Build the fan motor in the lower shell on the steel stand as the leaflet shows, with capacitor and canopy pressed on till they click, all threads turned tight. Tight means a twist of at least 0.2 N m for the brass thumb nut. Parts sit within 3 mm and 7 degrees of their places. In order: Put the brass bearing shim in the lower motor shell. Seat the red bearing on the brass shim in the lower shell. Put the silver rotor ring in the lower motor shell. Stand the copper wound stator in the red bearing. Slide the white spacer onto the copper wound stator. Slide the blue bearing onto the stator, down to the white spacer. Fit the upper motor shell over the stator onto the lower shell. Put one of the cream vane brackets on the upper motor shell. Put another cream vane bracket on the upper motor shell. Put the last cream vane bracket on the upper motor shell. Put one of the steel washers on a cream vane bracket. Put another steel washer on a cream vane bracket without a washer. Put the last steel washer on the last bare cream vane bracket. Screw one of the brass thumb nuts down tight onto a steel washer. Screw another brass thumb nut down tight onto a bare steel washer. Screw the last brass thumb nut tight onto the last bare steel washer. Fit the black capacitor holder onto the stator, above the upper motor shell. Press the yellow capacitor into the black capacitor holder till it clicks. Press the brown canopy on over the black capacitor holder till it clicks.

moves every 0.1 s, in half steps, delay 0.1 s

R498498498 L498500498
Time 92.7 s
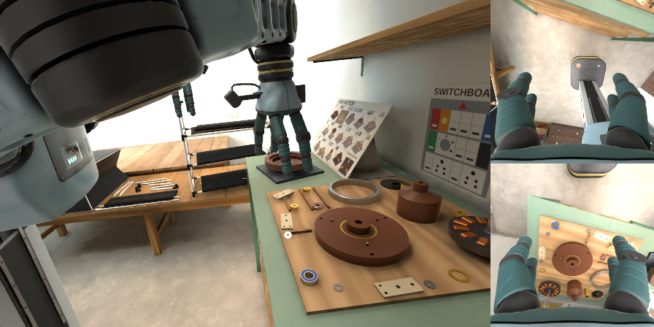C519 R513533354500600500469500595112t519434631i519566631m481566631r481434631e480490286 L452514431500600500531500405112t519566631i519434631m481434631r481566631e392473477

L495504511
L492510531
L485520558
R498500500 L478532583
L466542599
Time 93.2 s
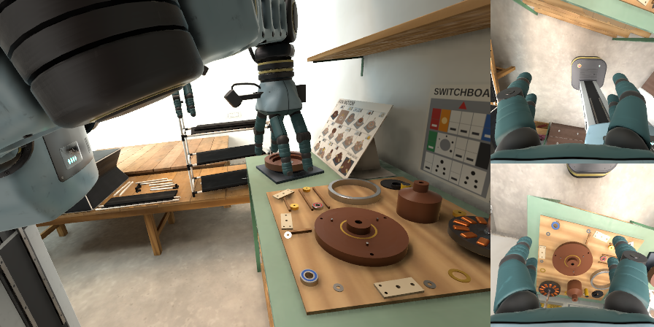C519 R513533354500600500469500595112t519434631i519566631m481566631r481434631e480490286 L451516436500600499531500405112t519566631i519434631m481434631r481566631e388478480

L455550605
L440556596
L426560582
L421556562
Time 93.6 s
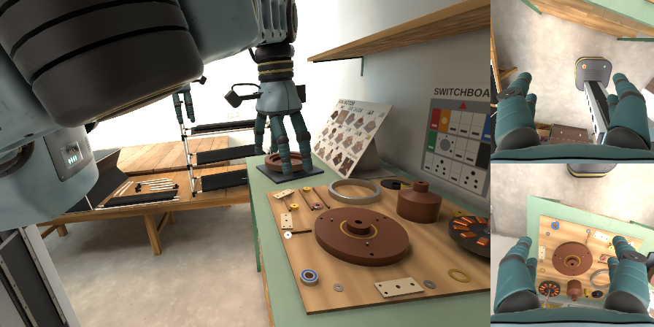C519 R513533355500600500469500595112t519434631i519566631m481566631r481434631e480490286 L444523452500600499531499405112t519566631i519434631m481434631r481566631e376491485

L427548542
L447532525
L467518510
hold
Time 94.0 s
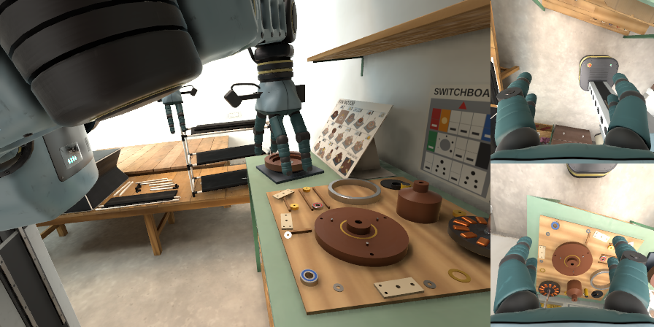C519 R513533355500600500469500595112t519434631i519566631m481566631r481434631e480490286 L434531459501600499531499405112t519566631i519434631m481434631r481566631e366502485

L494502499
hold
hold
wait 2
R498498496 L498498498
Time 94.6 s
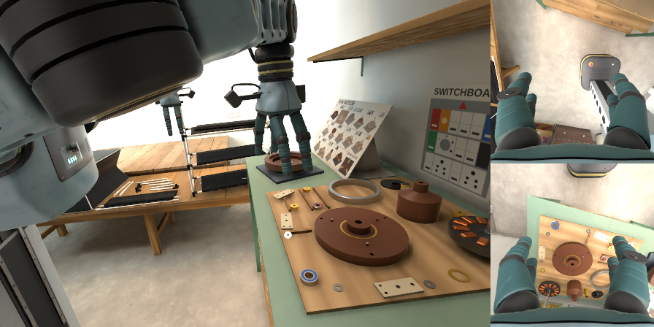C519 R513533355500600500469500595112t519434631i519566631m481566631r481434631e480490286 L433531460500600500531500405112t519566631i519434631m481434631r481566631e366503485

R496498497
hold
hold
L498498496
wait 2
L498498498
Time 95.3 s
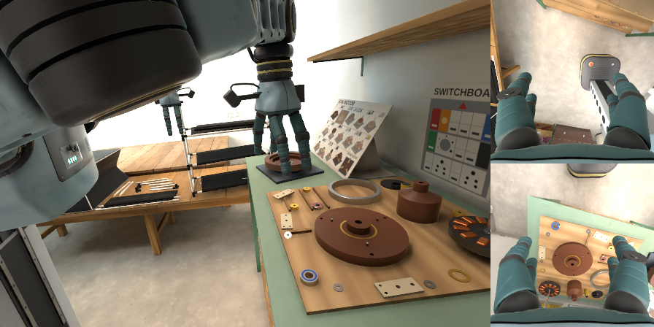C519 R513533354500600500469500595112t519434631i519566631m481566631r481434631e480490286 L433531459500600500531500405112t519566631i519434631m481434631r481566631e366503485

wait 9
B503501502
B510503508
B519506517
L502502504500500500500 B529510526
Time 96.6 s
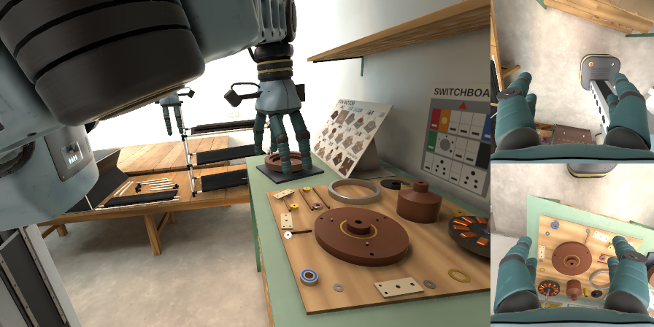C519 R514532356500600500469500595112t519434631i519566631m481566631r481434631e482490288 L433531460500600500532500405112t519566631i519434631m481434631r481566631e366503486

L502502504 B538514533
B546517539
B552519544
R498498500 B556520549
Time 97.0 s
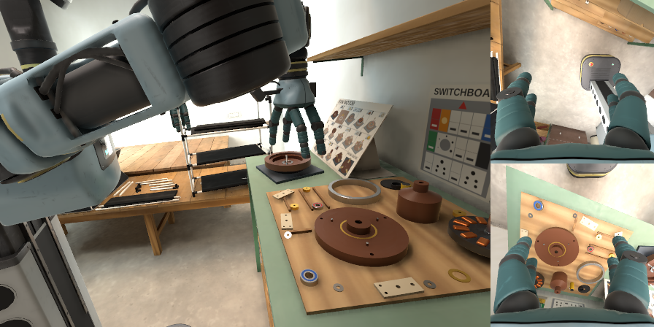C519 R526533377500600500460500592112t519434631i519566631m481566631r481434631e500490307 L436531474500600500540500408112t519566631i519434631m481434631r481566631e367503493

B559521551
B559522551
B558522550
B555520548
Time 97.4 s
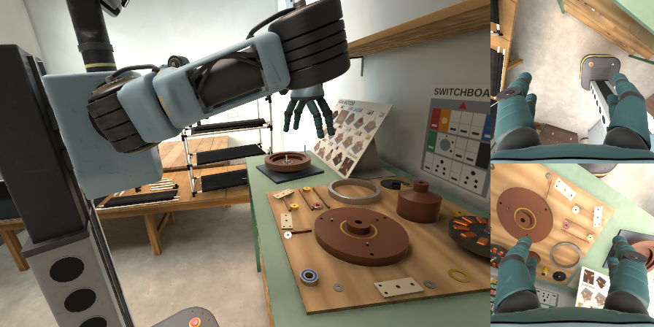C519 R543533418500600500446500584112t519434631i519566631m481566631r481434631e530490348 L438531499500600500554500416112t519566631i519434631m481434631r481566631e367503509

B550518544
B544516538
B536513531
B528509524
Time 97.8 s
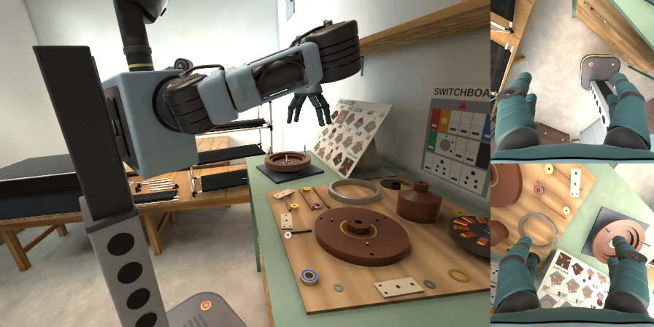C519 R550533451500600500437500577112t519434631i519566631m481566631r481434631e546490377 L437531519500600500564500423112t519566631i519434631m481434631r481566631e365503518

B518506515
B508503507
hold
hold
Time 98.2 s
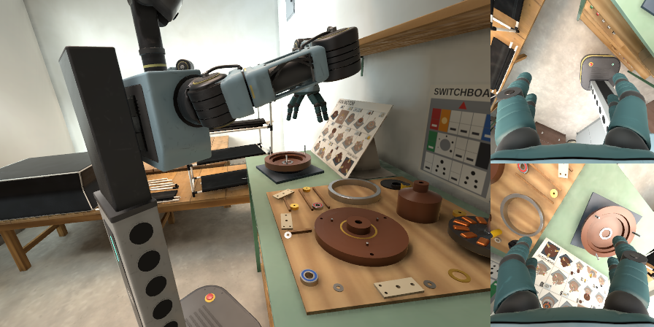C519 R552533461500600500434500575112t519434631i519566631m481566631r481434631e549490385 L436531525500600500567500425112t519566631i519434631m481434631r481566631e364503521

hold
hold
hold
hold
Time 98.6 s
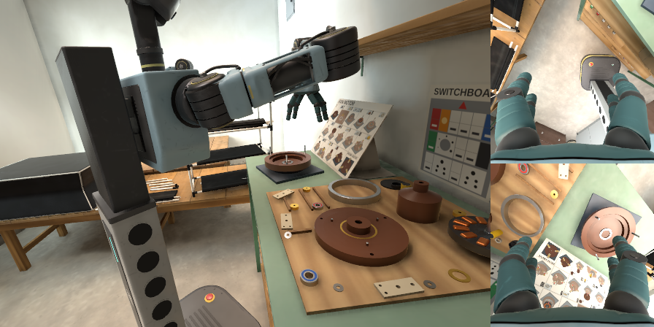C519 R552532461500600500434500575112t519434631i519566631m481566631r481434631e549490385 L436531524500600500566500425112t519566631i519434631m481434631r481566631e364503521

hold
hold
hold
hold
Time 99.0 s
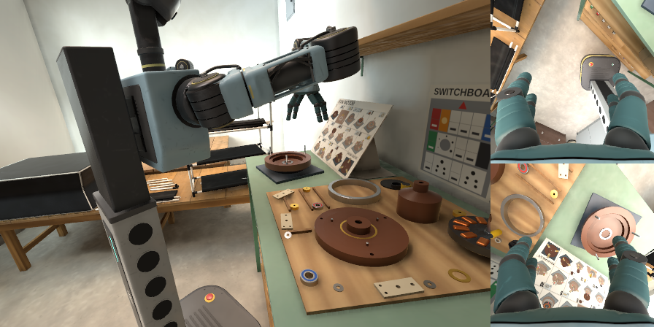C519 R552532460500600500434500575112t519434631i519566631m481566631r481434631e549490385 L436531524500600500566500425112t519566631i519434631m481434631r481566631e364503521

R505508473t500506500i500494500m500494500r500506500
R511518444t500512500i500488500m500488500r500512500
R520532407t500511500
R527542380t500511500i500489500m500489500r500511500
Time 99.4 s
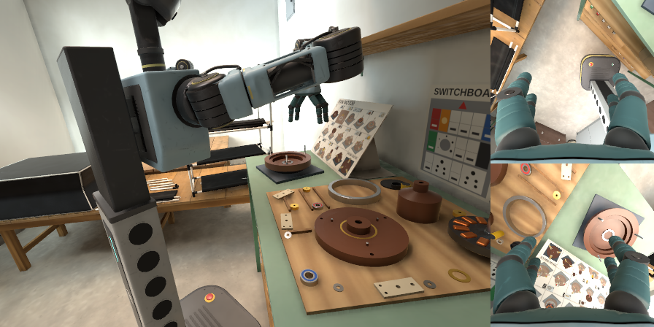C519 R553535455500600500434500575095t519445631i519556632m481556632r481444632e550491378 L436531525500600500566500425112t519566631i519434631m481434631r481566631e364503521

R531548363t500511500i500489500m500489500r500511500
R534550357t500511496i500489498m500489498r500511498
R534552355t500511489i500489492m500489492r500511492
R534552355t500516482i500487486m500487486r500513486
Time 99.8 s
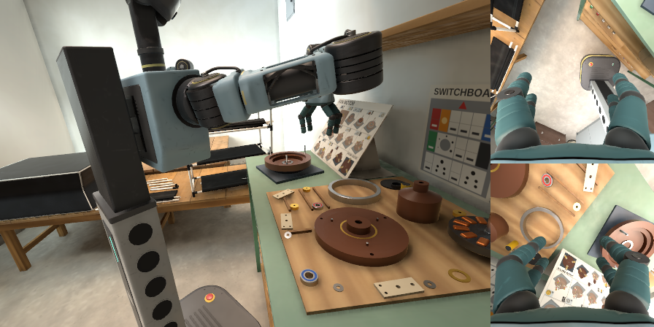C519 R558542434500600501434500575068t519459627i519543629m481543629r481457629e548497358 L436531524500600500566500425112t519566631i519434631m481434631r481566631e364503521

R534552355t500514485i500485483m500485483r500515483
R536552354t500510489i500487486m500487486r500512486
R536552356498498500500t500508494i500491490m500491490r500509490
R538554356t500502497i500493494m500493494r500508494
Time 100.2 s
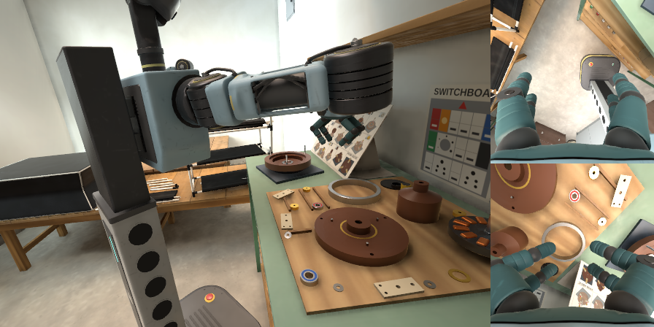C519 R564550412500600501434499575037t519474611i519527612m481527612r481472612e540503339 L436531524500600500566500425112t519566631i519434631m481434631r481566631e364503521

R538552356t500503498i500498497m500498497r500502497
R538552356i500497498m500497498r500503498
R540552356t500503499i500497499m500497499r500502499
R542552356498500500500t500507497i500490495m500490495r500510495e428520443
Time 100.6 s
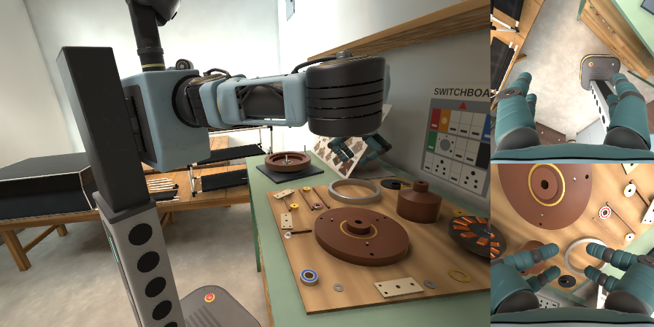C519 R570559390500600501433499574030t519477609i519523609m481523609r481476609e528507325 L436531524500600500566500425112t519566631i519434631m481434631r481566631e364503521

R544552357t500500501i500499500m500499500r500501500e435522452
R544552357t500498501
R549552359
R551552360
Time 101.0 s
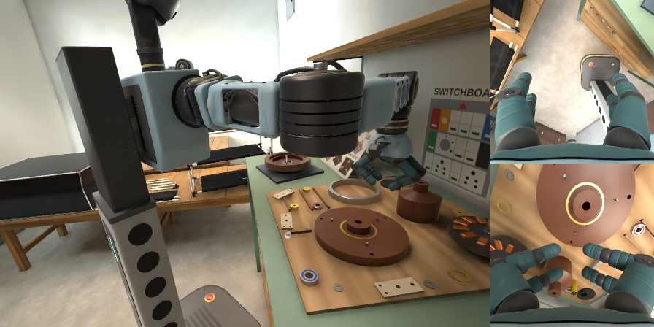C519 R577567368499600501433499574027t519478609i519521609m481521609r481478609e519510319 L436531524500600500566500425112t519566631i519434631m481434631r481566631e364502521

R557552362498498498500
R562554365
R567560377
R569570392e531504520
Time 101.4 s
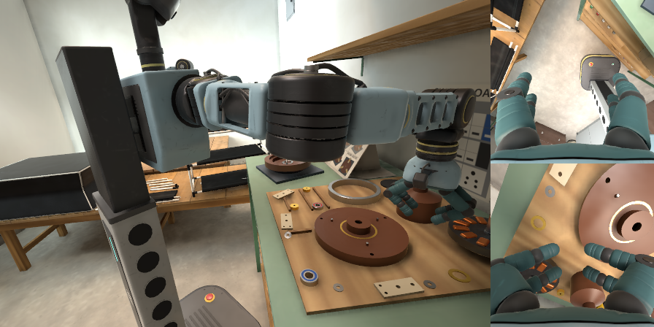C519 R585574350499600501432499574029t519477609i519522609m481522609r481478609e517510317 L436531524500600500566500425112t519566631i519434631m481434631r481566631e364502521

R557576422
R538574451
R519554475
hold
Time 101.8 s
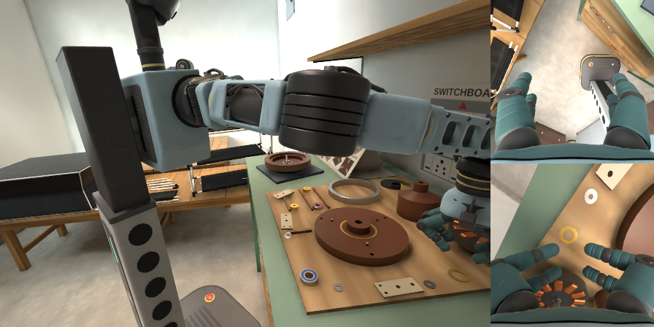C519 R593586338499600501432499573029t519477609i519522609m481522609r481478609e522510320 L436531524500600500566500425112t519566631i519434631m481434631r481566631e364502521

R502512498
hold
hold
hold
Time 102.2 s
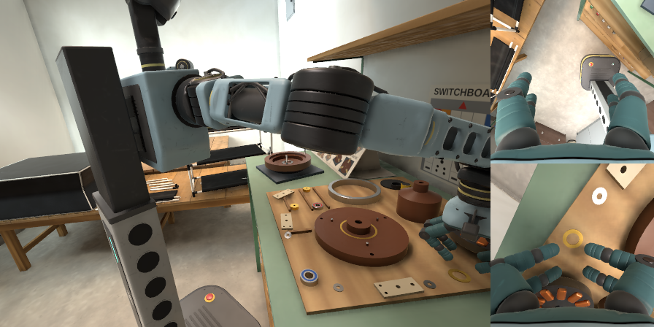C519 R594588338500600500432500574029t519477609i519522609m481522609r481478609e523510321 L436531524500600500566500425112t519566631i519434631m481434631r481566631e364502521

hold
hold
R498498502
hold
R498498502
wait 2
R496514501
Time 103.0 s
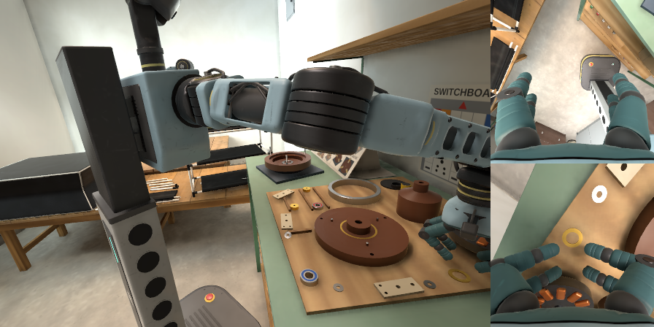C519 R594588338500600500432500574029t519477609i519522609m481522609r481478609e523510321 L436531524500600500566500425112t519566631i519434631m481434631r481566631e364502521

R496528501502498500500
R496528501
R496520501
R496514501500500500500
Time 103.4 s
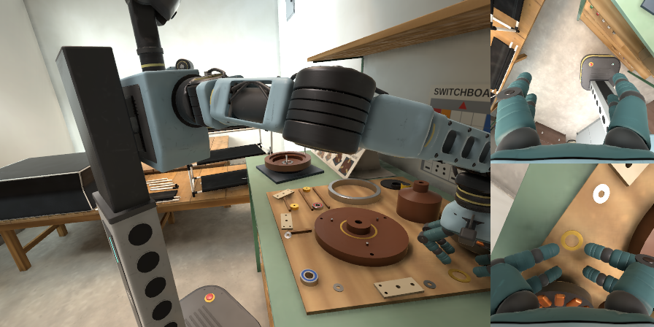C519 R594592338500600500432499573029t519477609i519522609m481522609r481478609e524510322 L436531524500600500566500425112t519566631i519434631m481434631r481566631e364502521

R496516499
R498514498
hold
hold
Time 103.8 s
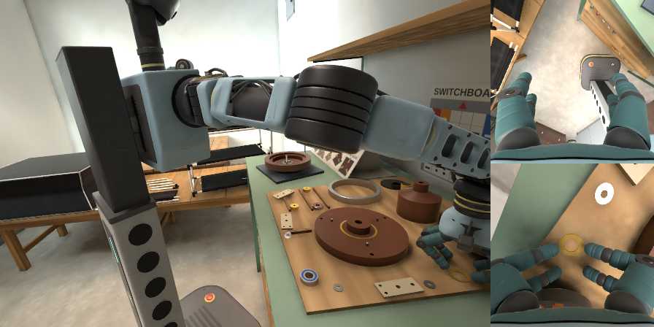C519 R594594338500600500432499573029t519477609i519522609m481522609r481478609e525510323 L436531524500600500566500425112t519566631i519434631m481434631r481566631e364502521

hold
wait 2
Rt500505500i500495500m500495500r500505500
hold
R498500500t500505500i500495500m500495500
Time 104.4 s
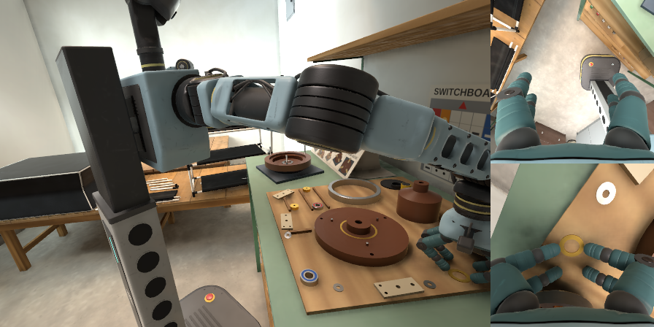C519 R594595338500600500432500573022t519481609i519519609m481519609r481481609e525510323 L436531524500600500566500425112t519566631i519434631m481434631r481566631e364502521

Rt500505500i500495500m500495500r500505500
Rt500500501i500499500m500498500r500503500
Rt500502499i500497498m500498499r500502499
Rt500503498i500495497m500498498r500502498
R498498500
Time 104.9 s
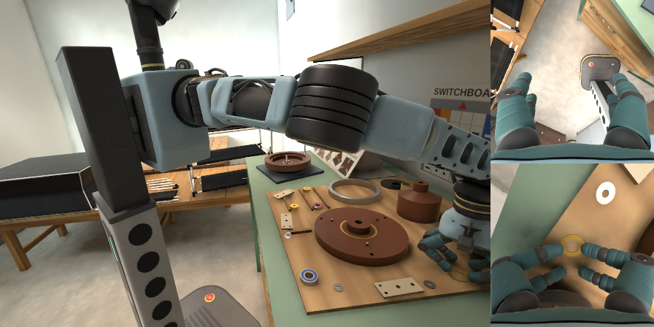C519 R594594338500600500432500573019t519482609i519518609m481515608r481485608e525510323 L436531524500600500566500425112t519566631i519434631m481434631r481566631e364502521

R493482505t500504498i500494497m500497499r500502499
R486462514m500498499
R467444540
R448436567500502500500
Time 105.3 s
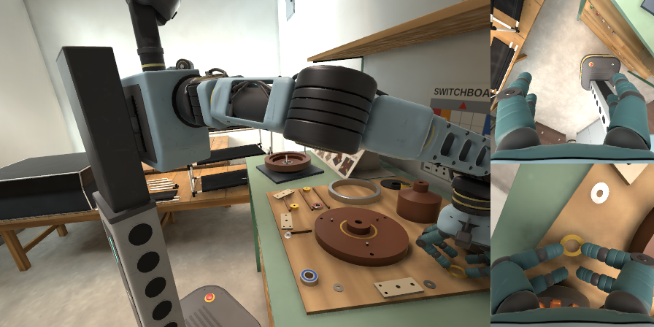C519 R592591340500600500432500573019t519482609i519518610m481513607r481487607e523510321 L436531524500600500566500425112t519566631i519434631m481434631r481566631e364502521

R436444597500504500500e469504480
R432454617e485504490
R434466631e500502500
R437474637500502502500e518500512
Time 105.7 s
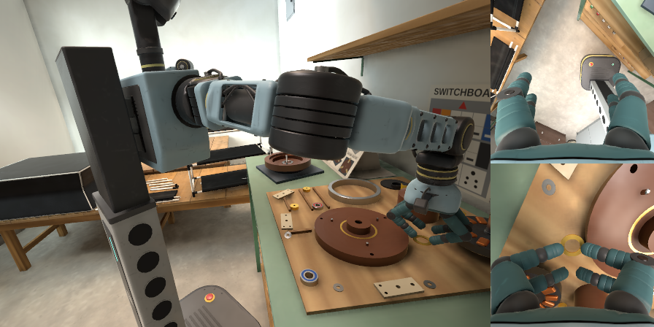C519 R583583356501600500433501574019t519482609i519518610m481513607r481487607e519510318 L436531524500600500566500425112t519566631i519434631m481434631r481566631e365503521

R439480641
R441482642500502502500
R444482644
R446482644502502502500
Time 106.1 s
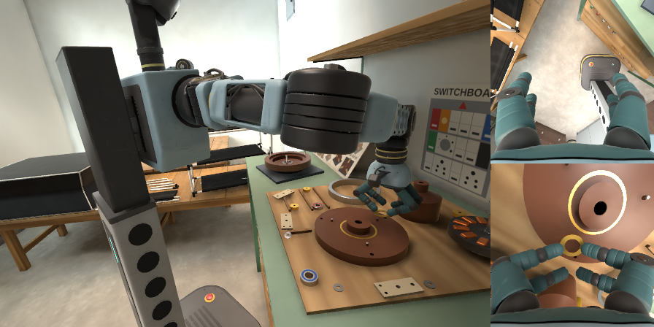C519 R574580378500600499434501575019t519482609i519518610m481513607r481487607e525509322 L436531524500600500566500425112t519566631i519434631m481434631r481566631e365502521

R448482646
R448484646502502502500
R450484647
R450484647
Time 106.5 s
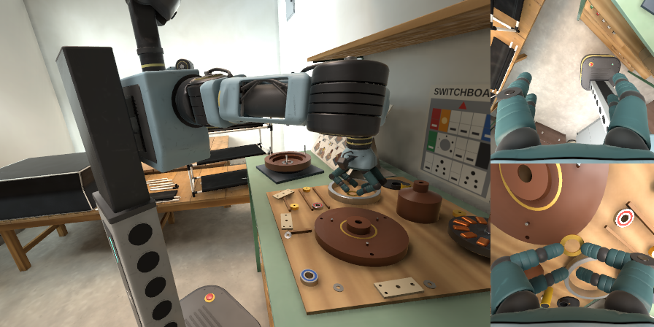C519 R567577400500600500435500576019t519482609i519518610m481513607r481487607e535508333 L436531524500600500566500425112t519566631i519434631m481434631r481566631e364502521

R452484647502502500500e570482608 Le500500502
R454484647
R454482647
R456482647
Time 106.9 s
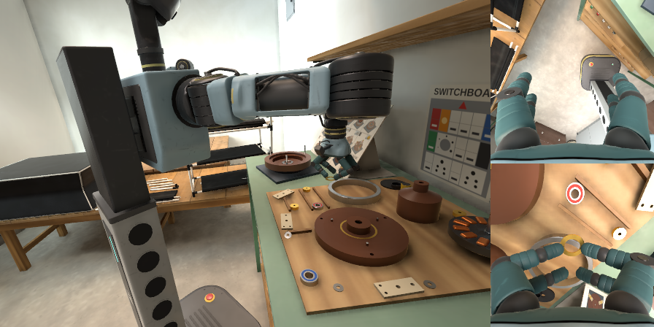C519 R560575423500600500435500576019t519482609i519518610m481513607r481487607e546505350 L436531524500600500566500425112t519566631i519434631m481434631r481566631e364503521

R456482649
R456484649
R456484649502502500500
R456484649
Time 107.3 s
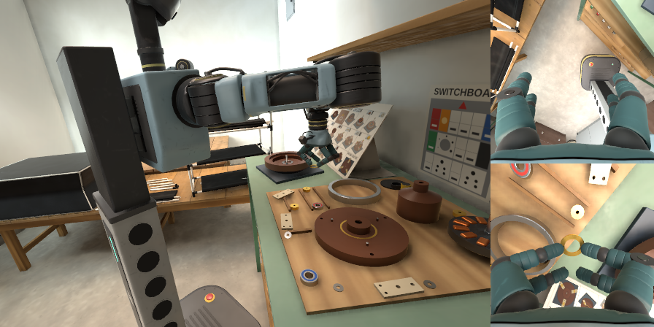C519 R554572446500600499435500576019t519482609i519518610m481513607r481487607e551503371 L436531524500600500566500425112t519566631i519434631m481434631r481566631e364503521

R458488648e492492646
R458494648
R460506648
R460518646
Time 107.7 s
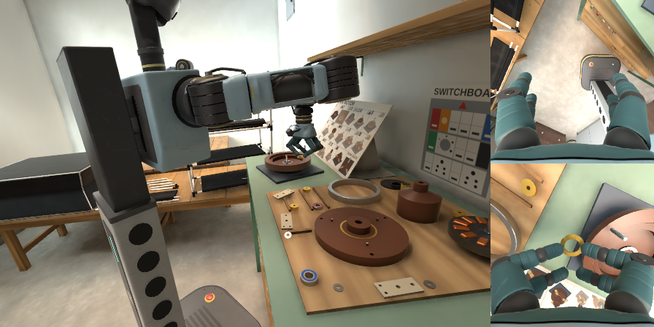C519 R548571469500600499436500577019t519482609i519518610m481513607r481487607e549503393 L436531524500600500566500425112t519566631i519434631m481434631r481566631e364503521

R462532644
R463544636
R470554611504502499500
R476556582
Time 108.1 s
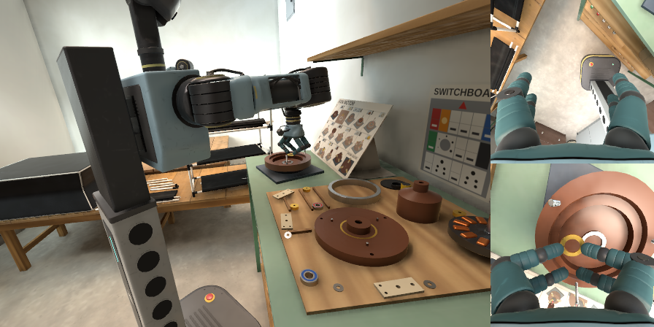C519 R543577490499600499436500577019t519482609i519518610m481513607r481487607e540508415 L436531525500600500566500425112t519566631i519434631m481434631r481566631e364503521

R486544546
hold
hold
R500502500502500498500
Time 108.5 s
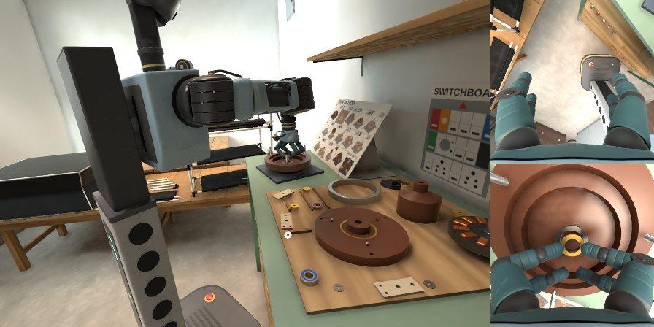C519 R541583496499600500437500578019t519482609i519518610m481513607r481487607e535512421 L436531525500600500566500425112t519566631i519434631m481434631r481566631e364503521

hold
hold
R502508498
R504514498
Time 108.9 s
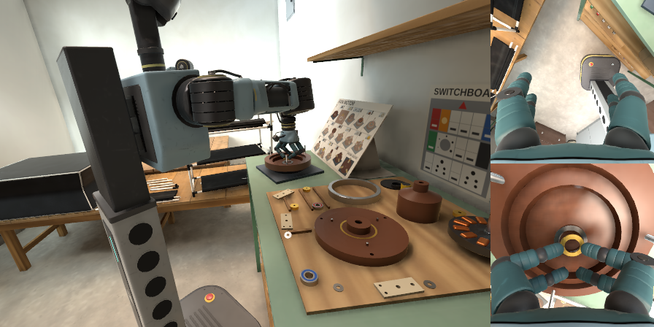C519 R541583496500600500437500577019t519482609i519518610m481513607r481487607e535512421 L436531525500600500566500425112t519566631i519434631m481434631r481566631e364503521

R503520496
R501518496
R501512496
R500506498
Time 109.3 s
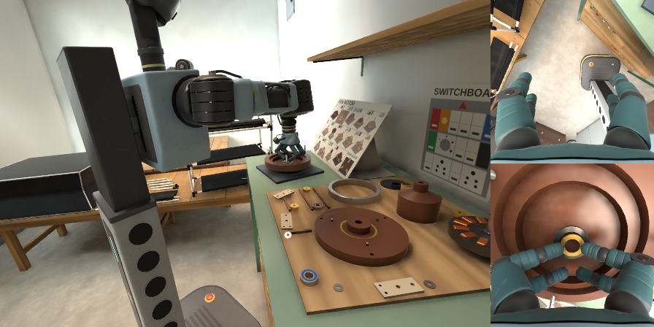C519 R542586496500600500437500577019t519482609i519518610m481513607r481487607e535513421 L436531525500600500566500425112t519566631i519434631m481434631r481566631e364503521

hold
R500500498
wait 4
R501500494
hold
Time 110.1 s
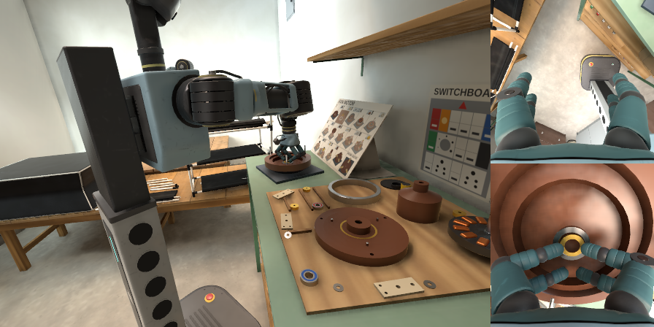C519 R542586496500600500437500577019t519482609i519518610m481513607r481487607e534514421 L436531525500600500566500425112t519566631i519434631m481434631r481566631e364503521

hold
hold
R499498496
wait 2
Rt500502499i500495497
Rt500501500i500498499
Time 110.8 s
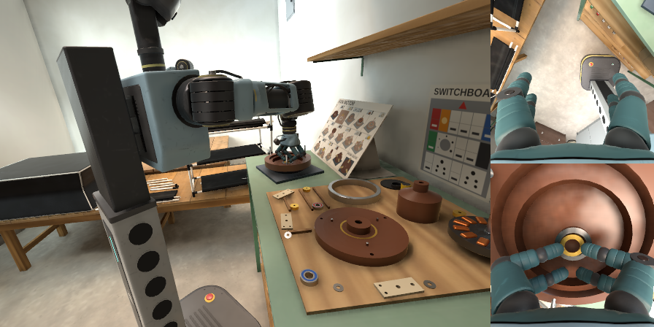C519 R542586496500600500437500577019t519482609i519518610m481513607r481487607e535514421 L436531525500600500566500425112t519566631i519434631m481434631r481566631e364503521

Rt500499500i500501500m500501500r500499500
Rt500497500i500504500m500503500r500497500
Rt500494500i500506500m500506500r500494500
Rt500496500i500504500m500508501r500493501
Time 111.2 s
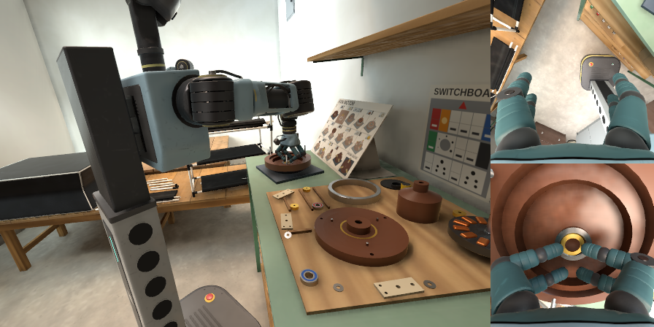C519 R542586496500600500437500577023t519480609i519520610m481514607r481485607e535513421 L436531525500600500566500425112t519566631i519434631m481434631r481566631e364503521

Rm500506501
Ri500501500
R500496498i500501500
R500482498
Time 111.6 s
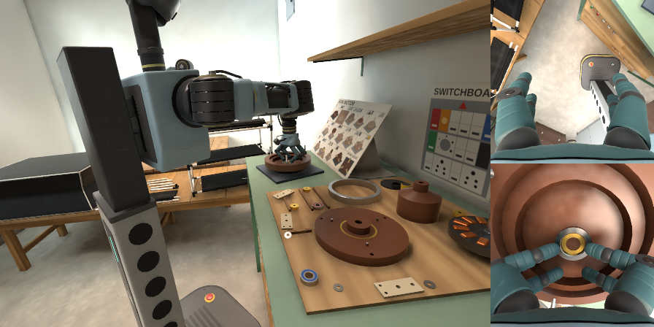C519 R542586496500600500437500577029t519477609i519523609m481521608r481480608e535513421 L436531525500600500566500425112t519566631i519434631m481434631r481566631e364503521

R500460498r500499500
R499428496m500501501r500499501
R499404496i500499500r500498501
R499400496m500501501
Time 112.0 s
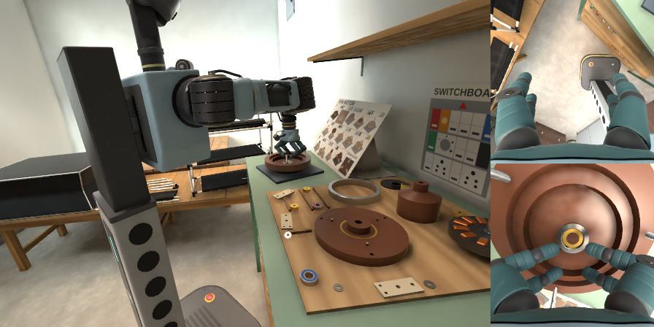C519 R542578496500600501437500577029t519477609i519523609m481521608r481479608e536509420 L436531525500600500566500425112t519566631i519434631m481434631r481566631e364503521

R499412496m500501501
R498440496
hold
hold
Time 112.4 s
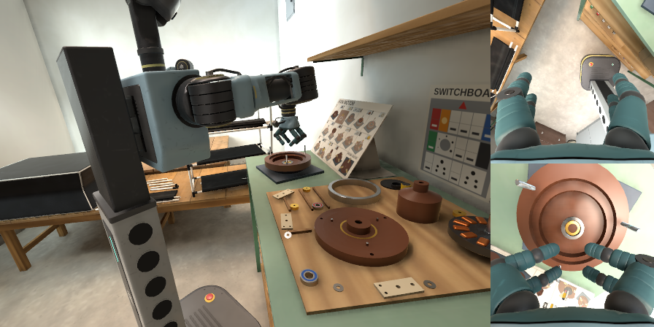C519 R542567496500600500437500577029t519477609i519522609m481522609r481478609e537504419 L436531525500600500566500425112t519566631i519434631m481434631r481566631e364503521

hold
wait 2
Rt500497503i500503503m500504503r500497503
Rt500482513i500520513m500520513r500480514
Rt500461516i500547515m500547515r500453516
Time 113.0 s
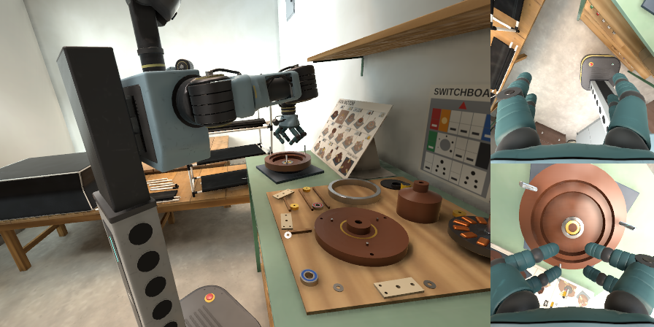C519 R542566496500600500437500577032t519475612i519524611m481524611r481476611e537504419 L436531525500600500566500425112t519566631i519434631m481434631r481566631e364503521

Rt500445506i500559505m500559505r500441505
Rt500447491i500554491m500554492r500447491
hold
Rt500486490m500515490r500484490
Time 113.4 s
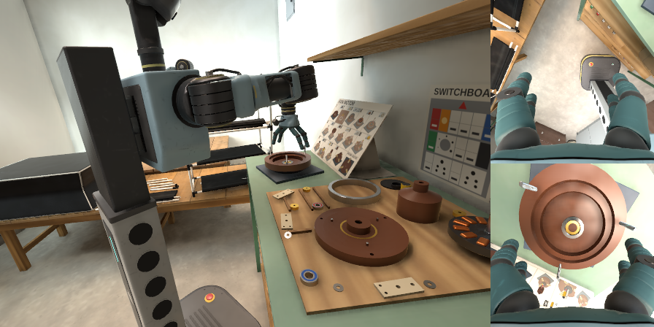C519 R542566496500600500437500577112t519409616i519589617m481589617r481413618e537504419 L436531525500600500566500425112t519566631i519434631m481434631r481566631e364503521

hold
Rr500495496
R504494485500490500500t500511507i500487508m500487508r500513508
R508488465500472500500t500513508r500513508
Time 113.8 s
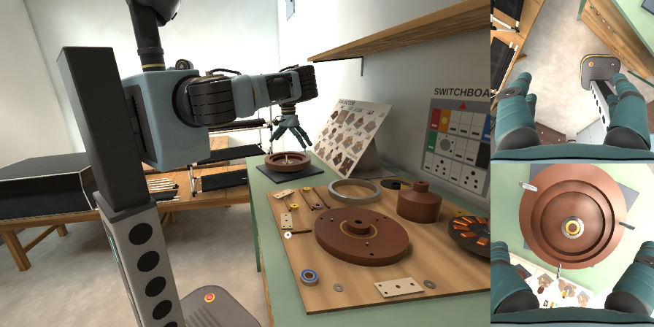C519 R542566496500600500437500577112t519410616i519594613m481594613r481408614e537504419 L436531525500600500566500425112t519566631i519434631m481434631r481566631e364503521

R516482433500448500500t500513508r500513508
R520480405500426500500t500512507i500489507m500490506r500511507
R523482382500408502500t500512508i500488508m500489507r500513508
R522486372498398502500t500511506i500487508m500488507r500512507
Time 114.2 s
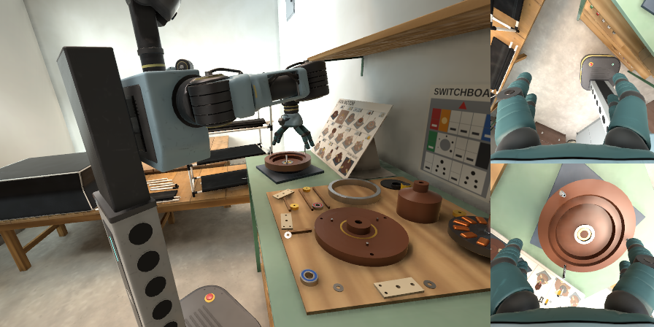C519 R545564484501600501415500552112t519428627i519577625m481577624r481425626e544502407 L436531525500600500566500425112t519566631i519434631m481434631r481566631e364503521

R519496367498394502500t500511504i500487506m500487507r500512505
R515508367498394500500t500512502i500487504m500488505r500511503
R511520366498394500500t500513500i500489502m500490503r500511501
R507528366498392500500t500511500i500486501m500487501r500513500e515504377
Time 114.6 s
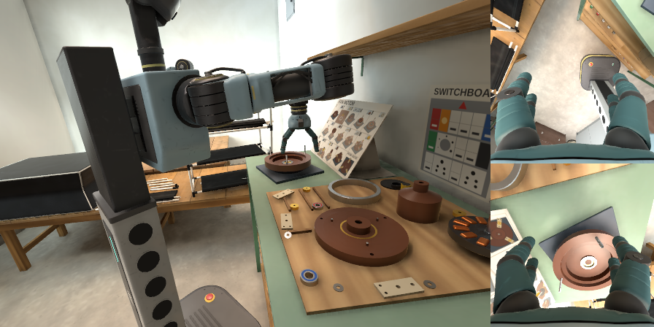C519 R547564464500600501400500499102t519443632i519562631m481564631r481439631e550502387 L436531525500600500566500425112t519566631i519434631m481434631r481566631e364503521

R503532365496392501500t500511500i500488500m500488500r500512500e506510376
R499534365496392502500t500511500i500489500m500489500r500512500e497508381
R495534366498392502500t500511500i500489500m500489500r500512500
R491536366498392502500t500511500i500489500m500489500r500512500
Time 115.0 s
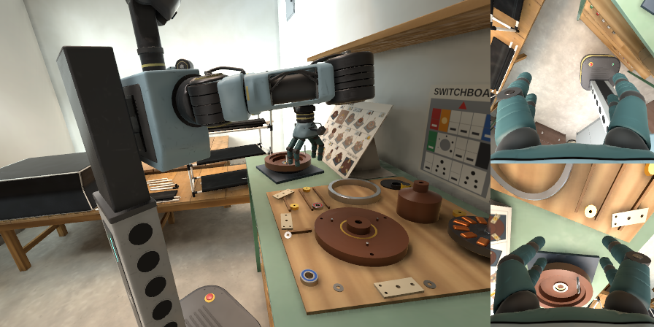C519 R548569446500600500413500451078t519455631i519549631m481551631r481452631e551503373 L436531524500600500566500425112t519566631i519434631m481434631r481566631e364503521

R487534367498392500500t500511500i500489500m500489500r500512500
R481534367498392500500t500511500i500489500m500489500r500512500
R477534368498394500500t500505500i500488500m500489500r500512500
R473536368498394500500t500505500i500489500m500489500r500505500
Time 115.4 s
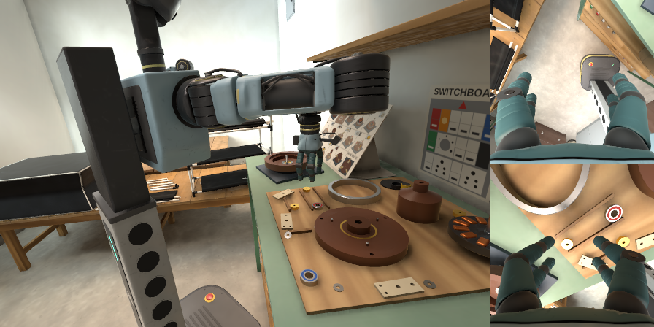C519 R546575424500600500460500409049t519469631i519535631m481537631r481468631e545506348 L436531524500600500566500425112t519566631i519434631m481434631r481566631e364503521

R474532378498402500500i500495500m500490500r500505500
R475528396498416500500t500503500i500496500m500495500
R480520424498438502500t500503499i500495499m500496499r500505499
R488512455t500501500i500498500r500502500
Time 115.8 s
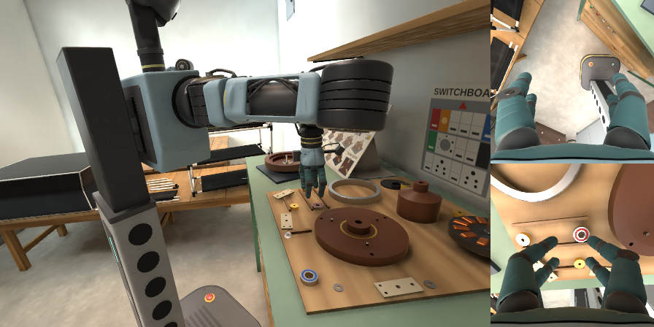C519 R542579408500600500502500400040t519472631i519529631m481529631r481472631e537508335 L436531524500600500566500425112t519566631i519434631m481434631r481566631e364503521

Rm500498500
R497502492500494500500
hold
hold
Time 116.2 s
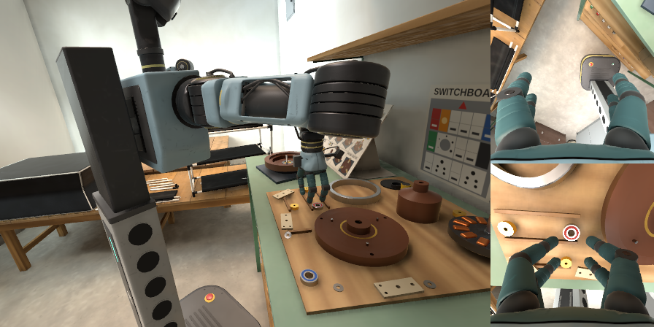C519 R541580405500600500514500401038t519473631i519527631m481527631r481473631e533509330 L436531524500600500566500425112t519566631i519434631m481434631r481566631e365503521

hold
R498514500
R498528500
R498540500
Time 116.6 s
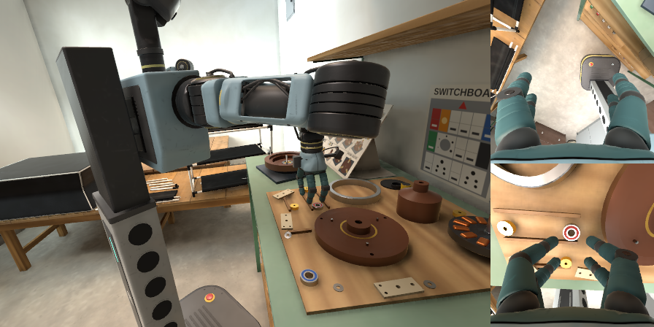C519 R541582405500600500514500401038t519473631i519528631m481527631r481473631e534509331 L436531524500600500566500425112t519566631i519434631m481434631r481566631e365503521

R500542500
R500536498
R498528498
R498518498
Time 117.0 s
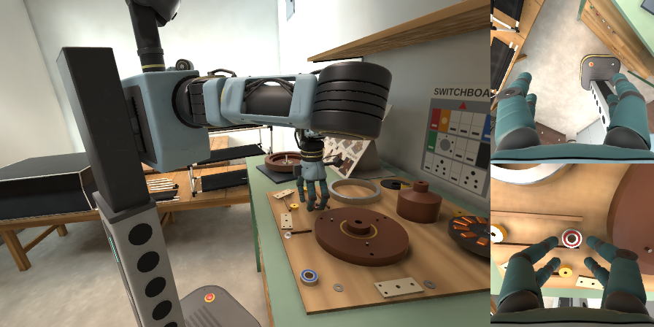C519 R541588405500600500514500401038t519473631i519528631m481527631r481473631e535510332 L436531524500600500566500425112t519566631i519434631m481434631r481566631e365503521

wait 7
R498500500
hold
hold
hold
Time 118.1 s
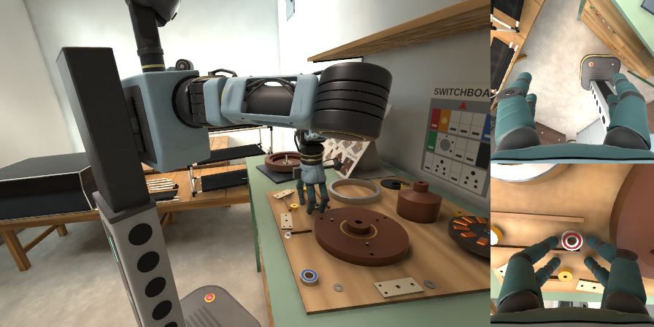C519 R541589405500600500514500401038t519473631i519528631m481527631r481473631e535510332 L436531524500600500566500425112t519566631i519434631m481434631r481566631e365503521

Rt500506500i500494500m500495500r500506500
hold
Rt500506500i500494500m500494500r500506500
Rt500505500i500494500m500494500r500505500
Rt500503499i500495499m500497499r500503499
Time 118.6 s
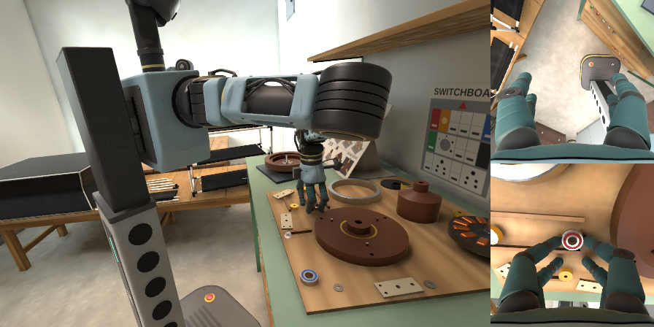C519 R541589405500600500514500401029t519478632i519523632m481521631r481479631e535510332 L436531524500600500566500425112t519566631i519434631m481434631r481566631e365503521

Rt500504499i500494498m500497499r500504499
hold
Rt500504499r500502499
hold
R500496500
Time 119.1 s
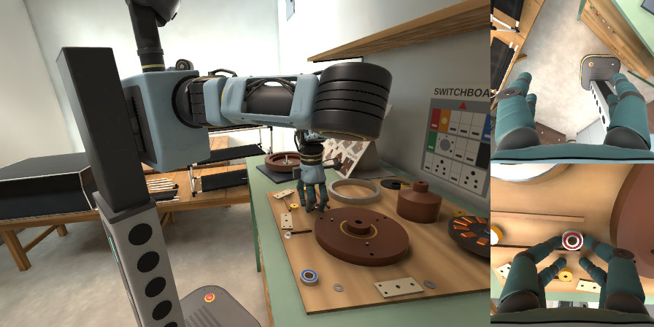C519 R541589405500600500514500401028t519479632i519523631m481518630r481483630e535510332 L436531524500600500566500425112t519566631i519434631m481434631r481566631e365503521

R500480502
R502462512
R510448543
R516444579e553482566
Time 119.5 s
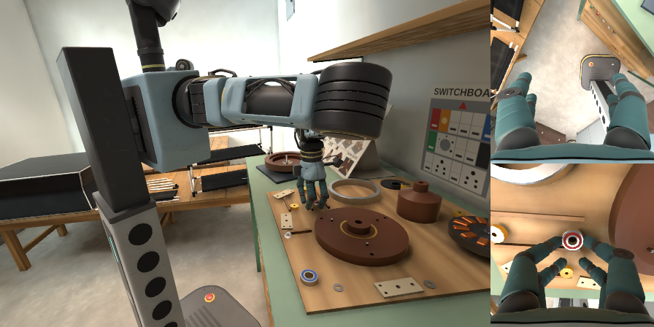C519 R542585407500600500514500401028t519479632i519523631m481518630r481484630e536509333 L436531524500600500566500425112t519566631i519434631m481434631r481566631e365503521

R524450610
R527456630
R526464638
R522466642500498498500
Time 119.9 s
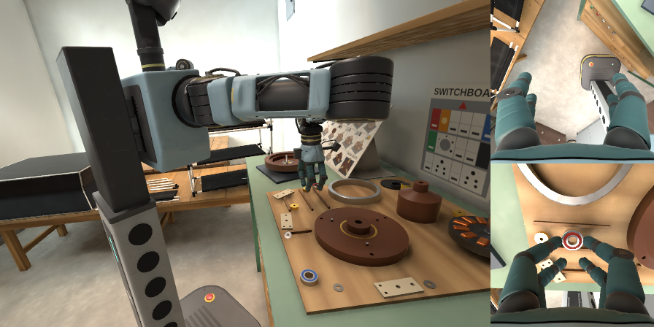C519 R545578422500600499514500401028t519479632i519523631m481518630r481484630e544507345 L436531524500600500566500425112t519566631i519434631m481434631r481566631e365502521

R518468645
R515470647
R511472648
R507474648
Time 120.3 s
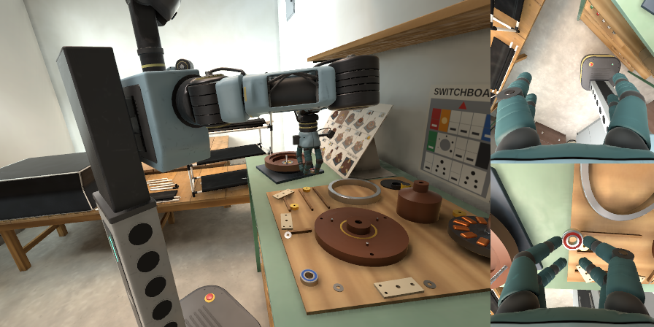C519 R549573447500600498514498401028t519479632i519523631m481518630r481484630e551505373 L436531524500600500566500425112t519566631i519434631m481434631r481566631e364503521

R499480647e490494640
R491486648504498499500e478498642
R476494646e466504643
R464500642e455508637
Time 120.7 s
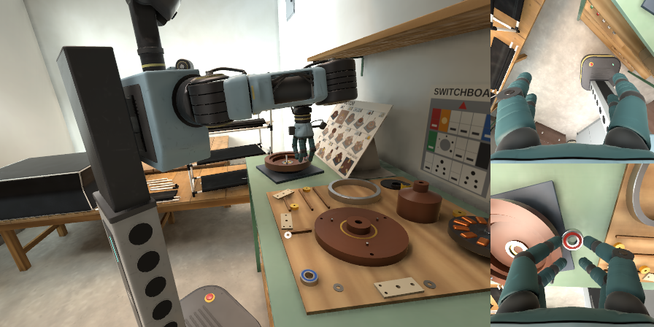C519 R549571467499600498515499401028t519479632i519523631m481518630r481484630e550504389 L436531524500600500566500425112t519566631i519434631m481434631r481566631e364503521

R442512628
R425524610
R422538581502498498500
R432544553
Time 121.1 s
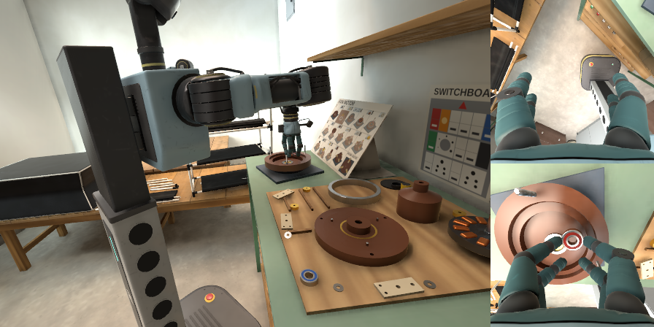C519 R540573487499600499515499401028t519479632i519523631m481518630r481483630e543506410 L436531525500600500566500425112t519566631i519434631m481434631r481566631e364502521

R455536528
R475522511
hold
hold
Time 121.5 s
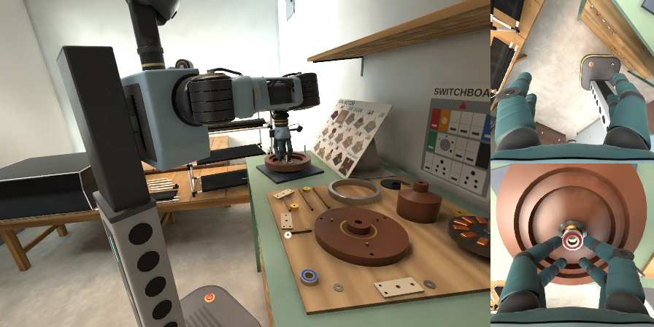C519 R533578493500600499516499401028t519479632i519523631m481518630r481483630e538509418 L436531525500600500566500425112t519566631i519434631m481434631r481566631e364502521

R498500496502500500500
hold
hold
R502498498
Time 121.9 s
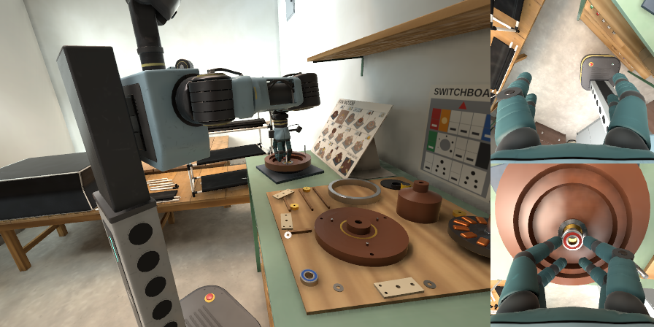C519 R533578493500600500516500401028t519479632i519523631m481518630r481483630e538509417 L436531525500600500566500425112t519566631i519434631m481434631r481566631e364502521

R502500498
R504504498
R504510498
R504514498
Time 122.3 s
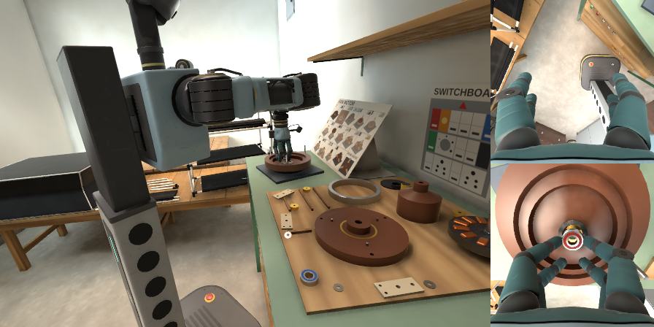C519 R533579493500600500516500401028t519479632i519523631m481518630r481483630e538509417 L436531525500600500566500425112t519566631i519434631m481434631r481566631e364502521

R504514498
R501510496
R499506496502500500500
R499502496
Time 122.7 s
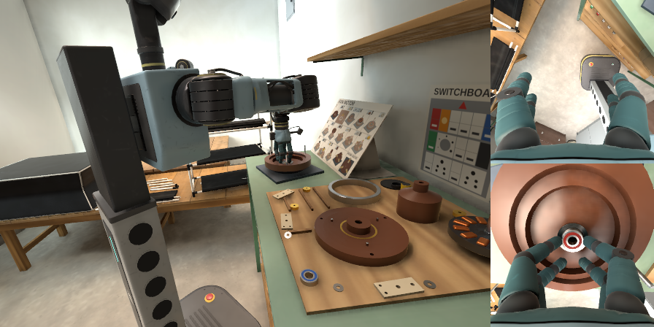C519 R534581493500600500516500401028t519479632i519523631m481518630r481483630e538510417 L436531525500600500566500425112t519566631i519434631m481434631r481566631e364502521

hold
hold
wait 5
R501500496t500502499i500497499
Rt500501500i500501500
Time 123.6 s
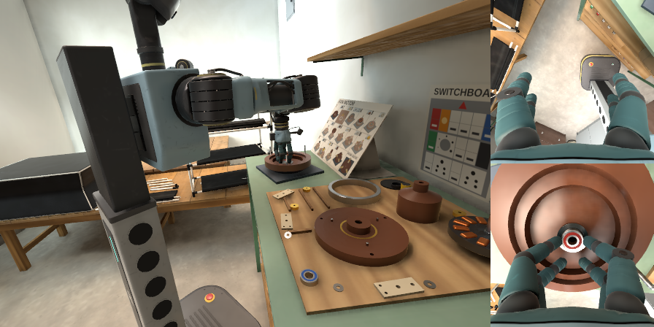C519 R534581493500600500516500401028t519479632i519523631m481518630r481483630e538510417 L436531525500600500566500425112t519566631i519434631m481434631r481566631e364502521

Rt500498500i500502500m500502500r500498500
R499496496t500496500i500504500m500505500r500495500
R501478496t500489500i500510500m500512501r500488501
R509458493t500479499i500520499m500523500r500476501
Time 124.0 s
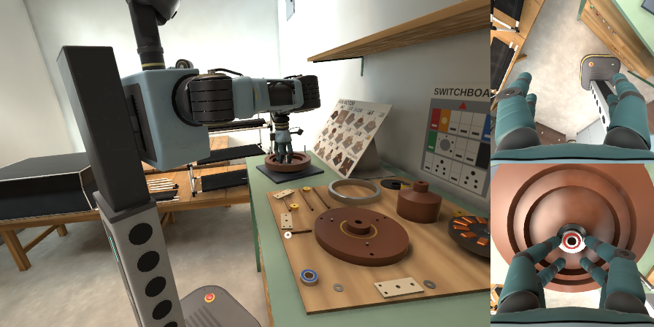C519 R534581492500600500516500401034t519475632i519526631m481521630r481481630e538510417 L436531525500600500566500425112t519566631i519434631m481434631r481566631e364502521

R536442479t500479500i500520500m500524501r500475501
R563440460m500518500
R584452433500502500500t500494500r500490500
R595470407
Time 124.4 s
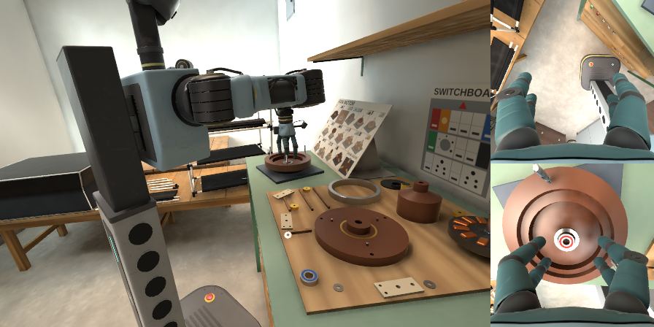C519 R541572488500600501516501401076t519453632i519546632m481545631r481455631e542506411 L436531525500600500566500425112t519566631i519434631m481434631r481566631e364502521

R595486389
R591496378
R585500372498502502500r500499500
R578504367
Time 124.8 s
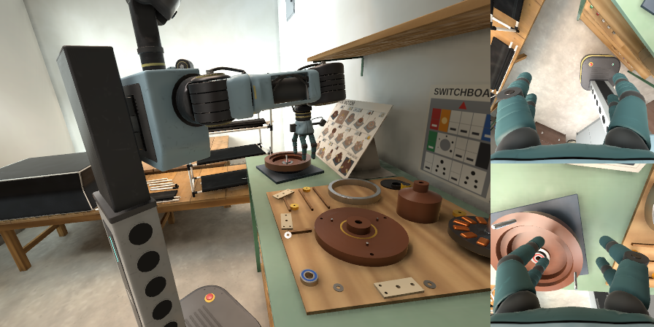C519 R556571471500600501515501401078t519453631i519547631m481546631r481454631e549505394 L436531524500600500566500425112t519566631i519434631m481434631r481566631e364502521

R576510365
R571516364
R569520362
R567522362e494502392 Le502500502
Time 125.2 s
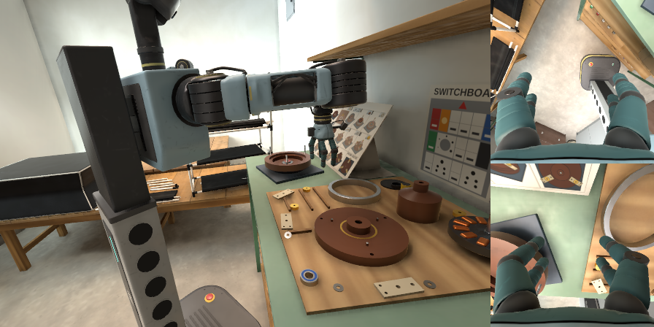C519 R567572450500600501514501401078t519453631i519547631m481547631r481453631e551506376 L436531524500600500566500425112t519566631i519434631m481434631r481566631e364502521

R565524363
R562524367
R554520382
R542516404
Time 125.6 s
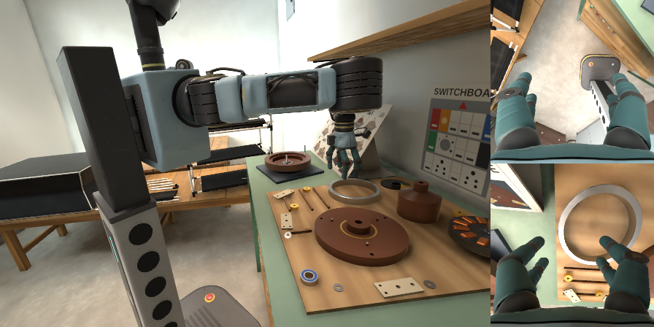C519 R577576430499600501514501401078t519453631i519547631m481547631r481453631e549506360 L436531524500600500566500425112t519566631i519434631m481434631r481566631e364503521

R526510438
hold
R504502487
hold
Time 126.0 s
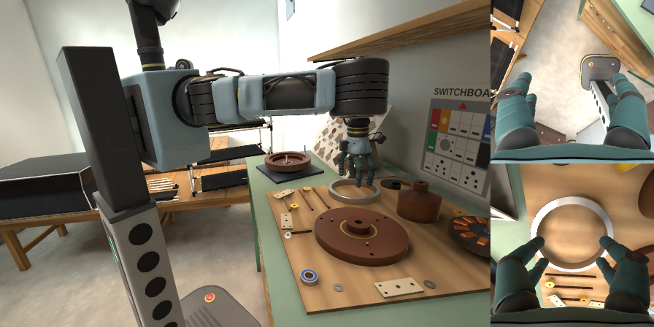C519 R580578422499600500514500401078t519453631i519547631m481547631r481453631e548507355 L436531524500600500566500425112t519566631i519434631m481434631r481566631e364503521

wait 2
R498498498
R498502498
R496516501500502498500
R494534503
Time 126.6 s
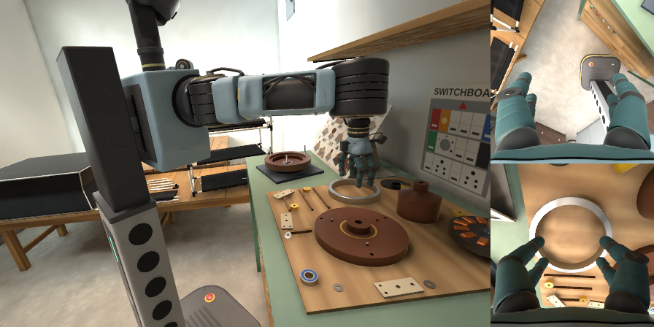C519 R580578422500600500514500401078t519453631i519547631m481547631r481453631e548507355 L436531524500600500566500425112t519566631i519434631m481434631r481566631e364503521

R494546503
R496550502
R498544500
R498534500
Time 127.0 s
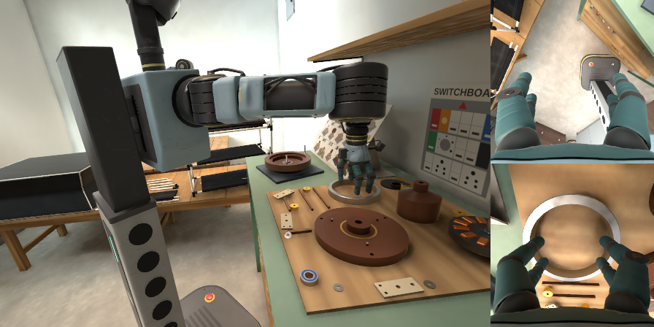C519 R580585423500600500513500401078t519453631i519547631m481547631r481453631e548509356 L436531524500600500566500425112t519566631i519434631m481434631r481566631e364503521

R498522498
hold
hold
hold
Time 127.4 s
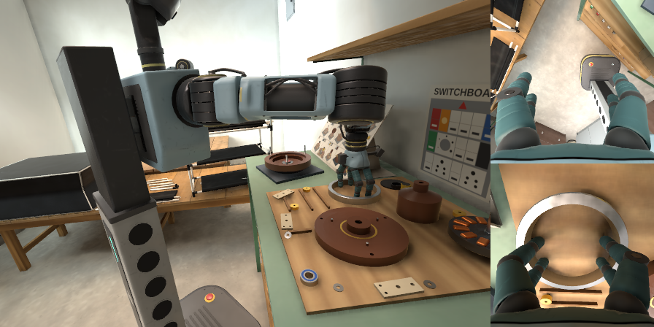C519 R580588423500600500513500401078t519453631i519547631m481547631r481453631e548510357 L436531524500600500566500425112t519566631i519434631m481434631r481566631e364503521

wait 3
R498498500
hold
hold
R498498500t500488500i500513500m500513500r500487500
Rt500476497i500525497m500525497r500475497
Rt500466488i500535488m500535488r500465488
Rt500459478i500541479m500541479r500459479
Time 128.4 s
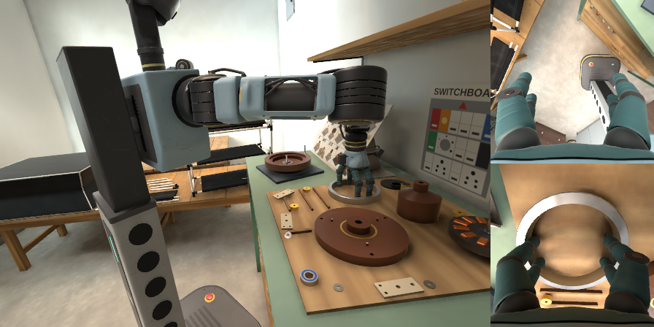C519 R580588423500600500513500401095t518444632i519555632m481555632r481444632e548510357 L436531524500600500566500425112t519566631i519434631m481434631r481566631e364503521

Rt500454470i500547470m500547471r500454471
Rt500450464i500553463m500553464r500449464
Rt501447456i500559453m500559454r500447456
Rt501445449i500563444m500562447r500445448
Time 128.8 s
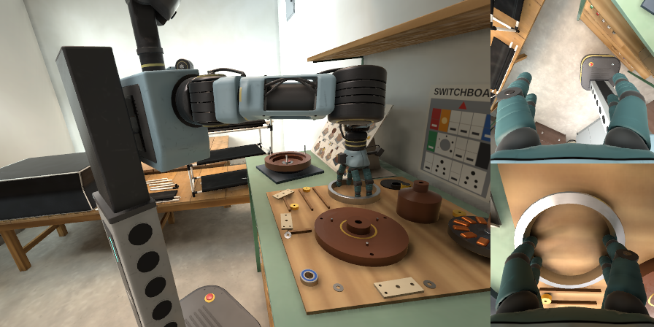C519 R580588423500600498513498401095t518440634i519552636m481552635r481441634e549510357 L436531524500600500566500425112t519566631i519434631m481434631r481566631e364502521

Ri500565438m500564441r500442442
R498500502t502445449i500566435m500566436r500441437
R497488504i500565436
R493472509
R485450524
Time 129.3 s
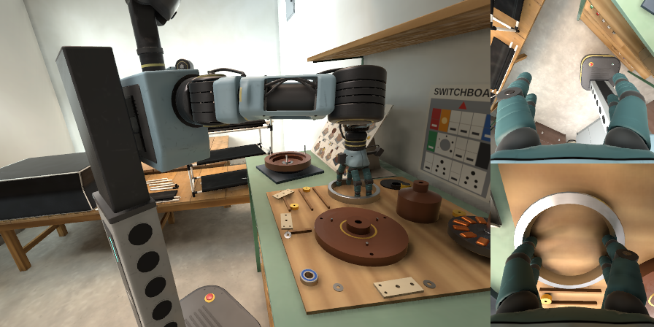C519 R580588423500600499513499401095t518440634i519552636m481552635r481441633e549510357 L436531524500600500566500425112t519566631i519434631m481434631r481566631e364503521

R475428539
R458420566t503446449e510474535
R443420588e513470557 Le500498500
R433426607
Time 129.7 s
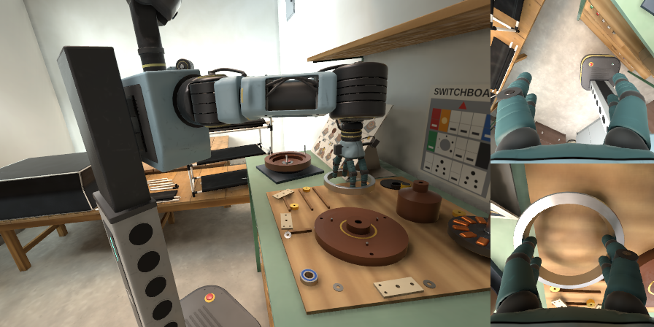C519 R576578430500600500513500401095t518440634i519552636m481552635r481441633e550507361 L436531524500600500567500425112t519566631i519434631m481434631r481566631e364502521

R428430616500498500500
R427432620t504446449
R425432620
R423436623502498500500
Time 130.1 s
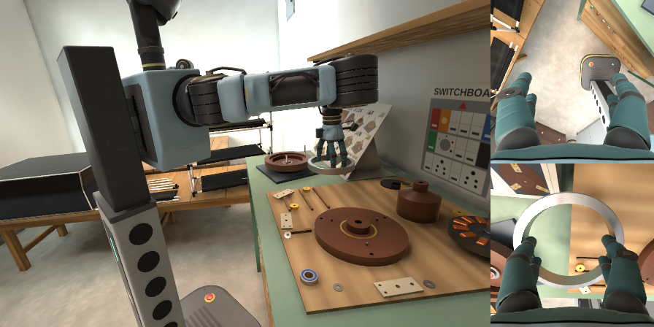C519 R566568448500600499513499401095t518440634i519551636m481552635r481440633e551503375 L436531524500600500566500425112t519566631i519434631m481434631r481566631e364502521

R423444625
R421460627502498500500e479480624
R420474629t505446449
R421486625
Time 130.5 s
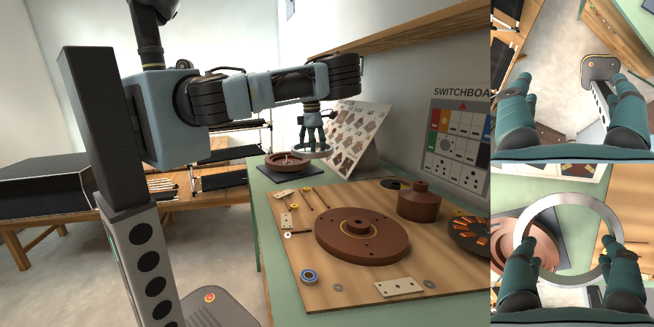C519 R554561467500600499514499401095t518440634i519551636m481552635r481440633e549500394 L436531524500600500566500425112t519566631i519434631m481434631r481566631e364503521

R424492618502498500500
R434498603
R446502585
R459514562t506446449
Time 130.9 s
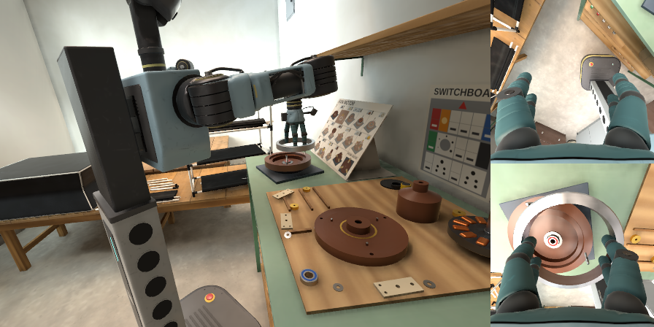C519 R543560486500600499515499401095t518440634i519551636m481552635r481440633e542500411 L436531525500600500566500425112t519566631i519434631m481434631r481566631e364503521

R471526544
R483538524
R492544513
R497548504
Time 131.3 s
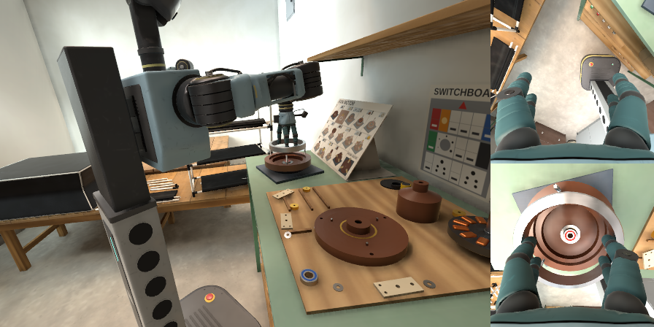C519 R538565493500600499515499401095t518440634i519551636m481552635r481440633e538504417 L436531525500600500566500425112t519566631i519434631m481434631r481566631e364503521

R498546500t507446449
R500532498
hold
R499502496
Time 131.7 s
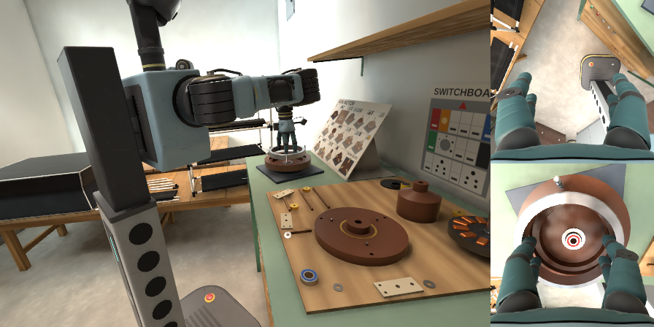C519 R538572494500600500515500401095t518440634i519552636m481552635r481440633e538507418 L436531525500600500566500425112t519566631i519434631m481434631r481566631e364503521

hold
hold
Rt508447449
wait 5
Rt509447449
hold
hold
R499498492498500498500
R498502486
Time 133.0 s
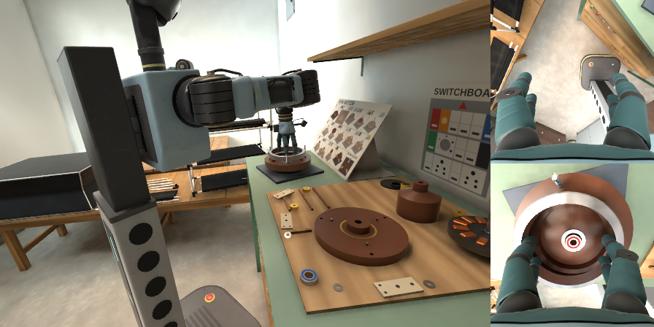C519 R538573494500600500515500401095t518440634i519551636m481552635r481440633e538507418 L436531525500600500566500425112t519566631i519434631m481434631r481566631e364503521

R498508486
R498512488t510447449
R499514492
R499514494
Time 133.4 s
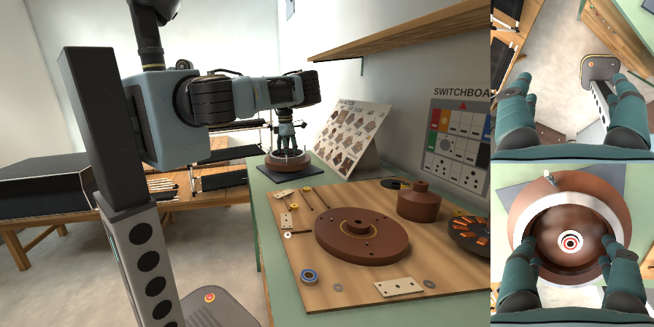C519 R538575492501600499515498401095t518440634i519551636m481552635r481440633e538507417 L436531525500600500566500425112t519566631i519434631m481434631r481566631e364503521

R499510496
hold
hold
Rt511447449
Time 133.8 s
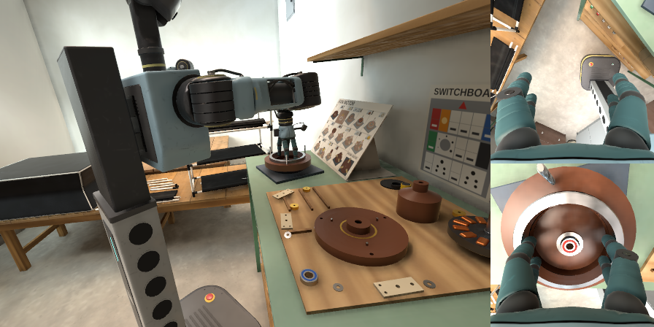C519 R538577492501600498515498401095t518440634i519551636m481552635r481440633e538509417 L436531525500600500566500425112t519566631i519434631m481434631r481566631e364503521

R499494496500500500500
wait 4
Rt506463475i500546473m500547473r500463476
R500494498500498500500t501501495i500509493m500508494r500499496
Rt500505497i500504495m500502496r500505498
Rt499508499i500499497m500499497r500509499
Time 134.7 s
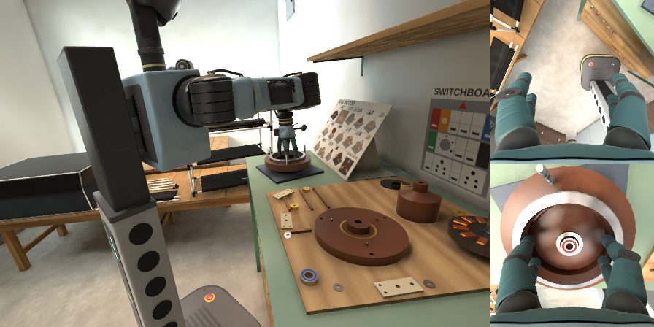C519 R538577492501600498515498401095t520441632i519552633m481552633r481441631e538508417 L436531525500600500566500425112t519566631i519434631m481434631r481566631e364503521

Rt499512500i500491499m500492499r500512500
R499500496t499512500i500489500m500489500r500512500
Rt500512500i500488500m500489500r500512500
Rt500512500i500488500m500489500r500512500
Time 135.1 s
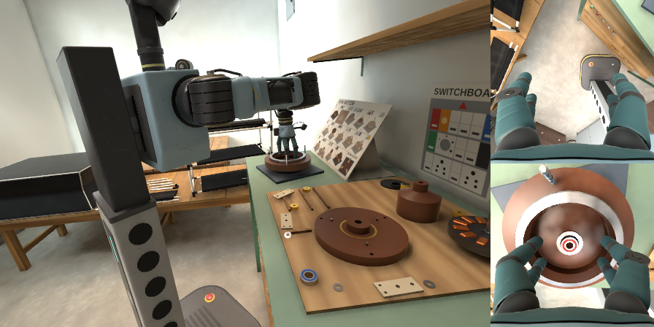C519 R538576492501600498516498401074t519454631i519545631m481545631r481454631e538508417 L436531524500600500566500425112t519566631i519434631m481434631r481566631e364503521

Rt500512500i500488500m500489500r500512500
Rt500512500i500488500m500489500r500512500
Rt500511500i500489500m500489500r500512500
R499496496t500507499i500488498m500488498r500512498
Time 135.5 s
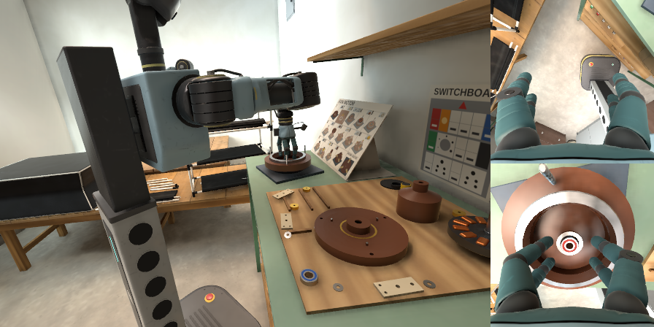C519 R538577492501600498516498401046t519469631i519531631m481532632r481467631e538508417 L436531525500600500566500425112t519566631i519434631m481434631r481566631e364503521

R501480496t500521493i500468488m500468488r500532489
R503464494t500505499i500492498m500492498r500508499
R514448486502502500500t500496502i500507502m500506502r500494502
R527446472
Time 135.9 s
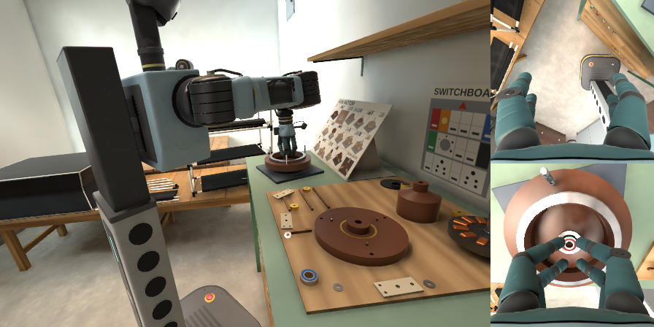C519 R539574492501600498516498401013t519482628i519512627m481513627r481487627e539506416 L436531525500600500566500425112t519566631i519434631m481434631r481566631e364503521

R548454446
R566468419r500496501
R577480395
R580486381
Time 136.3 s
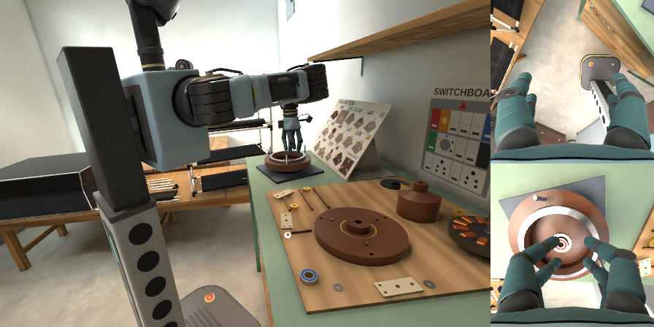C519 R544567486501600499515499401034t519474631i519525631m481525631r481475631e543504410 L436531525500600500566500425112t519566631i519434631m481434631r481566631e364503521

R578490371
R574492368
R571492364e522494374
R567492362e512490375
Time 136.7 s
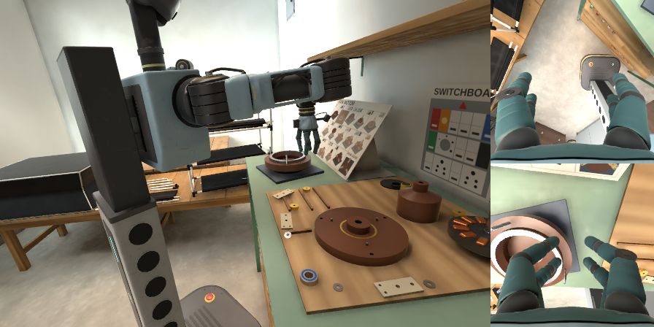C519 R556566468501600500515499401035t519474631i519525631m481525631r481474631e550503392 L436531524500600500566500425112t519566631i519434631m481434631r481566631e364503521

R565492361500500502500
R563494361
R563492359
R561492359
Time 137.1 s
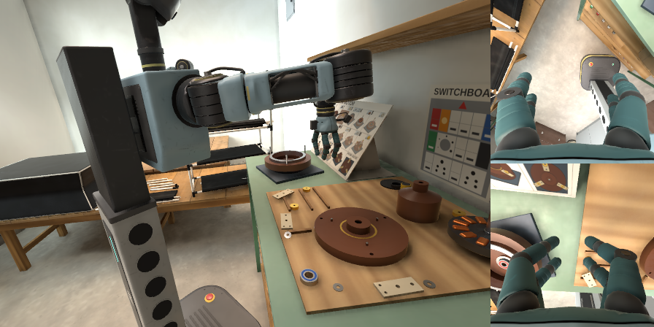C519 R567564447501600500515500401035t519474631i519525631m481525631r481474631e551502372 L436531524500600500566500425112t519566631i519434631m481434631r481566631e364503521

R561492359
R559492359
R559492359
R557492358
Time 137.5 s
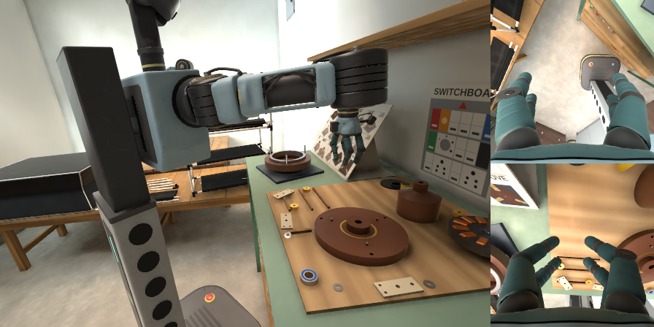C519 R577563423500600501515500401035t519474631i519525631m481525631r481474631e546503351 L436531524500600500566500425112t519566631i519434631m481434631r481566631e364503521

R557492358498502500500
R555492358
R555492360
R555492358
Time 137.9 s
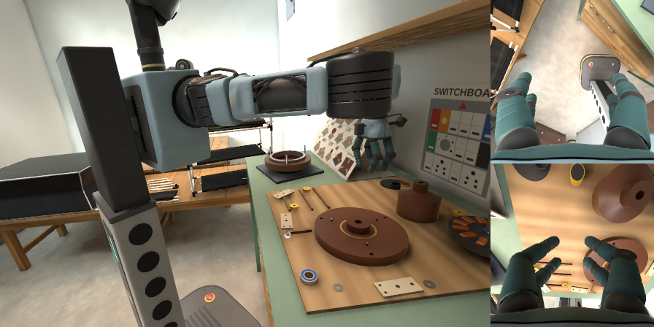C519 R586562402500600500514500401035t519474631i519525631m481525631r481474631e540505338 L436531524500600500566500425112t519566631i519434631m481434631r481566631e364503521

R555494360
R555494358
R553496358500500500500
R551502359
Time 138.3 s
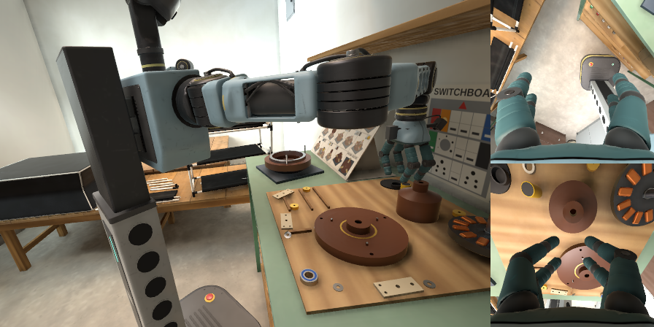C519 R595561380500600500514500401035t519474631i519525631m481525631r481474631e534506332 L436531524500600500566500425112t519566631i519434631m481434631r481566631e364503521

R551514362
R548526367
R542532386
R533534407
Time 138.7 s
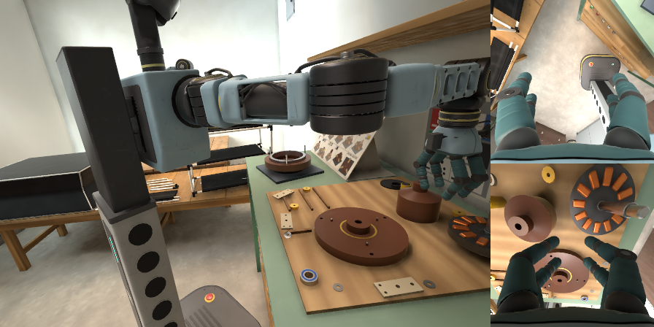C519 R603563359499600501514501401035t519474631i519525631m481525631r481474631e532507329 L436531524500600500566500425112t519566631i519434631m481434631r481566631e364503521

R521524441
hold
hold
hold
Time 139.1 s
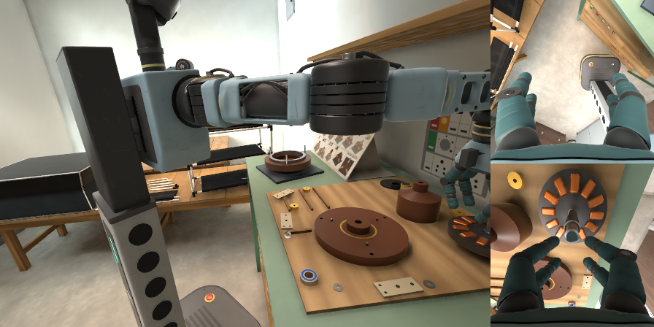C519 R606567349500600501514501401035t519474631i519525631m481525631r481474631e533507330 L436531524500600500566500425112t519566631i519434631m481434631r481566631e364503521

hold
hold
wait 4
R511502505
R521506509
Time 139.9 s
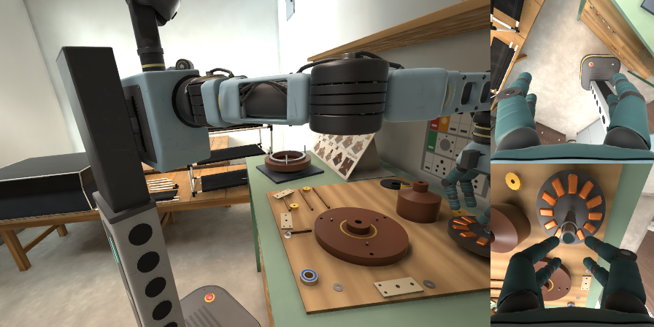C519 R607567349500600500514500401035t519474631i519525631m481525631r481474631e533507330 L436531524500600500566500425112t519566631i519434631m481434631r481566631e364503521

R530508510
R532506510
R527504507500502498500
R521502503
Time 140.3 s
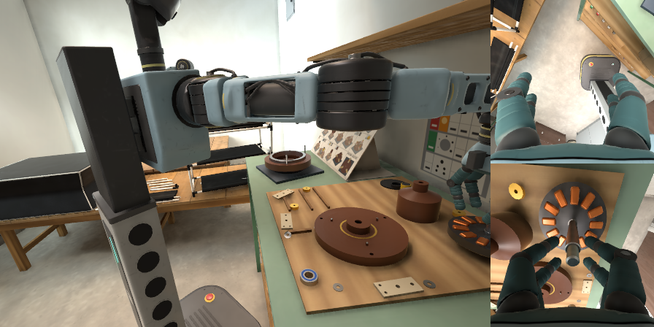C519 R612569351500600500514500401035t519474631i519525631m481525631r481474631e537507335 L436531524500600500566500425112t519566631i519434631m481434631r481566631e364503521

R512500500
hold
R502498500
hold
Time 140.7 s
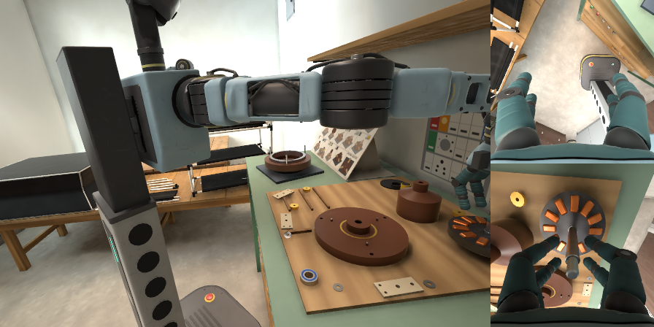C519 R613569351500600500513500401035t519474631i519525631m481525631r481474631e538507336 L436531524500600500566500425112t519566631i519434631m481434631r481566631e364503521

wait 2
Rt500506500i500495500m500495500r500505500
hold
Rt500506500i500495500m500495500r500505500
Rt500506500i500495500m500495500r500505500
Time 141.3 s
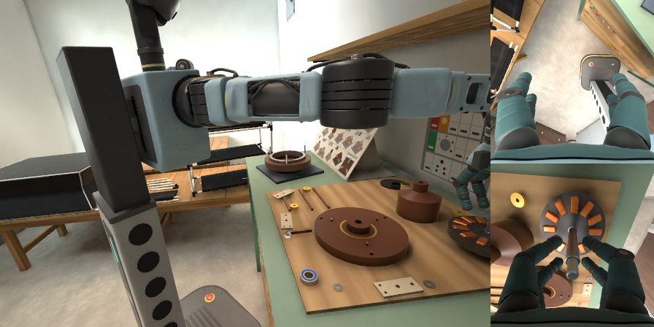C519 R614569351500600500513500401025t519480631i519521631m481521631r481479631e538507336 L436531524500600500566500425112t519566631i519434631m481434631r481566631e364503521

Rt500506500i500495500m500495500r500505500
Rt500506500i500495500m500495500r500505500
Rt500506500i500495500m500495500r500505500
Rt500506500i500495500m500495500r500505500
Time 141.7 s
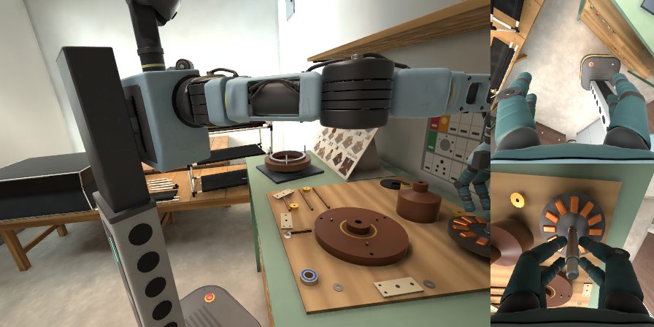C519 R614569351500600500513500401013t519487632i519516631m481515631r481484631e538507336 L436531524500600500566500425112t519566631i519434631m481434631r481566631e364503521

Rt500501499i500495500m500495500r500505500
Ri500501500m500495500r500505500
Ri500500499m500495500r500505500
Rm500495500r500505500
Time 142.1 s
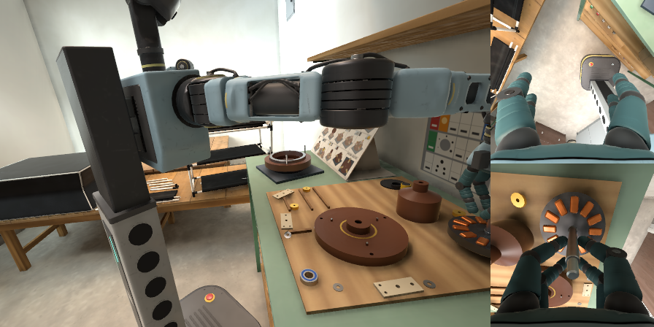C519 R614569351500600500513500401013t519486631i519515631m481510631r481490631e538507336 L436531524500600500566500425112t519566631i519434631m481434631r481566631e364503521

Rt500501500m500495500r500505500
Rt500506498i500491497m500492497r500508497
Rt500519491i500472486m500475484r500525484
Rt500529482i500459471m500462468r500538468
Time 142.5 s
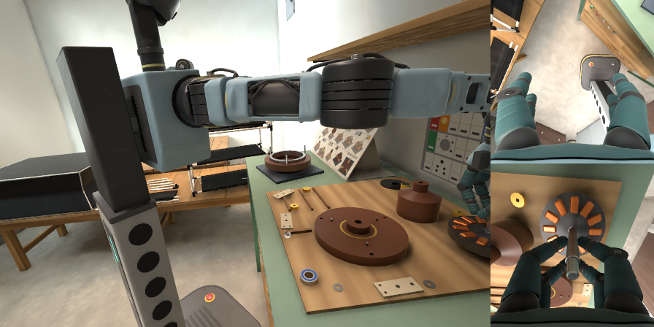C519 R614569351500600500513500401009t519488631i519513631m481505630r481494630e538507336 L436531524500600500566500425112t519566631i519434631m481434631r481566631e364503521

Rt500531478i500456464m500460461r500540461
Rt500531479m500460462r500540462
R496494501
R496482499r500540463
R492466499
R480444499
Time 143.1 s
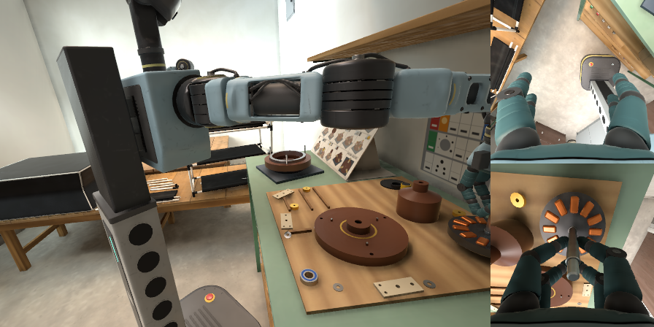C519 R614569351500600500513500401007t519489630i519513630m481504630r481495630e538507336 L437531524500600500566500425112t519566631i519434631m481434631r481566631e364503521

R460422501
R425418510500498498500
R394416520
R374428538
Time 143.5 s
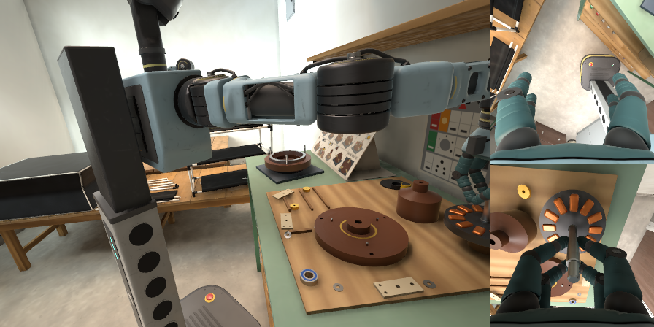C519 R605559352500600500514500401007t519489630i519513630m481504630r481495630e532506329 L436531524500600500566500425112t519566631i519434631m481434631r481566631e364503521

R368436555
R373448577
R379458594e464508474
R389466609e485506490
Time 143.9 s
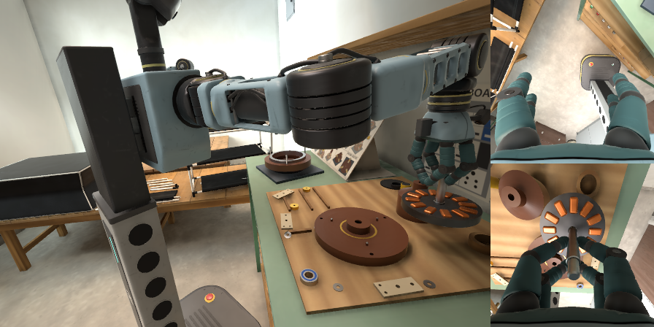C519 R587552362501600499514499401007t519490630i519513630m481504630r481495630e522507321 L436531524500600500566500425112t519566631i519434631m481434631r481566631e364503521

R396472618e502504502
R405474625502498500500e520496518
R411476628e536492528
R418478633e549490540
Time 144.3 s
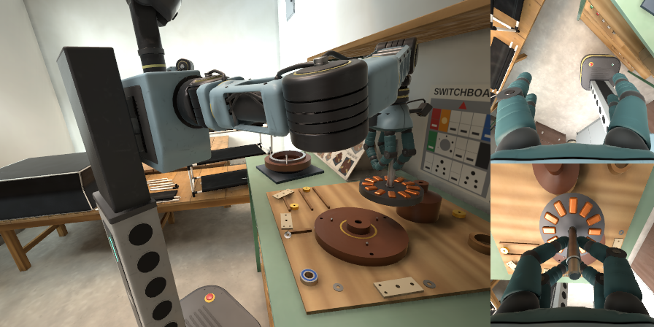C519 R574550377501600499514499401007t519490630i519513630m481504630r481495630e522508321 L436531524500600500566500425112t519566631i519434631m481434631r481566631e364503521

R423478637
R427478640
R431476642
R436476643t499530481i500456463
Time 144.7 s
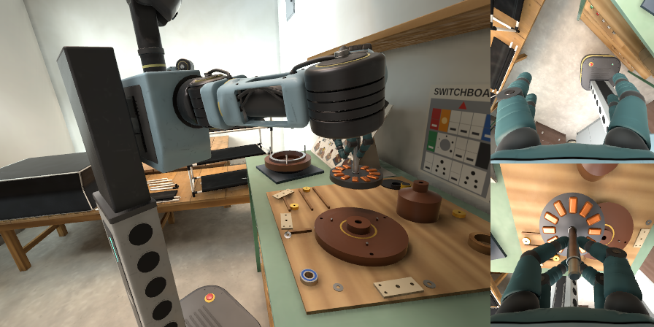C519 R562548401500600499515499401007t519490630i519513630m481504630r481495630e534505331 L436531524500600500566500425112t519566631i519434631m481434631r481566631e364503521

R438474645e574474608
R440476645e569474618
R442476646e561468627
R444476646
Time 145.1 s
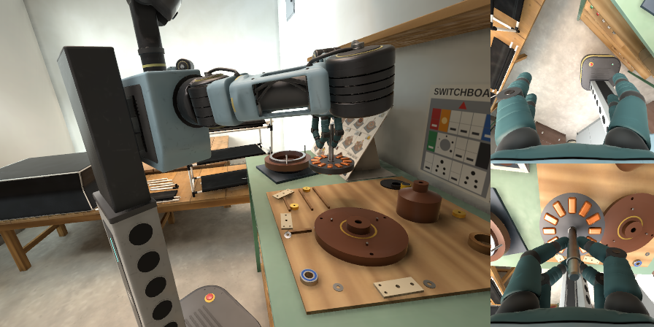C519 R554546420500600499515499401007t518489630i519513630m481504630r481495630e542503343 L436531524500600500566500425112t519566631i519434631m481434631r481566631e364503521

R446476648502498498500
R448474650
R450476649
R452478649
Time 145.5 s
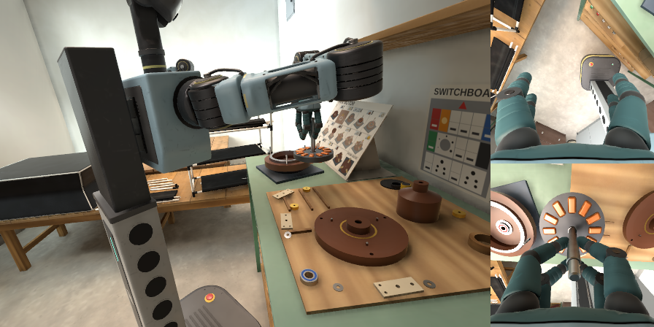C519 R546544445500600499515499401007t518489630i519513630m481504630r481495630e550498370 L436531524500600500566500425112t519566631i519434631m481434631r481566631e365503521

R452482649
R454486649
R456488649
R456490649
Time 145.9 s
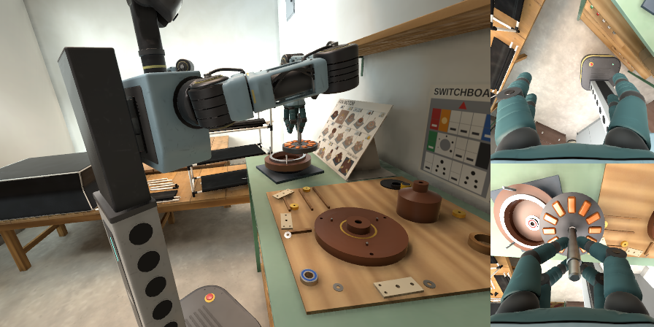C519 R540543468499600499516499401007t518489630i519513630m481504630r481495630e549496393 L436531525500600500566500425112t519566631i519434631m481434631r481566631e364503521

R460494644
R464514626
R472536596
R482550561
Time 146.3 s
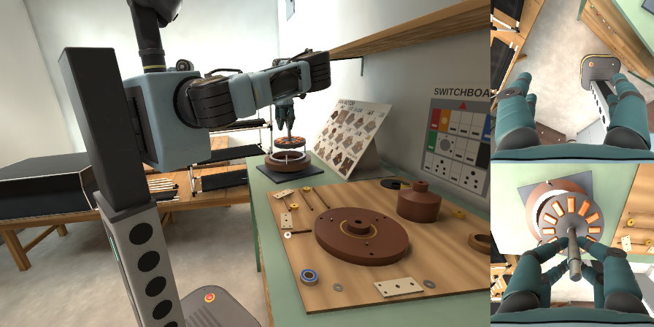C519 R535546489499600499516499401007t518489630i519513630m481504630r481495630e540497413 L436531525500600500566500425112t519566631i519434631m481434631r481566631e364503521

R490552530
R495536511
hold
hold
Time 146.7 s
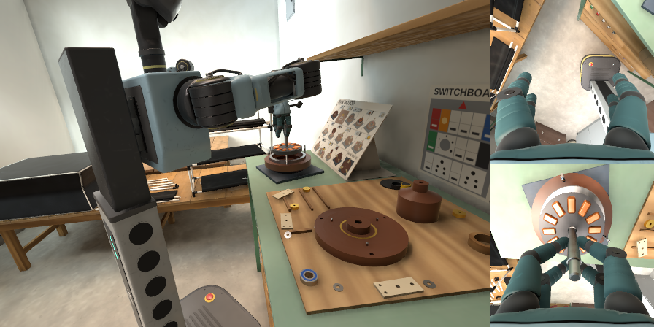C519 R534553493500600499516499401007t518490630i519513630m481504630r481495630e539500416 L436531525500600500566500425112t519566631i519434631m481434631r481566631e364503521

hold
R498490496
hold
Rt501529482i500456462
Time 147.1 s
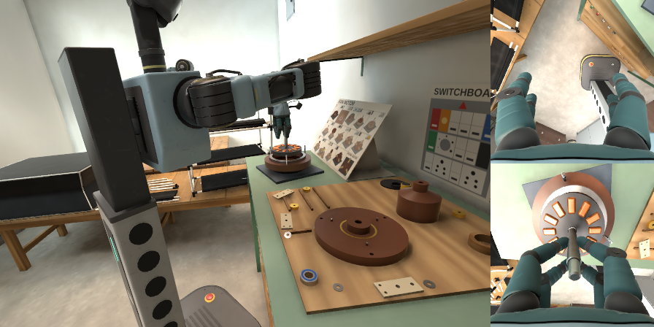C519 R534554493500600500516500401007t518490630i519513630m481504630r481495630e539501416 L436531525500600500566500425112t519566631i519434631m481434631r481566631e364503521

hold
R497488494
R499488492
hold
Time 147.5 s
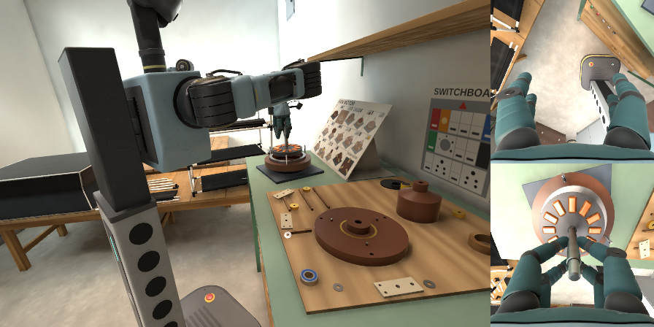C519 R534554493500600500516500401007t519489630i519513630m481504630r481495630e539501416 L436531525500600500566500425112t519566631i519434631m481434631r481566631e364503521

hold
R499488494
hold
hold
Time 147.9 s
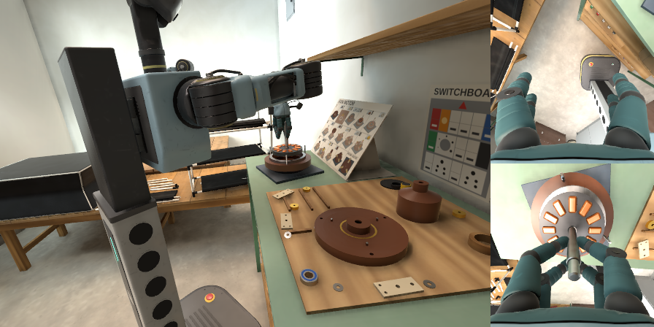C519 R534554492500600500516500401007t519489630i519513630m481504630r481495630e539501416 L436531525500600500566500425112t519566631i519434631m481434631r481566631e364503521

R499496496500500500500
R501504496498500500500
R501508496
R501508496498500500500
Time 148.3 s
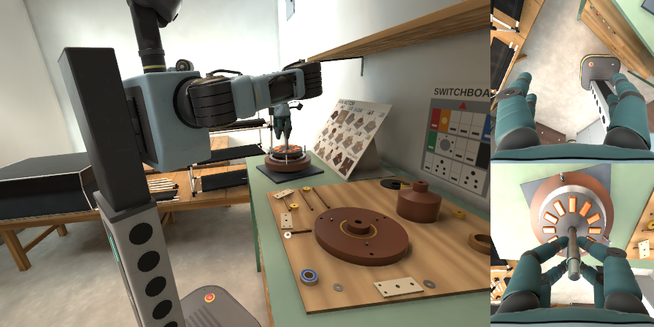C519 R534556492499600499516499401007t519489630i519513630m481504630r481495630e539502416 L436531525500600500566500425112t519566631i519434631m481434631r481566631e364503521

R500506498
R498504496
R498500496
hold
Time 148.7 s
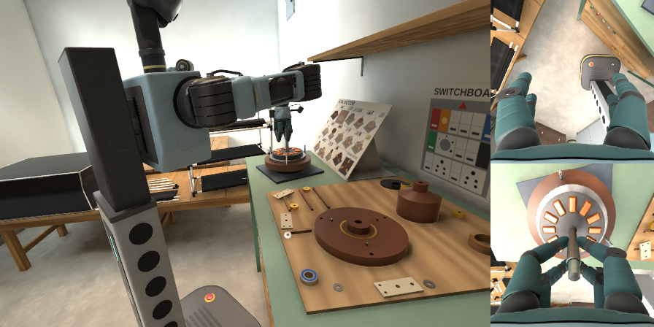C519 R534558492498600498516499401007t519489630i519513630m481504630r481495630e539503416 L436531525500600500566500425112t519566631i519434631m481434631r481566631e364503521

hold
hold
hold
R498494498
R498498498
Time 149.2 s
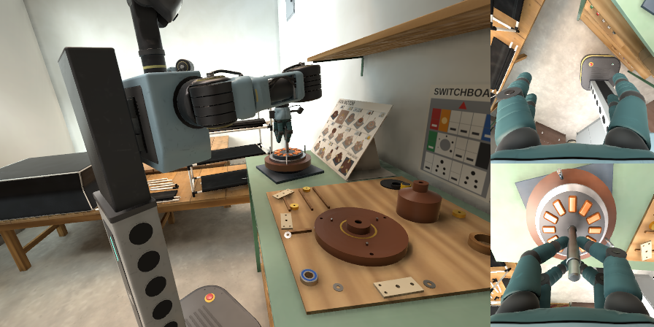C519 R534558492498600498516499401007t519489630i519513630m481504630r481495630e539503416 L436531525500600500566500425112t519566631i519434631m481434631r481566631e364503521

R498504498
R498504496
R499506496
R499504496i500456461
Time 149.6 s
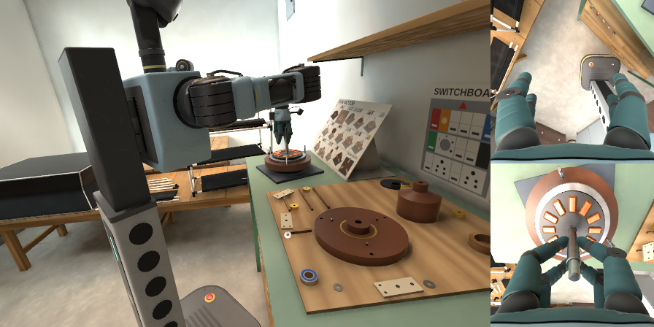C519 R534560493498600498516499401007t519489630i519513630m481504630r481495630e539504416 L436531525500600500566500425112t519566631i519434631m481434631r481566631e364503521

R499500496
hold
hold
hold
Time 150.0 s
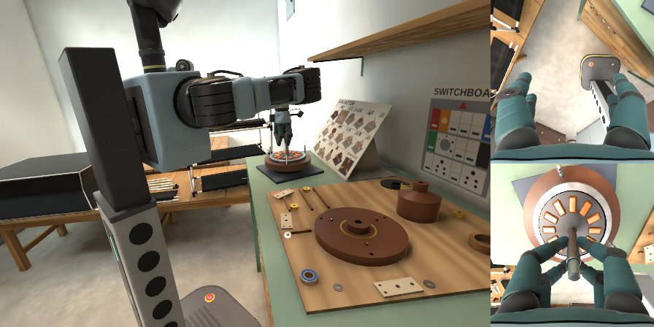C519 R534562493498600498516499401007t519489630i519513630m481504630r481495630e539505417 L436531525500600500566500425112t519566631i519434631m481434631r481566631e364503521

R498498496t500523487i500463473m500467474r500533474
Rt500508496i500486493m500487493r500513493
Rt500499500i500501500m500501500r500499500
Rt500497500i500503500m500503500r500497500
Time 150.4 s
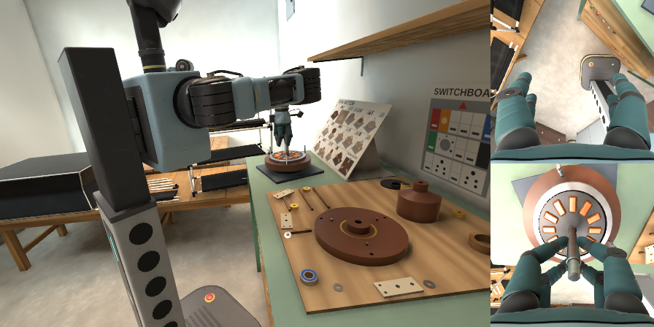C519 R534562493499600499516499401010t519488630i519514631m481506630r481494630e539505417 L436531525500600500566500425112t519566631i519434631m481434631r481566631e364503521

Rt500496500i500504500m500505500r500495500
Rt500488500i500511500m500514500r500486500
Rm500514501r500486501
Rt499494501i500505500m500511501
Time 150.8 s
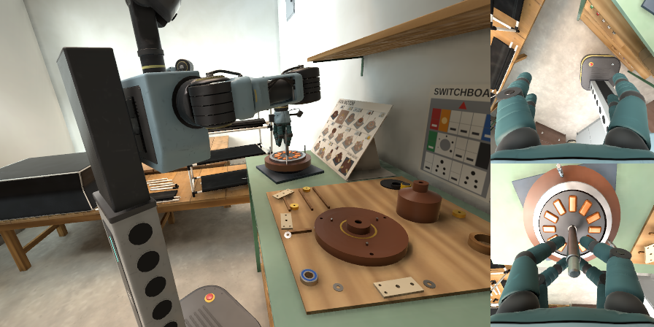C519 R534562493499600499516499401029t519478630i519523631m481517631r481483631e539505417 L436531525500600500566500425112t519566631i519434631m481434631r481566631e364503521

Rm500506500
Rm500503500r500497500
R499496496t500501500i500499500
R499478496
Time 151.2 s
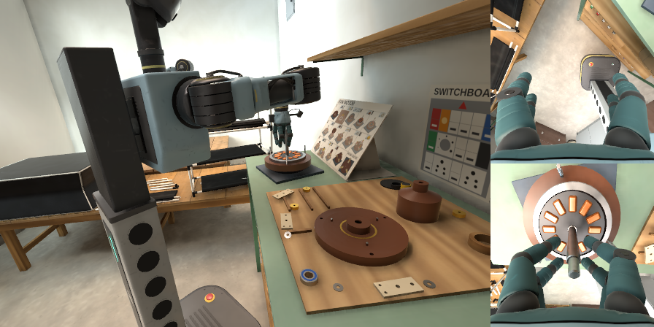C519 R534562493499600499516499401031t518477631i519524631m481522631r481478631e539505417 L436531525500600500566500425112t519566631i519434631m481434631r481566631e365503521

R499456496
R499420496
R505392491
R523386475501500494500e505440479
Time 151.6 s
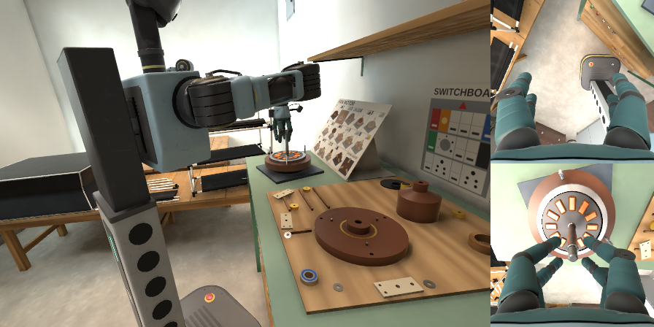C519 R534553492499600499516499401030t518477631i519523631m481523631r481477631e539501416 L436531525500600500566500425112t519566631i519434631m481434631r481566631e365503521

R547400454501502490500
R574436428502502482500
R594474412503504477500
R605504402503504475500
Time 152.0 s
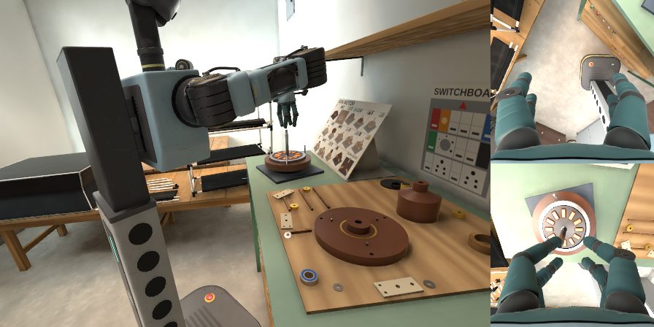C519 R543541484507600500515499401030t518477631i519523631m481523631r481477631e543493408 L436531525500600500566500425112t519566631i519434631m481434631r481566631e364503521

R608524400503504475500
R608532400503504475500
R606536400503502473500
R606538400503502473500
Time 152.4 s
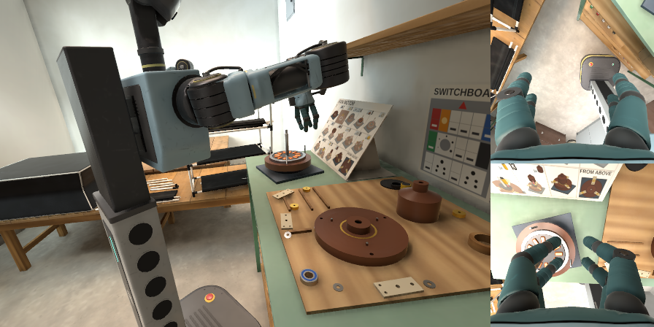C519 R560545469520598502512500401030t518477631i519523631m481523631r481477631e549495391 L436531525500600500566500425112t519566631i519434631m481434631r481566631e364503521

R606538400503504473500
R606538400503504473500
R606538400503504475500
R606538400503504473500
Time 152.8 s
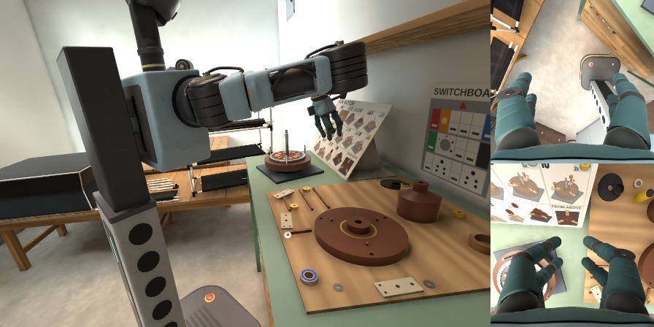C519 R577551454534594503511500401030t518477631i519523631m481523631r481477631e551498376 L436531524500600500566500425112t519566631i519434631m481434631r481566631e364503521

R606540400503504473500
R606540400503504473500e490516419
R606542400503504473500
R605544402503504473500
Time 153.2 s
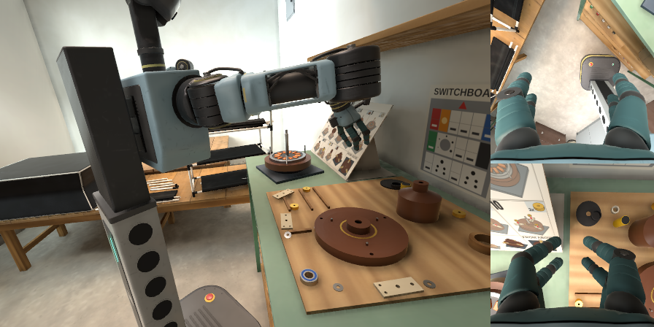C519 R594557439546589504509500400030t518477631i519523631m481523631r481477631e550501363 L436531524500600500566500425112t519566631i519434631m481434631r481566631e364503521

R605544402503504473500
R605548402501504474500
R605548402503504473500
R603554404501502474500
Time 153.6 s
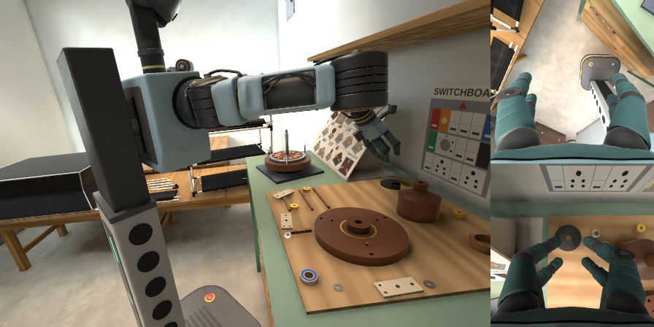C519 R611564424557582504506500400030t518477631i519523631m481523631r481477631e547505354 L436531524500600500566500425112t519566631i519434631m481434631r481566631e365503521

R596560411503502475500
R576564430501502480500
R550566451500502486500e500516502
R527550472
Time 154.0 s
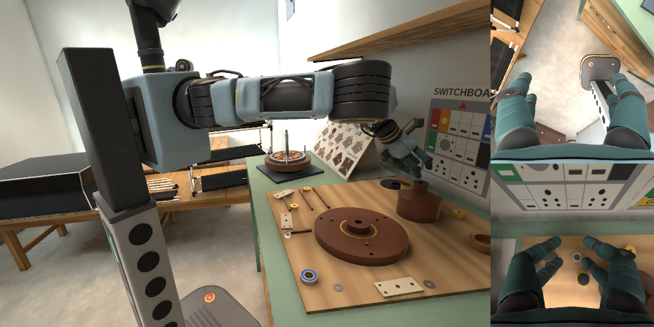C519 R624574412566575503505500400030t518477631i519523631m481523631r481477631e546509350 L436531524500600500566500425112t519566631i519434631m481434631r481566631e365503521

hold
R501512496502500498500
hold
hold
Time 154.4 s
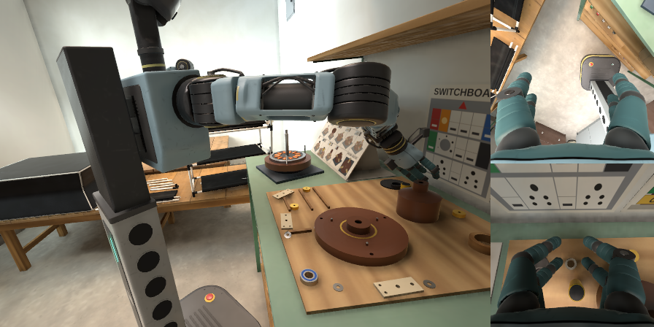C519 R625577411567574504505500400030t518477631i519523631m481523631r481477631e546509351 L436531524500600500566500425112t519566631i519434631m481434631r481566631e364503521

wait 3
R498498502
R499498504
hold
hold
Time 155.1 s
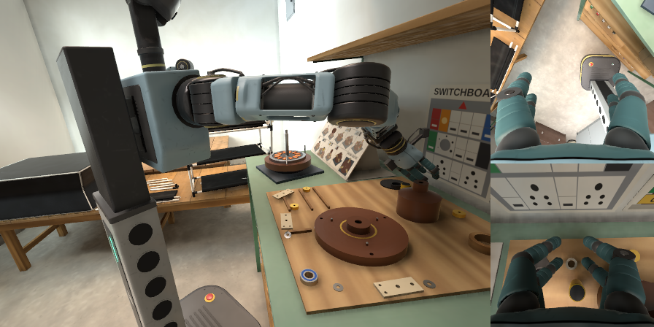C519 R625577411567574504505500400030t518477631i519523631m481523631r481477631e546509351 L436531524500600500566500425112t519566631i519434631m481434631r481566631e364503521

hold
hold
R496514501500490500500
R494528501498484500500
R494540499498482500500
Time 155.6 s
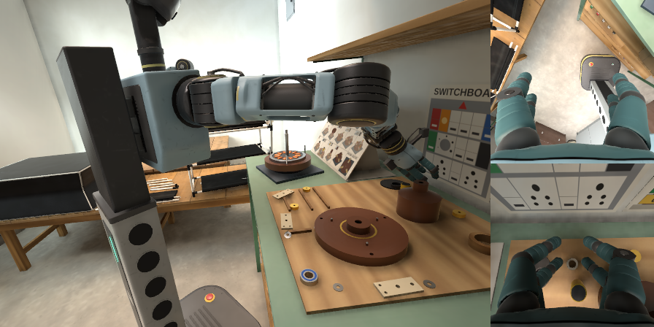C519 R625578412567574505507500400030t518477631i519523631m481523631r481477631e546510351 L436531524500600500566500425112t519566631i519434631m481434631r481566631e364503521

R496542499
R498536498
R498528500
R498518500
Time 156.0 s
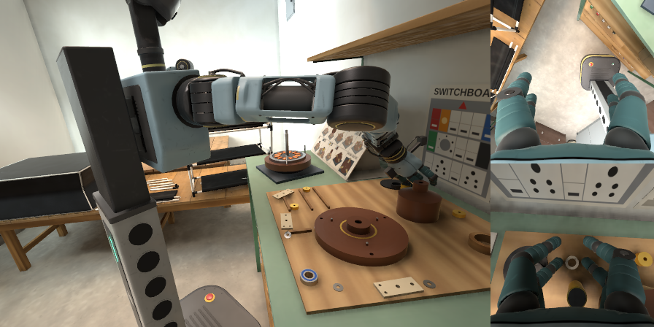C519 R625585412566574509514499401030t518477631i519523631m481523631r481477631e547512352 L436531524500600500566500425112t519566631i519434631m481434631r481566631e364503521

hold
hold
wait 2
R498500498t500505500i500496500m500495500r500504500
hold
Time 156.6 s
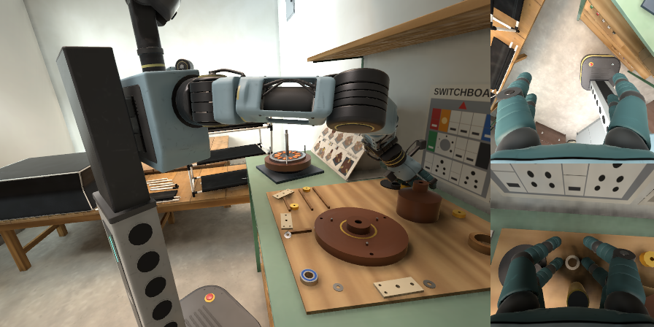C519 R625586412567574509514500401030t518477631i519523631m481523631r481478631e547512352 L436531524500600500566500425112t519566631i519434631m481434631r481566631e364503521

Rt500505500i500496500
Rt500505500i500496500m500495500r500504500
Rt500504500i500496500m500495500r500504500
Rt500503500i500496500r500505500
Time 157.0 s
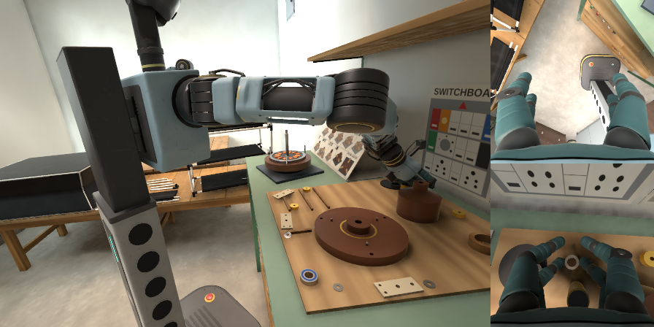C519 R625586412567574509514500401018t518484631i519518631m481518631r481480631e547512352 L436531524500600500566500425112t519566631i519434631m481434631r481566631e364503521

Ri500499499m500498499r500502499
Rt500501499i500499499m500497498r500503498
Rr500503499
R500498498m500497499
R498482498
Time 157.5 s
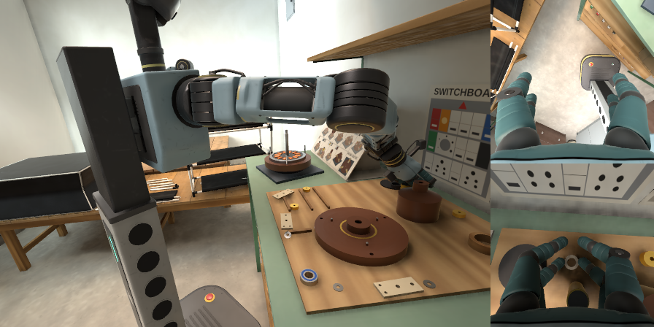C519 R625586412566574509514500401013t518487630i519516630m481517631r481480631e547512352 L436531524500600500566500425112t519566631i519434631m481434631r481566631e364503521

R496460501
R489428509
R476402521
R453402542
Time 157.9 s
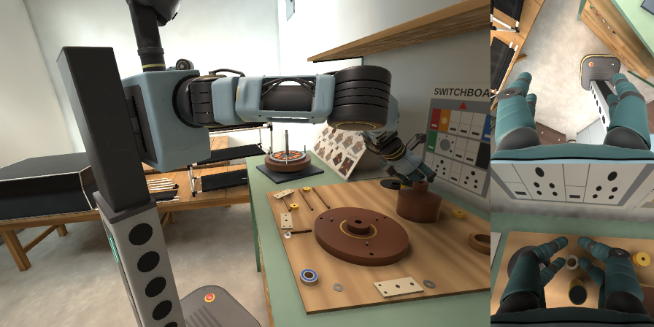C519 R624578413567574509514500401013t518487630i519515630m481517631r481481631e546510349 L436531524500600500566500425112t519566631i519434631m481434631r481566631e364503521

R432412565
R414428582e510478519
R405438593e512480535
R399444595e518480546
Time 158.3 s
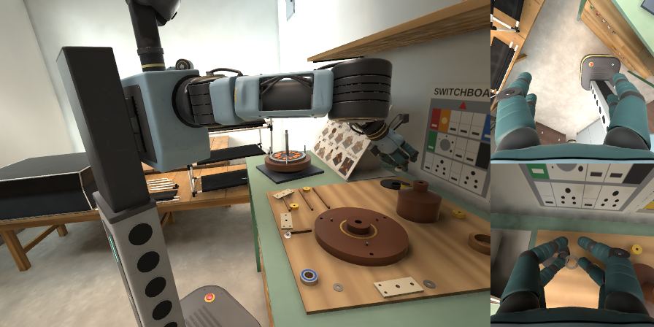C519 R613565424567574509514500401013t518487630i519515630m481517631r481481631e546507351 L436531524500600500566500425112t519566631i519434631m481434631r481566631e364502521

R397446596500498500500e519480554 Le500500500
R397448596e518476564
R397450598e519480570
R395454598e519482582
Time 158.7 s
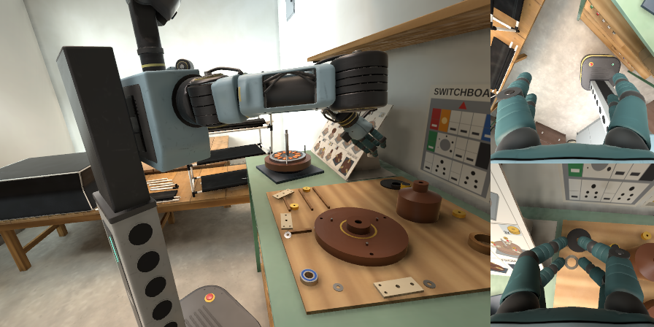C519 R597558439567574510515500401013t518487630i519515630m481517631r481481631e549503359 L436531524500600500566500425112t519566631i519434631m481434631r481566631e365503521

R396454600e516480591
R395458598e511478599
R395458598e505478604
R395456598e498476611
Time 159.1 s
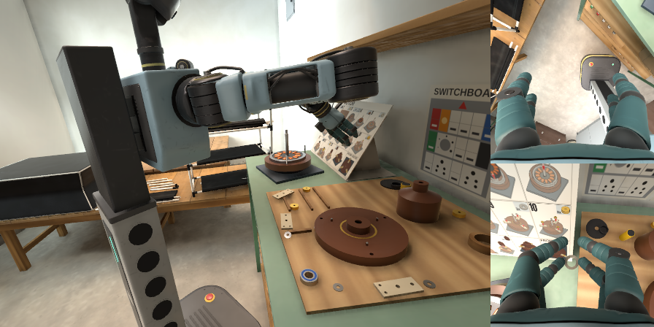C519 R582551454567574510515500401013t518487630i519515630m481517631r481481631e551500373 L436531524500600500566500425112t519566631i519434631m481434631r481566631e364503521

R395458598
R395458596500498500500
R395458596
R395458596
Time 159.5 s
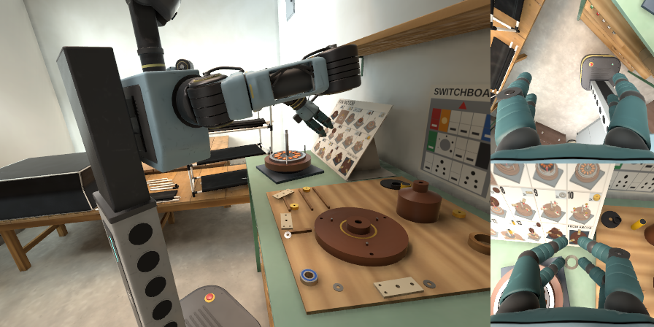C519 R566545470567574510515500401013t518487630i519515630m481517631r481481631e549497391 L436531524500600500566500425112t519566631i519434631m481434631r481566631e364503521

R395458598
R395462598
R399470593
R411488580
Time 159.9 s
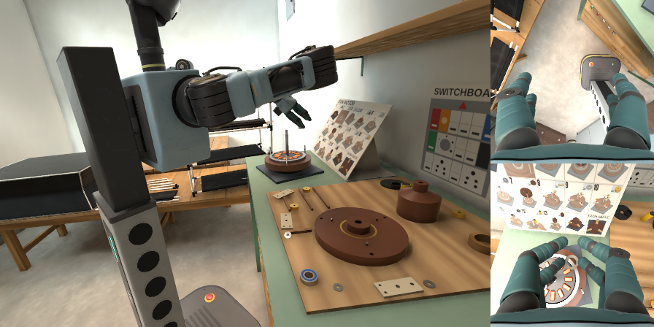C519 R550539485566574510515499401013t518487630i519515630m481517631r481481631e542494409 L436531525500600500566500425112t519566631i519434631m481434631r481566631e364503521

R429504561
R454512538
hold
R491504505
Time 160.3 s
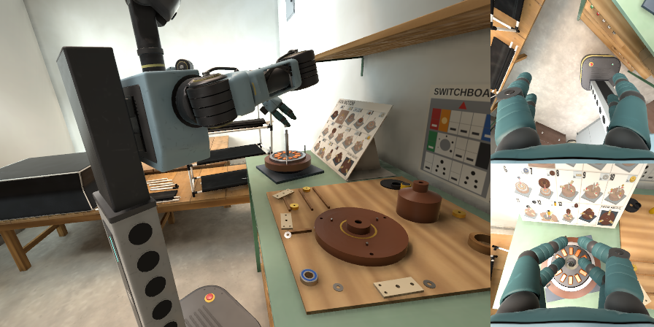C519 R541539493567574510515499401013t518487630i519515630m481517631r481481631e537495417 L436531525500600500566500425112t519566631i519434631m481434631r481566631e364503521

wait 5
R501500496
hold
hold
hold
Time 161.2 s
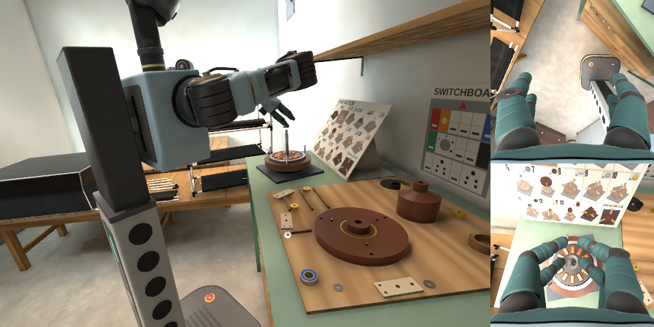C519 R541540494566574510516500401013t518487630i519515630m481517631r481481631e536495418 L436531525500600500566500425112t519566631i519434631m481434631r481566631e364503521

R499498496
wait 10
R501508496
R501518494
R501528494
R501532494
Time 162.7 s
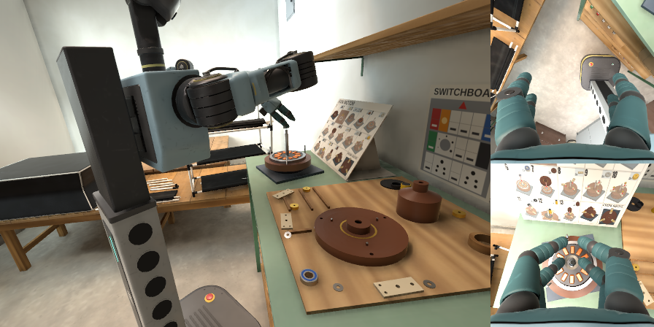C519 R541541493567574510516500401013t518487630i519515630m481517631r481481631e536496418 L436531525500600500566500425112t519566631i519434631m481434631r481566631e364503521

R499532496500500502500
R499534496
R499536496
R499542496
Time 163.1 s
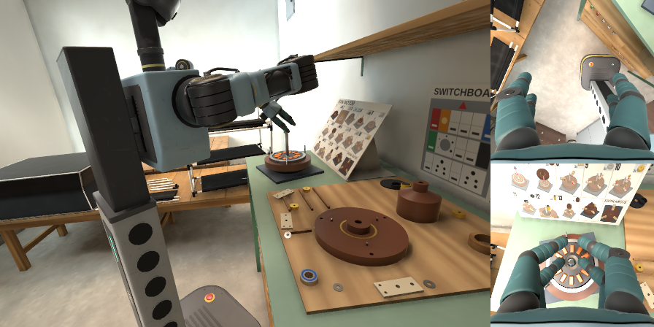C519 R541546493566574510515500401013t518487630i519515630m481517631r481481631e537498418 L436531525500600500566500425112t519566631i519434631m481434631r481566631e364503521

R499550496
R500556498
R500562498
R500566498
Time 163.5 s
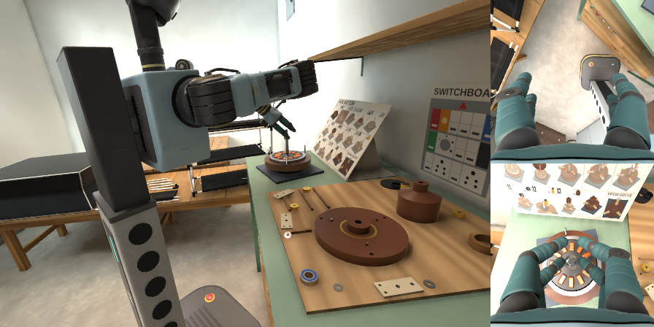C519 R541554493566574510515500401013t518487630i519515630m481517631r481481631e537502419 L436531525500600500566500425112t519566631i519434631m481434631r481566631e364503521

R499566496
R499564496
R499554496
R499546496
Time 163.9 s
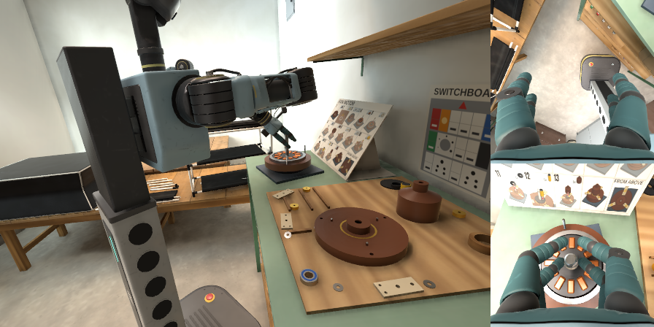C519 R541565493566574510515500401013t518487630i519515630m481517631r481481631e536507420 L436531525500600500566500425112t519566631i519434631m481434631r481566631e364503521

hold
R499516496
hold
hold
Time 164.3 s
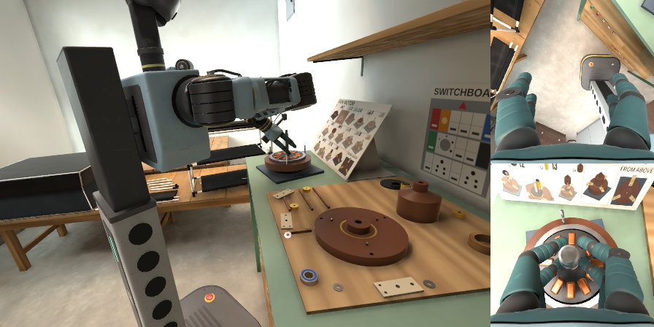C519 R541569493566574510516500401013t518487630i519515630m481517631r481481631e536509420 L436531525500600500566500425112t519566631i519434631m481434631r481566631e364503521

hold
R500498498
hold
hold
Rt500499500m500498499
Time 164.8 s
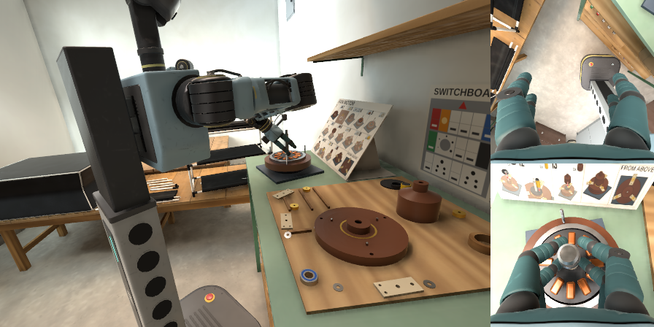C519 R541569493566575510515500401013t518487630i519515630m481517631r481481631e536509420 L436531525500600500566500425112t519566631i519434631m481434631r481566631e364503521

Rt500496501i500503501m500501500r500500499
Rt500493501i500506501m500504500r500498500
Rt500493501m500505500
Rr500498500
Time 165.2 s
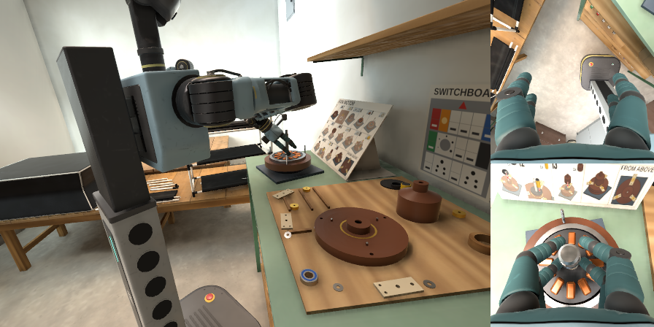C519 R541569493566575510516500401023t518480631i519520631m481520631r481479631e536509420 L436531525500600500566500425112t519566631i519434631m481434631r481566631e364503521

Rr500499500
R498488498500498500500
R494472499500496500500
R477454495502494500500
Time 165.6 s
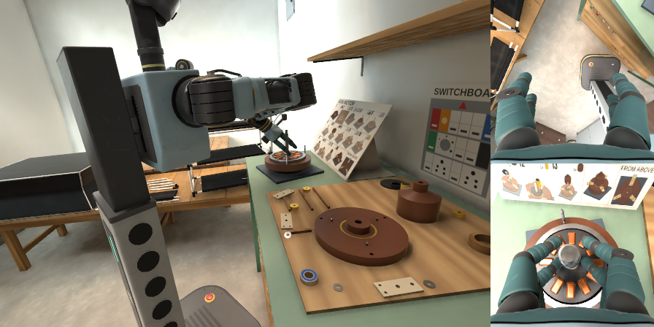C519 R541568493566574511516500401026t518479631i519521631m481522631r481478631e536508420 L436531525500600500566500425112t519566631i519434631m481434631r481566631e364503521

R452444488502494500500
R435434484
R430426485500500498500
R442424487e482460518
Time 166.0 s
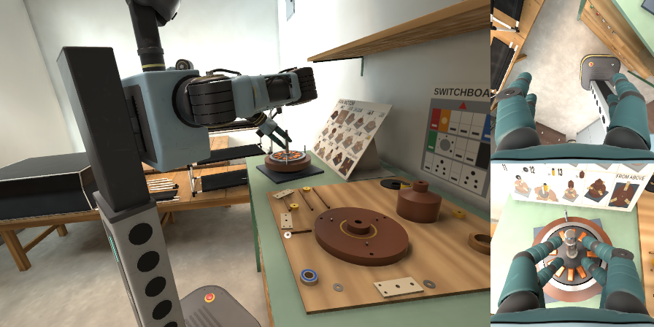C519 R533559492566574513519501402026t518478631i519521631m481522631r481478631e536504420 L436531524500600500566500425112t519566631i519434631m481434631r481566631e364503521

R463424493498506500500e482446514
R481438494e485446508
Re489462505
hold
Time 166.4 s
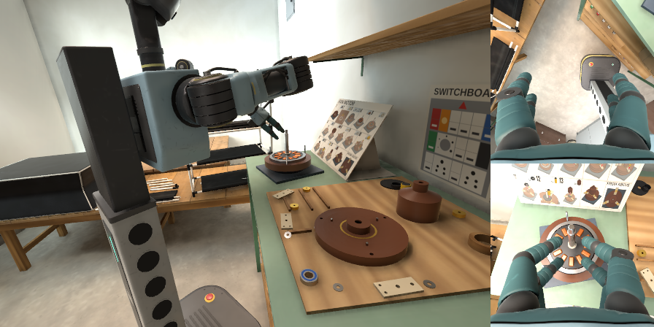C519 R528549491566574511517500401026t518478631i519521631m481522631r481478631e534496422 L436531525500600500566500425112t519566631i519434631m481434631r481566631e364503521

R499492496500502500500
hold
hold
hold
B501504498
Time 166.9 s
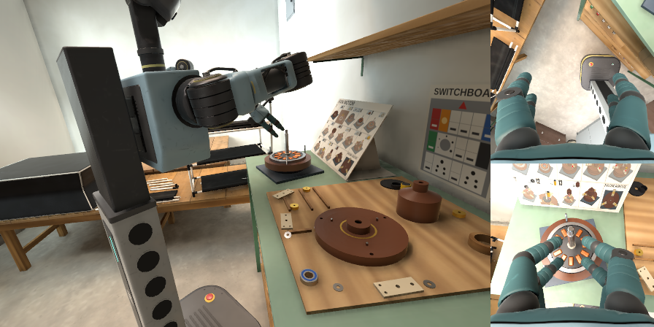C519 R528548491566574511516500401026t518478631i519521631m481522631r481478631e533495422 L436531525500600500566500425112t519566631i519434631m481434631r481566631e364503521

R500500498 B503513493
B506525485
B509537478
B512547472
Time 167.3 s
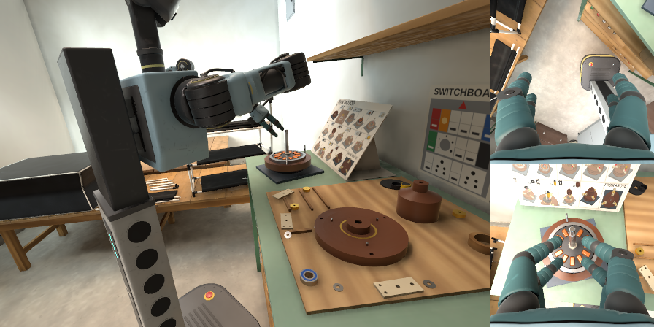C519 R527548493566574509513500401026t518478631i519521631m481522631r481478631e529496426 L436531529500600500564500423112t519566631i519434631m481434631r481566631e364503531

B513554468
B514558466
B514558466
B514554468
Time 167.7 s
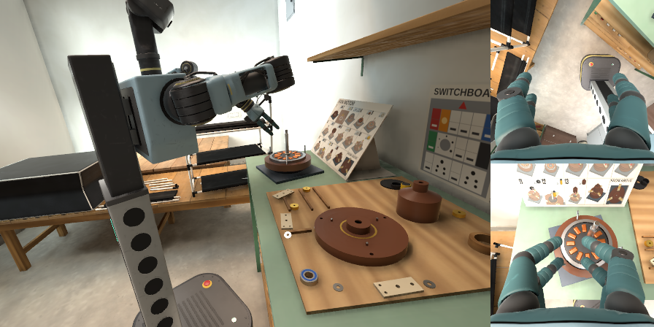C519 R524548506567574503504500400026t518478631i519521631m481522631r481478631e520496438 L436531550500600500557500418112t519566631i519434631m481434631r481566631e365503558

B512547472
B510538477
B506527484
B503514491
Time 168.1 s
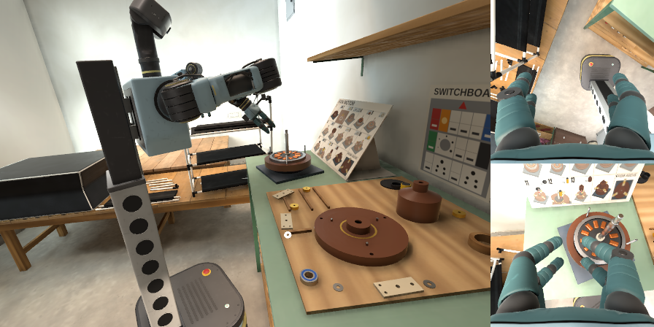C519 R523548515567574498497500400026t518478631i519521631m481522631r481478631e515496445 L438531565500600500551500414112t519566631i519434631m481434631r481566631e368502574

hold
hold
hold
hold
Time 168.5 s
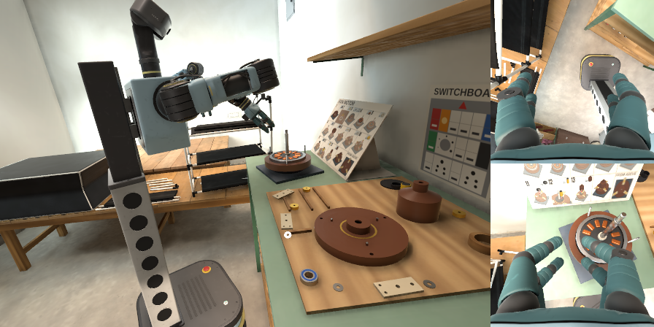C519 R523548515567574497495500400026t518478631i519521631m481522631r481478631e514495447 L439531567500600500550500413112t519566631i519434631m481434631r481566631e369503578

hold
hold
hold
hold
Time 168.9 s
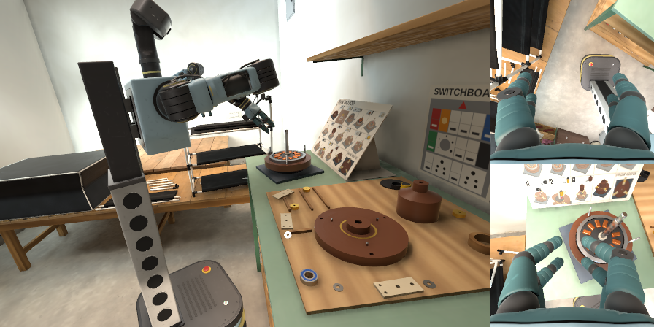C519 R522548516567574497495500400026t518478631i519521631m481522631r481478631e514496447 L439531568500600500550500413112t519566631i519434631m481434631r481566631e368503578

hold
hold
R514486482500504500500t500497500i500503500m500502500r500498500
R531472462500510500500t500492500i500508500m500507500r500493500e508466471
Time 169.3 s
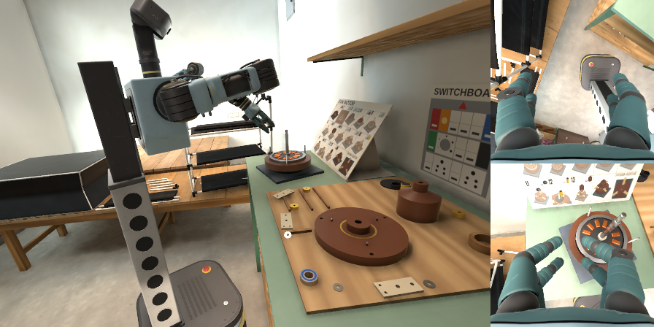C519 R523548516567574497495500400027t518478631i519521631m481522631r481478631e514495447 L439531567500600500550500413112t519566631i519434631m481434631r481566631e368503578

R554452437500518500500t500493500r500493500e516454448
R570442417500524500500e516440433
R582444403500530500500e516444421
R587456392500532500500e517458415
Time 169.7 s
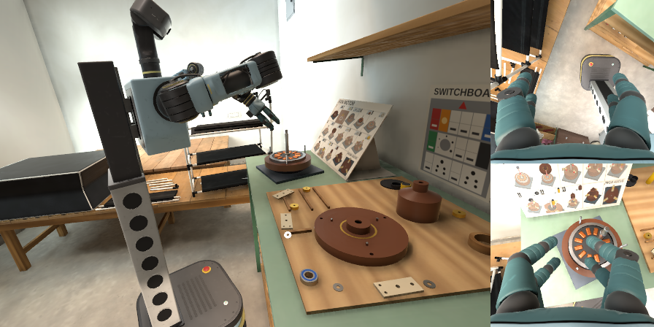C519 R531542507566574491487500401041t518471631i519529631m481528631r481472631e516488437 L439531567500600500550500413112t519566631i519434631m481434631r481566631e368503578

R588478384500534500500e519480413
R586498380500536500500e521498413
R583516375500538500500e519510415
R579524373500538500500
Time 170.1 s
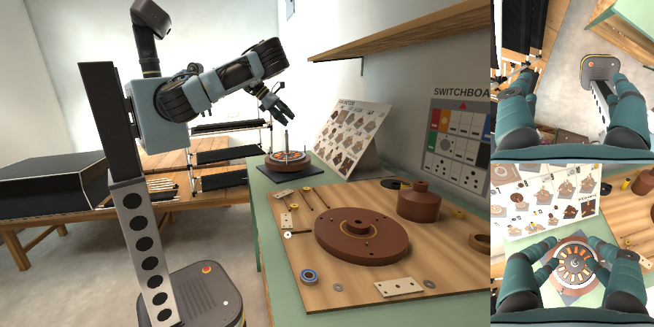C519 R544538489564575480469501405042t518471631i519529631m481529631r481471631e520485424 L439531567500600500550500413112t519566631i519434631m481434631r481566631e368503578

R574530370498538500500
R568532368498538500500
R562534365498540498500
R555534362500540498500
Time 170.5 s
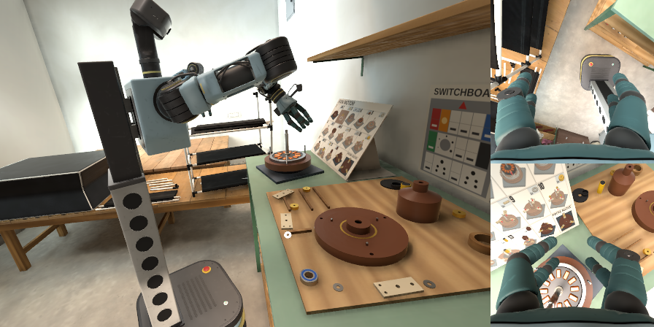C519 R556543470558575468451500413042t518471631i519529631m481529631r481471631e521489410 L439531567500600500550500413112t519566631i519434631m481434631r481566631e368503578

R547534359500542498500
R540534356500542500500
R532534355498544500500
R524534354498544500500e484522423
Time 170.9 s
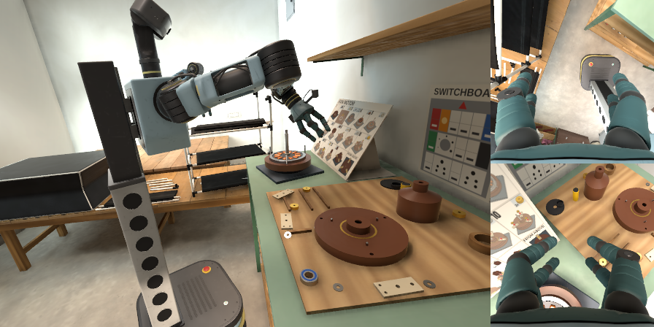C519 R563548448550575456433501426042t518471631i519529631m481529631r481471631e520493397 L439531567500600500550500413112t519566631i519434631m481434631r481566631e368503578

R516534355498544500500e478520420
R508534354500544500500e474522421
R498534353500544500500e467524417
R490534354500544500500
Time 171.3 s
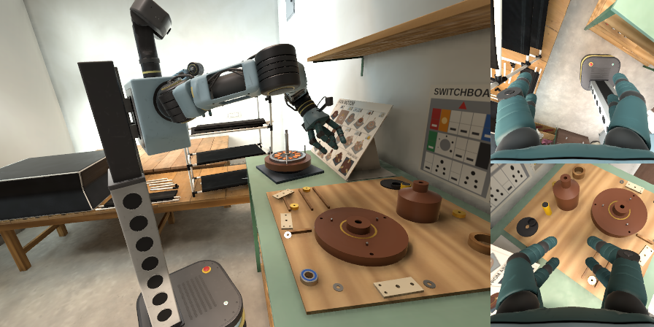C519 R566554425538575446418500443042t518471631i519529631m481529631r481471631e516496384 L439531567500600500550500413112t519566631i519434631m481434631r481566631e368503578

R480534355498542500500
R472534356498542500500
R462532358498542500500
R456534358498542500500
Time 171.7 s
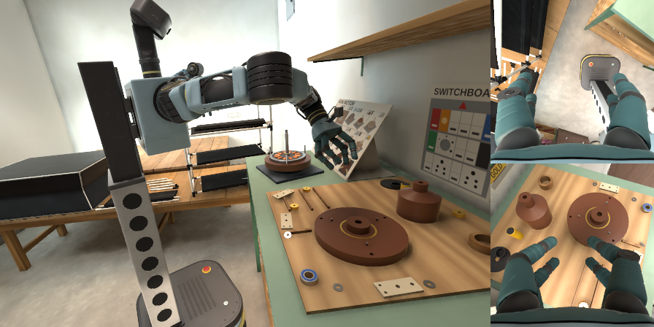C519 R563559403525575438407500463042t518471631i519529631m481529631r481471631e509501371 L439531567500600500550500413112t519566631i519434631m481434631r481566631e368503578

R448532361498542500500
R440534364498540500500
R435534369498538500500
R429534372498538500500
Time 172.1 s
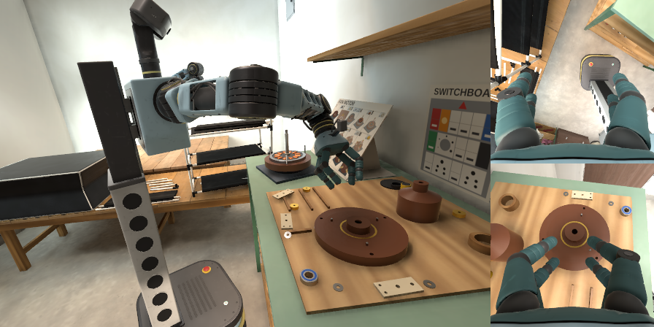C519 R555564382511575434401500484042t518471631i519529631m481529631r481471631e498507360 L439531567500600500550500413112t519566631i519434631m481434631r481566631e368503578

R424534375498538500500
R420532377500538500500
R414532380500536500500e407516453
R410532382500534500500e410504461
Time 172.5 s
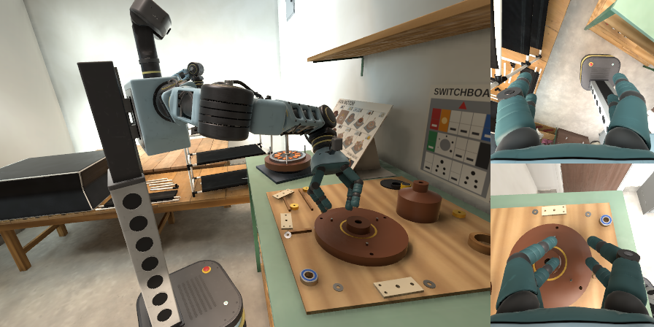C519 R543570362497575434400500504042t518471631i519529631m481529631r481471631e484512351 L439531567500600500550500413112t519566631i519434631m481434631r481566631e368503578

R407532385498534500500
R407530389498532500500
R415526404498528500500e427482479
R430522424498522500500e440486485
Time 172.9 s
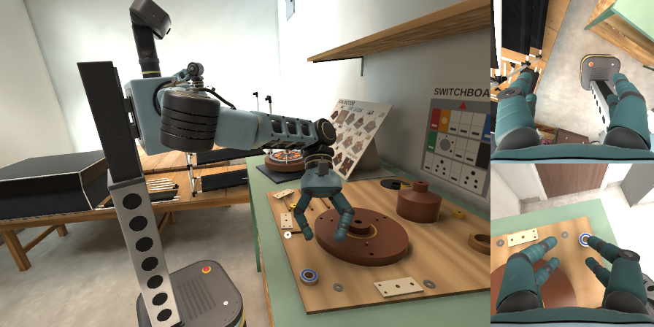C519 R529575345486575435402500521042t518471631i519529631m481529631r481471631e471511346 L439531567500600500550500413112t519566631i519434631m481434631r481566631e369503578

R454512451498516500500e467484492
R475506475e481494496
hold
hold
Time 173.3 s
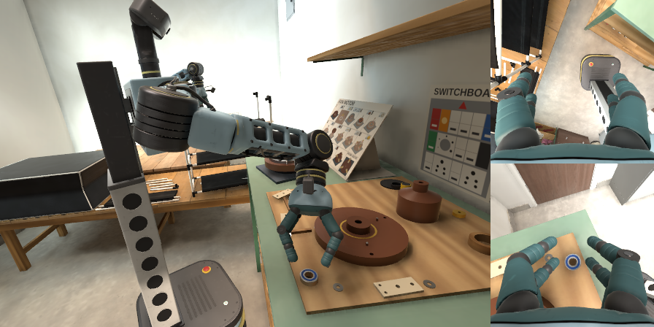C519 R522577337480574436404500529042t518471631i519529631m481529631r481471631e466509345 L439531567500600500550500413112t519566631i519434631m481434631r481566631e369503578

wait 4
R498500502
hold
hold
hold
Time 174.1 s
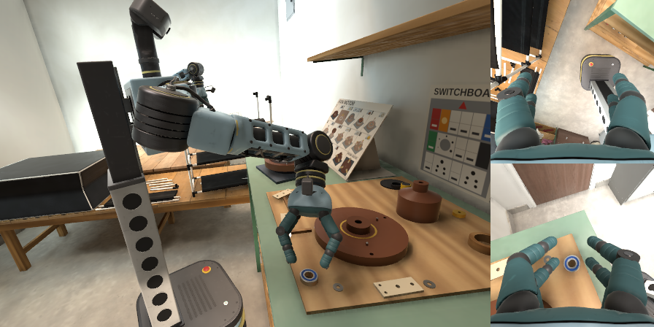C519 R522577337480574436405500530042t518471631i519529631m481529631r481471631e466510345 L439531567500600500550500413112t519566631i519434631m481434631r481566631e368502578

R500514502
R502528502500498498500
R502540502
R500542502
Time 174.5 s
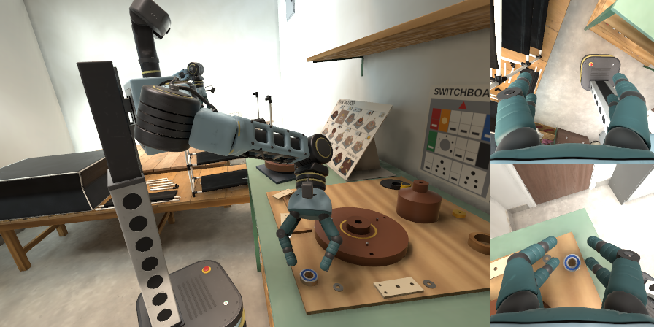C519 R522581337480574436404500529042t518471631i519529631m481529631r481471631e468510346 L439531567500600500550500413112t519566631i519434631m481434631r481566631e368502578

R500538500
R498530500502500500500
hold
R498508500
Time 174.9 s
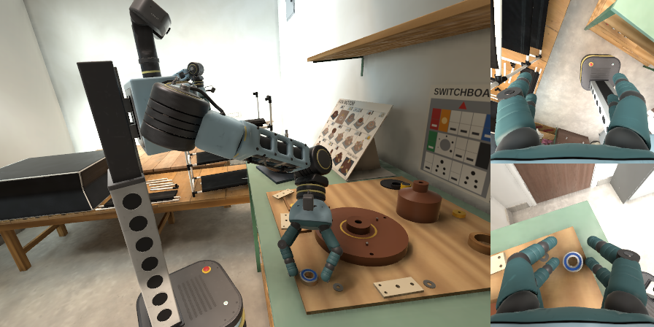C519 R522586337481574436404500529042t518471631i519529631m481529631r481471631e470510346 L439531567500600500550500413112t519566631i519434631m481434631r481566631e368503578

hold
hold
Rt500505500i500494500m500494500r500505500
Ri500490500m500490500r500510500
Rt500506500i500495500m500495500r500505500
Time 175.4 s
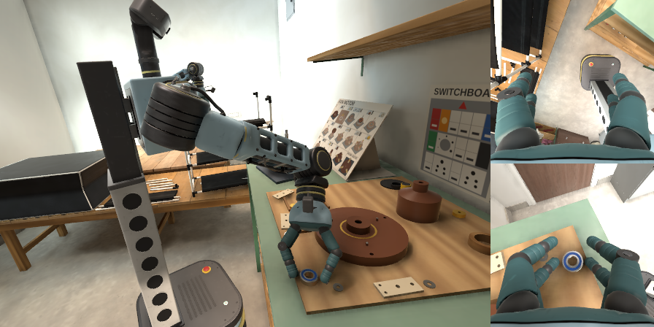C519 R522586337481575436404500529034t518474631i519525631m481525631r481473631e470510346 L439531567500600500550500413112t519566631i519434631m481434631r481566631e368502578

Rt500506500i500495500m500495500r500505500
Rt500501500i500499500m500498500r500501500
Rt500502499i500495499m500494499r500506499
hold
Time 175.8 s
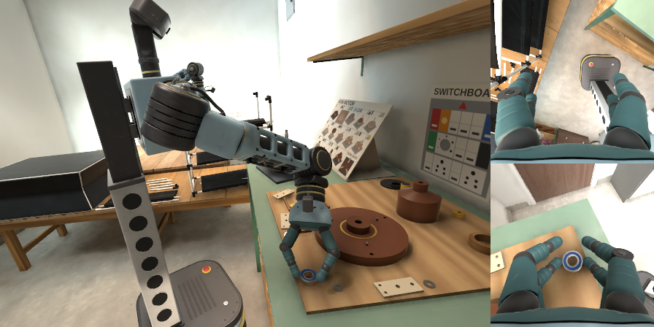C519 R522586337481575436404500529026t518478631i519521631m481525632r481476631e470510346 L439531567500600500550500413112t519566631i519434631m481434631r481566631e368502578

Rt500503499i500495499m500492498r500507498
hold
R500498500
R502482504500498500500r500506499
R510462513500494500500
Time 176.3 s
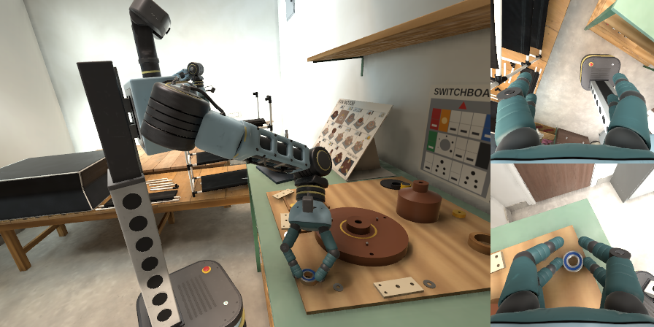C519 R522586338481575436404500529019t518481630i519516630m481524631r481478631e470509346 L439531567500600500550500413112t519566631i519434631m481434631r481566631e368503578

R525444539500486500500e504502501
R543436569500476500500e521506505
R559438597498466498500
R567444613498460500500
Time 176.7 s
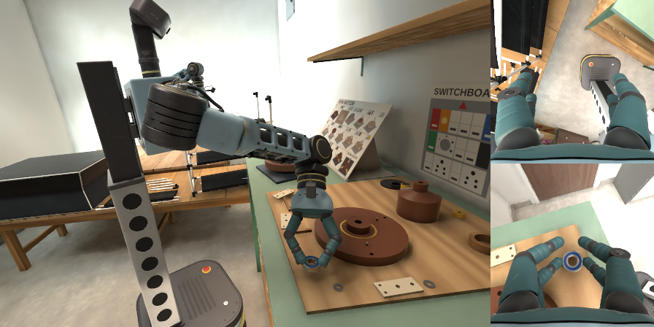C519 R525580342484575436403500524019t518481630i519516630m481524631r481477631e470510346 L439531567500600500550500413112t519566631i519434631m481434631r481566631e369503578

R568450624498456500500
R567456629500454500500
R561458631500452500500
R557458632500452500500
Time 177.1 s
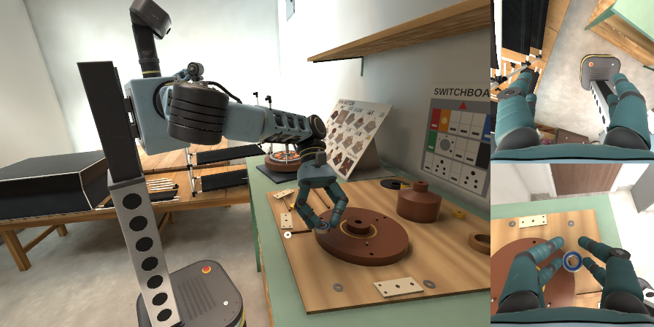C519 R538571362501574433400500498019t518481630i519516630m481524631r481477631e484509351 L439531567500600500550500413112t519566631i519434631m481434631r481566631e369503578

R551458635500452500500
R548458637502452500500
R542460640502450500500
R536458641502450500500
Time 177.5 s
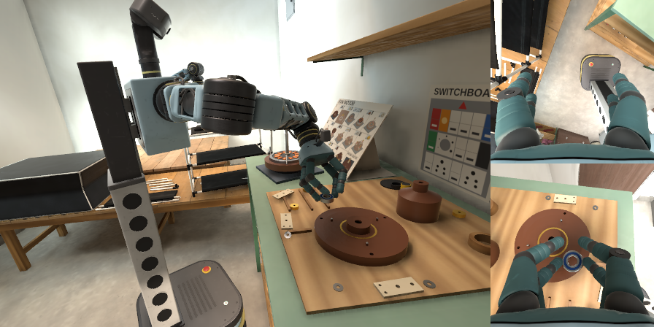C519 R546564383518574435404500473019t518481630i519516630m481524631r481477631e496508358 L439531567500600500550500413112t519566631i519434631m481434631r481566631e368503578

R530458641500450500500
R524458642500450500500e569482568 Le500500502
R518458643500450500500e566478572
R514458643502450498500e560476575
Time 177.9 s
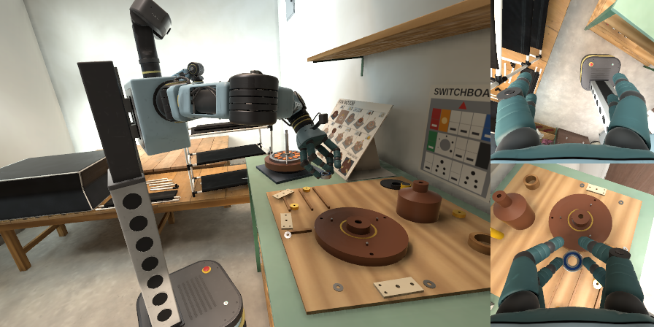C519 R552558406534574442414500449019t518481630i519516630m481524631r481477631e507506368 L439531567500600500550500413112t519566631i519434631m481434631r481566631e368503578

R508458644502450498500e556478580
R502458645502450500500e551476580
R496458644502450500500
R490460644500450500500
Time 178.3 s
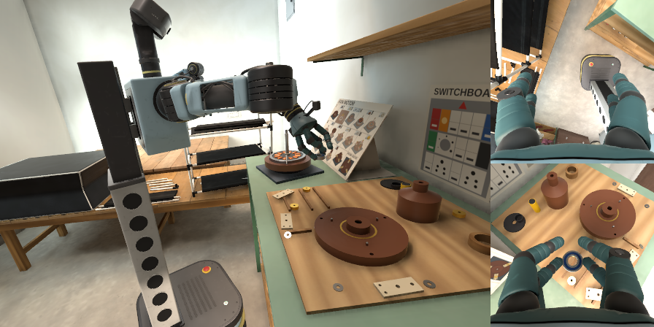C519 R554552428548574453431500428018t518481630i519516630m481524631r481477631e515502380 L439531567500600500550500413112t519566631i519434631m481434631r481566631e368503578

R484458643500450500500
R480458644502450500500
R474458642502450500500e522456592
R469458641502452500500e516452593
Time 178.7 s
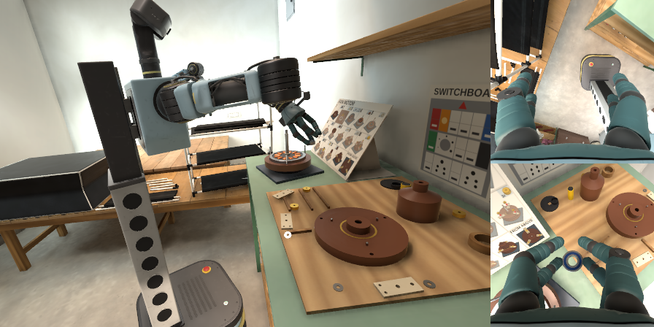C519 R552546451559574467452500412018t518481630i519516630m481524631r481477631e521499394 L439531567500600500550500413112t519566631i519434631m481434631r481566631e368503578

R463458640502452500500
R459460636502452500500
R455464637502452500500
R452472631502454500500
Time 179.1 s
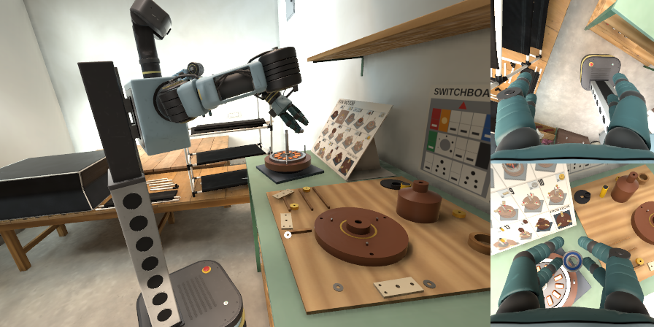C519 R547539473565574483475500403018t518481630i519516630m481524631r481477631e522492408 L439531567500600500550500413112t519566631i519434631m481434631r481566631e368503578

R456488614502460500500
R463506591502468500500
R477512557
R487510528
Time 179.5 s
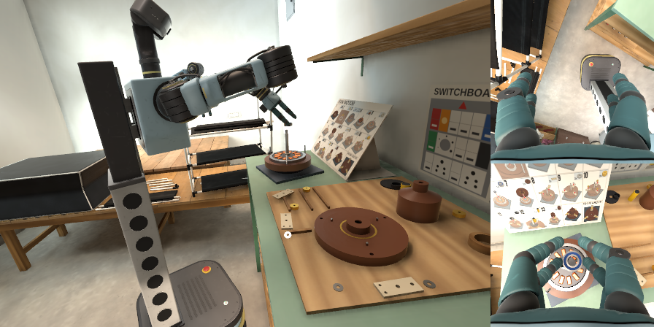C519 R541537490567574496494500400018t518481630i519516630m481524631r481477631e522491418 L439531567500600500550500413112t519566631i519434631m481434631r481566631e368503578

hold
hold
hold
hold
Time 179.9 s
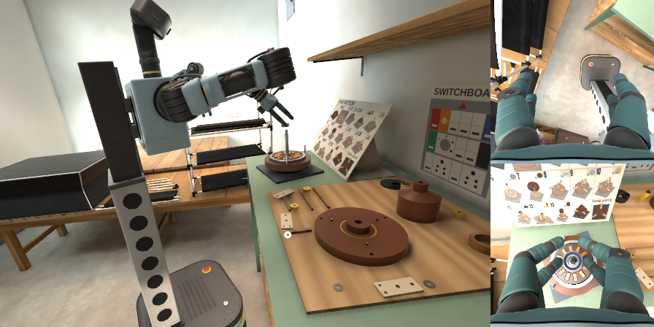C519 R540539494567574499498500400018t518481630i519516630m481524631r481477631e522492420 L439531567500600500550500413112t519566631i519434631m481434631r481566631e368503578

hold
hold
hold
R499498494
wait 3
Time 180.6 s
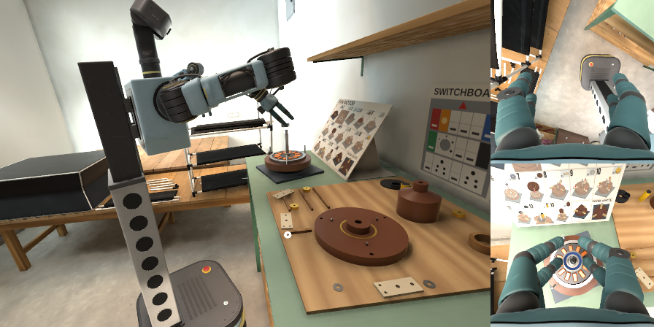C519 R540539493567574499498500400018t518481630i519516630m481524631r481477631e522492420 L439531567500600500550500413112t519566631i519434631m481434631r481566631e368503578

hold
R502510498
R506520497498500502500
R506530497
R503532496
R499532496500500500500
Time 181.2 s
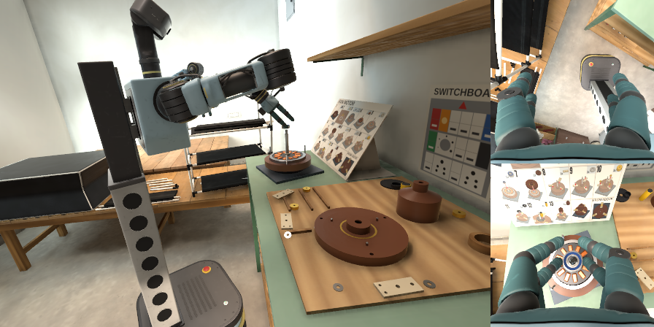C519 R540542493567575499498500400018t518481630i519516630m481524631r481477631e522494420 L439531567500600500550500413112t519566631i519434631m481434631r481566631e368503578

R498532496
R498534496
R498536498
R500544498
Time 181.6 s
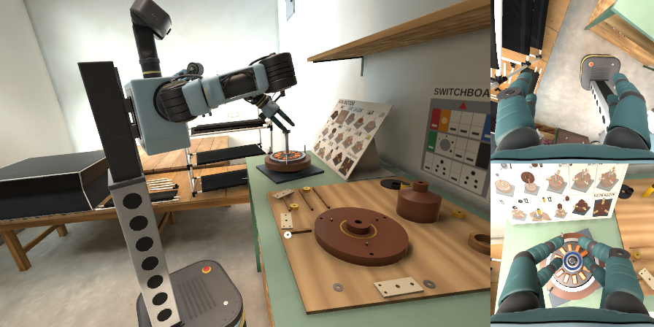C519 R540547493567574498498499400018t518481630i519516630m481524631r481477631e523496421 L439531567500600500550500413112t519566631i519434631m481434631r481566631e368503578

R500554498
R499560496
R499564496
R498564496
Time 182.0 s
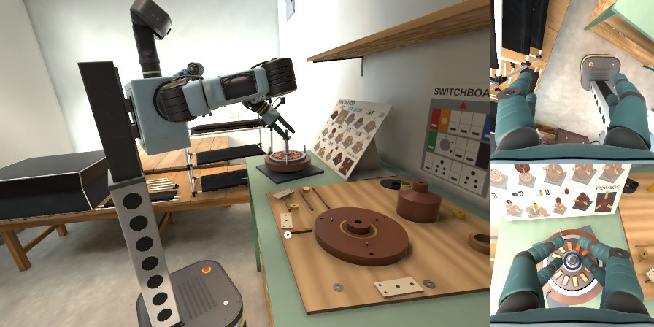C519 R541555493567574498498499400018t518481630i519516630m481524631r481477631e523500422 L439531567500600500550500413112t519566631i519434631m481434631r481566631e368503578

R498562496
R498556496
R498546498
R500530498
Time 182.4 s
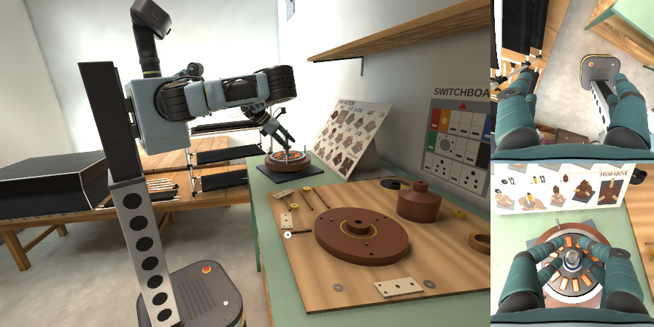C519 R540565493567574498498499400018t518481630i519516630m481524631r481477631e523504423 L439531567500600500550500413112t519566631i519434631m481434631r481566631e368503578

hold
hold
hold
hold
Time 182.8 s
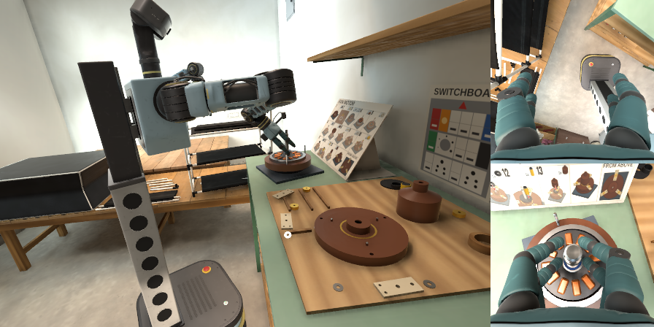C519 R540568493567574498498499400018t518481630i519516630m481524631r481477631e523505423 L439531567500600500550500413112t519566631i519434631m481434631r481566631e368503578

hold
Rt500497500i500504500m500497499r500503499
Rt500492501i500510501m500503500r500497500
R498496496t500489501i500514501m500507500r500492500e500492500
R486484498t500491501i500512501m500507500r500492500
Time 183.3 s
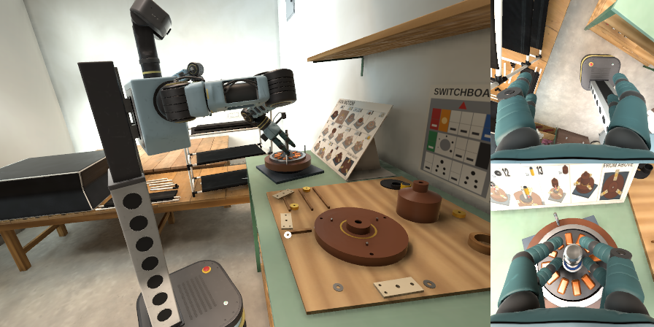C519 R540568493567574499498500400025t518478630i519519630m481525631r481476631e523505423 L439531567500600500550500413112t519566631i519434631m481434631r481566631e368503578

R471468498t500495500
R447442497m500502500
R428424489501500504500r500499500
R428430459500500516500
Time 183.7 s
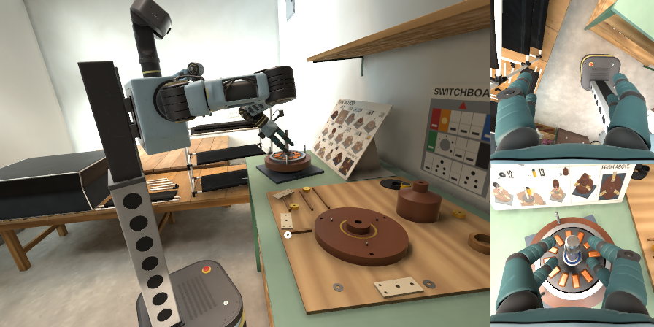C519 R536562493567574499499500400045t518469631i519531631m481531631r481469631e523501424 L439531567500600500550500413112t519566631i519434631m481434631r481566631e368503578

R440450425500502530500
R468478389499502538500
R491500366499504540500
R510512354501504538500
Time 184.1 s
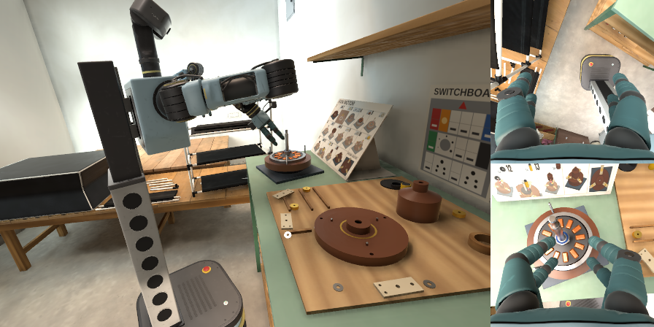C519 R527555483556583499498500400045t518469631i519531631m481531631r481469631e523500409 L439531567500600500550500413112t519566631i519434631m481434631r481566631e368503578

R521518350501504536500
R528520351500502532500
R534522353500502528500
R536522352499502526500
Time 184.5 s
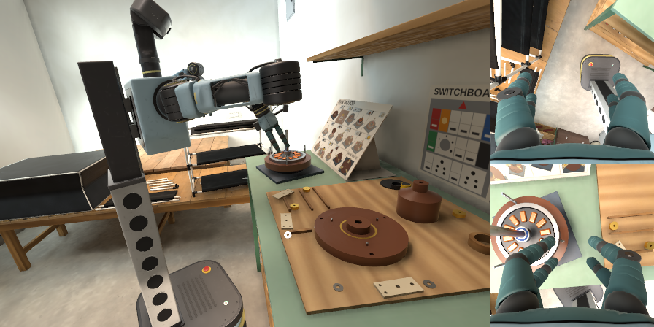C519 R530558460540592499497500400045t518469631i519531631m481531631r481469631e516503382 L439531567500600500550500413112t519566631i519434631m481434631r481566631e368503578

R538522354499502524500
R540520354499502522500
R542520356501502520500
R544522355500502518500
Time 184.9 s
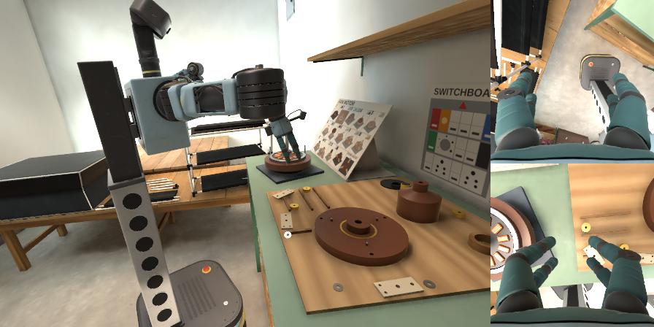C519 R535561441529596499497500400045t518469631i519531631m481531631r481469631e505505366 L439531567500600500550500413112t519566631i519434631m481434631r481566631e368503578

R544522357500502518500
R546522357500502518500e421512450
R546520357498502516500e433512462
R547520359500500516500e448512474
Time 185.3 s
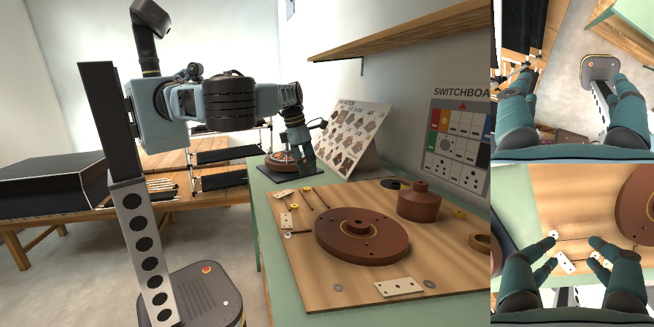C519 R543565416517598500496501400045t518469631i519531631m481531631r481469631e488508353 L439531567500600500550500413112t519566631i519434631m481434631r481566631e368503578

R547520359500500516500e461510481
R549520359500500514500
R549522359500502514500
R551520360498502512500
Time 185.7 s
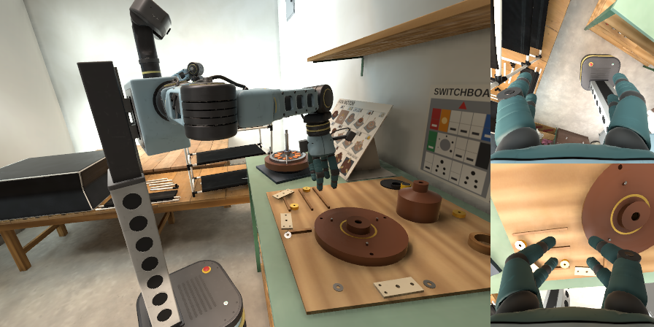C519 R549568397509600500496501400045t518469631i519531631m481531631r481469631e483509351 L439531567500600500550500413112t519566631i519434631m481434631r481566631e368503578

R549520365498502512500
R543518382497500510500
R534514405499500508500
R520508439
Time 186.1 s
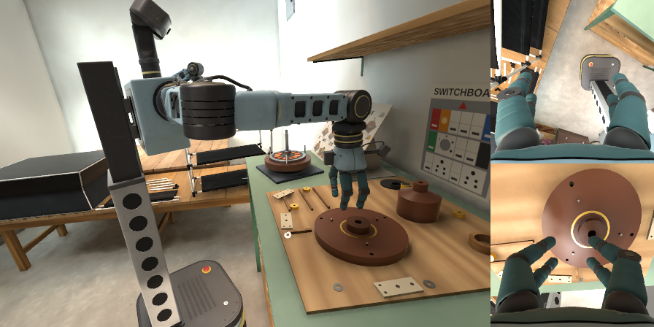C519 R557572374501600500495500400045t518469631i519531631m481531631r481469631e485508351 L439531567500600500550500413112t519566631i519434631m481434631r481566631e369503578

hold
hold
hold
R500498500
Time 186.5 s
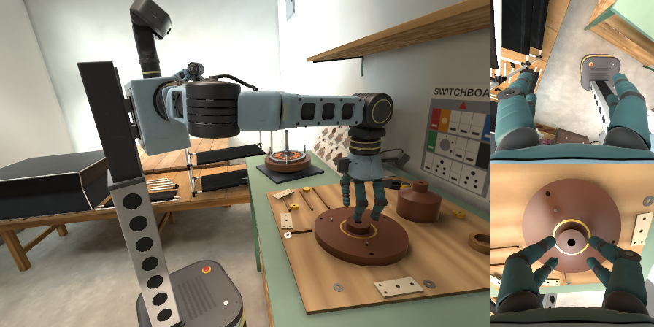C519 R559573368500600500495500400045t518469631i519531631m481531631r481469631e485508352 L439531567500600500550500413112t519566631i519434631m481434631r481566631e369503578

hold
hold
R498516502
R497532504
R497544504
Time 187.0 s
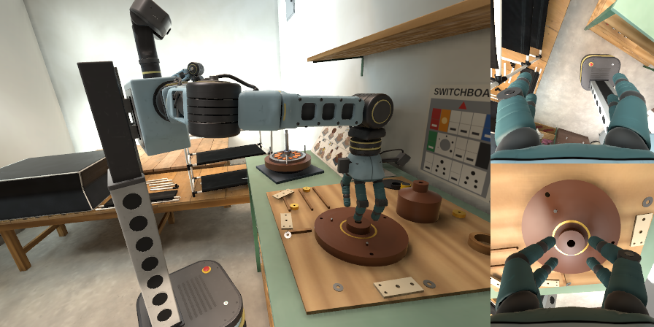C519 R560575369500600500495500400045t518469631i519531631m481531631r481469631e486508352 L439531567500600500550500413112t519566631i519434631m481434631r481566631e369503578

R498546502
R498540500
R498532500
hold
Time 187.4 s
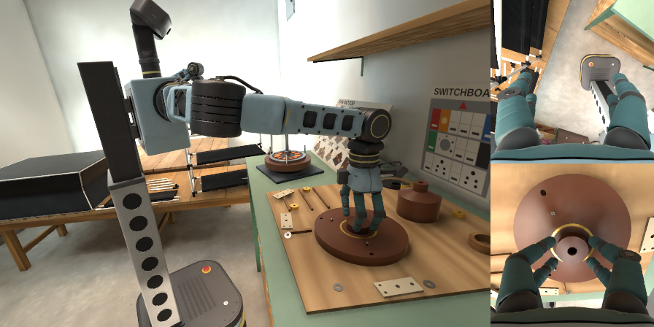C519 R560581369500600500495500400045t518469631i519531631m481531631r481469631e487508352 L439531567500600500550500413112t519566631i519434631m481434631r481566631e369503578

hold
hold
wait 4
R496498502
hold
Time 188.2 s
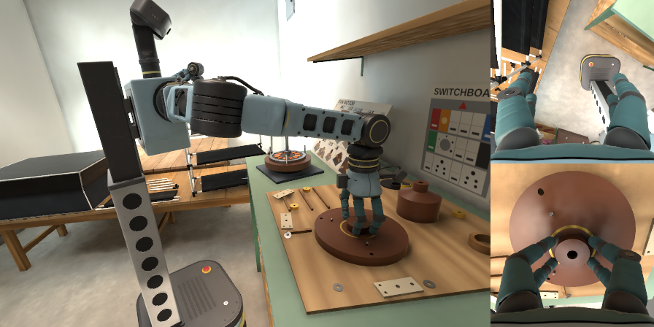C519 R560582369500600500495500400045t518469631i519531631m481531631r481469631e487508352 L439531567500600500550500413112t519566631i519434631m481434631r481566631e369503578

hold
hold
hold
R498498498t500512500i500488500m500488500r500512500
hold
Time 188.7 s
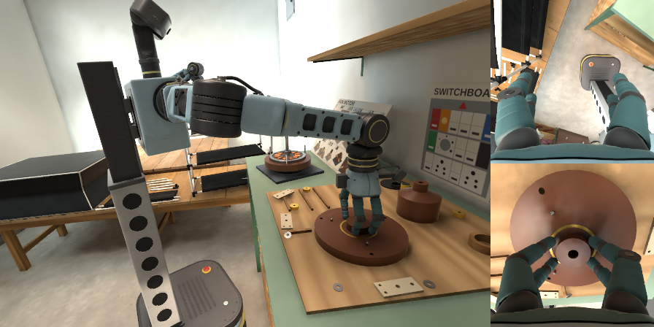C519 R559582369500600500495500400045t518469631i519531631m481531631r481469631e487508352 L439531567500600500550500413112t519566631i519434631m481434631r481566631e369503578

R498498496t500511500i500488500m500495500r500512500
Rt500504498i500493497m500492497r500506497
R498500498t500508497i500486495m500484495r500513495
Rt500512495i500480492m500478492r500519492
Rt500514495i500479492m500477492r500522492
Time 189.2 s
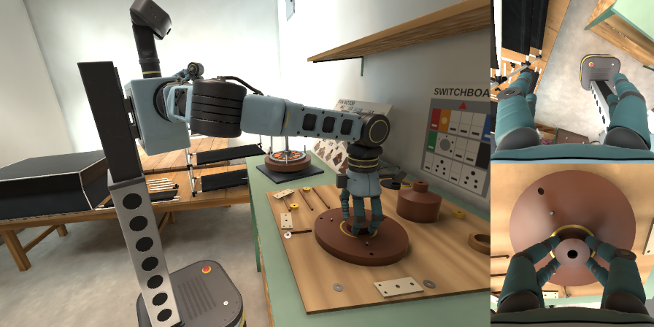C519 R559583369500600500495500400034t519475631i519525631m481526631r481475631e487508352 L439531567500600500550500413112t519566631i519434631m481434631r481566631e369503578

Rt499514495i500477492m500476491r500524491
hold
R498494500
R499482504
R497466510
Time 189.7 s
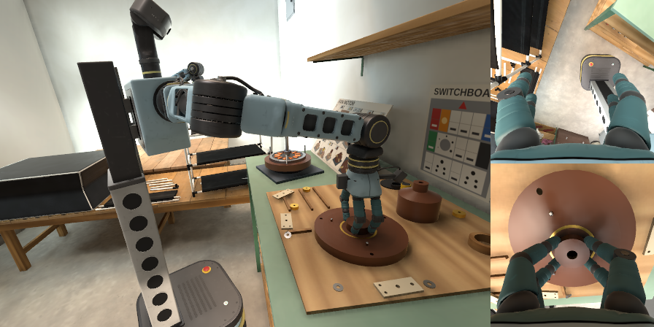C519 R559583369500600500495500400031t519477630i519524631m481525631r481475631e487508352 L439531567500600500550500413112t519566631i519434631m481434631r481566631e369503578

R493448525
R490434546t499511497i500482494m500480493r500520493
R485426574500502500500t499513496i500480493m500477492r500523492
R481426601i500478492m500476492r500524491
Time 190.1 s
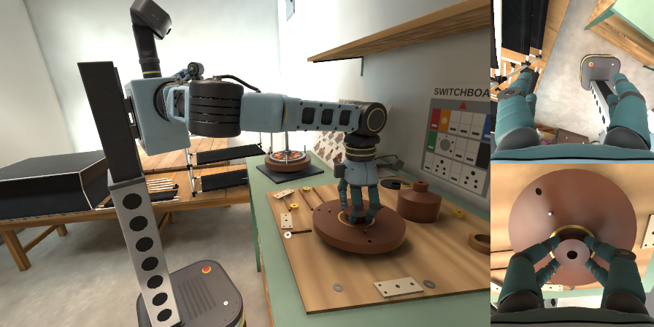C519 R559574374500600500495500400031t519476630i519524631m481525631r481475631e486508352 L439531567500600500550500413112t519566631i519434631m481434631r481566631e369503578

R477430622500502500500t500514496
R474432632
R473434636500502500500
R473434638
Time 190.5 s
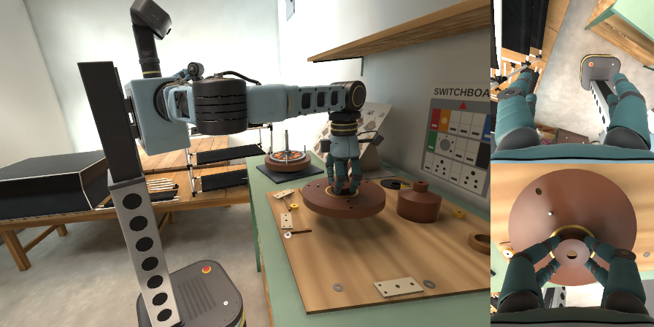C519 R556566391500600500494500400031t519477630i519524631m481525631r481475631e488507353 L439531567500600500550500413112t519566631i519434631m481434631r481566631e369503578

R473436638
R473436638
R471436639e565478554 Le498500500
R471434639500502500500
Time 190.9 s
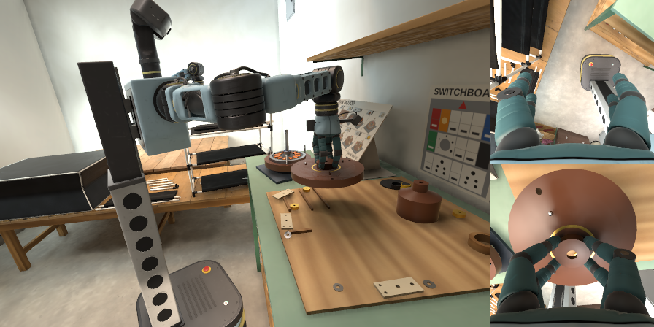C519 R552555415500600500493500400030t520477630i519524631m481525631r481475631e499506360 L439531567500600500550500413112t519566631i519434631m481434631r481566631e369503578

R473434636
R473434636500502500500
R473436636
R473436636
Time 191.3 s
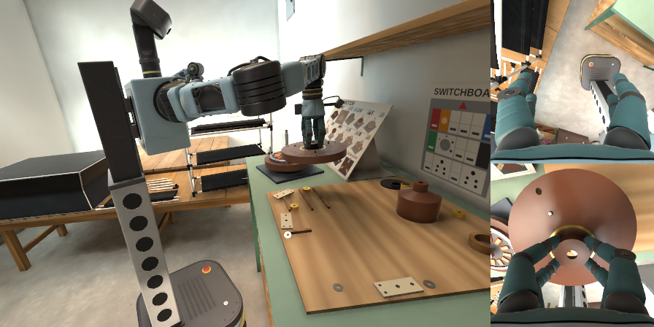C519 R548546436500600499492499400030t520477630i519524631m481525631r481475631e509501371 L439531567500600500550500413112t519566631i519434631m481434631r481566631e368503578

R473436636502502500500
R473436636e550458607
R471442639e542456612
R471452641
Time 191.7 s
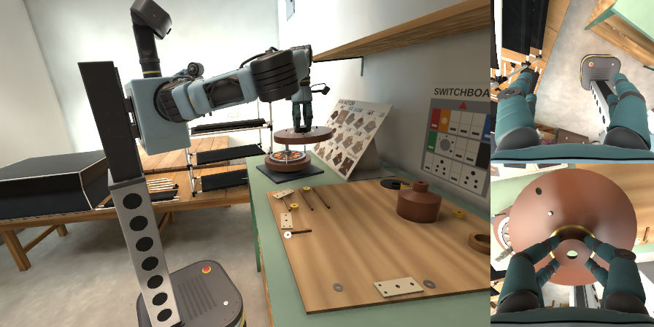C519 R545537457500600499491499400030t520477630i519524631m481525631r481475631e517495387 L439531567500600500550500413112t519566631i519434631m481434631r481566631e368503578

R472466643
R472480643502502500500
R473492636t499513496i501478492m501476492r501524491
R475500624i501478492m501476492r501524491
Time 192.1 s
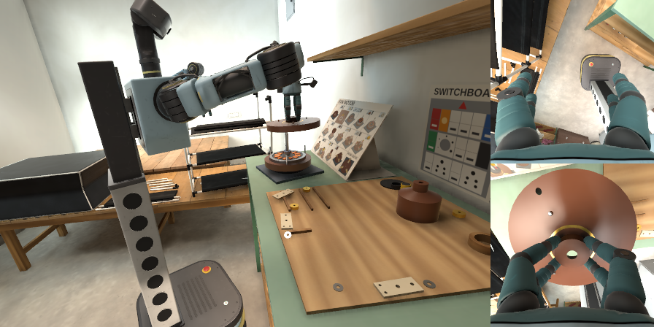C519 R541533476500600499491499400030t520477630i519524631m481525631r481475631e521491401 L439531567500600500550500413112t519566631i519434631m481434631r481566631e368503578

R478510600i501478492m501476492r501524491
R483516575i501478492m501476492r501524491
R489516544i501478492m501476492r501524491
Ri501478492m501476492r501524491
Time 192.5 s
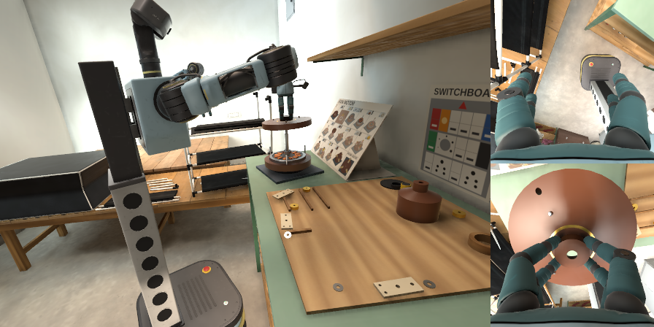C519 R538535493499600499490499400030t519477630i519524631m481525631r481475631e522491419 L439531567500600500550500413112t519566631i519434631m481434631r481566631e368503578

Ri502478492m502476492r501524491
Ri502478492m502476492r502524491
Ri502478492m502476492r502524491
Ri502478492m502476492r502524491
Ri502478492m502476492r502524491
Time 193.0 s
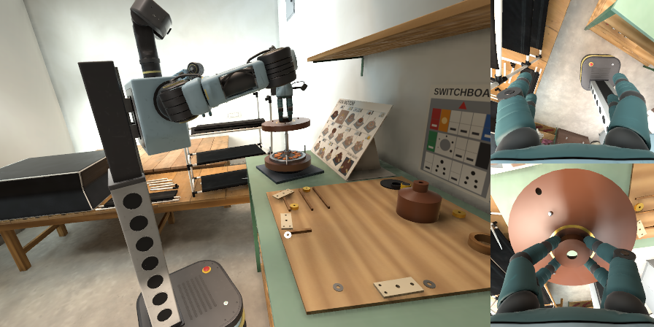C519 R538536494500600500490500400030t519477630i519524631m481525631r481475631e522491420 L439531567500600500550500413112t519566631i519434631m481434631r481566631e368503578

Ri502478492m502476492r502524491
Ri502478492m502476492r502524491
R499496494i502478492m502476492r502524491
Ri502478492m502476492r502524491
Ri502478492m502476492r502524491
Ri502478492m502476492r502524491
Ri502478492m502476492r502524491
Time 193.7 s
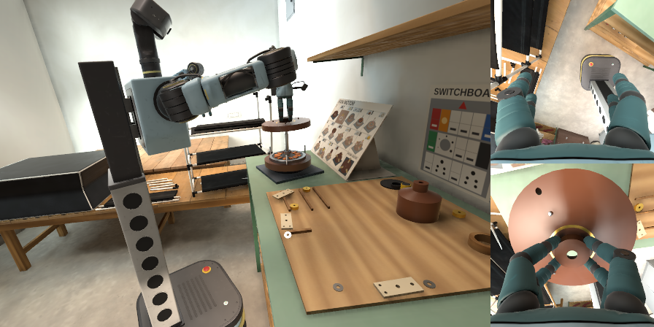C519 R538536494500600500490500400030t519477630i519524631m481525631r481475631e522491419 L439531567500600500550500413112t519566631i519434631m481434631r481566631e368503578

Ri502478492m502476492r502524491
Ri502478492m502476492r502524491
R498500496500502502500i502478492m502476492r502524491
R497510494502504504500i502478492m502476492r502524491
R499518494503506506500i502478492m502476492r502524491
R499524494i502478492m502476492r502524491
R499526496i502478492m502476492r502524491
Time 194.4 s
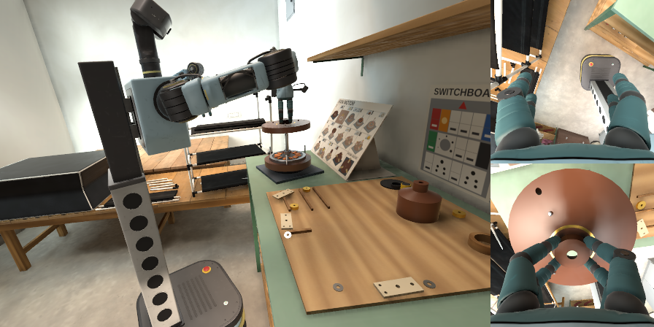C519 R538539493497600501488501401030t519477630i519524631m481525631r481475631e522493418 L439531567500600500550500413112t519566631i519434631m481434631r481566631e368503578

R498528496i502478492m502476492r502524491
R498528496t498513496i502478492m502476492r502524491
R498528496i502478492m502476492r502524491
R498534498i502478491m502476491r502524491
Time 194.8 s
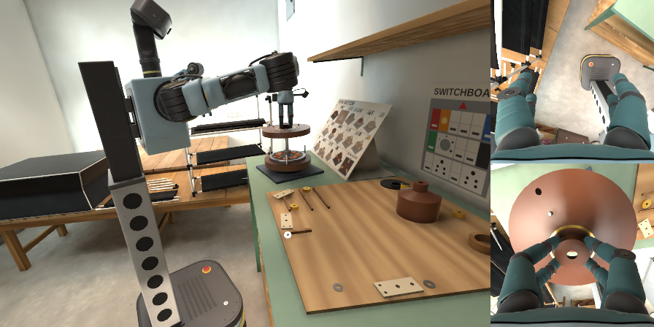C519 R538544493497600501488501401030t519477630i519524631m481525631r481475631e523495418 L439531567500600500550500413112t519566631i519434631m481434631r481566631e368503578

R498542498t499513496i503478491m503476491r503524491
R498550498i503478491m503476491r503524491
R499554496i503479492m503476491r503524491
R498552496i503479492m503476491r503524491
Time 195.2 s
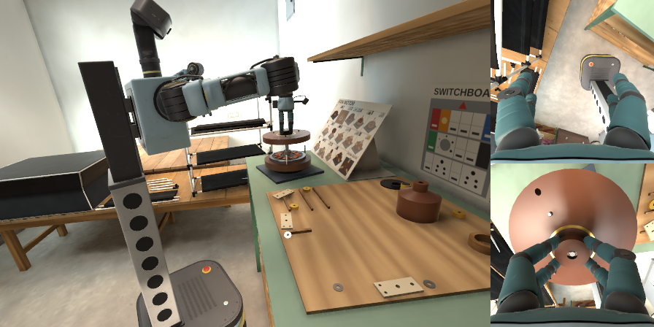C519 R538551493497600501488501401030t519477630i519523631m481525631r481475631e523498418 L439531567500600500550500413112t519566631i519434631m481434631r481566631e368503578

R499544496i503479492m503476491r503524491
R498532496i503479492m503476491r503524491
Ri503479492m503476491r503524491
Ri503479492m503476491r503524491
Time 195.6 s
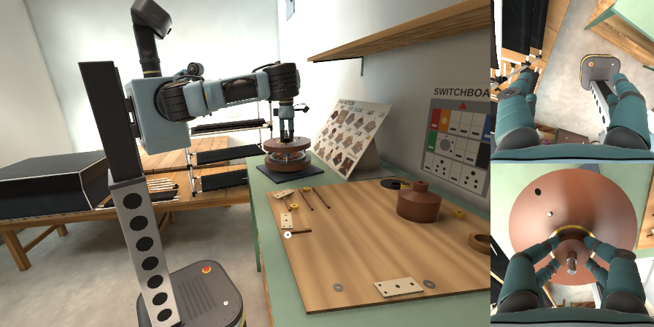C519 R538558493497600501488501401030t519477630i519523631m481525631r481475631e523501417 L439531567500600500550500413112t519566631i519434631m481434631r481566631e368503578

Ri503479492m503476491r503524491
Ri503479492m503476491r503524491
Ri503479492m503476491r503524491
Ri503479492m503476491r503524491
R498500498i503479492m503476491r503524491
R498506498i503479492m503476491r503524491
R498516496502502502500i503479492m503476491r503524491
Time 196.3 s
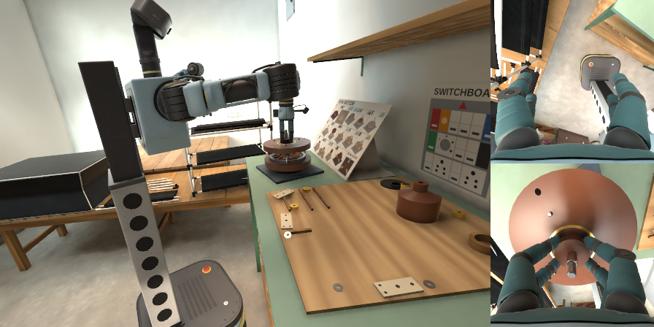C519 R538558493497600501488501401030t519477630i519523631m481525631r481475631e523501417 L439531567500600500550500413112t519566631i519434631m481434631r481566631e368503578

R498524496i503479492m503476491r503524491
R498532496i503479492m503476491r503524491
R498536498500500500500i503479492m503476491r503524491e501512506
R498536496i503479492m503476491r503524491e501512508
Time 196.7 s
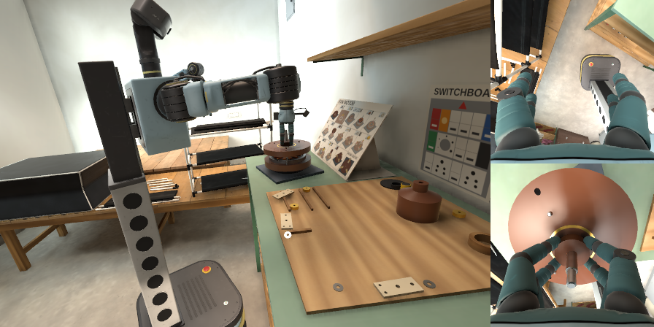C519 R538562493496600502487502401030t519477630i519523631m481525631r481475631e524503417 L439531567500600500550500413112t519566631i519434631m481434631r481566631e368503578

R498532498i503479492m503476491r503524491e499508506
R498522496i503479492m503476491r503524491 Le504502501
Ri503479492m503476491r503524491
Ri503479492m503476491r503524491
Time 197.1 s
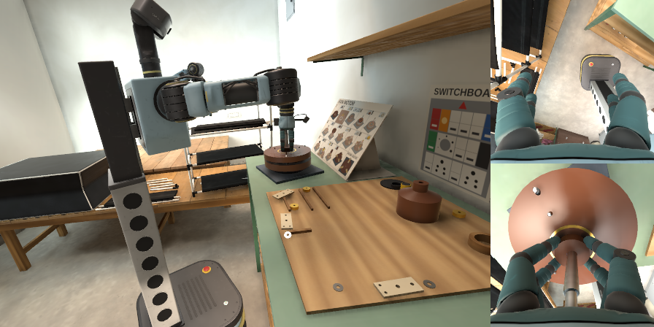C519 R538568493497600501487501401030t519477630i519523631m481525631r481475631e524504417 L439531567500600500550500413112t519566631i519434631m481434631r481566631e368503578

Ri503479492m503476491r503524491
R498498498i503479492m503476491r503524491
Ri503479492m503476491r503524491
Ri503479492m503476491r503524491
R498498498t499506499i502489497m502487497r502513497
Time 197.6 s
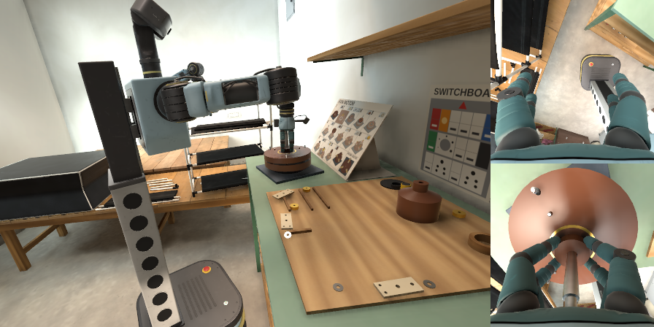C519 R538568493497600502487501401030t519477630i519523631m481525631r481475631e524504417 L439531567500600500550500413112t519566631i519434631m481434631r481566631e368503578

Rt500499500i500501500m500499500r500499500
Rt500498500i500502500m500502500r500498500
Rt500498500i500503500m500503500r500498500
hold
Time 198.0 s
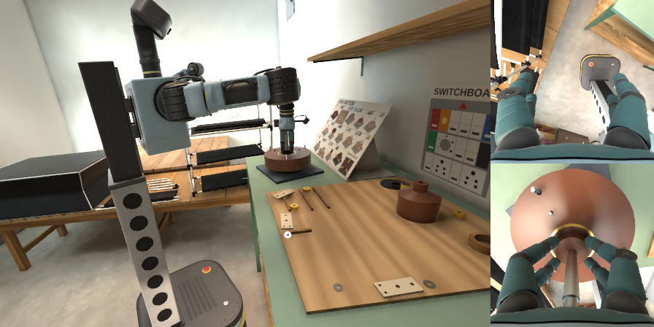C519 R538568493497600502487501401036t519474631i519527631m481527631r481473631e524504418 L439531567500600500550500413112t519566631i519434631m481434631r481566631e368503578

Rt500499500m500501500
R498492498
R498476498
R498450498
R499420496i500501500
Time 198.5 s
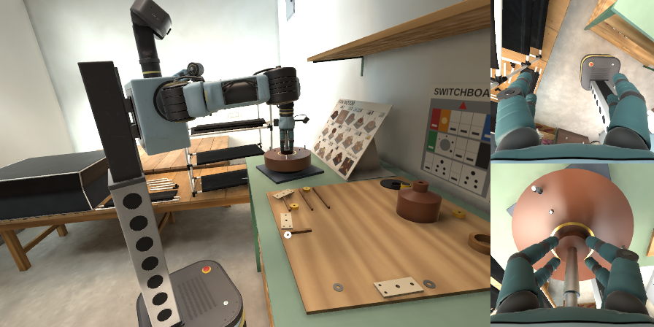C519 R538566493496600502487501401038t519473631i519527631m481528631r481472631e524503417 L439531567500600500550500413112t519566631i519434631m481434631r481566631e368503578

R500406498t500499500r500499500
R498408498
R500430498t500499500i500501500
R498456498
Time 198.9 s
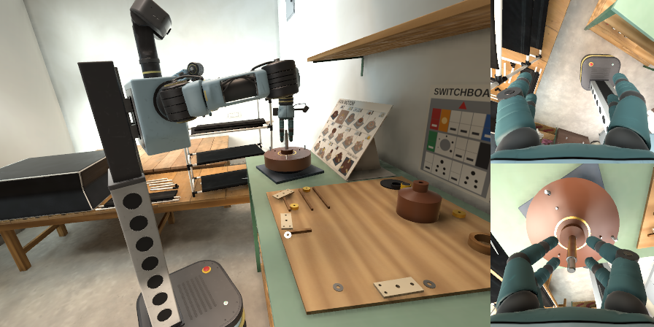C519 R538553493497600502487501401039t519472631i519528631m481528631r481472631e523497417 L439531567500600500550500413112t519566631i519434631m481434631r481566631e368503578

hold
Rt500499500
hold
hold
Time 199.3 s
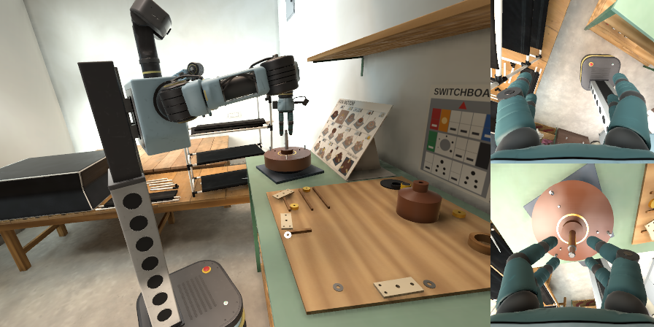C519 R538549493497600502487501401041t519471631i519528631m481528631r481472631e523497417 L439531567500600500550500413112t519566631i519434631m481434631r481566631e368503578

Rm500501500r500499500
Rt500494502i500506502m500506501r500494501
Rt500482503i500518503m500518503r500482503
Rt500474502i500530501m500529501r500471501
Rt500470499i500531499m500531499r500469499
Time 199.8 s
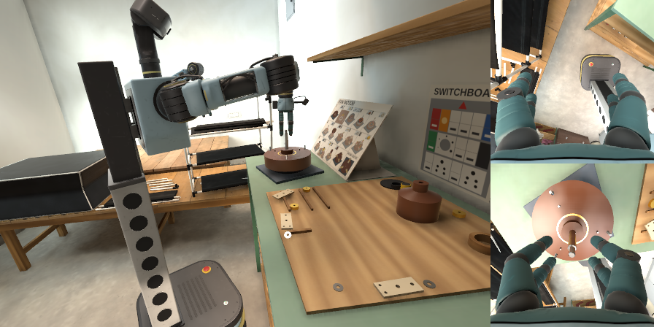C519 R538549493497600502487501401073t519455634i519544634m481543634r481456634e523496417 L439531567500600500550500413112t519566631i519434631m481434631r481566631e368503578

Rt500479497i500523497m500523497r500477497
hold
hold
hold
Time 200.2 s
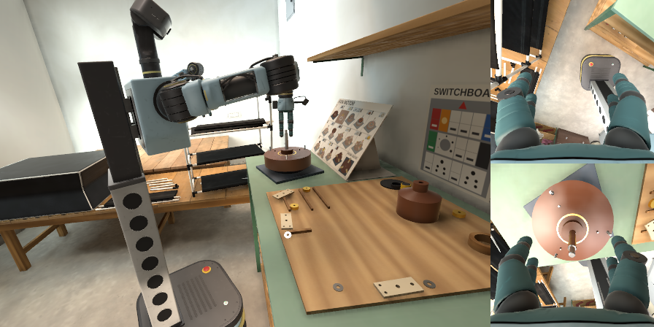C519 R538549493497600502487501401112t519434631i519565631m481565631r481435632e523496417 L439531567500600500550500413112t519566631i519434631m481434631r481566631e368503578

R507486477500524500500t500506500i500494500m500494500r500505500
R514474452500548498500t500513500i500488500m500488500r500512500
R516478417500574498500t500512500i500488500m500488500
R512492388500590498500t500512500i500489500m500489500r500510500
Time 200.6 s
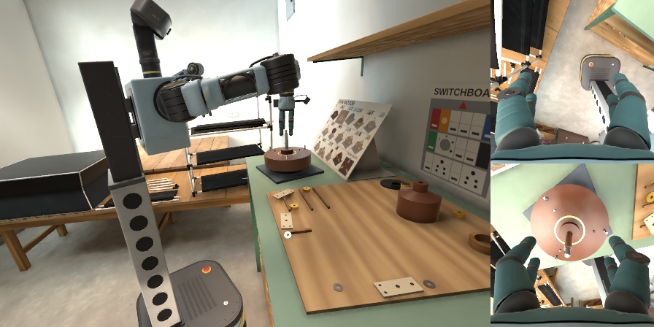C519 R539547488498600502469501405095t519445631i519556631m481556631r481443632e523495412 L439531568500600500550500413112t519566631i519434631m481434631r481566631e368503578

R503516369498592500500t500512498i500489500m500489500r500510500
R494534360498586500500t500512493i500489496m500489496r500511499
R486548359498576500500t500514486i500489491m500489491r500510494
R480554357496568501500t500515484i500485485m500485485r500511488
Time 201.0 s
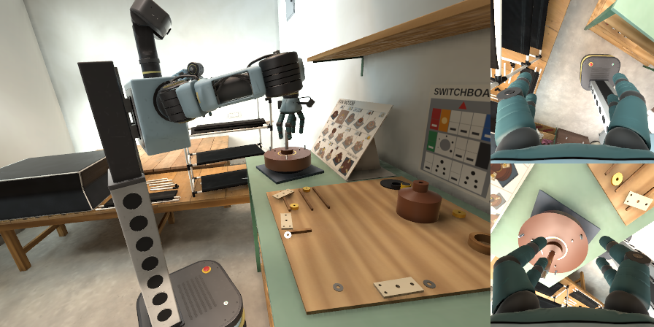C519 R540550468500600503429502429066t519461624i519543628m481543628r481455630e520498392 L439531567500600500550500413112t519566631i519434631m481434631r481566631e368503578

R474556358496562501500t500512487i500485484m500485484r500516483
R470556359496558502500t500509491i500488487m500488487r500514485
R466558359498552502500t500503497i500492491m500492491r500511489
R464558359498550502500t500502498i500497496m500497496r500504495
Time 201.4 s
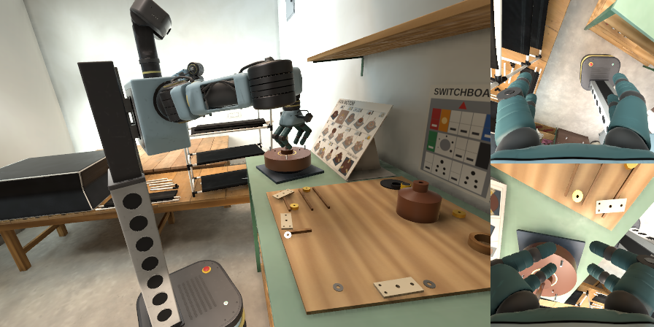C519 R536559447500600503411502455037t519474610i519527612m481527612r481472613e511503373 L439531567500600500550500413112t519566631i519434631m481434631r481566631e368503578

R462558362498546502500t500501499i500498498m500498498r500502497
R462556362496544502500i500499499m500499499r500502498
R460556362496542501500t500504498i500494497m500494497r500506497
R460556362496542501500t500501500i500499499m500499499r500501499
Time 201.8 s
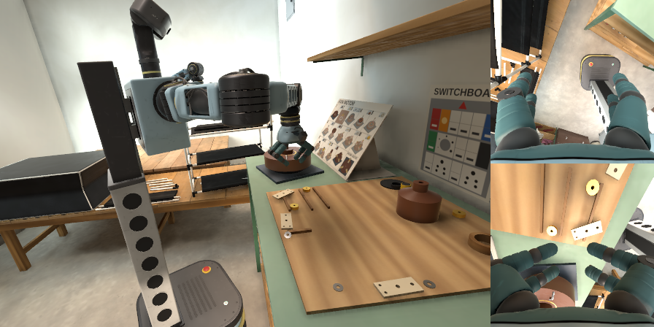C519 R531567428500600502403501475034t519475609i519525610m481525610r481474610e499506360 L439531567500600500550500413112t519566631i519434631m481434631r481566631e368503578

R459556364496540501500t500499500e371522434
R459556364498538502500e368516444
R457558368498536502500t500499500e372514458
R458562374498534502500
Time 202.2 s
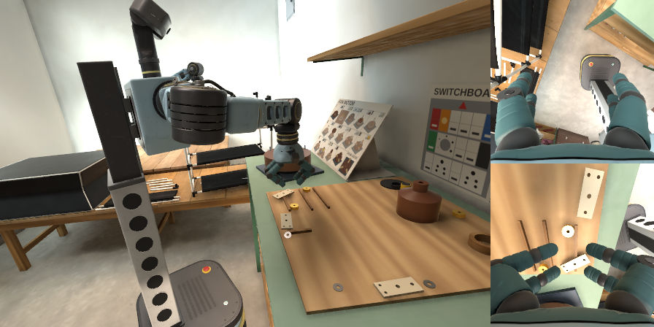C519 R525577405500600502400500499033t519475609i519524609m481524609r481475610e474510347 L439531567500600500550500413112t519566631i519434631m481434631r481566631e368503578

R465564398498526500500
R474562425498518500500
R485546458498510500500
R491528479
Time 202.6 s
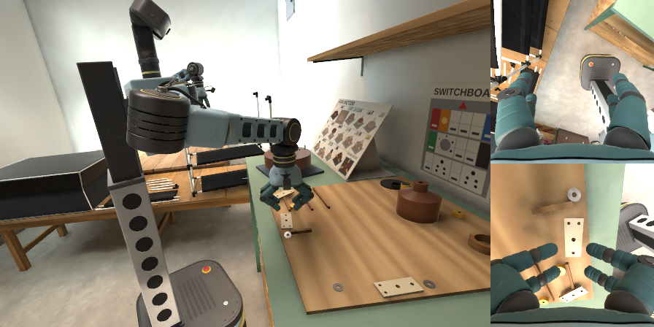C519 R520586391500600501401500511033t519475609i519524609m481524609r481475610e463510345 L439531567500600500550500413112t519566631i519434631m481434631r481566631e369503578

R497510492
hold
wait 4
R500500502
hold
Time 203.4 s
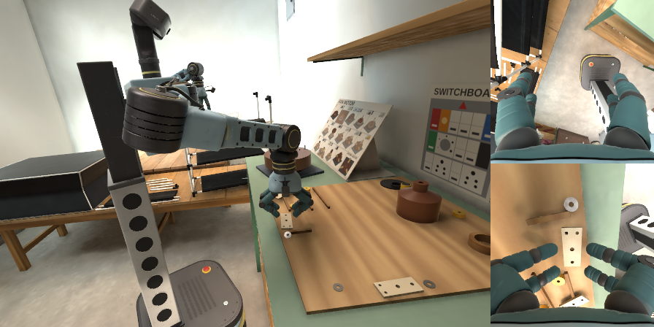C519 R520588390500600501401500512033t519475609i519524609m481524609r481475610e463510345 L439531567500600500550500413112t519566631i519434631m481434631r481566631e369503578

hold
hold
R498512500500500498500
R498524500498500498500
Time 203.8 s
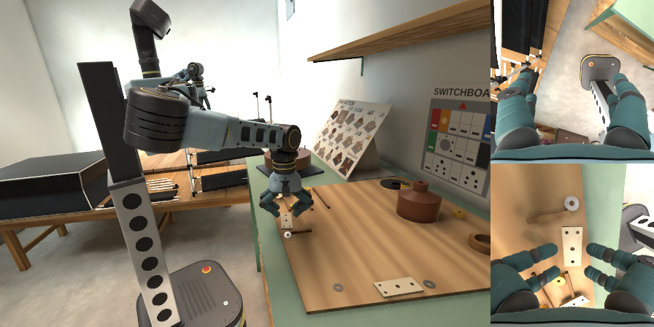C519 R520588390500600501401500512033t519475609i519524609m481524609r481475610e463510345 L439531567500600500550500413112t519566631i519434631m481434631r481566631e369503578

R498532500
R498532500
R498528500
R498522500e506506501
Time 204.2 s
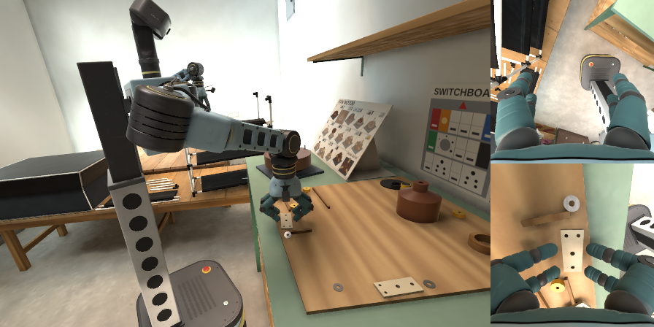C519 R520592391500600500401500512033t519475609i519524609m481524609r481475610e465509345 L439531567500600500550500413112t519566631i519434631m481434631r481566631e369503578

R498514498
hold
hold
hold
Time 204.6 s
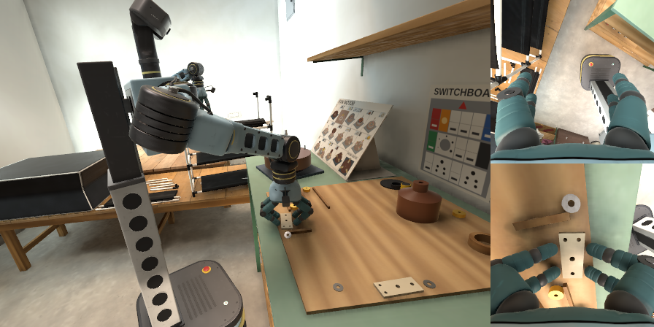C519 R520594391501600500401501512033t519475609i519524609m481524609r481475609e466510345 L439531567500600500550500413112t519566631i519434631m481434631r481566631e369503578

hold
Rt500511500i500489500m500489500r500511500
Rt500502499i500497499m500497499r500503499
R498502500500498500500t500503498i500495497m500495497r500505497
Rt500501498i500497497m500497497r500503497
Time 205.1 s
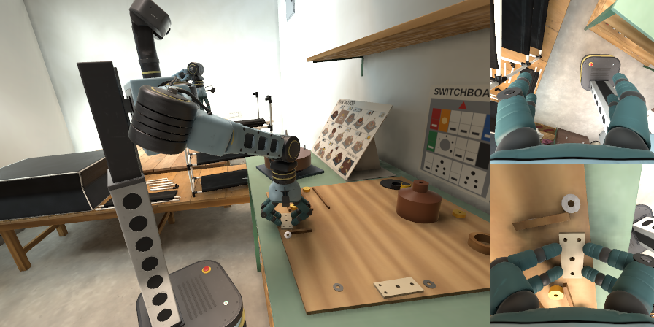C519 R520594390501600500401501512024t519479609i519520609m481520609r481480609e466510345 L439531567500600500550500413112t519566631i519434631m481434631r481566631e369503578

Rt500503499i500496498m500495498r500505498
Ri500497500m500497500
Rr500503500
Ri500497500m500498500
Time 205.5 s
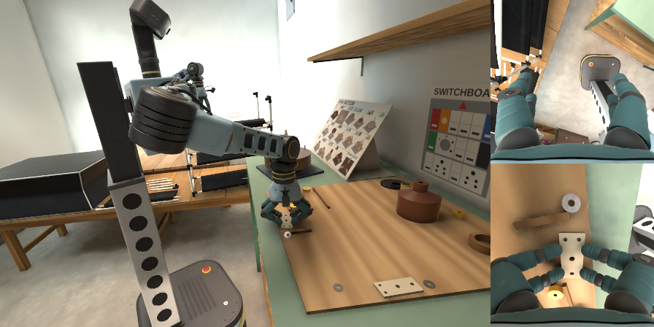C519 R520594391501600500401501511020t519482608i519518607m481517607r481482607e466510345 L439531567500600500550500413112t519566631i519434631m481434631r481566631e369503578

Rt500502500r500503500
hold
Rm500498499r500503499
R500500498
R500486502m500497499
R503466508500496500500
R513446537500482500500
R523434568500464500500
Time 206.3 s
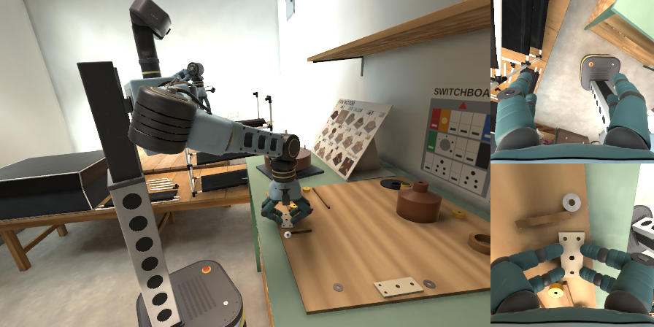C519 R520592391501600500400501510019t519482608i519517608m481517608r481482608e465510345 L439531567500600500550500413112t519566631i519434631m481434631r481566631e369503578

R533438601500448500500
R539446620500436500500
R545456631500430500500
R545460635500428500500
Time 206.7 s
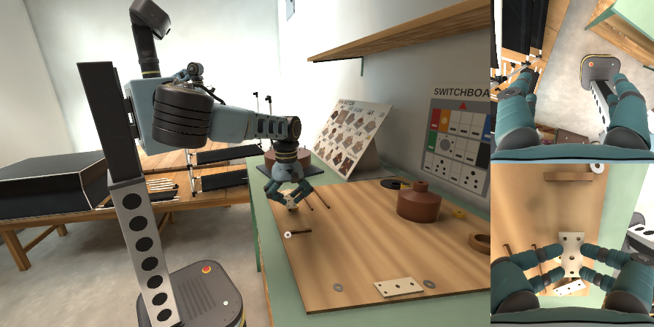C519 R525583406501600499401501483019t519482608i519517608m481517608r481482608e481509349 L439531567500600500550500413112t519566631i519434631m481434631r481566631e369503578

R546462637500428500500
R544462638502428500500
R544462640502428500500e617478598 Le498500500
R544460638502428500500
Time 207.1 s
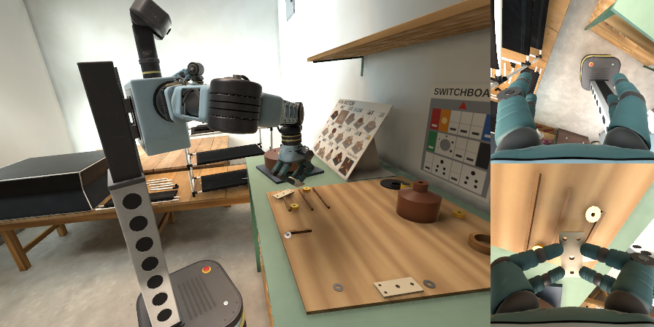C519 R533577427500600499415500447019t519482608i519517608m481517608r481482608e501508362 L439531567500600500550500413112t519566631i519434631m481434631r481566631e369503578

R546460637500428500500
R545460635500428500500
R546464637502428500500
R546466639502428500500
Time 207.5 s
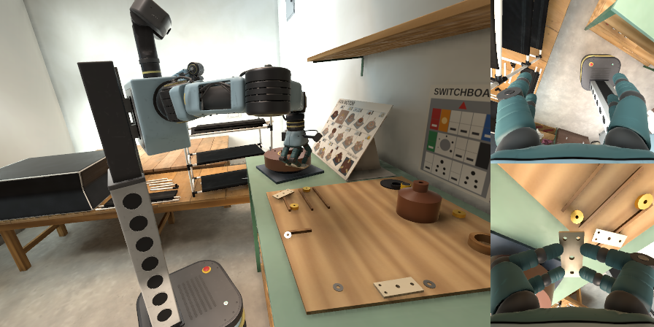C519 R539572445500600499437499422019t519482608i519517608m481517608r481482608e512504375 L439531567500600500550500413112t519566631i519434631m481434631r481566631e368503578

R546472639504428498500
R548478639502426498500r500503499
R548484639502426498500
R548488641502426498500
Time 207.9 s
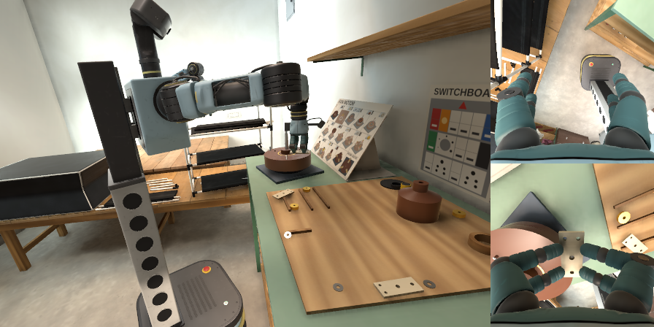C519 R548567470500600499476499403019t519482608i519517608m481517608r481482608e523502402 L439531567500600500550500413112t519566631i519434631m481434631r481566631e368503578

R548492641504426498500
R547496635504428498500
R539508614504438498500
R531518589502452498500
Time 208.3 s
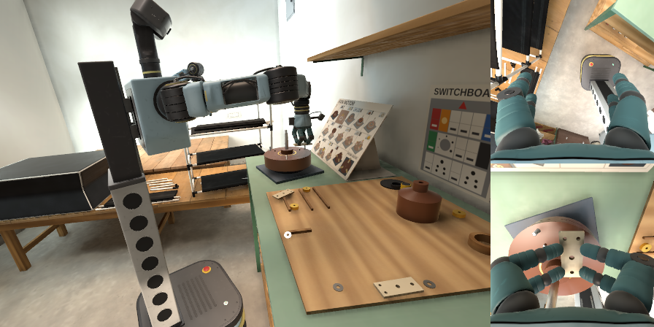C519 R555566491499600499515499401019t519482608i519517608m481517608r481482608e523504425 L439531567500600500550500413112t519566631i519434631m481434631r481566631e368503578

R519520554502470498500
hold
hold
hold
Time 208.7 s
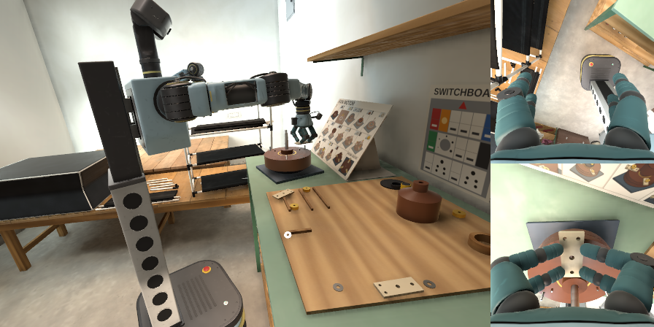C519 R558569501500600499532499405019t519482608i519517608m481517608r481482608e520506435 L439531568500600500550500413112t519566631i519434631m481434631r481566631e368503578

hold
hold
hold
hold
R499498496
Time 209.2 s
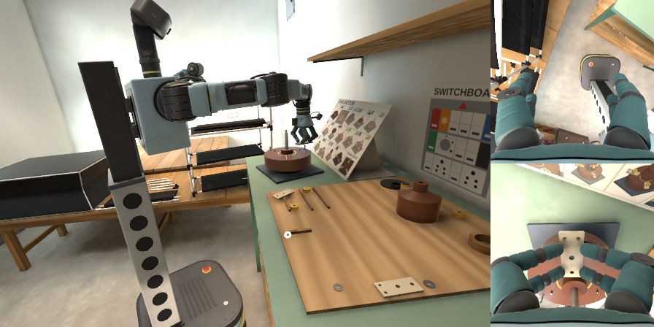C519 R558569501500600500532500405019t519482608i519517608m481517608r481482608e520506434 L439531567500600500550500413112t519566631i519434631m481434631r481566631e368503578

R499498494
Rt500502499
hold
R499498496
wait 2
R501506496502498500500
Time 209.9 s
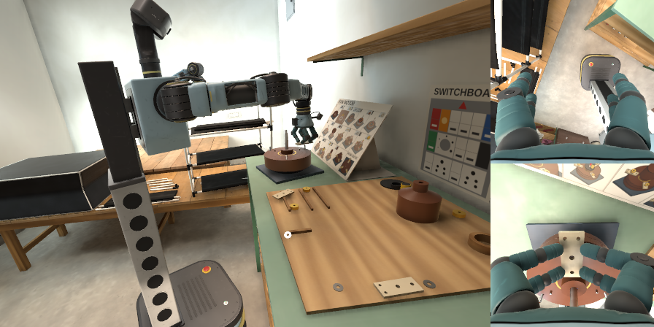C519 R558569501500600500532500405019t519482608i519517608m481517608r481482608e521506434 L439531567500600500550500413112t519566631i519434631m481434631r481566631e368503578

R501512494504496499500
R501522494
R501526496504498499500
R501530496
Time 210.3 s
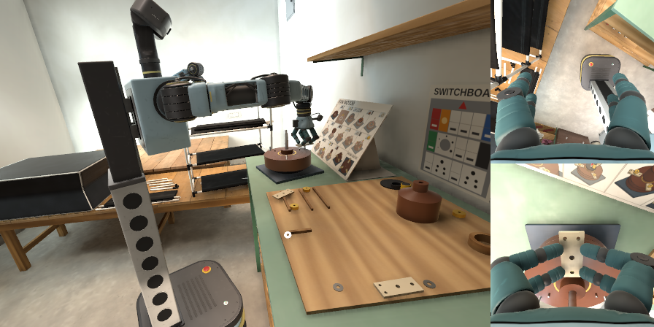C519 R559571500500600501534501406019t519482608i519517608m481517608r481482608e521507433 L439531567500600500550500413112t519566631i519434631m481434631r481566631e368503578

R499526496
R500518498
hold
hold
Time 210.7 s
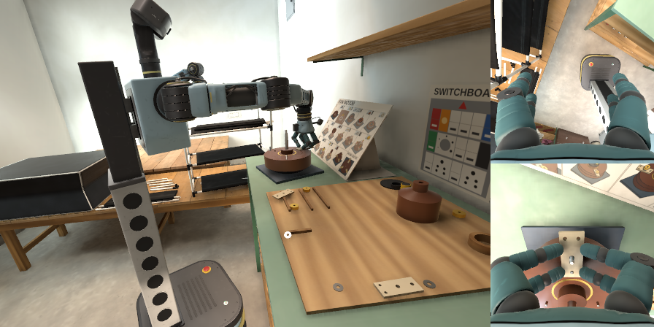C519 R559575500500600502534502406019t519482608i519517608m481517608r481482608e521509433 L439531567500600500550500413112t519566631i519434631m481434631r481566631e368503578

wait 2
R499500496t500501499i500499499m500499499r500501499
Rt500500499i500500499m500500501r500500501
Rt500498500i500502500m500502500r500498500
Rt500495500i500505500m500505500r500495500
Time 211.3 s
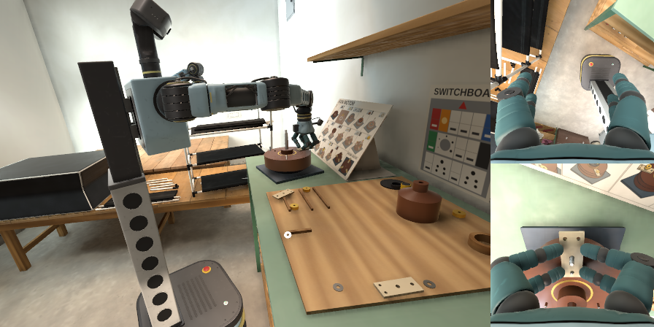C519 R559575500501600502534502406019t519482608i519517608m481517608r481482609e521509433 L439531567500600500550500413112t519566631i519434631m481434631r481566631e368503578

Rt500494501i500506501m500507500r500494500
Ri500505501m500506501
Ri500504501r500497501
Rt500499501
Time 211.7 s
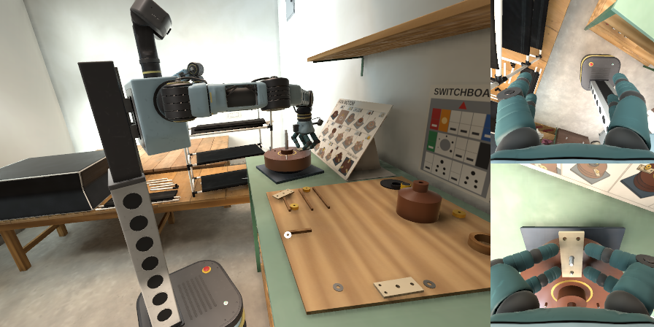C519 R559575500501600502534502406031t519476609i519523609m481524609r481476609e521509433 L439531567500600500550500413112t519566631i519434631m481434631r481566631e368503578

R499488494
R503470490500502500500
R510458465500504500500
R521458429500508500500e515472440 Le502498502
R527470394500510500500
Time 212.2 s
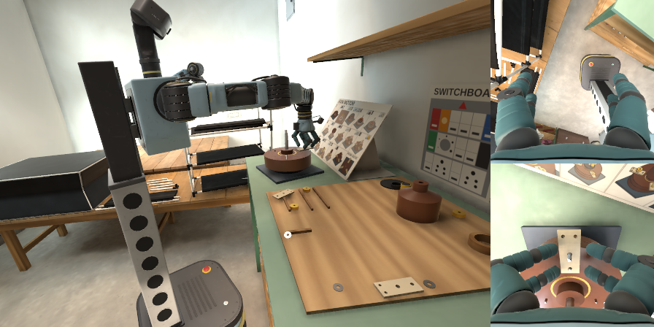C519 R560571498501600502533501405033t519476609i519525609m481524609r481476609e522507429 L439531567500600500550500413112t519566631i519434631m481434631r481566631e368503578

R526488368500512500500
R520504354498512502500
R515512347498510502500
R509516346498508502500
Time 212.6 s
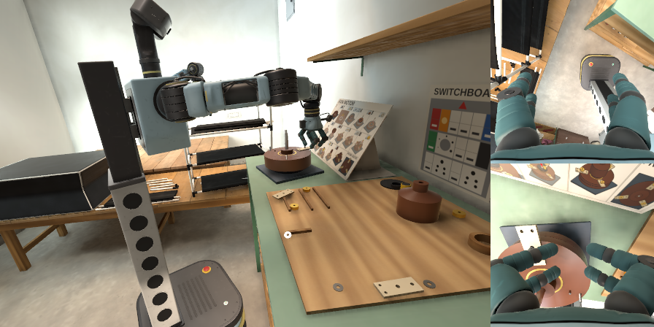C519 R564569479501600502527501404033t519476609i519525609m481525609r481476609e524505410 L439531567500600500550500413112t519566631i519434631m481434631r481566631e368503578

R504518344498508502500
R500520345498508502500
R498520343
R498520343498506502500
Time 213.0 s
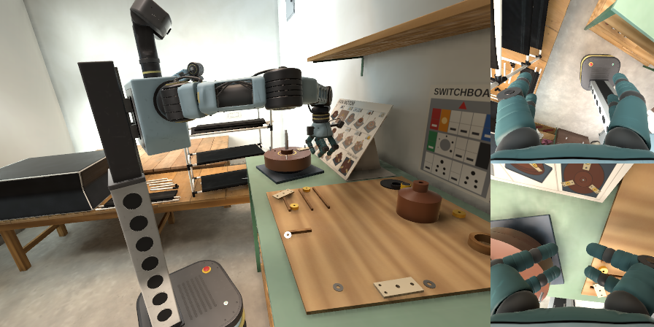C519 R565572455501600501523501403033t519476609i519525609m481525609r481476609e520506390 L439531567500600500550500413112t519566631i519434631m481434631r481566631e368503578

R496518343498506502500
R495518345500506502500
R495518345500506500500
R493518348498506500500
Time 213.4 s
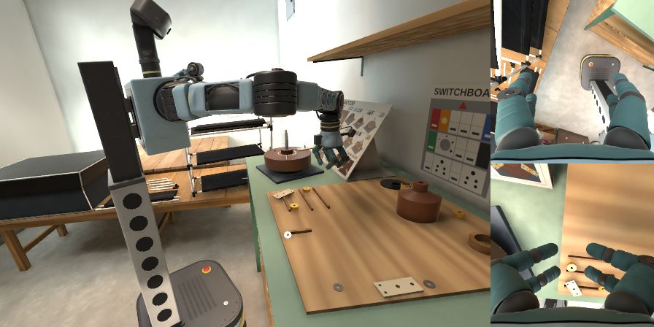C519 R565575432500600502520501402033t519476609i519525609m481525609r481476609e511507374 L439531567500600500550500413112t519566631i519434631m481434631r481566631e368503578

R493518346
R491518348498504500500
R491518348498504500500
R489518348498506500500
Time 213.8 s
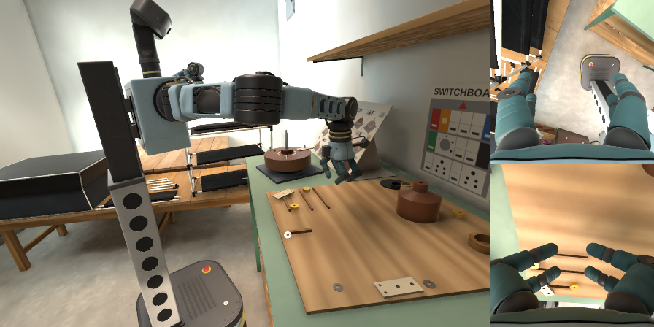C519 R564578411501600501517501402033t519476609i519525609m481525609r481476609e504508365 L439531567500600500550500413112t519566631i519434631m481434631r481566631e368503578

R489518348
R489516346498506500500
R489516346
R489516346500504500500
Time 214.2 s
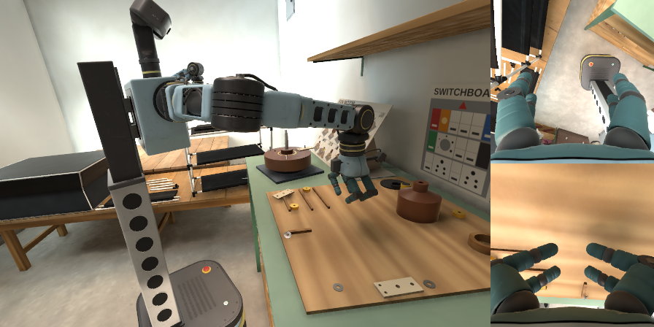C519 R563581385500600501514501401033t519476609i519525609m481525609r481476609e492508355 L439531567500600500550500413112t519566631i519434631m481434631r481566631e368503578

R489516348500504500500e463504480
R487518348e470504486
R487518348498504500500e479506491
R487516348e487504496
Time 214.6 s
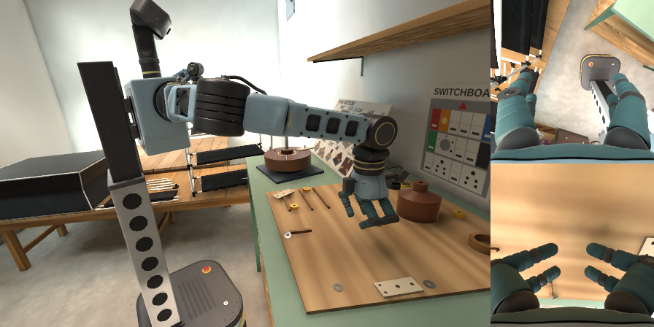C519 R561584361500600501513501401033t519476609i519525609m481525609r481476609e487509352 L439531567500600500550500413112t519566631i519434631m481434631r481566631e369503578

R485516349498504498500e498504498
R486514361498504498500e509504505
R487512381
R491508412
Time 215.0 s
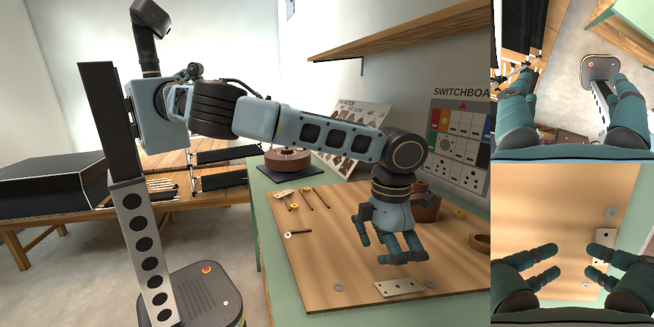C519 R559586341500600501511501401033t519476609i519525609m481525609r481476609e487509352 L439531567500600500550500413112t519566631i519434631m481434631r481566631e368503578

hold
R497500476
hold
hold
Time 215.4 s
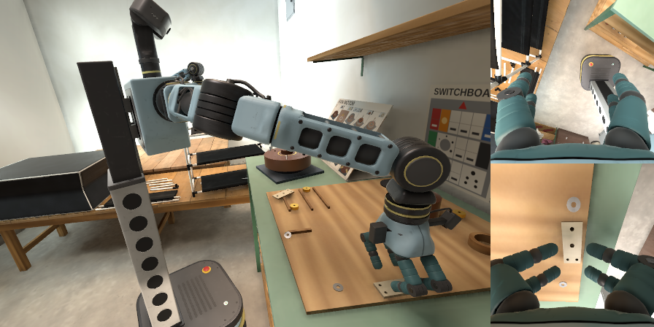C519 R558588330500600501510501401033t519476609i519525609m481525609r481476609e489509354 L439531567500600500550500413112t519566631i519434631m481434631r481566631e369503578

hold
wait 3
R497500504
hold
R497498504
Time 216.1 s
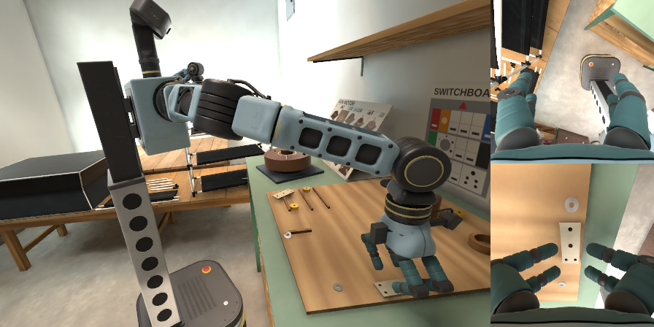C519 R558588330500600500510500401033t519476609i519525609m481525609r481476609e489509353 L439531567500600500550500413112t519566631i519434631m481434631r481566631e369503578

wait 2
R498498500
hold
R498500500
R496510501500502500500
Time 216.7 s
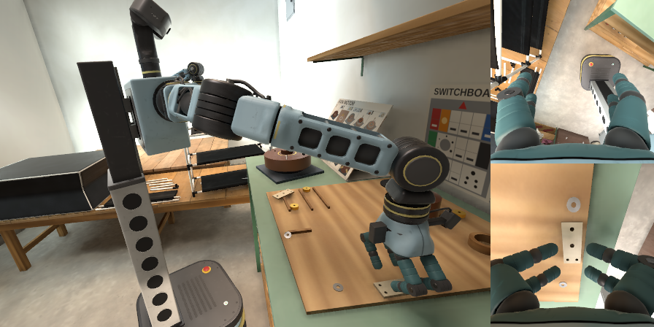C519 R558588330500600500510500401033t519476609i519525609m481525609r481476609e489509353 L439531567500600500550500413112t519566631i519434631m481434631r481566631e369503578

R496522501
R496530501
R498532498
R498528500
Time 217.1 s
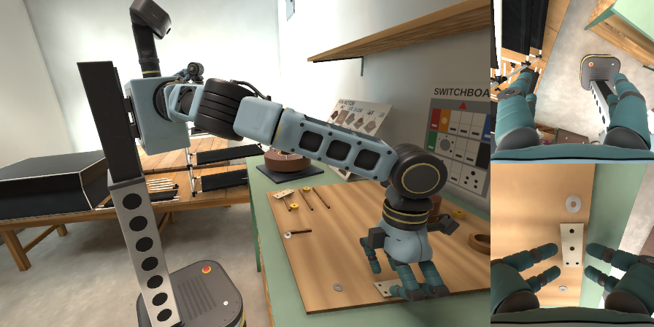C519 R558591330500600500509500400033t519476609i519525609m481525609r481476609e490510354 L439531567500600500550500413112t519566631i519434631m481434631r481566631e369503578

R498522500
R498514500
hold
hold
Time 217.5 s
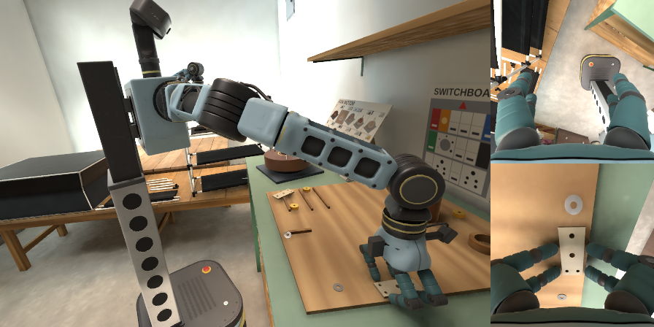C519 R558594330500600500509500400033t519476609i519525609m481525609r481476609e492510355 L439531567500600500550500413112t519566631i519434631m481434631r481566631e368503578

hold
hold
Rt500511500i500489500m500489500r500511500
Rt500502499i500497499m500498499r500502499
Rt500502499i500495498m500496498r500504498
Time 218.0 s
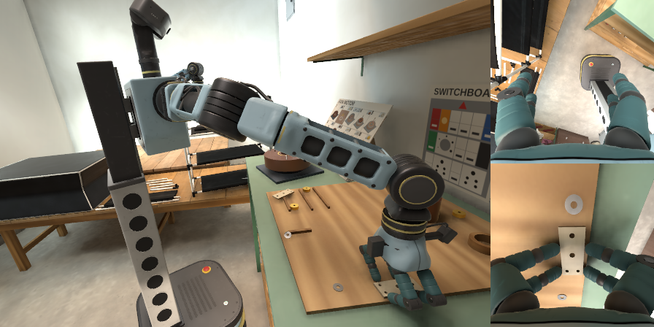C519 R558594330500600500509500400024t519481609i519522610m481521610r481480609e492510355 L439531567500600500550500413112t519566631i519434631m481434631r481566631e369503578

Rt500499498i500496497m500497497
Ri500497498m500497498
Rm500498499
Rm500499500
hold
Rm500499499
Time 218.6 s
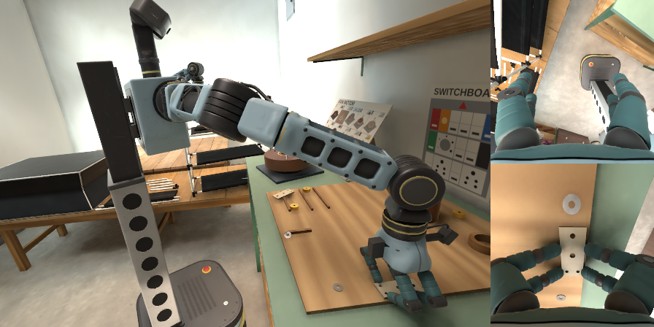C519 R558595330500600500509500400025t519480607i519522608m481520607r481480608e492510355 L439531567500600500550500413112t519566631i519434631m481434631r481566631e369503578

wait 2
R497496504
R494480513500500500500m500499500
R489464526500502502500
R475456558500504502500t500502500i500496499m500498500r500503499
R463456591500508500500m500498500
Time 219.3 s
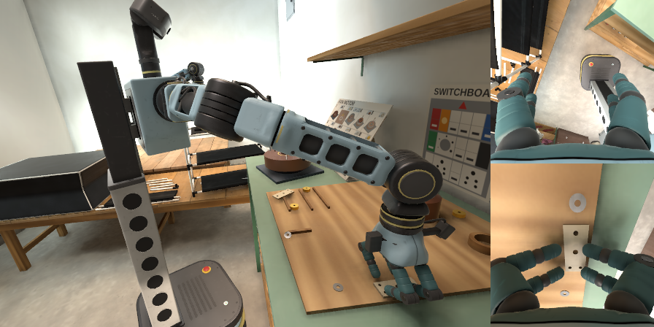C519 R557591333499600500508500400022t519480607i519519607m481519607r481482607e488509353 L439531567500600500550500413112t519566631i519434631m481434631r481566631e368503578

R453462619500510500500t500503502i500497502m500497502r500503502e421496466
R447466636500510500500t500503502i500497502m500497502r500503502e428498471
R444472644500510500500t500504501i500497502m500497502r500503502e443500479
R447476638500510500500t500501500i500499500m500499500r500501500e460500487
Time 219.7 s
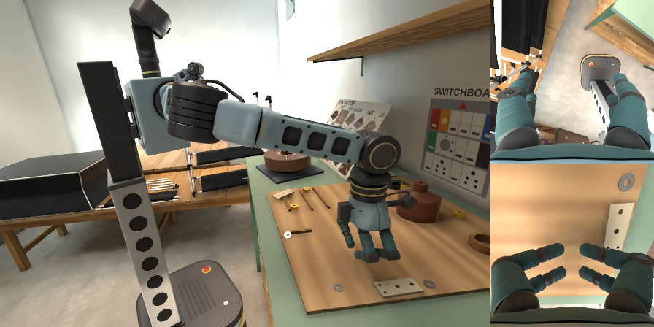C519 R550586352500600499503499400015t519484609i519515609m481516609r481485609e477509348 L439531567500600500550500413112t519566631i519434631m481434631r481566631e369503578

R460484598t500502500i500498500m500498500r500502500
R477490555502506502500t500501499i500498499m500498499r500502499
Rt500502500i500499500m500498500r500501500
Rt500501499i500498499m500498499r500502499
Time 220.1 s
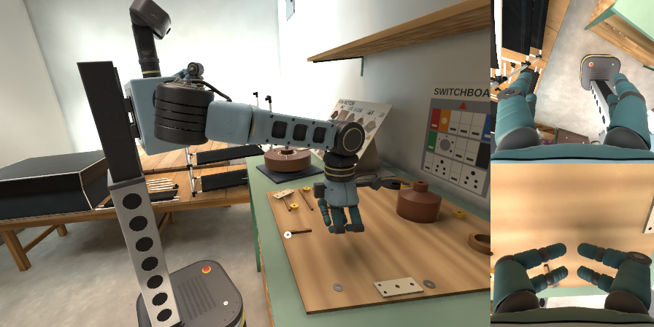C519 R545584364500600499500499400011t519486609i519514609m481514608r481487608e474509347 L439531567500600500550500413112t519566631i519434631m481434631r481566631e369503578

Rt500500501i500500501m500500501r500500501
hold
R502500488t500489501i500511501m500511501r500488501
R512502464500498500500i500511500m500511500
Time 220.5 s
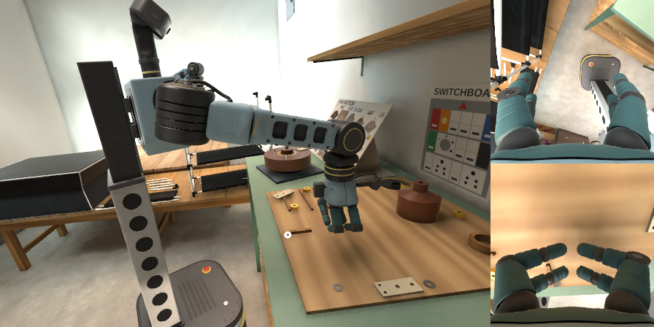C519 R545584365499600500499500400015t519484610i519515609m481515609r481485609e474509347 L439531567500600500550500413112t519566631i519434631m481434631r481566631e369503578

R524504432500496498500
R536506401500492498500
R543508378500490498500i500502500m500502500
R549510365500490498500
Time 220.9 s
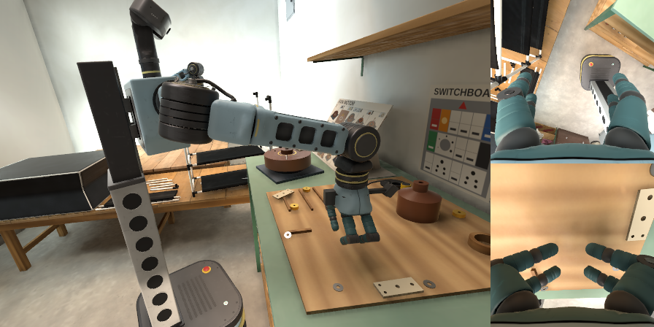C519 R550585352500600500503500400032t519476610i519524609m481524609r481476609e477508348 L439531567500600500550500413112t519566631i519434631m481434631r481566631e369503578

R548510369500490498500
R542508386498492498500
R531502413498492498500
R518500447
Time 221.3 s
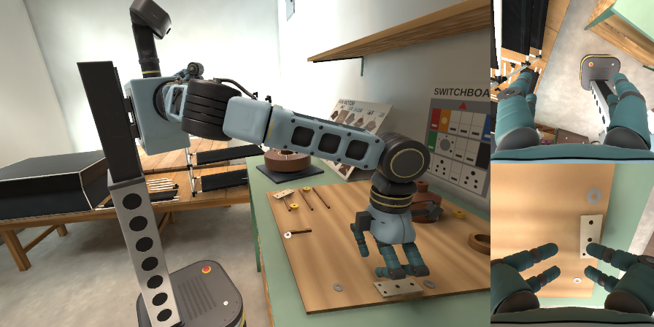C519 R557587334499600501507501400033t519476610i519524609m481524609r481475609e487509352 L439531567500600500550500413112t519566631i519434631m481434631r481566631e368503578

hold
R501498490
R499498496498500498500
hold
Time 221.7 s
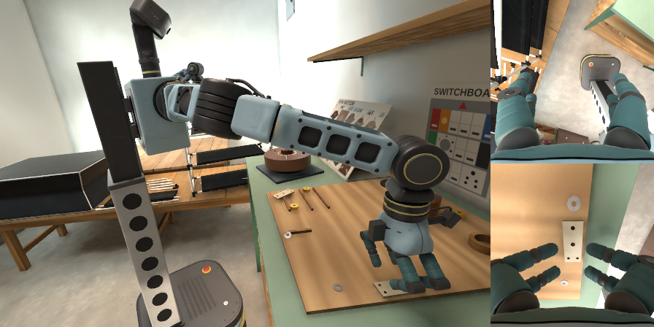C519 R558587330500600500509500400033t519476610i519525609m481524609r481475609e489509353 L439531567500600500550500413112t519566631i519434631m481434631r481566631e368503578

R498498500
hold
hold
hold
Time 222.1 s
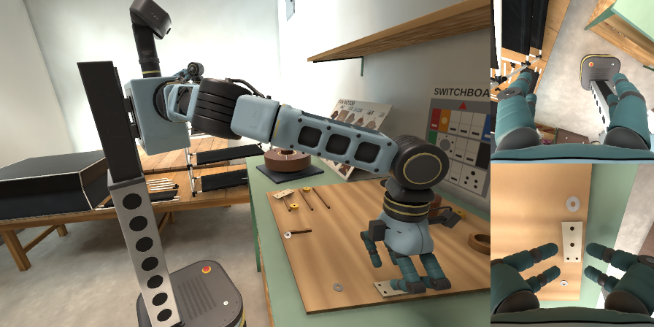C519 R558587330500600500509500400033t519476610i519525609m481524609r481475609e488509353 L439531567500600500550500413112t519566631i519434631m481434631r481566631e369503578

hold
R498514500
R498526500
R498536500
R498536500
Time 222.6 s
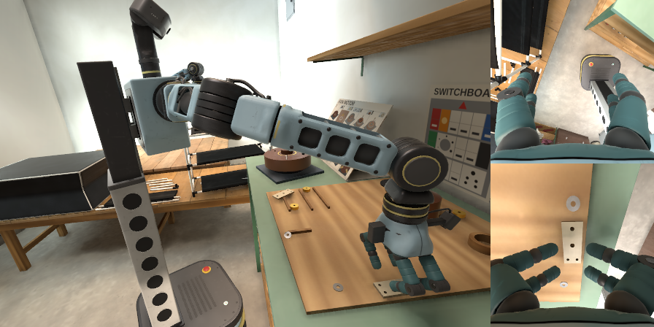C519 R558589330500600500509500400033t519476610i519525609m481524609r481475609e489509354 L439531567500600500550500413112t519566631i519434631m481434631r481566631e369503578

R498530500
R498524498
R498514498500500500500
hold
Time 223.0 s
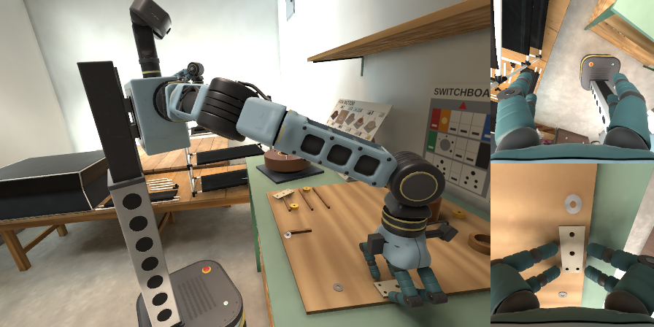C519 R558594330500600500509500400033t519476610i519525609m481524609r481475609e492510355 L439531567500600500550500413112t519566631i519434631m481434631r481566631e368503578

hold
hold
hold
Rt500511500i500489500m500489500r500511500
Rt500502499i500497499m500497499r500503499
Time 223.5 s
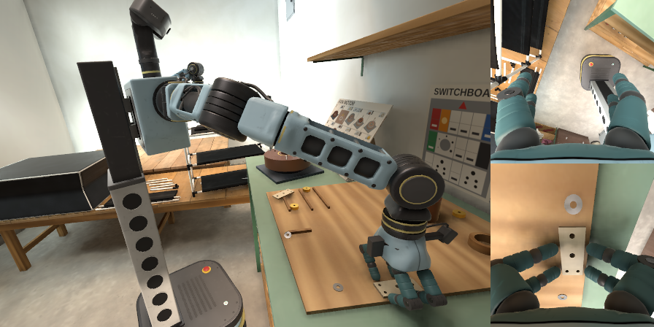C519 R558595330500600500509500400032t519476609i519525609m481524609r481476609e492510355 L439531567500600500550500413112t519566631i519434631m481434631r481566631e369503578

Rt500502499i500496498m500496498r500504498
Ri500497497
hold
Rr500500499
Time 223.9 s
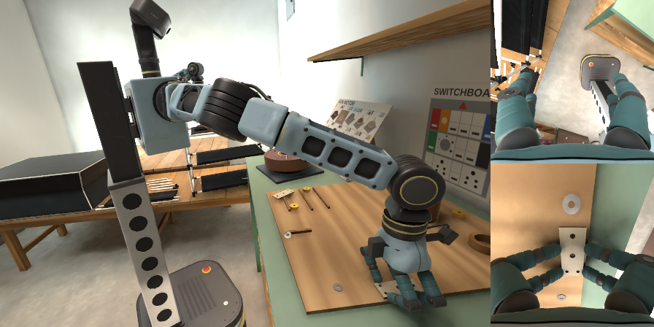C519 R558595330500600500508500400026t519480608i519522609m481521608r481480607e492510355 L439531567500600500550500413112t519566631i519434631m481434631r481566631e369503578

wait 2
Rr500501500
Rm500498499
hold
R497496504
R494482513
R489466528500502500500
R475456560500504500500e439494467
R461454592500508500500t500502499i500496499m500497499r500503499e423496461
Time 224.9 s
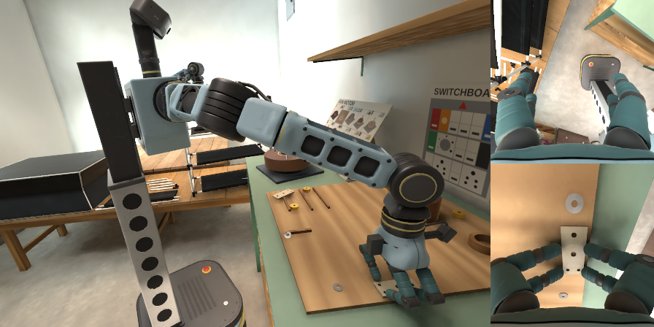C519 R557592332500600500508500400024t519480608i519520608m481520608r481481607e488509353 L439531567500600500550500413112t519566631i519434631m481434631r481566631e368503578

R451462619500510500500e423500465
R447468636500510500500t500504501i500497502m500497502r500503502e432502472
R446472644502512500500i500497502m500497502r500503502
R444476646502512500500t500503502i500497502m500497502r500503502
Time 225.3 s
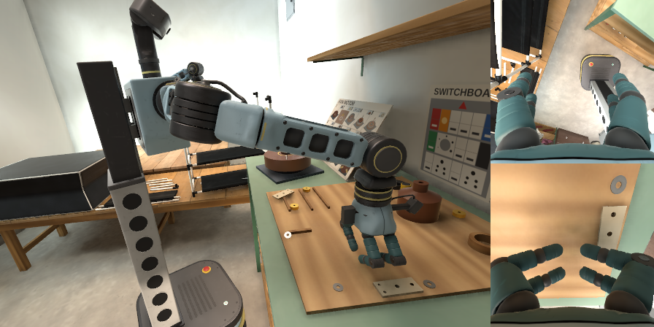C519 R551587350500600499503499400017t519483608i519517608m481517608r481483608e477509348 L439531567500600500550500413112t519566631i519434631m481434631r481566631e369503578

R444476644502512502500t500501500i500499500m500499500r500501500
R457482606t500501500i500499500m500499500r500501500
R472490564t500501499i500498499m500498499r500502499
R487496526502502502500t500503499i500495498m500496498r500504498
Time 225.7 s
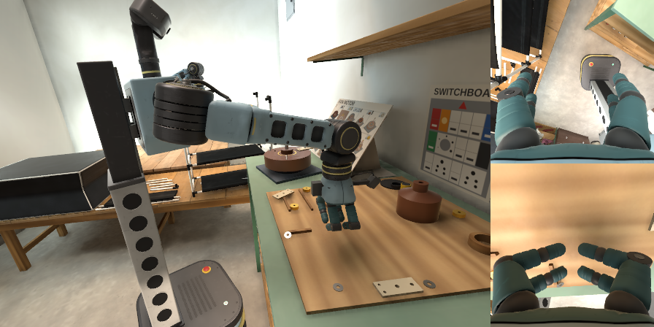C519 R543583370500600499498499400013t519485609i519515609m481515609r481485609e473508347 L439531567500600500550500413112t519566631i519434631m481434631r481566631e369503578

Rt500501500i500499500m500499500r500501500
Rt500502499i500498499m500498499r500502499
Rt500500501i500502501m500501501r500499501
R497494494500500500500t500491501i500510501m500510501r500490501
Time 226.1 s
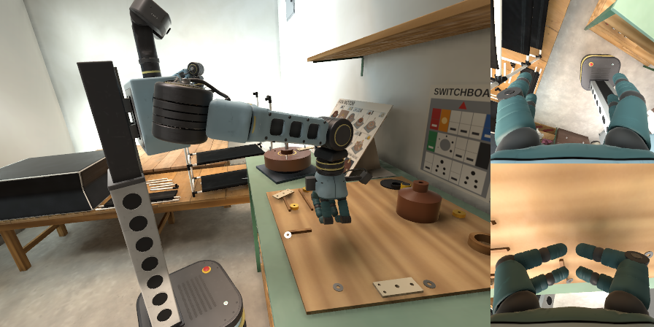C519 R543583372500600500497500400009t519487608i519512608m481512608r481488608e473508347 L439531567500600500550500413112t519566631i519434631m481434631r481566631e369503578

R493482479t500487503i500514503m500514503r500486503
R489468459i500512502
R484450434t500494501
R481436416
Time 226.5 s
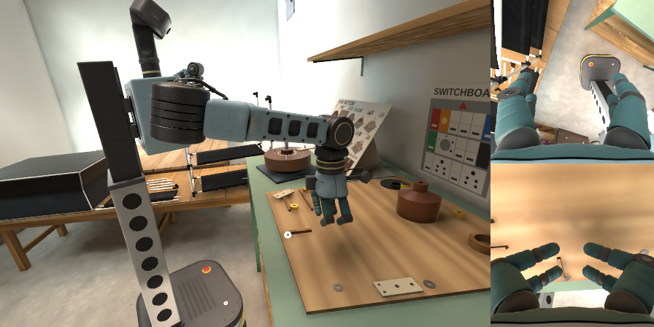C519 R542581368500600500497500400033t519475611i519524610m481525611r481476610e470508346 L439531567500600500550500413112t519566631i519434631m481434631r481566631e369503578

R477426402
R477426402
R479436414e463500497
R484450434e475504497
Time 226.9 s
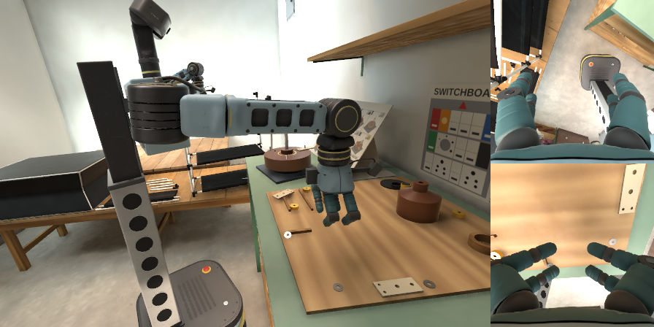C519 R539571356500600500497500400036t519474611i519526611m481526611r481474611e464507345 L439531567500600500550500413112t519566631i519434631m481434631r481566631e369503578

R489468459
hold
hold
hold
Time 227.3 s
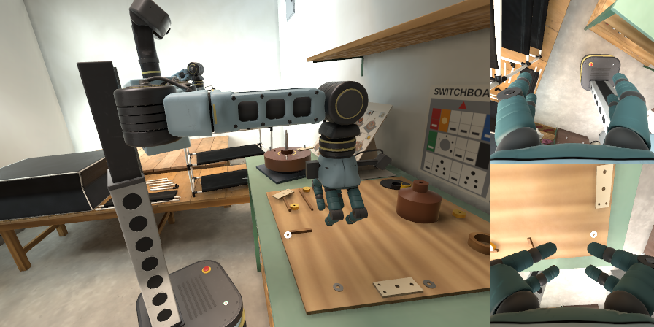C519 R537565347500600500497500400036t519474611i519526611m481526611r481474611e461507345 L439531567500600500550500413112t519566631i519434631m481434631r481566631e369503578

hold
R515516488500498500500t500501499i500499499m500499499r500501499
R531534476500496500500t500502499i500498499m500498499r500502499
R553556457500492500500t500503499i500495498m500495498r500505498
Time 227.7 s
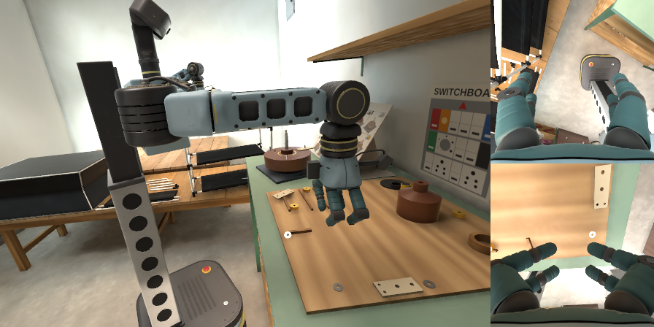C519 R538566346500600500498500400035t519474610i519526610m481526611r481474610e461507345 L439531567500600500550500413112t519566631i519434631m481434631r481566631e369503578

R568572445500490498500t500501499i500499499m500499499r500501499
R579584436500490498500t500503498i500496498m500496498r500504498
R580588433500490498500t500499500i500502500m500502500r500498500
R573578440498490496500
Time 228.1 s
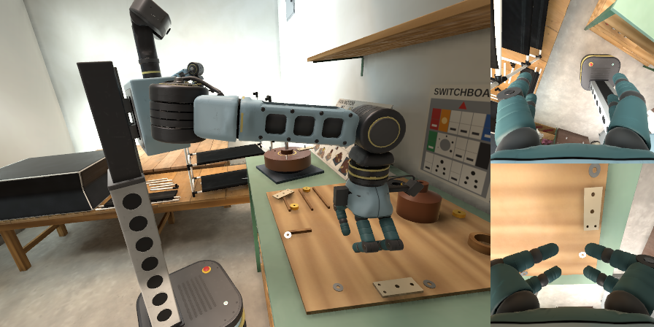C519 R550579337499600502503502400029t519477609i519522608m481522609r481478609e477508348 L439531567500600500550500413112t519566631i519434631m481434631r481566631e369503578

R558560450
R538536467
hold
hold
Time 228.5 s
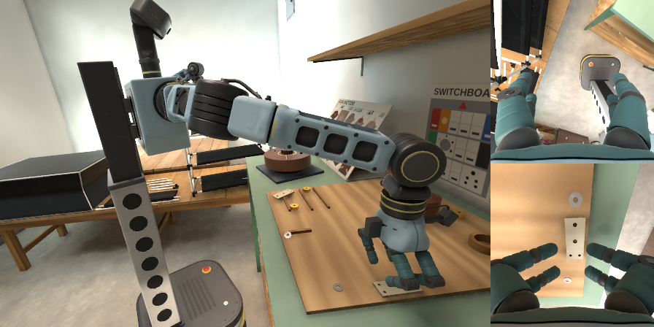C519 R557587331499600501506501400033t519475609i519525609m481525609r481475609e487509352 L439531567500600500550500413112t519566631i519434631m481434631r481566631e369503578

R501500496498498498500
hold
hold
hold
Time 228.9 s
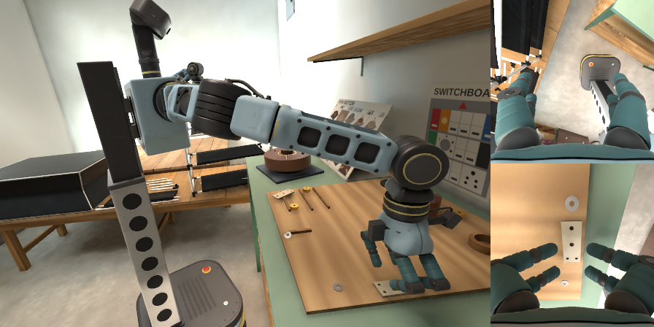C519 R558587330500600500507500400033t519475609i519525609m481525609r481475609e489509353 L439531567500600500550500413112t519566631i519434631m481434631r481566631e369503578

R498512500
R496526502
R496536502
R498536502
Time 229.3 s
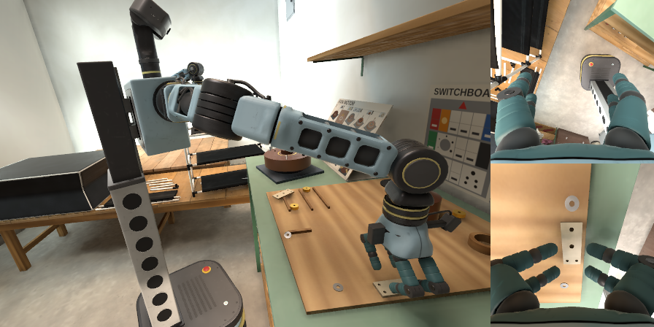C519 R558590331500600500507500400033t519475609i519525609m481525609r481475609e490510354 L439531567500600500550500413112t519566631i519434631m481434631r481566631e369503578

R498530500
R498522498
R498514498
R498506500
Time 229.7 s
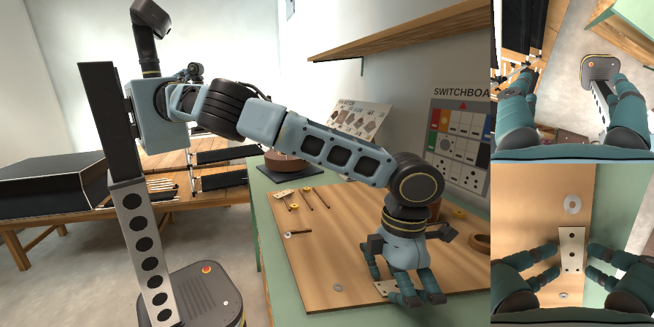C519 R558594331500600500507500400033t519475609i519525609m481525609r481475609e491510355 L439531567500600500550500413112t519566631i519434631m481434631r481566631e369503578

hold
hold
Rt500506500i500494500m500494500r500506500
Rt500504500i500497500m500497500r500503500
Rt500503499i500496498m500496498r500504498
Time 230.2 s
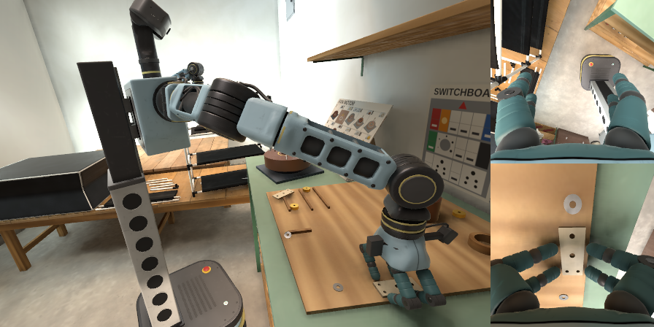C519 R558595331500600500507500400029t519478609i519523609m481523609r481477609e492510355 L439531567500600500550500413112t519566631i519434631m481434631r481566631e369503578

Ri500496498r500503498
Rt500502499i500494498m500495497r500505498
Rr500504499
hold
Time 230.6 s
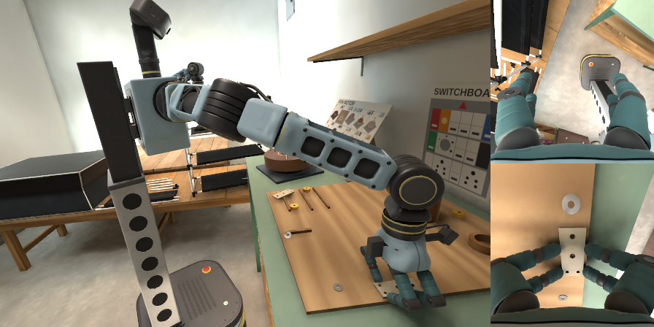C519 R558595330500600500507500400025t519480608i519521608m481521608r481481607e492510355 L439531567500600500550500413112t519566631i519434631m481434631r481566631e369503578

Rm500497499r500501500
hold
hold
Rt500502499i500497499m500498500r500502500
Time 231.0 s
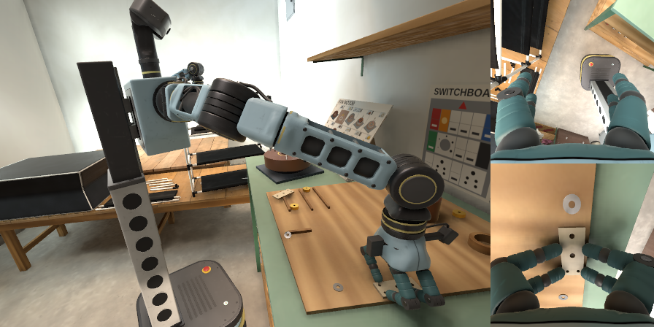C519 R558594331500600500507500400021t519481608i519518607m481519607r481482607e492510355 L439531567500600500550500413112t519566631i519434631m481434631r481566631e369503578

R498500502m500497500
R495484511t500502500
R489468524500502500500i500498500r500502500
R475458556500504500500t500501500i500497499
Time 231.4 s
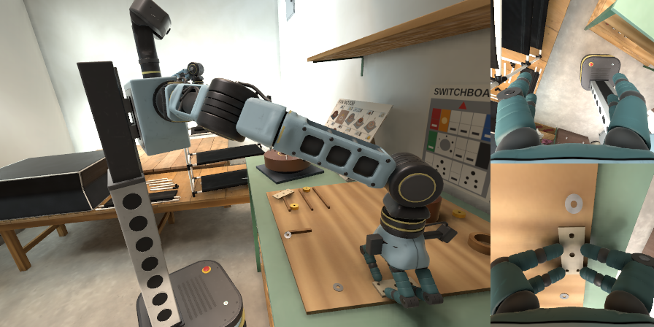C519 R558593332500600500507500400019t519482608i519517607m481518608r481483608e490510354 L439531567500600500550500413112t519566631i519434631m481434631r481566631e369503578

R461454590500508500500t500502499m500497499r500503499e427494465
R451460619500510500500e423496465
R447466636500510500500e430500473
R444474644500510500500i500499500
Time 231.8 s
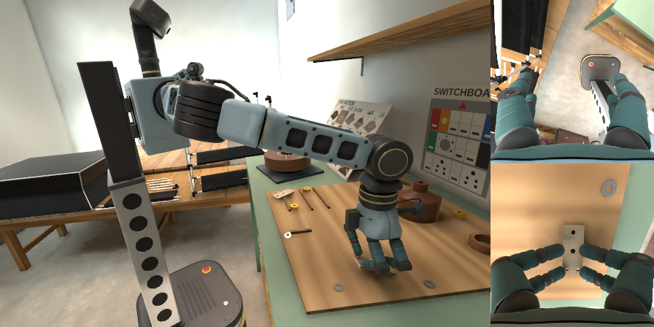C519 R553588344500600499503499400015t519484607i519515607m481518608r481483608e481509350 L439531567500600500550500413112t519566631i519434631m481434631r481566631e369503578

R442478646502512500500
R442478648502512500500t500500501
R442478648502512502500
R442478648502512502500e498498500
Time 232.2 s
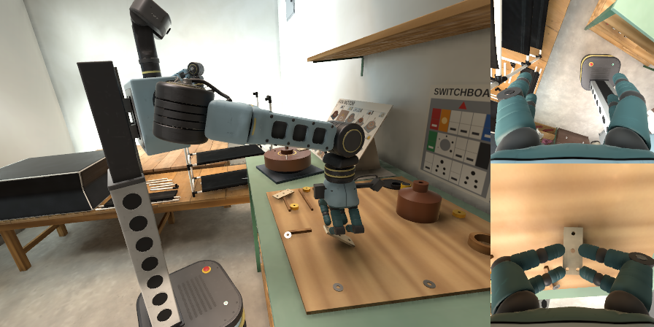C519 R544584369501600499496499400015t519484608i519515607m481518608r481483608e473508347 L439531567500600500550500413112t519566631i519434631m481434631r481566631e369503578

R444478648502512502500e510502503
R446478648502514502500e523508507
R446478648502514502500
R446480648502514502500t500502499i500498500m500497499r500503499
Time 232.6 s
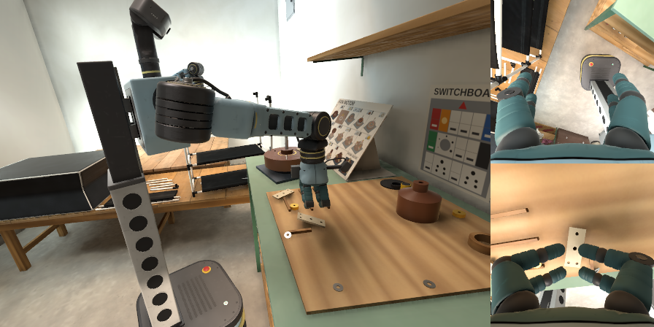C519 R536581392501600499489499401015t519484608i519515607m481515607r481485607e476508348 L439531567500600500550500413112t519566631i519434631m481434631r481566631e369503578

R448480648502514502500
R448480650502514502500t500499501i500501502m500501502r500499502
R450480649502514502500t500501500i500499500m500499500r500501500
R455482635502512502500t500499501i500501501m500501501r500499501
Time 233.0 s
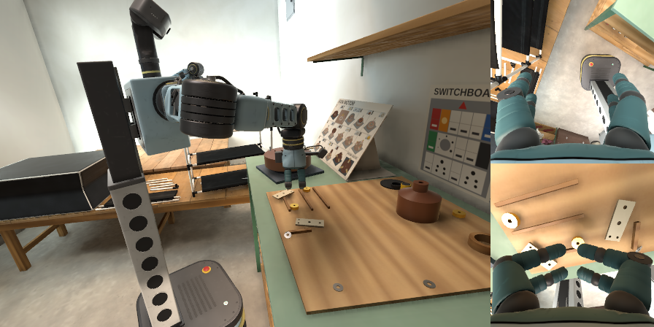C519 R528577415501600499482499402013t519485608i519514608m481514608r481486608e487508352 L439531567500600500550500413112t519566631i519434631m481434631r481566631e369503578

R469488591t500502499i500498499m500498499r500502499
R482492549i500497499m500497499r500503499
hold
Rt500499502i500501502m500502502r500499502
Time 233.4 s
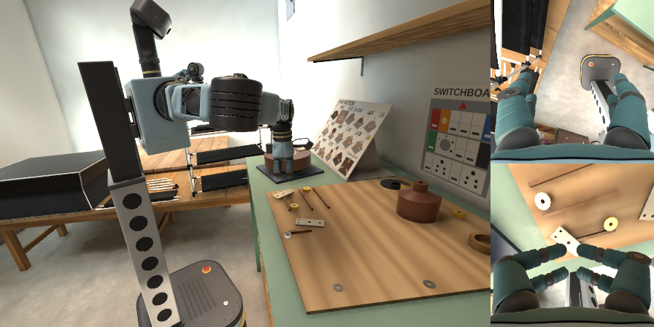C519 R525576426500600500478500402009t519486607i519512607m481512607r481488607e495508357 L439531567500600500550500413112t519566631i519434631m481434631r481566631e368503578

Rt500500501i500499501m500500501r500501501
Rt500499502i500502502m500502502r500498502
R502504486t500498501i500502501m500502501r500498501
R506508465500502500500t500494501i500507501m500506501r500493501
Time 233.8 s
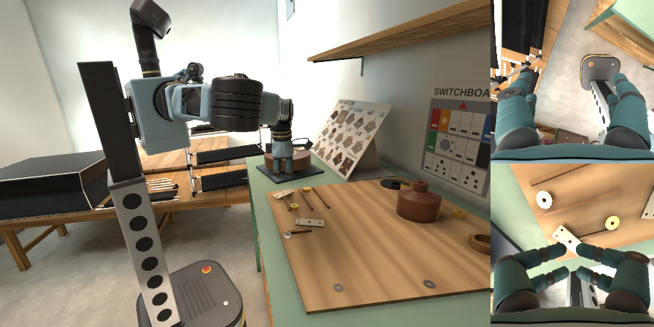C519 R525576426500600500479500402011t519485609i519513609m481514609r481487609e495508357 L439531567500600500550500413112t519566631i519434631m481434631r481566631e368503578

R512518434500504500500t500491500i500510501m500510501r500490501
R516524407500506500500t500492500i500510501m500510501r500490501
R522530386500506500500i500507500r500493500
R525534376500506500500m500503500
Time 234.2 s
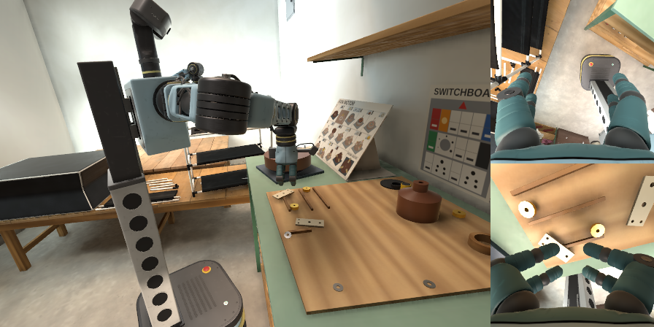C519 R527579415500600500476500403031t519476609i519523610m481524610r481477610e486508352 L439531567500600500550500413112t519566631i519434631m481434631r481566631e368503578

R524536372500508500500
R524536372e436496476
R522532384498506498500e449500480
R518526401498506498500
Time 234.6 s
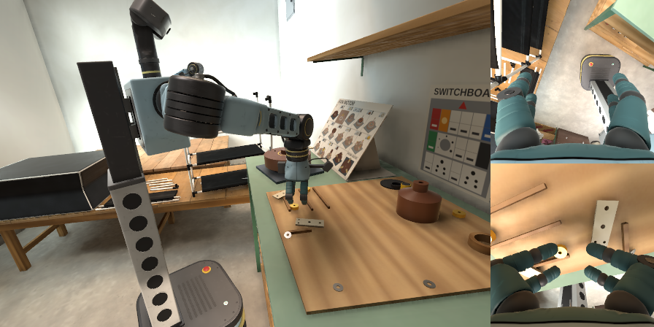C519 R531584398499600501473501404033t519475609i519525609m481524610r481475609e478507348 L439531567500600500550500413112t519566631i519434631m481434631r481566631e368503578

R511516430
R507510459
R502504482
hold
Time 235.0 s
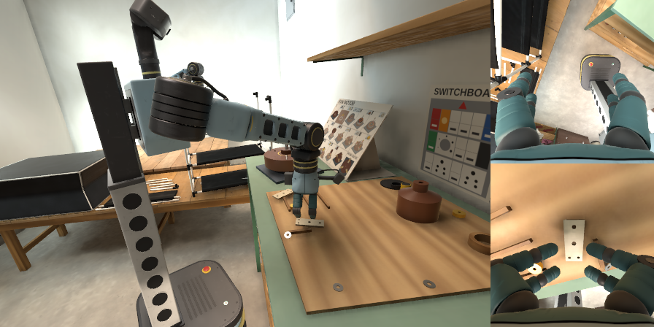C519 R533587387500600500471500404033t519475609i519525609m481524610r481475609e473507347 L439531567500600500550500413112t519566631i519434631m481434631r481566631e369503578

hold
hold
R498512500
R500524500
R500534500
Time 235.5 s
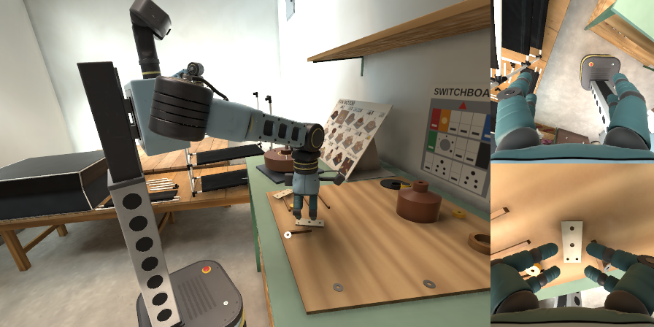C519 R533589387500600500471500404033t519475609i519525609m481524610r481475609e473507347 L439531567500600500550500413112t519566631i519434631m481434631r481566631e369503578

R500534498
R498530498
R498522498
R498514500
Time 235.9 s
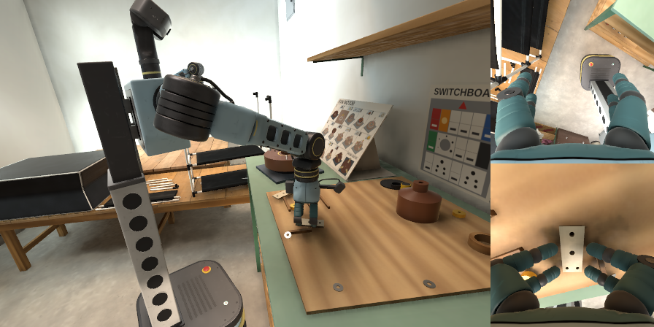C519 R533594386500600500471500404033t519475609i519525609m481524610r481475609e476507348 L439531567500600500550500413112t519566631i519434631m481434631r481566631e369503578

hold
R498502500
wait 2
Rt500511500i500489500m500489500r500511500
Rt500502499i500497499m500498499r500503499
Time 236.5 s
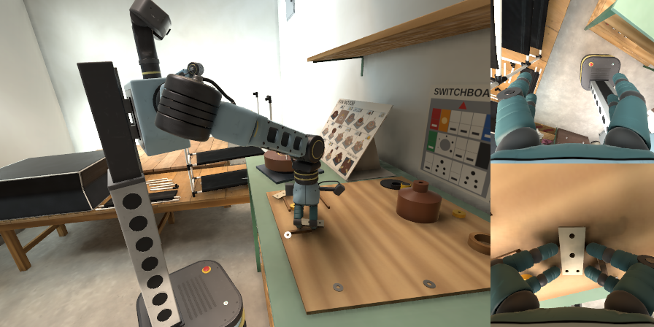C519 R533594386500600500471500404032t519476609i519524609m481524609r481476609e476507348 L439531567500600500550500413112t519566631i519434631m481434631r481566631e369503578

Rt500503498i500495497m500495497r500505497
Rt500501498i500497497m500497497r500503497
Rt500504499i500495498m500495498r500505498
hold
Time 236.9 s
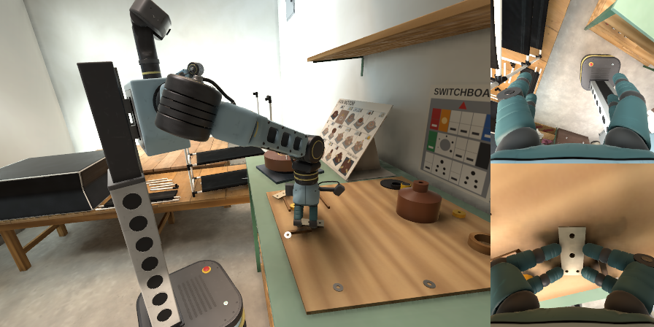C519 R533595386500600500471500404023t519480608i519519607m481519607r481481607e476507348 L439531567500600500550500413112t519566631i519434631m481434631r481566631e369503578

Ri500497500r500503500
hold
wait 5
R497482504
R494462517
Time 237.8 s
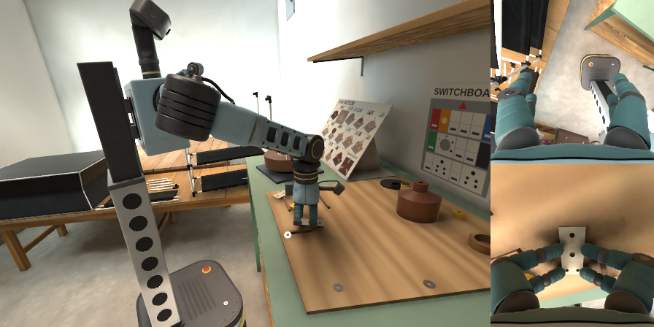C519 R533594387500600500471500404019t519483608i519518608m481518608r481483608e476507348 L439531567500600500550500413112t519566631i519434631m481434631r481566631e369503578

R488444550500502500500r500502499
R481438585500504500500i500498499
R473446618500508500500
R469454637500508500500
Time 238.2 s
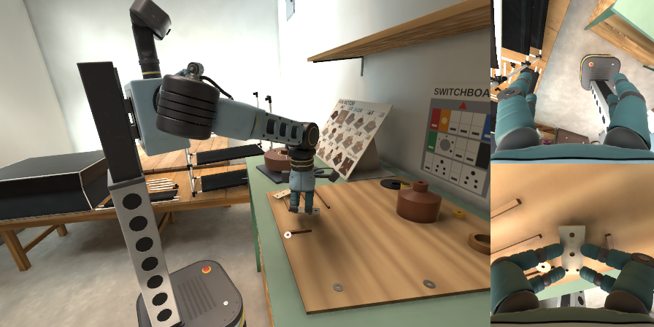C519 R531586397500600500469500405019t519483608i519518608m481518608r481483608e477507348 L439531567500600500550500413112t519566631i519434631m481434631r481566631e369503578

R466462645500510500500
R467466649500510500500
R467468649502510500500
R467468649502510500500e610508575
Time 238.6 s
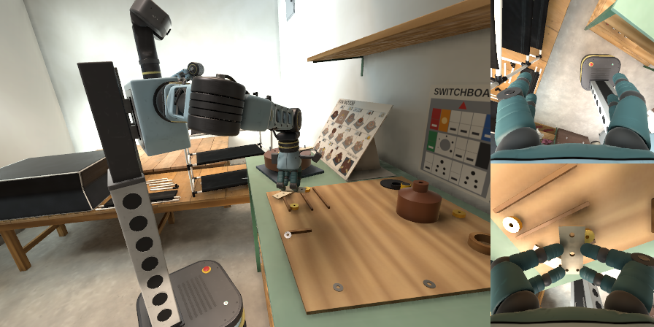C519 R527581417501600499465499406019t519483608i519518608m481518608r481483608e487508352 L439531567500600500550500413112t519566631i519434631m481434631r481566631e369503578

R469466651502510500500e612502589
R471466651502510500500e610496605
R473466651500510500500e606492618
R473468651500512500500e597488629
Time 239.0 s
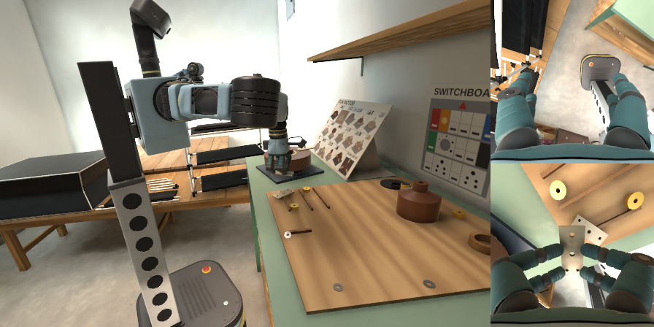C519 R522575443501600499459500409019t519482608i519518608m481518608r481483608e508508369 L439531567500600500550500413112t519566631i519434631m481434631r481566631e368503578

R475468650502512500500
R475468652502514500500
R477470654502514500500
R481472654502514500500
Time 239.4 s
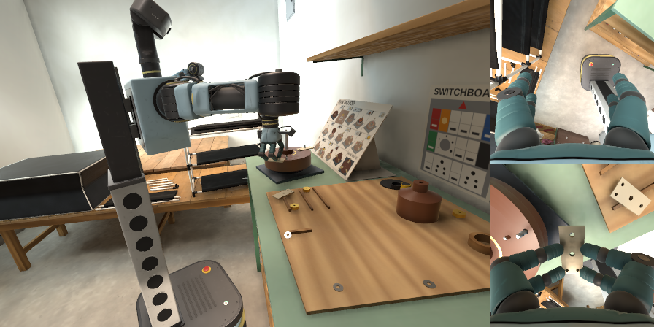C519 R519571464500600499454499411019t519482608i519518608m481518608r481483608e518507385 L439531567500600500550500413112t519566631i519434631m481434631r481566631e368503578

R485474655502516500500
R489474655504518499500
R497476654504522499500
R507482648504524499500
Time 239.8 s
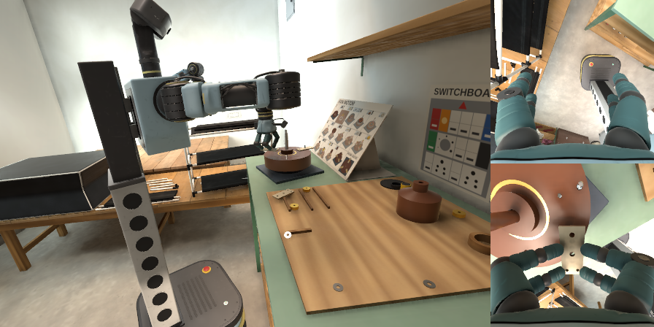C519 R517567490500600499445499416019t519482608i519518608m481518608r481483608e524506415 L439531567500600500550500413112t519566631i519434631m481434631r481566631e368503578

R516500625504524499500
R520516596502522500500
R517520556
R511514527
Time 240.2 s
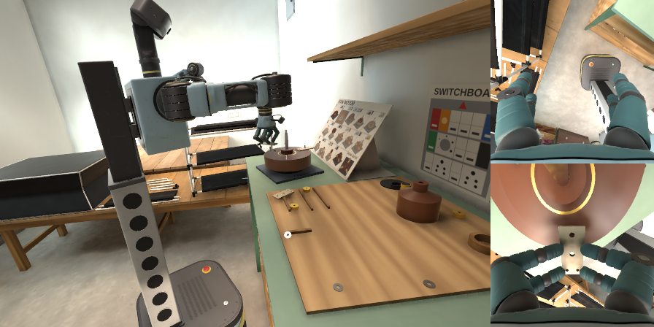C519 R519568508499600498436498423019t519482608i519518608m481518608r481483608e521507432 L439531568500600500550500413112t519566631i519434631m481434631r481566631e368503578

R507506507504504498500
R502502500i500497498
hold
hold
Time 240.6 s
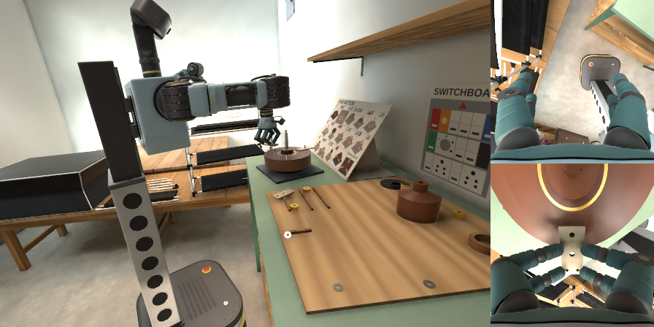C519 R520569509500600500434500425019t519482608i519517608m481518608r481482608e521508433 L439531567500600500550500413112t519566631i519434631m481434631r481566631e368503578

R501506496502502500500
R501514496502504500500
R501524496
R499528496
R499530496r500503498
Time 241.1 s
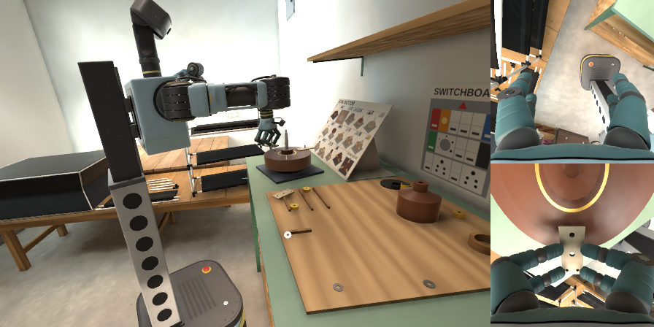C519 R520571509500600500433501426019t519483608i519518608m481518608r481483608e521509432 L439531567500600500550500413112t519566631i519434631m481434631r481566631e368503578

R500530498
R500518498
Rt500502499m500497499r500502499
Rt500502500
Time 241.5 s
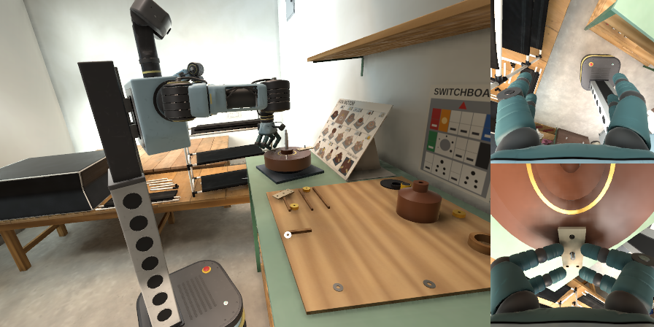C519 R520574509500600500433501426019t519483608i519518607m481516607r481485607e521511432 L439531567500600500550500413112t519566631i519434631m481434631r481566631e368503578

R500504498
Ri500496499r500501501
hold
Ri500497499
Rt500501499i500499499r500500499
Rt500499500i500501500m500501500r500498499
Rt500497500i500504500m500504500r500496500
Rt500494500i500505500m500506500r500494500
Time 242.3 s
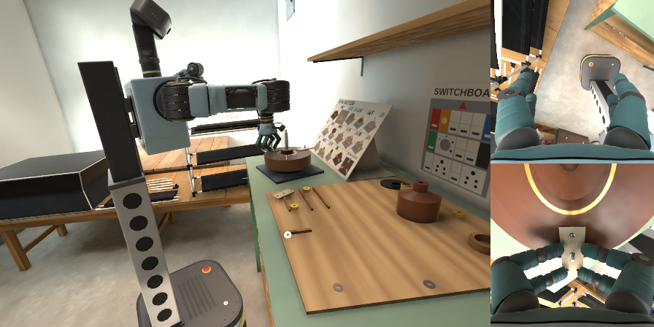C519 R520575509500600501433501426019t519482608i519518608m481515607r481485606e521511432 L439531567500600500550500413112t519566631i519434631m481434631r481566631e368503578

Rt500494501i500505501m500509502r500493502
Ri500504501m500509503r500493502
Rm500506502r500495502
R500496498t500499500m500502501
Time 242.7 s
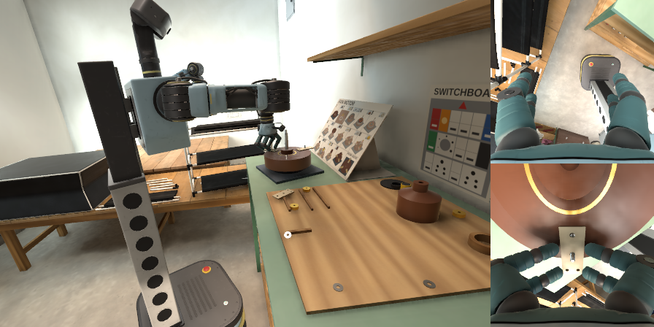C519 R520575509500600501433501426030t519476609i519523609m481523608r481478608e521511432 L439531567500600500550500413112t519566631i519434631m481434631r481566631e368503578

R500482498
R499464496
R501446490500496500500
R499436480500490500500
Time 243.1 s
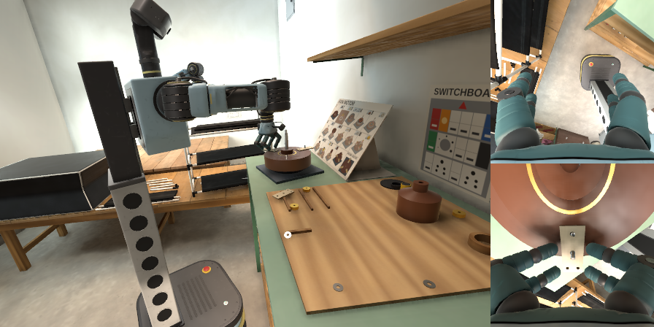C519 R520573509500600501433501426032t519475609i519524609m481525609r481476609e521509432 L439531567500600500550500413112t519566631i519434631m481434631r481566631e368503578

R500444452498478500500e511468458 Le504498499
R502460423498466500500
R505482393498452500500
R506502370500440502500
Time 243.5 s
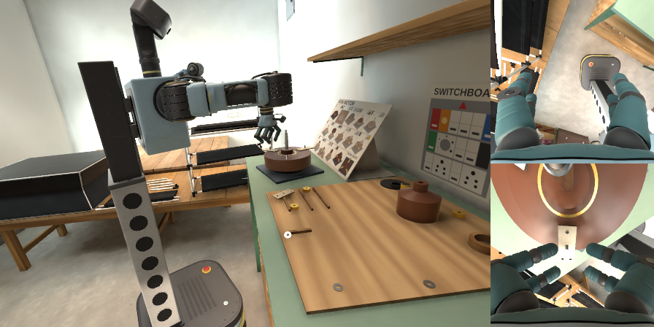C519 R520565502501600500442501418032t519475609i519524609m481525609r481476609e523505423 L439531567500600500550500413112t519566631i519434631m481434631r481566631e368503578

R506516358500434502500
R505526352498432502500
R505528350498430500500
R505532350498430500500
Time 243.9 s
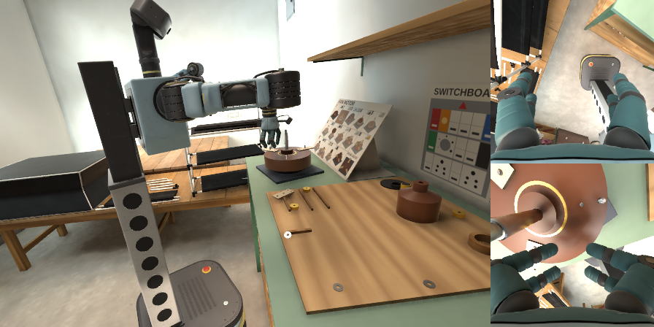C519 R522566484501600501468501405032t519475609i519524609m481525609r481476609e523506407 L439531567500600500550500413112t519566631i519434631m481434631r481566631e368503578

R505534350498430500500
R505540352498432500500
R504548354498432500500
R504554358498434500500
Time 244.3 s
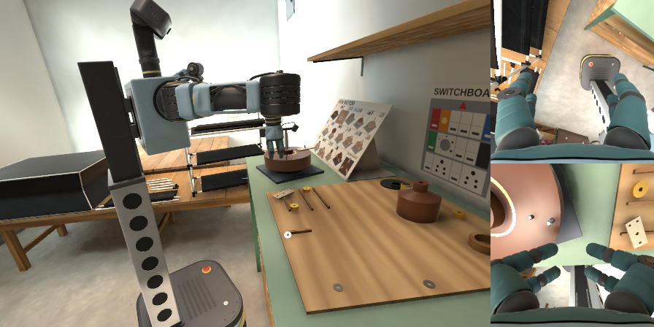C519 R523572459501600501509501400032t519475609i519524609m481525609r481476609e515508380 L439531567500600500550500413112t519566631i519434631m481434631r481566631e368503578

R502558361498434500500
R503558367498438500500
R503550383498446500500
R502542405498456500500
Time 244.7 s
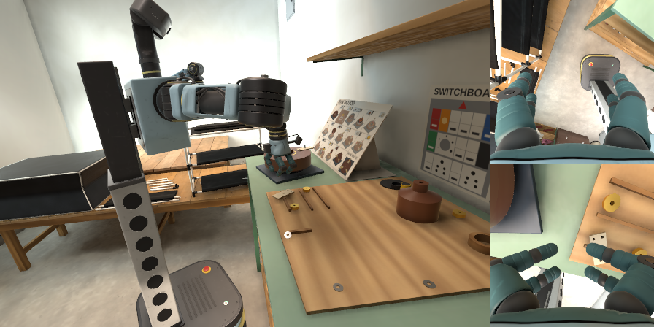C519 R524580440501600501539501408032t519475609i519524609m481525609r481476609e505510367 L439531567500600500550500413112t519566631i519434631m481434631r481566631e368503578

R500526439498470500500
R500514466
hold
hold
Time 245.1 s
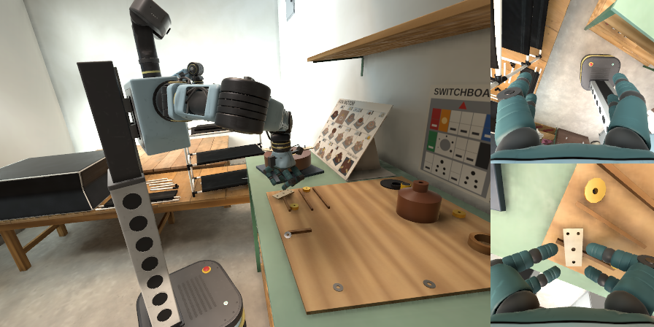C519 R524585428500600501556501417032t519475609i519524609m481525609r481476609e497509359 L439531567500600500550500413112t519566631i519434631m481434631r481566631e368503578

hold
hold
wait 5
R498512500
R496526501
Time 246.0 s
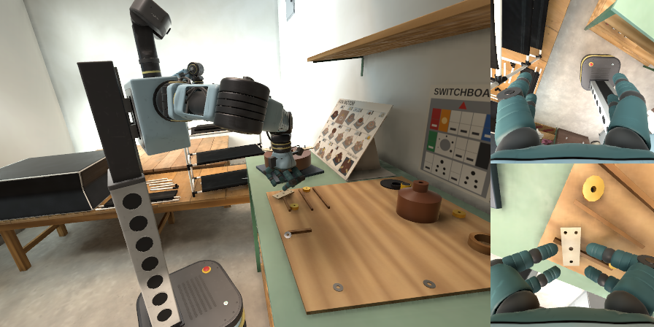C519 R524585428500600500557500418032t519475609i519524609m481525609r481476609e497509359 L439531567500600500550500413112t519566631i519434631m481434631r481566631e368503578

R496534501
R496534501
R498528500
R498522500
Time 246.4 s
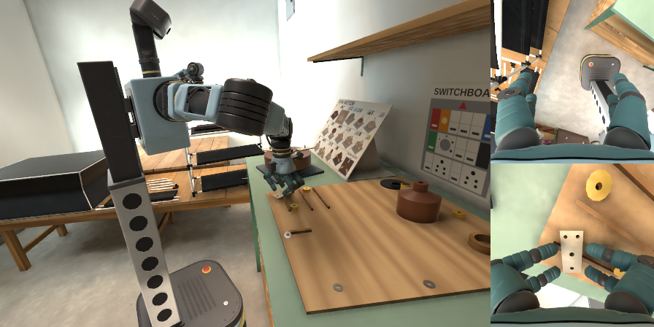C519 R524591428500600500557500418032t519475609i519524609m481525609r481476609e499510360 L439531567500600500550500413112t519566631i519434631m481434631r481566631e368503578

R498514498500502500500
hold
hold
R500500500
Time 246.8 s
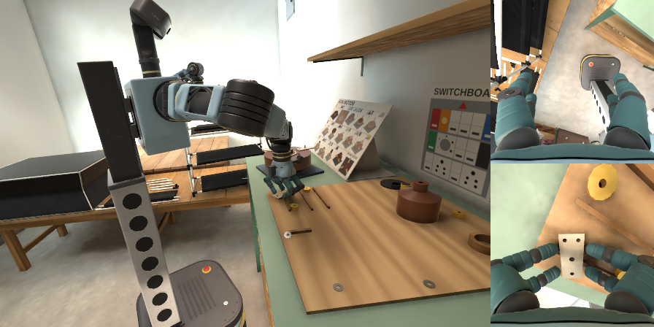C519 R524592428500600500556500417032t519476609i519524609m481525609r481476609e499511360 L439531567500600500550500413112t519566631i519434631m481434631r481566631e368503578

R500500500
hold
Rt500506500i500494500m500494500r500506500
Rt500504500i500497500m500497500r500502500
Rt500502498i500496498m500496498r500504498
Rt500502499i500496498m500496498r500505498
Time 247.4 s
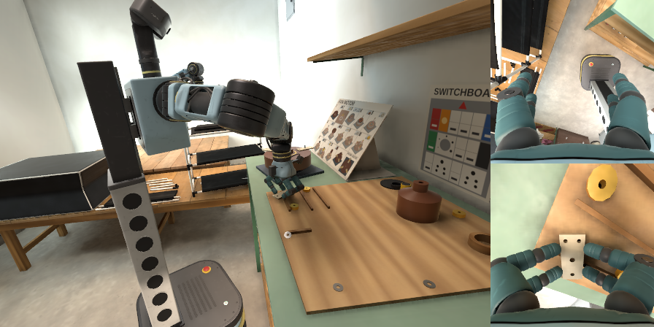C519 R524593428500600500556500417026t519479609i519521609m481521609r481479609e499511361 L439531567500600500550500413112t519566631i519434631m481434631r481566631e368503578

Rt500503499i500495498m500495498
hold
hold
Rt500502500i500497500m500498500r500503500
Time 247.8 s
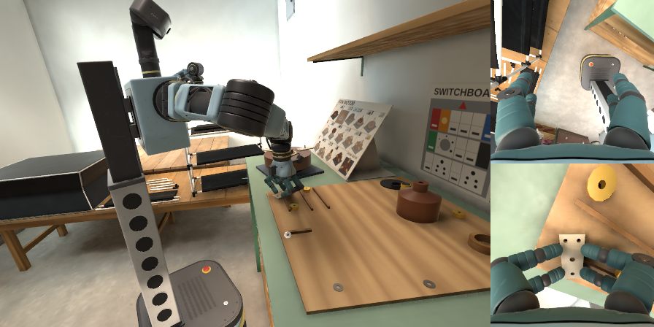C519 R524592428500600500556500417019t519482608i519518608m481518607r481483607e499511361 L439531567500600500550500413112t519566631i519434631m481434631r481566631e368503578

hold
Rm500497500
Ri500497499
hold
R498500500r500503499
R499486504500508500500
R502466512500520500500
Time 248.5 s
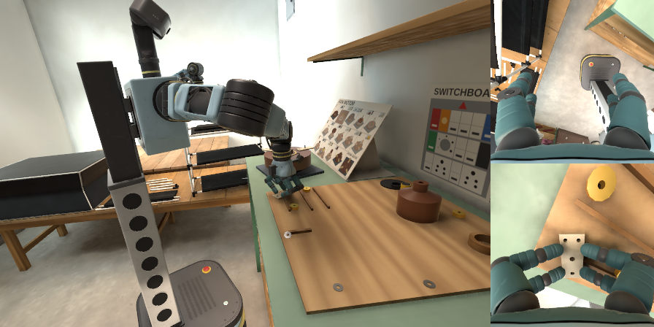C519 R524592428500600500556500417019t519482608i519517608m481518608r481483608e499511361 L439531567500600500550500413112t519566631i519434631m481434631r481566631e368503578

R506448530500548500500t500501499
R510436547500576500500i500498499m500498498r500503498
R514438561500596500500e543490537
R515442569500606500500
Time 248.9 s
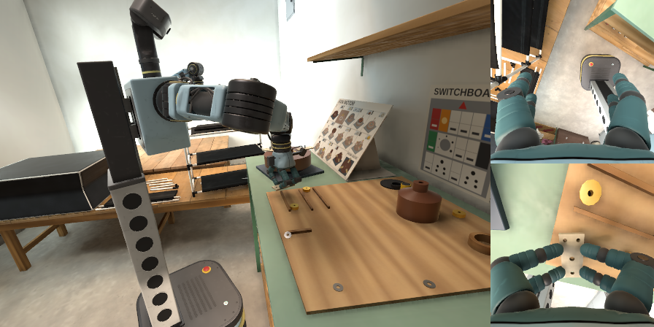C519 R525583434500600500526500404019t519482608i519517608m481517608r481483608e502510363 L439531567500600500550500413112t519566631i519434631m481434631r481566631e368503578

R515446569500610500500
R515448571500610500500
R515448569500612500500
R515450571500612500500
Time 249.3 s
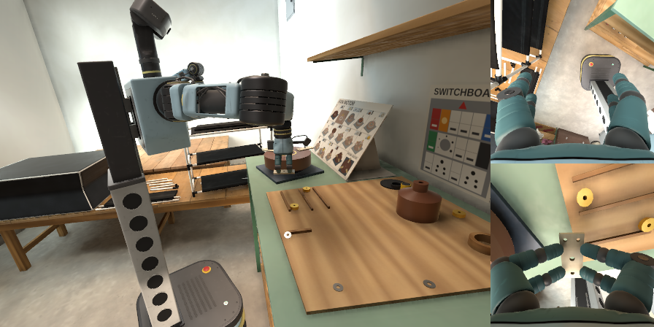C519 R528576445500600500469500405019t519482608i519517608m481518608r481483608e510509371 L439531567500600500550500413112t519566631i519434631m481434631r481566631e368503578

R515452571500612500500e542486561
R515454571500612500500e541486565
R515460571500612498500e535482566
R515468569500610498500
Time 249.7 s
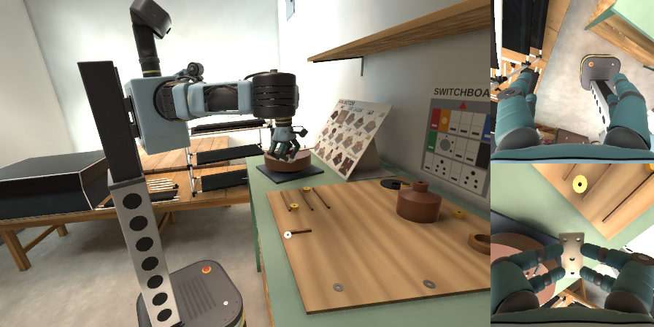C519 R531568456500600500421500439019t519482608i519517608m481518608r481483608e516507381 L439531567500600500550500413112t519566631i519434631m481434631r481566631e368503578

R515480569500610500500
R515490569500610500500
R514506563500602500500
R511518555500590498500
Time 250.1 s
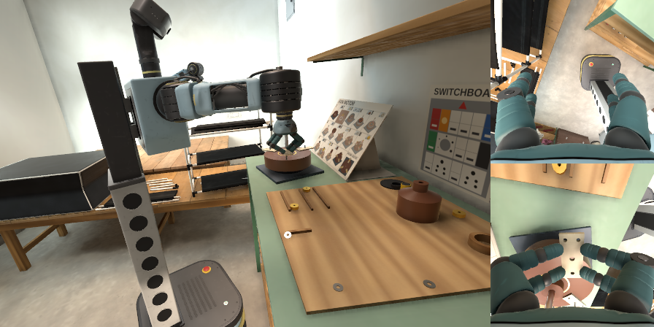C519 R533566466500600499400499493019t519482608i519517608m481518608r481483608e520506391 L439531567500600500550500413112t519566631i519434631m481434631r481566631e368503578

R507518537502562498500
R503512520
hold
Rt500501500
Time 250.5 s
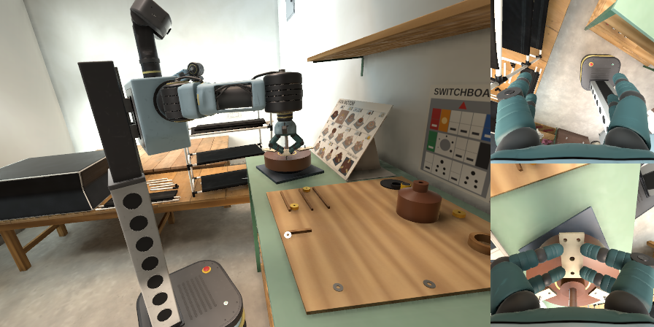C519 R534569471500600500402500520019t519482608i519517608m481518608r481483608e522507396 L439531567500600500550500413112t519566631i519434631m481434631r481566631e368503578

hold
hold
R498506498498498500500
R498512496
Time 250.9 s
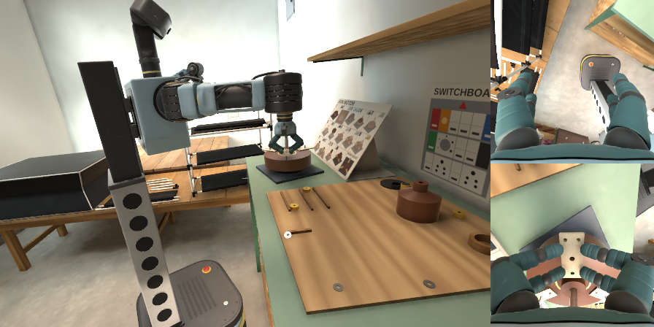C519 R534569471500600500402500520019t519482608i519517608m481518608r481483608e522507396 L439531567500600500550500413112t519566631i519434631m481434631r481566631e368503578

R498522496496498499500
R498526496
R498528498
R500526498500500500500m500498499
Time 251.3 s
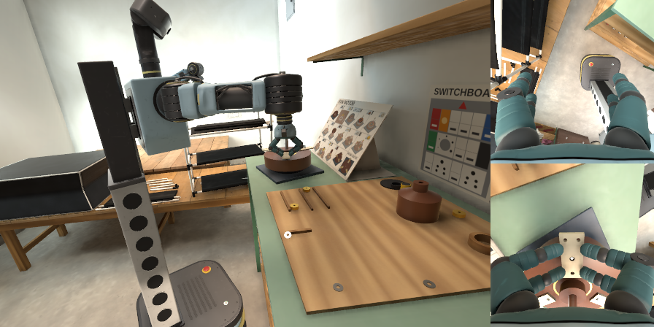C519 R534573471501600498402501519019t519482608i519517608m481518608r481483608e522508397 L439531567500600500550500413112t519566631i519434631m481434631r481566631e368503578

R500518498
hold
hold
Rr500503498
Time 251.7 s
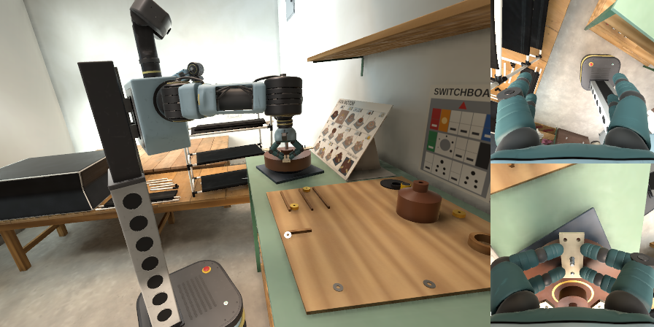C519 R534575471500600498402501519019t519482608i519517608m481518608r481483608e522509397 L439531567500600500550500413112t519566631i519434631m481434631r481566631e368503578

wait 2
Ri500499500m500499500r500502499
Rt500499500i500500499m500499500r500500501
Rt500498500i500502500m500502500r500498500
Rt500496500i500504500m500504500r500496500
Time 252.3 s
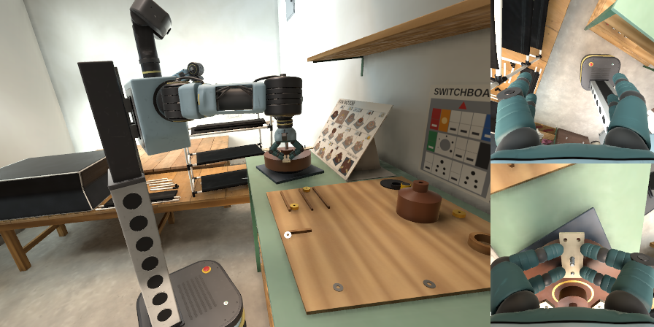C519 R534575471500600498402501519019t519482608i519517608m481518608r481483608e522509397 L439531567500600500550500413112t519566631i519434631m481434631r481566631e368503578

Rr500496500
Ri500503500r500497500
R498500498t500499501m500502501
Ri500501501
R498490496
R499470494t500499500r500499500
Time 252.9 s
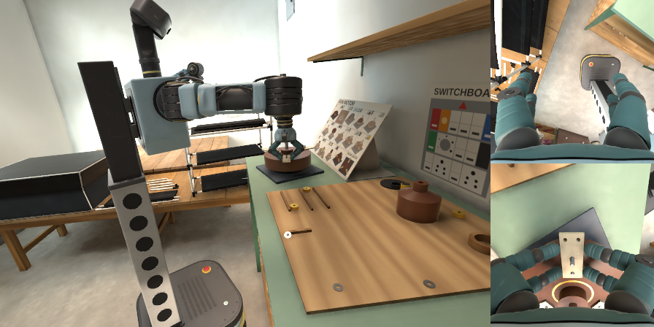C519 R534575471500600498402501519027t519478609i519522609m481522609r481478609e522509397 L439531567500600500550500413112t519566631i519434631m481434631r481566631e368503578

R496456472502502500500i500501500
R490454439506504499500
R483470401508506501500
R480490374510508501500
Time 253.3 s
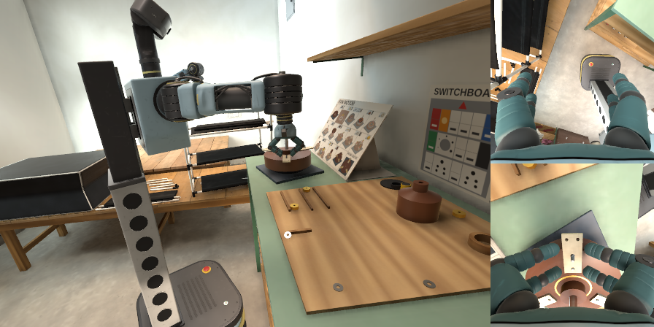C519 R533570466501600500402501520029t519477609i519523609m481522609r481478609e519507389 L439531567500600500550500413112t519566631i519434631m481434631r481566631e368503578

R478510360512508500500
R477524354512508500500
R475530352512508500500
R475532352512508500500
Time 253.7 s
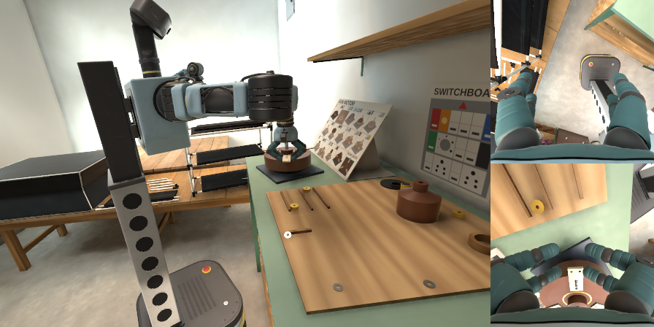C519 R530571446501600507403500524029t519477609i519523609m481522609r481477609e505508366 L439531567500600500550500413112t519566631i519434631m481434631r481566631e368503578

R475532352510508501500
R475532354510508501500e357492407
R473532354510508501500e351494424 Le502500502
R475532354512510500500
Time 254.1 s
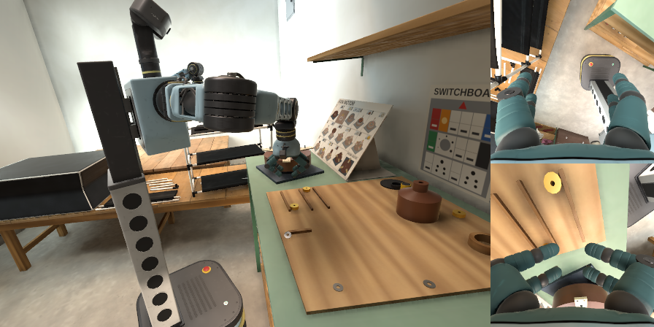C519 R527576423502599513404498528029t519477609i519523609m481522609r481477609e484507351 L439531567500600500550500413112t519566631i519434631m481434631r481566631e369503578

R475530354512510498500
R475532354512510498500
R475530354512508498500e373492482
R476530356512508498500e386498492
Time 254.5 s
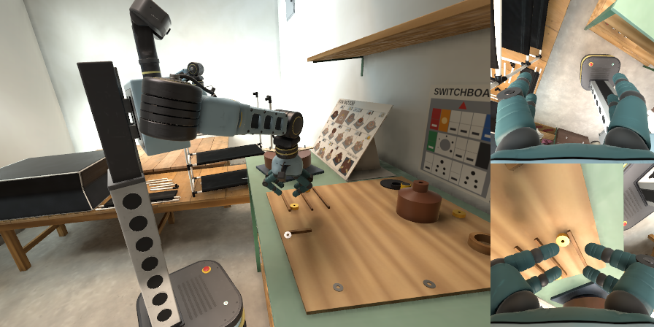C519 R523581401503598520406496532029t519477609i519523609m481522609r481477609e462505345 L439531567500600500550500413112t519566631i519434631m481434631r481566631e369503578

R477528366510508497500
R479526386508506497500
R485518417506504497500
R490510451
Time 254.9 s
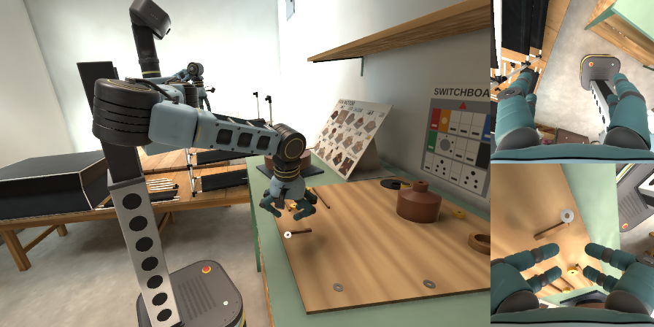C519 R521585383505597525407495536029t519477609i519523609m481522609r481477609e451505345 L439531567500600500550500413112t519566631i519434631m481434631r481566631e369503578

R495504476500502500500
hold
hold
hold
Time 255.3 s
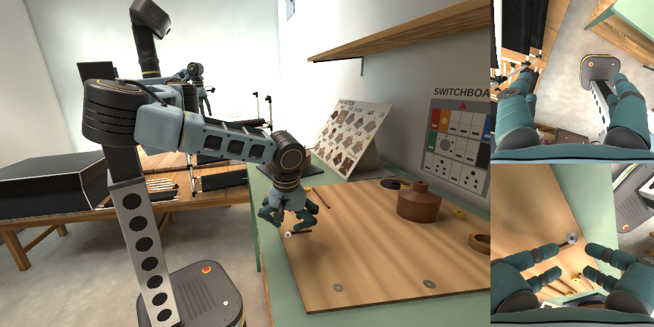C519 R520586377505596526407495537029t519477609i519523609m481522609r481477609e448505345 L439531567500600500550500413112t519566631i519434631m481434631r481566631e369503578

hold
R500502500511504495500t500505500i500495500m500495500r500505500
R500502498521508489500
R498502498521508489500t500505500i500495500m500495500
R498502498515508492500t500502499i500497499m500498499r500502499
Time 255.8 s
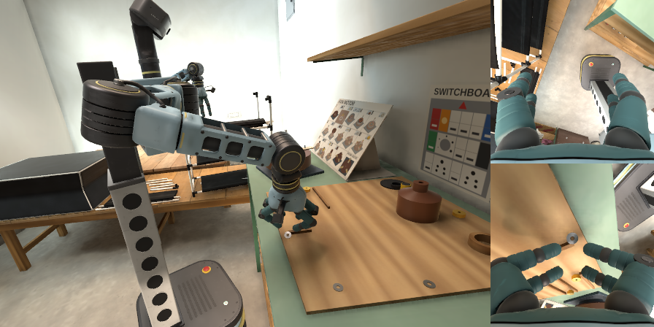C519 R520586377508595532408495538021t519481609i519519609m481519609r481481609e445507345 L439531567500600500550500413112t519566631i519434631m481434631r481566631e369503578

R498502498517508490500t500507496i500490494m500490494r500510495
R498506500523510487500t500502499i500496498m500496498r500503499
R500514502524510485500t500506497i500491495m500491495r500508495e470516506
R501522506523510487500t500498502i500503503m500504503r500497503e484512504
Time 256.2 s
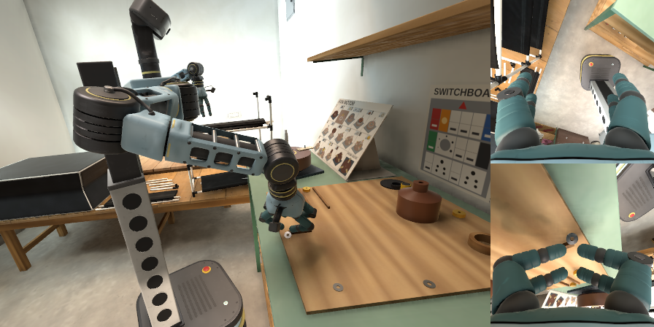C519 R520587377515590540409497542010t519486607i519512606m481512606r481487606e440509346 L439531567500600500550500413112t519566631i519434631m481434631r481566631e369503578

R503522508e500502500
R505520509e512498498
R503514508i500503502e510492497
hold
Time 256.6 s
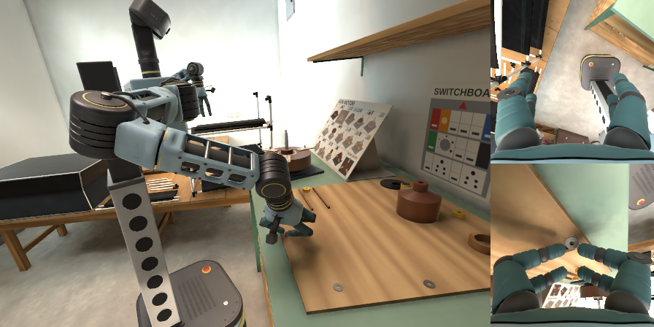C519 R520590378521586547411497545014t519485609i519515608m481515608r481485609e441509346 L439531567500600500550500413112t519566631i519434631m481434631r481566631e368502578

hold
hold
hold
hold
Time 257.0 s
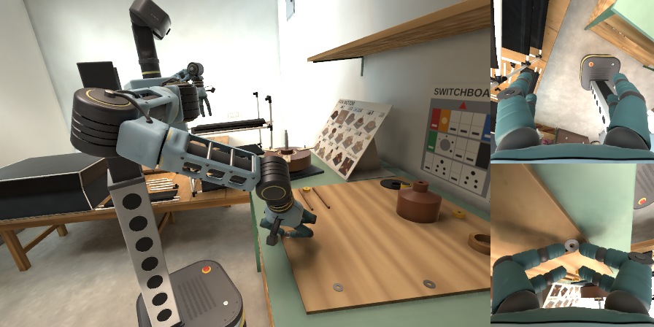C519 R520591379521586547411497545015t519484609i519516609m481516609r481484609e441509346 L439531567500600500550500413112t519566631i519434631m481434631r481566631e369503578

Rt500505500i500495500m500495500r500505500
R500500498
Ri500495500r500505500
Rt500505500i500495500m500495500r500505500
Rt500499500i500500499m500495500r500505500
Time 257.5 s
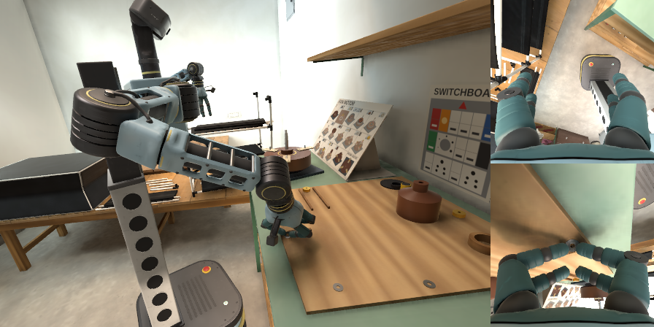C519 R521591378521586547411497545007t519489609i519512610m481511609r481490609e441509346 L439531567500600500550500413112t519566631i519434631m481434631r481566631e369503578

Rt500499500r500505500
Rm500495500r500505500
Rt500502499i500497498m500499499r500501499
R498500500t500504498i500495497m500498497r500502497
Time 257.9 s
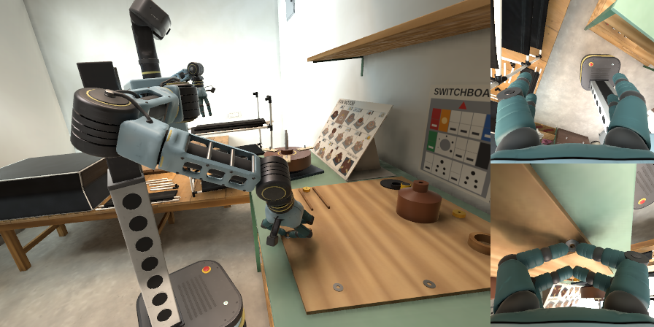C519 R521591378521586547411497545008t519488609i519512609m481507609r481494610e441509346 L439531567500600500550500413112t519566631i519434631m481434631r481566631e369503578

Rm500498497
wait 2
R500480502
R502458512
R508442545496500502500
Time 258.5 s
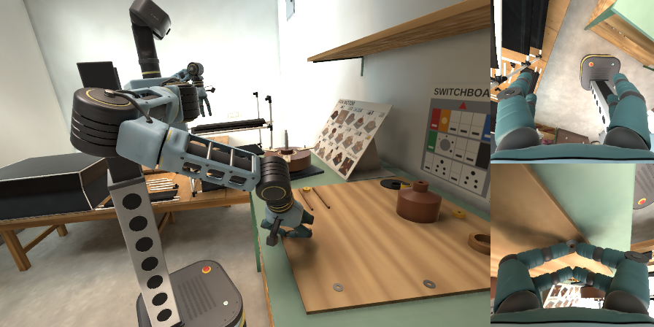C519 R520590379521586547411497545007t519489609i519512609m481507608r481494608e441508346 L439531567500600500550500413112t519566631i519434631m481434631r481566631e369503578

R515436583492500503500e526470497
R521440616489498505500e554470493
R523444636487498506500e576474492
R523448646485498506500e594482492
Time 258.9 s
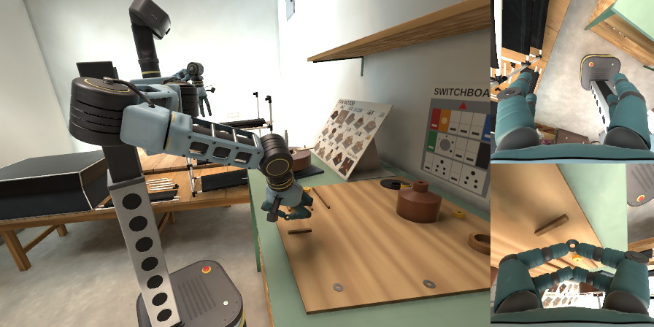C519 R523580390519588543411497545007t519489609i519512609m481507608r481494608e447503345 L439531567500600500550500413112t519566631i519434631m481434631r481566631e369503578

R519450651485500506500e615494500
R517450651485500506500e628508506
R515450651487500506500e643514518
R513450650487500506500e656522535
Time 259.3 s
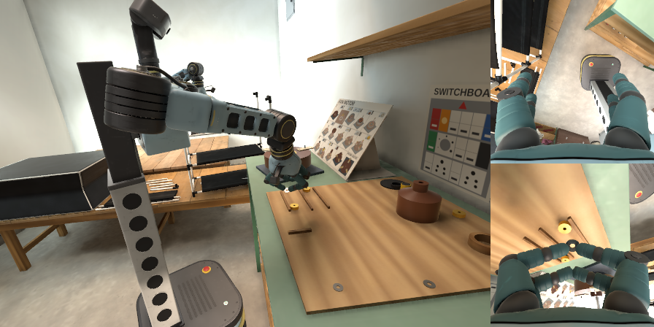C519 R526574410516592536411498545007t519489609i519512609m481507608r481494608e460502345 L439531567500600500550500413112t519566631i519434631m481434631r481566631e369503578

R511448650487500506500
R509448650485500506500
R507448650485500506500
R503448651485500506500
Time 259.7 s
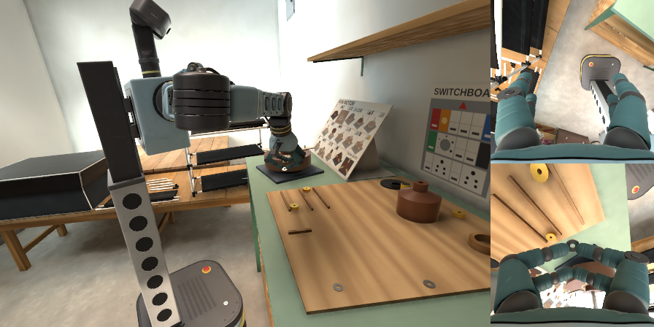C519 R528565436512596527410498544007t519489609i519512609m481507608r481494608e492506355 L439531567500600500550500413112t519566631i519434631m481434631r481566631e369503578

R499448651487500506500
R495448652487498506500e632500653
R493448652487498506500
R491448652485498506500
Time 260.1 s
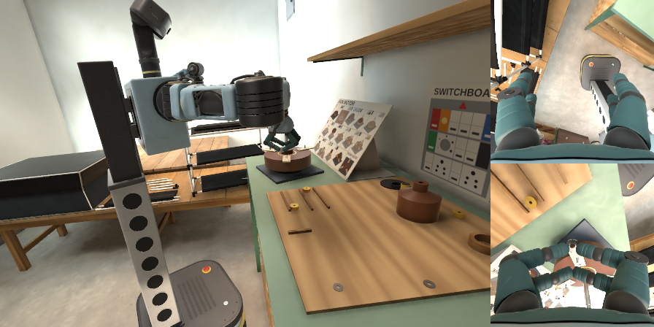C519 R529558459508598519410498545007t519489609i519512609m481507608r481494608e513508377 L439531567500600500550500413112t519566631i519434631m481434631r481566631e368503578

R489450651485500506500
R487456653485500506500
R485466653485500506500
R481482654485498506500
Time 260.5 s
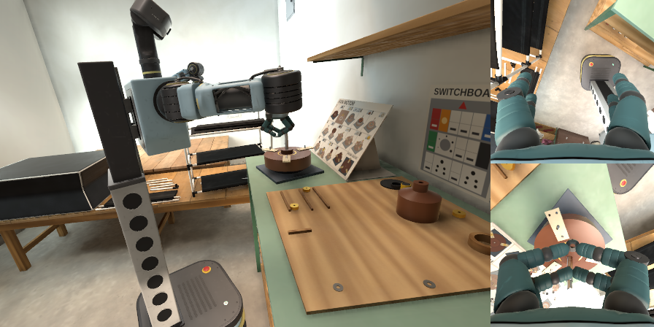C519 R528550483504599510410499545007t519489609i519512609m481507608r481494608e523505405 L439531567500600500550500413112t519566631i519434631m481434631r481566631e369503578

R479502652486498504500
R479536636488498503500
R482566611492500503500
R487584572
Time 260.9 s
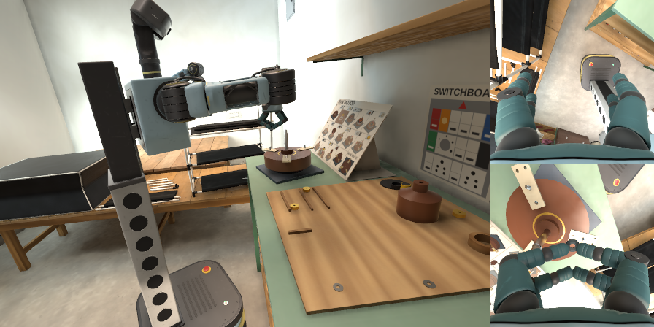C519 R525550503500600502410499544007t519489609i519512609m481507608r481494608e523504425 L439531567500600500550500413112t519566631i519434631m481434631r481566631e368503578

R493586537498500500500
R498564512
hold
hold
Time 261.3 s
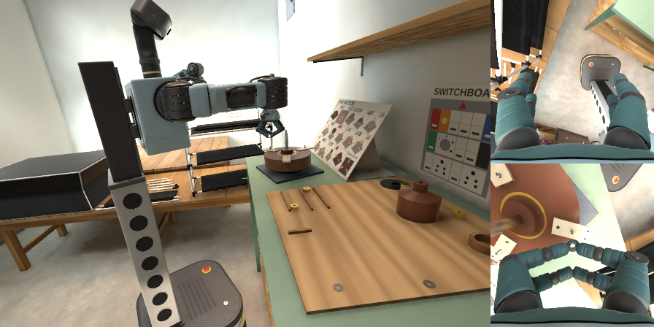C519 R524563513499600499410500544007t519489609i519512609m481507608r481494608e520509436 L439531567500600500550500413112t519566631i519434631m481434631r481566631e368503578

hold
hold
R499500496502500500500
hold
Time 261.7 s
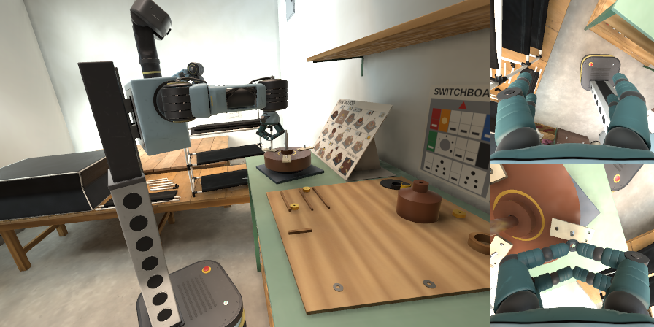C519 R524564513500600500410500544007t519489609i519512609m481507608r481494608e520509436 L439531567500600500550500413112t519566631i519434631m481434631r481566631e368503578

hold
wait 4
R501498496
Rt500502499i500494496
hold
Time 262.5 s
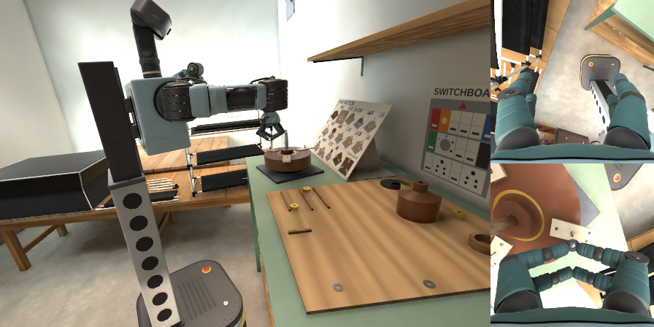C519 R524564512500600500410500544007t519489609i519512609m481507608r481494608e520509436 L439531567500600500550500413112t519566631i519434631m481434631r481566631e368503578

hold
R497512494
R495526495
R495536493500500498500
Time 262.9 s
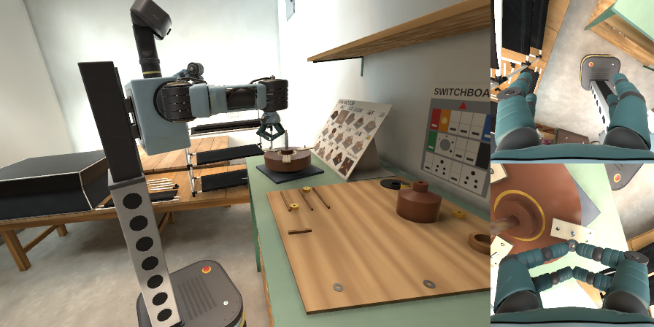C519 R524565512500600500410500544007t519488610i519512609m481507608r481494608e520510435 L439531567500600500550500413112t519566631i519434631m481434631r481566631e368503578

R497536494
R497532494
R498528496
R498526496
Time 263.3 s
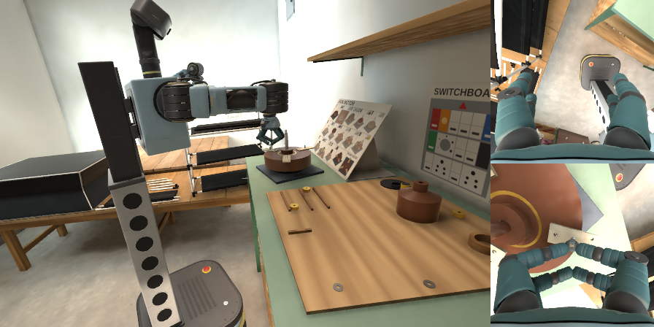C519 R524570512500600500410500544007t519488610i519512609m481507608r481494608e520512435 L439531567500600500550500413112t519566631i519434631m481434631r481566631e368503578

R500524498
hold
hold
R499502496
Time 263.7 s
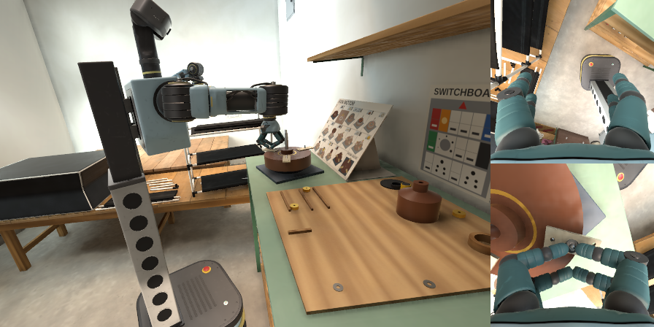C519 R523574512500600500410500544007t519488610i519512609m481507608r481494608e520514435 L439531567500600500550500413112t519566631i519434631m481434631r481566631e368503578

hold
hold
hold
Rt500502499i500497499m500499500r500501500
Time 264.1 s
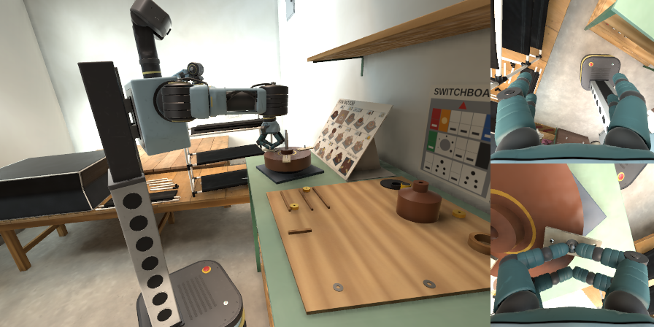C519 R523574512500600500410500544007t519488610i519512609m481507608r481494608e520514435 L439531567500600500550500413112t519566631i519434631m481434631r481566631e368503578

Rt500499500i500499500m500500501r500500501
Rt500498500i500502500m500502500r500498500
Rt500495500i500505500m500504500r500496500
Rm500507500r500492500
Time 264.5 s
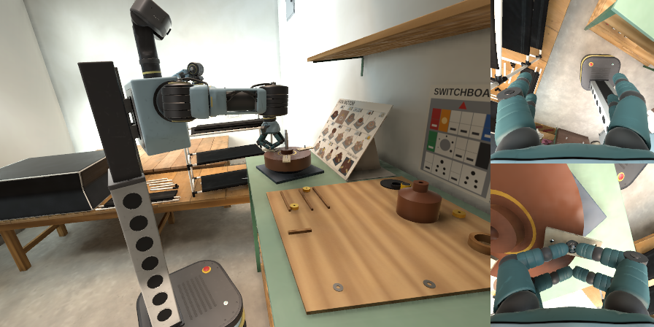C519 R523574511500600500410500544009t519487610i519512609m481508608r481493609e520514435 L439531567500600500550500413112t519566631i519434631m481434631r481566631e368503578

Ri500503500m500507500
Rr500494500
Rt500500499m500503500r500497500
R498490496
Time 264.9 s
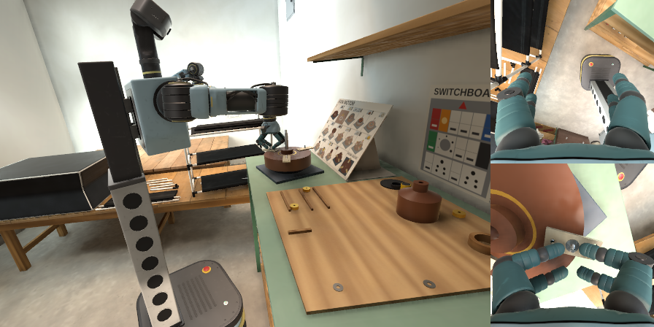C519 R523574512500600500410500544016t519483610i519516609m481515608r481485609e520514435 L439531567500600500550500413112t519566631i519434631m481434631r481566631e368503578

R495470495
R483456476500498500500m500500501
R463452444
R450464410
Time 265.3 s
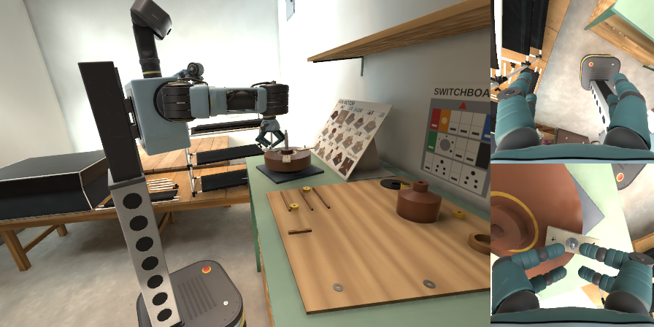C519 R522570510500600500410500544016t519484609i519516609m481516609r481484609e521512432 L439531567500600500550500413112t519566631i519434631m481434631r481566631e368503578

R451482381500496500500
R458500362
R467512353e505500366
R479516347498498502500e494498358
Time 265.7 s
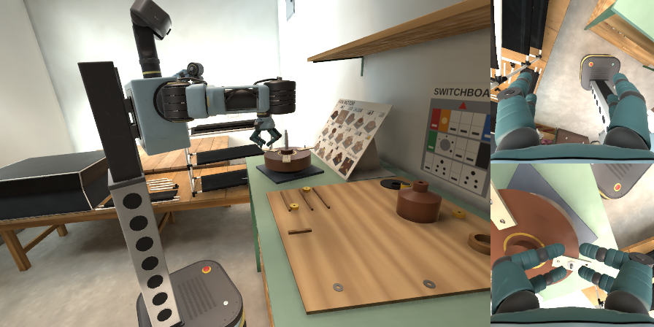C519 R515567493501600501409501542016t519484609i519516609m481516609r481484609e524511414 L439531567500600500550500413112t519566631i519434631m481434631r481566631e368503578

R487518346
R495520345498498502500
R498520345
R505520346498498502500
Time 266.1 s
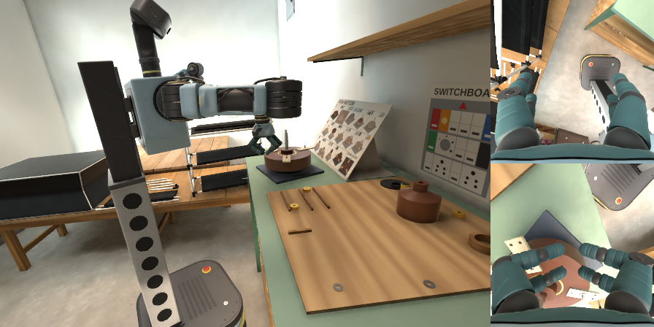C519 R514570470501600501409501541016t519484609i519516609m481516609r481484609e520511390 L439531567500600500550500413112t519566631i519434631m481434631r481566631e368503578

R509520348
R511520347496498502500
R513520347
R515520347496498501500
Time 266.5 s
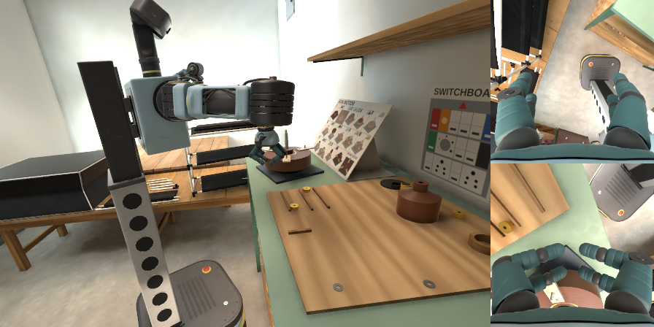C519 R515573450501600501409500541016t519484609i519516609m481516609r481484609e511510373 L439531567500600500550500413112t519566631i519434631m481434631r481566631e368503578

R517520349498498500500
R519520348
R523520348e373480421
R523520350498498500500e377482439
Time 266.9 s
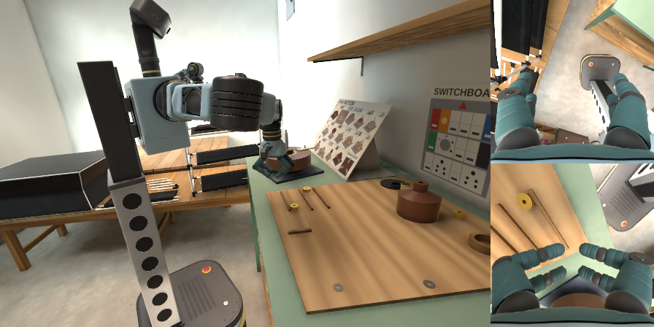C519 R518576427500600501408500540016t519484609i519516609m481516609r481484609e493507356 L439531567500600500550500413112t519566631i519434631m481434631r481566631e368503578

R525518350e385484454
R526518352e397486467
R526518352
R528520351
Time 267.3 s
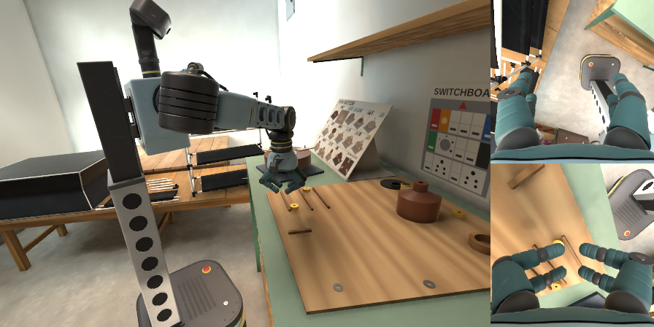C519 R522579401500600501408499539016t519484609i519516609m481516609r481484609e471504346 L439531567500600500550500413112t519566631i519434631m481434631r481566631e369503578

R530518351
R530518351498498498500e451492492
R531518351e467498496
R532520353e477502497
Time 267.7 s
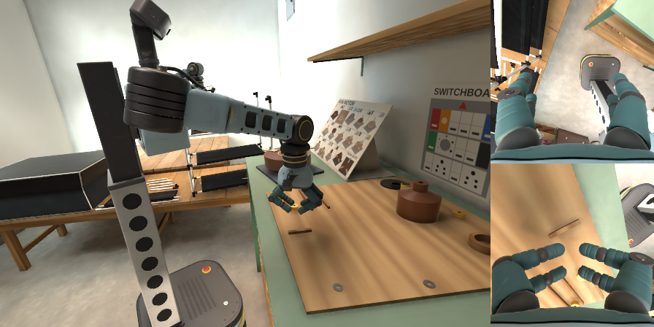C519 R527582379500600501408499538016t519484609i519516609m481516609r481484609e462502345 L439531567500600500550500413112t519566631i519434631m481434631r481566631e369503578

R532520353e492504499
R534518355e502506500
R534518355e512512500
R531518365e520514501
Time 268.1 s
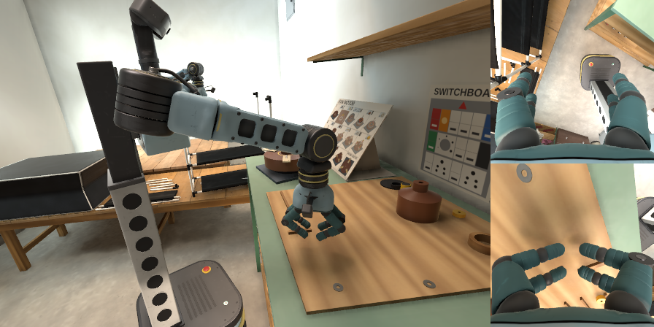C519 R531585359500600501407499538016t519484609i519516609m481516609r481484609e461503345 L439531567500600500550500413112t519566631i519434631m481434631r481566631e369503578

R528514386e525512503
R520510417
R512504452
hold
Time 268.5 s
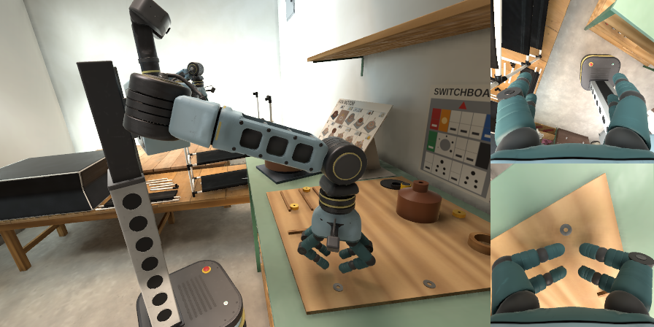C519 R536588339500600501407499538016t519484609i519516609m481516609r481484609e465505345 L439531567500600500550500413112t519566631i519434631m481434631r481566631e368503578

hold
hold
hold
hold
hold
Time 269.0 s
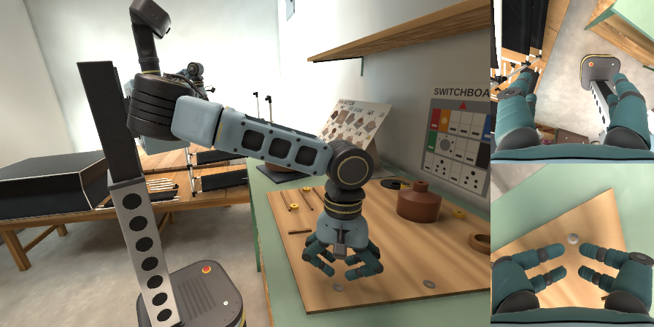C519 R537588337500600500407500538016t519484609i519516609m481516609r481484609e466505345 L439531567500600500550500413112t519566631i519434631m481434631r481566631e368503578

R498500502
hold
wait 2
R497510504502498500500
R497522504
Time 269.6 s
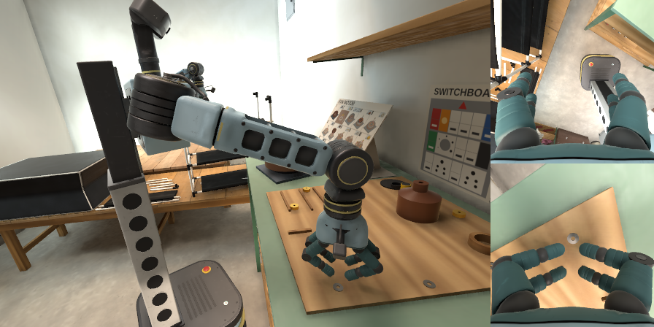C519 R537588338500600500407500538016t519484609i519516609m481516609r481484609e466505345 L439531567500600500550500413112t519566631i519434631m481434631r481566631e368502578

R497530504
R498532502
R498526500
R498522500
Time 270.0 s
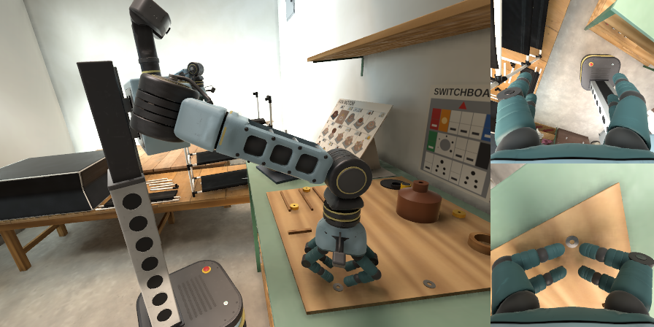C519 R536593338500600501407500537016t519484609i519516609m481516609r481484609e468506346 L439531567500600500550500413112t519566631i519434631m481434631r481566631e368503578

hold
hold
hold
R498502500m500501500
Rt500500501i500500501
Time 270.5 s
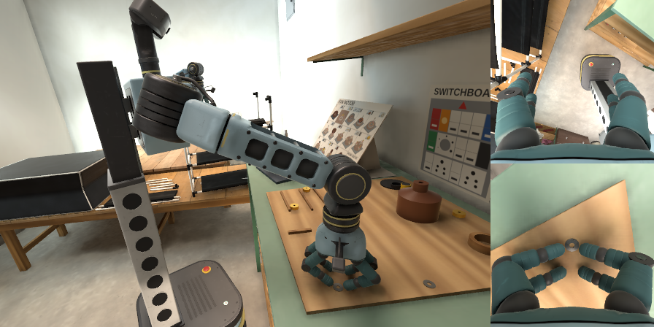C519 R536595338500600500407500537016t519484609i519516609m481516609r481484609e468506346 L439531567500600500550500413112t519566631i519434631m481434631r481566631e368502578

hold
Rt500504501i500496501m500496501r500505501
Rt500505500i500495500m500495500
R498502498t500505500i500495500r500505500
Rt500505500i500495500m500495500r500505500
Rt500501500i500500501m500495500r500505500
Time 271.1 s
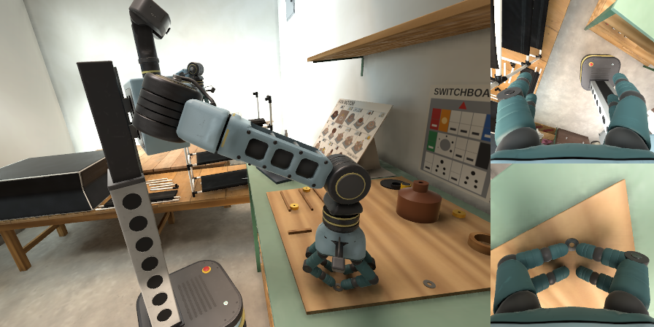C519 R536595338500600500407500537007t519488609i519512609m481512609r481489609e468506346 L439531567500600500550500413112t519566631i519434631m481434631r481566631e368503578

Rt500499500m500495500r500505500
Rm500495500r500504500
Rt500502499i500498499m500499499r500501499
R498498498t500504498i500495497m500498497r500502497
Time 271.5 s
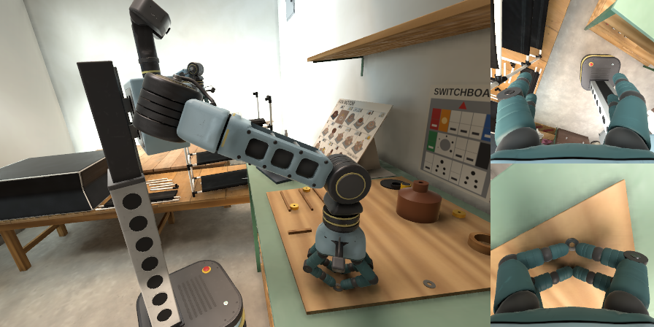C519 R536595338500600500407500537007t519488609i519512609m481507609r481494609e468506346 L439531567500600500550500413112t519566631i519434631m481434631r481566631e368503578

R499482506500498500500m500498497r500503497
R501464522500494500500
R505450558500486500500
R508448596500476500500e492492499
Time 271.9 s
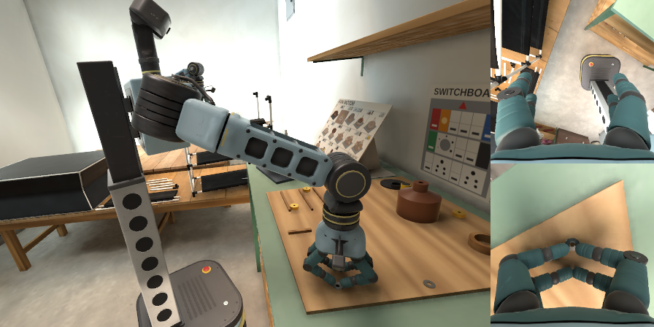C519 R537592340500600500407500536006t519489609i519512609m481507608r481494608e467505345 L439531567500600500550500413112t519566631i519434631m481434631r481566631e369502578

R510452626500468500500e500498500
R512458642500462500500
R515462649500460500500
R515464651500460500500
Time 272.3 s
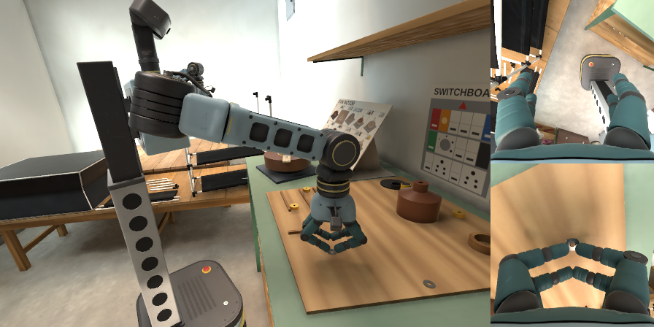C519 R538585358501600500402501520006t519489609i519512609m481507608r481494608e468504346 L439531567500600500550500413112t519566631i519434631m481434631r481566631e369503578

R513466654502460500500
R513464654502460502500
R513464654502460502500
R513464654502460500500
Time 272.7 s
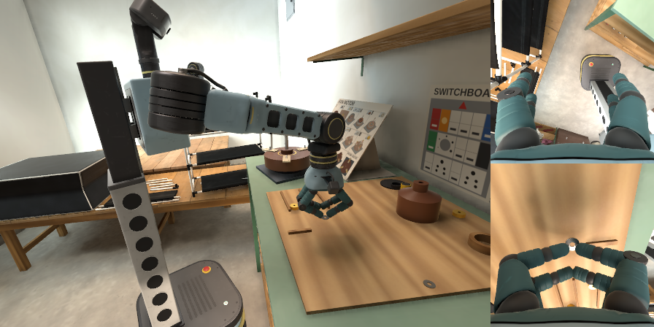C519 R541579381500600500400500499006t519489609i519512609m481507608r481494608e477505348 L439531567500600500550500413112t519566631i519434631m481434631r481566631e369503578

R513466652502458500500
R513466652502460500500
R513466652502460500500
R513464654502460500500
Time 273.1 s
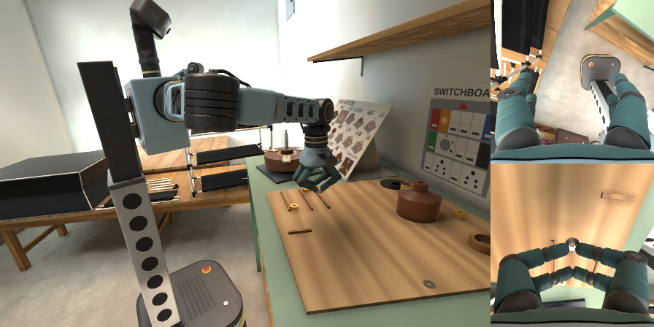C519 R543575402500600500402500480006t519489609i519512609m481507608r481494608e487506352 L439531567500600500550500413112t519566631i519434631m481434631r481566631e369503578

R513464654502460500500
R513464652500460500500e598506586
R513464652500460500500e595500597
R513464652500460500500
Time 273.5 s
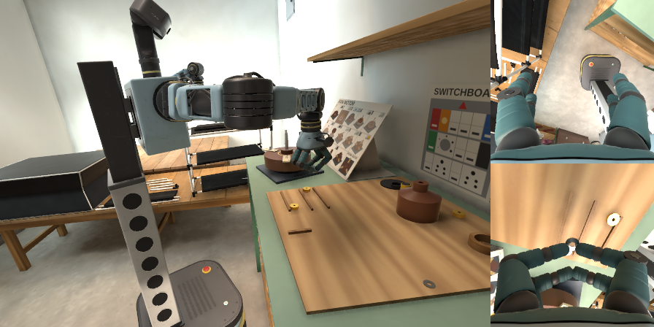C519 R546570426500600500409500460006t519489609i519512609m481507608r481494608e502508363 L439531567500600500550500413112t519566631i519434631m481434631r481566631e368503578

R513464652502460498500
R511464652502460498500
R511466652502460498500
R513466652502460500500
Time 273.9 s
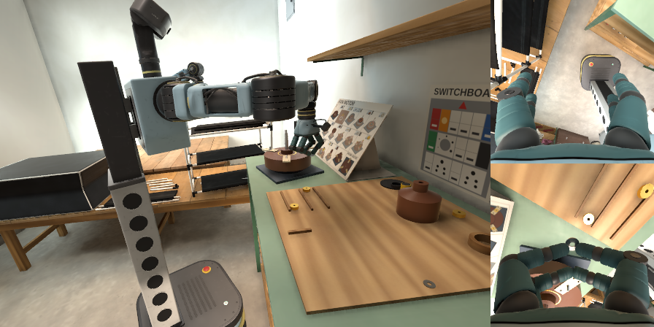C519 R548564449500600500419499441006t519489609i519512609m481507608r481494608e515508380 L439531567500600500550500413112t519566631i519434631m481434631r481566631e368503578

R513466652502460500500
R513464652502460500500
R513464652502460498500
R513468652502460498500
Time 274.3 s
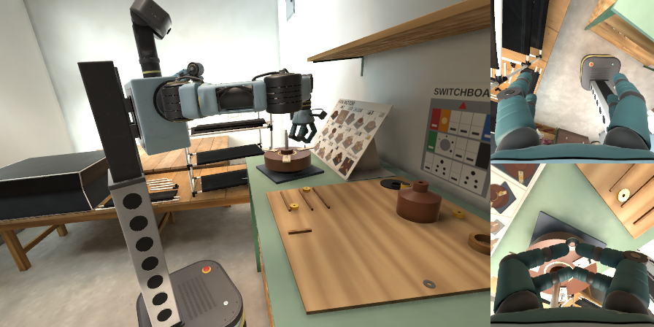C519 R551558475499600499436499423006t519489609i519512609m481507608r481494608e524506407 L439531567500600500550500413112t519566631i519434631m481434631r481566631e368503578

R512484646502460498500
R511508634502464498500
R508536598504474498500
R505556556
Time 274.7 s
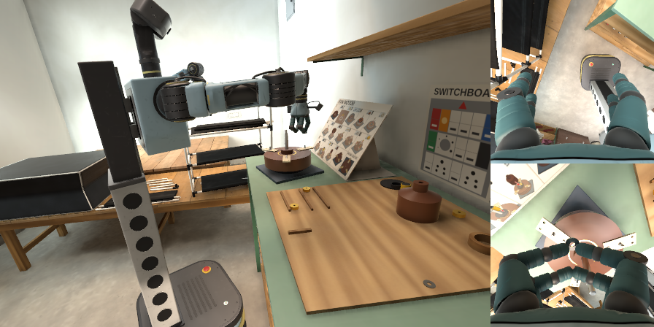C519 R553556496499600499451499413006t519489609i519512609m481507608r481494608e523505426 L439531567500600500550500413112t519566631i519434631m481434631r481566631e368503578

R503550522
R502534504
R502514498
hold
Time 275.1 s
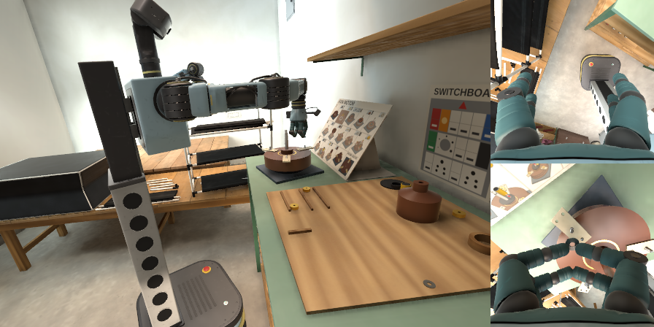C519 R554563503500600500457500410006t519489609i519512609m481507608r481494608e521508434 L439531567500600500550500413112t519566631i519434631m481434631r481566631e368503578

hold
hold
hold
hold
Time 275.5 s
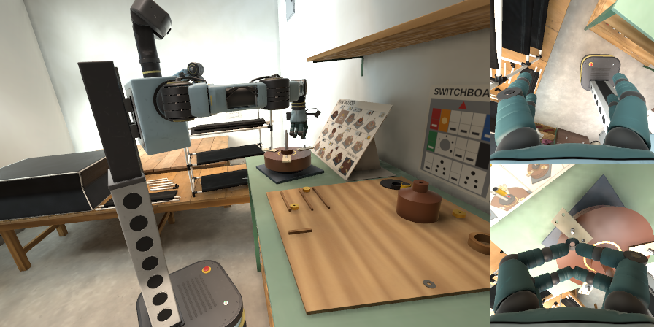C519 R554564503500600501457500410006t519489609i519512609m481507608r481494608e521509433 L439531567500600500550500413112t519566631i519434631m481434631r481566631e368503578

R499500494
R499498492
hold
R499498494
hold
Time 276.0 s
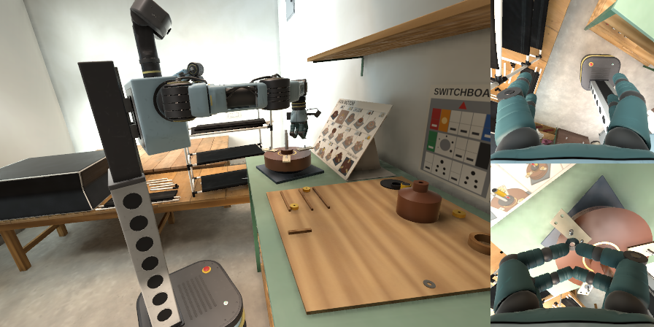C519 R554564502500600501456501410006t519489609i519512609m481507608r481494608e521509433 L439531567500600500550500413112t519566631i519434631m481434631r481566631e368503578

hold
R500514498
R502528498
R502540498498498500500
R502540498
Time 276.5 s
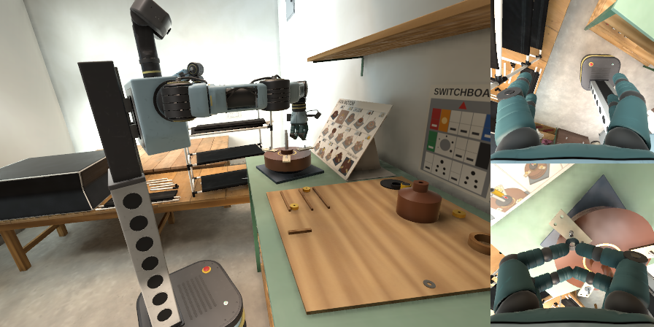C519 R554567503500600500457500410006t519489609i519512609m481507608r481494608e521510433 L439531567500600500550500413112t519566631i519434631m481434631r481566631e368503578

R502538498
R500532498500500498500
R500528498
R500526498
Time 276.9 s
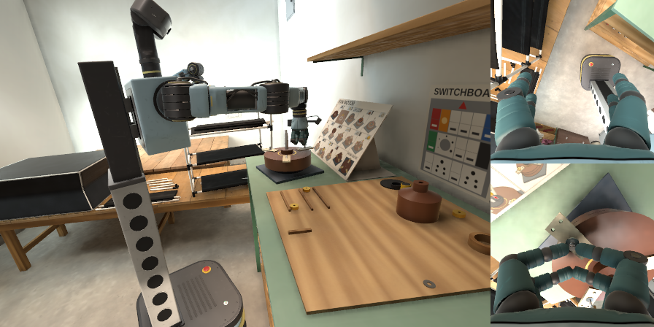C519 R554572503500600499457500410006t519489609i519512609m481507608r481494608e520512434 L439531567500600500550500413112t519566631i519434631m481434631r481566631e368503578

hold
hold
hold
hold
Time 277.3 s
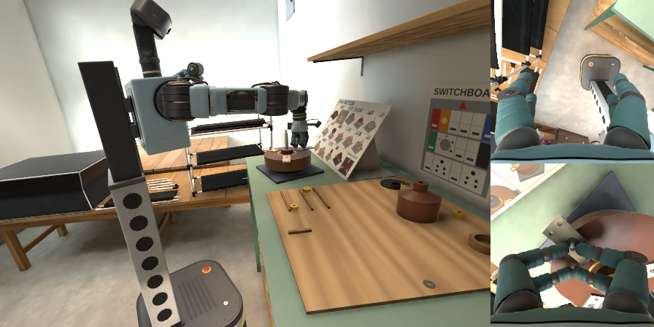C519 R555575503500600500457500410006t519489609i519512609m481507608r481494608e520513434 L439531567500600500550500413112t519566631i519434631m481434631r481566631e368503578

hold
Rt500501499i500497498m500499499r500501499
Rt500499500i500500499m500499500r500499500
Rt500498500i500502500m500502500r500498500
Rt500496500i500505500m500504500r500496500
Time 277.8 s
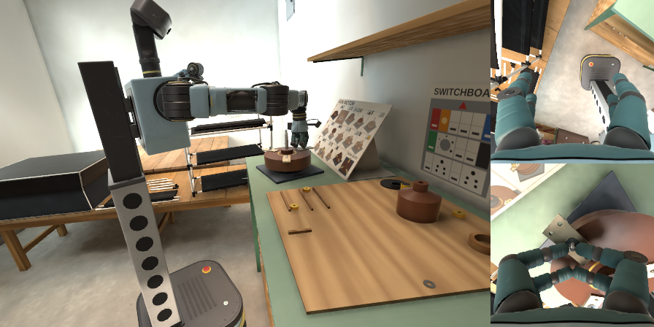C519 R555575503500600500457500410007t519488609i519512609m481507608r481493608e520513434 L439531567500600500550500413112t519566631i519434631m481434631r481566631e368503578

Rt500496500m500508500r500492500
Ri500503500
Rm500505501r500494501
hold
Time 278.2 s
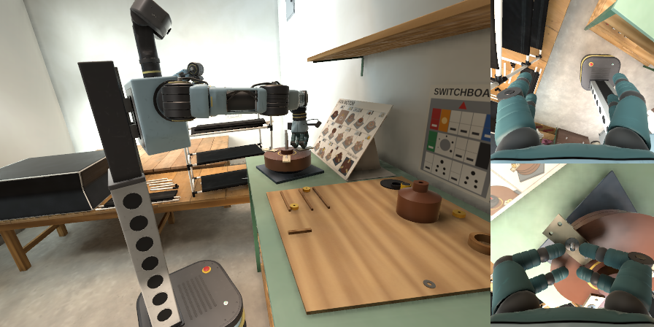C519 R555575503500600500457500410015t519484609i519516609m481514608r481486608e520513434 L439531567500600500550500413112t519566631i519434631m481434631r481566631e368503578

R498490496
R498474496
R498444498m500501500
R498414498
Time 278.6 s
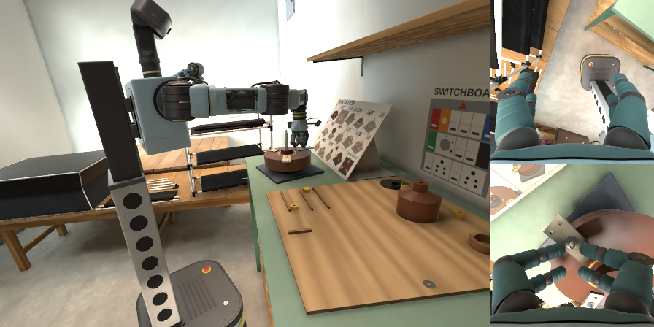C519 R555572503501600500457500410016t519484609i519516609m481516609r481484609e520512434 L439531567500600500550500413112t519566631i519434631m481434631r481566631e368503578

R498398484
R501400460
R503432427
R503478399
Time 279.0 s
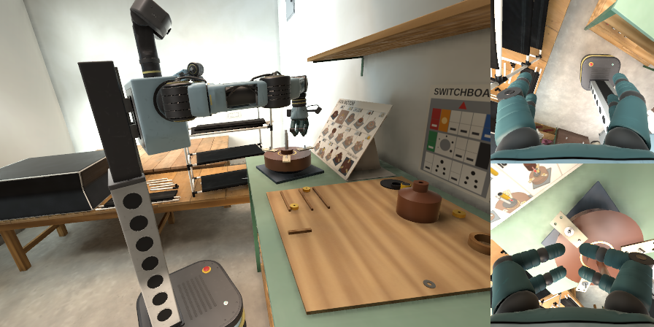C519 R555557499501600500457500410016t519484609i519516609m481516609r481484609e522506429 L439531568500600500550500413112t519566631i519434631m481434631r481566631e368503578

R503520381e516506385
R504546371498502502500e507514378
R502558369
R502562369
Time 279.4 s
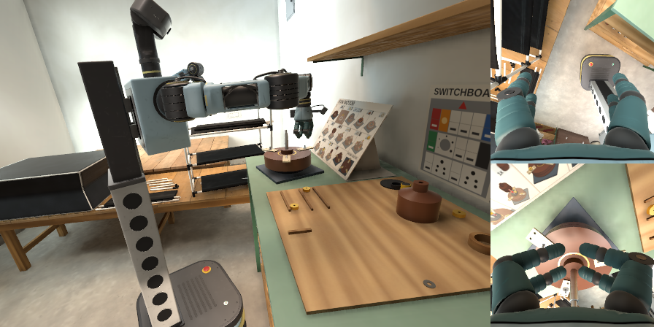C519 R555561481501600500456500410016t519484609i519516609m481516609r481484609e524507410 L439531567500600500550500413112t519566631i519434631m481434631r481566631e368503578

R502566371
R502568373
R502566387
R501562409
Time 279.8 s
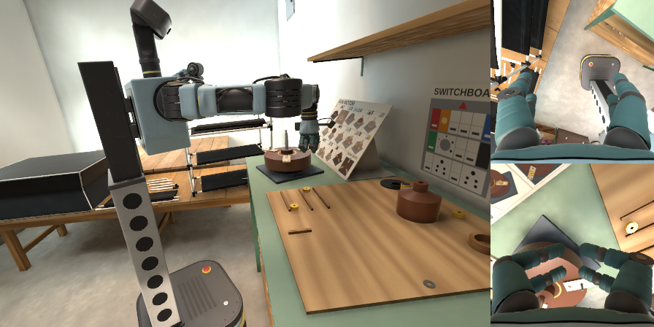C519 R556570464501600500456500410016t519484609i519516609m481516609r481484609e522510397 L439531567500600500550500413112t519566631i519434631m481434631r481566631e368503578

R500548437
R499530464
R500514484
hold
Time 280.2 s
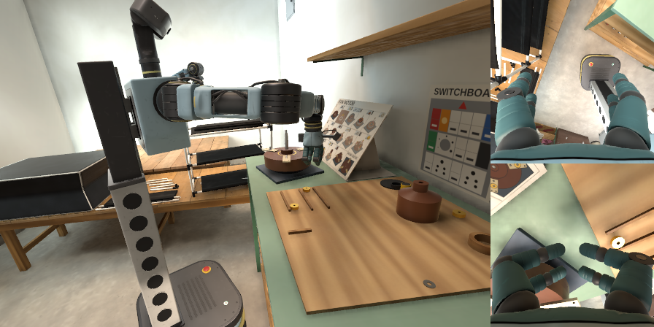C519 R556578454500600499456500410016t519484609i519516609m481516609r481484609e519512388 L439531567500600500550500413112t519566631i519434631m481434631r481566631e368503578

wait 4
R498498500
R496498502
hold
hold
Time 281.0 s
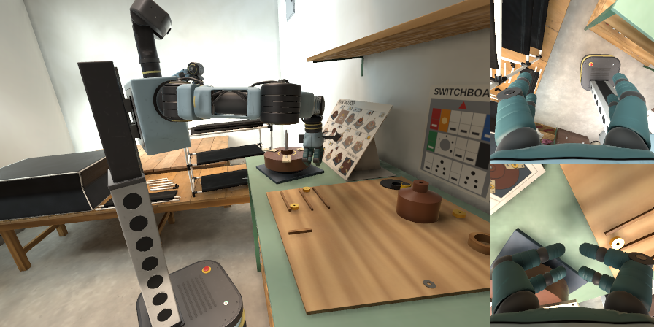C519 R556578454500600499456499410016t519484609i519516609m481516609r481484609e519512388 L439531567500600500550500413112t519566631i519434631m481434631r481566631e368503578

hold
hold
R500500498 B499497500
B496487500
B493472500
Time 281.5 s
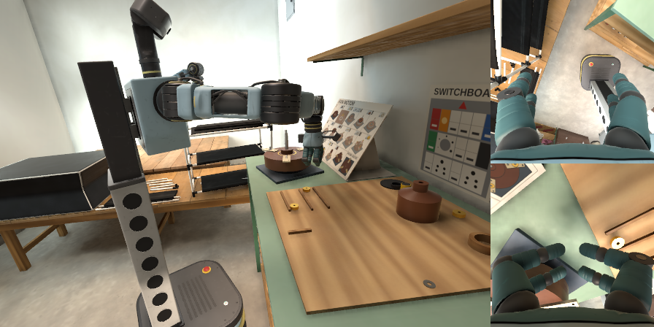C519 R556578453500600499456499410016t519484609i519516609m481516609r481484609e519512386 L439531566500600499550499413112t519566631i519434631m481434631r481566631e369503576

B489458500
B486448500
B484441500
B483439500
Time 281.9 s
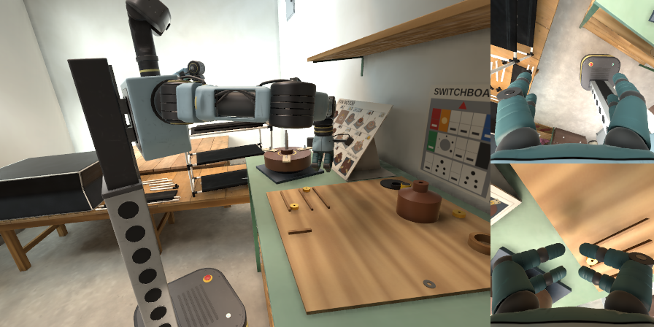C519 R561578435500600499456499410016t519484609i519516609m481516609r481484609e523512372 L444531548500600500550500413112t519566631i519434631m481434631r481566631e373503563

B484441501
B486448501
B489457500
B492470500
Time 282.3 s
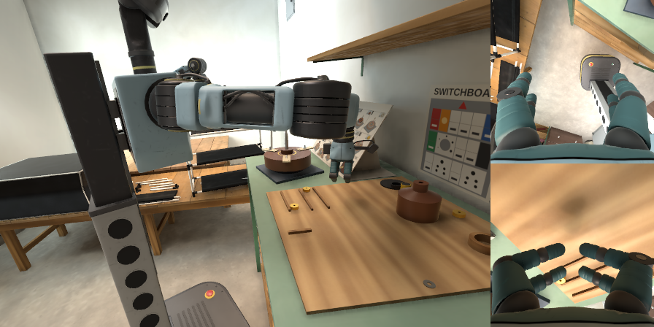C519 R568578410500600500456500410016t519484609i519516609m481516609r481484609e530512345 L451531523500600500550500413112t519566631i519434631m481434631r481566631e380503535

B496485500
hold
R495496507
hold
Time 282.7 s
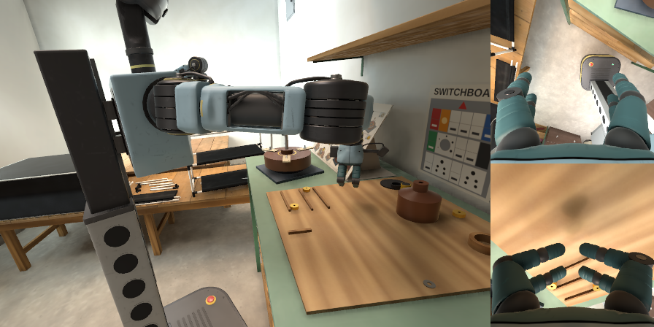C519 R568578407500600499457499410016t519484609i519516609m481516609r481484609e531512341 L451531521500600500550500414112t519566631i519434631m481434631r481566631e380503531

hold
hold
hold
hold
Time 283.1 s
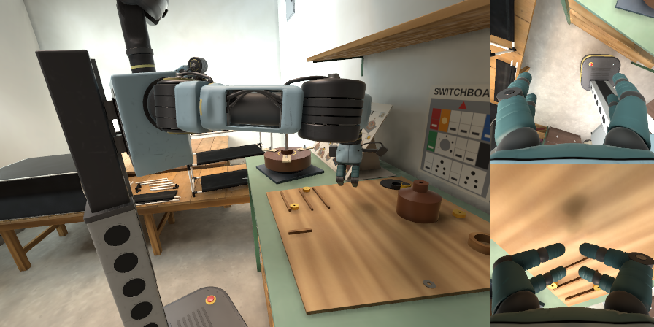C519 R569578407500600499456500410016t519484609i519516609m481516609r481484609e531512341 L451531520500600500550500413112t519566631i519434631m481434631r481566631e381503531

hold
R498502472
R500506439
R501512399
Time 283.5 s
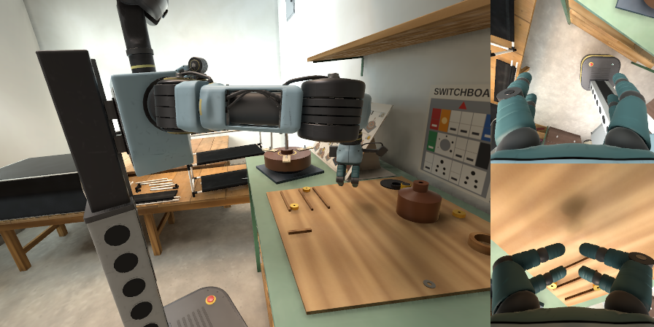C519 R569578406500600499456499410016t519484609i519516609m481516609r481484609e531512341 L451531520500600500550500413112t519566631i519434631m481434631r481566631e381503531

R502516371500502500500
R502520355
R501520347
R502520344
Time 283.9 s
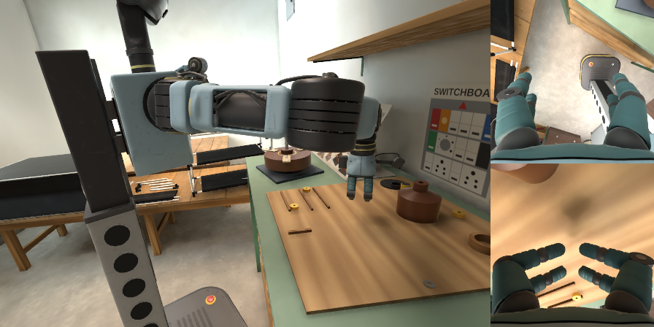C519 R569581384501600500456500410016t519484609i519516609m481516609r481484609e522512325 L451531520500600500550500413112t519566631i519434631m481434631r481566631e381503531

R502520344500502500500
R502520342
R502520342500502500500
R502520342
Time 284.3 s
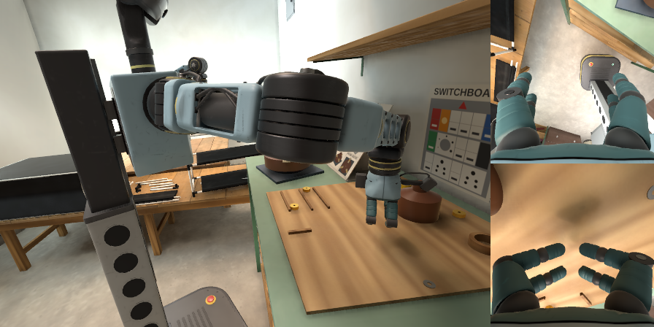C519 R570584363500600500455500411016t519484609i519516609m481516609r481484609e514510316 L451531520500600500550500413112t519566631i519434631m481434631r481566631e381503531

R501518347
R501516365500502500500
R500514391
R499508428
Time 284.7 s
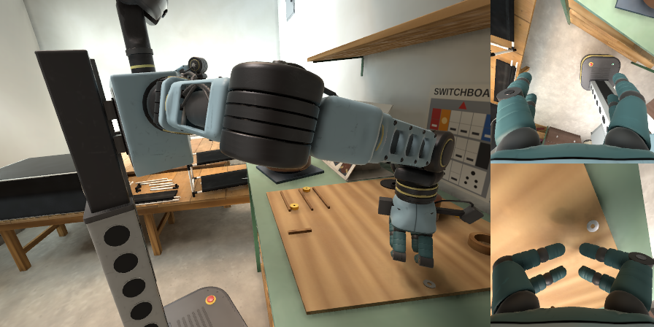C519 R570587338500600501455500411016t519484609i519516609m481516609r481484609e504508308 L451531520500600500550500413112t519566631i519434631m481434631r481566631e381503531

hold
hold
hold
hold
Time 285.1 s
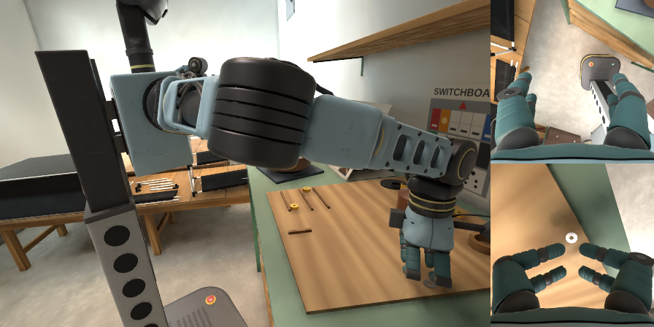C519 R570588333500600500454500411016t519484609i519516609m481516609r481484609e503507307 L451531520500600500550500413112t519566631i519434631m481434631r481566631e381503531

hold
R498512500
R500524502
R500532502
R500532502
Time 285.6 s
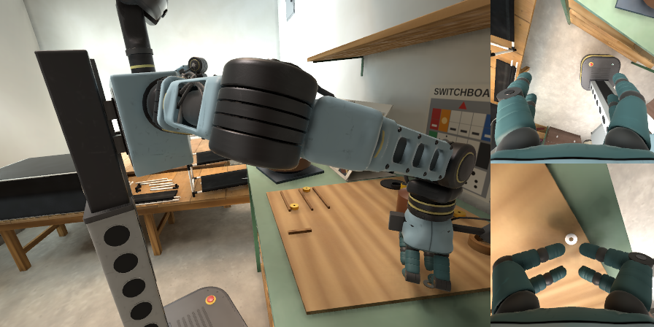C519 R570591334500600500454500411016t519484609i519516609m481516609r481484609e504508308 L451531520500600500550500413112t519566631i519434631m481434631r481566631e381503531

R498526500
R498520500
R498512500
hold
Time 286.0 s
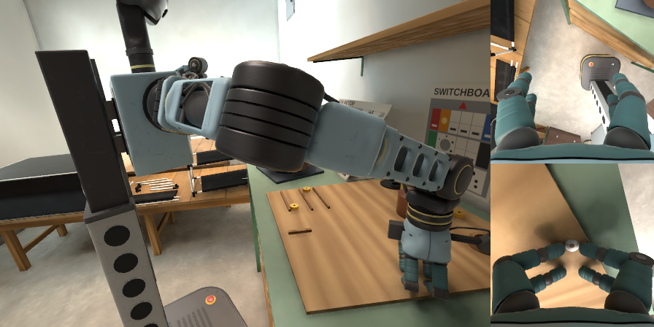C519 R570595334500600500454500411016t519484609i519516609m481516609r481484609e505508309 L451531520500600500550500413112t519566631i519434631m481434631r481566631e381503531

hold
hold
Rt500505500i500495500m500495500r500505500
hold
hold
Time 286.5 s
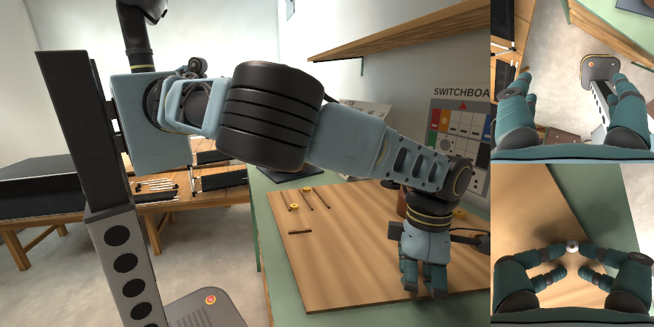C519 R570595334500600500454500411009t519488609i519513609m481513609r481487609e505508309 L451531520500600500550500413112t519566631i519434631m481434631r481566631e381503531

Rt500504501i500496501m500496501r500504501
Rt500501501i500500501m500496501r500504501
Rt500499500m500495500r500505500
Rm500495500r500505500
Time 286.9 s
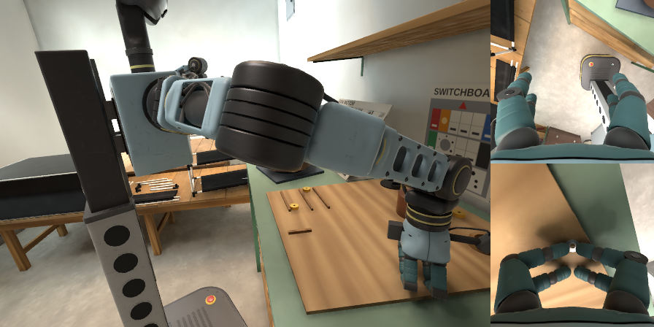C519 R570595334500600500454500411006t519489609i519512609m481508609r481492609e505508309 L451531520500600500550500413112t519566631i519434631m481434631r481566631e381503531

Rt500502499i500498499m500499499r500501499
Rt500504499i500496498m500498498r500502498
Rt500504498m500498497r500502497
R496492502
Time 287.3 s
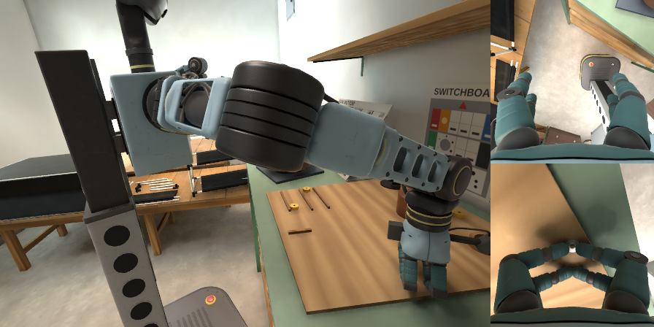C519 R570595334500600500454500411006t519489609i519512609m481507608r481494608e505508309 L451531520500600500550500413112t519566631i519434631m481434631r481566631e381503531

R495476509i500495497
R488460534t500503498
R477452570
R467454605
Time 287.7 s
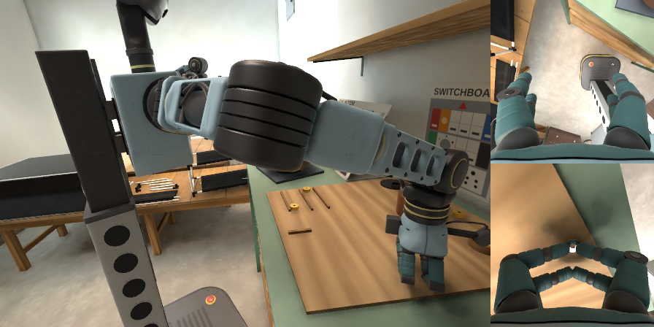C519 R569590338500600500454500411006t519489609i519512609m481507607r481494607e504508308 L452531520500600500550500413112t519566631i519434631m481434631r481566631e381503531

R460462628
R459468638
R458472642500498502500
R456474643
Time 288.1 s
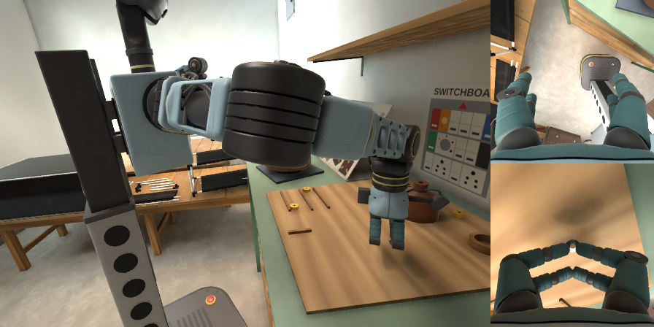C519 R564585355501600500454500411006t519489609i519512609m481507607r481494607e506508309 L451531520500600500550500413112t519566631i519434631m481434631r481566631e381503531

R456474643e556512543
R456474643e559510553
R456474643500500500500e564506562
R456474643
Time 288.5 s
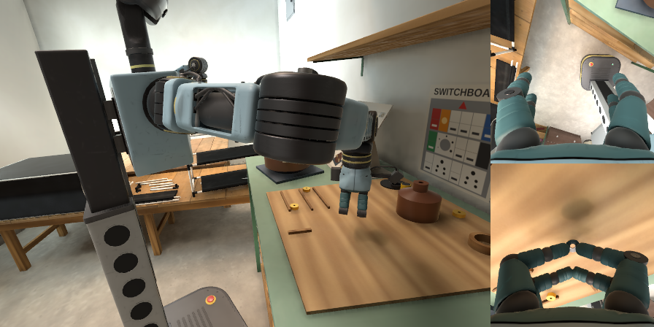C519 R557581380500600500455500411006t519489609i519512609m481507607r481494607e516510318 L451531520500600500550500413112t519566631i519434631m481434631r481566631e381503531

R456474643
R456474643
R456472643
R456474643502498500500
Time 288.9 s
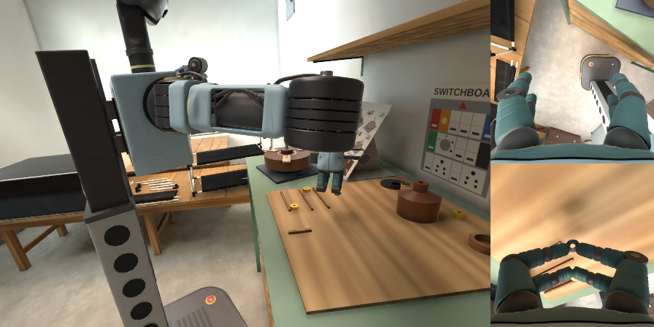C519 R551578400500600499455499411006t519489609i519512609m481507607r481494607e524511327 L451531520500600500550500413112t519566631i519434631m481434631r481566631e381503531

R456474643
R456474643
R456474643
R456472643
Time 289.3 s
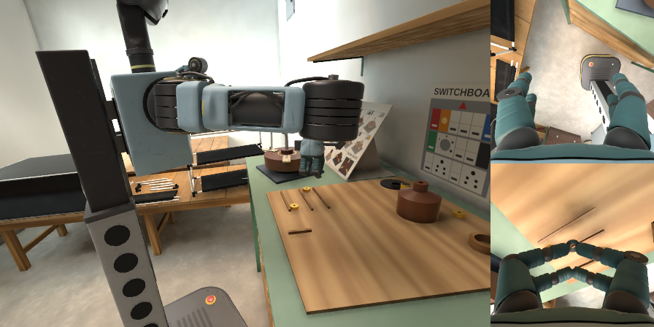C519 R544573425500600499456499410006t519489609i519512609m481507607r481494607e534513349 L451531520500600500550500413112t519566631i519434631m481434631r481566631e381503531

R456472643e517492637
R453474641
R453474641
R455474641
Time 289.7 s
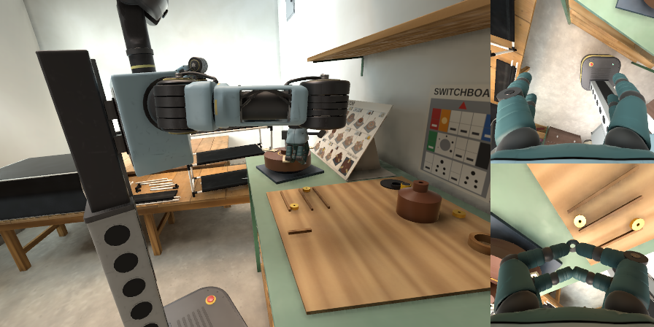C519 R538569447500600499456499410006t519489609i519512609m481507607r481494607e536512371 L451531520500600500550500413112t519566631i519434631m481434631r481566631e381503531

R457474640502498500500
R460476628
R465478609
R474484578
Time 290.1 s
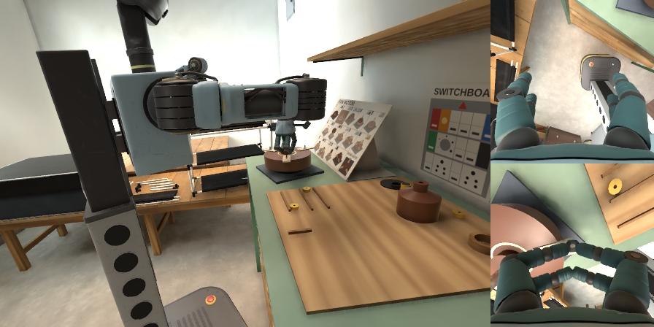C519 R531566468499600499456499410006t519489609i519512609m481507607r481494607e531511391 L451531520500600500550500413112t519566631i519434631m481434631r481566631e381503531

R485490544
R494496519
R499498504
hold
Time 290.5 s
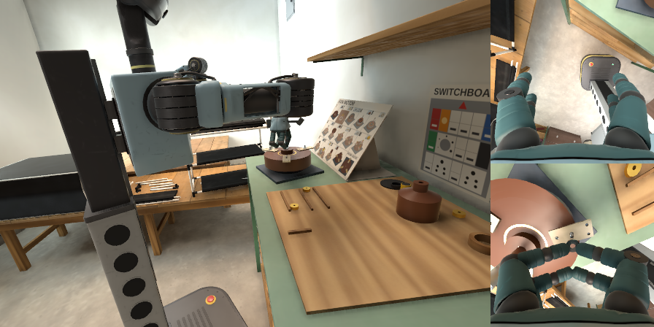C519 R530565474500600499456499410006t519489609i519512609m481507607r481494607e529510397 L451531520500600500550500413112t519566631i519434631m481434631r481566631e381503531

hold
R500512498
R502526498
R502534498
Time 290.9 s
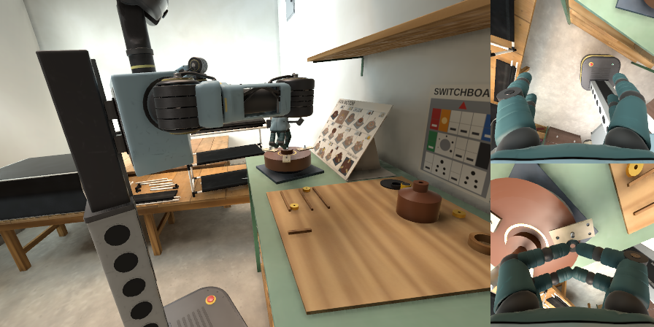C519 R530566474500600500456500410006t519489609i519512609m481507607r481494607e529511397 L451531520500600500550500413112t519566631i519434631m481434631r481566631e381503531

R501534496502500498500
R499530496
R499528496
R500526498
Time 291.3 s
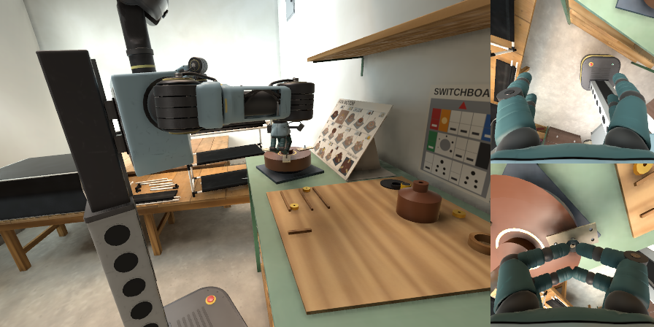C519 R530571474501600500456500410006t519489609i519512609m481507607r481494607e529513397 L451531520500600500550500413112t519566631i519434631m481434631r481566631e381503531

R500524498
R500516498
R500508498500500500500
hold
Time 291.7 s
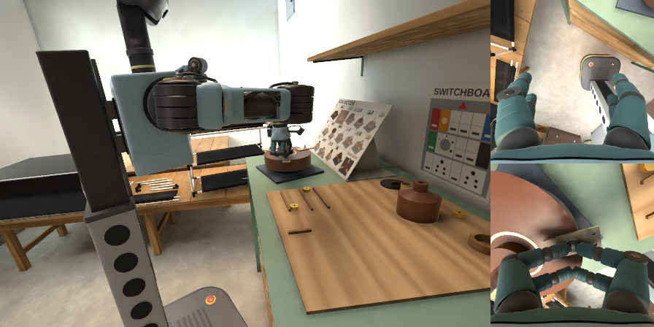C519 R530574474501600500456500410006t519489609i519512609m481507607r481494607e529514397 L451531520500600500550500413112t519566631i519434631m481434631r481566631e381503531

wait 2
Rt500501499i500497498m500499499r500501499
Rt500500501i500499500m500500501r500500501
Rt500498500i500502500m500502500r500498500
Rt500496500i500504500m500504500r500496500
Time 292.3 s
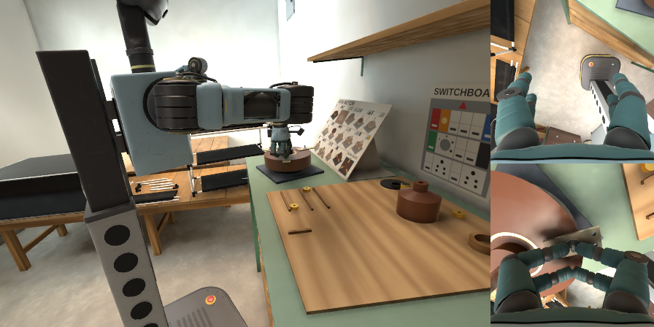C519 R530575474501600500456500410007t519489609i519512610m481507608r481493608e529514397 L451531520500600500550500413112t519566631i519434631m481434631r481566631e381503531

Rt500497500
Ri500501500m500505500r500495500
Rm500504501r500496501
hold
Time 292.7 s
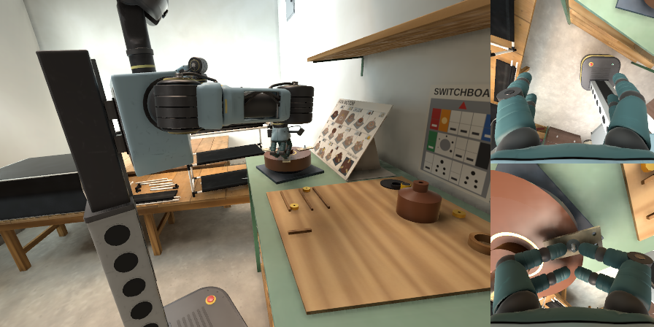C519 R530575474501600500456500410012t519486609i519515609m481512608r481488608e529514397 L451531520500600500550500413112t519566631i519434631m481434631r481566631e381503531

R499490496r500498501
R499472496
R499444496
R498410498
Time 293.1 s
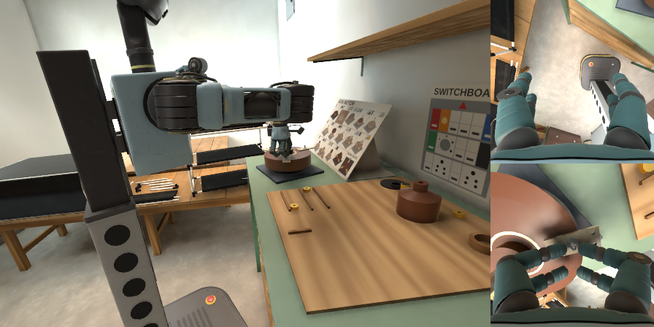C519 R530571474501600500456501410012t519486609i519515609m481514609r481486609e529513397 L451531520500600500550500413112t519566631i519434631m481434631r481566631e381503531

R498386498
R498370498
R498374496
R499390496
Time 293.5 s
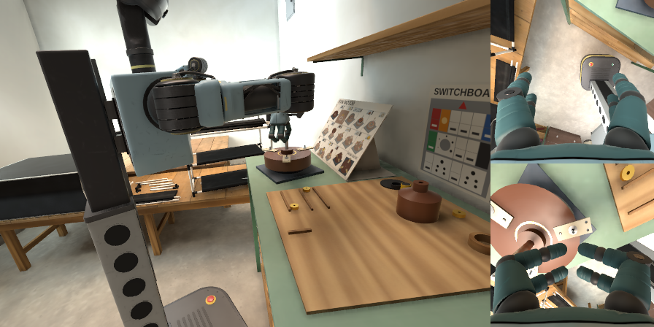C519 R530556474501600501456501410012t519486609i519515609m481514609r481486609e529507397 L451531520500600500550500413112t519566631i519434631m481434631r481566631e381503531

R499420496
R498452498
hold
hold
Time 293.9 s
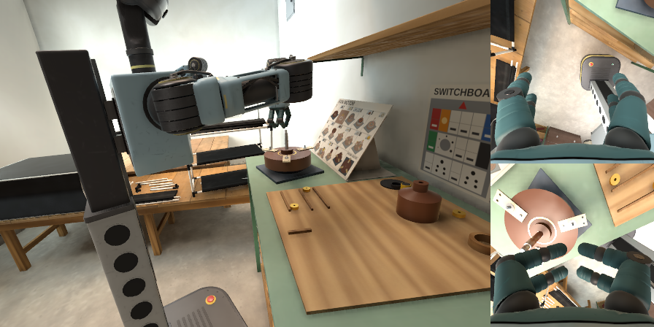C519 R530543474501600500456500410012t519486609i519515609m481514609r481486609e528500398 L451531520500600500550500413112t519566631i519434631m481434631r481566631e381503531

R499496496
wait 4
R499500496
hold
hold
Rt500499500m500501501
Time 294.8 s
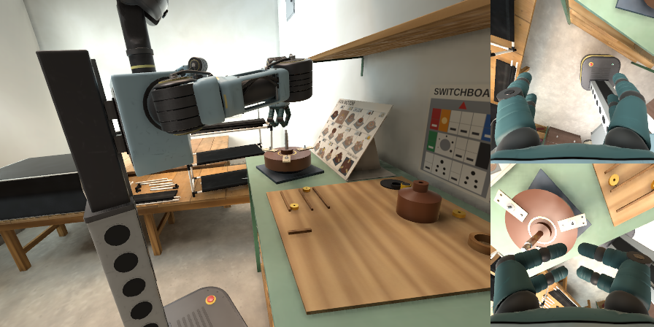C519 R530543473501600500456500410012t519486609i519515609m481514609r481486609e528500398 L451531520500600500550500413112t519566631i519434631m481434631r481566631e381503531

Rt500494507i500505507m500506508r500494507
R499498496t500479518i500521518m500522519r500478519
Rt500462522i500539522m500540522r500460522
Rt500457513i500541515m500541515r500458515
Rt500470504i500534505m500533505r500466505
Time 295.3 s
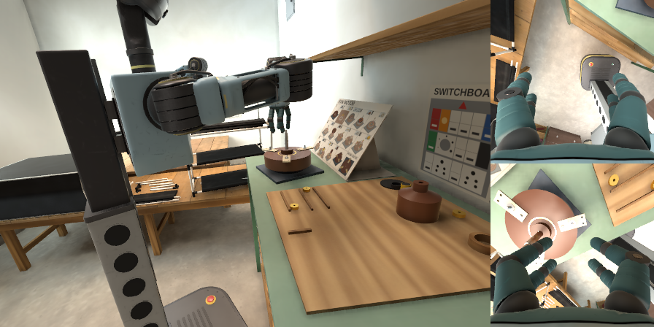C519 R530543473501600500456500410082t519449632i519547632m481548632r481452632e528500397 L451531520500600500550500413112t519566631i519434631m481434631r481566631e381503531

Rt500485499i500519499
Rr500492499
Rm500503499
R499500494t500505500i500494500m500495500r500506500
R497508474500496500500t500512500i500488500m500489500r500512500
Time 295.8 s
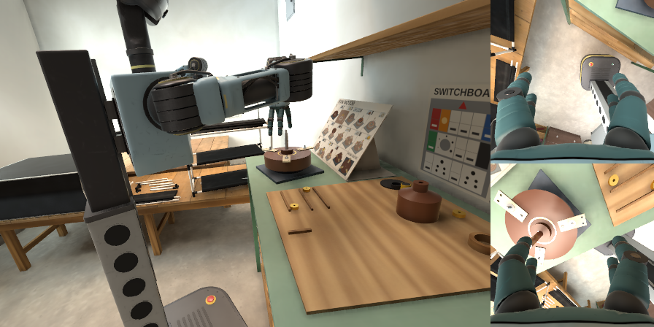C519 R530543473501600500456500410112t519434631i519566631m481565631r481434631e528500397 L451531520500600500550500413112t519566631i519434631m481434631r481566631e381503531

R496516450500492500500t500512500i500488500m500489500
R492532420500486500500t500511499i500489499m500490499r500510499
R491546396500482502500t500511500i500489500m500490500r500510500
R489560382500480502500t500512500i500488500m500489500r500511500
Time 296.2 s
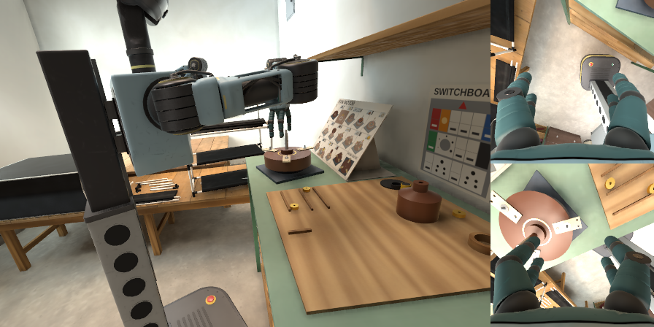C519 R529546466501600500460501408086t519449631i519551631m481552631r481448631e533503388 L451531520500600500550500413112t519566631i519434631m481434631r481566631e381503531

R488566376498478502500t500512500i500488500m500489500r500512500
R488570374498478502500t500512500i500488500m500489500r500511500
R488570373498478502500t500512500i500488500m500489500r500511500
R486570373498478502500t500512500i500488500m500489500r500511500
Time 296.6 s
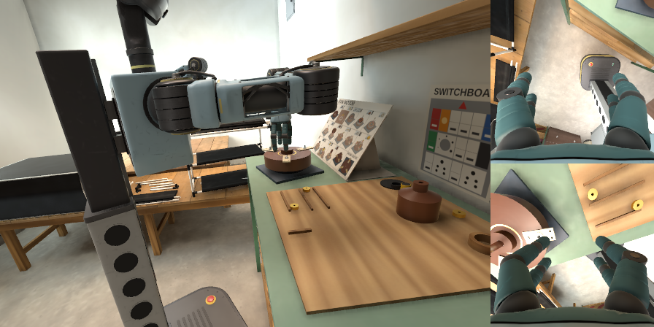C519 R528556448501600501471501404057t519464631i519538631m481540631r481461631e536508369 L451531520500600500550500413112t519566631i519434631m481434631r481566631e381503531

R486570373498478502500t500505500i500488500m500488500r500512500
R486570373498478502500t500505500i500495500m500489500r500511500
R488568374498478500500t500504500i500495500m500494500r500506500
R488568374498478500500t500504499i500494499m500495499r500505499
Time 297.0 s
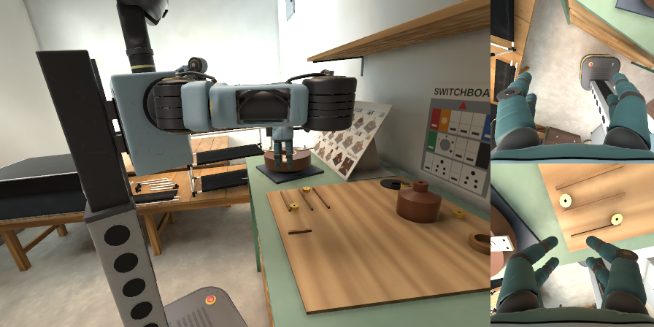C519 R526565431500600501481501402038t519473631i519527631m481528632r481472632e535512355 L451531520500600500550500413112t519566631i519434631m481434631r481566631e381503531

R487566379498478500500t500513496i500479494m500481494r500518494
R489558395498482502500t500501500i500499500m500498500r500501500
R489546415498486502500t500497501
R493530444498490500500
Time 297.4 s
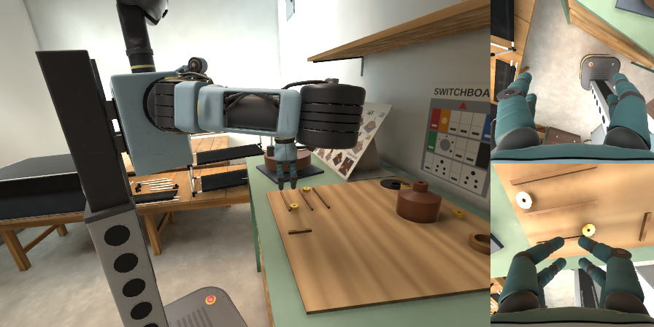C519 R524577411500600501493501400020t519480630i519517630m481518630r481482630e528514334 L451531520500600500550500413112t519566631i519434631m481434631r481566631e381503531

hold
Rm500502500
hold
hold
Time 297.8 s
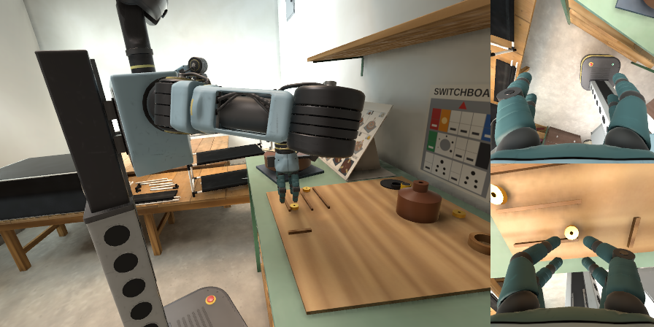C519 R524580406500600500497500400031t519476631i519524631m481524631r481476631e526515330 L451531520500600500550500413112t519566631i519434631m481434631r481566631e381503531

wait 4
R500500500
hold
hold
hold
R495512507500492500500
R494524513500484500500
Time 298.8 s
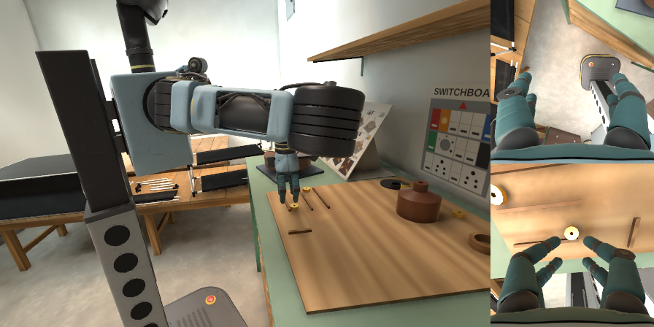C519 R524580407500600500497500400031t519476631i519524631m481524631r481476631e526515331 L451531520500600500550500413112t519566631i519434631m481434631r481566631e381503531

R494536513502484500500
R495540509502488500500
R496536502
R498528500
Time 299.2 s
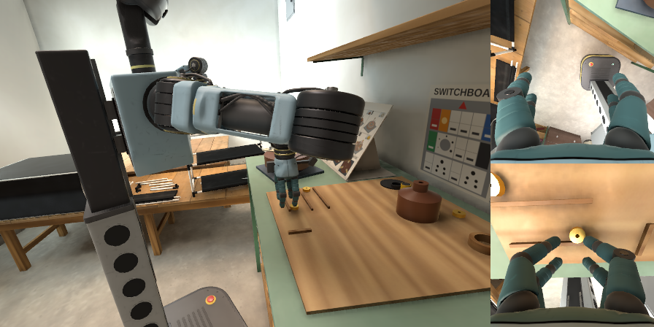C519 R523586408500600500504500400031t519476631i519524631m481524631r481476631e527517333 L451531520500600500550500413112t519566631i519434631m481434631r481566631e381503531

hold
R500508498500500500500
hold
hold
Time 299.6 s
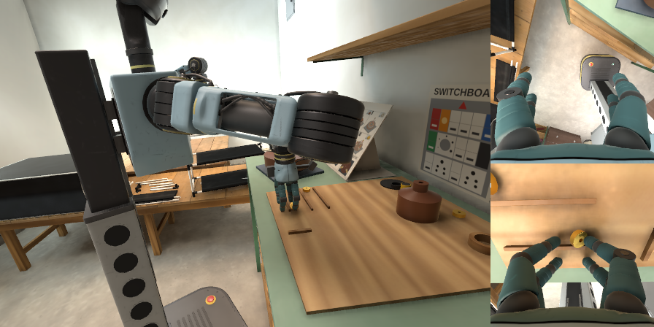C519 R523588408500600500505500400032t519476631i519524631m481524631r481476631e527518333 L451531520500600500550500413112t519566631i519434631m481434631r481566631e381503531

Rt500505500m500495500r500506500
hold
Rt500505500m500495500r500506500
Rt500505500m500495500r500506500
Rt500505500m500495500
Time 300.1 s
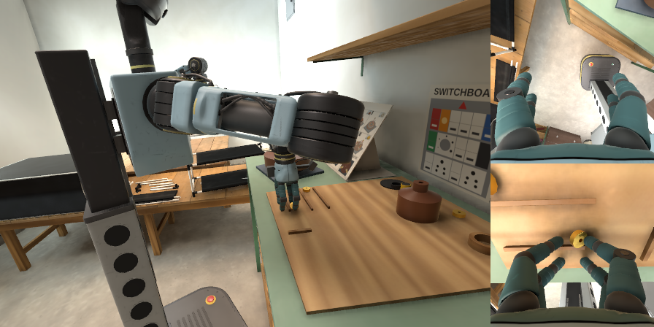C519 R523588408500600500505500400027t519481631i519524631m481519631r481482631e527518333 L451531520500600500550500413112t519566631i519434631m481434631r481566631e381503531

Rt500501500i500495499m500497499r500504499
Rt500503499i500491498m500494498r500507497
Ri500491498m500495498
R498500500t500505499i500491498m500493498r500507498
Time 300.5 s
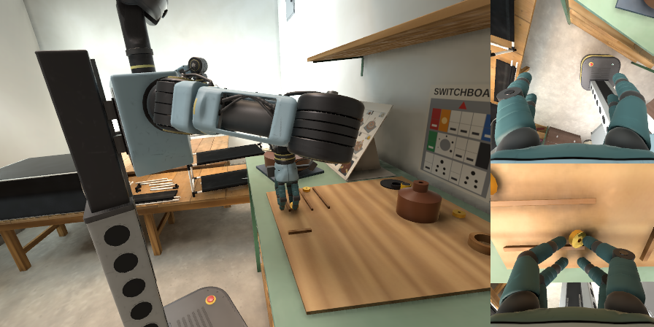C519 R523588408500600500505500400018t519485631i519520630m481514630r481488630e527518333 L451531520500600500550500413112t519566631i519434631m481434631r481566631e381503531

R498496500500498500500t500503499i500495499m500496499r500503499
R499482504500494500500t500503499r500502500e504490503
R502462512500486500500t500504499i500495499m500498500r500502500e509480509
R508446535500460500500i500494499
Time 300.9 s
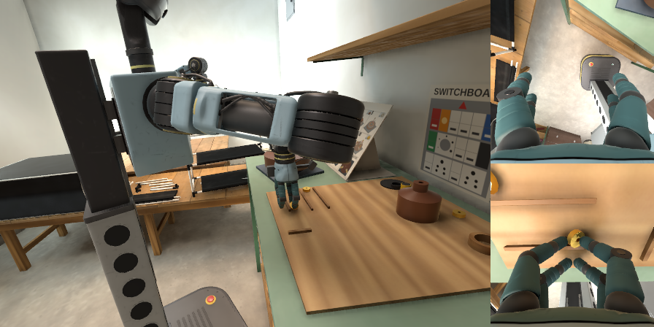C519 R523587409500600500506500400015t519487630i519518630m481509629r481492629e527517334 L451531520500600500550500413112t519566631i519434631m481434631r481566631e381503531

R515436559500430500500
R520440580500406500500i500493498m500498499r500502499
R523446590500394500500m500499500r500501500
R524452596502390500500t500502499i500495498m500500501r500500501
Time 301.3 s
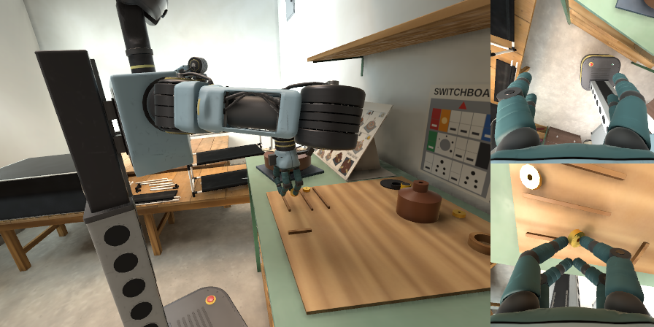C519 R525579416500600500534500406014t519487630i519518631m481508629r481493629e531514340 L451531520500600500550500413112t519566631i519434631m481434631r481566631e381503531

R524454596502388500500t500501500i500496499m500502501r500498501
R524454596502386500500i500497499r500498501
R522454596502386500500i500498499m500503500r500497500
R524456596502386500500t500501500r500497501
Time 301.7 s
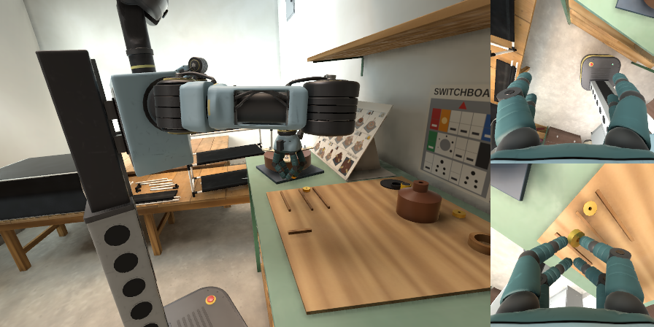C519 R530571432500600499585500447015t519486631i519518631m481510630r481492630e536512358 L451531520500600500550500413112t519566631i519434631m481434631r481566631e381503531

R524456596502386500500i500498500m500502501r500498501
R524460596502386500500t500498500i500498501m500504501r500495501
R524460596502386500500m500503501
R524462596502386500500
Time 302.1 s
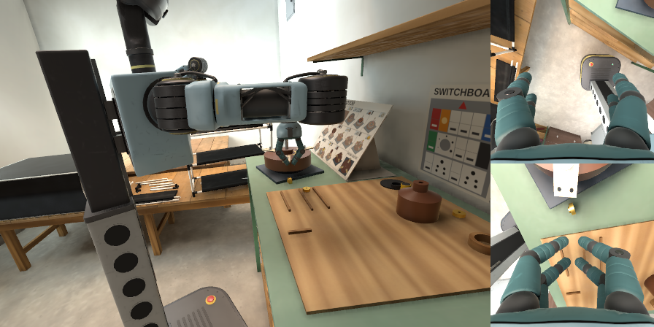C519 R534564448499600499600501505013t519486631i519516631m481513630r481488631e536509373 L451531520500600500550500413112t519566631i519434631m481434631r481566631e381503531

R524464594504386499500
R521468586504394499500
R517476574504408499500
R512484551502436498500
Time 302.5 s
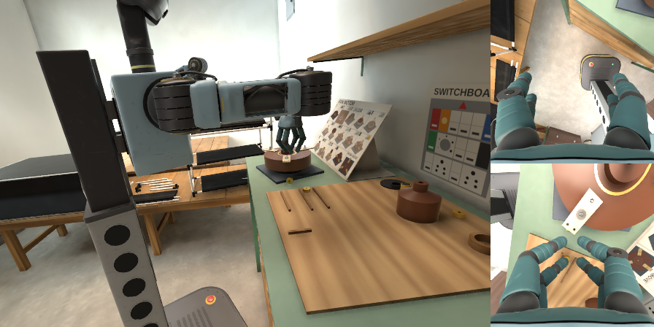C519 R537559462499600500580501560013t519485631i519515631m481514631r481486631e533507387 L451531520500600500550500413112t519566631i519434631m481434631r481566631e381503531

hold
hold
hold
hold
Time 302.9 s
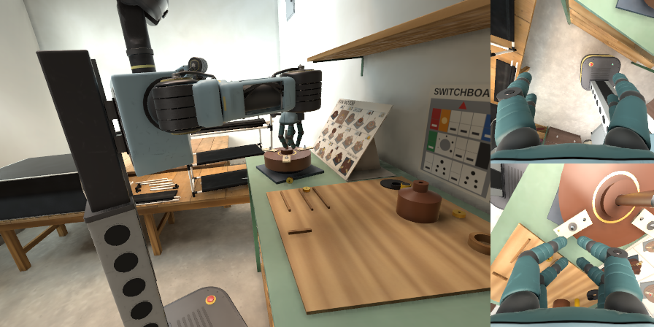C519 R539558467500600500566501575013t519485631i519515631m481514631r481486631e532506391 L451531520500600500550500413112t519566631i519434631m481434631r481566631e381503531

hold
R487494473
R473488447
R456480411e525490412
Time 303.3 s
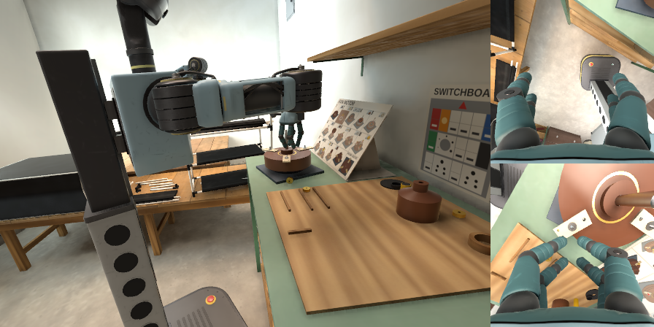C519 R538558467500600500566500575013t519485631i519515631m481514631r481486631e532506391 L451531520500600500550500413112t519566631i519434631m481434631r481566631e381503531

R445474388e523486398
R445474388
R451478403
R466484436
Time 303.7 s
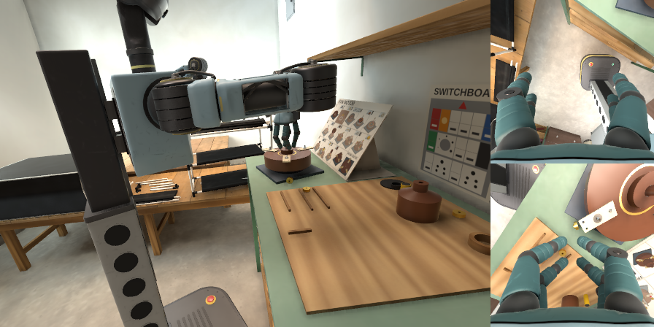C519 R531554451501600501566498575013t519485631i519515631m481514631r481486631e536504373 L451531520500600500550500413112t519566631i519434631m481434631r481566631e381504531

R481492464
hold
hold
hold
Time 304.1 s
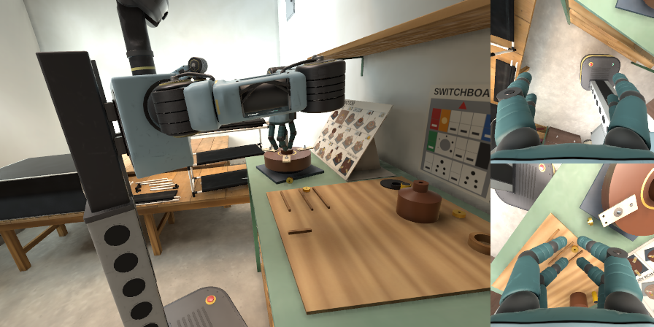C519 R527553445500600500566500575013t519485631i519515631m481514631r481486631e536504369 L451531520500600500550500413112t519566631i519434631m481434631r481566631e381504531

hold
hold
R497492474
R496484450502500500500
R495474416
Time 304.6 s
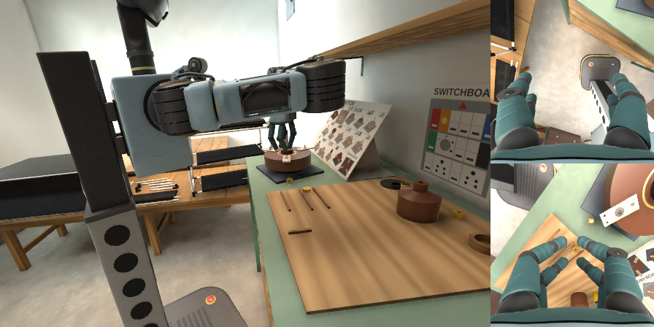C519 R527552444500600500566500575013t519485631i519515631m481514631r481486631e536504367 L451531520500600500550500413112t519566631i519434631m481434631r481566631e381504531

R494468392
R492462374
R491460366
R491460364
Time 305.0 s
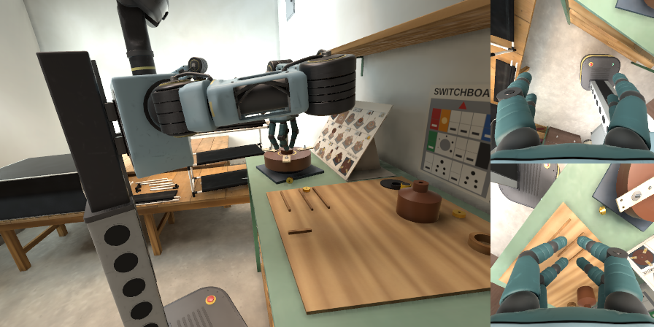C519 R527547428501600502566498575013t519485631i519515631m481514631r481486631e534503349 L451531520500600500550500413112t519566631i519434631m481434631r481566631e381504531

R491462368
R491466384
R492472406
R494482440
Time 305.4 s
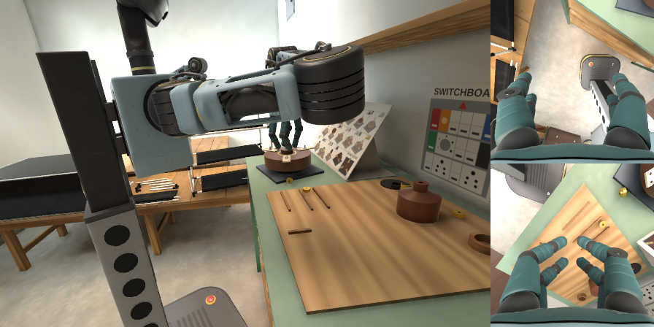C519 R525542409501600502566498575013t519485631i519515631m481514631r481486631e527503332 L451531520500600500550500413112t519566631i519434631m481434631r481566631e381504531

hold
hold
hold
hold
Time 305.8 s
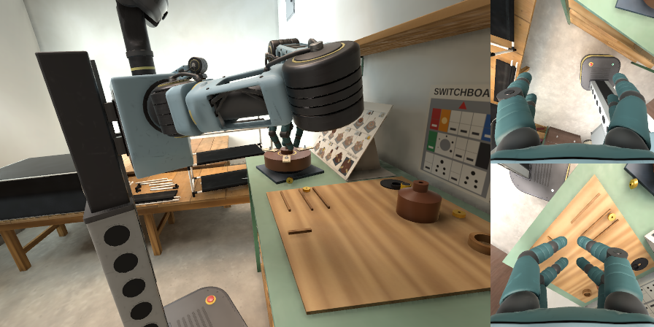C519 R525540404500600501566499575013t519485631i519515631m481514631r481486631e525503329 L451531520500600500550500413112t519566631i519434631m481434631r481566631e381503531

hold
R504510518502506500500
R511524541504510499500
R519542572508518501500
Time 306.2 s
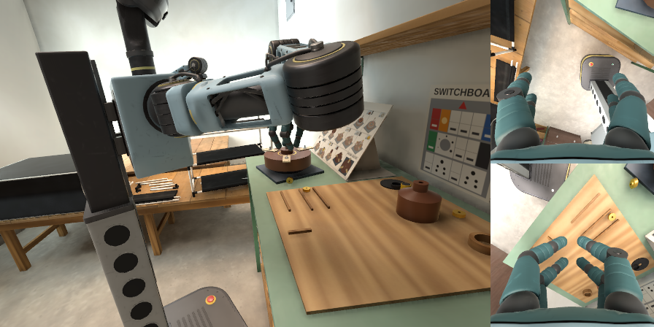C519 R526541406500600501567499574013t519485631i519515631m481514631r481486631e526503330 L451531520500600500550500413112t519566631i519434631m481434631r481566631e381503531

R526556593510524501500e535508568
R530564609514528500500
R531568615516530498500
R531570619516530496500
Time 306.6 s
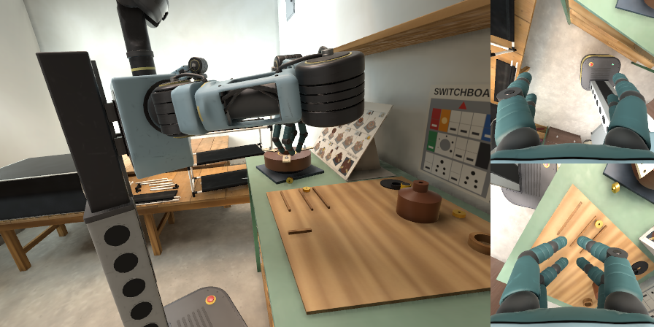C519 R529549419499600506575497566013t519485631i519515631m481514631r481486631e530504338 L451531520500600500550500413112t519566631i519434631m481434631r481566631e381504531

R531570619516532496500
R531570619516532496500
R531572619518532496500
R528580609515528494500
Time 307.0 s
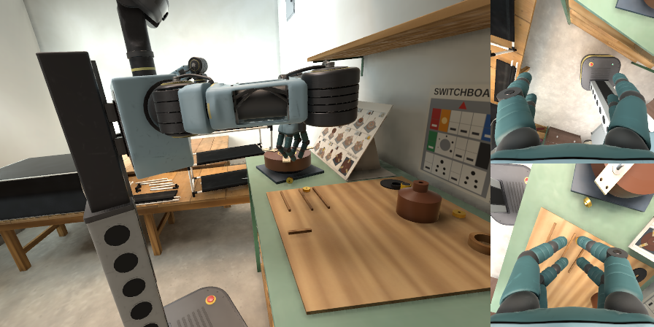C519 R535560438502599512585492552013t519485631i519515631m481514631r481486631e535508353 L451531520500600500550500413112t519566631i519434631m481434631r481566631e381504531

R524588596515524494500
R516588566511518495500
R509580539
R502556516
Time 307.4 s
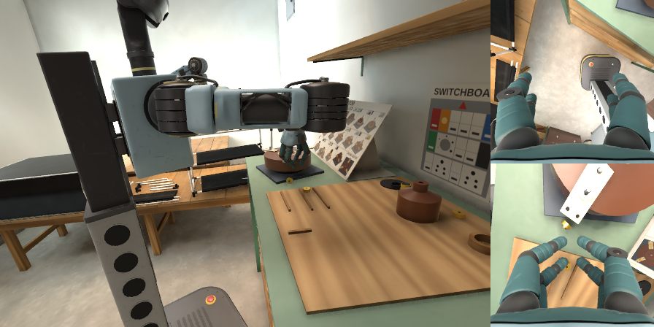C519 R539574453506598518591487540013t519485631i519515631m481514631r481486631e536515366 L451531520500600500550500413112t519566631i519434631m481434631r481566631e381504531

hold
hold
hold
hold
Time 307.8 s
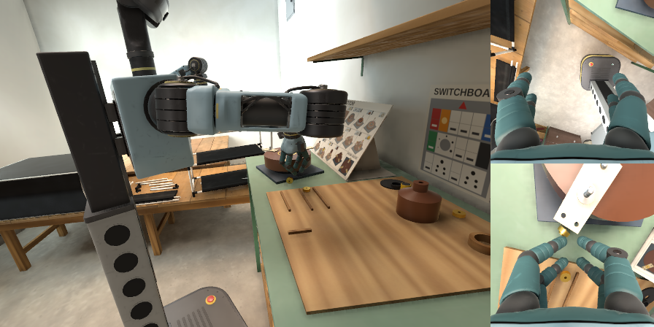C519 R539578453507598519591486539013t519485631i519515631m481514631r481486631e536517367 L451531520500600500550500413112t519566631i519434631m481434631r481566631e381504531

R500500498
R502502500
R505508509
R508518519502500500500
R509528527
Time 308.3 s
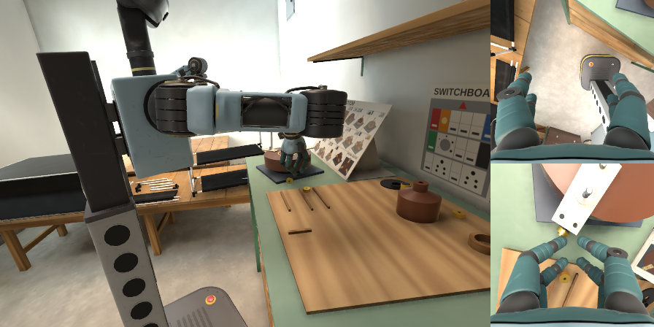C519 R539579454507598519591486539013t519485631i519515631m481514631r481486631e536517367 L451531520500600500550500413112t519566631i519434631m481434631r481566631e381504531

R509534527
R509534521
R503532512
R500524500
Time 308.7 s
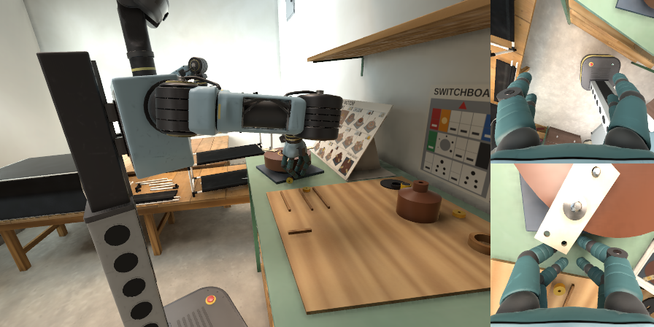C519 R541584459507598519591486539013t519485631i519515631m481514631r481486631e535520372 L451531520500600500550500413112t519566631i519434631m481434631r481566631e381504531

R495518491
R494508483
R493504479
R493500479
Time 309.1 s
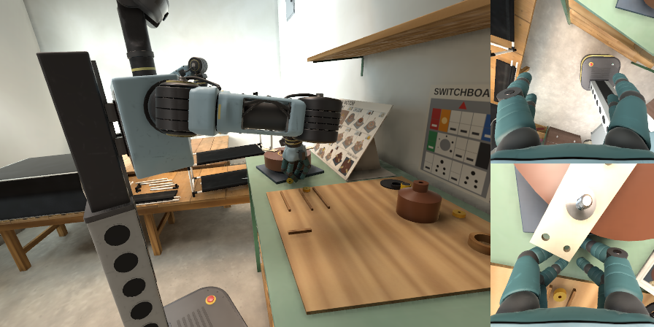C519 R540587457507598520591486539013t519485631i519515631m481514631r481486631e535521371 L451531520500600500550500413112t519566631i519434631m481434631r481566631e381504531

R493498479
R493494479
R494490481
R494480483
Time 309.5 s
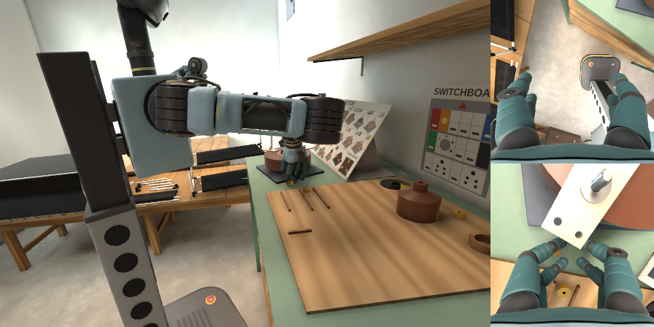C519 R539586454507598520591486539013t519485631i519515631m481514631r481486631e535521367 L451531520500600500550500413112t519566631i519434631m481434631r481566631e381504531

R494472487
R495462489
R497458488
R497466492
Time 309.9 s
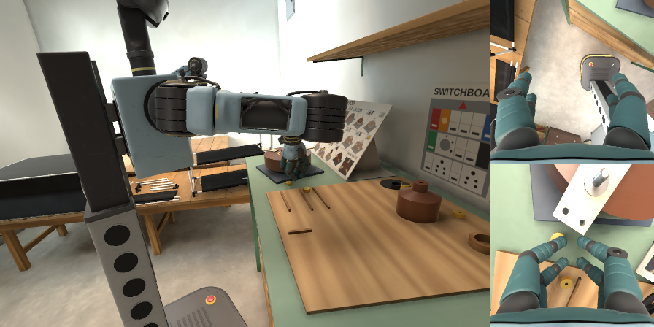C519 R539582453507598520591486539013t519485631i519515631m481514631r481486631e535519366 L451531520500600500550500413112t519566631i519434631m481434631r481566631e381504531

hold
hold
hold
hold
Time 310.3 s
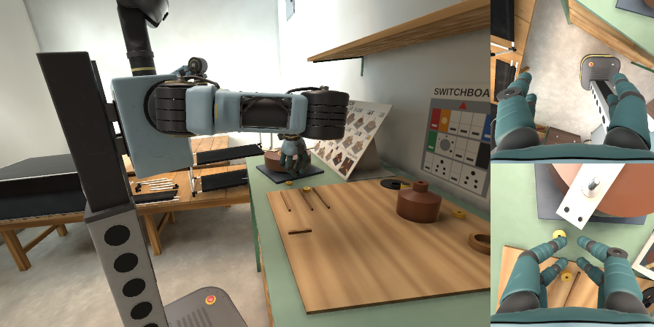C519 R539579452507598520591486539013t519485631i519515631m481514631r481486631e536518365 L451531520500600500550500413112t519566631i519434631m481434631r481566631e381504531

R491504493490496503500t500493500i500507500m500507500r500493500
R485508490479492507500t500491500i500509500m500510500r500490500
R480512488469488510500
R480514488465488510500
R485510492473492507500i500502500
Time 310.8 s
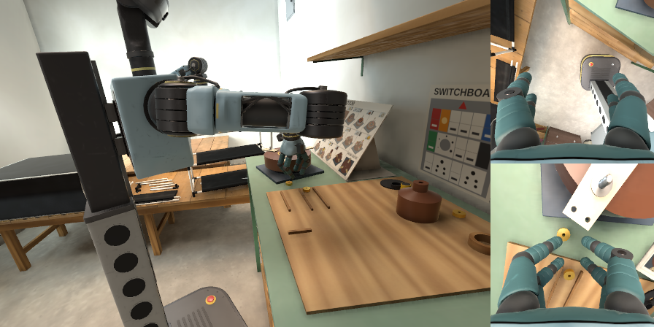C519 R537580451503599510590493544029t519477631i519523631m481523631r481477631e536517370 L451531520500600500550500413112t519566631i519434631m481434631r481566631e381504531

hold
hold
hold
hold
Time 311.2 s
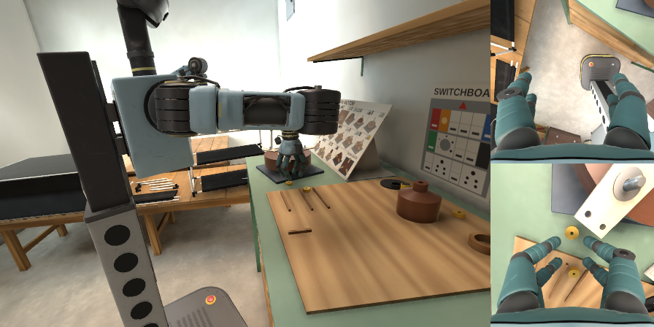C519 R535581450500600500589500546031t519476631i519524631m481524631r481476631e535517374 L451531520500600500550500413112t519566631i519434631m481434631r481566631e381504531

hold
R500516498
R499532496500498500500
R499544496
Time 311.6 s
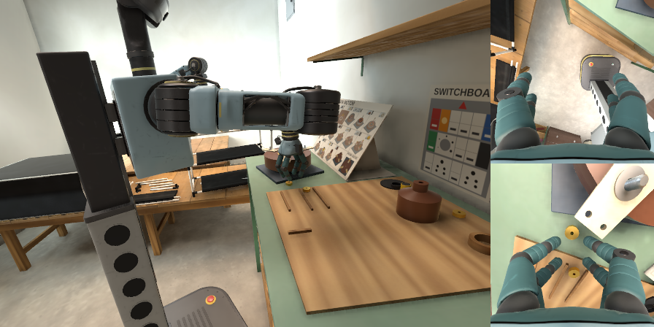C519 R535583450500600500589500547031t519476631i519524631m481524631r481476631e535518374 L451531520500600500550500413112t519566631i519434631m481434631r481566631e381504531

R499546496
R498540498
R498530498502500500500
R500518498
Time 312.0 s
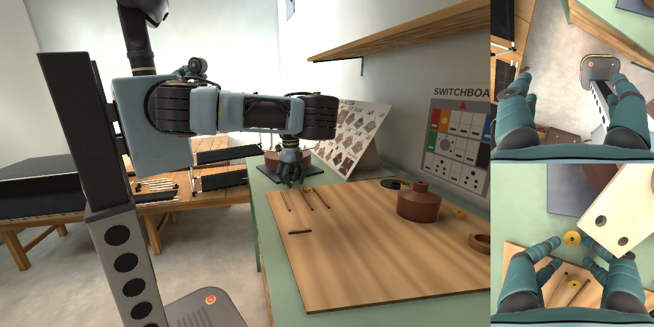C519 R535590450500600500588500547031t519476631i519524631m481524631r481476631e535521375 L451531520500600500550500413112t519566631i519434631m481434631r481566631e381504531

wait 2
R499502496r500499501
hold
Rr500498501
Rt500505500i500495500m500495500r500504501
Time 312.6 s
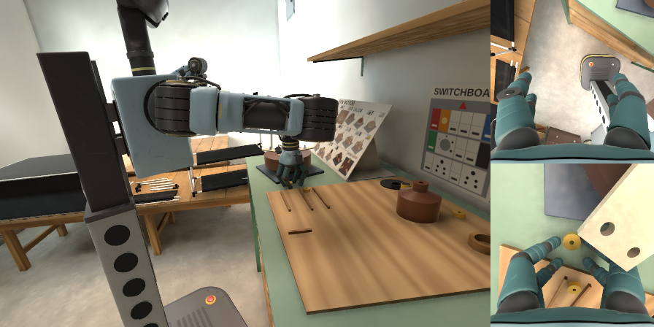C519 R535591450500600500588500547031t519476631i519524631m481524631r481478631e534521374 L451531520500600500550500413112t519566631i519434631m481434631r481566631e381504531

Rt500509500m500491500
Rt500504500i500495500m500496500r500505500
Rt500499500i500498500m500496500r500506500
Rt500501500i500496499r500503499
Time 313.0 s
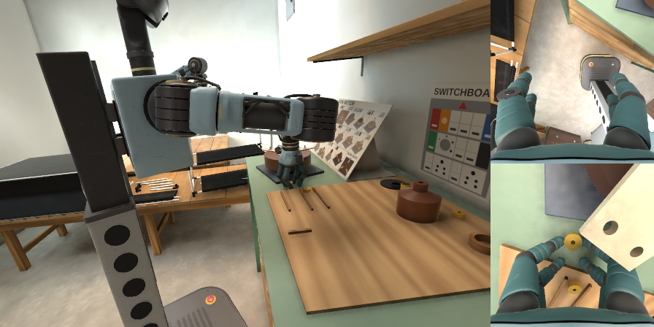C519 R535591450500600500588500547024t519481631i519521631m481518631r481482631e535521374 L451531520500600500550500413112t519566631i519434631m481434631r481566631e381504531

Rt500506499i500492498m500493498r500506498
Ri500493498
Rt500505499i500495499m500497499r500502499
Rt500504499
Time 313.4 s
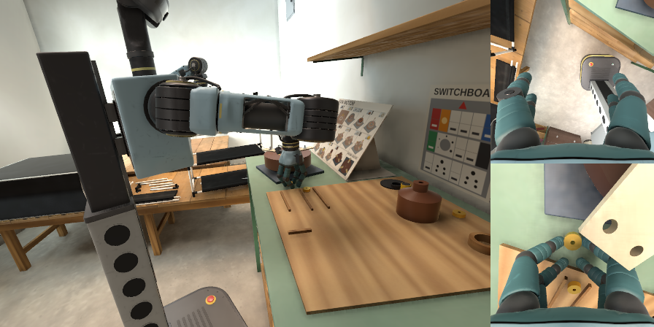C519 R535591450500600500588500547021t519482631i519520631m481513629r481487630e535521374 L451531520500600500550500413112t519566631i519434631m481434631r481566631e381504531

hold
R500496498i500494498
R502480498500498500500
R506456499500496500500
R514424502500490500500
R525400505500482500500
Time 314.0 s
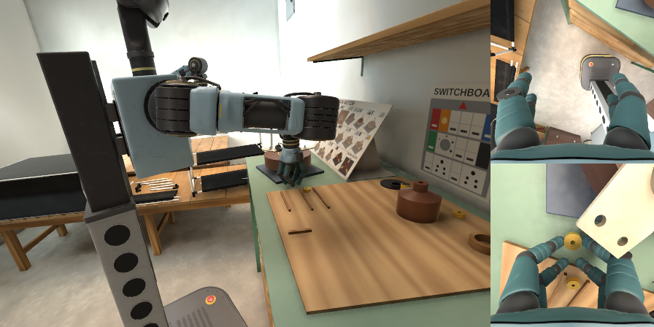C519 R536586450500600500587500549021t519482631i519520631m481513629r481487630e535519374 L451531520500600500550500413112t519566631i519434631m481434631r481566631e381504531

R529396508500476500500
R530402514500472500500
R525416523500470500500i500493498m500499500r500502500
R516424534500468500500i500494498m500501500r500501500
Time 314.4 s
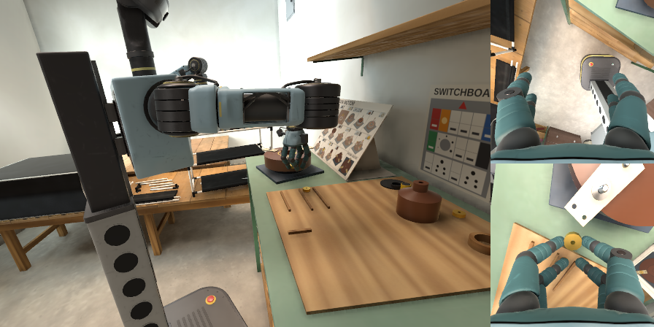C519 R540572452500600501581500558021t519482631i519520631m481513629r481487630e536514374 L451531520500600500550500413112t519566631i519434631m481434631r481566631e381504531

R506434550500464500500
R496440563500460500500r500499500
R485450570500462500500
R481458569500466500500
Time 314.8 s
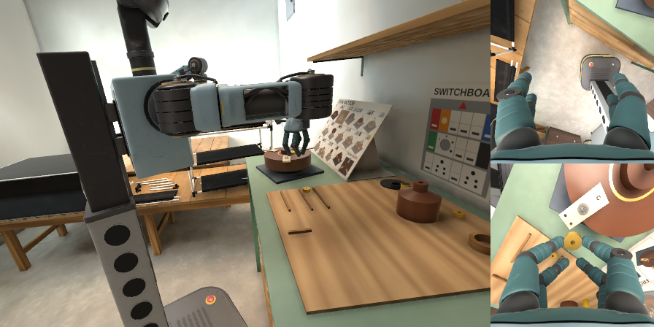C519 R541561461500600500567500575021t519482631i519520631m481513629r481487630e534508385 L451531520500600500550500413112t519566631i519434631m481434631r481566631e381504531

R482472551500476498500
hold
hold
R498496500502498500500
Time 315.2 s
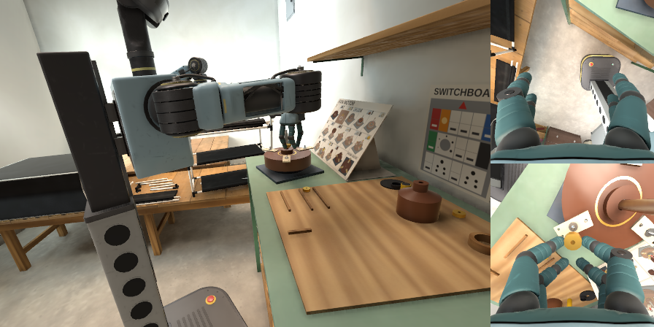C519 R539558468500600499558500581021t519482631i519520631m481513630r481487630e532507391 L451531520500600500550500413112t519566631i519434631m481434631r481566631e381504531

hold
hold
R496512499
R494526501
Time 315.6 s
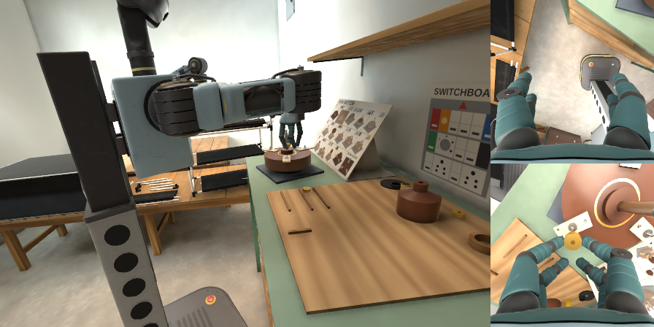C519 R539558468500600500558500581021t519482631i519520631m481513630r481487630e532507391 L451531520500600500550500413112t519566631i519434631m481434631r481566631e381504531

R492536501
R492536501
R494532501
R496528499
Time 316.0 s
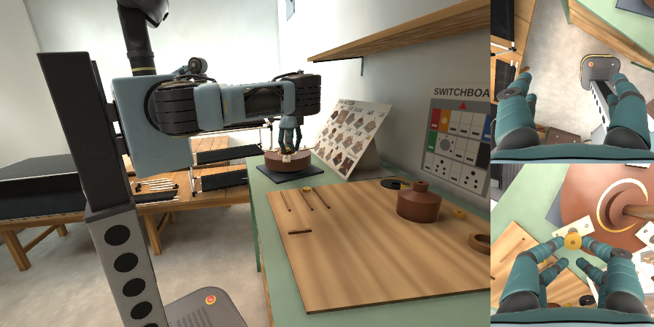C519 R538564468500600500558500581021t519482631i519520631m481513630r481487630e531509392 L451531520500600500550500413112t519566631i519434631m481434631r481566631e381504531

R498524498
R498522498
hold
R500508498
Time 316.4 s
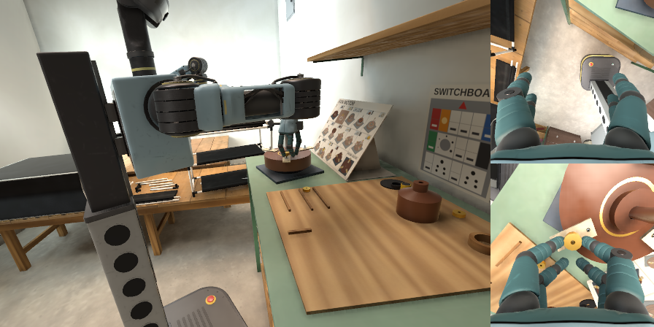C519 R537567469500600500558500581021t519482631i519520631m481513630r481487630e531511392 L451531520500600500550500413112t519566631i519434631m481434631r481566631e381504531

hold
hold
hold
R497498494500520500500
R495498493500542500500i500495499
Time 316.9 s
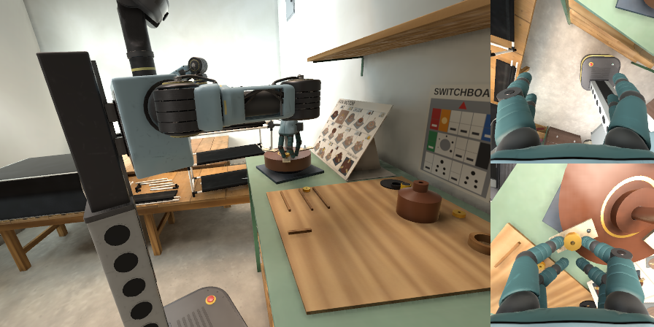C519 R538568468500600500558500581021t519482631i519520631m481513630r481487630e531511392 L451531520500600500550500413112t519566631i519434631m481434631r481566631e381504531

R491498489500574500500
R487498490500600500500
R481498490500626500500
R477500493500646500500
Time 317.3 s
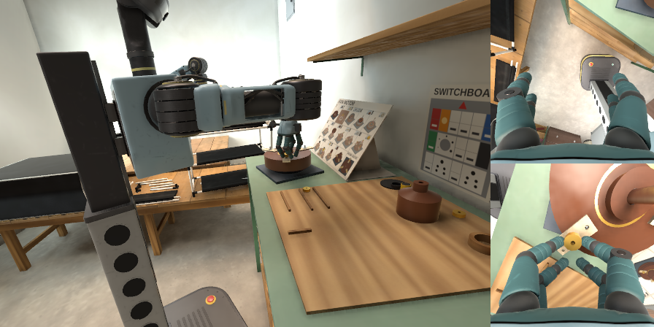C519 R536568467500600500584500554022t519482631i519520631m481514630r481487630e532511391 L451531520500600500550500413112t519566631i519434631m481434631r481566631e381504531

R473500495500660500500t500505498i500494498m500498499r500502499e500498500
R474500501500666500500t500506498i500492498m500497499r500503499e498498502
R474498505500668500500i500491498m500496499r500504499e497498506
R477498511500668500500t500507498i500490497e494504515
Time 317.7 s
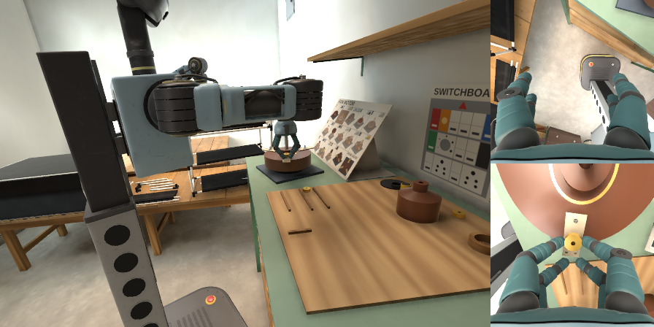C519 R532568467500600500597500474021t518483631i519520631m481512629r481488629e532511391 L451531520500600500550500413112t519566631i519434631m481434631r481566631e381503531

R482498514500666500500i500489497m500497499r500503499e492504519
R486500520500666500500e491500521
R491500521500666500500e489504524
R495498523500668500500e487502528
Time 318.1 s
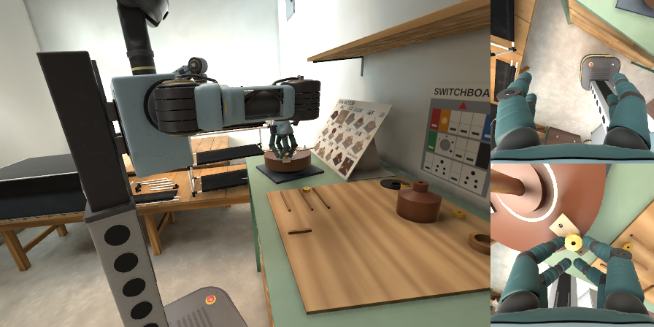C519 R530568470500600500541500409021t518483631i519520631m481509628r481491628e530512394 L451531520500600500550500413112t519566631i519434631m481434631r481566631e381504531

R501498524500668500500
R507500521500668500500
R510500519500668500500
R516498516500668500500
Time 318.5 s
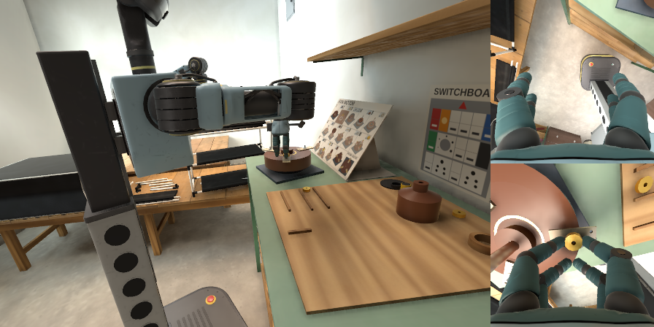C519 R530568474499600500455500411021t518483631i519520632m481509628r481492628e529512397 L451531520500600500550500413112t519566631i519434631m481434631r481566631e381503531

R520498512500668500500
R523498507500668498500
R524498501500666498500
R524498495500666498500
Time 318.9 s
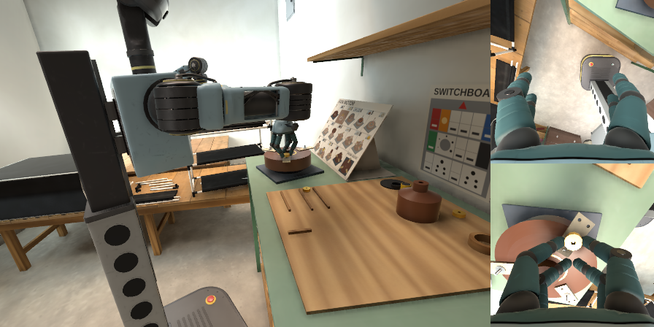C519 R534568476499600500402499479021t518483631i519520631m481509628r481492628e528512399 L451531520500600500550500413112t519566631i519434631m481434631r481566631e381503531

R523498491500668500500
R520500485500666500500
R516500482500656500500
R512500480500640500500
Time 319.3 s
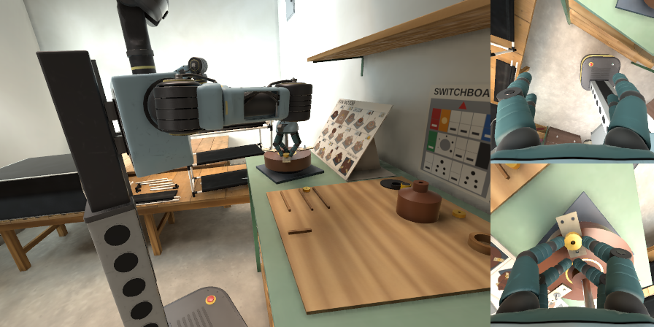C519 R537568475500600500422500562021t518483631i519520631m481509628r481492628e528513398 L451531520500600500550500413112t519566631i519434631m481434631r481566631e381503531

R508498483500616500500
R504498485500590500500
R503498490500558500500
R501498494500532500500
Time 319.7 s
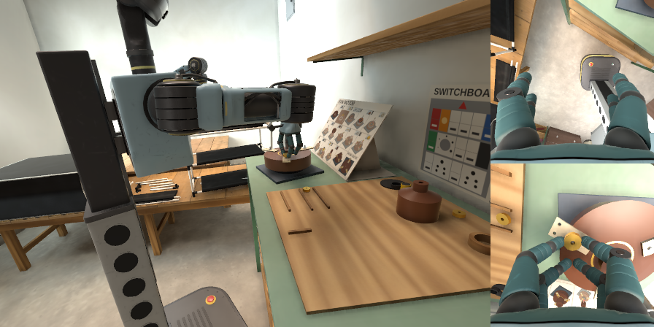C519 R538568472500600500472500596021t518482631i519519631m481509628r481492628e529513396 L451531520500600500550500413112t519566631i519434631m481434631r481566631e381503531

hold
hold
hold
hold
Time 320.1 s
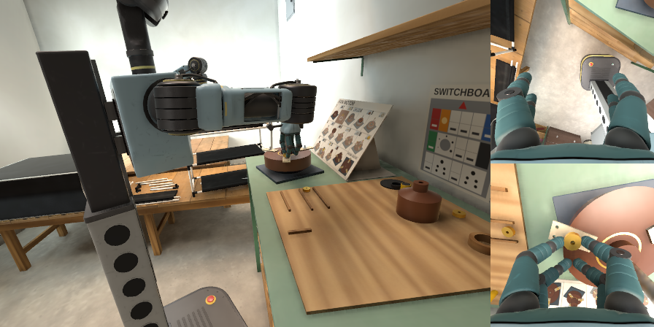C519 R538568472500600500481500598021t518482631i519519631m481509628r481492628e529514396 L451531520500600500550500413112t519566631i519434631m481434631r481566631e381503531

R498500502500480500500t500505498i499493498
R497500504500458500500t500502499i500498499
R495500509500428500500t500499500i500501500m500501500r500499500
R491498511502402500500t500497500i500504500m500503500r500497500
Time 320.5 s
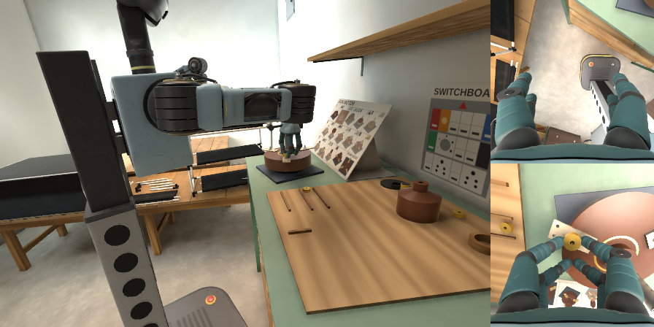C519 R538568473500600500465500594022t518481631i519520631m481509628r481492628e529513396 L451531520500600500550500413112t519566631i519434631m481434631r481566631e381503531

R488498514502376500500t500496500i500505500m500505500r500495500
R482498514502356500500
R477498513500342500500t500499500i500501500m500505501r500495501
R475498507500336500500i500499500m500506502r500493502
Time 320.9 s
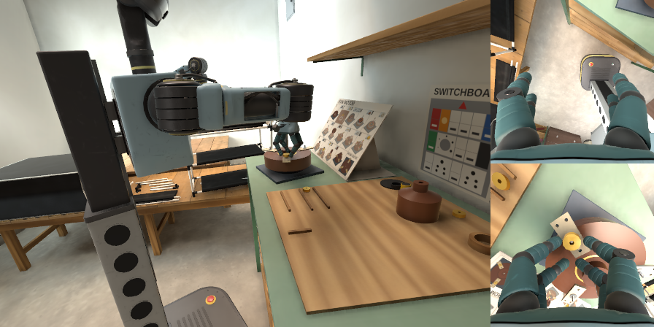C519 R536568475500600500413499549030t518478631i519524631m481513628r481487628e528513399 L451531520500600500550500413112t519566631i519434631m481434631r481566631e381503531

R474500501500334500500i500498500m500507502r500493502
R473500495502334500500m500506502r500494502
R475498491502336500500
R476498485502336500500m500503501r500497501
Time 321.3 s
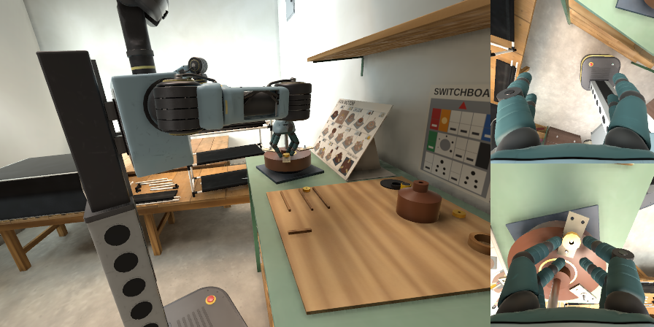C519 R532568476500600500407500464028t518478631i519522631m481520630r481480630e528512399 L451531520500600500550500413112t519566631i519434631m481434631r481566631e381503531

R479498480502336500500
R485498476500334500500
R489498473500334500500
R494498470500334500500
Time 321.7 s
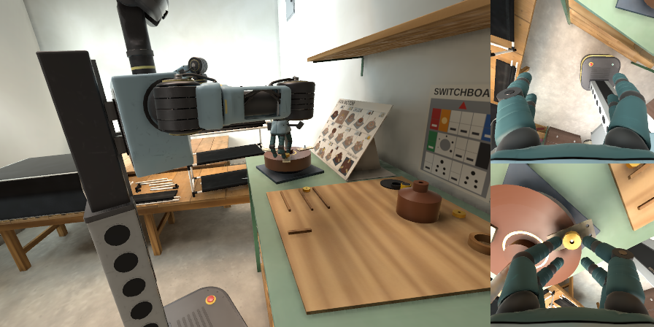C519 R529568473500600500468500405028t518478631i519522631m481522631r481478631e529512396 L451531520500600500550500413112t519566631i519434631m481434631r481566631e381503531

R500500472500334500500
R506500471500334500500
R511500474500334500500
R515498478500334500500
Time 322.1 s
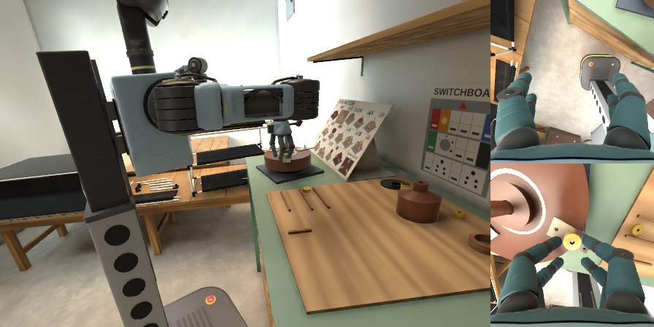C519 R530568469500600500553500415028t518478631i519522631m481522631r481478631e531511392 L451531520500600500550500413112t519566631i519434631m481434631r481566631e381503531

R520500481502336500500
R523500487502334500500
R525500493500334500500
R526498499500334500500
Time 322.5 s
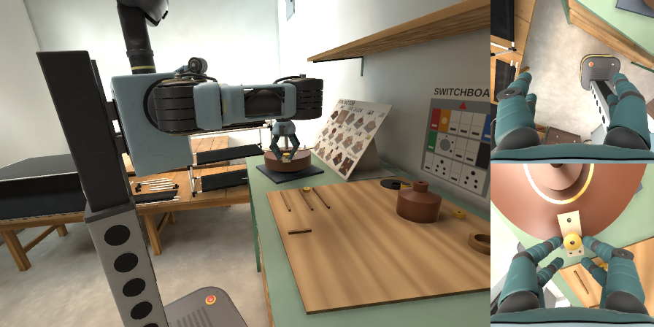C519 R533568467500600501597500476028t518478631i519522631m481522631r481478631e532511390 L451531520500600500550500413112t519566631i519434631m481434631r481566631e381503531

R525498503500334500500
R523498509500336500500
R520498512500348500500
R516498512502362500500
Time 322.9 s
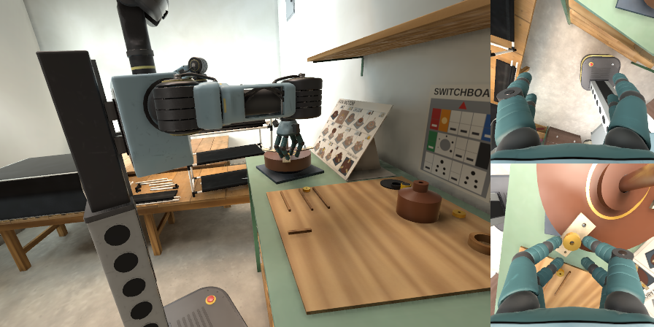C519 R537568468500600500581500559028t518478631i519522631m481522631r481478631e532511391 L451531520500600500550500413112t519566631i519434631m481434631r481566631e381503531

R510498513502386500500
R505500509502410500500
R503500506500442500500
hold
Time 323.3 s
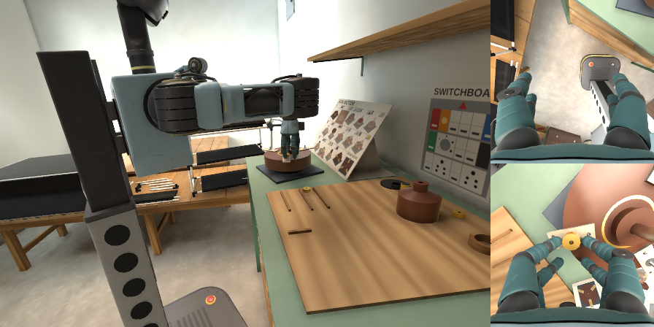C519 R539568470500600500529500596028t518478631i519522631m481522631r481478631e531510393 L451531520500600500550500413112t519566631i519434631m481434631r481566631e381503531

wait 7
R499498496
hold
hold
hold
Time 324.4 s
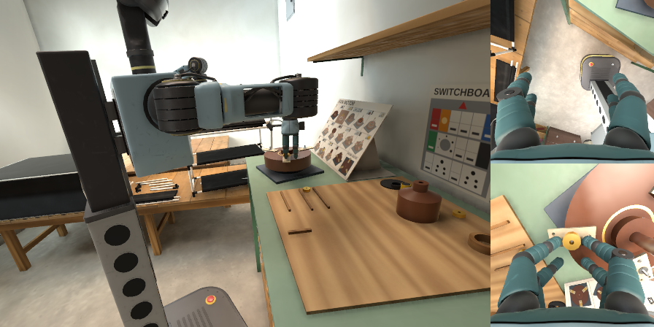C519 R539568470500600500524500597028t518478631i519522631m481522631r481478631e530510394 L451531520500600500550500413112t519566631i519434631m481434631r481566631e381503531

Rt500505500i500495500m500496500r500504500
R498498498500502500500t500509497i500486495m500488496r500513496
R498498496500506500500t500504500i500496500m500496500r500504500
R498498496500514500500t500509497i500486495m500488496r500512496
R497498492502532500500t500517493i500475489m500481491r500519491
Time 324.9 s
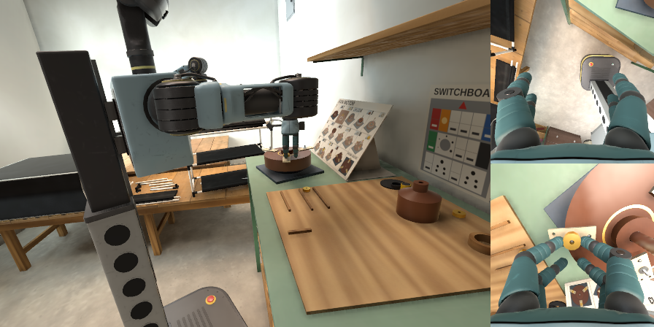C519 R539568470500600500526500597022t518481631i519519631m481515629r481485630e530510394 L451531520500600500550500413112t519566631i519434631m481434631r481566631e381503531

R495498489502556500500t500519491i500472485m500478488r500522488
R490498485500592500500t500515494i500477490m500490495r500510495
R488498481500622500500t500511496i500482492m500496498r500504498
R482498482500644500500t500509497i500484494m500498500r500502500
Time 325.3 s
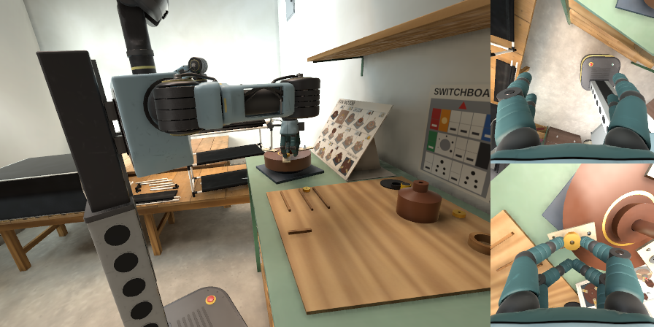C519 R538568469500600501555500584019t518482630i519518631m481506626r481494626e531510392 L451531520500600500550500413112t519566631i519434631m481434631r481566631e381503531

R478498485500654500500i500485494m500499500r500501500
R474498489500658500500t500508497i500486495m500499500r500501500
R473498493500660502500i500487495m500501500r500500499
R474498499500660502500t501507498r500499500
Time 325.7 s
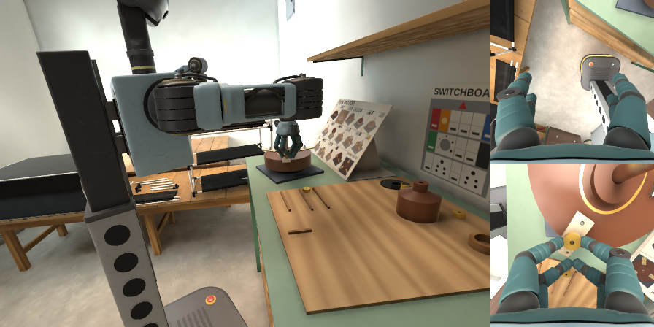C519 R535568467500600500598500519020t518482630i519518631m481507627r481493627e532511390 L451531520500600500550500413112t519566631i519434631m481434631r481566631e381503531

R474498503500660502500i500488495
R475498509500660500500t500508498i500486495m500499500r500501500
R478498515500660500500t500509497i500485494m500498499r500502499
R482498518500660500500r500503499
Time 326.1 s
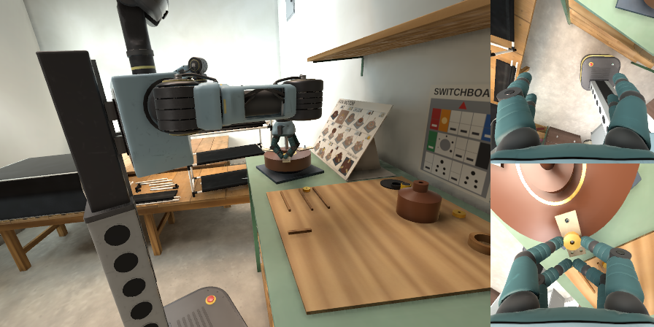C519 R531568468500600500579500438020t518482630i519518631m481508627r481493627e531512391 L451531520500600500550500413112t519566631i519434631m481434631r481566631e381503531

R486498520500660500500t500508497r500501499
R493498523500660500500t500507498i500486495m500499500
R499498522500660500500m500500501
R503498524500660500500m500499500
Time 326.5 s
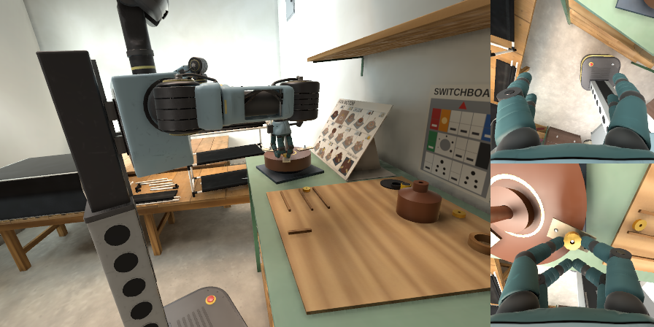C519 R529568471500600500506500400020t518482630i519519631m481507627r481493627e530512395 L451531520500600500550500413112t519566631i519434631m481434631r481566631e381503531

R509498521500660500500
R512498519500660500500i500487495m500500499r500500501
R518498516500660500500
R520498512500660500500t500506498m500501500r500499501
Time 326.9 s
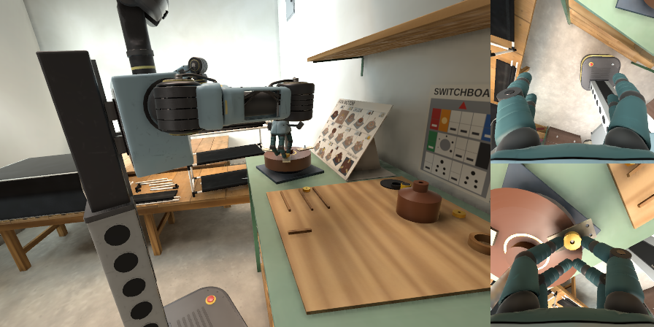C519 R531568475499600500429500430020t518482631i519519631m481508627r481493627e528513398 L451531520500600500550500413112t519566631i519434631m481434631r481566631e381503531

R523498505500660500500i500488496
R524498501500660498500
R524498495500660498500t500507497i499487495r500500499
R523498491500660500500m500499500r500501499
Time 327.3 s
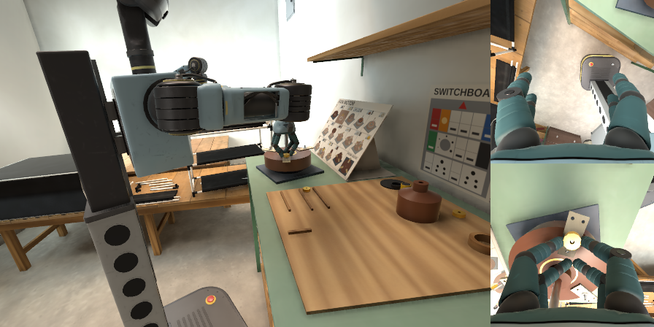C519 R534568476500600500400500507020t518482631i519518631m481508627r481492627e528513399 L451531520500600500550500413112t519566631i519434631m481434631r481566631e381503531

R520498485500658500500t500508497i499486495m500498499r500502499
R518498482500648500500t500511496i499482493m500494498r500506498
R512498480500634500500t500514495i499479491m500491496r500509496
R508498483500612500500i499479491
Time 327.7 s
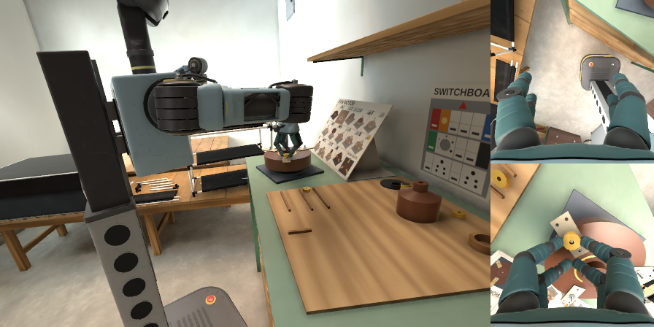C519 R538568474500600500437500578020t518481630i519518630m481507626r481494626e528514397 L451531520500600500550500413112t519566631i519434631m481434631r481566631e381503531

R504498485500588500500t501515495i499478491m500492496r500508496
R503498490500556500500t501514496i499479492m500493497r500507497
Rt500513496i499481493m500494498r500506498
Rt500512496i499482493m500496498r500504498
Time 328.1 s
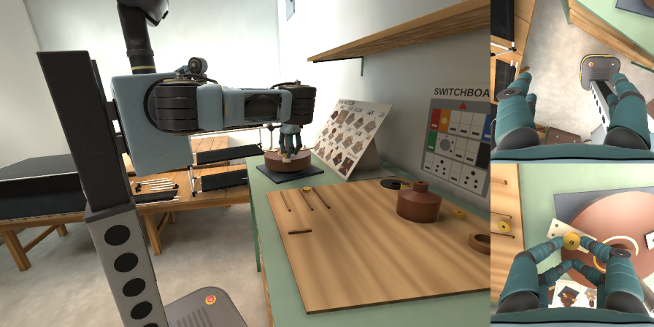C519 R539568472500600501478500598019t519482631i519517631m481506626r481494626e529514396 L451531520500600500550500413112t519566631i519434631m481434631r481566631e381503531

Rt500510496i499485494m500498499r500502499
Rt500508498i499489496m500501501r500499501
Rt500507498i499491497m500503501r500497501
R498498498500498500500t500505499i499493498
R498498500500482500500t500502500i500498500m500500499r500500499
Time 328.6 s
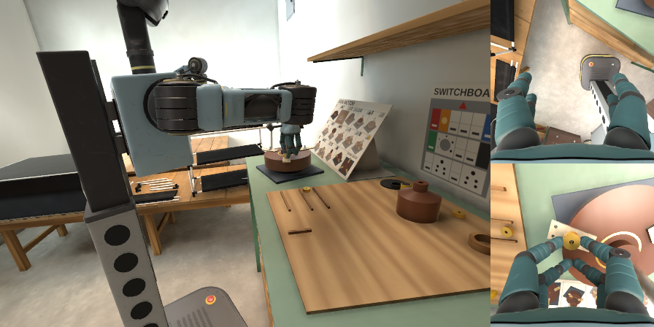C519 R539568472500600500481500598021t518481631i519518631m481509628r481492628e529514396 L451531520500600500550500413112t519566631i519434631m481434631r481566631e381503531

R496498502500460500500t500499500i500501500m500499499r500501499
R495498509500428500500t500497500i500503500m500501500r500499500
R491498511500402500500m500502500r500498500
R488498514500376500500
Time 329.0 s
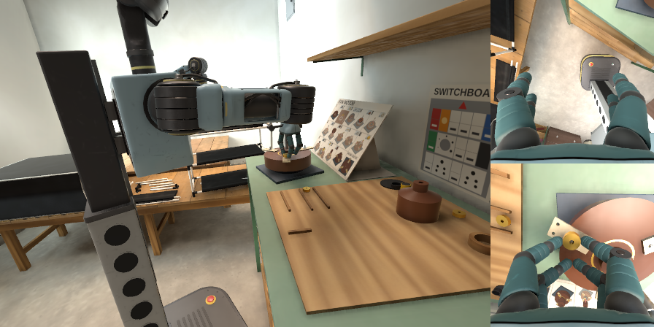C519 R538568474500600500453500588026t519478631i519520631m481509627r481491627e529514397 L451531520500600500550500413112t519566631i519434631m481434631r481566631e381503531

R481500512500356500500t500500499m500506501r500494501
R479500511502344500500t500501500i500501500m500509503r500491503
R475498507502338500500m500509503r500490503
R472498502502334500500m500507503
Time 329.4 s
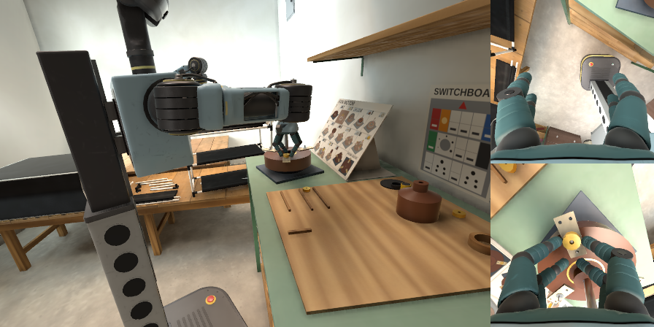C519 R536568476500600500408500539027t519478631i519521631m481515629r481485629e528513399 L451531520500600500550500413112t519566631i519434631m481434631r481566631e381503531

R471498496500334500500m500505502r500495502
R474500489500334500500t500499500m500503501r500497501
R476500485500334500500
R479498480500334500500m500501500
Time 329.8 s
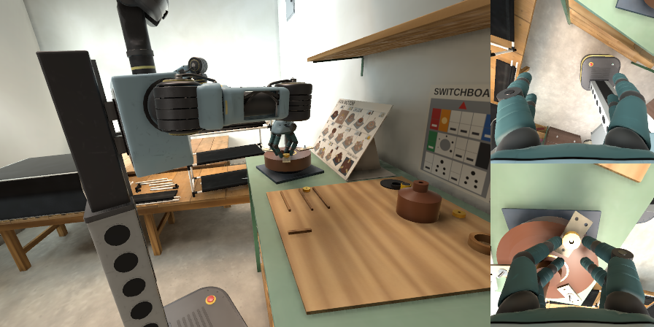C519 R532568475500600500411500454027t519478631i519522631m481521631r481479631e528513399 L451531520500600500550500413112t519566631i519434631m481434631r481566631e381503531

R485498476502336500500r500499500
R489498473500336500500
R494498472500336500500
R500500472500334500500
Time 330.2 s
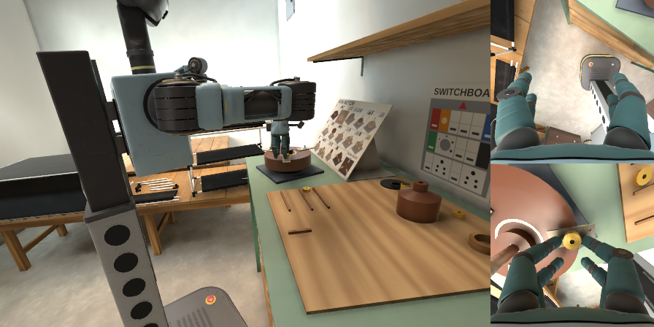C519 R529568472500600500489500401028t519478631i519522631m481522631r481478631e530512395 L451531520500600500550500413112t519566631i519434631m481434631r481566631e381503531

R506500471500334500500
R511500472500334500500
R515498476500334500500
R520498481500334500500
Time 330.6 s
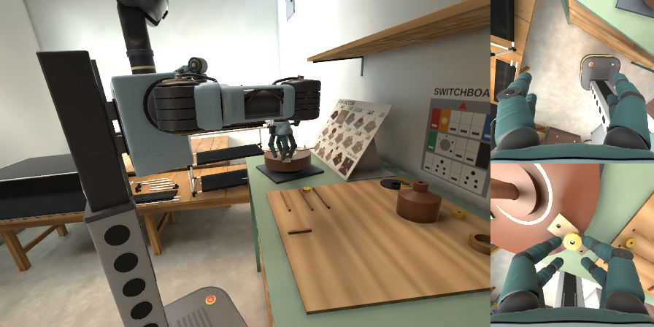C519 R531568468500600500570500429028t519478631i519522631m481522631r481478631e531511391 L451531520500600500550500413112t519566631i519434631m481434631r481566631e381503531

R523498487500334500500
R525500493500334500500
R526500497500334500500
R525500503500336500500
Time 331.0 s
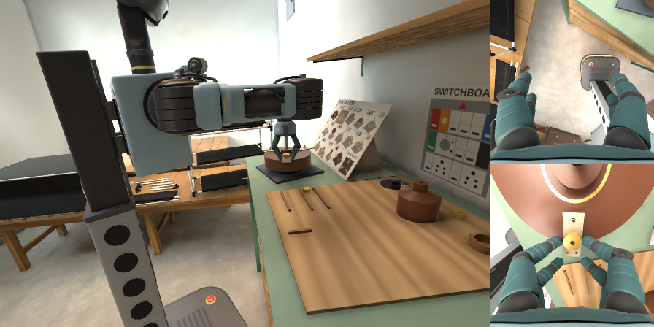C519 R534568467500600500600500509028t519478631i519522631m481522631r481478631e532511390 L451531520500600500550500413112t519566631i519434631m481434631r481566631e381503531

R523498507500338500500
R520498512500348500500
R514498514500360500500
R510498513502384500500
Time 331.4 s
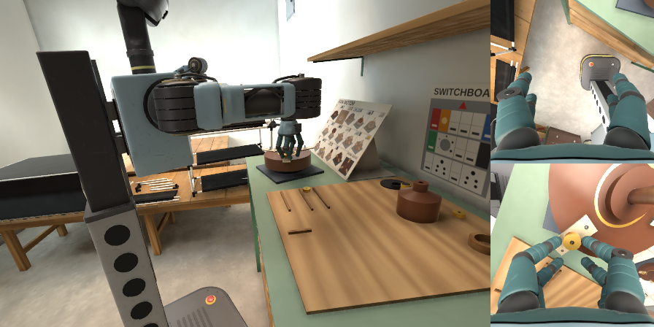C519 R538568468500600500561500579028t519478631i519522631m481522631r481478631e531510392 L451531520500600500550500413112t519566631i519434631m481434631r481566631e381503531

R505498509502410500500
R503498506502442500500
hold
hold
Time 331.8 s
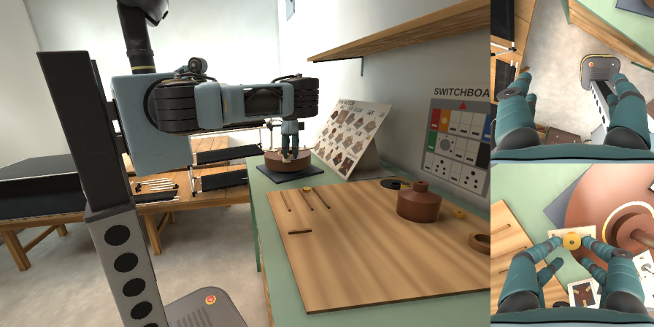C519 R538568470500600501526499597028t519478631i519522631m481522631r481478631e531510393 L451531520500600500550500413112t519566631i519434631m481434631r481566631e381503531

hold
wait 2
R499500496t500505500i500496500m500496500r500504500
R499500496500502500500t500509497i500486496m500487496r500513496
R499500496500506500500t500504500i500497500m500497500r500504500
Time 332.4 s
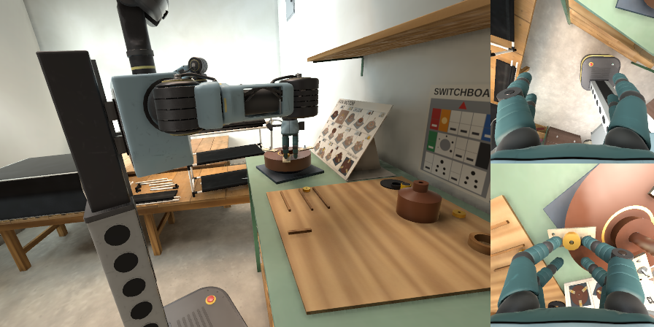C519 R538568470500600501524499597026t519479631i519521631m481521631r481479631e531510393 L451531520500600500550500413112t519566631i519434631m481434631r481566631e381503531

R499500496500514500500t500509497i500486495m500488496r500512496
R497500492500534500500t500516493i500475488m500480490r500520490
R497500488500556500500t500519491i500472485m500477487r500522488
R492500485500592500500t500515494i500477489m500489494r500511494
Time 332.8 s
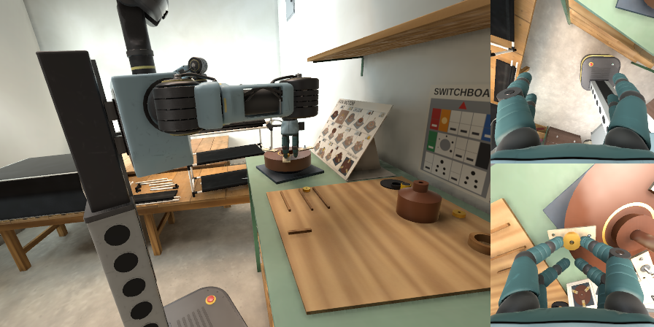C519 R538568470500600501534500594019t518482630i519517631m481506626r481494626e531511393 L451531520500600500550500413112t519566631i519434631m481434631r481566631e381503531

R488498481500622500500t500512495i500480491m500494497r500506497
R483498480500644500500t500511496i500482492m500495498r500505498
R478498483500654500500m500495498r500504498
R476498487500658502500
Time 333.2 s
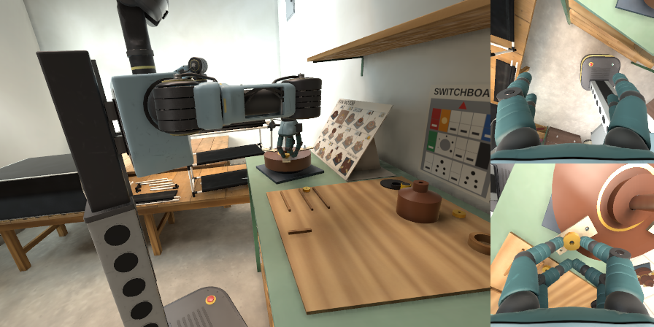C519 R537568468500600501576499565019t518482630i519517630m481506626r481494626e532511391 L451531520500600500550500413112t519566631i519434631m481434631r481566631e381503531

R473498493500660502500
R474498499500660502500
R474498503500660500500
R475498509500660500500
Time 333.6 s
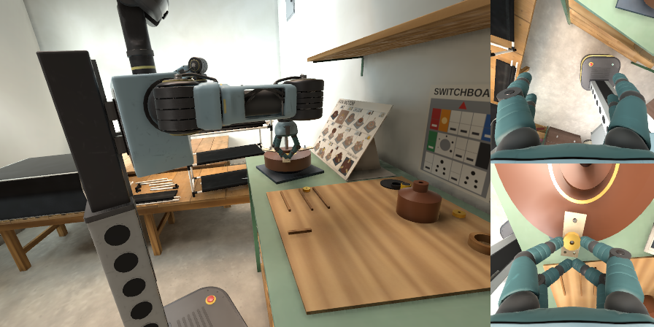C519 R533568467500600500597500476019t518482630i519518630m481506626r481494626e532511390 L451531520500600500550500413112t519566631i519434631m481434631r481566631e381503531

R477498513500660500500
R482498518500660502500
R486498520500660500500
R493498523500660500500
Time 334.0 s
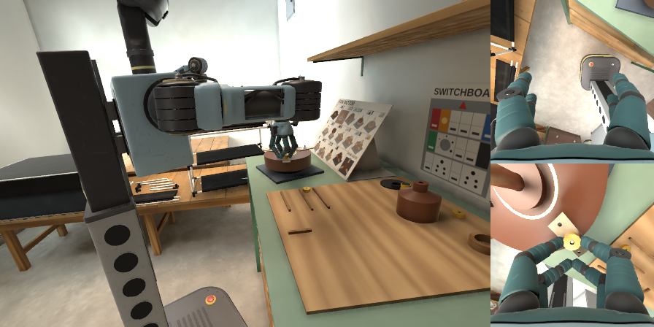C519 R530568469500600500546500411019t518482630i519518631m481506626r481494626e531512393 L451531520500600500550500413112t519566631i519434631m481434631r481566631e381503531

R497498523500660500500
R503498524500660500500
R509498521500660500500
R512498519500660500500
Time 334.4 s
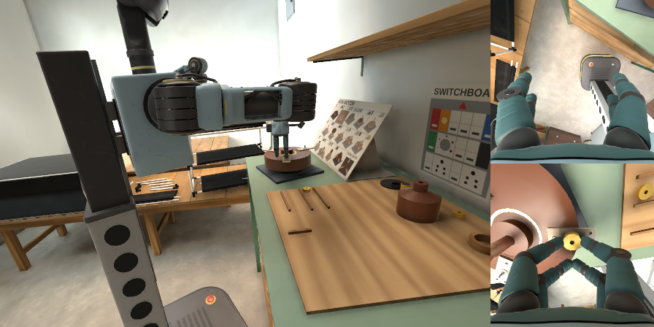C519 R530568473500600500464500407019t518482630i519518630m481506626r481494626e529513397 L451531520500600500550500413112t519566631i519434631m481434631r481566631e381503531

R518498516500660500500
R520498512500660498500
R523498507500660498500
R524498501500660498500
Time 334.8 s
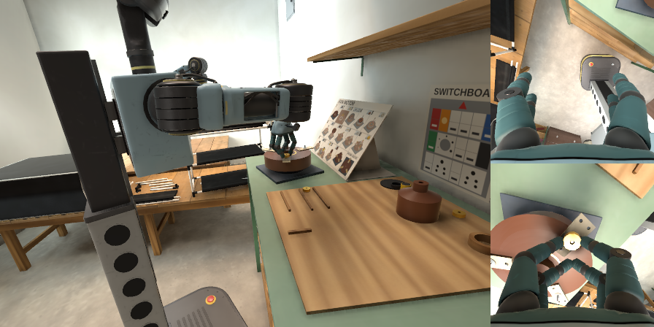C519 R532568475499600500410499456019t518482630i519518630m481506626r481494626e528513399 L451531520500600500550500413112t519566631i519434631m481434631r481566631e381503531

R524498497500660500500
R523498491500660500500
R520498485500658500500
R518498482500648500500
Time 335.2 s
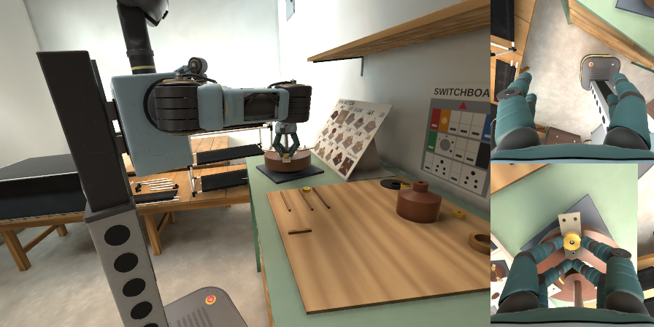C519 R536568475499600500412499548019t518482630i519518630m481506626r481494626e528514399 L451531520500600500550500413112t519566631i519434631m481434631r481566631e381503531

R514498482500634500500
R510498483500612500500
R506498485500588500500
R503498490500556500500
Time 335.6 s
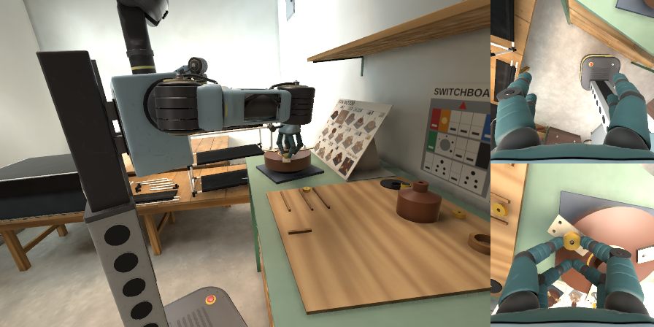C519 R538568473500600501464499593019t518482630i519518630m481506626r481494626e529514396 L451531520500600500550500413112t519566631i519434631m481434631r481566631e381503531

hold
hold
Ri499481492m500494497r500506497
hold
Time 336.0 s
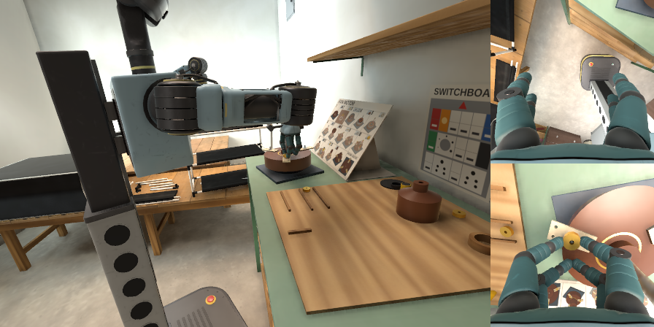C519 R539568472500600501481499598019t518482630i519517630m481506626r481494626e529515396 L451531520500600500550500413112t519566631i519434631m481434631r481566631e381503531

R500498498500500500500
hold
R500498498500496500500t500509497i500485494m500495498r500505498
R498498500500480500500t500503499i500495498m500498499r500502499
R499498504500458500500t500499500i500501500m500501500r500499500
R495498509500428500500t500497500i500503500m500503500r500497500
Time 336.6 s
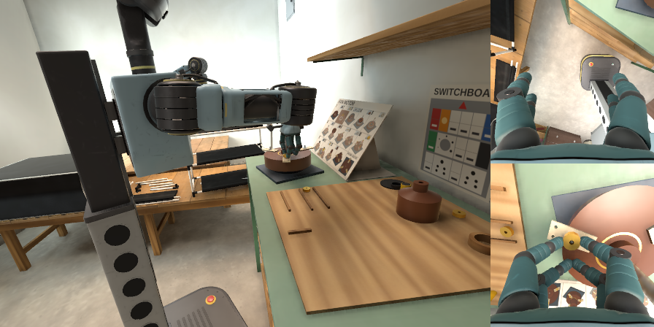C519 R539568472500600501479499598020t518481630i519518630m481506627r481493626e529515396 L451531520500600500550500413112t519566631i519434631m481434631r481566631e381503531

R491498511500402500500t500498500
R486500514500376500500
R481500512500356500500
R479498511502344500500t500501500m500507502r500494502
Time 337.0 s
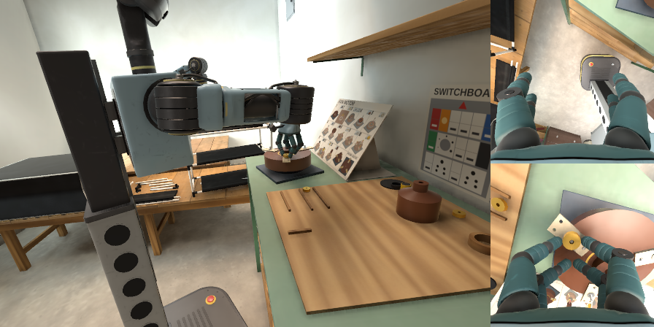C519 R537568475500600500432500573026t518479630i519520630m481509627r481491626e528514399 L451531520500600500550500413112t519566631i519434631m481434631r481566631e381503531

R475498507502336500500m500508503r500492503
R474498501502334500500m500508503
R471498496502334500500t500499500i500501500m500507502r500493502
R474498489500334500500t500499501i500501501r500495502
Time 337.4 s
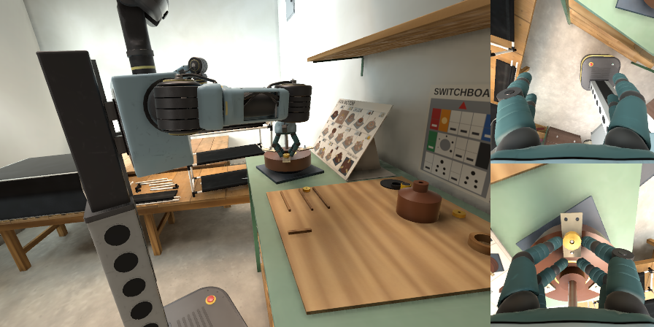C519 R534568476500600500400500496025t518479630i519521630m481516629r481484629e528513399 L451531520500600500550500413112t519566631i519434631m481434631r481566631e381503531

R476500485500334500500m500503501
R479500480500334500500m500502501r500497501
R485500476502336500500m500502501
R489498473502336500500
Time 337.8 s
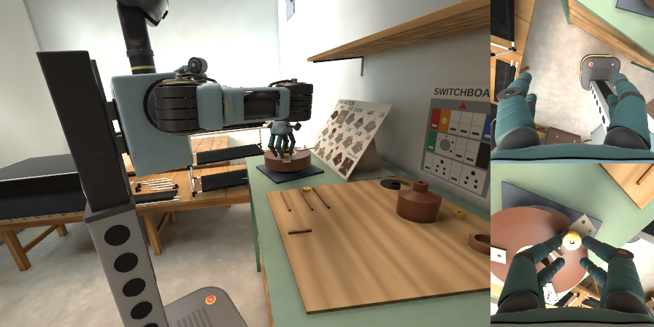C519 R531568475500600500431500428027t518478631i519522631m481520630r481480631e528513398 L451531520500600500550500413112t519566631i519434631m481434631r481566631e381503531

R494498470502336500500
R500498472500334500500m500501500
R506498471500334500500
R511500474500334500500
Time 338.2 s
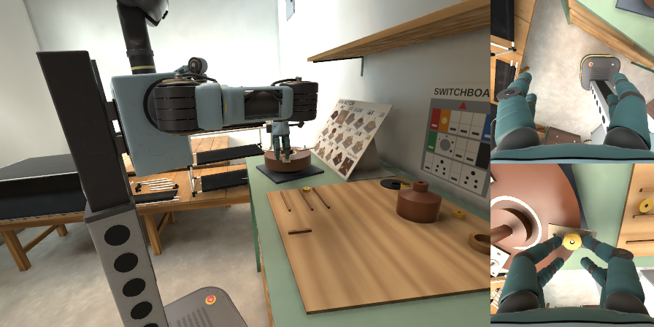C519 R530568470500600501522501403027t518478631i519522631m481521631r481479631e531512393 L451531520500600500550500413112t519566631i519434631m481434631r481566631e381503531

R515500478500334500500
R520500481500334500500
R523498487500334500500
R525498491502334500500
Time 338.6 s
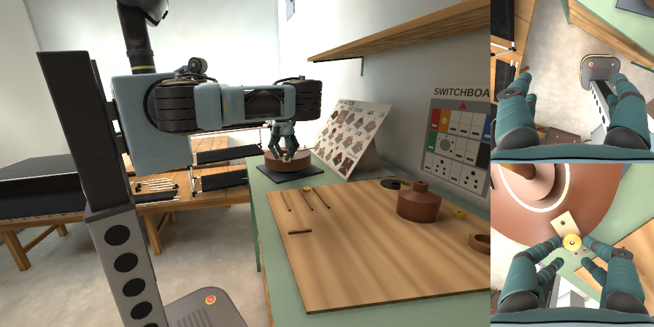C519 R532569467500600500590500455027t518478631i519522631m481522631r481479631e532511390 L451531520500600500550500413112t519566631i519434631m481434631r481566631e381503531

R526498497502334500500
R525500503502334500500
R523500509500336500500
R518498512500348500500
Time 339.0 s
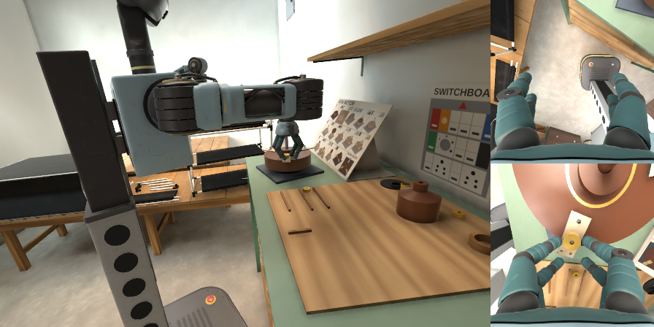C519 R536568467500600501591500541027t518478631i519522631m481522631r481479631e532511390 L451531520500600500550500413112t519566631i519434631m481434631r481566631e381503531

R514498512500362500500
R509498511502386500500
R505500509502410500500
R503498506502442498500
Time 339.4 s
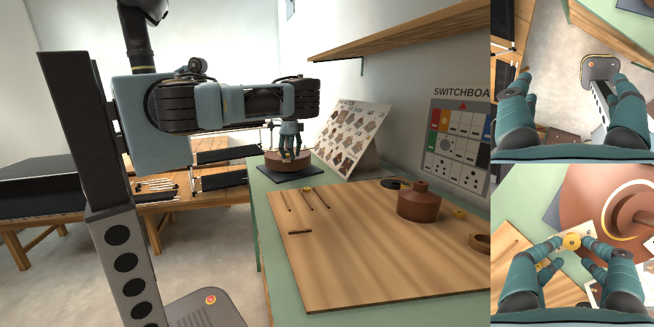C519 R538568469499600500542500591027t518478631i519522631m481522631r481479631e531511393 L451531520500600500550500413112t519566631i519434631m481434631r481566631e381503531

hold
R500498500
R500500498500496500500
hold
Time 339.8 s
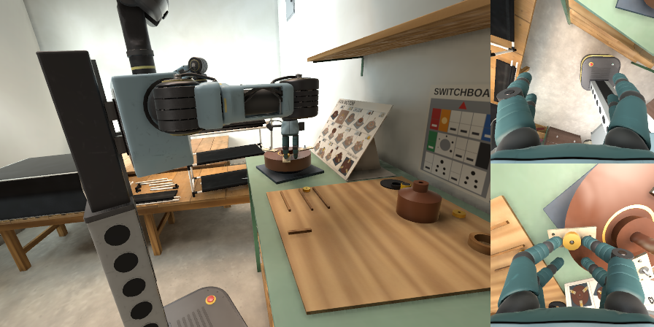C519 R539568470500600501524499597027t518478631i519522631m481522631r481479631e531511393 L451531520500600500550500413112t519566631i519434631m481434631r481566631e381503531

hold
hold
Rt500504500i500496500m500496500r500504500
R498498496500502500500t500509497i500486495m500487496r500512496
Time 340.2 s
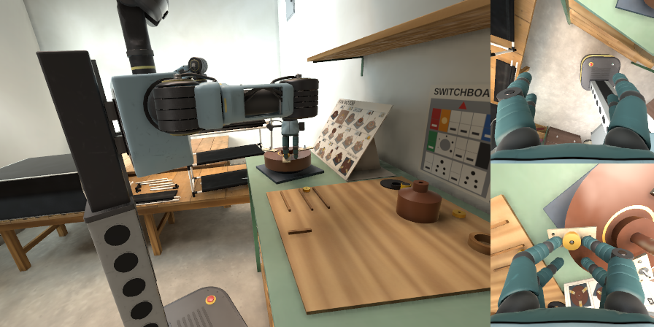C519 R539569470500600500524500597027t518478631i519522631m481522631r481479631e530511394 L451531520500600500550500413112t519566631i519434631m481434631r481566631e381503531

R498498496500506500500t500503500i500497500m500496500r500503500
R498498496500514500500t500509497i500486495m500488496r500511496
R497496492500534500500t500517493i500474488m500480491r500520491
R495498489500556500500t500520491i500470484m500476487r500524487
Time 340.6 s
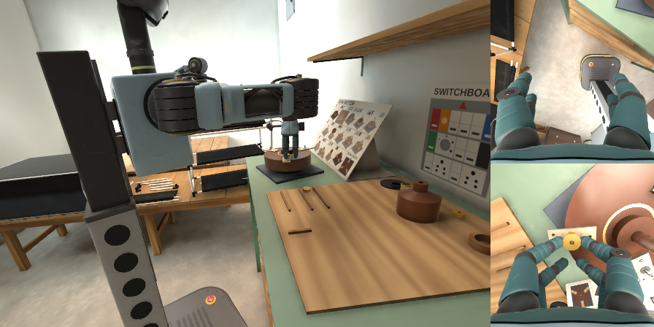C519 R538569470500600500530500595019t518482631i519518631m481507627r481492627e531511393 L451531520500600500550500413112t519566631i519434631m481434631r481566631e381503531

R492498485500592500500t500517493i500475488m500488493r500513494
R488498481500622500500t500515495i500477491m500492497r500508497
R482496482500644500500t500513496i500481492m500495498r500505498
R478498485500654500500t500511496i500483493m500497499r500503499
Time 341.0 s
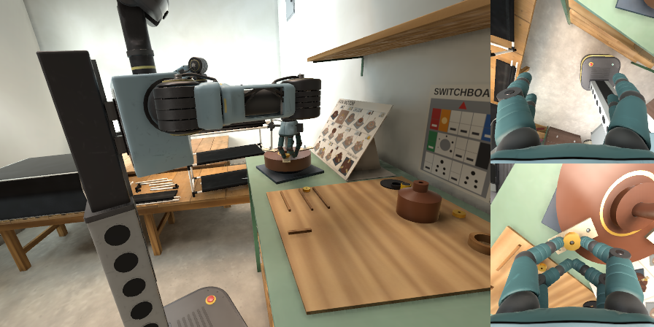C519 R537569468500600500576500565019t518482631i519518631m481506627r481494626e532511391 L451531520500600500550500413112t519566631i519434631m481434631r481566631e381503531

R476498489500658500500t501509497i500486495m500500501r500500501
R473498493500660500500t501507498i500489496m500503501r500497501
R474498499500662502500t501505499i500492498m500505502r500495502
R474498503500662502500t500504499i500493498m500506502r500494502
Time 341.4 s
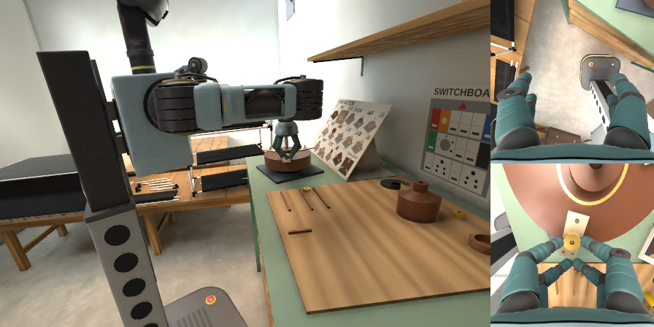C519 R533568467500600500599500487020t519482631i519519631m481509628r481491628e532511390 L451531520500600500550500413112t519566631i519434631m481434631r481566631e381503531

R477498509500660502500t500503500i500494499m500506502r500494502
R479498513500660500500i500495499
R482498518500660500500m500504501r500497501
R486500520500660500500t500502499i500495499r500497501
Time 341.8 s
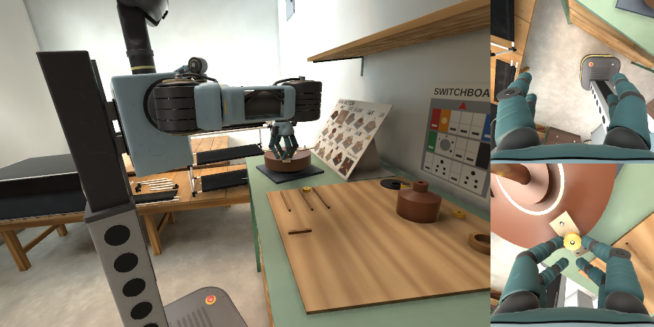C519 R530568468500600500564500423021t519482632i519519632m481514630r481486630e531512391 L451531520500600500550500413112t519566631i519434631m481434631r481566631e381503531

R493500523500660500500i500496499
R499500522500660500500m500502501
R503498522500660500500m500501500
R509498521500660500500t500504499i500491497m500497499r500503499
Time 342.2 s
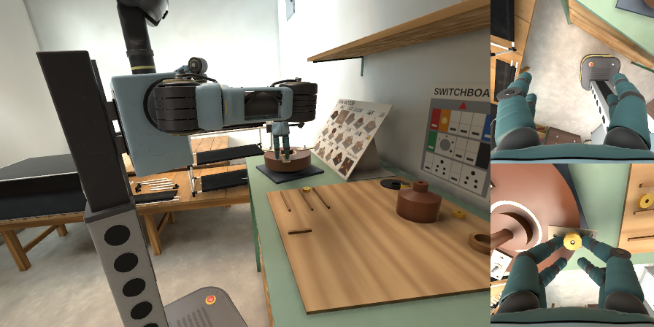C519 R529568472500600500484500401022t518481631i519520632m481516631r481484630e530513395 L451531520500600500550500413112t519566631i519434631m481434631r481566631e381503531

R512498519500660500500t500505498i500489496m500495498r500505498
R518500516500660500500t500506498i500488496m500494498r500506498
R520500512500660500500i500490497m500496499r500504499
R523498507500660500500
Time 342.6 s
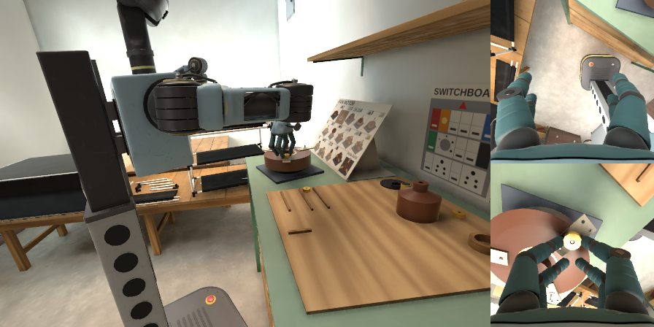C519 R532569476499600500410500456021t518482631i519519631m481511629r481489629e528513399 L451531520500600500550500413112t519566631i519434631m481434631r481566631e381503531

R524498501500660500500t500505499m500501500r500499500
R524498495500660500500t500504499i500492498m500502501r500498501
R523498489500660500500t500503499i500494498m500503501r500496501
R520498485500658500500t500503499m500504501r500496501
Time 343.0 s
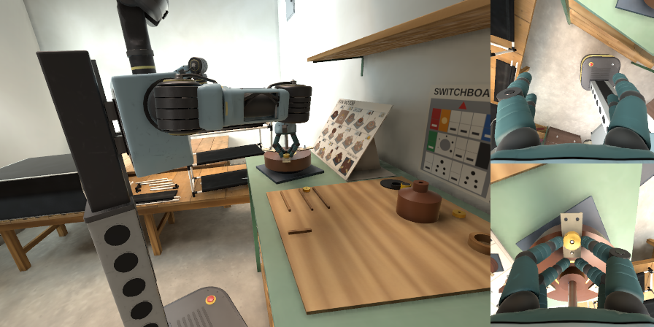C519 R536569476500600501408499538021t518481631i519518631m481512629r481488629e528514399 L451531520500600500550500413112t519566631i519434631m481434631r481566631e381503531

R518498484500648500500i500495498e507496489
R514500480500634500500t500504499i500494498m500501500r500499500
R508498483500612500500t500508498i500490497m500495499r500505499
R504498485500588500500t500511497i500485495m500490497r500510497
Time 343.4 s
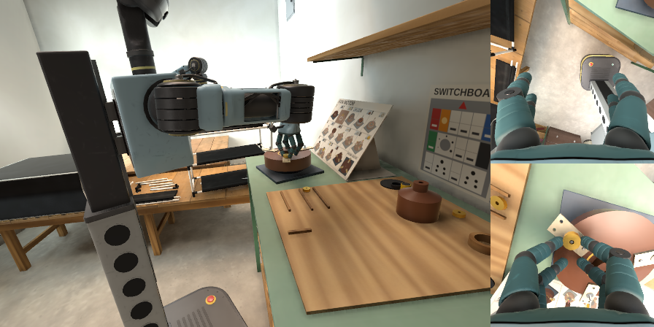C519 R538569473500600501458499591021t518481631i519518631m481514630r481486629e529514397 L451531520500600500550500413112t519566631i519434631m481434631r481566631e381503531

R503498490500556500500i500484494m500491496r500510496
Rt500509497i500488495m500497498r500503498
Rt500507498i500491497m500503501r500497501
Rt500505498i500493497m500505502r500494502
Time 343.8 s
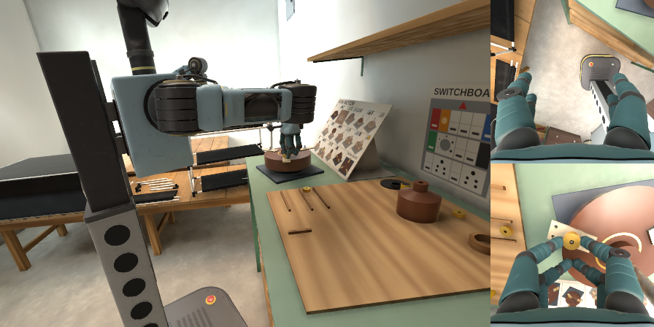C519 R539569472500600501481499598020t518481631i519518631m481508627r481492627e529514396 L451531520500600500550500413112t519566631i519434631m481434631r481566631e381503531

Rt500504499i500494499m500506503r500494503
Ri500495499m500505502r500495502
R498498498500498500500t500503499i500497499m500503501
R498500500500482500500t500501499i500499499m500499499r500501499
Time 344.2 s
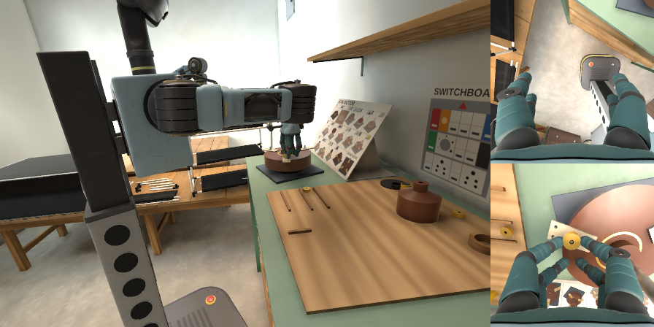C519 R539569472500600501481499598021t518481631i519518631m481513630r481487630e529514396 L451531520500600500550500413112t519566631i519434631m481434631r481566631e381503531

R497500504500460500500t500499500i500501500
R495500509500428500500t500497500i500503500m500501499r500499499
R491498511500402500500t500497500i500503500
R488498514500376500500
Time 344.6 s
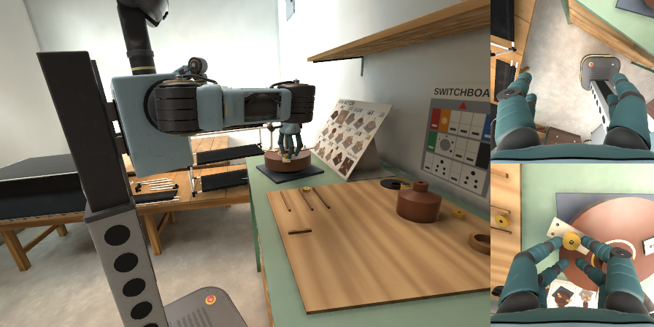C519 R538569474500600500453500588027t518478631i519521631m481513629r481486629e529513397 L451531520500600500550500413112t519566631i519434631m481434631r481566631e381503531

R481498512500356500500t500499500m500504501r500496501
R477498511500344500500t500501500m500506502r500495502
R475500507500338500500m500506502r500494502
R474498501502334500500m500505501r500495501
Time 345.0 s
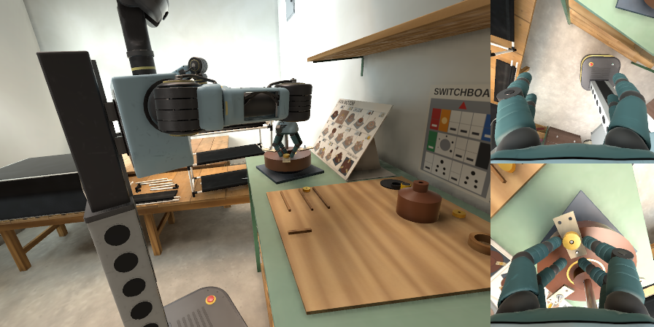C519 R536569476500600500408500539028t518478631i519522631m481518630r481483630e528513399 L451531520500600500550500413112t519566631i519434631m481434631r481566631e381503531

R473498495502334500500m500503501
R474498489502334500500
R476498485500334500500
R479500480500334500500m500501500
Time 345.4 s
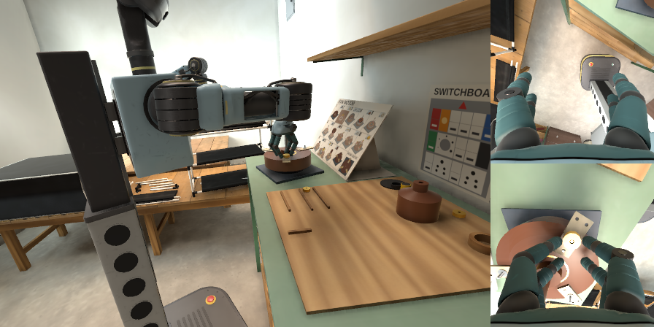C519 R531569475500600501417500445027t518478631i519522631m481521631r481479631e528512398 L451531520500600500550500413112t519566631i519434631m481434631r481566631e381503531

R485500476500334500500
R489500473500336500500
R494498470500336500500
R500498472500336500500
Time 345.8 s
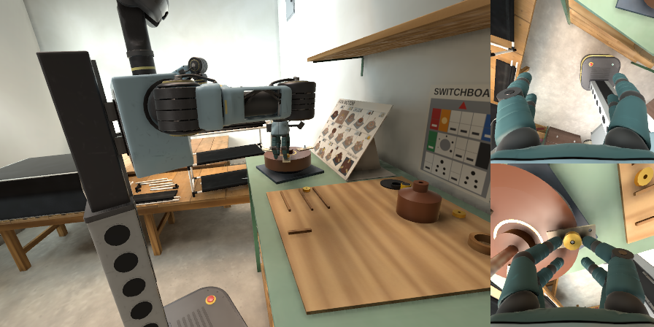C519 R529569472500600500489500401027t518478631i519522631m481522631r481479631e530512395 L451531520500600500550500413112t519566631i519434631m481434631r481566631e381503531

R504498471500334500500
R511500474500334500500
R515500478500334500500
R520500481500334500500
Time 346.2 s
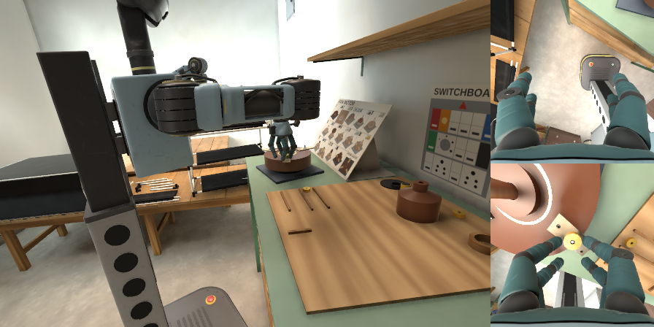C519 R530569468500600500562500421027t518478631i519522631m481522631r481479631e531511392 L451531520500600500550500413112t519566631i519434631m481434631r481566631e381503531

R523498487500334502500
R525498491500334502500
R526498497500334500500
R527500503502334500500
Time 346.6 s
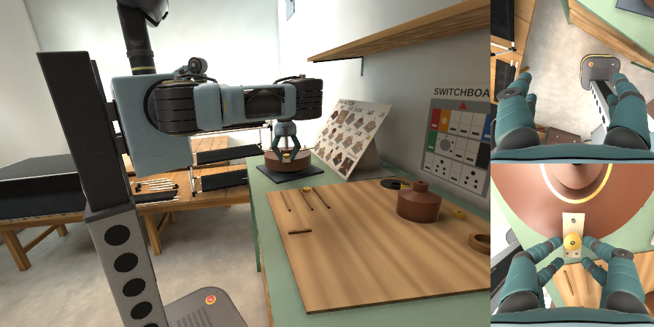C519 R534569467500600500600500508027t518478631i519522631m481522631r481479631e532511390 L451531520500600500550500413112t519566631i519434631m481434631r481566631e381503531

R523500507502336500500
R520498512502348500500
R514498512500362500500
R510498513500386500500
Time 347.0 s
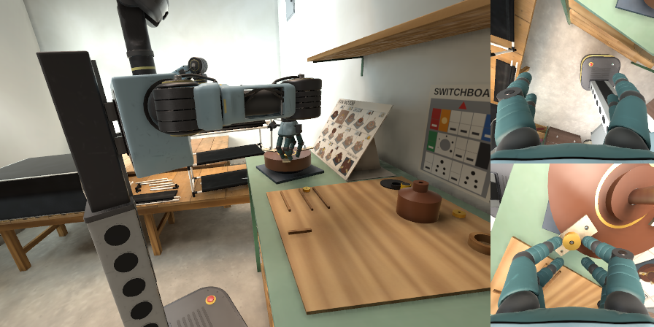C519 R538569469500600500561500579027t518478631i519522631m481522631r481479631e531511392 L451531520500600500550500413112t519566631i519434631m481434631r481566631e381503531

R505498509500410500500
R503498506502442500500
hold
hold
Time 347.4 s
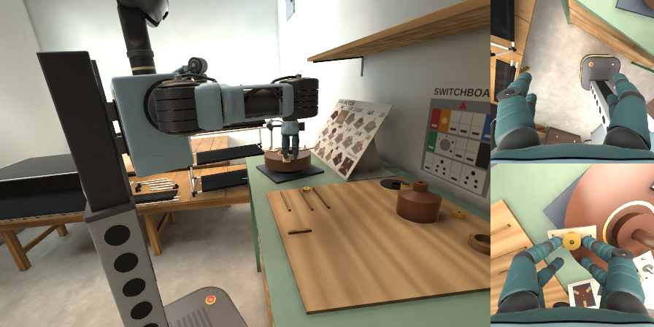C519 R539568470499600500526500597027t518478631i519522631m481522631r481479631e531511393 L451531520500600500550500413112t519566631i519434631m481434631r481566631e381503531

hold
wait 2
Rt500505500i500495500m500495500r500504501
R498500498500502500500
R498500496500506500500t500505500i500495500r500504500
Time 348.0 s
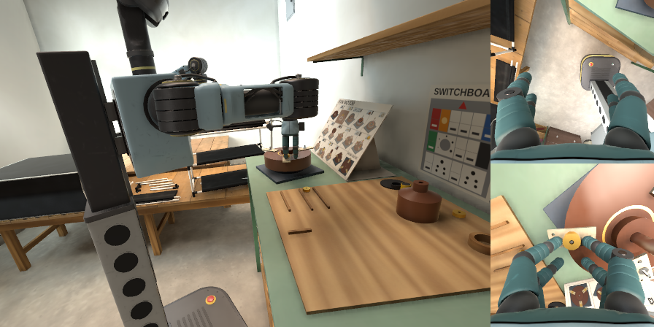C519 R539568470500600501524499597024t518480631i519520631m481520631r481480631e531511393 L451531520500600500550500413112t519566631i519434631m481434631r481566631e381503531

R498500496500514500500t500501500i500499500
R497500492500534500500t500514494i500480491m500482492r500519492
R497500488500558500500t500526487i500463478m500466480r500535479
R492500485500592500500t501532481i500455467m500460470r500540470
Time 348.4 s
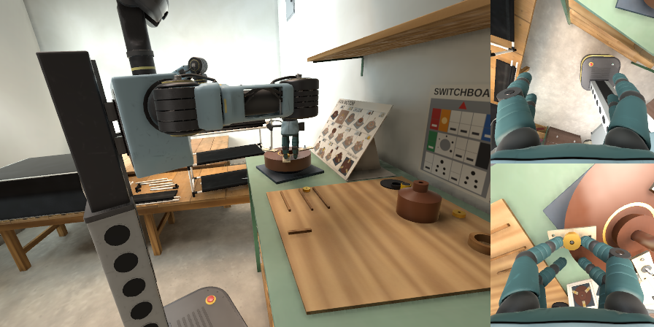C519 R538569470500600501531500595020t518481631i519518631m481514630r481486630e531511393 L451531520500600500550500413112t519566631i519434631m481434631r481566631e381503531

R488500481500624500500t501530482i500457469m500471478r500528478
R482498482500646500500t500529484i500458471m500473480r500527480
R478498485500658500500
R476498489498660500500i500457470r500527479
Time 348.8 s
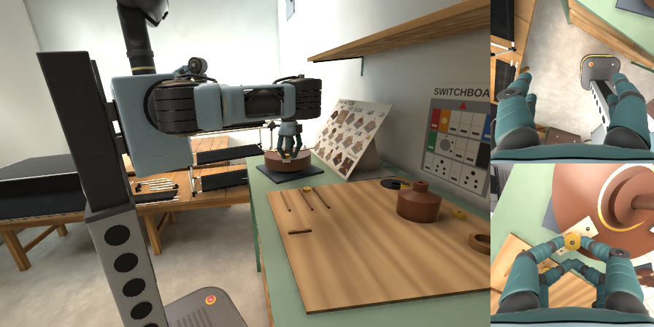C519 R537569468500600501577500564018t519483630i519517631m481505626r481495626e532511391 L451531520500600500550500413112t519566631i519434631m481434631r481566631e381503531

R475498493498662502500
R474498499500662502500
R474498505500662500500
R477498509500662500500
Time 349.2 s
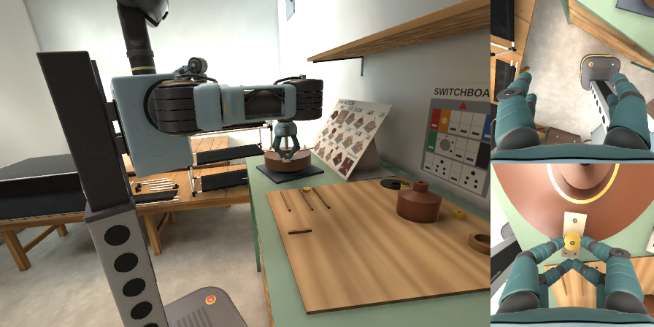C519 R533569467500600500597500474018t518483630i519517631m481505626r481495626e532512390 L451531520500600500550500413112t519566631i519434631m481434631r481566631e381503531

R480498515500662500500
R482498518500664500500
R487498522500664500500
R493498523502662500500
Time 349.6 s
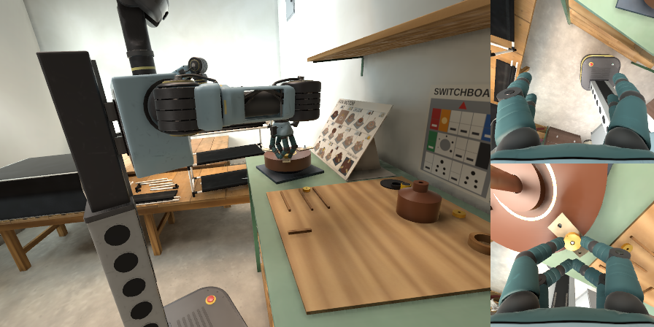C519 R530569469500600500543500410018t518483630i519518631m481505626r481495626e531512393 L451531520500600500550500413112t519566631i519434631m481434631r481566631e381503531

R497498523502662500500
R503498522502662500500
R509498521500662500500
R514498518500662500500
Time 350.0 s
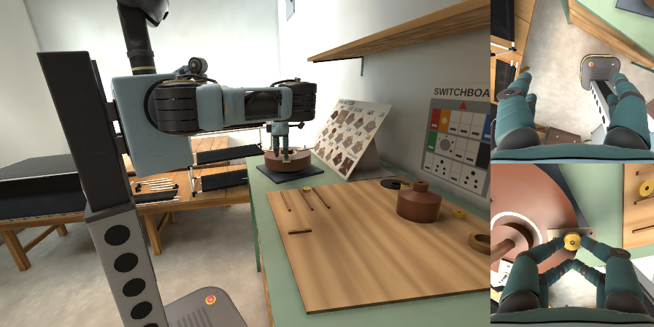C519 R530569473500600500459500409018t518483630i519517631m481505626r481495626e529513397 L451531520500600500550500413112t519566631i519434631m481434631r481566631e381503531

R518498516500662500500
R520498512500662500500
R523498505500662500500
R524498501500662498500
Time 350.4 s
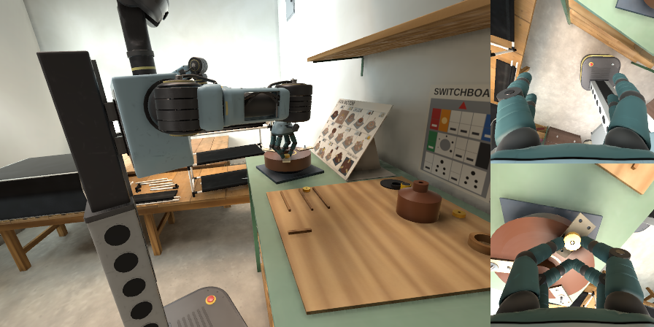C519 R533569476499600500404499471018t518483630i519517631m481505626r481495626e528513399 L451531520500600500550500413112t519566631i519434631m481434631r481566631e381504531

R524498495500662498500
R521498491500652498500
R517498488500638500500
R513498488500614500500
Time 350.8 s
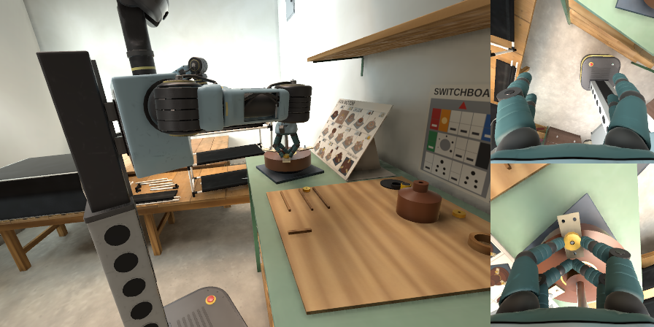C519 R536569475500600500414500551018t517483630i519517631m481505626r481495626e528514399 L451531520500600500550500413112t519566631i519434631m481434631r481566631e381504531

R509498489500590500500
R505498493500558498500t502529484i499457469m500472479r500528479
hold
R495498495500514500500
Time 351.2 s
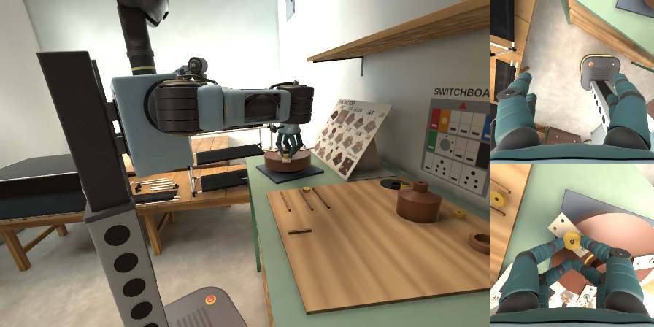C519 R539569474500600500446500584017t517483630i519516630m481505626r481495626e528514398 L452531521500600500550500413112t519566631i519434631m481434631r481566631e381504531

hold
hold
hold
hold
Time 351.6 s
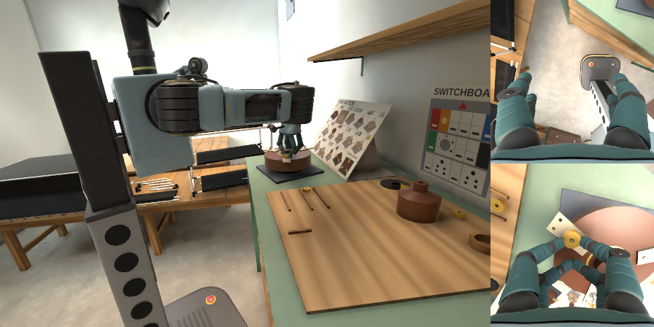C519 R539569474500600500449500586017t517483630i519516630m481505626r481495626e528514398 L452531520500600500550500413112t519566631i519434631m481434631r481566631e381504531

Ri499458469
Ri499458469
Ri499458469
Ri498458469
Ri498458469
Ri498458469
R493498495500502500500i498458469
R493498495500506500500i498458469
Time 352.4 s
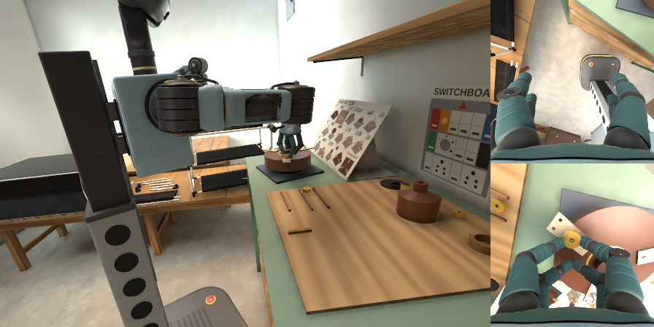C519 R539569474500600500449500586017t517483630i519516630m481505626r481495626e528514397 L452531520500600500550500413112t519566631i519434631m481434631r481566631e381504531

R495496493500512500500i498458469
R495496493500518500500i498458469
R495498493500524500500i498458469
R495498491500528500500i498458469
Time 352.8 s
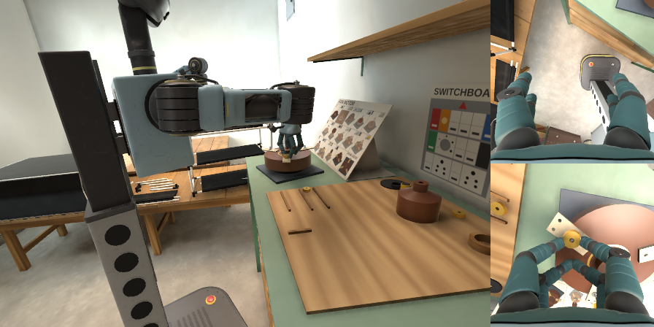C519 R539569474500600500453500588017t517483630i519516630m481505626r481495626e529514397 L451531520500600500550500413112t519566631i519434631m481434631r481566631e381504531

R495498491500528500500i498458469
R495498491500528500500i498458469
R495498491500524502500i498458469
R491498491500518502500i500459471
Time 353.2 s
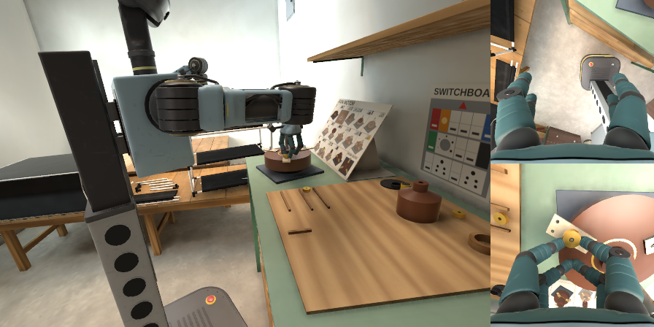C519 R540569473501600500468500595015t517484630i519516630m481505626r481495626e529514396 L452531521500600500550500413112t519566631i519434631m481434631r481566631e381504531

R487496492500512502500
hold
hold
hold
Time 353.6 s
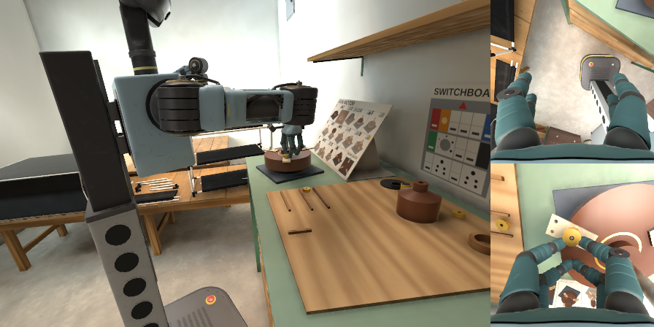C519 R540569473500600501475499597014t517485629i519515630m481505626r481495626e529514396 L452531520500600500550500413112t519566631i519434631m481434631r481566631e381504531

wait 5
Rt501521489i500467480m500478485r500522485
Rt500508497i500488495m500492496r500508496
Rt500499500i500501500m500501500r500499500
Rt501497500i500503500m500503500r500497500
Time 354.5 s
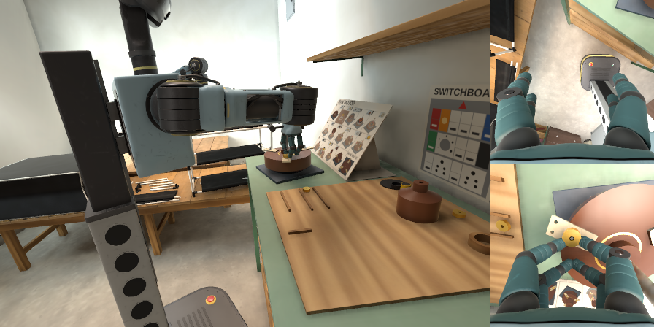C519 R540569473500600501475499597018t516483630i519517630m481506626r481494627e529514396 L452531520500600500550500413112t519566631i519434631m481434631r481566631e380504531

Rt501496500i500504500m500504500r500496500
Rt501495500i500505500m500511502r500489502
Rt501494501m500513504r500487504
Rt502495501m500512504r500488504
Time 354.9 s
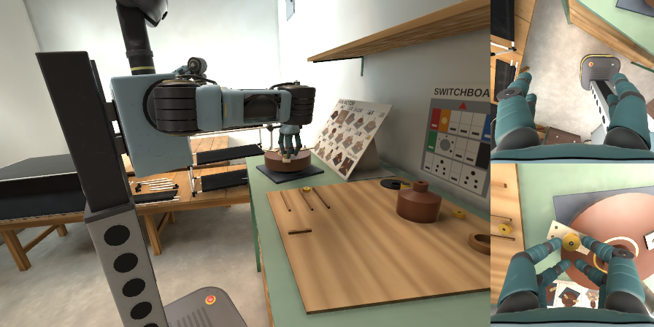C519 R538569473500600500475500597030t517476630i519523631m481515628r481485628e529514396 L451531520500600500550500413112t519566631i519434631m481434631r481566631e381503531

R501496496500498500500t501500501r500492503
R499478494500494500500m500505501r500495501
R499458490500484500500
R501450476500456500500
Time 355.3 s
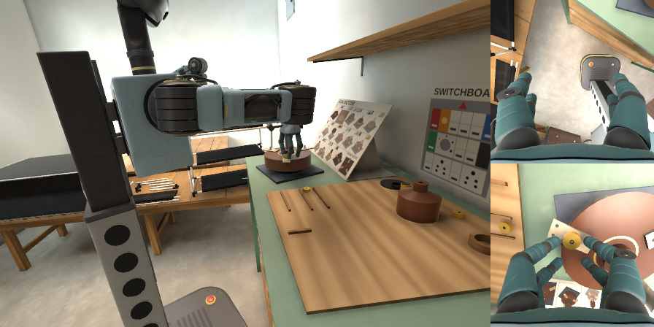C519 R538567472500600500472500596031t519476631i519524631m481523631r481477631e529513396 L451531520500600500550500413112t519566631i519434631m481434631r481566631e381503531

R501452462500426500500r500499500
R502466449500402500500
R501480443500390500500
R501494441500386500500
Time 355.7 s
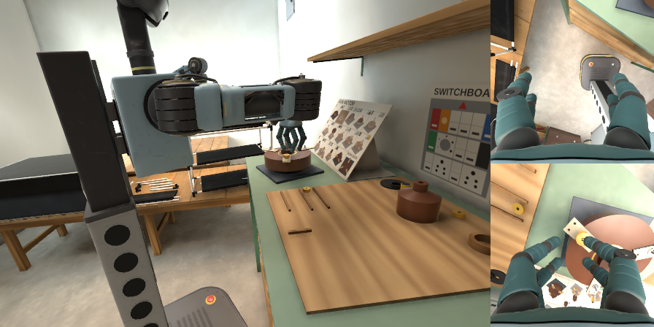C519 R539561467500600500440500580031t519476631i519524631m481524631r481476631e531511392 L451531520500600500550500413112t519566631i519434631m481434631r481566631e381503531

R501504441500384500500
R501512441500384500500
R501520441500384500500
R501528441500384500500
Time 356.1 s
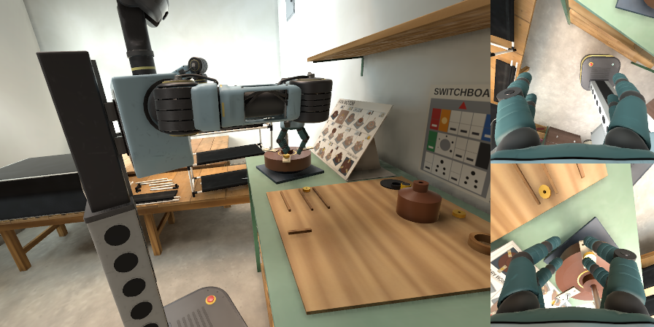C519 R539562458500600501403500523031t519476631i519524631m481524631r481476631e535512381 L451531520500600500550500413112t519566631i519434631m481434631r481566631e381504531

R500536439500382500500
R500540439498382500500
R501544441498382500500
R503546441500384500500
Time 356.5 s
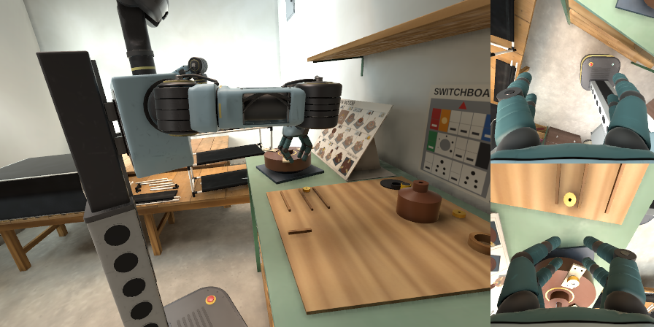C519 R539568449500600501408500462031t519476631i519524631m481524631r481476631e536514372 L451531520500600500550500413112t519566631i519434631m481434631r481566631e381504531

R501546441500384500500e501508447
R501546441500384500500
R501544441500384500500
R501540445500392500500
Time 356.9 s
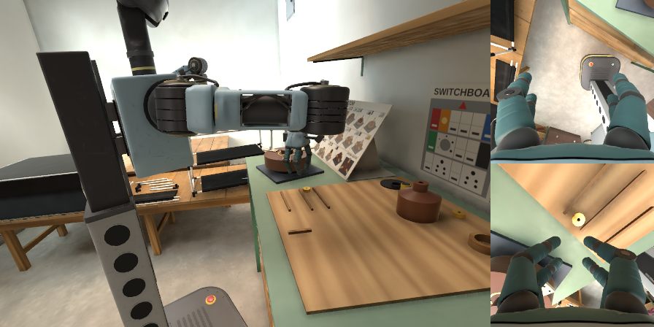C519 R540575440500600500447500415031t519476631i519524631m481524631r481476631e536515363 L451531520500600500550500413112t519566631i519434631m481434631r481566631e381504531

R500536454500406500500
R500524468500436500500
R500514482500464500500
hold
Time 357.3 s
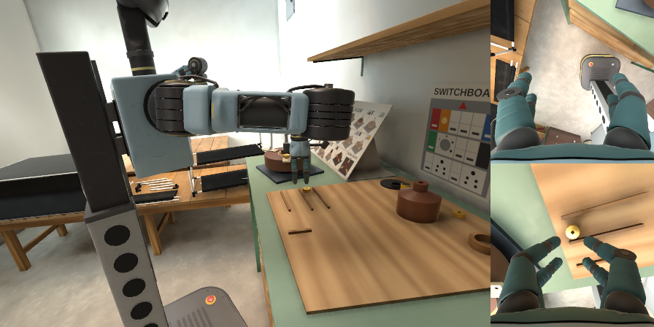C519 R540580434500600501485501401031t519476631i519524631m481524631r481476631e535516358 L451531520500600500550500413112t519566631i519434631m481434631r481566631e381504531

hold
hold
hold
R498514498
R498530498498500500500
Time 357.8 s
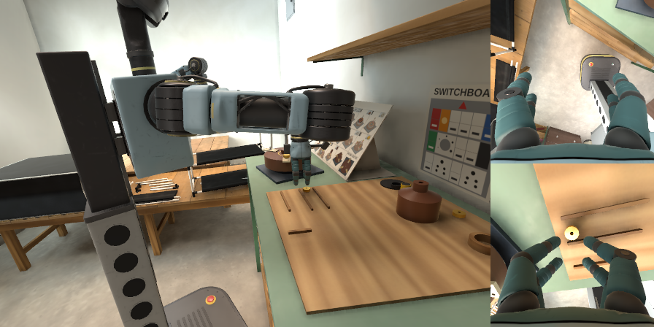C519 R540580434500600500487500401031t519476631i519524631m481524631r481476631e535517358 L451531520500600500550500413112t519566631i519434631m481434631r481566631e381504531

R498542498
R498542498
R498536498
R498528498
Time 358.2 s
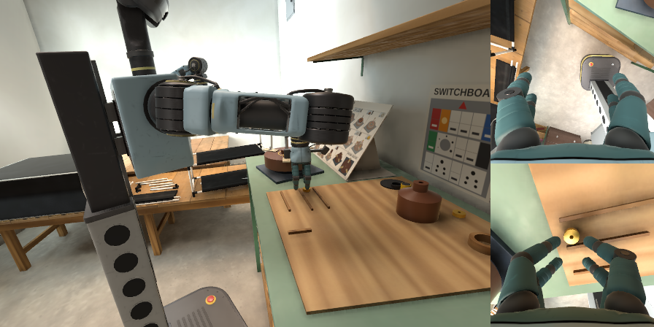C519 R540586434500600499487499401031t519476631i519524631m481524631r481476631e535519359 L451531520500600500550500413112t519566631i519434631m481434631r481566631e381504531

hold
R500508498
hold
hold
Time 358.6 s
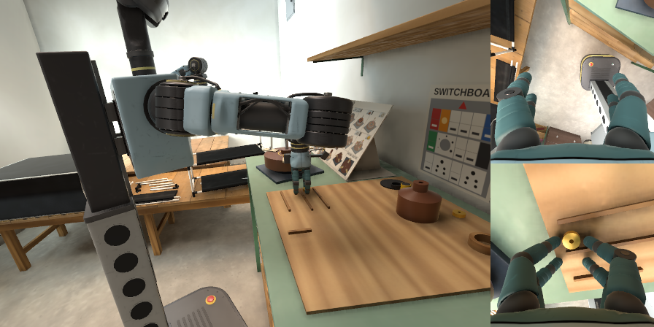C519 R540589434500600499488499401031t519476631i519524631m481524631r481476631e535520359 L451531520500600500550500413112t519566631i519434631m481434631r481566631e381504531

hold
Rt500505500i500495500m500495500r500504500
Ri500491500m500491500
Rt500505500i500496501m500496501r500504501
Rt500505499m500496500r500504500
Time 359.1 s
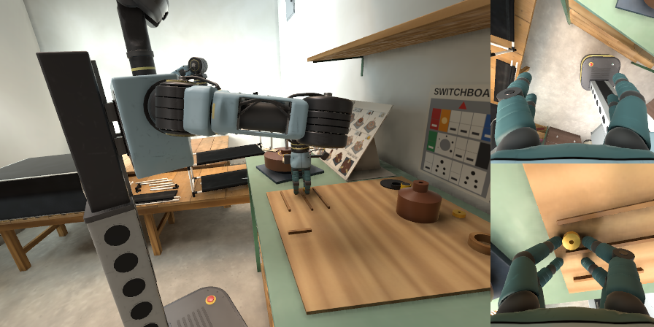C519 R540589434500600499487499401023t519480631i519519631m481519631r481479631e535520359 L451531520500600500550500413112t519566631i519434631m481434631r481566631e381504531

Rt500501500i500502500m500497500r500505500
R498500498t500502499i500496499m500497499r500503499
Rt500504499i500490497m500493498r500506498
Rt500507498i500487496m500491497r500508497
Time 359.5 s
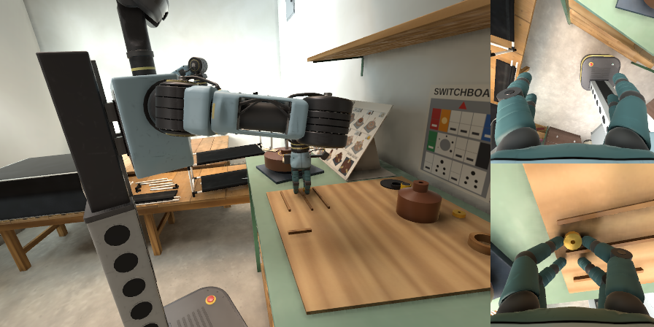C519 R540589434500600499487499401022t519481631i519520631m481515631r481484631e535520359 L451531520500600500550500413112t519566631i519434631m481434631r481566631e381504531

Rm500493497
R500496498m500495498r500505498
R499482496502496500500
R503462492502490500500t500507498m500499500
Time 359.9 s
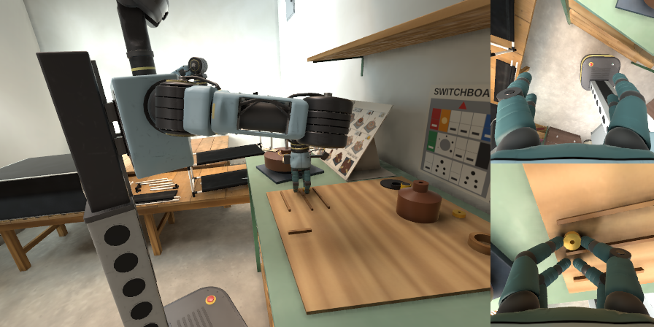C519 R540589434500600499487499401021t519482631i519519631m481508628r481491628e535520359 L451531520500600500550500413112t519566631i519434631m481434631r481566631e381504531

R511440478500468500500
R522426463500442500500
R530426450500420500500
R533430441500404500500
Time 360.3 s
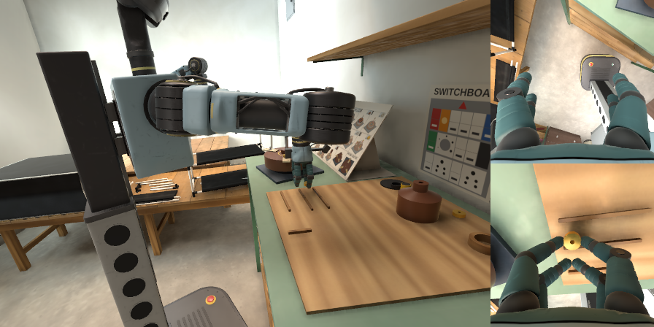C519 R542580431500600500506500400020t519482631i519519631m481507628r481491628e535516354 L451531520500600500550500413112t519566631i519434631m481434631r481566631e381504531

R536436437500398500500
R538440435500396500500
R538442435498394500500e488470451
R536442437498396500500e486470455
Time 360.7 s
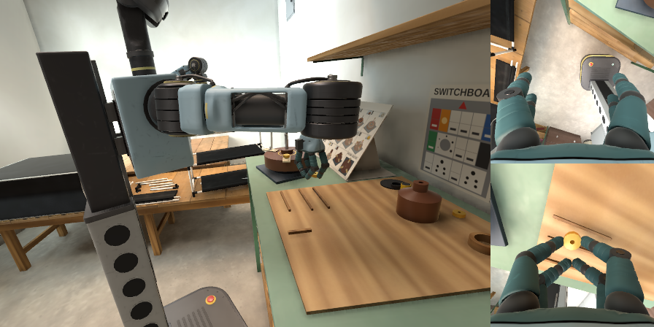C519 R547570422500600501556500417020t519482631i519519631m481507628r481491628e533511345 L451531520500600500550500413112t519566631i519434631m481434631r481566631e381504531

R533448441498404500500
R528454448500416502500
R520470463500442500500
hold
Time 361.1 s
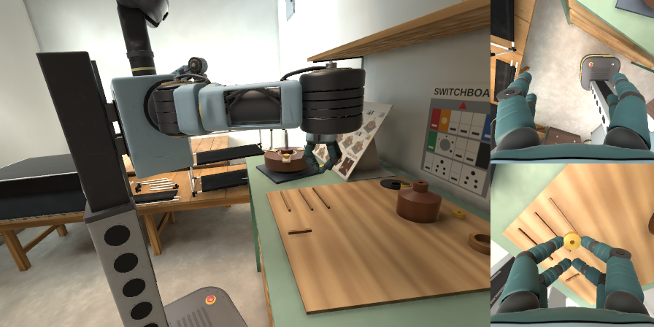C519 R552562413500600500589500454020t519482631i519519631m481507628r481491628e531508339 L451531520500600500550500413112t519566631i519434631m481434631r481566631e381504531

R503492492
hold
hold
hold
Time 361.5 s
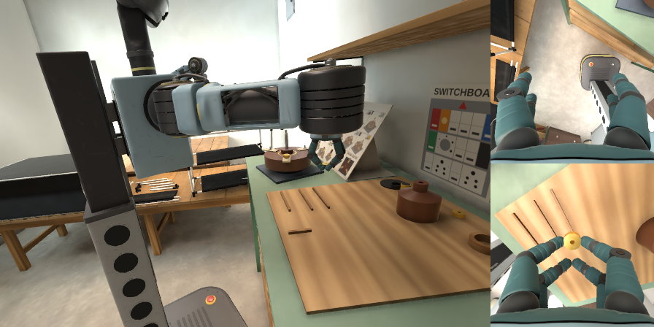C519 R553561411500600500593500463020t519482631i519519631m481507628r481491628e530508338 L451531520500600500550500413112t519566631i519434631m481434631r481566631e381504531

hold
B500499507
B500498518
B500496533
B500494545
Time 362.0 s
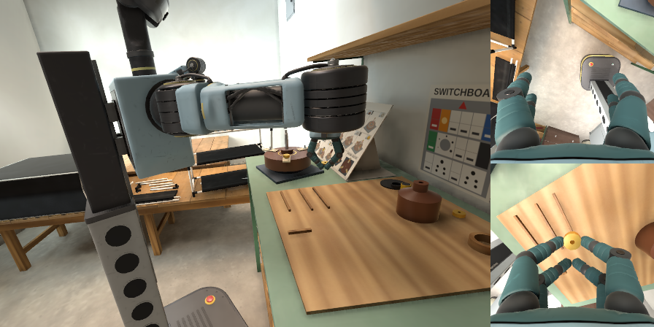C519 R554561417500600500594500467020t519482631i519519631m481507628r481491628e534508343 L447531521500600500554500416112t519566631i519434631m481434631r481566631e376504529

B499492557
B499491566
B500490573
B500489578
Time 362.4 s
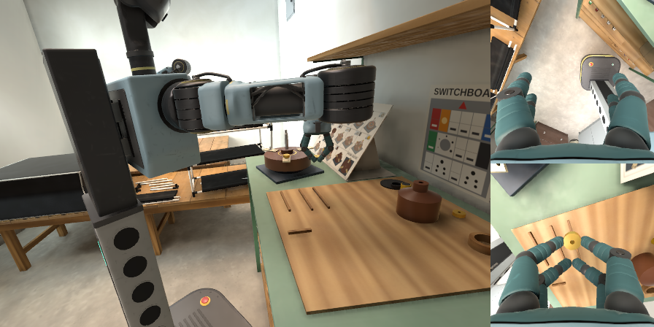C519 R552561434500600500598500482020t519482631i519519631m481507628r481491628e542508355 L431531520500600500566500425112t519566631i519434631m481434631r481566631e362504519

B500489580
B500489580
B500490577
B499491572
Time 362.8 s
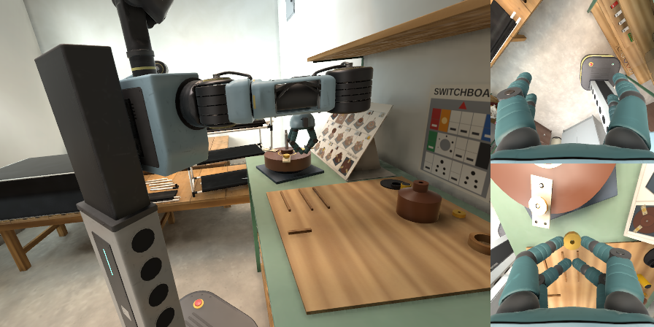C519 R544561461500600500600500507020t519482631i519519631m481507628r481491628e556508386 L405531515500600500583500444112t519566631i519434631m481434631r481566631e337504494

B499492563
B500492553
B500494541
B500496529
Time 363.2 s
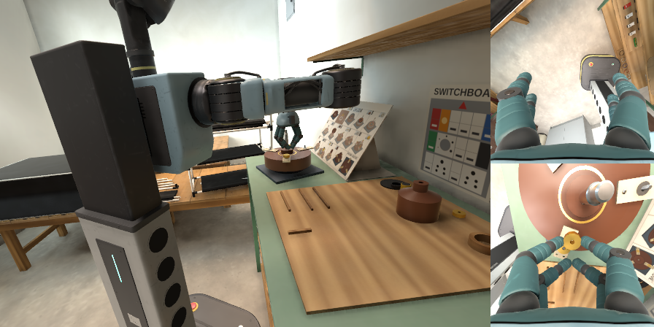C519 R536561477500600500597500522020t519482631i519519631m481507628r481491628e559508404 L390531508500600500591500458112t519566631i519434631m481434631r481566631e326504476

B500498515
hold
hold
R516496498500490500500 B500500500
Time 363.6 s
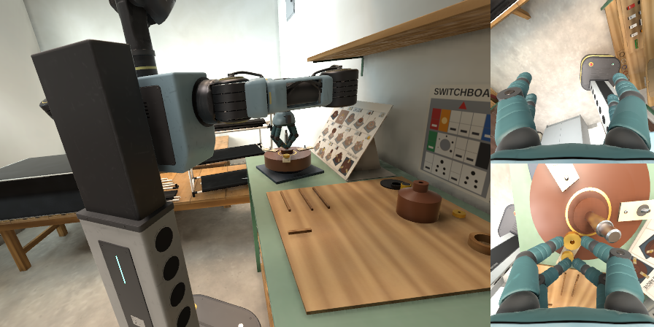C519 R534561480500600500597500525020t519482631i519519631m481507628r481491628e559508407 L388531506500600500592500460112t519566631i519434631m481434631r481566631e325504473

R534492500500480500500
R563488504500460500500
R586488511500442500500
R604488527500426500500
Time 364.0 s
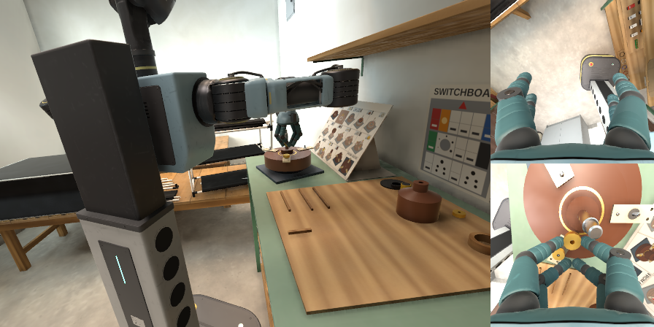C519 R542560480500600500591500541020t519482631i519519631m481507628r481491628e560508406 L388531506500600500592500460112t519566631i519434631m481434631r481566631e324504473

R610490544500418500500
R605490563502414500500
R592490575502416500500
R572492574502428498500
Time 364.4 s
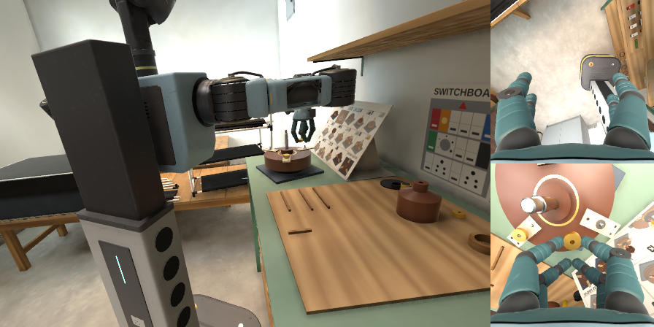C519 R558558489499600500565501576020t519482631i519519631m481507628r481491628e558508412 L388531506500600500592500460112t519566631i519434631m481434631r481566631e325504473

R550494564502444498500
R530496543502464498500
hold
hold
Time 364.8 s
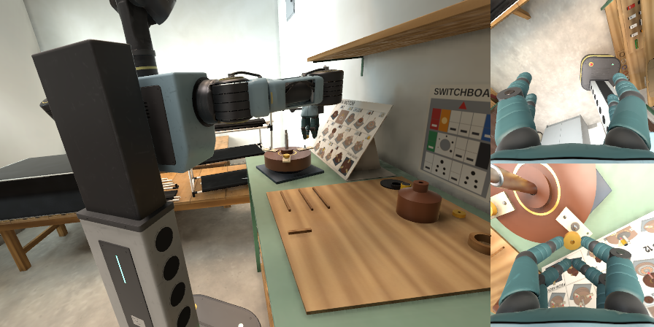C519 R565558497499600500545501589020t519482631i519519631m481507628r481491628e555507421 L388531506500600500592500460112t519566631i519434631m481434631r481566631e324504473

hold
R500498500
hold
hold
R496512501
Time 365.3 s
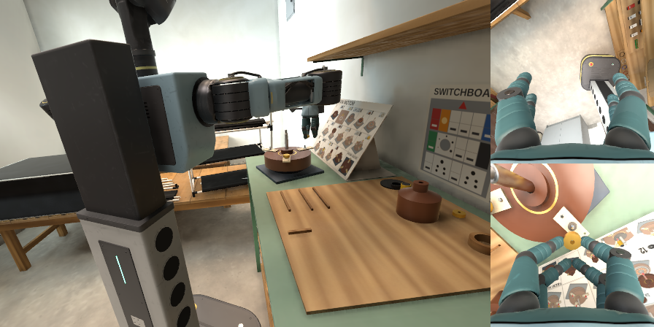C519 R565558498500600500544500590020t519482631i519519631m481507628r481491628e555507422 L388531506500600500592500460112t519566631i519434631m481434631r481566631e324504473

R492524501
R490534503
R490536503
R492532503
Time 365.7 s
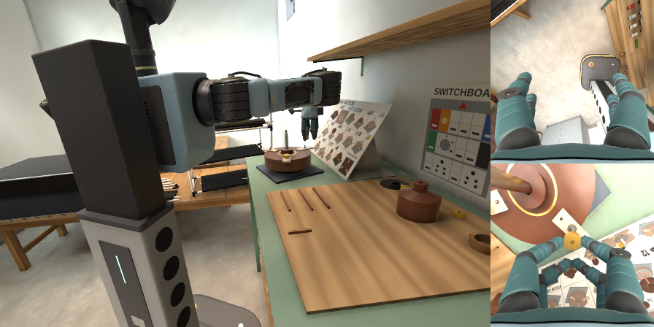C519 R564561498500600500544500590020t519482631i519519631m481507628r481491628e554508422 L388531506500600500592500460112t519566631i519434631m481434631r481566631e324504473

R494528501
R496524499
R498520498
R498514498
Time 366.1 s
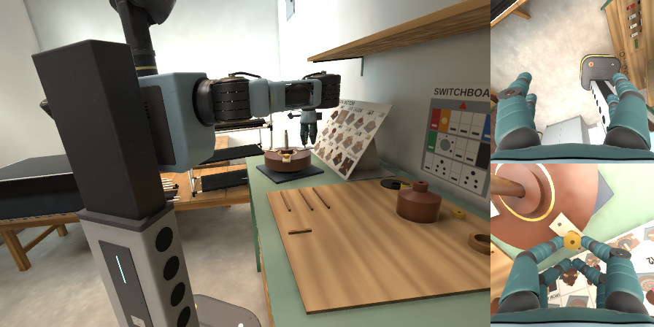C519 R563566499500600500544500590020t519482631i519519631m481507628r481491628e554510422 L388531506500600500592500460112t519566631i519434631m481434631r481566631e324504473

hold
hold
hold
hold
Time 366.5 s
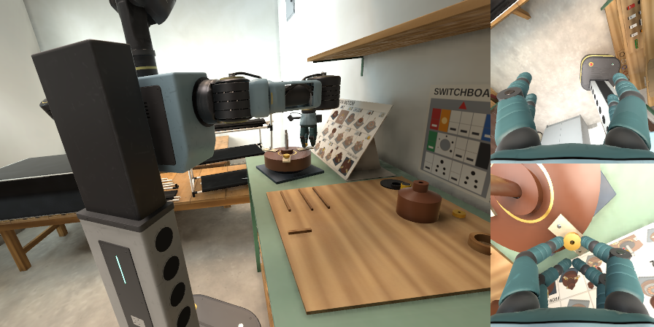C519 R563567498500600500544500590020t519482631i519518631m481507628r481491628e554511422 L388531506500600500592500460112t519566631i519434631m481434631r481566631e324504473

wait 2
R498500496500518500500
R497500494500540500500
R493500491500570500500
R488498487502596500500
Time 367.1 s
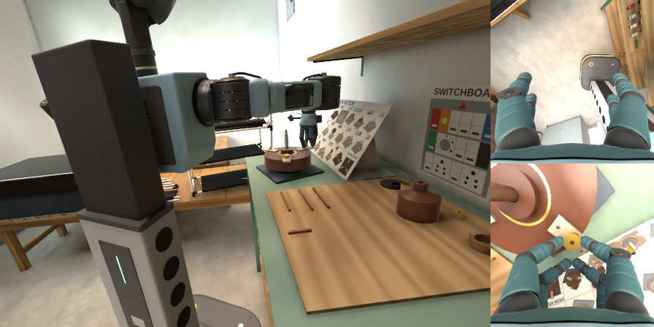C519 R563568498500600500558500582020t518481631i519518631m481507628r481491628e554511422 L388531506500600500592500460112t519566631i519434631m481434631r481566631e325504473

R484498488500622500500e505494491
R480498488500640500500
R477498491500652500500
R475498495500658500500
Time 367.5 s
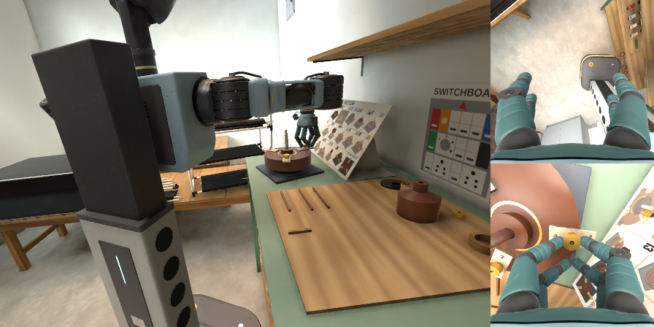C519 R561568496500600500593500537020t518481631i519518631m481507628r481491628e555510420 L388531506500600500592500460112t519566631i519434631m481434631r481566631e324503473

R474498501500660500500
R475498507500662500500
R477498511500662500500
R480498517500662500500
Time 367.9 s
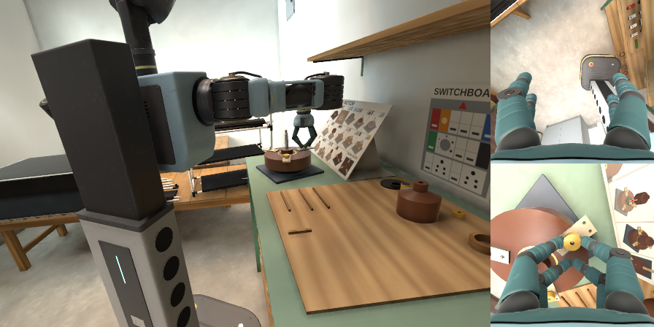C519 R557568497500600500584500446020t518482631i519519631m481507628r481491628e555511420 L388531506500600500592500460112t519566631i519434631m481434631r481566631e324503473

R484498520500660500500
R489498522500660498500
R495498523500660498500e487498524
R499498524502660498500e487494526
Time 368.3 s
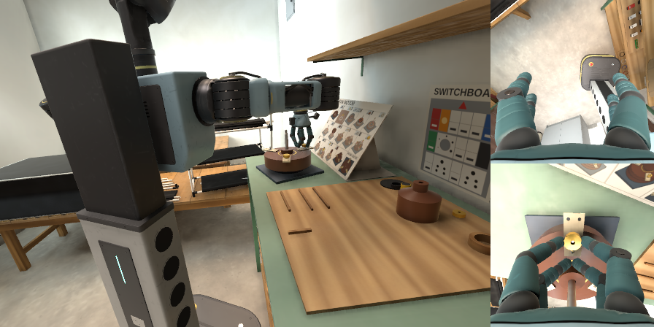C519 R555568500500600500515500401020t518482631i519519631m481507628r481491628e554511423 L388531506500600500592500460112t519566631i519434631m481434631r481566631e324503473

R505498524502660500500
R509498521502660500500
R514498518502660500500
R518498516500660500500
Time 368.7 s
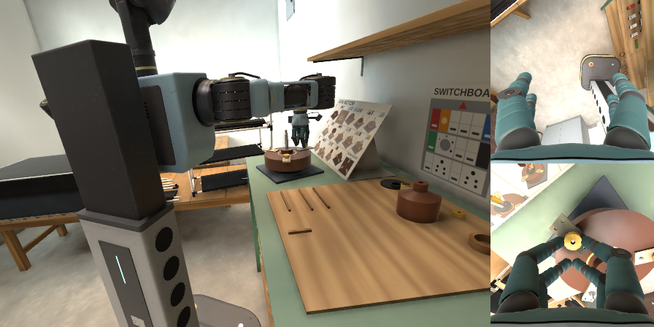C519 R556568504500600500435500424020t518483631i519519631m481507628r481491628e552511427 L388531506500600500592500460112t519566631i519434631m481434631r481566631e325504473

R522498511500660500500
R523498505500660500500
R524498501500660498500
R524498495500660498500
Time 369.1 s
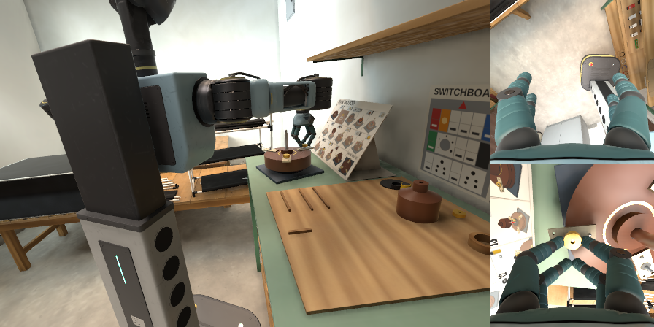C519 R559568505500600500400500498020t518482631i519519631m481507628r481491628e551511429 L388531506500600500592500460112t519566631i519434631m481434631r481566631e325504473

R521498491500660500500
R520498485500660500500
R516498484500650500500
R512498482500634500500
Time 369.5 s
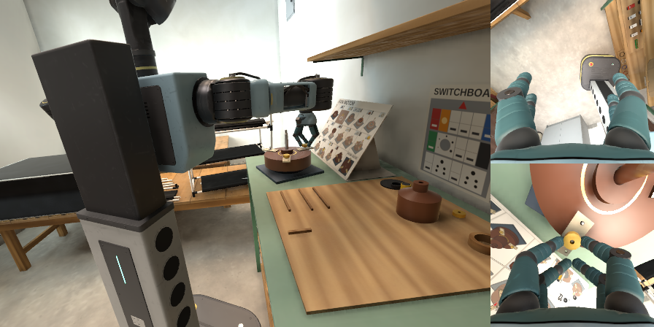C519 R563568504500600500432500574020t518482631i519519631m481507628r481491628e551512428 L388531506500600500592500460112t519566631i519434631m481434631r481566631e324504473

R506498483500610500500
R504498485500586500500
R501498490500556500500
hold
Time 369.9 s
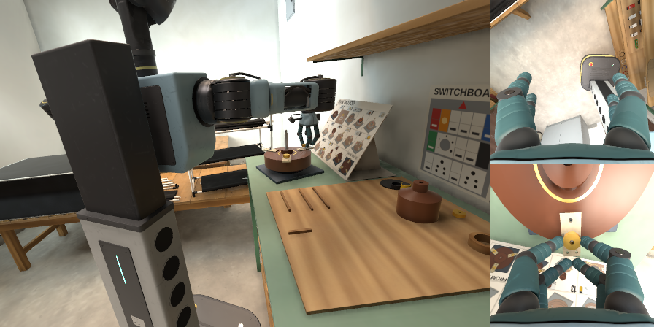C519 R564568502500600500478500597020t518481631i519518631m481507628r481491628e552512425 L388531506500600500592500460112t519566631i519434631m481434631r481566631e324504473

hold
hold
hold
hold
R498498502500482500500t500506498i500492497
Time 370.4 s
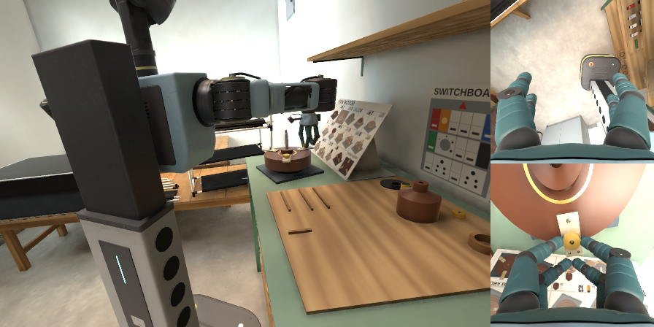C519 R564568501500600500483500599020t518481631i519518631m481507628r481491628e553512425 L388531506500600500592500460112t519566631i519434631m481434631r481566631e325504473

R497498506500460500500t500502499i500497499
R495498511500428500500t500499500i500501500m500501500r500499500
R492498513500402500500t500497500i500503500m500503500r500497500
R488500516500374500500t500496500i500505500m500505500r500495500
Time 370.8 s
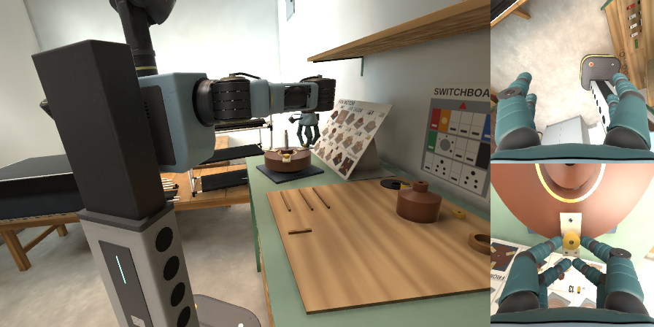C519 R563568503500600500455500589024t519479631i519519631m481508628r481491628e552512427 L388531506500600500592500460112t519566631i519434631m481434631r481566631e324504473

R484500514500356500500i500504500e490490515
R479500513500344500500t500499500i500501500m500504501r500496501e490492517
R477498507500338500500t500501500m500507502r500494502
R474498501500336500500m500508503r500493503
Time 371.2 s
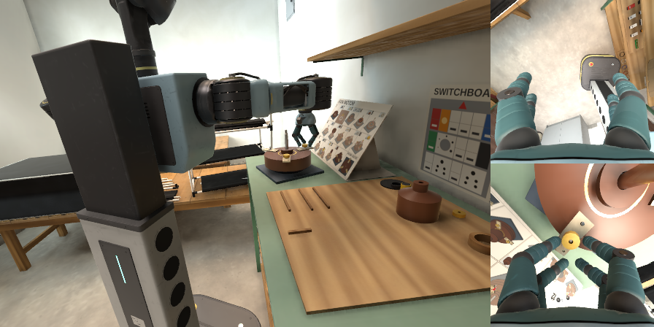C519 R560568505500600500405500531029t519477631i519522631m481513629r481485629e550511429 L388531506500600500592500460112t519566631i519434631m481434631r481566631e324504473

R473500495500334500500m500507502r500494502
R475500491500334500500m500505501r500496501
R476500485500334500500r500497501
R479498480500336500500
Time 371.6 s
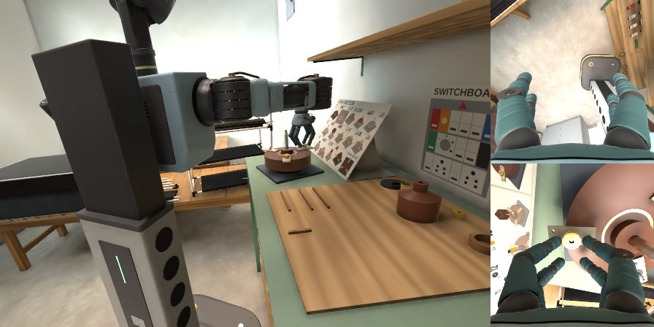C519 R556568505501600500416500446028t519478631i519522631m481520631r481479631e551511428 L388531506500600500592500460112t519566631i519434631m481434631r481566631e324504473

R483498478500336500500
R489498475500336500500m500501500
R494500472500334502500
R500500472498334502500
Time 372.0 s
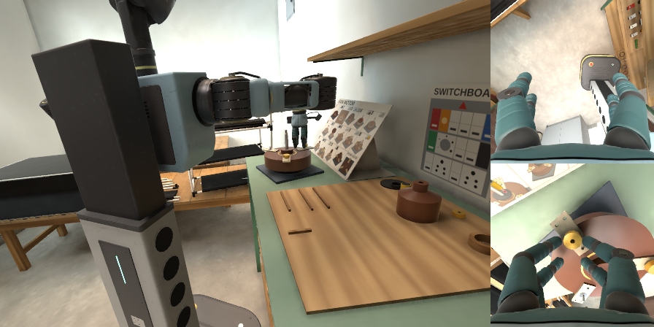C519 R554568501501600500487501401028t519478631i519522631m481522631r481478631e553511424 L388531506500600500592500460112t519566631i519434631m481434631r481566631e324504473

R506500471498334500500
R513498474500334500500
R517498478500334500500
R520498481500334500500
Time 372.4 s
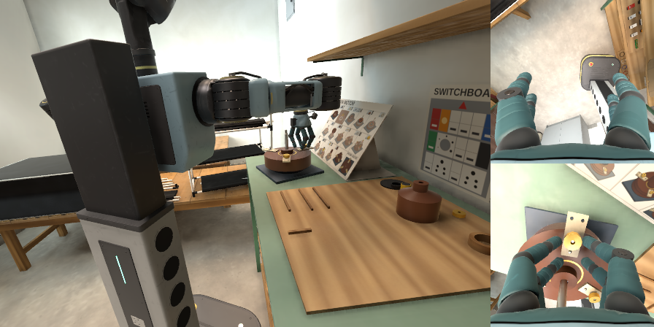C519 R556568497500600500569500427028t519478631i519522631m481522631r481478631e555511421 L388531506500600500592500460112t519566631i519434631m481434631r481566631e324504473

R522500485500336500500e505494491
R525500491500336500500e502494500
R526500497500336500500e499496506
R527498503500334500500e497496508
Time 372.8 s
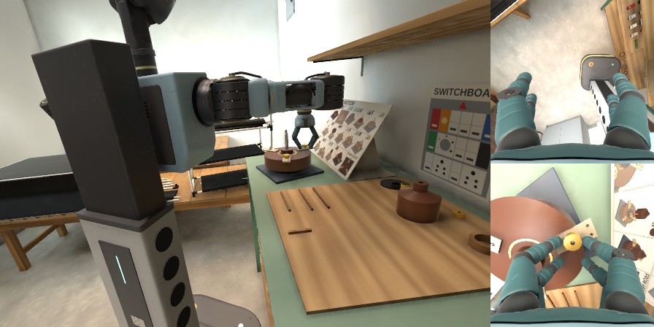C519 R559568496500600500600500506028t519478631i519522631m481522631r481478631e556511419 L388531506500600500592500460112t519566631i519434631m481434631r481566631e324504473

R523500509500336500500
R520498512500346500500
R514498514500362500500
R510498513500386500500
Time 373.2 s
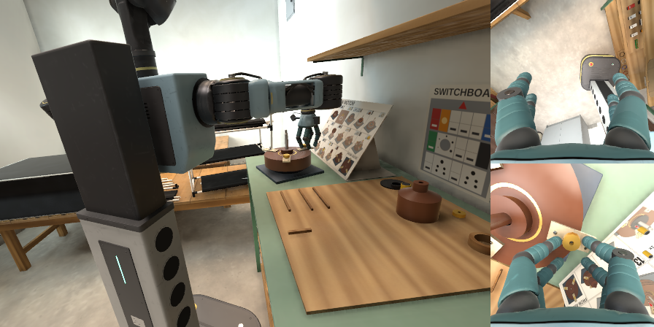C519 R563568498500600500563500578028t519478631i519522631m481522631r481478631e555510421 L388531506500600500592500460112t519566631i519434631m481434631r481566631e325504473

R507498511500410500500
R505498505500442500500
hold
hold
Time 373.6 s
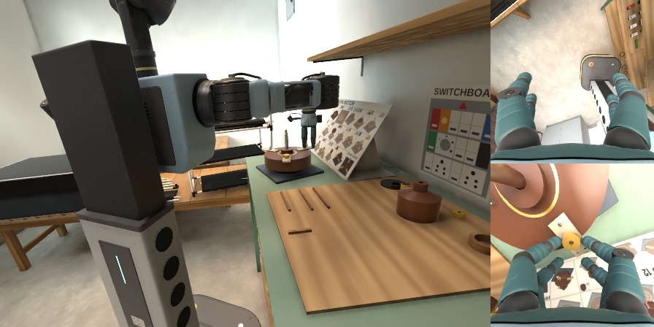C519 R564568499500600500528500596028t519478631i519522631m481522631r481478631e554511423 L388531506500600500592500460112t519566631i519434631m481434631r481566631e325504473

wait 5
R498500498
hold
hold
Rt500504499i500495499m500496499r500505499
R498498498500502500500t500515495i500479492m500480493r500521492
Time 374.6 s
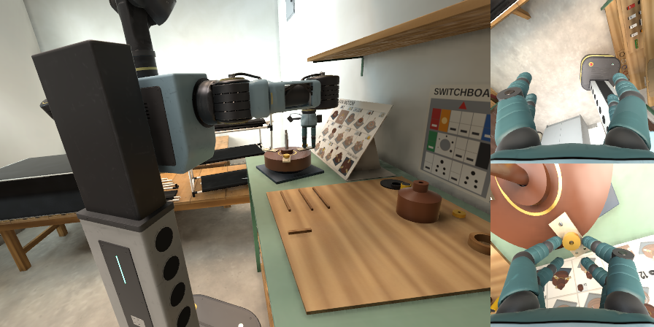C519 R564568499500600500527500596028t519478631i519522631m481522631r481478631e554511423 L388531506500600500592500460112t519566631i519434631m481434631r481566631e325504473

R498498498500506500500t500504499i500494499m500495499r500506499
R498498496500514500500t500515494i500479491m500481492r500519491
R497498494500532500500t500525488i500466480m500474484r500526484
R497498490500556500500m500475485
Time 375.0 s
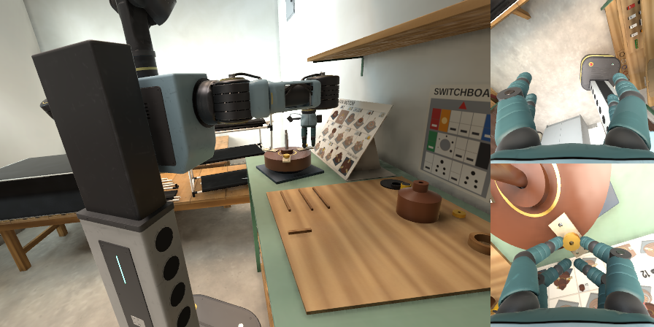C519 R563568499500600500533500594019t518482630i519517630m481506626r481495626e554511423 L388531506500600500592500460112t519566631i519434631m481434631r481566631e325504473

R492498485500592500500t500523490i500468482m500482489r500518489
R488498483500622500500t500520492i500471486m500485492r500515492
R482498482500644500500t500519493i500474488m500487494r500513494
R478498485500654500500t500517494i500476489m500489495r500511495
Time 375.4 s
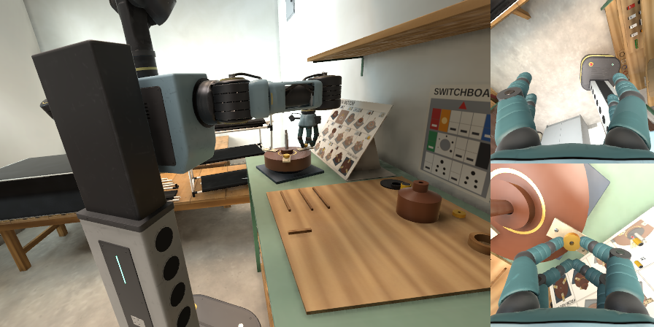C519 R562568497500600500577500563019t518482630i519517630m481506626r481495626e555511421 L388531506500600500592500460112t519566631i519434631m481434631r481566631e325504473

R474498489500658500500t500515495i500477490m500491496r500509496
R473498495500660500500t500513496i500480492m500494497r500506497e501494496
R472498500500660500500t500510497i500484494m500497499r500503499
R474500505500660500500t501508498i500487495m500500501r500499500
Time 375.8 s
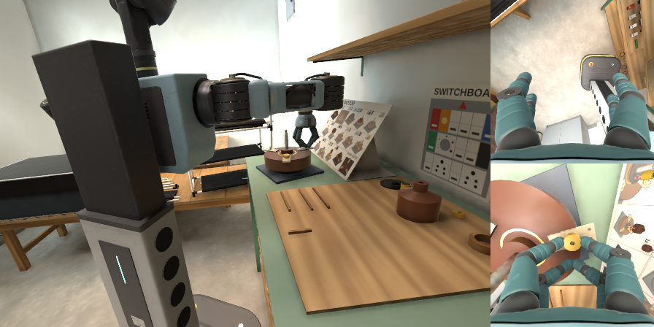C519 R558568496500600500599500484019t518482631i519518631m481507627r481495627e556511419 L388531506500600500592500460112t519566631i519434631m481434631r481566631e325504473

R475500511500660500500t501505498i500490496m500503501r500497501
R480500515500660500500t500503499i500492498m500505502r500495502
R482500518500660500500t500502499i500494498m500506501r500494502
R487500522500660500500i500493498m500504501
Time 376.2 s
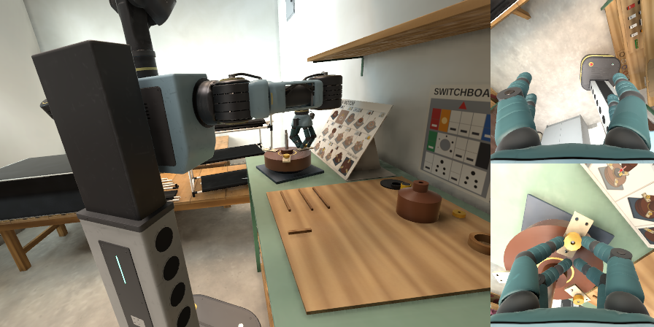C519 R555568498500600500562500422021t519482630i519519631m481510628r481491628e555511421 L388531506500600500592500460112t519566631i519434631m481434631r481566631e325504473

R491500523500660500500t500505499i500489497m500499500r500501500
R497498525500660500500t500508498i500484495m500493498r500507498
R503500524500660498500t500511496i500478491m500488495r500512494
R507500523500660498500i500482493m500492496r500508496
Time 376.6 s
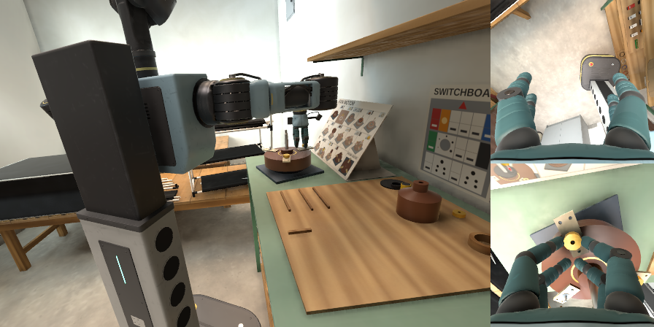C519 R555568502500600500472500404020t519483631i519519631m481507627r481494627e553511425 L388531506500600500592500460112t519566631i519434631m481434631r481566631e325504473

R513500521502660498500t500507498i500486495m500499500r500501500
R516498516502660500500t500504499i500490497m500503502r500497502
R520498512502660500500t500503499i500492497m500505502r500495502
R523500507500660500500t500503499i500494498m500506502r500494502
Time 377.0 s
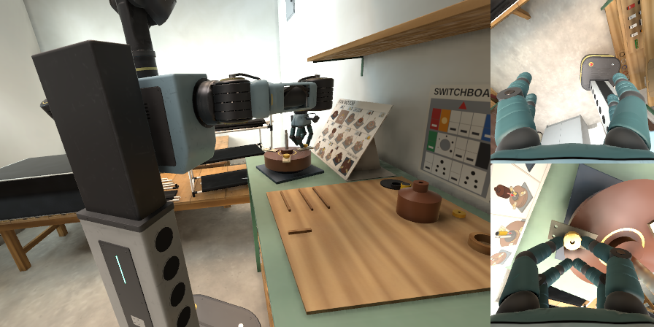C519 R557568505500600500409500458021t519481631i519518631m481509628r481492628e551512428 L388531506500600500592500460112t519566631i519434631m481434631r481566631e325504473

R525500503500660500500t500503500i500495499m500506502r500494502e493498511
R524500497500660500500t500504499i500494498m500503500r500497500e498492502
R523498491500660498500t500507498i500489497m500497499r500503499e501492496
R520500485500658498500m500496498e505498489
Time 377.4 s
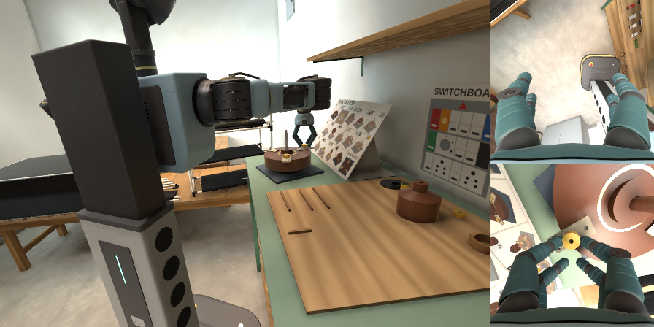C519 R561568505500600500408500540021t519480631i519518631m481513629r481488629e550511429 L388531506500600500592500460112t519566631i519434631m481434631r481566631e325504473

R518500482500648500500t500510497i500488496m500494498r500506498
R512500480502634500500t500509497
R508500483502610500500i500490496m500499499r500501499
R504498485500586500500t500507498i500492497m500502501r500498501
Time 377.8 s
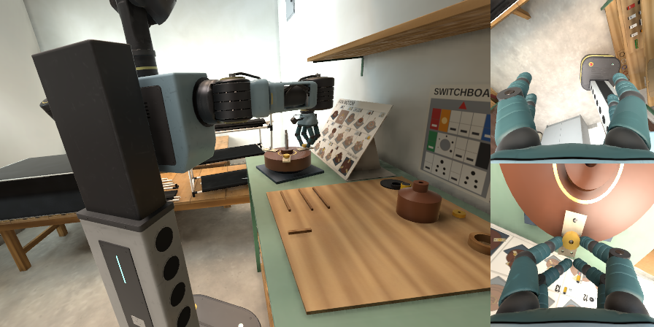C519 R563568503500600500460500591020t518481631i519517631m481508627r481493627e552511426 L388531506500600500592500460112t519566631i519434631m481434631r481566631e324504473

R501498490500556500500t500506499i500494498m500504502r500496502
hold
Ri500493498m500502501
Rt501505498i500494498m500502500r500498500
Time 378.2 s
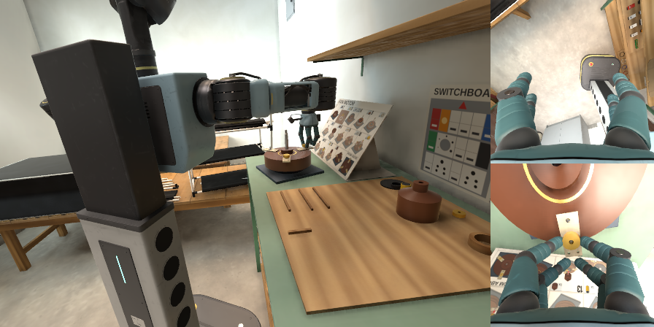C519 R564568501500600500483500598021t518480632i519518631m481512629r481489629e553511425 L388531506500600500592500460112t519566631i519434631m481434631r481566631e325504473

Rt501504499i500496499m500503501r500497501
Ri500497499m500504501r500496501
R498500498500496500500t500503499i500498499m500502500r500498500
R498500502500480500500t500501500i500499500m500499500r500501500
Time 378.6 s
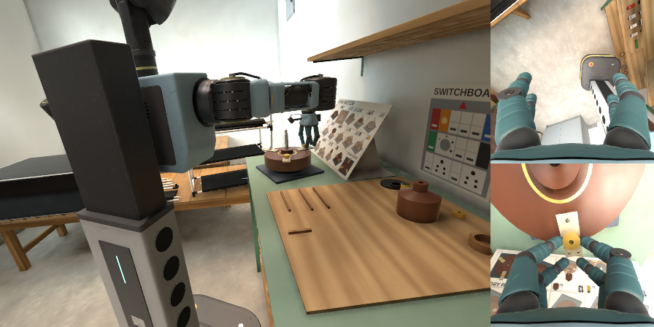C519 R564568501500600500483500599022t519480631i519518631m481515630r481486630e553511425 L388531506500600500592500460112t519566631i519434631m481434631r481566631e325504473

R497500504500458500500t500499500i500501500m500499499r500501499
R493500511500428500500t500497500i500503500m500501500r500499500
R492498513500402500500t500497500m500502500r500498500
R488498516500376500500i500502500
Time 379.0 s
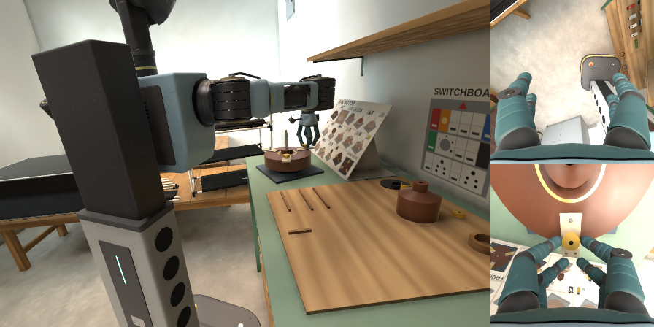C519 R563568503500600500454500589027t519477632i519521631m481515629r481486629e552512427 L388531506500600500592500460112t519566631i519434631m481434631r481566631e324504473

R484498514500356500500
R479498511500344500500t500501500m500503500r500496500
R475498507500338500500m500504501r500494501
R474498501500336500500m500505501
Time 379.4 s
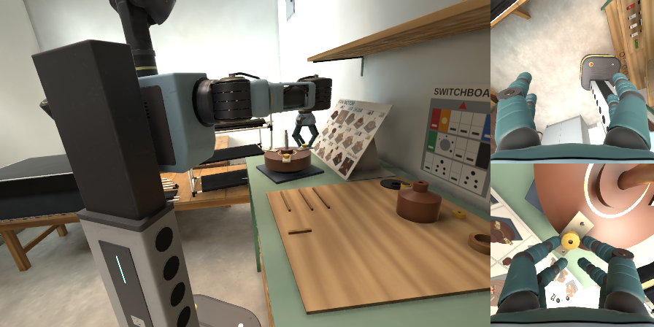C519 R561568505500600500409500541028t519477632i519521631m481517630r481484630e550512429 L388531506500600500592500460112t519566631i519434631m481434631r481566631e324504473

R473500497500334500500r500496501
R475500491500334500500m500503501r500497501
R476500485500334500500
R479500480500336500500
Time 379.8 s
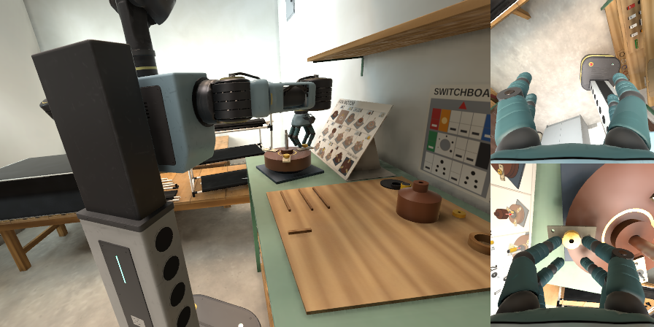C519 R556568505501600500416501446027t519478632i519521631m481521631r481479631e551512428 L388531506500600500592500460112t519566631i519434631m481434631r481566631e324504473

R485498476500336502500
R489498473500334502500
R494498472500334500500e513492478
R500500472500334500500
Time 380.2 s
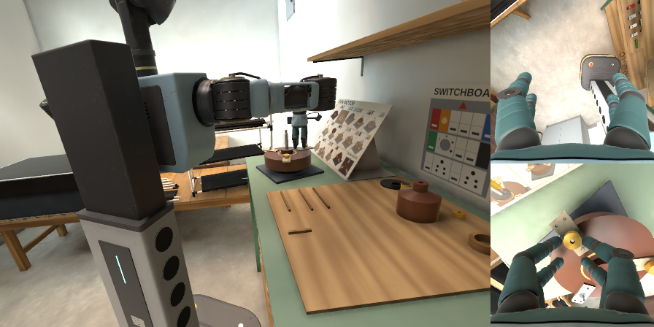C519 R554568502500600500477500403027t519478632i519521631m481522631r481478631e553512425 L388531506500600500592500460112t519566631i519434631m481434631r481566631e324504473

R507500473500336500500
R511500474498336500500
R515498478498334500500
R520498481500334500500
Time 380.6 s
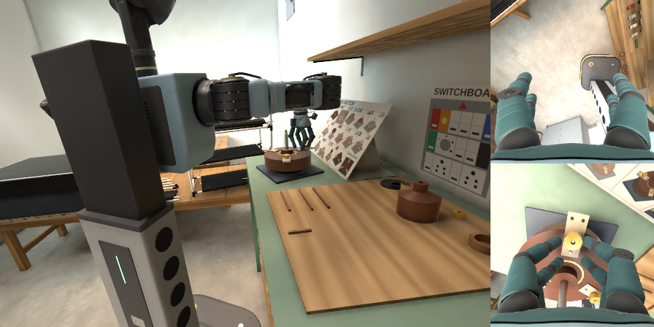C519 R555568498501600500568500427028t519478632i519522631m481522631r481478631e555511421 L388531506500600500592500460112t519566631i519434631m481434631r481566631e325504473

R525498487500334500500
R525500491500334500500
R526500497500334500500
R525500503500334500500
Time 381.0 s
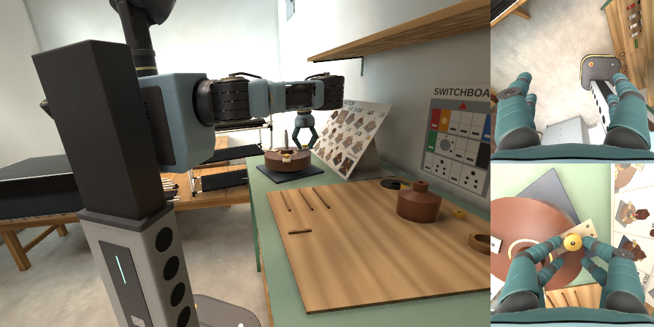C519 R559568496501600500600499506028t519478632i519522631m481522631r481478631e556511419 L388531506500600500592500460112t519566631i519434631m481434631r481566631e325504473

R523498509500336500500
R520498512500348500500
R516498514500362500500
R510498513500386500500e491494521
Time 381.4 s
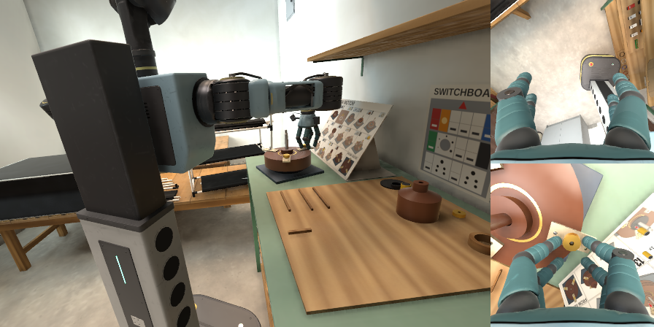C519 R563568498500600500563500578028t519478632i519522631m481522631r481478631e555511421 L388531506500600500592500460112t519566631i519434631m481434631r481566631e325504473

R507498511500410500500
R503498506500442500500
hold
hold
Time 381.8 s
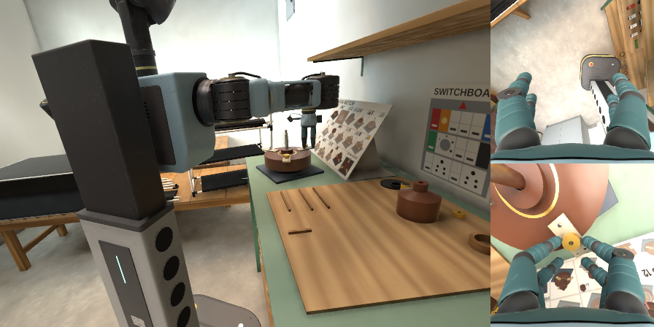C519 R563568499500600500528500596028t519478632i519522631m481522631r481478631e554510423 L388531506500600500592500460112t519566631i519434631m481434631r481566631e324504473

hold
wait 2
R500500498t500505500i500496500m500496500r500504500
R500500498500502500500t500510497i500487496m500487496r500513496
R499500496500506500500t500504499i500496500m500497500r500504500
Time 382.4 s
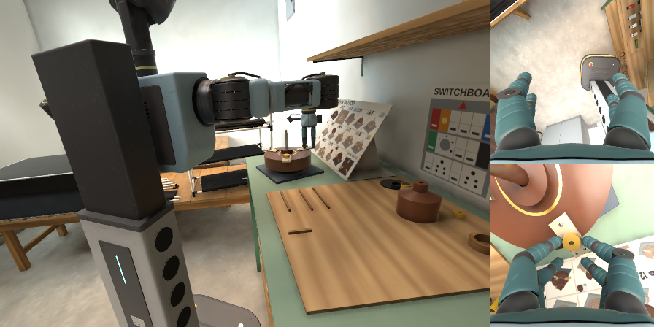C519 R564568499500600500526500596024t519480632i519520631m481520631r481480631e554510423 L388531506500600500592500460112t519566631i519434631m481434631r481566631e324504473

R499498496500514500500t500509496i500489496m500489496r500511496
R499498494500532500500t500515494i500480492m500484493r500516493
R497498490500556500500t500515494i500479491m500483492r500517492
R492498485500592500500t500515495m500489495r500511495
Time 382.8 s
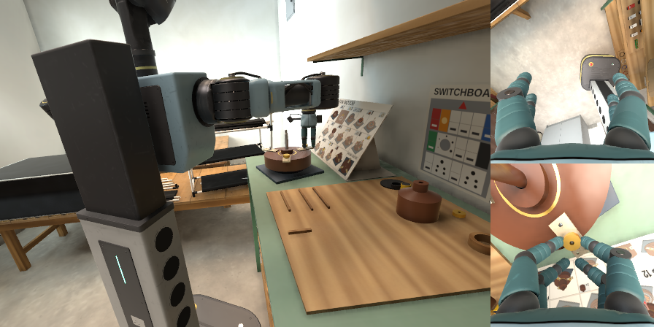C519 R563568499500600500535500594020t519482630i519518630m481506627r481494627e554511423 L388531506500600500592500460112t519566631i519434631m481434631r481566631e324504473

R488498483500624500500t500513496i500482493m500495498r500505498
R482498482500646500500t500512496i500485494m500497499r500503499
R480498484500654500500t500510497i500487495m500499500r500501500
R476498489500658500500t500508498i500489497m500501501r500499501
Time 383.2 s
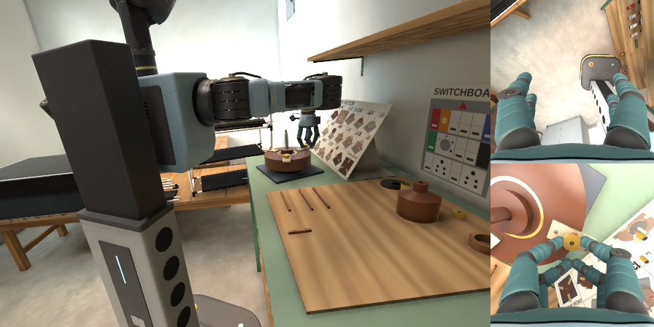C519 R562568497500600500584500555020t518482631i519518630m481506627r481494627e555511420 L388531506500600500592500460112t519566631i519434631m481434631r481566631e324504473

R475498495500660500500t500507498i500491497m500503501r500497501
R474498499500660500500t500506499i500493498m500504502r500496502e499498504
R474500505500660500500t500504499i500494498m500505502r500495502e497494506
R477500509500660500500t500503500i500496499m500505502r500495502
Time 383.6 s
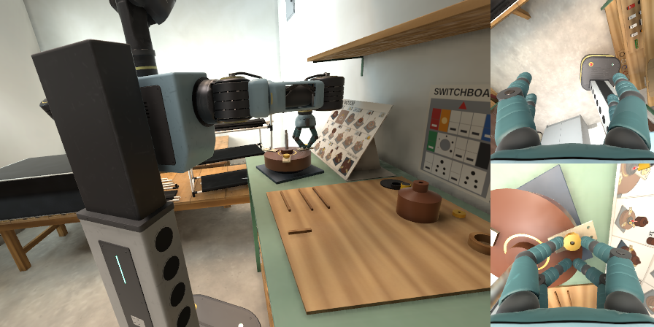C519 R558568496500600500599500484021t518482631i519519631m481509628r481491628e555511419 L388531506500600500592500460112t519566631i519434631m481434631r481566631e324504473

R480500515500660500500t500502499i500496499m500505501r500495501
R484500518500660500500i500497499m500504501r500496501
R489500522500660500500m500503501r500497501
R493500523500660498500i500494498m500501500r500499500
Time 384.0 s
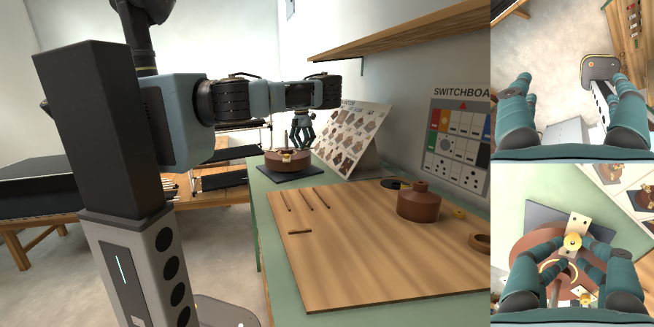C519 R555568498500600500554500416022t518482631i519520631m481514630r481486630e555511421 L388531506500600500592500460112t519566631i519434631m481434631r481566631e325504473

R497500523500660498500t500506499i500489497m500495498r500505498
R503498522500660500500t500509497i500484494m500489495r500511495
R509498521502660500500t500511496i500481493m500487495r500513495
R513498521502660500500t500509497i500485495m500493498r500507498
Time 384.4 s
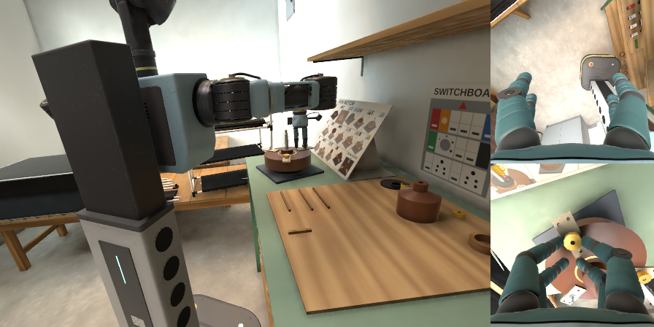C519 R555568502500600500462500408020t518482631i519519631m481509627r481491628e552511426 L388531506500600500592500460112t519566631i519434631m481434631r481566631e325504473

R516498516500660500500t500507498i500488496m500500501r500500501
R520498512500660500500t500505499i500491498m500504502r500496502
R523498507500660498500t500503499i500493498m500505502r500495502
R524500501500660498500i500495499m500506502r500494502
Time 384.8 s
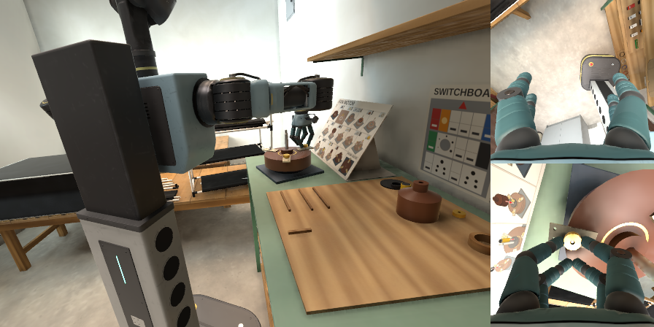C519 R558568505500600500405500468021t518482631i519519631m481509628r481492628e551512429 L388531506500600500592500460112t519566631i519434631m481434631r481566631e325504473

R524500497500660498500t500503499m500505501r500495501
R523500491502660500500t500502499i499497499m500505501r500495501
R521498487502658500500t500503499i499496498m500502500r500498500e507496489
R518498484502648500500t500506498i499492497m500497499r500503499
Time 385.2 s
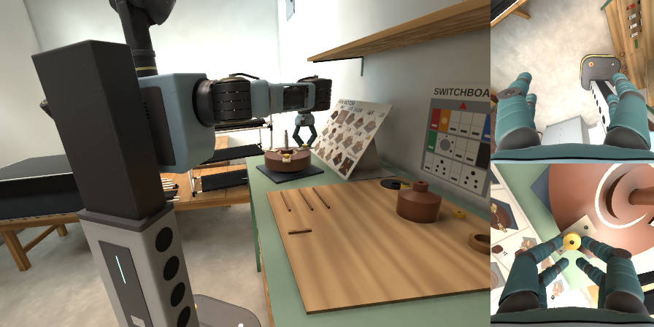C519 R561568505500600500413500550022t518480631i519519631m481514630r481486630e551512428 L388531506500600500592500460112t519566631i519434631m481434631r481566631e325504473

R514498482500634500500t500510497i499487496m500491497r500509497
R508498483500610500500t500515495i499480493m500485494r500515494
R504498485500588500500t501516494i499479491m500485493r500515493
R501498490500556500500t501514496i499482493m500493497r500507497
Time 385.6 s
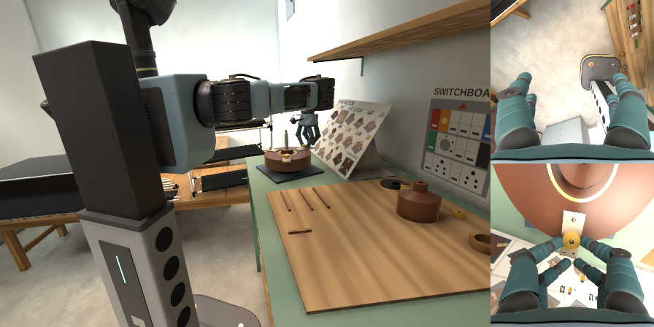C519 R564568502500600500465500594020t518481631i519517631m481506627r481494627e552512426 L388531506500600500592500460112t519566631i519434631m481434631r481566631e325504473

Rt501510497i499487495m500499500r500501500
R498498496500512500500t500508498i499491497m500503501r500497501
Rt500506499i499493498m500505502r500495502
Rt500505499i499495498m500506502r500494502
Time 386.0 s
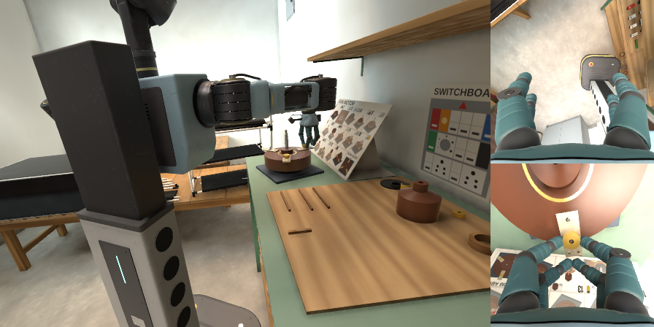C519 R564568501500600500483500599020t519481631i519518631m481507627r481493628e553512425 L388531506500600500592500460112t519566631i519434631m481434631r481566631e325504473

Rt500504499i499496499m500506502r500494502
R498500498500496500500t500503499i499497499m500503501r500497501
R498500502500480500500t500501500i500499500m500499500r500501500
R497500504500458500500t500499500i500501500m500498499r500502499
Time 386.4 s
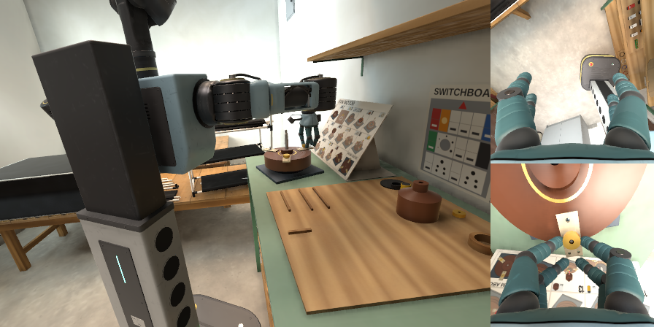C519 R564568501500600500482500598022t518480632i519519631m481513629r481487630e552512425 L388531506500600500592500460112t519566631i519434631m481434631r481566631e325504473

R493500509500428500500t500497500i500503500m500500499r500500499
R492500513500402500500t500496500i500504500m500502500r500498500
R488498516500376500500i500502500m500502500r500498500
R484498514500356500500t500500499m500506501r500494501
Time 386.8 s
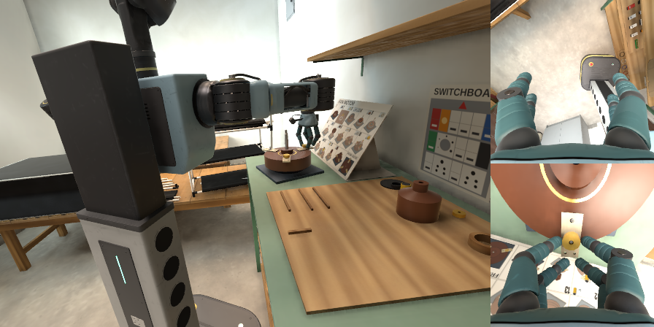C519 R563569503500600500447500585029t518477632i519522631m481513629r481487629e551512428 L388531506500600500592500460112t519566631i519434631m481434631r481566631e325504473

R479498511500344500500m500507502r500493502
R475498507500338500500m500507502r500493502
R474500501500336500500
R473500497500334500500
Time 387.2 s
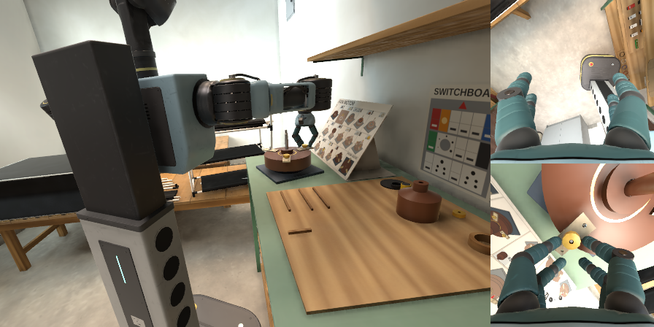C519 R560568505500600500402500520028t518477631i519522631m481519631r481481631e550512429 L388531506500600500592500460112t519566631i519434631m481434631r481566631e325504473

R475500491500334500500m500502500r500498500
R476498485500334500500e507496491
R479498480500336500500m500501500e510490485
R485498478500336500500e511490478
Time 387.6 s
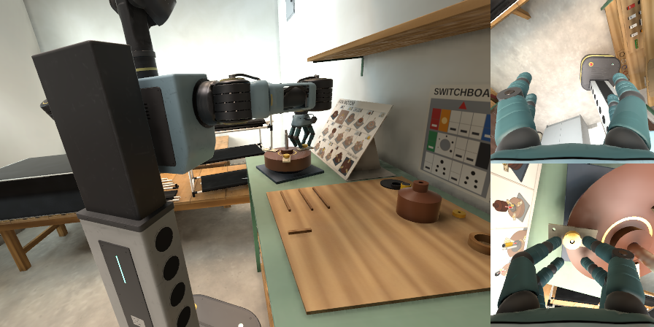C519 R556568504501600500422500437028t518478631i519522631m481522631r481478631e552511427 L388531506500600500592500460112t519566631i519434631m481434631r481566631e325504473

R489500475500336500500e512498480
R494500472500334500500e513500476
R500500472498334500500
R506500471498334500500
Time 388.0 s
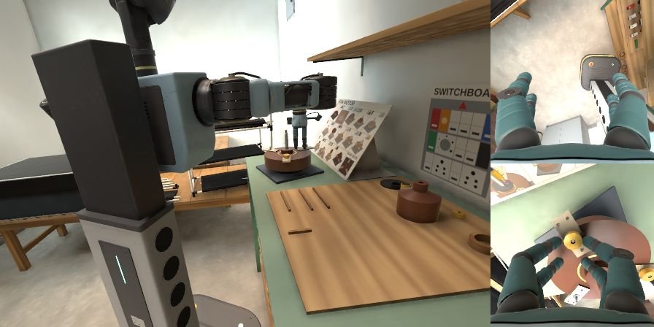C519 R554569501501600500498501400028t518478631i519522631m481522631r481478631e554511423 L388531506500600500592500460112t519566631i519434631m481434631r481566631e324504473

R511498472498334500500
R515498476500334502500
R520498481500334502500
R525500487500336502500
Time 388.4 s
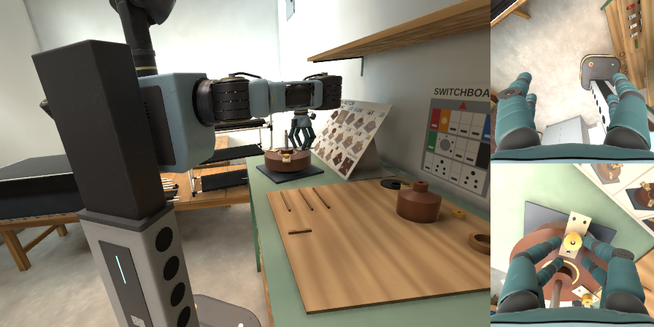C519 R556568497501600500576500435028t518478631i519522631m481522631r481478631e555511420 L388531506500600500592500460112t519566631i519434631m481434631r481566631e325504473

R525500493500336500500
R526498497500336500500
R525498503500334500500
R523498507500336500500
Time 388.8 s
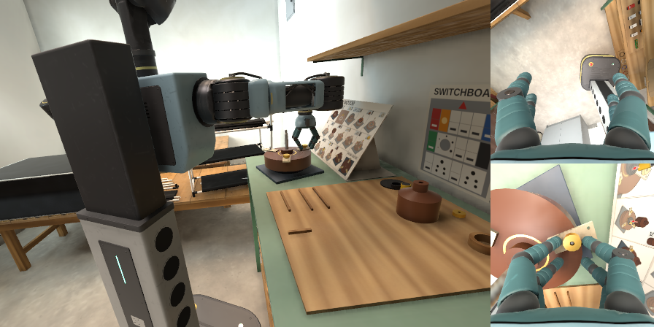C519 R560569496500600500599500517028t518478631i519522631m481522631r481478631e555511419 L388531506500600500592500460112t519566631i519434631m481434631r481566631e325504473

R520498512500346500500
R516498514500360500500e490492519
R510498513500384500500
R505498511500410500500
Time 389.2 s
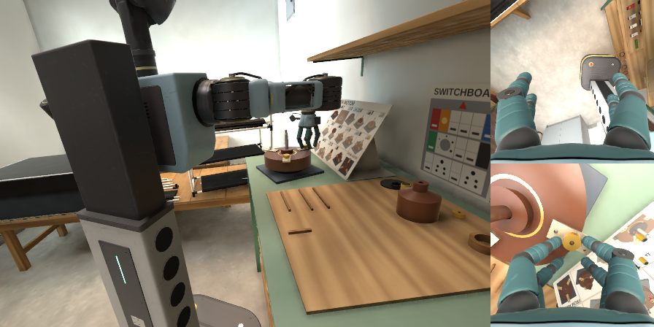C519 R563568498500600500556500583028t518478631i519522631m481522631r481478631e554511422 L388531506500600500592500460112t519566631i519434631m481434631r481566631e325504473

R503498508500442500500
hold
hold
R500500498
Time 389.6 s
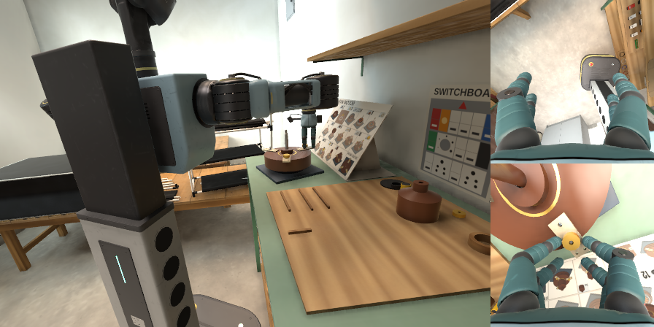C519 R564568499500600500527500596028t518478631i519522631m481522631r481478631e554510424 L388531506500600500592500460112t519566631i519434631m481434631r481566631e325504473

hold
hold
Rt500504500i500496500m500496500r500504500
R499498496502502500500
R499498496502506500500t500504500i500496500
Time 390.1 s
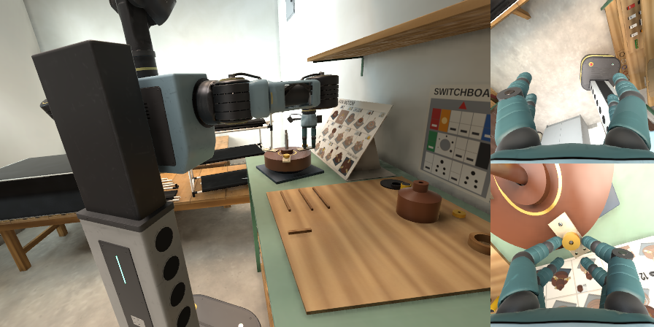C519 R564568499500600500526500596024t518479631i519520631m481519631r481481631e554510423 L388531506500600500592500460112t519566631i519434631m481434631r481566631e325504473

R499498494502514500500t500507497i500489496m500489496r500511496
R499500492500534500500t500515494i500476489m500478490r500522490
R497500488500558500500t500519491i500470484m500473485r500527485
R492498485500592500500t500517493i500472486m500482490r500518490
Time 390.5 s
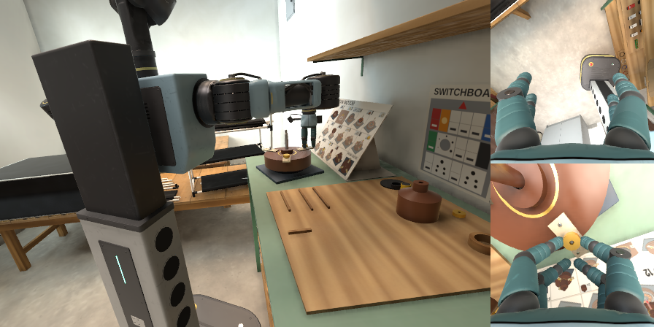C519 R564569499500600500535500594020t518482630i519517630m481506626r481494626e554510423 L388531506500600500592500460112t519566631i519434631m481434631r481566631e325504473

R486498482500622500500t500518493m500486493r500514493
R482498482500644500500
R478498485500654500500
R474498489500658500500t500517494i500473488m500487494r500513494
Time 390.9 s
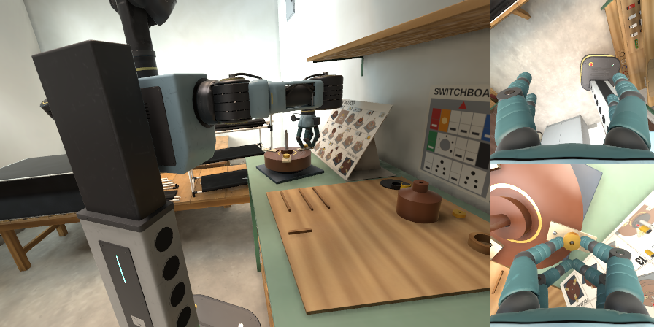C519 R562569497500600500583499555019t518482630i519517630m481505626r481494626e555511420 L388531506500600500592500460112t519566631i519434631m481434631r481566631e325504473

R473498495500660500500t500516495i500475489m500489495r500511495
R474498499500660500500t500514495i500477490m500490495r500510495
R474498505500660500500t500512496i500480492m500494497r500507497
R477498511500660500500t501509497i500484494m500498499r500503499e493494511
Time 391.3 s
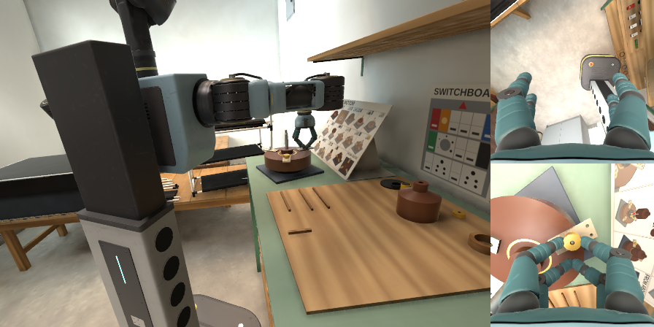C519 R558569496501600500597499474019t518482630i519518631m481506627r481494627e556511419 L388531506500600500592500460112t519566631i519434631m481434631r481566631e325504473

R480498515502660500500t501507498i500487495m500501500r500499500e492496517
R484498518502660500500t500505499i500489497m500502501r500498501
R489500522502660500500t500504499i500491497m500503501r500497501
R493500523500662500500m500503501r500497501
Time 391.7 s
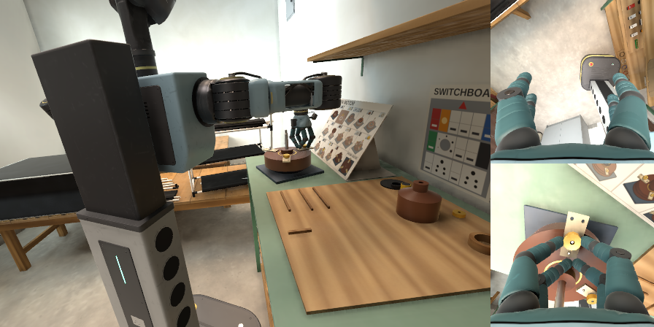C519 R555568498500600500544500410021t518482631i519519631m481508628r481492628e555511421 L388531506500600500592500460112t519566631i519434631m481434631r481566631e325504473

R497500525500660500500t500504499i500492497m500503501r500497501
R503500524500660500500
R509498523502660500500t500505499i500489497m500499500r500501500
R514498518502660500500t500506498i500487496m500497499r500502499
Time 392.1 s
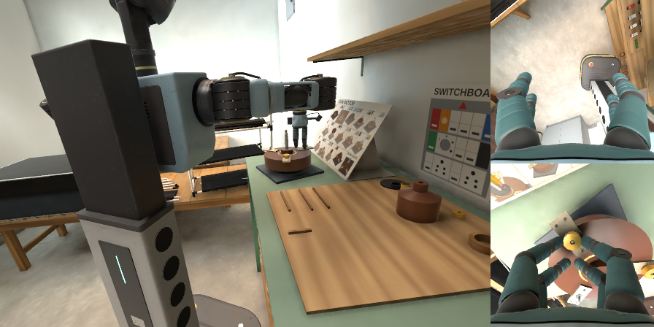C519 R555569503500600500452500412021t518481631i519519631m481510628r481490629e552512426 L388531506500600500592500460112t519566631i519434631m481434631r481566631e325504473

R518498516500660500500r500503499
R522500511500660500500i500488496m500499499r500501499
R523500507500660500500t500505499i500490497m500501501r500499501
R524500501500660498500t500504499i500491497m500502501r500498501
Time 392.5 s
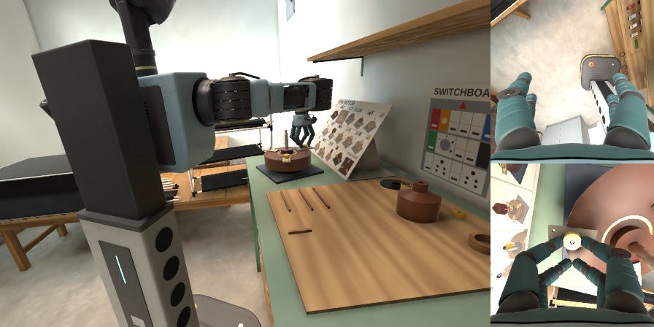C519 R558569505500600500402500478021t518481631i519519631m481508628r481492628e551512429 L388531506500600500592500460112t519566631i519434631m481434631r481566631e324504473

R526498495500660498500e498496502
R523500489500660500500m500502501r500498501e503494496
R522500485500658500500t500504499i500493498m500503501r500498501
R518498484502648500500
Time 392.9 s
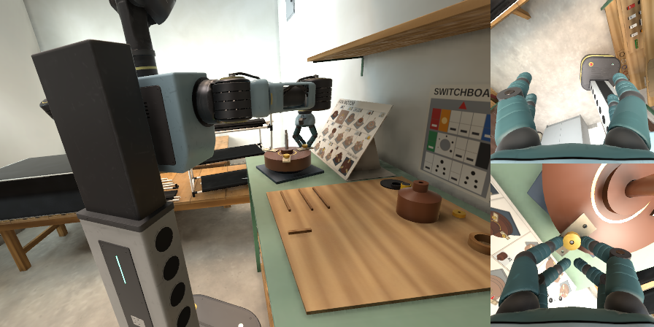C519 R561569504500600500413500550021t518481631i519518631m481510629r481490629e551512429 L388531506500600500592500460112t519566631i519434631m481434631r481566631e324504473

R514498482500634500500
R508500483500610500500i500492498m500500499
R506500485500588500500t500505498r500500499
R503500490500556500500
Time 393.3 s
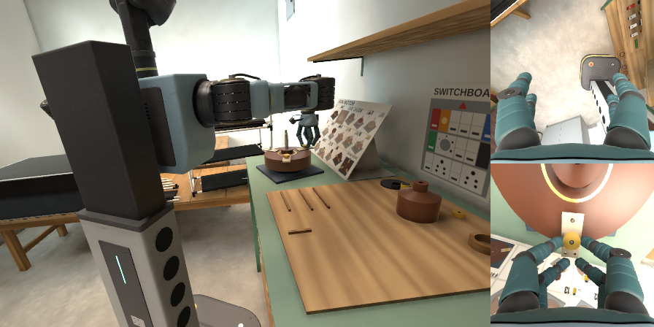C519 R564569502500600500471500596021t518481631i519518631m481511629r481489629e552512426 L388531506500600500592500460112t519566631i519434631m481434631r481566631e325504473

Rt500506498i500491497m500498500r500501499
R499498496500512500500t500509497i500486495m500494498r500506498
Rt500513496i500480492m500489496r500511496
Ri500481492r500510496
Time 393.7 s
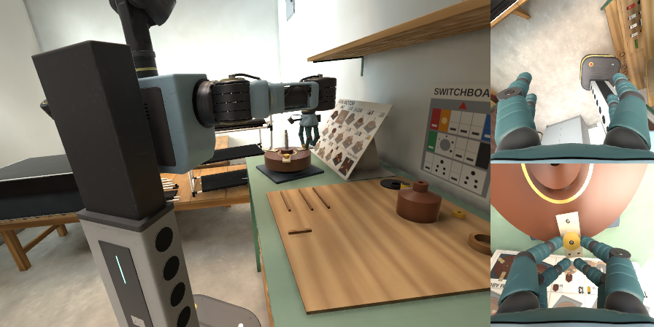C519 R564569501500600500484500599020t518481631i519518631m481507627r481493627e553512425 L388531506500600500592500460112t519566631i519434631m481434631r481566631e325504473

Rt500512496i500482493m500494498r500506497
R500498498500496500500t500508498i500488496m500498499r500502499
R498498502500480500500t500503500i500496499m500499500r500501500
R499500504500458500500t500499500i500501500m500501500r500499500
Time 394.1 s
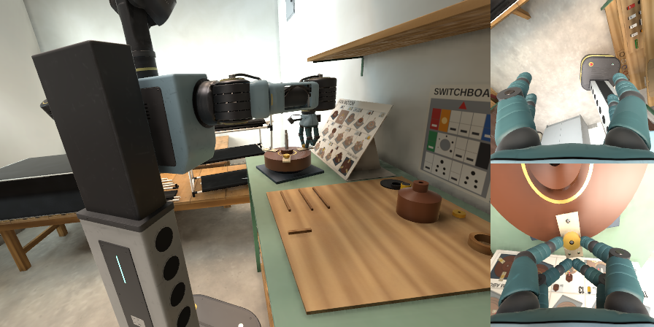C519 R564569501500600500481500598021t518481631i519518631m481507627r481493627e553512425 L388531506500600500592500460112t519566631i519434631m481434631r481566631e325504473

R495500509500430500500t500497500i500503500m500503500r500497500
R492500513500402500500t500497500i500503500m500503500r500497500
R488500514500376500500t500498500
R484498514500356500500
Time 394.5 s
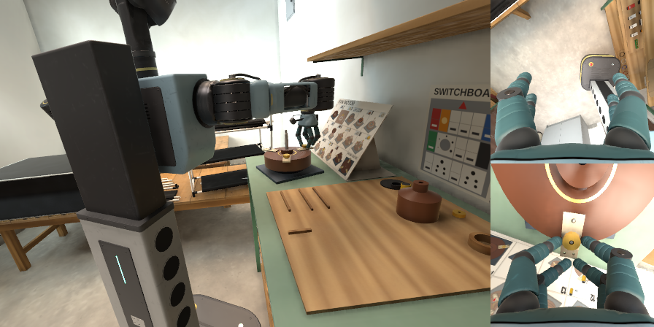C519 R563569503500600500441500581027t518478631i519521631m481509627r481490628e551512428 L388531506500600500592500460112t519566631i519434631m481434631r481566631e325504473

R479498511500344500500m500506501r500494501
R475498509500338500500t500501500m500509503r500491503
R474498503500336500500m500509503r500491503
R473500497500334500500m500507502r500493502
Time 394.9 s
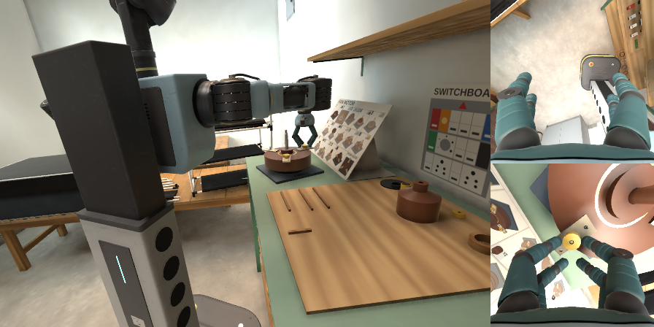C519 R560569505500600500402500521027t518478631i519521631m481515629r481484629e551512429 L388531506500600500592500460112t519566631i519434631m481434631r481566631e325504473

R475500491500334500500m500505501r500495501
R476500485500334500500
R479498480500334502500t500499500
R483498476500334502500e512494480
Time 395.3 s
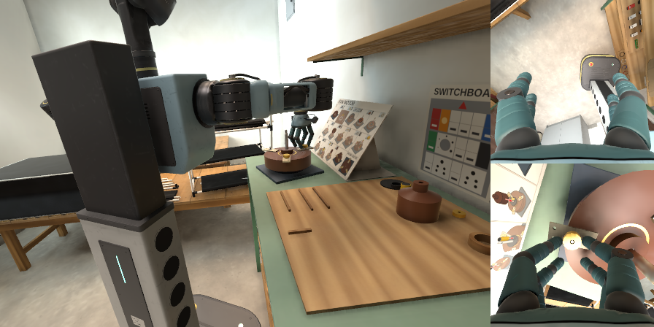C519 R556569504501600500429501429027t518478631i519521631m481521631r481479631e552512427 L388531506500600500592500460112t519566631i519434631m481434631r481566631e325504473

R489498473500334502500
R494500472500336500500
R500500472500336500500
R507500473500336500500
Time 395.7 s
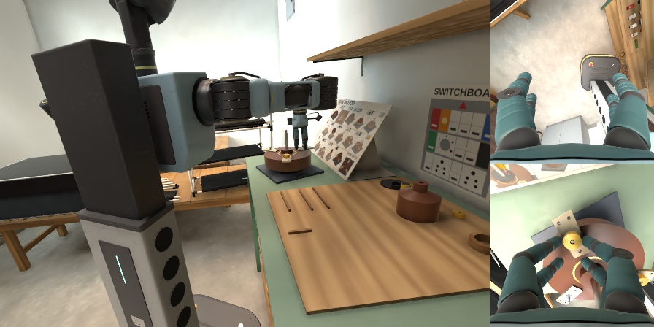C519 R554569500500600500509500400028t518478631i519521631m481521631r481478631e554511423 L388531506500600500592500460112t519566631i519434631m481434631r481566631e324504473

R511498474500334500500
R515498478500334500500
R520498481500334500500
R524498485500334500500
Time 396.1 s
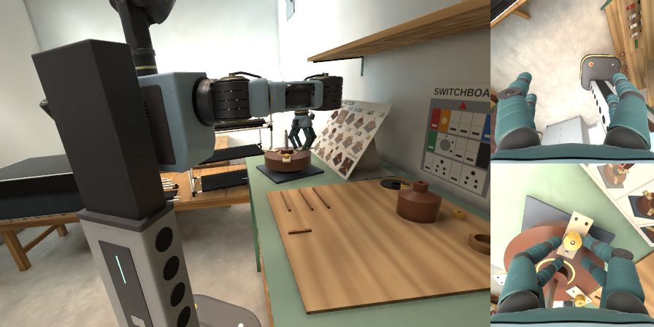C519 R556569497500600500583500444028t518478631i519522631m481521631r481478631e555511420 L388531506500600500592500460112t519566631i519434631m481434631r481566631e324504473

R525498491500334500500
R526500497500334500500
R525500503500336500500
R523500509500336500500e494494515
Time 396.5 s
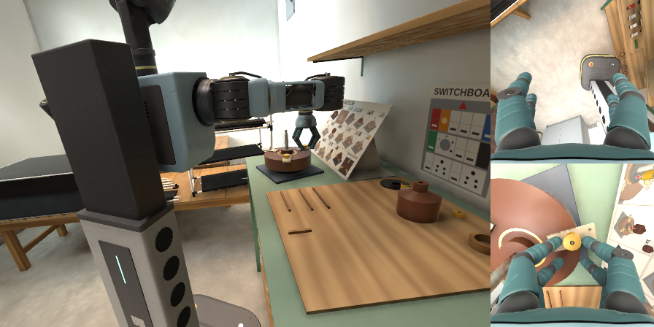C519 R560569496500600500596500528028t518478631i519522631m481521631r481478631e556511419 L388531506500600500592500460112t519566631i519434631m481434631r481566631e324504473

R520498512500346500500
R516498514500360500500
R510498513500386500500
R507498509500410498500
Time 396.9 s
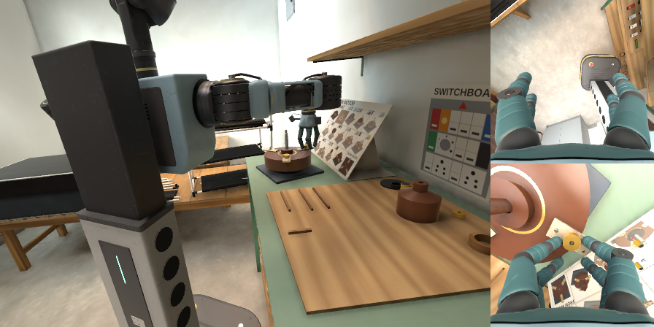C519 R563569498500600500550500587028t518478631i519522631m481521631r481478631e554511422 L388531506500600500592500460112t519566631i519434631m481434631r481566631e325504473

R503498506500442498500
hold
hold
hold
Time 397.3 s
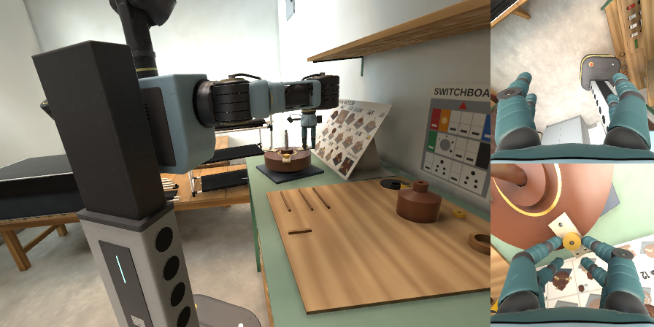C519 R564569499500600500527500596028t518478631i519522631m481521631r481478631e554511423 L388531506500600500592500460112t519566631i519434631m481434631r481566631e325504473

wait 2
Rt500505500i500494500m500496500r500504500
R502500498500502500500
R501500496500506500500t500505500r500504500
R499500496500514500500t500499500i500500499m500496501r500504501
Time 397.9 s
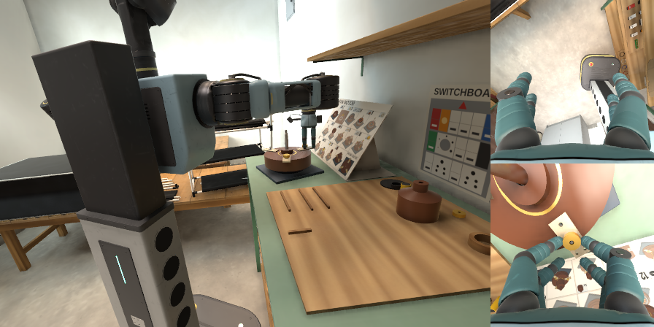C519 R564569499501600500527500596022t518480631i519519632m481518631r481481631e554511423 L388531506500600500592500460112t519566631i519434631m481434631r481566631e325504473

R499500492500532500500t500507497i500489496m500492497r500508497
R497500490500556500500t500520491i500469485m500474487r500527487
R492500485500590500500t500531483i500456470m500461472r500539472
R488498481502620500500t500533480i500453464m500465472r500535471
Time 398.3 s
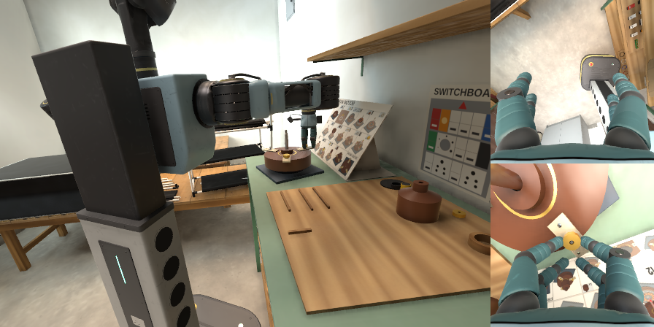C519 R564569499500600500539500592019t518482630i519517631m481509628r481491628e554511423 L388531506500600500592500460112t519566631i519434631m481434631r481566631e325504473

R482498482502642500500t500533481m500469475r500531474
R480498484502652500500r500531475
R476498489500656502500
R475498495500656502500e500496500
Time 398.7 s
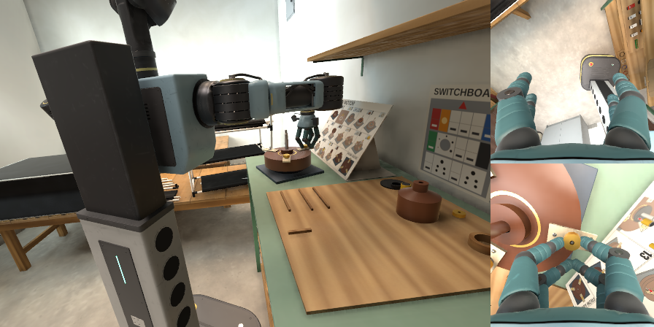C519 R561569496501600500593499538018t518483630i519517631m481505626r481495626e556511419 L388531506500600500592500460112t519566631i519434631m481434631r481566631e325504473

R474498499500658502500
R474498505500658500500
R477498509500658500500
R480498515500658500500
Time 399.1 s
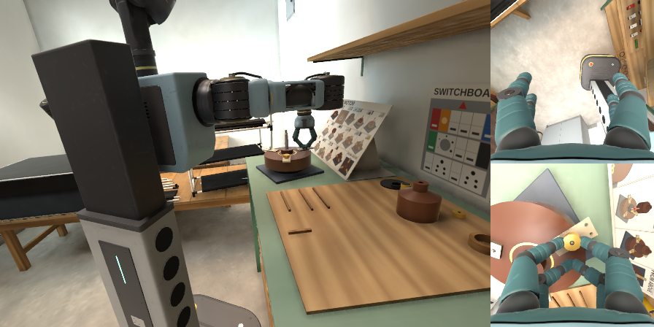C519 R557569496500600500590500457018t518483630i519517631m481505626r481495626e555511420 L388531506500600500592500460112t519566631i519434631m481434631r481566631e324504473

R484498518502656500500
R486498520502656500500
R493498523502656500500t501531483i500454465m500470476r500530476
R497498525502658500500
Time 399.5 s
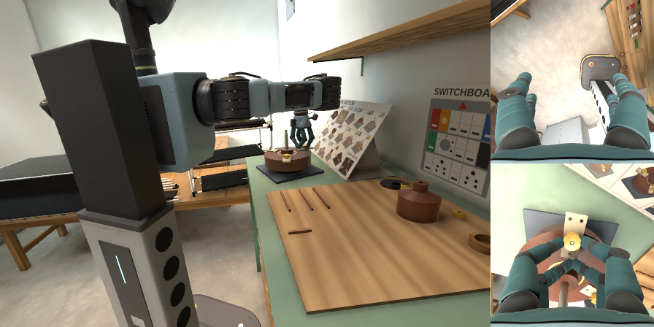C519 R555569499500600500529500404018t518483630i519517631m481505626r481495626e554512423 L388531506500600500592500460112t519566631i519434631m481434631r481566631e324504473

R503498524502658500500
R509498523500658500500e485498524
R513498521500656500500e485494526
R516498518500656500500
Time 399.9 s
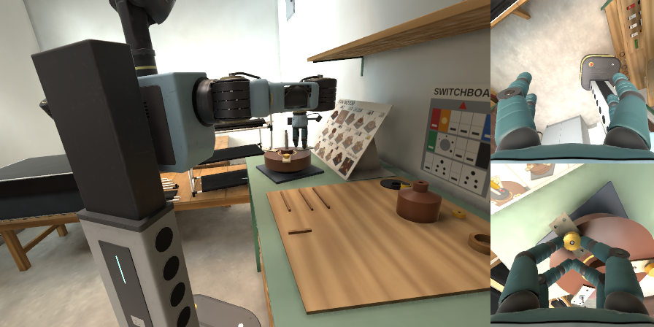C519 R555569503500600500448500415018t519483630i519517631m481505626r481495626e552512427 L388531506500600500592500460112t519566631i519434631m481434631r481566631e324504473

R520496514502656498500
R523496509502658498500
R525496503502658498500
R526498499500656498500
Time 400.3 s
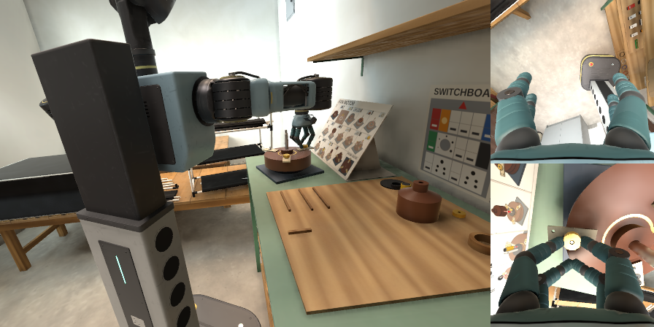C519 R558569505500600500402500481018t519483630i519517631m481505626r481495626e551512429 L388531506500600500592500460112t519566631i519434631m481434631r481566631e324503473

R523498493500646498500
R519498492500632500500
R515498490500610500500
R508498487500586500500
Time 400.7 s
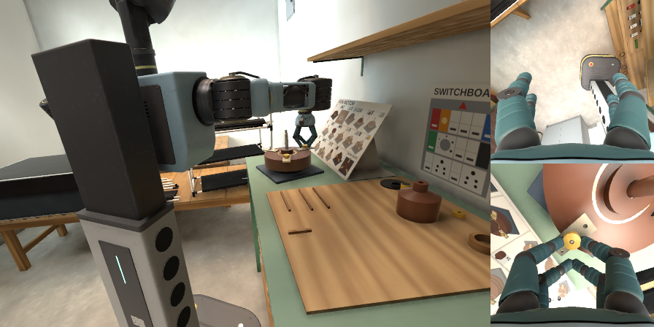C519 R562569505500600500415500553017t518483630i519516631m481505626r481495626e551512429 L388531507500600500592500460112t519566631i519434631m481434631r481566631e324503473

R502496486500556500500
Ri500458468m500471478r500529477
Rt501528484i500459470m500472479r500528479
R491496489498504500500t501527486i500460472m500474481r500526481
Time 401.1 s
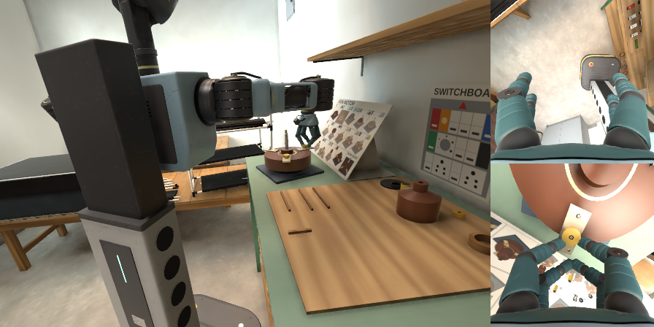C519 R564569505500600501436499576013t517485629i519514630m481505626r481495626e551512428 L388531507500600500592500460112t519566631i519434631m481434631r481566631e324504473

Rt501526486i500461473m500475482r500525482
Rt502525487i500462474m500476483r500524483
R489496489498498500500t501519491i500470483m500481488r500519488
R489498489498490500500t501507498i500489496m500493497r500507497
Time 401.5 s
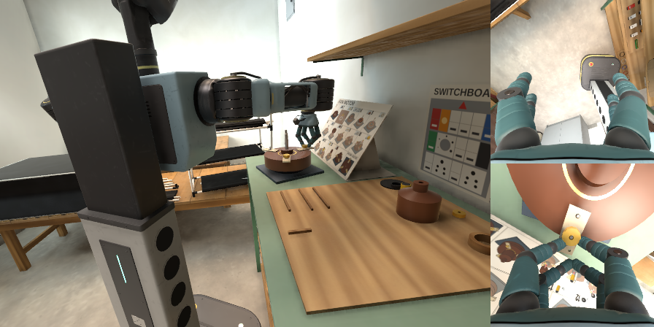C519 R564569505500600501437500577014t517485630i519515631m481505626r481495626e551512428 L388531507500600500592500460112t519566631i519434631m481434631r481566631e324504473

R487498492498480500500t500499500i500501500m500501500r500499500
R487498494498466500500t500497500i500502500m500503500r500497500
R488498498500454500500t500497500i500502500m500504500r500496500
R488500502500442500500i500500499
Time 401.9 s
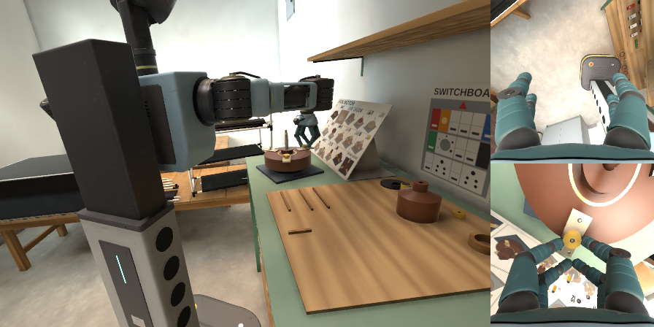C519 R562569504501600500427500568023t516481630i519520632m481508627r481492627e551512428 L388531506500600500592500460112t519566631i519434631m481434631r481566631e324504473

R491500505500434500500
R491500505500432500500
R490500503500438500500t501500499
R492498501500448500500
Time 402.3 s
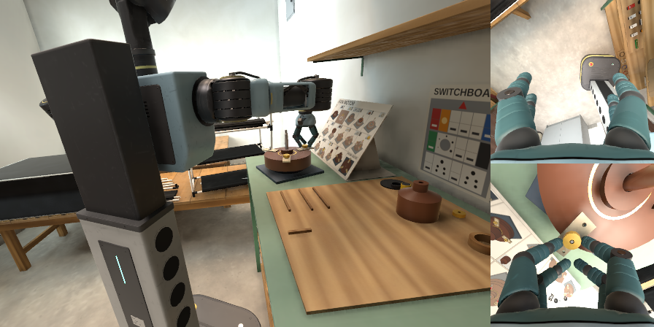C519 R561569505500600500410500543024t516480630i519520631m481510627r481490627e551512428 L388531506500600500592500460112t519566631i519434631m481434631r481566631e324503473

R494498499500460500500
R496498499500474500500
hold
Ri500499499
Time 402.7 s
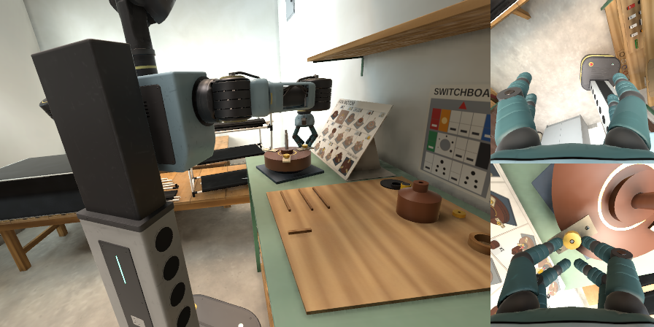C519 R560569505500600500403500522024t517480629i519520631m481510627r481490627e550512429 L388531506500600500592500460112t519566631i519434631m481434631r481566631e324503473

hold
hold
R499500496t501501502i500501500m500504504r500497504
hold
Rt501502501
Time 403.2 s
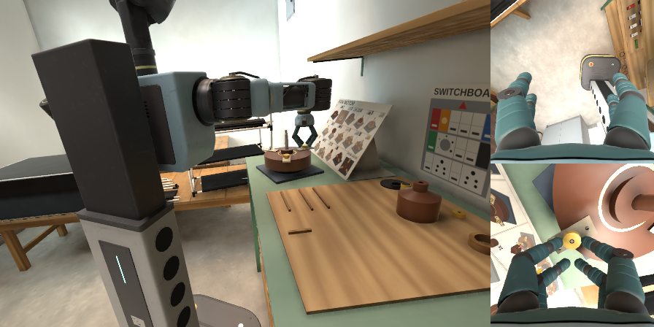C519 R560569505500600500402500522024t518480631i519520630m481513629r481488630e550512429 L388531506500600500592500460112t519566631i519434631m481434631r481566631e324503473

R499498496500502500500t501505500m500499501r500502501
Rt501500500i500501501m500497501r500504501
Rt500499500m500496501r500504500
Rm500496500r500505500
R500498498500502500500m500495500r500505500
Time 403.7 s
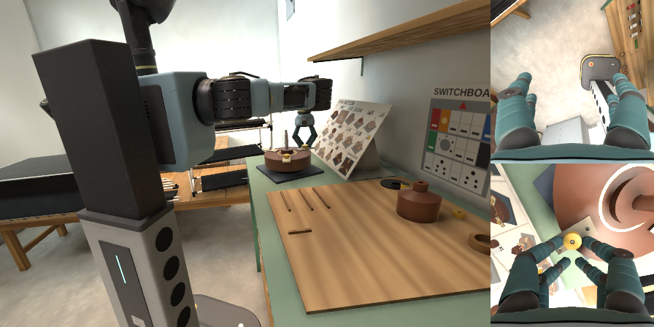C519 R560569505500600500403500523025t519480631i519522631m481511631r481491631e551512429 L388531506500600500592500460112t519566631i519434631m481434631r481566631e324503473

Rm500495500r500505500
Rm500495500r500503500
R500500498500502500500t500514495i500480493m500482491r500518490
Rt500526487i500462479m500467475r500534474
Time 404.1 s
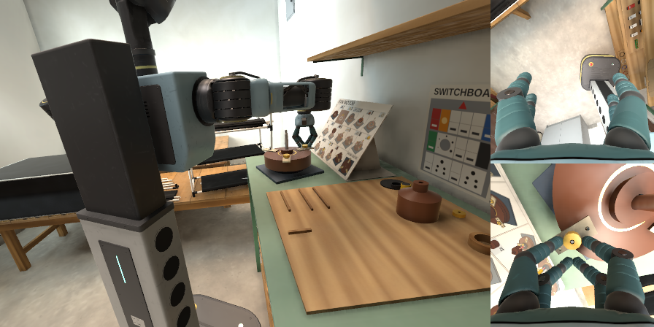C519 R560569505500600500403500523026t519480631i519522631m481508632r481494632e550512429 L388531506500600500592500460112t519566631i519434631m481434631r481566631e324503473

R500500498500502500500t500533480i500454466m500458460r500543459
R500498498500504500500
R500498498500510500500t500531482
R502498498500518500500r500541460
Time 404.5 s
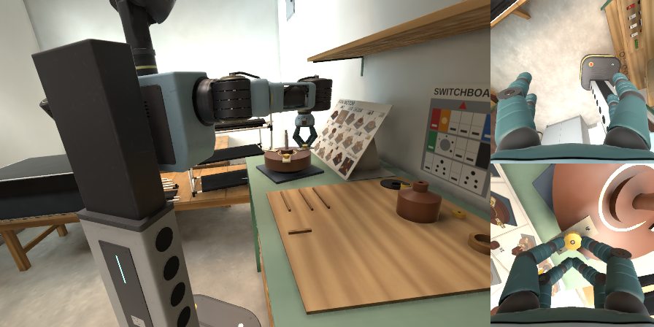C519 R561569505500600500403500524018t518484629i519518630m481505630r481496630e550512429 L388531506500600500592500460112t519566631i519434631m481434631r481566631e324503473

R503498496500530500500
R503498496500540500500
R505498495500548500500
R505498493500552500500
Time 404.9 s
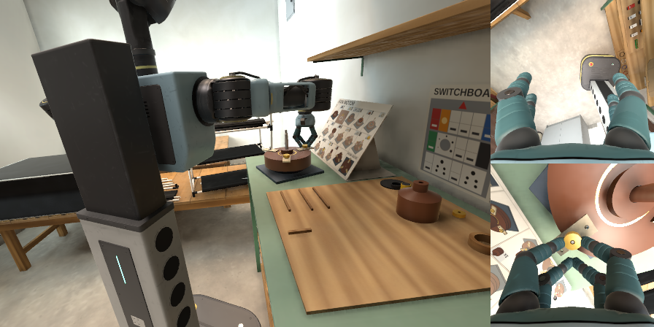C519 R561569505500600500408500539018t517484629i519518630m481505630r481496630e550512429 L388531506500600500592500460112t519566631i519434631m481434631r481566631e324503473

R505496489500554500500
R503496490500554500500
R502498488500554500500
R500498488500552500500
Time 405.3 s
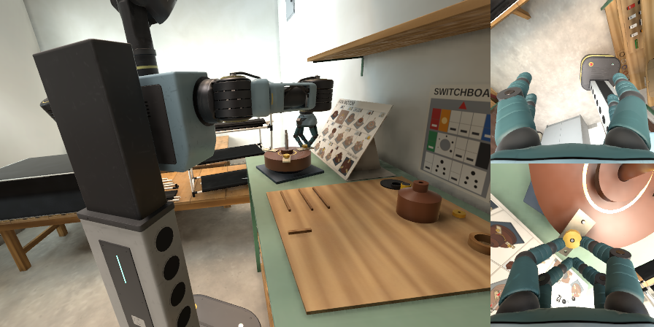C519 R563569505500600501422500562017t517484629i519517630m481505630r481496630e551512428 L388531506500600500592500460112t519566631i519434631m481434631r481566631e324504473

R498498488498538500500
hold
R491496489498510500500
hold
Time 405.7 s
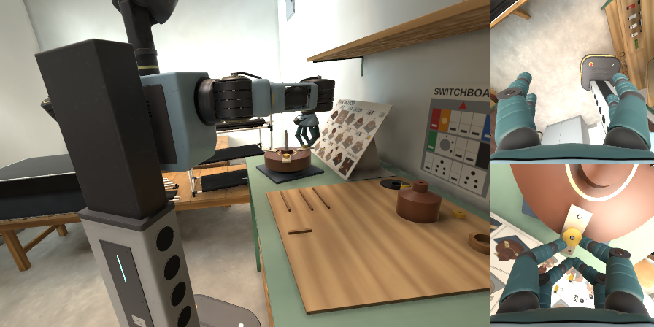C519 R564569505500600501435499576013t516486629i519516630m481505630r481496630e551512428 L388531507500600500592500460112t519566631i519434631m481434631r481566631e324504473

hold
hold
Rt502522489i500465479m500467474r500534473
Rt501508497i500487495m500487493r500513493
Rt500499500i500501500m500501500r500499500
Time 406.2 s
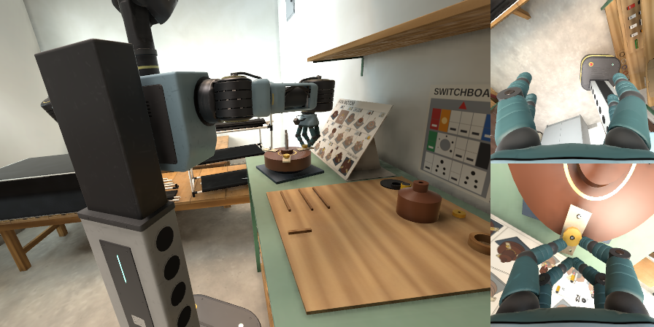C519 R564569504500600501436500577015t516485629i519516630m481505630r481496630e551512427 L388531507500600500592500460112t519566631i519434631m481434631r481566631e324504473

Rt500497500i500503500m500503500r500497500
Rt500496500i500503500m500504500r500495500
Rt501491501i500508500m500516500r500483500
Rt501489501i500509500
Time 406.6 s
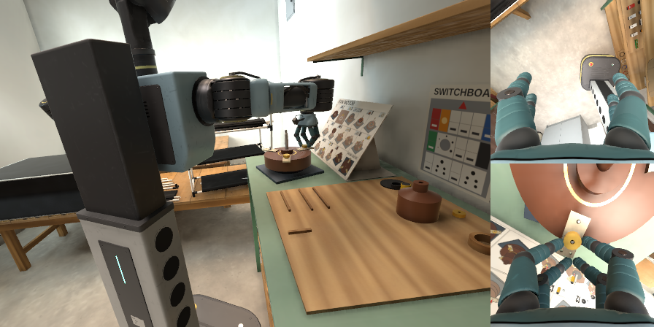C519 R563569503500600500436500577027t516479630i519522631m481512631r481489631e551512427 L387531506500600500592500460112t519566631i519434631m481434631r481566631e324504473

Rt502493501i500505500m500512500
R500496498t502501500i500499500
R499480494t501504500
R501464490
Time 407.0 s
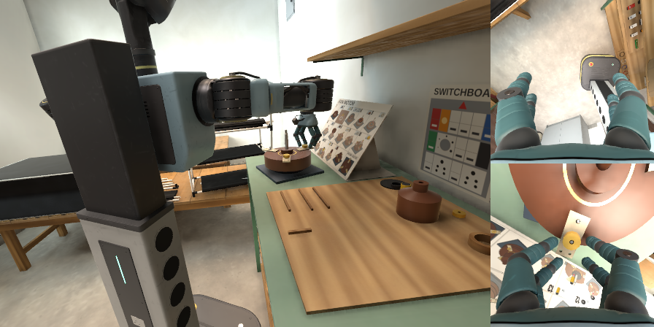C519 R563568503500600500436500577035t518474631i519526631m481523631r481477631e551512428 L388531506500600500592500460112t519566631i519434631m481434631r481566631e324503473

R507452477502502498500m500501500r500499500
R515452458502504498500
R527462426502506498500
R540478398502508498500e542488402
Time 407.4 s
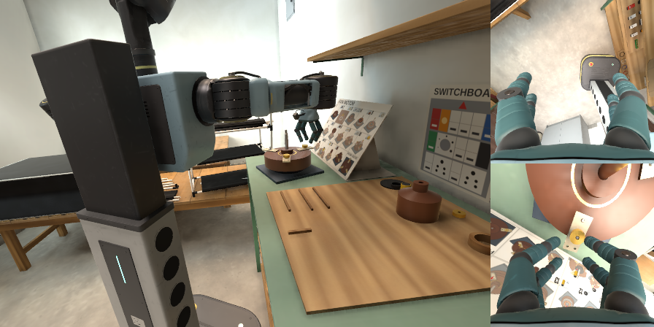C519 R565561499501600501437500578032t518476631i519525631m481524631r481476631e554510422 L388531506500600500592500460112t519566631i519434631m481434631r481566631e324503473

R549490377502510498500e543488382
R554498366502512500500e534492373
R555502362500512500500
R557504360500512500500
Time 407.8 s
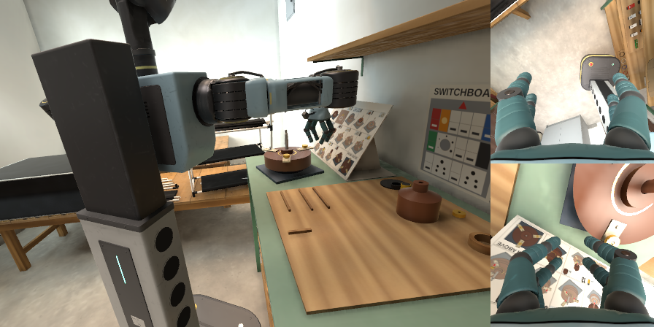C519 R572560480503600503442499581032t518476631i519525631m481524631r481476631e560508402 L388531506500600500592500460112t519566631i519434631m481434631r481566631e324504473

R561504361500512498500
R563504361500512498500
R565504363500512498500
R565504365500512498500
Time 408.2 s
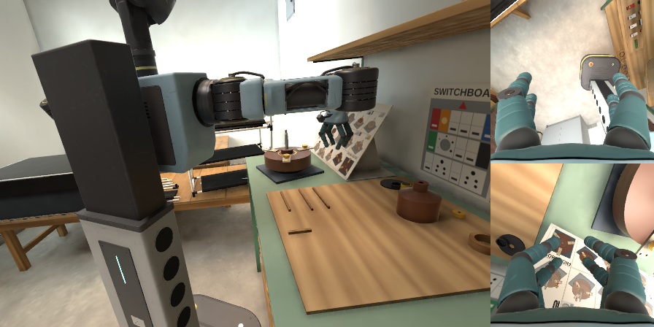C519 R582561459504600503447500585032t518476631i519525631m481524631r481476631e561508383 L388531506500600500592500460112t519566631i519434631m481434631r481566631e325504473

R568504366502510498500
R568506366502510498500
R572506368501512496500
R572508368499512496500
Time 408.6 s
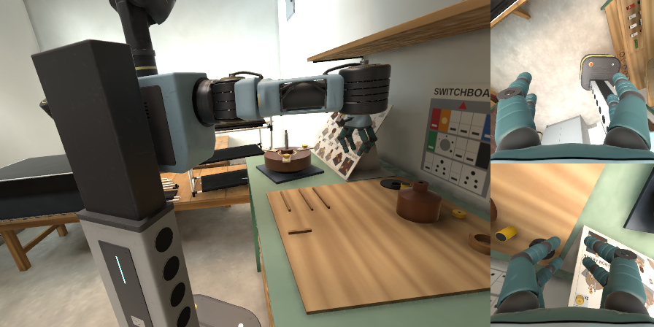C519 R593562439505600504452499588032t518476631i519525631m481524631r481476631e556508367 L388531506500600500592500460112t519566631i519434631m481434631r481566631e325504473

R574510372499512496500
R576512371499512496500
R579512373499512496500e474498451
R579512375501512496500e477500461
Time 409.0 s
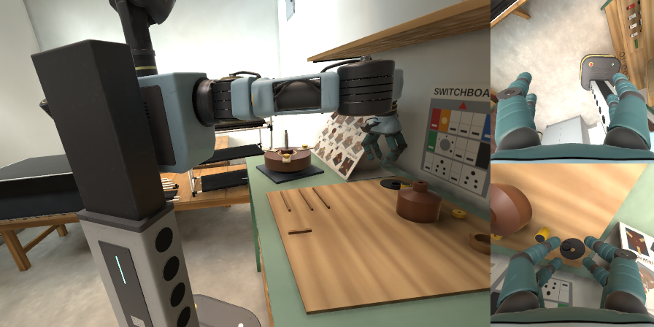C519 R605564419507600504458499591032t518476631i519525631m481524631r481476631e552507358 L388531506500600500592500460112t519566631i519434631m481434631r481566631e325504473

R581512377501512496500e482504470
R583512379501512496500e490504483
R585514378499512496500
R586520380499510494500
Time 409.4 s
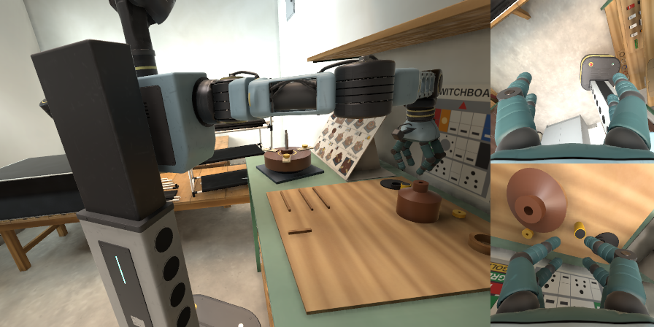C519 R618566400509600505463499593032t518476631i519525631m481524631r481476631e550507355 L388531506500600500592500460112t519566631i519434631m481434631r481566631e325504473

R583534389499510494500
R574550400499510494500
R559562424
R540566449499506496500
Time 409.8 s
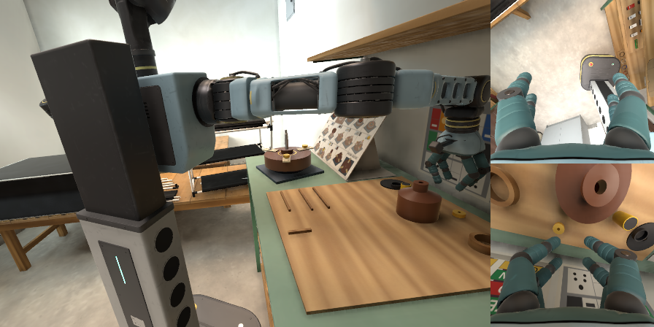C519 R630573384510599504468499595032t518476631i519525631m481524631r481476631e552508358 L388531506500600500592500460112t519566631i519434631m481434631r481566631e325504473

R523548471
hold
hold
hold
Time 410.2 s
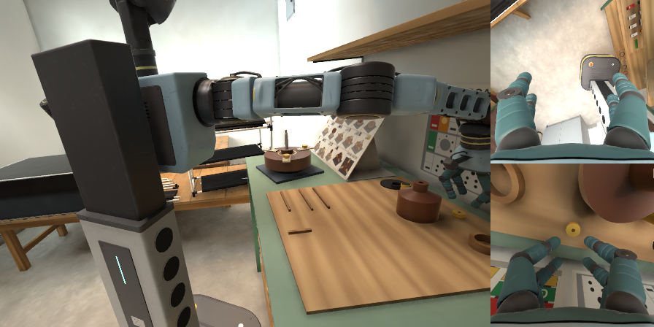C519 R633579381511599504469500595032t518476631i519525631m481524631r481476631e554509361 L388531506500600500592500460112t519566631i519434631m481434631r481566631e325504473

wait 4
R496498501
hold
hold
hold
R496514501
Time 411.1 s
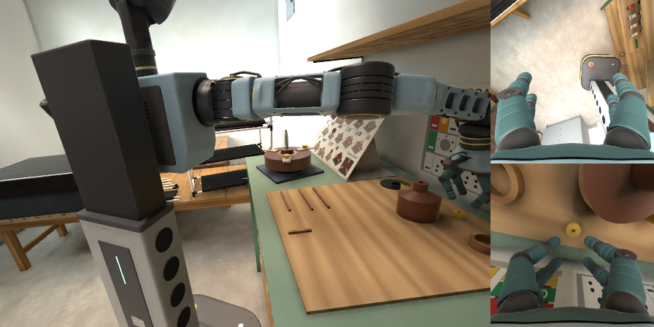C519 R633579381512599504469500595032t518476631i519525631m481524631r481476631e553509361 L388531506500600500592500460112t519566631i519434631m481434631r481566631e325504473

R494528503
R494540503
R496542502
R498536500
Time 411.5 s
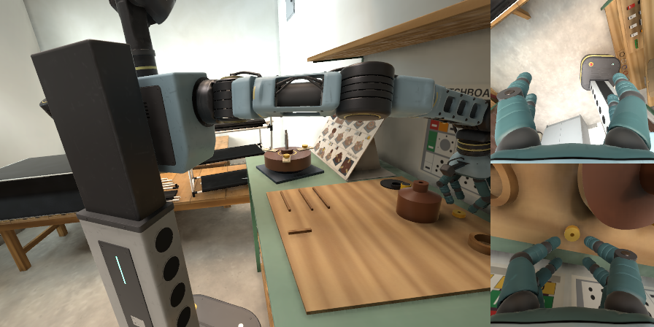C519 R632584381512599504469500595032t518476631i519525631m481524631r481476631e554509362 L388531506500600500592500460112t519566631i519434631m481434631r481566631e325504473

R498528498
hold
hold
hold
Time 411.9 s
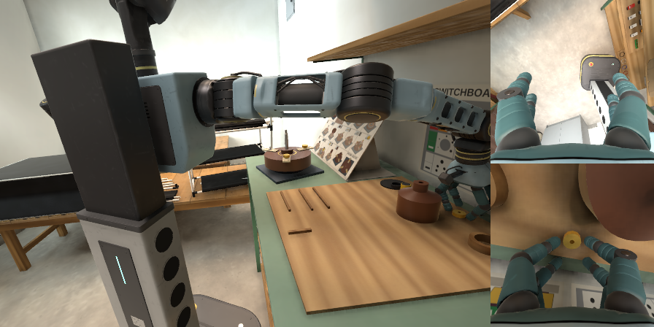C519 R632588381512599504469500595032t518476631i519525631m481524631r481476631e555510363 L388531506500600500592500460112t519566631i519434631m481434631r481566631e325504473

R498500500
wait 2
Rt500505500i500495500m500495500r500505500
Rt500509500i500490500
Rt500504500m500495500r500505500
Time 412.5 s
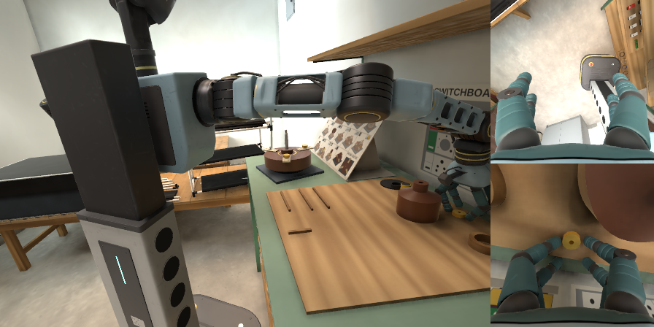C519 R632588382512599504469500595024t518480631i519521631m481521631r481479631e555510363 L388531506500600500592500460112t519566631i519434631m481434631r481566631e325504473

Rt500501500i500499500m500495500r500505500
R498498498t500499500i500502500m500495500r500505500
Rt500503499i500496499m500498499r500502499
Rt500506499i500490498m500494498r500506498
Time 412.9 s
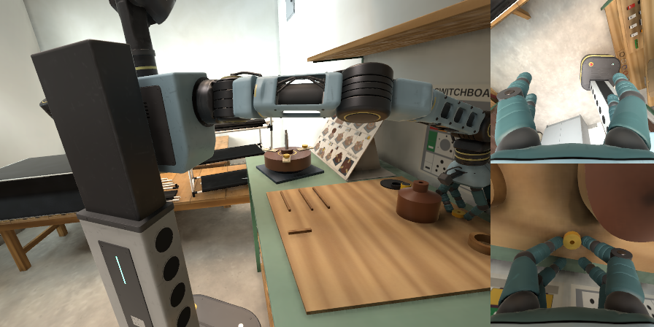C519 R632588382512599504469500595024t518480631i519520631m481516631r481484631e555510363 L388531506500600500592500460112t519566631i519434631m481434631r481566631e325504473

Rt500507498i500488496m500493497r500507497
hold
R498494498t500508497i500488496m500495498r500505498
R498478500t500508498i500489497
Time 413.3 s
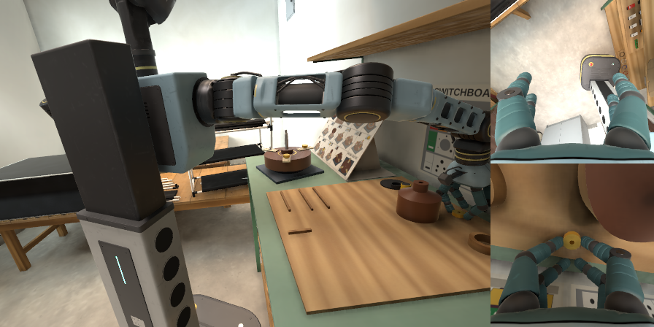C519 R632588382512599504469500595020t518482631i519518631m481510628r481490628e555510363 L388531506500600500592500460112t519566631i519434631m481434631r481566631e325504473

R496454501500498500500t500507498m500499500
R493418509500490500500
R484392518500478500500e484490466
R469388544500450500500e479492462
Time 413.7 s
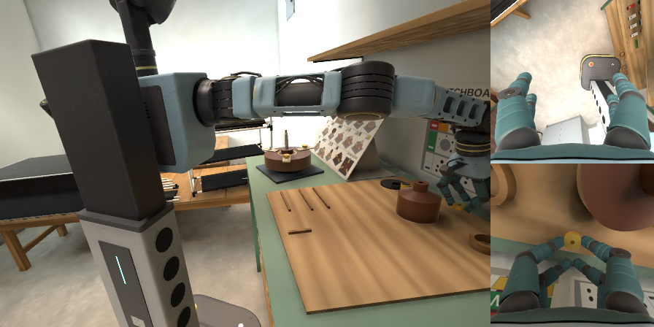C519 R631579383511599504465500594021t518482631i519519631m481509628r481492628e553508360 L388531506500600500592500460112t519566631i519434631m481434631r481566631e325504473

R452402567500424500500e482496468
R440426586500402500500e487498477
R432448597500390500500
R428460602500384500500
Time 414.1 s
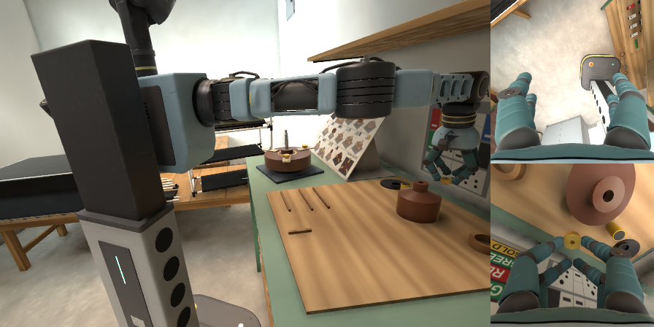C519 R625567392510599508434500575020t518482631i519519631m481509628r481492628e551508356 L388531506500600500592500460112t519566631i519434631m481434631r481566631e325504473

R426466602500382502500
R426468600502382502500
R424470600502382502500
R424470600502382502500
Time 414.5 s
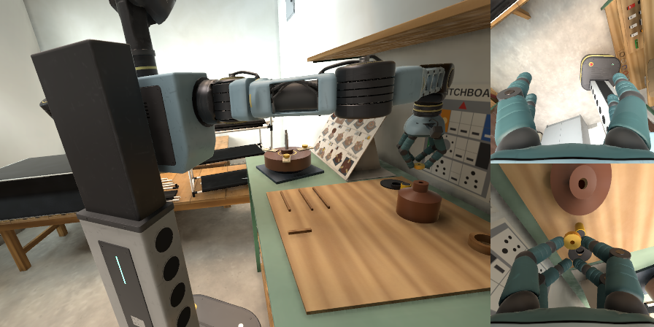C519 R613561410503599512401501516020t518482631i519519631m481509628r481492628e551507356 L388531506500600500592500460112t519566631i519434631m481434631r481566631e325504473

R424472600500382502500
R422470599500384502500
R422470599500384502500
R422470597500384500500
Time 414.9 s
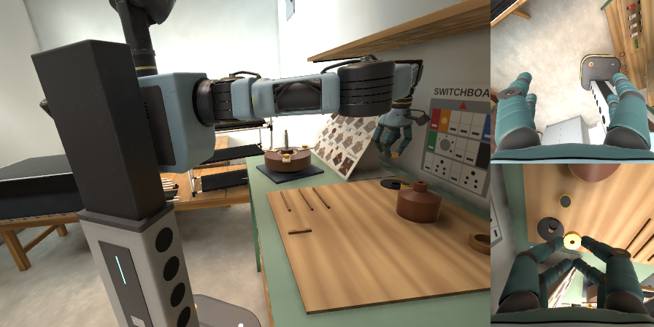C519 R601557425495599510411500455020t518482631i519519631m481509628r481492628e554507362 L388531506500600500592500460112t519566631i519434631m481434631r481566631e325504473

R421470595502384500500
R419470595502384502500
R417470595500384502500
R417470595500384502500
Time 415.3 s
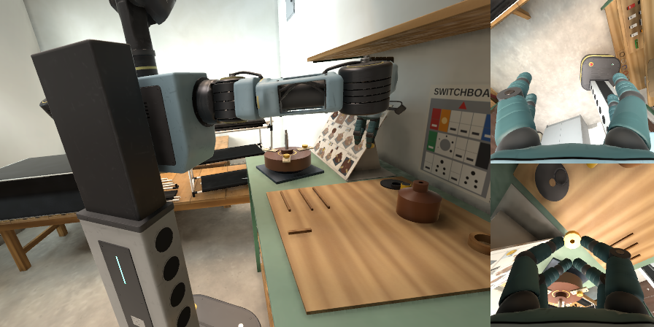C519 R589552440489599506453500411020t518482631i519519631m481509628r481492628e558507371 L388531506500600500592500460112t519566631i519434631m481434631r481566631e325504473

R417472593500384500500e520494580 Le500500500
R417474591500384500500
R415476591502384500500
R415474589500384500500
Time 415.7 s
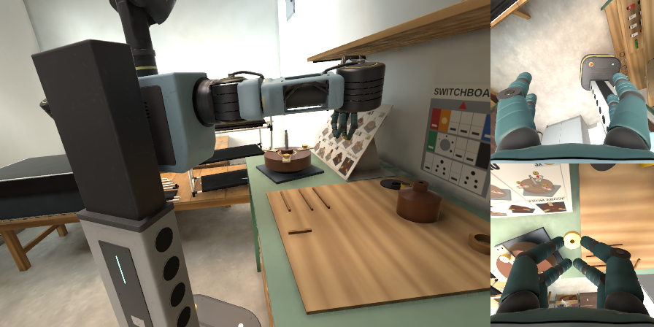C519 R578549453488599499506499400020t518482631i519519631m481509628r481492628e560507380 L388531506500600500592500460112t519566631i519434631m481434631r481566631e325504473

R413472590500384502500
R413468590500386502500
R410466588500386502500
R410466586502384502500
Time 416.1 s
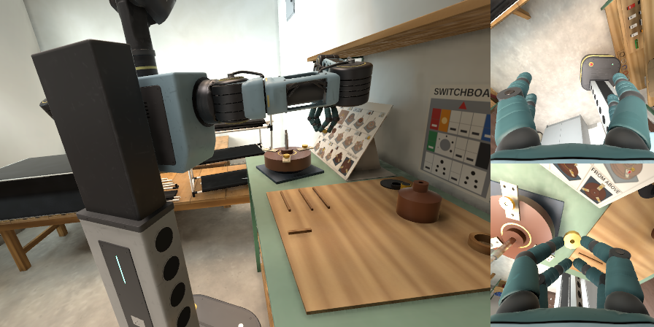C519 R565545467491599492563499422020t518482631i519519631m481509628r481492628e561505395 L388531506500600500592500460112t519566631i519434631m481434631r481566631e325504473

R410468586502384500500e479478601
R408470584502384500500e472472600
R408474584502384500500e466464597
R406480583500384502500e459458592
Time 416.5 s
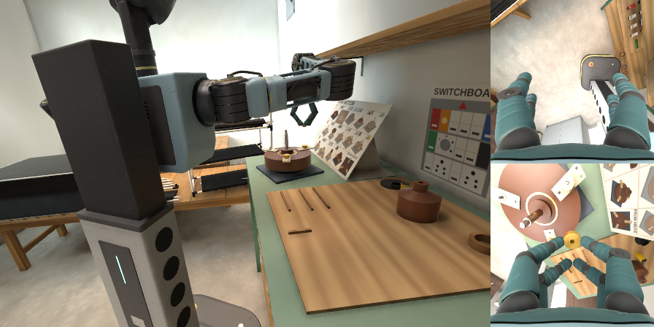C519 R550540482498599488598500481020t518482631i519519631m481509628r481492628e557501414 L388531506500600500592500460112t519566631i519434631m481434631r481566631e325504473

R406490583500386502500e455460586
R405502581500386500500
R409518578502388500500
R418552569502398500500
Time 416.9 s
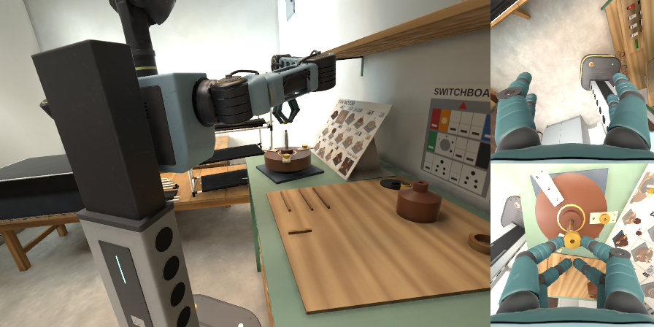C519 R536539495506599488591500541020t518482631i519519631m481509628r481492628e550496428 L388531506500600500592500460112t519566631i519434631m481434631r481566631e325504473

R430584555502416502500
R450598539502438502500
R467592524502460502500i500488496
R483564510
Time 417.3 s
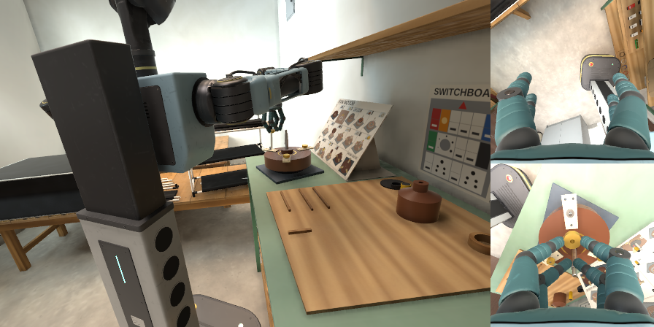C519 R526552503509599491569500573020t518482631i519519631m481509628r481492628e546501435 L388531506500600500592500460112t519566631i519434631m481434631r481566631e325504473

hold
R498514498
hold
hold
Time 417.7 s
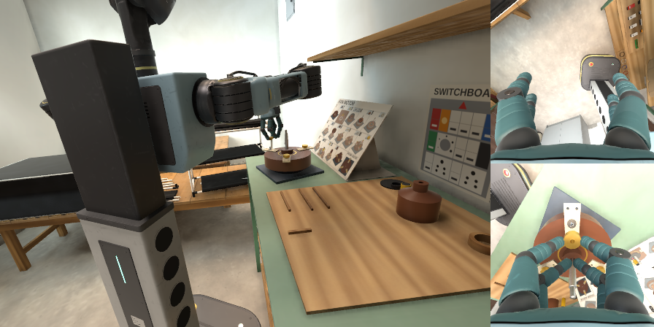C519 R525557504509599492566500575020t518482631i519519631m481509628r481492628e545503436 L388531506500600500592500460112t519566631i519434631m481434631r481566631e324504473

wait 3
R501500496
R503500496
hold
hold
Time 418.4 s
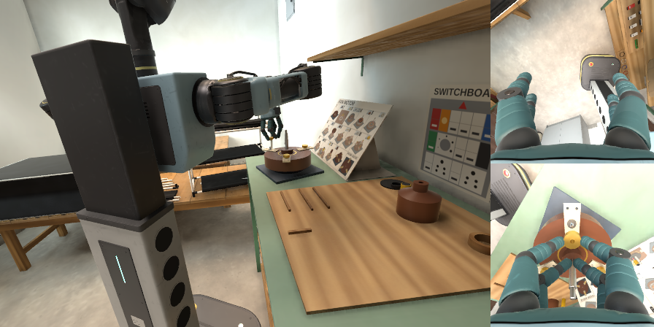C519 R526557504509599492566500575020t518482631i519519631m481509628r481492628e546503435 L388531506500600500592500460112t519566631i519434631m481434631r481566631e324504473

hold
hold
R498512498502498504500
R496524501505498505500
R494534501507500507500
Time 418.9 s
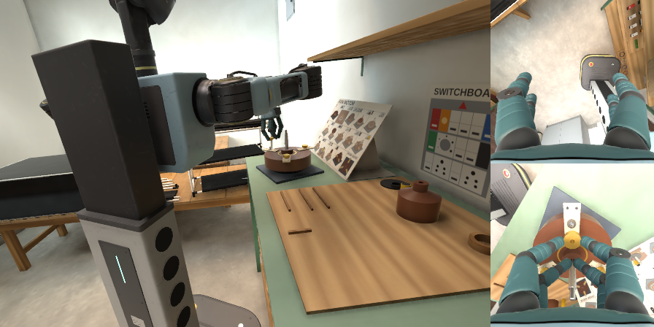C519 R526558504508599493566500576020t518482631i519519631m481509628r481492628e546504435 L388531506500600500592500460112t519566631i519434631m481434631r481566631e325504473

R494536501509500509500
R496534501
R498528500
R500524498
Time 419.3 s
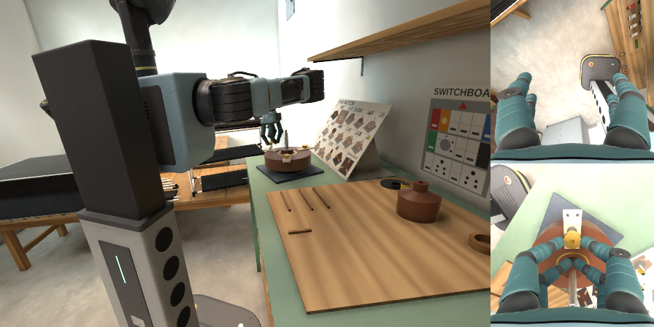C519 R525564505505600497566499576020t518482631i519519631m481509628r481492628e547507434 L388531506500600500592500460112t519566631i519434631m481434631r481566631e324504473

R500522498
R500516498
hold
R500502498502500500500
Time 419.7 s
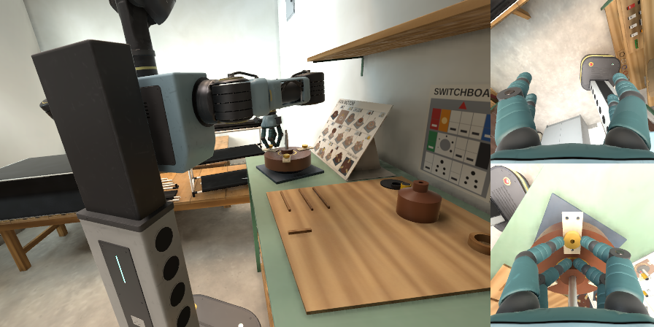C519 R525567505504600497566500576020t518482631i519519631m481509628r481492628e547508434 L388531506500600500592500460112t519566631i519434631m481434631r481566631e324504473

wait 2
R500498498
Rt500505499i500491497
Rt500502500i500497499
Rt500499500i500501500m500501500r500499500
Rt500497500i500503500m500503500r500497500
Rt500496500i500504500m500504501r500496501
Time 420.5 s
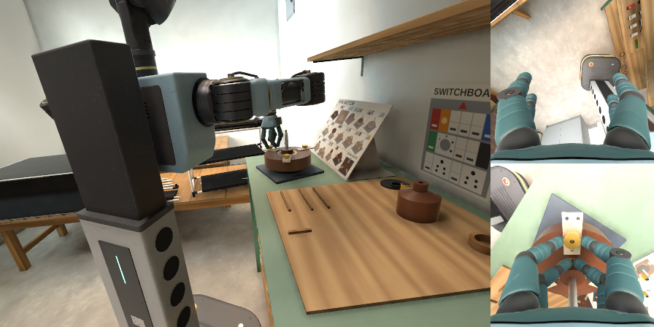C519 R525567505505600497566499576024t518480631i519520632m481510628r481491628e547508434 L388531506500600500592500460112t519566631i519434631m481434631r481566631e325504473

hold
Rt500500499i500501500m500507502r500493502
Rt500501500m500508502r500492502
R502500498500500502500m500508502r500492502
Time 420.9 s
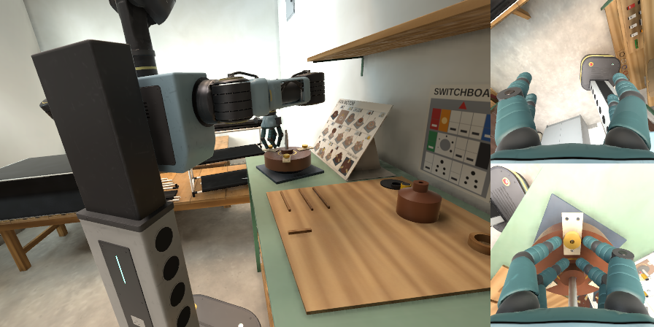C519 R525567505505600497566499576028t518478631i519523632m481514629r481486629e547508434 L388531506500600500592500460112t519566631i519434631m481434631r481566631e324504473

R502502498503500506500r500494501
R504504498505500509500m500503501r500496501
hold
Rm500502500
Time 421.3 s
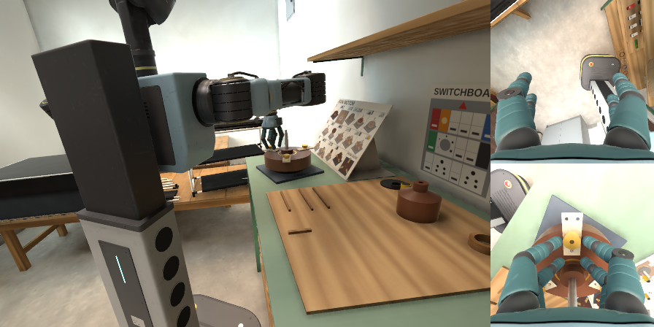C519 R525567505502600499566500576028t518478631i519523632m481521631r481479630e548508433 L388531506500600500592500460112t519566631i519434631m481434631r481566631e324504473

Rm500501500
hold
R500500498
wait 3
R499500496500502502500t500504499i500493498m500494499r500504499
Rt500515494i500477491m500478491r500521492
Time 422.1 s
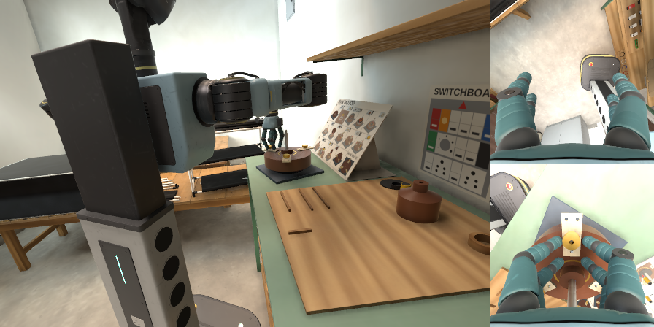C519 R525568505500600500566500576027t518479631i519522631m481522631r481479631e548509432 L388531506500600500592500460112t519566631i519434631m481434631r481566631e325504473

R498500496500506500500t500506498i500491497m500492497r500507498
R498500496500514500500t500515494i500478490m500481491r500519492
R495498495500532500500t500523489i500466481m500478486r500523486
R493498491500556500500t500521490i500468482m500480488r500520488
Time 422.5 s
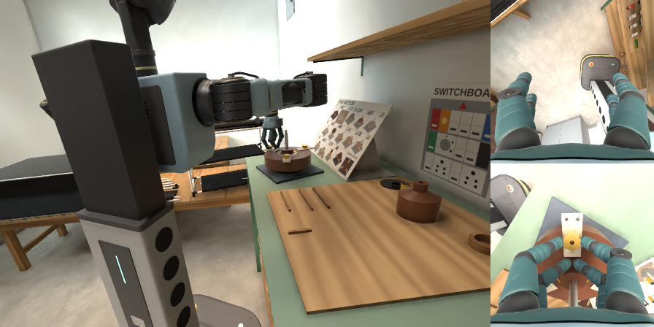C519 R525568505500600499568500574020t518482630i519518630m481507626r481492627e549509432 L388531506500600500592500460112t519566631i519434631m481434631r481566631e325504473

R487498490500592500500t500520492i500469485m500484492r500516491
R482498488500622500500t501519493i500472487m500487494r500514493
R477498491500644500500t501517494i500473488r500513494e500492502
R475498495500654498500t501516494i500475489m500490495r500511495e495492509
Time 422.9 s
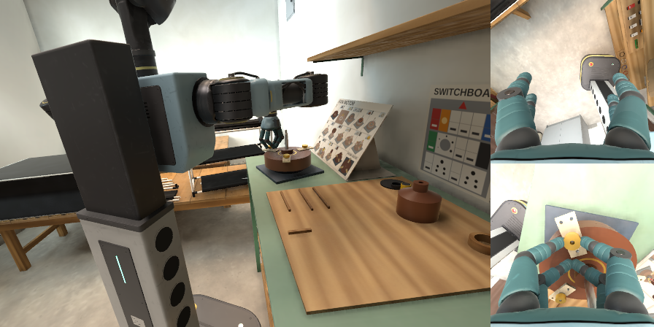C519 R523568503500600500594500533019t518483630i519518630m481505626r481494626e549509431 L388531506500600500592500460112t519566631i519434631m481434631r481566631e325504473

R474500501500658498500t500513495i500478491m500493497r500508496
R477500507500660500500t500511497i500482493m500497499r500504498
R479500511500660500500t500508498i500485495m500499500r500501500
R482500514500660500500t500507498i500487495m500501500r500499500
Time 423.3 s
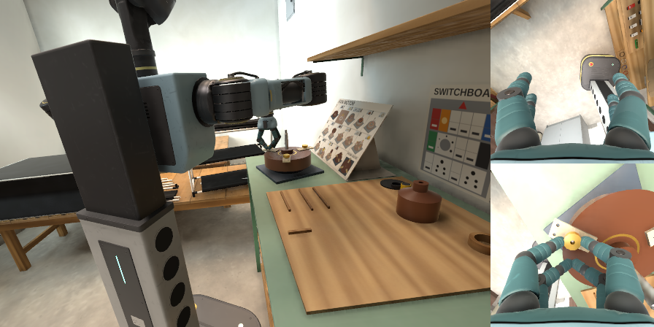C519 R519568504500600500588500452019t519482630i519518631m481506627r481493627e548508433 L388531506500600500592500460112t519566631i519434631m481434631r481566631e325504473

R484500518500660498500t500506498i500490497m500503501r500497501
R489500522500660498500t500504499i500492498m500505502r500495502
R495500523500660498500t500503499i500493498m500506502r500495502
R501500522502658500500m500504502
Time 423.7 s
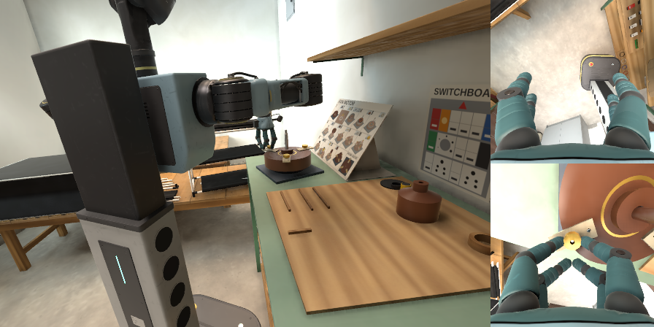C519 R517568507500600499522499402021t519482631i519519631m481509628r481490628e545509436 L388531506500600500592500460112t519566631i519434631m481434631r481566631e325504473

R505500522502658500500t500504499
R511500521500658500500t500506498i500489496m500498499r500502499
R514500518500660500500t500507498i500487496m500495498r500505498e489496511
R520500516500660498500t500508498
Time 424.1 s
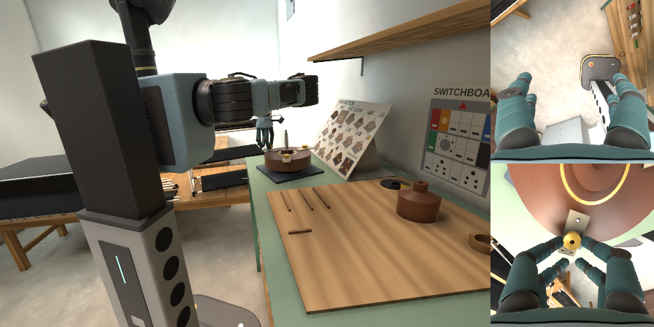C519 R517568510500600500442500419020t518482631i519519631m481511629r481488629e543509439 L388531506500600500592500460112t519566631i519434631m481434631r481566631e325504473

R522500511500660498500i500487496
R525500505500660498500i500488496
R526500501500660500500t500506498i500490496m500501500r500499500
R526500495500658500500t500505498i500493497m500504501r500496501
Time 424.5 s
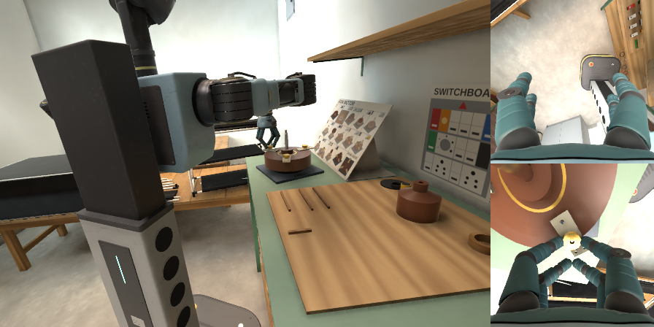C519 R521568512500600499401500490020t518482631i519518631m481508628r481492628e543509439 L388531506500600500592500460112t519566631i519434631m481434631r481566631e325504473

R523500491500648500500t500504499i500495498m500506502r500494502
R519500488500634498500i500494498m500504501r500496501
R515498488500610498500t500507498i500489496m500498499r500502499
R511498489500586498500t500511496i500483494m500491496r500509496
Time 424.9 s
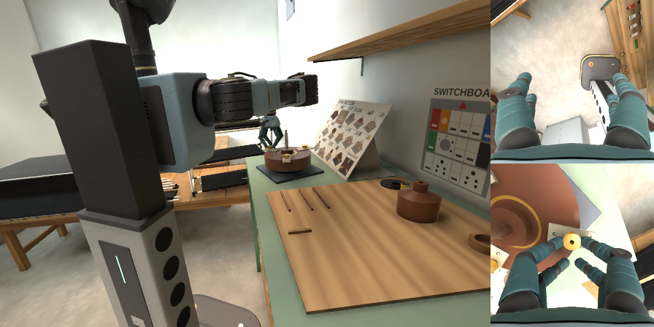C519 R524568511500600499422500563021t518481631i519518630m481512629r481487629e544509437 L388531506500600500592500460112t519566631i519434631m481434631r481566631e324504473

R507500491500556500500t500513495i500481493m500488495r500512495
R503500494r500509497
Rt500511497i501483494m500496499r500504499
Rt500510497i501485494m500498499r500502499
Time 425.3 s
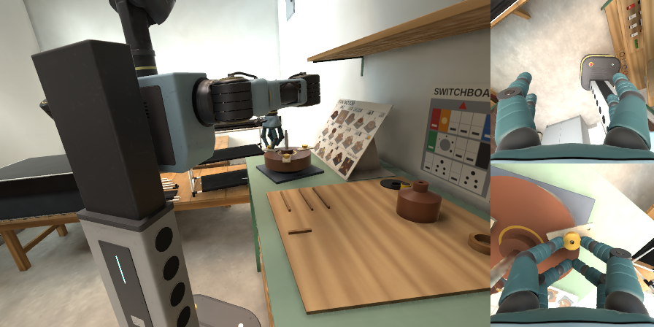C519 R525568510500600499445500583019t518482630i519518630m481506626r481494627e545509436 L388531506500600500592500460112t519566631i519434631m481434631r481566631e324504473

Rt500509497i501486495m500499500r500501500
Rt500507498i501489497m500501501r500498501
R500498498502496500500t500505499i500492498m500502501
R498498500502480500500t500502500i500497499m500500499r500500499
R496498502502460500500t500499500i500501500
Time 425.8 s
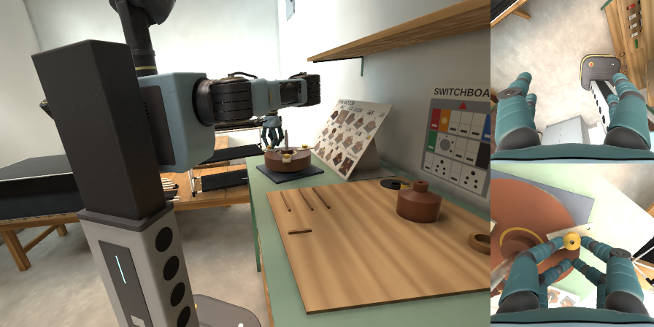C519 R525568510500600500443500582021t518481631i519518631m481508627r481492628e545509436 L388531506500600500592500460112t519566631i519434631m481434631r481566631e325504473

R493500507500430500500t500497500i500503500m500502500r500498500
R487500508500402500500m500503500r500497500
R483500508500376500500
R479500507500356500500i500500499
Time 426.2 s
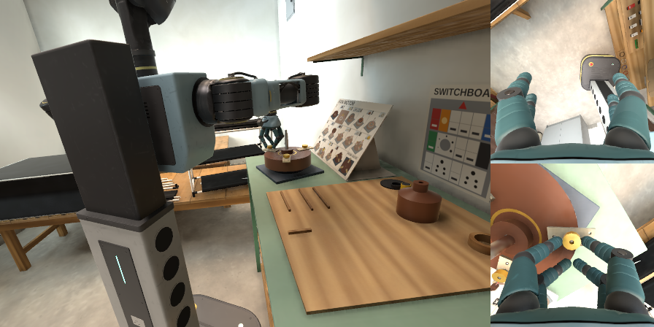C519 R523568512500600500413500550026t518478631i519521631m481510627r481490627e544509438 L388531506500600500592500460112t519566631i519434631m481434631r481566631e325504473

R476498503500344500500i500500499m500507502r500494502e489494511
R473498497500338502500i500501500m500509503r500491503
R475498491500336502500m500509503r500491503
R476498487500336502500m500507502r500493502
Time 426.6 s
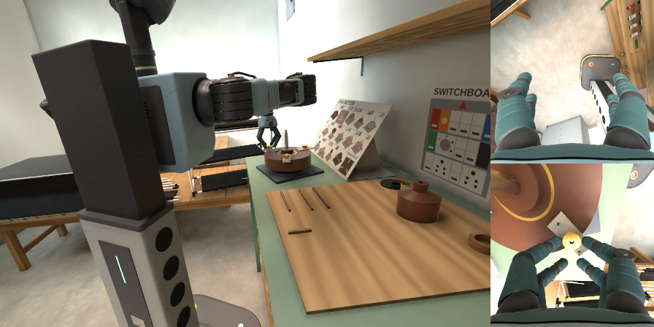C519 R520568512500600499405500469027t518478631i519521630m481517629r481483629e543509439 L388531506500600500592500460112t519566631i519434631m481434631r481566631e324504473

R480500482502336502500
R485500478502336500500m500503501
R489500473500334500500
R494498470500334500500r500499501
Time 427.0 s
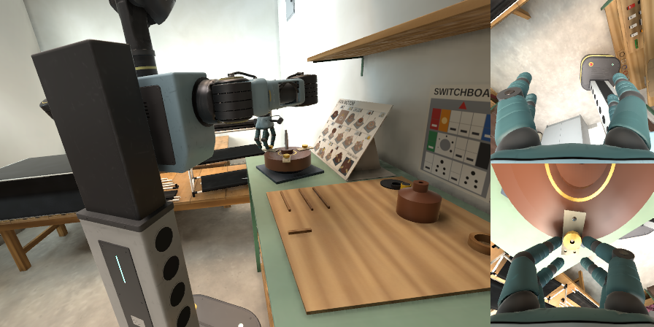C519 R517568510500600500463500407027t518478631i519522631m481521631r481479630e544509438 L388531506500600500592500460112t519566631i519434631m481434631r481566631e324504473

R500498470500334502500
R506498471500336502500
R511500474500336502500
R515500478500336500500
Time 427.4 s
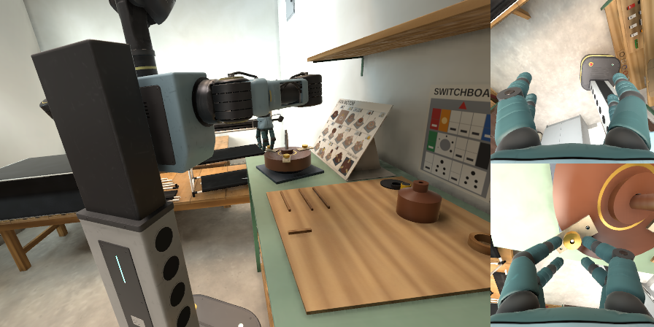C519 R517568505500600500548500412027t518478631i519522631m481522631r481478631e547509435 L388531506500600500592500460112t519566631i519434631m481434631r481566631e324504473

R520500481500334500500e512492486
R524500485500334500500
R527498491500334500500
R526498495500336502500
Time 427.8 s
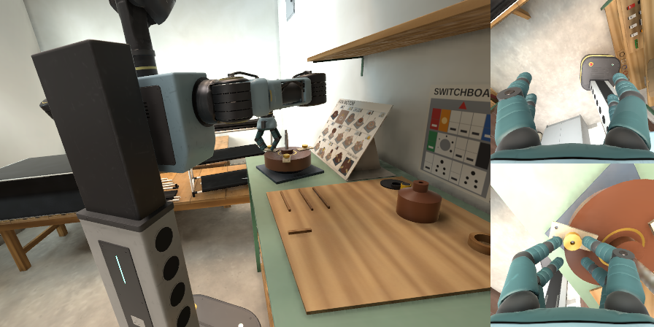C519 R520568503500600500595500470027t518478631i519522631m481522631r481478631e548509433 L388531506500600500592500460112t519566631i519434631m481434631r481566631e324504473

R526498501500336502500
R525500507500336502500
R522500513500334500500
R518500516500336500500
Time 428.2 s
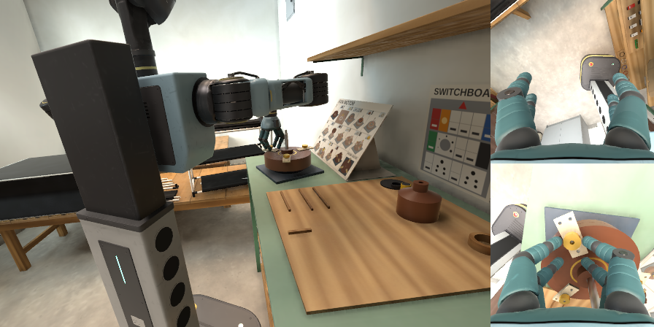C519 R524568504500600500578500563027t518478631i519522631m481522631r481478631e549509432 L388531506500600500592500460112t519566631i519434631m481434631r481566631e325504473

R512498519500346500500
R508498517500362500500
R504498516500386500500
R502500512500410500500
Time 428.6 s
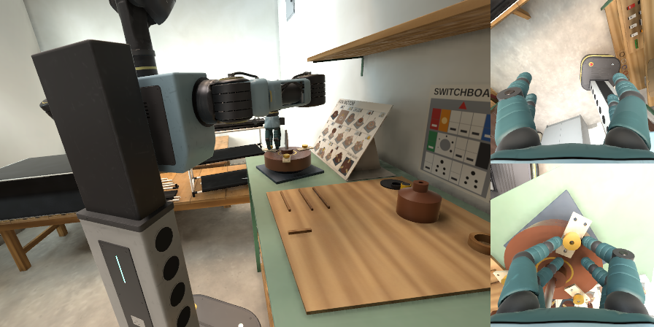C519 R526568507500600499512501599027t518478631i519522631m481522631r481478631e547509434 L388531506500600500592500460112t519566631i519434631m481434631r481566631e325504473

R501500506500442500500
hold
hold
hold
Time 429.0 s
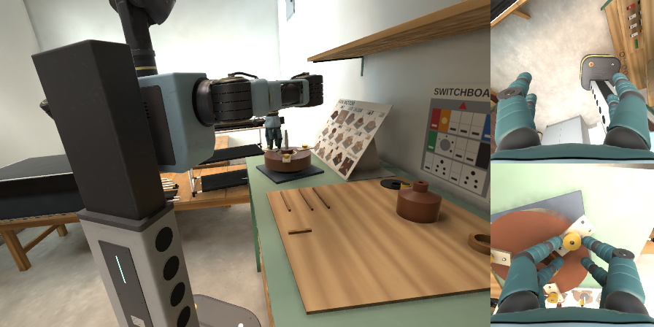C519 R526568508500600499488501599027t518478631i519522631m481522631r481478631e546509435 L388531506500600500592500460112t519566631i519434631m481434631r481566631e325504473

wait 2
R500498500t500504500i500496500m500496500r500504500
R502498500502502500500t500508498i500488497m500488497r500513496
R502498498502506500500t500503500i500497500m500496500r500504500
R501498496502514500500t500509497i500488496m500488496r500513495
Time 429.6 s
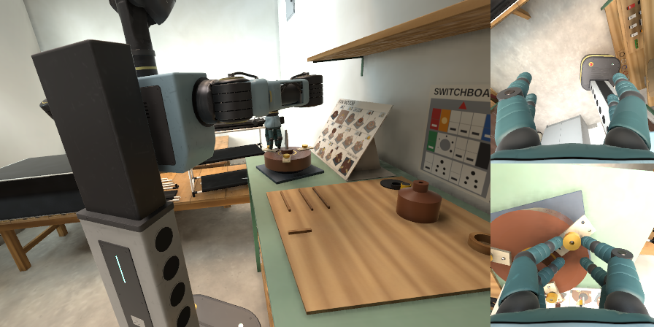C519 R526568508500600500487500599021t518481631i519518630m481516630r481485630e546509435 L388531506500600500592500460112t519566631i519434631m481434631r481566631e325504473

R501498492500534500500t500518493i500476489m500480490r500521490
R501498490500556500500t500519491i500474487m500478488r500522488
R498498484500592500500t500515494i500479491m500490495r500510495e507494491
R495498480500622500500t501511496i500484493m500496498r500504498e509492489
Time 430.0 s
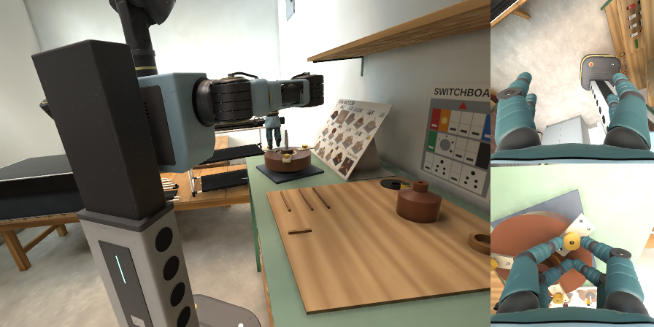C519 R526568508500600500501500600019t518482630i519517630m481506626r481495626e547509434 L388531506500600500592500460112t519566631i519434631m481434631r481566631e325504473

R491498477500644500500t501509496i500486494m500498499r500502499
R485498478500654500500t500509497i500487495m500499499r500501499
R481498480500658500500t500509497i500488495
R478498485500660500500t500511496i500485494m500496498r500504498
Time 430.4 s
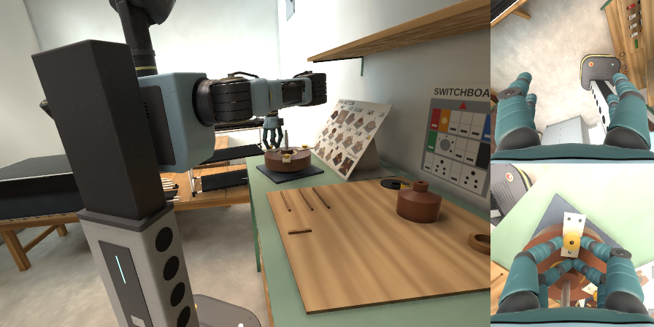C519 R525568505500600500564500577020t519482630i519518630m481507627r481494626e548508432 L388531506500600500592500460112t519566631i519434631m481434631r481566631e325504473

R474498489500660500500t500512496i500483493m500494498r500506498
R475498495500660500500t500513495i500481492m500493497r500507497
R474498501500660500500t500515495i500479491m500491496r500509496
R475498507500660500500t500513496i500480492m500492497r500507497
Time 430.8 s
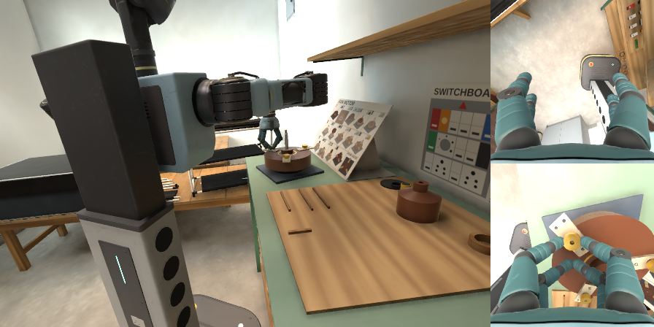C519 R521568503500600500600500493019t518482630i519518630m481507626r481495626e548509432 L388531506500600500592500460112t519566631i519434631m481434631r481566631e325504473

R477498511500660500500i500482493m500494498r500506498e486496520
R482498514500660498500t501511497i500483494m500496499r500504499
R484498518500660498500t501508497i500486495m500499499r500502499
R491498521500660498500t500506499i500490497m500502501r500498501
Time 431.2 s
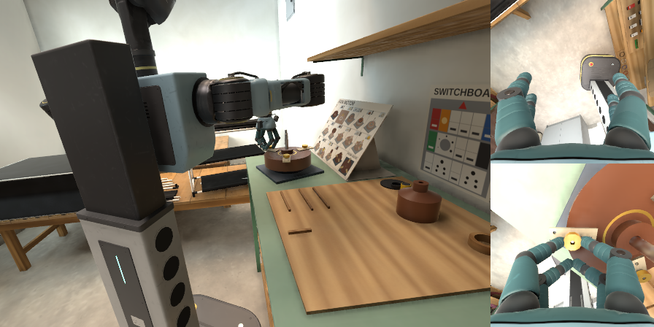C519 R517568505500600499560500420020t518483631i519519631m481507627r481494627e546509435 L388531506500600500592500460112t519566631i519434631m481434631r481566631e325504473

R495498523502660498500t500504499i500492498m500504502r500496502
R501498524502658498500t500503499i500494498m500505502r500494502
R505500524502658498500t500502500i500495499m500506502r500494502
R511500521500658500500t500501500i500496499r500495502
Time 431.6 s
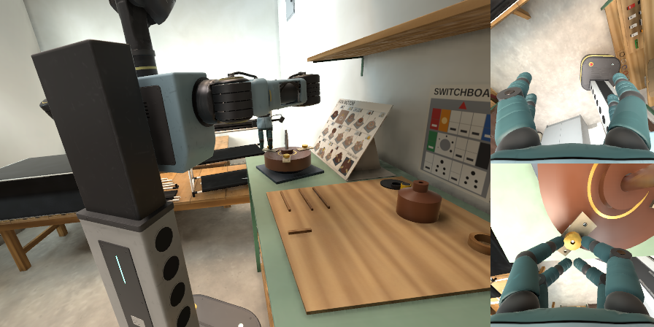C519 R517568509500600500480500402021t518482631i519520631m481511629r481490629e544509438 L388531506500600500592500460112t519566631i519434631m481434631r481566631e325504473

R514500518500660500500i500496499m500504501r500496501
R518500514500660500500i500497499m500503501r500497501
R521500509500660498500m500503501e496496502
R525500505500660498500t500501499r500498500e500494498
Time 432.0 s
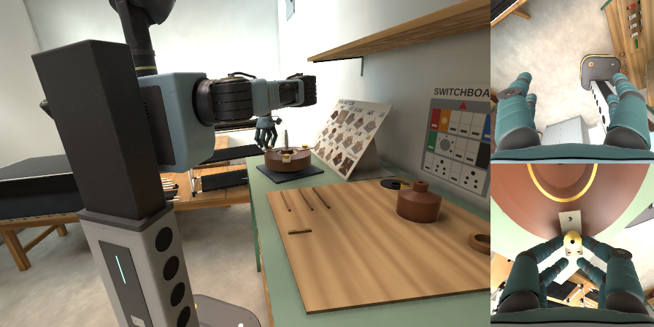C519 R519568512500600499413499450022t518481631i519520631m481515630r481486630e543509439 L388531506500600500592500460112t519566631i519434631m481434631r481566631e324504473

R526498499500660498500t500502499i500495499m500499500r500500499
R526498495500658500500t500505499i500493498m500496499r500503499
R523498491500648500500t500508498i500489496m500492497r500508497
R519500488500632500500t500512496i500484494m500487495r500513495
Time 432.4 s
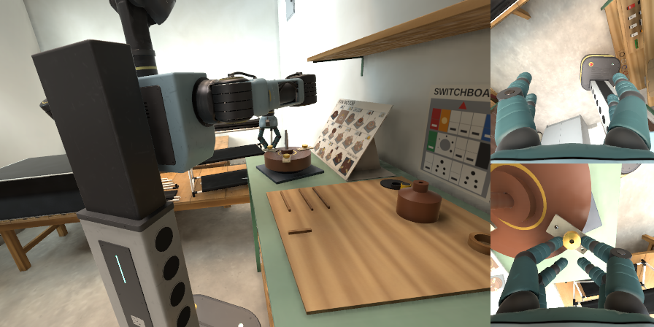C519 R523568512500600499405500532021t518481631i519519631m481514630r481486630e543509438 L388531506500600500592500460112t519566631i519434631m481434631r481566631e324504473

R514498486500610498500t501510496i500485494m500491496r500510496
R508498487500586498500t501508497i500489496m500498499r500502499
R505498491500556500500t501505498i500492497m500504501r500496501
Rt500504499i500494498m500505502r500494502
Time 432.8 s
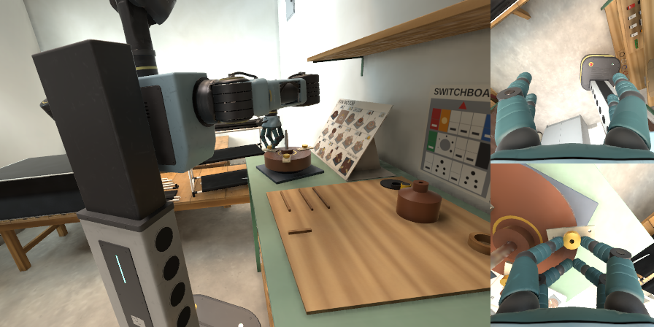C519 R525568511500600499438500579020t518482631i519518631m481508627r481493627e545509437 L388531506500600500592500460112t519566631i519434631m481434631r481566631e324504473

Ri500495498m500505502r500495502
Rt500507498i500491497m500499500r500501500
Rt500509497i500488496m500495498r500505498
Rt500510497i500487496r500506498
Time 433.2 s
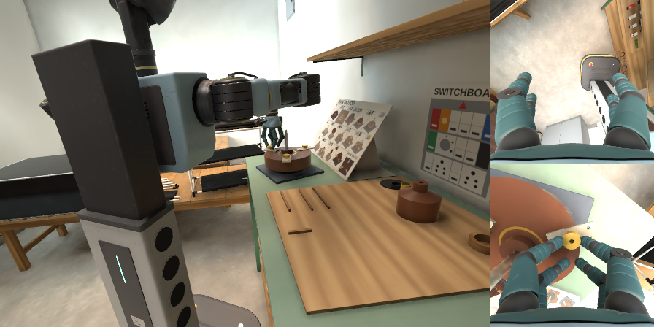C519 R525568511500600500445500583021t518481631i519518630m481512629r481489628e545509437 L388531506500600500592500460112t519566631i519434631m481434631r481566631e324504473

R498498498500498500500t500507498i500491497m500497499r500503499
R498498498500482500500t500502499i500497499m500501500r500499500
R494498503502460500500t500499500i500501500m500504501r500496501
R491498505502428500500t500497500i500504500m500506501r500494501
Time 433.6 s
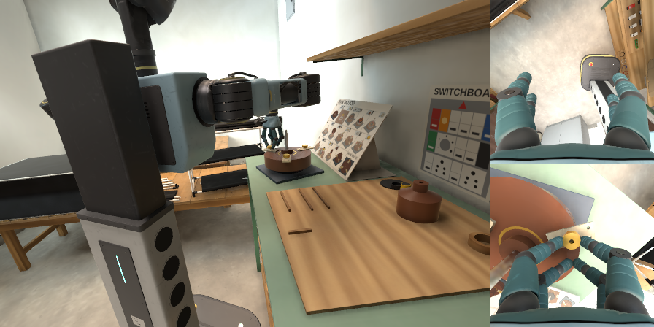C519 R525568511500600499442500581022t518481631i519519631m481508628r481492627e545509437 L388531506500600500592500460112t519566631i519434631m481434631r481566631e324504473

R487498508502402500500t500497500r500494501
R483498508500376500500i500502500m500504501
R481500506500356500500i500499500
R476500503500344500500t500501500i500499500m500505501r500495501
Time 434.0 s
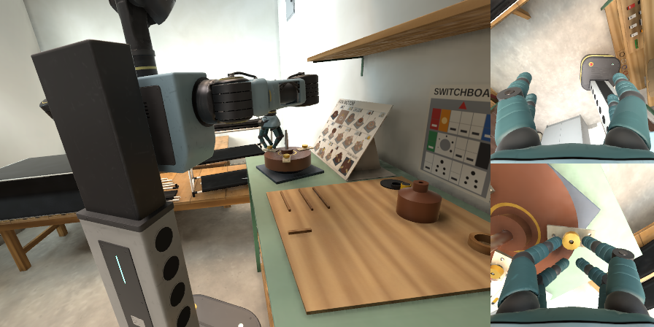C519 R523568512500600500409500542028t518477631i519522631m481514629r481487628e543509438 L388531506500600500592500460112t519566631i519434631m481434631r481566631e324504473

R475500497500338500500t500501500i500500501m500506501r500494502
R475498491500336500500i500501500m500506501r500494502
R478498485500336502500i500501500m500505501r500495502
R479498480500336502500m500503501
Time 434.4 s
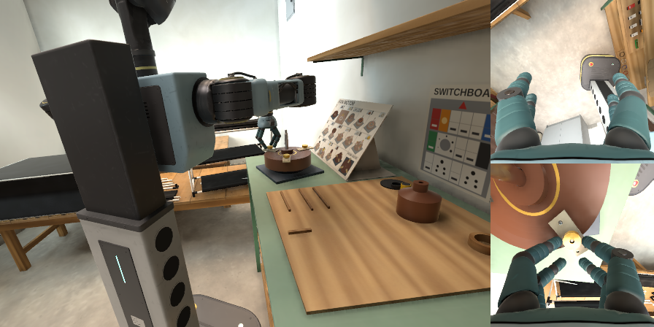C519 R519568512500600500409500459027t518478631i519521631m481519630r481481630e543509439 L388531506500600500592500460112t519566631i519434631m481434631r481566631e324504473

R485500478500336502500m500502501e509494491
R489500475500336500500
R494500472500336500500r500499500
R498498472500334502500
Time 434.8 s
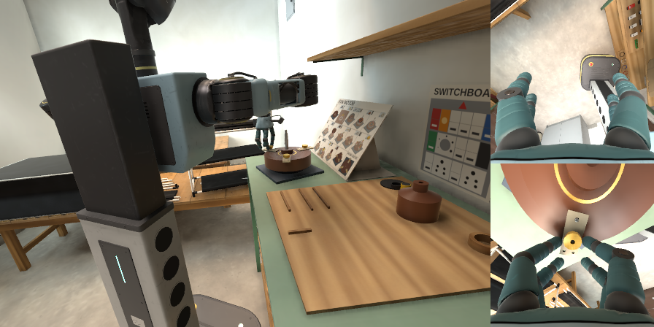C519 R517568510500600500463500407027t518478631i519522631m481522631r481479631e544509438 L388531506500600500592500460112t519566631i519434631m481434631r481566631e324504473

R506498471500334502500
R511498472500334502500
R517500476500336502500
R520500481500336502500
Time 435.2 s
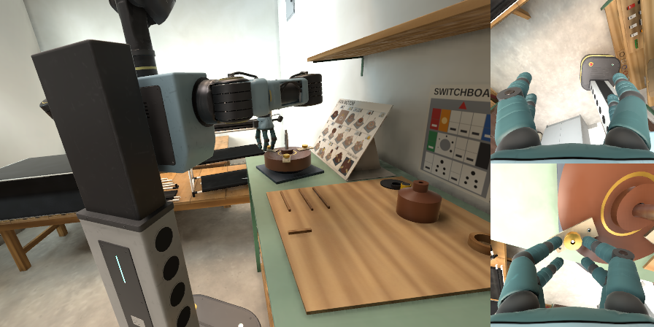C519 R517568505500600500557500418027t518478631i519522631m481522631r481478631e547509434 L388531506500600500592500460112t519566631i519434631m481434631r481566631e325504473

R522500485500336500500
R525498491500336500500
R526498497500334500500
R526498501500334502500e502494500
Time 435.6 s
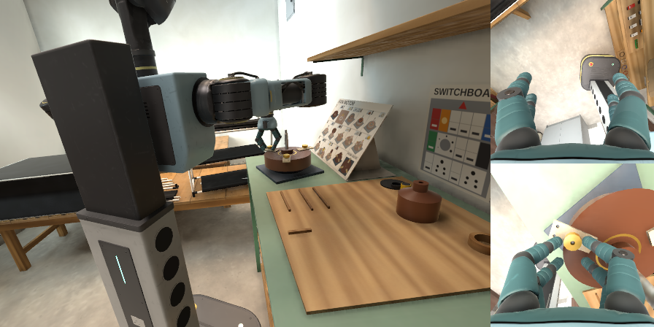C519 R521568503500600500600500491027t518478631i519522631m481522631r481478631e549509432 L388531506500600500592500460112t519566631i519434631m481434631r481566631e325504473

R525500507500334502500
R524500511500336502500
R518500516500338502500
R514498518502348500500
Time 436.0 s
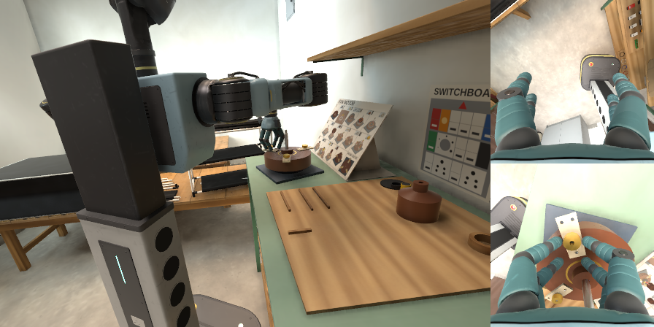C519 R525568505500600499571501571027t518478631i519522631m481522631r481478631e548509432 L388531506500600500592500460112t519566631i519434631m481434631r481566631e325504473

R508498519502362500500
R504498516502386500500
R502500512500410500500
R501500506500442500500
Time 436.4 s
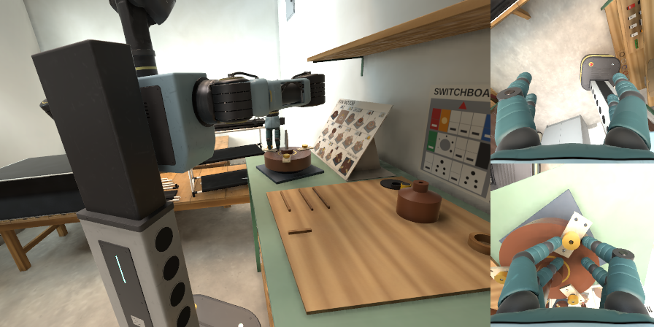C519 R526568508500600500507500600027t518478631i519522631m481522631r481478631e547509434 L388531506500600500592500460112t519566631i519434631m481434631r481566631e325504473

hold
hold
hold
R500498498
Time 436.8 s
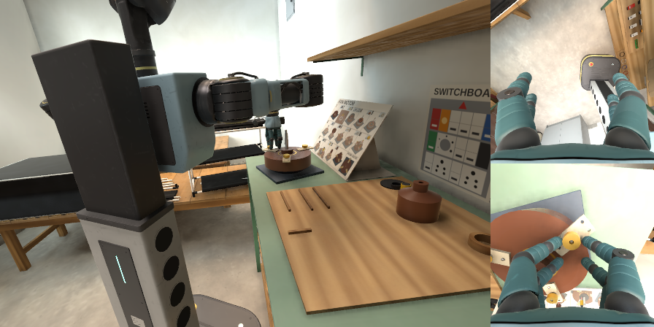C519 R526568508500600500488500599027t518478631i519522631m481522631r481478631e546509435 L388531506500600500592500460112t519566631i519434631m481434631r481566631e325504473

hold
Rt500504500i500496500m500496500r500504500
Rt500508497i500488496m500487496r500513496
R500498498500502500500t500501500i500496500m500496500r500504500
R500498498500506500500t500510496i500486495m500487495r500514495
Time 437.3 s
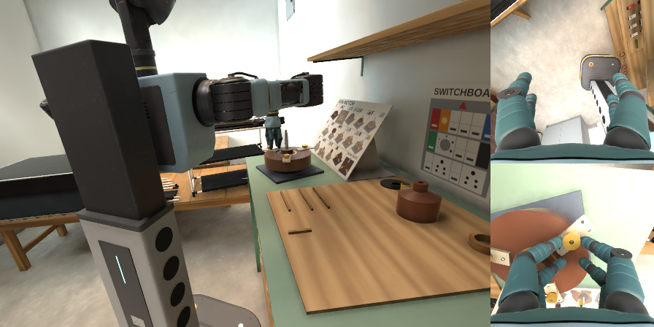C519 R526568508500600500488500599022t518480631i519518630m481514629r481486629e546509435 L388531506500600500592500460112t519566631i519434631m481434631r481566631e325504473

R499498496500514500500t501520492i500472487m500476488r500524488
R501498492500532500500t501526487i500465479m500469480r500531480
R500498488500556500500t500523489i500469482m500480488r500519488
R498498482500592500500t500521491i500471485m500484491r500516491
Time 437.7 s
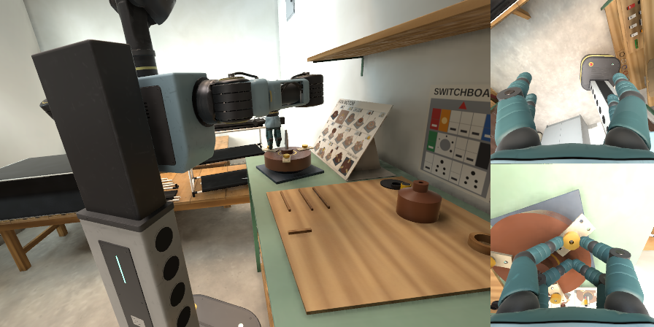C519 R526568508500600500497500600018t519482630i519517630m481505626r481495626e547509435 L388531506500600500592500460112t519566631i519434631m481434631r481566631e325504473

R493498479500622500500t500519493i500473487m500486493r500513493
R489498477500644500500t500518494i500475488m500488494r500512494e510492487
R485498478500654500500t500517494i500476489m500489495r500511495e507494491
R481498480500658500500t500515495i500479491m500492496r500508496
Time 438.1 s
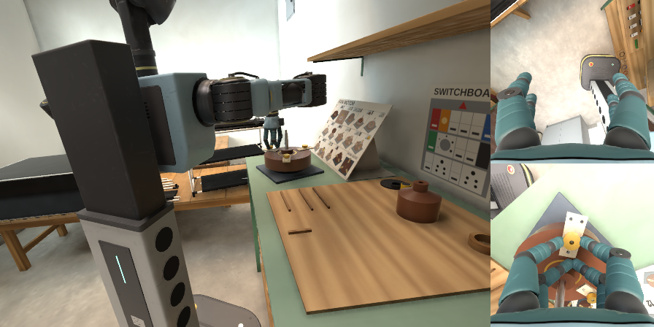C519 R525568505500600500556500583019t518482630i519517630m481505626r481494626e548509432 L388531506500600500592500460112t519566631i519434631m481434631r481566631e325504473

R478498485500660500500t500513496i500482493m500495498r500505498
R475500491500660500500t500510497i500485494m500498499r500502499
R473500495500660500500t500508498i500488496m500501501r500499501
R474500501500660500500t500506498i500491497m500503501r500497501
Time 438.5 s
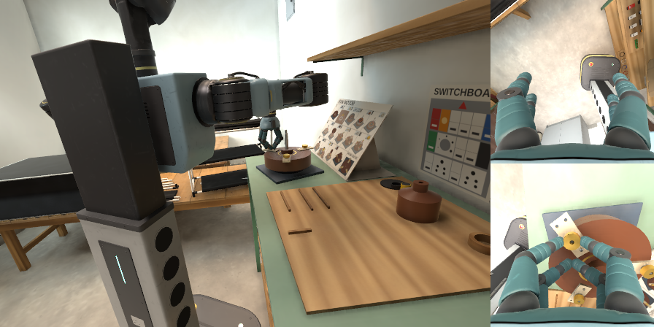C519 R522568503500600500599500513020t518482631i519518631m481506627r481494627e549509431 L388531506500600500592500460112t519566631i519434631m481434631r481566631e325504473

R475500507500660500500t500505499i500493498m500505502r500495502
R477500511500660500500t500503499i500494498m500506502r500494502
R482500516500660500500i500495499e483498524
R486500518500658500500i500494498e484496520
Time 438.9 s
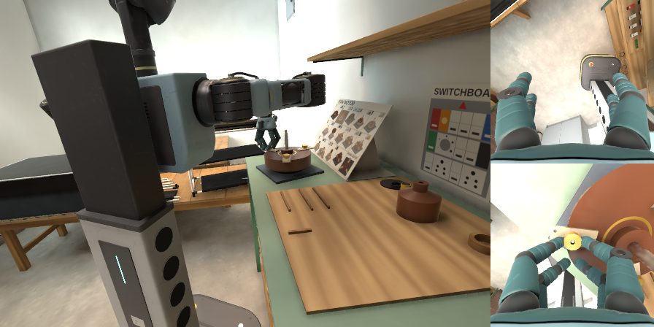C519 R518568505500600500568500427021t518482631i519520631m481512629r481488629e547509434 L388531506500600500592500460112t519566631i519434631m481434631r481566631e325504473

R491500521500658500500t501505499i500490497m500499499r500502499
R495500523500658500500t501507498i500486495m500495498r500505498
R499500524500660498500t500508497i500485494m500493497r500507497
R505500524500660498500t500507498i500486495m500495498r500505498
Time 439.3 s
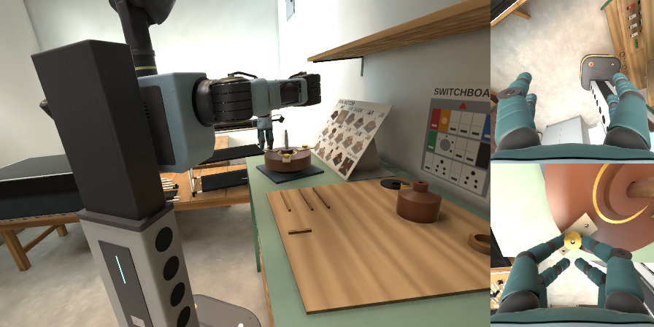C519 R517568508500600500491500400020t519483631i519519631m481509628r481491628e545509437 L388531506500600500592500460112t519566631i519434631m481434631r481566631e325504473

R511500521500660498500t500506498i500488496m500499500r500501500
R514498518500660500500t500505499i500489497m500501501r500499501
R518498514500658500500i500490497m500502501r500498501
R524500511500660500500t500504499i500491497m500503501r500497501
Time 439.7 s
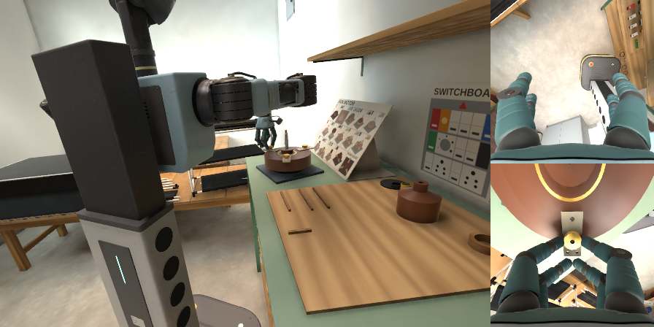C519 R518568511500600499426500433021t518482631i519519631m481508628r481492628e543509439 L388531506500600500592500460112t519566631i519434631m481434631r481566631e325504473

R525500505500660498500t500504499i501493498m500504501r500496501
R526500501500660498500t500503500i501495499m500505502r500495502e502492500
R526500495500658498500t500503499e505494493
R523500491500648500500t500504499i501493498m500501501r500499501
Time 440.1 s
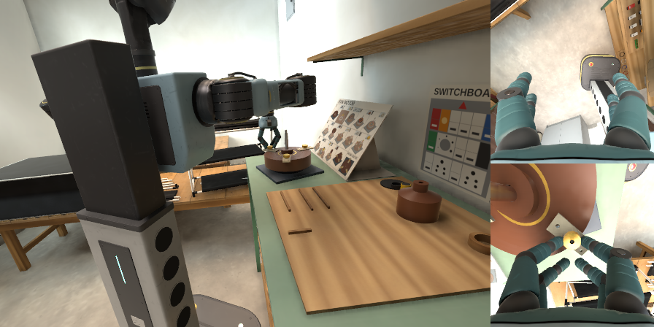C519 R522568512500600499402500522022t518481631i519519631m481513629r481487630e543509439 L388531506500600500592500460112t519566631i519434631m481434631r481566631e325504473

R519500490502632500500i501494498m500501500r500499500
R515500488502610500500t500503499i501495498r500499500
R511500489500586500500i501496499m500501500
R507500491500556500500t500505499i501494499m500499500r500501500
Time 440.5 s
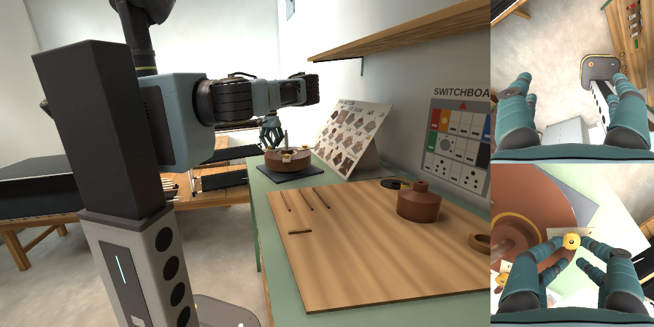C519 R525568511500600500435500576022t518481631i519519631m481514630r481486630e545509437 L388531506500600500592500460112t519566631i519434631m481434631r481566631e325504473

Rt500507498i501490497m500495498r500505498
Rt500509497i501487495m500493497r500507497
Rt500508497i501489496m500496498r500505498
Rt500506498i501492497m500500501r500501500
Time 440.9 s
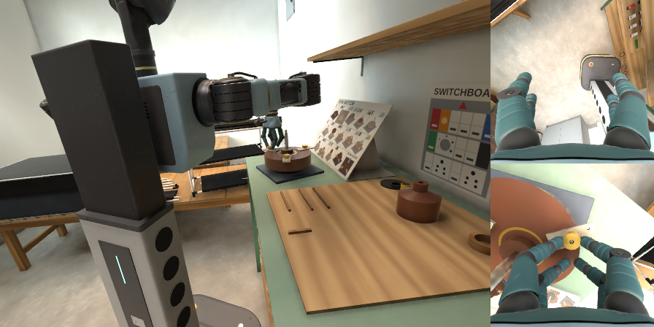C519 R525568510500600500445500584021t518481631i519518631m481509628r481491628e545509436 L388531506500600500592500460112t519566631i519434631m481434631r481566631e325504473

Ri501493497m500503501r500497501
R500498498500498500500t500504499i501495498m500502501r500498501
R498498500500482500500t500501500i500498500m500500499r500500499
R495498505500460500500t500499500i500501500r500501499
R491500507500428500500t500497500i500503500m500502499r500498500
R487500510500402500500t500497500
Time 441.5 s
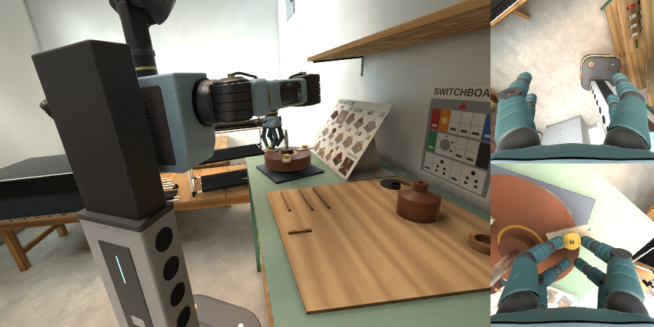C519 R525568511500600500436500577023t518480631i519519631m481510628r481491628e544509437 L388531506500600500592500460112t519566631i519434631m481434631r481566631e325504473

R483500508502376500500i500501500
R479498507502356500500
R476498501500344502500t500501500m500505502r500494501
R475498497500338502500t500501500i500501500m500507503r500492502
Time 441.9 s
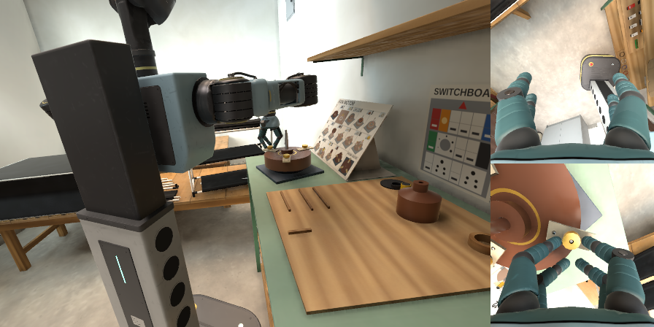C519 R522568513500600500403500523027t518477631i519521631m481512627r481488628e543509439 L388531506500600500592500460112t519566631i519434631m481434631r481566631e325504473

R475500491500336500500m500508503r500492502
R476500487500336500500r500494502
R479500480500334500500m500504501
R485498478500334502500e509494491
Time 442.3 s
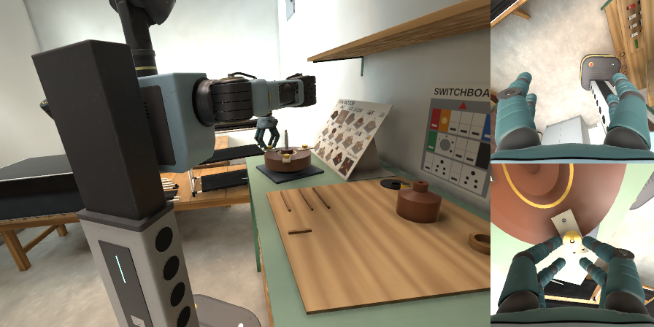C519 R519568512500600500414500449027t518478631i519522631m481520630r481481630e543509439 L388531506500600500592500460112t519566631i519434631m481434631r481566631e325504473

R491498473500334502500r500498501
R494498472500336502500
R498498472500336502500r500499500
R504500471500336502500
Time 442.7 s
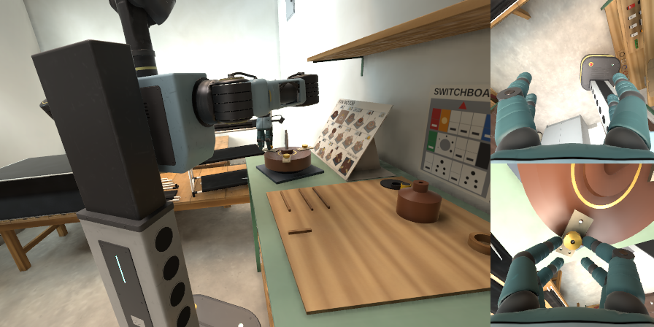C519 R516568508500600500495500400027t518478631i519522631m481522631r481478631e545509437 L388531506500600500592500460112t519566631i519434631m481434631r481566631e325504473

R511500472500334502500
R517500476500334500500
R522498481500334500500
R524498485500336500500
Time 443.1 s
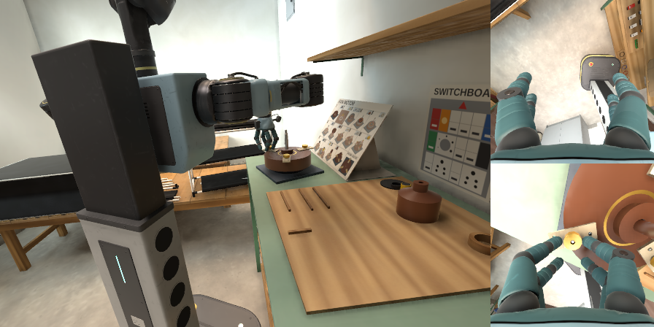C519 R518568504500600500574500432027t518478631i519522631m481522631r481478631e547509433 L388531506500600500592500460112t519566631i519434631m481434631r481566631e325504473

R525498491500336502500
R526500497500336502500e505498493
R527500503500336502500e502496498
R525500507500334502500e498496502
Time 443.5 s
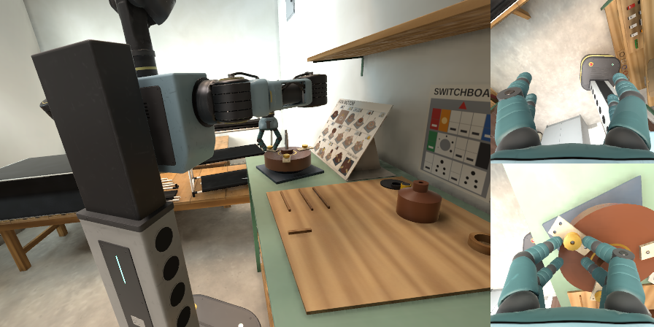C519 R522568503500600500599500513027t518478631i519522631m481522631r481478631e549509432 L388531506500600500592500460112t519566631i519434631m481434631r481566631e325504473

R522498511500334502500e495500507
R518498516500336500500e491500511
R512498519502346500500e490498515
R508500519502362500500
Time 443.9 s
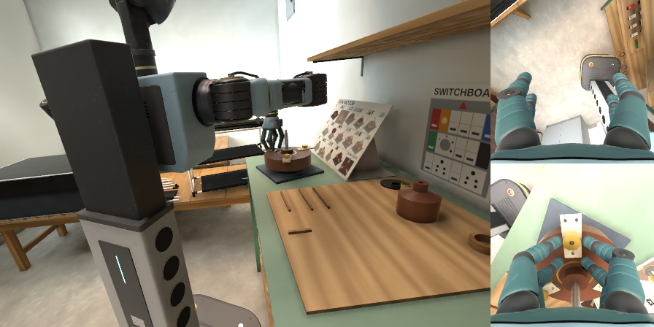C519 R525568505500600499554501584027t518478631i519522631m481522631r481478631e548509433 L388531506500600500592500460112t519566631i519434631m481434631r481566631e324504473

R504498516502386500500
R502498512500410500500
R501498506500442500500
hold
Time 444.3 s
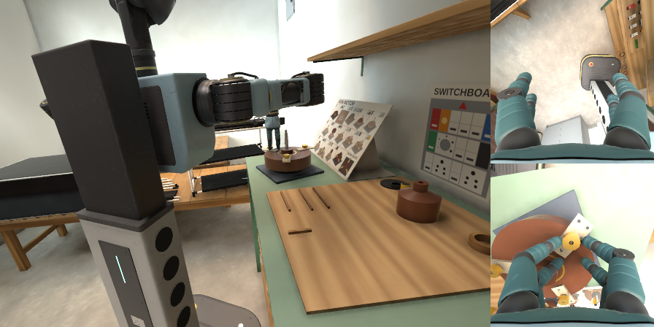C519 R526568508500600500496500600027t518478631i519522631m481522631r481478631e547509435 L388531506500600500592500460112t519566631i519434631m481434631r481566631e325504473

R500500500
hold
hold
hold
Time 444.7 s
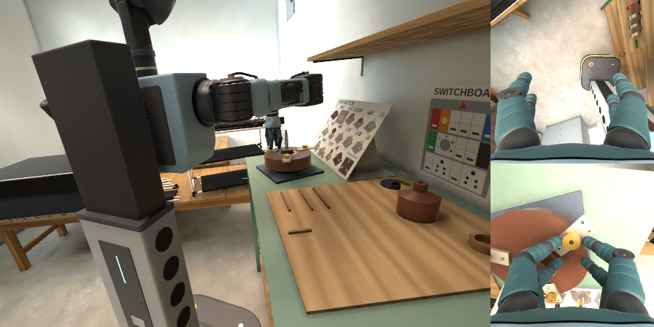C519 R526568509500600500487500599027t518478631i519522631m481522631r481478631e546509435 L388531506500600500592500460112t519566631i519434631m481434631r481566631e325504473

Rt500504500i500496500m500496500r500504500
R501500496500502500500
R501500496500506500500t500501500i500499500m500499500r500501500
R501500496500514500500t500508497i500490497m500490497r500510497
R501500492500534500500t500514494i500480492m500480492r500520492
R500500488500556500500t500518492i500475488m500476488r500525488
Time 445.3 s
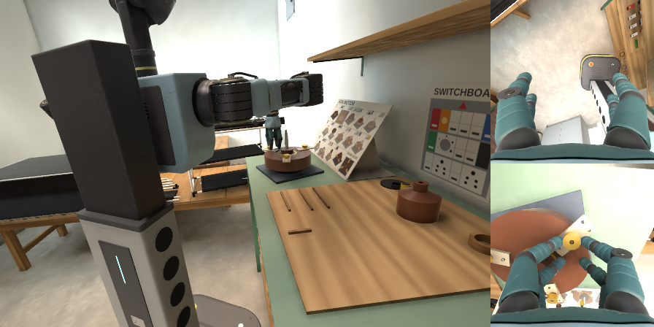C519 R526568508500600499491501600021t518481631i519518630m481515630r481485630e547509435 L388531506500600500592500460112t519566631i519434631m481434631r481566631e325504473

R498498484500592500500t500516493i500477489m500484491r500516491
R495498478500622500500t500516494i500478490m500491495r500510495
R491498477500644500500t500515495i500479492m500493497r500508497
R485498478500654500500t500514495i500480492r500507497
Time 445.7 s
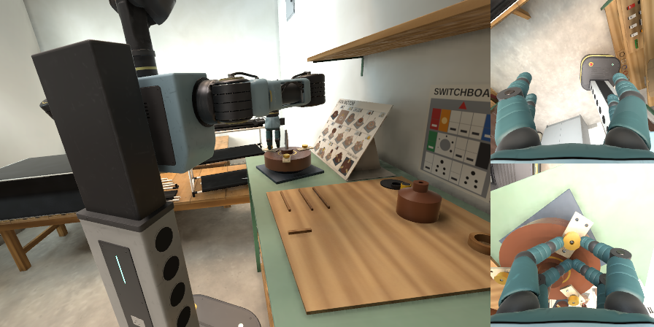C519 R526569506500600500538500593019t518482630i519518630m481506626r481494626e548509432 L388531506500600500592500460112t519566631i519434631m481434631r481566631e325504473

R482498482500658500500t500513496i500481493m500494498r500506498
R478498485500660498500t500512496i500483493m500496498r500504498
R475498491500660498500t501511497i500485495m500497499r500502499e498496502
R475498495500660500500t501509497i500487496m500499500r500501500e495492509
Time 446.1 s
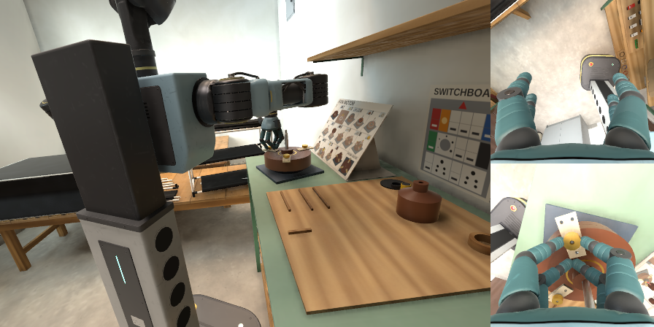C519 R523568503500600500594500534020t518482631i519518630m481506627r481494627e549509431 L388531506500600500592500460112t519566631i519434631m481434631r481566631e325504473

R474498501500660500500t501508498i500489497m500501501r500499501e491496511
R477500507500660500500t500506498i500491497m500503501r500497501e490500513
R479500511500660500500t500504499i500493498m500505502r500495502e486500520
R482500514500660500500t500503499i500495498m500506502r500494502
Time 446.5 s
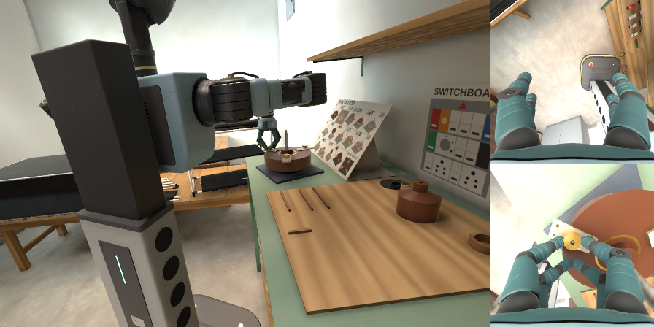C519 R519568504500600500588500452020t519482631i519519631m481508628r481492628e548509433 L388531506500600500592500460112t519566631i519434631m481434631r481566631e325504473

R484500518500660500500t500503500m500506502r500495502
R491500521500660498500m500503501
R495500523500660498500t500505499i500491498m500499500r500501500
R501500524500660498500i500492498
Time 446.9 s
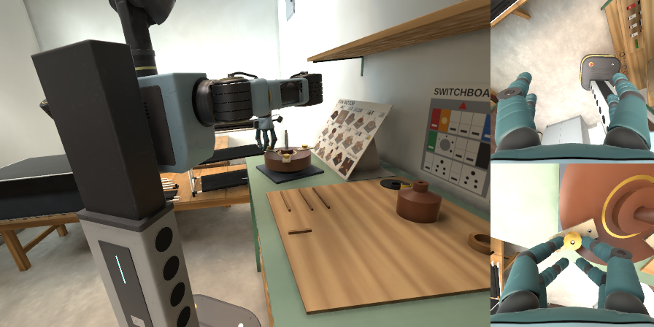C519 R517568507500600500522500402021t518482631i519520631m481514630r481487630e545509436 L388531506500600500592500460112t519566631i519434631m481434631r481566631e325504473

R505500524500660500500t500503499i500494499m500501500r500500499
R511500521500660500500t500502499i500495498r500498500
R514500518500660500500i500496499m500503501r500497501
R518500514500658498500t500501500m500503501r500497501
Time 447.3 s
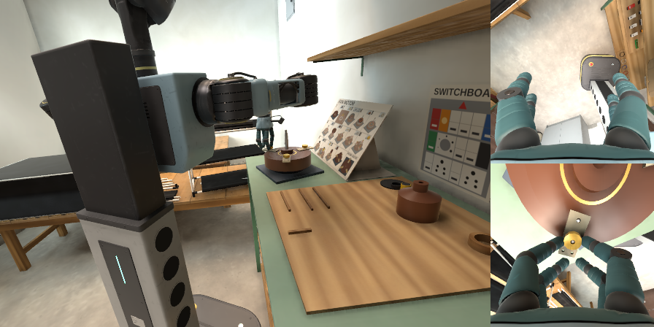C519 R517569511500600499441499419022t518482631i519520631m481514629r481487629e543509439 L388531506500600500592500460112t519566631i519434631m481434631r481566631e325504473

R521500509500658498500t500504499i500492498m500498500r500501500
R525500505500660498500t500507498i500488496m500493498r500507498
R526500499502660498500
R526498495502658498500i500491497m500496499r500504499e507494493
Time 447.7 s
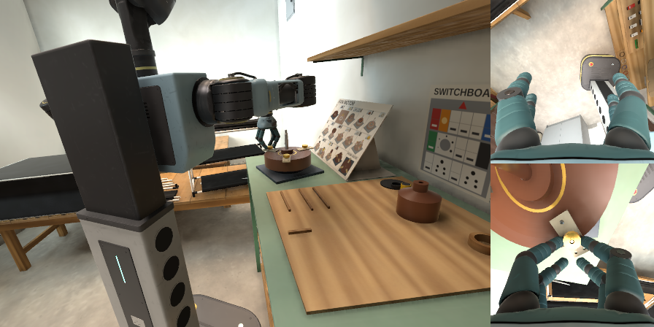C519 R520569512500600499402500480021t518481631i519518631m481513630r481487630e542509439 L388531506500600500592500460112t519566631i519434631m481434631r481566631e325504473

R523500491500648500500t500506498i500493498m500501500r500499500
R521498487500634500500t500505499i500495499m500504501r500496501
R515500488500610500500t500504499i500496499m500505501r500495501
R511500489500586500500t501503499m500505501r500496501
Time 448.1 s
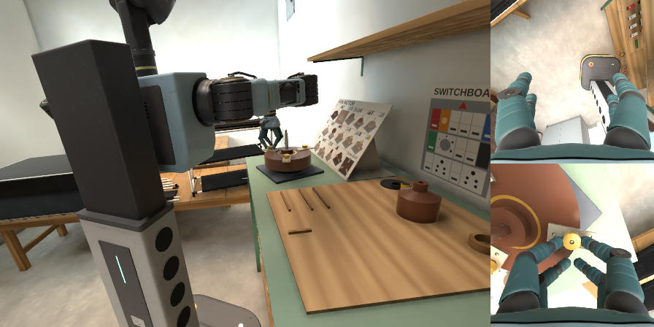C519 R524569512500600500417500556021t518481631i519519631m481510629r481489629e544509438 L388531506500600500592500460112t519566631i519434631m481434631r481566631e324504473

R505500491500556500500i500497499m500504501r500496501
Ri500496499m500502501r500498501
Rt500506498i500492497m500496499r500503499
Rt500510497i500487495m500491497r500509497
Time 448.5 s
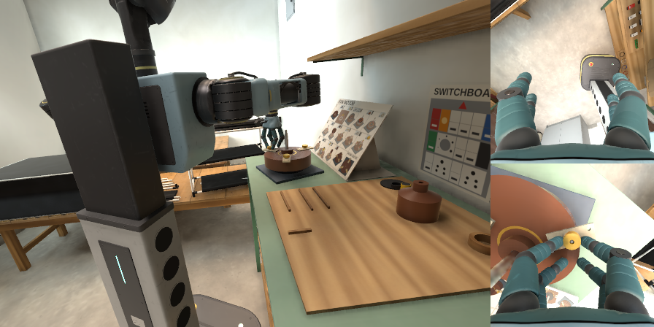C519 R525569510500600500445500583022t519481631i519519631m481515630r481485630e545509436 L388531506500600500592500460112t519566631i519434631m481434631r481566631e324504473

Ri500486495m500491497r500509497
R500498498i500488496r500506498
Rt500508498i500490497m500500501r500501500
Rt500506498i500493498m500504501r500496501
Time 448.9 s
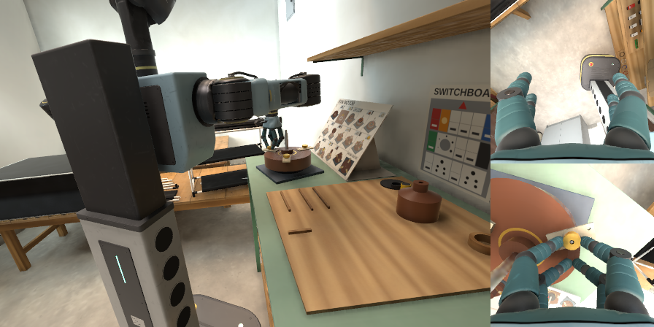C519 R525569510500600500445500584020t519482631i519518631m481508628r481492628e545509436 L388531506500600500592500460112t519566631i519434631m481434631r481566631e324504473

Rt500505499i500494499m500505502r500495502
R498500500500488500500t500502499i500497499m500501500r500498500
R496500502500470500500t500500499i500500499m500498499r500502499
R493500505500440500500t500498500i500502500m500499499r500501499
R489498507502414500500t500496500i500504500m500502500r500498500
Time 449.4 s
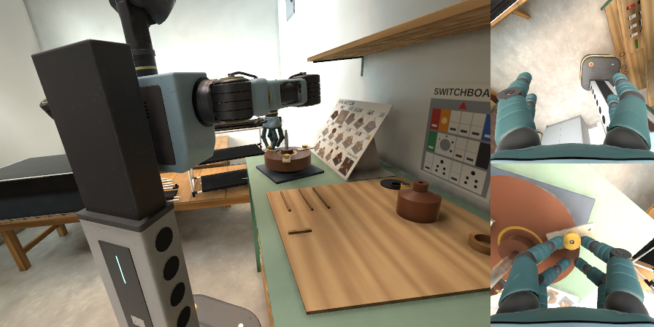C519 R525569511500600499439500579023t519480631i519519631m481509628r481490628e544509437 L388531506500600500592500460112t519566631i519434631m481434631r481566631e324504473

R485498508502386500500m500503500
R481498508502364500500i500501500
R478500505500348500500t500501500m500506501r500494501
R476500499500340500500t500501500m500508502r500492502
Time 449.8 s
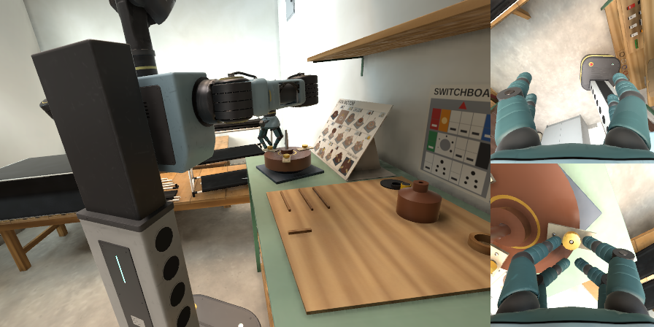C519 R523569512500600500408500540029t519477631i519522631m481512628r481488628e544509438 L388531506500600500592500460112t519566631i519434631m481434631r481566631e324504473

R475500493500336502500m500508502r500492502
R476498489500336502500m500506502r500494502
R478498483500334502500
R483498478500334500500
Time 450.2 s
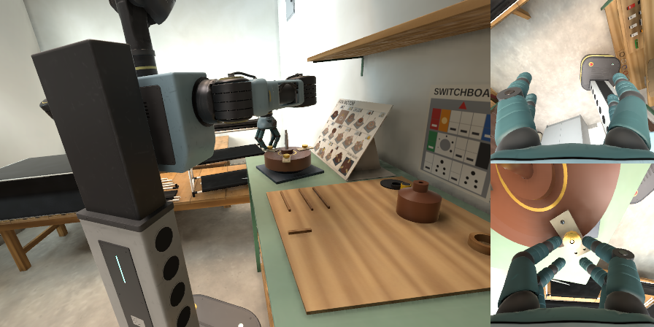C519 R519569512500600500415500447028t519478631i519522631m481520631r481480631e543510439 L388531506500600500592500460112t519566631i519434631m481434631r481566631e324504473

R487500475500334500500e509494491
R493500473500336500500m500501500r500499500
R496500472500336502500
R502498471500336502500
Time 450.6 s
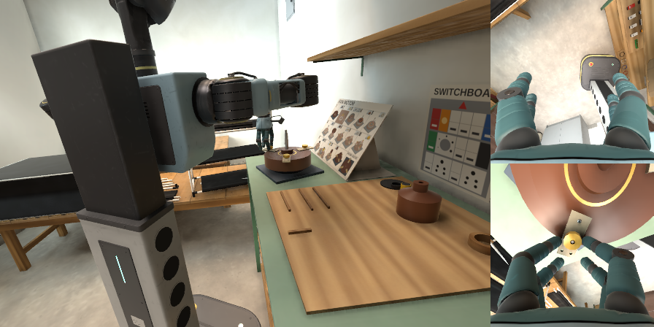C519 R517569508500600500486500401028t519478631i519522631m481521631r481479631e545509437 L388531506500600500592500460112t519566631i519434631m481434631r481566631e324504473

R509498473500336502500
R515498474500334502500
R519498477500334500500
R522500483500334500500
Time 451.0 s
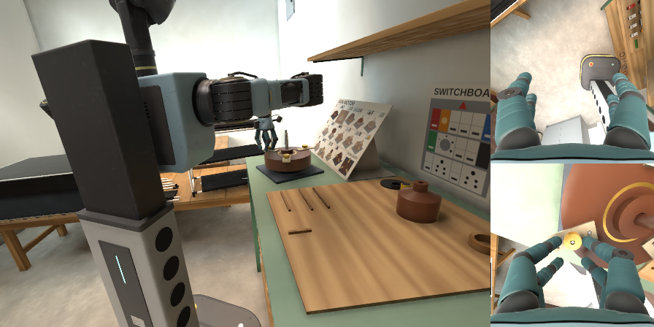C519 R518569505500600500567500426028t519478631i519522631m481522631r481478631e547509433 L388531506500600500592500460112t519566631i519434631m481434631r481566631e324504473

R525500489500336500500
R526500495500336502500
R528500498500336502500e505496493
R527500505500334502500
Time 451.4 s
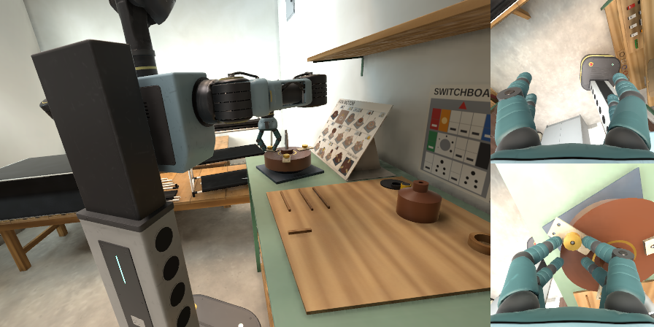C519 R521569503500600500600500504028t519478631i519522631m481522631r481478631e549509432 L388531506500600500592500460112t519566631i519434631m481434631r481566631e324504473

R524498511500334500500
R518498516500334500500
R514498518500342500500
R510500519500354502500
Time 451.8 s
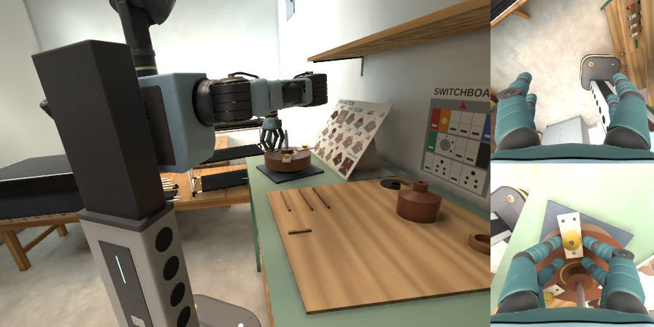C519 R525569505500600499560500580028t519478631i519522631m481522631r481478631e548509433 L388531506500600500592500460112t519566631i519434631m481434631r481566631e325504473

R506498515500376502500
R504498514502400502500
R501498508502430500500
hold
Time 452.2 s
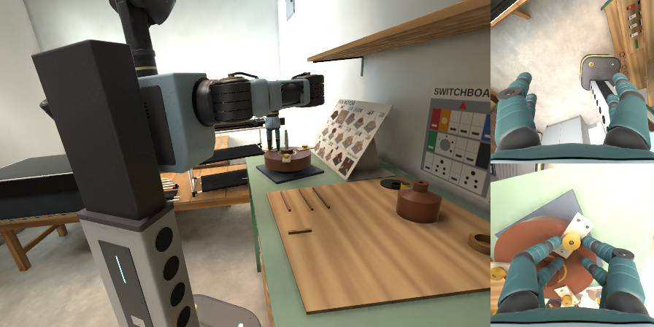C519 R526569508500600500499500600028t519478631i519522631m481522631r481478631e547509434 L388531506500600500592500460112t519566631i519434631m481434631r481566631e325504473

hold
R500500498500494500500
hold
hold
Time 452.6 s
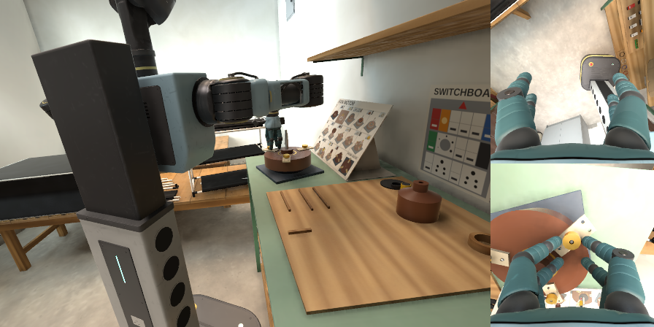C519 R526569508500600500487500599028t519478631i519522631m481522631r481478631e547509435 L388531506500600500592500460112t519566631i519434631m481434631r481566631e325504473

Rt500501500m500499500r500501500
Rt500505500i500496500m500495500r500505500
R500500498500502500500
R500500498500506500500t500505500i500496500m500495500r500505500
R501500496500514500500t500501500i500499500m500499500r500501500
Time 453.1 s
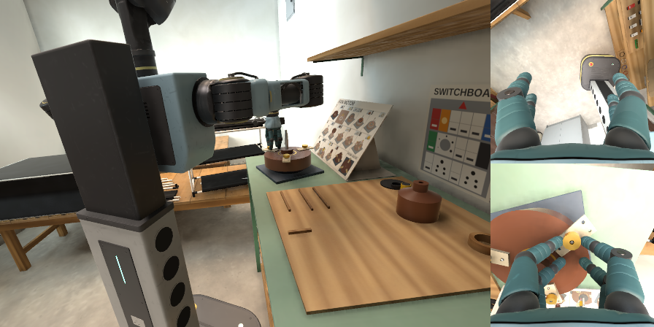C519 R526569508500600500488500599022t519481632i519519631m481517631r481483631e546510435 L388531506500600500592500460112t519566631i519434631m481434631r481566631e325504473

R501498494500532500500t500514494i500481492m500482492r500518492
R501498490500556500500t500526487i500464479m500465479r500534479
R498498484500592500500t500533480i500455467m500459468r500541468
R495498478500624500500i500457468m500469475r500531475e510496487
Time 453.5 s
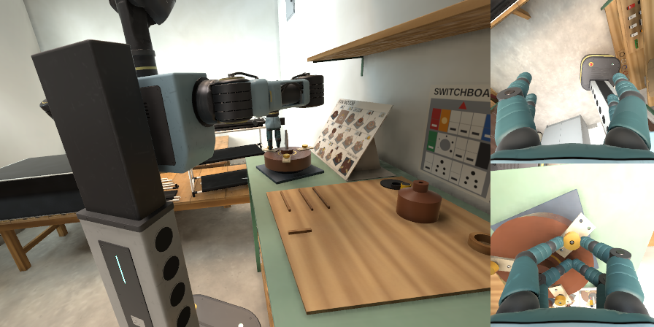C519 R526569507500600500512501599018t519483630i519517630m481505626r481495626e547510434 L388531506500600500592500460112t519566631i519434631m481434631r481566631e325504473

R491498477500646498500i500456468r500531476e510490487
R485498480500656498500t500531482e507492489
R482498482500658500500m500469475
R478498487500660500500
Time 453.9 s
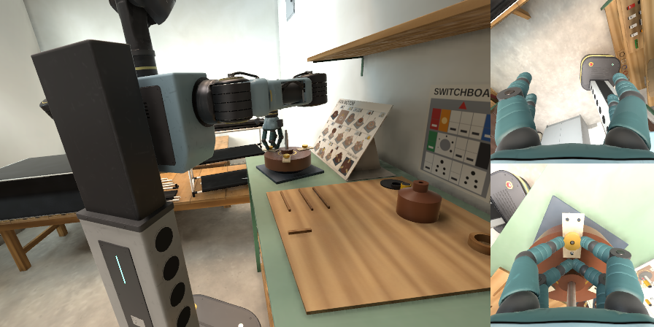C519 R524569504500600500572500570018t519483630i519517630m481505626r481495626e548509432 L388531506500600500592500460112t519566631i519434631m481434631r481566631e325504473

R477498491500660500500
R475498495500662500500
R474498501500662500500
R477498507500660500500m500470476r500530476
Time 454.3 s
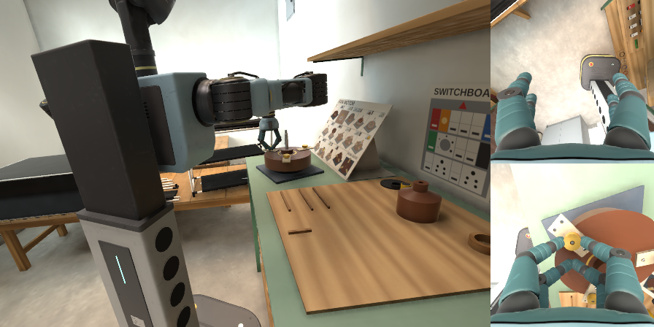C519 R520569503500600500598500482018t519483630i519517630m481505626r481495626e548509432 L388531506500600500592500460112t519566631i519434631m481434631r481566631e325504473

R477498511500660500500
R482498516500660500500
R484498520500660498500e483494522
R491498521500660498500
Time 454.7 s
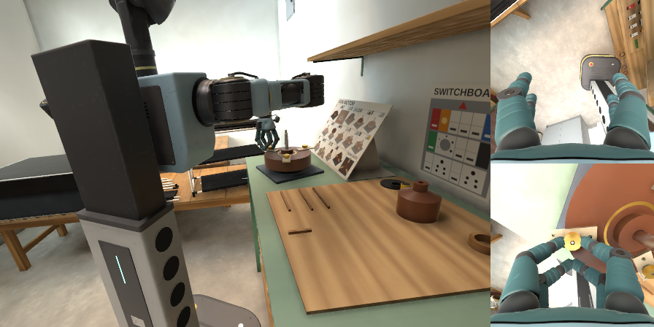C519 R517569505500600499560500420018t519484630i519518630m481505626r481495626e547510434 L388531506500600500592500460112t519566631i519434631m481434631r481566631e325504473

R495498523500660498500
R501498524502660498500
R505498524502658498500
R511498521502658498500t500530484m500470477r500530477
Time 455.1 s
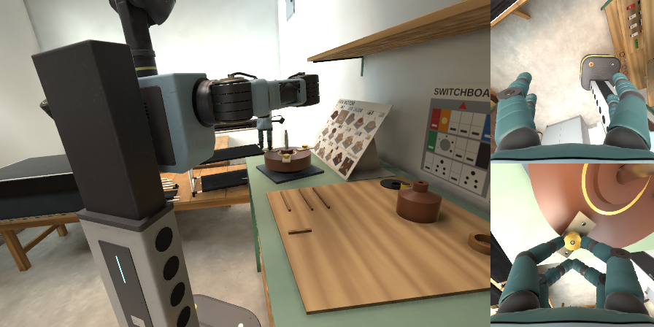C519 R517569509500600499469499405018t519484630i519518630m481505626r481495626e544509438 L388531506500600500592500460112t519566631i519434631m481434631r481566631e325504473

R514496518502658500500
R518498516500660500500
R522498511500660500500
R525498505500660498500i500457469r500529478
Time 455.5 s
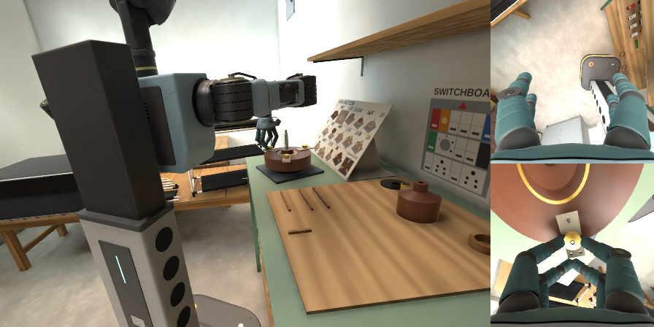C519 R519569512499600499408499460018t519483630i519518630m481505626r481495626e543509439 L388531506500600500592500460112t519566631i519434631m481434631r481566631e325504473

R524498501500660498500
R524498495500658498500t500529484i500457470m500471478
R521496491500648498500
R519496488500634498500i500458471r500528479e509494491
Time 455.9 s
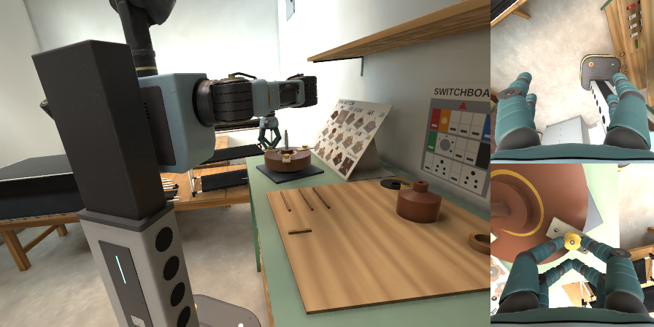C519 R523569512500600500409500541018t518483630i519517630m481505626r481495626e543510438 L388531506500600500592500460112t519566631i519434631m481434631r481566631e325504473

R515498488500612500500e509492491
R511498489500588500500i500458470
R507498493500558500500r500528478
hold
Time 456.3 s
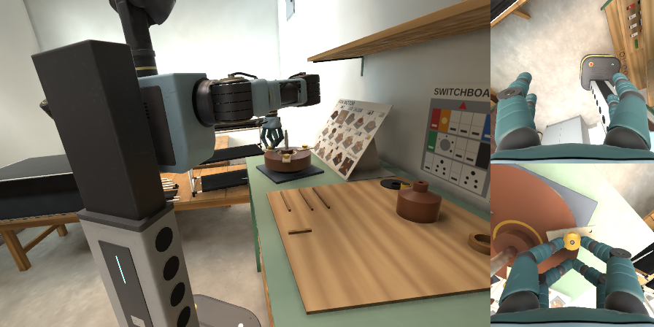C519 R526569511500600500441500581017t518483630i519517630m481505626r481495626e545509437 L388531506500600500592500460112t519566631i519434631m481434631r481566631e325504473

hold
R495496495
hold
hold
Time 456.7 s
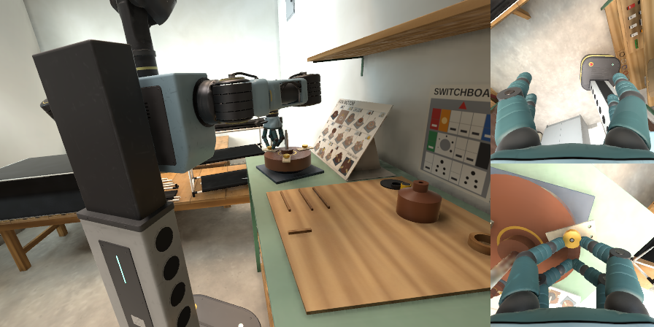C519 R526569511500600500446500584017t518483630i519517630m481505627r481495626e545509436 L388531506500600500592500460112t519566631i519434631m481434631r481566631e324504473

Rt501522490i499466481m500477485r500522485
Rt500508497i500487495m500492496r500508496
Rt500499500i500501500m500501500r500499500
Rt500497500i500503500m500503500r500497500
Rt500497500i500503500m500503500r500497500
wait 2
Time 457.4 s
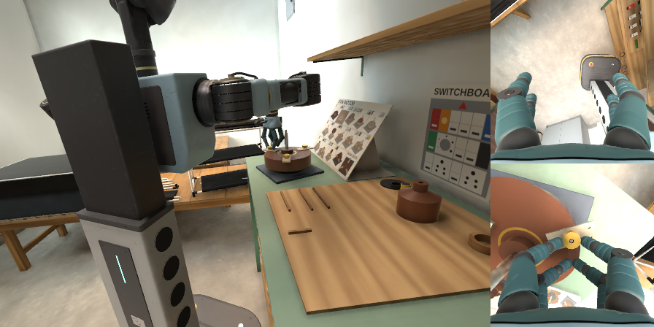C519 R525569511500600500446500584025t517479630i519520630m481508627r481492627e545508437 L388531506500600500592500460112t519566631i519434631m481434631r481566631e324504473

Ri500499500
R500498498
R499480496
R497458492500496500500
R494428481500486500500
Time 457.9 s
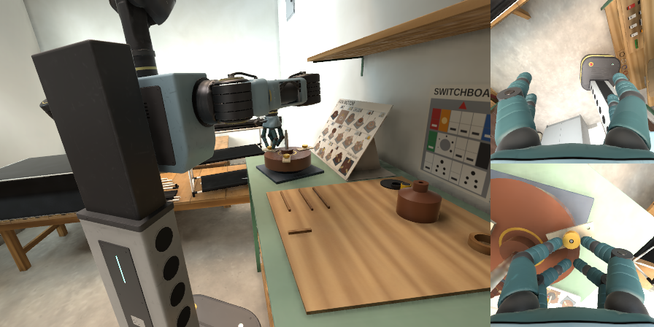C519 R525567510500600500445500584025t517479630i519520630m481509627r481491627e545508436 L388531506500600500592500460112t519566631i519434631m481434631r481566631e325504473

R489404463500472500500t501501500i500501500m500507502r500493502
R485400433500448500500t501500500i500502500m500510503r500490503
R486412405500426500500m500510503r500490503
R499440381500406500500m500507502r500493502
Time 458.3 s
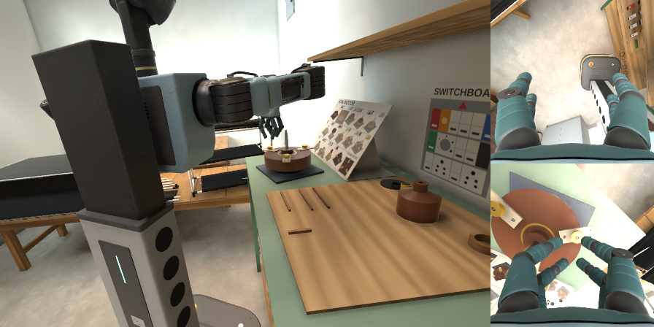C519 R523553503500600500429500570026t518479630i519521630m481517629r481483629e549502430 L387531506500600500592500460112t519566631i519434631m481434631r481566631e325504473

R516466369498396500500t500499501i500501501m500505502r500495502
R537490364498394500500m500503501
R556506368496396501500
R575516374496402501500
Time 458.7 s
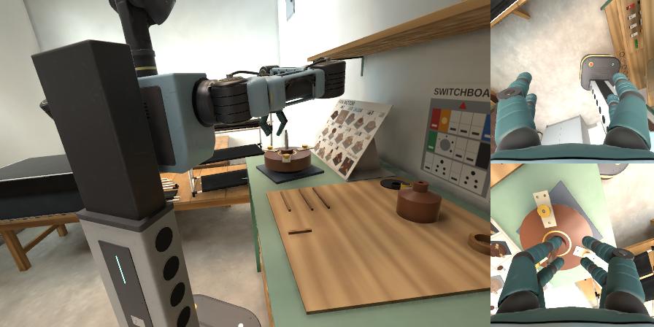C519 R527549483501600501403500523028t518478631i519522631m481521631r481479631e558503413 L388531506500600500592500460112t519566631i519434631m481434631r481566631e325504473

R588520382496406502500
R599522391498414502500
R608524398498420500500
R615524405498426500500
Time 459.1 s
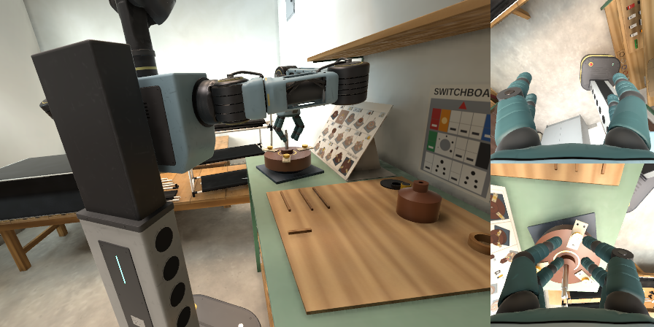C519 R539552468499600501402500481028t518478631i519522631m481522631r481479631e561505397 L388531506500600500592500460112t519566631i519434631m481434631r481566631e325504473

R619524408498430498500
R622524414498434498500
R625524418500438498500
R627524423500440498500
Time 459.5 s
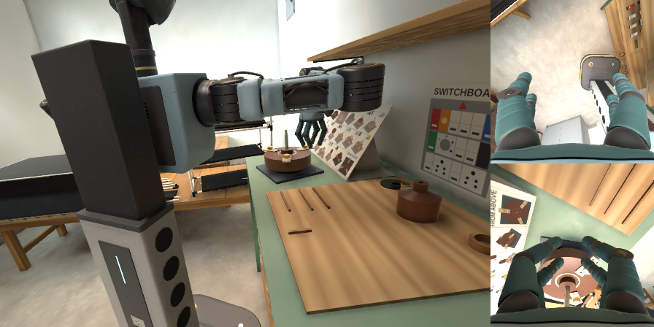C519 R557556455499600500415500447028t518478631i519522631m481522631r481479631e560507380 L388531506500600500592500460112t519566631i519434631m481434631r481566631e325504473

R630522427500444498500
R632522429500446498500
R632522431500448498500
R633522433500450498500
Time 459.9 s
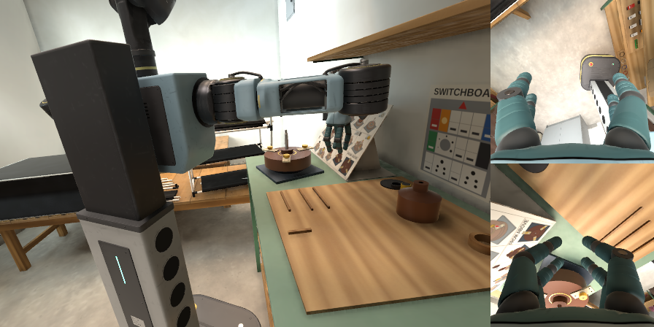C519 R579560443499600500438499422028t518478631i519522631m481522631r481479631e557508370 L388531506500600500592500460112t519566631i519434631m481434631r481566631e325504473

R633526437500452498500
R631532439500454498500
R628544441500456498500
R618564449500460498500
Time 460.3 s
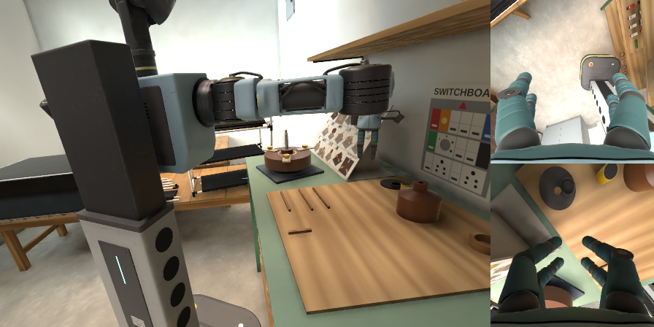C519 R597563435498600500457499410028t518478631i519522631m481522631r481479631e557508369 L388531506500600500592500460112t519566631i519434631m481434631r481566631e325504473

R605580454499466496500
R586582463501474496500
R567570469501480496500
R542546481
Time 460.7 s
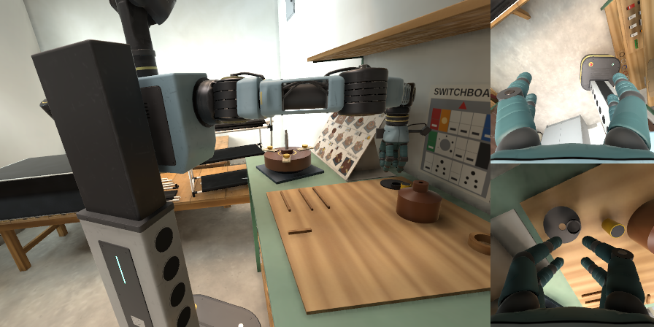C519 R614576428498600500474499403028t518478631i519522631m481522631r481479631e559510376 L388531506500600500592500460112t519566631i519434631m481434631r481566631e325504473

R521524489499492496500
R507510495
hold
R500500498500500498500
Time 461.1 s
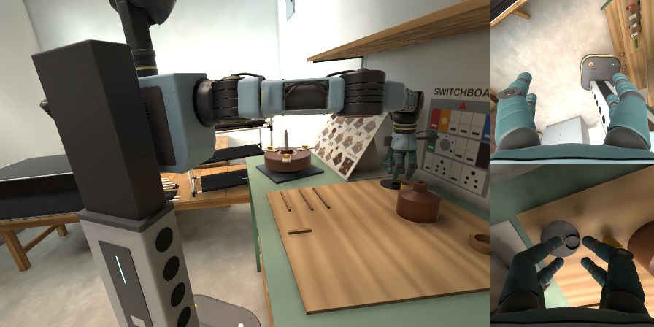C519 R617579426499600500478500403028t518478631i519522631m481522631r481479631e560511378 L388531506500600500592500460112t519566631i519434631m481434631r481566631e325504473

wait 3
R496498501
R496498502
hold
hold
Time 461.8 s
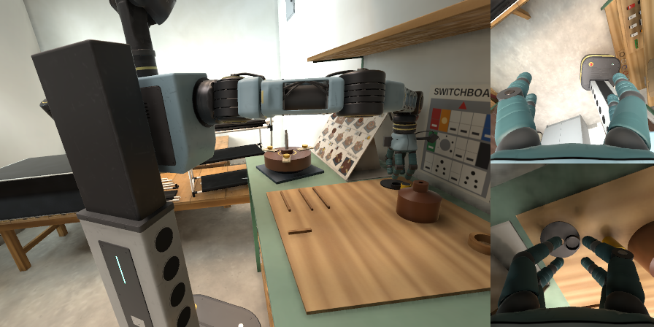C519 R617580426500600500478500403028t518478631i519522631m481522631r481479631e560511378 L388531506500600500592500460112t519566631i519434631m481434631r481566631e325504473

hold
hold
R494514497500504500500t500504499i500494499m500495499r500505499
R492526497502506500500t500513495i500480493m500481493r500519493
R492526497t500506498i500491497m500492497r500509497
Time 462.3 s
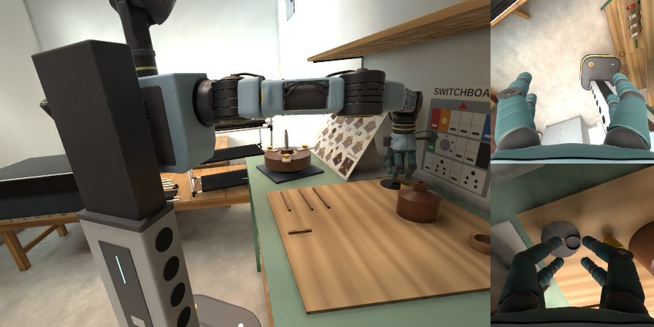C519 R617580427500600500477500403023t518480631i519519631m481519631r481481631e560511378 L388531506500600500592500460112t519566631i519434631m481434631r481566631e325504473

R496518497t500513495i500480491m500481492r500520491
R498518498t500495503i500509504m500508504r500491504
R498526498i500511504
R498528498
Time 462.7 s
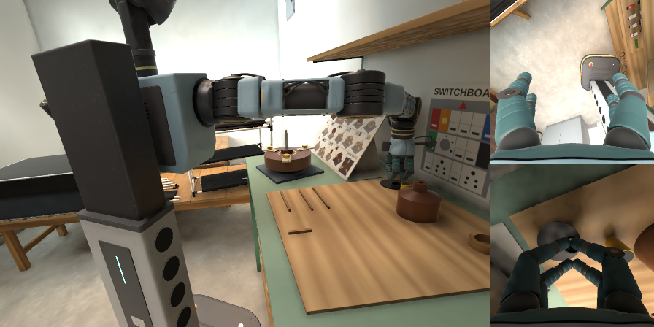C519 R616584426500600500475500403000t518490628i519505626m481507627r481493627e559512378 L388531506500600500592500460112t519566631i519434631m481434631r481566631e325504473

R498524498
R498516498r500498500
hold
Rm500501500
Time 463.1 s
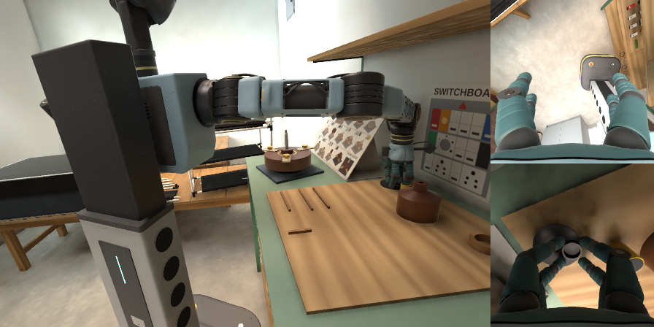C519 R616588426500600500475500403020t518482631i519518631m481518631r481482631e560512379 L388531506500600500592500460112t519566631i519434631m481434631r481566631e325504473

hold
hold
Rt500505500i500496500m500495500r500505500
hold
Rt500505500i500496500m500495500
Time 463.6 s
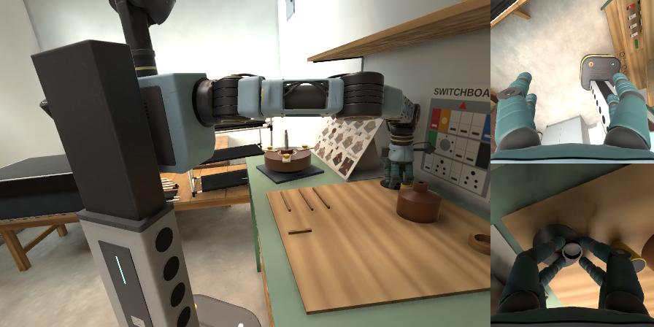C519 R616588427500600501475501403016t518484631i519517631m481516631r481484631e560513379 L388531506500600500592500460112t519566631i519434631m481434631r481566631e325504473

Rt500505500i500501500m500494500r500505500
Rt500505500i500501500m500499500r500505500
Rt500505500r500505500
Rt500499500r500505500
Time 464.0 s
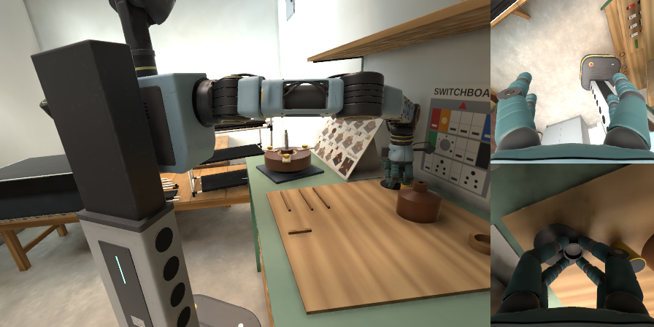C519 R616588427500600501475501403011t518489631i519517631m481514632r481489631e560513379 L388531506500600500592500460112t519566631i519434631m481434631r481566631e325504473

Rr500505500
Rt500501500i500499500m500497499r500501500
Rt500505498i500495498m500493497r500503498
R498498496r500504497
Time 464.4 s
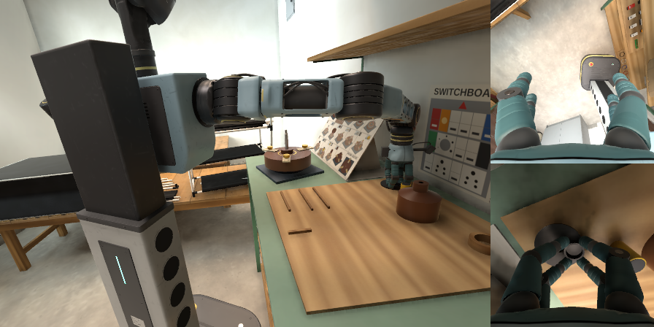C519 R616588427500600501475501403012t518489631i519517631m481514632r481492631e560513379 L388531506500600500592500460112t519566631i519434631m481434631r481566631e325504473

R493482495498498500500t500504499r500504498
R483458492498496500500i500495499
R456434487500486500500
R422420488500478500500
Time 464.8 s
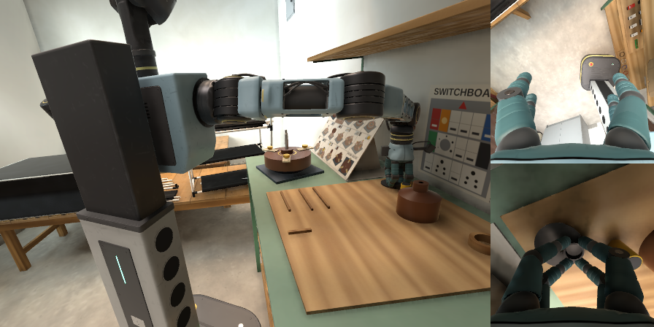C519 R616586426500600500476500403009t519490631i519516631m481512630r481493630e559512377 L388531506500600500592500460112t519566631i519434631m481434631r481566631e325504473

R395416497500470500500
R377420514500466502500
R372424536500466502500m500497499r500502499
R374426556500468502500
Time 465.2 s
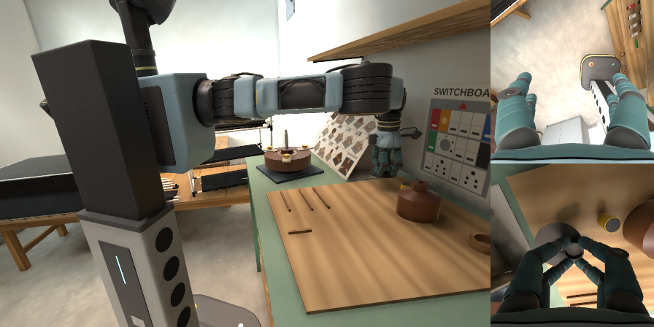C519 R602574425501600500489500401009t519490631i519516631m481512630r481494630e556508365 L388531506500600500592500460112t519566631i519434631m481434631r481566631e325504473

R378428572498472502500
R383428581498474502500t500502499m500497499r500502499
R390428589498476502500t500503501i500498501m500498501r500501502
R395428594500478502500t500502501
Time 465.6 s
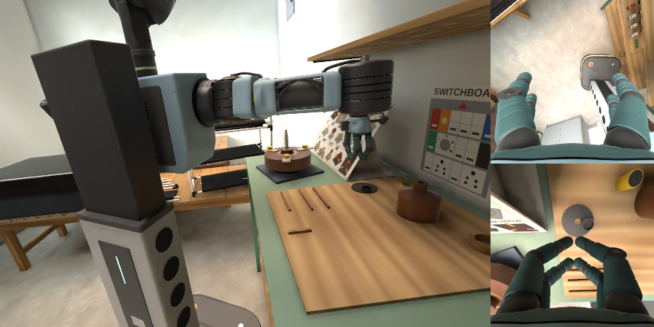C519 R582562437501600500506500400001t519494630i519512630m481509630r481495629e556507366 L388531506500600500592500460112t519566631i519434631m481434631r481566631e325504474

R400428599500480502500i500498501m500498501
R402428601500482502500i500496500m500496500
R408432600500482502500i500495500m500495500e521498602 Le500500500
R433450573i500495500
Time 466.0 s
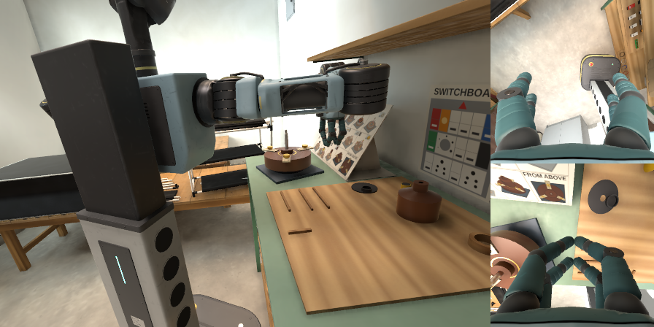C519 R567551452501600500517500401000t518495631i519510631m481508631r481494632e560508379 L388531506500600500592500460112t519566631i519434631m481434631r481566631e325504473

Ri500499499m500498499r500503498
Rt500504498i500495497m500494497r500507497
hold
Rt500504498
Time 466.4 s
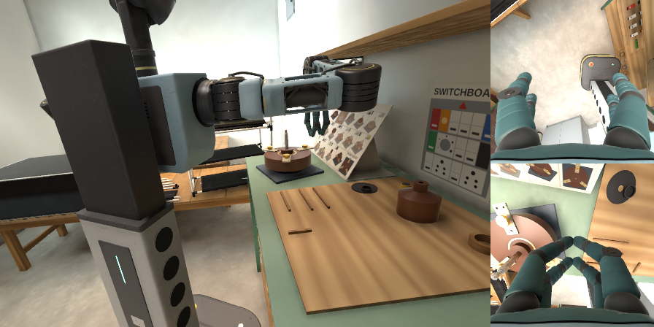C519 R560546460500600500521500402000t518495631i519508631m481507631r481495631e561507385 L388531506500600500592500460112t519566631i519434631m481434631r481566631e325504473

hold
R500500498
R510510487500504500500t500500499i500498499m500497498r500503498
R524526469500508500500t500493500i500504500m500505499r500494499
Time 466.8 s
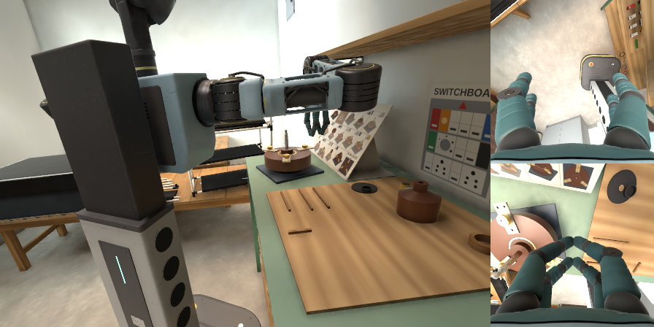C519 R560547460500600500521500402000t518495631i519508631m481507631r481495631e561507385 L388531506500600500592500460112t519566631i519434631m481434631r481566631e325504473

R544546448500514500500t500487501i500510501m500511500r500487500
R560564430500520500500t500487501m500511500r500487500
R572576416500524500500t500492500i500507500r500491500
R577582410500526500500m500503500
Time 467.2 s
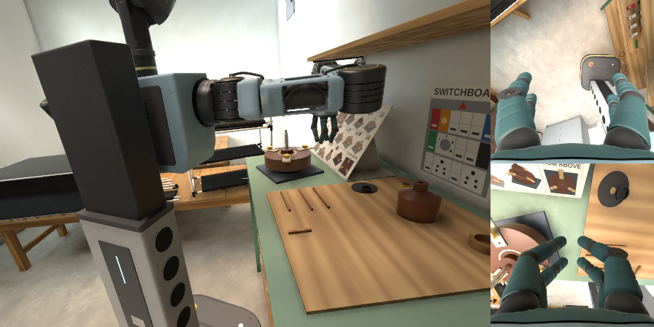C519 R568555451499600500512500401019t519482631i519517631m481517631r481483631e559508375 L388531506500600500592500460112t519566631i519434631m481434631r481566631e325504473

R579582407500526498500m500501500r500499500
R579582407500526498500
R581582407500526498500
R579582409500526498500
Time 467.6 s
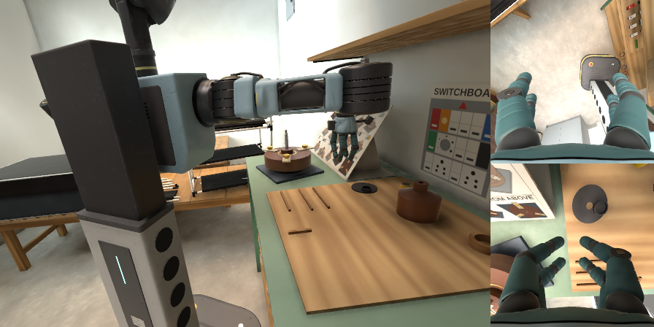C519 R579567439499600500500500400021t519481631i519518631m481518631r481481631e556507367 L388531506500600500592500460112t519566631i519434631m481434631r481566631e325504473

R570574417500524498500
R558560430502520498500
R538540453
hold
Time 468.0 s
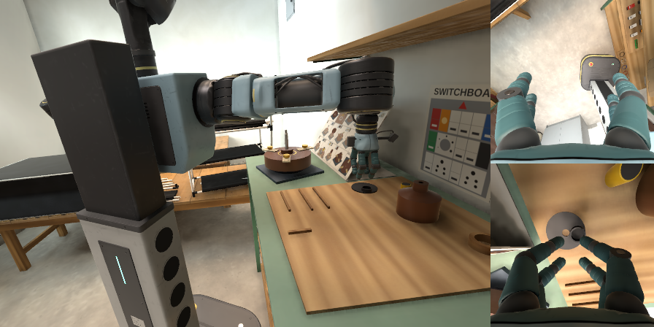C519 R591579426500600500487500401021t519481631i519519631m481518631r481481631e554506361 L388531506500600500592500460112t519566631i519434631m481434631r481566631e325504473

hold
R501500496
hold
hold
R498514498498502500500
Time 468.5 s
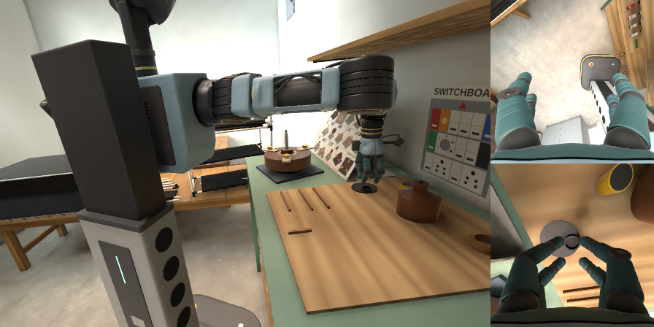C519 R592580424500600500486501401021t519481631i519519631m481518631r481481631e553506360 L388531506500600500592500460112t519566631i519434631m481434631r481566631e325504473

R496528499498504500500
R496540499
R498540498
R498534500
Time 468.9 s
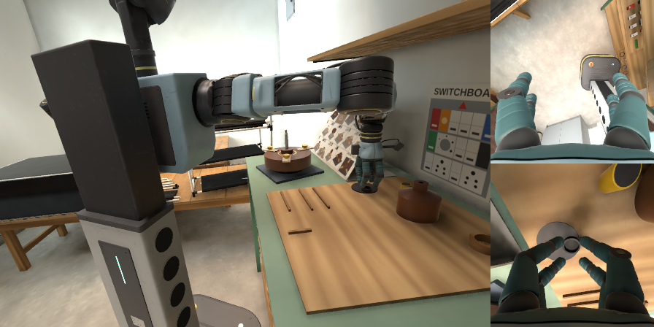C519 R591585424500600499484499401021t519481631i519519631m481518631r481481631e554507362 L388531506500600500592500460112t519566631i519434631m481434631r481566631e325504473

R498526500
R498516498
hold
hold
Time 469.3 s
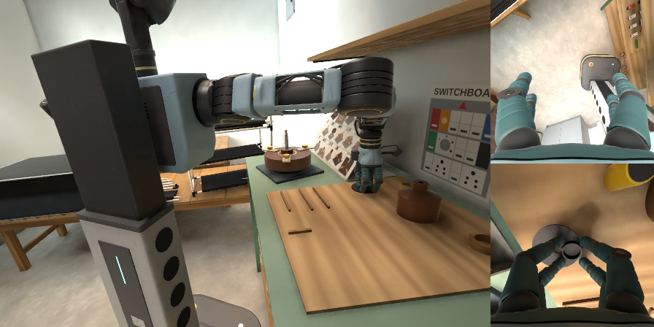C519 R591588424500600500484500401021t519481631i519519631m481518631r481482631e554507363 L388531506500600500592500460112t519566631i519434631m481434631r481566631e325504473

hold
Rt500504500i500496500m500495500r500505500
hold
Rt500504500i500496500m500495500r500505500
Rt500504500i500495500m500495500r500505500
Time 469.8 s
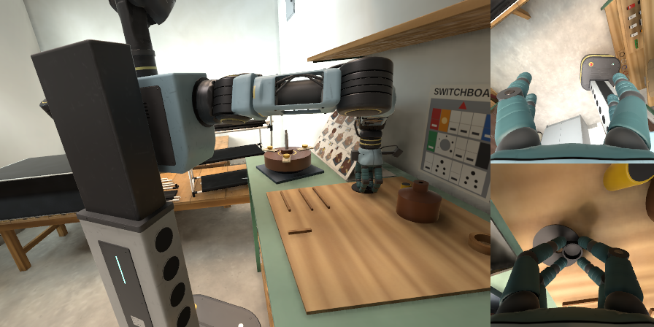C519 R591588424500600500484500401014t519485631i519515631m481514631r481486631e554507363 L388531506500600500592500460112t519566631i519434631m481434631r481566631e325504473

Rt500504500m500495500r500505500
Rt500504500i500495500m500500499r500505500
R500502500t500501500i500499500m500498500r500501500
Rt500503499i500495498m500493498r500505498
Rm500492498r500504498
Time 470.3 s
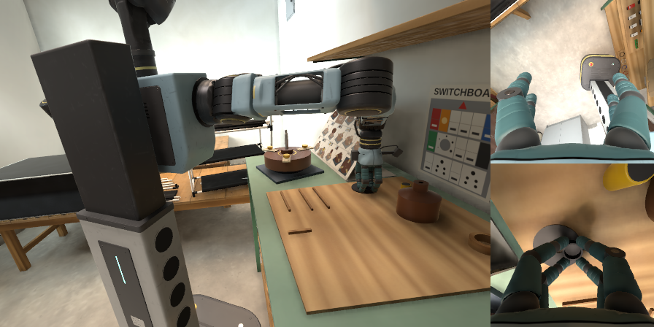C519 R591588424500600500484500401009t519488631i519514632m481513631r481489631e554507363 L388531506500600500592500460112t519566631i519434631m481434631r481566631e325504473

Rt500502499i500494497m500493497
Rm500495498
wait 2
R498496498
R498492498
R500486498
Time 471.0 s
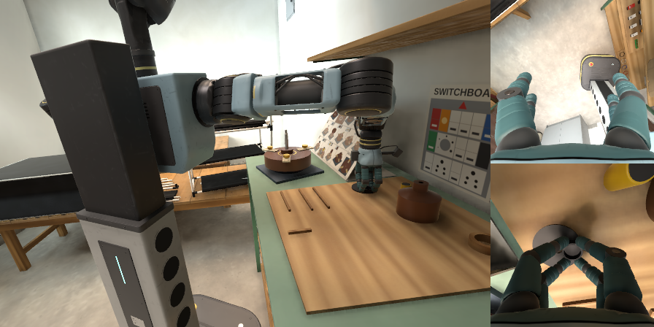C519 R591588424500600500484500401008t519488631i519512631m481511631r481489631e554507363 L388531506500600500592500460112t519566631i519434631m481434631r481566631e325504474

R500478498
R498472500
R498470500
R498476500
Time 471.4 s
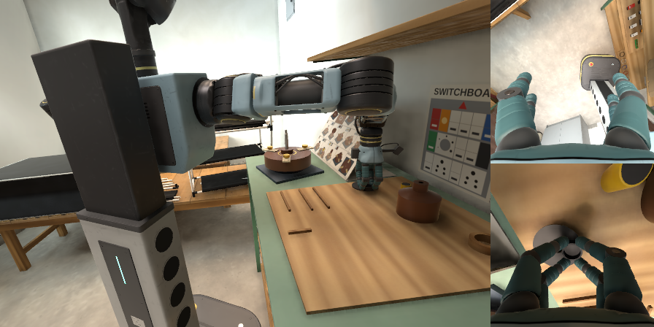C519 R591586424500600500484500401008t519488631i519512630m481511631r481489631e554507362 L388531506500600500592500460112t519566631i519434631m481434631r481566631e325504473

hold
hold
hold
hold
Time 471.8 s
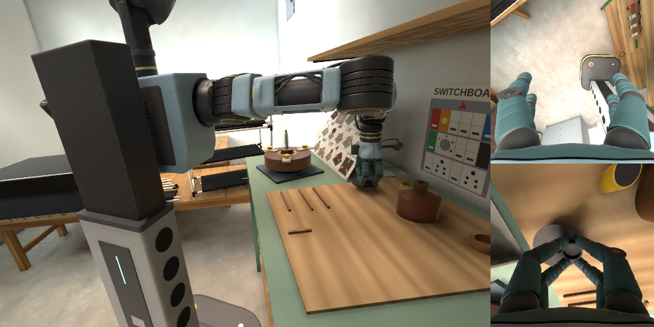C519 R591583424500600500484500401008t519488631i519512630m481511631r481489631e554506361 L388531506500600500592500460112t519566631i519434631m481434631r481566631e325504473

R485486508500496500500
R468472520500494500500
R443450540500488500500t500503499i500496499
R420434556500484500500
R406422570500480500500
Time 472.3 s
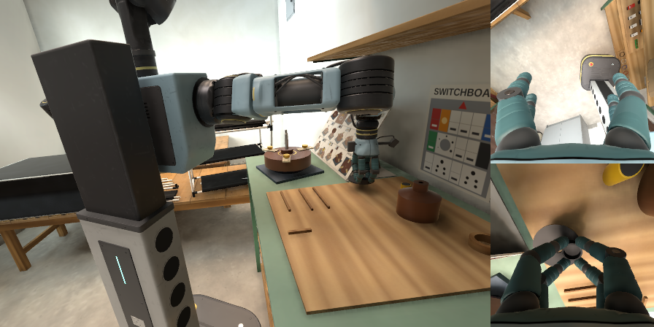C519 R586578428500600500488500401008t519488631i519512631m481511631r481489631e554506361 L388531506500600500592500460112t519566631i519434631m481434631r481566631e325504473

R401416581500478500500m500497499
R402412587500478502500
R404412589500478502500
R407412594500478502500
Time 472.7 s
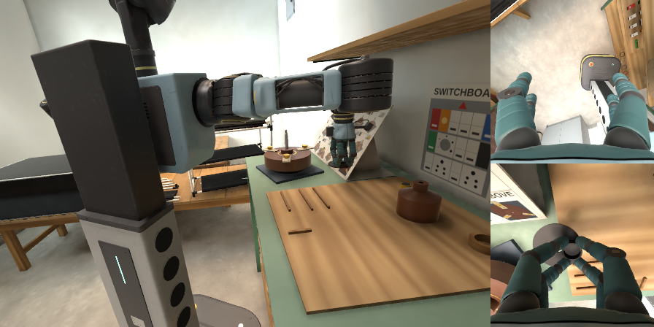C519 R572566440501600500499500400008t519488631i519513631m481511631r481489631e556507367 L388531506500600500592500460112t519566631i519434631m481434631r481566631e325504473

R409412596500476502500
R414412600500476500500e526502610 Le500500502
R416412603500476500500e519494621
R421412607500476500500e511484632
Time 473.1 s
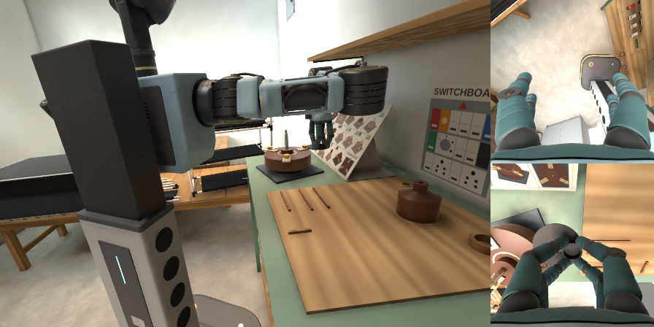C519 R558553456500600500511500401008t519488631i519513631m481511631r481489631e560508382 L388531506500600500592500460112t519566631i519434631m481434631r481566631e325504474

R426416612500476500500
R428434618500476502500
R431456622502476500500
R439486609502480500500
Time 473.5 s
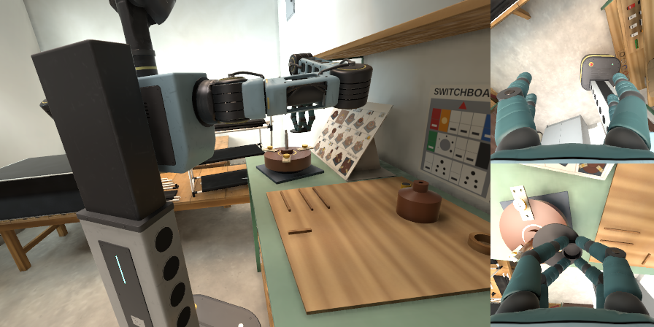C519 R547540473500600499523499403008t519488631i519513631m481511631r481489631e560506404 L388531506500600500592500460112t519566631i519434631m481434631r481566631e325504473

R453512589502484500500
R471518556502490500500
hold
hold
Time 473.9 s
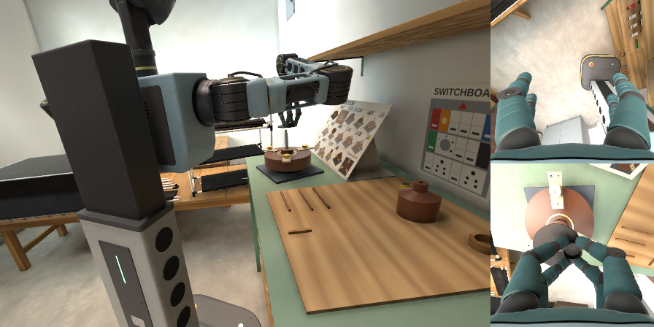C519 R540541487500600499532499405008t519488631i519513631m481511631r481489631e557506416 L388531506500600500592500460112t519566631i519434631m481434631r481566631e325504473

hold
R500502498
hold
hold
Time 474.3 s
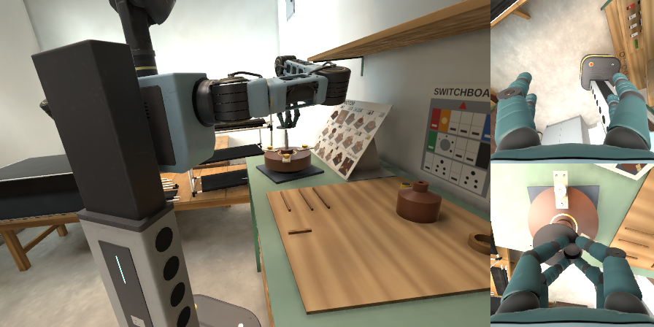C519 R540542488500600500532499405008t519488631i519513631m481511631r481489631e557506416 L388531506500600500592500460112t519566631i519434631m481434631r481566631e325504473

hold
hold
R501500496
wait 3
R500508498500494500500
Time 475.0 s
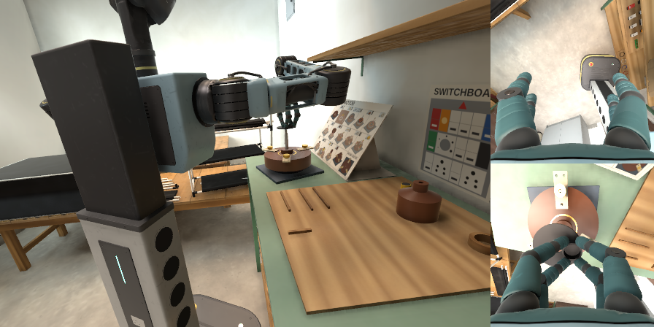C519 R540542487500600500532500405008t519488631i519513631m481511631r481489631e557506415 L388531506500600500592500460112t519566631i519434631m481434631r481566631e325504473

R502516500502490502500
R502524500
R502528500
R500530498500498500500
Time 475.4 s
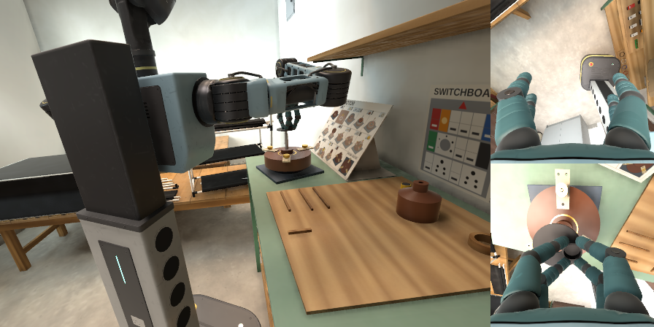C519 R540544488500600500536500407008t519488631i519513631m481511631r481489631e557507415 L388531506500600500592500460112t519566631i519434631m481434631r481566631e325504473

R500532498
R500534498
R500538498
R500544498
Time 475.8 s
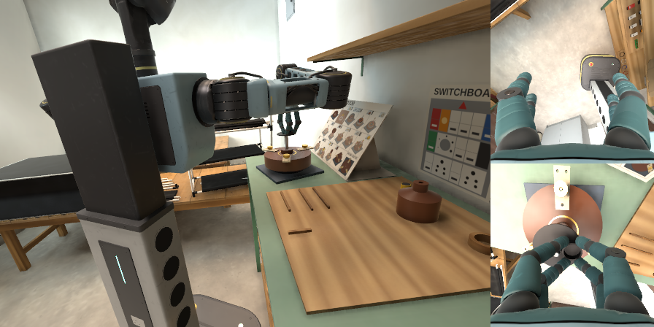C519 R540550488500600500536500407008t519488631i519513631m481511631r481490631e557509414 L388531506500600500592500460112t519566631i519434631m481434631r481566631e325504473

R500552498
R500558498
R500560498i501495498m501497499r501502499
R500554498
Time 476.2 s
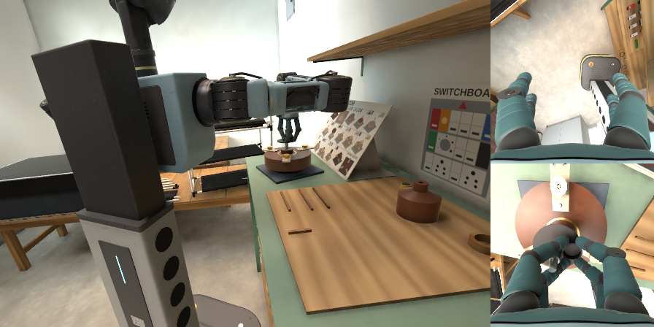C519 R540559488500600500536500407008t519488631i519512631m481511631r481490631e558512414 L388531506500600500592500460112t519566631i519434631m481434631r481566631e325504473

R500542498
R500526498
hold
hold
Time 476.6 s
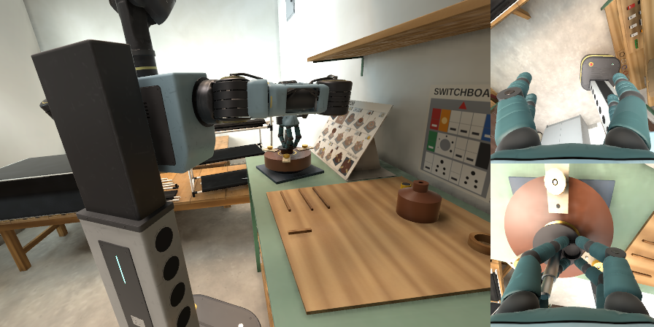C519 R540564488500600500536500407008t519488631i519512631m481511631r481489630e558514413 L388531506500600500592500460112t519566631i519434631m481434631r481566631e325504473

hold
R500500498
hold
Rt500502499i501497499m501498499r501502499
Rt500501500i500499500m500499500r500501500
Rt500499500i500501500m500501500r500499500
Rt500497500i500503500m500503500r500497500
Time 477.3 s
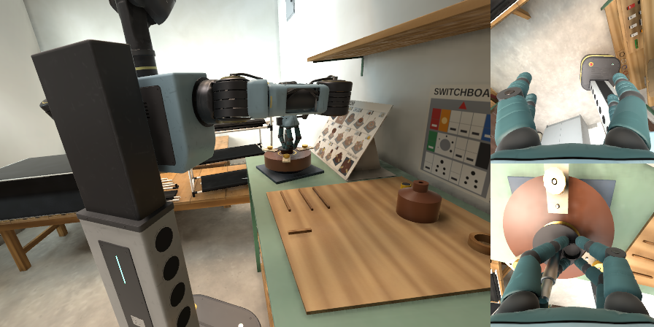C519 R540564488500600500536500407009t519488631i519513631m481511631r481489631e558514413 L388531506500600500592500460112t519566631i519434631m481434631r481566631e325504473

R500496498t500495500i500505500m500505500r500495500
R497482504502504500500t500487500i500513500m500514500r500486500
R495462511504508499500t500490500i500510500m500512500r500488500
R492444517504514501500t500494500i500506500m500508500r500492500
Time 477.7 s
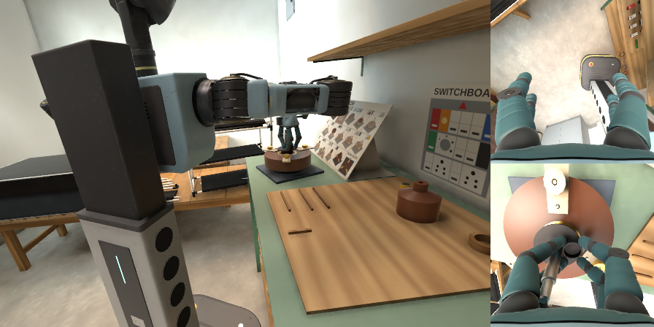C519 R540563488500600500535500407026t519478631i519521631m481520631r481481631e558513414 L388531506500600500592500460112t519566631i519434631m481434631r481566631e325504473

R492432517506516501500
R494424513506518503500
R497422504506518503500
R502426488504520503500
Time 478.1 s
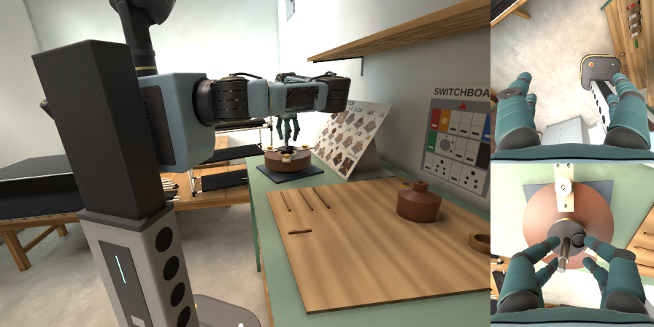C519 R539553491499600504527504404033t519475631i519524631m481525631r481476631e557510415 L388531506500600500592500460112t519566631i519434631m481434631r481566631e325504473

R510436468502520504500
R524458449502522502500
R536482433500524502500
R554506419500530502500
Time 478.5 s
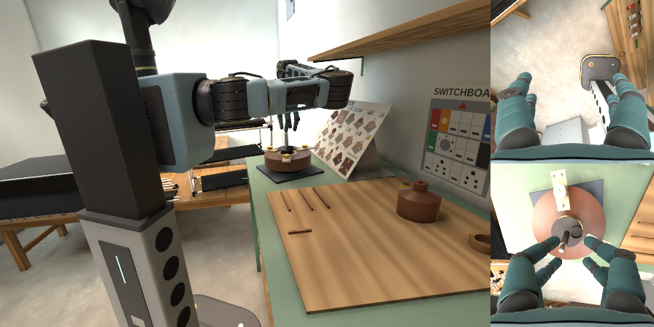C519 R541544487498600506517506402033t519475631i519524631m481525631r481476631e559508409 L388531506500600500592500460112t519566631i519434631m481434631r481566631e325504473

R571524406498536502500
R586536398496542501500
R596538395496546499500
R599540393496548499500
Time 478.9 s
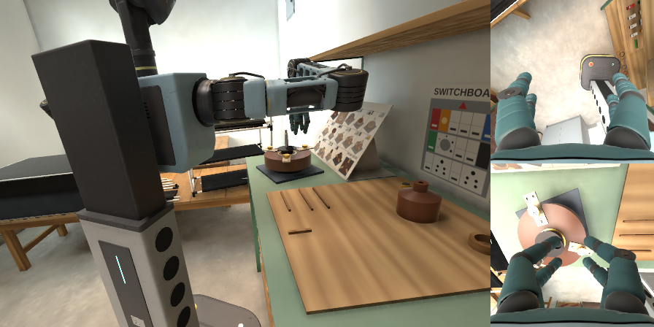C519 R552548473498600506498506400033t519475631i519524631m481525631r481476631e561509393 L388531506500600500592500460112t519566631i519434631m481434631r481566631e325504473

R599540391496548501500
R599542391496548501500
R599542391496548501500
R599540393496550499500
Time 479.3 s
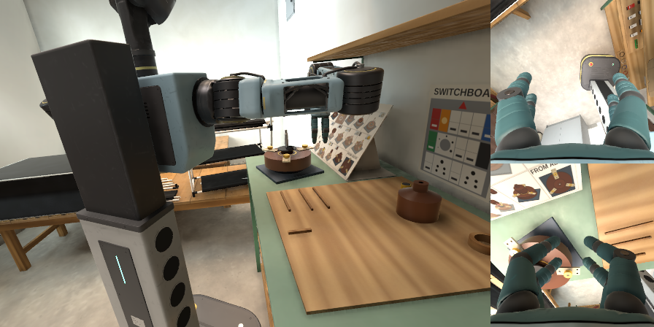C519 R565553458499600505475504403033t519475631i519524631m481525631r481476631e560509380 L388531506500600500592500460112t519566631i519434631m481434631r481566631e325504473

R602540394496550499500
R601540392496550499500
R601540392496548501500
R601540392496548501500e482496454
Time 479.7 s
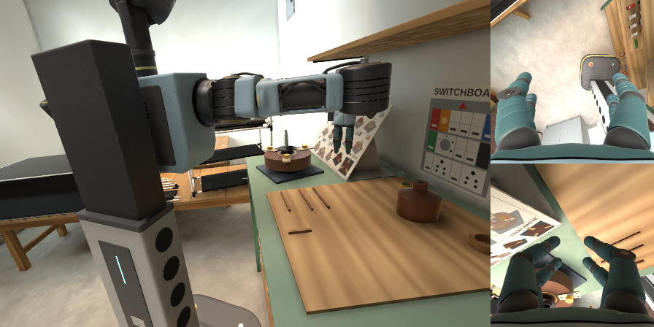C519 R583561440500600503448502415033t519475631i519524631m481525631r481476631e556506366 L388531506500600500592500460112t519566631i519434631m481434631r481566631e325504473

R601540392498548500500e486498466
R602540394498548498500e491504473
R600538399498548498500
R587534410496542499500
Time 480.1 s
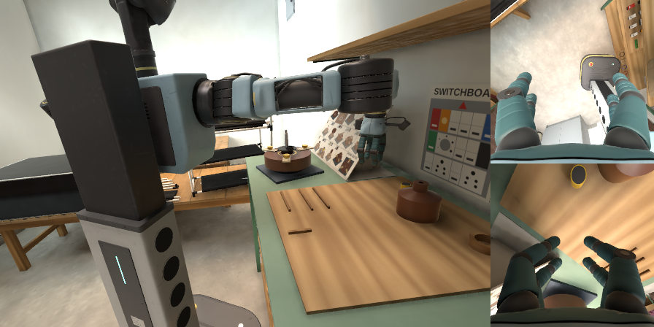C519 R599567424499600502428501431033t519475631i519524631m481525631r481476631e554506361 L388531506500600500592500460112t519566631i519434631m481434631r481566631e325504473

R569528427498534498500
R544518452498522498500
hold
hold
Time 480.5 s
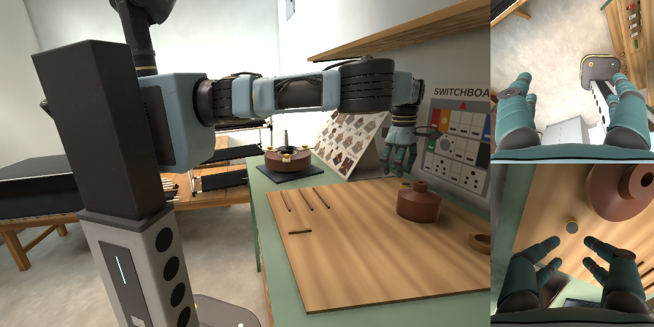C519 R609572413499600501417500444033t519475631i519524631m481525631r481476631e554507361 L388531506500600500592500460112t519566631i519434631m481434631r481566631e325504473

hold
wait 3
R498496500
R496496501
hold
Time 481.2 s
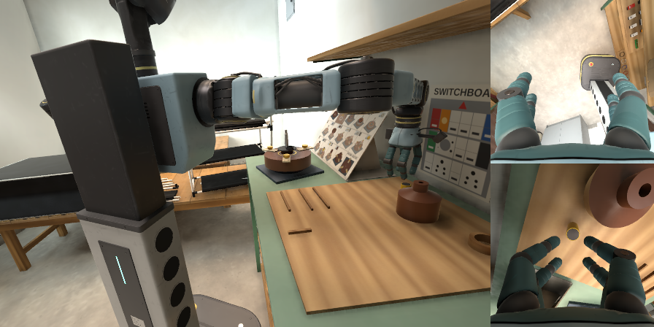C519 R610572412500600500416500445033t519475631i519524631m481525631r481476631e554507361 L388531506500600500592500460112t519566631i519434631m481434631r481566631e325504473

hold
hold
R498516498
R496534499
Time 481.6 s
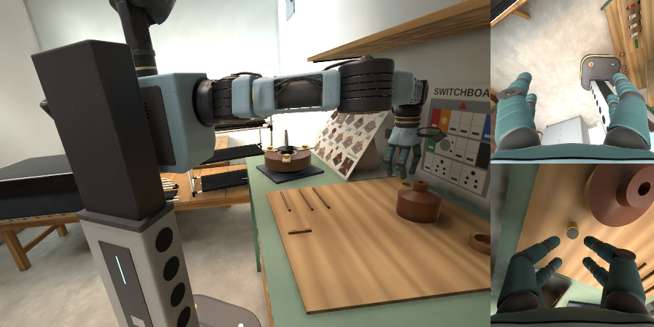C519 R610572413500600500416500445033t519475631i519524631m481525631r481476631e554507361 L388531506500600500592500460112t519566631i519434631m481434631r481566631e325504473

R496548499500502500500
R496550501
R498544498
R498534498500500500500
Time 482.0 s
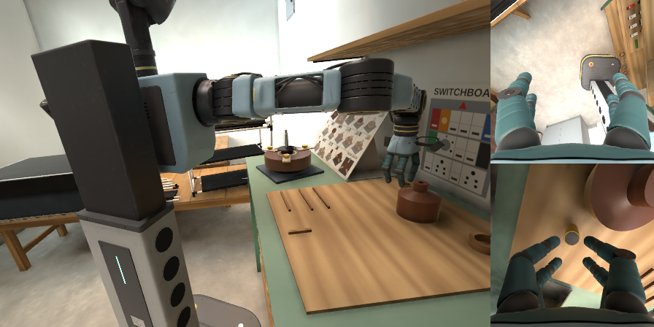C519 R609579413500600500416500446033t519475631i519524631m481525631r481476631e554507362 L388531506500600500592500460112t519566631i519434631m481434631r481566631e325504473

hold
R498510498
hold
hold
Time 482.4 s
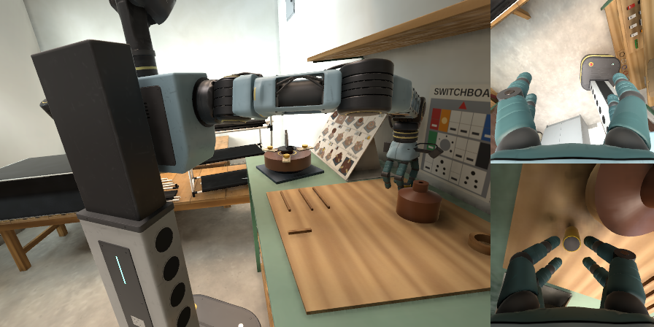C519 R609582413500600500416500446033t519475631i519524631m481525631r481476631e555507363 L388531506500600500592500460112t519566631i519434631m481434631r481566631e325504473

hold
Rt500506500i500495500m500495500r500505500
Rt500510500r500510500
Rt500505500i500495500m500495500
Rt500505500i500495500m500495500r500504500
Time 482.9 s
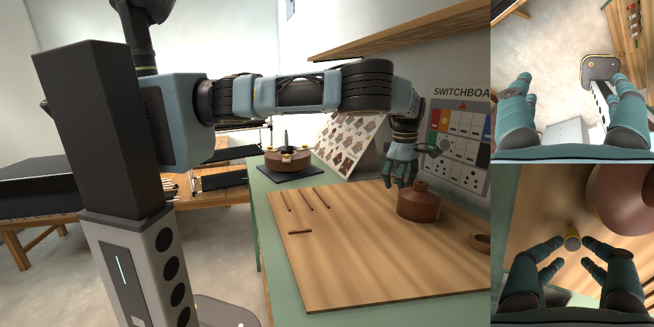C519 R609582413500600500416500446023t519482631i519521631m481521631r481481631e555507363 L388531506500600500592500460112t519566631i519434631m481434631r481566631e325504473

Rt500499500i500499500m500495500r500503500
Rt500507498i500490497m500491497r500508497
Rt500520491i500471486m500474486r500527486
R496496501500498500500t500530483i500458472m500462473r500538473
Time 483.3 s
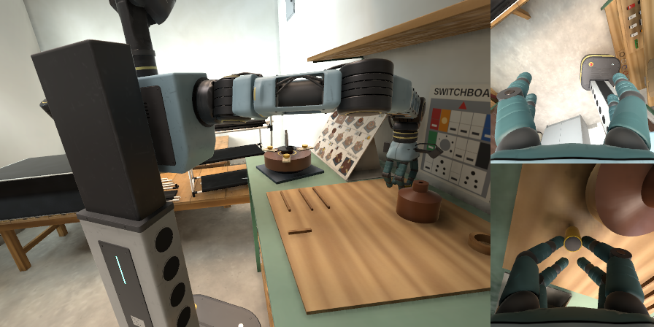C519 R609582413500600500416500446019t519484631i519519631m481509628r481493627e555507363 L388531506500600500592500460112t519566631i519434631m481434631r481566631e325504473

R487486512500488500500t500529483i500457471
R473476526500472500500t499526485i500459473m500473481r500526481
R448468549500450500500t499526486
R426466572500428500500
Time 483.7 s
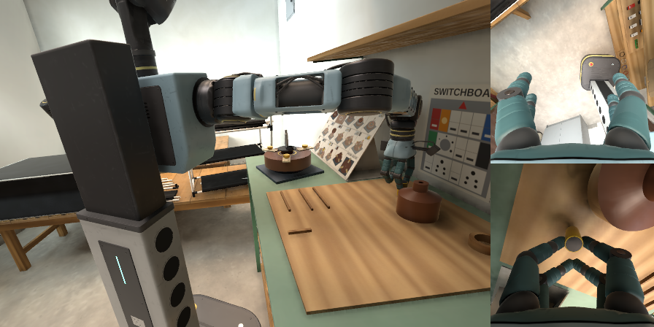C519 R606580416500600500423500437018t518485630i519519631m481506626r481496626e554507363 L388531506500600500592500460112t519566631i519434631m481434631r481566631e325504473

R408460588500410500500i500458472
R401454597500400500500
R398452600500396500500
R396452600502396500500
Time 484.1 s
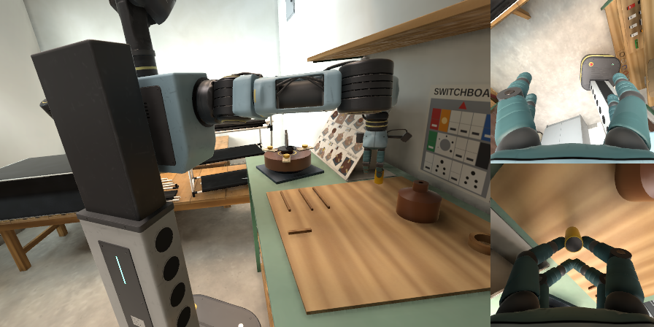C519 R594574428500600499456500410018t518485630i519519631m481506626r481496626e555507363 L388531506500600500592500460112t519566631i519434631m481434631r481566631e325504474

R394454602502396502500
R394454602502396502500
R396454602500396502500
R398452600500396502500
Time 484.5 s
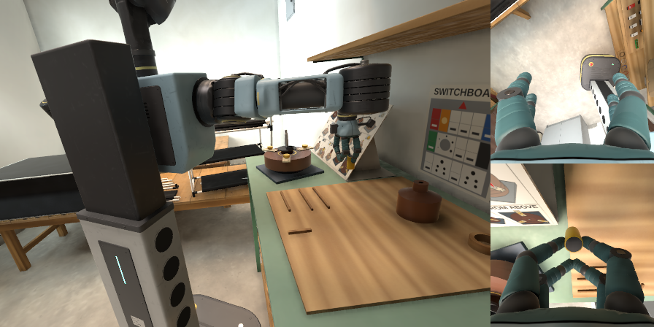C519 R578567444501600500510500400018t518485630i519519631m481506626r481496626e557508369 L388531506500600500592500460112t519566631i519434631m481434631r481566631e325504473

R396454600500396502500
R396456602500394502500e516504595 Le502500500
R396454600502396500500
R400450599502396500500
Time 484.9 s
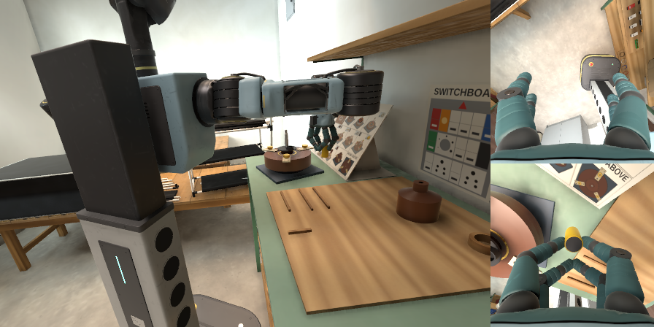C519 R561560462500600500567500425018t518485630i519519631m481506626r481496626e561510386 L388531506500600500592500460112t519566631i519434631m481434631r481566631e325504473

R399456597502400500500
R399466595500404502500
R410474586500414502500
R428480570500428502500
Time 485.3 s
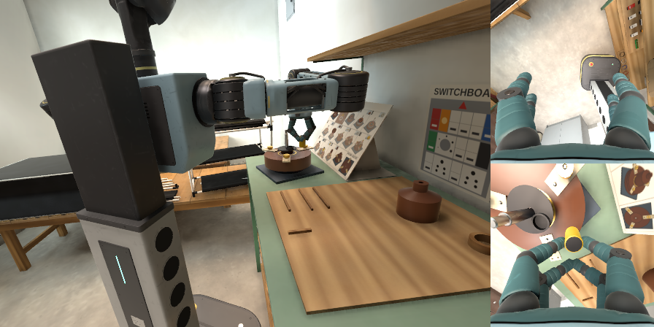C519 R546554477500600500595500469018t518485630i519519631m481506626r481496626e560510403 L388531506500600500592500460112t519566631i519434631m481434631r481566631e325504473

R453484544500452502500
R475490523
Rt501523488i499460475m500476484r500524484
R496498501502496500500t501518492i499467482m500483490r500517490
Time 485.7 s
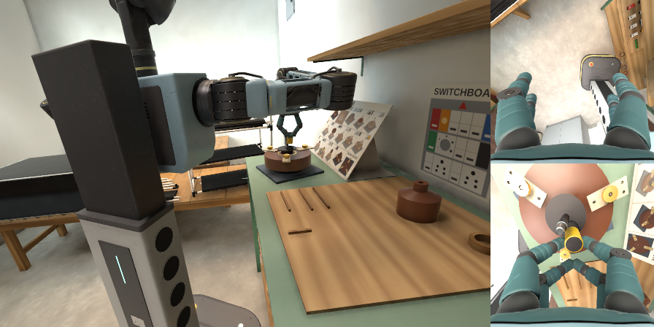C519 R540552483499600499599501489018t518485630i519519631m481506626r481496626e559509410 L388531506500600500592500460112t519566631i519434631m481434631r481566631e325504473

Rt501512496i498476489m500491496r500509496
R500500498t500511497i498478491m500493497r500507497
R500502498t500511496i498478490
R499510496501500496500i498479491
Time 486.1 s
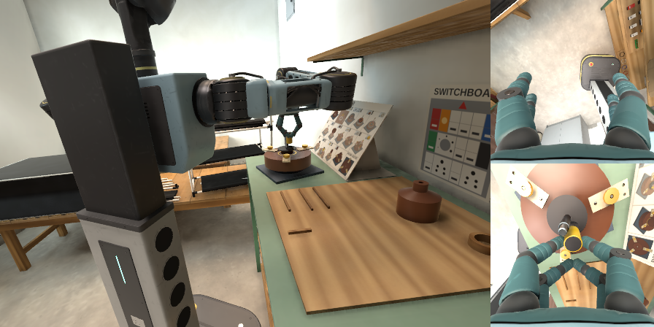C519 R540552483500600500599500490019t519483631i519519631m481507627r481495627e559509410 L388531506500600500592500460112t519566631i519434631m481434631r481566631e325504473

R498520496503500492500i498480492m500493497r500506497
R498526496t500511496i498481492m500494497
R498528496501500492500i498481492
R498526496i498482492r500505497
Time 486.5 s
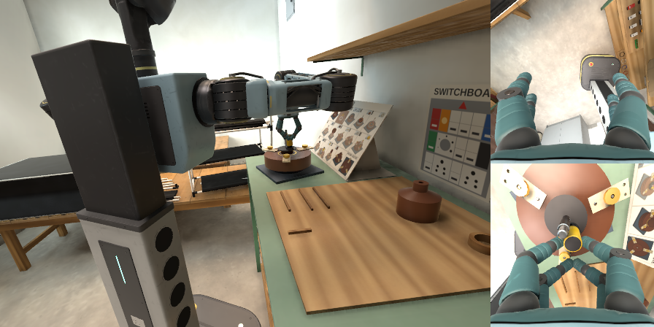C519 R540555483503600501599497490019t519483631i519519631m481507627r481495627e559510410 L388531506500600500592500460112t519566631i519434631m481434631r481566631e325504473

R500524498i498482492m500494497
R500516498i498482492
Ri498481492
Ri498481492r500506497
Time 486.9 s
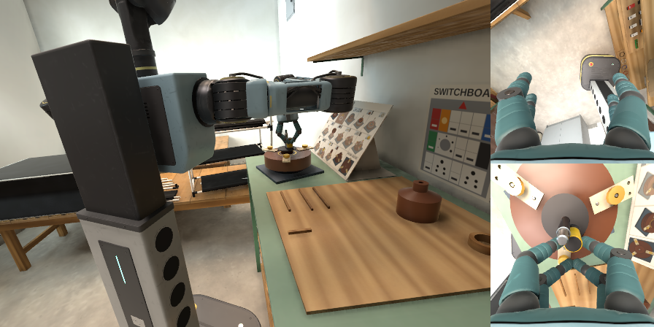C519 R539558483505600501599495490019t519484631i519519631m481507627r481495627e559511409 L388531506500600500592500460112t519566631i519434631m481434631r481566631e325504473

Rt500514494i498476489m500489494r500511494
Rt500517493i499471486m500485492r500515492
Rt500520491i499467483m500481489r500519489
Rt500516493i499473487m500484491r500516491
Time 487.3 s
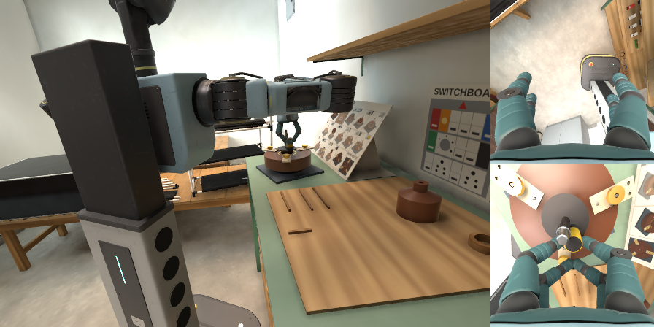C519 R539558483505600501599495490018t519484630i519519631m481507627r481496626e559511409 L388531506500600500592500460112t519566631i519434631m481434631r481566631e325504473

Rt500506498i500490497m500495497r500505497
Rt500499500i500501500m500501500r500498500
Rt500496500i500503500m500503500r500496500
Rt500496500i500503500m500504500r500496500
hold
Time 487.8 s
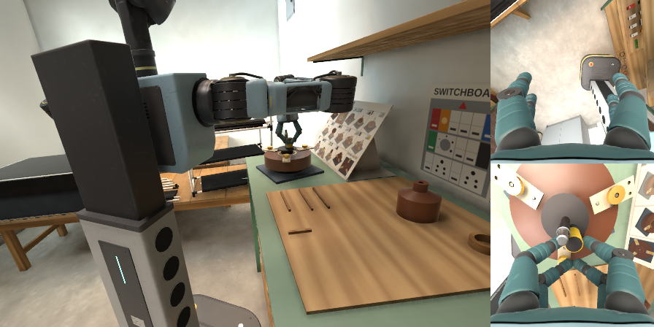C519 R539559483505600501599495490024t519481630i519522631m481509627r481493627e559511409 L388531506500600500592500460112t519566631i519434631m481434631r481566631e325504473

Rt500499500
Rt500499500i500499500m500506502r500491502
Rm500508503r500490503
R502488498500500502500m500508503r500490503
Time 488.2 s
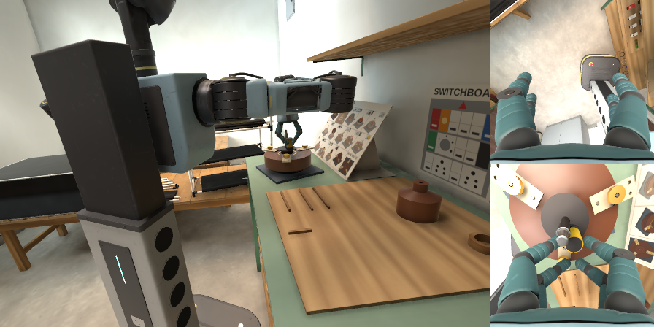C519 R539559483505600501599495490027t519479630i519523631m481514628r481488628e559511409 L388531506500600500592500460112t519566631i519434631m481434631r481566631e325504473

R502476498501500506500t499499500m500506502r500493502
R504466498499500508500
R504462498499500508500t499499501m500503501r500497501
R502472498
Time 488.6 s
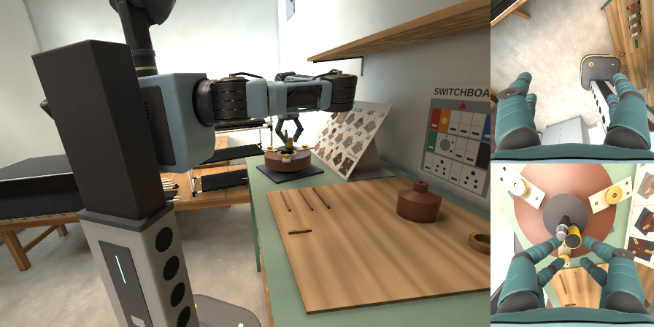C519 R540555483501600501599499490027t518478631i519522631m481521631r481479630e559510409 L388531506500600500592500460112t519566631i519434631m481434631r481566631e325504473

hold
hold
hold
hold
R500498498
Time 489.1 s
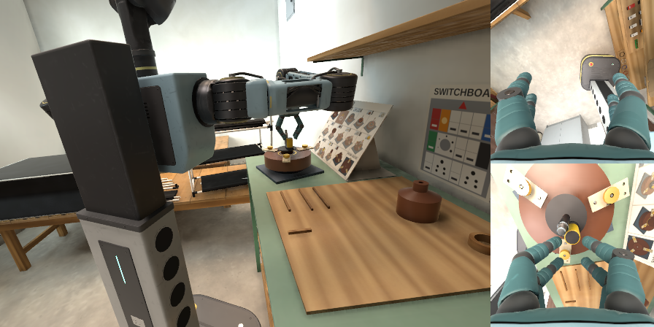C519 R540553483500600500600500490028t518478631i519522631m481522631r481478631e559510409 L388531506500600500592500460112t519566631i519434631m481434631r481566631e325504473

hold
R502498498
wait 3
R500500498500502500500t500506500i500496500m500495500r500504500
hold
Rt500506500i500496500m500495500r500504500
Rt500506500i500496500m500495500r500504500
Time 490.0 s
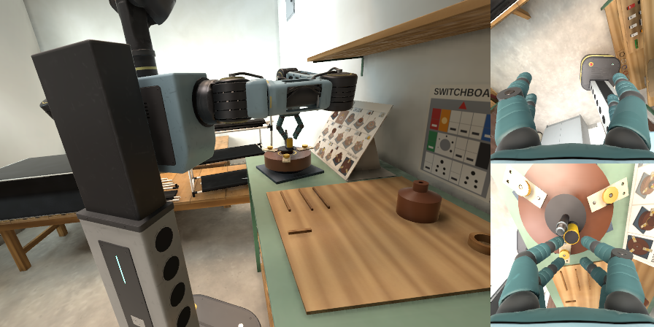C519 R540553483500600500599500489020t518483631i519519631m481518631r481481631e559510409 L388531506500600500592500460112t519566631i519434631m481434631r481566631e325504473

Rt500506500i500496500m500495500r500504500
Rt500506500i500496500m500495500r500504500
R500504498t500506500i500496500m500495500r500504500
R500510498t500506500i500496500m500495500r500504500
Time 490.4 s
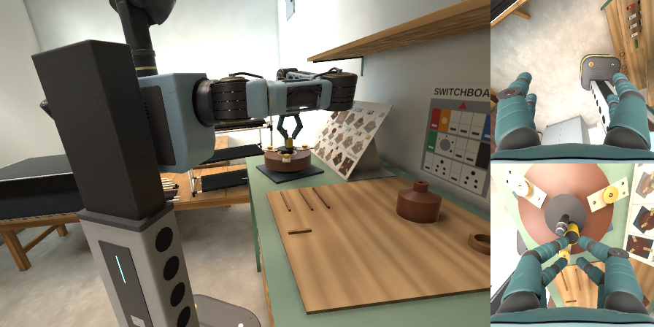C519 R540553483500600500599500489008t518490631i519515631m481513631r481486631e559510409 L388531506500600500592500460112t519566631i519434631m481434631r481566631e325504473

R500516498t500505499i500496500m500495500r500504500
R500520498t500503500i500496500m500495500r500504500
R502524498i500496500m500495500r500504500
R504528498i500496500r500504500
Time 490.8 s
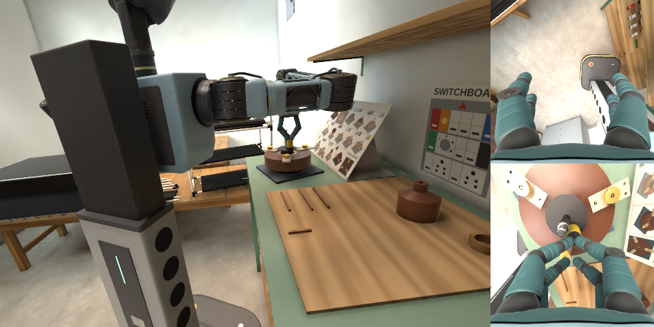C519 R540553483500600501599500489000t518496630i519511631m481507631r481490631e559510409 L387531506500600500592500460112t519566631i519434631m481434631r481566631e325504473

Ri500495500r500504500
Rr500505500
hold
Ri500495500r500500499
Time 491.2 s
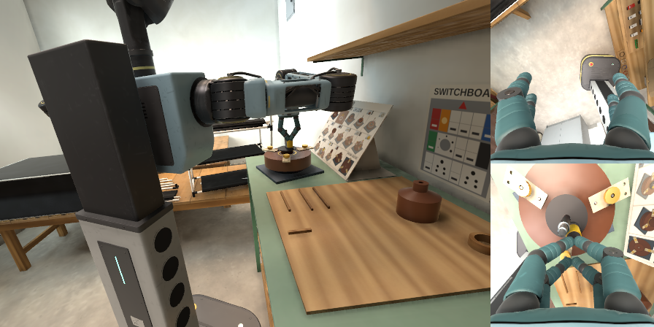C519 R539554483501600502599499489000t518496631i519510631m481506632r481493632e559510409 L387531506500600500592500460112t519566631i519434631m481434631r481566631e325504474

hold
R504526499494500503500r500500499
Rt501505497i500492496m500490495r500510496
Rt501517490i500474484m500472482r500528483
Rt501522486i500467477m500466475r500534476
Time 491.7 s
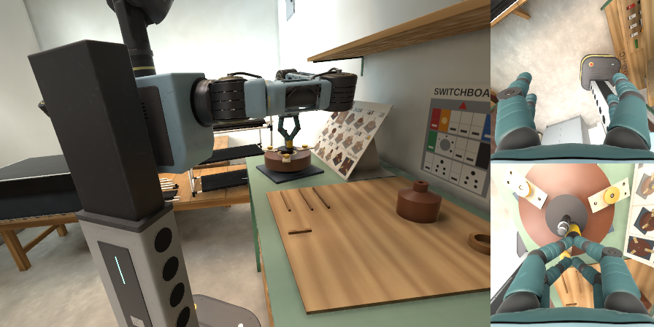C519 R540554483501600502599499489000t518496630i519508630m481505631r481493631e559511409 L387531506500600500592500460112t519566631i519434631m481434631r481566631e325504474

R502516500t500512492i500477486m500477484r500523485
R500506498t500493500i500499498m500500496r500501497
R500496498t500481502i500515502m500518500r500485500
R500488498t500480503i500517503m500519501r500483501
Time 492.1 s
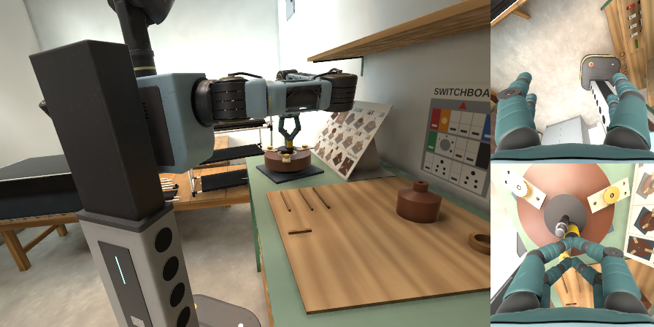C519 R540554483500600501599500489000t519495628i519507628m481506630r481493630e559511409 L388531506500600500592500460112t519566631i519434631m481434631r481566631e325504474

R500486498t500482504i500517504
Ri500509502
Rt500498500i500503500
R499498496
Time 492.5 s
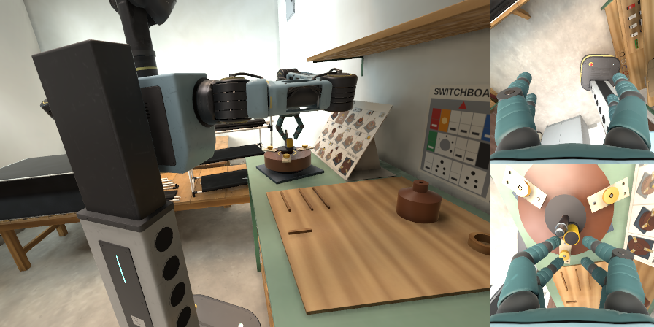C519 R540553483500600500599500489032t519475632i519523632m481523631r481478631e559510410 L388531506500600500592500460112t519566631i519434631m481434631r481566631e325504473

R500510498
R500520498
R500530498
R500532498
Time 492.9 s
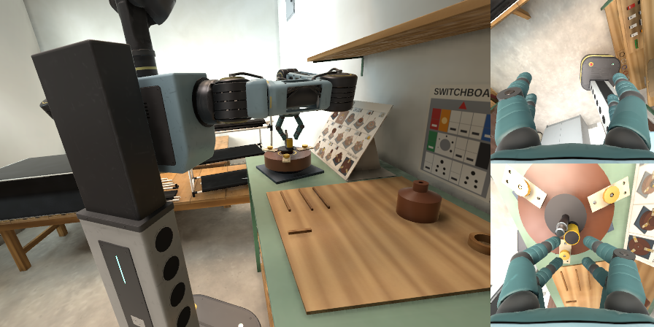C519 R540554483500600500599500489031t519476631i519523631m481523631r481477631e559511409 L388531506500600500592500460112t519566631i519434631m481434631r481566631e325504473

R500524498
R500514498
hold
hold
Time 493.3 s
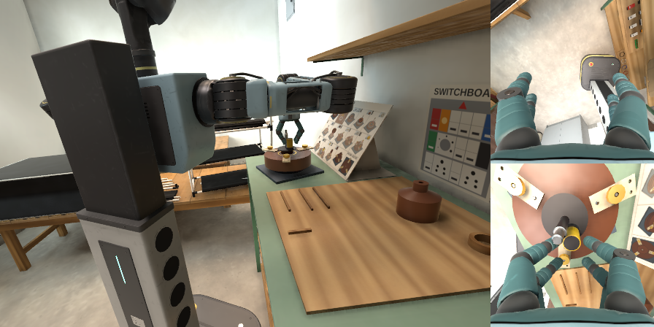C519 R540558483500600500599500489031t519476631i519523631m481523631r481477631e559512409 L388531506500600500592500460112t519566631i519434631m481434631r481566631e325504473

hold
hold
Rt500505500i500495500m500495500r500504500
hold
Rt500505500m500495500r500505500
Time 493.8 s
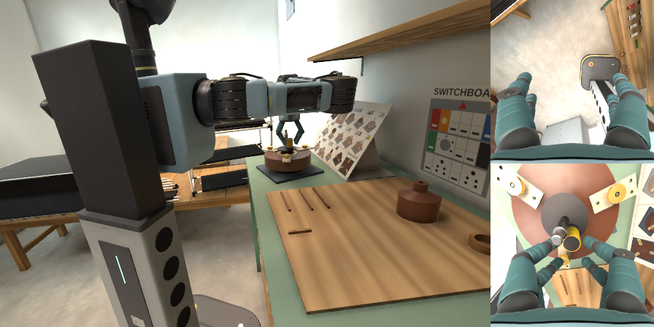C519 R540558483500600500599500489025t519480631i519520631m481520631r481479631e559512409 L388531506500600500592500460112t519566631i519434631m481434631r481566631e325504473

Rt500501500i500499500m500499500r500501500
Rt500513495i500481492m500481492r500519492
Rt500524488i500464480m500465480r500534481
Rt500529484i500458472m500461473r500538474
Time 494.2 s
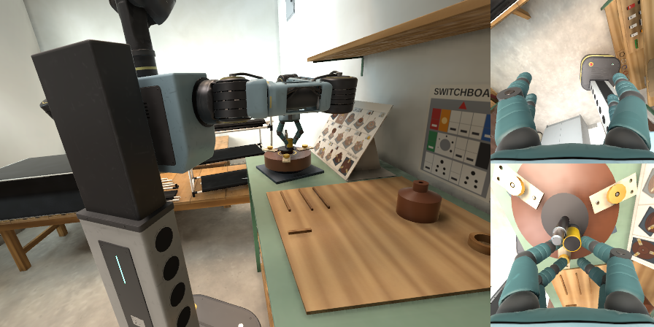C519 R540558483500600500599500489019t519482630i519518630m481510628r481490628e559512409 L388531506500600500592500460112t519566631i519434631m481434631r481566631e325504473

Rt500525487i500462476m500476483r500524484
Rt500524489i500463478m500478486r500522486
R500496498t500522490i500465480m500480487r500520488
R500492498t500521491i500466482m500481489r500519489
R500490498t500520491i500468483m500482489r500518490
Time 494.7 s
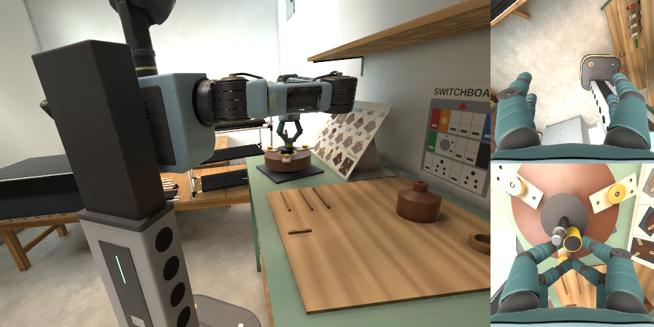C519 R540558483500600500599500489018t519484630i519518630m481505626r481495626e559512409 L388531506500600500592500460112t519566631i519434631m481434631r481566631e325504473

Rt500519492i500469484m500483490r500517491
Ri500470485m500484491r500515491
Rt500518493i500471486m500485492r500514492
Rt500517494i500472487m500486493r500513493
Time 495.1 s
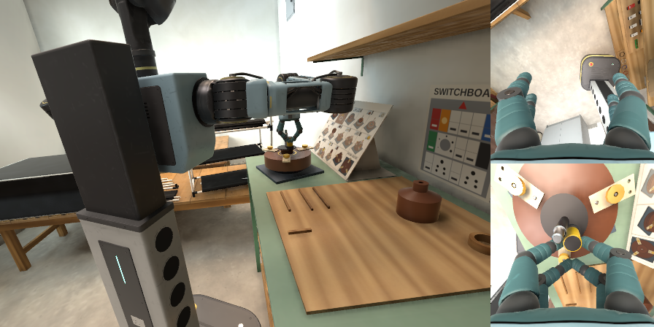C519 R540557483500600500599500489018t518483630i519518630m481505626r481494626e559511409 L388531506500600500592500460112t519566631i519434631m481434631r481566631e325504473

Rt500516494i500473487m500487493
Rt500515494i500475488m500488493r500511494
Rt500514495i500477490m500491495r500509496
R498500498500504500500t500512496i500480492m500493497r500507497
R496502497500510500500m500494497r500506497
R494504497500516500500t500511496i500481492r500505497
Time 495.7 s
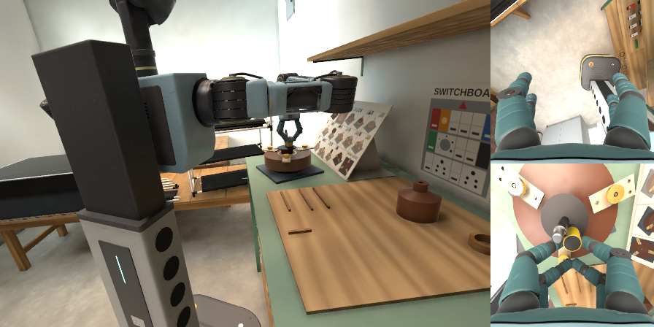C519 R540557483500600500599500488019t518483630i519518630m481506627r481494627e559511409 L388531506500600500592500460112t519566631i519434631m481434631r481566631e325504473

R492506497500520500500i500482493m500495498r500504498
R494506497500518500500t500510497i500483494m500496498e500498500
hold
hold
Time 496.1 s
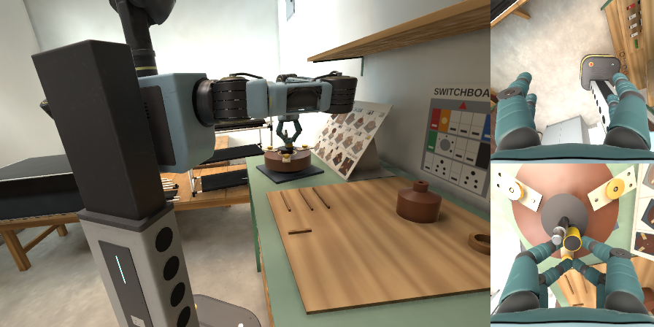C519 R539558483500600500598500479019t518483630i519518631m481506627r481493627e559511409 L388531506500600500592500460112t519566631i519434631m481434631r481566631e325504473

Ri500484494m500496498r500503499
Rt500510497m500497498
Rt500509497i500485495m500498499r500502499
Ri500486495
Rt500504499i500493498m500499500r500501500
Rt500501500i500499500m500499500r500501500
Rt500498500i500502500m500502500r500498500
Rt500496500i500504500m500504500r500496500
hold
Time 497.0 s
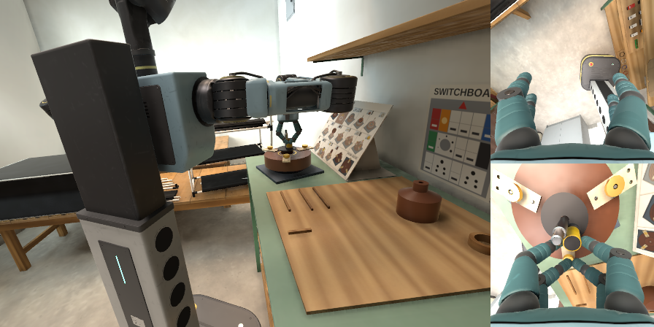C519 R539558483500600500597500478022t518481631i519519631m481507628r481492628e559511409 L388531506500600500592500460112t519566631i519434631m481434631r481566631e325504473

hold
Rt500500499i500500499m500508502r500493502
Rt500501500i500499500m500509503r500491503
R498488498t500500501i500500501m500509503r500491503
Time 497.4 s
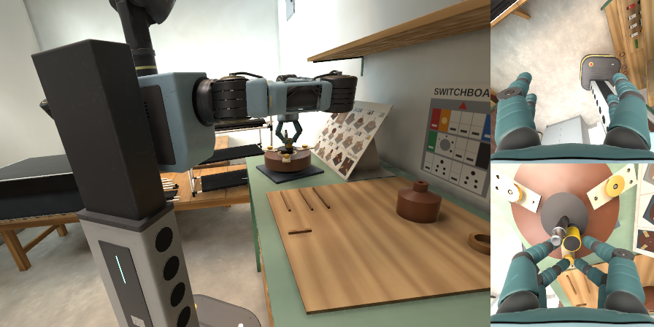C519 R539558483500600500597500478027t518478630i519522631m481513628r481486628e559511409 L388531506500600500592500460112t519566631i519434631m481434631r481566631e325504473

R498468498t500500501i500500501m500506502
R505440491m500504501r500496501
R513412478
R532414452m500502500
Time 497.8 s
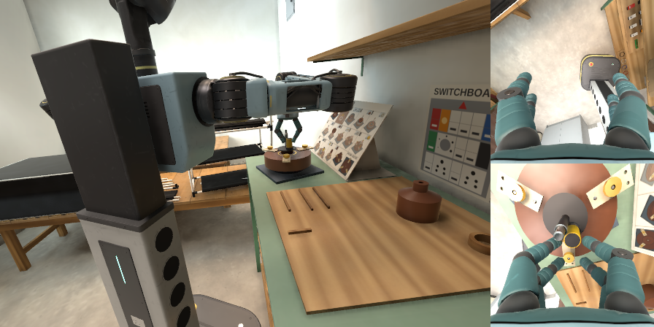C519 R539553482500600500597500478027t518478631i519522632m481521631r481479631e559509409 L388531506500600500592500460112t519566631i519434631m481434631r481566631e325504473

R554442421
R573480394
R585506378
R589518372
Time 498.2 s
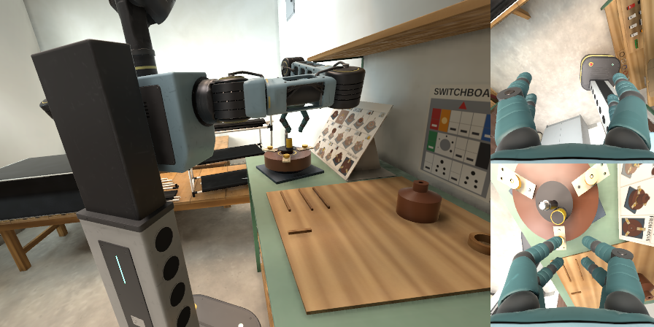C519 R547545471500600500597500478027t518478631i519522632m481522631r481478631e561507395 L388531506500600500592500460112t519566631i519434631m481434631r481566631e324504473

R588522370
R588522370
R588522370
R588522370
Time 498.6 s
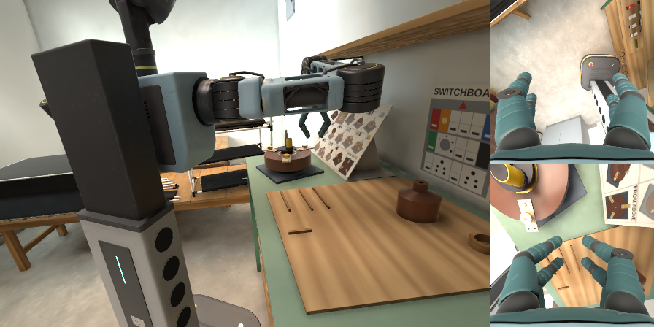C519 R561548452500600501597501478027t518478631i519522632m481522631r481478631e559507374 L388531506500600500592500460112t519566631i519434631m481434631r481566631e325504473

R587522372e460496390
R587522372
R587522372500498498500
R587522372
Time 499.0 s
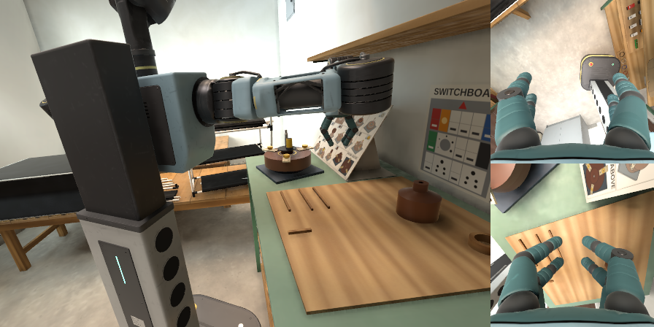C519 R574551432500600500598501478027t518478631i519522632m481522631r481478631e552506358 L388531506500600500592500460112t519566631i519434631m481434631r481566631e325504473

R587522372
R587522372e461500446
R587522372
R587522372
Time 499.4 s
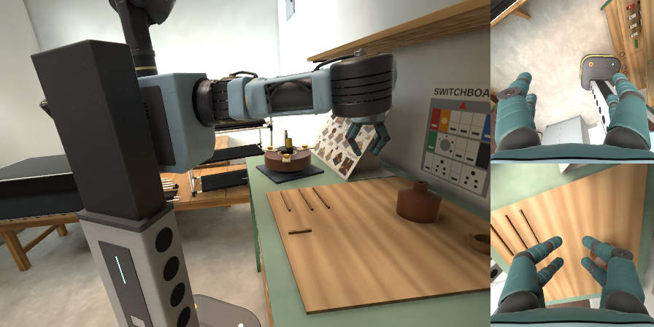C519 R588555413500600500598500479027t518478631i519522632m481522631r481478631e545505348 L388531506500600500592500460112t519566631i519434631m481434631r481566631e325504473

R587522372
R580520381
R568518399
R549512425
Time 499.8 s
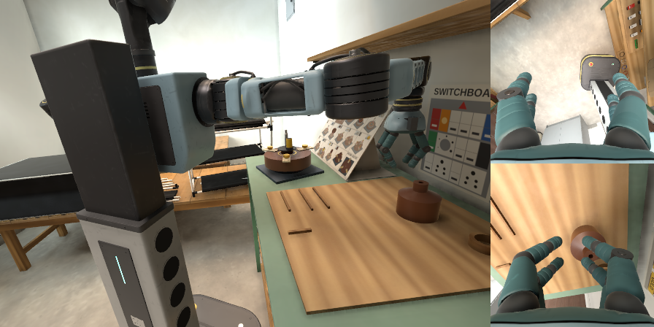C519 R600558396500600501598501479027t518478631i519522632m481522631r481478631e543505345 L388531506500600500592500460112t519566631i519434631m481434631r481566631e325504473

R529506456
hold
hold
hold
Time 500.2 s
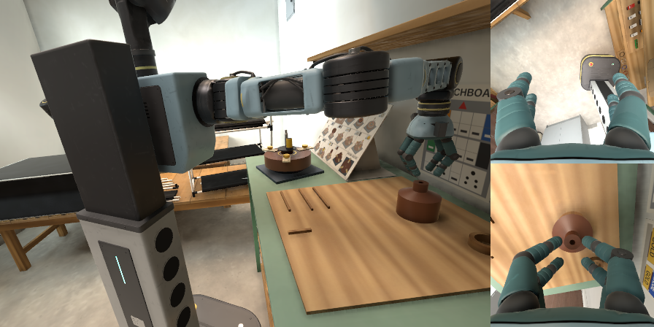C519 R606560386500600500598500479027t518478631i519522632m481522631r481478631e542504345 L388531506500600500592500460112t519566631i519434631m481434631r481566631e325504473

hold
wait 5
R496516502
R497534504500498502500
R497548504e504512503
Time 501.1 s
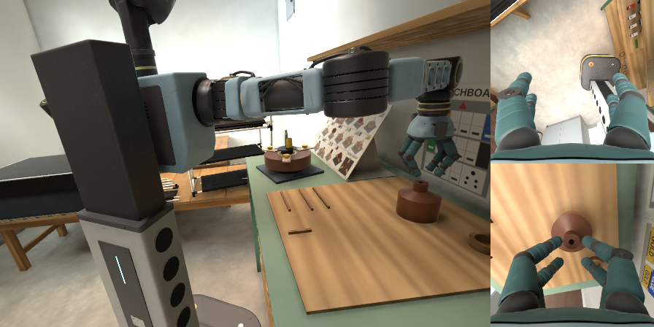C519 R606561387500600500598500479027t518478631i519522632m481522631r481478631e542504345 L388531506500600500592500460112t519566631i519434631m481434631r481566631e325504474

R498550502
R498544500
R498534498
R498520498
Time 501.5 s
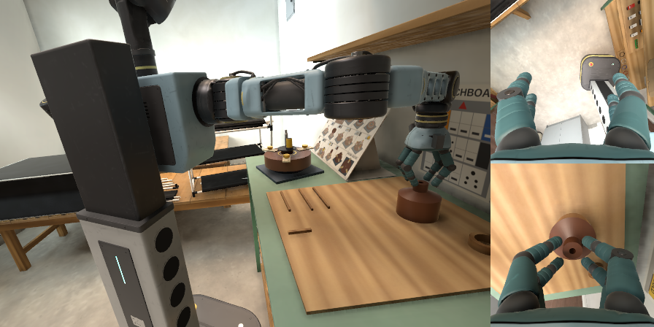C519 R606569387499600500598501479027t518478631i519522632m481522631r481478631e543506346 L388531506500600500592500460112t519566631i519434631m481434631r481566631e325504473

hold
hold
hold
hold
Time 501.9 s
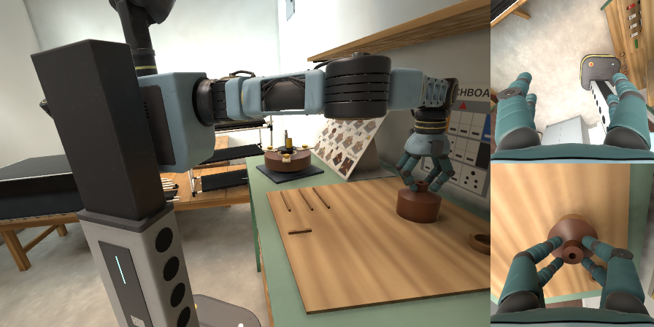C519 R606570387499600500598501480027t518478631i519522632m481522631r481478631e543506346 L388531506500600500592500460112t519566631i519434631m481434631r481566631e325504473

Rt500506499i500494499m500495500r500505500
hold
Rt500506500i500494500
Rt500504500i500495500m500495500r500505500
Rt500504500i500495500m500496500r500505500
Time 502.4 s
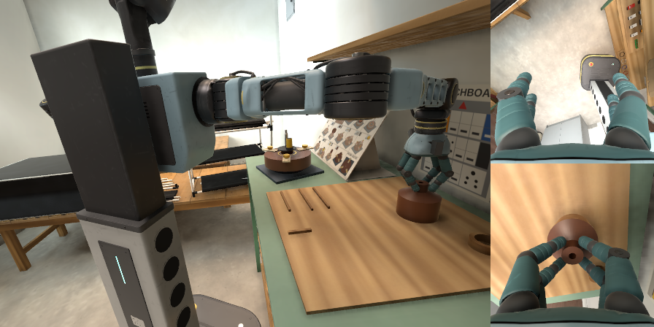C519 R606570387499600500598501480014t518485631i519515631m481517631r481483631e543506346 L388531506500600500592500460112t519566631i519434631m481434631r481566631e325504473

Rt500505500i500495500m500496500r500505500
Rt500505500i500495500m500495500r500505500
Rt500499500i500495500m500501500r500505500
Ri500499500m500501500r500505500
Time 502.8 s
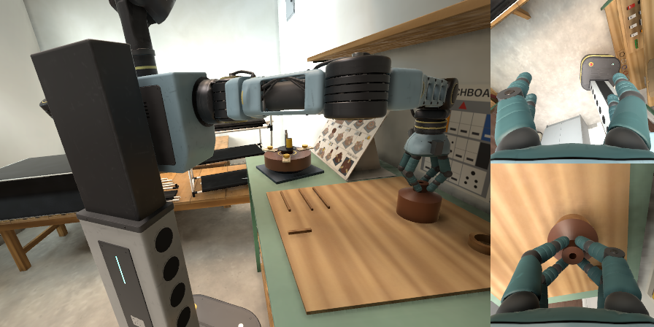C519 R606570387499600500598501480007t519488631i519511632m481515631r481488631e543506346 L388531506500600500592500460112t519566631i519434631m481434631r481566631e325504473

Rt500504498i500496498m500494498r500504498
Rt500508497i500491496m500489496r500508496
Ri500490496m500489496r500508496
hold
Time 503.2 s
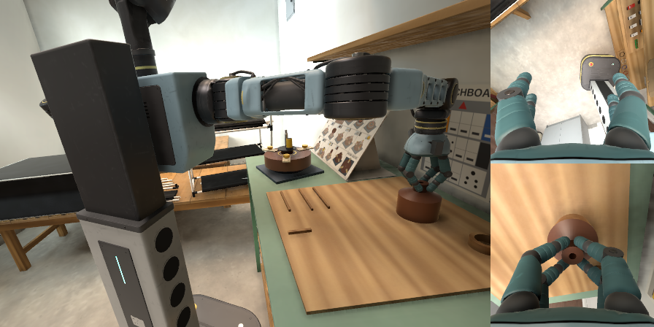C519 R606571387499600500598501479002t519491630i519509631m481513631r481490631e543506346 L388531506500600500592500460112t519566631i519434631m481434631r481566631e325504473

Ri500493497
R496492502
R495478505
R484464514
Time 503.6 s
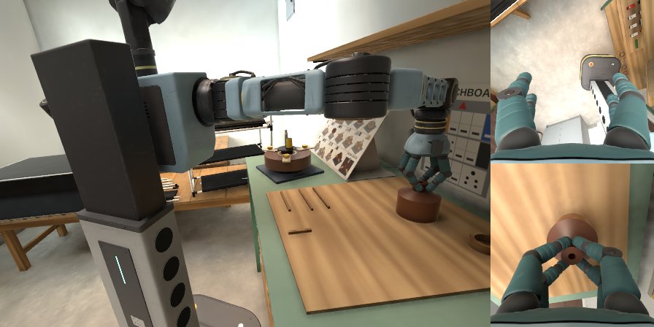C519 R606570387499600500598501479000t519492630i519508630m481512631r481490631e543506346 L388531506500600500592500460112t519566631i519434631m481434631r481566631e325504473

R469450528
R450442549
R434440571
R420440587t500504498i500492496m500493497r500508496e500500500
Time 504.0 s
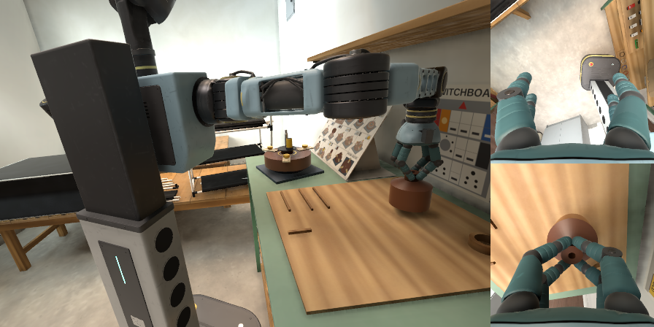C519 R600562394500600500598500480000t519492629i519507630m481509629r481491630e542505344 L388531506500600500592500460112t519566631i519434631m481434631r481566631e325504473

R412442598t499505499i500491496m500492497r500510496e512504513
R410442602t499506498i500490495r500510495
R409442606
R411444608m500492497r500510496
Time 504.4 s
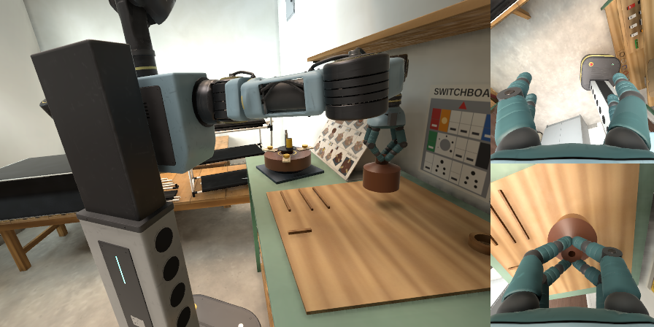C519 R587553409500600500598500479000t519493629i519507630m481508629r481492630e544505347 L388531506500600500592500460112t519566631i519434631m481434631r481566631e325504474

R411444610500498502500
R413444612
R416442614
R418442613
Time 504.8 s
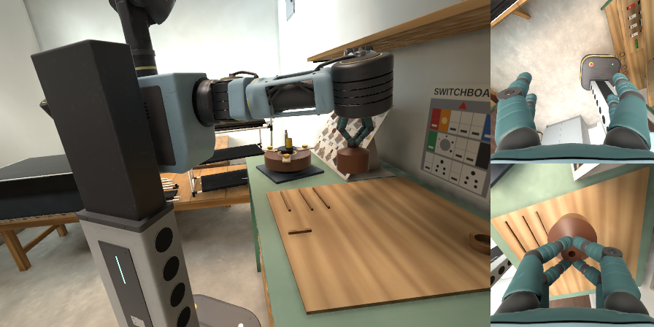C519 R574545426500600500598500480000t519493629i519507630m481508629r481492630e550505356 L388531506500600500592500460112t519566631i519434631m481434631r481566631e325504474

R420442615
R422442615
R424442616
R426442618
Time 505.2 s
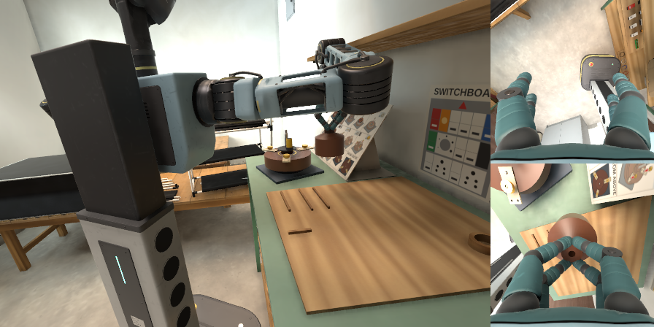C519 R563536444500600499598500480000t519493629i519507630m481508629r481492630e558506372 L388531506500600500592500460112t519566631i519434631m481434631r481566631e325504473

R429442620e522490638
R431444620502498500500e510482642
R433444621502498500500e498466639
R433448623e485448633
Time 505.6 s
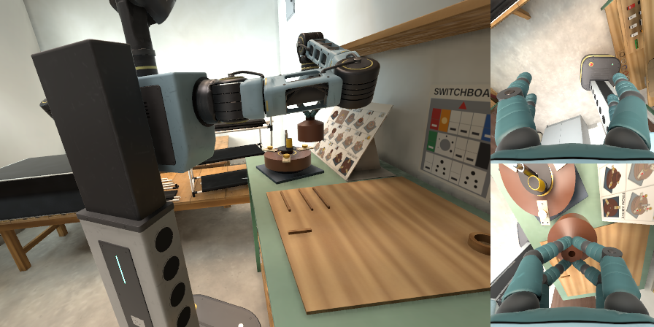C519 R553528461499600500598501481000t519493629i519507630m481508629r481492630e561505389 L388531506500600500592500460112t519566631i519434631m481434631r481566631e325504473

R435452625e473434624
R439464623e464428611
R444478616e458432598
R454496599e460448580
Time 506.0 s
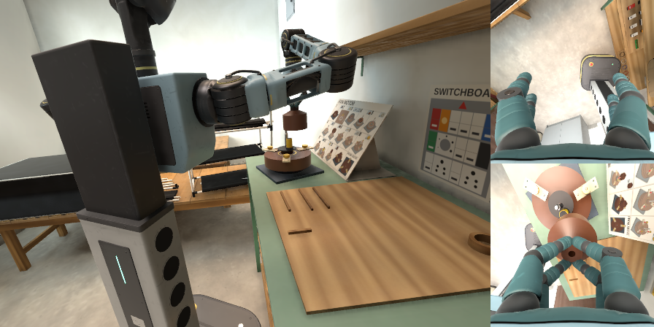C519 R542521483499600499598501481000t519493629i519507630m481508629r481492630e556494413 L388531506500600500592500460112t519566631i519434631m481434631r481566631e325504473

R467512577e467470561
R478520551
hold
R497510510
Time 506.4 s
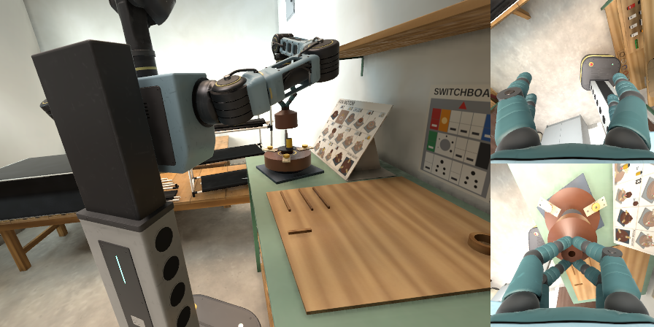C519 R538523493499600499598501481000t519493629i519507630m481508629r481492630e552490421 L388531506500600500592500460112t519566631i519434631m481434631r481566631e325504473

hold
hold
hold
hold
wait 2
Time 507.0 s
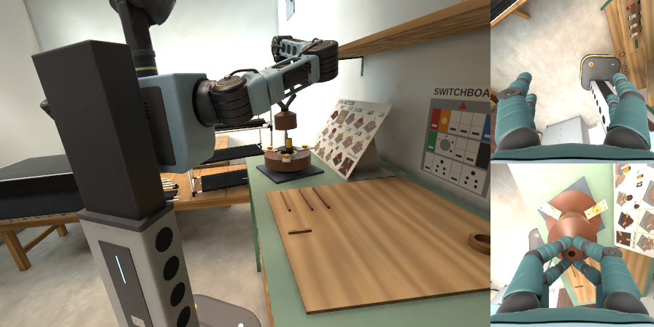C519 R538524493499600500598501481000t519493629i519507630m481508629r481492630e552490421 L388531506500600500592500460112t519566631i519434631m481434631r481566631e325504473

R501500496
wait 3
R501510496500500502500
R504522498499500504500
R504538498
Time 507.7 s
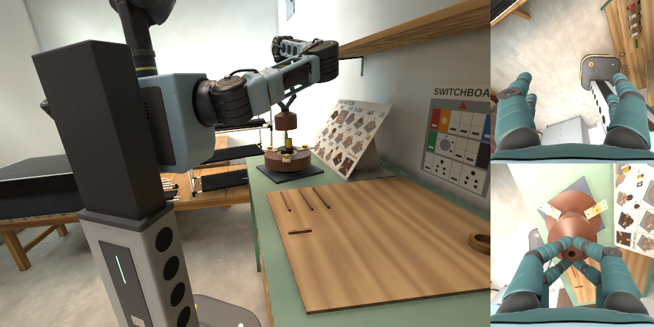C519 R538525493499600500598501481000t519493629i519507630m481508629r481492630e553491421 L388531506500600500592500460112t519566631i519434631m481434631r481566631e325504473

R502546498
R501558496
R499564496
R499562496
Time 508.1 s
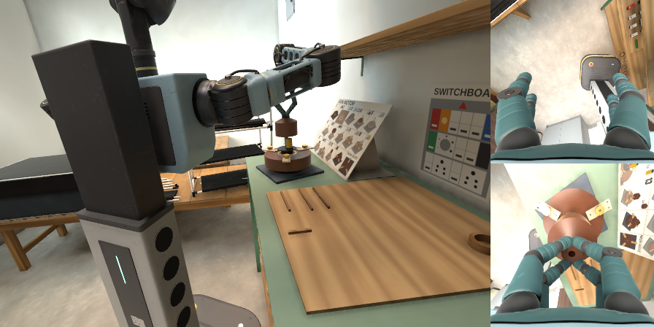C519 R538533493498600499598502481000t519493629i519507630m481508629r481492630e554494420 L388531506500600500592500460112t519566631i519434631m481434631r481566631e325504473

R500554498
R500536498
hold
hold
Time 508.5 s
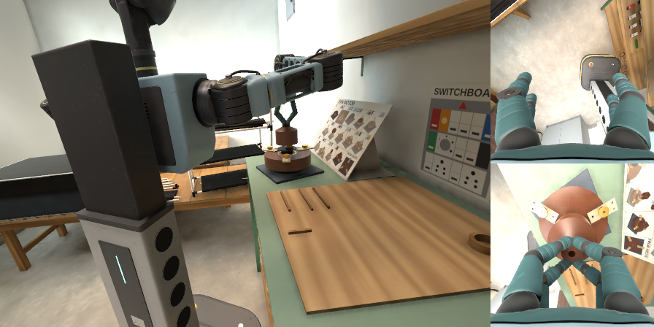C519 R539540493497600499598502481000t519493629i519507630m481508629r481492630e555497419 L388531506500600500592500460112t519566631i519434631m481434631r481566631e325504473

hold
hold
R500506498
R500514498
R500522498
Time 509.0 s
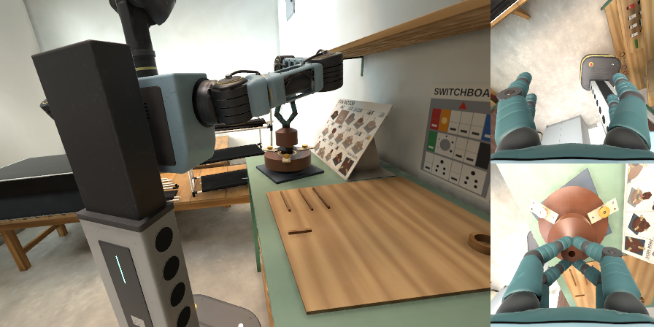C519 R538541493497600499598502481000t519493629i519507630m481508629r481492630e555497419 L388531506500600500592500460112t519566631i519434631m481434631r481566631e325504473

R500522498
R500516498
Rt499503499i500493497m500496498r500507497
R500502498502500500500
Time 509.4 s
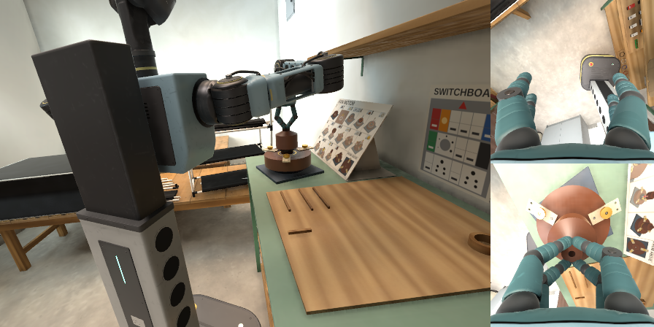C519 R538544493498600499598502481000t519493629i519507630m481508629r481492630e555499419 L388531506500600500592500460112t519566631i519434631m481434631r481566631e325504473

hold
Rm500495498
R500500498
hold
R500506498
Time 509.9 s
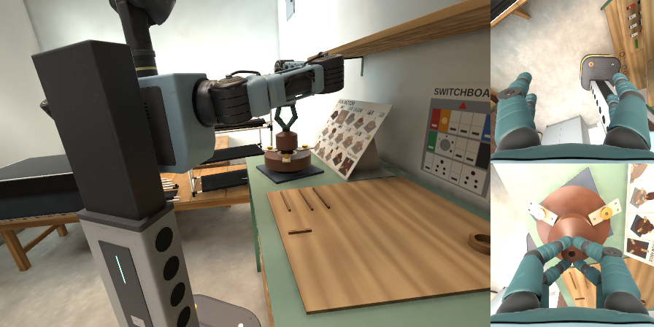C519 R538545493498600500598502481000t519493630i519507630m481508629r481492630e555499419 L388531506500600500592500460112t519566631i519434631m481434631r481566631e325504473

R500514498
R500520498
R500524498
R500524498
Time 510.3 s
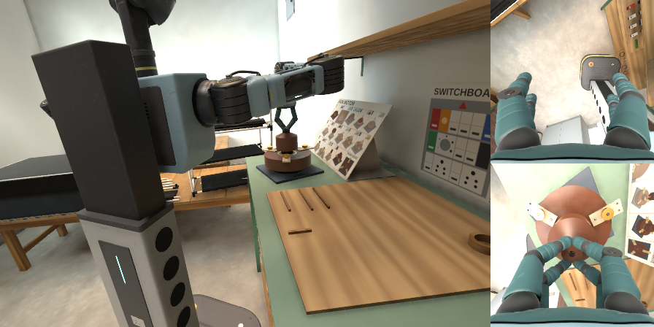C519 R538546493498600500598502481000t519493630i519507630m481508629r481492630e555499419 L388531506500600500592500460112t519566631i519434631m481434631r481566631e325504473

R502530498t499504499i500492497m500494498r500508497
Rt499505498i500491496m500493497r500509496
Rt499505498i500490496m500492497r500510496
hold
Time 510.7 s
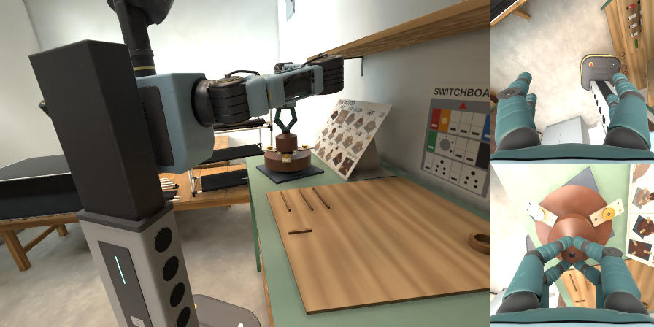C519 R538547493498600501598502481000t519494629i519507629m481507629r481492629e555500419 L387531506500600500592500460112t519566631i519434631m481434631r481566631e325504474

Ri500490496
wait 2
R502516498
R502506498
R502498500
R502492500
R502492498
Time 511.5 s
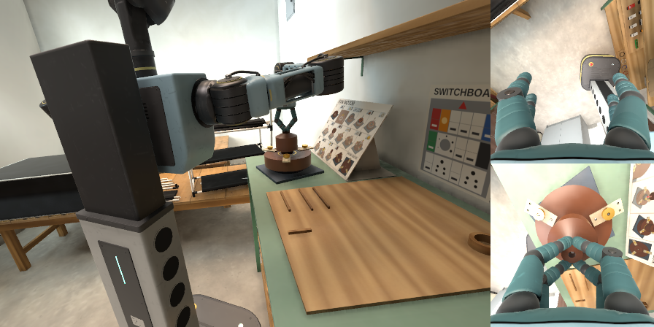C519 R538547493498600500598502481000t519494629i519507630m481508629r481492630e555500419 L388531506500600500592500460112t519566631i519434631m481434631r481566631e325504474

hold
hold
hold
Rt499502499i500493497m500495498r500507497
Rt499489501i500508500m500509501r500493500
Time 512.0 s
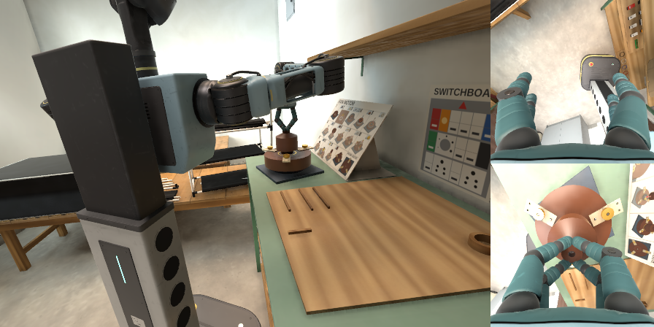C519 R538546493498600500598502481000t519493630i519507630m481508629r481492630e555500419 L388531506500600500592500460112t519566631i519434631m481434631r481566631e325504473

Rt499474502i500525501m500525502r500476501
Rt499471501i500530501m500530501r500471501
R500498498t500478500i500527500m500526500r500474500
Rt500490500i500514500m500513500r500486500
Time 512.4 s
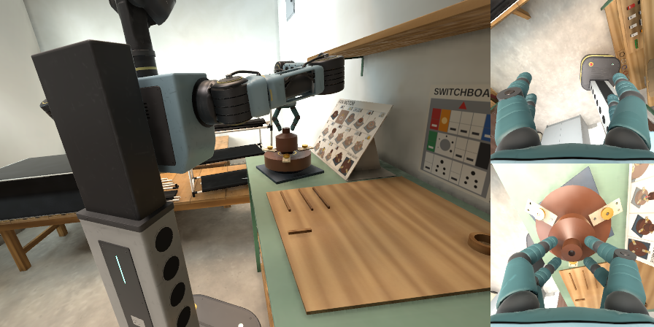C519 R538546493498600500598502481052t518465631i519533631m481534631r481467631e555499419 L388531506500600500592500460112t519566631i519434631m481434631r481566631e325504473

Rt500497500i500505500m500505500r500495500
R500498498
R501484496
R503470492
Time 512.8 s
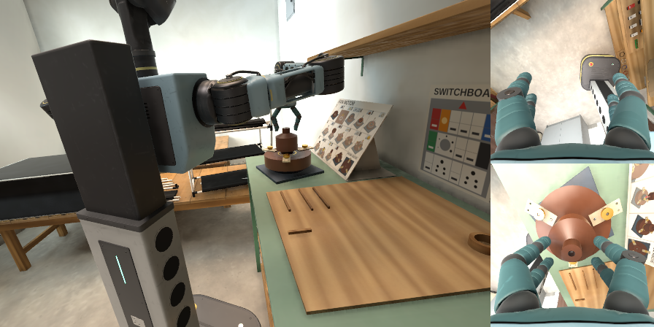C519 R538545493498600500598502481060t519462631i519538631m481538631r481461631e555499419 L388531506500600500592500460112t519566631i519434631m481434631r481566631e325504473

R510458483e501480492
R518456469
R532464448
R545478428
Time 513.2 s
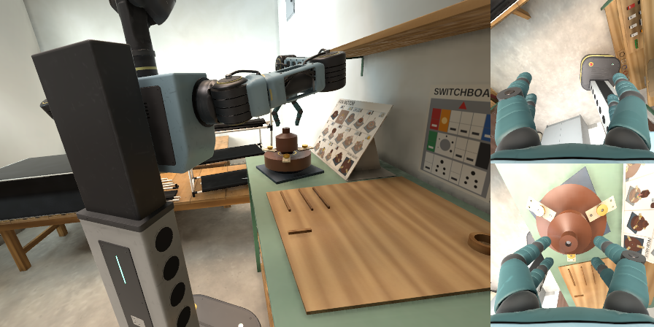C519 R540540491498600500598502481060t518462631i519538631m481538631r481461631e556497417 L388531506500600500592500460112t519566631i519434631m481434631r481566631e325504473

R557492408
R566502397
R569506392
R567508395
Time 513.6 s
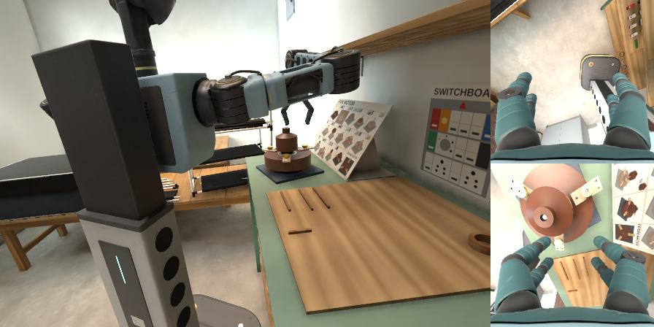C519 R550539476498600501598502481060t518462631i519538631m481538631r481462631e560499401 L388531506500600500592500460112t519566631i519434631m481434631r481566631e325504473

R559508406
R545508424
R528506450
R515504474
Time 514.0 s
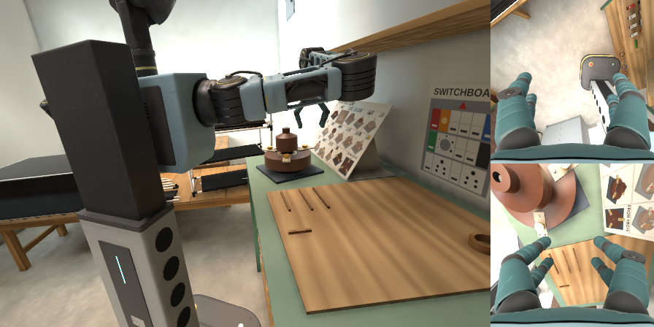C519 R557540464498600501598502481060t518462631i519538631m481538631r481462631e561502390 L388531506500600500592500460112t519566631i519434631m481434631r481566631e325504473

hold
hold
hold
hold
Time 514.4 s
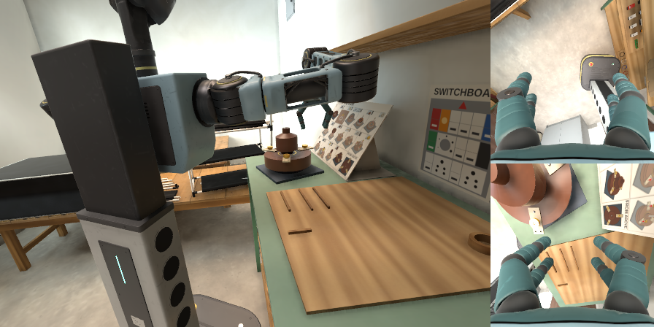C519 R559540462498600500598502481060t518462631i519538631m481538631r481462631e561502387 L388531506500600500592500460112t519566631i519434631m481434631r481566631e325504473

hold
hold
hold
hold
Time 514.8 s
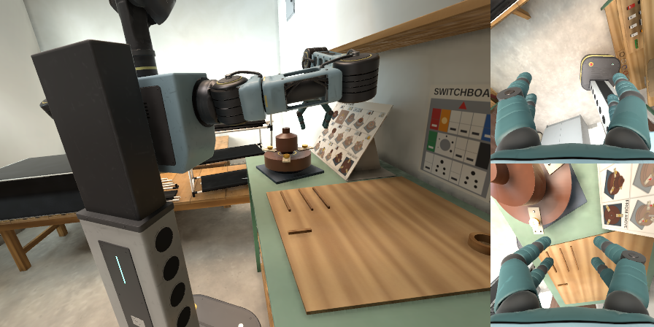C519 R559540462498600500598502481060t518462631i519538631m481538631r481462631e561502387 L388531506500600500592500460112t519566631i519434631m481434631r481566631e325504473

hold
hold
hold
hold
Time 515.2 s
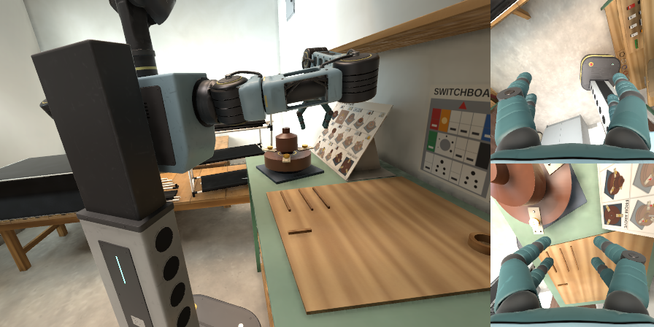C519 R559540462498600500598502481060t518462631i519538631m481538631r481462631e561502387 L388531506500600500592500460112t519566631i519434631m481434631r481566631e325504473

done
